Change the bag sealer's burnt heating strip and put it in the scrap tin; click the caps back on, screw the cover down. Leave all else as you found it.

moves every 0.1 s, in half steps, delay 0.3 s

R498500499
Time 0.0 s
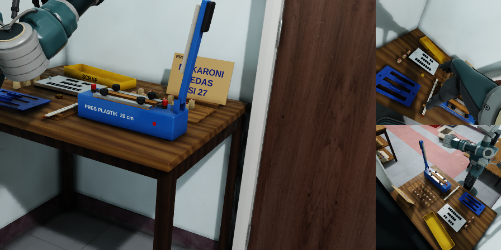C520 R388544594500600500538500592096t515488623i521606624m504606625r487607622l472604602e457506543

hold
Ri501500500r500489501l500498501
Ri502500500m501500500r500458494l502476507
Ri502500500m502500500r502437467l506446496
Rm502500500r503450448l507439468
Rl505462455
Rl501489465
Rl500500486
Rr500501495l501500495
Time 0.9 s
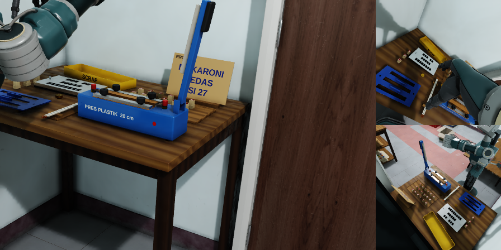C520 R388544594500600500538500592096t515488623i523606624m506606625r490540580l478541586e457506543

R497500498l501501496
Rl500501497
Rr500500499l500501499e501496503
hold
Re502492504
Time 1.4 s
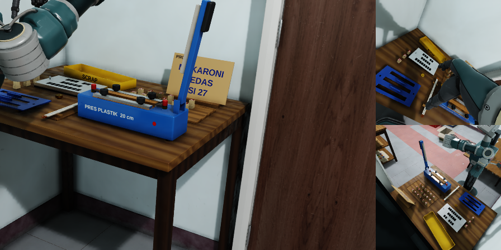C520 R388544594500600500538500592096t515488623i523606624m506606625r490540567l479539560e457506543

R498502499e504490505
Re503486507
Re503488507
Re503486507
Re503484507
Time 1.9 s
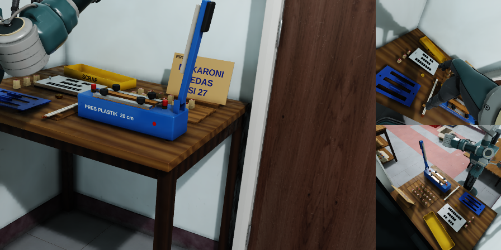C520 R388544594500600500538500592096t515488623i523606624m506606625r490540566l479539560e458503544

Re505482508
Re504480509
R497502498e504480509
Re504480509
Re504480509
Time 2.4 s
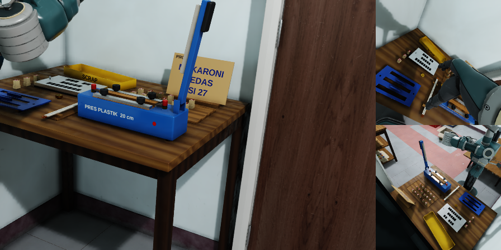C520 R388544594500600501538500592096t515488623i523606624m506606625r490540566l479539560e458498546

Re502478508
R498500496e502480508
Re502480508
Re502480508
Re502480508
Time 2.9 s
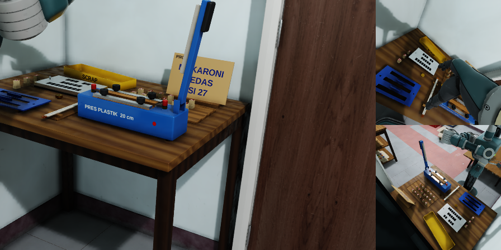C520 R388544594500600500538500592096t515488623i523606624m506606625r490540566l479539560e459492548

Re500480507
Re500482507
Re500484507
Re500482507
Re500482507
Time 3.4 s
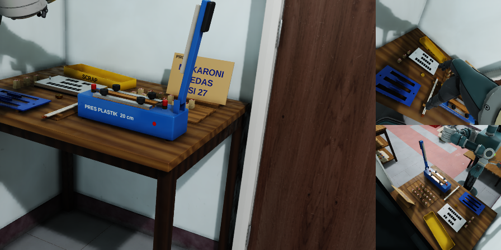C520 R388544594500600501538499592096t515488623i523606624m506606625r490540566l479539560e459487551

R497498498e500482507
Re500482507
Re500482507
Re499482506
Re499484506
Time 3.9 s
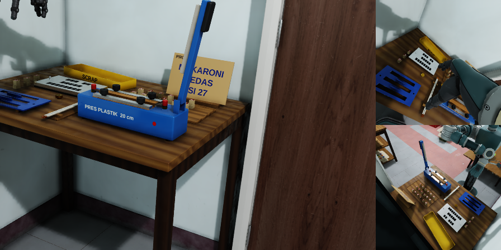C520 R388544594500600501539500592096t515488623i523606624m506606625r490540566l479539560e459482553

Re499486506
R499498497e499486506
Re500488504
Re499490502
Re499494502
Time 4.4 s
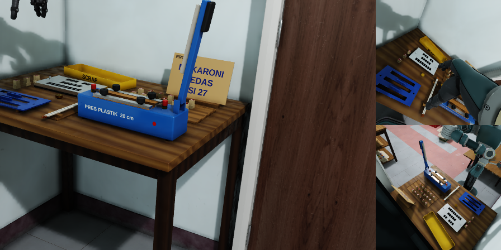C520 R388544594500600501538499592096t515488623i523606624m506606625r490540566l479539560e458477554

hold
Re499496502
R497498498
hold
hold
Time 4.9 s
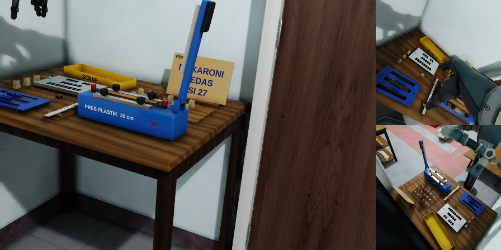C520 R388544594500600501538499592096t515488623i523606624m506606625r490540566l479539560e458475555

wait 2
R495500497499500502500
R490504494496502507500
R484510488494506515500e508506498
R477514484489508522500e511510497
R469516477485510529500e514518497
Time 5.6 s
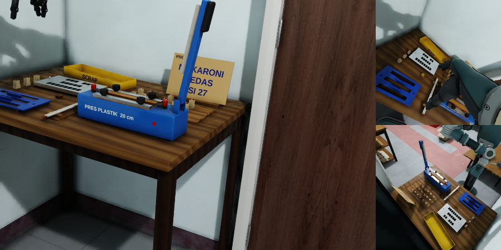C520 R387544594499600500539501592096t515488623i523606624m506606625r490540566l479539560e458476555

R460516474481514535500e516522496
R453514470477518542500e517522494
R446510466473522549500e521524492
R441502462469528556500e522532490
R436492462464532560500e526534488
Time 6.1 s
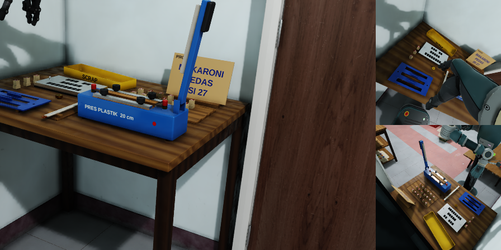C520 R379548588473596488544523587096t515488623i523606624m506606625r490540566l479539560e461480554

R433480465459538564500
R431468471453542567500e527538486
R435454480446548570500e524532484
R442438491440552574500e528536480
R455428506433556577500e531548475
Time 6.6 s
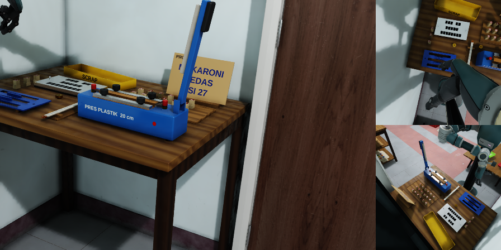C520 R360545579423560478540572557096t515488623i523606624m506606625r490540566l479539560e467490551

R471420525428560578500e531552472
R489416542422562579500e530554469
R511416560419564582500e530556465
R534424576413564583500e526554464
R556436585408564587500
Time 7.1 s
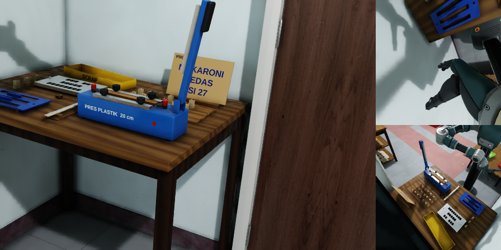C520 R348524582401489513488599493096t515488623i523606624m506606625r490540566l479539560e475500545

R579452589406562591500
R598470586406560595500
R609490579407558598500
R614510566406556602500e511556458
R615530550407554605500e508552458
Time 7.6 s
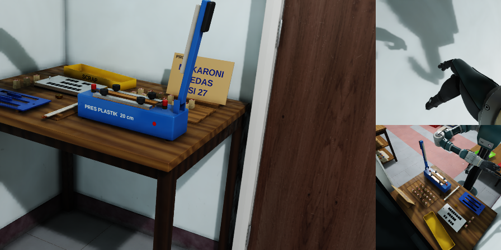C520 R365506606454469583412530463096t515488623i523606624m506606625r490540566l479539560e481514535

R613548533411554606500e506554455
R613566514418556602500e503554453
R610580496424558597500e502550450
R607590480428560590500e505544449
R605596465434562579500e506538448
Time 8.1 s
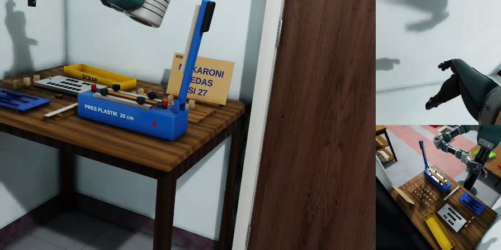C520 R399515621504535594430434527096t515488623i523606624m506606625r490540566l479539560e483527523

R608600452441566567500e508530447
R608598441447568554500e510522448
R606594431453570544500e512516449
R603586424457570533500e514510450
R599576419462566524500e513504452
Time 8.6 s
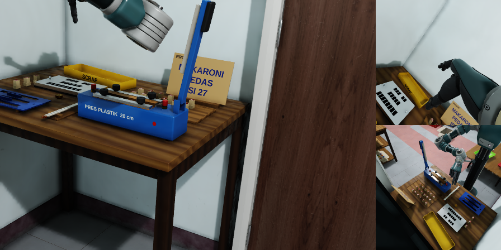C520 R429543611499584554517447583096t515488623i523606624m506606625r490540566l479539560e485537508

R594566416466564517500e513502454
R586556414470560512500e513498459
R577544418473554507500e511496462
R565534422476548502500e510494468
R554526430479542499500
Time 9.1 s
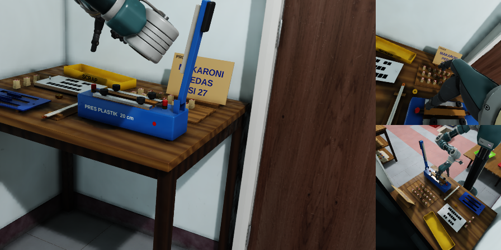C520 R456565589496597523575488565096t515488623i523606624m506606625r490540566l479539560e489538495

R546518439482536499500
R535512449485530498500
R527508458489524498500
R517506471492516498500
R509502482495510497500
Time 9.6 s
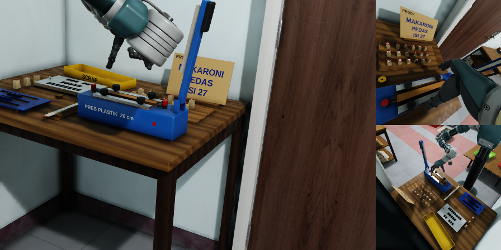C520 R472573569498600505595500532096t515488623i523606624m506606625r490540566l479539560e491538488

hold
hold
hold
hold
hold
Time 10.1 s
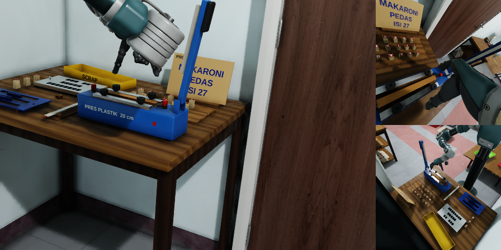C520 R475574563500600500598500521096t515488623i523606624m506606625r490540566l479539560e491538486

R496498500
hold
R497498498
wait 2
R498500499500506500500t500504501i500493501m500496500
R498502499500516500500t500510501i500487501m500490500e498500511
R496504500500526500500t500511501i501486501m500488500e515472530
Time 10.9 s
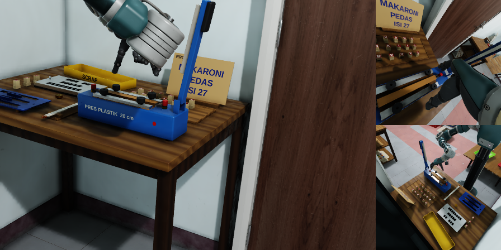C520 R475574563500600500598500521096t515488623i523606624m506606625r490540566l479539560e491538486

R495506501500536500500t500512500i501489500m500488500e535432551
R498510499500548500500t500512500i500489500m500488500e538410565
R500510496500554500500t500513500i500489500m500488500e528412566
R500508496500552500500t500513500i500489500m500488500e514434555
R499506497500544500500t500512500i500488500m500488500e503458541
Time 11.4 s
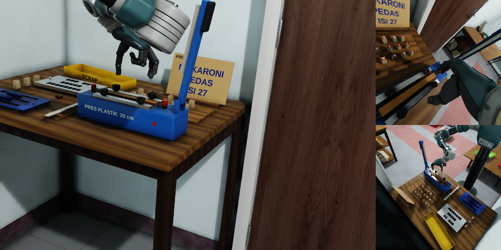C520 R475576564500600500600500494069t515504624i524586626m506590625r490540566l479539560e496527497

R499504497500532500500t500510500i500495500m500488500e500474528
R497502498500522500500t500509500i500494500m500495500
Rt500502500m500495500
Rt500503500
R498500499498500499500t500507499i499495499m500495499r500500499l500500499
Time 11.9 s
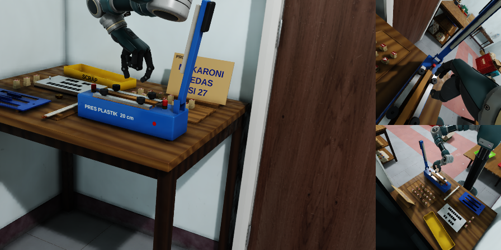C520 R475577563500600501591500459036t515521624i524573626m506572625r490540566l479539560e497516507

Rt500501500i500499500m500499500r500499500l500500499
R498498499500500500500t499500500l500499500
R497498498t500498500l500500501
Ri500501500 B501508497
Rr500501500 B502521492
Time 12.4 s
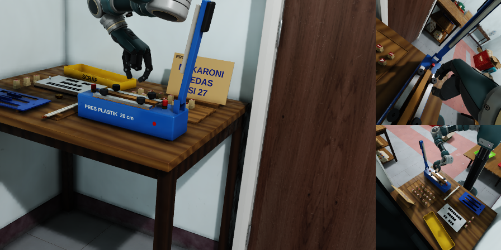C520 R475578563500600500591500458028t515525624i524568625m506569625r490540566l479539559e497516507

B503537485
B505549481
B506556479
B506555479
B505548481
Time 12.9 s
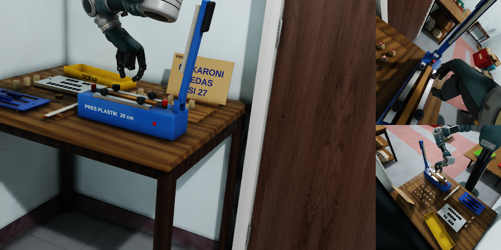C520 R466578566500600500589500454029t515525624i524569626m506569625r490540566l479539560e486517510

B503535486
B502519492
hold
hold
hold
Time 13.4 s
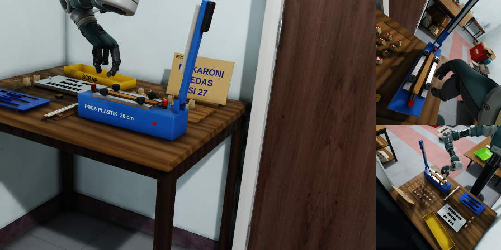C520 R450577572500600500586500449029t515525624i524569626m506569625r490540566l479539560e468516513

hold
hold
hold
hold
hold
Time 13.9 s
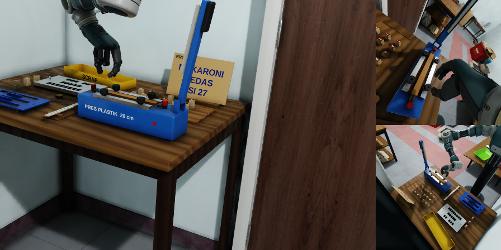C520 R452578571500600500586500449029t515525624i524569626m506569625r490540566l479539560e468516513

hold
hold
R497508498t500502500i500498500m500498500l500500499
R497518498t501512497i499493498m500494498r500500498l500500498
R497530498t500504499i500497499m500498499r500500499l500500499
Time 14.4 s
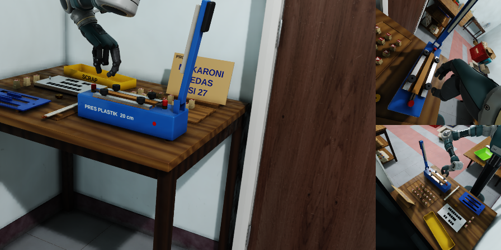C520 R452578572500600500586500449029t515525624i524569626m506569625r490540566l479539560e468516513

R496538500t500498501i500501500m500501500r499500500
R497542498r500500501l500500501
R497538498r500500501
R497528498
R497520498
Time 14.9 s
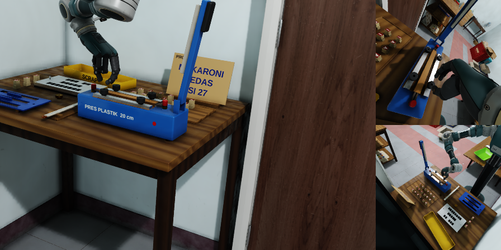C520 R451586571500600500586500449024t515527624i523567625m506567625r490540566l478539559e466520514

R498512499
R498506499
hold
hold
hold
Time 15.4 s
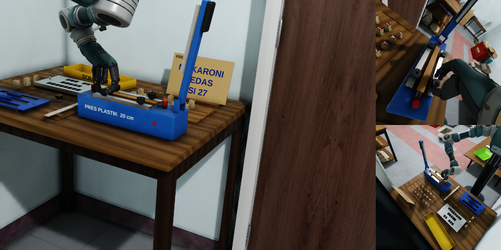C520 R451591571500600500586500449026t515526625i523567625m506568625r490540566l478539560e466522514

Rt500506500i500496500m500496500
R497500501500498500500
Rt500501499i500496500m500496500
R498500499500496500500t500500499i500496500m500496500
R499498497500490500500t500508498i500499499m500498499
R498498499500478500500t501517496i499495498m500496498r500500497l501500497e509484493
R498498499500448500500t502523493i499493497m500493496
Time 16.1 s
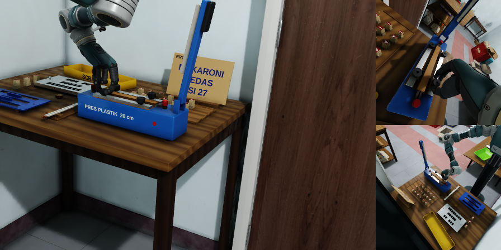C520 R451592571500600500587500450020t515528624i523563625m506563625r490540566l478539560e466522513

R499498497500418500500t502524492i499491497m500492496r500500497
R499498497500402500500t502526491i499490497m500490496r500500497l501501497
R499498497502396501500t502528489i498489496m499489495r500500497e525454427
R498498499502392501500r500500497
R498498499502392501500i498488496r500500497l500500498
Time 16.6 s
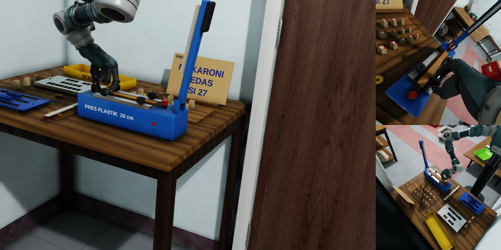C520 R451592571500600500600500494016t516531624i524562624m506562624r490540563l479539557e470516505

R498498499502392501500l500500498e510450417
R497498498502394501500r500501497l500500498
R497498498502400501500
R497500498502408501500t501526490l500501499
R497500498502426501500e503466490
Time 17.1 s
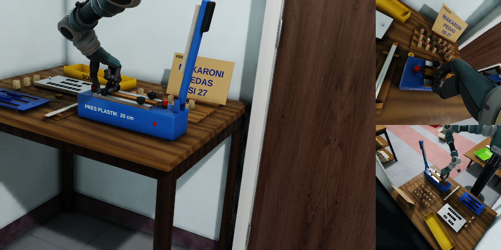C520 R451592571500600499560501580015t516532624i524563625m505562624r490540559l479540553e473504485

R497498498502452501500r499501499l500501499
R496498500502472501500
R496500500502478501500
R496500500500478500500r500502499
R496500500500478500500t501523492i498490497m501489496
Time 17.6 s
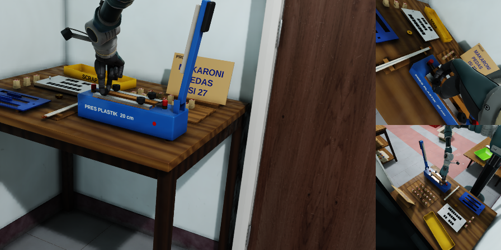C520 R452592571500600500499500600015t516532624i524562625m505563624r490542557l478541551e474497482

R496500500500478500500t500520493i499491497m501491497
R494500499500478500500t501522492m500490496
R494500499499478502500t502525490i498489496m499488495
R496500500500478500500t503526490e501458545
R498500499499478497500t504526490
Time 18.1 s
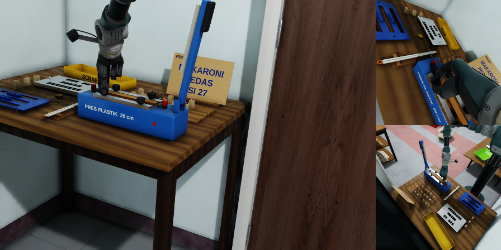C520 R452592571500600500479500598016t514531624i524562624m506563625r490543556l478541551e475491487

R496500500501478498500e500508500
R495500501500476500500
R496500500500476500500
R496500500500476500500
R496500500500478500500
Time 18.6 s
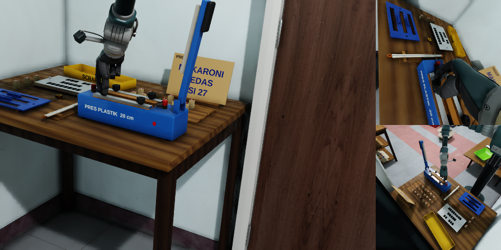C520 R452592571501600500459500591015t515532624i523562624m506563624r490543556l478541551e475488491

R496500500500478500500
R496500500500476500500
R496500500499476502500
R496500500499458502500
R496500500500426500500
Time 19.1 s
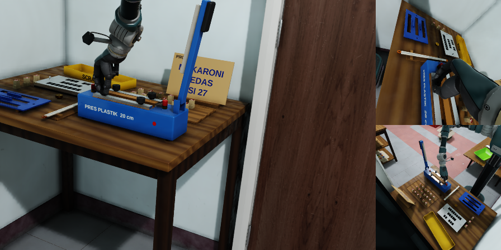C520 R452592571501600500441500581015t515532624i523562624m506563624r490543556l478541551e475494489

R496500500500400500500e497524568
R496500500499392502500
R496500500499392502500e488514591
R497500498500392500500
R497500498500390500500e479508590
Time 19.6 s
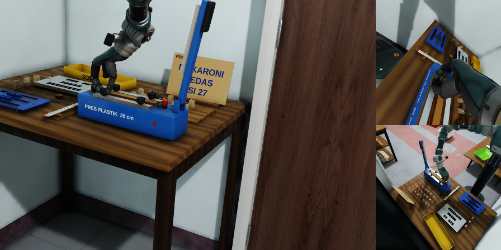C520 R452592571501600500405500532015t515532624i523562624m506563624r490543556l478541551e474499501

R497500498499390502500
R497500498497392501500e472498581
R495500497498392499500
R495500497498398499500
R496500495498412499500e482494543
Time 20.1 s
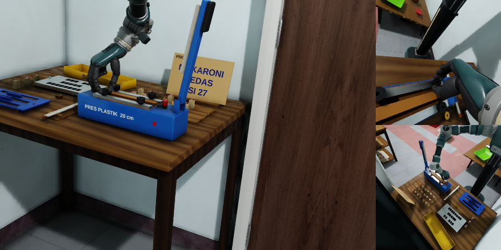C520 R452592572499600501421500438015t515532624i523562624m506562624r490543556l478541551e469500523

R496500495498438499500
R496500495498470499500
hold
Rt500527489
hold
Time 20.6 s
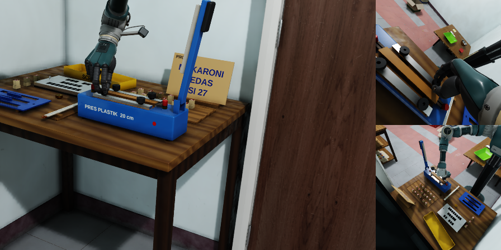C520 R451591572500600501484501401015t516531624i523562624m506562624r490543556l478541551e465498532

R496498495t500514496i499495499m500494498
R496496495498502499500t501500500i500500501m500499500
R497496493498508499500t500499500i500501500m500501500
R498498496499516497500t500499500i500502500m500502500
R499500497499538497500t500500499i500503499m500503499
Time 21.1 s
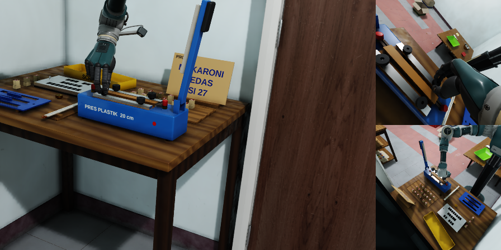C520 R451591572500600500485500401016t515531624i523562625m506563625r490543556l478541551e465498532

R498500496501568498500t500499499i500503500m500503500e512508472
R499500497501592498500i500501500
R498498499500602500500i500499500
R498498499500606500500i500499500e523508434
R497498498501606498500
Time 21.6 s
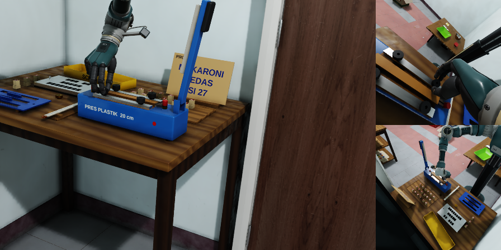C520 R451591571500600500449500414024t515527624i523565625m506566624r490543556l478541551e468499526

R496498500501606498500t500499500i500501500r500498502l500499501e522496420
R497500498500608500500i500502500m500501500r500499504l500499503
R497498501500608500500m501501501r500498507l501497504
R497498498501608498500i501502501l501499505e509482410
R496498500501600498500r500500504
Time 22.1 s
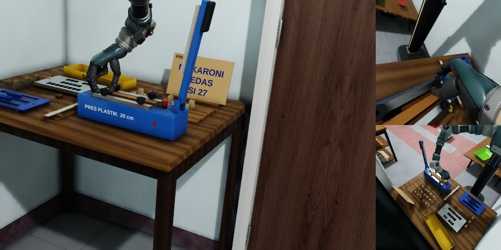C520 R451591571500600500400500494024t515526624i523565625m506566625r490542557l478541552e473499506

R496498500501588498500m500501500r500500502l500500502
R496498500501580498500r500500502l500500502
R496498500501560498500e501470482
R495498501502538501500l500500502
R495498501500526500500r500499501
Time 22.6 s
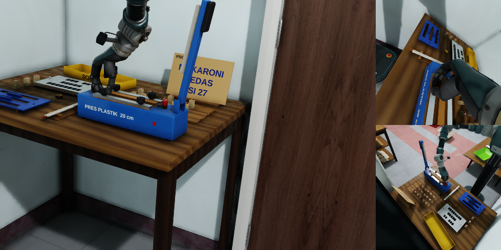C520 R452591571501600499434501575027t515526624i524567626m506568625r490541564l479539557e475494488

R497498498500522500500
R497498498500522500500
R495498497498522499500e500486512
R491498499500522500500
R491500499500522500500
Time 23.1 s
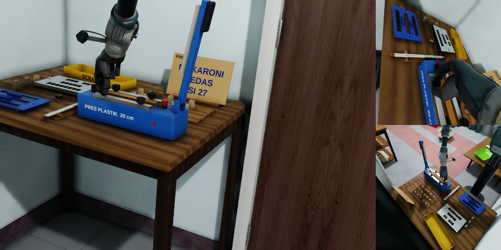C520 R452591571500600500461500592027t515526624i524567626m506568625r490540566l478539559e475487491

R497500498500522500500
R498498499500524500500
R497500501498538499500
R497500501499554497500
R498498499501564498500
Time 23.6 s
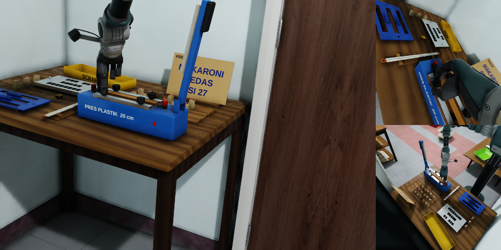C520 R451591571500600500481500598027t515526624i524567626m506568625r490540566l478539559e474493484

R500498500501576498500e497530505
R499498502499592497500
R498498503499602497500
R497498501501606498500e495542571
R497500501501608498500
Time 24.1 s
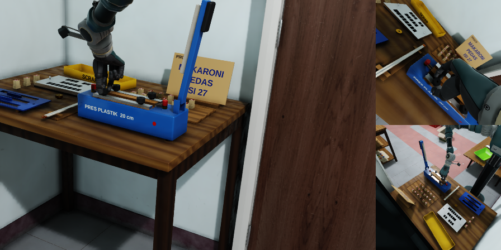C520 R452591571500600499537501593027t515526624i524567626m506568625r490540566l478539559e473503483

R497500501498608499500
R498502499497608498500e482540585
R498500499497606498500e479532583
R497498501497598498500
R496500500498586499500
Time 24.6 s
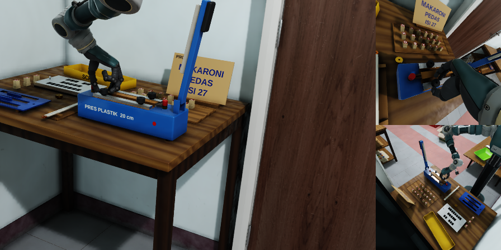C520 R452591571499600501598500520027t515526624i524567626m506568625r490540566l478539559e470515503

R497500498498558499500
R497498498498526499500
hold
hold
Rt500499501i500499500m500499500
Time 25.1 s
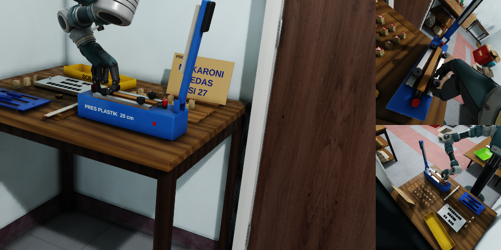C520 R451591571501600500586500449027t515525624i524567626m506568625r490540566l478539559e466522514

R497500501500498500500t500503501i500494500m500495500
Rt500504500
R498498499500496500500t500506500i500495500m500495500
R498498499500494500500t500506500m500496500
R498500499500490500500t500504499i499497499m500498499e506490494
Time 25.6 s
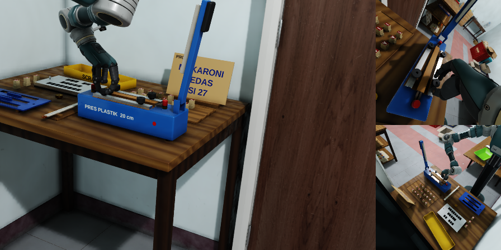C520 R451591571501600500586499449021t515527625i524563626m506564625r490540566l478539559e466522514

R498500499500478500500t501511497i499494498m500496498r500500498l501501498e508486491
R498500499502448501500t501517494i498491497m500493496r500500497
R497498498501418503500r500500497l501501497
R497498498500402500500t501517494i498491497m500492497r500500497e525460443
R497498498500396500500t500517495r500500497l500500498
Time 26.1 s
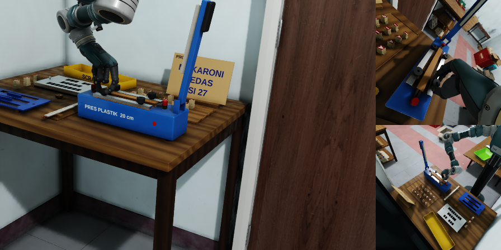C520 R451591571500600500595500469016t516530624i524561625m506562625r490540564l479540558e467519511

R497498498502394501500r500500497l500500498
R497498498501394503500i499491497m499492497r500500497l500500498e516450414
R495498497501394503500
R495500497502394501500r500501497l500501498
R495500497502400501500
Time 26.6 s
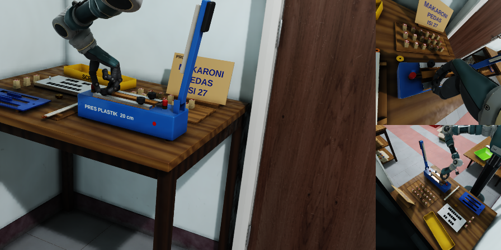C520 R452591571500600500581500559016t516530624i524561625m506562625r490540560l479540554e473508493

R495500497501408503500e502460469
R495500497501428503500t500515495i498490497r499501499l500501498
R497498498502454501500
R497500498502470501500
R495500497499474502500r500502499
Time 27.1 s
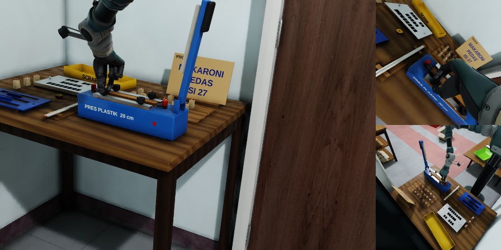C520 R452591571501600500508500600015t515531624i524561625m506562625r490541557l478541552e474498481

R494500499499476502500
R494500499499476502500
R494500499499476502500
R492500498499474502500
R495500497500476500500e501456549
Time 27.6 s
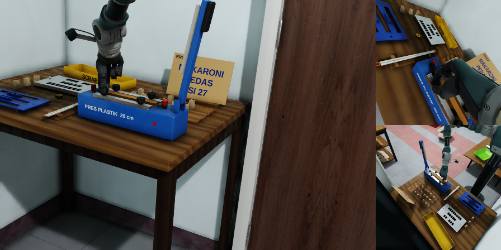C520 R452591571500600500483500598015t514531624i524560625m506562625r490543556l478542551e474493484

R498500496498478499500
R497500498498480499500e500500507
R494500499500480500500
R497500498500478500500
R497500498500478500500t502514496i498493497m500493497
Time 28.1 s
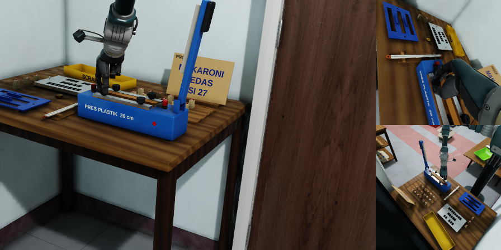C520 R452591571500600500462500592015t514531624i524560625m505562625r490543556l478542551e475486492

R497500498500478500500t502515495i498492497m500492497
R497498498500478500500t503516495m500491497
R497498498500480500500i498491497
R497500498498480499500t502516495
R497500498498474499500t502515496m501492497
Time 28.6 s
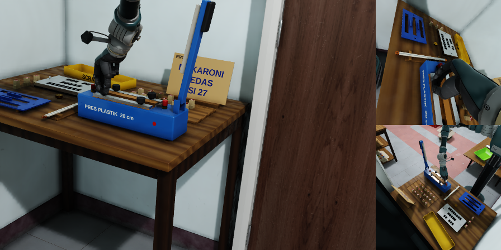C520 R452591571500600500444500583015t515531624i524560625m505562625r490543556l478542551e475493488

R497500498500444500500t502516495
R497500498500412500500e499522553
R498500496499396502500
R498500499499392502500
R497500498500392500500e486514594
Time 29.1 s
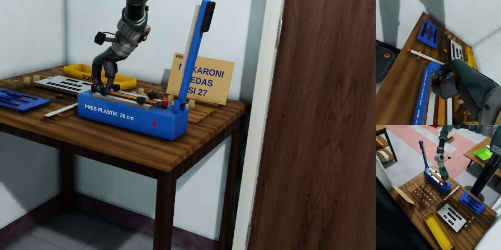C520 R452591571500600500414500552015t515531624i524560625m506562625r490543556l478542551e475497494

R498498496500392500500
R499500497500394500500e477504589
R499500497500394500500
R499498497500394500500e475496573
R499500497498396499500
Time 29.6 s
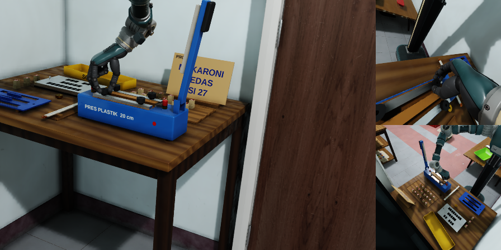C520 R451591571500600501410500456015t515530624i524560625m506562625r490543556l478542551e471500517

R498500499498406499500
R498498499500424500500e485490533
R499498497500456500500
hold
hold
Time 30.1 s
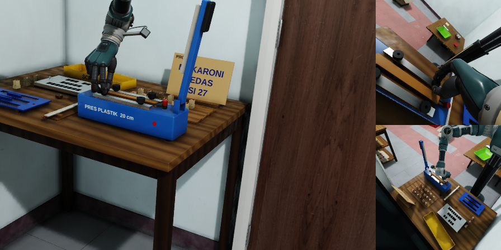C520 R451591571500600500477500403015t516530624i524559625m506562625r490543556l478542551e466498531

R498498499500504500500t501513496i499494498m500494497
R497498498500508500500t500505499i500498499m500498499
R497498498501514498500t500499500i500501500m500501500
R498498499501524498500t500499500i500502500
R498498499501554498500t500499500i500502500m500502500e509506482
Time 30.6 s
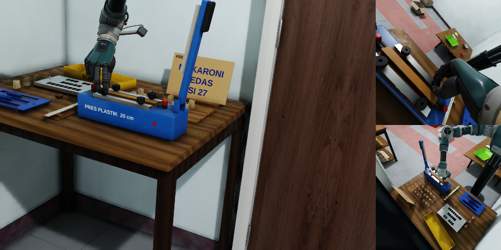C520 R451591571500600500482500402016t515529624i524559625m506562625r490543556l478542551e465498532

R498500499500584500500t501499500i500503500m500503500
R498498499500600500500t501497500i500504500m500504500
R497498498500604500500e522506439
R496498500501606498500t500499500i500504500m500502500r500498504l500499503
R496498500501606498500t500501500r500499503e523498423
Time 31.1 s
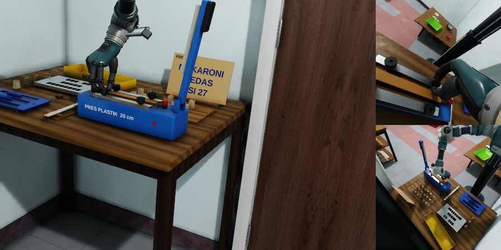C520 R452591571500600500432500427023t515526625i524563625m507566625r490543556l478542551e469500524

R496498500500608500500i499502500r500498507l501498506
R496498500500608500500r500500504l500499503
R496498500501608498500r500500504l500500503e511486411
R496498500501604498500t499500500r500500502l500500502
R496498500503592499500r500500502
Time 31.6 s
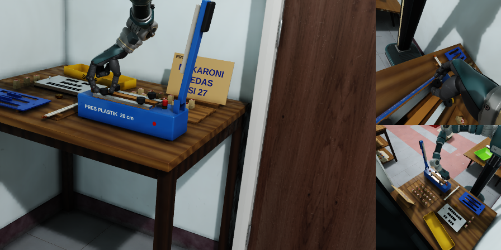C520 R452591571500600499401500516027t516525625i524567625m507568625r490541562l478540556e474499503

R497498501501582498500e501478456
R497498501501570498500r500499501l501500501
R495498501502550501500r500499501
R494498499502532501500e502476504
R496498500500524500500r500500501l500499501
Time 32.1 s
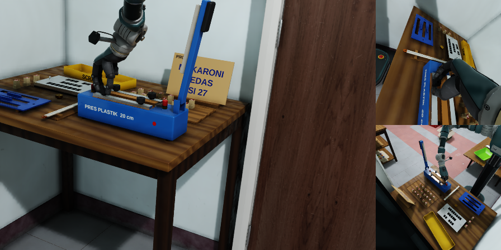C520 R452591571501600499444501583027t515525625i523567625m507568625r490541565l478540558e475493488

R497498501498522499500r500500501e500474519
R494498499498520499500e500484512
R495498497500520500500
R492500498500522500500e501518479
R494500499500522500500
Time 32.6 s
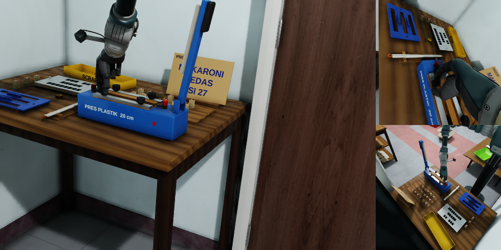C520 R452591571500600500466500594027t515525625i523567625m507568625r490540566l478539559e475486491

R496498500500522500500
R497498501500528500500
R497500501499544497500
R498500499499558497500
R500498500501568498500
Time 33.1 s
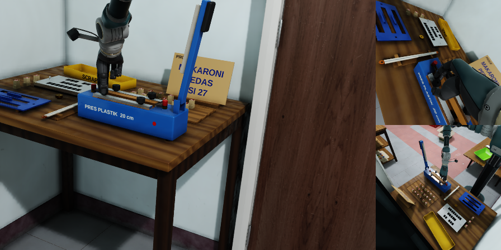C520 R451591571499600500487500599027t515525625i523567625m507568625r490540566l478539560e474494484

R499498502501582498500
R497498501501598498500
R497498501499606497500
R497500501499606497500e493544578
R497500501498606499500
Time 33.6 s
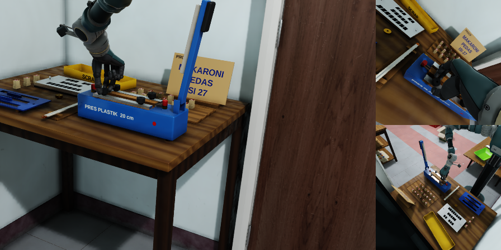C520 R452591571500600500553500585027t515525625i523567625m507568625r490540566l478539560e473505484

R498500499498606499500e484540586
R498500499498606499500e481532586
R498500499497604498500
R497500501497594498500
R496500500498576499500
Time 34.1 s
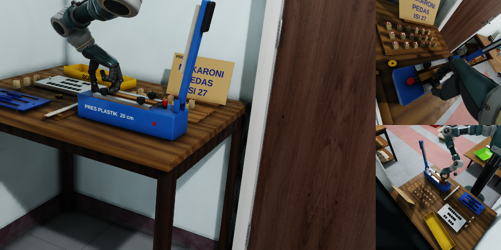C520 R452591571500600501600500502027t515525625i523567625m507568625r490540566l478539560e470516505

R497498498498544499500
R497498498498516499500
hold
hold
R497500501500498500500t500503500i500498500m500497500
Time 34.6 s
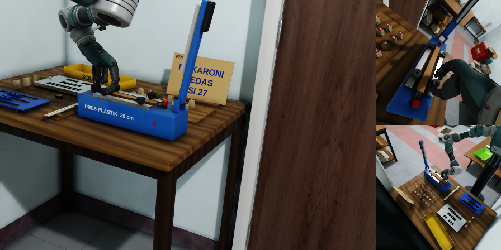C520 R451591571501600500586499449027t515525625i523567625m507568625r490540566l478539560e465522514

Rt500506500i500496500m500495500
R498498499500496500500m500495500
R498498499500496500500t500500499i500496500m500495500
R498500499500490500500t500499499i500496500
R498500499500478500500t501507498i500499500m500498499r500500499e510484492
R498498499502448501500t501513497i500499499m500498498r500500497l501500498
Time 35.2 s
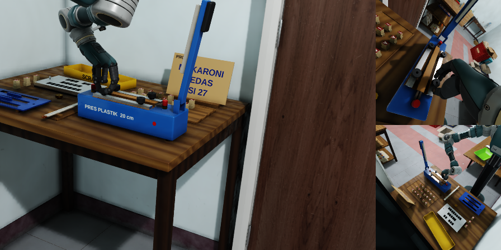C520 R451591571500600500587500451020t515528625i523564625m507563625r490540566l478539560e466522514

R497498501502418501500t501515497i499497499m500497498
R498498499500402500500i499495498m499496498r500500497l501501497
R498498499500396500500t501514496i499494498m499494498r500500497e524454428
R498498499501394503500t500516495i499493497m500493497r500500497l501500497
R497498498501394503500t500516495i499492498r500500497l500500498
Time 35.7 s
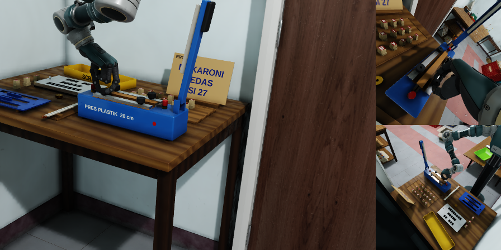C520 R451591571500600500600500494017t516530624i524563625m506562625r490540564l479539558e470516505

R497498498502394501500r500500497l500500498e510452417
R496498500502396501500l500500498
R496498500502402501500r500501497l500501498
R495500497501410503500
R494500499501426503500e503468488
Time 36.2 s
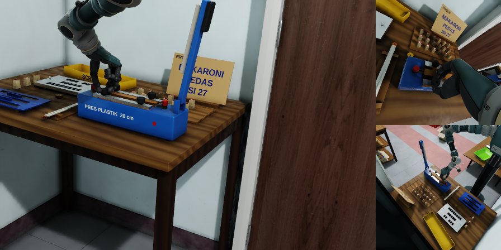C520 R452591571500600499561500580016t516531624i524564625m506562625r490540559l479540554e473504485

R494500499502450501500r499501499l500501499
R494500499502466501500
R494500499501470503500
R494500499499470502500r500502499l500501499
R494500499499470502500e507460535
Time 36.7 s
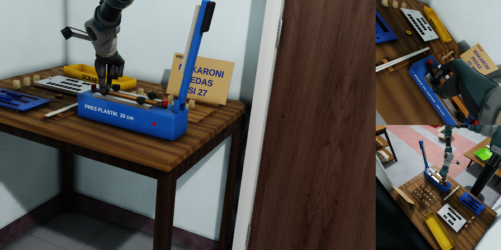C520 R452591571501600500499500600016t515532624i524563625m506563625r490542557l478541552e474497481

R492500498499472502500
R494500499499474502500
R494500499500476500500
R496500500499478497500
R494500499500476500500
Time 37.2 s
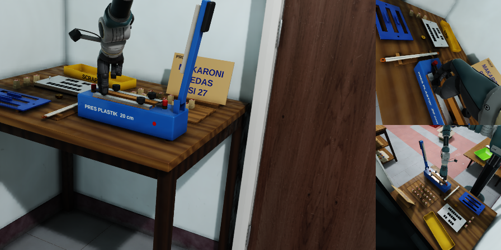C520 R452591571500600500471500596016t514531624i524563625m506563625r490543556l478542551e475486491

R494500499499476502500
R495500497500476500500
R494500499500476500500
R494498499500478500500
R495498497500478500500
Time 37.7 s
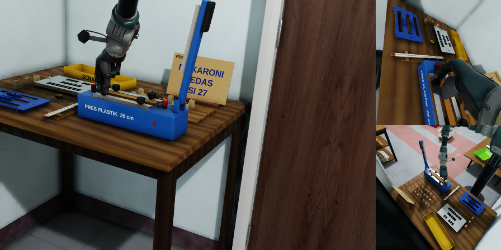C520 R452591571500600500452500588016t514531624i524563625m506562625r490543556l478542551e475492488

R495500497498470499500
R495500497498442499500e500518528
R497500498500412500500
R497500498499396502500t503515496i498492497e496522577
R497500498499394502500
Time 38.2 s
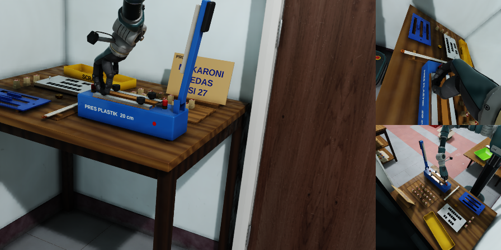C520 R452591571501600500431501572016t514531624i524563625m506562625r490543556l478542551e475496490

R497500498500394500500e487512592
R498500496500394500500
R498500496500392500500e478504587
R498500496500392500500
R499498497498394499500e474498575
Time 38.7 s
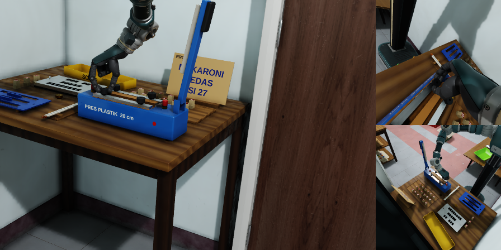C520 R451591572500600501401500486016t515530624i523562625m506562624r490543556l478542551e472500512

R499498497498396499500
R499500497498408499500e478488552
R499500497498424499500
R499500497500456500500
R499500497500484500500
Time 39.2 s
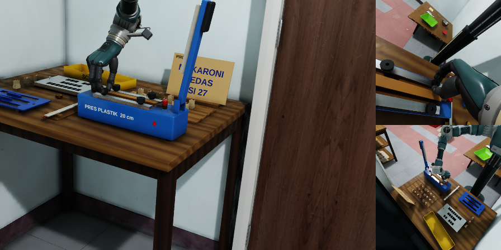C520 R451591572500600500456500410016t515530624i523562625m506561624r490543556l478542551e466499529

hold
Rt501517495m500495498
Rt500513496i500495498m500496498
R499498497498504499500t500504499i500498499m500499499
R499498497500508500500t500499500i500501500m500501500
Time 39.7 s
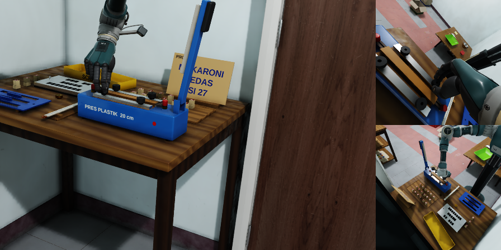C520 R451591572500600500482500402016t516530624i523562625m506561624r490543556l478542551e465498532

R499498497501514498500t501499500m500501500
R499498497501524498500t501499500i500502500m500502500
R498500499500552500500t501499500i500503500m500502500
R498500499500582500500t501499500m500503500e514510464
R497498498499600497500t501499500i500501500m500502500
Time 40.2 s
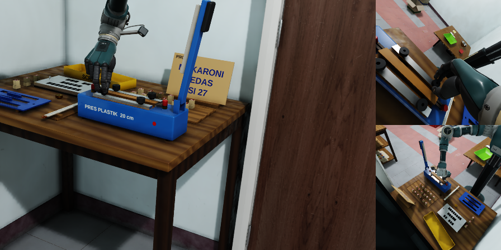C520 R451591571500600500475500403020t514527625i523563625m506563625r490543556l478542551e466498530

R496498500499604497500m500502500r500499501l500500501e521506441
R496498500501606498500t500499500i500501501r500498504l500498503
R497498501503606499500m500502501r500499503l501498505e523498418
R497498498502606501500r500498506l501499503
R496498500500606500500i500501500r500499504l501498503
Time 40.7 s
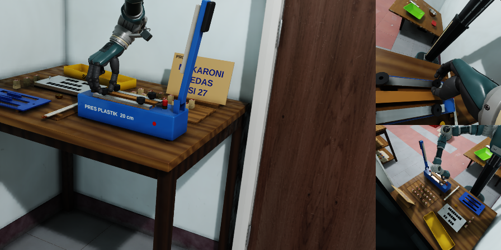C520 R451591571501600499413500450025t516526625i523566625m506566625r490543556l478542551e471500516

R496498500501606498500t499500500r500500504l501498503e510486413
R497498501501604498500r500500502
R496496502501594498500r500500502l500500502
R496498500501582498500r500500502e501478456
R495498501501570498500r500500502l500500501
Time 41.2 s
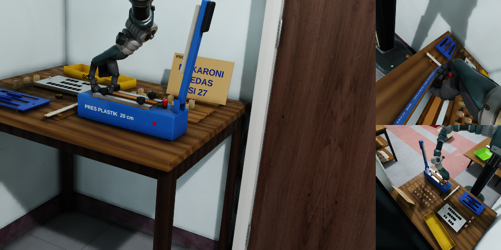C520 R452591571501600499410501545027t515525625i523568625m506568625r490541563l479538557e475497494

R495498501503550499500l500500501
R496498500502532501500e502474504
R497498498500526500500
R497498501498524499500e500474519
R494498499500522500500
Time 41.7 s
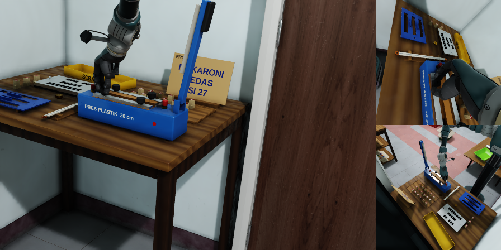C520 R452591571500600500454500589027t515525625i523568625m506568625r490541566l478539559e475490489

R492500498500522500500
R492498498500524500500
R497500498500524500500e497532470
R498500499500528500500
R496500502498544499500
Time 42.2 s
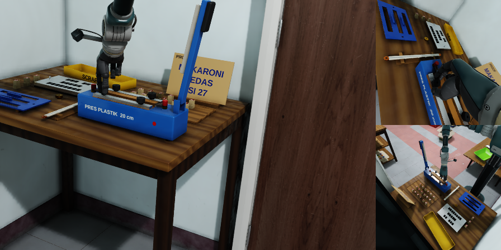C520 R451591571500600500474500596027t515525625i523568625m506568625r490541566l478539559e475490487

R498500499499558497500
R500496500499566497500
R499496502501582498500
R498498503501598498500
R499500502501604498500
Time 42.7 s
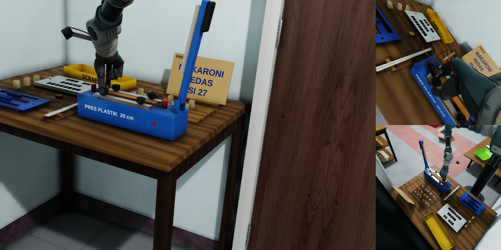C520 R451591571500600499513501599027t515525625i523568625m506568626r490541566l478539559e473500481

R497500501499606497500e495542574
R498500499498606499500
R498500499498606499500e484542586
R497502498497606498500e481536586
R496500500497604498500
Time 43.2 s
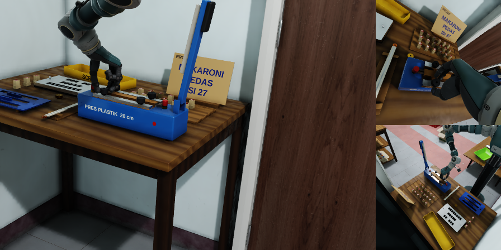C520 R452591571500600501586500551027t515525625i523568625m506568626r490541566l478539559e472511496

R497498501497594498500
R497500498498578499500e480526542
R497498498498548499500
hold
hold
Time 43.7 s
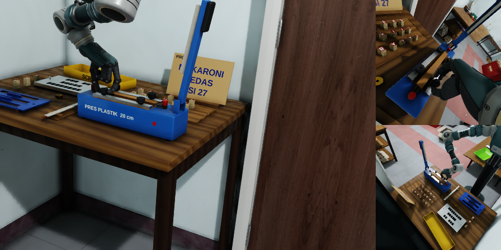C520 R451591571500600500592500462027t515525625i523568625m506568626r490541566l478539559e466521513

Rt500503500i500498500m500497500
R497500501500498500500t500506500i500495500m500494500
Rt500506500
R498500499500496500500t500501500i500495500m500495500
R498500499500488500500t501505499i500499500m500498499
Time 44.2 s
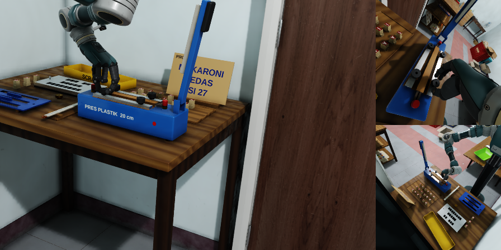C520 R451591571500600500586500449025t515526625i523567625m506566626r490541566l478539559e466521514

R498500499500476500500t501512497i500497499m500496498r500500498l501501498
R498500499502448501500t502519494i499494497m499494496r500500497
R498498499502420501500l501501497e524464456
R498498499500402500500t501518494i499492498m500492497r500500497
R498498499500394500500i499491498r500500497l500500498
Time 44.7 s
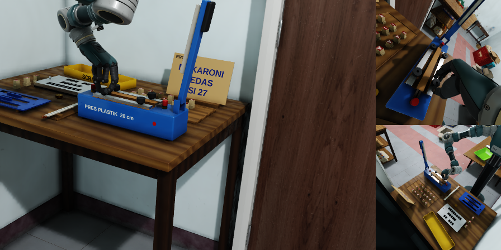C520 R451591571500600500593500462018t515529625i524563625m506562625r490541565l479539558e467520511

R498498499502392501500t500517495r500500497l500500498
R498498499502392501500r500500497l500500498e516450411
R496498500502392501500
R496498500501394503500r500501497l500501498
R494498499501402503500
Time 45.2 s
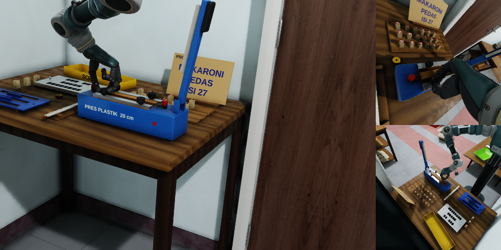C520 R452591571500600500586500551016t516530624i524563625m507561625r490541560l479540555e473508492

R492500498501410503500e502462469
R494500499502426501500t500517495r499501498l500501498e503466490
R494498499502452501500
R494500499501470503500
R494500499501476503500
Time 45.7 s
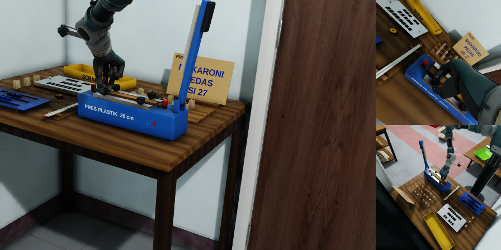C520 R452591571501600499514501599016t515531624i524563625m507562625r490542557l478541552e474498481

R494500499502478501500
R492500498500478500500
R492500498499478502500
R492500498499478502500e506464536
R492500498499478502500
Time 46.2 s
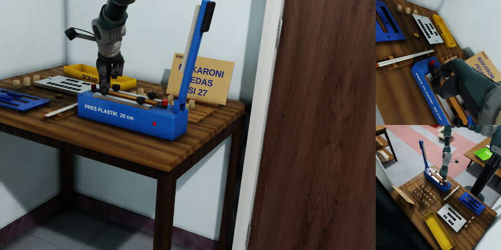C520 R452591571500600501486500599016t514531624i524562625m507562625r490542556l478542551e474494483

R492500498500478500500e500462542
R495500497498478499500e499492521
R494500499498474499500
R494500499500470500500
R495500497500470500500
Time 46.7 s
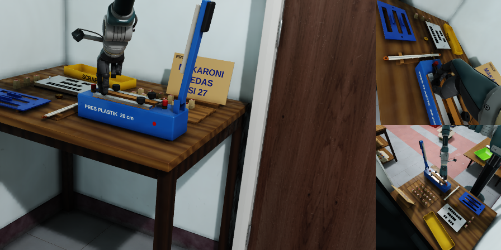C520 R452591571500600501466499594016t514531624i524562625m507562625r490542556l478542551e475486492

R495500497500470500500
R495500497500470500500t503517494r500501500
R495500497500470500500
R495500497500458500500e500514516
R495500497499430502500
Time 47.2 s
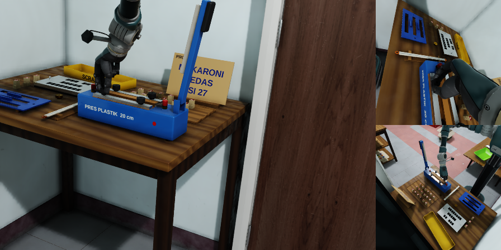C520 R452591572500600500443500582016t514530624i524562625m507562625r490542556l478542551e475494488

R495500497497404501500e498520566
R496500495500392500500
R496500495500390500500e489516589
R496500495499392502500
R498500496498392499500e479504594
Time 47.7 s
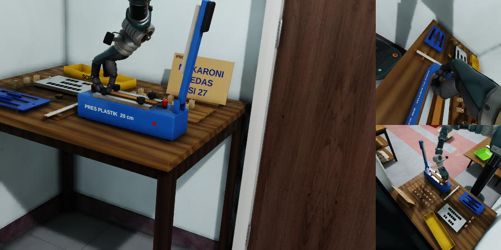C520 R452591572500600500406500535016t515530624i524562625m507561625r490543556l478542551e474498500

R498500496498392499500
R500500496498390499500m499494498
R500500496498392499500e474498571
R499500497498398499500
R499500497498408499500e480486546
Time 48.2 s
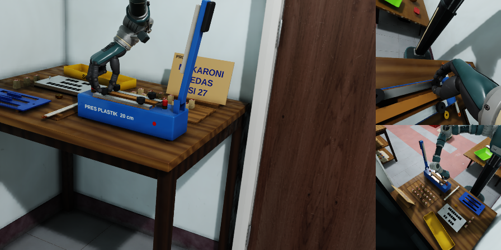C520 R451591572499600501420500440016t515530624i524562625m506561625r490543556l478542551e469500522

R499498497501430498500
R499496497501464498500
R501494498
R501494498
R499492497499500497500
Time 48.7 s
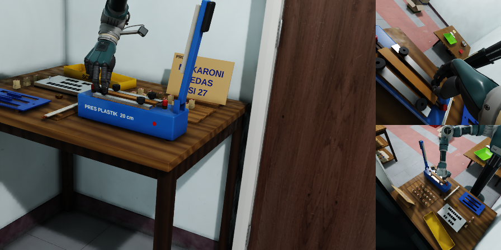C520 R451591571499600500487500401016t515530624i524562625m506560625r490543556l478542551e465497532

R499490497
R499490497
hold
R499496502t500513497i499493498m501496499
Rt500512497
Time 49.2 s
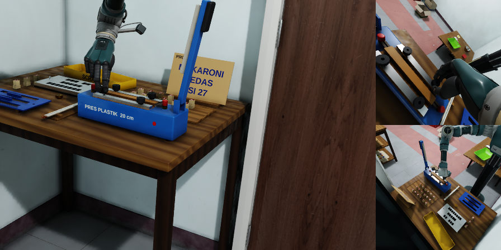C520 R451589571500600500489500401016t515530624i524562625m506561625r490543556l478542551e466496532

Rm500496498
hold
hold
R495494497500504500500
R493490496500508500500
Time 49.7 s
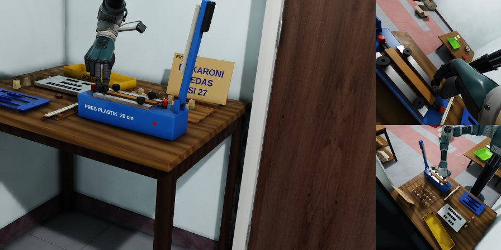C520 R451588571500600500489500401016t514530624i524562625m506562626r490543556l478542551e466496532

R486488496500520500500
R478490494500536500500
R469500489500550500500
R463510487501558498500e511510474
R462518486501562498500e510510476
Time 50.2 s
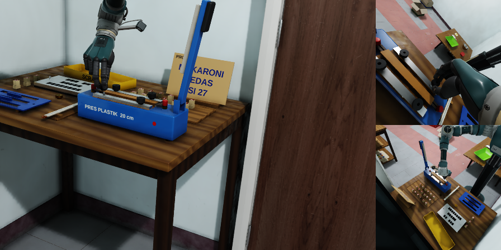C520 R450587571500600500478500403016t514530624i524562625m506562625r490543556l478542551e467496530

R461520488500564500500t501514496i498492497m500494498
R462526486500564500500t502516496i498491497
R462530486500564500500t502517495m500493497
R462536486500564500500e510520459
R461542488500564500500e508518463
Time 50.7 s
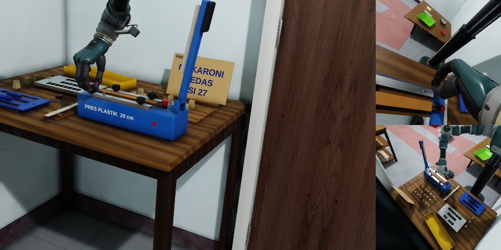C520 R440591568500600500429500429016t514530624i523562625m506561625r490543556l478542551e470499521

R461546488500562500500e506522462
R463546487500558500500e505524461
R472546488501548498500e502522469
R479544492503534499500e499522483
R486534496502520501500
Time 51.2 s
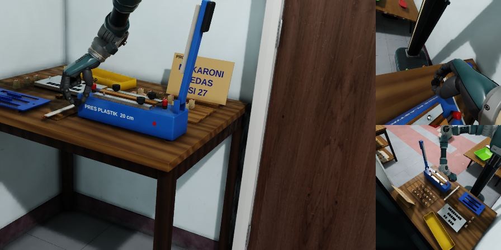C520 R431602565500600499402500481016t514530624i523562625m506561625r490543556l478542551e472505511

R492524498t501515496m500494498
R496516500t501512497i499493498m500496499
R498512499
R498510499m500495498
R497510498
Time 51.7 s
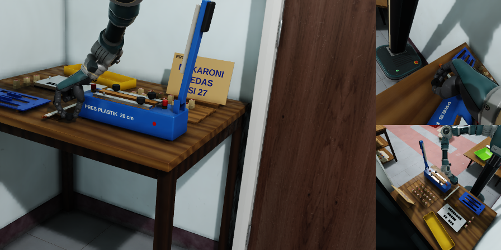C520 R427612563500600499400500503016t514530624i523562625m506561625r490543556l478542551e471510509

hold
hold
R498500499
R498502499
hold
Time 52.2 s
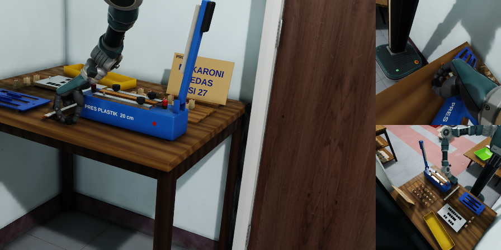C520 R427614563500600500400500503016t514530625i523562625m506561625r490543556l478542551e470511510

R498502499t501513496i499492497
Rt501515496i499491497
Rt501516495m500494497
Rt501517495i498490497m500493497
R498502499
Rt501513496i499493497m500495498
Rt500504499i500497499m500498499
R498500499t500499500i500501500m500501500
Rt500499500i500501500m500501500
R498496499t500499500i500502500m500502500
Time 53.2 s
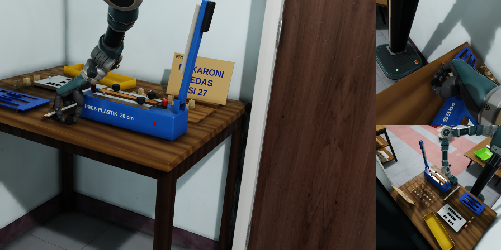C520 R427614563500600500400500503016t514530624i524562625m507561625r490543556l478542551e470511510

R497492501t500498500i500502500m500503500
R497486501t500495500i500506500m500507500r500499501l500499501
R498478499t501495500i500506500m500507500r500499502
R497472498r500498506l500499504
R498480499r500499504l501498505
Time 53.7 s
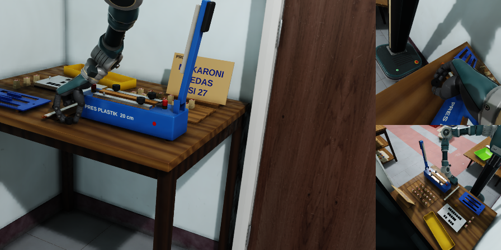C520 R427613564500600500400500503022t514527624i524565625m507565625r490543556l478542551e471510509

Rr500498504l501499505
Rr500498503
Rr500499503l500501503
R496498500t500501500i500501500r500501504l501500503
R497492501500506500500i500499500m499499500r500500502l500500502
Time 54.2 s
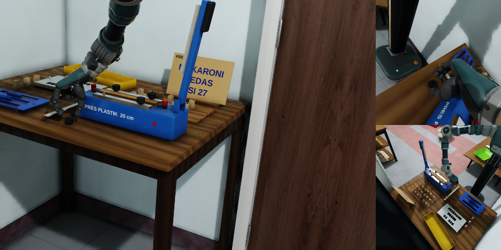C520 R427609563500600500400500503032t515523624i524570625m507571625r490540562l478539557e472508508

R501482503500514500500r500501501
R507470504500530500500m500499500e509476477
R509462508499544497500l501500500e512468461
R514460511499558497500e510472452
R515462514500566500500e509468450
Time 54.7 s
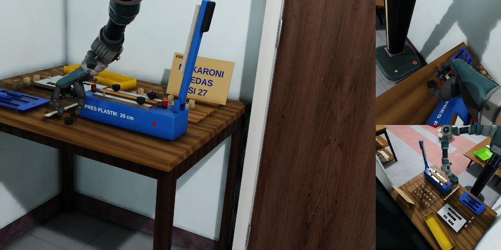C520 R428607564499600500401499510031t515524624i524570625m506570625r490540566l478539560e473505505

R515462514500568500500e506470455
R515466514499566497500e504474458
R513474510501558498500e502472478
R509482508500548500500e503470488
R507486509500542500500e500488488
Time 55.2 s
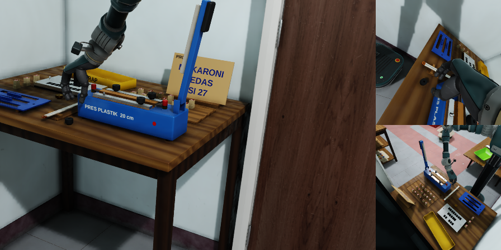C520 R433596567500600500421500562030t515524624i524570625m507570625r490540566l479540560e475497493

R505488508500544500500e497516470
R506490506500546500500e495536450
R509490508498548499500e493542454
R514488511498556499500e491538464
R517488515499564497500
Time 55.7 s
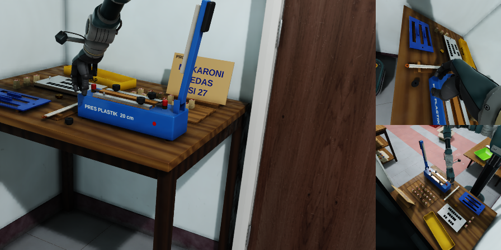C520 R436592570500600500455500589030t515524624i524570625m507570625r490540566l479540560e474497486

R519486516501568498500
R519484516501570498500
R517486515501570498500
R515490514501570498500
R515494514501568498500e498524538
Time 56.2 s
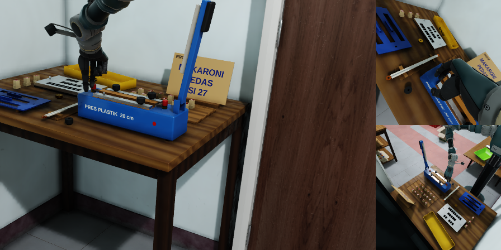C520 R441589573500600499510501600030t515524624i524570625m507570625r490540566l479540560e472506482

R518494513498568499500
R518494513498568499500
R516496512499570497500
R516496512499570497500
R518496513498568499500e488522558
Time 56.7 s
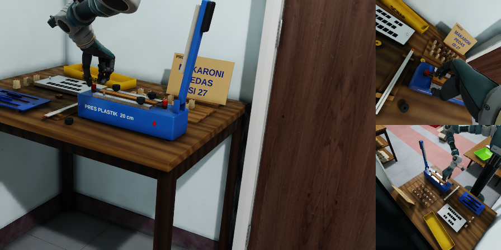C520 R446587577499600500567500574030t515524624i524570625m507570625r490540566l479540560e472513492

R515496514498568499500e489512566
R517496515498568499500e486514562
R518496513498568499500e482520554
R518496513499568497500
R516498512499568497500
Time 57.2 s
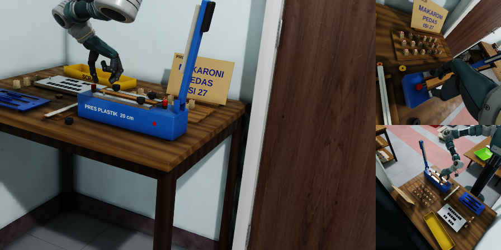C520 R451586580500600500598500518030t515524624i524570625m507570625r490540566l479539560e468519508

R516500512500568500500
R516500512500566500500e478516541
R516498512501562498500e484498546
R510496511501548498500e492486537
R506498506498532499500e496486526
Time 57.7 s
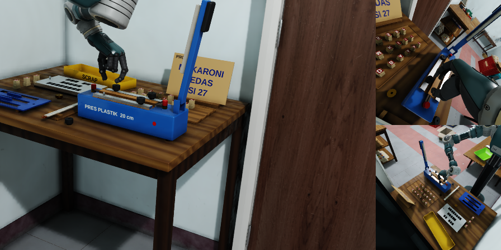C520 R456585584499600500590500456030t515524624i524570625m507570625r490540566l479539560e462525520

R503498502500516500500e499490513
R500498500500506500500
hold
hold
R497506498t500502500i500499500m500499500
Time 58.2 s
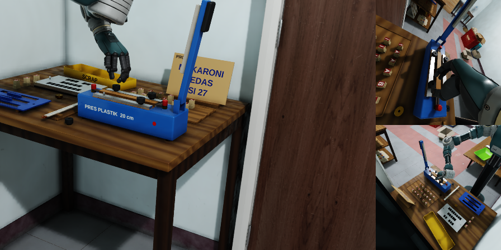C520 R458585586500600500571500429030t515524624i524570625m507570625r490540566l479539560e461523526

R497514498t500505499m500498500
R497520498t501518495i499492498m499492497r500500498l500500498
R497522498t500505499i499498500m500498500r500499500l500499500
R497518498t500495501i500501501m500501501r500500501
R497514498l500500501
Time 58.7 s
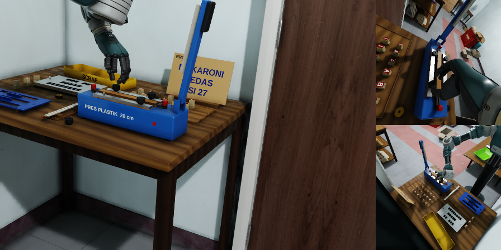C520 R458587586500600500571500429026t515527624i524568625m506568625r490540566l479539560e460524526

R498512499t500491502
R498506499t500495501
R497500501t500499500
Rt500501500
hold
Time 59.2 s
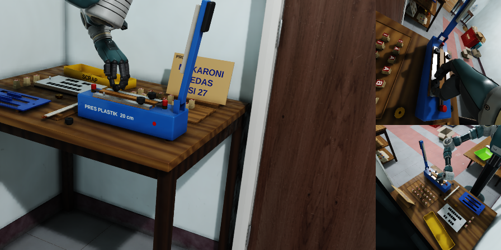C520 R459591585500600500571500429027t515525624i524568626m506567625r490540566l479539560e460526526

hold
Rt500505500i500494500m500495500
R497498498500498500500
R497500498500496500500t500505500i500494500m500495500
R498500499501496498500t500501500i500499500m500499500
R498498499501490498500t500511497i499495498m500496498r500500498l500500499
R498498499500476500500t502522493i498490496m499491496r500500497l501500497
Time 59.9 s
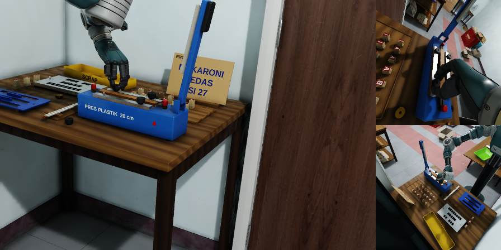C520 R458592585500600500571500430020t516528625i524563626m506564625r490540566l479539560e460525526

R498500499500448500500t502528489i498487495m499488494r500500497
R497498498500420500500r500500497l501500497e530470462
R498498496500402500500i498487496m500487495r500500497
R498498496499396502500r500500497l500500498
R498500496499394502500r500500497l500500498e534458427
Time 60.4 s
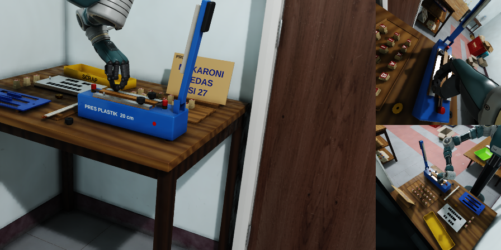C520 R458592586500600500588500453015t516531624i523561625m505562625r490540563l479539557e463522521

R497500498501392503500
R497500498501392503500t500526490i498486495r500501497l500501498
R495500497502394501500e519458425
R495500497502394501500
R495500497501396503500m500487494r500501499l500501498
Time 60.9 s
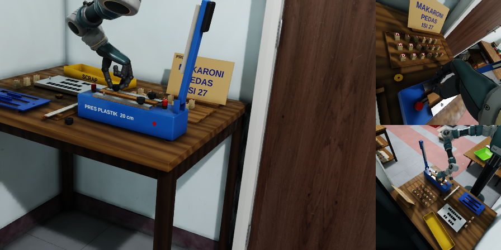C520 R458591586500600500588500547015t517532624i524561625m506562625r490540559l479539554e471512502

R495502497501412503500
R495502497501432503500e507462497
R493502496499440502500t500525490r499501499l500501499
R493502496499446502500
R495502497501456503500
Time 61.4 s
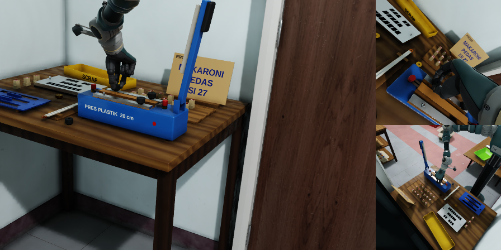C520 R459591586501600500519500598014t516532624i524561625m506563625r490542557l478541551e474501492

R498502496499464502500e500472531
R497500498500468500500
R497502498500468500500
R497500498500466500500t503525490i497488495r500501500e498540485
R497500498499464502500
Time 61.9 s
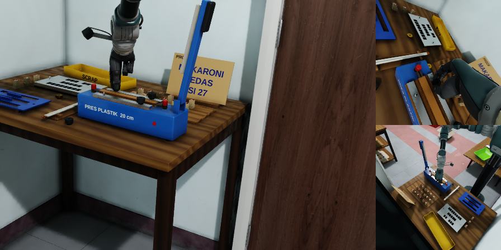C520 R459591586500600500476500597014t514532624i524560625m506563625r490542556l478542551e475493498

R498500499497448501500e493558500
R498500499500428500500
R497500498502412501500
R498500499500400500500
R497500501500394500500
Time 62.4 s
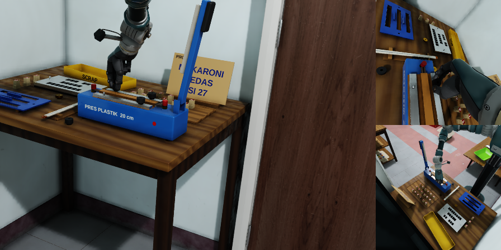C520 R459591586500600499440501580015t515532624i523560625m506563625r490543556l478542550e473505497

R497500501500394500500e476518600
R498500499500392500500
R498500499498392499500
R498500499498392499500e462500591
R497500498498392499500
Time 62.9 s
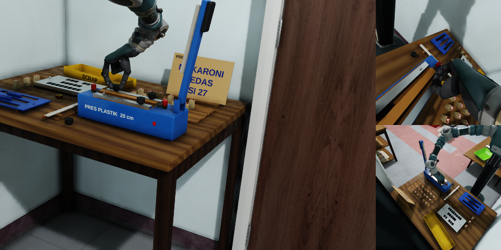C520 R459592585500600501400500501015t515531624i523560625m506562625r490543556l478542550e468511519

R498500499498398499500e466486568
R498500499498410499500
R497500498499434497500
R497500498501468498500
R498500499501490498500
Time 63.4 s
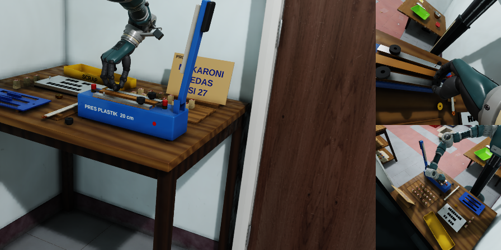C520 R458592586499600500442499418015t516531624i523560625m506562625r490543556l478542550e460509537

hold
hold
R497498498499502497500t500516495i499493498m500493497
R497496498498506499500t500501500i500499500m500499500
R498496499500512500500t500499500i500501500m500501500
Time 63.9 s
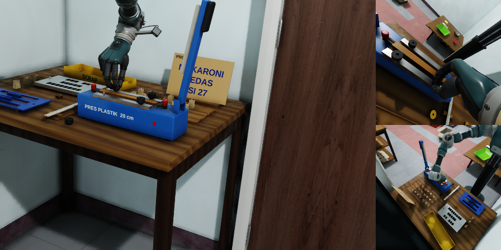C520 R458592586500600500461500408015t517531624i523560625m506561625r490543556l478542550e460508538

R498498499501524498500t500499500i500502500m500501500
R498498499501552498500t500499500i500502500m500502500e508504486
R497498498500580500500t500498500i500502500m500502500
R498498499500598500500t500497500i500503500m500503500
R498498499501604498500e531504432
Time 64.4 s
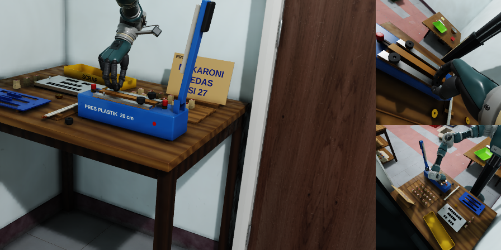C520 R458591586500600500448500414019t516528624i524562625m506563625r490543556l478542550e461509536

R497498498501606498500i500502500r500499501l500499501
R497498498501608498500t499500500i500502500m500501500r500500503l501497503e533494413
R497498498500608500500i500502500m500501500r500499504l500499504
R496498500501608498500t499501500r500497505l501498504
R496498500501608498500i500501500r500498506l501499505e519480409
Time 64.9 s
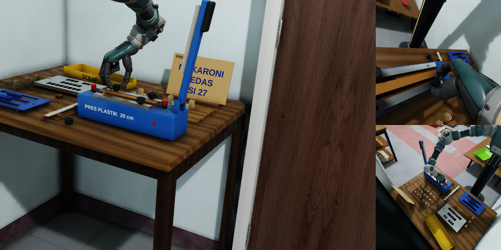C520 R458591586501600500401500489026t516525624i524566625m506567625r490542557l478541551e469509517

R496498500503602499500l501499504
R496498500503582499500r500501503
R496498500501562498500r500500502l500500502e506470474
R496498500501552498500
R496498500501548498500e504466500
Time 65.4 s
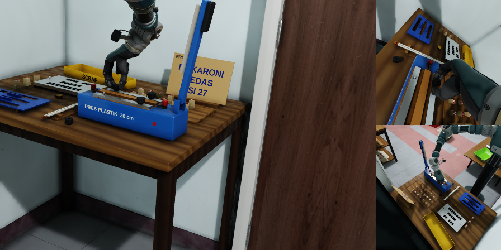C520 R459591585500600499435501576026t515526624i524567625m506567625r490540564l479539558e474504496

R497500498500544500500
R496498500500538500500e503466511
R494498499500536500500
R494498499500534500500
R497500498500534500500
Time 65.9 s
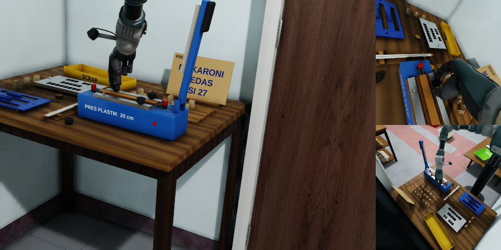C520 R459591585500600500474500597026t515526624i524568625m506567625r490540566l478539560e475495496

R497500498500534500500
R497498501498542499500
R497498501499560497500
R497498501501576498500e494534506
R499498502501590498500
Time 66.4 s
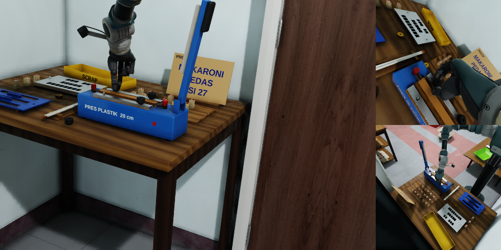C520 R458591585500600500506500600026t515526624i524568625m506568625r490540566l478539560e474501492

R499498502501600498500
R497500501499606497500e486540566
R497500501499606497500
R497500501498606499500
R498500499498608499500e470542578
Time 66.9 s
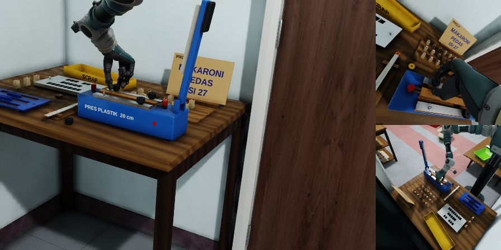C520 R458591585500600500575500566026t515526624i524568625m506568625r490540566l478539560e472511501

R498500499498608499500
R497498501498606499500e465532570
R497500498497598501500
R496498500498584499500
R497500498498554499500
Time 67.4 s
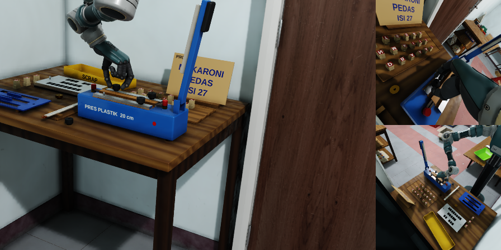C520 R459591586500600501596500473026t515526624i524568625m506568625r490540566l478539560e464521520

R497498498498522499500
R498498499
hold
hold
hold
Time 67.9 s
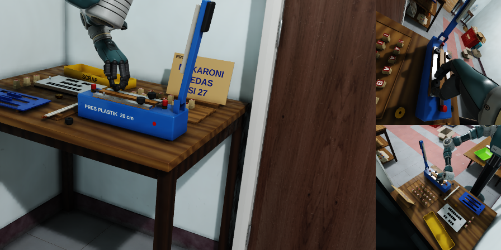C520 R458591585500600500570499429026t515526624i524568625m506568625r490540566l478539560e460526526

Rt500504500i500497500m500496500
R498498499500498500500t500506500i500496500m500495500
Ri500495500m500495500
R498498499500496500500t500500499i500495500m500496500
R498500499500488500500t500505498i500499499m500499499
R497500498500476500500t501512497i499497499m500496498r500500498l501501498
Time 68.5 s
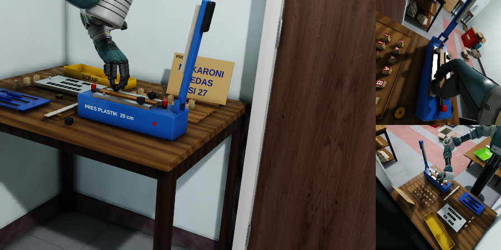C520 R458591586500600500571500430020t515529625i524564625m506563625r490540566l478539560e460525526

R497498498502448501500t502518495i499495498m500494497r500500497
R498498499502420501500t501517495i499493498l501500497e531468460
R499498497500402500500t500516495i499492498m500493497r500500497l501500497
R498498499500396500500r500500497
R497500498500394500500r500500497l500500498e534458427
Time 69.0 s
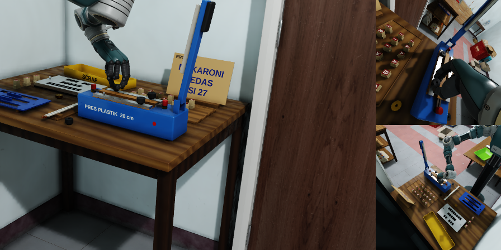C520 R458591586500600500592500461016t516531624i524563625m506562625r490540564l479539557e464522521

R497500498501392503500r500500497l500500498
R497500498501392503500
R497500498502392501500r500501497l500501498e520456423
R495500497502394501500
R495500497501396503500
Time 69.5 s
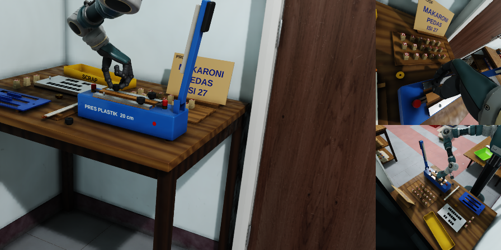C520 R459591586500600500583500555016t516531624i524563625m506562625r490540559l479539554e472512502

R495500497501412503500r500501499l500501499
R494500499501432503500
R494502499499440502500e506458513
R492502498501446503500i498492497m500491497r499501499l500501499
R495500497501456503500
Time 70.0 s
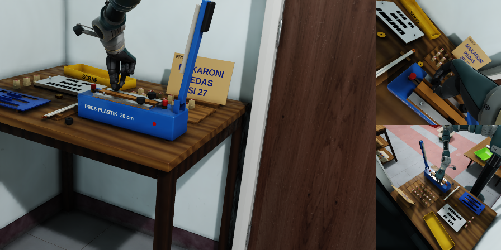C520 R459591585500600500514500599016t515532624i524563625m506563625r490541557l478541552e474502492

R497500498500464500500
R496500500500466500500e499502513
R496500500500466500500
R494500499500466500500t501513496i499494498m500492497r500501499
R496500500500462500500t501515496i499493498e496542491
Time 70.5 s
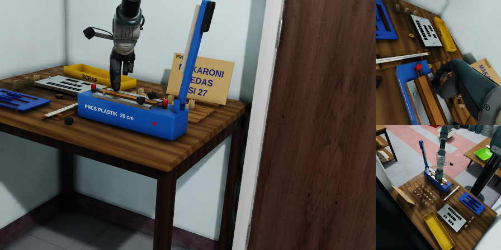C520 R459591586500600500473500596016t515531624i524562625m506563625r490542556l478542551e475493497

R496500500500444500500e492560493
R497498498500424500500
R497500498500410500500t502516495
R497500498500400500500
R497500498500394500500
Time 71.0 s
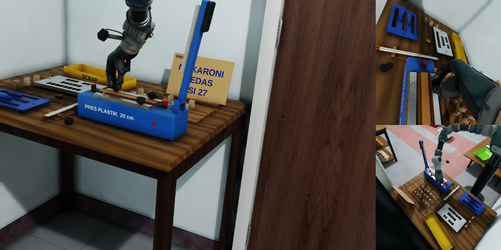C520 R459591586500600500433500574016t514531624i524562625m506563625r490543556l478542551e473505497

R497500498499392502500e474516603
R497500498500392500500
R497500498498392499500
R498500496498392499500e462502591
R498500496498392499500e464488581
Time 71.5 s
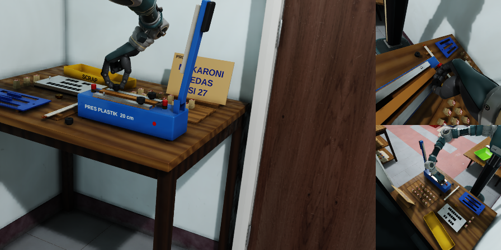C520 R458591586500600501401500488016t515531624i524562625m506562625r490543556l478542551e468511519

R499500497499398497500
R499500497499412497500
R499500497498438499500e483490532
R499500497498470499500
hold
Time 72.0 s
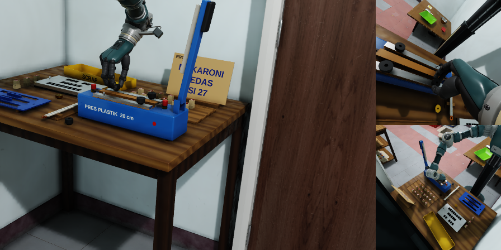C520 R458591586499600500450500413016t516530624i524561625m506561625r490543555l478542551e461509536

Rt498517495
hold
Rt499509498i499497499m500497499
R499498497501502498500t501500500i500501500m500499500
R499498497501508498500t501499500m500501500
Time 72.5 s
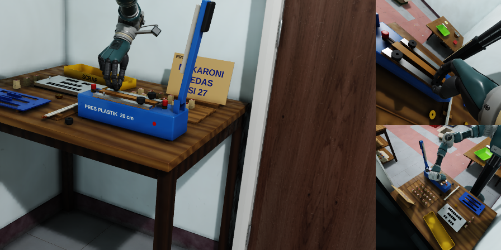C520 R458591586499600500462499407016t516530624i524561625m506561625r490543555l478542551e460508538

R499498497499516497500t500499500i500502500m500502500
R501500498499538497500t500499500i500502500m500503500
R501500498499568497500t500498500i500503500m500503500
R499500497501592498500t501498499m500503500
R498498499501602498500e529504440
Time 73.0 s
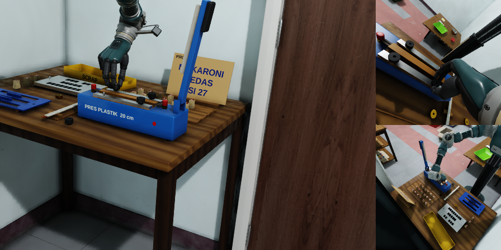C520 R458591586499600500449499414021t516527625i524564625m506563625r490543555l478542551e460508537

R497498498501606498500t500499500i500501500m500502500r500499502l500499501
R496498500501608498500t499500500i500501500r500498506l501498505
R496498500501608498500r500499504l500498504e532492407
R497496501501608498500t499501500i500501500m500501500r500499507l501498506
R497496501501608498500
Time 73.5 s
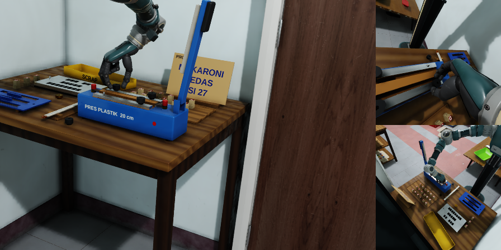C520 R458591585500600500401500489026t517525624i524566625m506567625r490542558l478541552e468510519

R497498498501608498500r500499505l501499504e517476417
R494498499503594499500t499500500r500500502
R495498501503572499500r500500501e507470460
R496500500501556498500
R497498501501550498500
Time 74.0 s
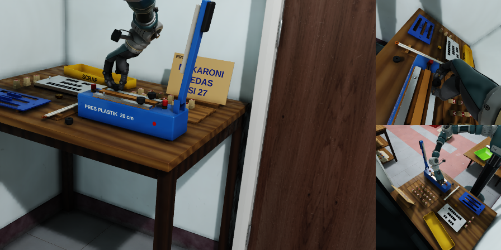C520 R459591585500600499434501575026t516526624i524567625m506568625r490540566l479539559e474504497

R496498500500548500500e503468502
R494498499500542500500e503460514
R494498499500538500500
R494498499500536500500
R495500497500536500500
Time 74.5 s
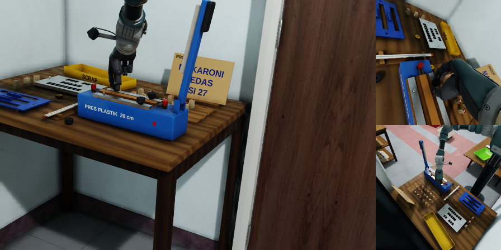C520 R459591585500600500474500597026t515526624i524567625m506568625r490540566l479539559e475495496

R498500499500536500500
R498498499498540499500
R497498501499556497500
R497498501501572498500
R499498502501586498500e494534522
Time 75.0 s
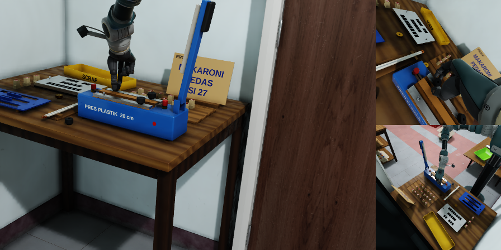C520 R458591585500600499508501600026t515526624i524567625m506568625r490540566l479539559e474500492

R499498502501598498500
R499498502499606497500
R497500501499608497500e483540576
R497500501499608497500
R497498501498608499500
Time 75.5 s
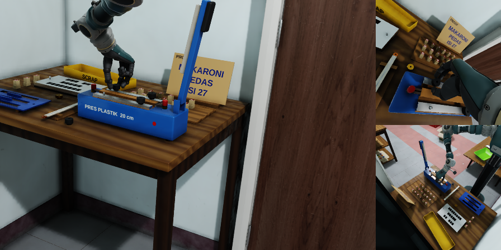C520 R458591585500600500578500562026t515526624i524567625m506568625r490540566l479539559e472511499

R498500499498608499500e468536577
R498500499498606499500
R497498501498600499500
R496500500497588501500
R497498498498562499500e479514532
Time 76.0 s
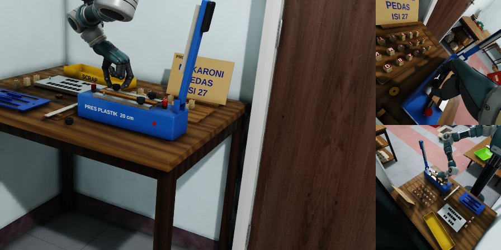C520 R459591586500600501595500468026t515526624i524567625m506568625r490540566l479539559e465521519

R497498498498528499500
R498498499500506500500
hold
hold
R497498501500498500500t500505500i500497500m500496500
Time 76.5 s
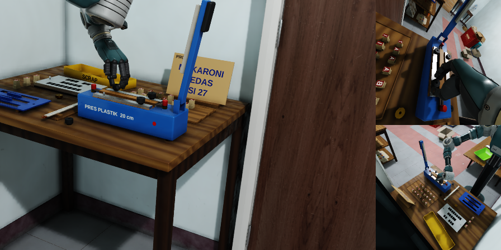C520 R458591585500600500570500429026t515526624i524567625m506568625r490540566l479539559e460525526

hold
R498498499500496500500i500497500m500496500
R498500499500496500500t500499500i500496501m500496501
R499500497500490500500
R498500499500478500500t500502500i500501500m500500499
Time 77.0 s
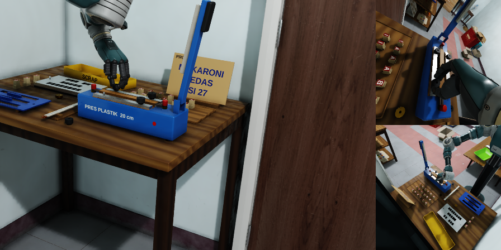C520 R458591586500600500571500430021t515528625i524565625m506564625r490540566l479539559e460525526

R498498499500448500500t501510498i499499499m500498498r500500499l500501499
R497498498500418500500t501513497i499498498m500498498r500500497l501500497
R497498498500402500500t501509498l501500497e534464446
R497498498502396501500t500509498i500496499m500497499r500500497l501501497
R497498498502392501500t499510497m500496499r500500497l501500497
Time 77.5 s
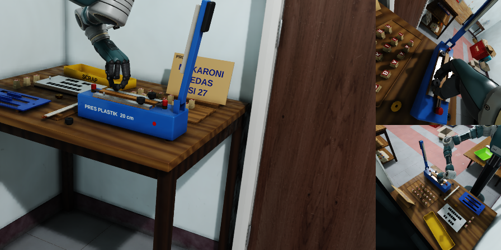C520 R458591586500600500592500461018t516530624i523563625m506562625r490540565l479539558e463522521

R497498498502392501500t499512497i499494499m500495499l500500498e531456421
R497498498501392503500t499513496i499493498m499494498r500500497l500500498
R496500500501392503500t499514495i498492497m499493497l500500498
R496500500502392501500t499515495r500501497l500501498e514458434
R495498497502396501500
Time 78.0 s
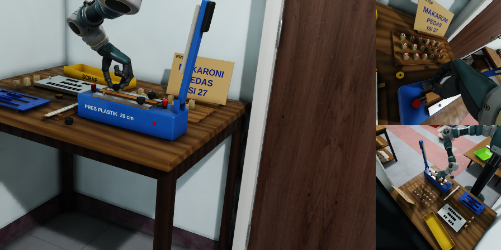C520 R458591585500600499583500555016t516531624i524564625m506562625r490540560l479539554e472511502

R495498497501414503500t499514496r500501498l500501499
R497500498501434503500
R494500499501442503500e505462515
R494500499501446503500t499513496i499492498m501492497r500501499l500501499
R494500499501456503500
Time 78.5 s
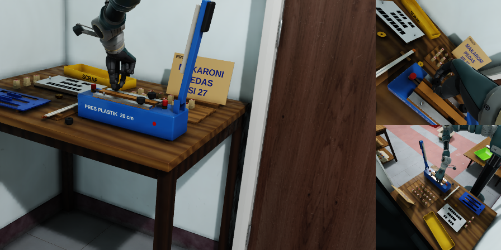C520 R459591585501600499514501599016t515532624i523564625m505563625r490541557l478540552e474502491

R497500498500464500500
R497500498500466500500e499500513
R496500500500466500500
R496500500500466500500t501511496i499494498m500493497r499501499e497540489
R496498500500464500500t502514495i499493498m500492497
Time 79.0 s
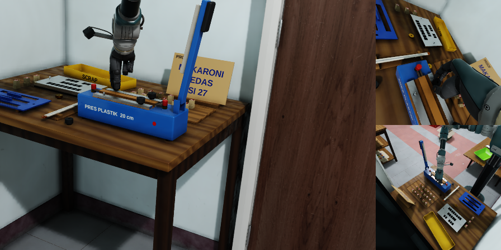C520 R459591586501600500473500596016t514532624i524563625m506563625r490542556l478541551e475494497

R496498500500448500500i499494498e493552496
R496498500500428500500
R497498498502412501500t501513497m500493498
R497498498500402500500t501515496m500492497
R497498498500394500500
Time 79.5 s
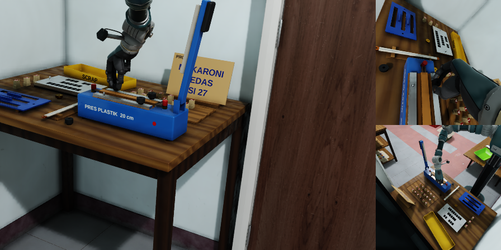C520 R459591586501600500435501576016t514531624i524562625m506563625r490543556l478541551e473505497

R497498498499392502500
R497498498499392502500t502515495e469510603
R497498498500392500500
R497498498499390497500
R498498496499390497500e465490582
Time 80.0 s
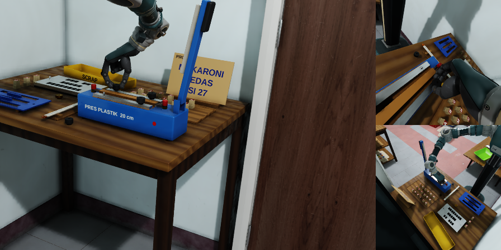C520 R458591586499600501400499491016t514531624i524562624m506562624r490543556l478541551e468511518

R499498497498396499500
R499498497498408499500t499517495m500495498e475486550
R499498497499430497500
R499498497499464497500
hold
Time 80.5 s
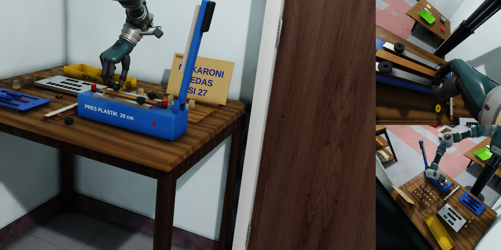C520 R458591586499600500450500414016t516530624i524562624m506561624r490543556l478541551e461509536

hold
Rt499514496i499495499m500496498
R499498497499504497500t499506498i500498499m500498499
R499498497499512497500t500499500i500501500m500501500
R499498497501524498500t500499500m500501500
R499498497502554497500t500499500i500502500m500502500
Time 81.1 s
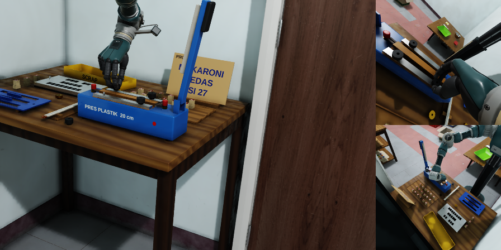C520 R458591586499600500463499407016t516530624i524562625m506561624r490543556l478541551e460508538

R499498497500582496500t500499500i500502500m500503500e517508468
R499498497499598497500t501499500i500502500
R499498497501606498500i500501500e532504438
R499500497501608498500m500501500r500500501
R498498499501608498500m500501500r500499501l500499501
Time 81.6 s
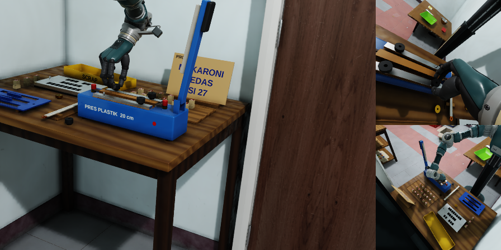C520 R458591586500600500425500433023t515526624i524565625m506564624r490543556l478541551e463510531

R498498499501610498500m500501500e530492406
R498498499501610498500t499500500i500501500m500501500r500499504l500500503
R497498498501610498500i500502501m500501501l501499503
R497498498501606498500t499499500m500501501l501498504e515474420
R497496501503586499500r501498504l501499505
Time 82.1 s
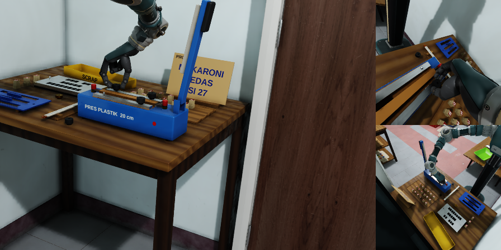C520 R458591585500600499404501526024t516526624i524565625m506566624r490542557l478541552e472508507

R497498501503564499500m500501500e506470474
R496500500501554498500r500499503
R496498500501550498500r500500502l500500502
R497498498500546500500
R497498498500540500500r500500502e503470507
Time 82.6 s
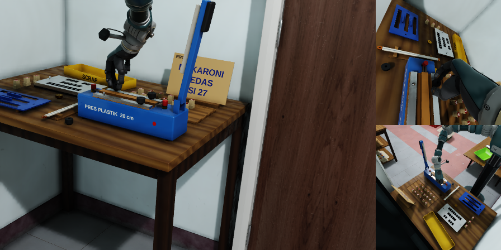C520 R459591585500600500451501587026t515526624i524567626m506567625r491540563l479539558e474500495

R494498499500538500500
R493498500500536500500
R497500498500538500500r500501500
R498500499500540500500
R498498499498552499500
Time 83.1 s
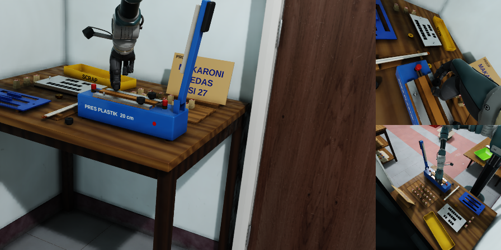C520 R458591586500600500487500599027t515526624i524567626m506568625r490540566l478539560e475497494

R497498501499568497500e495532501
R499498502501582498500
R499498502501594498500
R499500502499604497500e490540557
R497500501499608497500
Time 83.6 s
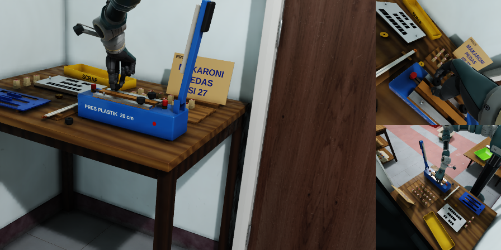C520 R458591585500600499537501593027t515526624i524567626m506568625r490540566l478539560e473505493

R499498502499608497500
R498500499498608499500e473538580
R498500499498608499500
R497498501498608499500
R496500500498604499500e464534565
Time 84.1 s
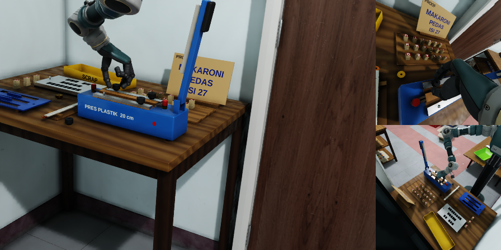C520 R459591586500600501597500523027t515526624i524567626m506568625r490540566l478539560e469517510

R497500498498592499500
R498498499498570499500
R497498498498538499500
R496498500500512500500
hold
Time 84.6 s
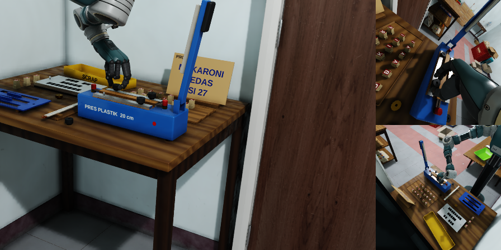C520 R458591586500600500577500437027t515526624i524567626m506568625r490540566l478539560e460525525

hold
R498500499500498500500t500504500i500495500m500496500
Rt500505500i500494500m500495500
R498498499500496500500i500494500m500495500
R498498499500494500500t500501500i499499500m500499500
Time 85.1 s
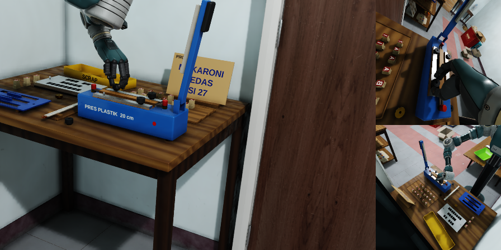C520 R458591585500600500570500429026t515526624i524567626m506568625r490540566l478539560e460526526

R498498499500490500500t500506498i499497499m500498499r500500499l501500499
R498498499500478500500t501512497i499494498m500496498r500500497l501500497
R498498499500448500500t501515495i499493497m500494497
R498498499500418500500r500500497l501500497e530470462
R497498498500402500500t500516496i499492498m500494498r500500497l500500498
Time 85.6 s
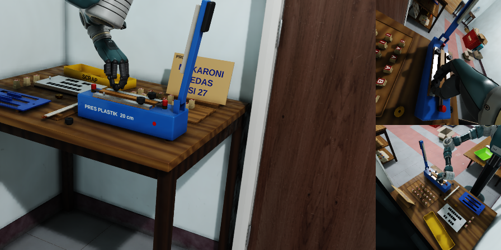C520 R458591586500600500575500434019t516529624i524562626m506563625r490540565l479539559e460525524

R497498498502394501500t500516496l500500498e536458435
R497498498501390503500t500517495i499491497r499500497l500500498
R497500498499390502500i498491497m499493497l500501498
R497500498502390501500r500501497l500501498e525456419
R495500497502390501500l500501498
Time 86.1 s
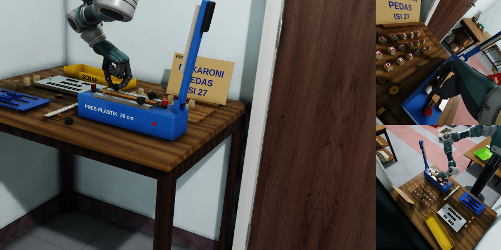C520 R458591586500600500600500510017t516530624i524562626m507562625r491540561l479539555e469516510

R495500497501394503500
R495500497501400503500t501516495r500501498l500501498
R495500497501416503500e507462476
R495500497501436503500
R495500497501448503500i499490497r499502499
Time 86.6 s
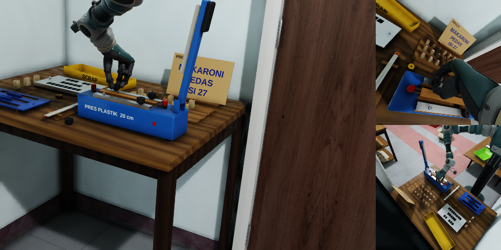C520 R458591586500600499546501589016t515531624i524562626m506563625r490541557l478541552e473505492

R495500497501452503500
R495500497499454502500
R497500498500460500500
R498500499500464500500e500496512
R497500498500466500500
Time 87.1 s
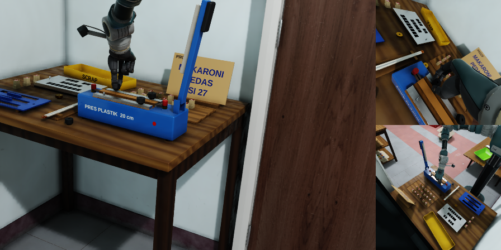C520 R458591586500600500491500600016t515531624i524561625m506563625r490543555l478542551e475496495

R497500498500464500500
R496500500500462500500e496540495
R496500500500456500500e493552496
R498500499500434500500
R498500499500414500500
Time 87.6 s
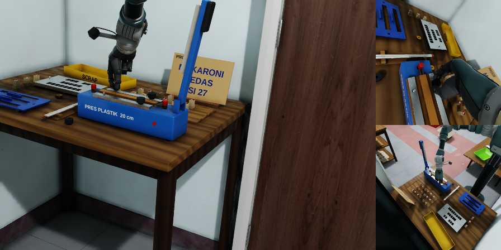C520 R459591586501600500458500591016t515531624i524561625m506563625r490543555l478542551e474499495

R498500499502400501500
R498500499502392501500
R497500501500390500500
R496500500498388499500e469512607
R497498498498388499500
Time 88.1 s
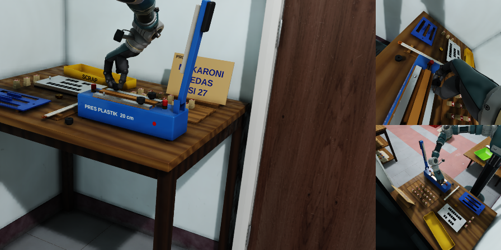C520 R459591585500600501409500541016t515531624i524561625m506563624r490543555l478542551e471510507

R498498499498388499500e463498594
R498500499498390499500e462488582
R498498499499390497500
R498498499499400497500e475484550
R498498499498418499500
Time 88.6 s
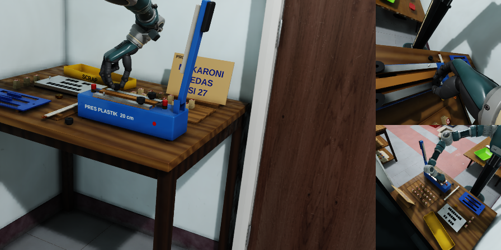C520 R458591586499600500417500444016t515530624i524560625m506562624r490543555l478542551e463510531

R498498499498450499500
R498496499501480498500
R498494499
R498490499
R497488498
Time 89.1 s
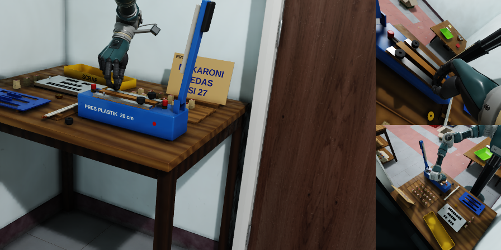C520 R458591586499600500472499404016t515530624i524560625m506562624r490543555l478542551e460508538

R498488499
hold
hold
hold
hold
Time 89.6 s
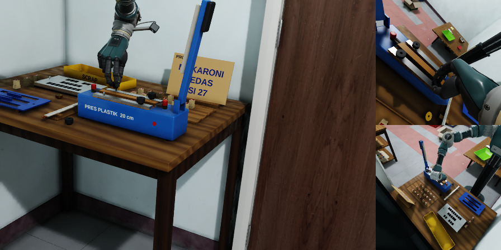C520 R458589586500600500473500404016t515530624i524560625m506562624r490543555l478542551e460507538

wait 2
R498492499500504500500
R499488502500510500500
R500486504498524499500
R502488508499538497500
R503492511501550498500e500504500
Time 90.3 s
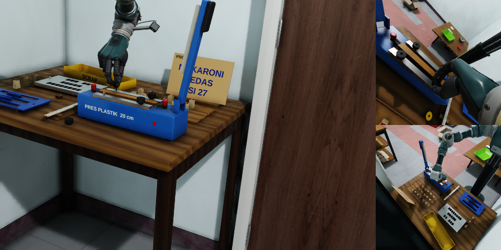C520 R458588586500600500471500404016t515530624i524560625m506562624r490543555l478542551e461506538

R503498514501558498500e499506497
R505502515500562500500e499512495
R503508514500564500500e501516491
R503510514501564498500
R503512514501562498500
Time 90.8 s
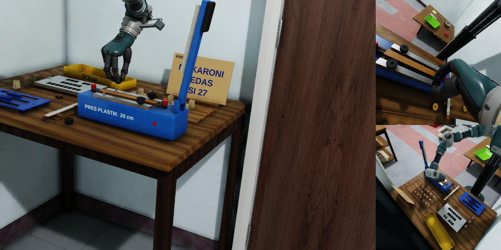C520 R460586589500600500434500425016t515530624i524560625m506562624r490543555l478542551e461508537

R505512515503562499500
R503518514503564499500
R503524514501562498500e509514473
R502534513500560500500e506516478
R503550511500552500500
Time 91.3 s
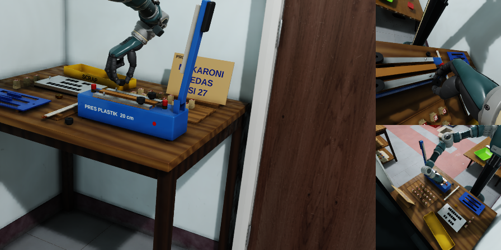C520 R462590593500600500403500475016t515530624i524560625m506562624r490543555l478542551e463512530

R502566508501542498500t503517495i498492497m500494498
R499568506503528499500
R498562503503516499500
R497544501501508498500
R498526499
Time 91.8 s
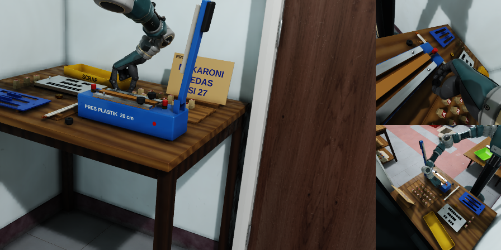C520 R463603596500600499403500522016t515530624i524560625m506562625r490543555l478542551e462519527

R497514498
R497510498
R497510498
R497510498
hold
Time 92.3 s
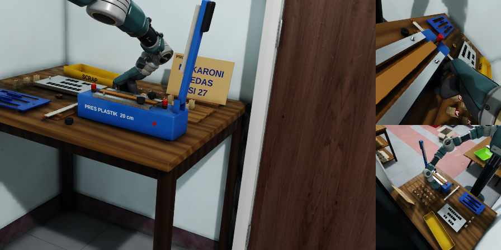C520 R464612597500600500404500528016t515530624i524561625m506562625r490543555l478542551e459524529

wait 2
Rt501508498i499496499m500496499
R499500497t500499500i500499500m500499500
R499498497i500501500m500501500
R497496498t500499500i500502500m500502500
R497492498t500499500i500503500m500503500
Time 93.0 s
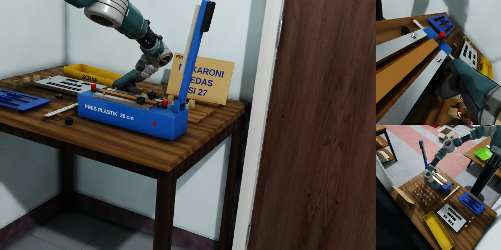C520 R463614597500600500404500528016t515530624i524561625m506562625r490543555l478542551e458525530

R497484498t500498500i500503500m500503500
R497476498t500494500i500507500m500506500r500498504l500499503e510482499
R497472498t500495500i500507500
R498478499t500497500r500498507l501498506
Rr500500504
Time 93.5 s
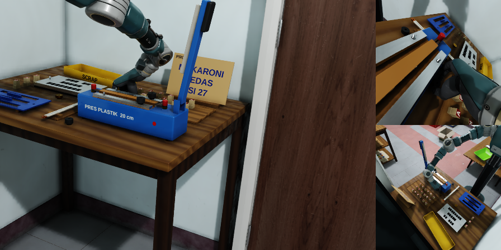C520 R463612597501600500404501528023t515527624i524564625m506566625r490543556l478542551e460523528

Rr500500504l500500503
Rl500500502
R496496500t500501500r500499503l501500502
R497488498i500499500m500499500r500500502l501500501
R497476498500502500500r500500502l501500501
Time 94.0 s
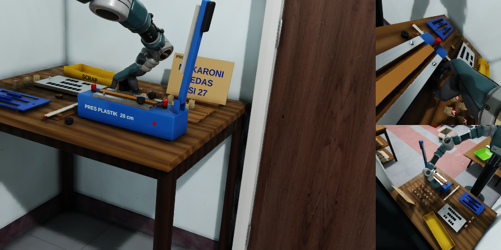C520 R464609597501600500404501528032t515523624i524571625m506571625r490541563l478540557e461521528

R499460495500512500500r500500501
R501450491500524500500
R503450483500540500500
R505456480500556500500
R506460478500564500500e530460418
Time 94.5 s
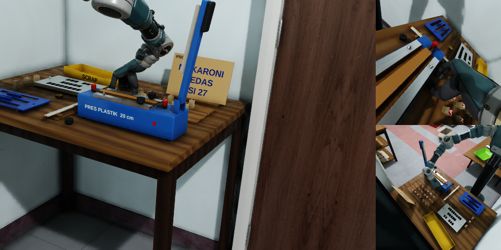C520 R464603596501600500406501533031t515524624i524570625m506570625r490541566l479539559e466516521

R504466477500568500500e524458424
R504472477500568500500e518460431
R504480477500568500500e512462444
R505488480500562500500
R504492481500554500500e506460474
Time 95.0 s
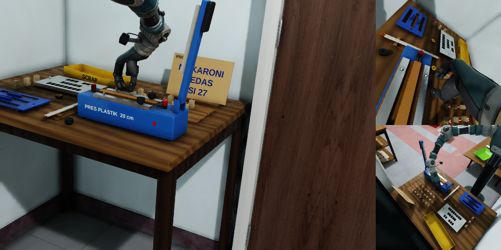C520 R466592591501600500437501577031t515524624i524570625m506570625r490541566l479539559e473506500

R503494483500550500500
R501494487500544500500
R501496487500540500500e501480494
R501498487500540500500e500494484
R500498484500546500500
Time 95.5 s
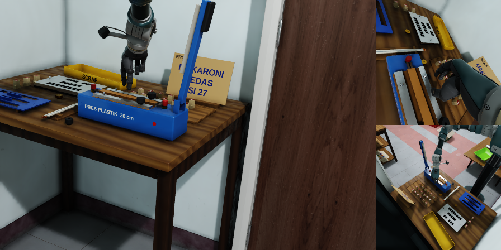C520 R468590586501600500483500599031t515524624i524570625m506570625r490541566l479539559e475496493

R504496481498554499500
R508494479498562499500
R510492480501568498500
R508494479501570498500
R508494479501568498500e499512506
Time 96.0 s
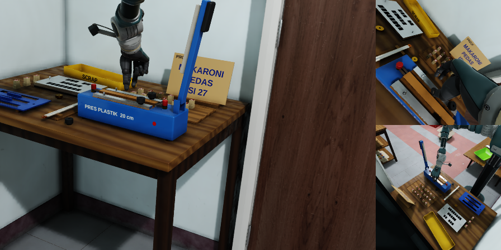C520 R469589582500600499526501597031t515524624i524570625m506570625r490541566l479539559e474499487

R506494478501568498500e500508516
R508494479500568500500
R507494476498568499500
R507496476498568499500
R507496476498570499500
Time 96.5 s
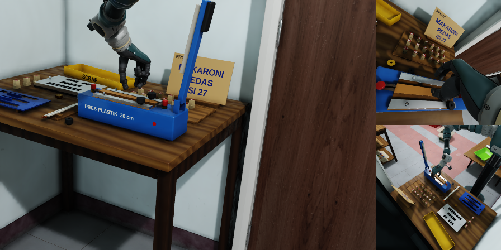C520 R472588576500600501579499562031t515524624i524570625m506570625r490541566l479539559e474503488

R507494476498570499500e498510534
R507494476498568499500e498508534
R506494478498568499500e498508531
R506496478500568500500
R509496477500568500500
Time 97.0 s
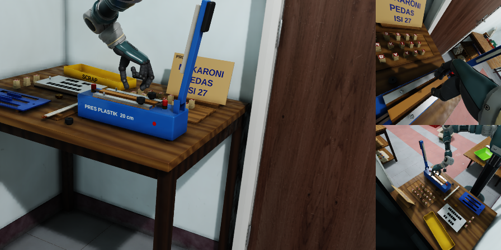C520 R475586570500600501600500502031t515524624i524570625m506570625r490541566l479539559e473506496

R507496476498568499500
R507496476498568499500
R506498478500568500500
R508498479500568500500e496506514
R506498478498564499500
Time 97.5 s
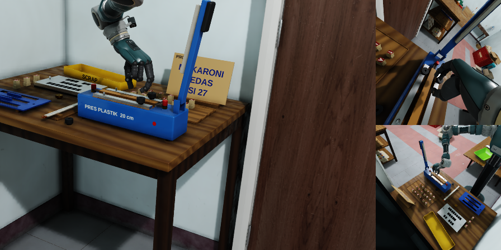C520 R477585564500600500582500442031t515524624i524570625m506570625r490541566l479539559e472510502

R508496479498562499500
R505498480500552500500
R504498486500538500500
R501498491500522500500
hold
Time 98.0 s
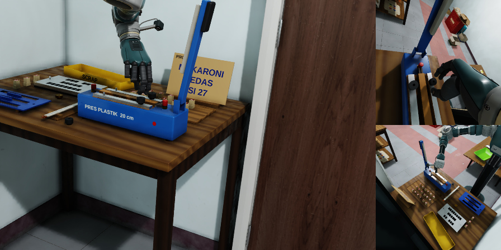C520 R480585558500600500534500406031t515524624i524570625m506570625r490541566l479539559e471512504

hold
R497506501t500502500i500498500m500498500
R497514501t501509498i499495499m500496499r500500499l500500499
R498520499501502498500t500501500i500498500m500499500r500499500l500499500
R498520499t501511498i499494499m500495499r500500499l500500499
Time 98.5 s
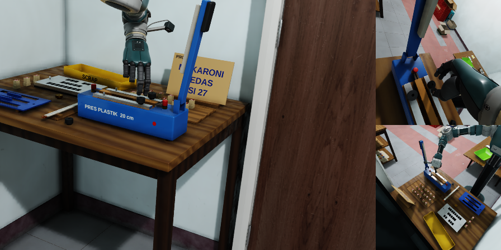C520 R480585557500600500521500402030t515524624i524570625m506570625r490541566l479539559e471513504

R497518501t499497501i500501501m500501501r500500501l500500501
R497512501
R498510499t499494502
Rt500497501
Rt500499500
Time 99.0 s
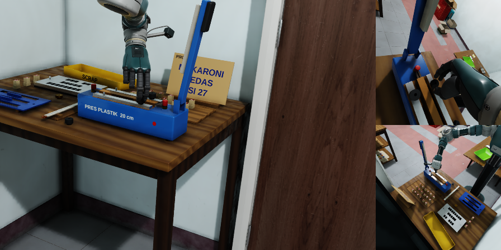C520 R480590557500600500520500402021t516530624i523565625m506566625r490540566l479539559e470515505

R497498498
hold
hold
R497498498500498500500t500504500i500496500m500497500
Rt500506500i500493500m500495500
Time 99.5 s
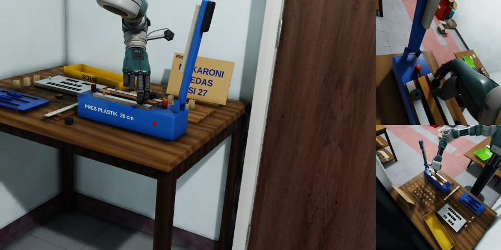C520 R480592557500600500520500402027t515525625i524567626m506568625r490540566l478539560e470516505

R497498498500498500500m500495500
R497500498500496500500t500502499i500498499m500499499
R497500498500490500500t500509497i499496498m500498498r500500499l501500499
R497500498500478500500t501520494i498491497m500493497r500500497l501500497
R498498496500448500500t502529489i498486495m500489495e508482486
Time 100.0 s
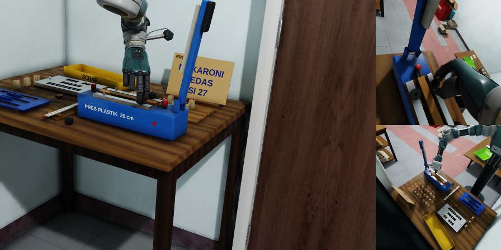C520 R480592557500600500522500403019t515528625i524562626m506563625r490540566l478539560e470516505

R498498496500418500500r500500497l501500497
R496498495500402500500i498486495m499489496r500500497l501500497
R496498495500396500500r500500497
R495498497499394502500r500500497l500500498
R495498497499394502500r500500497l500500498e507464434
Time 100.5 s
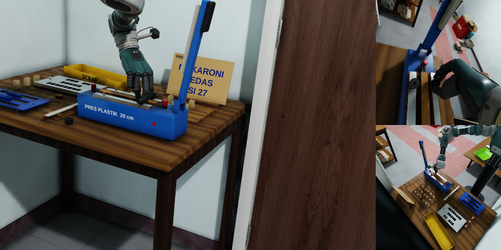C520 R480592557500600501570500428015t516530624i524561625m506561624r490540562l479539556e472512499

R495500497500396500500
R495500497500396500500m500489495r500501497l500501498
R495500497502394501500
R495500497502394501500
R493500496502396501500
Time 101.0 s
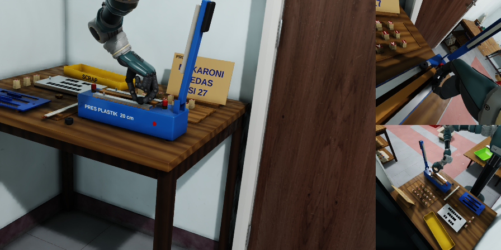C520 R481592557500600500599500516015t516531624i524561625m505561624r490540558l479540553e473503481

R493500496501400503500t500526490r499501499l500501499
R493500496501420503500
R492500498502444501500e499486490
R492500498500456500500t502524491m501487494r500502499l500501500e501488498
R493500496500458500500e502490501
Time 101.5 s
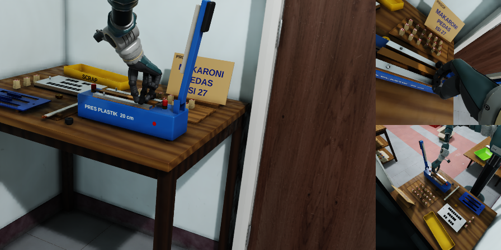C520 R481591557500600500550500587015t515532624i524562625m505563625r490541556l478541551e470497466

R493500496499458502500
R492500498499462502500
R492500498500464500500
R493500496500464500500
R495500497500464500500
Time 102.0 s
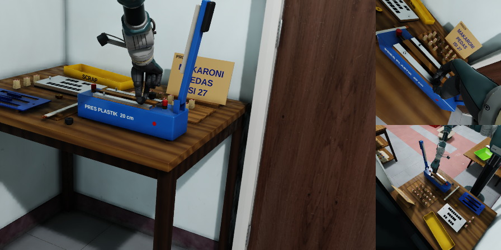C520 R481591557500600499514501599015t514532624i524561625m507563625r490543556l478542551e470494466

R492500498499464502500t505525491m499485494
R492500498499464502500e500514507
R495500497499454502500e502522513
R493500496500438500500
R492498498502450501500
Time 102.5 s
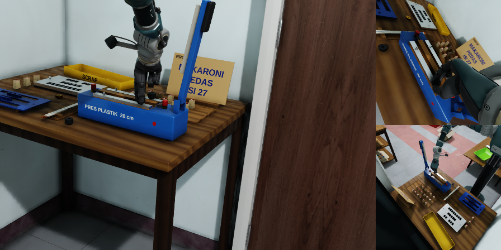C520 R481591557501600500481500598015t514531624i524561625m507563624r490543556l478542551e471495469

R492498498501476503500
hold
hold
R493498496498502499500t505524491i498488496m499488494
R493498496498506499500t502511497i499495498m499494498
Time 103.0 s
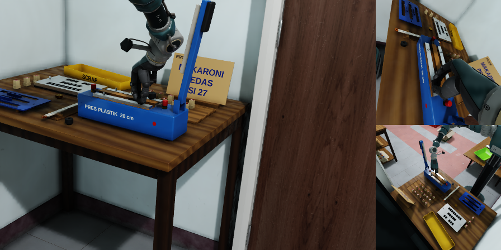C520 R481591557500600501452499587015t514531624i524560625m507562625r490543556l478542551e472498472

R493496496499512502500t500499500i500501500m500500501
R493496496499520502500t500499500m500501500
R495498497500532500500t500498500i500502500m501501499
R497500498498542499500t500498500i500502500m500501499
R498500499498546499500t500496500i500504500m500502499
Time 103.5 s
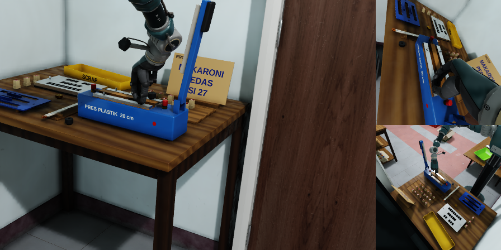C520 R480591556500600500459500591018t514529624i524561625m507565626r490543556l478542551e471498470

R497500501501546498500m500502499
R496498500501544498500
R496496500500540500500i500501500
R496498500500536500500t501499500i500502500r500499501l500499501e501492498
R495500501500534500500m500499500
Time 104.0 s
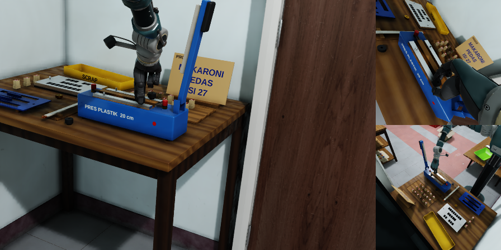C520 R480591556500600500498500600026t514526624i524566625m507568624r490543556l478542551e470495466

R495498501500536500500t501500500r500499502l500500501
R496500500498538499500m499499501r500498503l500500503
R498498499498548499500r500498503
R498498499500558500500r500499503
R498498499501564498500l501500501
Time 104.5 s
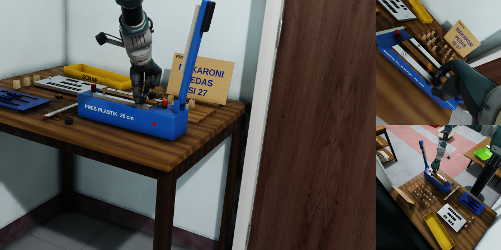C520 R480591556500600499531501595027t515525624i524568625m507568625r490541558l478541553e470495465

R497498501501576498500m500498500
R499498502499592497500r500500501e512520549
R499500502498602499500l500499501
R499498502498604499500
R498500499498604499500m500501500r500500502e507530581
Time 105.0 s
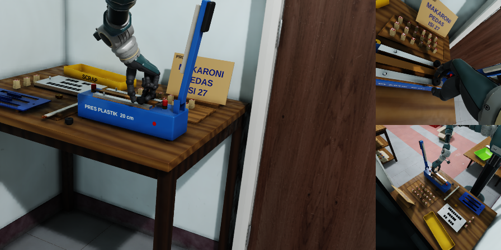C520 R480591556500600500583500556027t515525624i524568625m506567626r490540561l478541555e472499472

R497500498498606499500l500500502
R498498499498606499500r500500502
R498500499498604499500r500500502
R498500499498604499500r500500502l501500501e492526565
R497498498498604499500r500500502
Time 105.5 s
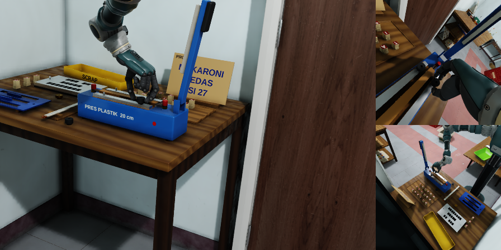C520 R480591557500600501593500463027t515525624i524568625m506568626r490540563l478540557e473508492

R497496501500596500500
R496498500500582500500l500499501
R497500498500554500500
R498500499500522500500
R498498499
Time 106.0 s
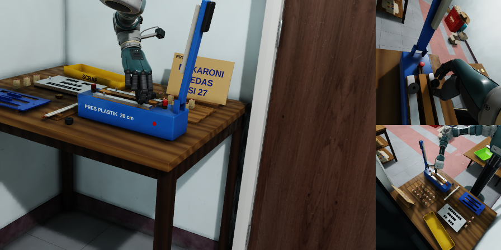C520 R480591556500600500529500404027t515525624i524568625m506568626r490540566l479540558e470514504

hold
Rt500501500i499499500m500498500
Rt500505500i499495500m500494500
R498498499500498500500i500495500
R498498499500496500500t500504500i500495500m500495500
Rt500502499i500500499m500499499
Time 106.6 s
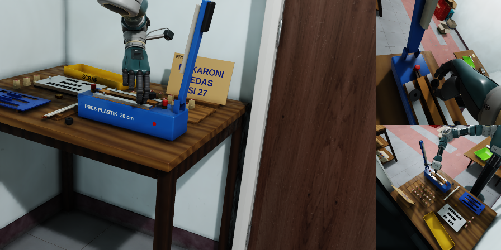C520 R480591556500600500520500402026t515526624i524567625m506567626r490540566l478539559e470515505

R497500498500492500500t501508498i499498499m500497498r500500499l501500499
R498500499500484500500t502514496i499495498m500495497r500500497l501500497e503492499
R498498499500458500500t502516495i499493498m499494497
R497498498500426500500t501516495i499493498m499494498r500500497
R497498498500406500500r500500497l500500498
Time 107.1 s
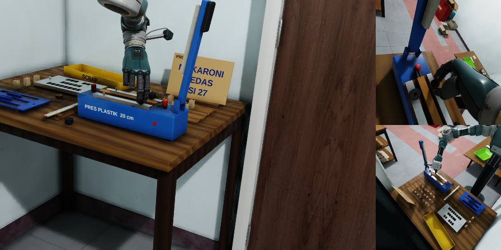C520 R480591557500600500525500403018t515529624i523563625m506561624r490540565l479539559e470514505

R498498496500400500500t500515496i499492498l501501498e511472451
R497498498502398501500t499515496r500500497l501501498
R497498498501396503500r500500497l500501498
R495498497499396502500
R494500499500396500500r500501498l500500498e499466423
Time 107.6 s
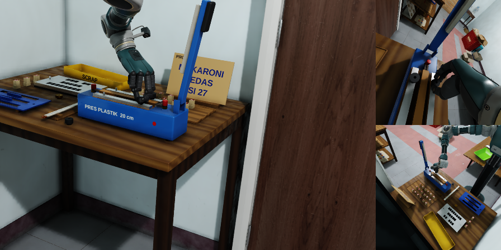C520 R480591557500600500584500446016t516530624i523563625m505560624r490540561l479540555e473508494

R494500499502396501500
R494500499502396501500
R494500499501396503500t498513496m501493497r499501499l500501499
R492500498501396503500
R492500498502414501500
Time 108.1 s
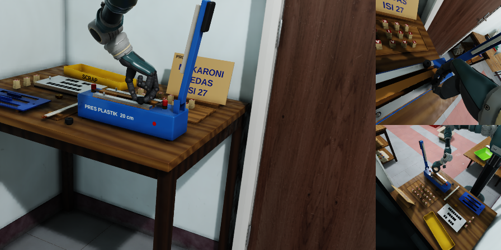C520 R481591557500600499593500538015t516531624i524563625m505561625r490541558l479540552e472500474

R492500498502438501500r500501499
R492500498501454503500
R492500498501458503500e503488502
R492502498501458503500
R492502498501460503500
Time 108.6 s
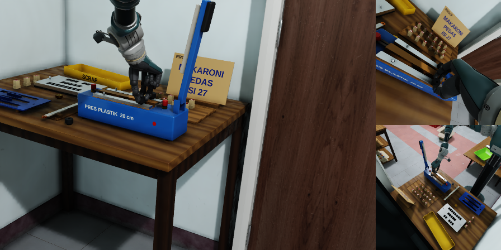C520 R481591557501600499541500591016t513532624i524563625m506563625r490542556l478541551e470496465

R492500498501464503500t503512496m499490496r500501499
R492500498499466502500
R494500499500466500500
R494500499500464500500
R494500499499462502500e499520506
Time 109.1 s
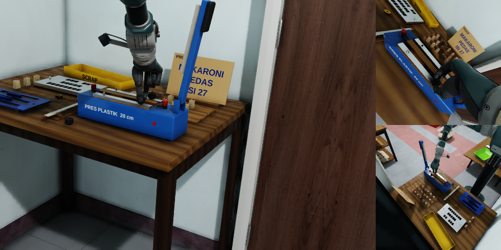C520 R481591557500600500506500600016t513532623i524563625m506563625r490543556l478541551e471493467

R492500498499452502500
R492500498499440502500
R492500498499456502500
R492498498499482502500
R492498498499496502500
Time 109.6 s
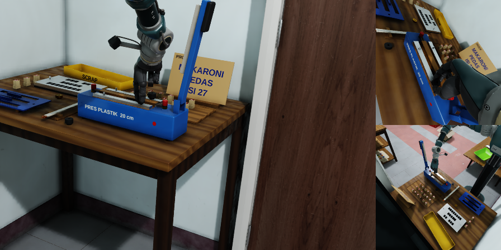C520 R481591557501600500468500595015t513531623i524562625m505562625r490543556l478541551e471497470

hold
Rt503513497m501492497
Rt503511497i499494498m501493497
R492498498499502502500t501504499i500498499m500497499
R493498496499506502500t500500499i500501500m499500500
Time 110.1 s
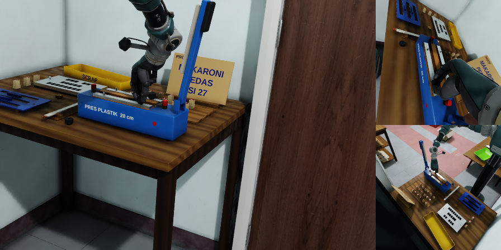C520 R481591557501600500454500589015t513531624i524562625m505562625r490543556l478541551e472498471

R493498496499512502500t500499500m499501500
R494500499500520500500t500498500i500502500m500502500
R496500500500530500500t500498500i500502500m500502500
R496500500499538502500t500498500i500502500
R498498499500542500500
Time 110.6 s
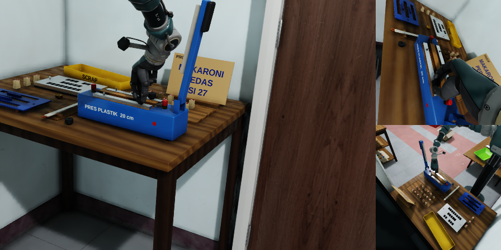C520 R480591556500600500460500592019t513529624i524563625m504564625r490543556l478541551e471497470

R497498501498544499500i500501500m500500499
R496498500500542500500m501500499
R496498500500538500500e502488497
R496498500500536500500
R496498502500536500500m500498499
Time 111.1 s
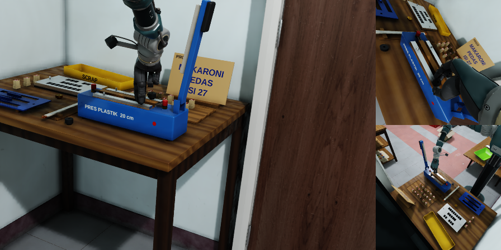C520 R480591556500600499495501600023t513527624i524566625m505566625r490543556l478541551e470495466

R494500499498536499500m500498500
R497498498499536497500
R498500499501544498500
R498500499500556500500m499497499
R497498501500566500500m499497499
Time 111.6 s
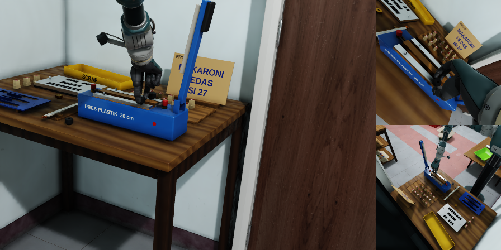C520 R480591556500600499527501596024t513527624i524566625m505568625r490543556l478541551e470495465

R497498501499576497500
R498498499499590497500e512516549
R498498499500600500500
R499498502500604500500
R498500499498604499500m501500500
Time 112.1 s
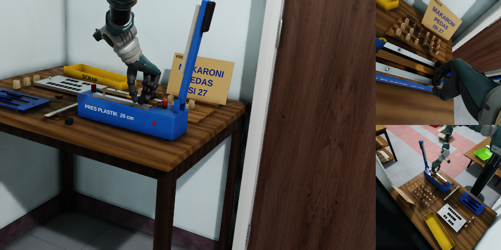C520 R480591556500600500576500565024t513527624i524566625m504566625r490543556l478541551e472499472

R498500499497604498500t501500500m501502501r500499502l500499501
R498498499497604498500i500501500l500499502e500528579
R497498501498604499500t502499500m501503500r500498506l501498505
R497498501498604499500m501502500r500500504
R497500498499604502500r500499503l500499503e491524555
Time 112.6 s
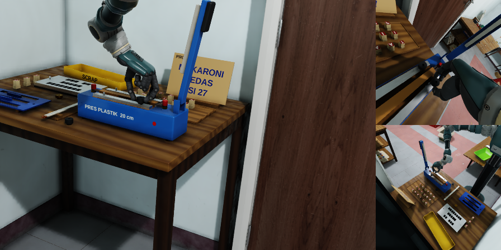C520 R480591556500600500597500475023t513527624i524566625m505565625r490542557l478541551e473507492

R498498499500596500500r500500502l500500502
R497498501498584499500r500500502
R496500500498558499500t500500501i500501500r500500502l501500502
R498498499500526500500r500500502
Rr500500502l500500502
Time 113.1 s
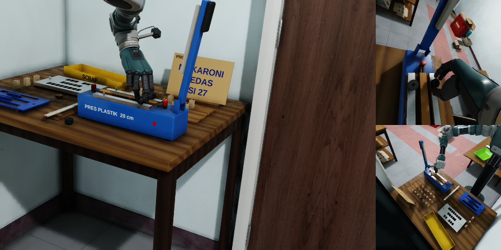C520 R480591556500600500538500408026t515526624i524567625m506568625r490541562l478539557e471513505

hold
Rr500499501l500500501
Rr500499501
Ri500498500m500498500
Ri500496500m500496500
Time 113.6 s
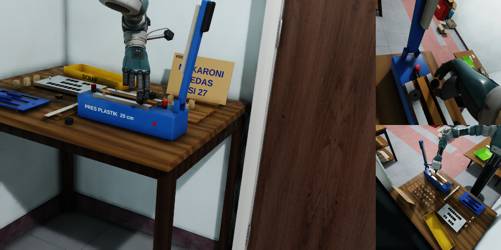C520 R480591556500600500520500402027t514526625i524568625m506568625r490540566l479539559e470514506

Rm500496500
R497498501501498498500i500496500m500496500
R497498501501496498500i500496500m500496500
R497498498500488500500t501504499i499500500m500499500
R497498498500478500500t501510498i499498499m500498499r500500499l500500499
R498500499500448500500t502516496i499495498m500495498r500500497l501500497
R498500499500420500500t501513497i499495499m500496498e509478473
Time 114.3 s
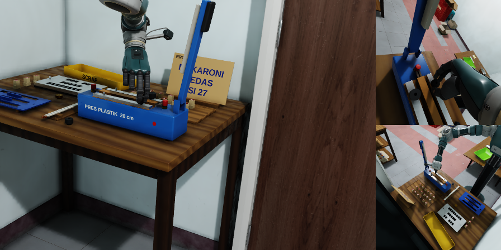C520 R480591557500600500523500403020t515526625i524562625m506562625r490540566l479539559e471514505

R497498498500404500500r500500497l501501497
R497498498499400502500t500512497i499494499m500496499r500500497l501500497
R497500498499398502500t500514496i499493498m500495498r500500497l500500498
R497500498502398501500t500515495i499492497r500500497l500500498e506468431
R495500497502398501500t500516495m499494497r500500497l500500498
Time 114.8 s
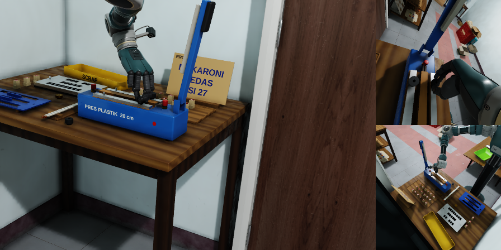C520 R480591557500600500576500435017t516530624i523563625m506561624r490540562l479540556e473509497

R494500499501398503500l500501498
R494500499501398503500r500501498l500501498
R494500499502398501500
R494500499502398501500t499514496i499490497r499501499l500501499
R494500499501402503500
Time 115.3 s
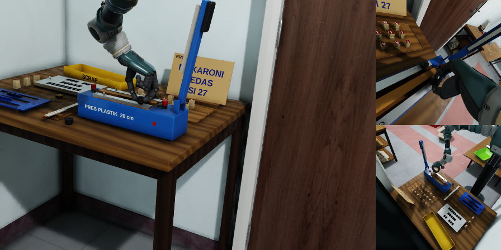C520 R481591556500600499597500524016t516531624i523564625m506561624r491540558l479540552e473501477

R492500498501422503500e494478471
R492500498502444504500t501512496m500492497r500502499l500501499
R492500498501454503500
R492500498501456503500
R492500498501458503500
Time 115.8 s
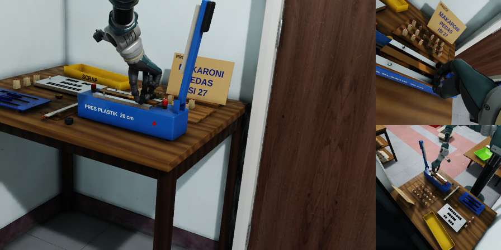C520 R481591556501600499547500588016t514532624i524564625m505562625r490541557l478541551e470495466

R492500498501462503500
R492502498499466502500
R492500498499468502500
R492500498499466502500
R492500498499466502500t504513496
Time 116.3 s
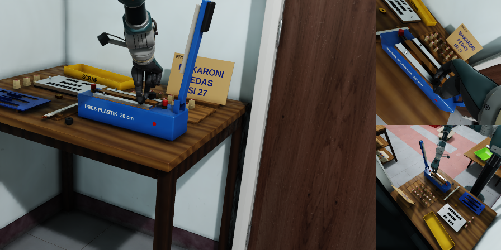C520 R481591556501600500510500600016t513532624i524563625m505562625r490543556l478542550e471494466

R492500498499458502500e502516513
R492500498499444502500e503522518
R492500498500448504500
R492500498500472504500
hold
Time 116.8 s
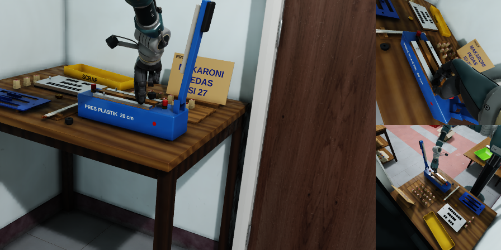C520 R481591557502600500474501597016t514531624i524563625m505562624r490543556l478542550e471496469

hold
R492498498499504502500t502511497i499493498m500495498
R492498498499506502500t501504499i500498499m500498499
R492498498499512502500t500499500i500501500m500501500
R492500498499520502500t500499500i500501500m500501500
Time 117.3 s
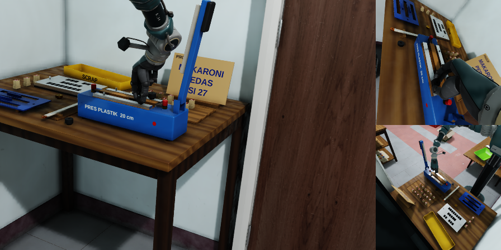C520 R481591557501600501457500590016t514531624i524563625m505561624r490543556l478542550e472497471

R492500498499530502500t501498500i500502500m500501500
R496498500499538502500t501498500i500503500m500501500
R496498500499542502500i500502500m500501499
R497500501499542502500
R498500499500540500500e501486494
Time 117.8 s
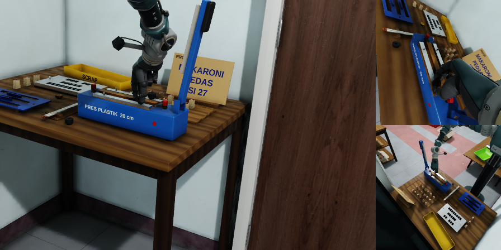C520 R480591556501600500473500596021t514529624i524565625m505565625r490543556l478542550e471496468

R498498499500538500500
R496496500500536500500m500498500
R494498499498536499500m500498500
R496498500498536499500m500497500
R497500501500536500500m500496499
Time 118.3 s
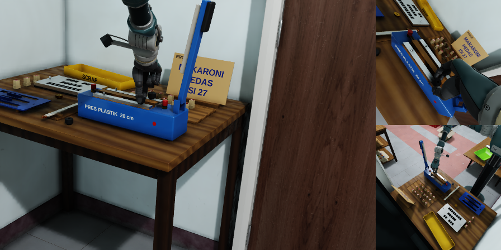C520 R480591556500600500509500600024t514527624i524566625m505567624r490543556l478542550e470494466

R497500501500542500500
R496500500501556498500
R497498501501568498500m500497499
R498498499499580497500
R498498499498592499500m500496499e513516552
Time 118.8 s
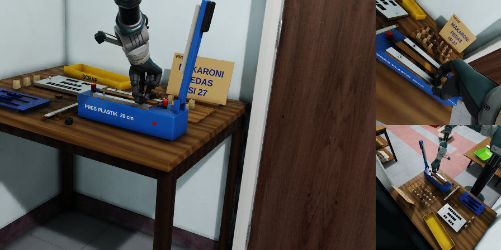C520 R480591556499600499544501590024t514527624i524566625m505566625r490543556l478542550e470496466

R497498501498600499500
R497498501498602499500m500497499
R497500498498602499500
R498500499498602499500m500499499
R498500499498604499500e499528581
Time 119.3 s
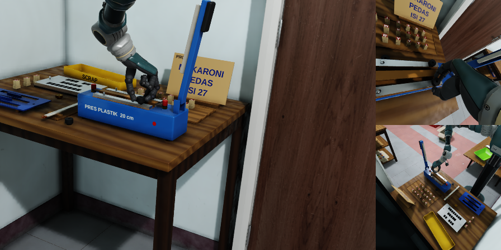C520 R480591557500600500595500530023t514527624i524567625m505564624r490543556l478542550e473501480

R498498499498604499500m501503501r500499502l500499502
R497498501498602499500t500499500i500501500m501504501r500499504l500499503
R497498501497602501500m501504501l501497504e491522555
R497498501499596502500t501500500
R497498501500584500500r500500502l501499503
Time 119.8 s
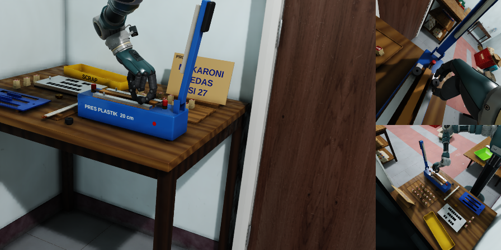C520 R480591556501600501580500440023t514527624i524567625m506564624r490542557l478541552e472509499

R497500498498558499500r500500503
R497498498500526500500l500500502
Rr500500502l500500502
R498498499500500500500r500500502
hold
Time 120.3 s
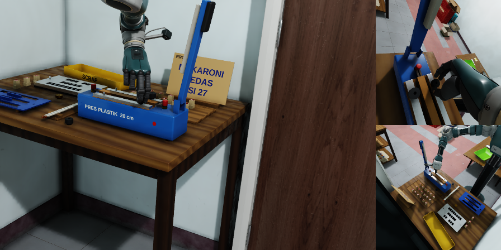C520 R480591556500600499521500402026t515526624i524567625m506567625r490541562l479539556e471513506

Rr500499501l500500501
Rt500499500i500496500m500496500r500499502l500500502
hold
R498498499501498498500i500496500
R498498499501496498500i500496500m500496500
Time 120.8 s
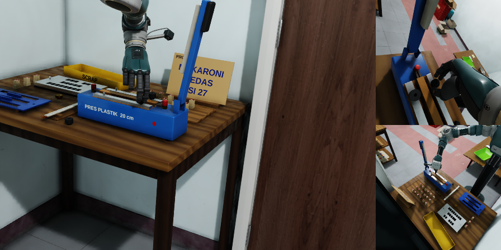C520 R480591556500600500520500402026t515526624i524567625m506567625r490541564l478539558e471513506

R498498499500492500500t501503500i499500500m500500501
R496498500500486500500t501509498i499498499m500498499r500500498l501500498
R496500500500464500500t500505500i500498500m500499500r500499500l501500500
R497500498500432500500t500504499i500499500m500498499r500499500e508482479
R497498498500410500500t500509498i499495499m500496499r500500498l500500499
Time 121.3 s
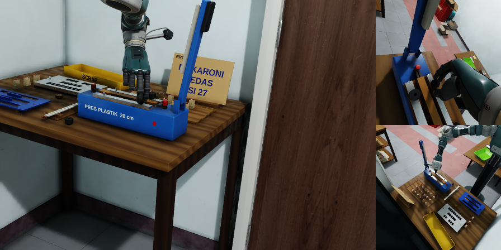C520 R480591556500600500525500403021t515526624i523562625m506562625r490540566l478539560e471513505

R497498498502402501500t501515495i499492497m500493497r500500497l500500497
R497498498501398503500i499491497r500500497
R496498500499398502500t501515496i499490497m499493498r500500497l501501497e507470437
R496498500500398500500r500500497
R494498499502398501500t500514496r500500497l501501498
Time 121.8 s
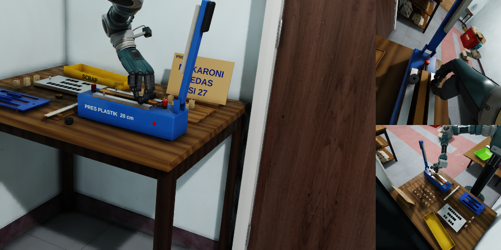C520 R480591556500600500582500443016t516529624i524562625m507560624r490540563l479539557e473508495

R494500499502398501500r500500497l500500498
R493500500502398501500
R491500499501398503500i498488496r500501498l500500498
R491500499501396503500
R491500499502410504500e493472461
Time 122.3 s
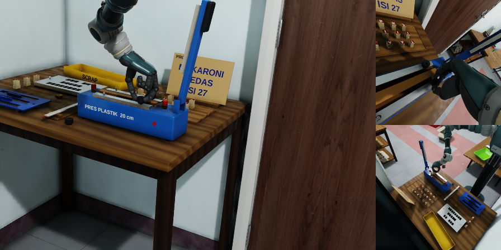C520 R481591556501600499594499534015t516531624i524563625m505559625r491540559l479540554e472500475

R492500498502434504500m501492496r499501499l500501499
R490500497501450503500
R490500497501456503500
R489500498501458503500t502511497m500492497r500502499l500501499
R489500498501462503500
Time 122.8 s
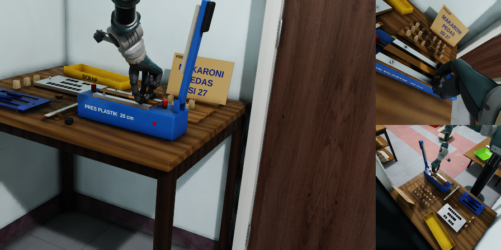C520 R481591557501600500543500590015t515531623i525562625m506561625r490541557l479541552e470494466

R490500497501464503500t504511497m500490496
R492500498499466502500
R492500498499468502500
R490500497499468502500
R490500497499466502500
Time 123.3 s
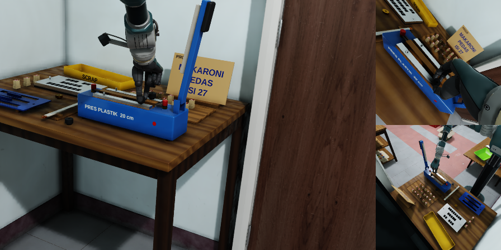C520 R481591557501600500507499600015t514531623i525562625m506561625r490543556l478542551e471493467

R490500497498454503500e501522514
R490500497498440503500
R490500497498454503500
R490498497498480503500
R491498495
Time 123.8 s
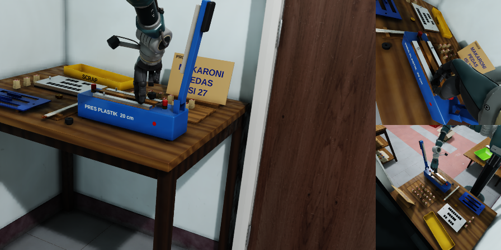C520 R481591557501600500470500595015t515531624i525562625m506561625r490543556l478542551e471496470

hold
Rt503511497i497491497m500493497
R491498495499502502500t501505499i499496499m500497499
R491498495499506502500t500499500i501500500m500501500
R491498495499512502500i501501500
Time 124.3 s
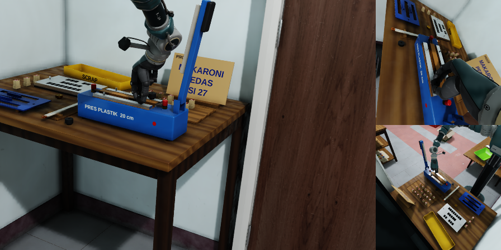C520 R481591557501600500456500590015t515530624i524561625m506560625r490543556l478542551e472497471

R493498496498518503500t501498500i500502500m500501500
R494500499499528502500t501498500i500503500m500501499
R496500500499538502500t500497500i500503500m500501499
R497500498499542502500t500499500
R498500499499542502500
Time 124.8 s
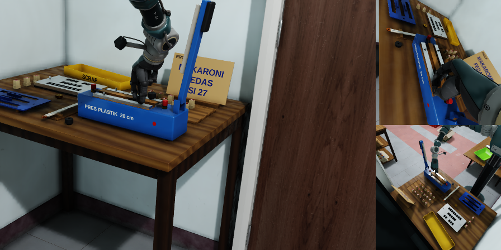C520 R480591556501600500467500595021t515528624i525564625m505564625r490543556l478542551e471496469

R497498501500542500500e500488496
R496498500500540500500
R496498500500536500500
R496500500498534499500m501497499
R497498498498536499500
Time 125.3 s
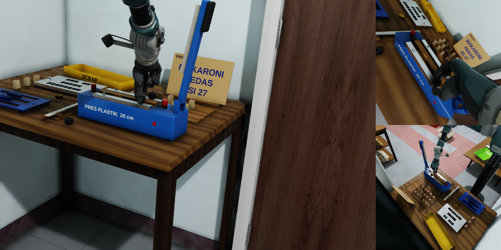C520 R480591556500600500504500600024t515527624i525566625m505567625r490543556l478542551e471494467

R498498499500536500500
R498500499501538498500m500496499
R497500498499552497500
R496498500500564500500m499496499
R497498501500574500500e509512528
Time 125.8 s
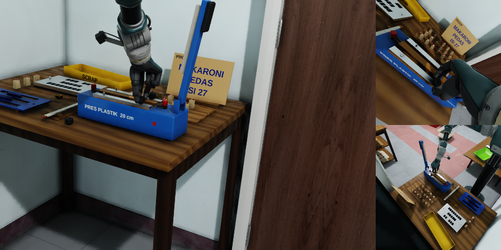C520 R480591556500600500536500593024t515527624i525566625m506566625r490543556l478542551e470495466

R498498499499588497500m499495498
R498498499499598497500
R496500500498602499500e513524575
R498500499498604499500
R497498501498604499500
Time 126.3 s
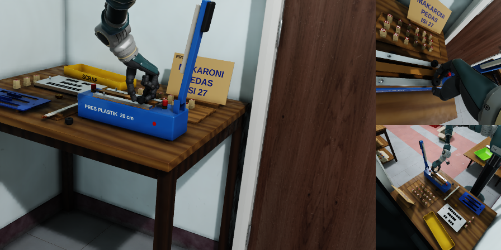C520 R480591556500600501589500545023t515527624i525566625m505564624r490543556l478542551e472499474

R497500498497604501500m500499500e500526582
R498498499497604501500m500501501
R497498501497604498500i499501500m501505501r500499502l500499501
R496498500497602501500m501505501
R496498500497598501500l500499501e490520548
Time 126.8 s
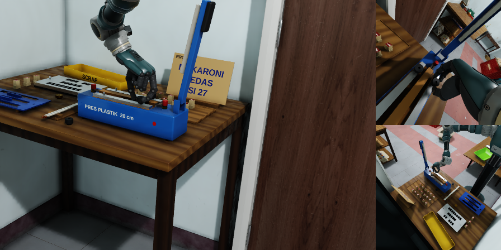C520 R481591556500600501588500453022t515527624i525566625m505562624r490543556l478542551e473506495

R498498499498588499500i500501500r500500502l500500501
R497498501500568500500t501500500l500500501
R497498498500536500500r500500502l500500502
Rr500500502
hold
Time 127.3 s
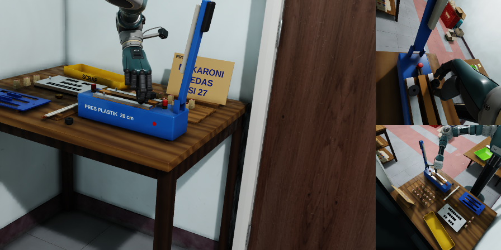C520 R480591557500600500525500403025t514526624i524567625m506567625r490542559l478541552e471512506

R498500499500500500500r500500502l501500502
hold
Rr500499501
Rt500499500i499496500m500497500r500498504l501498504
R497498498500498500500i499495500m500496500
Ri499495500m500496500
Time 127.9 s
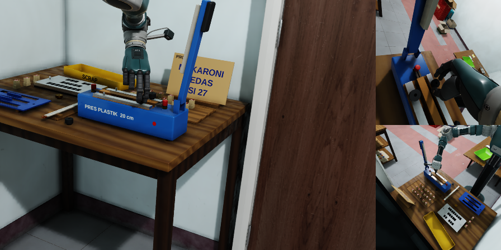C520 R480591556500600500520500402026t515526624i524568625m506567625r490542562l478541556e471512506

R498498499500498500500i500496500m500496500r500500501l500500501
R497498501500494500500t500503500i500499500m500499500
R497498501500488500500t500500501i500499500
R498498499500472500500t500504500m500499500
R498498499500442500500t500505500
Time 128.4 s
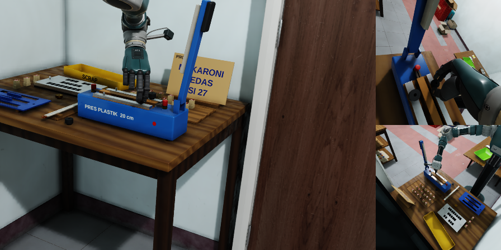C520 R480591556500600500523500403021t515525624i524562625m506562625r490540566l479539559e471512506

R496498500502416501500t500504500e510480468
R496500500502402501500t500507498i500496498m500498499
R497500498500396500500t501512496i499491497m500496498r500500497l500500498
R496498500500394500500t501517495i498489497m500493497l501500497e508470440
R496498500502394501500i498490497r500500497
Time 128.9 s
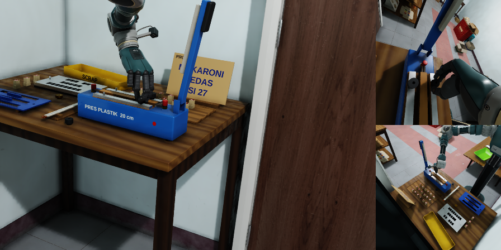C520 R480591556500600500573500431018t515528625i524562626m506561625r490540566l479539559e473508500

R494498499502396501500r500500497l501501497
R494498499502396501500i498489497r500500497
R494500499501394503500i498488496r500500497l500500498
R493500500501394503500t500514496r500500497l500500498
R491500499501398503500
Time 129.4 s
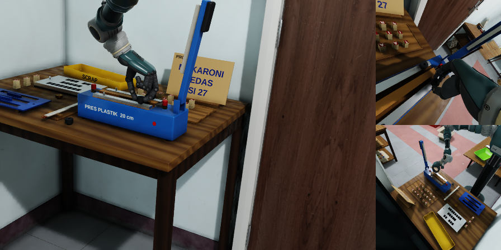C520 R481591556501600500598500522016t516530624i524562626m506561625r490540561l479540555e473501480

R492500498501406503500m500492497r500501498l500501498e492472458
R490500497502428504500
R490500497502450504500
R490500497501460503500t504513496r499501499l500501499
R490500497499464502500
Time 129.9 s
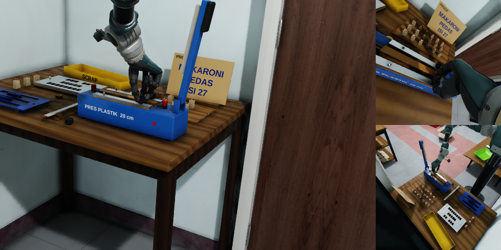C520 R481591557501600499546500589015t513531624i524562626m506562625r491541558l479540552e471495467

R490502497501464503500
R492502498501464503500t505513496m500490495r500501499
R492500498499466502500
R492500498499468502500
R492500498499468502500
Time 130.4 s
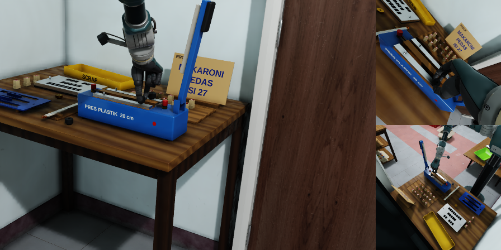C520 R481591557501600500512500599015t513531624i524562626m506562625r490542557l478541551e471493466

R492500498499468502500e499516506
R490500497499466502500e500520507
R491500495498460503500e501518510
R493500496498446503500
R493498496500444504500t505514496m500491497r500501499
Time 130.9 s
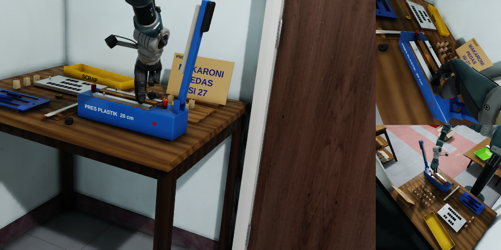C520 R481591557502600500481500598015t514531624i524561625m506562625r490542556l478541551e471495468

R492498498501466503500
hold
hold
R491498495498504503500t504512496i498491497m500493497
R491498495498506503500t502505499i499496499m500497499
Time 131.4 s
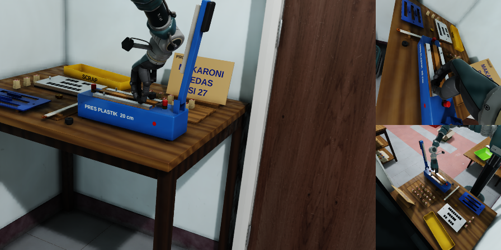C520 R481591557501600501449500586015t514530624i524561625m506561625r490543556l478541551e472498472

R493498496497512501500t500499500i500501500m500501500
R493498496497522501500
R493500496499536502500t500498500i500502500m500502500
R495500497499546502500t500498500i500502500m500501500
R497500498499552502500t500497500i500504500m500502500
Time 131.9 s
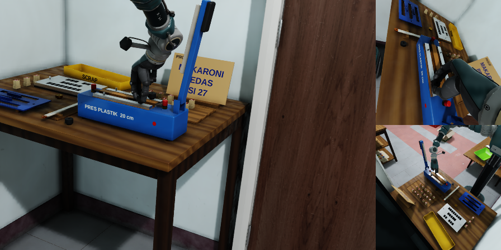C520 R481590557501600500456500590019t514529624i524562626m506563625r490543556l478541551e472497471

R498500499499552502500t500498500i500503500m500501499
R497500501500546500500
R497498501500538500500e501492498
R496498500500536500500
R496498500500536500500
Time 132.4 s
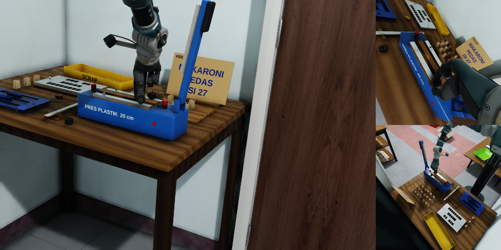C520 R480591556500600500497500600025t514526624i524566626m506567625r490543556l478541551e470495466

R496498500500536500500
R497498501498538499500m500498499
R498498499498546499500
R498498499501556498500m500497499
R497498501501560498500
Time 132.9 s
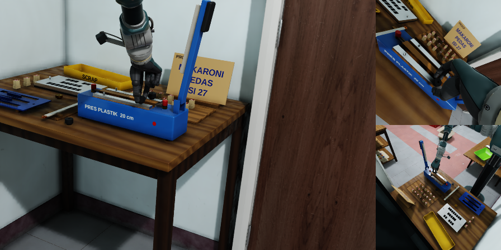C520 R480591556500600499530501595026t514526624i524566626m506568625r490543556l478541551e470495465

R497498501501572498500
R500498500499590497500i500499500m500497500e512518549
R500500500498602499500
R497498501498604499500
R497500498498606499500m501500500e508530584
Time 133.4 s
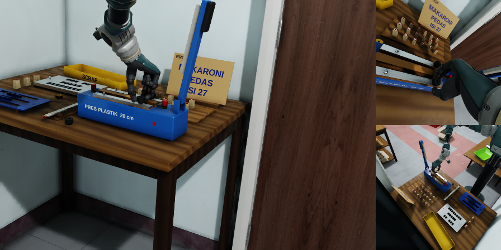C520 R480591556500600500581500559025t514526624i524567626m506567625r490543556l478541551e472498471

R498500499498606499500m500501500
R499498502498606499500m500501500
R498498499498606499500t501500500i500502500m500502500r500499502l500499502e495526574
R497498498498606499500r500498504l500499503
R497498501498606499500m500502501
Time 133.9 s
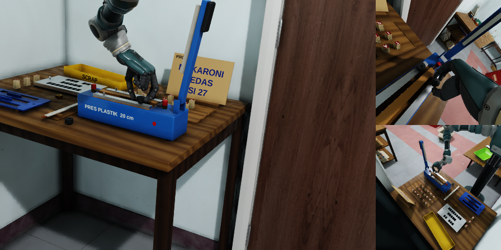C520 R480591557500600501594500466025t514526624i524566626m506565625r490543556l478541551e473506492

R496500500499598502500r500499506l501499505e490520548
R497498501500584500500
R498498499500558500500i499500500r500500504l501499504
R497498498500526500500l500500502
Rr500500502l500500502
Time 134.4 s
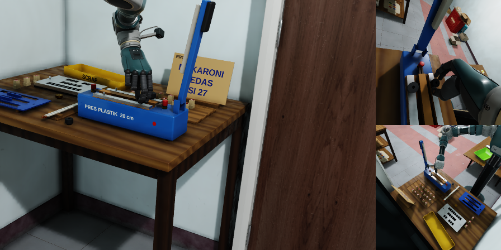C520 R480591557500600500531500405027t515526624i524568626m507568626r490541563l479540557e471512505

Rl500500501
Ri500499500m500499500
R500500500500498500500t500504501i500494500m500494500
Rt500504500
R497498501500498500500t501500500i500494500m500494500
R497498498500496500500t501504499i500499499m500499499
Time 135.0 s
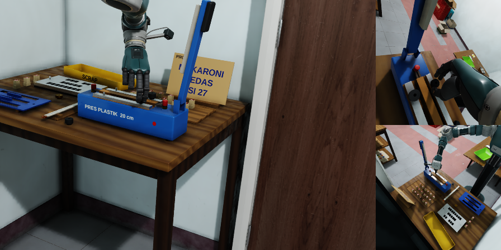C520 R480591556500600500520500402026t515525624i523567626m506567626r490541566l479539559e471513506

R497498498500492500500t501510497i500498498m500498498r500500498l500500498
R498498499500484500500t501515496i499495498m499496497r500500497l501500497
R498498499500460500500t501515496
R498498496500430500500t501515496i499493498m500495498r500500497l501501497
R498498496500408500500r500500497
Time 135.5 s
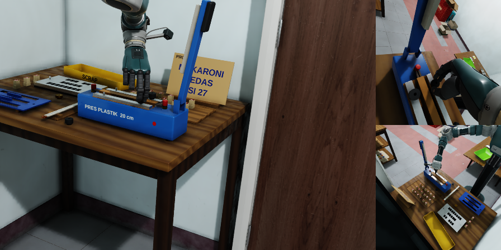C520 R480591557500600500525500403018t515528624i524562625m506561624r490541564l479539558e471512506

R498498496500398500500t501516495i499491497m500494498l500500498e512470453
R497498498502394501500t500516495r500500497l500500498
R497498498502394501500i499492498l500500498
R494498499502394501500r500501497l500501498
R494500499500392500500
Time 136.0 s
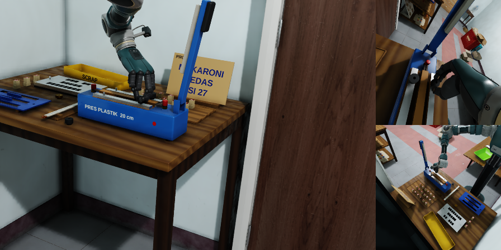C520 R480591557500600500584500445016t516529624i524562625m506560624r490541560l479540555e473507495

R494500499500392500500
R494500499501392503500i498490497r499501499l500501499e490464419
R492500498501396503500
R492500498501402503500
R492500498501414503500
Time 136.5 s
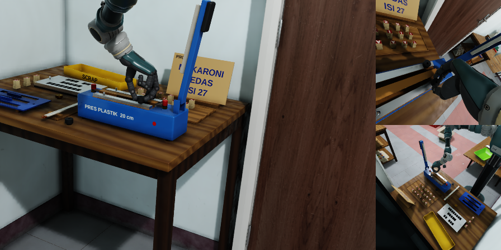C520 R481591556501600499592500539015t516531624i524563625m506561624r491541557l479541552e472499474

R492500498502436504500t500513496m500492497r500501499l500500499
R492500498502454501500
R490500497502462501500e502492501
R490502497501464503500e505488508
R492502498499464502500t503513497
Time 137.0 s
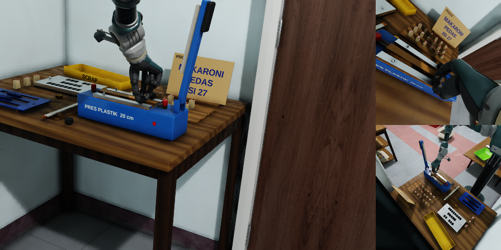C520 R481590557500600500540500592016t514531623i524563625m506562625r490543556l478542551e470495465

R492502498499464502500
R493502496499466502500
R493502496499466502500t505514496
R492502498499466502500e500512504
R492502498499466502500e498520503
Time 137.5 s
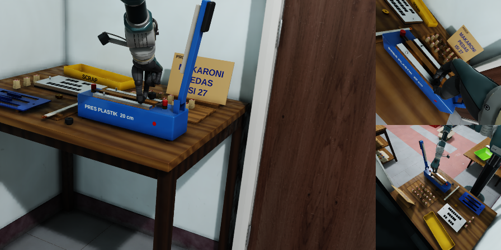C520 R481590557501600500507500600016t512531624i524562625m506562625r490543556l478542551e471493467

R493500496499466502500
R493502496499458502500
R493502496499444502500
R492500498501442503500
R492498498501466503500
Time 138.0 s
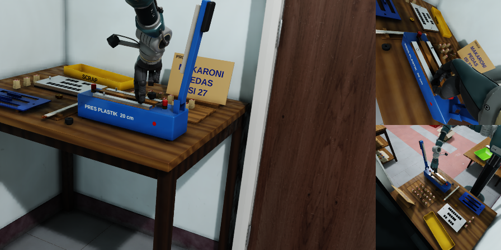C520 R481590557501600500476501597016t514531624i524562625m506562625r490543556l478542551e471496469

R493496496
R493494496
R493492496
R493490496
R494490499
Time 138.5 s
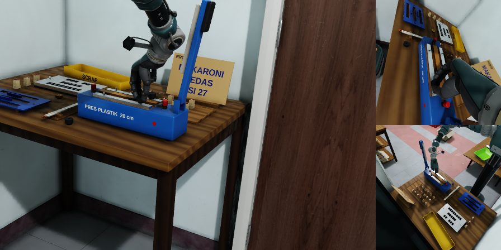C520 R481590557501600500447500585016t514530624i524562625m506561624r490543556l478542551e472498472

hold
R497496501500500500500
hold
hold
hold
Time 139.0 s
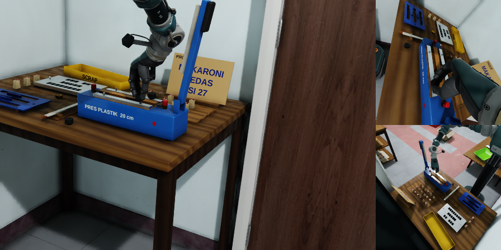C520 R480589556500600500447500585016t515530624i524562625m506560624r490543556l478542551e472497472

R499492497500504500500
R500486496500512500500
R503484490500528500500
R504488486500544500500
R507496481498556499500
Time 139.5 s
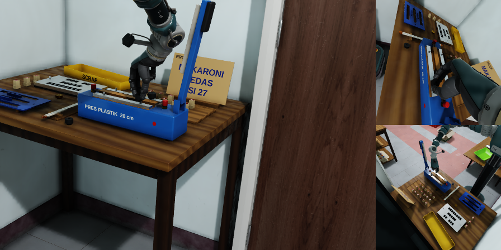C520 R480588556500600500449500586016t515530624i524562625m506560624r490543556l478542551e472497471

R508502479498562499500
R507504481501558498500
R505502484501550498500
R504504486500546500500
R505504487500544500500
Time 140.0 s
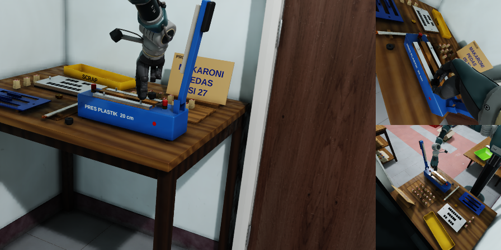C520 R483587552500600499492501600016t515530624i524562625m506560624r490543556l478542551e468493461

R504506486500544500500
R504504486498544499500
R506506485498550499500
R509508482500558500500
R511510481501562498500
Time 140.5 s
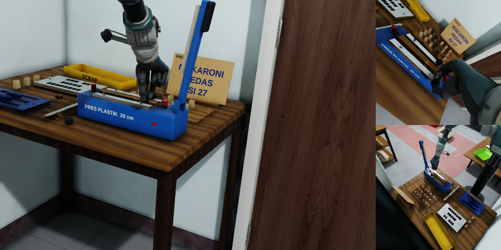C520 R485588548500600500533500594016t515530624i524562625m506560624r490543556l478542551e467493457

R511512481501566498500
R510512480501568498500t500515496m500494498
R511514478498570499500
R512516477498570499500
R511518478498568499500
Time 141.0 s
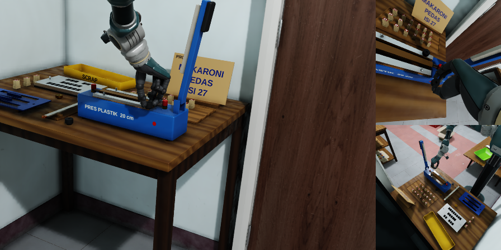C520 R488591543500600500578500563016t515530624i524562625m506560624r490543556l478542551e468494460

R511528478498568499500
R512542477498568499500e513526552
R511554478500566500500e512528558
R510560480501560498500
R506556482498546499500
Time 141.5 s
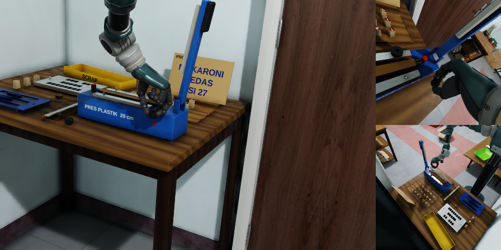C520 R492597537500600500600500504016t514530624i524562625m507560625r490543556l478542551e471500470

R503538490498530499500
R500522496500516500500
R498514496
R497512498
R497510501
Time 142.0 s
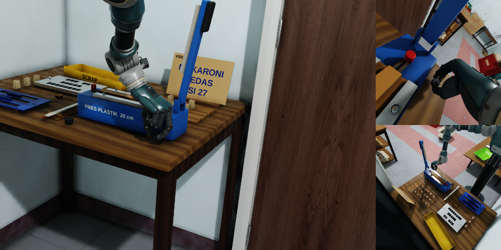C520 R494611533500600500593500462016t514530624i524562625m507560625r490543556l478542551e472507481

R500508500t502515496m499493497
R498502499
hold
hold
hold
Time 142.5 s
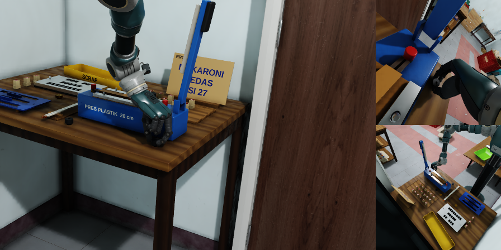C520 R494614533500600500592500461016t514530624i524561625m506560624r490543556l478542551e472509482

Rt501508498i499495499m500497499
R498498499t499500500i500499500m500499500
Rt500499500i500501500m500501500
R498496499t500499500i500502500m500502500
R497492501t500499500i500503500m500503500
R497484501t500498500i500503500m500503500
R498476499t501494500i500507500m500507500r500499504l500499503
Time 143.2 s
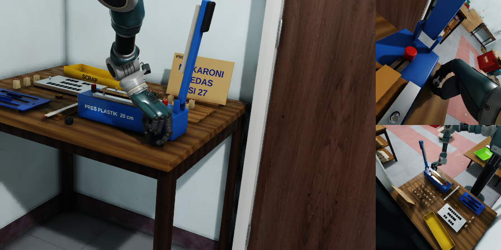C520 R494614533500600500592500461019t514527625i524563626m506561625r490543556l478542551e472509482

R498472499t501496500m500507500
R497480501r500498507l501498506
Rl501499504
Rr500500503l500500503
Rr500500502l500500502
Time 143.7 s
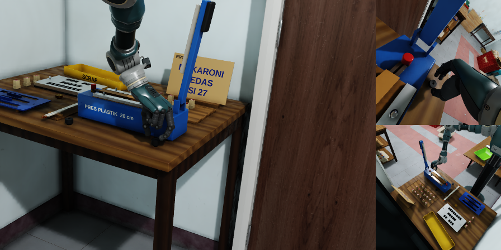C520 R494609533500600500592500461032t515523625i524571626m506570625r490541560l478540554e472506479

R498496499t500501500i500499500r500500502
R496486502500502500500
R496472507500506500500r500500502l501500501
R494450518498514499500
R493434528498524499500
R488430547500536500500l500500501e507492539
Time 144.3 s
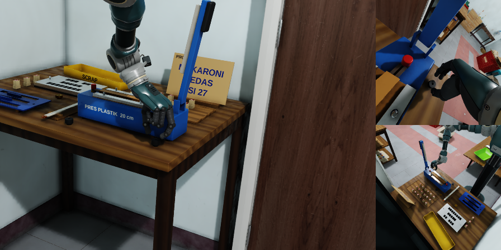C520 R494607534499600500592501460031t515524625i524570626m506570625r490541565l478539558e472505479

R487436560501546498500e508494561
R489450570499556497500e504508579
R485462575498562499500
R483472579500562500500
R484480577500562500500
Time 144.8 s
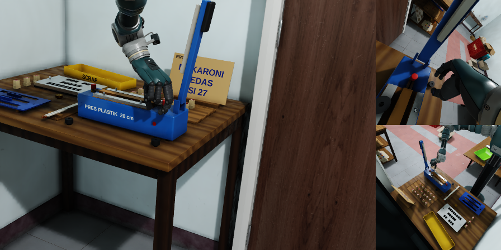C520 R492590545500600500575500434031t515524625i524570626m506570625r490541566l479539560e474504491

R486488571498558499500
R487494565499552497500
R488498547501538498500
R493502528500524500500
R496502511
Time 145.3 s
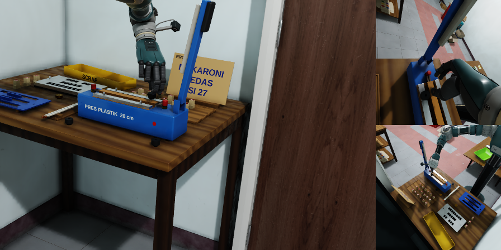C520 R489585565500600499528499404031t515524625i524570626m506570625r490541566l479539560e469510516

R496500502501502498500
hold
hold
R498504499t500502500i500498500m500498501
R498512499t500506499i500497500m500499500
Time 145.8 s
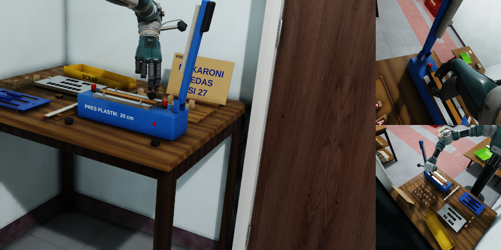C520 R487585571500600500512500401031t515524625i524570626m506570625r490541566l479539560e467512520

R497520498500498500500t501517496i499492498m500493498r500500497l500500498e496502507
R497522498t500499500i500499500m501499500r500499500l501500500
R498516499500498500500t500495501i500502500
R497516498t500490502m500502501r500500501l500500501
R498512499t500494501
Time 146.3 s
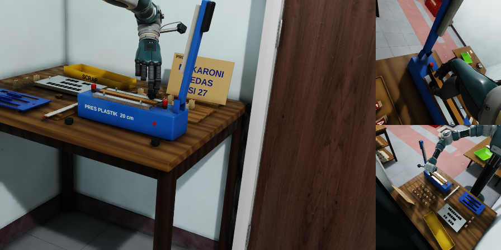C520 R488589571500600500513500401016t515534623i523564625m506566624r490541565l478539559e467512521

R498504499
R497500498t499500500
Rt500501500
hold
hold
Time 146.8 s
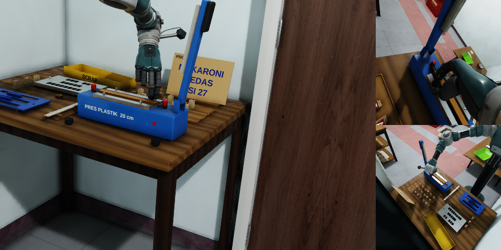C520 R488592571500600500514500401028t515524625i524568625m506568625r490540566l478539560e466514522

Rt500505500i500496500m500495500
R497498501500498500500
Rt500502500i500496500m500495500
R497498498500496500500t500499500i500496500m500496500
R497498498500488500500t500506499i500499500m500498499
R497498498500476500500t501518495i499495498m500494497r500500498l501500498
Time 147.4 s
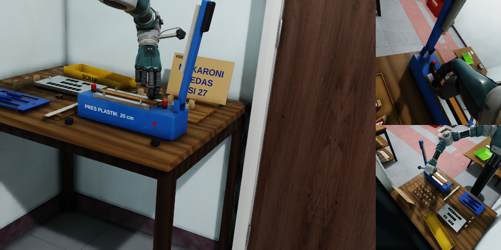C520 R488592571500600500514500401020t515528625i524564625m506563625r490540566l478539560e466514522

R498498499500448500500t502528490i498490496m500490495r500500497
R498498496500420500500t502528489i498489496m499488495r500500497l501500497
R498498496502404501500t502528489m499487494r500500497e521474452
R498498496502400501500t501527489i499489496r500500497l500500498
R496498495500400500500r500500497l500500498
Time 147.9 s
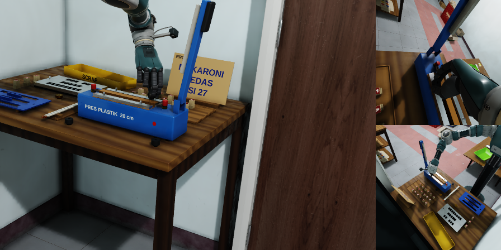C520 R488592571500600500550500413015t516531624i523561624m506562625r490540563l479539557e468512517

R496498495500400500500r500500497l500500498e517474436
R498498496499398502500
R498498496499398502500t499526489r500501497l500501498
R498498496502398501500e507472422
R496500495502400501500
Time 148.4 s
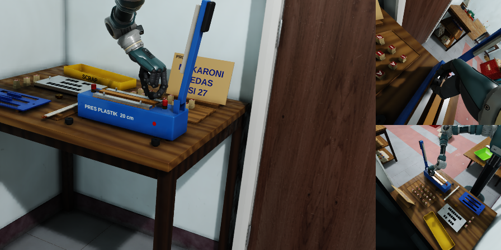C520 R488592571500600500599500488015t517531624i524561624m505561625r490540559l479540554e473505501

R496500495502400501500t498526490r499501499l500501498
R496500495502402501500
R498500496502414501500e499476467
R496500495501430503500t499525490m500486494r500502499
R495500497499438502500
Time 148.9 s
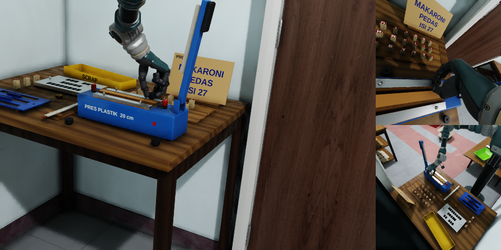C520 R488592571500600500569500572014t516532624i524562624m505563625r490542557l478541551e474498482

R495500497500450500500e505470519
R497500498502464501500
R498500496501474503500e505476526
R498500496500478500500
R497500498498476499500
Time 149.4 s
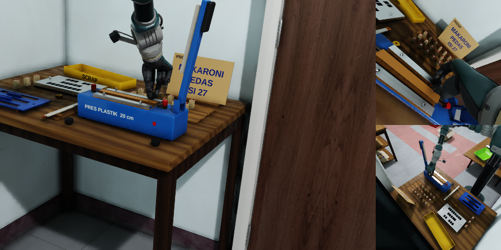C520 R488591571500600500523500597014t514532624i524561624m506563625r490543556l478541551e474491484

R497500498500476500500
R497500498500484500500
R497500498500494500500
hold
hold
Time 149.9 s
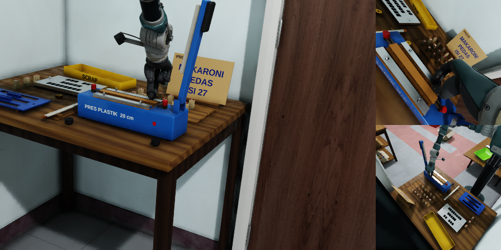C520 R488591571500600500504500600014t514532624i524561624m506563625r490543556l478541551e474492484

R497498498500502500500t501521492i498491497m500487494
R497496498500506500500t500509497i499496499m500494498e499500497
R497496498498512499500t500499500i500501500m499500500e500500500
R497498498498518499500t500499500m500501500e501498503
R497498498498526499500t500499500i500501500m500501500e500502500
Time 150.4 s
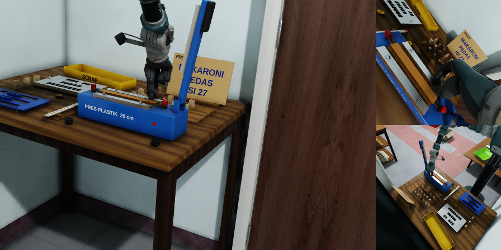C520 R488591571500600501505499600015t514532624i524561624m506564625r490543556l478541551e474492484

R494498499500530500500t500498500i500502500m500501500
R496498500500530500500t500497500i500503500m500502500
R496498500500530500500m500502499
R497498501500530500500
R497498501501530498500m500500499
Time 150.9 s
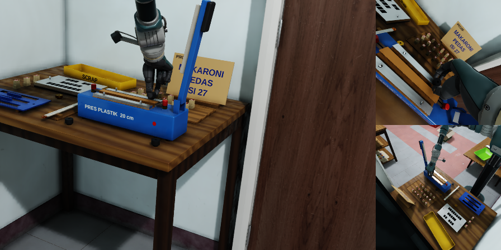C520 R488591571500600500527500596022t514529624i524565625m506567626r490543556l478541551e474493482

R497498501498542499500m500499500
R497498501498566499500
R497498501501584498500
R497498501501594498500t500499500r500498502l500499501
R497498501499598497500r500497504l500499503e503520562
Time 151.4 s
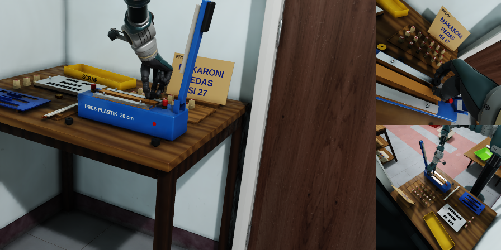C520 R488591571500600499562501578024t514527624i524567625m506568625r490543556l478541551e474498481

R497500501498600499500t501499500i499501500r500498507l501497504
R497500501498602499500l501499505
R497500498498602499500i500501501r500500504e491524581
R497498498498602499500r500500502l500500503
R497496501498602499500r500500502
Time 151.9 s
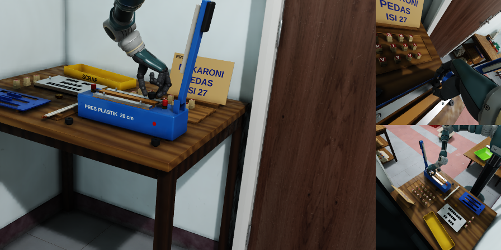C520 R488591571500600501600500499025t515526624i524567625m506567625r490540562l479539555e473505497

R497500501497600501500r500500502l500500502e480526569
R497500501500600500500
R497498501500598500500t500500501
R497498498498586499500
R497498498498566499500
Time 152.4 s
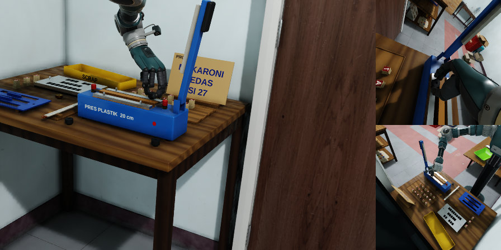C520 R488591571500600500558500419026t515526624i524568626m506567625r490540566l478539559e469511515

R498498499500534500500e491502518
R498498499500510500500
hold
hold
hold
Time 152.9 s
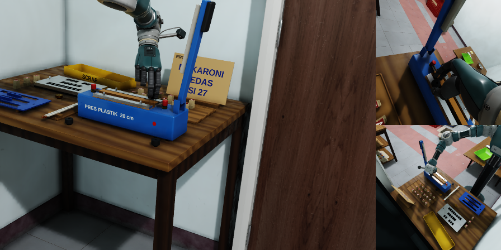C520 R488591571500600500513500401027t515526625i524568626m506567625r490541566l478539559e466514522

Rt500503500i500498500
R497498501501498498500t500507500i500494500m501496501
R496498500501496498500t500504500i500494500
R497498498500496500500t500501499i499495499m500495500
R498498496500490500500t500505498i499498499m500499499
R498498496500478500500t501513497i499496499m500497498r500500499l501500499
R497498498500448500500t501519495i499494498m500495497r500500497l501500497
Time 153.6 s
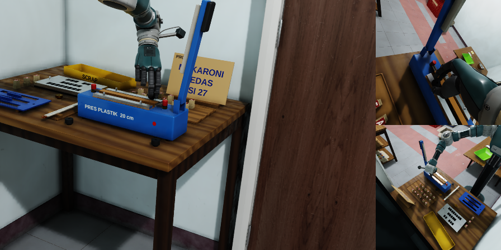C520 R487591571501600500515500401020t515528625i524563626m507564626r490541566l478539559e466514522

R497498498499418502500t501521494i499492498m499494498
R498498496499404502500i499491497m499494498r500500497l501500497e520474454
R498498496500400500500r500500497l501501498
R498500496502398501500l501501498
R496500495501398503500t499518494r500500497l500500498e519470430
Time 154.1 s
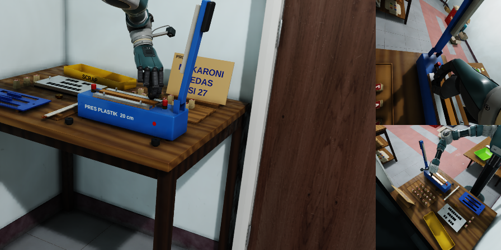C520 R487591571500600500557500418016t516530625i524562626m506562624r490540563l479539556e469511514

R496500495500400500500
R498500496500400500500t498518494r500501497l500500498
R498500496500398500500
R496500495500398500500
R496500495502398501500t497517494r500501498l500501499e499472434
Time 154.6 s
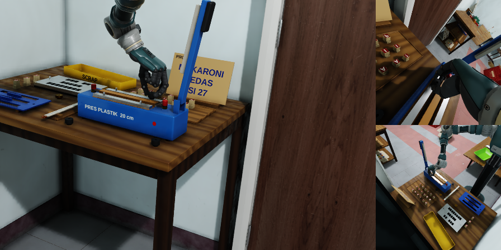C520 R487591571500600500600500497015t517531624i524562625m505562624r490540559l479540553e474504496

R498500496501402503500
R498500496502416501500
R498500496502430501500t498516495m501492497r499501499l500501499e500478484
R496502495499438502500
R497502498499448502500
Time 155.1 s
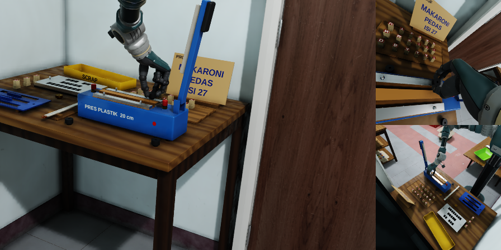C520 R487591571500600500564500577015t516532624i524562625m505563625r490542556l479541551e474497481

R497500498502462501500
R498500496502470501500
R497500498500472500500
R497500498498472499500
R497500498500480500500
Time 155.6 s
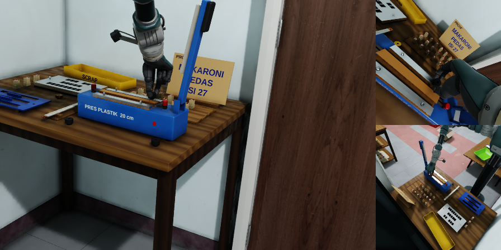C520 R488591571500600500521500598015t514532624i525561625m506564625r490543556l478542551e474491483

R497500498500490500500
hold
hold
R497500498500502500500t501511497i498494499m500494498
R497500498500506500500t500503499i500498499m500498499e499508495
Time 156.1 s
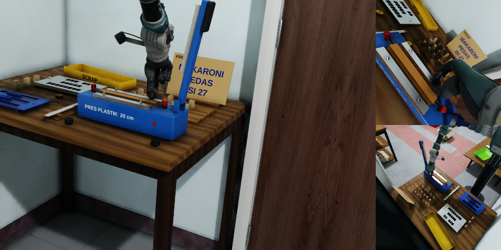C520 R488591571500600500504500600015t514532624i525561625m506564625r490543556l478542551e474492484

R496498500500512500500t500499500i500501500m500501500e499506497
R497500498498520499500t500499500i500501500m500502500e500502500
R497500498498526499500t500498500i500502500m500502500
R494500499500530500500t500498500i500502500m500502500
R494498499501532498500t500497500i500503499m500503500
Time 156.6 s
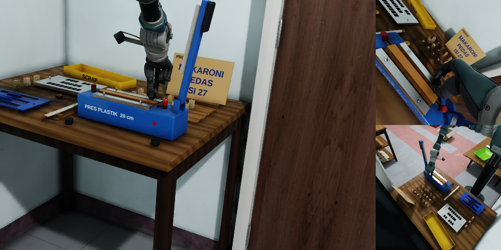C520 R488591571500600500513500599019t514530624i525564626m506566625r490543556l478542551e474492483

R496498500501532498500
R497496501500532500500
R497498501500534500500t501499500i499501500m500499500r500500503l500499504
R497498501498554499500t501499500r500499504l500499503
R497498501499576497500r500498507l501498506
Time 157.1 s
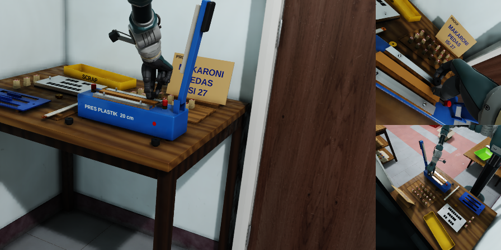C520 R488591571500600500541500591026t514527624i525567625m506569625r490543556l478542551e474496480

R497498501501592498500l500500503e503520541
R497498501501598498500r500499504l500500503
R499498502499600497500l500500502
R497500501498600499500r500500502e497524580
R497498501498600499500r500500502
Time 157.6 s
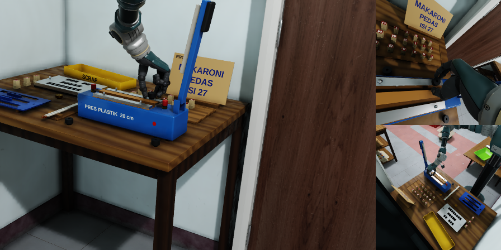C520 R488591571500600501590500544026t515526624i524568625m506568625r490540563l478540557e474501487

R497498501498602499500l501500501
R497500498497602501500e484526577
R497498501497600501500
R497498501500600500500l500499501
R496500500500600500500
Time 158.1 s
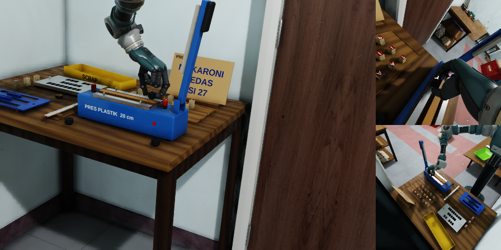C520 R488591571500600500589500454026t515526624i524568625m506568625r490540566l479540559e472508507

R498498499498592499500e479520550
R498498499498578499500
R497496501501550498500
R496498500500520500500
R497498498500504500500
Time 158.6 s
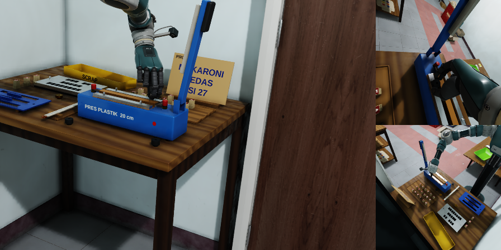C520 R488591571500600500523500403027t515526624i524568625m506568625r490540566l478539560e467514521

hold
Rt500501500i500501501
Rt500505500i500497501m500496501
R498498499500498500500i500496500
R498498499500496500500t500501500i500494500m500495500
Rt501502499i499498499m500499499
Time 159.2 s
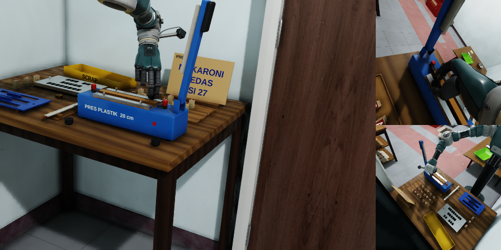C520 R487591571500600500513500401025t515527624i524568626m506567625r490540566l478539560e466515521

R497498498500492500500t501508498i499497499m500497498r500500499l501500499
R497498498500482500500t501514497i499496499m500495498r500500497l501500497
R498498499500458500500t501513497i499496499
R497498498500428500500t501513496i499496498r500500497l501501497
R498498496500408500500t500513496i499495499m499494498r500500497l501501497e520472458
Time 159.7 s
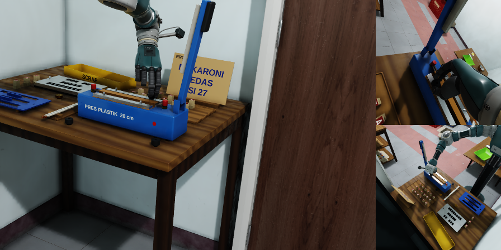C520 R487591571500600500521500402018t515529624i523562625m507563625r490540565l479539558e467514521

R498498496502400501500t500514495i500495498
R498500496502398501500t499516495i499494498m500494497r500500497l500500498
R498500496500400500500r500501497l500500498
R497498498500400500500l500500498e515472432
R497500498499400502500t498515495r500501498l500501498
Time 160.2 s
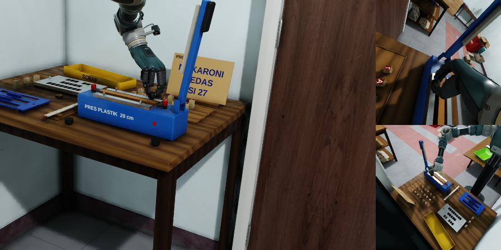C520 R488591571500600501585500448016t517530624i523561624m506562625r490540560l479540554e471508508

R495500497499398502500
R496500495502398501500r500501498
R496500495502400501500e500476430
R496500495502400501500t497514496r500501499l500501499
R497500498502412501500
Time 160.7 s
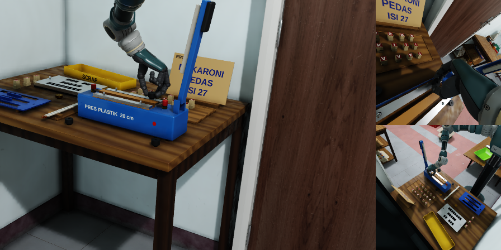C520 R488591571500600499593500538016t517531624i523562625m506563624r490541557l478541552e474502489

R495500497501428503500e500476484
R495500497501438503500
R497502498501446503500t499512496m499490497r499501499
R498500496502458501500
R498500496500468500500
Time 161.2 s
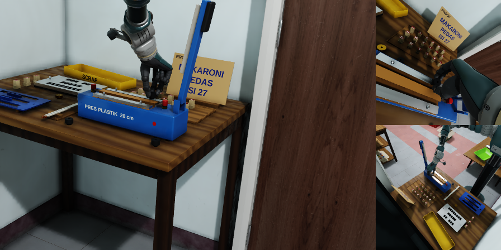C520 R487591571500600499541501591016t514532624i523563625m507565625r490542556l478542551e474495480

R497502498500472500500
R497500498500472500500
R497500498500476500500
R497500498
R497500498500496500500
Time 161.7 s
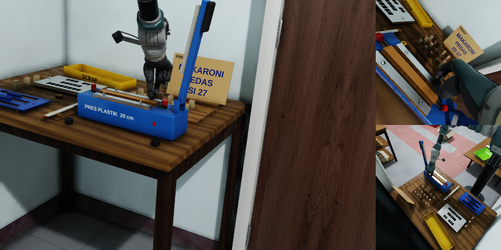C520 R488591571500600500510500600016t514532624i523562624m505564625r489543556l478542551e474491484

hold
hold
R497500498499504502500t500508498i500496499m500495498
R497498498499506502500t500501500i500499500m500499500e499506497
R497498498500512500500t500499500i500501500m500501500e499506497
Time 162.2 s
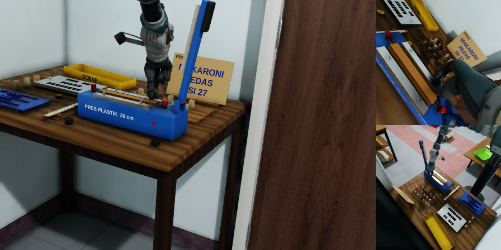C520 R488591571501600500504500600016t514532624i523562624m505564625r489543556l478542551e474492483

R495500497498520499500t500499500i500502500m500501500e499506497
R495500497498526499500t500498500i499502500m500502500
R496500500500530500500t500498500
R496498500500532500500i499501500
R496498500500532500500
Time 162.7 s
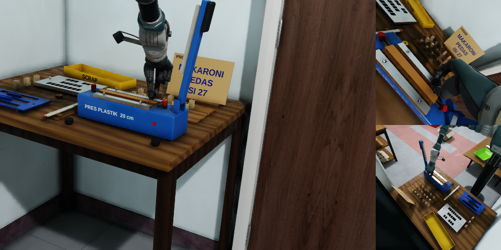C520 R488591571500600500517500598020t514530624i523565625m505566625r489543556l478542551e474493482

R497498501501532498500
R497498501499536497500i500499499
R497498501498556499500
R497498501500576500500e502516520
R500498500501590498500i500499500
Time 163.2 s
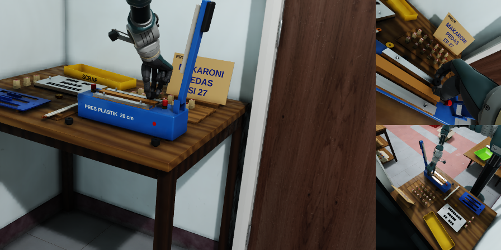C520 R487591571500600500546500589023t514528624i523566625m505567625r489543556l478542551e473497480

R500498500499598497500
R498498499499600497500i500498500e501522573
R497498501498600499500t500499500i500499500r500500501
R497498501498602499500
R498500499498602499500
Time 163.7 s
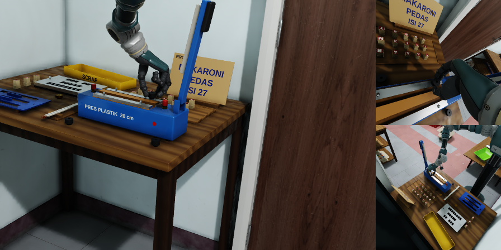C520 R488591571500600500596500527022t514528624i523565624m505567625r489543556l478542551e474502491

R498500499498600499500e484524577
R498498499498600499500i500501500r500499501l500499501
R497498501498602499500t501500500
R497500498500602500500r500499501l500500501
R498498499500592500500l501500501e480520549
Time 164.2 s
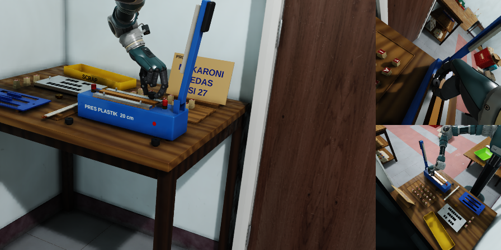C520 R488591571501600500579500439024t513526624i523565624m505567625r490543557l478542551e471509511

R498498499500578500500r500500502l500500502
R497496501500550500500
R497498498500520500500i501501501r500500502
Rr500500502l501500502
Rt500499500m501501500
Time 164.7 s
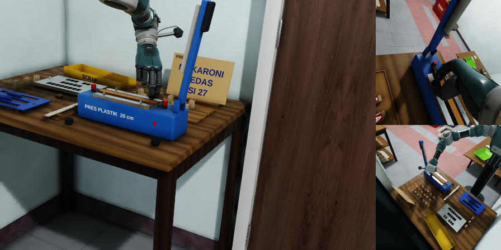C520 R488591571500600500515500401025t514526624i523566624m505567625r490542559l478541553e466515521

Rt501500500m501499500r500499506l501498506
Rt501504500i500495500m501495500
Rr500499504
R498498499500498500500t500501500i500495500m500495500
R497498498500496500500t500503499i500500499m500500499
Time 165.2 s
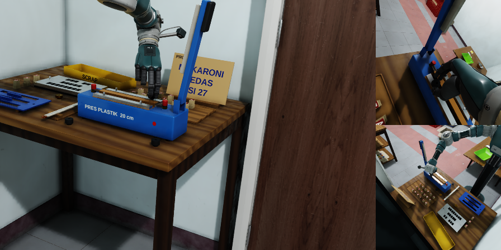C520 R488591571500600500514500401024t515527624i524566625m506566625r490541565l478539559e466515521

R497500498500490500500t501508498i499498499m499498498r500500498l501501498
R498500499500482500500t501512497i499497499m499497498r500500497
R498498499500458500500i499496499m500496499r500500497l501500497
R498498496500428500500t500512497i499495499m500495499r500500497l501500497
R496498495500408500500t500513496i499495498m500495498r500500497e520474458
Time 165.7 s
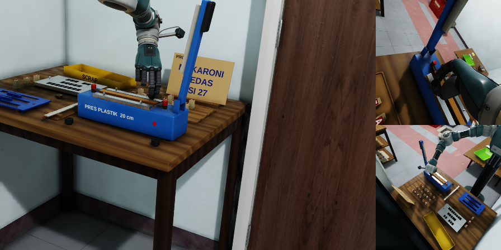C520 R488591571500600500521500402018t516529624i523562625m506563624r490540564l479540558e467514521

R496498495500402500500t500515496i499494498m500495498r500500497l500500498
R498500496500400500500r500500497l500500498
R498500496500400500500l500500498
R496498495499400502500t499514495r500501497l500501498e515474432
R496500495501400503500l500501498
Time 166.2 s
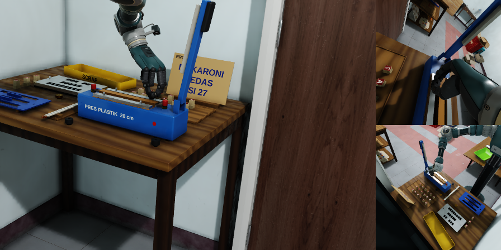C520 R488591571500600500585500448016t517530624i523561625m506562624r490540560l479540555e471509509

R496500495502400501500
R496500495502400501500t497513496r500501499l500501499e504472423
R496500495500398500500
R498500496502400501500
R498500496502412501500m500493498r500501499l500501499
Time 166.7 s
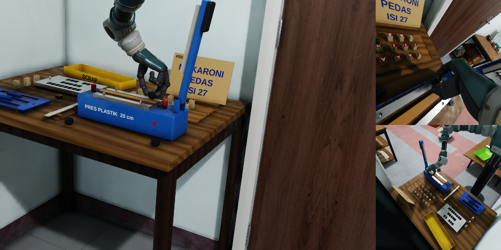C520 R488591571500600500593500537016t517531623i523562625m506563625r490541557l478541552e474502489

R498500496501428503500e500476484
R496502495499438502500
R496502495501446503500
R498502496502458501500
R498500496500466500500
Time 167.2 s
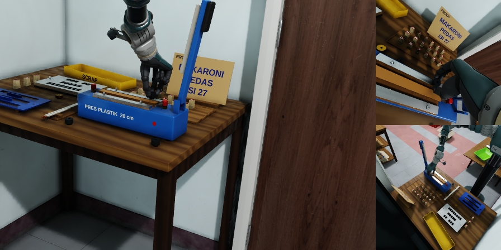C520 R487591571500600499542500591016t514532623i523562625m507564625r490542556l478542551e474495480

R498500496500470500500
R498502499500472500500
R497500498500480500500
R497500498499490502500
hold
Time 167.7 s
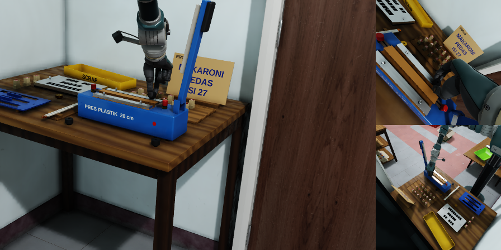C520 R488591571501600500510500600016t514531623i523562625m507564625r490542556l478542551e474491483

Rt501512497m499492497r499501500
Rt501511497m499493497
R497500498498502499500t500505499i500497499m500496499
R497500498500504500500t500500499i500501500m501500500r501499500e499506497
R497498498500510500500t500499500m501501500e499510495
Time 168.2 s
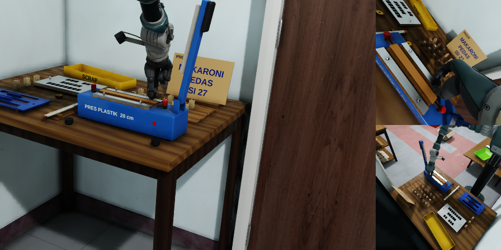C520 R488591571500600500505500600016t514531624i523562625m506563625r490543556l478542551e474493483

R497500498500516500500t500499500i500502500m500502500e499506495
R495500497498524499500t500498500i500502500m500502500
R494498499498530499500
R496498500500534500500
R496498500501534498500i499500500
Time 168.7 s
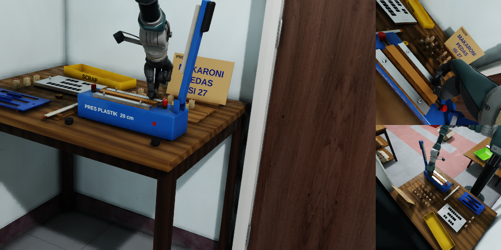C520 R488591571500600500516500599021t514529624i524565625m507567625r491542556l478542551e474493482

R497498501501534498500
R498498499500538500500
R498498499500556500500
R497498501499576497500
R497498501499592497500
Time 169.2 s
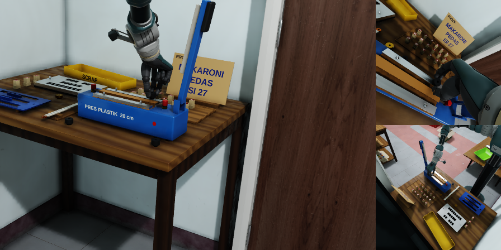C520 R487591571500600500547500588024t514528623i523566625m507568625r491542556l478542551e473497479

R499498502501598498500e504520560
R500498500498600499500i500498499
R500498500498600499500
R497500498498600499500i501500500r500499502l500499501
R497500498498600499500e490522580
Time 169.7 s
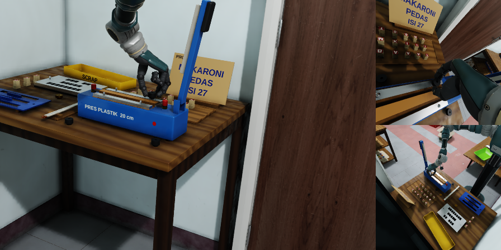C520 R488591571500600500597500526023t514528623i523566625m507567625r491542556l478542551e474503491

R498498499498602499500
R499496502498602499500i500501500l500500501
R497498501498600499500
R498498499498600499500
R498500499500592500500e479520550
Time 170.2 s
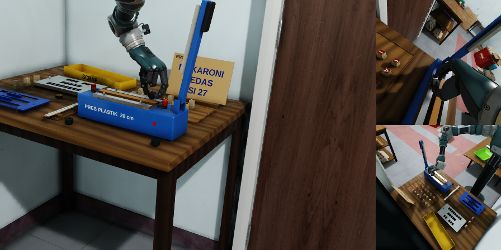C520 R488591571500600500578500438024t514527623i524566625m507567625r491541558l478541552e471510510

R498498499500578500500
R498496499500550500500
R497498498500520500500
hold
hold
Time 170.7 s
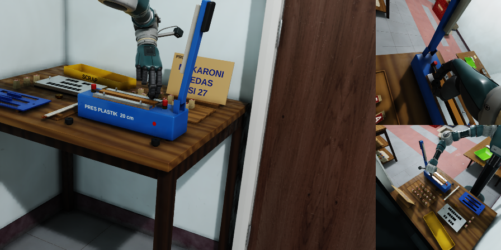C520 R488591571500600500515500401024t514527623i523566625m507567625r491541558l478541552e466515521

Rt501501500
hold
hold
R499498497
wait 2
Rt501499501i500501501m499499500r499499505l501498505
R497498498500498500500i500497501m499495500r499499508l501498507
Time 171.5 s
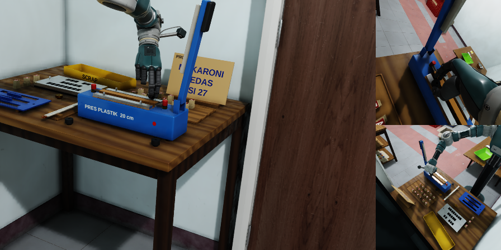C520 R488591571500600500514500401025t514527624i523566625m507567625r491541558l478541552e466515521

Rt501499500i500496500
R497500498501496498500i500494500m500495500
R498500499501488498500t500505499i500498499m500499499
R498498499500476500500t501511498i500497499m500498498r500500498l500500499
R496498500500448500500t501517496i499495498m500496497r500500497l501500497
R497498498500420500500t501518495i499494498m500494497
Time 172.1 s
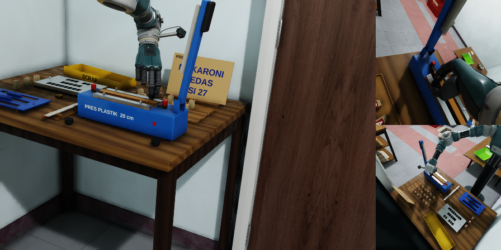C520 R488591571500600500516500401021t515525624i524562626m506562625r490540566l478539559e466515520

R498498496500406500500i499493498m500494498r500500497l501501497e520474454
R498498496499402502500t499515496m500494498r500500497
R498498496499402502500l500500498
R496498495500402500500r500500497l500500498e517472436
R496500495500402500500
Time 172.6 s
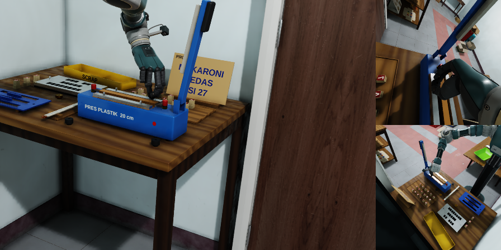C520 R488591571500600500571500430016t517529624i524561625m506561624r490540562l479540556e471510511

R496500495502402501500r500501497l500501498
R496500495501400503500
R496500495499400502500e503472425
R496500495500400500500t497514496i498492497r500501499l500501498
R496500495502404501500
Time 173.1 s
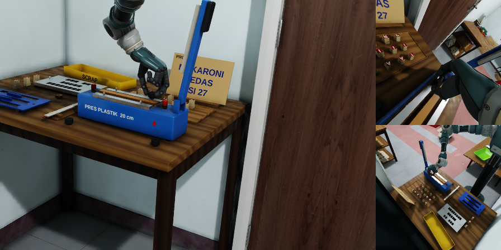C520 R488591571500600500599500513016t517530624i524562625m506561624r490540558l478541553e474503492

R496500495502416501500e497478461
R496502495501428503500t497512496i498491497m500492497r500501499
R496502495501436503500e503472499
R496502495502448501500
R498502496500462500500
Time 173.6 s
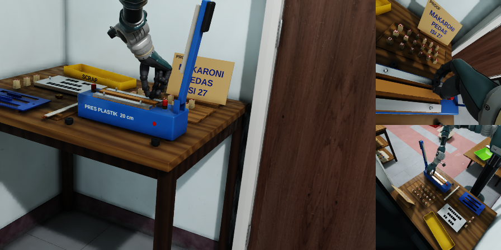C520 R488591571500600500555500583016t516532624i524563625m506563625r490542557l478542551e474497480

R498502496500468500500
R498502496500470500500t501512497r499501500e502494513
R498500496500476500500
hold
hold
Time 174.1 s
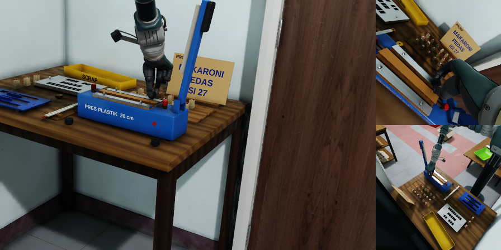C520 R488591571500600500517500599016t514531624i524562625m506563625r490542556l478542551e474492482

hold
Rt500510497i499493498m500493498
R498500496499506502500t500503499i500498499m500498499
R498500496497514501500t500499500i500501500m500501500e499502497
R495500497498520499500t500499500i500501500m500501500
R495500497500528500500t500498500i499501500m500502500
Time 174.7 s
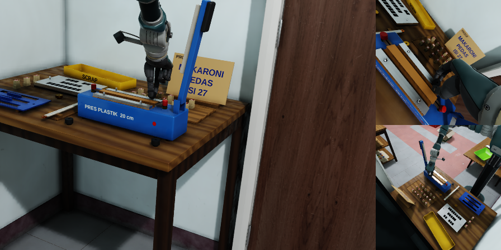C520 R488591571500600500509499600016t515531624i524562625m506563625r489543556l478542551e474492482

R495500497500536500500t500497500i499502500m500502500
R498500499498538499500
R498498499498538499500
R497498501501538498500
R497498501501558498500
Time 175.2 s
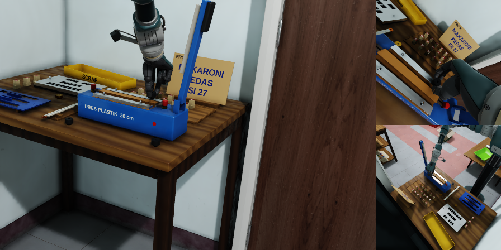C520 R487591570500600500533500594024t514528624i523566625m506567625r489543556l478542551e474495480

R497498501500582500500i500499499e502518532
R499498502501596498500
R499498502499598497500i500498499
R498500499498598499500r500499502l500499501e500522574
R498498499498600499500t500499500i500501501r501498503l500498504
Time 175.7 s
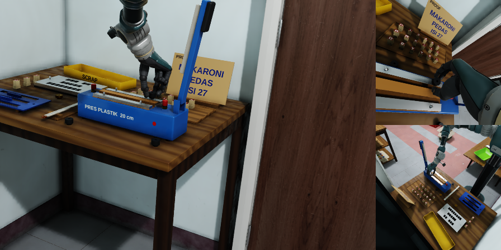C520 R488591571500600500578500563025t514527624i523567625m506567625r489543556l478542551e474500485

R498498499498600499500r501497504l500499503
R497500498498600499500r500497503l501499505
R498498499498598499500m500501500r500498503e485526572
R497498501498598499500t501500500r500500502l501499504
R499498502500600500500r500500502l500500502
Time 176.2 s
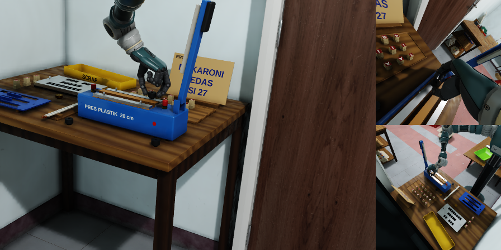C520 R488591571500600501597500476026t514526624i523567625m506567625r490540560l478540554e473507504

R497500501500598500500e479522559
R498498499500588500500i500501500r500500502l500500501
R498496499500574500500
R497498498500546500500
R496498500500518500500r500501501
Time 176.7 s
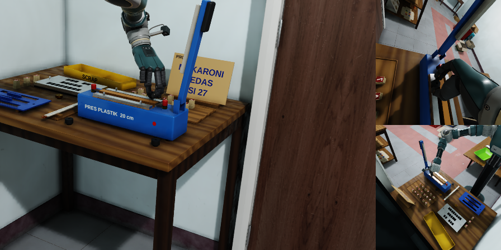C520 R488591571500600500541500409027t515525624i523567625m506568625r490539563l478540558e468512519

Rr500501501l501500501
Rr500501501
Ri500499500m500499500
Rt500504500i500495500m500495500r500500501
R498498499500498500500
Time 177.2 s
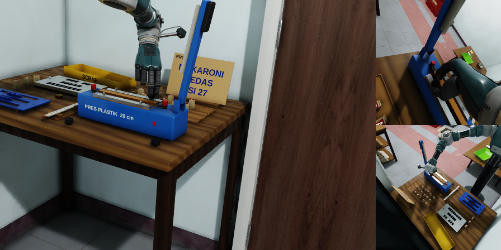C520 R488591571500600500513500401027t515526624i523568625m506568625r490540565l479539560e466514521

Ri500495500m500495500
R497498498500496500500t500501500i500499500m499500500
R497498498500490500500t500506499i500498499m500498499r500500499l500500499
R498500499500482500500t501513496i499496498m500495497r500500497l500500497
R497500498500454500500t501516495i499494498m500493497
R498498496500424500500r500500497l501500497e517480468
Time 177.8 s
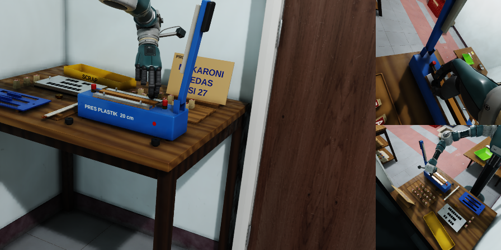C520 R488591571500600500518500402019t515528624i523562625m506563625r490540566l479539560e467514521

R498498496500406500500t500515496i499494499m500493498r500500497l501500498
R498498496500402500500r500500497l500500498
R498498496500400500500r500500497l500500498e520472440
R496500495500398500500r500500497l500500498
R496500495500398500500
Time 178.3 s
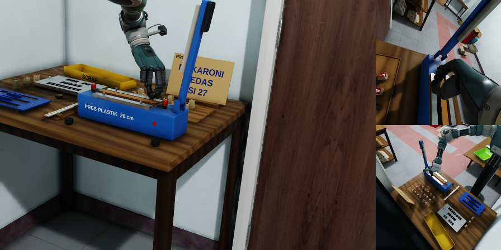C520 R488591571500600500575500434016t517530624i523561625m507562625r491540561l479539555e471509512

R496500495501400503500t498515495r500501498l500501498
R496500495501400503500e508470421
R496500495500398500500
R496500495500398500500t496514495i499493497r499501499l500501499
R496502495502400501500
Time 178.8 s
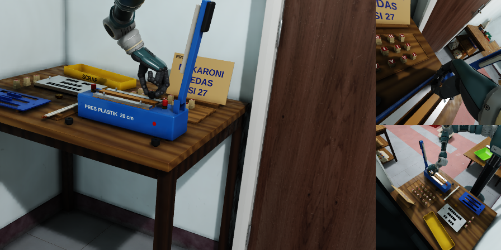C520 R488591571500600500598500521016t518531624i523561625m507562625r491540558l479540552e474502493

R496500495502414501500
R497500493501430503500t497513496m499492497r500501499l500501499e500474484
R496502495501438503500
R496502495502446501500
R499502495500458500500
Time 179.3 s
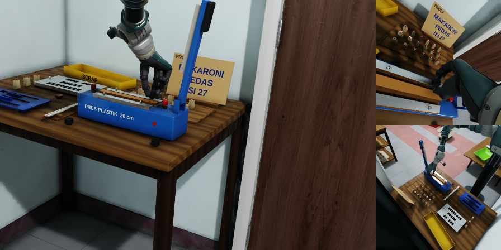C520 R488591571500600500551500586016t515532623i523562625m507564625r490541557l478542551e474496480

R499502495500468500500
R499502495500472500500
R500502496500472500500
R499500497500478500500
R498500496
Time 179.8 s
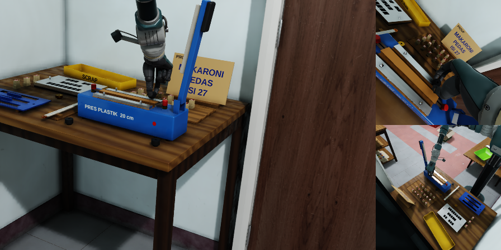C520 R488590571500600500514500599016t515532623i523562624m506563625r490542556l478542551e474491483

hold
hold
R498500496497504501500t500509498i500495499m500494498r500501500e499508497
R498500496497506501500t500503500i500499500m500498500e499510495
R498500496500512500500t500499500i500501500m500501500r500499500e499504497
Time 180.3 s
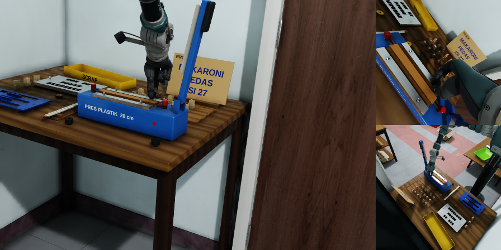C520 R488590571500600501504499600016t515531624i523561624m506563625r490542556l478542551e474492483

R498500496500520500500i499502500m500501500r500499500e499500497
R498500496498528499500t500498500i499502500m500501500
R497500498498532499500t500498500m500501500
R497500498500534500500m500500499
R497500498500534500500i500500499m500500499
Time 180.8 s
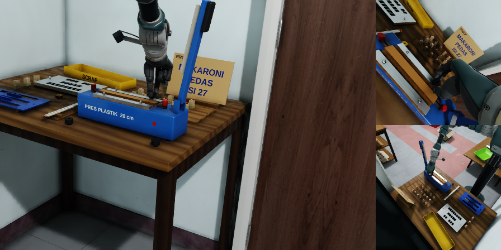C520 R488591571500600500518500598020t515530624i523565625m506566626r490542556l478542551e474493481

R498498499500534500500
R498498499498540499500i500499499
R497498501499560497500
R497498501501578498500i500497500
R497498501501592498500e504518544
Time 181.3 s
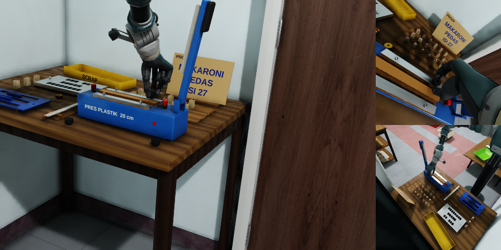C520 R488591570500600499549501587023t515528624i523567625m506567625r490542556l478542551e473497479

R499498502499598497500
R500498500499600497500
R499500497498600499500e496524577
R499498497498600499500i499500500
R498498499498602499500i500501500
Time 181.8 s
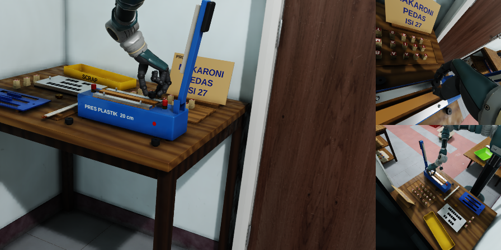C520 R488591571500600501597500523022t515528624i523564625m506567625r490542556l478542551e474503492

R498500499498602499500t500501499e485524572
R498498499498600499500
R500496500500600500500
R498498499500600500500
R498500499500590500500t501502500e480520549
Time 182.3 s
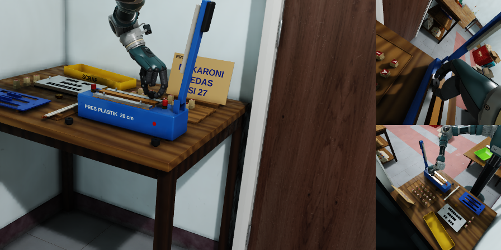C520 R488591571501600500577500436024t514526624i523565625m506567625r490542556l478542551e471509511

R497500498500574500500t501503500
R498496499500546500500
hold
Rt502503499
hold
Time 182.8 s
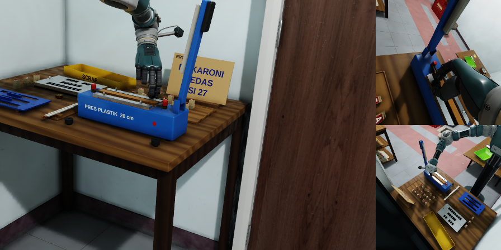C520 R488591571500600500514500401024t514527624i523565625m506567625r490542556l478542551e466514521

Rt501500501i500500501m500499501r500499509l501497509
Rt500498501i500497501m500496501r500499510
R498498499500498500500m500496500
R497498501500496500500i500495500m500495500
Rt500506499i500499499m500499499
R496500500500490500500t501513497i500496498m500496498r500500498l500500498
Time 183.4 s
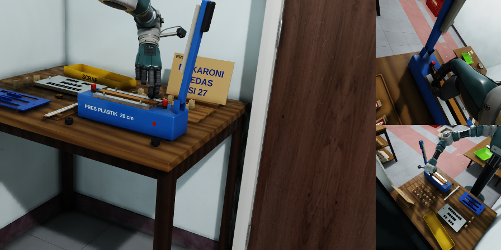C520 R488591571500600500514500401024t515525625i523564626m506565626r490540565l479539559e466514521

R497500498500478500500t502519495i499493497m500494497r500500497
R498498496500452500500t501518495m500493497l501500497
R498498496500422500500i499493498r500500497
R496498495500406500500r500500497l501501497e520472454
R496498495500400500500
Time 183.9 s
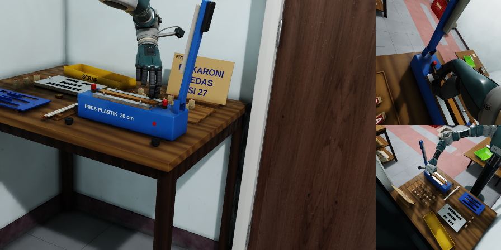C520 R488591571500600500527500404017t516529624i524561625m506562624r490540564l479539558e467513519

R496500495500400500500r500500497l500500498
R496500495500400500500l500500498
R496500495499400502500r500501497l500500498e515470428
R496500495499400502500
R496500495500400500500t498516496l500501498
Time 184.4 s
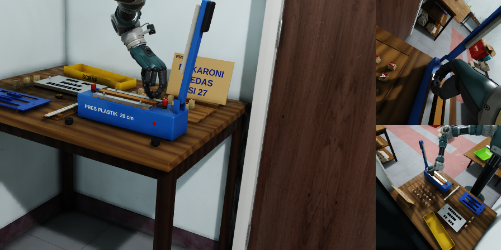C520 R488591571500600500591500458016t517529624i524561625m506561624r490540560l479540554e472507504

R496500495502400501500r499501498
R496500495502398501500
R497500493500400500500e498474445
R497500493500414500500
R497502493501430503500
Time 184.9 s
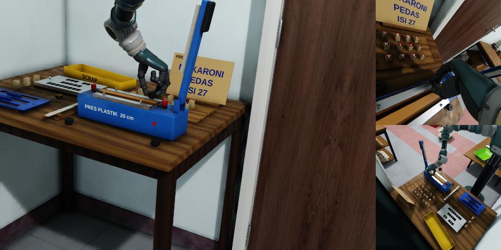C520 R488590571500600500588500547016t516530624i524561625m506562625r490542556l479541551e474500485

R497502493501438503500t500513495i498491497m499491496r500501500l500501500e502474497
R499502495502448501500
R498502496500460500500
R499500495500468500500t502513496m500491497
R499500495500470500500
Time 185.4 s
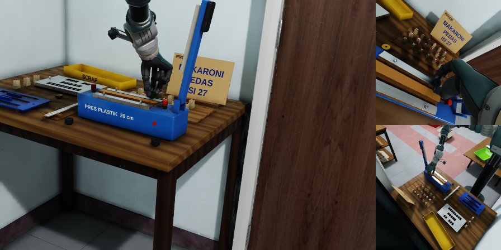C520 R487590571500600500536500593016t514531624i524561625m506564625r490542556l478541551e474494481

R500500496500472500500
R498498496500482500500e499512495
R498496496
R498494496e498512492
R498492496e499508490
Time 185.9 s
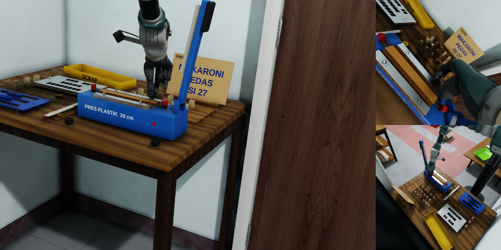C520 R488590571500600500508500600016t515531624i524561625m506563625r490543556l478542551e474491483

R498490496e498508492
R497490498e498508492
hold
R496496500
hold
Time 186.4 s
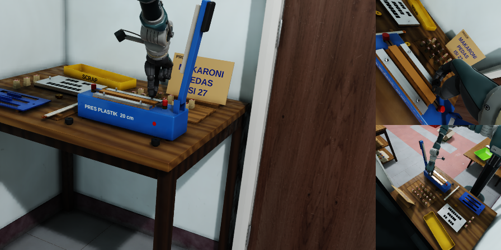C520 R488589571500600500507500600016t515530624i523560625m506563625r490543556l478542551e474493480

hold
R496498500
hold
R496494495
R494488490500504500500
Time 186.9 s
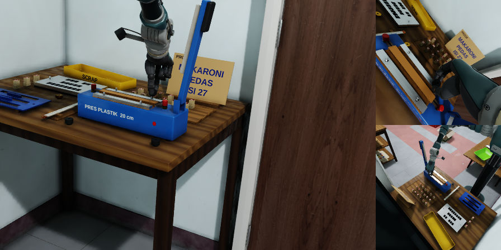C520 R488588571500600500507500600016t515530624i523560625m506562625r490543556l478542551e474493480

R494486475500510500500e494498466
R492488451500520500500e487502443
R491494425498528499500
R490504408498536499500
R490516403500542500500
R497524407501544498500
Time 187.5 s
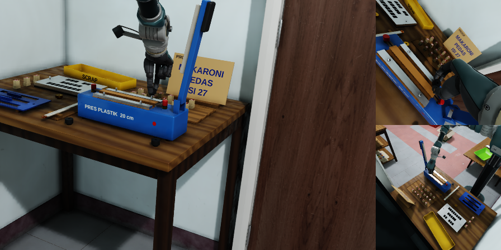C520 R488586563500600500517500598016t515530624i523560625m506562625r490543556l478542551e471493468

R504532419500548500500
R514538434500556500500
R522542443498562499500
R527544451500564500500t502515496i499493498
R530544453500566500500
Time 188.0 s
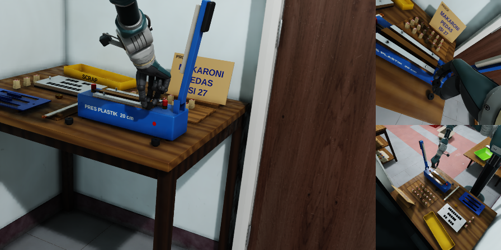C520 R488592539500600500555500583016t515530624i523560625m506562625r490543556l478542551e465492454

R530544453498566499500
R528542456499562497500
R525540462499556497500
R517532471500542500500
R509522482500524500500
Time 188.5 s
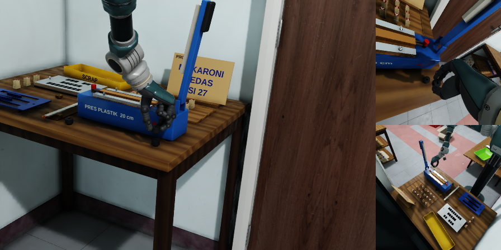C520 R496605526500600500592500538016t515530624i524560625m506562625r490543556l478542551e468495461

R503514490498512499500
R500512496
R498510499
R497510501
R497508501
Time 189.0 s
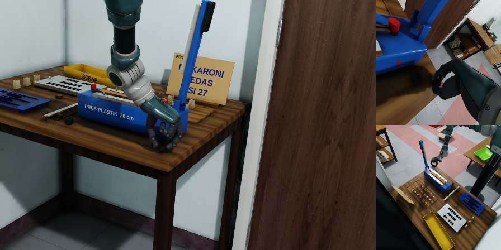C520 R500612520500600500599500511016t515530624i524560625m506562625r490543556l478542551e470498466

hold
hold
R498498499t502511497i499495498m500494498
Rt501504499i500498499m500498499
R498496499t500499500i500501500m500501500
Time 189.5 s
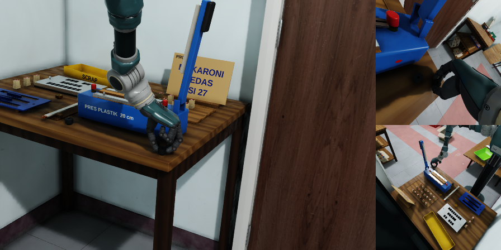C520 R500614520500600500599500511016t515530624i524560625m506562625r490543556l478542551e470499468

R498494499t500499500i500501500m500501500
R497490501t500499500i500502500m500502500
R496486500t500498500i500502500m500502500
R497478498t500494500i500507500m500506500r500499501l500499501
R498472499t500495500i500507500r500499504l500500503
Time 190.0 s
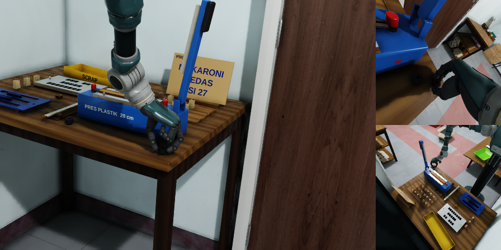C520 R500613520500600500599500512020t515528624i524562625m506564625r490543556l478542551e470499467

R498480499t500497500i500506500m500504500l501498505
R497492501r500499507l500499503
Rr500499505l501498504
Rr500499505
R497498501m500501500r500500502l501499503
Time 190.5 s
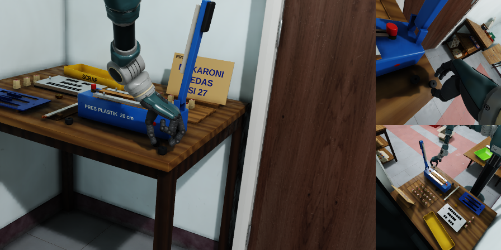C520 R500609520500600500599500512032t515523624i524570625m506570625r490541561l478540555e469497464

R489492507500492500500r500500501
R480484518502482501500
R465474531502466501500l500500501
R453466544500454500500
R445460553501446498500
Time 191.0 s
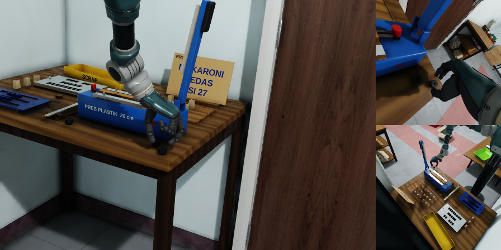C520 R498607522500600500598500518032t515523624i524570625m506571625r490540566l479539559e469496463

R440458557500440500500
R439456559502438501500
R440456557502438501500
R442458554502442501500
R447462550500448500500
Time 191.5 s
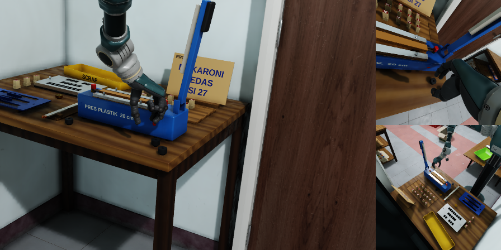C520 R484597536500600500578500563032t515523624i524570625m506571625r490540566l479539560e467493458

R461472537500462500500
R474482524500474500500
R487490511
R495496501502496501500
hold
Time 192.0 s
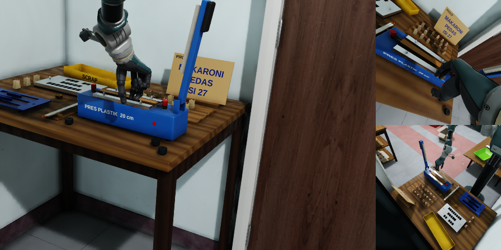C520 R473588548501600500545500589032t515523624i524570625m506571625r490540566l479539560e467493458

R497500498
Ri500501500
Rt500496501i499506502m500496498
Rt500486502i497517503m499484487
Rt500474501i495527501m499476471
Rt500471498i494527497m500478457
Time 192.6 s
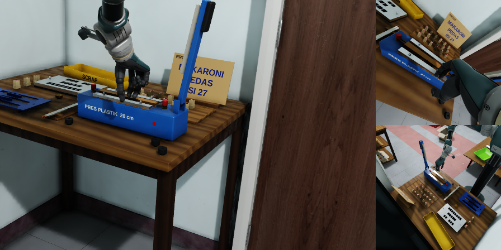C520 R472588548500600500544500590033t515523624i524571625m506571625r490540566l479539560e467493457

Rt500479497i494517496m501489468
hold
Rm500499494
Rm500500496
R497500501t501502501i500497501
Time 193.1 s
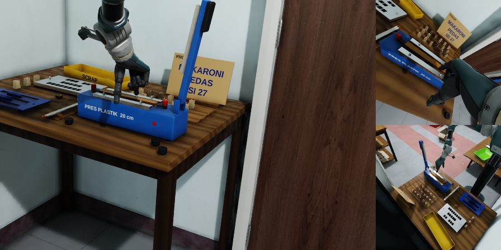C520 R472588548500600500544500590068t515490624i516604624m506543580r490540566l479539560e467493457

R498502511502500508500t501508501i500492501m500501498
R498504522506500517500t500513501i500489501
R497506536511498525500t500513501i500488499
R495508544513498529500i500488491
R496508546515498530500i500487484
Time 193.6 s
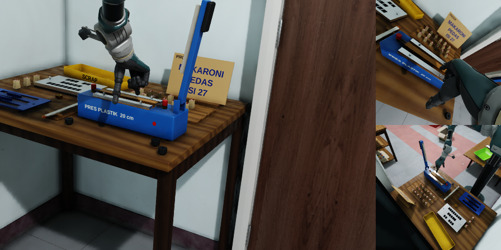C520 R472589550496600501544501590064t515492624i515599625m506544574r490540566l479539560e468493459

R496506537511498525500t500500497i501489484
R497504528509500520500t500504493i501490491
R494504522507500516500t500510486i501490497
R495504520508500514500t500511484i501489500
R494504522508500514500t501510488i501495500
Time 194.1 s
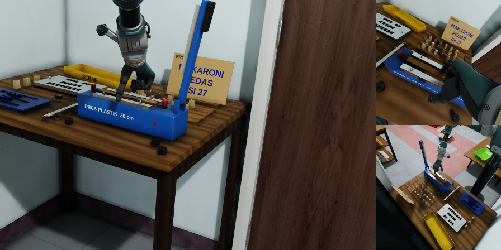C520 R471591561471595511542502591041t515504624i516577609m506544574r490540566l479539560e471495468

R494504522506500513500t501509494i501495500
R495502525507498516500t501510498
R494502526509498517500i500499500
R493502519506500513500t500504499i501494498m500500499r500500499l500501499
R495500509503500507500t500499500i500499500m500500501r500500501l500501500
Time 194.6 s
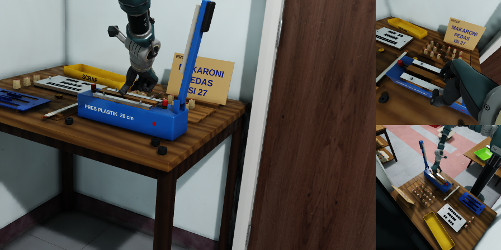C520 R471592567459590517541501591019t517520607i518566608m506544574r490540566l479539560e472500472

Rt501502500m500500501
Ri499500500m500500501r500500501
Rt501510497i501491496m500500498r500500498l501500498
Rt500502500i500501500m501500500r500500499l501499500
R497496501m500500501r500500501
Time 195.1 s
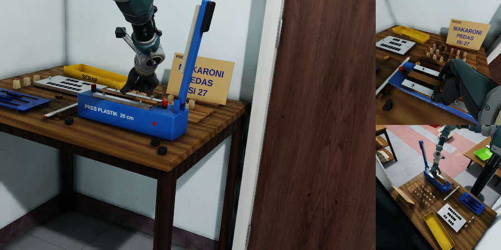C520 R470593570452585520540501591012t517526606i518564608m506544575r490540566l478540559e471503473

Rm500500501r500500501
hold
R496498500
hold
hold
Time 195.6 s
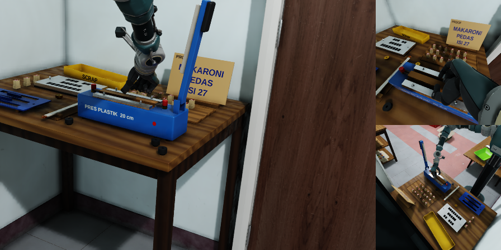C520 R470592570452585520540501591009t517529606i518564607m506543574r490540566l479539559e471503473

hold
Re497508493
Re494516490
Re493522489
Re493520489
Re493520489
R496498502501500498500e492524490
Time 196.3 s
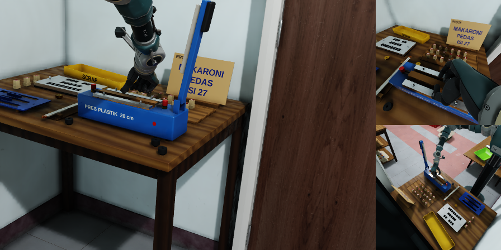C520 R470592570452585520540501591009t517529606i518565607m506543574r490540566l479539559e470505471

Re491520488
Re490524489
Re490526489
R496498500e488528488
R496496502e486532489
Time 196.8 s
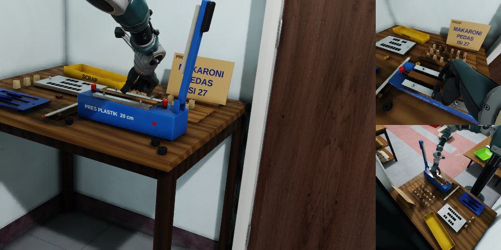C520 R470592571452585521541501591009t517529606i518565607m506543574r490540566l479539559e468511468

Re485534491
Re483534490
Re481538489
R497498501e477544488
R496498502500498500500e475548492
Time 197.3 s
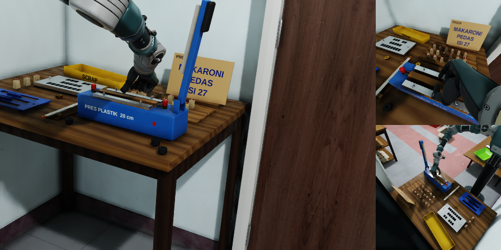C520 R470592571452585521541501591009t517529606i518565607m506543574r490540566l479539559e465518465

Re471552494
R497498501e468552495
Re477534496
hold
hold
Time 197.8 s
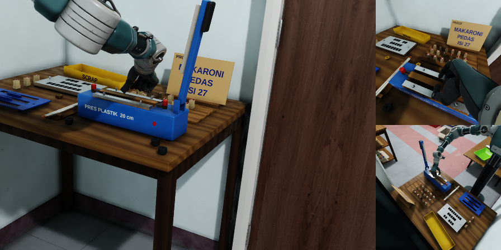C520 R470592571451585520540501592009t517529606i518565607m506543574r490540566l479539559e458531463

R498506499501502498500
R498512499
R497518501501502498500
R497518501501502498500
R497514501501502498500
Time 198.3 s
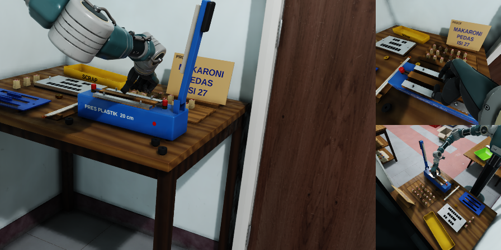C520 R470594570452585521541500591009t517529606i518565607m506543574r490540566l479539559e456533463

R497510501
R498506499
R498504499
hold
hold
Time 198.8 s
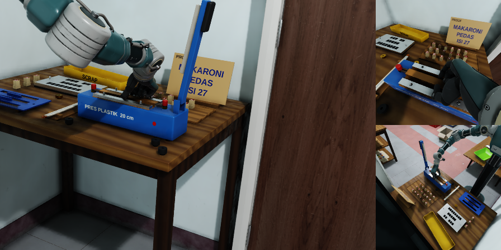C520 R470598571453586522542500591009t517529606i518565607m506543574r490540566l479539559e455535463

hold
R496500500
R496502500
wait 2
R496500500t500505500i500495500
R496498500
Rt500501500i500495500
Rt500501499i500499499
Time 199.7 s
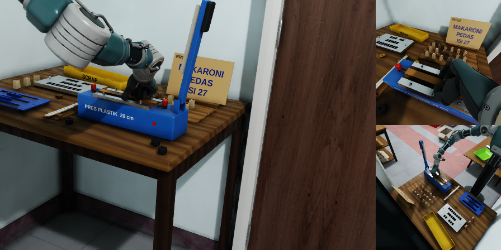C520 R470598571454586522542499591008t517530606i518564608m506543574r490540566l479539559e455535463

Rt501504498i501496498m500500498r500500498l500501499
Rt501507497i501494497m500500497r500500497l500500497
Rm500500497r500500497
Rt500508497i501493497m500500497r500500497l501500497
Rm500500497r500500497
R498498499502500504500m500500497r500500497l501501498
R498496499503500507500t501507497m500500497r500500497l500500498
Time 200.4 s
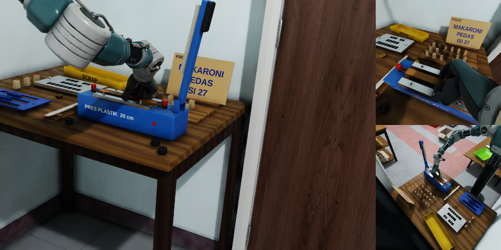C520 R470598571453586522542500591007t517531607i518562608m506543571r490540563l479539557e455535463

R498494499
R497492501m500500497r500501497l500500498
R497488501
R497488501m500500497l500501498
R496486500
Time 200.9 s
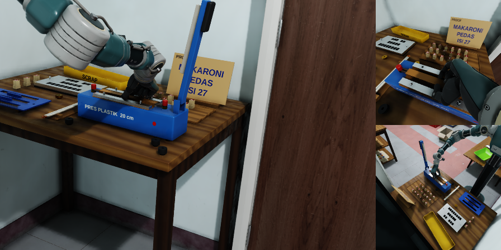C520 R470598571451584523542500591007t517531607i518562608m506543567r491540559l479539554e454536463

R496486500m500501498r499501499l500501499
R497486501
R497486501
R496484500m500501500r500502499l500501500
R496482500
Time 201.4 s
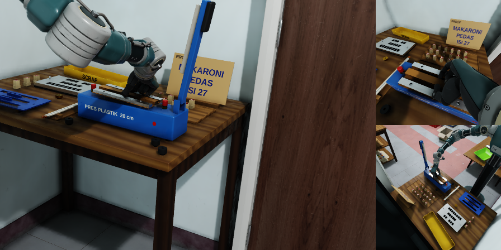C520 R470595571451584523542500591007t517531607i518562608m506544563r490541557l479541551e455534463

R498482499i501494497
R498482499t501504498i501496498
R498486499m500499501r500499501
Rm500499502l501499501
Rt500505497
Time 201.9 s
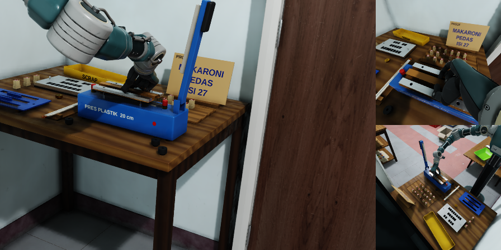C520 R470591571451584523542500591008t518531607i518562608m506545563r490543556l478542551e456532462

Rt500506497i501495497m500501500
R497496498t500507497i501494497r500501499l500501499
R495492492t500507496i501493496m500501499
R491488483m500500499
R484486465500496500500
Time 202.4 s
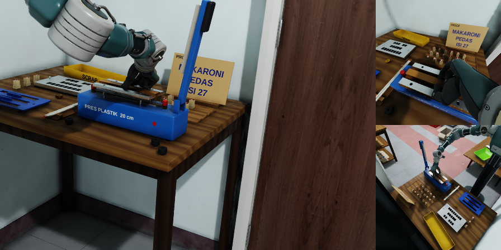C520 R470590571451584523542500591007t518531607i518562608m506545564r490542557l479541552e457532462

R477488444498494499500
R472496430497494501500
R469506423497494501500
R470522426498494499500
R473536435498494499500
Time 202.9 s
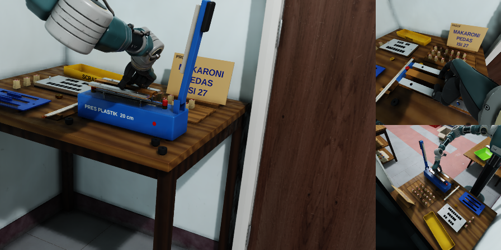C520 R467588562451584521540500592008t518531607i518562608m506545563r490543556l478542551e456523452

R480550451
R488558470500496500500
R492562486
R496558495
R498554499
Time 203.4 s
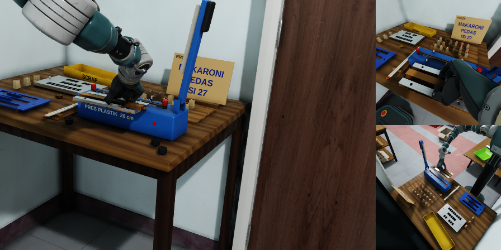C520 R461597545450585518536501593008t518531607i518562608m506545563r490543556l478542551e449525443

R500550500
R498538499
R497524501
R497514501
R498512499
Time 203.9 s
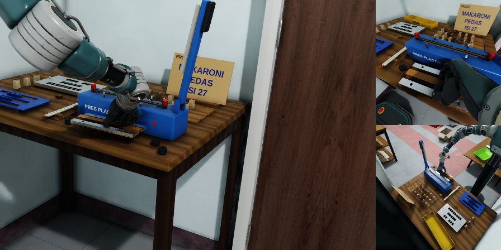C520 R460613544449584518535501594008t518531607i518562608m506545563r490543556l478542551e444536447

R498512499
R500510500
hold
R497500501
hold
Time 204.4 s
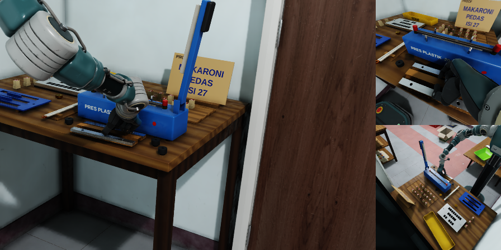C520 R460617544449584518535501594008t518531607i518562608m506545563r490543556l478542551e442539449

hold
R498498499
R498500499
hold
R498500499
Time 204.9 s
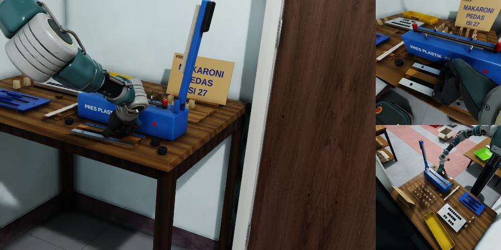C520 R460618544450585518535501594008t517531607i518562608m506545563r490543556l478542551e442540449

hold
hold
hold
R498498499
hold
R497496501
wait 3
Rt501504498i501496498
Rt499500500i500499500
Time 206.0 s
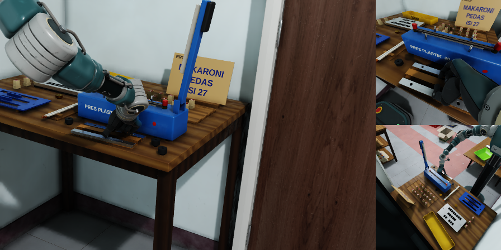C520 R460618544450585517535501594008t518531607i518562608m506545563r490543556l478542551e442539449

Rt500499500i500501500
Rt500498500i500502500
hold
Rm500499503r500499502l500499502
Rm500500506r500497504l500499503
Rm500500506r500498506l501498506
R498496499t500501500m500500506l500499504
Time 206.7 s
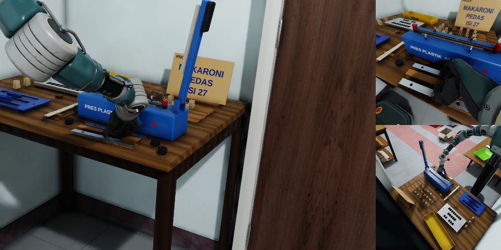C520 R460618544450585518535501594010t517529607i518564608m506545564r490543557l478542551e442539449

R498494499m500499505r500500503l500500503e507492500
R497488501m500499504r500500502l500500502
R497484501r500500502
R496474500r500500502
R497460501m500500501r500500502l500500501
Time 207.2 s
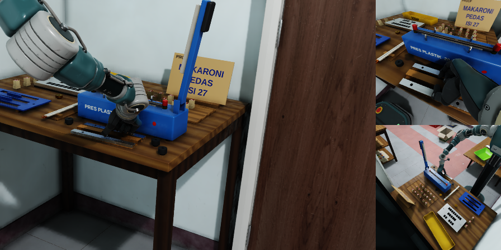C520 R460616544450585518535501594009t518529607i518564608m506544573r490540563l478540557e443538448

R497458501
R497466501
R498478499l501499501
R498488499
hold
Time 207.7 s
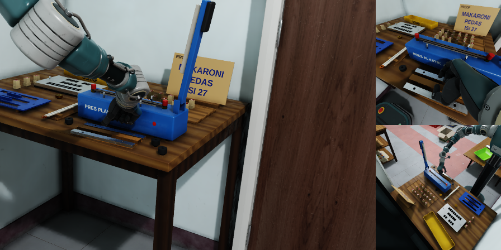C520 R460608544450585518535501594009t518530607i518564608m506543574r490540566l478540559e446531445

hold
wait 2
R494490510500502500500t500497500i500502500
R486478524500506500500i499503500
R476464544500510500500
R468456562500514500500
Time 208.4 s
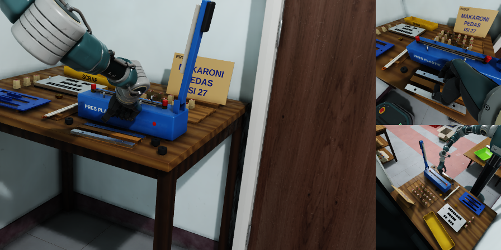C520 R460606544450585518535501594009t518530607i518564608m506543574r490540566l479539560e447530445

R461456577500516500500
R454460585502518501500
R451468590502520501500e481566535
R453478591502520501500
R457488588503520499500
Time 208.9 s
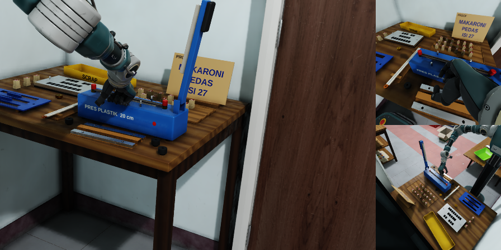C520 R453597559452585523545501589013t517527607i517567608m506543574r490540566l479539560e454526451

R462496580503518499500
R471500557502514501500
R482500534502508501500
R492500514
hold
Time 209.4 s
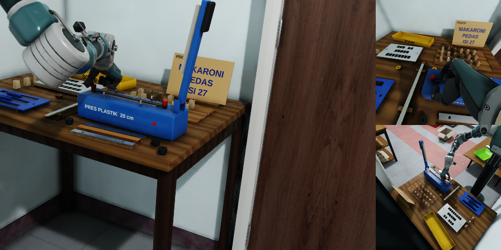C520 R442592583455583533559500580013t518527607i517567608m506543574r490540566l479539560e442550465

R497500498500502500500
hold
hold
R497506501
R496514500
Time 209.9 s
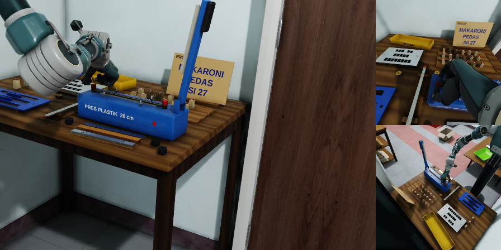C520 R441593586456583534562500579013t518527607i517567608m506543574r490540566l479539560e440552466

R496518500
R497516498
R498512499
R498508499
hold
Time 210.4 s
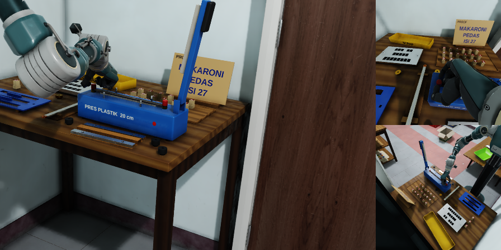C520 R440596586456583534562500579013t518527607i517567608m506543574r490540566l479539560e439553467

hold
hold
Rt500505500i501494500
hold
Ri501494500
Ri501494500
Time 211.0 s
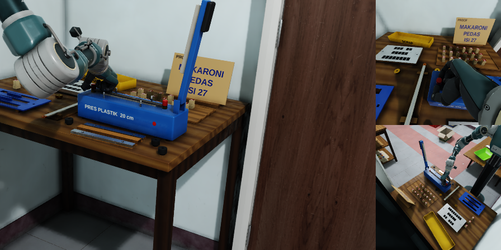C520 R440597586456583534562500579012t518528607i517566608m506543574r490540566l479539560e439553467

Rt500501500i500497500
Rt500502499i500500499
Rt500504497i501493496
Rt502517490i504481488m500500497r500500498l500500498
Rt504527481i507472478r500500497
Rt505530478i508470474m500500497l501500497
Rt505531477i508469473m500500497r500500497
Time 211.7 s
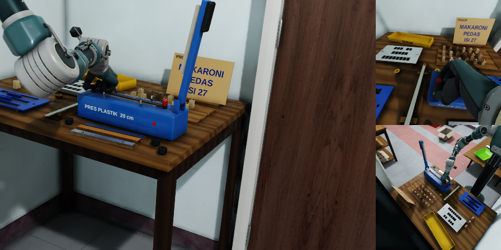C520 R440597586456583534562500579003t517533606i518560608m506543574r490540566l479539560e439553467

Ri508468472m500500497r500500497l501501497
Rm500500497
Rm500500497r500500497l500500498
Rm500500497l500500498
R497498501502500501500i508467471m500500497r499501497l500500498
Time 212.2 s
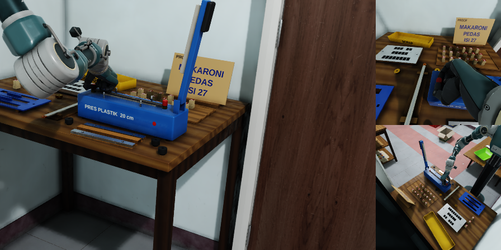C520 R440597585456583535562500579001t518535606i518561609m507544569r491540561l479539555e439553466

R499498502502500504500
R499498502505500508500m500501498l500501499
R499496502508500510500
R498494499510500511500m500501498r500501499l500501499
R498494499511500513500
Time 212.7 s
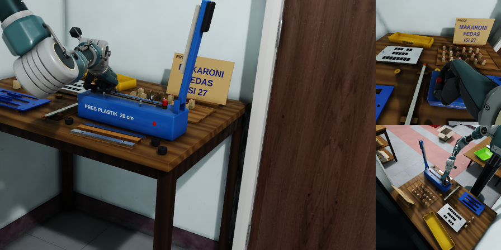C520 R440597585455582536562500578001t518536606i518561609m507544565r490541558l479540553e439553466

R500496500509500512500t505529476i509466470r500501499l500501499
R500498500506500510500
R499500502505500508500
hold
hold
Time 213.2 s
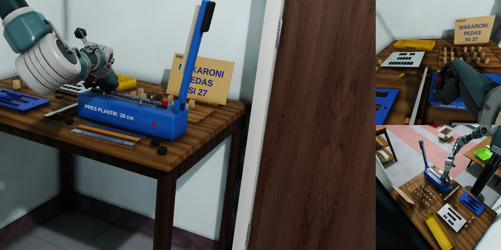C520 R440596585448574542562499579001t519536606i518561609m507545563r490542556l478541551e441550464

hold
R496502502495500497500t502526479i508468474r500501499
R496502502490500489500t502523483i507471478m500501499l500501499
R495502501485500479500t501519487i506474482
R493500503476498470500t500515490i505477486m500501498r499501499
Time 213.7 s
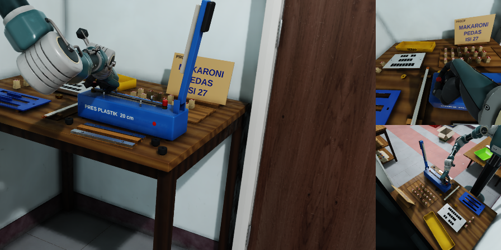C520 R440596585447574542562500579001t519536606i518561609m507545563r490542556l478542551e441550464

R496498502470500464500t499511493i504481489
R496498502468500460500t499508496i503486492r500501499l500500499
R496498500469500458500t499505497i502489494
R497496498469500458500t500506497m500499501l500500501
R497496498471500462500t500503499i500493496r500500501
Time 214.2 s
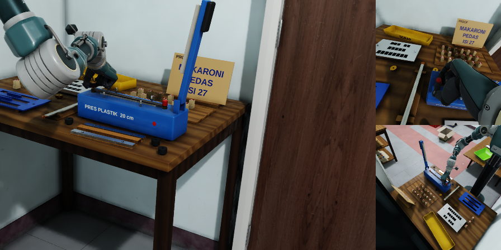C520 R441597586470593523562500579003t517534607i519559609m507546560r490543555l478543550e438555471

R497496498475500469500t500504498i502492496m500499502l501499502
R497492498486500480500t500503498i501493496m500500502r500499502
R497488498495500492500t500504498m500500502
R497482498t500503498
R497480498t500504498l500500501
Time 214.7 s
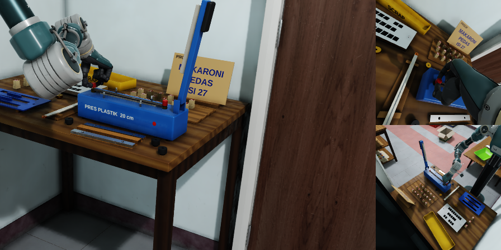C520 R441596585500600501562500579003t517533607i518558609m507545562r490543556l478542551e438559482

Ri501494497m500499501r500500501
R499496502m500499502
Rt500503499r500499501l501499501
hold
R497498498500498500500
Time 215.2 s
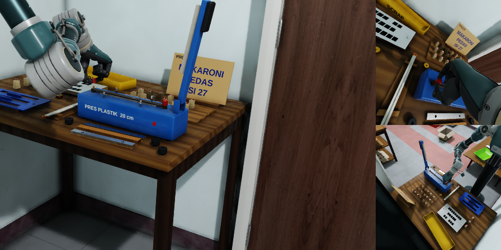C520 R442593585500600500562500578003t517533607i518558609m507544564r490543557l478542552e438558483

R497498498500490500500
R495500497500480500500
R493502496500466500500
R494502494500452500500
R492502493500442500500
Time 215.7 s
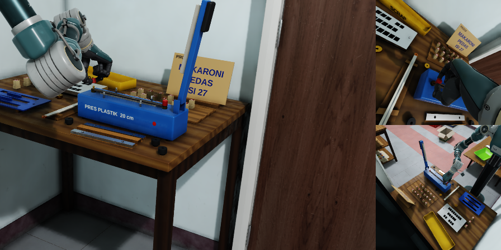C520 R441593585500600500556500583003t517532607i518558609m507544565r490542558l479541553e440557482

R492502493500438500500t500505498
R492502493499436502500t501505497i502493496m500500499l500501500
R492504493501436503500t501506497i502492496m500501499r500501499l500501499
R492506493502436501500t501507497m500501498r499501498
R492508493502436501500i501491495
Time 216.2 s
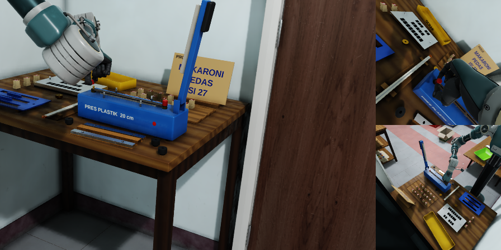C520 R440594583500600499507501600003t517533607i518558609m507544565r490542558l479541553e452545477

R492508493499436502500t501508496l500500499
R492508493499436502500
R492506493502436501500
R492506493502436501500
R492506493500438500500
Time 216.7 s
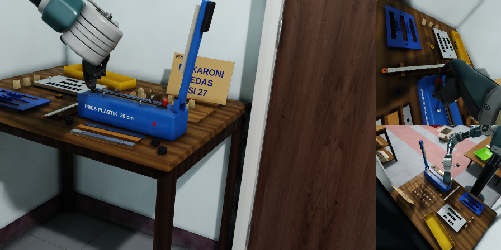C520 R439596582500600499450501586003t517533607i519558609m507545563r489543556l478541551e460537481

R491506495500444500500t501505497i501493496m500500499
R493504496500458500500t501503498i501495497m500499500
R496504495500474500500m500500501r500500501l501500501
R497506498500488500500t500504498m500500502
R498508499m500500502r500499502l501499502
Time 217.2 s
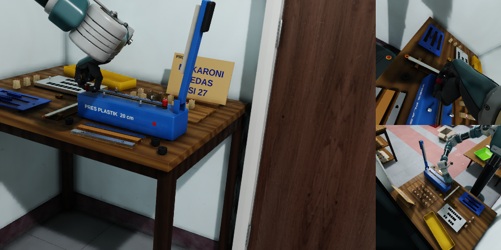C520 R437598580500600500414500550003t517533607i518558609m507545563r489543556l478541551e460538490

R498510499
R497510498
R497506498
Ri501494498
Rt501505498r500501499l500501499
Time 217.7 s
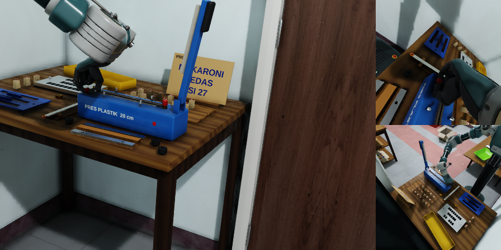C520 R437600580500600500411500546003t517533607i519558608m507544565r490542558l479540553e459539492

Rt501506497i501493497m500500499r500501498
Rt501505498i501494497
R497502498t500502499i500498499r500499500l500499500
Rt500499500i500501500m500500501r500499501l500499501
R497500498t500498500m500500501
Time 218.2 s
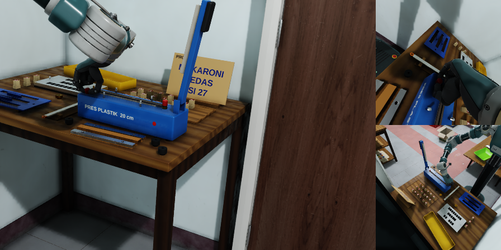C520 R437600580500600500411500546003t517533607i519558608m507545564r490543557l478541552e459539492

R497498498t500497500i500502500r500500501
R497492498t500497500i500502500
R498486499t500494502i499507500m500500501r500500501l501500501
R497478501t500495500i499508499m500499505r500500502l501499503
R497472501t500498499i499506499m500500506l501498503
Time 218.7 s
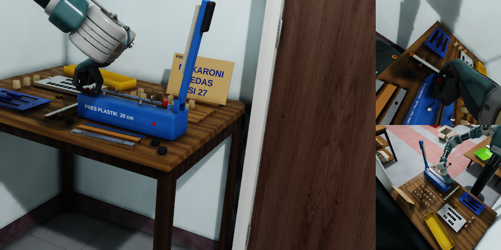C520 R437599580500600500411500546007t517530607i519560609m507544565r490542558l478540553e459538492

R498480499m500500506r500500502l501498503
Ri499500500m500500504r500500502l501499502
hold
Rm500500502r500500502l500500501
R500498500498498499500r500500502l500500501
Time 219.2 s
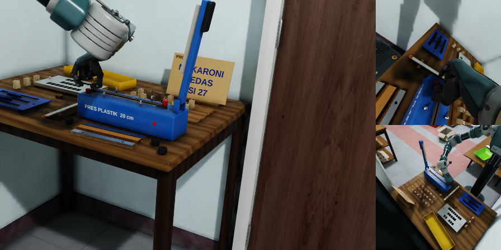C520 R437595580500600500411500546014t517526606i517568608m507544573r490541562l479538557e460537491

R509494496496490500500r500500502l500500501
R523492493492482498500r500500502l500501501
R544488489485468498500l500501501
R564484487478454498500r500499501
R575480484472446500500r500499501
R581478481469442500500
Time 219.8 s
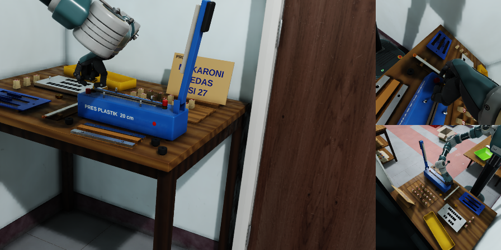C520 R443594578501600494406503533014t517526606i517568608m507544574r490541565l478539559e461535496

R583478477471442501500
R582482472471442501500e500452586
R583492466473442498500e503442574
R586500461478444494500e502448559
R588510454481444489500e499468541
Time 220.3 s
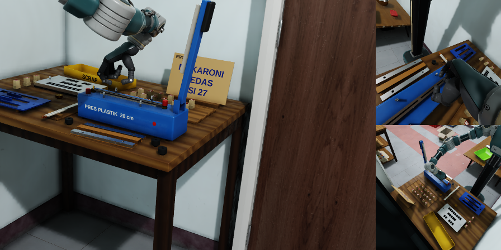C520 R464589572509595472402503480014t517526606i517568608m507544574r490540566l478539559e462527518

R587514452482444487500
R582516453482448487500
R574516458481454489500
R556512468485464491500
R536506479488476493500
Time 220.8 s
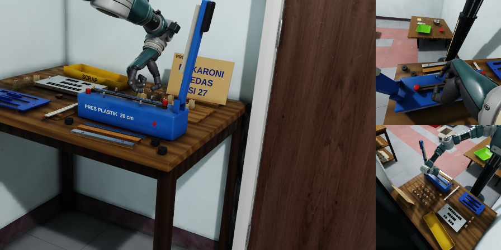C520 R489591561533588465424503435014t517526606i517568608m507544574r490540566l478539559e462520527

R516502489494488494500
hold
hold
R497500498500500500500
hold
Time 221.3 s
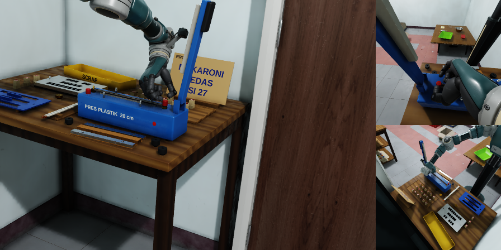C520 R499593556544583465438500422014t517526606i517568608m507544574r490540566l478539559e461520528

hold
R496504500500498500500
R497510501
R497512501
R497512498
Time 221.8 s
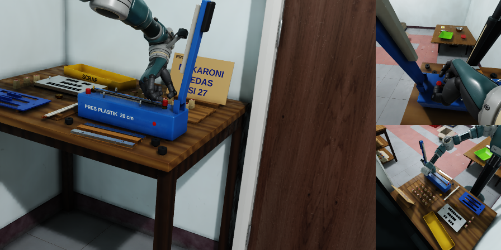C520 R498594556544583465438500422014t517526606i517568608m507544574r490540566l478539559e461520528

R497510498
R497506498
hold
hold
hold
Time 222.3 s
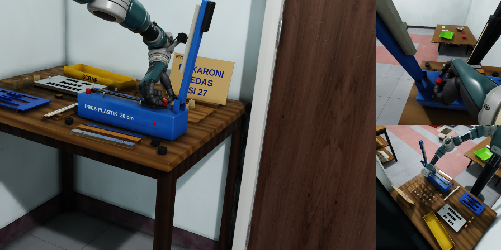C520 R499597556544583465438500421014t517526606i517568608m507544574r490540566l478539559e459522530

Rt501505500i501495500
hold
Ri500495500
Rt500502500i500495500
Ri501495500
Rt500502500i501495500
Rt500499500i500499500
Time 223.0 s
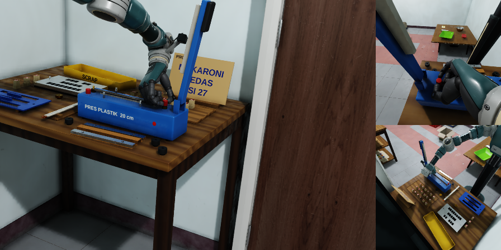C520 R499597556544583465438500421007t518531606i518562608m507544574r490540566l478539559e459522530

Rt501512494i502488492m500500498r500500499l500500499
Rt503524485i505478483m500500497r500500497l501500497
Rt505531477i508472474m500500497
Rm500500497r500500497l501501497
Rt505531476i508470473m500500497r500500497l501501498
Ri508469473m500500497l500501498
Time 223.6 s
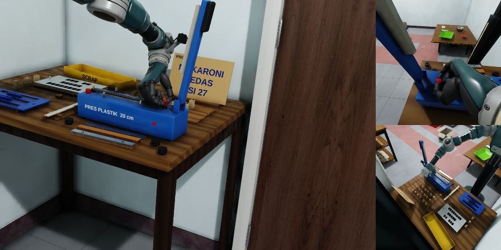C520 R499597556544583465438500421003t518533606i518559608m507544572r490540563l479539557e459522530

Rm500500497r500500497l500500498
hold
R495498497499498497500i508468472m500500497r500501497l500501498
R495498497498498496500
R495496497495500492500m500500497r500501498l500501498
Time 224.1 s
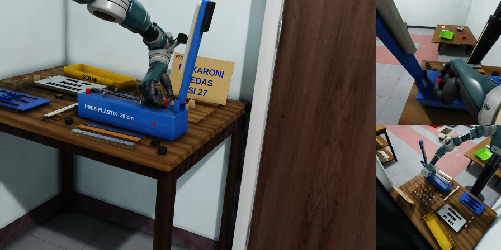C520 R499597556544583465438500421002t518535606i518561608m507544567r490540559l479540554e459522530

R495496497493500489500
R494494499491500488500
R495492497490500485500m500501499r499501499l500501500
R495494497492500486500t504530475i509467470
R495498497492500490500
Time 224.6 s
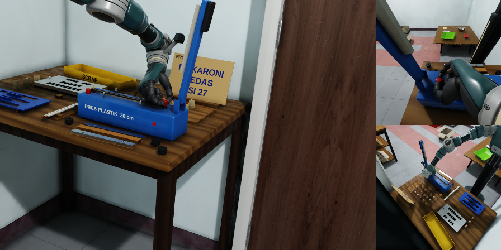C520 R499596556549578461439499421001t519536606i518561609m507544564r490541557l479541551e458523532

R495500497495500492500
hold
hold
R496502495502500504500t503528477i508467472r500501499
R497504493507500511500t503525481i508470477m500500499
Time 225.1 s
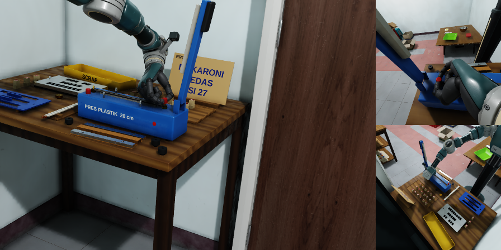C520 R499595556555572458439500421002t519536606i518561609m507545563r490542556l478542551e456524534

R497502493517500522500t502522485i506473481m500501498l500500499
R497498493527500533500t501518488i505476484r500501498
R499496495529500538500t500514492i504480488
R498496496526500534500t500510494i503484491r500501499e521482473
R497492498517500522500t500510495i502486492m500499501
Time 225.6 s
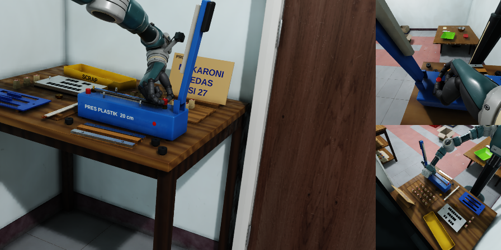C520 R498596556542585467439500421002t518535606i518560609m507546561r490543555l478542550e461522528

R497486498t500510495i502487493r500500501l500500501
R496480500t500509496i501488493
R496478500i501489493
Rt501508496
Ri502489494
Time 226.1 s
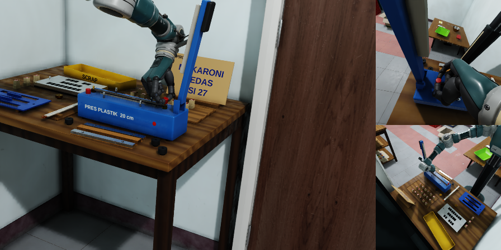C520 R498594556527594479439500421003t517533607i518558609m507545562r490543555l478542550e465518522

Ri502490494
R497498498
R496496500500502500500t500508497
R485496505500508500500
R471494513502516501500
R448492525502530501500
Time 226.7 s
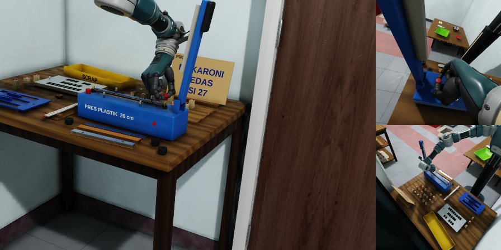C520 R498593556527594479439500421003t518533607i518558609m507545562r490543556l478542551e465517522

R429488532502542501500
R415486540500550500500
R412486543500552500500
R410492546500554500500
R414496547501556498500e493512503
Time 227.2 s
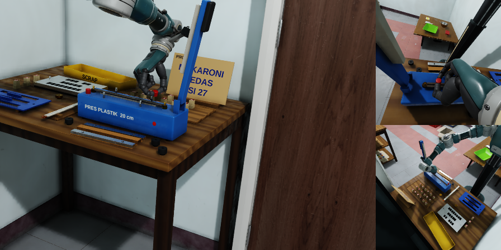C520 R486591562520594474421500439003t517533607i518558609m507545562r490543556l478542551e463519524

R419504550501558498500
R425512551503560499500
R426522554502560501500
R431526554502560501500
R434524552500558500500
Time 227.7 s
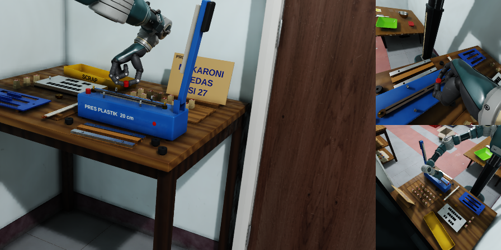C520 R463590576505594467401501486003t517533607i518558609m507545562r490543556l478542551e461524524

R442520547500554500500
R455516536500540500500e494512494
R471514522498526499500
R485510510
R495512501
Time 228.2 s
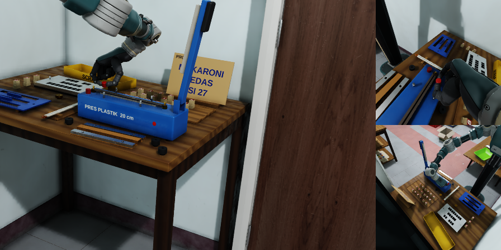C520 R445596589487594469407500537003t517533607i518558609m507545562r490543556l478542551e458530522

R498510499
R498510499
hold
hold
hold
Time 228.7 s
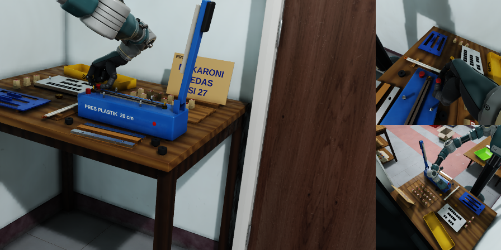C520 R443599592485594469410500544003t517533607i518558609m507545562r490543556l478542551e457531523

R498502496500502500500t501504498i501495497
R497500498t501500500i500499500
R498498499t500499500i500501500
R498496499t500498500i500502500
R497492498t500497500i500502500
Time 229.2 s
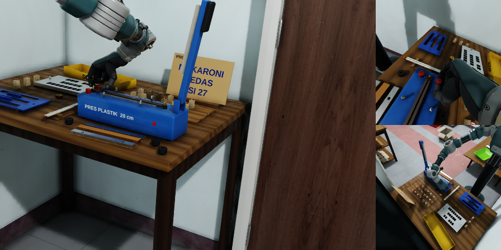C520 R443599592485594469411500545004t517533607i518558608m507545562r490543556l478542551e457532523

R497486498t500497500i500503500
R498478499t499493501i499508499m500499504r500498504l501498503
R498472499t499496500i499507499m500498507l500499503
R497480498i499504499m500498508r500498507l501497504
R497492498t500501499m500500506r500500504l501499505
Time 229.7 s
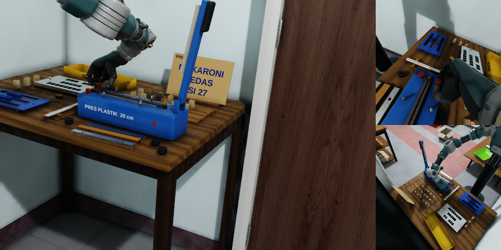C520 R443598592485594469411500545009t518529607i518562609m507545562r490543556l478542551e458531522

Rm500501505r500500504l500500503
Rr500500502l500500503
R498498499m499500502r500499503l500499503
R503498495500508496500t501504499i501496499r500499501l501499502
R509498489501518491500t500501500i500499500m500500501r500499502
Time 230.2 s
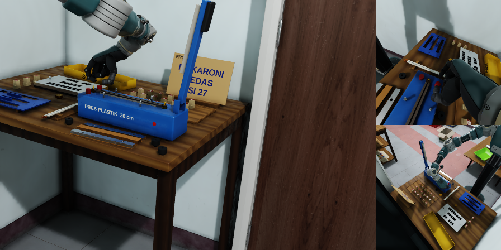C520 R443594592485594469411500545014t517526607i517568608m507544573r490541563l478540557e459530521

R519496479504534486500t501505498i501495498m500500499r500500499l501501499
R528494472504548481500t500499500i500501500m500500501r500500501l500500501
R533494468505558480500i500501501l500500501
R533496468506562478500m500500501e528468407
R533496468506564478500
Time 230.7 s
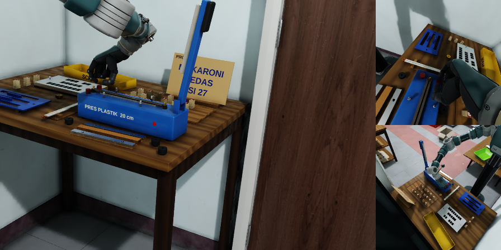C520 R447594589487595473421506560009t518530605i518564607m506543573r490540565l479539559e464528508

R534496467507564481500
R534496467508564484500
R536498468509564485500
R536500468508564486500
R533502468510564487500
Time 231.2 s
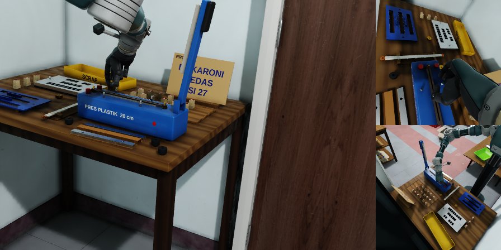C520 R457593581493599484469513594012t517527606i518566608m506543574r490540566l479539560e469519485

R532502470511562490500
R530502474512558491500
R524502479509544493500
R514502488505530496500
hold
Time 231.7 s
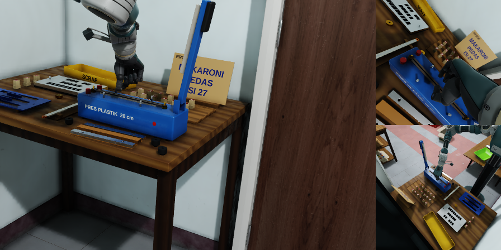C520 R467594573498600496527504596012t517527606i518566608m506543574r490540566l479539560e468515472

R501498498501504498500
R498498499
hold
hold
R498506499
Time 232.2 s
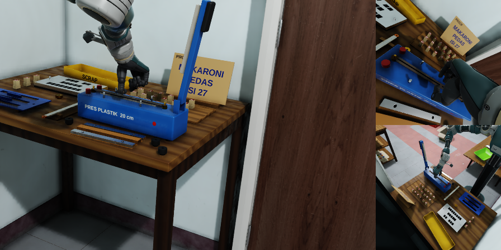C520 R470594571500600500544500590012t517527606i518566608m506543574r490540566l479539560e467516471

R500512500
R499516502
R499518502
R497516501
R498512499
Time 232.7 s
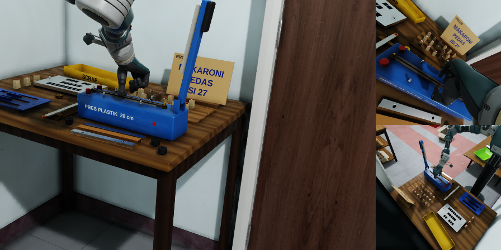C520 R471596571500600500544500590012t517527606i518566608m506543574r490540566l479539560e467517471

R498506499
R498504499
hold
hold
R497498501
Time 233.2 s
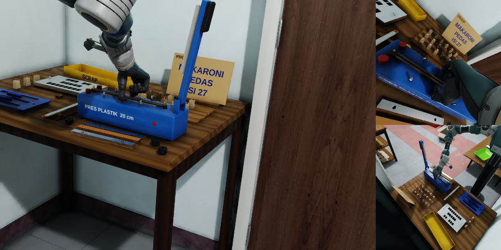C520 R471600571500600500544500590012t517527606i518566608m506543574r490540566l479539560e467519472

hold
Rt500502501i500497500
Rt500504501i500495500
Rt500504500i500495500
Rt500504500i500495500
Ri501495500
Rt500502500i501494500
Rt500497500i500497500
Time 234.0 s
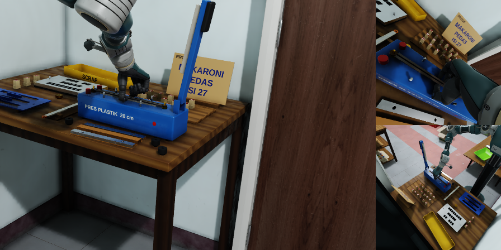C520 R471600571500600500544500590006t517531607i518562608m506543574r490540566l479539560e467519472

Rt501502498i501496497m500500499r500500499l500500499
Rt501507496i501494495m500500497r500500497l501500497
Rt501511495i502491494
Rm500500497r500500497l501500497
Rt501510495i502490495m500500497r500500497l501500497
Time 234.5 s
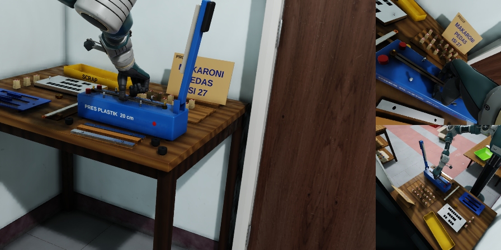C520 R471600571500600500544500590003t518532606i519557608m506543574r490540566l479539559e467519472

Rt501510496m500500497r500500497
Rm500500497r500500497l500500498
Rm500500497r500500497l500500498
hold
R498496499m500500497r500501498l500501498
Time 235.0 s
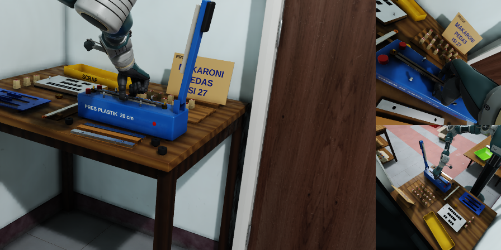C520 R471600571500600500544500590001t518534606i519557608m506543569r490540561l480539555e467519472

R498494499
R498490499501500505500
R499488497506500510500m500501498r499501499l500501499
R499484497506500513500
R498484499504500512500
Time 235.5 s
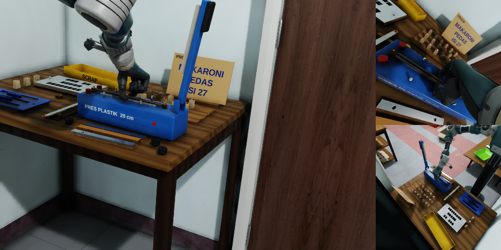C520 R471599571500600500544500590001t518534606i519557608m506543565r491541558l479540552e467518472

R500488504503500507500m500501499r500501499l500501499
R502494508
R501496505496500491500
R499496502491500480500
R495496501488500474500
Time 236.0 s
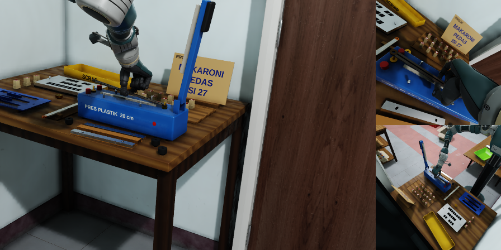C520 R471596571491599504544500590002t518534606i519557608m506545563r490542557l478541551e467516471

R492496502488500474500
R495496501490500478500
R498498499493500484500
R496498500
R493500500
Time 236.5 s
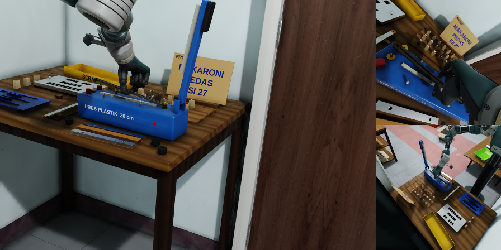C520 R472595572509599495545500589002t518534606i519557608m506545562r490542556l478542551e467520474

hold
R498500499
hold
hold
R498498499
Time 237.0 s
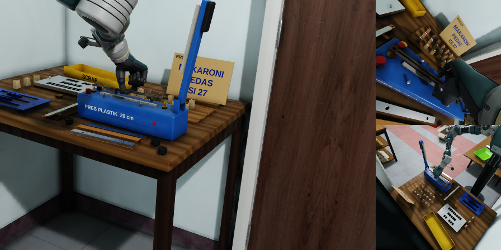C520 R472595572514599493545500589002t518534606i519557608m506545562r490542556l478542551e467521475

hold
R498496499
R498490499505500508500t500508496i501491495r500501499
R496484500509500517500i501491496
R497478498509500520500t501507497i502492496
R498476499509500517500t501506497
R498482499
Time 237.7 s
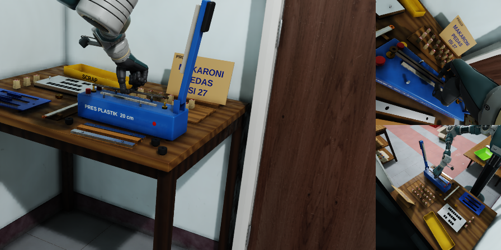C520 R472594572510599495545500590002t518534606i518557608m506545562r490543556l478542551e467519473

hold
hold
hold
R489500510i500492496
R477500523
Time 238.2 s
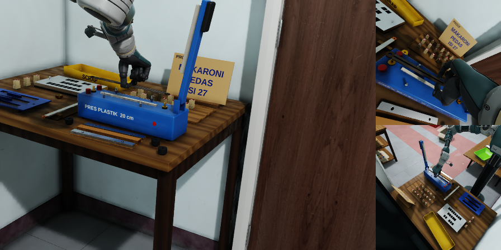C520 R471590572500600500544500590002t518534606i520557608m506545562r490543556l478542550e468515471

R458502543500502500500e498532538
R443504557500504500500
R434506568500506500500
R431508573500506500500
R430510575501506498500
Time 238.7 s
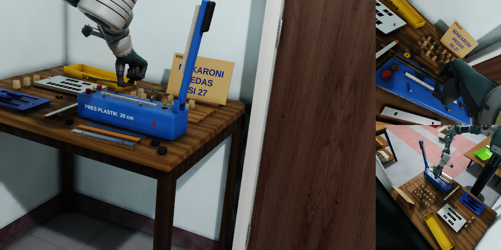C520 R465591579500600500545500589002t518534606i519558608m506545562r490543556l478542550e467522479

R428510574501504498500
R428512574500504500500e465546582
R428514574500504500500e462540582
R430516575501506498500e458538582
R431518573501506498500e452534581
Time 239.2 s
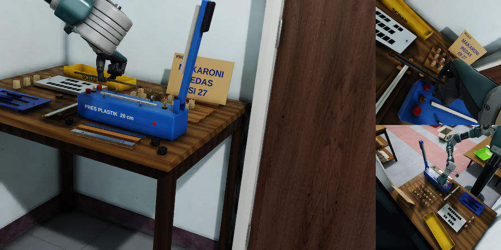C520 R447594599500600500550500587002t518534606i519558608m506545562r490543556l478542550e459538500

R429518572500506500500
R429516572
R428516574501504498500
R431516573501506498500
R431516573503506499500e433504577
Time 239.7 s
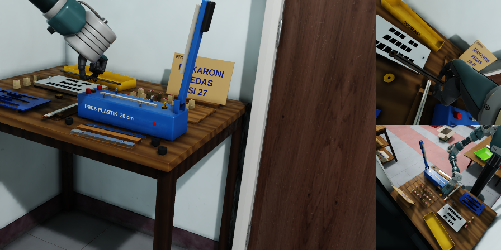C520 R429599619500600499554501584002t518534606i519558608m506545562r490543556l478542550e445547522

R431516573502504501500t501505498e432496576
R433514569500504500500e429492572
R440514562501504498500
R456510546503504499500
R471506529
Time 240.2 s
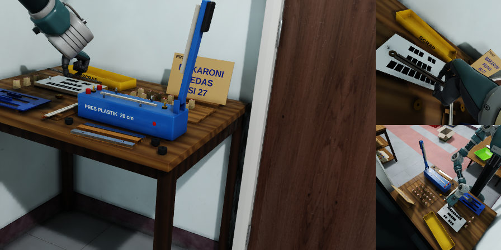C520 R410604639500600499558501582002t518534606i519557608m506545562r490543556l478542550e427548543

R486502512
hold
hold
R498498499
hold
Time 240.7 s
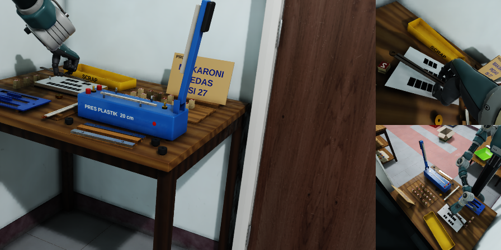C520 R402606648500600500559500580002t518534606i519557608m506545562r490543556l478542550e418546550

B505500500
B514500500
B524500500
B533500500
B540500500
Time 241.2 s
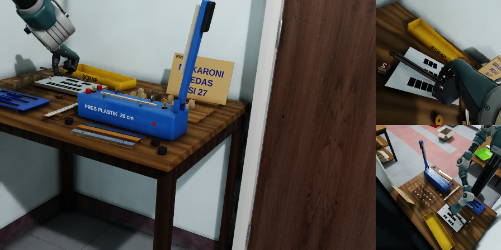C520 R402606649500600500559500580002t518534606i519557608m506545562r490543556l478542550e419546552

B545500500
B548500500
B548500500
B547500500
B543500501
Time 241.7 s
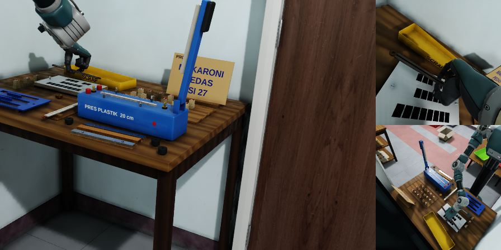C520 R412606667500600500559500580002t518534606i519557608m506545562r490543556l478542550e429546571

B538500501
B531500500
B522500499
B512500500
hold
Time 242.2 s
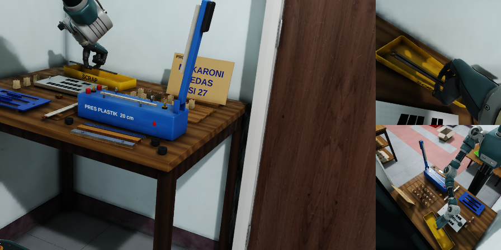C520 R423606688500600500559500581002t518534606i519557608m506545562r490543555l478542550e440546590

hold
hold
hold
hold
hold
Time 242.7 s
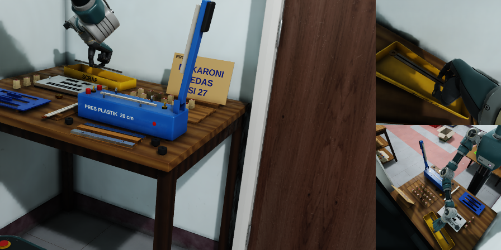C520 R425606691500600500559500581002t518534606i519557608m506545562r490543555l478542550e441547593

hold
hold
R501504498
R504510500
R503516502502500504500
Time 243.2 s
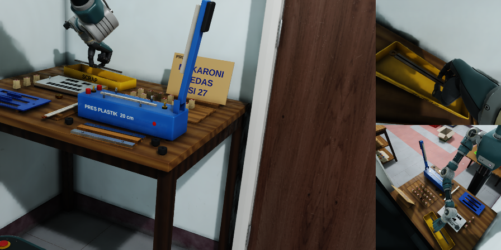C520 R425606691500600500559500581002t518534606i519557608m506545562r490543555l478542550e441546593

R503518502505498508500
R503518499508500510500
R501518498510500511500
R498518496509500512500
R499518497507500511500
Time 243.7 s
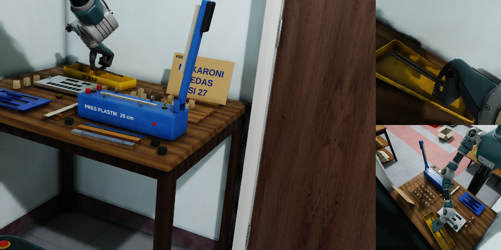C520 R426610692495600503559500581002t518534606i519557608m506545562r490543556l478542550e442548591

R498514499507500509500
R497510498506500506500
R498504499
R498500499
hold
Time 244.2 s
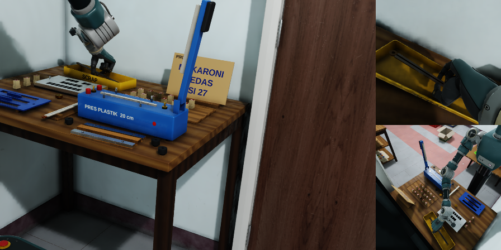C520 R426614692486599510559500581002t518534606i519557608m506545562r490543556l478542550e443550588

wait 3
R497500498
hold
hold
R498498499
hold
Rt500504498i501494496
Rt500501500i500498499
Rt500499500i500501500
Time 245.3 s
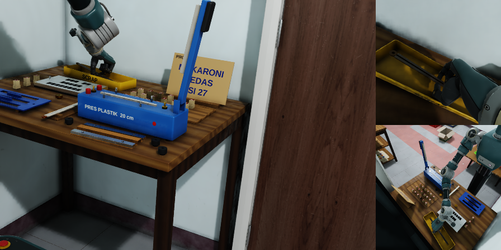C520 R426615692486598510559500581002t518534606i519557608m506545562r490543556l478542550e443551588

Rt500499500i500501500
Rt500498500i500502500
Rt500497500i500502500
Rt500495500i500504500
Rt500498499i500504499m500499503r500498502l500499502
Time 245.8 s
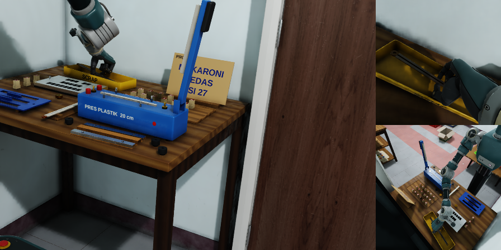C520 R426615692486598510559500581005t518532607i518559609m506545562r490543555l478542550e443551588

hold
Rr500499502
Rt500501500m500500502r500500501l501500501
Rm500500501r500500501
hold
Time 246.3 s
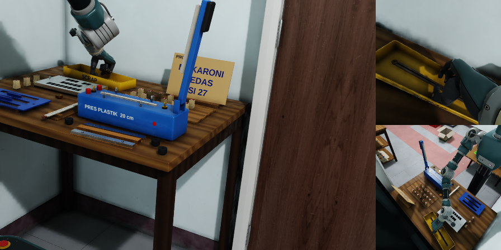C520 R426615692486598510559500581009t518529606i518564608m506544566r490541558l478541553e443551588

Rl500500501
hold
R498498499
R498488499498500496500
R498476499493500491500m500499503r500500502l500500501
R496460500489500487500t499500500i499500500m500499505r500500503l501498503
R496452500487500483500m500500506r500500504
R496458500489500484500m500500505r500500504l500499504
R497470501493500489500m500500502r500500502
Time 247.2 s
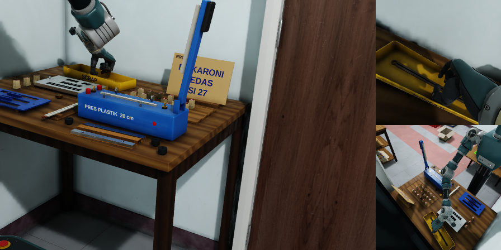C520 R426611692490599507559500581009t518530606i518564608m506544568r490541560l478541554e443549589

R498484499m500500502r500500502l500500502
Rr500500502l501500501
hold
Rr500499501
B499500500
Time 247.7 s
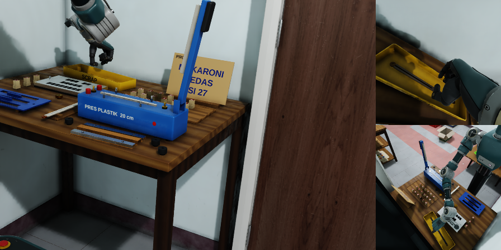C520 R426603692500600500559500581009t517530606i518564608m506543573r490541564l478539559e442546593

B492500500
B479500500
B464499501
B452499501
B443499501
B440500500
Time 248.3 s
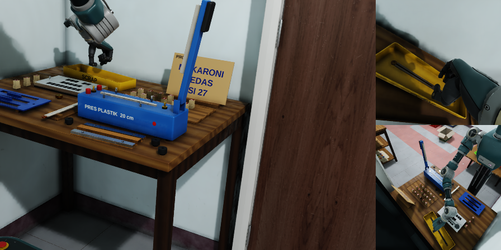C520 R424604688499600500559500581009t517530606i518564608m506543574r490540566l479539559e439546586

R500500500498500499500 B441499501
B446499501
B455499501
B467500500
B481500500
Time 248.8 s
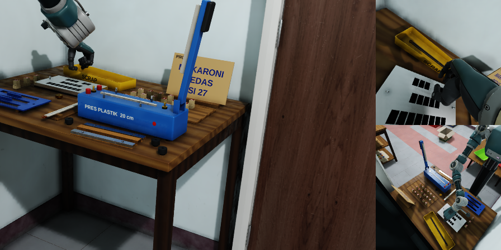C520 R409603659500600500559500581009t517530606i518564608m506543574r490540566l479539559e424546559

hold
hold
hold
R498500499
hold
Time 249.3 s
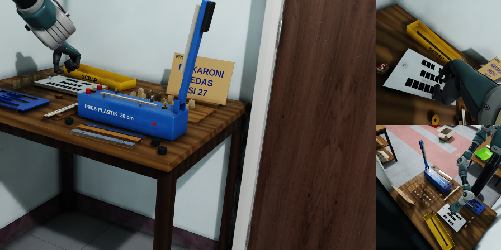C520 R403603648500600500559500581009t517530606i518564608m506543574r490540566l479539559e419546550

hold
hold
hold
hold
hold
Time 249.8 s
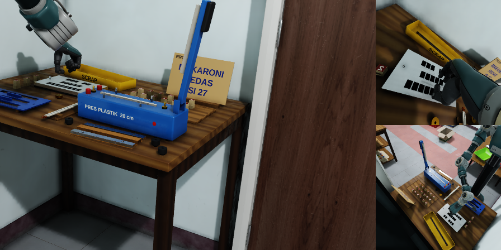C520 R403603649500600500559500581009t517530606i518564608m506543574r490540566l479539559e420546550

R502500485500510500500
R506502466499522497500
R513506443499538497500
R520508423499552497500
R523510411500562496500
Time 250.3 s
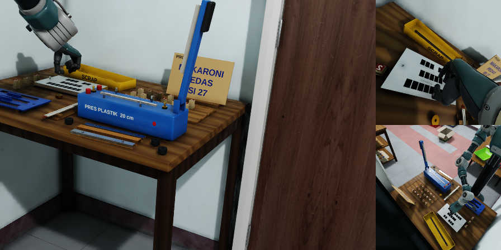C520 R404604646500600499565500576009t517530606i518564608m506543574r490540566l479539559e420548549

R524510405499566495500
R525510403499568495500e493528465
R525510403500568493500e492526467
R525510403500568493500e487526464
R524510405501568494500e485526463
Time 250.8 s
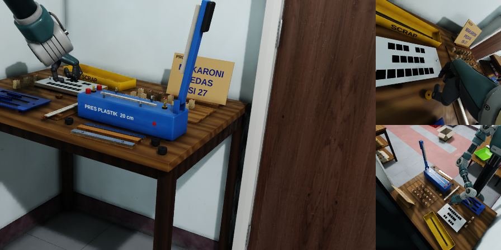C520 R411606623503600499595498531009t517530606i518564608m506543574r490540566l479539559e419557538

R519508421501558494500e465532461
R516506435500548496500e417546453
R513506443500542496500e390544453
R510506448500534496500e409528465
R508506463500524496500e442514480
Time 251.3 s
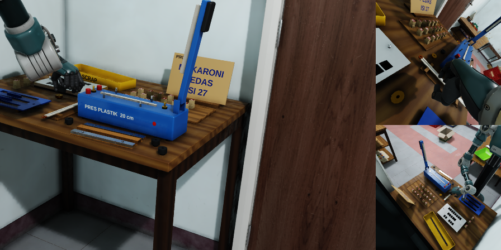C520 R417609600506600498597493476009t517530606i518564608m506543574r490540566l479539559e409566526

R506504482499512497500e472504493
hold
hold
R496498500
R497500498
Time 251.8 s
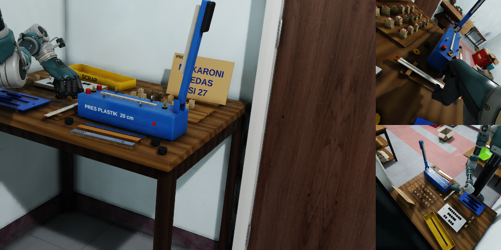C520 R419610592508600496590492458009t517530606i518564608m506543574r490540566l479539559e396570521

R499508497e507500500
R503518495500502500500e515500498
R506526494e518500497
R506528494e513500494
R503520495502500501500
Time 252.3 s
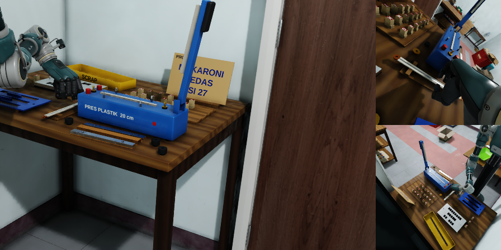C520 R420612592508600496590491458009t517530606i518564608m506543574r490540566l479539559e397570521

R500514496
R502508497
R501506498
hold
hold
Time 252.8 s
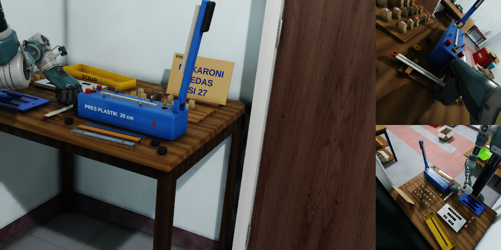C520 R421617591507600497590492457009t517530606i518564608m506543574r490540566l479539559e399570519

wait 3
R500500500
hold
hold
Rt500501500i500499500
Rt500505500i500495500
hold
Ri501495500
Rt500499500i500499500
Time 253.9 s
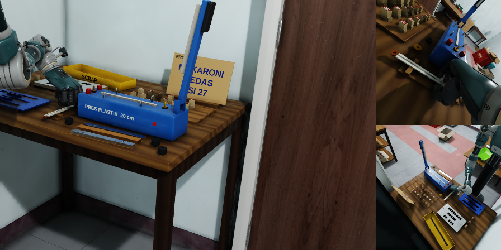C520 R421618591507600497590492457008t517530606i518563608m506543574r490540566l479539559e399570519

Rt500500499i500498499m500500499
Rt501503498i501495497m500500497r500500497l500500498
Rt501506497i501494496
Ri501495497m500500497r500500497l501500497
Rt500506498i501494498m500500497r500500497
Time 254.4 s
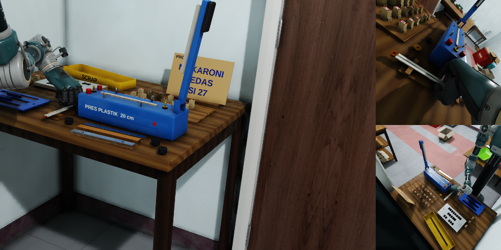C520 R422618591507600497590492457003t518533606i518559608m506543573r490540565l479539559e399570519

Rm500500497l501501498
Rm500500497r500500497l500500498
Rt501507497i501493497m500500497r500500497l500500498
hold
R497492501m500500497r499501498l500501498
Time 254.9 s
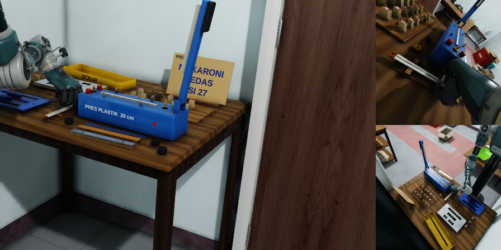C520 R421618591507600497590492457001t517534606i518558608m506543568r491540561l479540555e399570519

R496484500
R492474502
R491466504m500501498r500501499l500501499
R495462501e485500505
R501464498500496500500e478502498
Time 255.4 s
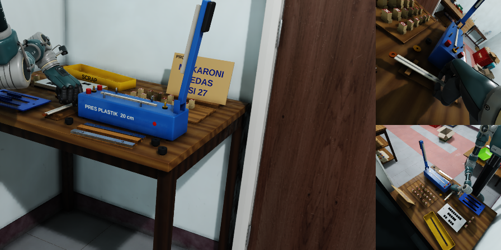C520 R421615591507600497590492457001t518534606i518558608m506543564r490540558l479540552e399570519

R511454493500486500500m500501500r500501499l500501499e489506487
R526438488500474500500e513508475
R543434479499462502500e541508459
R558442474499450502500r499502499e566504444
R564456471499444502500e581500430
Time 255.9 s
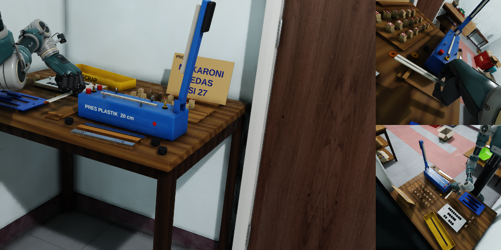C520 R423602590507600498594493467002t518534606i518558608m506545563r490542556l478542551e397571517

R567470470499440502500
R567484470500440500500
R564492471502440501500
R564496471502438501500
R566498472503438499500
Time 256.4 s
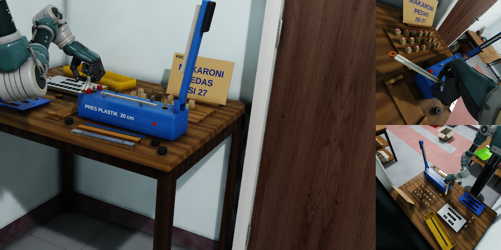C520 R441592583506600500598494517002t518534606i518558608m506545563r489543556l478542551e417570498

R566500472503440499500e587436405
R564502471501440498500
R564502471501442498500
R559504472502446501500
R546502478502460501500
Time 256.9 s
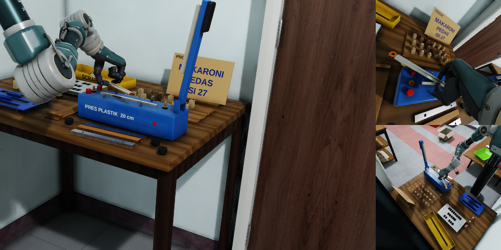C520 R459592575505600504573493568002t518534606i518558608m506545563r489543556l478542551e439556473

R532502486503474499500
R516508493503486499500
R505512496
hold
hold
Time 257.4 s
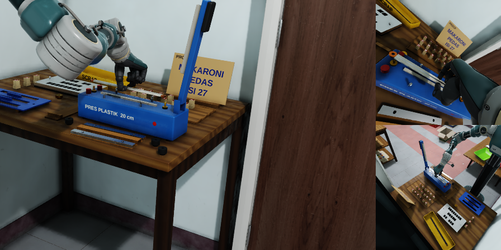C520 R471593571504600507547492588002t518534606i518558608m506545563r489543556l478542551e451540463

R498500499
hold
hold
R497500501
R497502501
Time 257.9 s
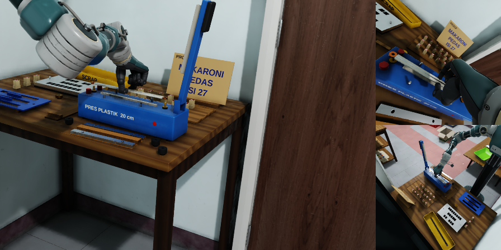C520 R471594570503600508547492588002t518534606i518558608m506545563r489543556l478542551e451541462

R500504500
R501506498
R500508500
R498508499
R497506501
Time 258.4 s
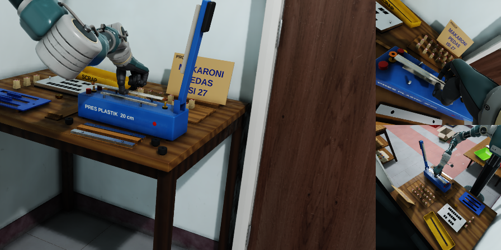C520 R471595571503600508547492588002t518534606i518558608m506545563r489543556l478542551e451541463

R498506499
R498508499
R498510499
R497510501
R497508501
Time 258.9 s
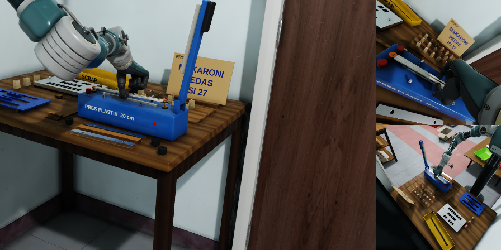C520 R471598571503600508547492588002t518534606i518558608m506545563r489543556l478542551e450542463

hold
R498500499
hold
hold
Rt501506497i501494497
R498496499t500503499i500497499
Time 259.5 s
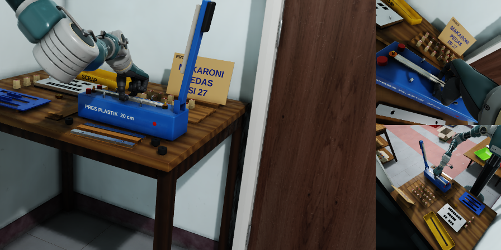C520 R471600571503600508547492588002t518534606i518558608m506545563r489543556l478542551e449543463

Rt500499500i500501500
R497494501
R497490501t500498499i500502499
R497486501t500498500
R497478498t500496501i500504500
R497472498t499495500i499506500m500499505r500498504l501498503
R498480499t499497500m500499506r500499503l500499503
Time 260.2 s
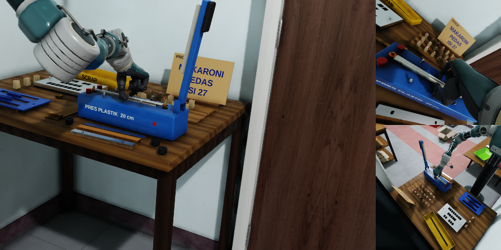C520 R471598571503600508547492588006t518531606i518560607m506545563r489543556l478542551e450542463

Ri499503500m500500506r500498507l501498505
Rm500500506r500499504l500499503
Rm500499505r500500504
R496498500499500502500t500499500i500501500r500500502l500500502
R491498504497492501500m500500502r500500502
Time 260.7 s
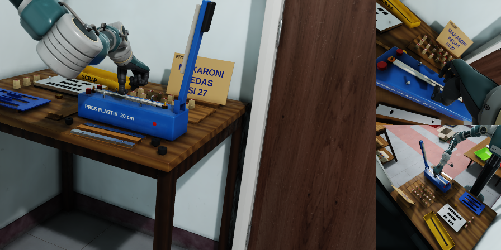C520 R471594571503600508547492588013t517527606i517566607m506544570r490541562l478540556e451541463

R485498510495480501500i500501500r500500502
R476500516491462504500r500500502l501500502
R468498523488448504500
R463498527487440506500r500499501
R459498529485436510500
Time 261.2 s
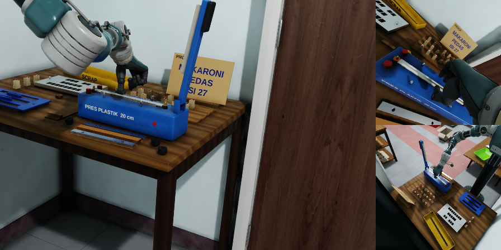C520 R468594573501600504533496594014t517526606i517567608m506544574r490541565l478540558e455537466

R459498529486434512500
R458498531487434513500
R458498531489434514500
R458498531490434517500
R460498532490434520500
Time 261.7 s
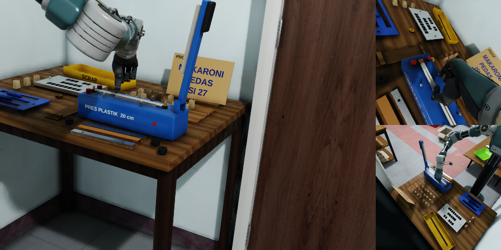C520 R458594580494599489475509596014t517526606i517567608m506544574r490540566l479540559e461535482

R460498532492436521500
R461498530492440521500
R464498525492444521500
R473498519495458516500
R481498512498472511500
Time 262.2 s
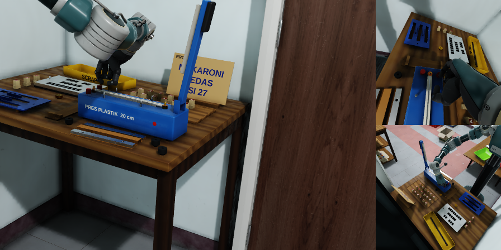C520 R447594589487596475424506564014t517526606i517567608m506544574r490540566l479540559e458540508

R491500504499486506500
R496500500
hold
hold
R497506501
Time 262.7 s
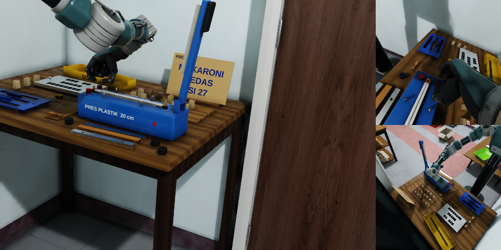C520 R443594591484594469410500544014t517526606i517567608m506544574r490540566l479540559e455539520

R497512501
R499518502
R500522500
R497518501
R496512500
R498506499
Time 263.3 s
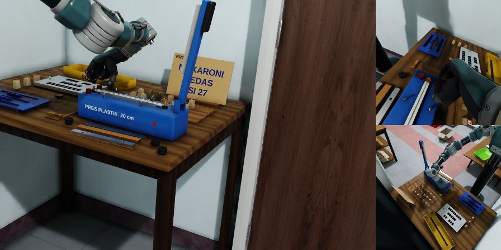C520 R444597592484594469410500545014t517526606i517567608m506544574r490540566l479540559e453540521

R498504499
R498502499
hold
hold
Rt500505500i500495500
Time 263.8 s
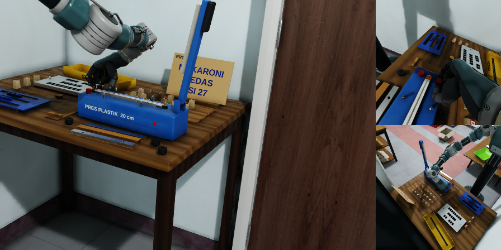C520 R444600592484594469411500545014t517526606i517567608m506544574r490540566l479540559e453541522

hold
Ri501495500
Ri501495500
Rt500501500i500495500
Rt500502500i500495500
Rt500501500i500499500
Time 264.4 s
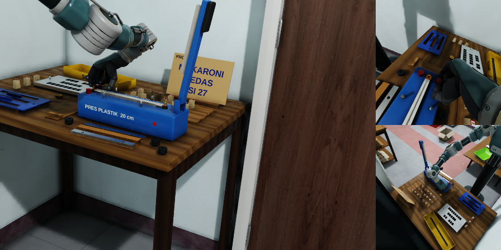C520 R444600592485594469411500545006t517531606i518561608m506544574r490540566l479540559e453541522

Rt501501499i501498499m500500499r500500499
Rt501504498i501496497m500500497r500500497l500500498
Rt501506497i501494496
Rm500500497r500500497l501500497
Rt500506498i501492497m500500497r500500497
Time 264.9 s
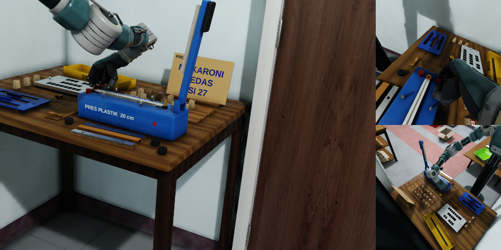C520 R444600592485594469411500545004t518532606i519559608m507544573r490540565l479540559e453541522

Rm500500497l501501498
Rt500506497m500500497r500500497l500500498
Rm500500497l500500498
R497498498m500500497r500501497l500500498
R497496498
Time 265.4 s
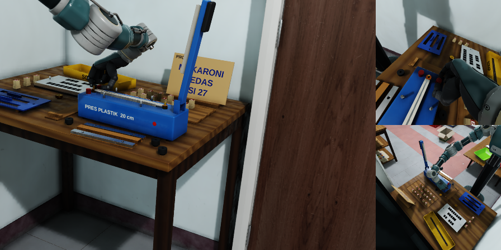C520 R444600592484594469411500545003t518533606i518558608m507544568r490540561l479540555e453541522

R503492495501496498500m500500497r500501498l500501498
R511488490501488498500
R523482477503476499500m500501498r500501498l500501498
R539476463503462499500
R552472452503450499500
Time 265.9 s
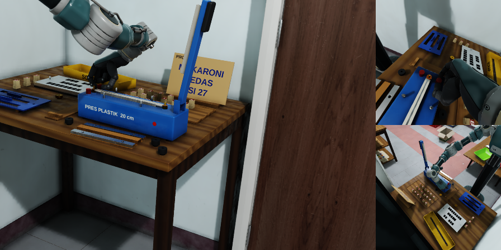C520 R445599591486594469409500541003t518533606i518559608m507544564r490541558l478541552e453540522

R558472446500442500500r500502499
R563472445498440499500e522460513
R566474444497440501500e529448510
R571482444497440501500e529442510
R576490447497442501500e523442509
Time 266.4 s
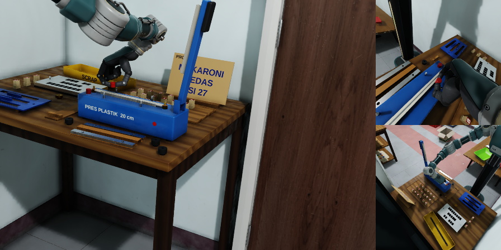C520 R460592578501595468400500496003t518533606i518559608m507545563r490543556l478541551e458533523

R582498449500444500500e518456509
R585504451500446500500e510472503
R582506453500446500500
R577506457498448499500
R564506463498458496500
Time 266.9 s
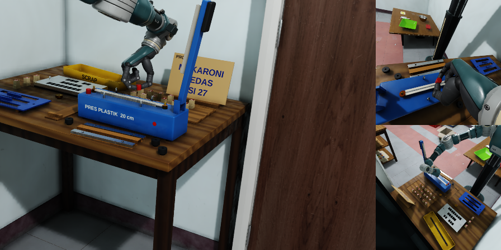C520 R482591565517595473416500446003t518533606i518559608m507545563r490543556l478541551e465520524

R543504474498472496500
R522504487498482499500
R508508495
R498510499
hold
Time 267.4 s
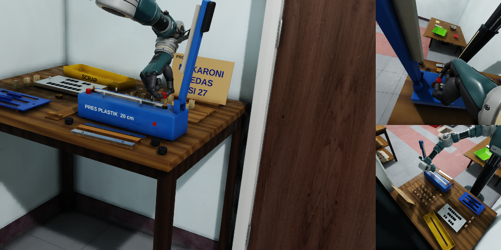C520 R498592557527594478438500421003t518533606i518559608m507545563r490543556l478541551e466518521

hold
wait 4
R496496500
hold
hold
R497498498
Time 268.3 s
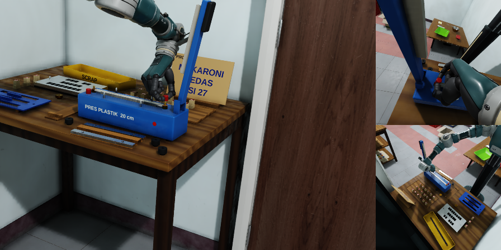C520 R498594557527594479439500421003t518533606i518559608m507545563r490543556l478541551e466519522

hold
R497500498
R498502496
R498506496t499506497i502492495
R498508496
R497508498
R497508498
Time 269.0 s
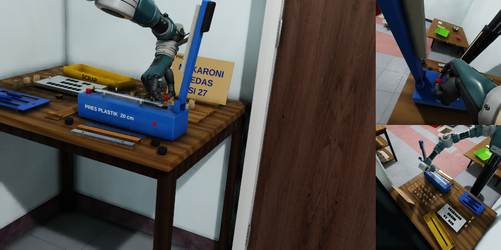C520 R498594556527594479439500421003t518533606i518559608m507545563r490543556l478541551e466519522

R497506498
R497504498
hold
hold
hold
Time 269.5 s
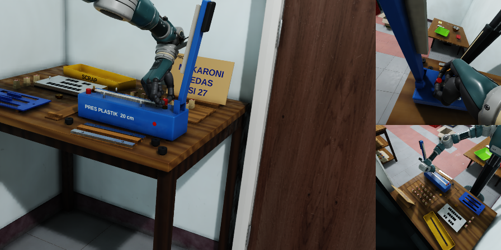C520 R498597556527594479439499421003t517533606i519558608m507545563r490543556l478541551e465520523

Rt502514493i503485490m500500502r500499502l501500501
Rt503525484i505476481l501500502
R498500499t505531476i508471473m500500501l500500501
R498504499i508471472m500500499r499500499
R497508498t505532475i508469472l500500499
R498512496r500501499
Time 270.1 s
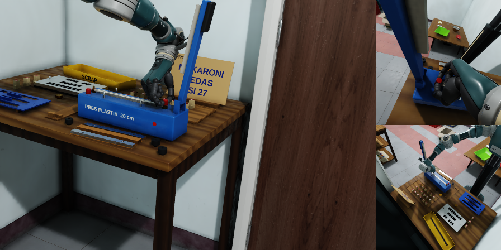C520 R498597556527594479439499421003t517533607i518558608m507545564r490542557l479541552e465520523

R498518496m500500499
R499524495
R497526493i507468474
R497526493
hold
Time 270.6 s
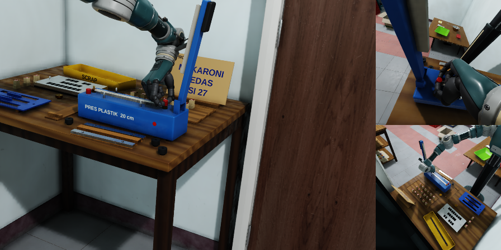C520 R498598557527594479438500421002t517535605i519561607m507545563r490543556l478541551e464521524

hold
Rt505529478i507467477
hold
hold
R495518492
R495514492
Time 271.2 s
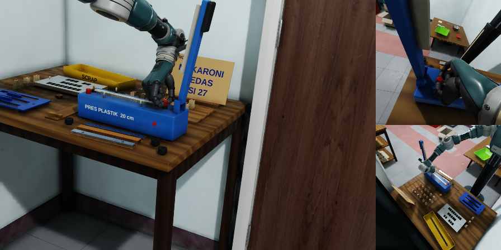C520 R499598557527594479438500421002t518536604i519562605m507545563r490543556l478541551e463521525

R496506495
R496500495
R495494497
R495490497
R495490497t505529476i508466474
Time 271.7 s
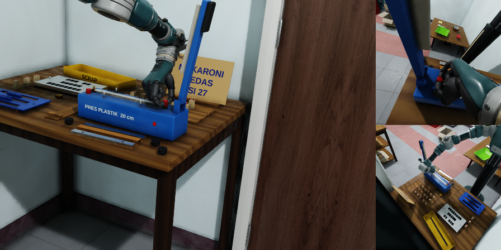C520 R499598557527594479439499421002t518536605i518562606m507545563r490543556l478541551e464521524

R495490497
hold
hold
R495490497t503517489i504480489
Rt500500499i500499500
R497488498t500499499i500502499
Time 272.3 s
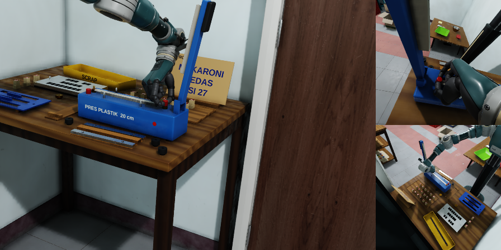C520 R499597557527594478439499421001t517537606i518562608m507545563r490543556l478541551e464521523

R498488499t500499499i500503499
R497488498t501499499i500503499
R497486498t501498500i500503500
R497478498t500491501i499506500m500499504r500498503l500499501
R497474498t500492501i499504500m500499506r500499503l501498505
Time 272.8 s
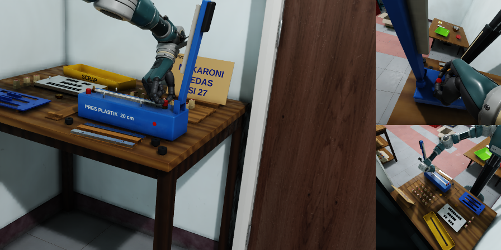C520 R498595557527594479439499421005t517534607i518564608m507545563r490543556l478541551e465520523

R496482500t500495500i500501500m500500507r500498507
R496492500i500499500m500500506l500499503
Rm500500505r500500503l500500502
R498498499r500500502l500500502
Rm500500502r500500502
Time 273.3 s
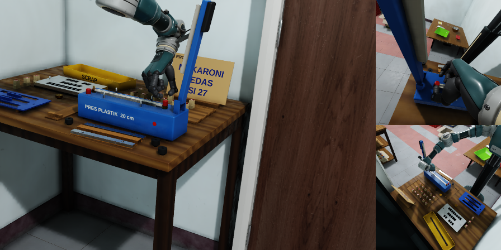C520 R498591557527594479439500421015t517526607i517568608m507544570r490541563l479539556e466518521

R496498500500502500500l500500502
R484498504500508500500
R470496512502516501500r500499501
R446494524502530501500l501500501e493502512
R426492535503542499500e494506515
R412492543503550499500e492512514
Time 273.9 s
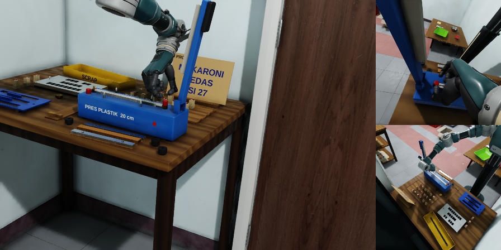C520 R497591558526594478435499424014t517526607i517567608m507544574r490541565l478539559e466518522

R407492542502554501500
R408494541503556499500
R407498538507556497500
R410504530516556496500
R414508523524558495500
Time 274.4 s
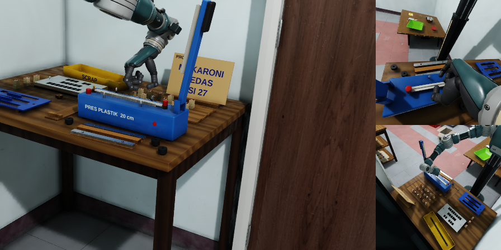C520 R476589568515595471410501457014t517526607i517567608m507544574r490540566l479539560e464521523

R414510519528558496500e515512420
R414512519530558497500e512508417
R417512518530556501500e508508421
R425512516527552502500
R444510511521540503500
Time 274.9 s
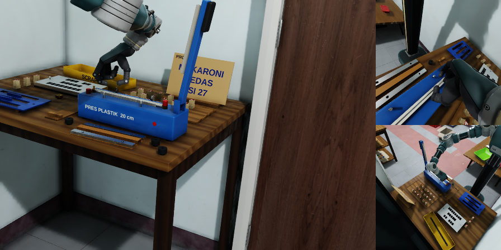C520 R452591576505598483401507509014t517526607i517567608m507544574r490540566l479539560e467525505

R464506506514524504500
R482502503508512502500
hold
R497500501
hold
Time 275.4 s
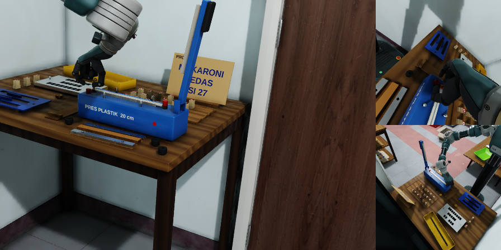C520 R437594580500600499410500544014t517526607i517567608m507544574r490540566l479539560e467527494

hold
hold
R498500499
R499502497
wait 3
R500504504
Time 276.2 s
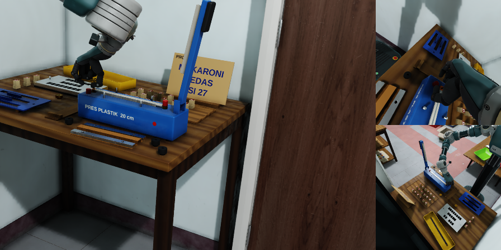C520 R437594580499600500410499544014t517526607i517567608m507544574r490540566l479539560e467527493

R500510507
R500516507
R501520503
R499518502
R497512501
R497508498
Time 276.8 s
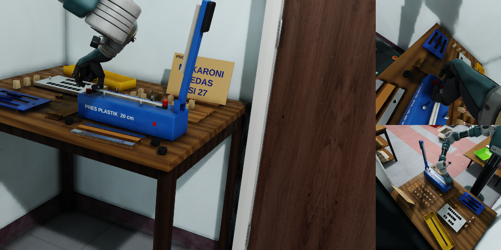C520 R438597581499600500410499544014t517526607i517567608m507544574r490540566l479539560e466529495

R498506499
R498502499
hold
hold
Rt500503500i500497500
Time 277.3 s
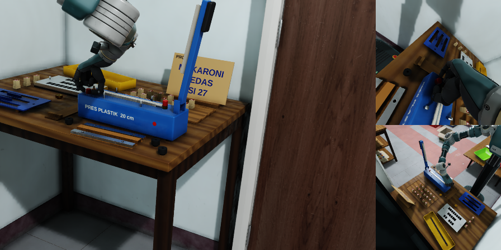C520 R438600582499600500410499544014t517526607i517567608m507544574r490540566l479539560e466530495

Rt500505500i501495500
hold
Ri501495500
Rt500502499i500495500
Rt500502500i500495500
Rt500503500i500495500
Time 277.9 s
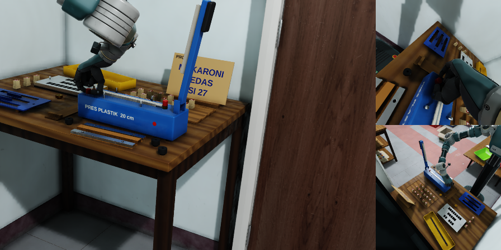C520 R438600582499600500410499544007t517531607i518562608m507544574r490540566l479539560e466530495

Rt500500499i500499499
Rt501503497i501497497m500500498r500501498l500500498
Rt501506496i501495496m500500497r500500497
Rm500500497l501500497
Rt500506498i501493497m500500497r500500497
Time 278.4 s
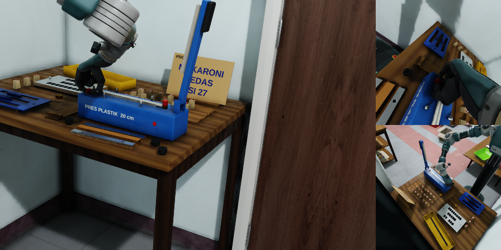C520 R438600582499600500410499544004t517532606i518558607m507544573r490540566l479539559e466530495

Rt500505498m500500497r500500497l501500497
Rm500500497r500500497
Rm500500497r500500497l500500498
Rm500500497r500500497l500500498
R498496499
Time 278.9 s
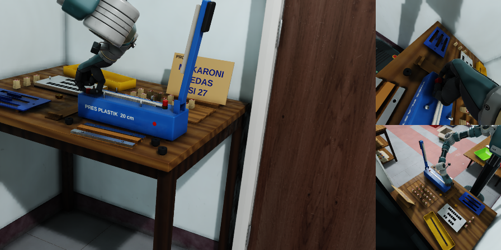C520 R438600582499600500410499544003t518533606i518559608m507544568r491540561l480539555e466530495

R498494499501502498500m500500497r499501498l500501498
R497492501501508498500
R499492502500518500500
R501488503500534500500m500501499r500501499l500501499
R502486504500550500500
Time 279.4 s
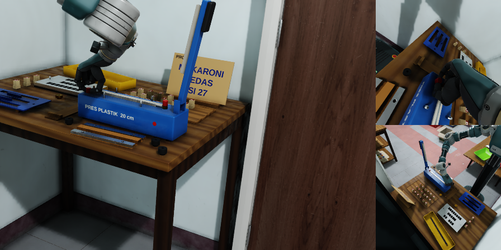C520 R438599582500600501412500547003t518533606i518559608m507544564r490540558l479540552e466529495

R502484504500560500500
R504484505500564500500r500501499l500501499
R503484507500564500500
R503486507500566500500
R503488507500566500500
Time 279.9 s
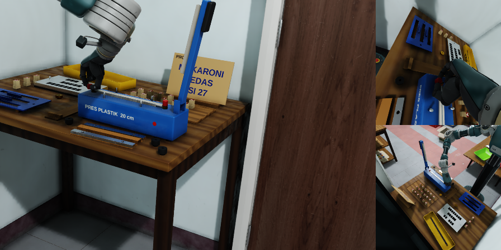C520 R440596583500600500441500581003t518533606i518559608m507545563r490541557l478541551e467526486

R503490507500566500500
R503492507501564498500
R503492507501558498500
R502494504500544500500
R501498503500528500500
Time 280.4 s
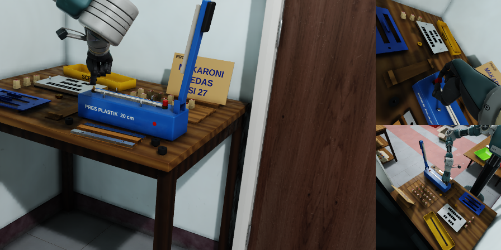C520 R442593585500600501497499600003t518533606i518559608m507545563r490542556l478542551e465529482

R500504500501514498500
R497508501
R498506499
R498504499498500499500
hold
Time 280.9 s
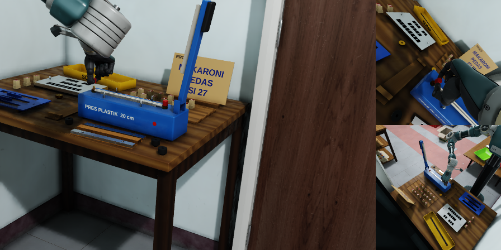C520 R442593585500600501521499598003t518533606i518559608m507545563r490542556l478542551e463534482

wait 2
R498502499
R500506500
R497510501
R497510501
R496510500
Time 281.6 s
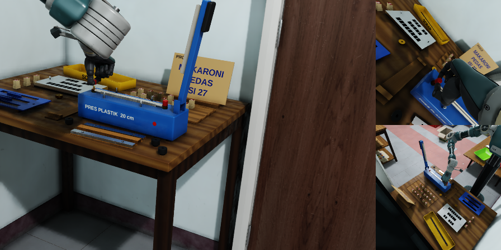C520 R443594585500600501521499598003t518533606i518559608m507545563r490542556l478542551e462534482

R498508499
R498506499
hold
hold
hold
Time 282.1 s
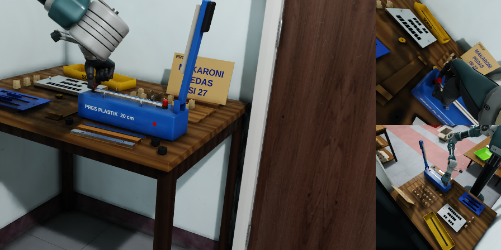C520 R443597585500600501521499598003t518533606i518559607m507545563r490542556l478542551e462535482

Rt501513493i503485492m500500501r500501501l500499501
Rt503524484i506476482m500500502l501499502
R497502501t505531476i508471474m500500501
R497504501l500501500
R498510499t505532475i508470473m500500499r499500499
R498516499
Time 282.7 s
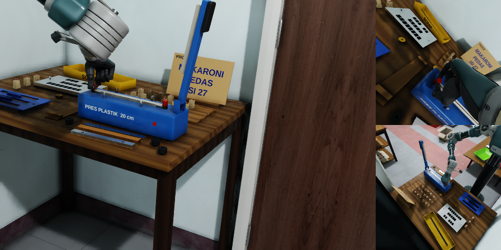C520 R443597585500600501521499598003t518533606i518558608m507545564r490543557l478541552e462535482

R498522499m500500499l500500499
R497526501
R499528502
R499530502i508468475
hold
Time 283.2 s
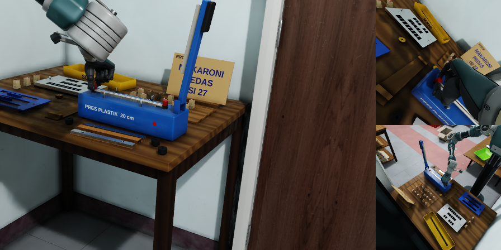C520 R442598585500600502521498598002t518535605i518560607m507545563r489543556l478542551e461536482

hold
R499524502
R499520502
R499512502
R499504502
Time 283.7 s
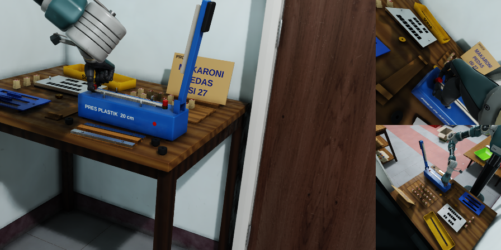C520 R442598585500600502520498598002t518535605i518561606m507545563r489543556l478542551e461536482

R499498502
R499494502
R499492502
hold
hold
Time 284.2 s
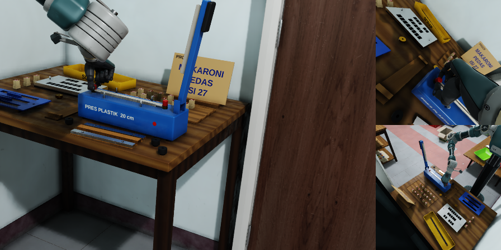C520 R442598585500600501520499598002t518536606i518561607m507545563r489543556l478542551e461536482

R499492502t503524482i506473482
R499490502t501509495i502489495
Rt500499500i500500499
R499490502t500499499i500502499
R497486501t500499499i500503499
R497482501t500499499i500503500
R496472500t500494499i499506500m500500502r500499501l500499501
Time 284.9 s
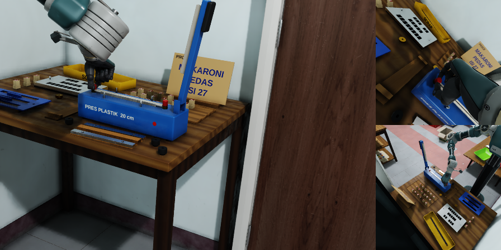C520 R443597585500600501521499598003t518534607i518561608m507545563r489543556l478542551e462535482

R497458498t500492501m500499505r500499504
R499452497t499495500m500500506l501498505e515472498
R498456499m499500506r500499507l501499503
R497474498m499500505l501499506
Rm500499504r500499505
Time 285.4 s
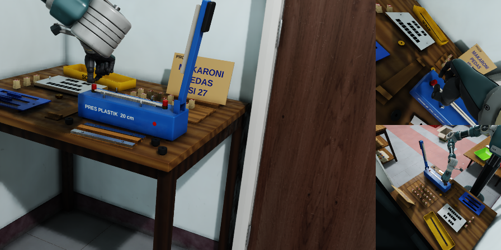C520 R443589585500600501521499598014t518527607i517567608m507544567r490541559l478541552e464531482

Rm500499503r500500502l501499504
Rr500500501
Rt500503500i500497500
R503504488501502505500t501503499i501497499
R510510471503504511500t501510496i501491496m500500498r500500498l500501498
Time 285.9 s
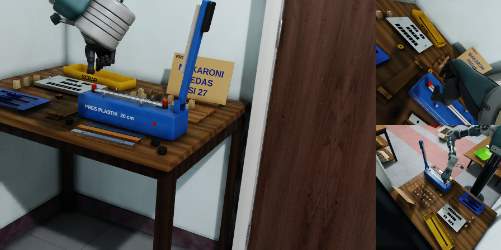C520 R443584585500600501521499598014t517526606i517568608m506543574r490540566l479539559e465530482

R523518446506506517500t500501499i500498499m500500501r501500500l500501500
R532526426508506526500t501508497i502492497m500500499r500500498l500500499
R538534413509508531500t500496502i499503502m500500501r500500501l500500501
R538536413508508533500t500496502i499503502
R527526435506506525500
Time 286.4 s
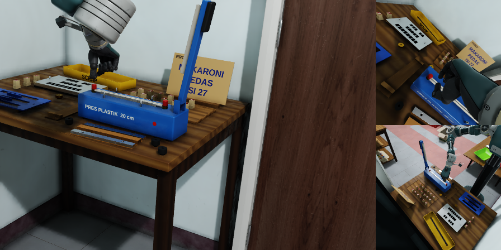C520 R447588575487599505524499597004t518533604i518561605m506543573r490540565l479539559e466521470

R517516459505504515500
R508514470503504511500
R508514470503504511500
R508512470503502511500
R510512471501502510500
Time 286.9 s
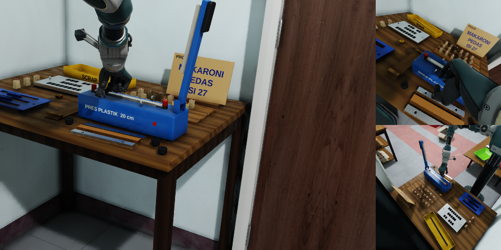C520 R454595559468594511530498596009t518529606i518564607m506543574r490540566l478539559e467506461

R509516473501504510500
R508518475501502510500
R507520476502502508500
R504520477504502509500
R504520477503502511500
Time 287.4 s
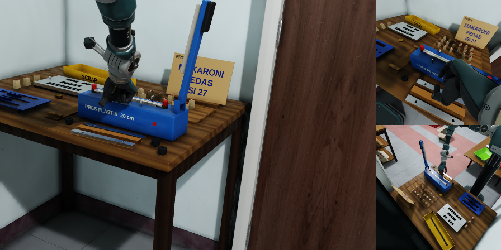C520 R458599551460590514532500595009t518529606i518564607m506543574r490540566l478539559e467503459

R507526476501502510500
R508540479502502508500e476552481
R507546481503502507500
R503536488
R499520497500500500500
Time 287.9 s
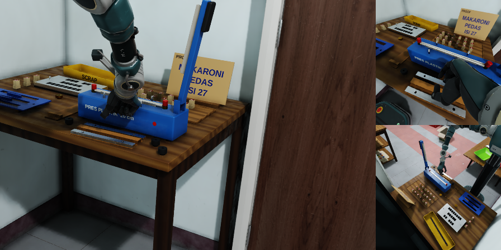C520 R460607545452586517534501594009t518529606i518564607m506543574r490540566l478539559e463511455

R496508502
hold
hold
hold
hold
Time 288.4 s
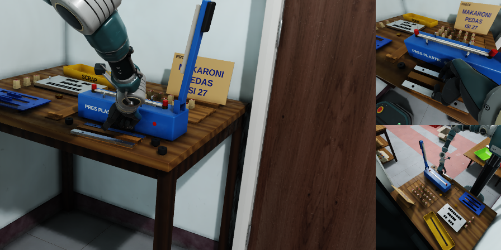C520 R460613543451585517534501594009t518529606i518564607m506543574r490540566l478539559e461517454

hold
R499498502
hold
hold
R498498499
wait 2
Re491512495
Re482524487
R496500500e475532483
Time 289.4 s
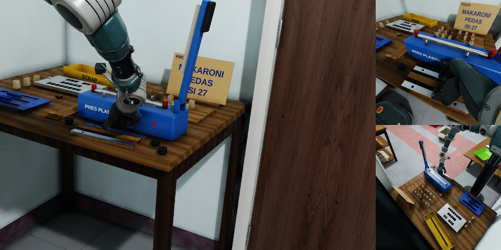C520 R461612544451585517534501594009t518529606i518564607m506543574r490540566l478539559e461517454

Re472536481
R497498501e467540481
Re462544482
R497498501e458548484
Re462544489
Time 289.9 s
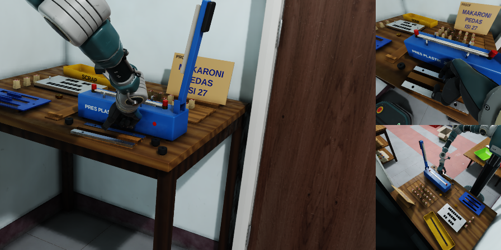C520 R460612544451585517535501594009t518529606i518564607m506543574r490540566l478539559e455524449

hold
hold
hold
R499508502
R497516501
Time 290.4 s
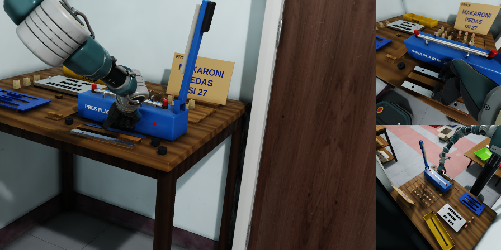C520 R460612543451585517535501594009t518529606i518564607m506543574r490540566l478539559e448531447

R497520501
R497520501501498498500
R497516501
R496512500500500500500
R497508501
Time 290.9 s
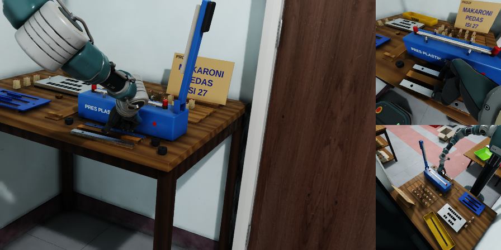C520 R460616544451585517534501594009t518529606i518564607m506543574r490540566l478539559e446535448

R498504499
R498502499
hold
Rr500500501
hold
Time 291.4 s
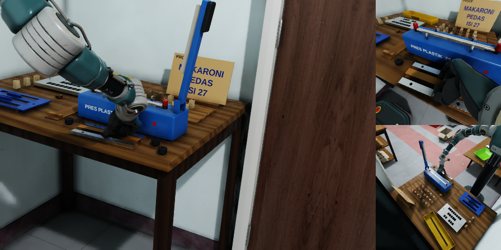C520 R460618544451585518534500594009t518529606i518564607m506543574r490540566l478539559e445537449

Rt500503500i500498500
Rt500505500i501495500
Rt500503500
Rt500499500i500498500
Rt500502499i500498499r500500499
Rt500505498i500496498m500500498r500500497l501500498
Rt500507497i501494497m500500497
Rm500500497r500500497l501500497
Rt500508497i501493497m500500497r500500497
Rm500500497r500500497l501500498
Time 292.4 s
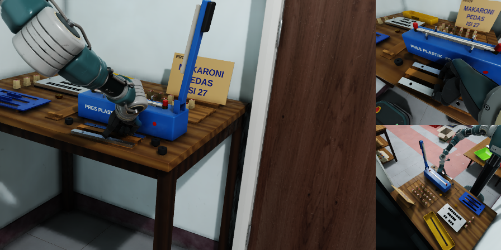C520 R460618544451585517534500594007t518530607i518562608m506543573r490540565l479539558e445537449

Rm500500497r500500497l500500498
hold
Rm500500497r500501497l500500498
hold
R498500499501500503500m500500497r500501497l500501498
R498498499503500507500
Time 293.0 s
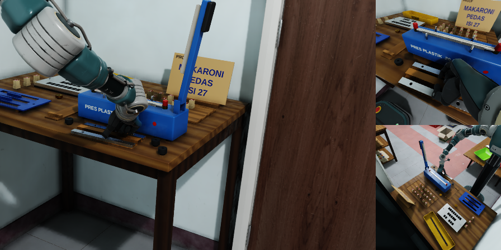C520 R460618544451585517534501594007t518530607i518562608m506543567r490540560l479540554e445537449

R497494501
R497492501t500506497i501494497m500501499r500501499l500501499
R497490501
R499486502t501504498i501496498m500502499r500502499
R499480502i501497498m500501501r500501501l501500501
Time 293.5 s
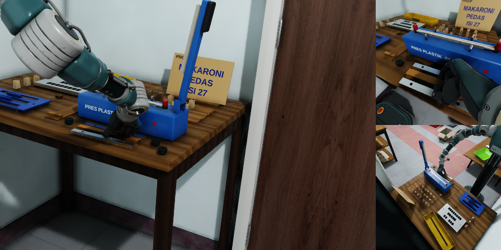C520 R460618544448584518534500594007t517530607i518562608m506543564r490541557l478541552e445537449

R498474499i501496498m500500502
R498460499t500504498i500497498r500499502
R499442502m500499502l500499501
R500428507499500502500i501496498e530442488
R500424512t500505498i501495498m500500499r499501500
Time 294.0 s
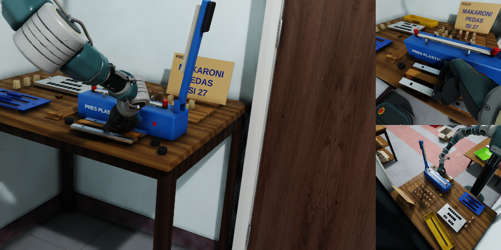C520 R460612544448584519534500594007t518530607i518562608m506545565r490542558l479541552e447533447

R504428521500502500500t500506497r499501499l500501499
R509434531i501494497m500501498r500501498
R515448546500504500500t501507496r500501498l500501498
R521464559500504500500t501508496i501493496m500501499
R525480568500504500500m500500499
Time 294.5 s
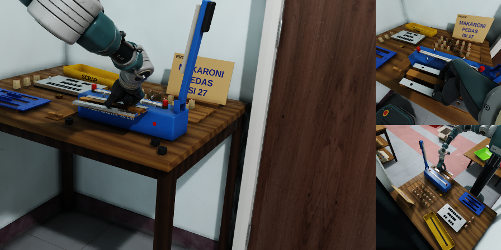C520 R462593548448583519535500594007t517531607i518562608m506544564r490542557l478541552e455518446

R526492569500506500500
R522498564501506498500
R517502557501504498500
R511504539
R507506520500502500500
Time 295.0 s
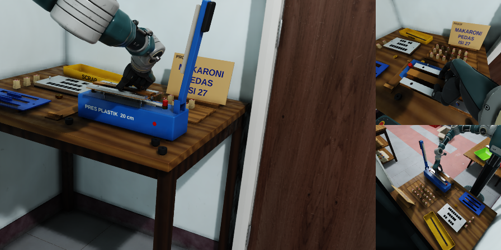C520 R469588566449583521539501592008t518531607i518562608m506545563r490543556l478542551e460524458

R500506507
R497508501501502498500
R498506499
hold
hold
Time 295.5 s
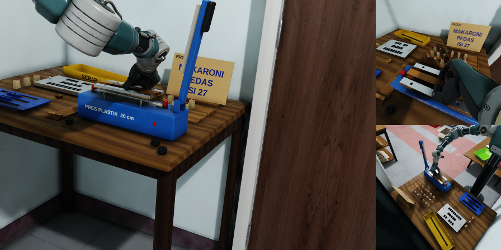C520 R471591571449583522541501591007t518531607i518562608m506545563r490543556l478542551e459530463

hold
R497498498500498500500
R498498496503496499500
R498498496503496499500
R496498495503496499500
hold
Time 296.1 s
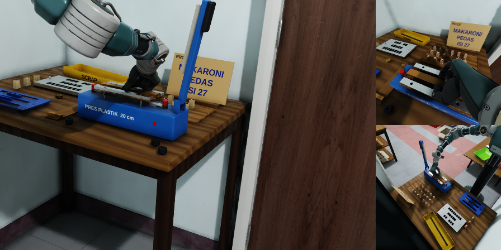C520 R471591571449583522540500592007t518531607i518562608m506545563r490543556l478542551e459530463

hold
hold
R497500501
R498502499
R498504499
R497506498
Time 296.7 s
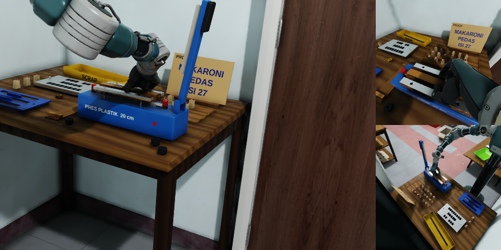C520 R471592571449583522538499592007t518531607i518562608m506545563r490543556l478542551e458531463

R496506500
R498506499
R498502499
R498500499
hold
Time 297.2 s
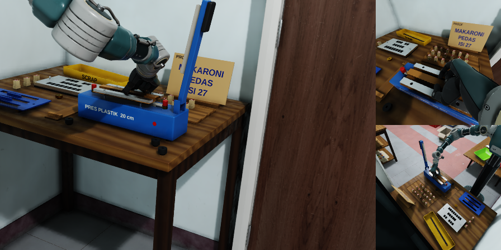C520 R471594571449583522538499593007t518531607i518562608m506545563r490543556l478542551e458532463

R497498501
R496498500
hold
hold
R498494499
R498492499
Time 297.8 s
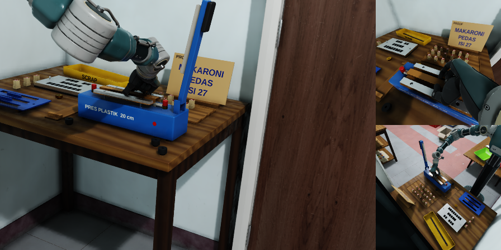C520 R470594571449583522538499592007t518531607i518562608m506545563r490543556l478542551e458533463

R498488499
R497486501
R497488501
R498490499e504494500
Re503496502
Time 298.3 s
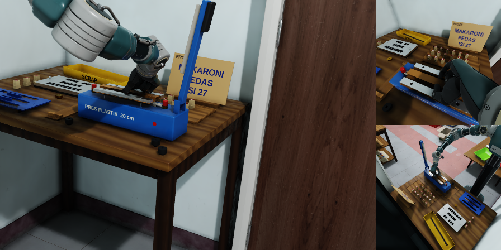C520 R471592571449583522538499592007t518531607i518562608m506545563r490543556l478542551e458531463

hold
R496498500
hold
hold
R498498499501500503500
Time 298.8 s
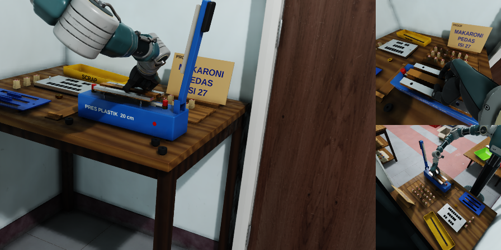C520 R471591571449583522538499592007t518531607i518562608m506545563r490543556l478542551e459530463

R497500498
R496504500
R496506500
R497506501
R498506499
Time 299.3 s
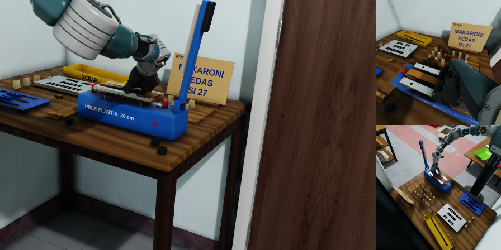C520 R470592571448582523538499593007t518531607i518562608m506545563r490543556l478542551e458531463

R498504499
hold
hold
hold
R498492499
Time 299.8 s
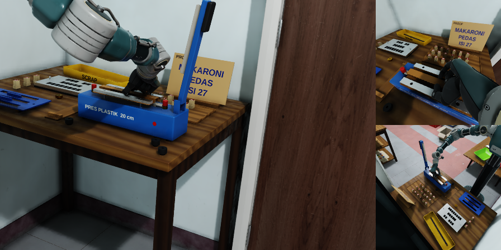C520 R470594571448582523538499592007t518531607i518562608m506545563r490543556l478542551e458532464

R497488498
R496486500t499508496
R497488501
R497490501
R498494499
R498496499
hold
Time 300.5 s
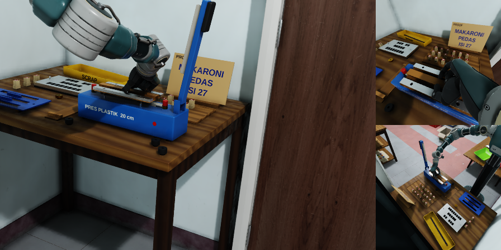C520 R470592571448582522538499592007t517531607i518562608m506545563r490543556l478542551e458531463

hold
hold
R497498498498502499500
R497498498497506498500
R496496500496508495500
R497496501496506495500
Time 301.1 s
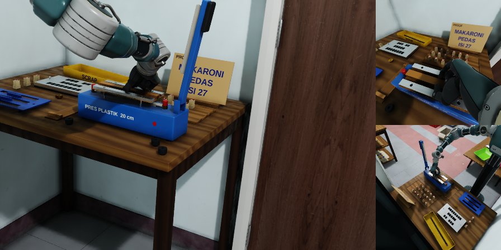C520 R470591571448582523538499592007t516531607i518562608m506545563r490543556l478542551e459530463

R497498501497504498500
hold
hold
hold
hold
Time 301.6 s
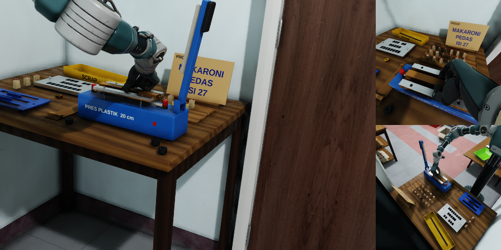C520 R470591571451584522543501590007t516531607i518562608m506545563r490543556l478542551e460528462

hold
R497498498
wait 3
R497498498498502499500
R497500498t502508496
R497504501
R497506501500502500500
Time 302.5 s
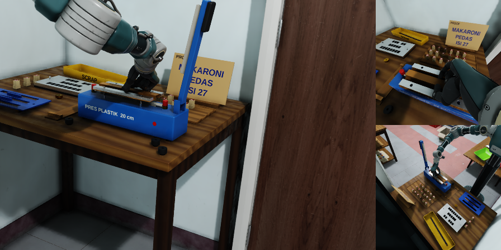C520 R470591571451584522543501590007t516531607i518562608m506545563r490543556l478542551e460528462

R498506499
R497504498
R498504499
hold
R496504500
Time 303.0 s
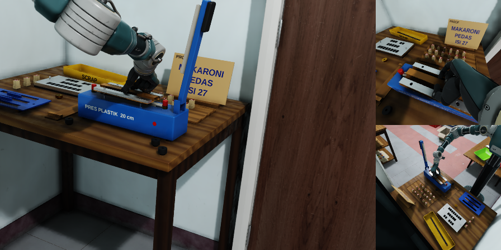C520 R470593571452584523544501590008t517531607i518562608m506545563r490543556l478542551e460528462

R496504500
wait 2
R496502500
R496498500
R496494500
R496488500
R497486498
R498488499
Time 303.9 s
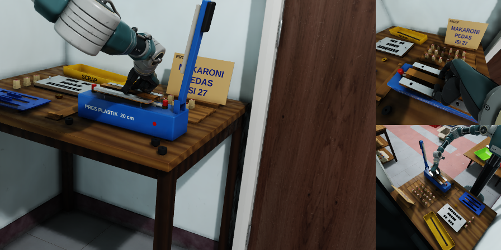C520 R470593571451585522544502590008t518531607i518562608m506545563r490543556l478542551e460528462

hold
hold
hold
R498498499500498500500
R498498499500494500500
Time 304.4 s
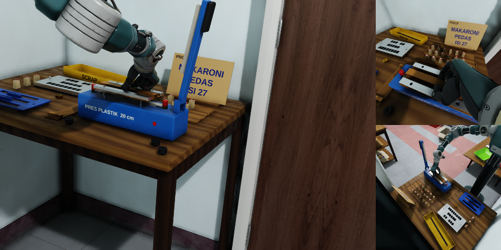C520 R470591571451585522544502590008t518531607i518562608m506545563r490543556l478542551e460527462

R497500501500492500500
R499500502502494501500
hold
hold
hold
R497498498
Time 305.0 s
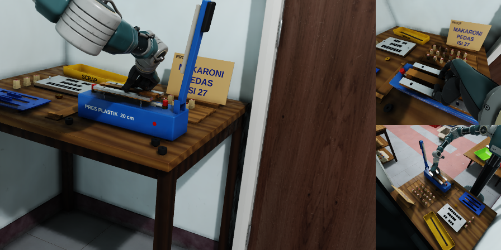C520 R470592571450584521540502592008t518531607i518562608m506545563r490543556l478542551e460529463

R497500498499500497500
R498504499
R498506499
R498506499
R498504499
R496502500
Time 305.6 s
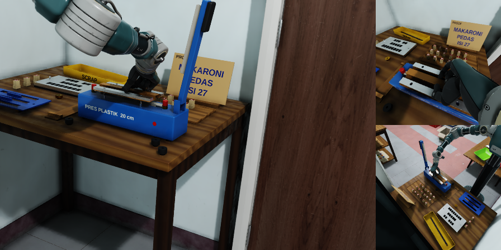C520 R471592571451585520540501592008t518531607i518562608m506545563r490543556l478542551e459529463

R496500500
hold
R498498499
hold
R498498499
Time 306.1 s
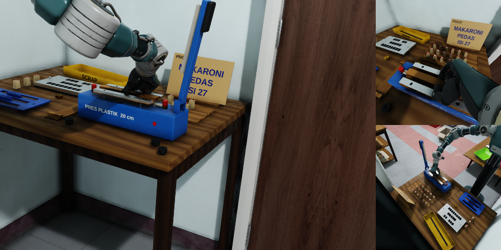C520 R471594571451585520540501592008t518531607i518562608m506545563r490543556l478542551e459530463

hold
R498500499500498500500
R496504500
R497504501
R498502499
R497500498
R497500498
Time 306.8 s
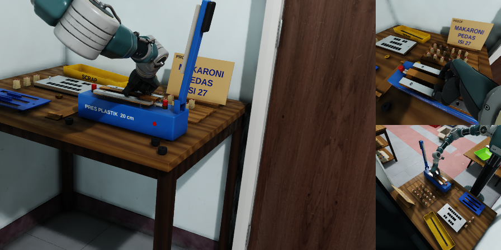C520 R471595571450584520539501592008t518531607i518562608m506545563r490543556l478542551e459531464

R497500501
R499500502
R497500501
R497500498
R497502498
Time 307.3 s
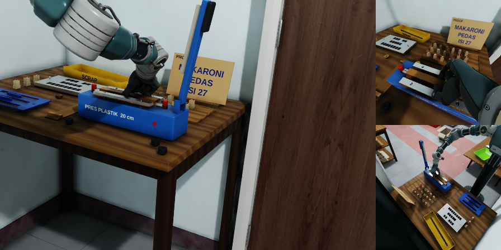C520 R471596571450585520539501592008t518531607i518562608m506545563r490543556l478542551e458532464

hold
R497502501
R497504501
hold
hold
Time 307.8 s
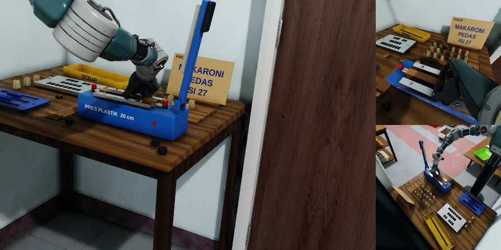C520 R471597571450584520539501592008t518531607i518562608m506545563r490543556l478542551e458532464

hold
R498494499
R498492499
R497488498e507488497
R497486498
R497484501
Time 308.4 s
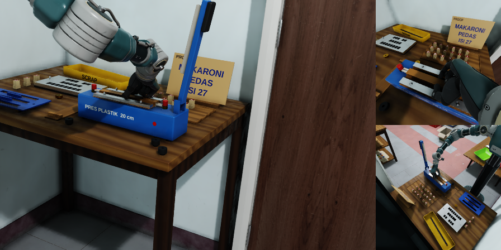C520 R471597571450585520539501592008t518531607i518562608m506545563r490543556l478542551e458532464

R497488501
Rt499509496i501493498
hold
hold
hold
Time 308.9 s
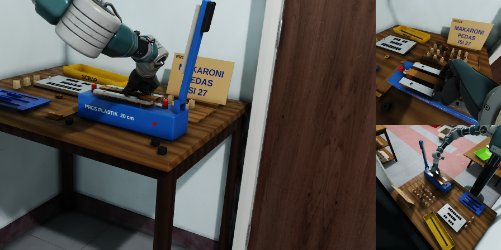C520 R471594571450585520539501592007t518531607i518562608m506545563r490543556l478542551e459530464

R498498499503502499500
R498500499505504499500
R497500498
R497502498
hold
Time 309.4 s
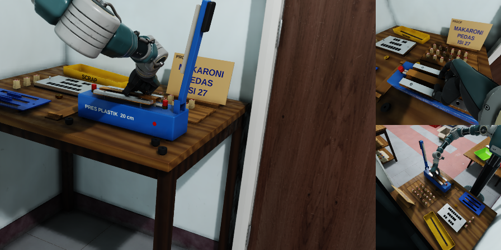C520 R471595571451584522541500591007t517531607i518562609m506545563r490543556l478542551e459530463

R497500498
R498500499
R499502502
R497502501
R497504498
R497502498
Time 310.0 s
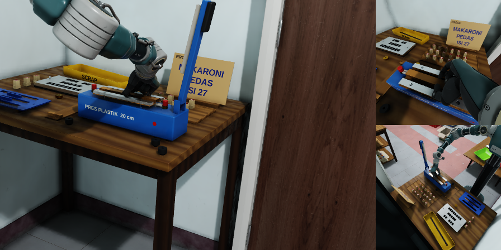C520 R471595571451584523541499591007t517531607i518562609m506545563r490543556l478542551e459531463

R497504498
R497506498
R497508498
hold
R497508498
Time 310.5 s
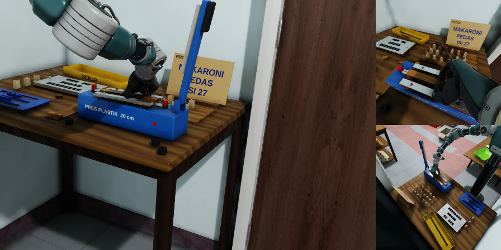C520 R471596571452585523541499591007t517531607i518562609m506545563r490543556l478542551e458531463

hold
hold
R497504498
R497502498
R497492501t500508496i501492496
R497482501
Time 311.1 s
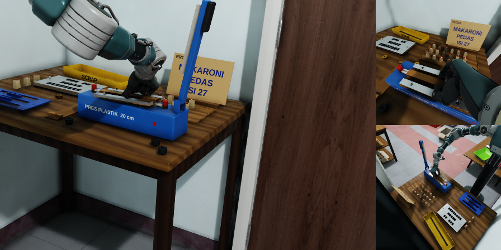C520 R471596570452585522541499591007t517531607i518562609m506545563r490543556l478542551e458531463

R497482501
R497488501
hold
hold
R497496498
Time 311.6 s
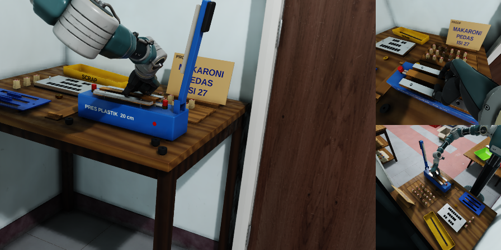C520 R471594571451584523541499591007t517531607i518562609m506545563r490543556l478542551e459530463

hold
hold
R497498501
R497500501501502503500
R497502498
R497502498
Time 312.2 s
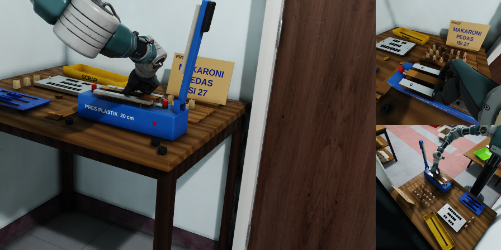C520 R471594571451584523541499591007t517531607i518562609m506545563r490543556l478542551e459530463

R497500498
hold
R497500501
R499500502
hold
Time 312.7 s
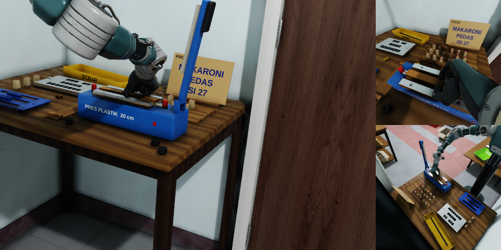C520 R470595570450583524542499591007t517531607i518562609m506545563r490543556l478542551e458531463

R497500498
R497502498
R498502499
R497502501
R497504501
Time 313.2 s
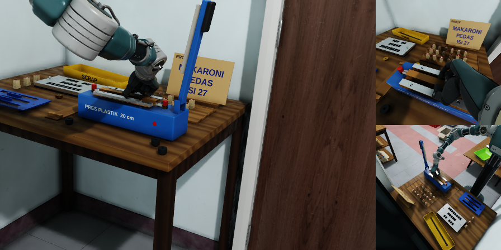C520 R470596570450584523542499591007t517531607i518562609m506545563r490543556l478542551e458531463

hold
hold
hold
Rt501504498i501496498
Rt500499500i500499500
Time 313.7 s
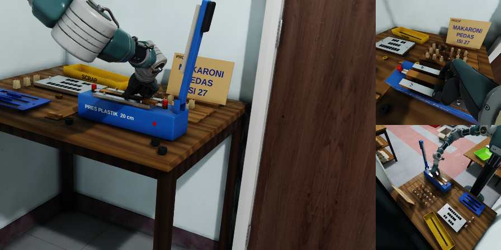C520 R471597571450583523542499591007t517531607i518562609m506545563r490543556l478542551e458532463

Ri500501500
Rt500498500i500502500
Rt500498500i500504500m500500501r500499501l500500501
Ri500502499m500499505r500498503l500499504
Rt501500500m500500506r500499503l500499503
Rt501500499m500500506r500499506l501498505
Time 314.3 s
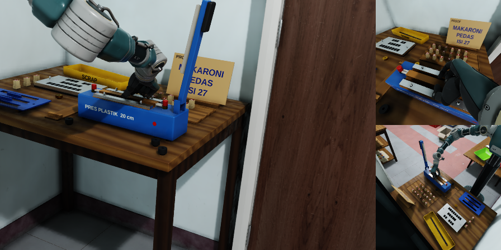C520 R471596571450584524542499591010t517529607i518564609m506545563r490543556l478542551e458532463

Rm500500506r500499505l500500503
Rm500499505r500500504l500500503
R497496498r500500502l500500502
R497494498r500500502
R497488501m500500501
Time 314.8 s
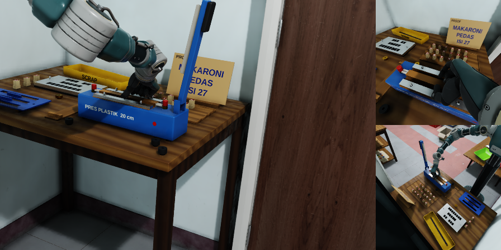C520 R471597571450584523542499591010t518529606i518565608m506544573r490541563l478540557e458532463

R497482501l501500501
R497478501r500499501
R497478498
R497482498l500499501
hold
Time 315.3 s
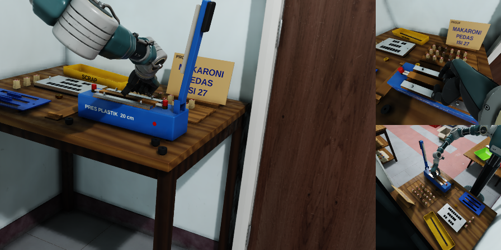C520 R470593571450584523542499591010t518529606i518565608m506543574r490541566l479540559e459530462

R497496501
R497498501
hold
R499498495498500496500
R499496486494500487500
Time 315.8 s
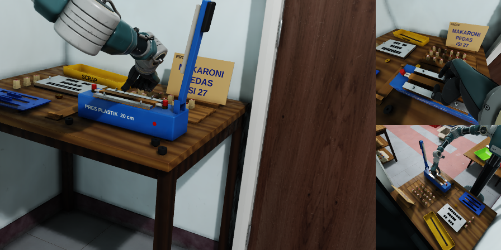C520 R470591571450584523542499591010t518529606i518565608m506543574r490540566l478539560e459528462

R502492473488502474500
R505490456480502463500
R504488446477502453500
R502488445476502451500
R503490455480502455500
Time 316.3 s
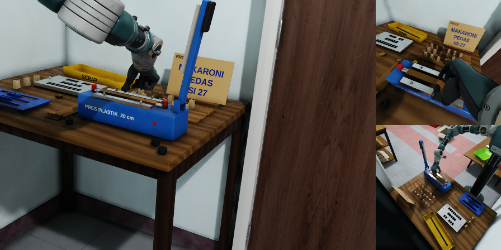C520 R472590565466593516543500590010t518529606i518565608m506543574r490540566l478539560e463518459

R504492470486502468500
R502494480492502481500
R501496491496502491500
hold
R497500501
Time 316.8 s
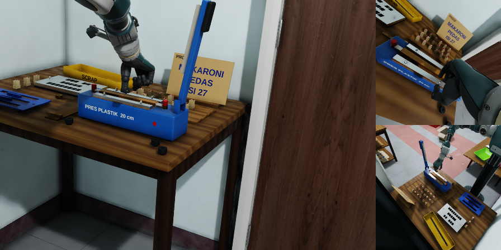C520 R475589554498600501545500589010t518529606i518565608m506543574r490540566l478539560e464507455

hold
Rt500500501i500501501
Rt500495508i499508509m499501509
Rt500480516i500522516m499507529
Rt501468516i505534514m499534546
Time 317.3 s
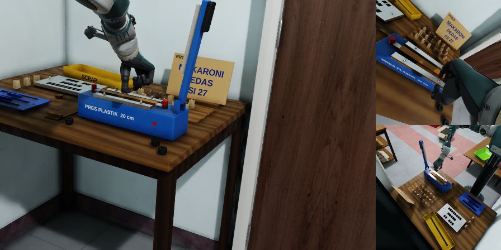C520 R475588553500600500545500589010t518529606i518565608m506543574r490540566l478539560e464508455

Rt499468508i506528506m501555539
Rt497478501i502516499m501552520
Ri503506499m501533504
hold
Ri502501500
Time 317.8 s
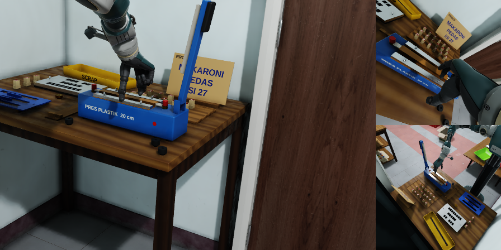C520 R475589553500600500545500589091t517492624i522603625m506593626r490540566l478539560e464508455

hold
R498498499500502500500t500503501i500493501m500496499
R501496494500510500500t500509501i500488501m500490499
R507492488500520500500t500511501i500488501m500489500
R517488480500536500500t500512500i500488500m500487500
R525486473500550500500t500511500i500488500m500487500
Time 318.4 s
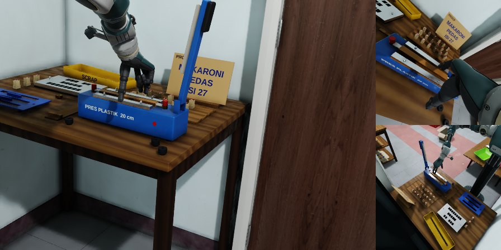C520 R475588553500600500546500589096t515490624i524601625m507604625r490540566l478539560e464507455

R528486468499558497500t500512500i500489500m500488500
R532484466499562497500t500513500i500489500m500488500
R532484466498564499500t500512500i500488500m500488500
R532490466498564499500t500510500i500493500m500488500
R532504466500562500500t500508500i500494500m500495500
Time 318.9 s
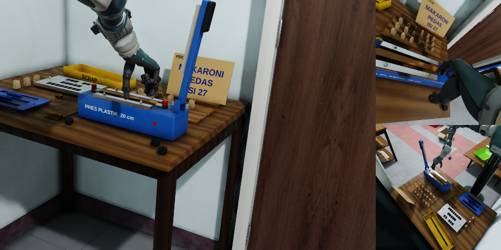C520 R482585547500600500578500562059t515509624i524582626m507584625r490540566l478539560e463508452

R531524467500560500500t500503500m500496500
R527552470498554499500t500503500
R523572477498546499500t500506499i500496499m500496499l501500499
R516582481498534499500t500501500i500500499m499500500l501500500
R509576489499522497500i500501500m500501500
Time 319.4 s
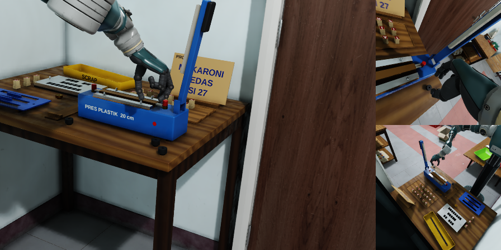C520 R491587537499600501600501510034t515521625i524571626m506571625r490540566l478539560e457524453

R504558493501512498500t500498500
R500534496e493516508
R498516496e500502504
R498502499
hold
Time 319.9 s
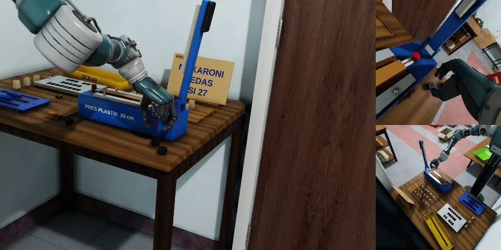C520 R494606534499600500599501486032t515523624i524571625m506571625r490540566l479539560e451537457

hold
R498506499498502499500
R497512498
R495520497
R496522495
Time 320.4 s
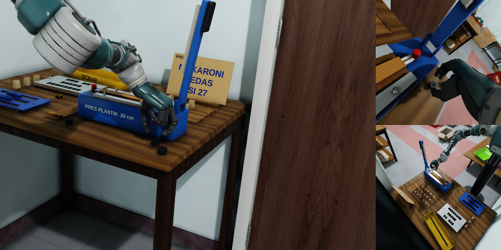C520 R495608533500600500599500486032t515523624i524571625m506571625r490540566l479539560e451538458

R498520496
R498512499
R497508501
R498504499
hold
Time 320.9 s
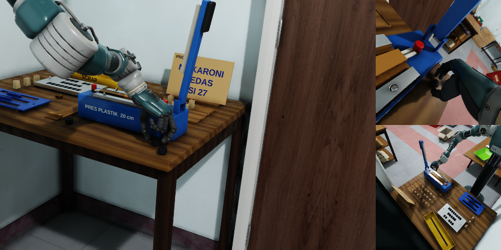C520 R494613533500600500599500485032t515523624i524571625m506571625r490540566l479539560e449540459

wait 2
Rt500505500i500494500m500495500
Rt500510500i500490500m500490500
Rt500505500i500498500m500498500l500500499
Rt500500501i500498500m500499500l500501500
Rt500501500i500498500m500498500
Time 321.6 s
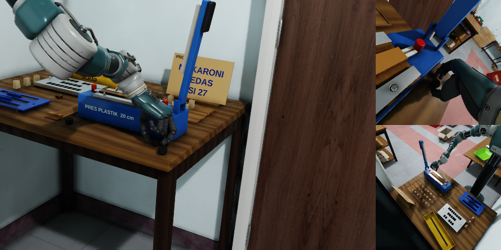C520 R494614533500600500599500485027t515525624i524568626m506568625r490540566l479539560e449540459

Rt501507498i499494499m500494499r500501499l500500499
Rt501515495i499491497m499492497r500500497l500500497
Rt501517494i499491497m499491496
Rr500500497l501500497
Rt501515496r500500497l501501498
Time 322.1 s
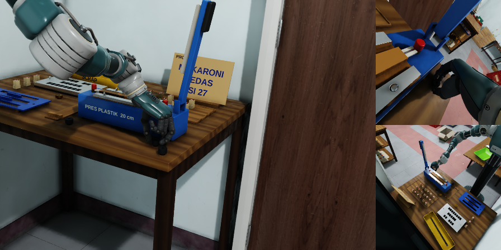C520 R494614533500600500599500485018t515530624i524562625m506564625r490540565l479539559e449540459

Rr500500497l501501498
Rr500500497l500500498
hold
Rr500501497l500500498
R497494501
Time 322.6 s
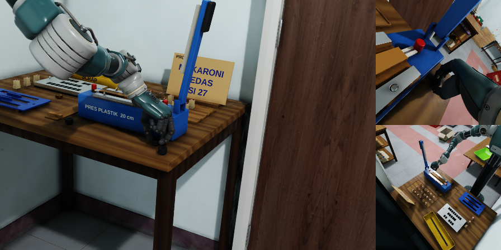C520 R494614533500600500599500485015t515531624i524561625m506563625r490540561l479540555e449540459

R497486501500496500500
R496478502500490500500r499501499l500501499
R491466507502476501500
R489452514502460501500
R484444519500446500500r500501499l500501499e539418474
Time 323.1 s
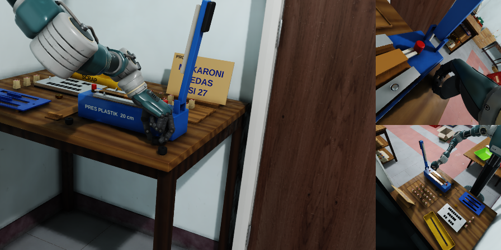C520 R494612533500600500599500489015t515531624i524561625m506563625r490541557l479541552e450539458

R482444522500438500500
R482452522500436500500
R484462523500434500500
R484470523502434501500
R483476525502434501500
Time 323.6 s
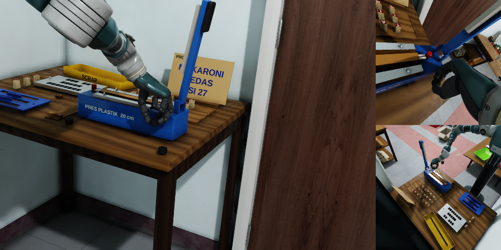C520 R491598538500600500593500537015t515531624i524561625m506563625r490542556l478542551e459518452

R484480523502436501500
R485484521499436502500
R486486520499440502500
R489488519502448501500
R489490514503454499500
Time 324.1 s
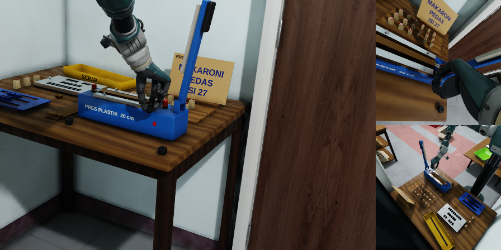C520 R487592545500600499555500584015t515531624i524561625m506563625r490542556l478542551e466498455

R489490514501456498500
R489490514500456500500
R486492515500454500500t500515495r500501499
R485490517500448500500
R482488522500440500500
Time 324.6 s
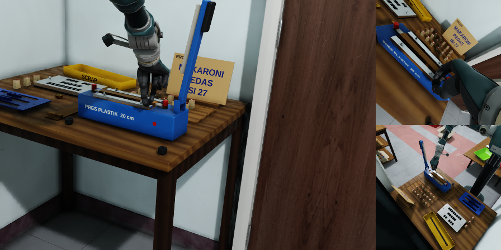C520 R485590549500600500514500599015t515531624i524561625m506563625r490542556l478542551e467499457

R481486524502436501500
R482486522502438501500
R487490518500450500500
R491492511500466500500
R495500504500480500500
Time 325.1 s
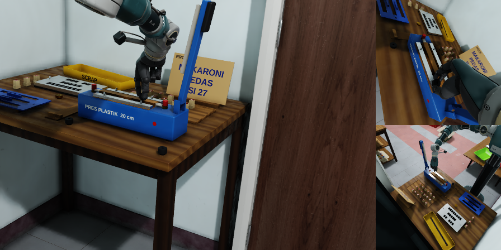C520 R482587555500600501462499592015t514531624i524561625m506563625r490543556l478542551e466514461

R497506501
R496508500
hold
hold
R498500499
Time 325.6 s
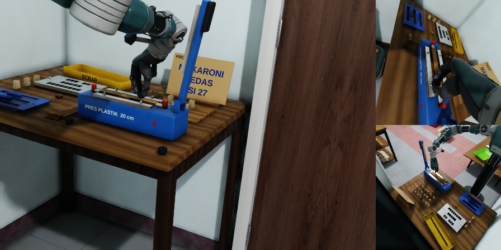C520 R481587557500600501446499584015t514531624i524561625m506563625r490543556l478542551e465519465

R499502497
R498504496
R498506496
R498508496
R498510496
R497510498
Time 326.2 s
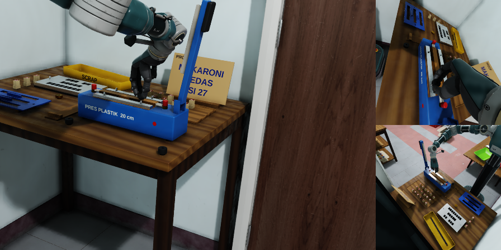C520 R481588556500600501446499584015t514531624i524561625m506563625r490543556l478542551e465520465

R498508499
R498506499499500497500
hold
hold
R497502501500510500500
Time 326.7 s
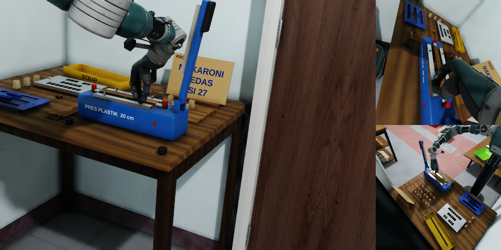C520 R481591556500600501447499585015t514531624i524561625m506563625r490543556l478542551e465521465

R497502501500526500500
R497502501500546500500
R498502499498564499500e509444473
R498502499498570499500
R498504499500564500500
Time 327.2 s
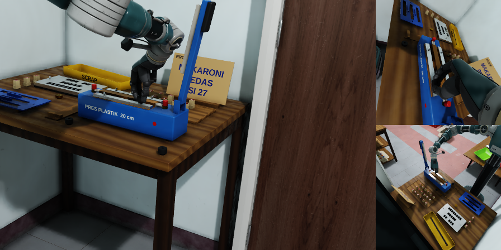C520 R481591556500600500458500591015t514531624i524560625m506562624r490543556l478542551e465518462

R498502499503558499500
R497502498501554498500
R496504500500556500500t503515496i498492498
R496504500500562500500e491524495
R497502501500566500500
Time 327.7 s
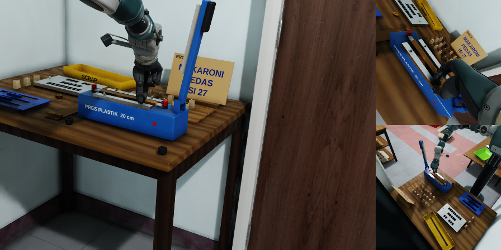C520 R481591556500600500514500599015t514531624i524560625m506563624r490543556l478542551e466508458

R497502501498572499500
R498502499498586499500
R500502500501600498500
R500502500501608498500
R500500500499610497500
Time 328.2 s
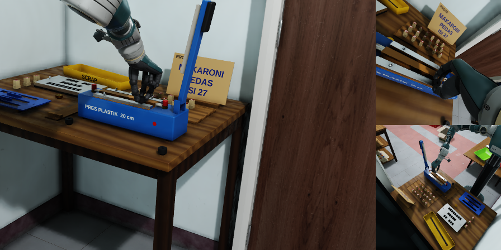C520 R481591556500600500568500574015t514531624i524560625m505562624r490543556l478542551e461522458

R501500498498610499500
R500500500498598499500e462572591
R498500499498568499500
R498500499498542499500
R498500499498532499500
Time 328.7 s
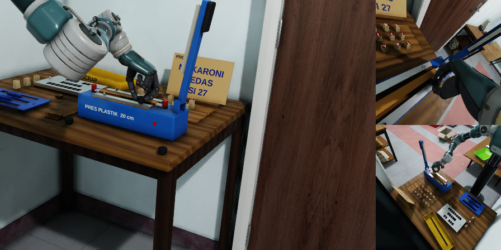C520 R481591556500600501599501486015t514530624i524560625m505562624r490543556l478542551e449549478

R498500499499530497500
R496500502501528498500e506498525
R495500504502526501500t504516495i498493497m501493498e558446516
R498500499500526500500e579420512
R500502496499536502500e573416522
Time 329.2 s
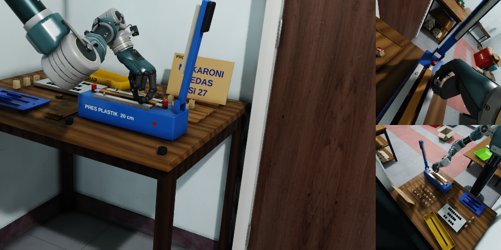C520 R481591556501600500587500451015t514531624i524560625m505562624r490543556l478542551e447553487

R498502496499548502500e562418537
R499502495499558502500e549426543
R499502495500562500500e534442541
R500502496500566500500e523456539
R498502496500568500500e513468536
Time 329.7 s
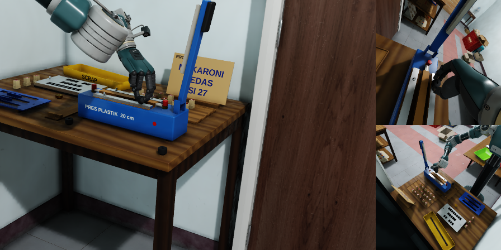C520 R481591557501600500566500425015t514531624i524560625m506563625r490543556l478542551e464532495

R498502496500548500500
hold
hold
R498500496500498500500t504513496i498494498m500494498
R499500497500494500500t501505499i499498499m500498499
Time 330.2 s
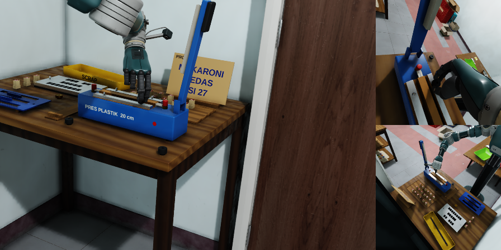C520 R481591557501600500521500402015t514530624i524560625m506562625r490543556l478542551e467526502

R499500497500488500500t499500500i500501500m500501500
R497500498500478500500t500499500m500502500
R497502498500448500500t500499500i500502500m500502500e510480483
R497500498499418502500t500499500i500503500m500502500
R497498498499402502500t500498499i500503500m500503500
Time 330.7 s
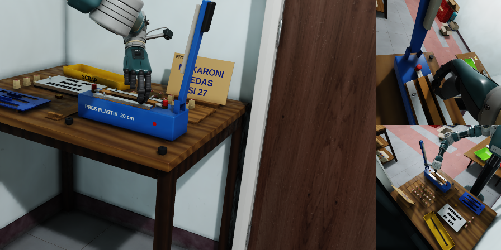C520 R481591556501600500527500404018t514528624i523561625m506563625r490543556l478542551e468525501

R495498497500396500500t499499499
R497498498502394501500
R496498500502394501500i500502500m500501500r500499502l500499501
R496500500500396500500r500498504l501498503
R496498500500396500500i500502500
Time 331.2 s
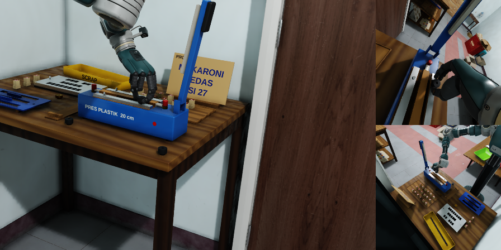C520 R481591556500600500589500453025t515526624i524564625m506567625r490543556l478542551e471517488

R497498501502394501500t501500501i500502501l501498503
R497498501502394501500r500499505l500499504
R498498499502400501500
R498498499501406503500r500500504l500500503
R498498499502424501500r500500502
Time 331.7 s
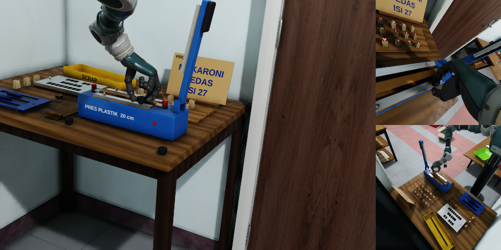C520 R481591556500600500588500548027t515525624i524567625m506567625r490541560l479539555e471504469

R499496502503446502500r500500502l501500502
R499498502502458501500
R500498500502460501500
R498498499502460501500
R498498499500462500500e505494508
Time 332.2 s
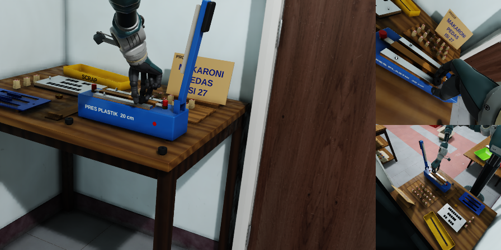C520 R480591556500600500536500593027t515525625i524568626m506568625r490540565l479539559e470498463

R498500499501462498500
R497498501501460498500
R494500499500460500500
R495498501500460500500
R495498501500458500500
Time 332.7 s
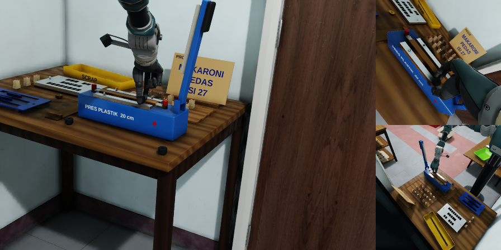C520 R481592556501600500501500600027t515525625i524568626m506568625r490540566l479539559e471497465

R496498500500446500500
R497496501502436501500
R497496501502454501500
hold
hold
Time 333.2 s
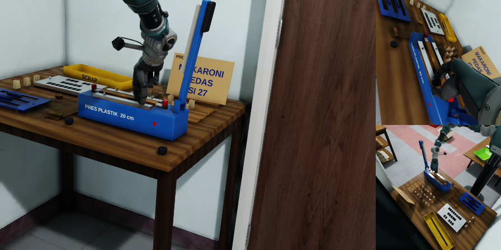C520 R481591556501600500459500591027t515525625i524568626m506568625r490540566l479539559e472501470

R496498500t500503500i500497500m500498500
R496500502500502500500t500506500i500494500m500495500
Ri500494500
R499498502498504499500t500505500i500495500m500495500
R497498501498512499500t500504499i500498499m500499500
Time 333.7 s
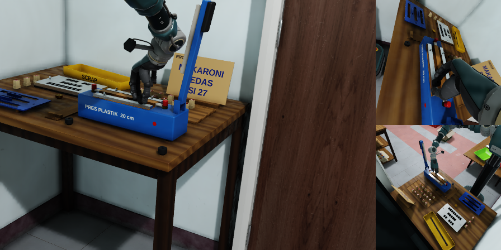C520 R481591556500600501446500584024t515527625i524566626m506567625r490540566l479539559e472502471

R497498501501520498500t500509497i499496498m500497498r500500498l500500498
R498498499501536498500t501515495i499494497m499495497r500500497
R497498501500552500500t501516495m499494497l501500497
R497498501500558500500t502516495i499493498m499493497r500500497
R497498501501552498500i499492498r500500497l501501498
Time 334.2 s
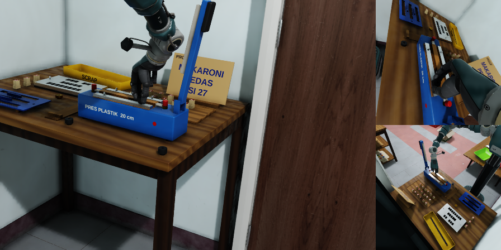C520 R481591557500600500457500590017t515530624i524562625m507563625r490540565l479539558e472500469

R497498501500546500500t502516495r500500497l500500498
R497498501500542500500i498492498m500492497r500500497l500500498
R496498500500540500500l500500498
R496498500500540500500t502517495r500501497l500501498
R496498500498544499500l500501498
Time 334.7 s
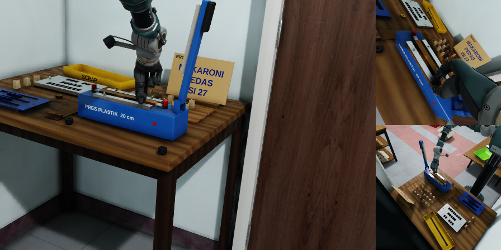C520 R481592557500600500502500600016t515531624i524561625m506563624r490540560l479539555e471497465

R497498501498550499500
R498498499501556498500r499501499l500501499
R498498499501558498500
R497498501500570500500
R499498502500590500500r500502499l500501499
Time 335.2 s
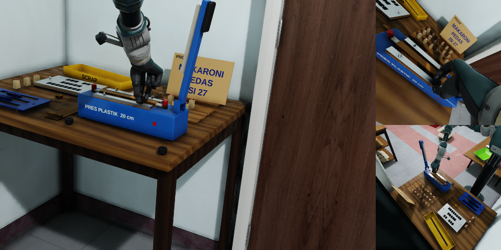C520 R481591557500600500542500591016t515531624i523561625m506563625r491541557l479540552e470498464

R500498500499602497500
R500498500499606497500
R500498500498606499500
R500496500498608499500
R500496500498608499500
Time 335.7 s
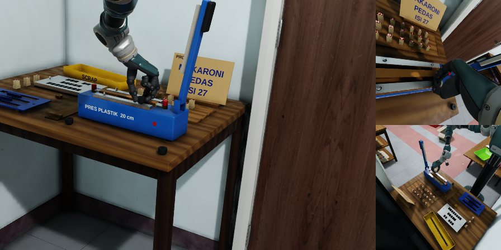C520 R481591557500600501593499536016t515531624i523561625m506563625r490543556l478542551e472509475

R501498498500606500500e491542574
R501496498500606500500
R500496500498608499500
R498496499498600499500
R498496499500586500500e492512542
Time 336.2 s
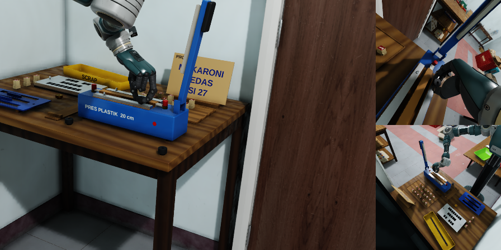C520 R481592557500600501581500442016t514530624i523560625m506563625r490543556l478542551e470522494

R498496499502558501500
R498496499500526500500
hold
hold
R498496499502498501500t503512496i499495498m500495498
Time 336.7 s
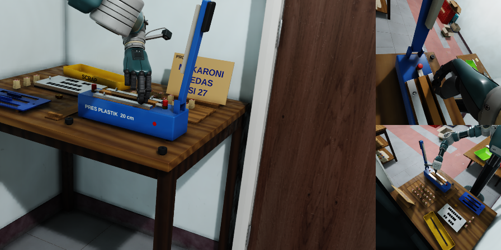C520 R481592557501600500522500402016t514531624i523560625m506563625r490543556l478542551e467526502

R498498499502494501500t501504499i500499499m500498499
R498498499500488500500t500499500i500501500m500501500
R497496501500478500500t500499500i500501500m500501500
R497498501500448500500t500499500i500502500m500502500e510480483
R497500498500418500500t500498500i500502500m500503500
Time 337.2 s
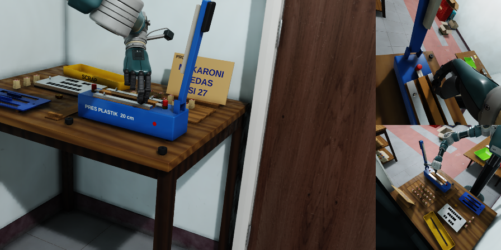C520 R481592557500600501524501403017t514530624i524561625m506563625r490543556l478542551e468526502

R497498498500402500500t500496500i500504500m500504500
R495500497499396502500i500503500m500502500
R495500497499396502500i500503500r500499502l500499501
R496500500500396500500t501500500i500502500r500498504l500498504e511452434
R496498500500394500500r500499503l501497504
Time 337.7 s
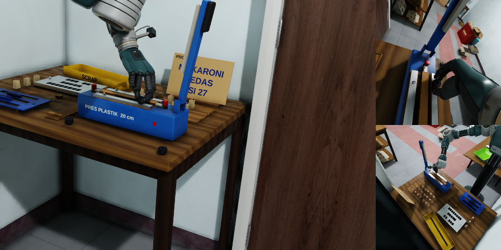C520 R481591557500600501578500437025t514526625i524565625m506568625r490543556l478542551e471519492

R496498500502394501500r500499506l501499505
R497498498502394501500t500501500
R497498498502396501500r500500504l500500503
R498498499502400501500r500500502
R499498502502406501500r500500502l500500502
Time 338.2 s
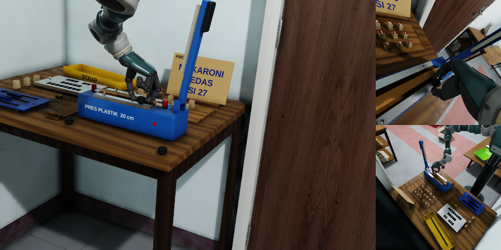C520 R481592557500600500595500530027t515525625i524568625m506568625r490541562l479539556e472506473

R499498502502424501500
R500498500502446501500r500499501l501500501
R500498500502458501500
R500498500502460501500
R498498499500460500500
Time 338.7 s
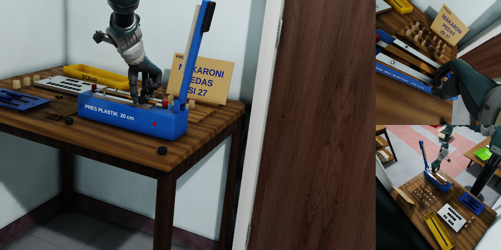C520 R480592557500600500543500590027t515526624i524568625m506568625r490541565l478540559e470498464

R498498499500460500500
R498500499500460500500
R497500501500460500500e506496513
R496498500500460500500
R495496501501460498500
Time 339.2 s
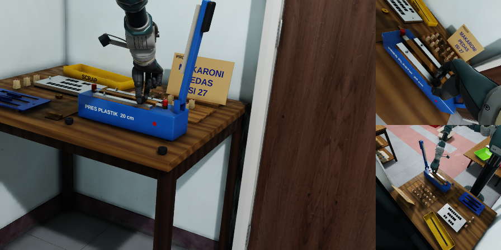C520 R481592557500600500507500600027t515526624i524568625m506568625r490540566l479539559e471498465

R493498500500458500500
R496498500500446500500e501528517
R497498501502438501500
R497498498502456501500
R497496501
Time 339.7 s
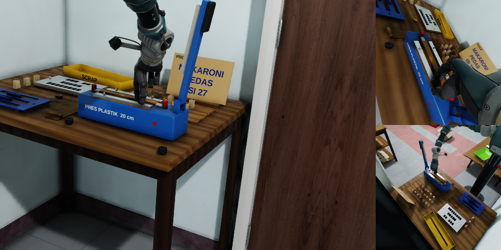C520 R481591557501600500469501595026t515526624i524568625m506568625r490540566l479539559e472500469

hold
hold
Rt500503500i500498500m500498500
R498498499500502500500t500505500i500496500m500496500
Rt500505500i500496500m500496500
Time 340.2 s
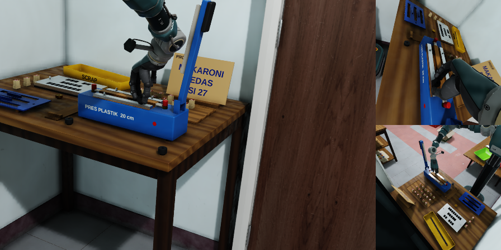C520 R481591557500600501446500584026t515526624i524568625m506568625r490540566l479539559e472502471

R497498501500504500500t500500499i500495500m500496500
R497498501500512500500t500502499i501500500m501500500
R496500500498520499500t501509498i500498499m500498499r500500499l500500499
R496498500498536499500t502516496i499496498m500496498r500500497l500500497
R496498500500550500500t502518495i498493498m499493497
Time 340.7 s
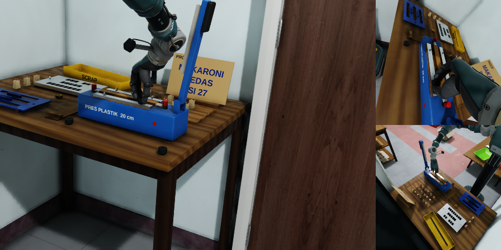C520 R481591557500600501449499586020t515528624i524563625m506563625r490540566l479539559e472502470

R496498500501558498500r500500497l501500497
R496498500501554498500i499493498r500500497l501501498
R497498501500546500500i499492498l501501498
R496498502500542500500r500500497l500500498
R495498501500542500500l500500498
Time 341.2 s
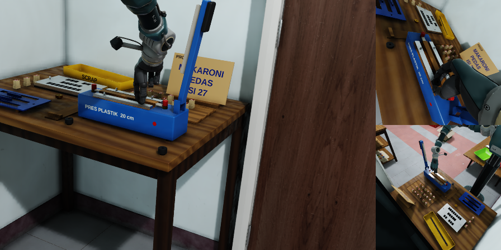C520 R481592556501600500486500599017t514531624i523563625m506563625r490540562l479539556e471498465

R496498500500540500500t503516495r500501497l500500498
R497498501500544500500
R497498501500550500500l500501498
R497498501501554498500r499501499
R497498501499556497500
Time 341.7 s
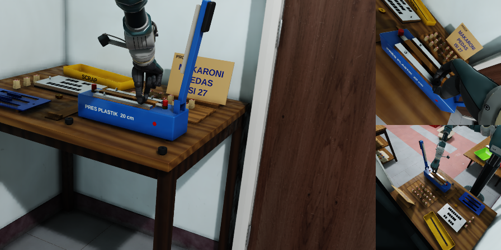C520 R481592556500600500524500597016t514531624i524563625m506563624r490540558l479540553e470498464

R497498501498570499500
R499498502500590500500r500501499l500501500
R499498502499604497500e509544552
R499498502499608497500
R502498501498608499500
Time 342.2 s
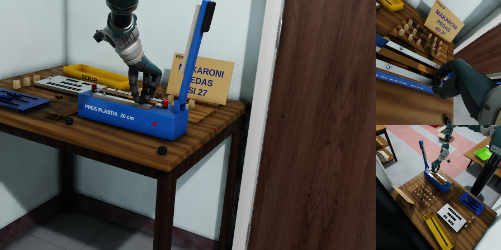C520 R481592557500600500573500569016t514531624i524563625m506563624r490541557l478541551e471503468

R500498500498608499500e500550574
R501496498498608499500
R501496498498608499500
R501496498497608501500
R501496498497608501500e485536563
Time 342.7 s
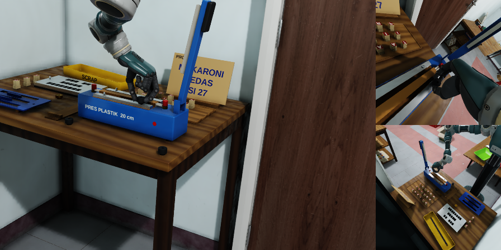C520 R481592557500600502598500478016t513530624i523562625m505563624r490542556l478542551e471517487

R500496500497600501500
R498496499497586501500e489516542
R497496498497560501500
R497496498500528500500t504515496m500491497r500501499
R497496498500506500500t503510498i499497499m500494498
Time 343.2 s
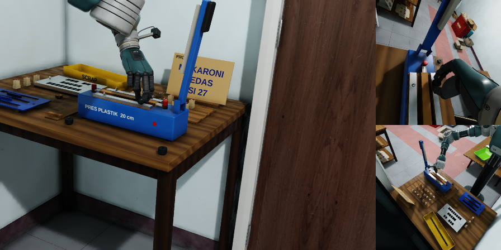C520 R481592557501600501539501408016t514532624i523561625m505564625r490542556l478542551e468526501

hold
hold
Rt502510497
Rt501507498i500497499m500496498
R497498498500498500500t500502500i500499500m500499500
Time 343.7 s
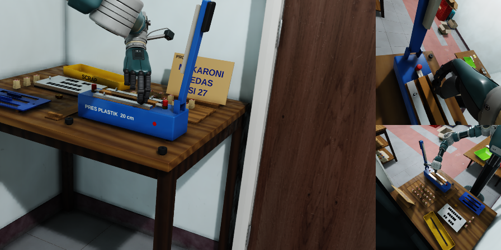C520 R481592557500600500521500402016t515531624i523562625m506564625r490543556l478542551e467526502

R497498498500494500500t500499500i500501500m500501500
R498498499500488500500t500499500i500502500m500501500
R498500499500474500500t500498500i500502500m500502500
R497500498500444500500t500498500i500503500m500503500e512480479
R497500498500418500500t500497500m500503500
R497498498500402500500m500501500
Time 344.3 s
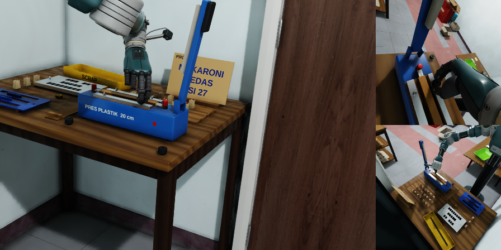C520 R481592557500600500531500405020t515529625i523564625m506565625r490543556l478542551e468525501

R497498498500396500500t500498500i500501500r500499501l500499501
R497498498500394500500t500499500i500501500r500499502l500500503
R496500500499394502500r500499505l500499504e511450427
R496500500499394502500i500501500r500499504
R496498500502396501500r500497504l501497504
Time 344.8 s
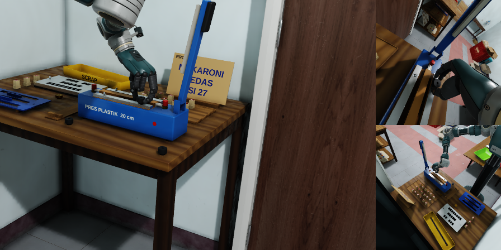C520 R481592557501600500593500464026t515525625i523567625m506567625r490542557l478542552e471517488

R497498498502396501500m501501500r500499505l501498503
R497498498502396501500l501499503
R497498501502400501500r500501503
R498500499501406503500r500500502l500500502
R500498500502424501500
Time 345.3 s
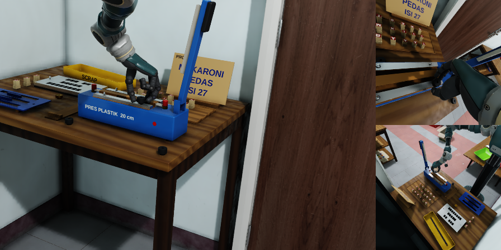C520 R481592557500600499582500558027t515525625i523568625m506568625r490540564l479539558e471504469

R502496501503442502500
R500498500502452501500
R502496501503468499500
R500498500503486499500
R497498501500496500500
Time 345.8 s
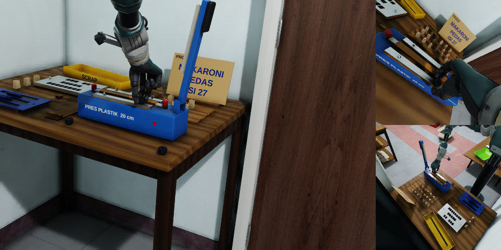C520 R481592557500600500528500596027t515525625i523568625m507568625r490540566l478539560e470498464

hold
hold
R497500498500502500500t500502500m500499500
Rt500506500i500496500m500495500
R497498498500502500500
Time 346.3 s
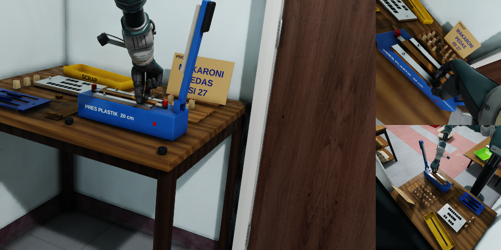C520 R481591557500600500522500598027t515525625i523568625m507568625r490540566l478539560e470498464

R496498500500504500500t500506500i500496500m500495500
R497498501501512498500t500500499i500495500m500496500
R497500501501520498500t501507498i500498500m500497499r500500499l501500499
R496500500498538499500t502515495i499496498m499495497r500500497l501500497
R496500500498556499500t502520494i499494498m499494497
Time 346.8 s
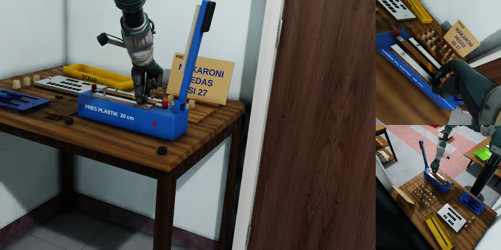C520 R481591557500600500527500596019t515529625i524563626m507563626r490540566l478539560e470498464

R497498501500566500500i499493498r500500497l501500497
R497498501500582500500m500493497r500500497l501500497e508520530
R499498502501598498500i499492497r500500497
R499498502499606497500t503516495r500500497l500500498
R499498502499606497500r500500497l500500498
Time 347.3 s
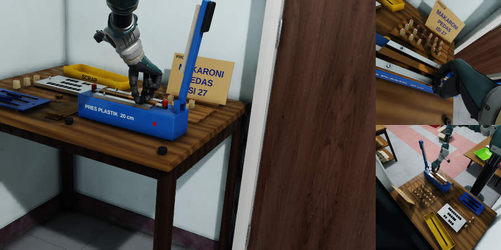C520 R481592556500600500572500570016t514532624i524563625m506563625r490540562l479539556e471501467

R501496503498606499500
R502496501498608499500
R502496501498608499500r499501499l500501499e494542576
R500496500498608499500
R502496501498608499500
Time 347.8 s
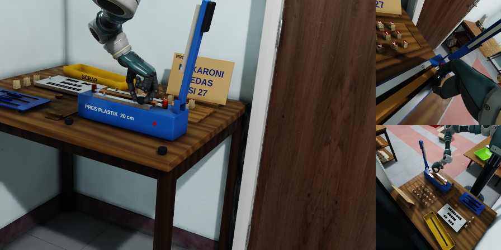C520 R481592557500600501598500479016t514531624i524562625m506562625r491540558l479539553e472515485

R500496500498604499500t505518494i499494498r500501499l500501499
R500496500498594499500e488524544
R500496500500578500500
R501494498500546500500t505517495i498493498r500501499l500501499
hold
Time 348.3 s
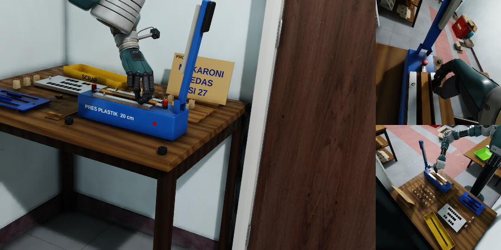C520 R480592557500600500540500409016t513531624i524563625m506562625r490541557l478541552e468524501

hold
R501496498t504513496i499494498m500495498r500501500
R501496498500496500500t501504499i500498499m500498499
R501496498500488500500t500499500i500501500m500501500r500499500
R500496500500476500500t500499500m500502500r500499500
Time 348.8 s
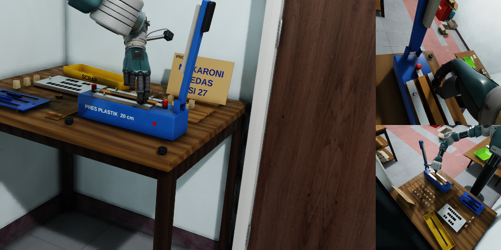C520 R480592557500600500521500402016t514531624i523563625m506563625r490542556l478542551e468526502

R498498499500446500500t500499500i500502500m500502500
R498498499500418500500t500499500i500503500m500502500
R497498498499402502500t500498500m500502500e516466454
R494498499499396502500i500501500
R494500499499394502500t500499499
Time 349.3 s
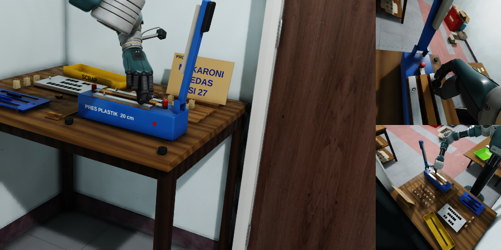C520 R481592557501600501556500417022t514528624i523565625m506565625r490541556l478542551e469523498

R497500498501394503500t500500499i500499500
R497500498502394501500i501500500r500499504l500498504
R496500500502394501500t501500500m500501500r500499503l500499503
R496498500502394501500l500499502
R496498500502396501500t501500501i500501501r500500502l500500502
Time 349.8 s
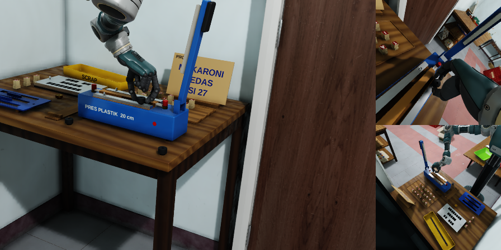C520 R481592557500600500600500501025t514526624i523566625m506567625r490541557l478541552e472512480

R497498498502402501500r500501505
R498500499502408501500i500501500l501498503e495458465
R498498499502422501500l501498503
R500496500502440501500r500500502l501499504
R500498500502450501500l501500502
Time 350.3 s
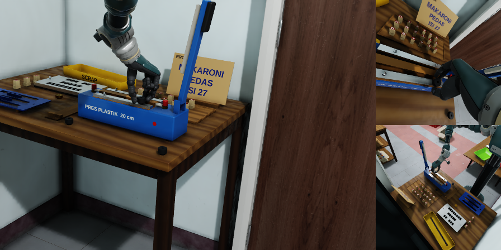C520 R480592557501600499558500581026t515526625i524567626m506568625r490541563l478540556e471500466

R500498500502462501500
Rr500499501l500501501
hold
hold
Rt500506500i500496500m500495500
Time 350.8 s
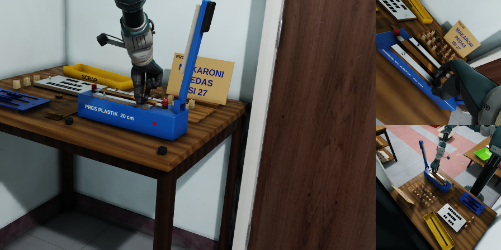C520 R481592557500600500522500598026t515526625i524568625m506568625r490541565l479539559e470497464

hold
R498500499500502500500t500506500i500496500m500495500
R497500501500504500500t500500499i500496500m500499500
R496500500500510500500t501505498i500499500m500498499
R496500500500520500500t501512497i499497499m500495498r500500498l500500498
R496498500498538499500t502519495i499495498m500492497r500500497
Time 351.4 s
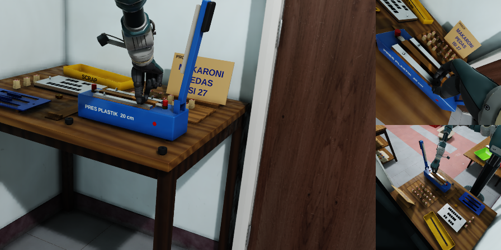C520 R481592557500600500523500597019t515530625i524564625m506564626r490540566l479539560e470497464

R496498500498554499500t502518495i499494498l501500497
R497498501501564498500i499493498m500491497r500500497
R499498502501580498500r500500497l501501497
R499498502501596498500
R499498502501604498500r500500497l500500498
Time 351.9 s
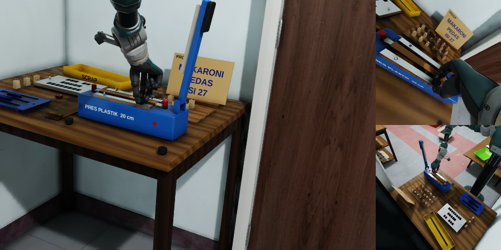C520 R481592556500600500553500585016t514532624i524563625m506564625r491540563l479539557e471500465

R499498502498608499500l500500498e507548570
R502498501498608499500r499500497l500500498
R502498501498608499500
R500498500498608499500t503518494r500501498l500501498
R500496500498608499500e491540574
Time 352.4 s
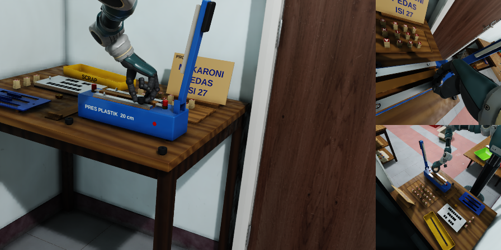C520 R481592557500600501599500511016t514532624i524562625m507563625r491540559l479540554e472511481

R500496500498608499500
R501496498500606500500t504518494m499492496r499502499l500501499
R501496498500596500500
R500496500500580500500
R498496499500548500500e495506520
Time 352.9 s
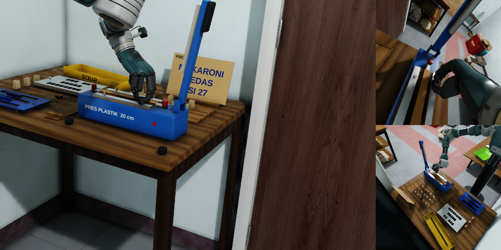C520 R481592557501600501564500423016t513531624i524562625m507563626r491541557l479541552e469523498

R498496499500518500500
hold
hold
R499496497499498502500t502510497i499497499m500495498
R499496497499496502500t500501500i500499500m500499500
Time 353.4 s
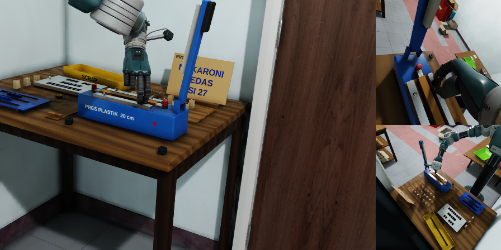C520 R481592557501600500521500402015t514532624i524562625m506563625r490542556l478542551e468525503

R499498497502488501500t500499500i500501500m500501500
R498498499502476501500t500499500i500502500m500502500
R498498499500448500500t500499500i500503500m500502500
R497498501499418502500t500499500i500503500m500503500
R496498500499402502500t500498499
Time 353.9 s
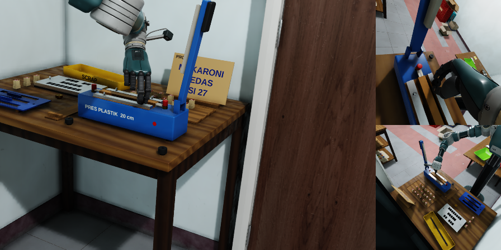C520 R481592557501600501527500404019t514529625i524562625m506564625r490542556l478542551e468525501

R495500497500396500500t500498499e517460445
R495500497500396500500
R496498500500396500500t500499500i500501500r500499502l500499501
R496498500501396503500r500497503l500500503
R496500500501394503500r500499506l500499504
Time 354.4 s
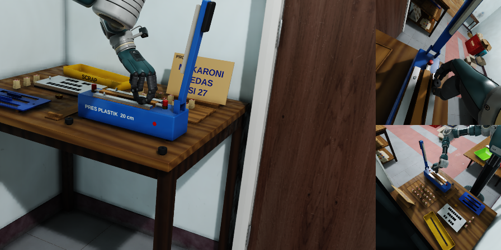C520 R481592557501600500588500453025t514526624i524566625m506567625r490542556l478542551e472516489

R497500498502394501500t501500500i500501500m501500500r500499504
R497498498502396501500r500500503l501498505
R498498499502400501500r500500502l501498503
R498500499502406501500r500500502l501499503
R498498499502422501500r500500502
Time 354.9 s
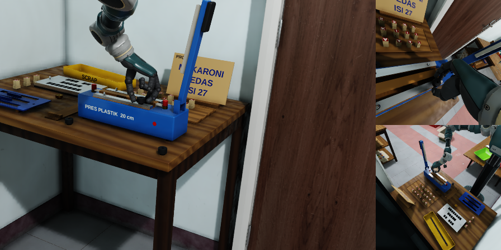C520 R481592557500600500588500548026t514526624i524567625m506567625r490540562l478541555e471504470

R500496500502440501500r500500502l500500502e501478494
R499498502502450501500r500500502l500500501
R501496503502466501500
hold
R498498499
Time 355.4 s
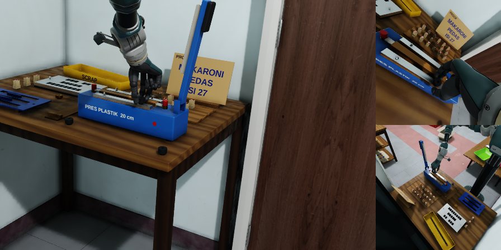C520 R481592557500600500533500594026t515526624i524567625m507568625r490540565l479539559e471497465

hold
Rm500498500
R498500499t500504501i500496501m500495500
R500500500m500495500
R500500500501502498500t500505500i500495500m500495500
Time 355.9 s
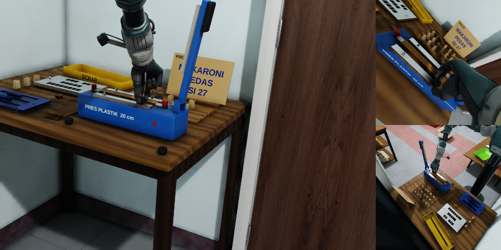C520 R481592557500600500523500597026t515526624i524567625m507567625r490540566l478539560e471497465

R497498501501504498500t500503499i499498499m500499499
R496498500500508500500t501509497i499496498m499497498r500500499l501500499
R497498501500516500500t501515495i499494498m499494497r500500497l501500497
R496498500500534500500t502518495i499492498m499492497
R496498500500552500500t501515496i499494499m500494498r500500497l501500497
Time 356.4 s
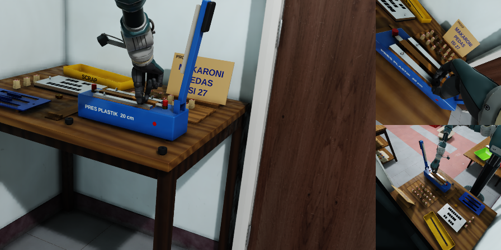C520 R481592557500600500526500596019t515529625i524563625m506563625r490540566l479539559e471497465

R497498501500564500500t502512497i499495499m500495498r500500497l501500498
R499498502499580497500t503513496i499494498m500494498l500500498
R499498502499596497500t503515496i498493498r500500497l500500498
R499498502501604498500t503516495m500493497l500500498
R499498502500606500500t503517495r500501497l500501498
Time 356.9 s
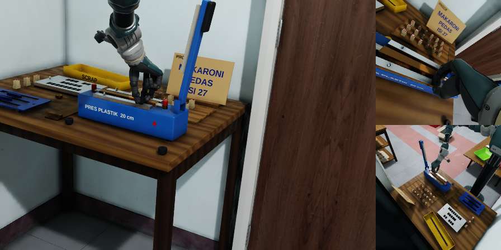C520 R481592557500600500570500572016t514530624i524562625m506561625r490540561l479539555e471500467

R502498501498608499500i499494498m500494498l500501498
R502498501498608499500
R502496501498608499500
R502496501498606499500t505518495r500501499l500501499
R502496501498606499500e488536567
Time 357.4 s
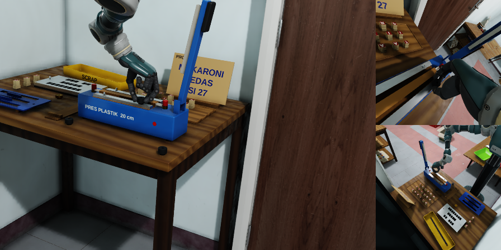C520 R481592557500600501598500483016t512529624i524560625m506561625r490541557l478540552e472514484

R502496501500606500500
R502496501500596500500t507517495m500494497r499502499
R502496501500582500500
R500496500500552500500
R500496500500522500500t508516495m500492496
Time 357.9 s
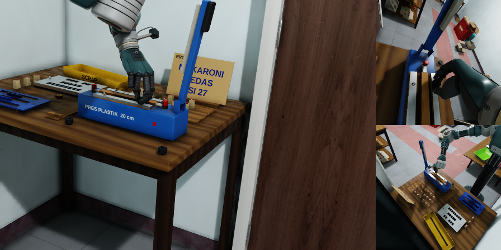C520 R481592557500600501543500410015t511530624i524560625m506562625r490542556l478541551e469524500

hold
hold
R502496501500498500500t504510498i499496499m500495498
R502498501500494500500t500502500i500499500m500499500
R502498501502488501500t499499500i500501500m500501500
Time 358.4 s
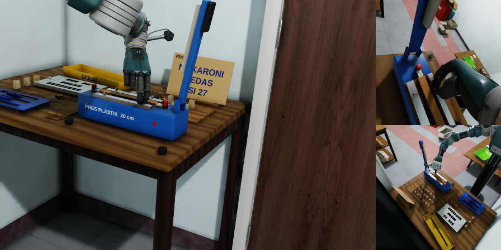C520 R481592557501600500521500402015t514531624i524561625m505562625r490543556l478541551e467526503

R502498501502476501500t499499500i500501500m500501500
R500498500500448500500t500498500i500502500m500502500e511478481
R496498500499420502500t500498500i500503500m500502500
R495498497499404502500t500497500i500503500m500503500
R495500497499398502500
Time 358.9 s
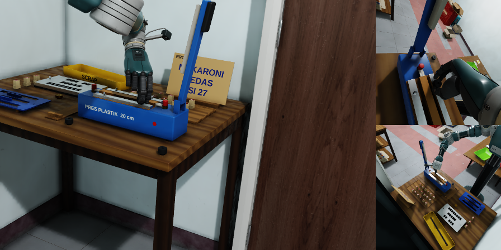C520 R482592557501600501541500409020t513528624i524562625m505565625r490543556l478541551e469524500

R495500497500396500500t500498499
R496500500502398501500t500500499e510454432
R496498500502398501500t501501500i500501500r500499502l500500502
R496498500500398500500
R497500498500398500500i500501500
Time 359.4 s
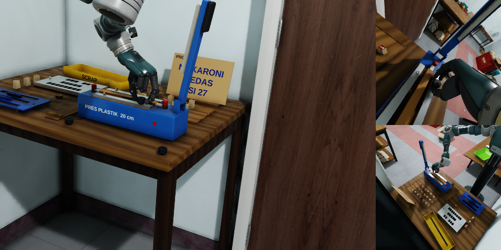C520 R481592557500600500598500479026t513525624i524565625m505568625r490543556l478541551e472514485

R497500498501398503500t501500500i500501500m501500500r500499504l500500502
R497498498501398503500i500501500r500499504l501498503
R498498499502402501500t501500500i500501500r500499504l501498503
R500498500502422501500r500499504l501499502
R500498500503444502500l500500502
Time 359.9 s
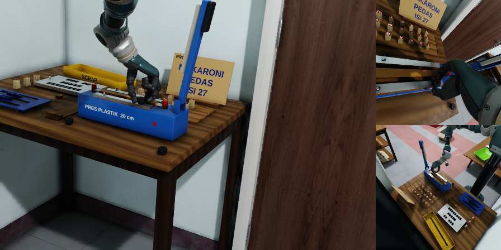C520 R481592557500600499574500568026t514526624i524567625m506568625r490541561l478541555e471502468

R499498502502456501500
R500498500502458501500r500500502l500500502
R498498499502458501500
R498498499500460500500
R498498499500462500500l501500501
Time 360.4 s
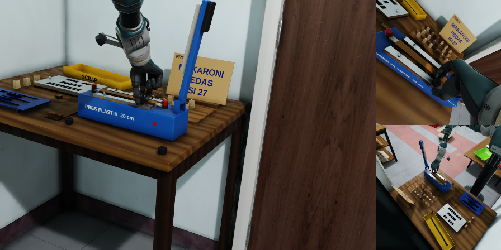C520 R481592557500600500526500596026t514526624i524567625m506568625r490540565l478540558e470498464

R497498501500460500500e506496513
R496498500501460498500
R495498501501460498500
R494500499499448502500
R495496501500438500500
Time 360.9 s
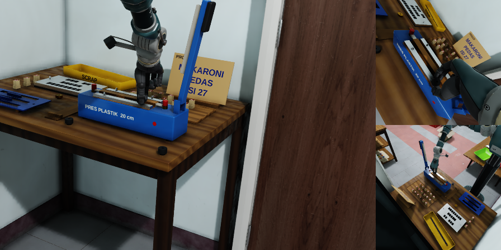C520 R482592557501600500490500600026t514526624i524567625m506567625r490540566l479540559e471497467

R495496501502454501500
hold
hold
hold
Rt501502500i500498500m500498500
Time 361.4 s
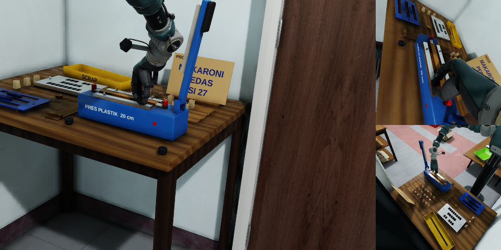C520 R481592557500600500454500589026t514526624i524567625m506567625r490540566l479540559e472500471

R497500501500502500500t501505500i500495500m500495500
R497500501500504500500m500495500
R498498499500504500500t500501500i500495500m500495500
R498498499501510498500t500503499i500499499m500499499
R497498501501520498500t501510497i499497498m500496497r500500498l500500498
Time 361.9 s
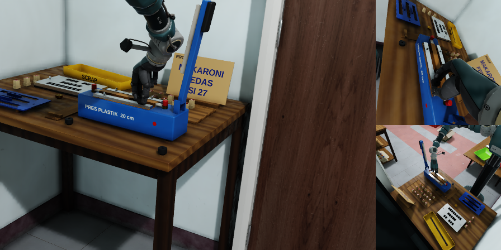C520 R481592557500600500455500589020t515528624i524564625m506564625r490540566l479540559e472500471

R497498498498532499500t501517495i499494498m500494497r500500497
R498498499498540499500t502516495l501500497
R497498501500544500500i499493498m500493498r500500497
R496498500500546500500i498492498r500500497l501501498
R496498500500544500500l500500498
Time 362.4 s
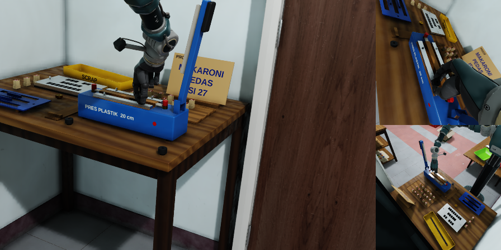C520 R481592557500600500476500597016t514531624i524563625m506562625r490540564l479540557e472498468

R496498500500542500500t502513497i498493498m499494498r500500497l500500498
R496498500500540500500t502510497i499495498m499496498l500500498
R496498500500540500500r500501497l500501498
R497498501498538499500l500501498
R497498501499542497500r500501498l500501498e496512495
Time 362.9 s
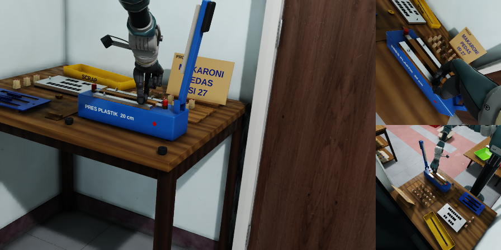C520 R481592557500600500515500599016t514531624i524562625m506562625r490540560l479540554e471497465

R497498501501554498500t503512497i499494499r500501498
R497498501501568498500t504514496m500495498l500501499e496532502
R498496503501580498500t504515496i498492498m500494498r500501499
R499498502500594500500r500502499
R501498503500606500500t504516495i498492497m500494498
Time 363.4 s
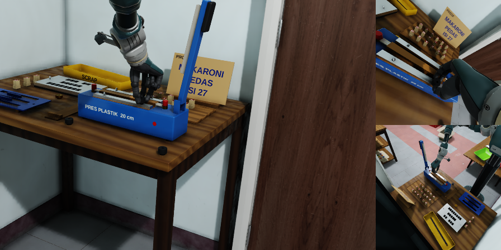C520 R481592557500600500558500582016t514530624i524562625m505561624r490541556l478542551e470501465

R501498503498612499500t504517495e503562569
R501496503499610497500
R501496503499598497500
R501496503498578499500e495536560
R502496501498544499500
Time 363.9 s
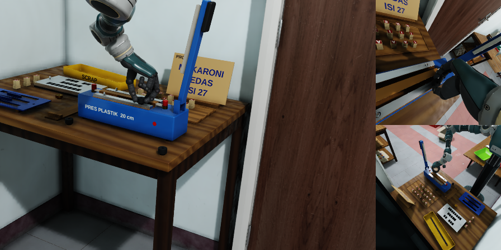C520 R481592557500600501600500501016t513530624i523561625m505561624r490543556l478542551e470516478

R500496500498516499500
R500496500t508518495i499494498
hold
R502496501500506500500t508520494i499493498m500493497
R502496501500526500500t508521493i498492497
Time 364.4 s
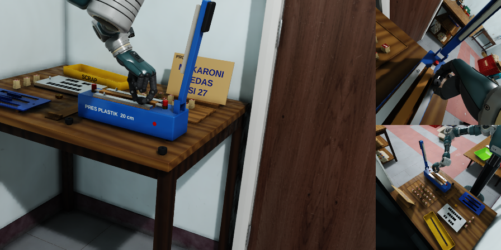C520 R481592557501600500594499465015t512530624i524561624m505561625r490543556l478542551e469521486

R502496501500544500500i498491497m500492497
R502496501500546500500t508522493
R502496501500538500500
R502496501500522500500
hold
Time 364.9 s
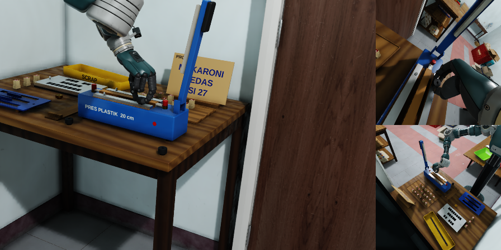C520 R481592557500600501582500443015t513530624i524561625m505561625r490543556l478542551e468525491

hold
R502496501500524500500
R502496501500546500500e496510530
R502496501500550500500t510522492
R502496501500542500500
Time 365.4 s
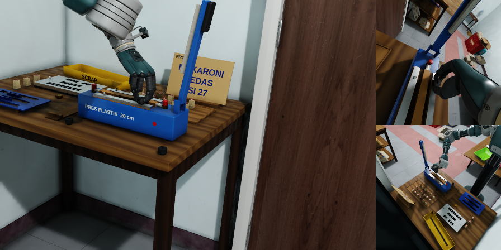C520 R481592557500600501572500431015t513531624i524561625m505561625r490543556l478542551e467527493

R500496500500524500500
hold
hold
R501496498500502500500t508516495i498493498m500492497
R503494499t503505499i499498499m500497499
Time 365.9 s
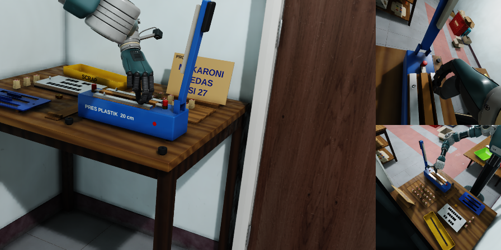C520 R481592557501600501549500413015t512531624i524561625m505562625r490543556l478542551e466529498

Rt500499500i500501500m500501500
R500492500
R500488500t501500500i500502500m500502500
R497484501t501499500i500503500m500502500e506486501
R497478501t501496499i500506500m500506499r500499501l500499501e512476503
R497474498t502496500m500505500r500499502l500500503e515470502
R497480498t502497500m501503500r500498506l500499504e509480501
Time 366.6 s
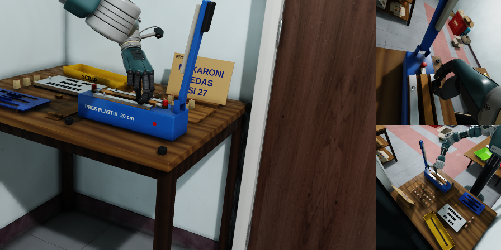C520 R481590557501600501549500413021t512527624i524563625m505565626r490543556l478542551e467528498

Ri500502500r500499504l501497504
Rt501500500i500501501l501498505
Rr500498503
R497500501500498500500t501499500i500501500m500501500r500498503
R496498502500490500500i500501500r500499503l500500502
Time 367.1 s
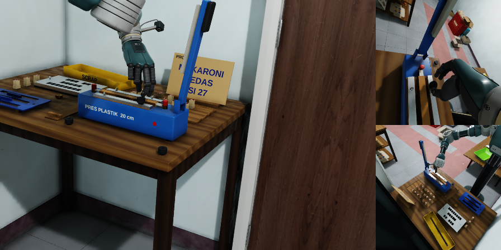C520 R481586557501600501549500413029t514524624i524568625m506569625r490541561l478540556e469524498

R493498508500478500500
R490496513500462500500r500501502
R489498519500448500500
R487498522500438500500
R486500524500434500500
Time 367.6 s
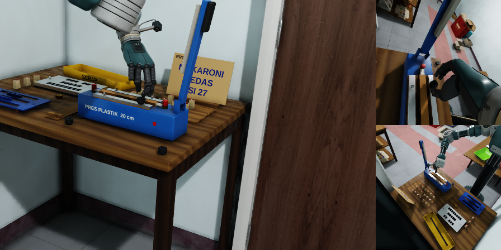C520 R481586558500600501559500419032t515523624i524570626m506570625r490539564l478539559e469523498

R485500526500432500500e509478485
R485500526500432500500
R486502524500432500500
R486504524500434500500
R486504524502434501500
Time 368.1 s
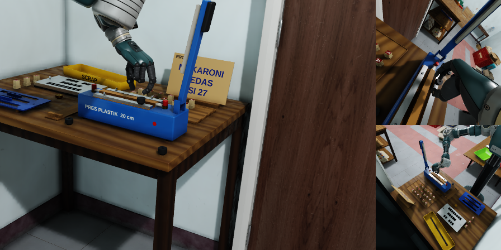C520 R478586565500600500594500466032t515523624i524570626m506570625r490540566l478539560e471519494

R486504524502432501500
R486504524502432501500
R486504524500432500500
R486502524500432500500e505476480
R487502525502434501500
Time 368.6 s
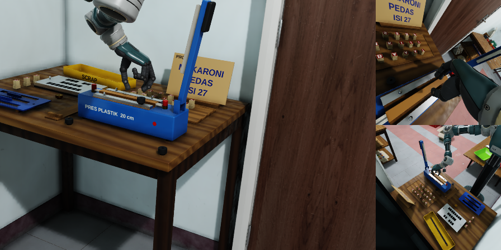C520 R475588572500600500596500528032t515523624i524570626m506570625r490540566l478539560e472515486

R486504527502434501500
R486504524502432501500
R486502524502432501500
R487504525499432502500
R487504525499432502500
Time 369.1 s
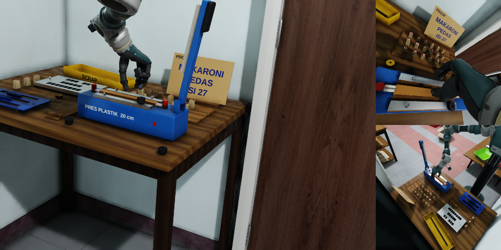C520 R472589579500600500561500579032t515523624i524570626m506570625r490540566l478539560e473510482

R486504524502434501500e508476530
R487502522502440501500
R490500520503444499500
R489504519500444500500
R488508521500444500500
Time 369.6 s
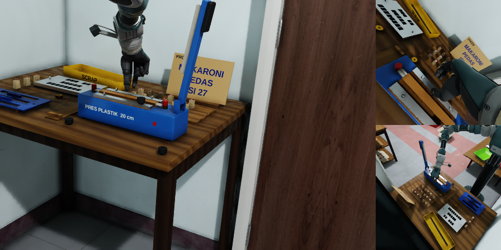C520 R469590586500600499503501600032t515523624i524570626m506570625r490540566l478539560e474505488

R484514523500440500500
R484528523500436500500
R486542524502432501500
R486554524502434501500
R487556522502440501500
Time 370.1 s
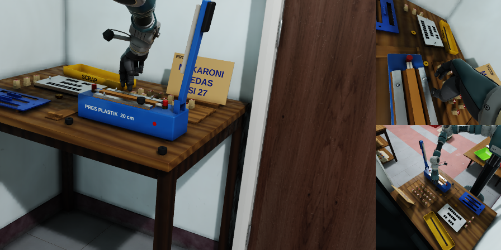C520 R466593592500600499452501588032t515523624i524570626m506570625r490540566l478539560e473511500

R489544514500456500500
R493526508501472498500
R496512502501486498500
hold
hold
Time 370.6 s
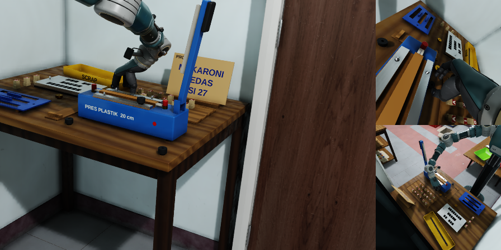C520 R463606597499600500416500554032t515523624i524570626m506570625r490540566l478539560e465523517

hold
hold
hold
R501498498
hold
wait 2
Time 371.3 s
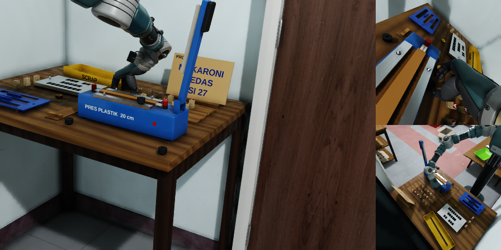C520 R464607598500600500414500550032t515523624i524570626m506570625r490540566l478539560e465524518

R496504500
R496512500
R497520498
R495522497
R496518500
R496512500
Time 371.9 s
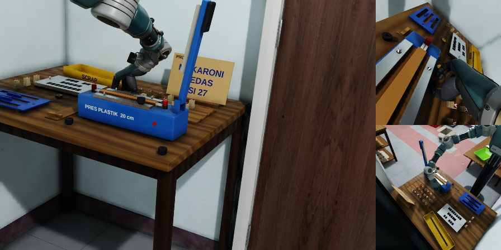C520 R464609598500600500414500551032t515523624i524570626m506570625r490540566l478539560e464525519

R498508499
R497504498
hold
hold
R498498499
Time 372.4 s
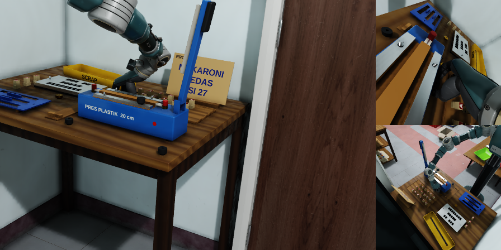C520 R464614597500600500414500551032t515523624i524570626m506570625r490540566l478539560e462527520

hold
Rt500502500i500497500m500497500
Rt500508500i500494500m500495500
Rt500510500m500495500
Rt500504500i500494500m500495500
Rt500503500i500495500m500495500
Rt500504499i499497499m500497499
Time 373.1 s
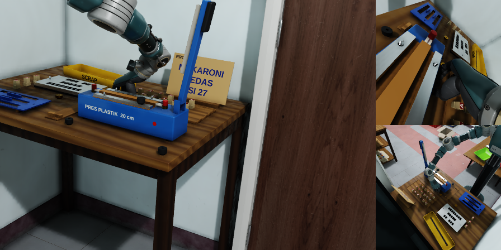C520 R464614597500600500414500551021t515529624i524565626m506566625r490540566l478539560e462527520

Rt501512496i499496498m500496497r500500498l501500497
Rt502518494i499494497m500494496r500500497
Rt501516495
Ri499491498m499492498r500500497l501500497
Rr500500497
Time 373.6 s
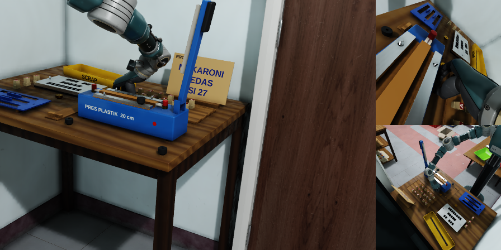C520 R464614597500600500414500551016t516532624i524563625m506564625r491540564l479539557e462527520

hold
Rr499500497l500500498
hold
R497494498
R497490498i498492497r500501498l500501498
R497480498500492500500
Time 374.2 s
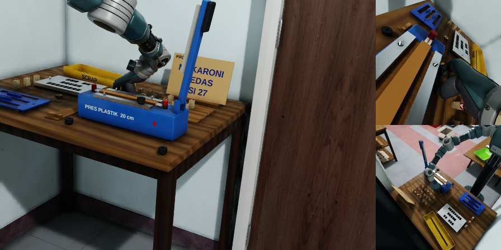C520 R464614597500600500414500551015t515532624i524562626m505563625r490540559l479539554e462527520

R496466495500484500500
R496444491500468500500e513470510
R496426488500454500500r500502499l500501499e513458517
R494424487500444500500
R490434485500438500500
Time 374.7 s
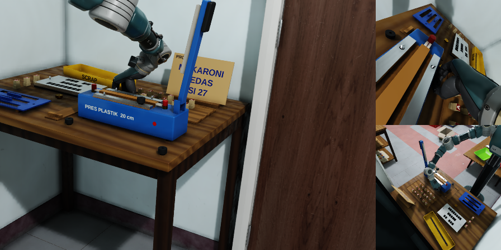C520 R463608597500600500410500543015t515532624i524562625m505563625r490540557l479540552e464523520

R490452482500434500500
R491466483497434501500
R491478483497434501500
R490482485500434500500e487486541
R491486483500434500500
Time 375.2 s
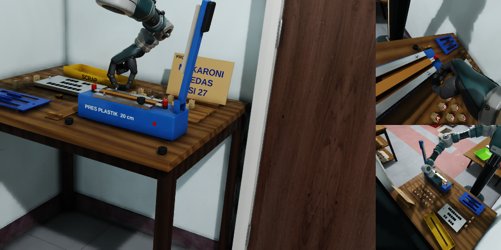C520 R462592593500600501401500489015t515532624i524562625m505563625r490542556l478541551e465516527

R492486481500434500500
R490488482497434501500
R491490483497436501500
R493492484500438500500e497484512
R492494486500444500500
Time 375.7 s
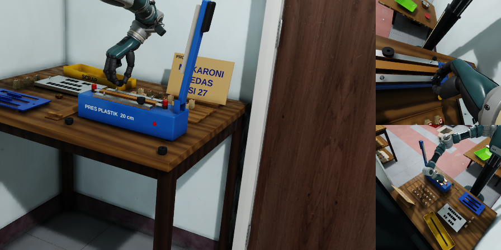C520 R460588589500600501425500433015t515532624i524562625m505563625r490542556l478541551e462513534

R493494489500458500500
R493498491500472500500
R496504495498486499500
R497510498
hold
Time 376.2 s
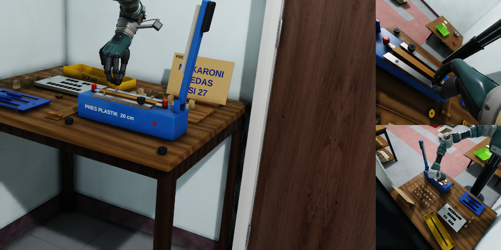C520 R459586585500600500466500406015t515532624i524562625m505563625r490542556l478541551e463510535

hold
hold
hold
hold
R497500501
R496502502
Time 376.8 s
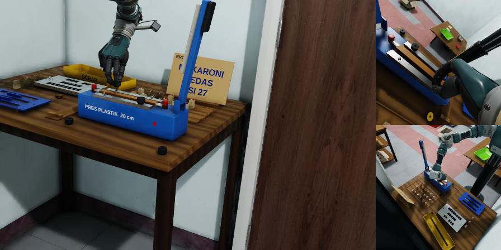C520 R459588585500600499469499405015t515532624i524562625m505563625r490542556l478541551e462511536

R495504504
R496506502
R497508501
R497508501
R497508501
R497506498
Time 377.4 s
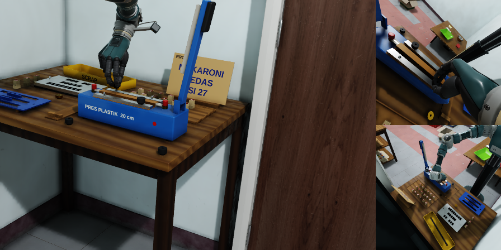C520 R459590586500600499469499405015t515532624i524562625m505563625r490542556l478541551e461512537

R497502498
hold
hold
R498500496500512500500
R498500496500528500500
R498500496501556498500
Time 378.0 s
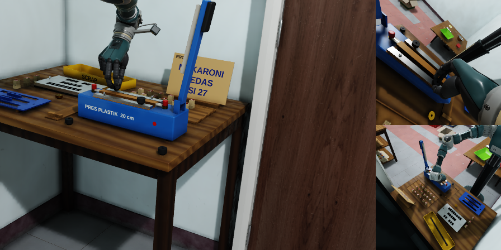C520 R459591586500600499469499405015t515532624i524562625m505563625r490542556l478541551e461512537

R496500495501582498500e515510467
R495500497501598498500
R497500498500606500500e526510441
R497500498500610500500
R495500497501610498500e533498410
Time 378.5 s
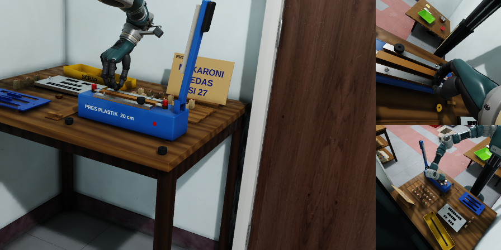C520 R459591586501600500422500437015t514531624i524562625m505562625r490542556l478541551e464514530

R494500499501610498500
R494500499501610498500
R494500499501610498500
R496500500500606500500e514476418
R496500500502590501500
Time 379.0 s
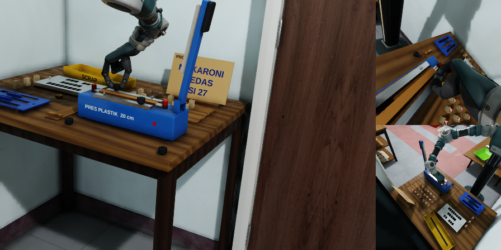C520 R459591585501600499405501532015t514531624i524562625m505562625r490542556l478541551e472514506

R496500500501574498500t504516495m501493497r499501500e507470460
R496500500501566498500
R496500500501560498500
R494500499500556500500
R494500499500554500500e498508480
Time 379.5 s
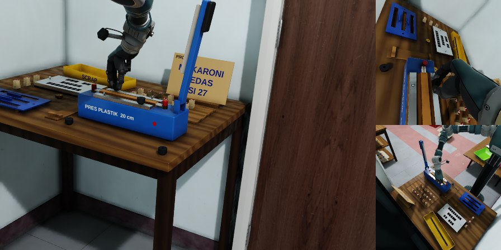C520 R459591586500600499456501590015t515531624i524562625m506562625r490543556l478541551e474507492

R494500499500554500500
R494500499500556500500
R494500499498564499500
R496500500499572497500
R496500500499580497500
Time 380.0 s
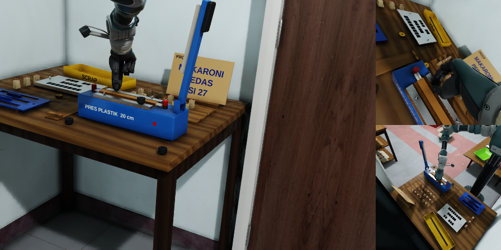C520 R459591585499600500506500600015t514532624i524562625m506563625r490543556l478541551e474508487

R497500501499594497500
R497500501499606497500e484550558
R497500501499610497500
R499498502499610497500
R500498500498610499500e464552583
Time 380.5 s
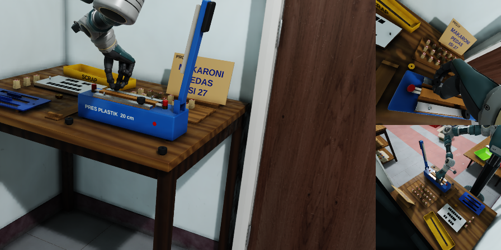C520 R459591585500600500575500566016t514532624i524562625m507563625r490543556l478541551e470520494

R500498500498610499500
R500498500497610498500
R498498499497604498500t505516495m500493497e463522574
R498498499498592499500e488476572
R498498499498568499500e502460555
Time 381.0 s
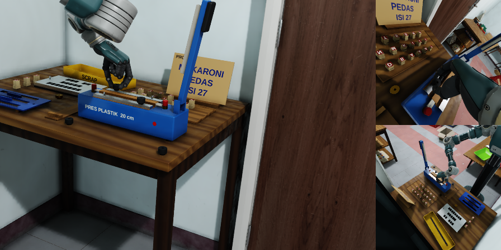C520 R458591586500600501596500471016t514531624i524562625m507563625r490543556l478541551e461533514

R499498497498536499500
hold
hold
R500498500499498502500t503513496i498494498m500495498
R500498500499494502500t501505499i499498500m500498500
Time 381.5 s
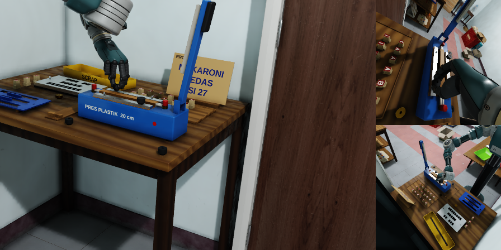C520 R458591586501600500570500429016t515531624i524562625m507563625r490543556l478541551e459529525

R498498499499488502500t500499500i500501500m500501500
R498498499497476501500t500499500m500501500
R498500499497448501500t500499500i500502500m500502500e521478480
R497500498499418502500t500498500i500503500m500502500
R496498495499400502500m500502500
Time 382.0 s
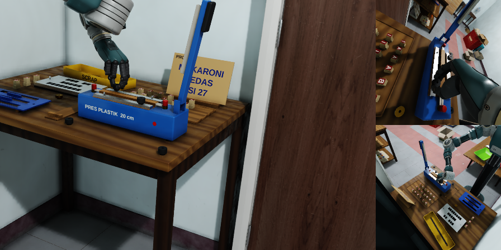C520 R459591586500600500577500436019t515529624i524563625m506565625r490543556l478541551e460528524

R496498495501394503500t500498500e538458432
R497498498501392503500
R496498500502392501500i500501500r500498503l500500502
R496500500502390501500m500501500r500497504l500499503e525454419
R497498498502390501500i500501500r500498507l501498506
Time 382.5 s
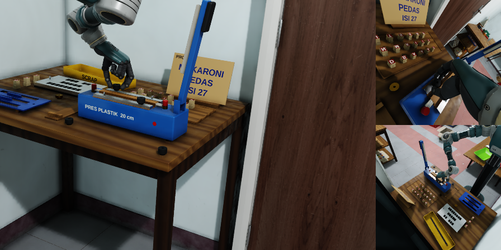C520 R459591586500600499598500519024t515527624i524566625m507567625r490543556l478541551e470519509

R497498498501396503500i500501500l500499504
R497500498501400503500t500499500r500500504l500500503e511456455
R499498502502416501500l500500502
R499496502502434501500r500500502e508460495
R498498499501444503500
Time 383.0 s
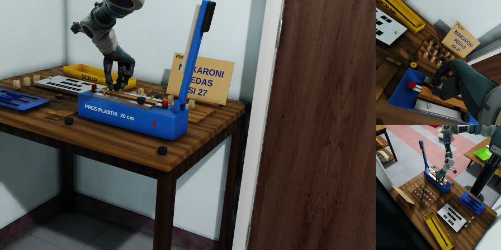C520 R458592585500600499538501592026t515526624i524567625m507568625r490540564l478540557e474507492

R498498499501448503500l501500501
R498498499502454501500
R500498500503458499500
R500498500500460500500l500499501e500498512
R497498501500462500500
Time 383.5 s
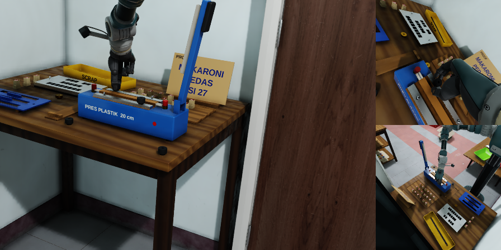C520 R458591585500600499486501599027t515526624i524568625m507568625r490540566l479540559e476498494

R494498499500462500500e496538495
R494498499500458500500
R497500498500440500500e493544512
R497498501502420501500
R496498500501404503500
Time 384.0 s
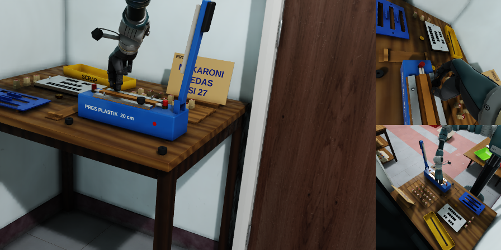C520 R459591585500600499452501588027t515526624i524568625m507568625r490540566l478539560e475502495

R497498501502396501500
R498498499500392500500e479520597
R498498499500390500500
R498498499500390500500e467504602
R499500497498390499500
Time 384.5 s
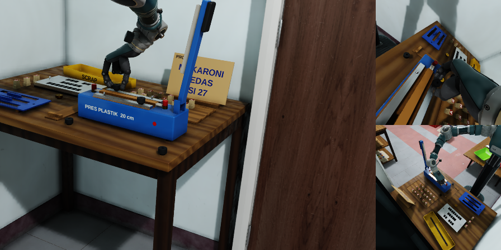C520 R459591586499600500402500520027t515526624i524568625m507568625r490540566l478539560e472510511

R501498498499390497500
R500498500501390498500e467492571
R501498498499398497500
R503498499499410497500
R501498498499440497500
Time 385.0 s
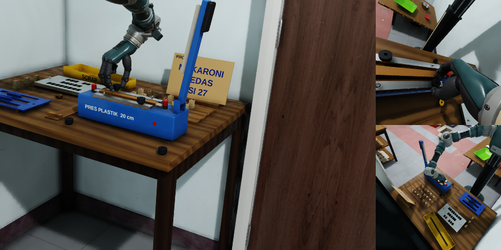C520 R458591586499600500431499427027t515526624i524568625m507568625r490540566l478539560e463511533

R500498500499474497500
R498498499
hold
R498498499500500500500m500499500
Rt500504500i500496500m500495500
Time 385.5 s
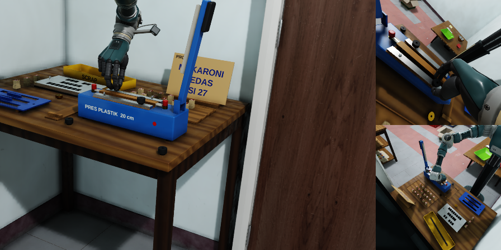C520 R459591586500600500470500405027t515526624i524568625m507568625r490540566l478539560e461509538

R497498498500502500500
R497500498t500504500i500496500m500495500
R497500498500504500500t500499500i500496500m500496500
R497500498500508500500t500506499i500498500m500497499l501501499
R498498499501516498500t501513496i499496498m499495497r500500497l501501498
R497498501501540498500t502518495i499495498m499494497l501500497e503502495
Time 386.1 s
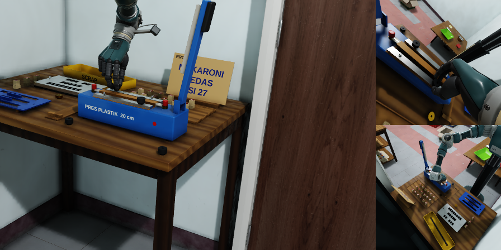C520 R459591586500600499469499405020t515528624i524563625m507563626r490540566l478539560e461509538

R497498498500570500500m499493497r500500497l501500497
R497498498500592500500t501514497r500500497
R497498498501604498500t501510497m500494498l501500498e527508446
R497498498501608498500t501512497m500493498r500500497l500500498
R497498498501610498500t501514496i499494498m500492497l500500498
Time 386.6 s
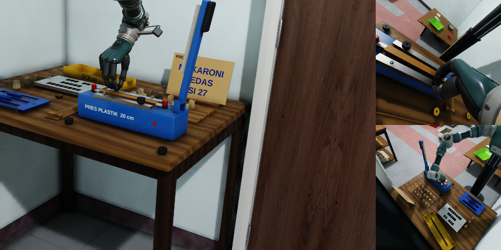C520 R459591586500600500435500424017t515530624i524562625m506562625r490540563l479539556e464511533

R496498500500610500500t501516495i499493498r500501497l500500498e531496409
R496498500500608500500r500501497l500501498
R496498500501608498500i499494498
R496498500501608498500r500501498l500501499e517478412
R496498500501596498500t501511497i499497499m500494498l500501499
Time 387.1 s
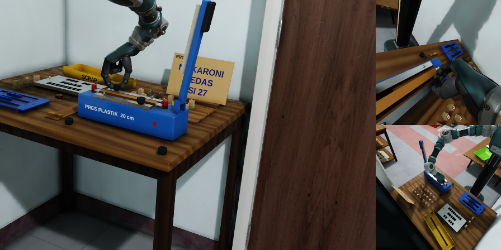C520 R459591586500600499401500514016t515530624i524561625m506562625r490540559l479539553e472510510

R496498500501576498500t502512496i499496499m500493497r500501499e509464461
R496500500500564500500t502514496m500492497r500502499l500501499e508456486
R498500499500560500500
R497498498500550500500t502512497i499497499m500493497e505454508
R497498498500542500500t502511497m500494497
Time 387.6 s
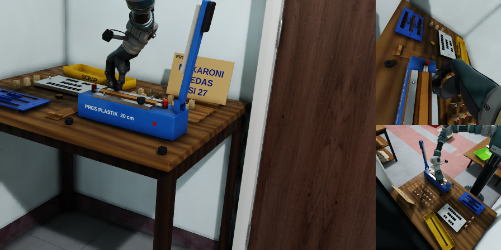C520 R459591586500600500445501584016t514530624i523561625m506562625r490542556l478541551e475501496

R497500498498538499500
R494500499498536499500
R494498499500536500500
R497498498500538500500t502513497i500496499m499492498
R497500498498550499500t503514496i499495499m499490497
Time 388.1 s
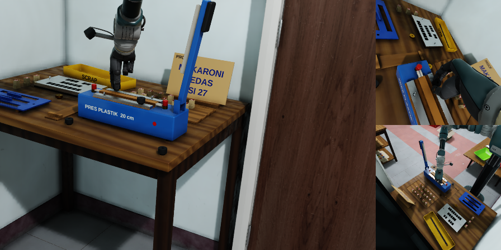C520 R459591586500600499484501599016t515530624i523561625m507563625r490543556l478542551e476495496

R498500499499566497500t503514496i499494498m499489496
R498498499499580497500t502514496
R498498499499592497500e493536531
R498500499499604497500
R500498500499610497500
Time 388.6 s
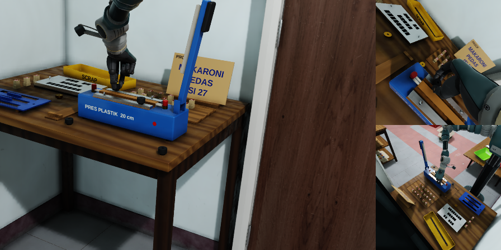C520 R458591586500600500531500595016t516531624i523561625m506563625r490543556l478542551e475505493

R499498497498610499500e480538581
R499498497498610499500
R499498497498610496500t499509497i499496499m500492497
R499498497498610496500m500493497e466538573
R499498497498608499500
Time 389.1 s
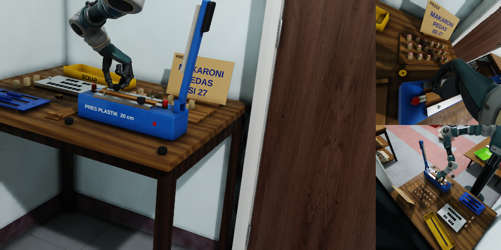C520 R459591586499600501596500529016t516531624i523561625m506563625r490543556l478542551e470515511

R498498496498596499500i500497499
R497496498498578499500t500511497
R497496498498544499500t500513496i500496499m500492497
Rt500515495m499491496
R497496498501502498500i499495498
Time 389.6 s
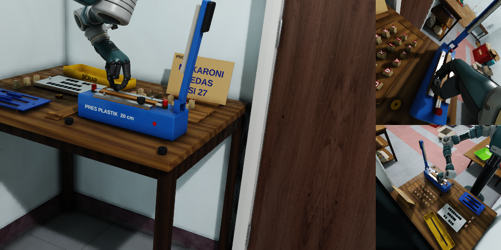C520 R459591586500600500579500439016t516530624i523561625m506563625r490543556l478542551e462525525

hold
R497498498500498500500
hold
Rt499511497i499496499m500493497
R497498498500496500500t500504499i500499500m500498499
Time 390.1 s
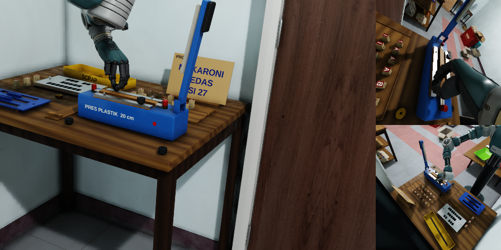C520 R459591586500600499570500428016t516531624i524561624m506562625r490543556l478542551e461526526

R497498498500492500500t500499500i500501500m500501500
R497498498500486500500t500499500i500501500m500501500
R498498499502474501500t499498500i500502500m500502500
R498498499502446501500t499498500i500502500m500503500e521478477
R498500499500418500500
R498500499500400500500t499499500
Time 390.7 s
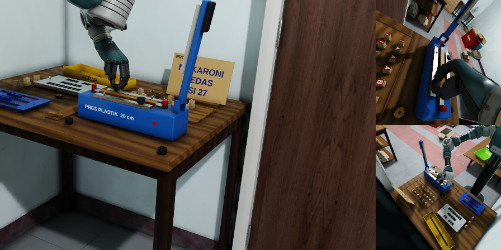C520 R458591586500600499575500433019t517529624i524563625m506564625r490543556l478542551e462525525

R497498498502394501500i500501500m500502500r500498502l500499502e536460435
R497498498501392503500i500502500r500499504l500499503
R496498500501390503500i500502500r500497504l501498506
R496500500502390501500i500502500r500499506l501499504e525456419
R496498500502390501500r500499503
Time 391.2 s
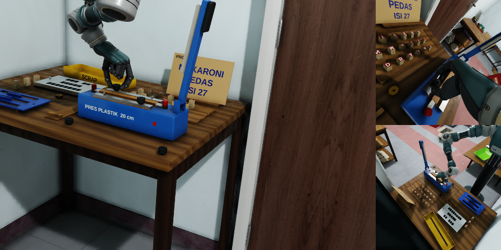C520 R459591585500600499600500509024t516527624i524565625m506567625r490542557l478541552e470516511

R496498500501394503500t500499500r500500502l500500502
R498498499501400503500i500501501r500500502e510458452
R498498499502418504500l500500502
R499496502503438502500r500500502
R497498501502448501500r500500502
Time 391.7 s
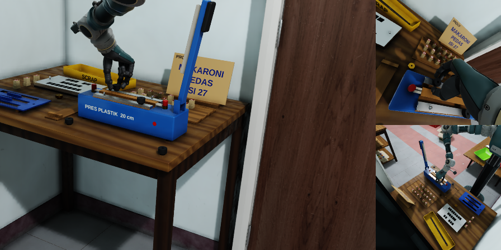C520 R458592585500600498545501589026t515526624i524567625m506568625r490540563l478540557e475505493

R496500500501450503500l501500501e506456522
R498498499501454503500
R503496499501460498500l500499501e502468524
R500498500501466498500
R497500498500466500500e499520495
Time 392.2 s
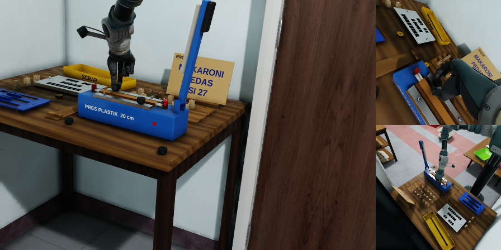C520 R458592585499600499491501600027t515526624i524568626m506568625r490540566l479540559e476495497

R496498500500466500500
R495500497500466500500e497542486
R496498500500462500500
R497498498500442500500e493548508
R496496500502418501500
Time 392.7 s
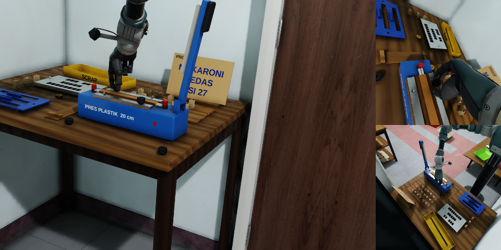C520 R459591586501600499460501592027t515526624i524568626m506568625r490540566l478539560e476499496

R498500499501402503500
R498498503501394503500
R497498501500392500500e478520599
R497498498500390500500
R498498499500388500500
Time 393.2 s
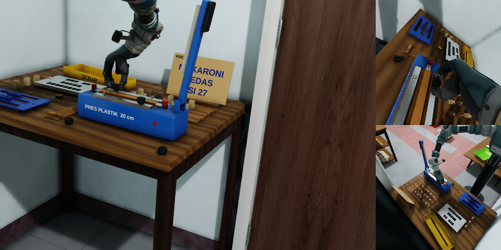C520 R459592585500600500411500546027t515526624i524568626m506568625r490540566l478539560e473509507

R501500498501388498500e464502600
R501498498499390497500
R500496500499390497500e466484577
R501498498499398497500
R501498498499410497500
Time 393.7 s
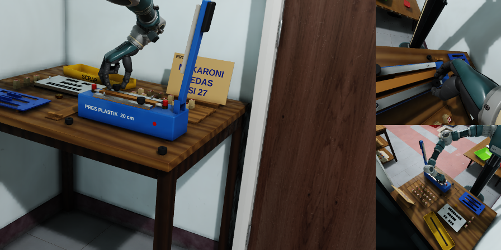C520 R458592586499600501414499449027t515526624i524568626m506568625r490540566l478539560e465510531

R501498498499438497500
hold
hold
R498500499500500500500i500498500
Rt500504500i500493500m501495500
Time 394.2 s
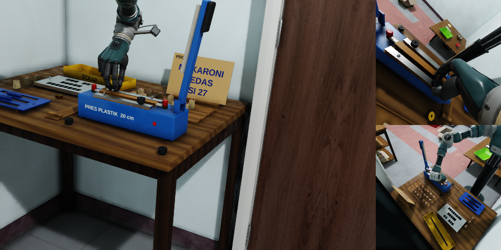C520 R458591586500600500473500404027t515526624i524568626m506568625r490540566l478539560e461508539

R498498499500502500500
R498498499t500504500i500495499m500495500
R497498498501504498500t500504500m500496500
R497498498501512498500t500505499i499496499m500497499l501500499e501498503
R498498499500524500500t501511496i498493498m500495497r500500497l501500497
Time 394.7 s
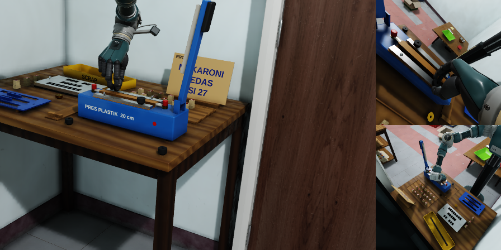C520 R459591586499600500472500404019t515528624i524562626m507564626r490540566l478539560e461508539

R498498499498552499500t502517494i498491497m499493496
R497500498499580497500t502516495r500500497l501500497
R496498500501598498500m499492497r500500497l501501497e521510457
R497498498501608498500
R496498500501610498500i498491498r500500497l500500498e534502427
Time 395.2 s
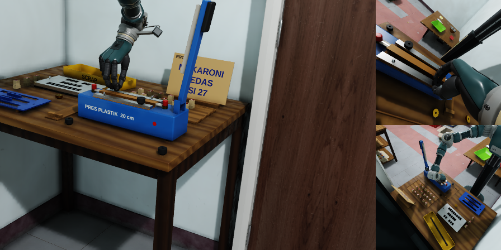C520 R459592586501600499439500421016t515530624i524560625m506562625r491540563l479539557e463509535

R496498500500610500500r499500497l500500498
R496498500500608500500e530494406
R497498498501608498500
R497498498501610498500t502516495m501494498r500501498l500501498e522480404
R497498498501606498500
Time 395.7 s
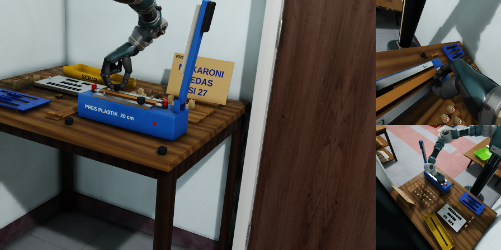C520 R459591586500600499400500509015t515530624i524560626m505561625r490540559l479540553e471509515

R496498500501588498500
R497500498501570498500e507470465
R497500498499560497500r500502499l500501500
R497500498499554497500
R497500498498546499500e503468507
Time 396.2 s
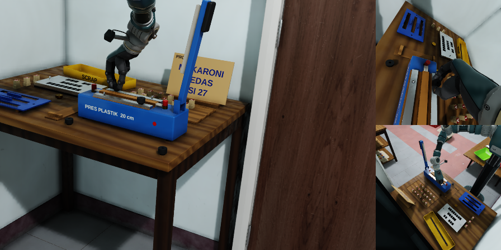C520 R459591586500600500443500582016t514530624i524560626m506562625r490541557l479541551e475503496

R497500498500538500500e502468515
R497500498500534500500
R495500497498534499500
R495500497498534499500
R495500497498536499500t505516496m499492497
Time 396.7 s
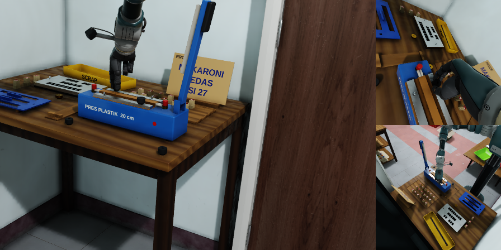C520 R459591586500600500480500598016t514530624i524560626m506562625r490543556l478542551e476495497

R495500497498550499500
R497500498498566499500e495536492
R497500498499576497500
R497500498499590497500
R498500499498602499500e490538552
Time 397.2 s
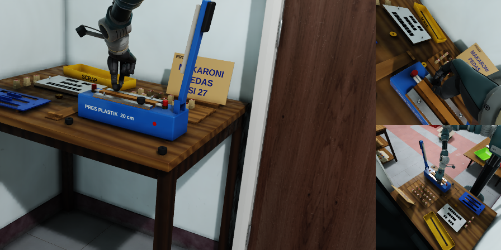C520 R459591586500600500522500597015t515531624i524561626m505563625r490543556l478542551e475502492

R498500499498610499500t503515495i498489496
R498498499498612496500
R498498499497612498500e474544582
R498498499497610498500
R497498498497610498500
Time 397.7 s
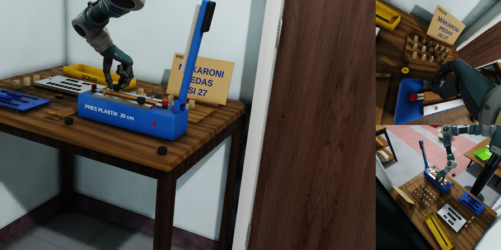C520 R459591586500600501591500541015t516530624i524560626m505562625r490543556l478542551e472513505

R497498498498610499500t502517495i499491497m500494498e462538568
R497498498498600499500
R497496498498584499500
R497496498497552501500
hold
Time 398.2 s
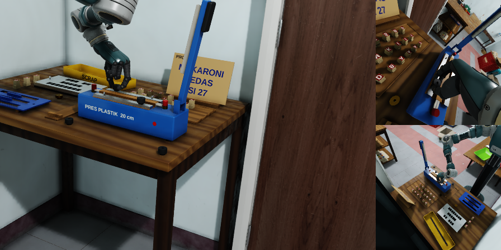C520 R459592586500600501585500447015t515530624i524560626m505562625r490543556l478542551e463523523

hold
hold
hold
hold
hold
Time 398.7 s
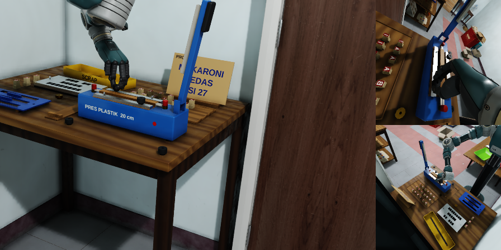C520 R459592586500600500571500429015t515530624i525560626m505562625r490543556l478542551e461526526

R496496500
hold
R497496498
hold
Rt501509497i498495498m500496498
R497496498500498500500t500501500i500499500m500499500
R497498498500492500500t500499500i500501500m500501500
R497498498500486500500t500499500i500501500m500502500
R496498500500466500500t500498500i500502500m500502500e513484489
R498498499500436500500t500498500i500502500m500503500
R498498499502410501500t500496500i499506499m500505500r500498502l500499502
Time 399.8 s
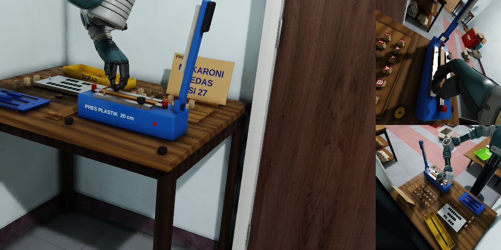C520 R458591585500600499573500432018t516529624i525562626m505563626r490543556l478542551e461525525

R497500498502396501500t500498500r500498506l500499503e535464442
R497500498500392500500i499503500m501502500r500500505l501497504
R497500498499392502500r500500503l501499505
R496498500501392503500r500500502e529454420
R496498500501390503500r500500502l500500503
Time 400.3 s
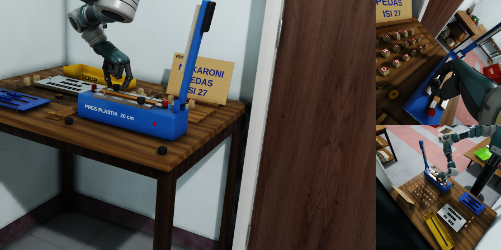C520 R458591586500600500600500498027t515525624i524568625m505568626r490541560l478540554e469517513

R497498498502392501500r500500502
R497500498502396501500r500500502l500500502e512458442
R498500499501406503500r500500502
R500498500502426504500
R500498500502442504500r500499501
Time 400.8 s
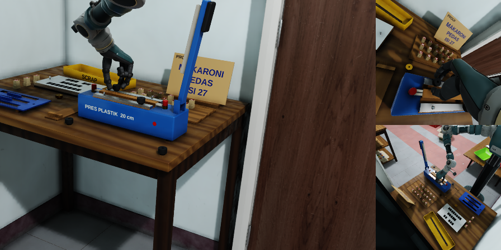C520 R458591585501600499555501584027t515525624i524568626m506568626r490541564l479539559e474506494

R497498501501448503500
R497498501502450501500
R498498499500456500500
R501498498500464500500
R497498501501466498500e500502504
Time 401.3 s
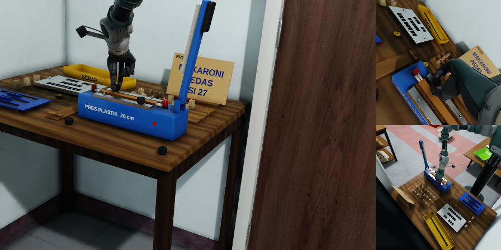C520 R458592585499600499495501600027t515525624i524568626m506568626r490540566l479539560e476497495

R496498500501466498500
R495498497500464500500e497542482
R496498500499464502500
R497500498499452502500e494546499
R496498500502428501500
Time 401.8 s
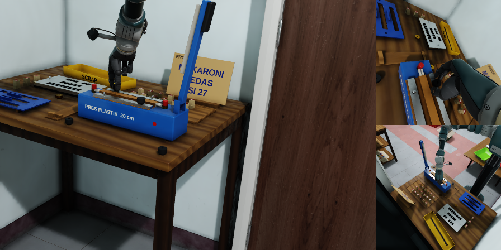C520 R459591586501600500462501593027t515525624i524568626m506568626r490540566l479539560e476498496

R497498498502408501500
R497498501502396501500
R497500501500392500500
R497498501500390500500e475516601
R498498499500388500500
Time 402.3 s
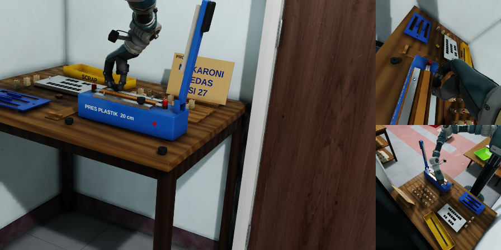C520 R458591585500600500415500553027t515525624i524568626m506568626r490540566l479539560e473508505

R500498500500388500500e463502601
R501498498498390499500
R501496498499390497500t499501500e465488582
R499500497499394497500
R503498499499406497500
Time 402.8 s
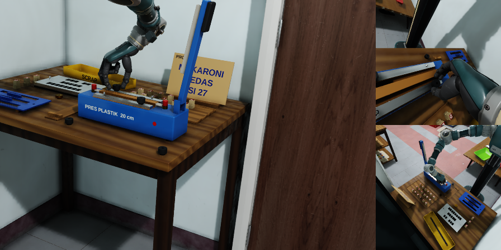C520 R458591586499600500410499456028t516525624i524568626m506568626r490540566l479539560e465511529

R501498498499426497500e484486530
R501498498499458497500
hold
hold
hold
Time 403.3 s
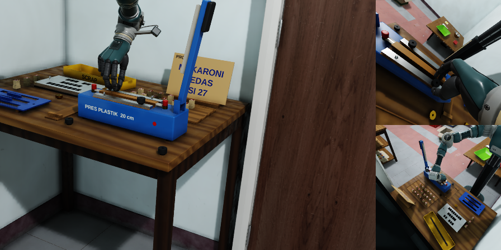C520 R458591585500600500471500404027t515526625i524568626m506568626r490540566l479539560e461507539

R497498501500500500500
Rt500502500i500498500m500498500
R497498498t500505500i500494500m500494500
R497500498500502500500t500505500i500494500
R497500498500504500500t500501500i500497500
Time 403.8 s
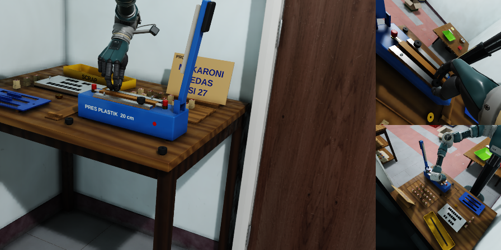C520 R458591586500600499474499404026t515526624i524567626m506568626r490540566l479539560e461507540

R497500498500504500500t501505499i499498499m500499499l500500499
R497498498501508498500t501511497i499496498m500497498r500500498l500500497
R498498499501516498500t502516495i499494498m500495497r500500497l501500497
R497498498500542500500i499494498
R498498496500574500500t503517495i499492498m499493497r500500497l501501498
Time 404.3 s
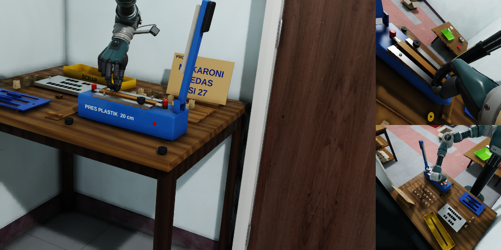C520 R458591586500600500470500405018t515529625i523562625m506563625r490540565l478539559e461507539

R498498496500596500500t502517495r500500497l501500498e520510458
R498498496501604498500l500500498
R495498497499606497500r500500497l500500498
R495498497500606500500l500500498e533500422
R495498497500606500500
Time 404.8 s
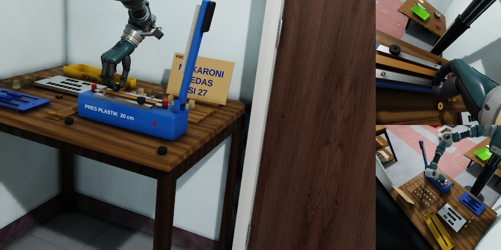C520 R459592586500600500417500444016t514530624i524561625m506562624r491540561l479540555e465510530

R495498497501608498500t504518495r499501498l500501498
R494498499501608498500e524484405
R494498499500606500500
R494498499500596500500t505518495r500501499l500501499
R495498497501582498500e508472447
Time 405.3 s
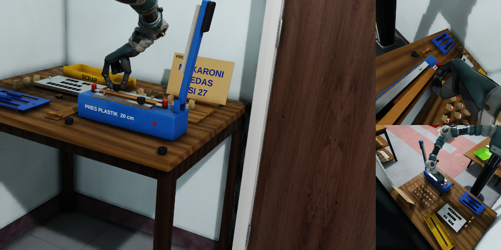C520 R459592586501600499408501538016t513530624i524561625m506562624r490541557l479541552e473508507

R495498497501572498500e507462472
R494498499501562498500r500502499
R494498499500552500500
R492498498500544500500
R492498498500540500500e501496491
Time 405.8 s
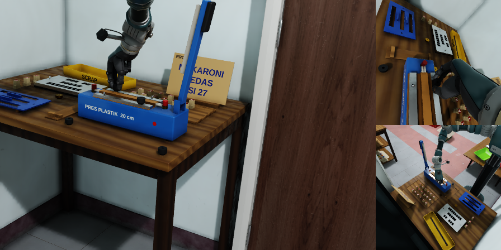C520 R459591586501600499457501590016t514530624i524562625m506562625r490542556l478542551e476499496

R492498498501540498500t505516495i498491497e499516483
R492498498501544498500
R492500498500552500500
R494498499498560499500
R494498499499566497500
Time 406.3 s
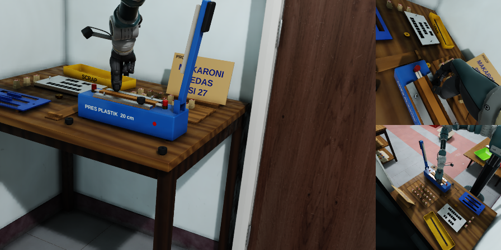C520 R459591585500600499496501600016t514531624i523562625m506563625r490543556l478542551e475500493

R494498499499582497500
R494498499501598498500e490540541
R495498501499604497500
R495498501499606497500
R497498501499608497500e478542580
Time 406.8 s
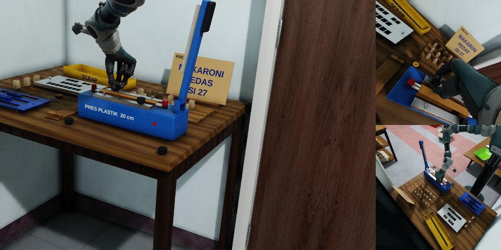C520 R459592585499600500561501579016t515531624i523563626m506563625r490543556l478542551e474510495

R497496501499606497500
R497496501498594496500t502516495m500493498
R497496501498576496500
R497496498499544497500
R497496498500516500500t503511497i499493498m500495498
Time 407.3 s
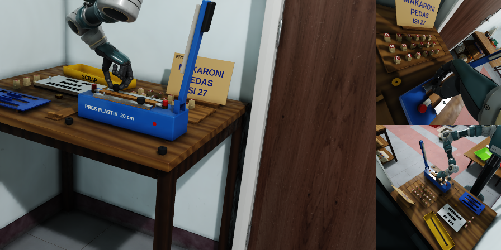C520 R458592586500600500600500497016t515531624i523562625m506562625r490543556l478542551e468521513

Rt504512497m500494498
Rt504514496i499492497m500493497
R497498498500504500500t504518494i498490496m500491496
R498498499500524500500t504521493i498489496m499490496e492502516
R498496499498542499500
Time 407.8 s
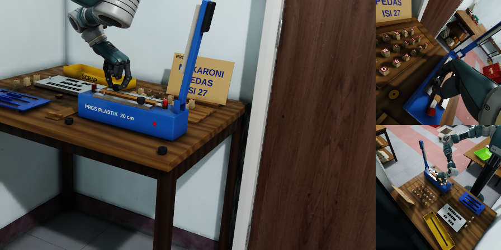C520 R458592586500600500597500477017t514530624i524562625m506563625r490543556l478542551e465523517

R498496499499546497500t505521493
R497496498501540498500m500490496
R497496498500524500500i498491497
hold
hold
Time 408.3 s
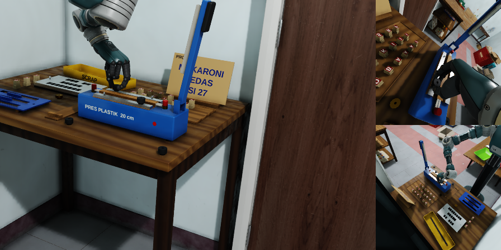C520 R458592586500600500586500448015t513531624i524561625m506563625r490543556l478542551e462526522

R497496498500524500500
R497496498501542498500
R497496498501532498500
R497496498500512500500
Rt508520493m499489495
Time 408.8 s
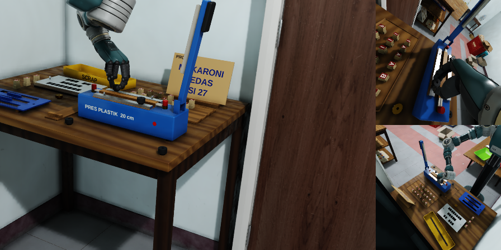C520 R458592586500600500574500433015t513531624i524561625m506563625r490543556l478542551e460528525

hold
Rt506516496i498493498m500492497
Rt501505499i499497499m500498499
R498494499t499499500i500501500m501501500
Rt499499500m500502500
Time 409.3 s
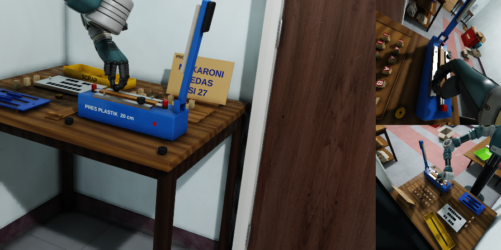C520 R458592586500600500570500429015t514531624i524561625m506562625r490543556l478542551e459529525

R498494499t500499500i500501500m500502500
R497490501t500498500i500502500m500503500e505490503
R497486501t500495499i500506499m500505500r500499501l500499501e509484505
R498478499t501496500i499506500r500499502e511476504
R497472498t502497500r500498506l500498505e511472504
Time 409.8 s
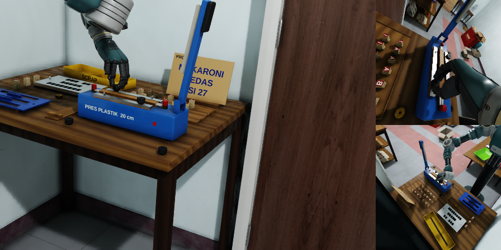C520 R458590585500600500570500429021t513528625i525563625m506565625r490543556l478542551e460528525

R497480498r500499504l500499504e507480504
Rt501500500r500497504l501498504
Rr500498503l501499503
Rr500499503
hold
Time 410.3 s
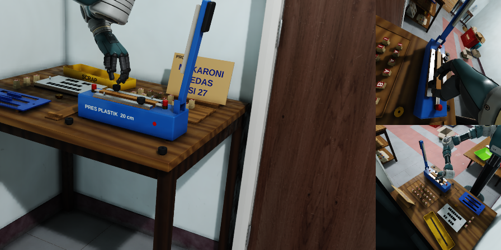C520 R458586585500600500571500429030t514524624i524569625m506569625r490540561l478539556e462523526

Rr500501502l500500502
hold
R497500501
Rr500500501
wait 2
R498500499500488500500t501504500i500498500m500498500
R498500499500474500500t502514497i499493499m500493498r500501498l500501498
R498500499500458500500t501506499i500497499m500497499r500501500l500501500
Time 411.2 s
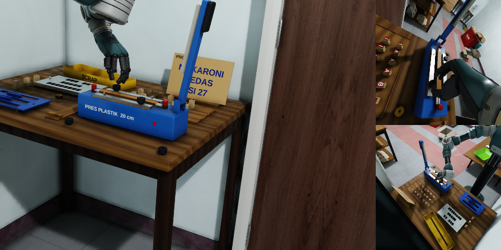C520 R458586586500600500571500429030t514524624i524569625m506569625r490540566l479539560e462523526

R497500498500444500500t500497500i500501500m500501500
R498500496500438500500
R498502496500436500500t499495501e523474465
R498502499502436501500
R497500501502436501500
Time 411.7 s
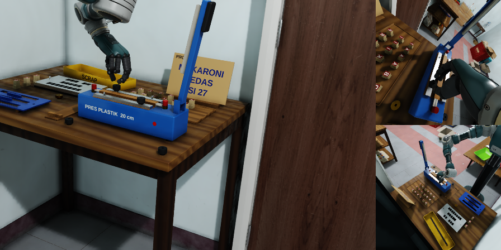C520 R458586586500600500591500458022t515529623i524566625m506566624r490541566l478539559e466520520

R497502498500438500500
R497502498500440500500
R497506498502448501500e515480460
R497512498502460501500
R498516499502478501500
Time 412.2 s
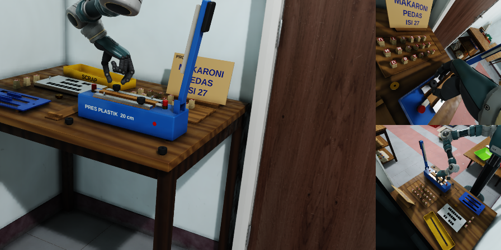C520 R459587585500600499599500516026t515526624i524568625m506567625r490541566l478539560e471514509

R497516501500492500500
R497512501
R496508500
hold
hold
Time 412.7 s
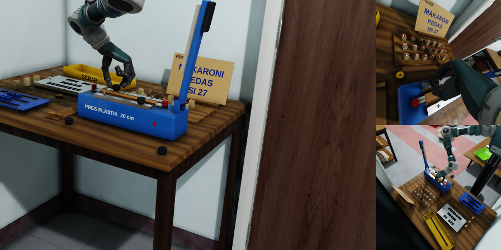C520 R459591585500600500591500540026t515526624i524568625m506567625r490541566l478539560e472513506

hold
R500498500t500505500i500496500m500496500
R502498501500502500500
Ri500496500m500496500
R500498500500504500500t500499500i500496500m500496500
R500498500500512500500t501505499i500499500m500499500
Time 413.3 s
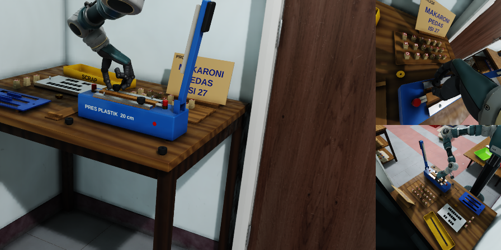C520 R459592585500600500592500540022t515528624i524566625m506565625r490541566l478539560e472514506

R498500499500524500500t501512497i499497499m500498499r500500497l501500498
R498500499501552498500t502518495i499495498m500496498
R500498500501574498500m500495498l501500497e480524553
R499498502498560499500t504519494i499494498m500494497r500500497
R500498500498530499500t506520494i499493498m500493497l500500498
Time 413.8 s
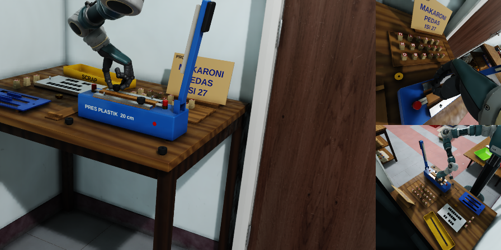C520 R459592585499600500596501526018t514529624i523562625m506562625r490541564l479540558e470516510

Rr499500497l500500498
Rt507519494m499492497r499500497l500500498
Rl500501498
Rt508519494r500501497l500501498
Rt506514496i498495498m500495498r500501498
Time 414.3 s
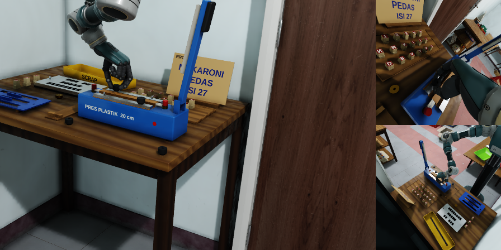C520 R459592586499600500600501492015t512531624i524561625m507562624r490540560l479540555e468519516

R501496498501502498500t502505499i499498499m500498499r500500501l500499500
Rt500499500i500501500m500501500l500499501
R501496498t500499500i500501500m500502500
R500494500t500499500i500502500m500503500
R498490499t500499499i500503500m500503500
R498486499t500498499i500504500m500504500
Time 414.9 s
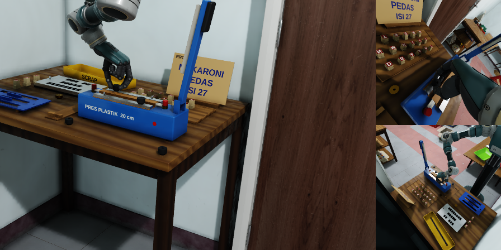C520 R459592586500600500600500491018t511528624i524562625m505562624r490541559l478540554e468519516

R498478499t501498499
R497472501
R496480500t502499501i500502501m500501501r500500502l501500502
Rt502499501m501501501l501499503
Rm501502501
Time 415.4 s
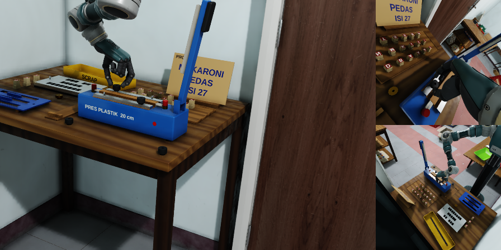C520 R459588586500600501600500491026t512525623i524567625m506567624r490541559l478540554e469517515

Rt502500500i500501500r500500502l501499502
R497498498t501499500i500502500m500502500r500500502l500500502
R502496489r500500502
R512492477r500500502l500500502
R525492454r500500502
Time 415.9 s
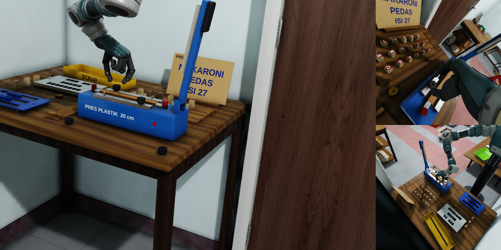C520 R459586585500600500600500491030t515524624i524569626m506569625r490540563l479538557e469517515

R539492435500502500500r500500502
R548494419e520470416
R551496411500502500500e516464411
R551500411
R551506411500502500500
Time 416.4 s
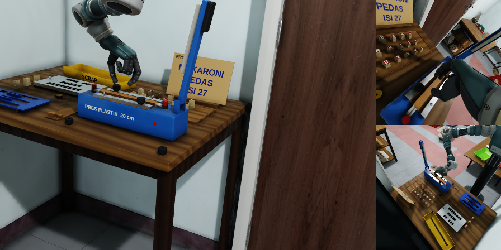C520 R468585572500600500600500491031t515523624i524570626m506570625r490540565l479538559e473512501

R551516414
R549528418500502500500
R545540420
R545548420498502499500
R547550421498504499500
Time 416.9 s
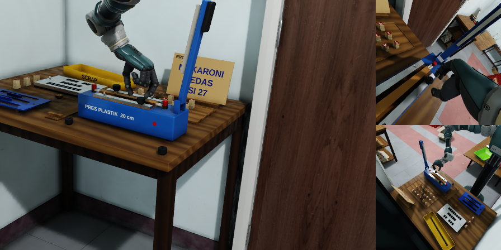C520 R482588549500600501599500489031t514523624i524570626m506570625r490540566l479538559e473504478

R546550423
R542548425500502500500
R538544432
R528532449
R518520466
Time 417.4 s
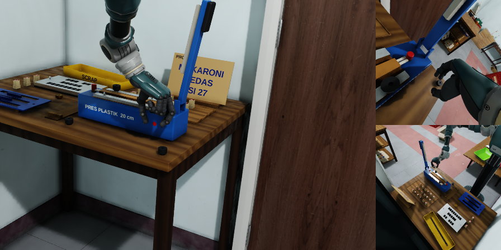C520 R495602528500600500599500487031t515523624i524570626m506570625r490540566l479538559e471501466

R508508484
hold
hold
hold
R497506501500502500500
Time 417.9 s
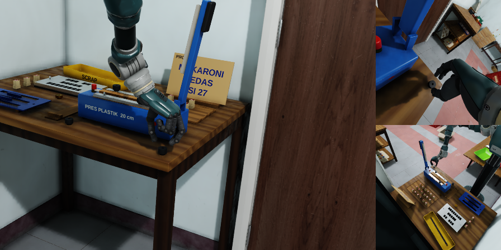C520 R500608520500600500599500487031t515523624i524570626m506570625r490540566l479538559e470500464

R497514501
R498520499
R498522499
R498518499
R498512499
R498508499
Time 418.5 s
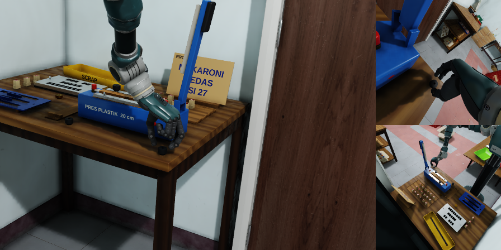C520 R500612520500600500599500486031t515523624i524570626m506570625r490540566l479538559e470503466

hold
hold
R497500501
hold
hold
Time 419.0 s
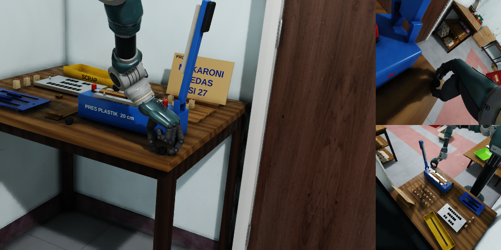C520 R500614520500600500599500486031t515523624i524570626m506570625r490540566l479538559e470504467

R498498499t500502500i500496500m500497500
Rt500508500i500494500m500495500
Rt500510500i500494500m500495500
Rt500504500i500494500m500495500
Rt500503500i500495500m500495500
Rt501503499i499497499m500498499l500501500
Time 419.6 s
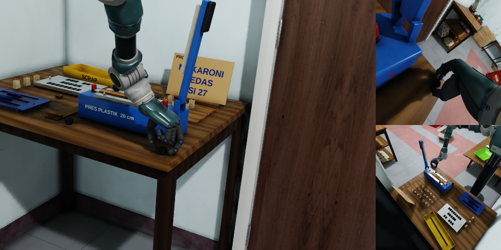C520 R500614520500600500599500486023t515528624i524566626m506567625r490540566l479538559e470504467

Rt502511497i499496498m500497498r500500498l500501498
Rt502517495i498494498m500494497r500500497l501500497
Rt502517495i499493498l501501497
Rt501516495i499491497m500492497r500500497l501501497
Rr500500497
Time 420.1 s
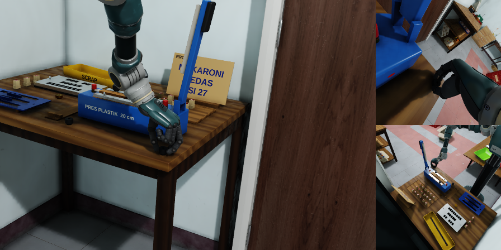C520 R500614520500600500599500486017t515531624i524563625m506564625r490540565l478539558e470504467

Rl500500498
Rr500500497l500500498
hold
R498494499i498492498r500501497l500501498
R497490501
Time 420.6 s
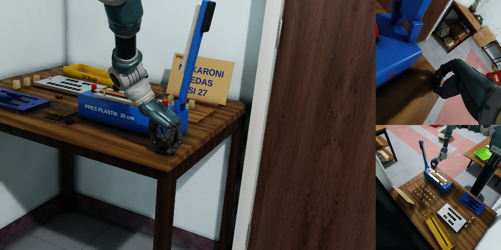C520 R500614520500600500599500486016t515532624i525562625m507564625r490540560l479540554e470504467

R495484504501494498500
R490480508501484498500r500501499l500501499
R484470519500468500500
R478462529500452500500
R472458535502438501500t502516495r499501499
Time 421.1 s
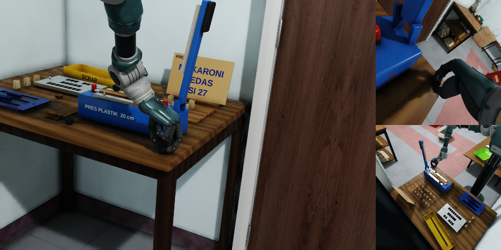C520 R500612521500600500599500489016t514532624i524562626m507564625r490541557l478541552e470503466

R470460538502432501500
R469458540500430500500
R469458540500430500500
R471458541502432501500
R471460541502432501500
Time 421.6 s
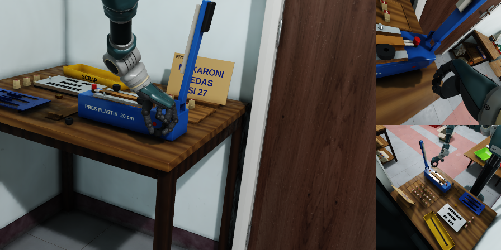C520 R494602529500600500592500540016t515532624i524562626m507564625r490543556l478542551e468495459

R476462548500438500500
R483464555500444500500
R491468569500448500500
R499470581500452500500
R501478589500454500500e522528553
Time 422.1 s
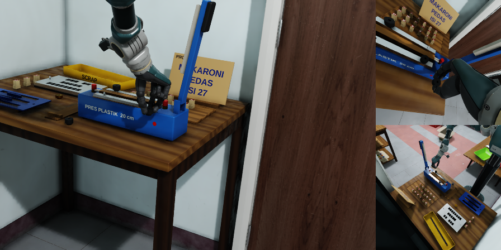C520 R487592541500600499553500585016t515532624i524562626m507564625r490543556l478542551e467492456

R500488593500452500500
R500494586502456501500
R495500562502468501500
R496502537501480498500
R495506513
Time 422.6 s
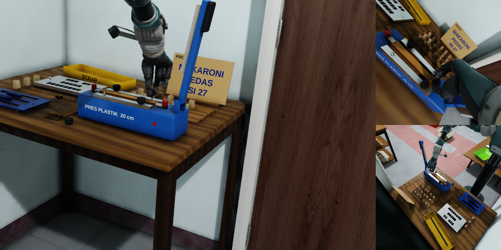C520 R488586564500600499511501599016t515532624i524562626m507564625r490543556l478542551e472499471

R496508500
hold
hold
hold
R497500501
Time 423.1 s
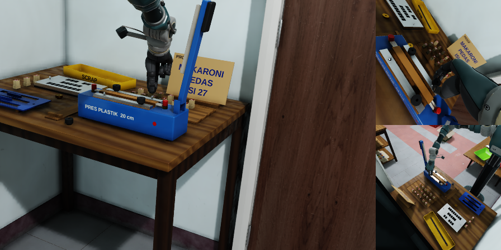C520 R488588571501600500499500600016t515532624i524562626m507564625r490543556l478542551e473502475

R498504499
R499506497
R498508496
R497510498
R497510498
R497508501
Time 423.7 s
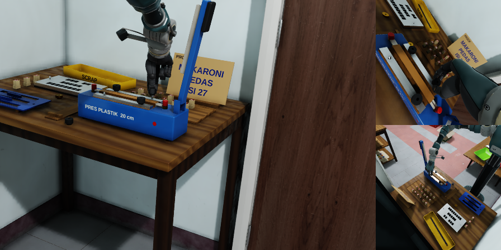C520 R488589571501600500499500600016t515532624i524562626m507564625r490543556l478542551e473502476

R497506501t503516495
hold
hold
R497502501500512500500
R496502502500524500500
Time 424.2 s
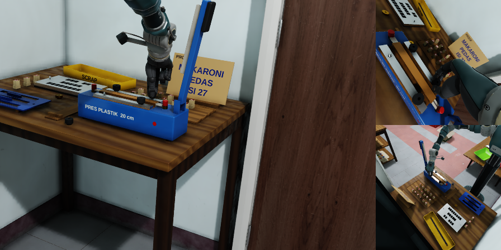C520 R488591571501600500499500600016t515532624i524562626m507564625r490543556l478542551e473503477

R495502501500534500500
R495502501498542499500
R496502502498548499500
R497502501500550500500
R497502501500558500500
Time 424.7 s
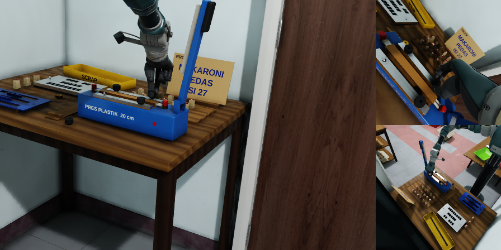C520 R488591571500600500518500598016t515531624i524562625m507563625r490543556l478542551e473503476

R497502501501570498500
R497502501501580498500
R499502502499590497500
R499502502499600497500e499540560
R499502502499604497500
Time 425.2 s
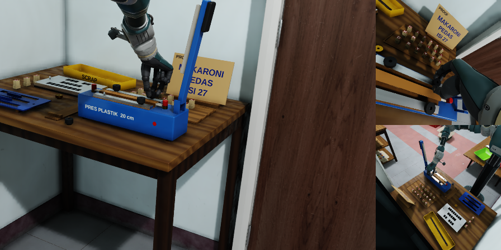C520 R488591571500600500566500575016t515531624i524561625m507563625r490543556l478542551e473507478

R499500502499604497500
R500500500499604497500
R502500501499604497500e483538583
R502500501499606497500
R500500500499606497500
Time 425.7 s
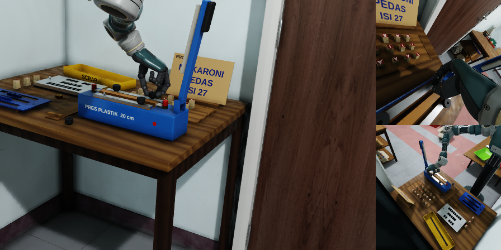C520 R488591571500600500600500493016t514531624i524561625m507563625r490543556l478542551e471519495

R500500500499604497500
R500500500499600497500t506517495e474522564
R500500500501590498500
R500498500500570500500e487498541
R498498499500538500500
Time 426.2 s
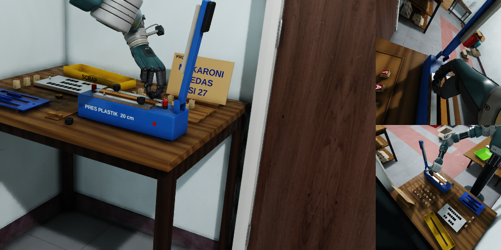C520 R488591571500600500552500415015t513532624i524561625m507564625r490543556l478542551e465527514

hold
hold
Rt505514495m499492497
R500498500498496499500t502507498i499497499m500497499
R500498500498488499500t499500500i500501500m501500500
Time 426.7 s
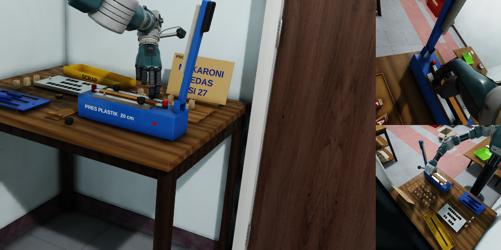C520 R488591571500600500514500401015t514532624i524562626m507564625r490543556l478542551e463527519

R498498499501476498500t500499500i500501500m501501500
R499498497503448499500t500498500i500501500m500501500
R498498499500420500500t500498500i500502500m500502500e522480459
R497498498499404502500t500496500i500504500m500504500
R495498497499398502500m500502500
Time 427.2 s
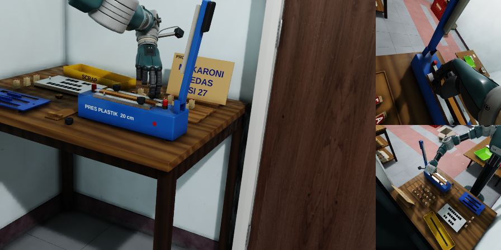C520 R488591571501600500528500404019t514531624i524563626m507566626r490543556l478542551e465526516

R495500497500398500500m500499500
R497500498500398500500i500502500r500499502l500499502e521464429
R496500500499398502500t501499500r500499504
R496498500501398503500m499500500l501498505
R497498498501398503500r501497504
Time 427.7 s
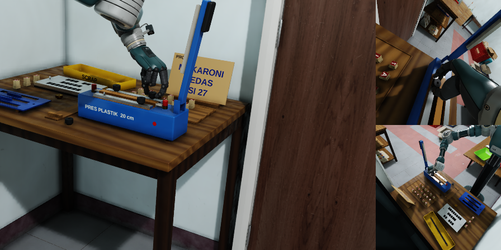C520 R488591571501600500593499463026t514526624i524567626m507568626r490543556l478542551e471518499

R497498498502398501500i499499500r501498504l500500503
R497498501502398501500l500500503e503458441
R498498499502400501500r500500502l500500502
R500496500502418501500r499501503l501499502e502466473
R502496501502438501500r500500502
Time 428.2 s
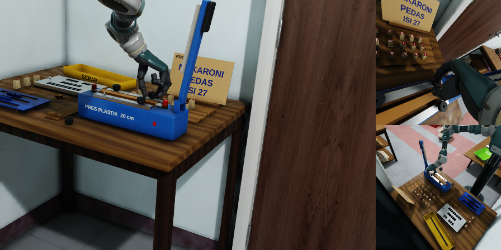C520 R487591571500600499584500554027t515526624i524568626m506568626r491539563l478540557e473508480

R501498503501448503500
R500500500501450503500r500500501l500500501
R498498499502452501500
R499496497501454498500
R498496499501456498500
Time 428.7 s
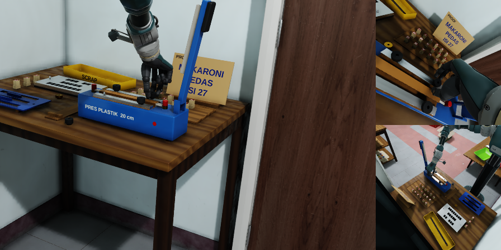C520 R488592571500600499532501595027t515526624i523567626m506568626r491540565l479539559e473502477

R496498502502470501500
R495498501
hold
hold
hold
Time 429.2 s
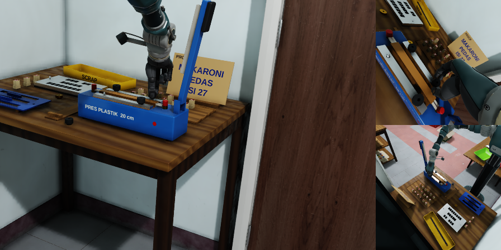C520 R488591571500600500499500600027t515526624i523567626m506568626r490540566l479539560e474502478

hold
Rt500504501i500494500m500494500
R496498500500502500500t500504501
Rt500505500i500494500m500494500
R496498500500504500500t501503499i500498499m500499499
R496498500500510500500t501509497i500496498m500497498r500501499l500500499
R497498498499520497500t502515495i499493497m500494497r500500497l501500497
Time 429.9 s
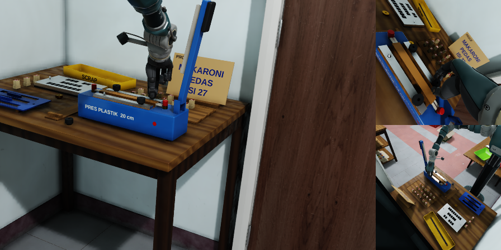C520 R488591571500600500499500600020t514528625i523563626m506563626r490540566l479539560e474501478

R497498498499530497500t502518495i499492498m500493497
R496498500500538500500m500493497r500500497l501500497
R496498500500542500500t503516495i498491497r500500497l501500497
R496498500500544500500m500492497r500500497
R496498500500552500500r500500497l500500498
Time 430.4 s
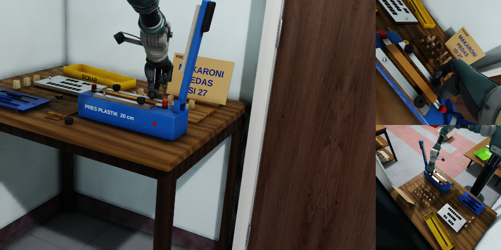C520 R488591571501600500516500599016t514530624i524562625m506562625r490540563l479539557e474501477

R497498501501564498500
R497498501499574497500r500501497l500500498
R497498501499586497500
R497498501500596500500e501530557
R497496501500602500500t504516495m499493497r499501499l500501499
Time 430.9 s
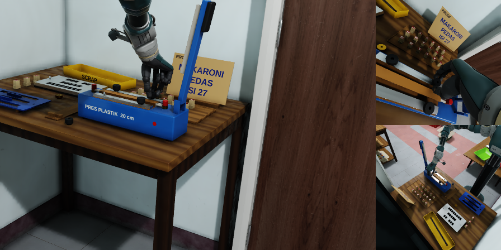C520 R488591571500600500561500579016t514530624i524562625m507562625r491540559l479539554e473505478

R499496502499604497500
R499496502499604497500
R499496502498604499500r500501499l500501499e488534583
R499496502498604499500
R499496502498604499500
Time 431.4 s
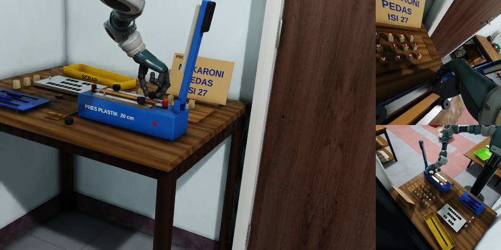C520 R488591571501600501600499501016t514530624i523562625m506561625r490541557l479540552e472515495

R500496500500606500500t504517495r500502499l500501499
R500494500500604500500e476522567
R499494502498594499500
R499494502500580500500
R499494502500550500500
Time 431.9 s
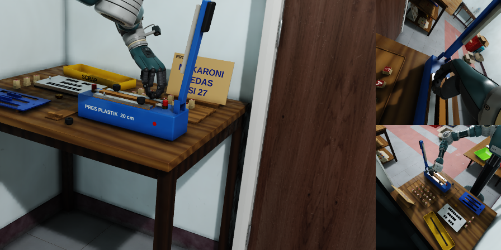C520 R488592571500600500558500419016t514530624i523562625m506561625r490543556l478542551e467523513

R499494502500520500500
hold
hold
R500496500502498501500t503509497i499494498m500495498
R500496500502496501500t500502500i500499500m500499500
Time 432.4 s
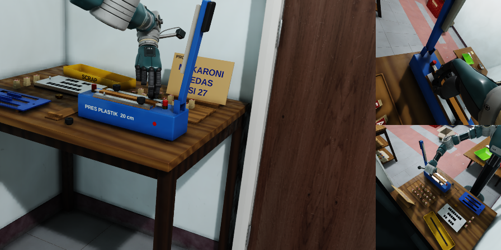C520 R488592571501600499514499401016t514531624i523562625m506562625r490543555l478542550e464525519

R500496500500488500500t500499500i500501500m500501500
R499496502500476500500t500499500i500502500m500502500
R497498501501448503500t501499500i500502500m500502500
R497498498501418503500t500498500i500503500m500502500
R497498498499402502500t500497500i500503500m500502499e526472448
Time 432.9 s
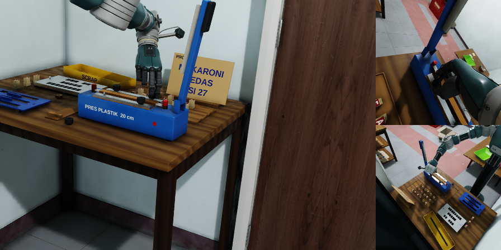C520 R488591571501600499523499403020t513529624i524564625m505564626r490543555l478542550e464525518

R496500500499398502500
R496500500499398502500m500501500
R495498497502398501500r500499502l500499501
R495498497502398501500t501500500r500498504l500499503e518460422
R497498498499398502500m501500500r500496505l501498506
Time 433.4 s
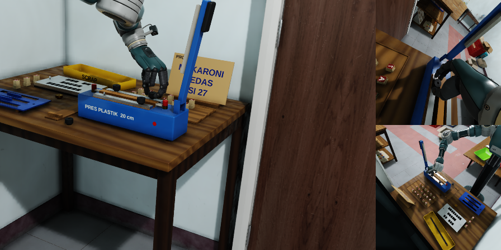C520 R488591571500600499589499454026t513526624i524567625m505567625r490543555l478542550e470518504

R497498501499398502500t501500500r500498506l501499504
R496500500502398501500r500499503
R497500498503398502500r500500502l500500502
R498498499501402503500t501500500r500500502e501458452
R500496500501420503500
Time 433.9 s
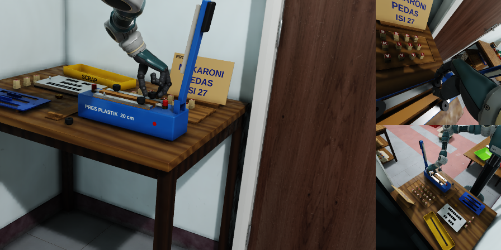C520 R488592571501600499589500546026t514526624i524567625m506567625r490540562l478540556e473509484

R502496501502438501500r500500502l500500502
R500498500502448501500r500500502
R500498500502450501500
R498498499502452501500l501499501
R498498499500456500500
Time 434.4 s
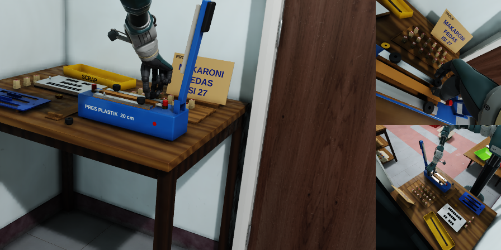C520 R488591571500600499537501593026t515526624i524567625m506567625r490540565l478540559e473502477

R498498499500458500500
R496498500500468500500
hold
hold
hold
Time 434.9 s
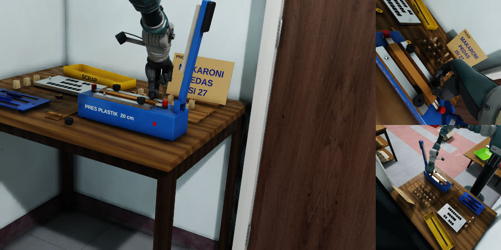C520 R488591571500600499500501600026t515526624i524567625m506567625r490540566l479539560e474500478

hold
Rm500499500
Rt500504500i500495500m500495500
hold
R496498500500502500500t500504500i500495500m500495500
R497498501502504501500t500502500i500500499m500499500
R497498501501512498500t501508498i499498499m500497498r500501498l500500499
R496498500501520498500t501515496i499495498m500494497r500500497l500500497
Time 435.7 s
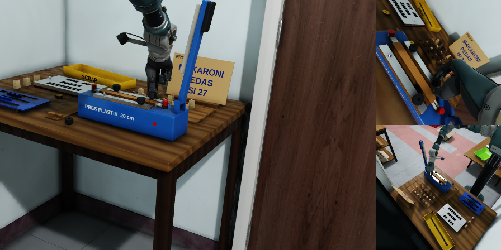C520 R488591571500600499499501600020t515528624i524563625m506563626r490540566l479539560e474501478

R496498500500530500500t501517495i499493498l501500497
R496498500500536500500t502517495i499492498m499492497r500500497
R496498500500540500500r500500497l501501497
R496498500500542500500t502511497i500496499m499494498r500500497
R496498500498550499500r500500497l500500498
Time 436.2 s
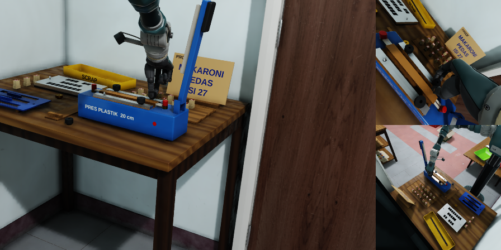C520 R488591571500600500516500599017t514530624i523561625m507563625r490540563l479539557e474500477

R497498501499564497500r500500497l500500498
R498498499501574498500t503512497i499495499l500500498
R498498499501584498500t503514496m500492497r499501498
R499498502499596497500i499494498l500501499
R499498502499602497500l500501499e501530568
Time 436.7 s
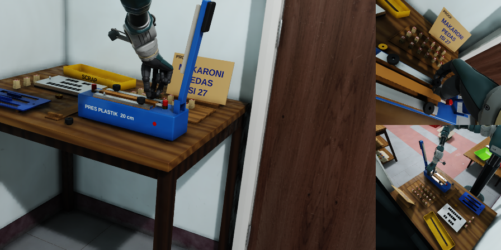C520 R488591571500600500560500580016t514530624i524561625m506563625r491540559l479540553e473504478

R500498500498604499500t502516495i499494498r500501499
R500498500498604499500r500502499l500501499
R500498500498604499500
R500496500499604497500
R498496499501604498500r500501499e481528575
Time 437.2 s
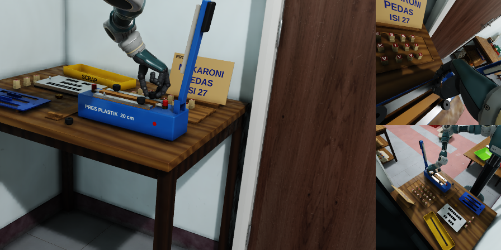C520 R488591571500600500600500503016t515530624i524561625m506562625r490541557l478541552e473513495

R500496500500604500500
R500496500500604500500
R498496499500596500500
R497496501500582500500
R497496501500552500500
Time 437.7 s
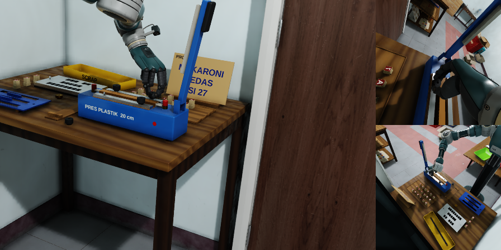C520 R488592571501600500560500420016t514530624i524560625m506563625r490543556l478542551e467522513

R497496501500522500500t503513496
Rt503510497i499496499m500493497
hold
Rt502509498i499496499
R497498501500498500500t501504499i500498499m500497499
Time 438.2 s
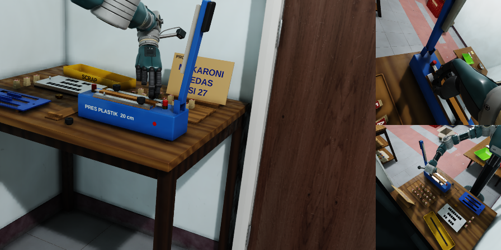C520 R488592571500600499513499401016t515531624i524561625m506563626r490543556l478542551e464524519

R498498499500496500500t499500500i500500499m499500500
R498498499500490500500t499499500i500501500m500501500
R498498499500482500500t500498500i500501500m500501500e506490494
R497498501500458500500t500498500i500502500m500502500
R497498498500426500500t500497500i500503500m500503500
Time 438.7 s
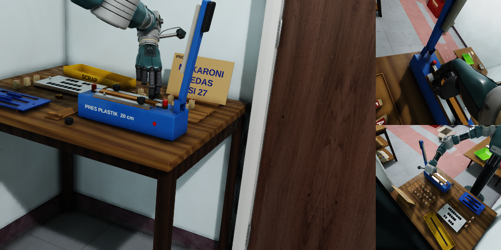C520 R488592571500600499517499401018t515529624i524562625m506565626r490543556l478542551e464524519

R497500498502406501500t500498500
R495500497501400503500e525472438
R495500497499398502500i500502500m500501499r500498504l500499504
R497498498500398500500m500500499l500499503
R497498498500398500500t500499500r500498507l501498506
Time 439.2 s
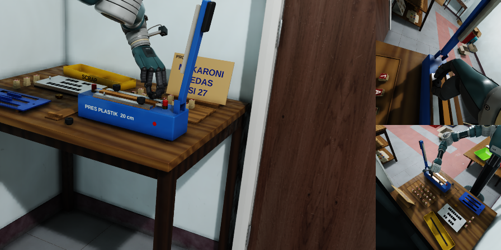C520 R488592571500600500575500434025t515527624i524566625m506568626r490543556l478542551e469519509

R497498498500396500500l500499503e514460422
R496500500501396503500r500500504l500500503
R496500500501398503500r500500502l500500502
R498500499502398501500i500501500r500500502
R498498499502398501500r500500502
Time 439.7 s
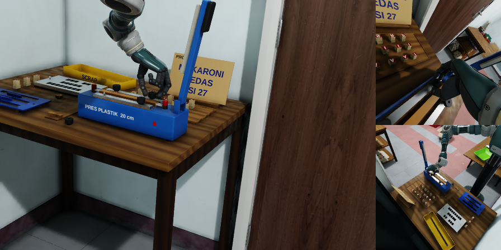C520 R488591571500600499597500524026t515526624i524567625m506568625r490540563l478540557e473510489

R499498497502414501500l501500501e502462469
R500496500502434501500
R502496501502448501500
R500498500501452503500
R498498499501454503500
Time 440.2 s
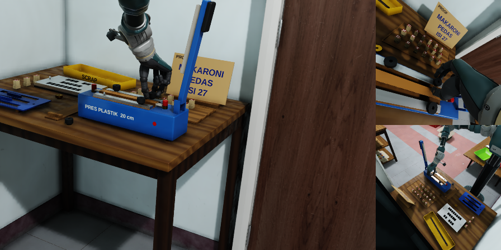C520 R488592571501600499548500588027t515526624i524568625m506568625r490540566l479539559e474501478

R498498499500456500500
R498498499501458498500
R497498501501460498500
R496498500500474500500
hold
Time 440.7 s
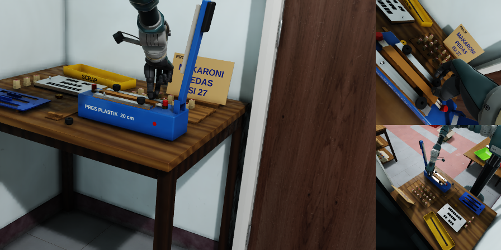C520 R488592571500600499508501600027t515526624i524568625m506568625r490540566l479540559e474499479

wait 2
R496498500
Rt500502500i500498500m500498500
Rt500504500i500496500m500496500
R496498500500502500500m500496500
R496498500500504500500t500504500i500496500m500495500
R496498500500504500500t500499500i500496500m500496500
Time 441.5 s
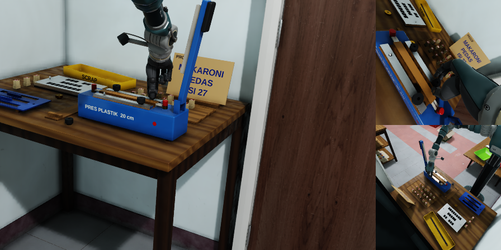C520 R488592571500600499496501600025t515527624i524567625m506567625r490540566l479540559e474500479

R496498500501510498500t501501500i499501500m501500500
R496498500500520500500t501507498i499499499m500498498r500500499
R495498497500528500500t502515496i499496498m500495497r500500497l500500497
R496498500500536500500t502517495i499493498m499492497
R496498500500540500500r500500497
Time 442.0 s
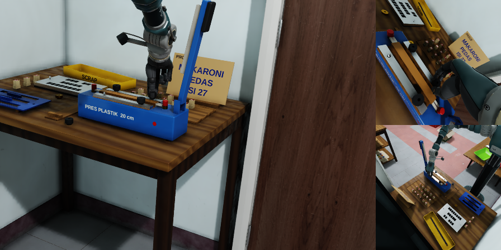C520 R488592571501600500503500600020t515528624i524563625m507563625r490540566l479540559e474499479

R495498501501542498500r500500497l501501498
R496498500501546498500l501501498
R496498500500558500500r500500497l500501498
R497498501498568499500i499493498r500500497l500500498
R497498501499578497500
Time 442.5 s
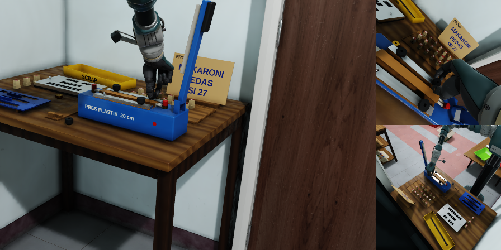C520 R488592571500600500537500593016t514531624i524562625m506562625r490540561l479540555e474500477

R499498502501592498500r500501497l500501498
R499496502501602498500
R499496502498604499500
R499498502498606499500r499501499l500500499e494534580
R500496500498606499500
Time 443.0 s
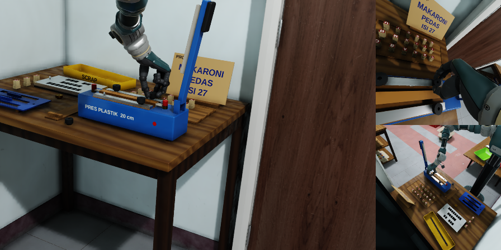C520 R488592571500600501589500546016t514531624i524562625m506562625r490541557l479541552e474507486

R500496500498604499500
R500496500498604499500
R500496500498606499500e478528576
R500496500498606499500
R500494500498600499500
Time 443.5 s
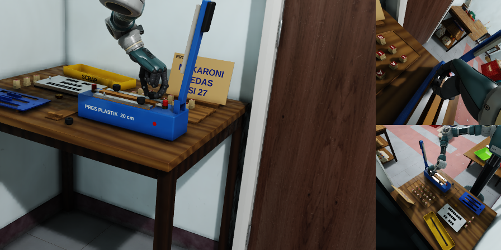C520 R488592571500600501589500454016t513531624i524562625m506562625r490542556l478541551e471517506

R500496500500586500500t505515495r500501499
R498496499500564500500
R497494501500532500500
hold
hold
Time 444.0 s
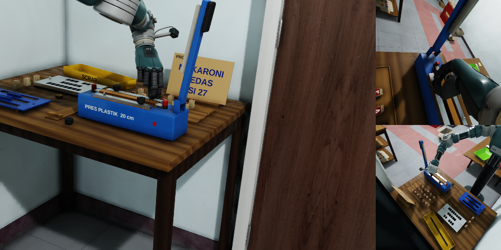C520 R488592571500600500522500402015t513531624i524561625m506563625r490542556l478541551e465523519

R500496500t503508498i499496499m500496498
R500496500502496501500t500501500i500499500m500499500
R498496499502488501500t500499500i500501500m500501500
R498496499500476500500t500499500i500502500m500501500e507488492
R498498499499446502500t500498500i500502500m500502500
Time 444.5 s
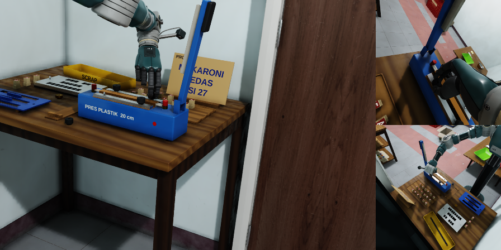C520 R488592571501600499514499401016t514531624i524562625m505563625r490543556l478541551e465523520

R497498501499418502500i500502500m500502500
R496500500499402502500t500498500
R495498497501398503500e524470440
R495498497501396503500
R497500498500396500500t501500500i500501500m500501500r500499502l500499501
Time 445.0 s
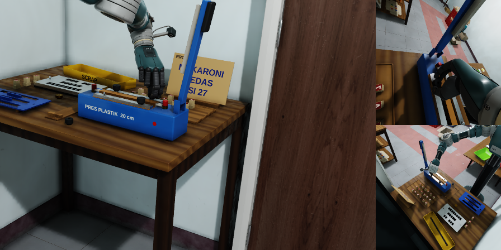C520 R488592572501600500558499418022t513528624i524565625m505566625r490543556l478541551e469519512

R496500500500396500500t501500500i500502500r500500503l500500503
R496500500501396503500r500500503l500500503e512464421
R497498498501396503500r500500502
R497498498502396501500t500499500r500500503l500500502
R498498499502398501500m501500500r500500503l501498503
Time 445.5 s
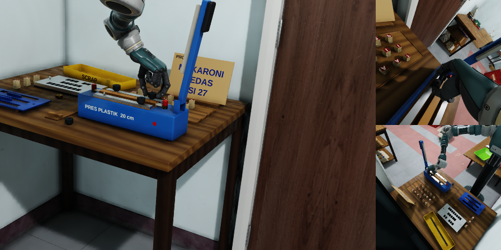C520 R488592571501600500600499502025t514527624i524566625m505567625r490542558l478541553e473510492

R498498499501402503500t501499501r500501503l501498503e501462456
R500498500502422501500r500500502l501499503
R502496501502442501500t501500500i500501500r500500502l501499502
R498498499501452503500l500500502
R500498500502454501500r500499501
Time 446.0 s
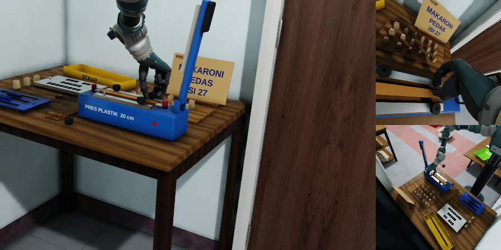C520 R488592571501600499558501582026t514526624i524567625m506567626r490542562l478539557e474502478

R500498500502456501500r500499501l500500501e504482512
R498498499500458500500
R499498502501460498500r500499501
R496498500500460500500
R496496500500472500500r500499501
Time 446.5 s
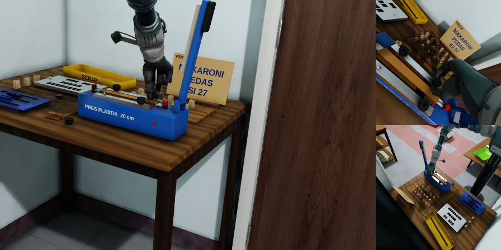C520 R488592571500600499517501599026t515526624i524568625m506567626r490541565l478539559e474498479

R493498500502486501500
hold
R494498499500500500500
hold
hold
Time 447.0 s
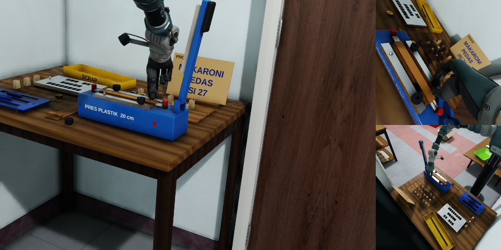C520 R488592571500600500493500600026t515526624i524568625m506567626r490540566l479539560e474499480

Rm500498499
R497498501500502500500t500504500i500496500m500494499
R497498501500504500500m500495500
R496498500500504500500t500504500m500496500
R496498500500510500500t500499500i500496500m500497500
R496498500500518500500m499500500
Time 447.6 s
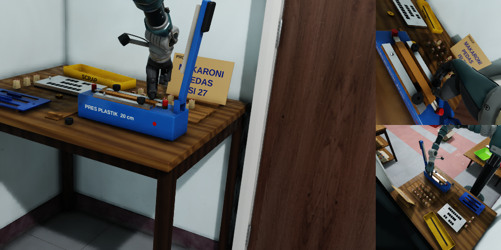C520 R488592571500600500494500600022t515527624i524566625m506564625r490540566l479539560e474499480

R497498498498530499500t500502500i500501501e499500495
R495498497498536499500t501508498i499500499m500498499r500500499l500500499
R495500497501540498500t501510498i499499499m500496499r500500497l501500497
R496500500501540498500t501508498m500495498
R496498500500544500500t501509498i500497499m500494498r500500497l501501497
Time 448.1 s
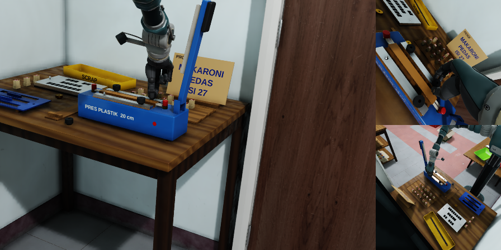C520 R488592571500600499512501599020t515527625i524563626m506563625r490540566l479539560e474498479

R497498501498556499500t502510497i500496499m500493497r500500497l501501497
R497498501499566497500t502512497i499495499m500492497
R497498501501574498500t502514496r500500497l500500498
R497498501501588498500t502515495i499494498m500491496l500500498
R499498502499600497500r500501497l500500498e502530559
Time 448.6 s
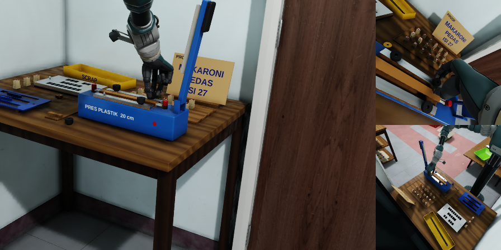C520 R488592571500600499553501585017t514530624i524563625m506562625r490540561l479540555e474502478

R499498502499606497500l500501498
R499496502498606499500
R500496500498606499500t503516496i499496499r499501499e492530584
R500496500499606497500
R500496500499606497500r500501499l500501499
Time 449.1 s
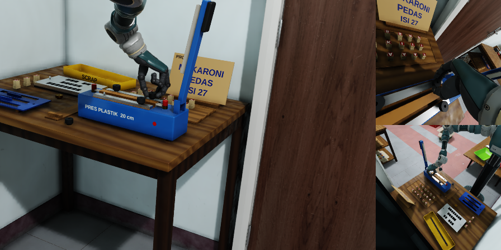C520 R488592571500600500599500515017t514530624i524562624m507562625r490541557l479540552e473511493

R500496500500606500500
R500496500500606500500e477526570
R500496500498604499500r500501499
R499496502498592499500
R499496502500570500500
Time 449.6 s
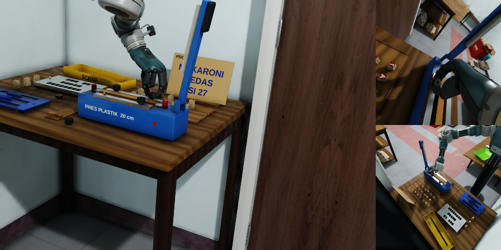C520 R488592571500600501568500427017t514530624i523562625m507562625r490542556l478542551e469519512

R498496499500538500500m499489496
hold
hold
Rt503513496m499490496
R497496501502496501500t501506498i500498499m500496498
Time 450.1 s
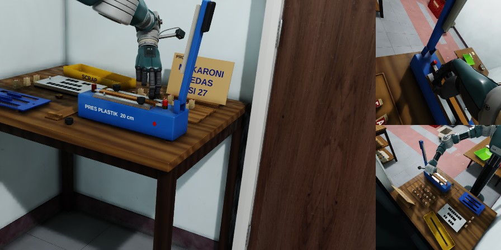C520 R488592571501600499514499401016t515531624i523562625m506563625r490543556l478542551e465522520

R497496501502488501500t499500500i500501500m501500500
R498498499500476500500t499499500i500501500m501501500
R498498499500448500500t499498500i500502500m500502500
R497498501499420502500t500498500i500502500m500502500e520478463
R497498498499404502500t500498500i500503500m500502500
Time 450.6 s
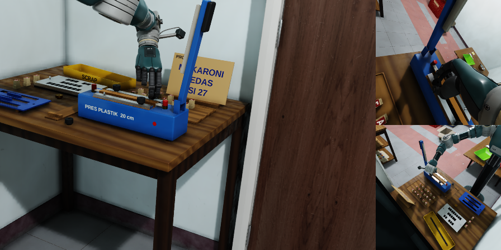C520 R488592571500600500520500402018t515530624i524563625m506564626r490543556l478542551e466522519

R495498497499402502500t500498500i500501500m500502499
R495500497500402500500i500501500r500499502l500499502
R496500500502402501500r500500503l500499503e518468434
R496500500501400503500
R496498500499400502500i500501500r500500503l501498503
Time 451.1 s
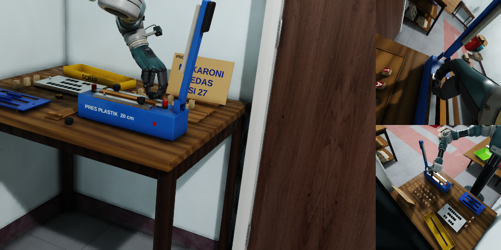C520 R488592571500600500583500444024t515527624i524566625m506567625r490543556l478542551e471516505

R497500498500402500500r499500503l501498503
R497498498502402501500r500498506l501499503e505462429
R497498498501402503500i500501501l501499502
R498498499501404503500l500500502
R498500499502418501500r500500502l500500502
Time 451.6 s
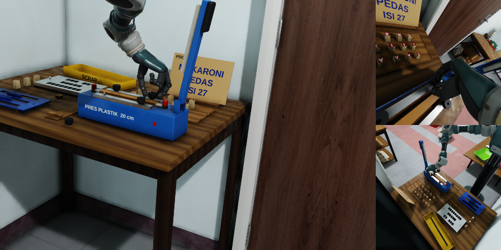C520 R488592571501600499594500533026t515526624i524567625m506568625r490542561l479539556e474506486

R500498500503432502500e500478484
R500498500501440503500l500500501
R500496500502448501500l500500501
R498498499502456501500
R498498499500460500500
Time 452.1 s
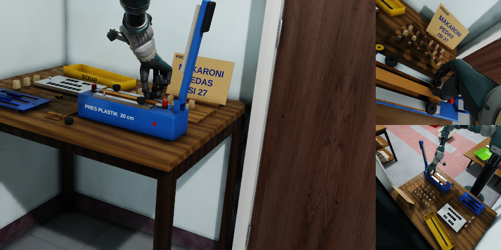C520 R488592571500600499544501590026t515526624i524568626m506568625r490541566l479539559e474500478

R497498501501464498500e503490514
R496498500501478498500
R496498500
hold
hold
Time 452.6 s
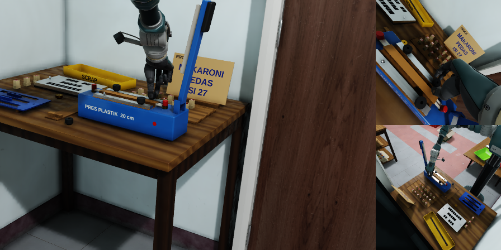C520 R488592571501600500508500600026t515526624i524568626m506568625r490541566l478539559e475497480

hold
hold
R494498499
hold
R494498499
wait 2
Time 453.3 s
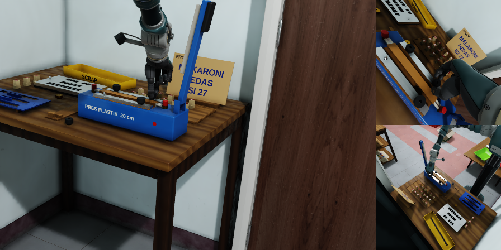C520 R488592571501600500507500600026t515526624i524568626m506568625r490541566l478539559e475497480

Ri500499500
Rt500505500i500494500m500496500
R496498500500502500500
R496498500500504500500i500494500m500496500
R496498500500504500500t500499500m500495500
R496500500500510500500t501504499i500497499m500499499
R494500499500518500500t501511497i499495498m500496498r500500498l501501498
R495500497500530500500t502518495i499493497m500494497r500500497
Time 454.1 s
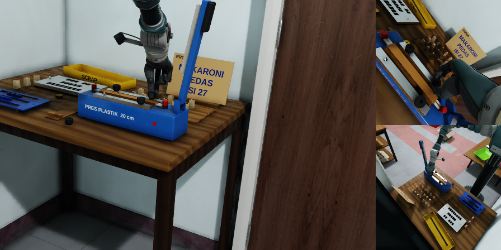C520 R488592571500600500509500600019t515529625i524562626m506564625r490541566l478539559e475497480

R496498500500538500500l501500497
R496498500500544500500t503517495i499492497m499492497r500500497l500500497
R496498500501544498500t503516495r500500497
R497498501499554497500r500500497l500500498
R497498501498572499500r500500497l501501498
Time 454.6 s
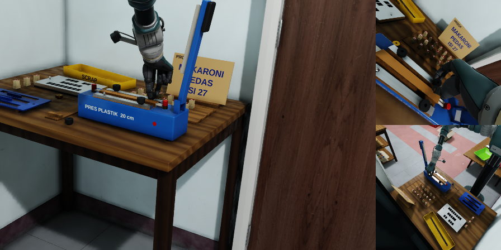C520 R488592571500600500537501593016t514531624i524560625m506564625r490540563l479539556e474498479

R497498501501588498500
R498498499501596498500r500501497l500501498
R498496499499600497500e501530566
R500496500498600499500
R500496500498600499500t503515495r499501499l500501499
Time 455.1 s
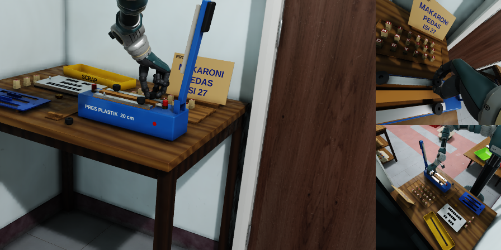C520 R488592571500600500587500549015t514532624i525560625m506564625r491541559l479540553e474505485

R498496499499600497500e489528577
R498496499499600497500
R499496497498600499500i497491497r500501499
R499496497500600500500e481526568
R498496499501600498500
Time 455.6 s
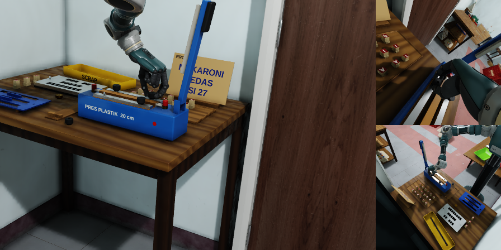C520 R488592571501600500591500460015t515532624i525560625m505563625r490542557l478542551e472513504

R498496499499594497500
R498496499498582499500
R497496498500562500500
R497496498500532500500
hold
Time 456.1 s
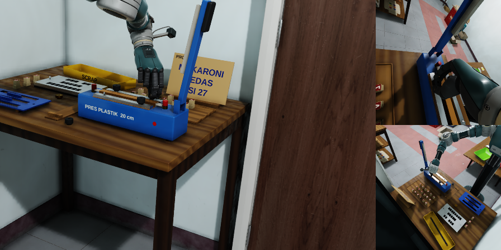C520 R488592571500600500527499404015t515532624i524561625m505563625r490543556l478542551e466520519

hold
R497496498501496498500t502513496i498492498m501494498
R497496498501494498500t501506499i499497499m500497499
R497496498500488500500t500499500i500500499m499500500
R498496499500476500500i500501500m500501500
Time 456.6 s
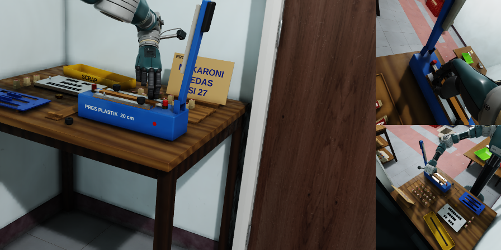C520 R488592571500600500514500401015t515532624i524561625m506563625r490543556l478542551e466521520

R497498501500448500500t499499500i500502500m500502500e512484484
R497498501500420500500t499498500i500502500m500503500
R497498498499402502500t500497500i500503500m500503500
R497500498499396502500i500502500m500502500
R497500498500396500500i500502500m500500499r500500501l500500501e522468432
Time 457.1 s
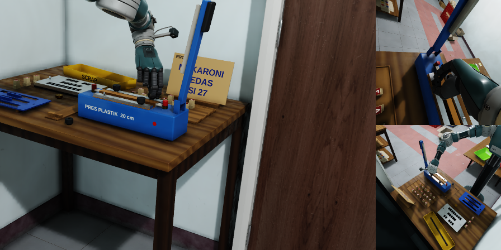C520 R488592571501600500550500413021t515529624i524564625m505566625r490543556l478542551e468518515

R497500498502396501500i500502500m501500500r500499502
R496498500501396503500r500498506l501498505
R494498499499396502500r500499504l500499503e511466423
R497498498502396501500t500499500l500499502
R498498499502396501500r500500502l501498503
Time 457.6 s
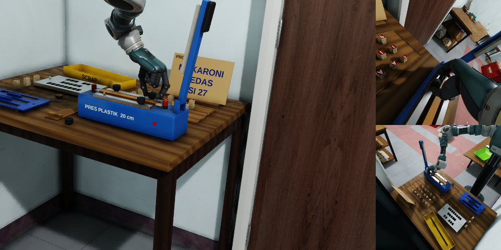C520 R488592571500600500600500492025t515527624i524567625m506567625r490541559l478541553e473510497

R497500498501396503500l501498503
R497500498501400503500r500500502e499470455
R500498500502420501500r500500502l500500502
R500498500502442501500r500500502e501480494
R498498499502454501500r500500502l500501501
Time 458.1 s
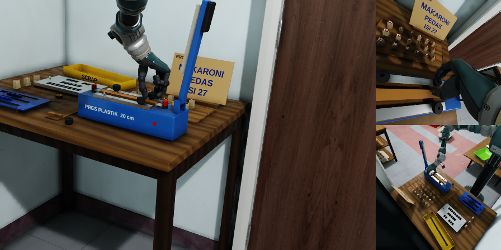C520 R487592571500600498563501578026t515526624i524567625m506568625r490541563l479538558e474502480

R498498499502456501500
R498500499502458501500
R500498500500462500500r500499501
R500498500500464500500
R497498501500464500500
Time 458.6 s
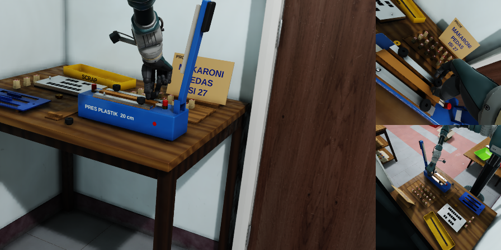C520 R487592571500600500521500598026t516526624i524567625m506568625r490541566l479539559e475497480

R494498499500468500500
R493498500500480500500t499500500
hold
R496498500
hold
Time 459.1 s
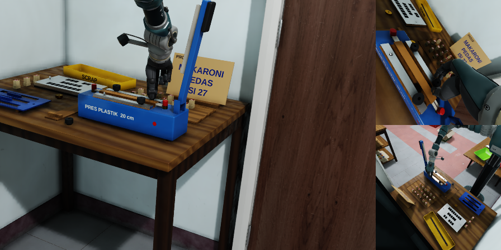C520 R488592571500600499493501600026t515526624i524567625m506568625r490540566l479539559e475498481

Rt500503500i500496500m500496500
Rt500504500i500495500m500495500
R496498500500502500500t500504500i500495500m500495500
R496498500500504500500t500504500i500496500m500496500
R496498500501506498500t501504499i499499499m500498499r500500499
R496498500501512498500t501510497i499496498m500496497r500500497l500500498
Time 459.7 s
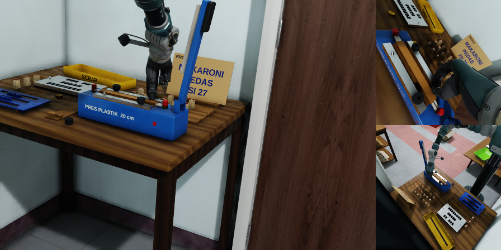C520 R488592571500600499493501600020t515528624i524563625m506564626r490540566l479539559e475498481

R497498498500520500500t502516495i499494498m500493497l501500497
R496498500500530500500r500500497e500496493
R496498500500536500500t502510497i499495499m500494498r500500497l501501497
R496498500500538500500r500500497e497512486
R496498500500538500500r500500497l500500498
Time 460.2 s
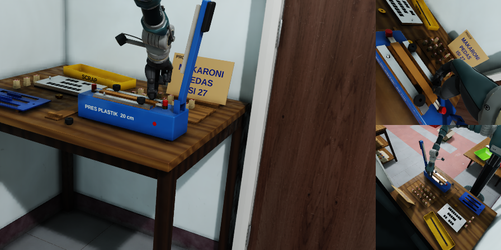C520 R488592571500600499508501600016t515531624i524561625m506563625r490540563l479539557e475497481

R496498500500542500500t502511497r500500497l500500498e494526487
R496498500499554497500t502513497i499494498m499493497l500500498e493536489
R496498500499568497500t502515496m499492497r500501498l500501498
R497496501501580498500i499493498r500501498l500501498
R497496501501592498500
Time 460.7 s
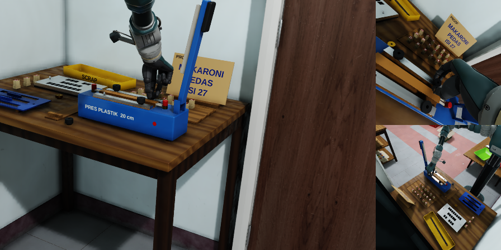C520 R488592571500600499546501589016t514531624i524562625m506563625r490540559l479540553e473502477

R497496501499600497500r499501499l500501499
R499496502498602499500
R500496500498604499500
R498496499499604497500r500502499
R498496499498598499500e488526579
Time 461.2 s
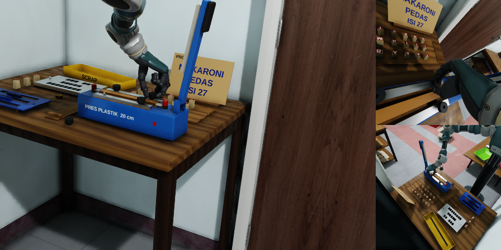C520 R488592571500600500597500525016t515531624i524561625m506563625r490541557l478542551e473512488

R498496499498584499500
R498496499498562499500
R497496498498532499500
Rt502510498i499496499m500495498
R497496498500500500500
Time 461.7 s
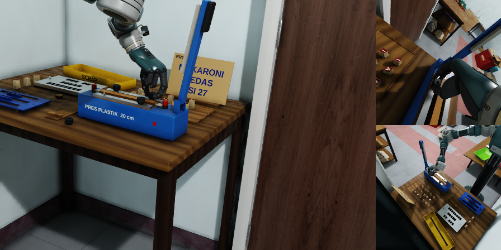C520 R488592571501600500585500447016t514531624i524561625m506563625r490543556l478542551e470519505

Rt502510497
Ri498495498
hold
hold
R498496499500522500500
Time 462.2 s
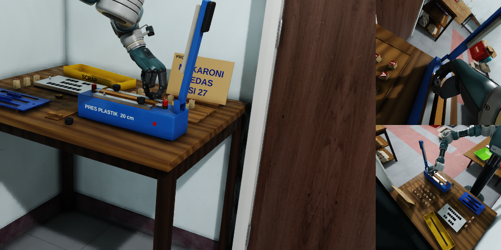C520 R488592571500600500583500444016t515531624i524562625m506563625r490543556l478542551e469520506

R498496499500544500500t501512496i499494498m500494497e492508533
R497496501500548500500t501513496i499493498
R497496501501540498500
R497496498501524498500
R497496498
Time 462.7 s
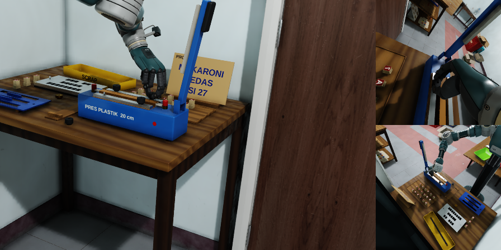C520 R488592571500600500567500426016t515531624i524562625m505563625r490543556l478542551e468521510

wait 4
R498494499
hold
hold
R498494499500524500500
R498494499500546500500
R498494499500548500500t502514496m501493498
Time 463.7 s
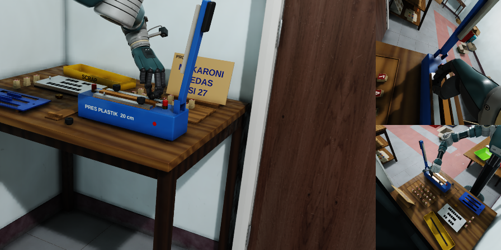C520 R488592571500600500559500419016t515531624i524561625m505563625r490543556l478542551e467522512

R498494499500538500500t502513496
R498494499500524500500
Rt504515495m499492496
Rt504514496
Rt505516495i498492497m499491496
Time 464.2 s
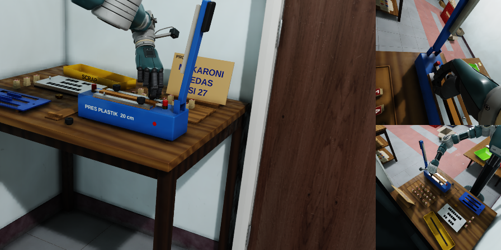C520 R488592571500600500529500404016t513531624i524561625m507563626r490543556l478542551e465525517

Rt503513496i499494498m500493497
R497494498501498498500t501504499i500498499m500498499
R497494498501494498500t500499500i500501500m500501500
R498494499500488500500t500499500i500502500m500501500
R498496499500478500500t500498500i500502500m500502500e507488492
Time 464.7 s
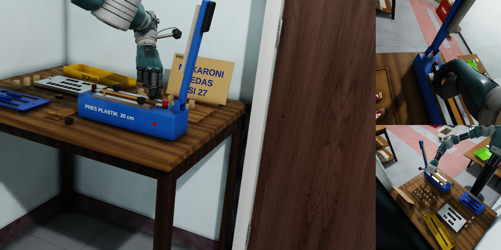C520 R488592571500600500528500404016t513531624i524561625m506563625r490543556l478542551e465525517

R496498500500448500500t500498500i500503500m500502500
R497500498500420500500t500497500m500503500
R497500498499410502500t500499500
R497500498499412502500i500502500r500499502l500499502
R496500500500414500500t501500500r500500503l501498503e519470444
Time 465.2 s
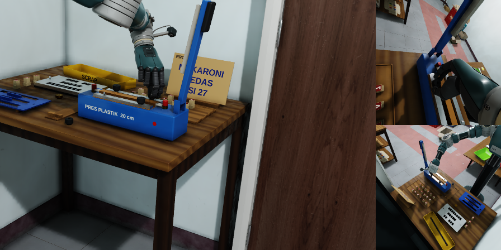C520 R488591571500600500555500416022t513528624i524564625m506566625r490543556l478542551e468522511

R496500500500414500500r500500503
R496498500500414500500i500501500m501500500r500500503l501498503
R495498497499416502500t501499500r500500503l500498503
R497498498501424503500i499501500r500497504
R497498498502438501500r500498504l500500502
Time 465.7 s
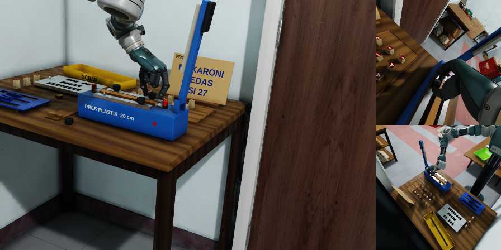C520 R488592571501600500599499483025t514527624i524567625m506568625r490542559l479540554e472515496

R498498499503464499500
Rr500500502l501500502
Rr500500502
Rl500500501
Rl500501501
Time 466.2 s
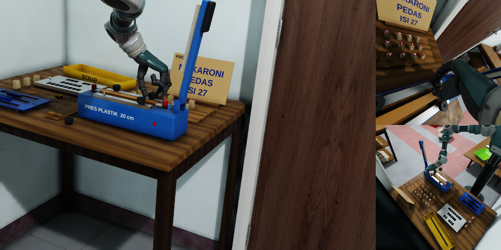C520 R488592571501600500593499536027t515526624i523568625m507568625r490540564l479538557e473510485

R497498498500500500500
Rt500504500i500496500m500495500
R498498499500502500500
Ri500496500m500495500
R497498501500502500500t500503500i500496500m500496499
R497498501500508500500t501502500i500499500m500498499e502496508
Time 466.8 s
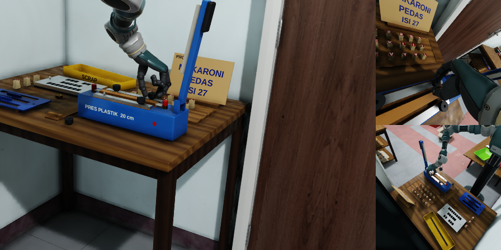C520 R488592571500600500594500535021t515529624i523565625m507565626r490540566l479539559e473510485

R497498501500516500500t501509498i500497499m500495498r500500498l500500498
R497498501498536499500t502516495i499494498m499493497r500500497
R497498501498568499500t502518494i499493498m499492497r500500497l501500497
R498498499501570498500t504519493i499492497m499491496r500500497
R498498499501544498500r500500497l501501497
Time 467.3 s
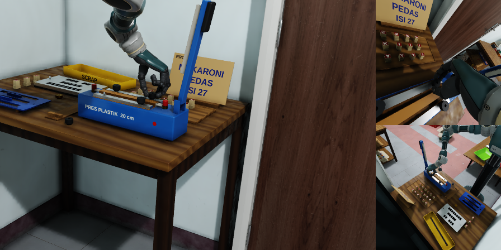C520 R488591571500600500598500521017t514530624i524563625m506562625r490540565l479539558e473511489

R498498499500518500500r500500497
Rt507518494r500500497l500500498
Ri498493498r500500497l500500498
hold
hold
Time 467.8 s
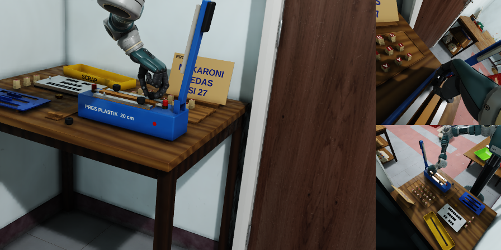C520 R488592571500600500599500487015t512531623i524562624m506562625r490540560l479540554e472515496

Rr500501498l500501499
R499498502500504500500
R500498500499524497500
R500496500499544497500t508519494r499501499l500501499e495510536
R500498500500548500500
R500498500500542500500
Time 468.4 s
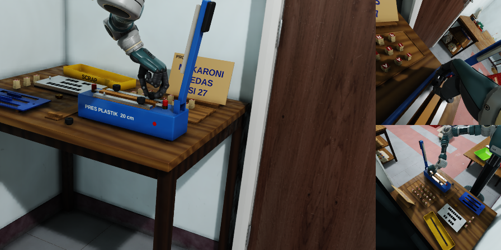C520 R488592571500600500599500484015t512531623i523562625m506562625r491541557l479541552e472516498

R500496500500526500500r500502499
hold
hold
Rt508515496i499494498m500494498
Rt503505499i500498499m500498499
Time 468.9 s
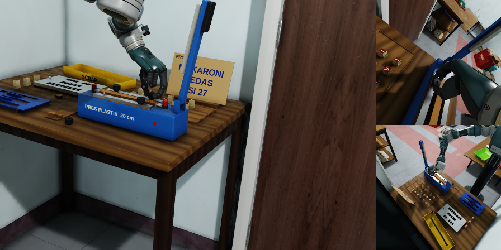C520 R488592571500600500589500454016t512531623i523562625m506562625r490542556l478542551e470518504

R500494500t500499500i500501500m500501500r500499500
R497492501t500499500i500502500m500501500
R497488501t501499500i500502500m500502500
R498486499t501499500i500503500m500502500
R497478498t501497499i500503500m500504499
R497472498t501497500i500503500m500504500r500500501l500500501
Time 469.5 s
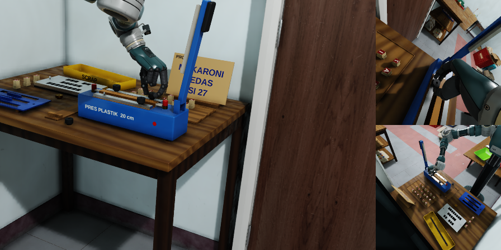C520 R488590571500600500588500453020t511528624i524563624m506564625r490542556l478542551e471518504

R498480499t502498500i500503500r500498503l500499504
R498492499t502499501i500502501m500502501r500499505l500499503
Rt502499501i500502501r500499504l501498505
Rl500500503
Rt501500500r500501504l500500503
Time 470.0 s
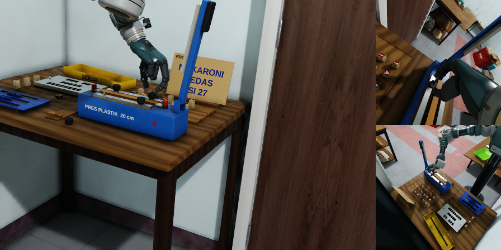C520 R488586571500600500588500453028t513525624i524568625m506568625r490541559l478541554e471516503

Rt501500500r500501504l500500502
hold
R498500499r500500502
Rr500499501l501500501
hold
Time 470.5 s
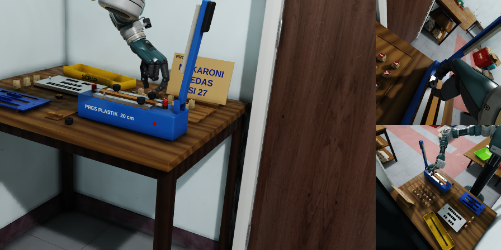C520 R488586571500600500588500453029t515524624i524569625m506569625r490541565l478540558e471516503

Rr500499501
Rl500499501
R496500500501492498500t500503500i500498500m500498500
R496502500500480500500t501514497i499493499m500493498r500500498l500500499
R497508498500468500500t500505499i500497499m500497499r500500499l500500499
R497512498500460500500t500498500i500501500m500501500r499500500l501500500
R497516498500466500500r500500501l500500501
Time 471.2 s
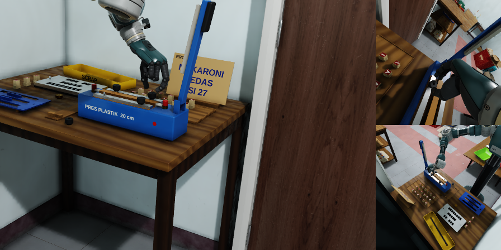C520 R488587571500600500591500459022t515529624i523566625m506566625r490540566l479539560e472516501

R498518499500482500500t500495501
R497516501
R497512501
hold
hold
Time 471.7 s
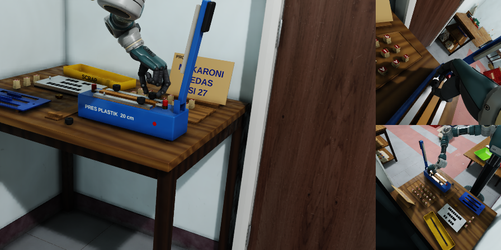C520 R488591571500600499598500481025t515526624i523567625m506567625r490540566l478539560e472516497

hold
Rt500505500i500496500m500496500
hold
R498500499500502500500i500495500m500496500
R498500499500504500500t500501500i501500500m500501500e501494505
R498498499500512500500t501508498i500497499m500498499r500500499l501500499
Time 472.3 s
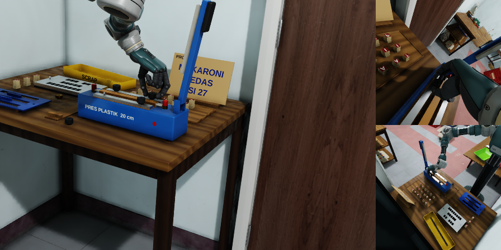C520 R488592571500600500598500481021t515528624i523564625m506564625r490540566l478539560e472516497

R497498501501522498500t502516495i499494498m500494497r500500497l501500497
R500498500501552498500t502522493i498491497m500491497
R500498500501576498500t503520493m500492497r500500497l501500497
R500498500498560499500t505521493i499491497m500492497r500500497l501500497
R499498497498530499500m499490496r500500497
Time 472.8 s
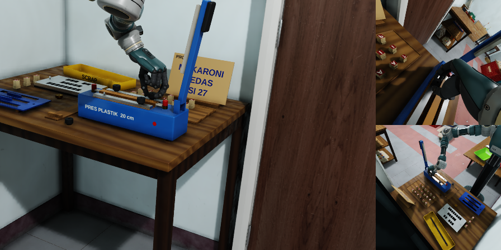C520 R488592571500600500592500461016t513530624i524562625m506562624r490540564l479539557e471518502

Rt507516495i499495498m499491496r500500497l500500498
Rt507519494i498495498m499490496r500500497l500500498
Rt507520493i498494498m499489496l500500498
Rr499501498l500501498
R497498498500502500500
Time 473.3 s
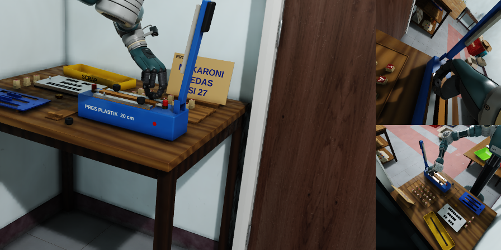C520 R488592571500600500577499437015t513531624i524560624m506563625r491540559l479539554e469521508

R498498496500514500500
R498498496500526500500r500501499l500501499
R498498496500530500500
R498498496500532500500e495502520
R498498496500532500500t508520493r500502499l500501500
R498498496498530499500
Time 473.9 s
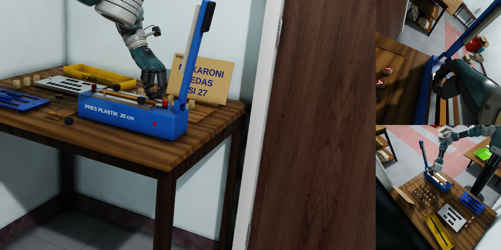C520 R488592571500600500569500428015t513531624i524560624m505563625r490541557l479541551e468522510

R498498496498520499500
hold
hold
R497498493500514500500t510519494
R497498493501526498500
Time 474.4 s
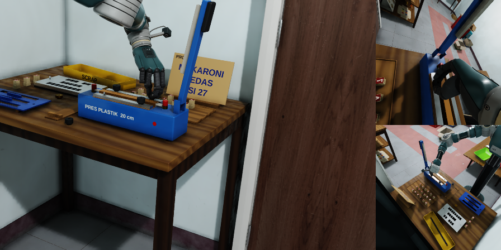C520 R488592571500600499551499414014t512532623i524560624m505563625r490543556l478542551e467523514

R496498495501532498500
R496498495500534500500
R496498495500534500500
R496498495500530500500t511520493
R496498495498520499500
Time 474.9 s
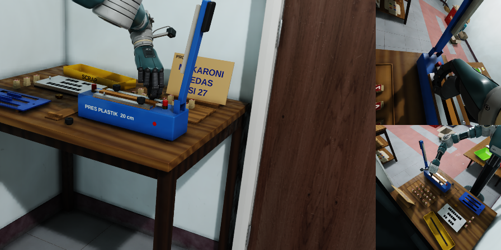C520 R488592571501600500535500406014t512531624i524560624m505562625r490543556l478542551e465524516

hold
hold
hold
R502498497500498500500t507516495i499493498m500495497
R502498497500496500500t502506498i500498499m500499499
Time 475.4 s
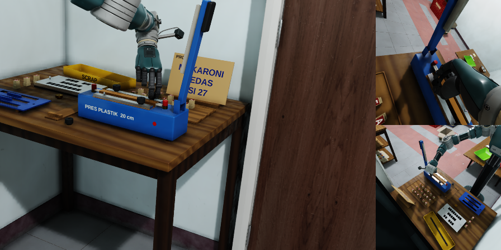C520 R487592571501600500519499402015t513531624i524562625m505561624r490543556l478542551e464525518

R501498498500490500500t499500500i500501500m500501500
R499498497500478500500t500499500m500502501
R499498497500448500500t500499500i500502500m500503500
R499500497500418500500t500499500i500503500m500503500e522478459
R497500498500406500500t500498500m500503500
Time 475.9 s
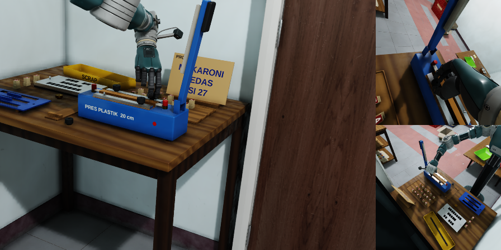C520 R487592571500600499524499403018t513529624i524563625m505561624r490543556l478542551e465525517

R495498497499408502500
R494498499499418502500t500500499
R496498500502434501500
R497498501502462501500t501500500i500501500m500501500r500498503l500500503
Rm501502501r500498506l501498505
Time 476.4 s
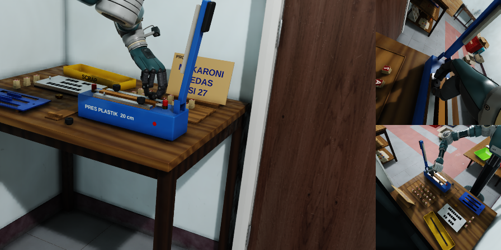C520 R488592570500600499584499445025t514525624i524566625m505565624r490543556l478542551e470519504

R497500501500498500500r500499504l501497504
Ri500501500r500500502l500498504
R497498498t501502500i500499500m500498500r500499505l500499504
R497498498500502500500t501504500i500496500m500495500
Rt500504500m500495500
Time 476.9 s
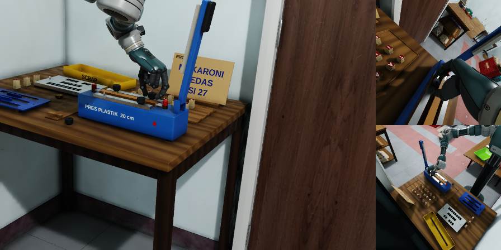C520 R488592571500600500595500467026t514526624i524567625m506567625r490541561l479540556e471517500

R497498501500504500500t500504500i500496500m500495500
R497498501501506498500t500501500i500501500m500499500
R497498501501510498500t501508498i499497499m500497498r500501499l500500499e499498509
R498498499500522500500t502515495i498493498m500494497r500500497l501500497
R500498500500552500500t502517495i498492498m500493497
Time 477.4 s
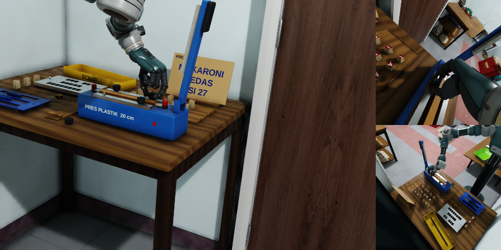C520 R488592570500600500594500465019t515529624i524564625m506561625r490540566l479539559e471518500

R500498500501574498500t502512496i499494498m500495498r500500497l501501497
R498498499499560497500t504514496i499494498r500500497l501501497
R498498499498530499500t507516495m499493497r500500497
R498496499500510500500t509518494i499493498m499491496r500500497l500500498
Rr500500497l500500498
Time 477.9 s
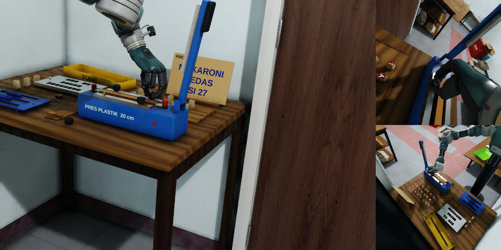C520 R488592571500600500573500431015t511531623i523562624m507561625r490540562l479540556e468522509

Rt510518495l500500498
Rm500493497r499501498l500501498
Rt507513496i499494498m500495498
Rt502504499i499498500m500499500r500500501l500500501
R503496499t500499500i500501500m500501500
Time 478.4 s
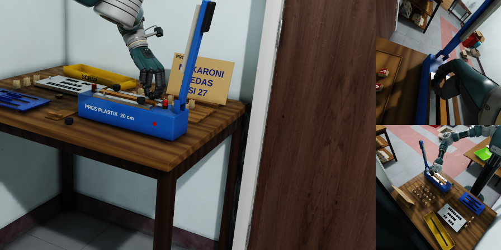C520 R487592570500600500567499426014t511532623i524562625m506559624r490540557l479540552e468522510

R502494501t500499500m500502500
R500492500t500499500i500502500m500503500
R500490500t501499500i500503500m500503500
R498486499t501497500i500503500m500503500
R497476498e505486499
R497472498t501498499e508480498
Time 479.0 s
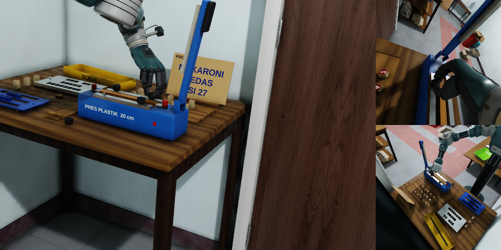C520 R488591571500600500567499426020t510528624i524564625m506562624r490540559l479540553e468522509

R498480499t502499500i500502500m500503500r500500502l500499502e504490500
Rt503499500m500504500r500500504l501498503
Rt503499501m500503501r500499504l501498503
Ri500501501r500500502l500500502
R497498498r500500502l500500502
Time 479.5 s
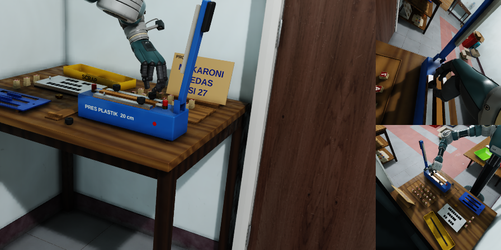C520 R488586570500600500567500426026t512525623i524567625m506566624r491540560l479539554e469519509

R493498491500492500500t501500500i500501500m500501500
R490498482500480500500r500500502l500500502
R483498466500462500500
R480498455502450501500r499500502
R477498449502444501500r499501501l500501501
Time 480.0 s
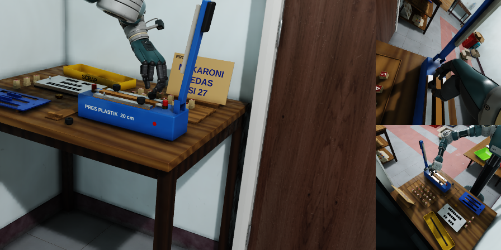C520 R487587570500600500570500429029t514524624i524569625m506569625r491540564l479538558e470518506

R478498452500444500500
R480498463499456502500
R486498477499472502500
R492500490500486500500
hold
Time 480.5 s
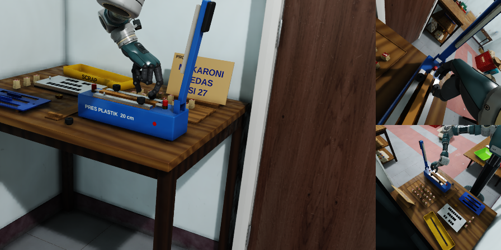C520 R483586558500600500595500468030t515525624i524569625m506570625r490540566l478539559e473512487

R498498499
hold
hold
hold
R497504501t500502500i500499500m500498500
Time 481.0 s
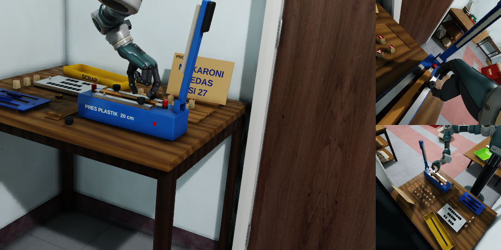C520 R481586556500600500597500477030t515525624i524569625m506570625r490540566l478539560e473511485

R496510502t502515496i499493498m500492497r500500498l501500498
R493516503t501503500i499498500m500498500r501500500l501500500
R493518503t501515496i499492498m500493497r500500499l500500499
R495516501t499493502i500503501m500503501r500500501l500500501
R498510499t499492502
R502512497500502500500t500489503r500500501
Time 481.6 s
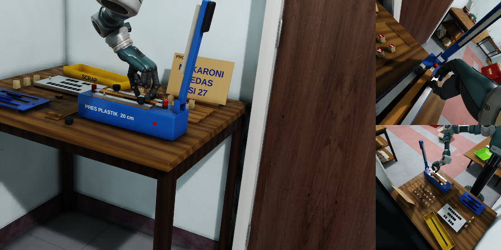C520 R481590557500600500597500477016t516533623i523565624m506565624r490540565l479539559e472513486

R499512497t500490502
Rt500497501
Rt500501500
hold
hold
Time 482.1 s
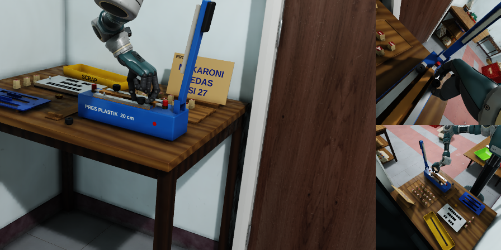C520 R481592557500600500597500476029t515523625i523568625m506567625r490540566l479539559e472514486

Rt500505499i500498500m500498500
R498498499500502500500t500507499i500496500m500496500
Rt500506500e502492504
R497498501500504500500t500499500i500496500m500496500
R498498499500510500500t500499500i500496501m500496501
R498500499500522500500t501505499i501500500m501500500
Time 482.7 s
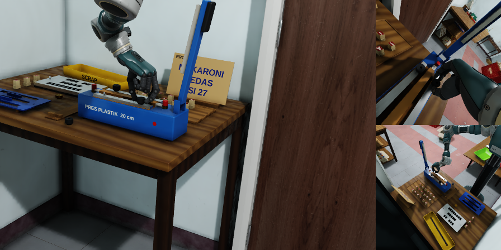C520 R481592557500600500597500475022t515528624i523565625m506565625r490540566l479539559e472513487

R498500499500552500500t501512497i500498498m500498498r500500498l500500498
R497498501499574497500t502513497r500500497l501500497
R499498502499550497500t502514497i499497499m500497499
R500498500500514500500t504514496i499496499m500495498r500500497l501501497
Rt503515496i499495499m500492497r500500497
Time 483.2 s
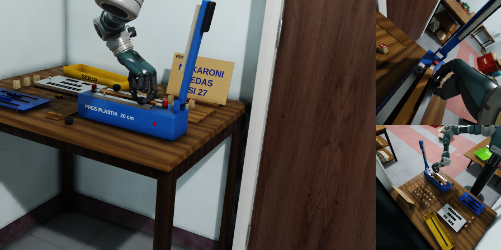C520 R481592557499600500586501450018t513529624i524562624m506562624r490540565l478539558e471517493

Rt504517495i499494498m499491496l500500498
Rt503519494i499493498m499490496r500500497l500500498
Rt503520493l500500498
Rt502515495i499495498m500493497
Rt501505499i500499500m500498499r500500501l500500501
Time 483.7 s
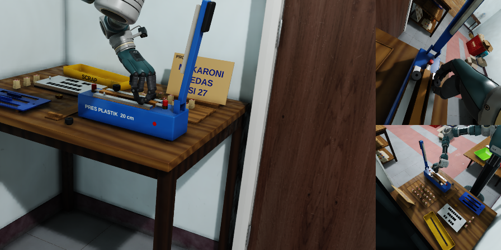C520 R481592557500600500579501438016t514531624i523561624m506563624r490540559l479540554e471518494

R499496497t500499500i500501500m500501500
Rt500499500i500502500m500502500
R498494499t500499500i500502500m500502500
R498490499t500499500i500503500m500503500
R498486499t500498500i500503500m500503500
R496478500t500498499
R496472500r500500501
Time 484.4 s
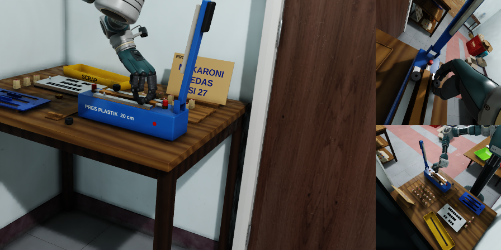C520 R481591557500600500579500438022t514527625i523563624m506565624r490540560l478540554e471517494

R498480499t501498500i500502501m500501501r500500502l500500502
R498492499i500503501m500501501r500501503
Rr500501503
Rt501500500m500501500r500500503l500500502
R496498500500498500500t501500500i500502500m500502500
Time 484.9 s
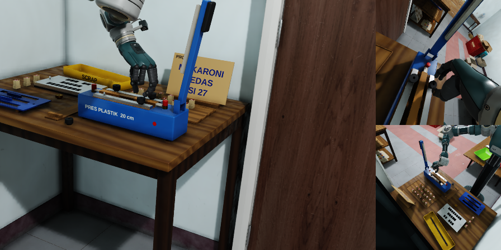C520 R481586557500600500579500438028t514524624i523567625m506568625r490540561l478540555e472516493

R493498500500490500500r500500502l500500502
R486496501500478500500r500500501
R476496502500460500500l501499502
R468498502500444500500e505480473
R466498503500436500500
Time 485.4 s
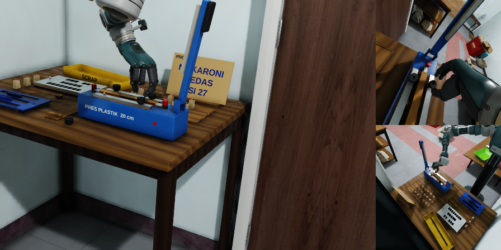C520 R480586557500600500582500443031t515524624i523570625m506570625r490541565l478540558e472515492

R463498504500432500500
R461502503502430501500
R462504501502432501500
R463504504502432501500
R463504504500430500500
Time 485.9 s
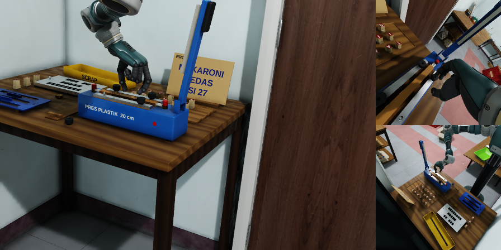C520 R472586558500600500600500494031t515524624i523570625m506570625r490540566l479539560e473510484

R463504504500430500500
R461506503502432501500
R461506503502432501500
R464506502502432501500
R463506504502430501500
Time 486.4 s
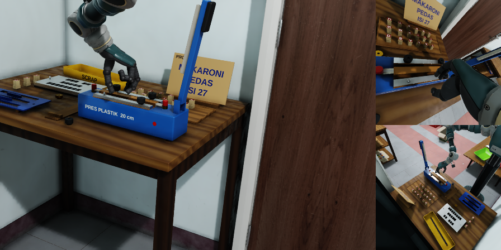C520 R463587559500600499583500556031t515524624i523570625m506570625r490540566l479539560e472505473

R463504504502430501500
R465504505501432503500
R464506502499432502500
R463510504500430500500e506488510
R463510504502430501500e507490523
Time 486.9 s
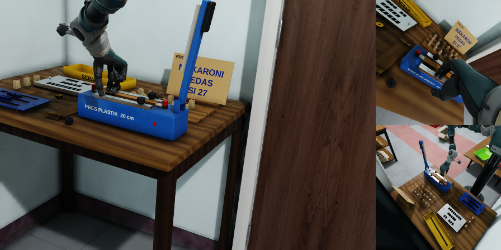C520 R454589560500600500532500595031t515524624i523570625m506570625r490540566l479539560e471501468

R467512504502436501500e509492528
R468516502502444501500
R470518503500446500500
R469520500500444500500
R468522502500442500500
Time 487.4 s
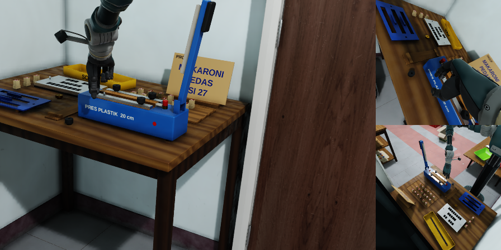C520 R445592561500600500472500596031t515524624i523570625m506570625r490540566l479539560e473499473

R466524503500438500500
R461526503502434501500
R461526503502430501500
R461526503502430501500e497530563
R463526504502432501500
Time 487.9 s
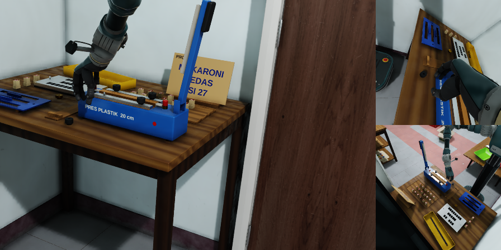C520 R437599562500600500427501568031t515524624i523570625m506570625r490540566l479539560e474503485

R466526503500436500500
R474520501500452500500
R483514501500468500500
R491506499500484500500
hold
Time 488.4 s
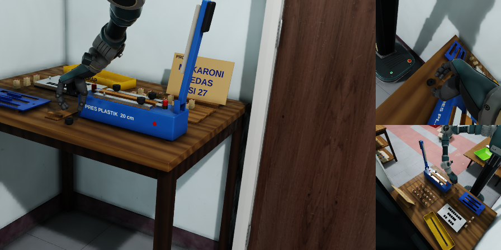C520 R428606563500600500401500513031t515524624i523570625m506570625r490540566l479539560e473511501

hold
R498506499
R499514497
R499522497
R499524497
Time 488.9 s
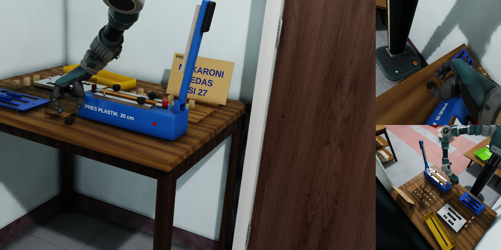C520 R427608563500600500400500503031t515524624i523570625m506570625r490540566l479539560e472512503

R499518497
R498512499
R497508501
R498506499
hold
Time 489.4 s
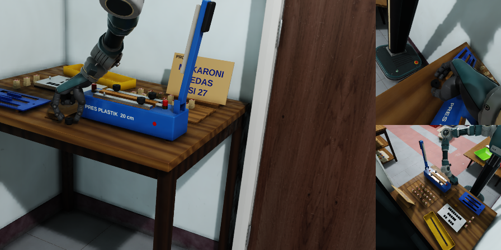C520 R427613563500600500400500503031t515524624i523570625m506570625r490540566l479539560e471515504

hold
hold
Rt500505500i500495500m500495500
Ri500490500
Ri500495500m500495500
Rt500504500i500495500m500495500
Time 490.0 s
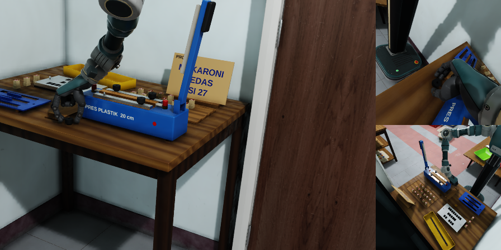C520 R427614563500600500400500503029t515525624i523569625m506569625r490540566l479539560e471516504

Rt500499500i500499500m500499500
Rt500505499i500496499m500498499l500500499
Rt501511497i499494498m500496498r500500497l500500497
Rt501512497m500496498l501500497
Rm500496498r500500497
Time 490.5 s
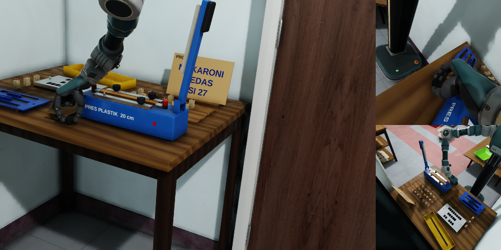C520 R427614563500600500400500503020t515528624i524562626m506564625r490540566l479539560e471516504

Rt501511497i499494498m500495498r500500497l501501498
Rl500500498
Rr499500497l500500498
Rt502511497r499500497l500500498
R496498500
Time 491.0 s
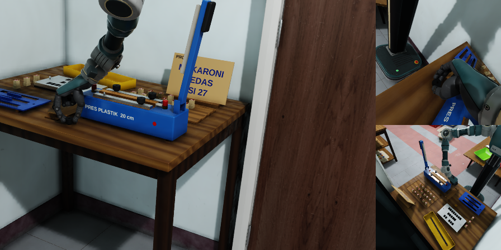C520 R427614563500600500400500503017t515530624i524561625m506563625r491540561l479540555e471516504

R496494500r500501497l500501498
R500486500501496498500e504488505
R504480500501490498500
R510468506500478500500r500501499l500501499
R518456509500462500500
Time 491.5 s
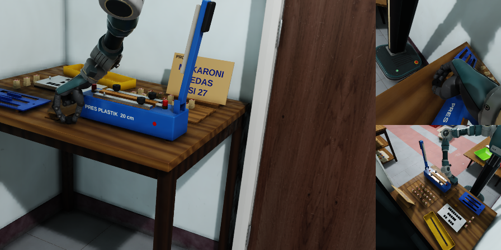C520 R427613563500600500400500502017t515530624i524561625m506563625r490541557l478540552e471515505

R526448511500448500500i499494498m500494498r500502499l500501499
R532444512500438500500
R537444513500434500500t502513496i499493498e496476546
R535448512498434499500t502515496i499492498m500493498e495470548
R534456513498434499500t502516495m500493497e492476549
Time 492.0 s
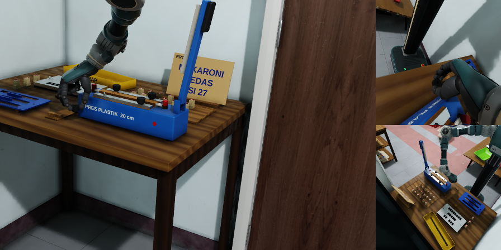C520 R433601565500600501406500465017t515530624i524561625m506563625r490543556l478542551e472510510

R534464513498434499500i499492498m500491497e489484545
R535472512498434499500e489486542
R535478512500434500500e489484538
R532482512500436500500e489486533
R532482512498440499500t501512496i499495498m499492496e491484527
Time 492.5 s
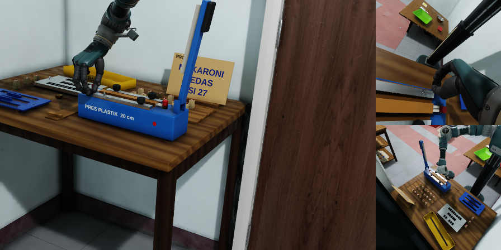C520 R443590568500600500444500417014t516532624i524559625m507563625r490543556l478542551e470504522

R525486508498450499500t501514496i498494498m499491496e492488525
R516490508500466500500t501510497i499496498m499493497
R508498502500480500500i499496499
R502506501m500494498
R498508499i499496499
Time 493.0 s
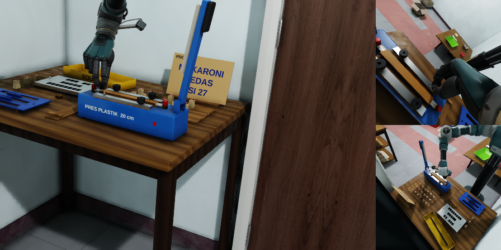C520 R451586571500600500490500401015t516531624i524559625m506563625r490543556l478542551e468500528

Rt500510498
hold
hold
R498502499
R498504499
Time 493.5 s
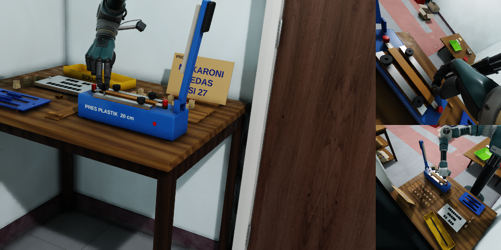C520 R452587571500600500493500400015t516531624i524559625m506563625r490543556l478542551e468501529

R498506499
R498508499
R497510501
R497510501t499510497
R498508499
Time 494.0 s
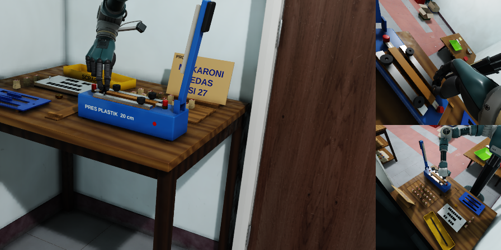C520 R452589571500600500493500400015t516531624i524559625m506563625r490543556l478542551e468502529

R498506499
hold
Rt500512496m500493497
Rt500514496i499495498m500492497
Rt500515495i499494498m500491496
hold
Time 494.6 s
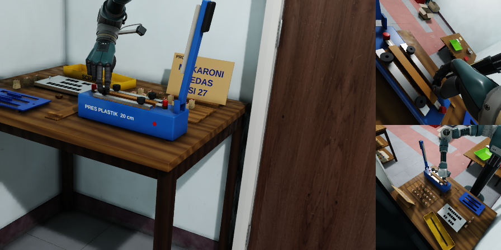C520 R452591572500600500493500400015t516531624i523559625m506563625r490543556l478542551e467503530

R495502497500510500500
R492502498500526500500
R492502498501556498500
R494502499501582498500e510510471
R494500499500600500500
R494500499500608500500
R494502499500610500500e521502433
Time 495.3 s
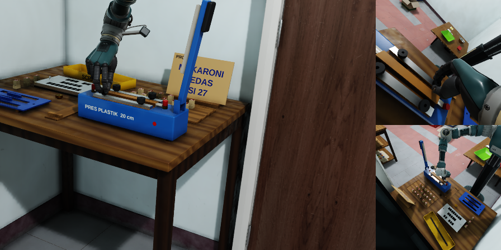C520 R452591571501600500457500410014t516531624i524559625m507563625r490543556l478542551e469504526

R495502501501610498500
R495500501501610498500
R496500502500610500500
R496500502500610500500e510488413
R496500502501610498500
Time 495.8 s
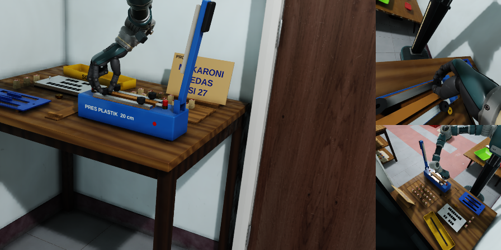C520 R452591571501600499401501487014t516531624i524559625m507563625r490543556l478542551e474505507

R498500503501600498500
R499500502501588498500e501478444
R499502502501576498500
R501500503501560498500e501476479
R502500501501546498500
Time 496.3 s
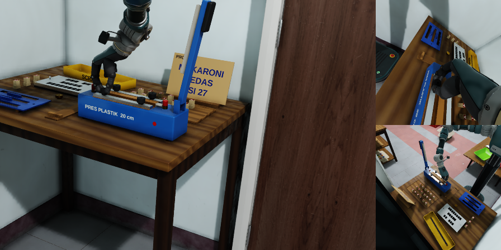C520 R451591571500600498430501572015t516531624i524559625m507563625r490543556l478542551e475500487

R500502500501540498500
R500500500501540498500e500488496
R500500500501540498500
R500502500500542500500
R501502498498548499500
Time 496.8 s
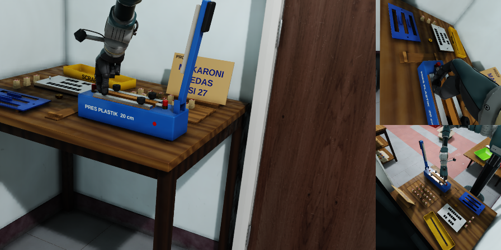C520 R451591571500600499468501595015t516531624i524559625m507563625r490543556l478542551e475495484

R501500498499552497500
R501500498499554497500
R501502498499564497500
R503500499499584497500
R504500498499600497500e498536546
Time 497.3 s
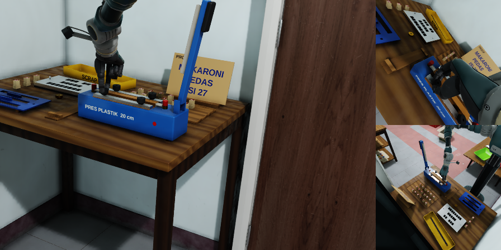C520 R451591571499600499512501599015t515531624i524559625m507563625r490543556l478542551e474501480

R504500498499608497500
R502500497498610496500
R502500497498610496500
R502500497498610496500e480548584
R500500496497610498500
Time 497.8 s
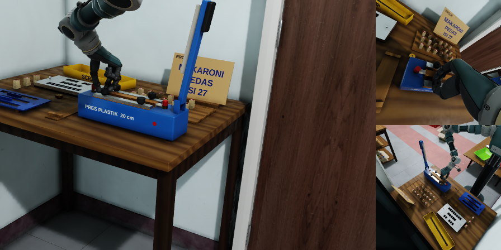C520 R451591572499600501585500553015t516531624i524559625m507563625r490543556l478542551e473512492

R500500496497602498500
R499500495498590499500e476536548
R499498495498566499500
R499498495498532499500
hold
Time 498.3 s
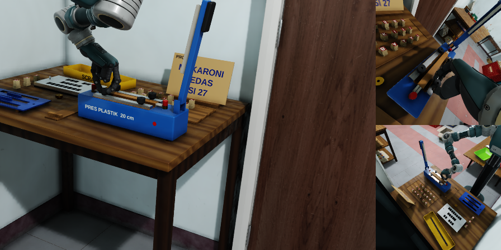C520 R452591572500600501592500462015t516531624i524559625m507563625r490543556l478542551e467524511

R496500495
hold
Rt499509498i500497499m499495499
R498500496500496500500t500501500i500499500m500499500
R498502496500490500500t500499500i500501500m500501500
R496502495499484502500t500499500i500502500m500502500
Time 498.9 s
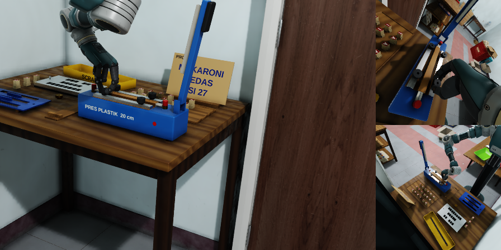C520 R452591572500600500586500449015t516530624i524559625m507563625r490543556l478542551e465526513

R497500498499464502500t499499500i500503500m500503500
R498500499500434500500t499498500i500503500m500503500
R497500498500410500500e527458451
R497498498499396502500t499499499
R496498500501390503500i500503500m500501500r500499502l500499501
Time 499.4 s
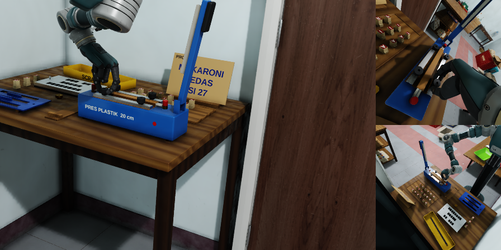C520 R452591571500600500597500474022t517526625i524562625m507566625r490543556l478542551e467523509

R496498500502390501500t499500500i499504500r500497503l501498503
R496498500502390501500m500501500r500498506l501498506e515444416
R495498501501390503500l500500504
R496498500502396504500r500500503l500500502
R497498498502408504500r500500502l500500502
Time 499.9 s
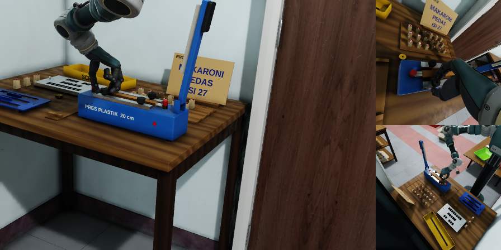C520 R452592571501600499575500566026t516526624i524567625m507567625r490540559l479540554e473510489

R497498498502418501500r500500502e503460479
R497496501502432501500r500500502
R498496503503450502500r500500502l500500502
R497498501502462501500r500500502
R497498498502466501500
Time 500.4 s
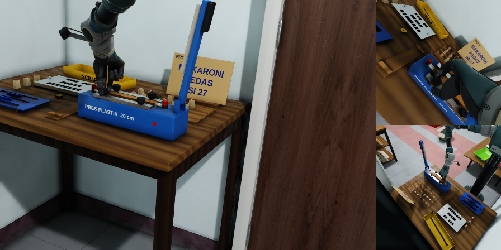C520 R452592571501600499503501600026t515526624i523568625m507568625r490540564l478540558e474500480

R497498498500466500500l501499501e506468525
R498500499500466500500
R499500502500466500500e503482525
R497500501500462500500
R494498499500460500500e498526492
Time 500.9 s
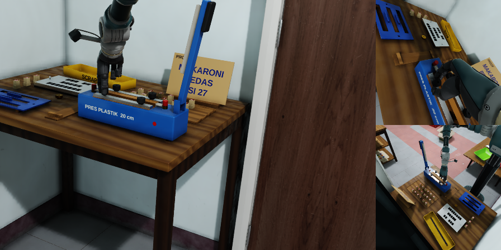C520 R452591571500600500470501595026t515526624i523568625m507568625r490540566l479539560e476493486

R494498499500458500500
R495498497500458500500e497532501
R496498500502456501500
R498500499500434500500
R498498499500408500500
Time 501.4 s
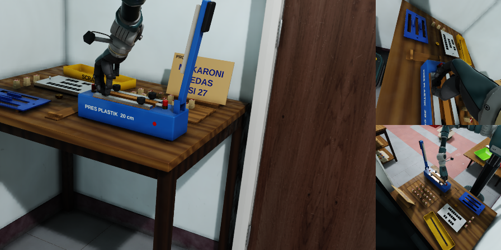C520 R452591571501600499438501579026t515526624i523568625m507568625r490540566l479539560e475498487

R497498501501394503500
R497498501501390503500
R498498499500390500500e488512595
R498498499500390500500
R500498500500390500500
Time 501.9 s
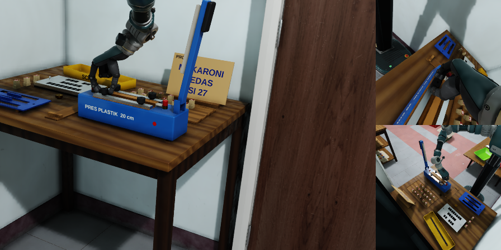C520 R452591571499600500400499509026t515526624i523568625m507568625r490540566l479539560e474505502

R500500500499392497500e477500582
R501500498499392497500
R501500498499392497500
R500500500501402498500e483488548
R500498500501418498500
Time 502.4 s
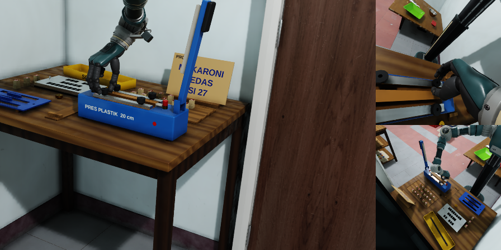C520 R451591571499600500439500421026t515526624i523568625m507568625r490540566l479539560e469505523

R500498500498450499500
R499500497498480499500
hold
R498498499
Rt500502500i500498500m500498500
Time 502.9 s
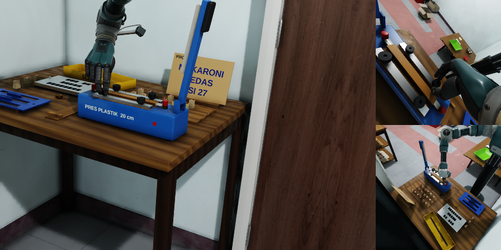C520 R452591571500600499495499400026t515526624i523568625m507568625r490540566l479539560e467503530

R496498500501502498500t500505500i500495500m500495500
R494500499
R495500497500504500500t499500500i500495500m500495500
Rt500503499i500499500m500499500l500500499
R497498498500510500500t500510497i500497499m499497498r500500498l500500498
R496498500500522500500t501518495i499495498m499495497r500500497l501500497
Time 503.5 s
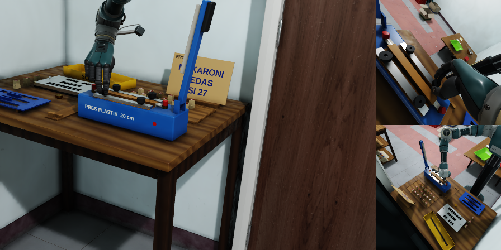C520 R451591571500600500494500400020t516528625i523563625m507563625r490540566l479539560e467503530

R497498498500550500500t501518495
R498498496501578498500t502517495i499493498m500495498r500500497l501501497e511508474
R498498496501598498500r500500497
R496498495500606500500l500500498
R496498495500610500500r500500497l500500498e521506433
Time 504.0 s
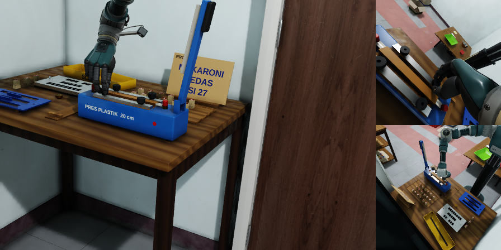C520 R451591572500600500467500406016t514530624i523562625m506561624r490540563l479539557e468504526

R495498497498610499500t504517495l500500498
R495498497498610499500
R495498497501610498500r499501498l500501498e516492407
R495498497501610498500
R495498497501608498500e507480411
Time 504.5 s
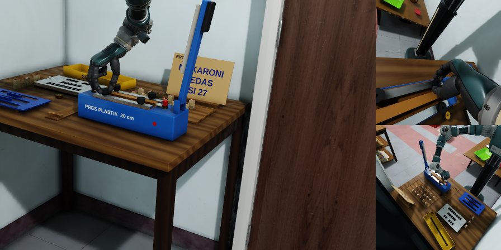C520 R452591571500600499403500475016t514530624i524562625m506561624r491540559l479540553e473505507

R495498497500600500500t505517495i499493498r500501499l500501499
R495498497500588500500e501476440
R493498496501578498500
R493498496501562498500i498492497r500501499e501474475
R493498496500546500500e501480491
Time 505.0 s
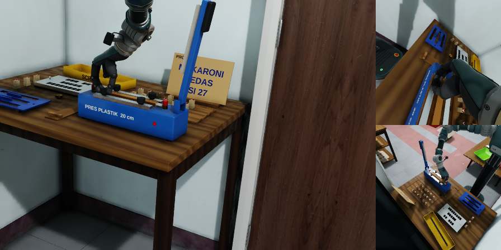C520 R452591571500600499424501565016t514530624i524562625m506562624r490541557l478541552e475500487

R492498498500540500500e501482498
R492498498500540500500e500488496
R492498498500538500500e498504492
R490498497500540500500e496516484
R490498497500548500500
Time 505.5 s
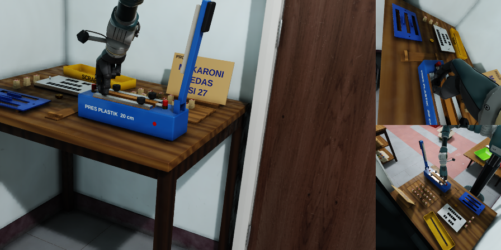C520 R452591571500600499465501593016t514531624i523563625m506562624r490542556l478541551e475495484

R492498498499552497500
R492498498499552497500t506515495i499491497m500493498r500501500
R492498498500562500500
R494498499500582500500
R493498500499598497500
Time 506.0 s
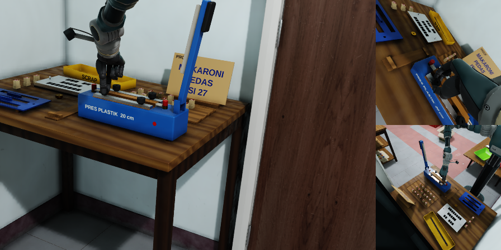C520 R452591571500600499506501600016t514531624i523563625m506563624r490542556l478541551e474501480

R493498500499606497500i498489497e498544566
R495498501499608497500
R495498501499610497500
R496498500499610497500e479554583
R497498501499610497500t502516495m500495498
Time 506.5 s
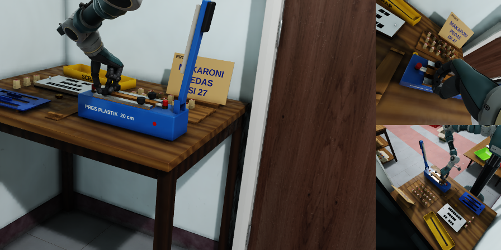C520 R452592571500600500578501563016t517531624i524564625m506562624r490543556l478541551e473512492

R497496501499604497500e473542568
R497496501499592497500
R497496501498570499500
R497496501498536499500
hold
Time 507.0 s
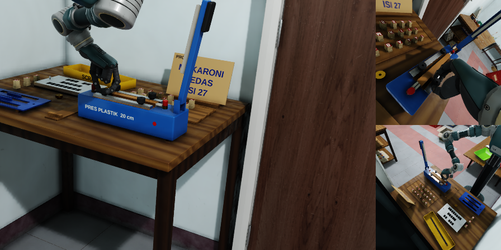C520 R451592571500600500596500471016t517531624i524563625m506561624r490543556l478541551e467525510

hold
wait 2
R499496502
hold
hold
Rt501510497i499494498m500498499
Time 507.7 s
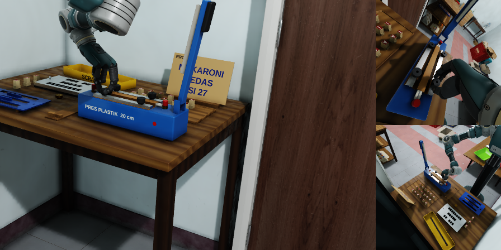C520 R451592571500600499586499450016t516531624i524563625m506561624r490543556l478541551e465527513

R499496502502496501500t500502500i500499500m500499500
R499496502502488501500t500499500i500501500m500501500
R498498499500476500500t500499500i500501500m500501500
R497498501500448500500t500498500i500502500m500502500
R497498501502418501500t500498500i500503500m500502500e526462457
R497498498502402501500t500498500m500502500
R496500495500396500500
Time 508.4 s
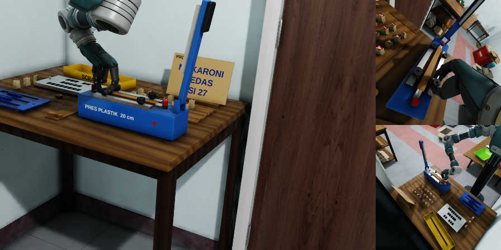C520 R451591571500600499592500462020t516528624i524564626m506563625r490543556l478541551e467525510

R495500497499392502500i500501500m500502500r500499502l500499501e523446418
R496498500501392503500m500502500r500498504l500499504
R497498498501392503500t499499500r500499503l500499503
R497500498502394501500r500499506l501499505
R497500498503404502500r500499505l501499504e503454448
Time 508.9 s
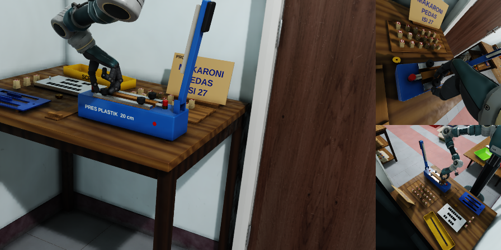C520 R452591571500600499585500552025t516526624i524567626m506566625r490542557l478541552e473512491

R497500498501414503500r500499505l501499504
R498498499501426503500l500500502
R499498502501446503500
R500498500502460501500l500500501
R497500498502464501500e506472517
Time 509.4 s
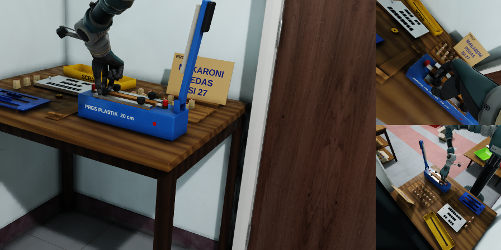C520 R451591571501600499513501599026t515526624i524567626m506567625r490540565l479539559e474501480

R497500498502464501500
R499498502500464500500
R498500499498466499500e503480525
R498500499500464500500e500502507
R495500497500462500500
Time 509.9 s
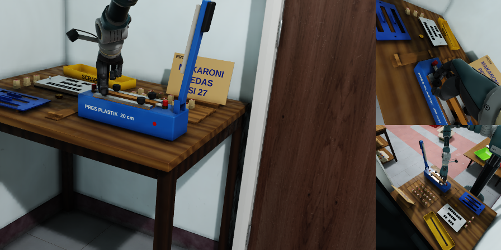C520 R451591571500600500475500597026t515526624i524567626m506567625r490540566l479539560e476494485

R494498499500460500500e498528496
R493496500500460500500
R496498500500460500500e497530501
R498498499500444500500
R499500497499416502500
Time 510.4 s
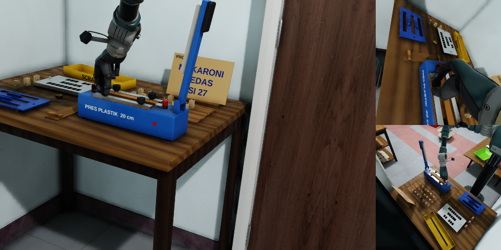C520 R452591571501600499444501583026t515526624i524567626m506567625r490540566l479539560e475497486

R497498501501396503500
R496498502501392503500e494520585
R497498501500392500500
R498498499500390500500e485508596
R499500497500390500500
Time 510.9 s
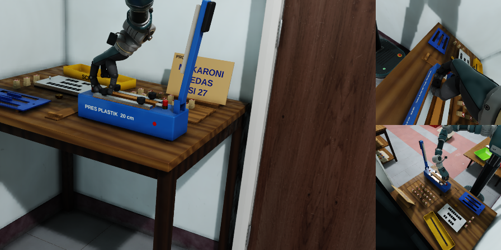C520 R451591571500600500404500527026t515526624i524567626m506567625r490540566l479539560e475504500

R501500498500392500500
R501500498499392497500e478496573
R501498498499392497500
R500498500501398498500e482488554
R500500500501412498500
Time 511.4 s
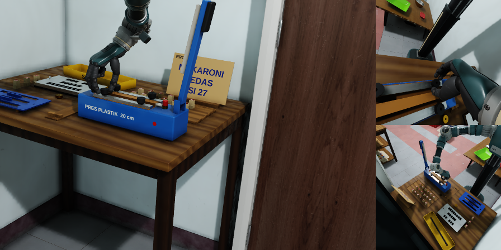C520 R451591571499600500425499434027t515525624i524567626m506567625r490540566l479539560e470506521

R500500500499440497500
R498498499498474499500
hold
R498500499
hold
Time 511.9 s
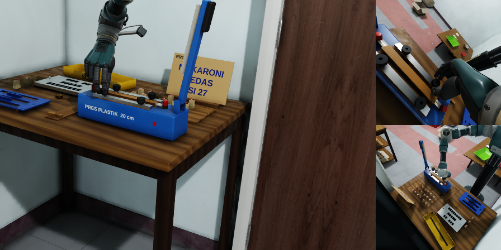C520 R451591571500600500490500400027t515525624i524567626m506567625r490540566l479539560e467504529

hold
hold
R497500498
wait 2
R498500499t500501500i500499500
Rt500505500i500494500m500495500
R497500498501502498500
Rt500501500i500495500m500495500
R497498498500504500500t500502500i499499500m500500499
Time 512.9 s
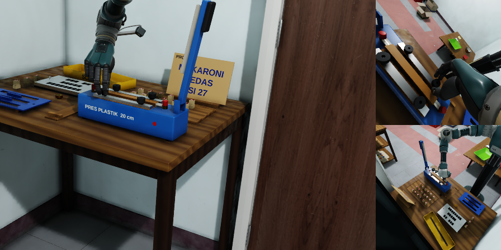C520 R451592571500600499491499400026t515526624i524567626m506567625r490540566l479539560e467504529

R498498499500510500500t500508498i499497499m500499499r500500499l500500499
R498498499500522500500t501515496i499494498m500496498r500500497l501500497
R497500498500552500500t502518495i499492497m500494498e505504487
R497498498500582500500r500500497l501501497
R497498498501600498500t502518495i498492498m500493498r500500497l501500497
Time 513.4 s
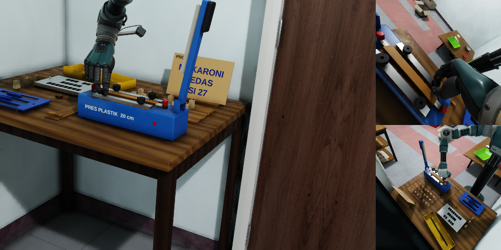C520 R451592571500600500484500401018t515528625i524561625m506563624r490540565l479539559e467504529

R497498498499606497500t502517495l500500498
R497498498500608500500r500500497l500500498e520502431
R497500498500608500500t503517495m499493497l500500498
R497498498501610498500i499493497r500501497l500501498
R495498497501610498500e516490411
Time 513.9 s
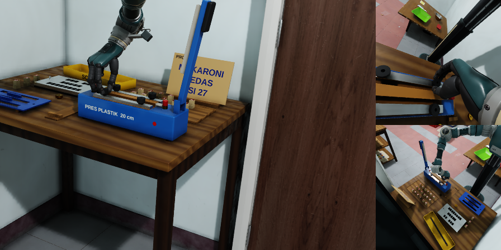C520 R451592571500600499418500443016t514529624i523560625m507562625r491540560l479539555e472506515

R495498497501608498500
R496498500501606498500t505518495r499501499l500501499
R496498500500596500500
R495498497500586500500e502472454
R495500497501576498500t505517495r500501499l500501499
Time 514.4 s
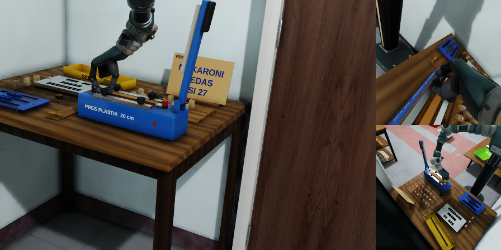C520 R452592571501600499408501538016t513530624i524560625m506562624r491541557l479540552e475503492

R495498497501558498500
R495498497500544500500
R495500497500540500500e501484498
R493498496501540498500
R492498498500538500500
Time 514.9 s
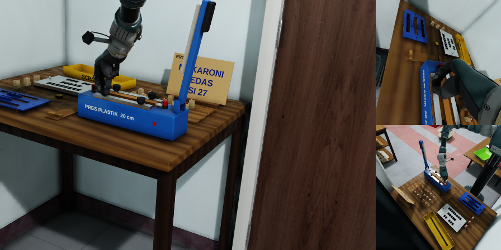C520 R452592571500600499453501588016t514530624i524561625m506562625r490542556l478542551e475497484

R492500498498542499500
R492498498498548499500
R492498498499552497500
R494498499501554498500t504515495m500491496r500501500
R494498499501568498500
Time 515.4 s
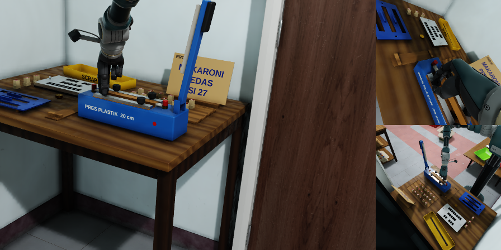C520 R452592571500600499489501599016t515531624i524561625m506563625r490542556l478542551e474499480

R494498499499586497500e499532525
R496498500499600497500
R496498500499606497500
R496498500499608497500e491550578
R496498500499608497500t501514495i498491497
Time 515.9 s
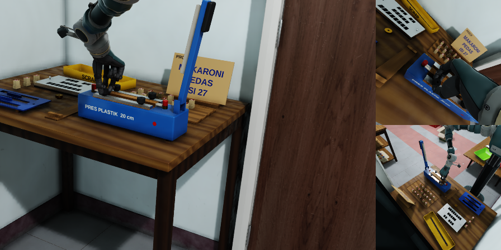C520 R452592571500600499551501586016t516531624i524562625m506563625r490543556l478542551e474508485

R497498501499610497500
R498496499499610497500e474546578
R497496498498602496500
R496496500498588496500t501513497i499493498m500493498
R497496498498562499500t500510498i499494499m500494498
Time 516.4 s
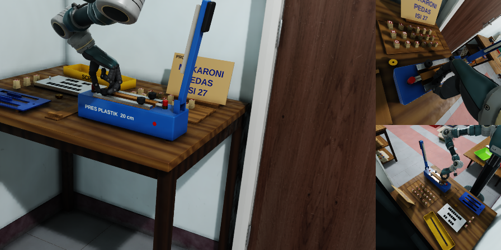C520 R451592571499600501600501503016t516531624i524561625m506562624r490543556l478542551e469521505

R497496498500528500500t501512497i499493498m500493497
Rt500510497i499494498m500493497
Rt501513496i499494498
Rt501515496i498493498m500492497
Rt500507498i499496499m500496498
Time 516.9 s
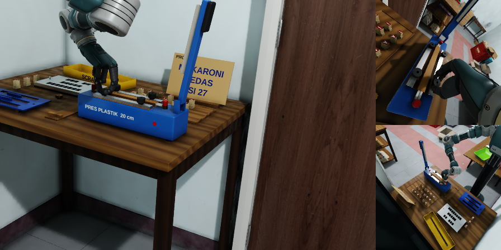C520 R451592571500600500586500449016t516530624i524561625m506562625r490543556l478542551e465527512

R496498500500496500500t500499500i500499500m499500500
R497500498500490500500i500501500m500501500
R497500498500482500500t500498500i500502500m500501500
R496498500500462500500t500498500i500502500m500502500
R497498501500432500500t500497500i500502500m500503500e523466469
R498500499500408500500i500503499m500503500
R498500499501396503500m500501500
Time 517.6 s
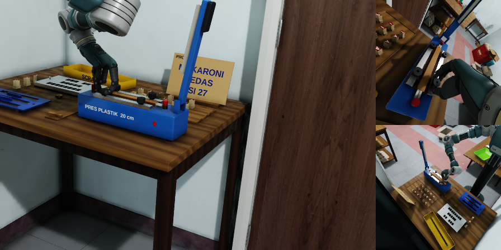C520 R451592571500600500590500457020t516528624i524563626m506564625r490543556l478542551e466526510

R497498498501390503500t499499500i500503500m500501500r500498503l501498502
R497498498502390501500t499500500r500497504l501498503e522440416
R496498500502390501500r500498507l501498506
R495498501501390503500i499500500
R496498500502396501500r500500504
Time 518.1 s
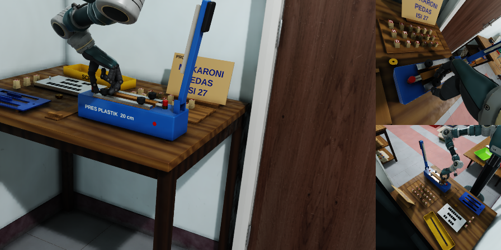C520 R451592571500600499590500544026t516525624i524567625m506567625r490542558l479541552e473513493

R498498499502410501500l500500502
R498498499501420503500r500500502
R499498502502434504500l500500502e505466496
R499498502503452502500
R498498499502462501500
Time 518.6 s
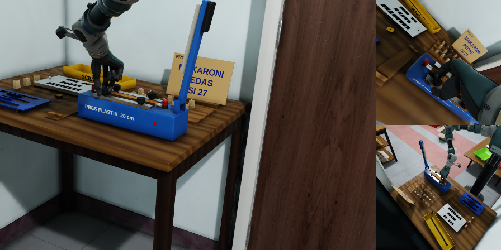C520 R451592571501600498519501598027t515525624i523568625m506568625r490540564l479539558e474502480

R497498498500464500500e507466527
R497498498500464500500
R498498499500464500500e504478521
R498500499500462500500
R496500500500458500500e499518502
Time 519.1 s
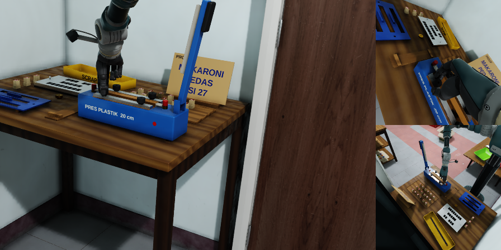C520 R451592571500600500476500597027t515525624i523568625m506568625r490541566l479539559e476494485

R494498499500456500500e498530496
R495498497500456500500e497536498
R496498500502456501500
R496498500502440501500
R497498501500414500500
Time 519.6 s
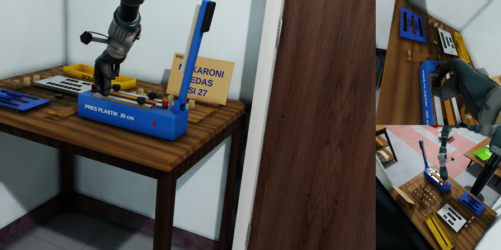C520 R452592571500600499443501582027t515525624i523568625m506568625r490541566l479539559e475498486

R497500501500396500500
R497500501500390500500
R498498499500388500500e488514598
R499498497500388500500
R501498498500390500500e480504593
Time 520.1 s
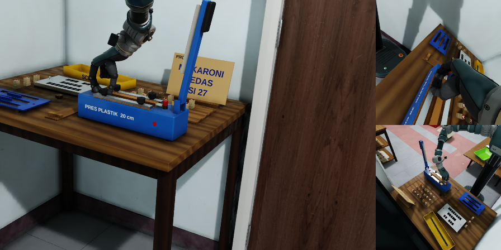C520 R451592571500600500403500523027t515525624i523568625m506568625r490541566l479539559e474505500

R499500497498390499500
R500500500498388499500e476496576
R500500500499388497500
R500498500501396498500
R501498498501410498500e486488538
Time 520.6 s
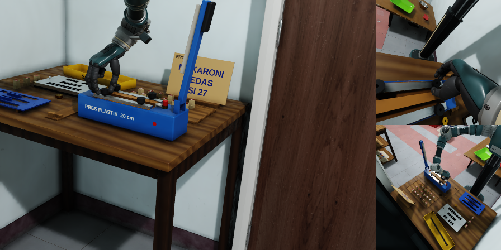C520 R451592571499600500429499429027t515525625i523568625m506568625r490541566l479539559e469505522

R501500498499436497500
R500500500498470499500
R498500499500492500500
hold
hold
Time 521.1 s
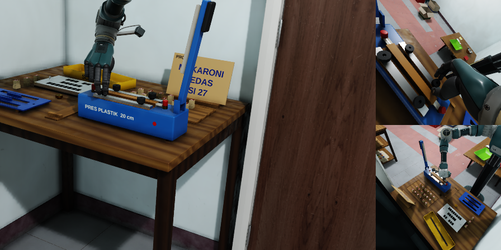C520 R451592571500600500500500400027t515525625i523568625m506568625r490541566l479539559e467503530

Rt500506500i500495500m500496500
R497498501500504500500
Ri500495500m500496500
R497500498500504500500t500499500i500496500m500496501
R498500496501510498500t501507498i500497499m500499499
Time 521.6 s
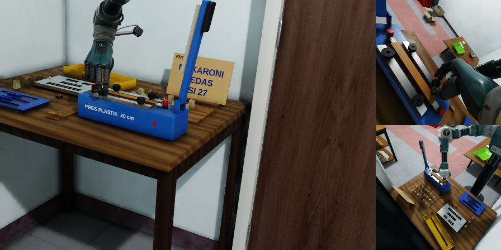C520 R451592571500600500500500400023t515527625i523565626m506566625r490541566l479539559e467503530

R497498498501524498500t501514496i499495498m500497498r500500497l500500497
R498498499498552499500t502520494i499493497m500495497
R498498499498580499500t502518494r500500497l501500497e509510473
R498498496501598498500t503518495i499492498m500495498r500500497l501501498
R498498496501604498500t504517495l501501498e519504448
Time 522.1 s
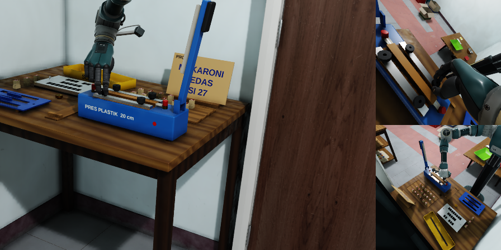C520 R451592572500600500486500401017t514530624i524562625m506562624r490541564l479539558e467504529

R496498495500606500500r500500497l500500498
R495498497500606500500t505518495r500500497l500500498
R496498495500606500500e520498416
R496498495500608500500r500501498l500501498
R495498497498608499500
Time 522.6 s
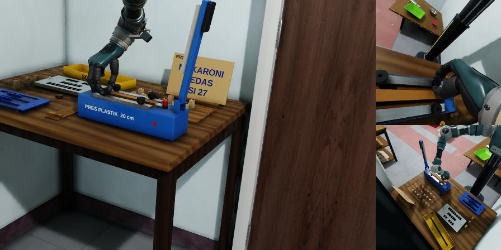C520 R451592572500600500413500450016t513530624i524561625m506561624r490540560l479540554e472506514

R493498496500606500500e508486412
R493498496501606498500t506518494r499501499l500501499e505478421
R493498496501602498500e502474431
R493498496500580500500e501476456
R493498496500556500500t507517495i498492497m499494498r500501499e501480479
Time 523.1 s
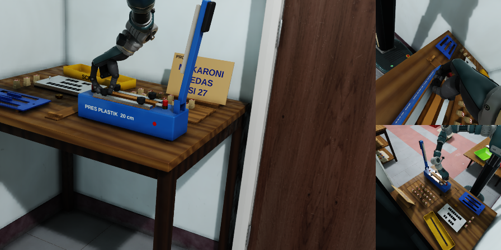C520 R452592571500600499410501544016t513531624i524562625m506562624r491541557l479541552e475502491

R492498498500546500500
R492498498500544500500
R490498497500542500500
R490498497500542500500e496510479
R490498497500542500500e493526473
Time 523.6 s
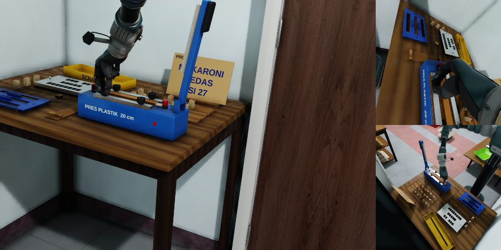C520 R452592571500600500453501588016t514531624i523562625m506561624r490543556l478542551e475496484

R490498497498542499500e492532474
R491498499498544499500e492534479
R491498499501548498500e491534480
R491498499501562498500e489542487
R491498499501580498500e491544504
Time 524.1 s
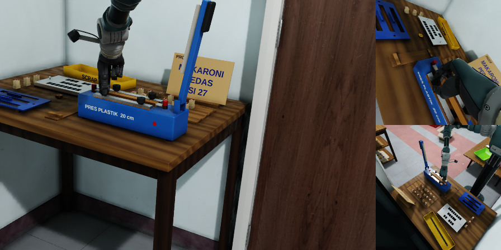C520 R452592571500600499490501599016t514531624i523563625m505562624r490543556l478542551e474502478

R493498500501592498500
R493498500501600498500t506516495i498489497
R495498501499604497500
R495498501498606499500e484564574
R495498501498598499500e483552576
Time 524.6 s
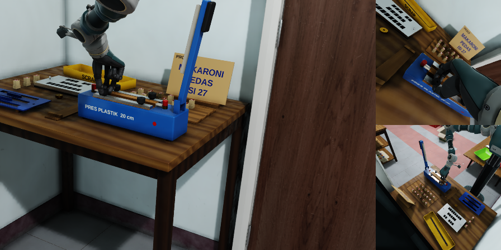C520 R452592571500600500556500583016t515532624i523564625m505562624r490543556l478542551e471514482

R496496502499584497500
R496496502499554497500t503516495e488524544
R496496502501524498500
hold
R497496501
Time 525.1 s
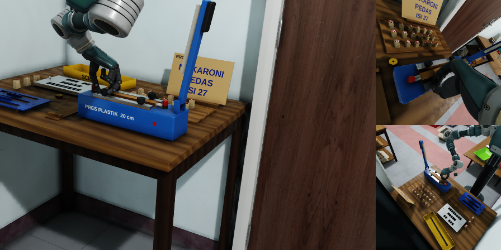C520 R451592571500600500599500513016t516531624i523564626m505561624r490543556l478542551e467527498

hold
R497498501500516500500t503520493i499487496m500493497
R497498501500536500500
R497496501498544499500
R497496501498540499500t505520493
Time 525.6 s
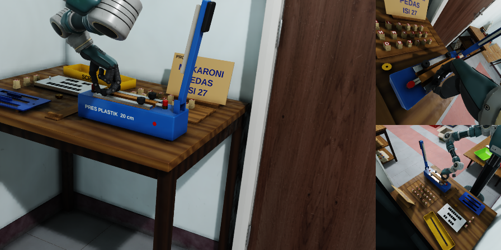C520 R451592571500600500600500503015t515531624i523563626m505561624r490543556l478542551e467528500

R497496501500528500500
Rt506520493m500492497
hold
hold
hold
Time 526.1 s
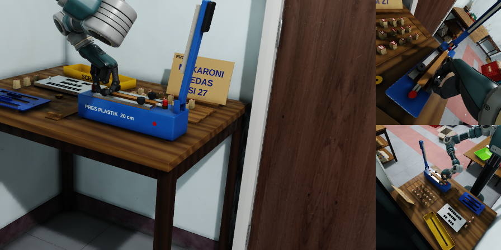C520 R451592571500600500597500475015t513532624i524562626m506562624r490543556l478542551e464532504

hold
hold
R499494502t507520493m500492496
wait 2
R499494502501520498500
R499494502501536498500e493506524
R499494502500540500500e502486532
R500494500500534500500t508520493e509474531
R500494500501520498500
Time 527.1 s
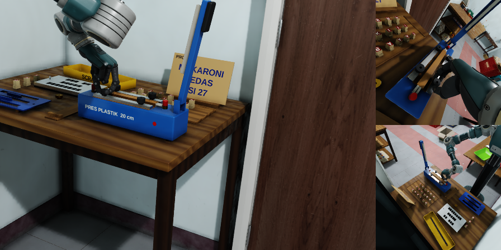C520 R451592571500600500593500463015t513531624i524562625m506562624r490543556l478542551e462533507

hold
hold
R500494500500500500500t508516495i498491497m500494497
R500494500500496500500t503505499i499497499m500498499
R498494499500490500500t500499500i500501500m500501500
R498496499500478500500t500499500i500501500m500501500
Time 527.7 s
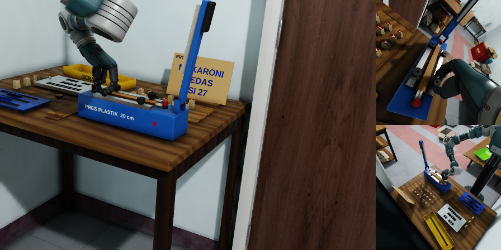C520 R451592571500600500586500450015t513531624i524562625m506562624r490543556l478542551e463531511

R497496501500448500500t500499500i500502500m500502500e519472476
R498498499500420500500t500498500i500502500m500502500
R497500498499412502500t500496500i500504500m500504500
R495500497499414502500i500503500e526458441
R497498498502416501500t501498500m500501500r500499502l500499501
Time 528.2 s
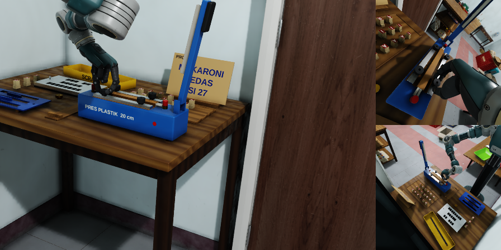C520 R451591572500600500597500477020t513529625i524564626m506565625r490543556l478542551e467525506

R497500498502418501500l500498503
R497500498501428503500t502500500m500500501r500498506l501497504
R497498498501442503500r500499504l501499505e509460457
R498498499500466500500
Rr500500502l500500503
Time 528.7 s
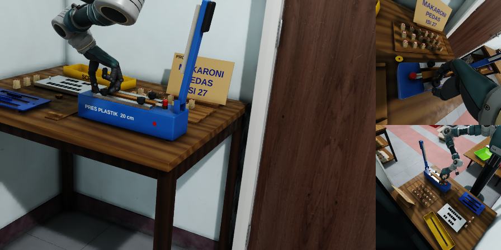C520 R451592571501600499585500552027t514525625i524567626m506567625r490541558l478540553e472515490

Rr500500502
R498500499502500501500r500500502l500500502
R497498498r500500502
R497498498r500500502
hold
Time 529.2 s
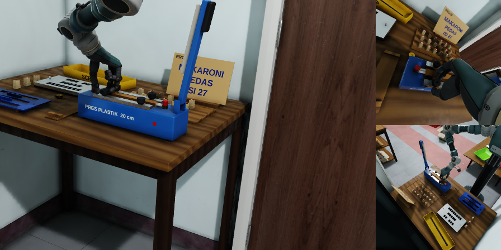C520 R451591571500600499572500569027t515525625i524567626m506568626r490541563l478539558e473512487

Rr500500501
R498502499
hold
hold
R496500500
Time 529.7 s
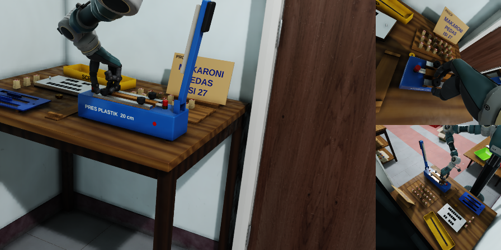C520 R451592571500600500572500569027t515525625i524567626m506568626r490540566l478539559e473512487

hold
hold
R500498500t500506500i500494500m500495500
R502498501500502500500
R502498501500504500500t500506500i500494500m500494500
R498500499500504500500t500503499i499498499m500498499
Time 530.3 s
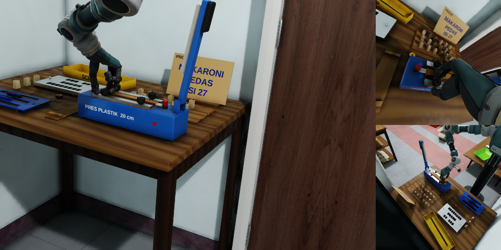C520 R451592571500600500572500569025t515526625i524566626m506567626r490540566l478539559e473512487

R498500499498510499500t501512496i499495498m500495497r500500498l501500499
R498500499499522497500t502519493i498492497m500492496r500500497l501500497
R498498499501552498500t502521493i498490497m500490496
R500498500501574498500r500500497l500500497
R500498500498550499500t504520493r500500497
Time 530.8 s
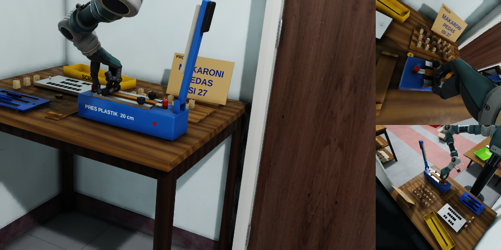C520 R452592571500600499578500562016t515531624i524561625m506563625r490540564l479539558e472513489

R501498498498514499500t507520493l500500498
Rt509520493m499490496r500500497l501501498
R499498497
Rt509521493r500501497l500501498
hold
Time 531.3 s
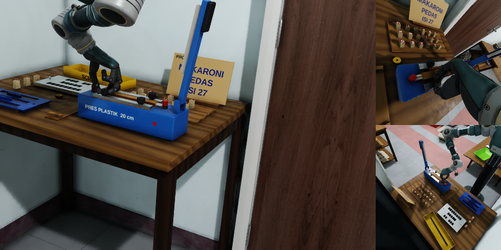C520 R451592572500600500594500533015t511531624i524560625m507563625r490540560l479540554e471519496

R501498498500502500500
R501498498500520500500t509521493r499501499l500501498
R501498498499540497500
R501498498499544497500e491516534
R501498498498538499500t510521493i498491497r500501499
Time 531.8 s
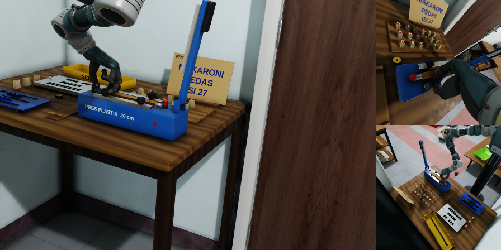C520 R452592572500600500596500528015t512531624i524560625m506562625r490541557l478541552e470520497

R499498497500524500500
hold
hold
hold
R499498502500522500500t510521493i497489496m500494497r500501500
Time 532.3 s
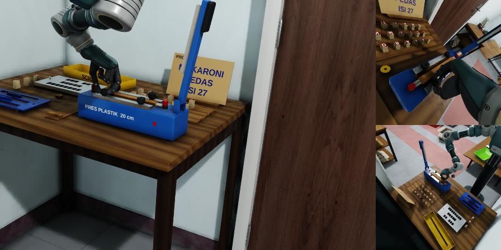C520 R452592571500600500600500501015t512531624i525561625m506561625r490542556l478542551e469523503

R501498503498542499500
R500498504498544499500
R500498504501538498500t512522492
R499498502501522498500
hold
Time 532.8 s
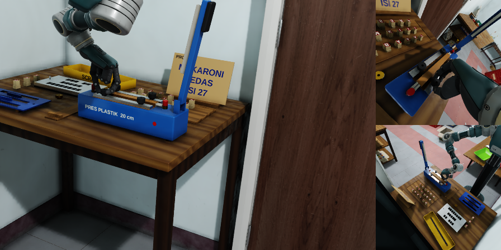C520 R452592571500600499598500479015t511531624i524561625m506561624r490543556l478542551e467526507

R501498503502502501500t516522493
hold
hold
R500496504t512516495i498492497m500496499
Rt504506499i499497499m500498500
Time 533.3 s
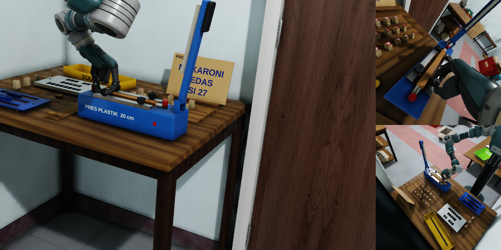C520 R451592571500600499595500469014t510531624i524561625m506560624r490543556l478542551e466528508

R500494504t500499500i500501500m500501500
R500492504t500499500i500501500
R500490504t501498500i500502500m500502500
R498484503t502499500i500503500m500502500
R497472501t503496500i500506500m500506500r500499501l500499501
R495464497500498500500t504490500i500511500m500512500r500500503e509480501
R489462496500490500500t504487500i500514500m500515500r500499504l500499504
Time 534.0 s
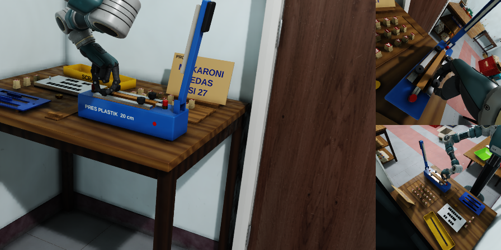C520 R452591571500600500595500469021t509527624i524563625m506563625r490543556l478542551e466527508

R479462497500480500500r500499503l500499503
R466450494500466500500m500505501r500497504l501499506
R458436492500456500500t501499500r500498504
R455430489500450500500r500498503l501499504
R454432491500452500500r500500502l500500502
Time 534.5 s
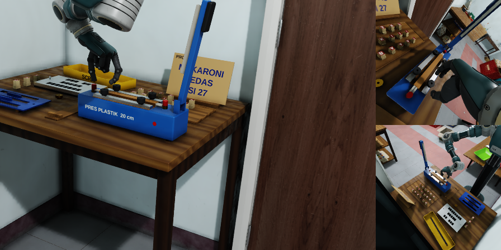C520 R449581571500600500598500479048t514515624i524579625m506579625r490542560l478540554e468522507

R462446494500462500500r500500502l500500501
R473462495500472500500
R486480496499486502500e505482496
hold
R497498501500500500500
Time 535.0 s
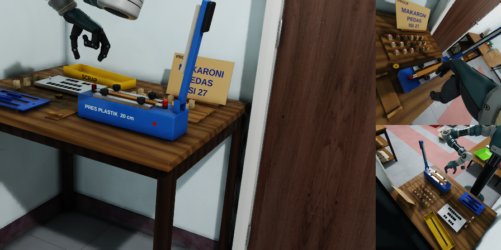C520 R439565569501600500598499519049t515514624i524579625m506579626r490540565l479539559e471516504

hold
R497500498
R497500498
hold
hold
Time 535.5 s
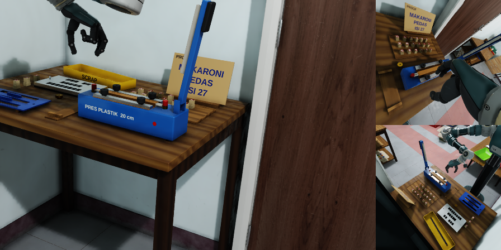C520 R438563569500600500597500523049t515514624i524579625m506579626r490540565l479539559e472514504

hold
hold
hold
hold
hold
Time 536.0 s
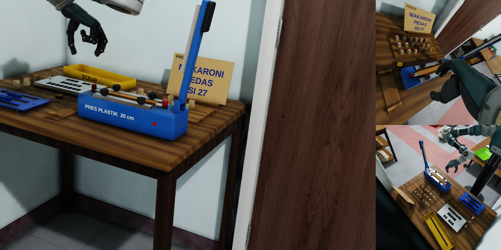C520 R438563569500600500597500523049t515514624i524579625m506579626r490540565l479539559e472514504

hold
hold
hold
hold
hold
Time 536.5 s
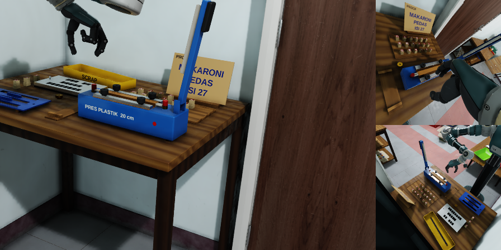C520 R438563569500600500597500523049t515514624i524579625m506579626r490540565l479539559e472514504

done
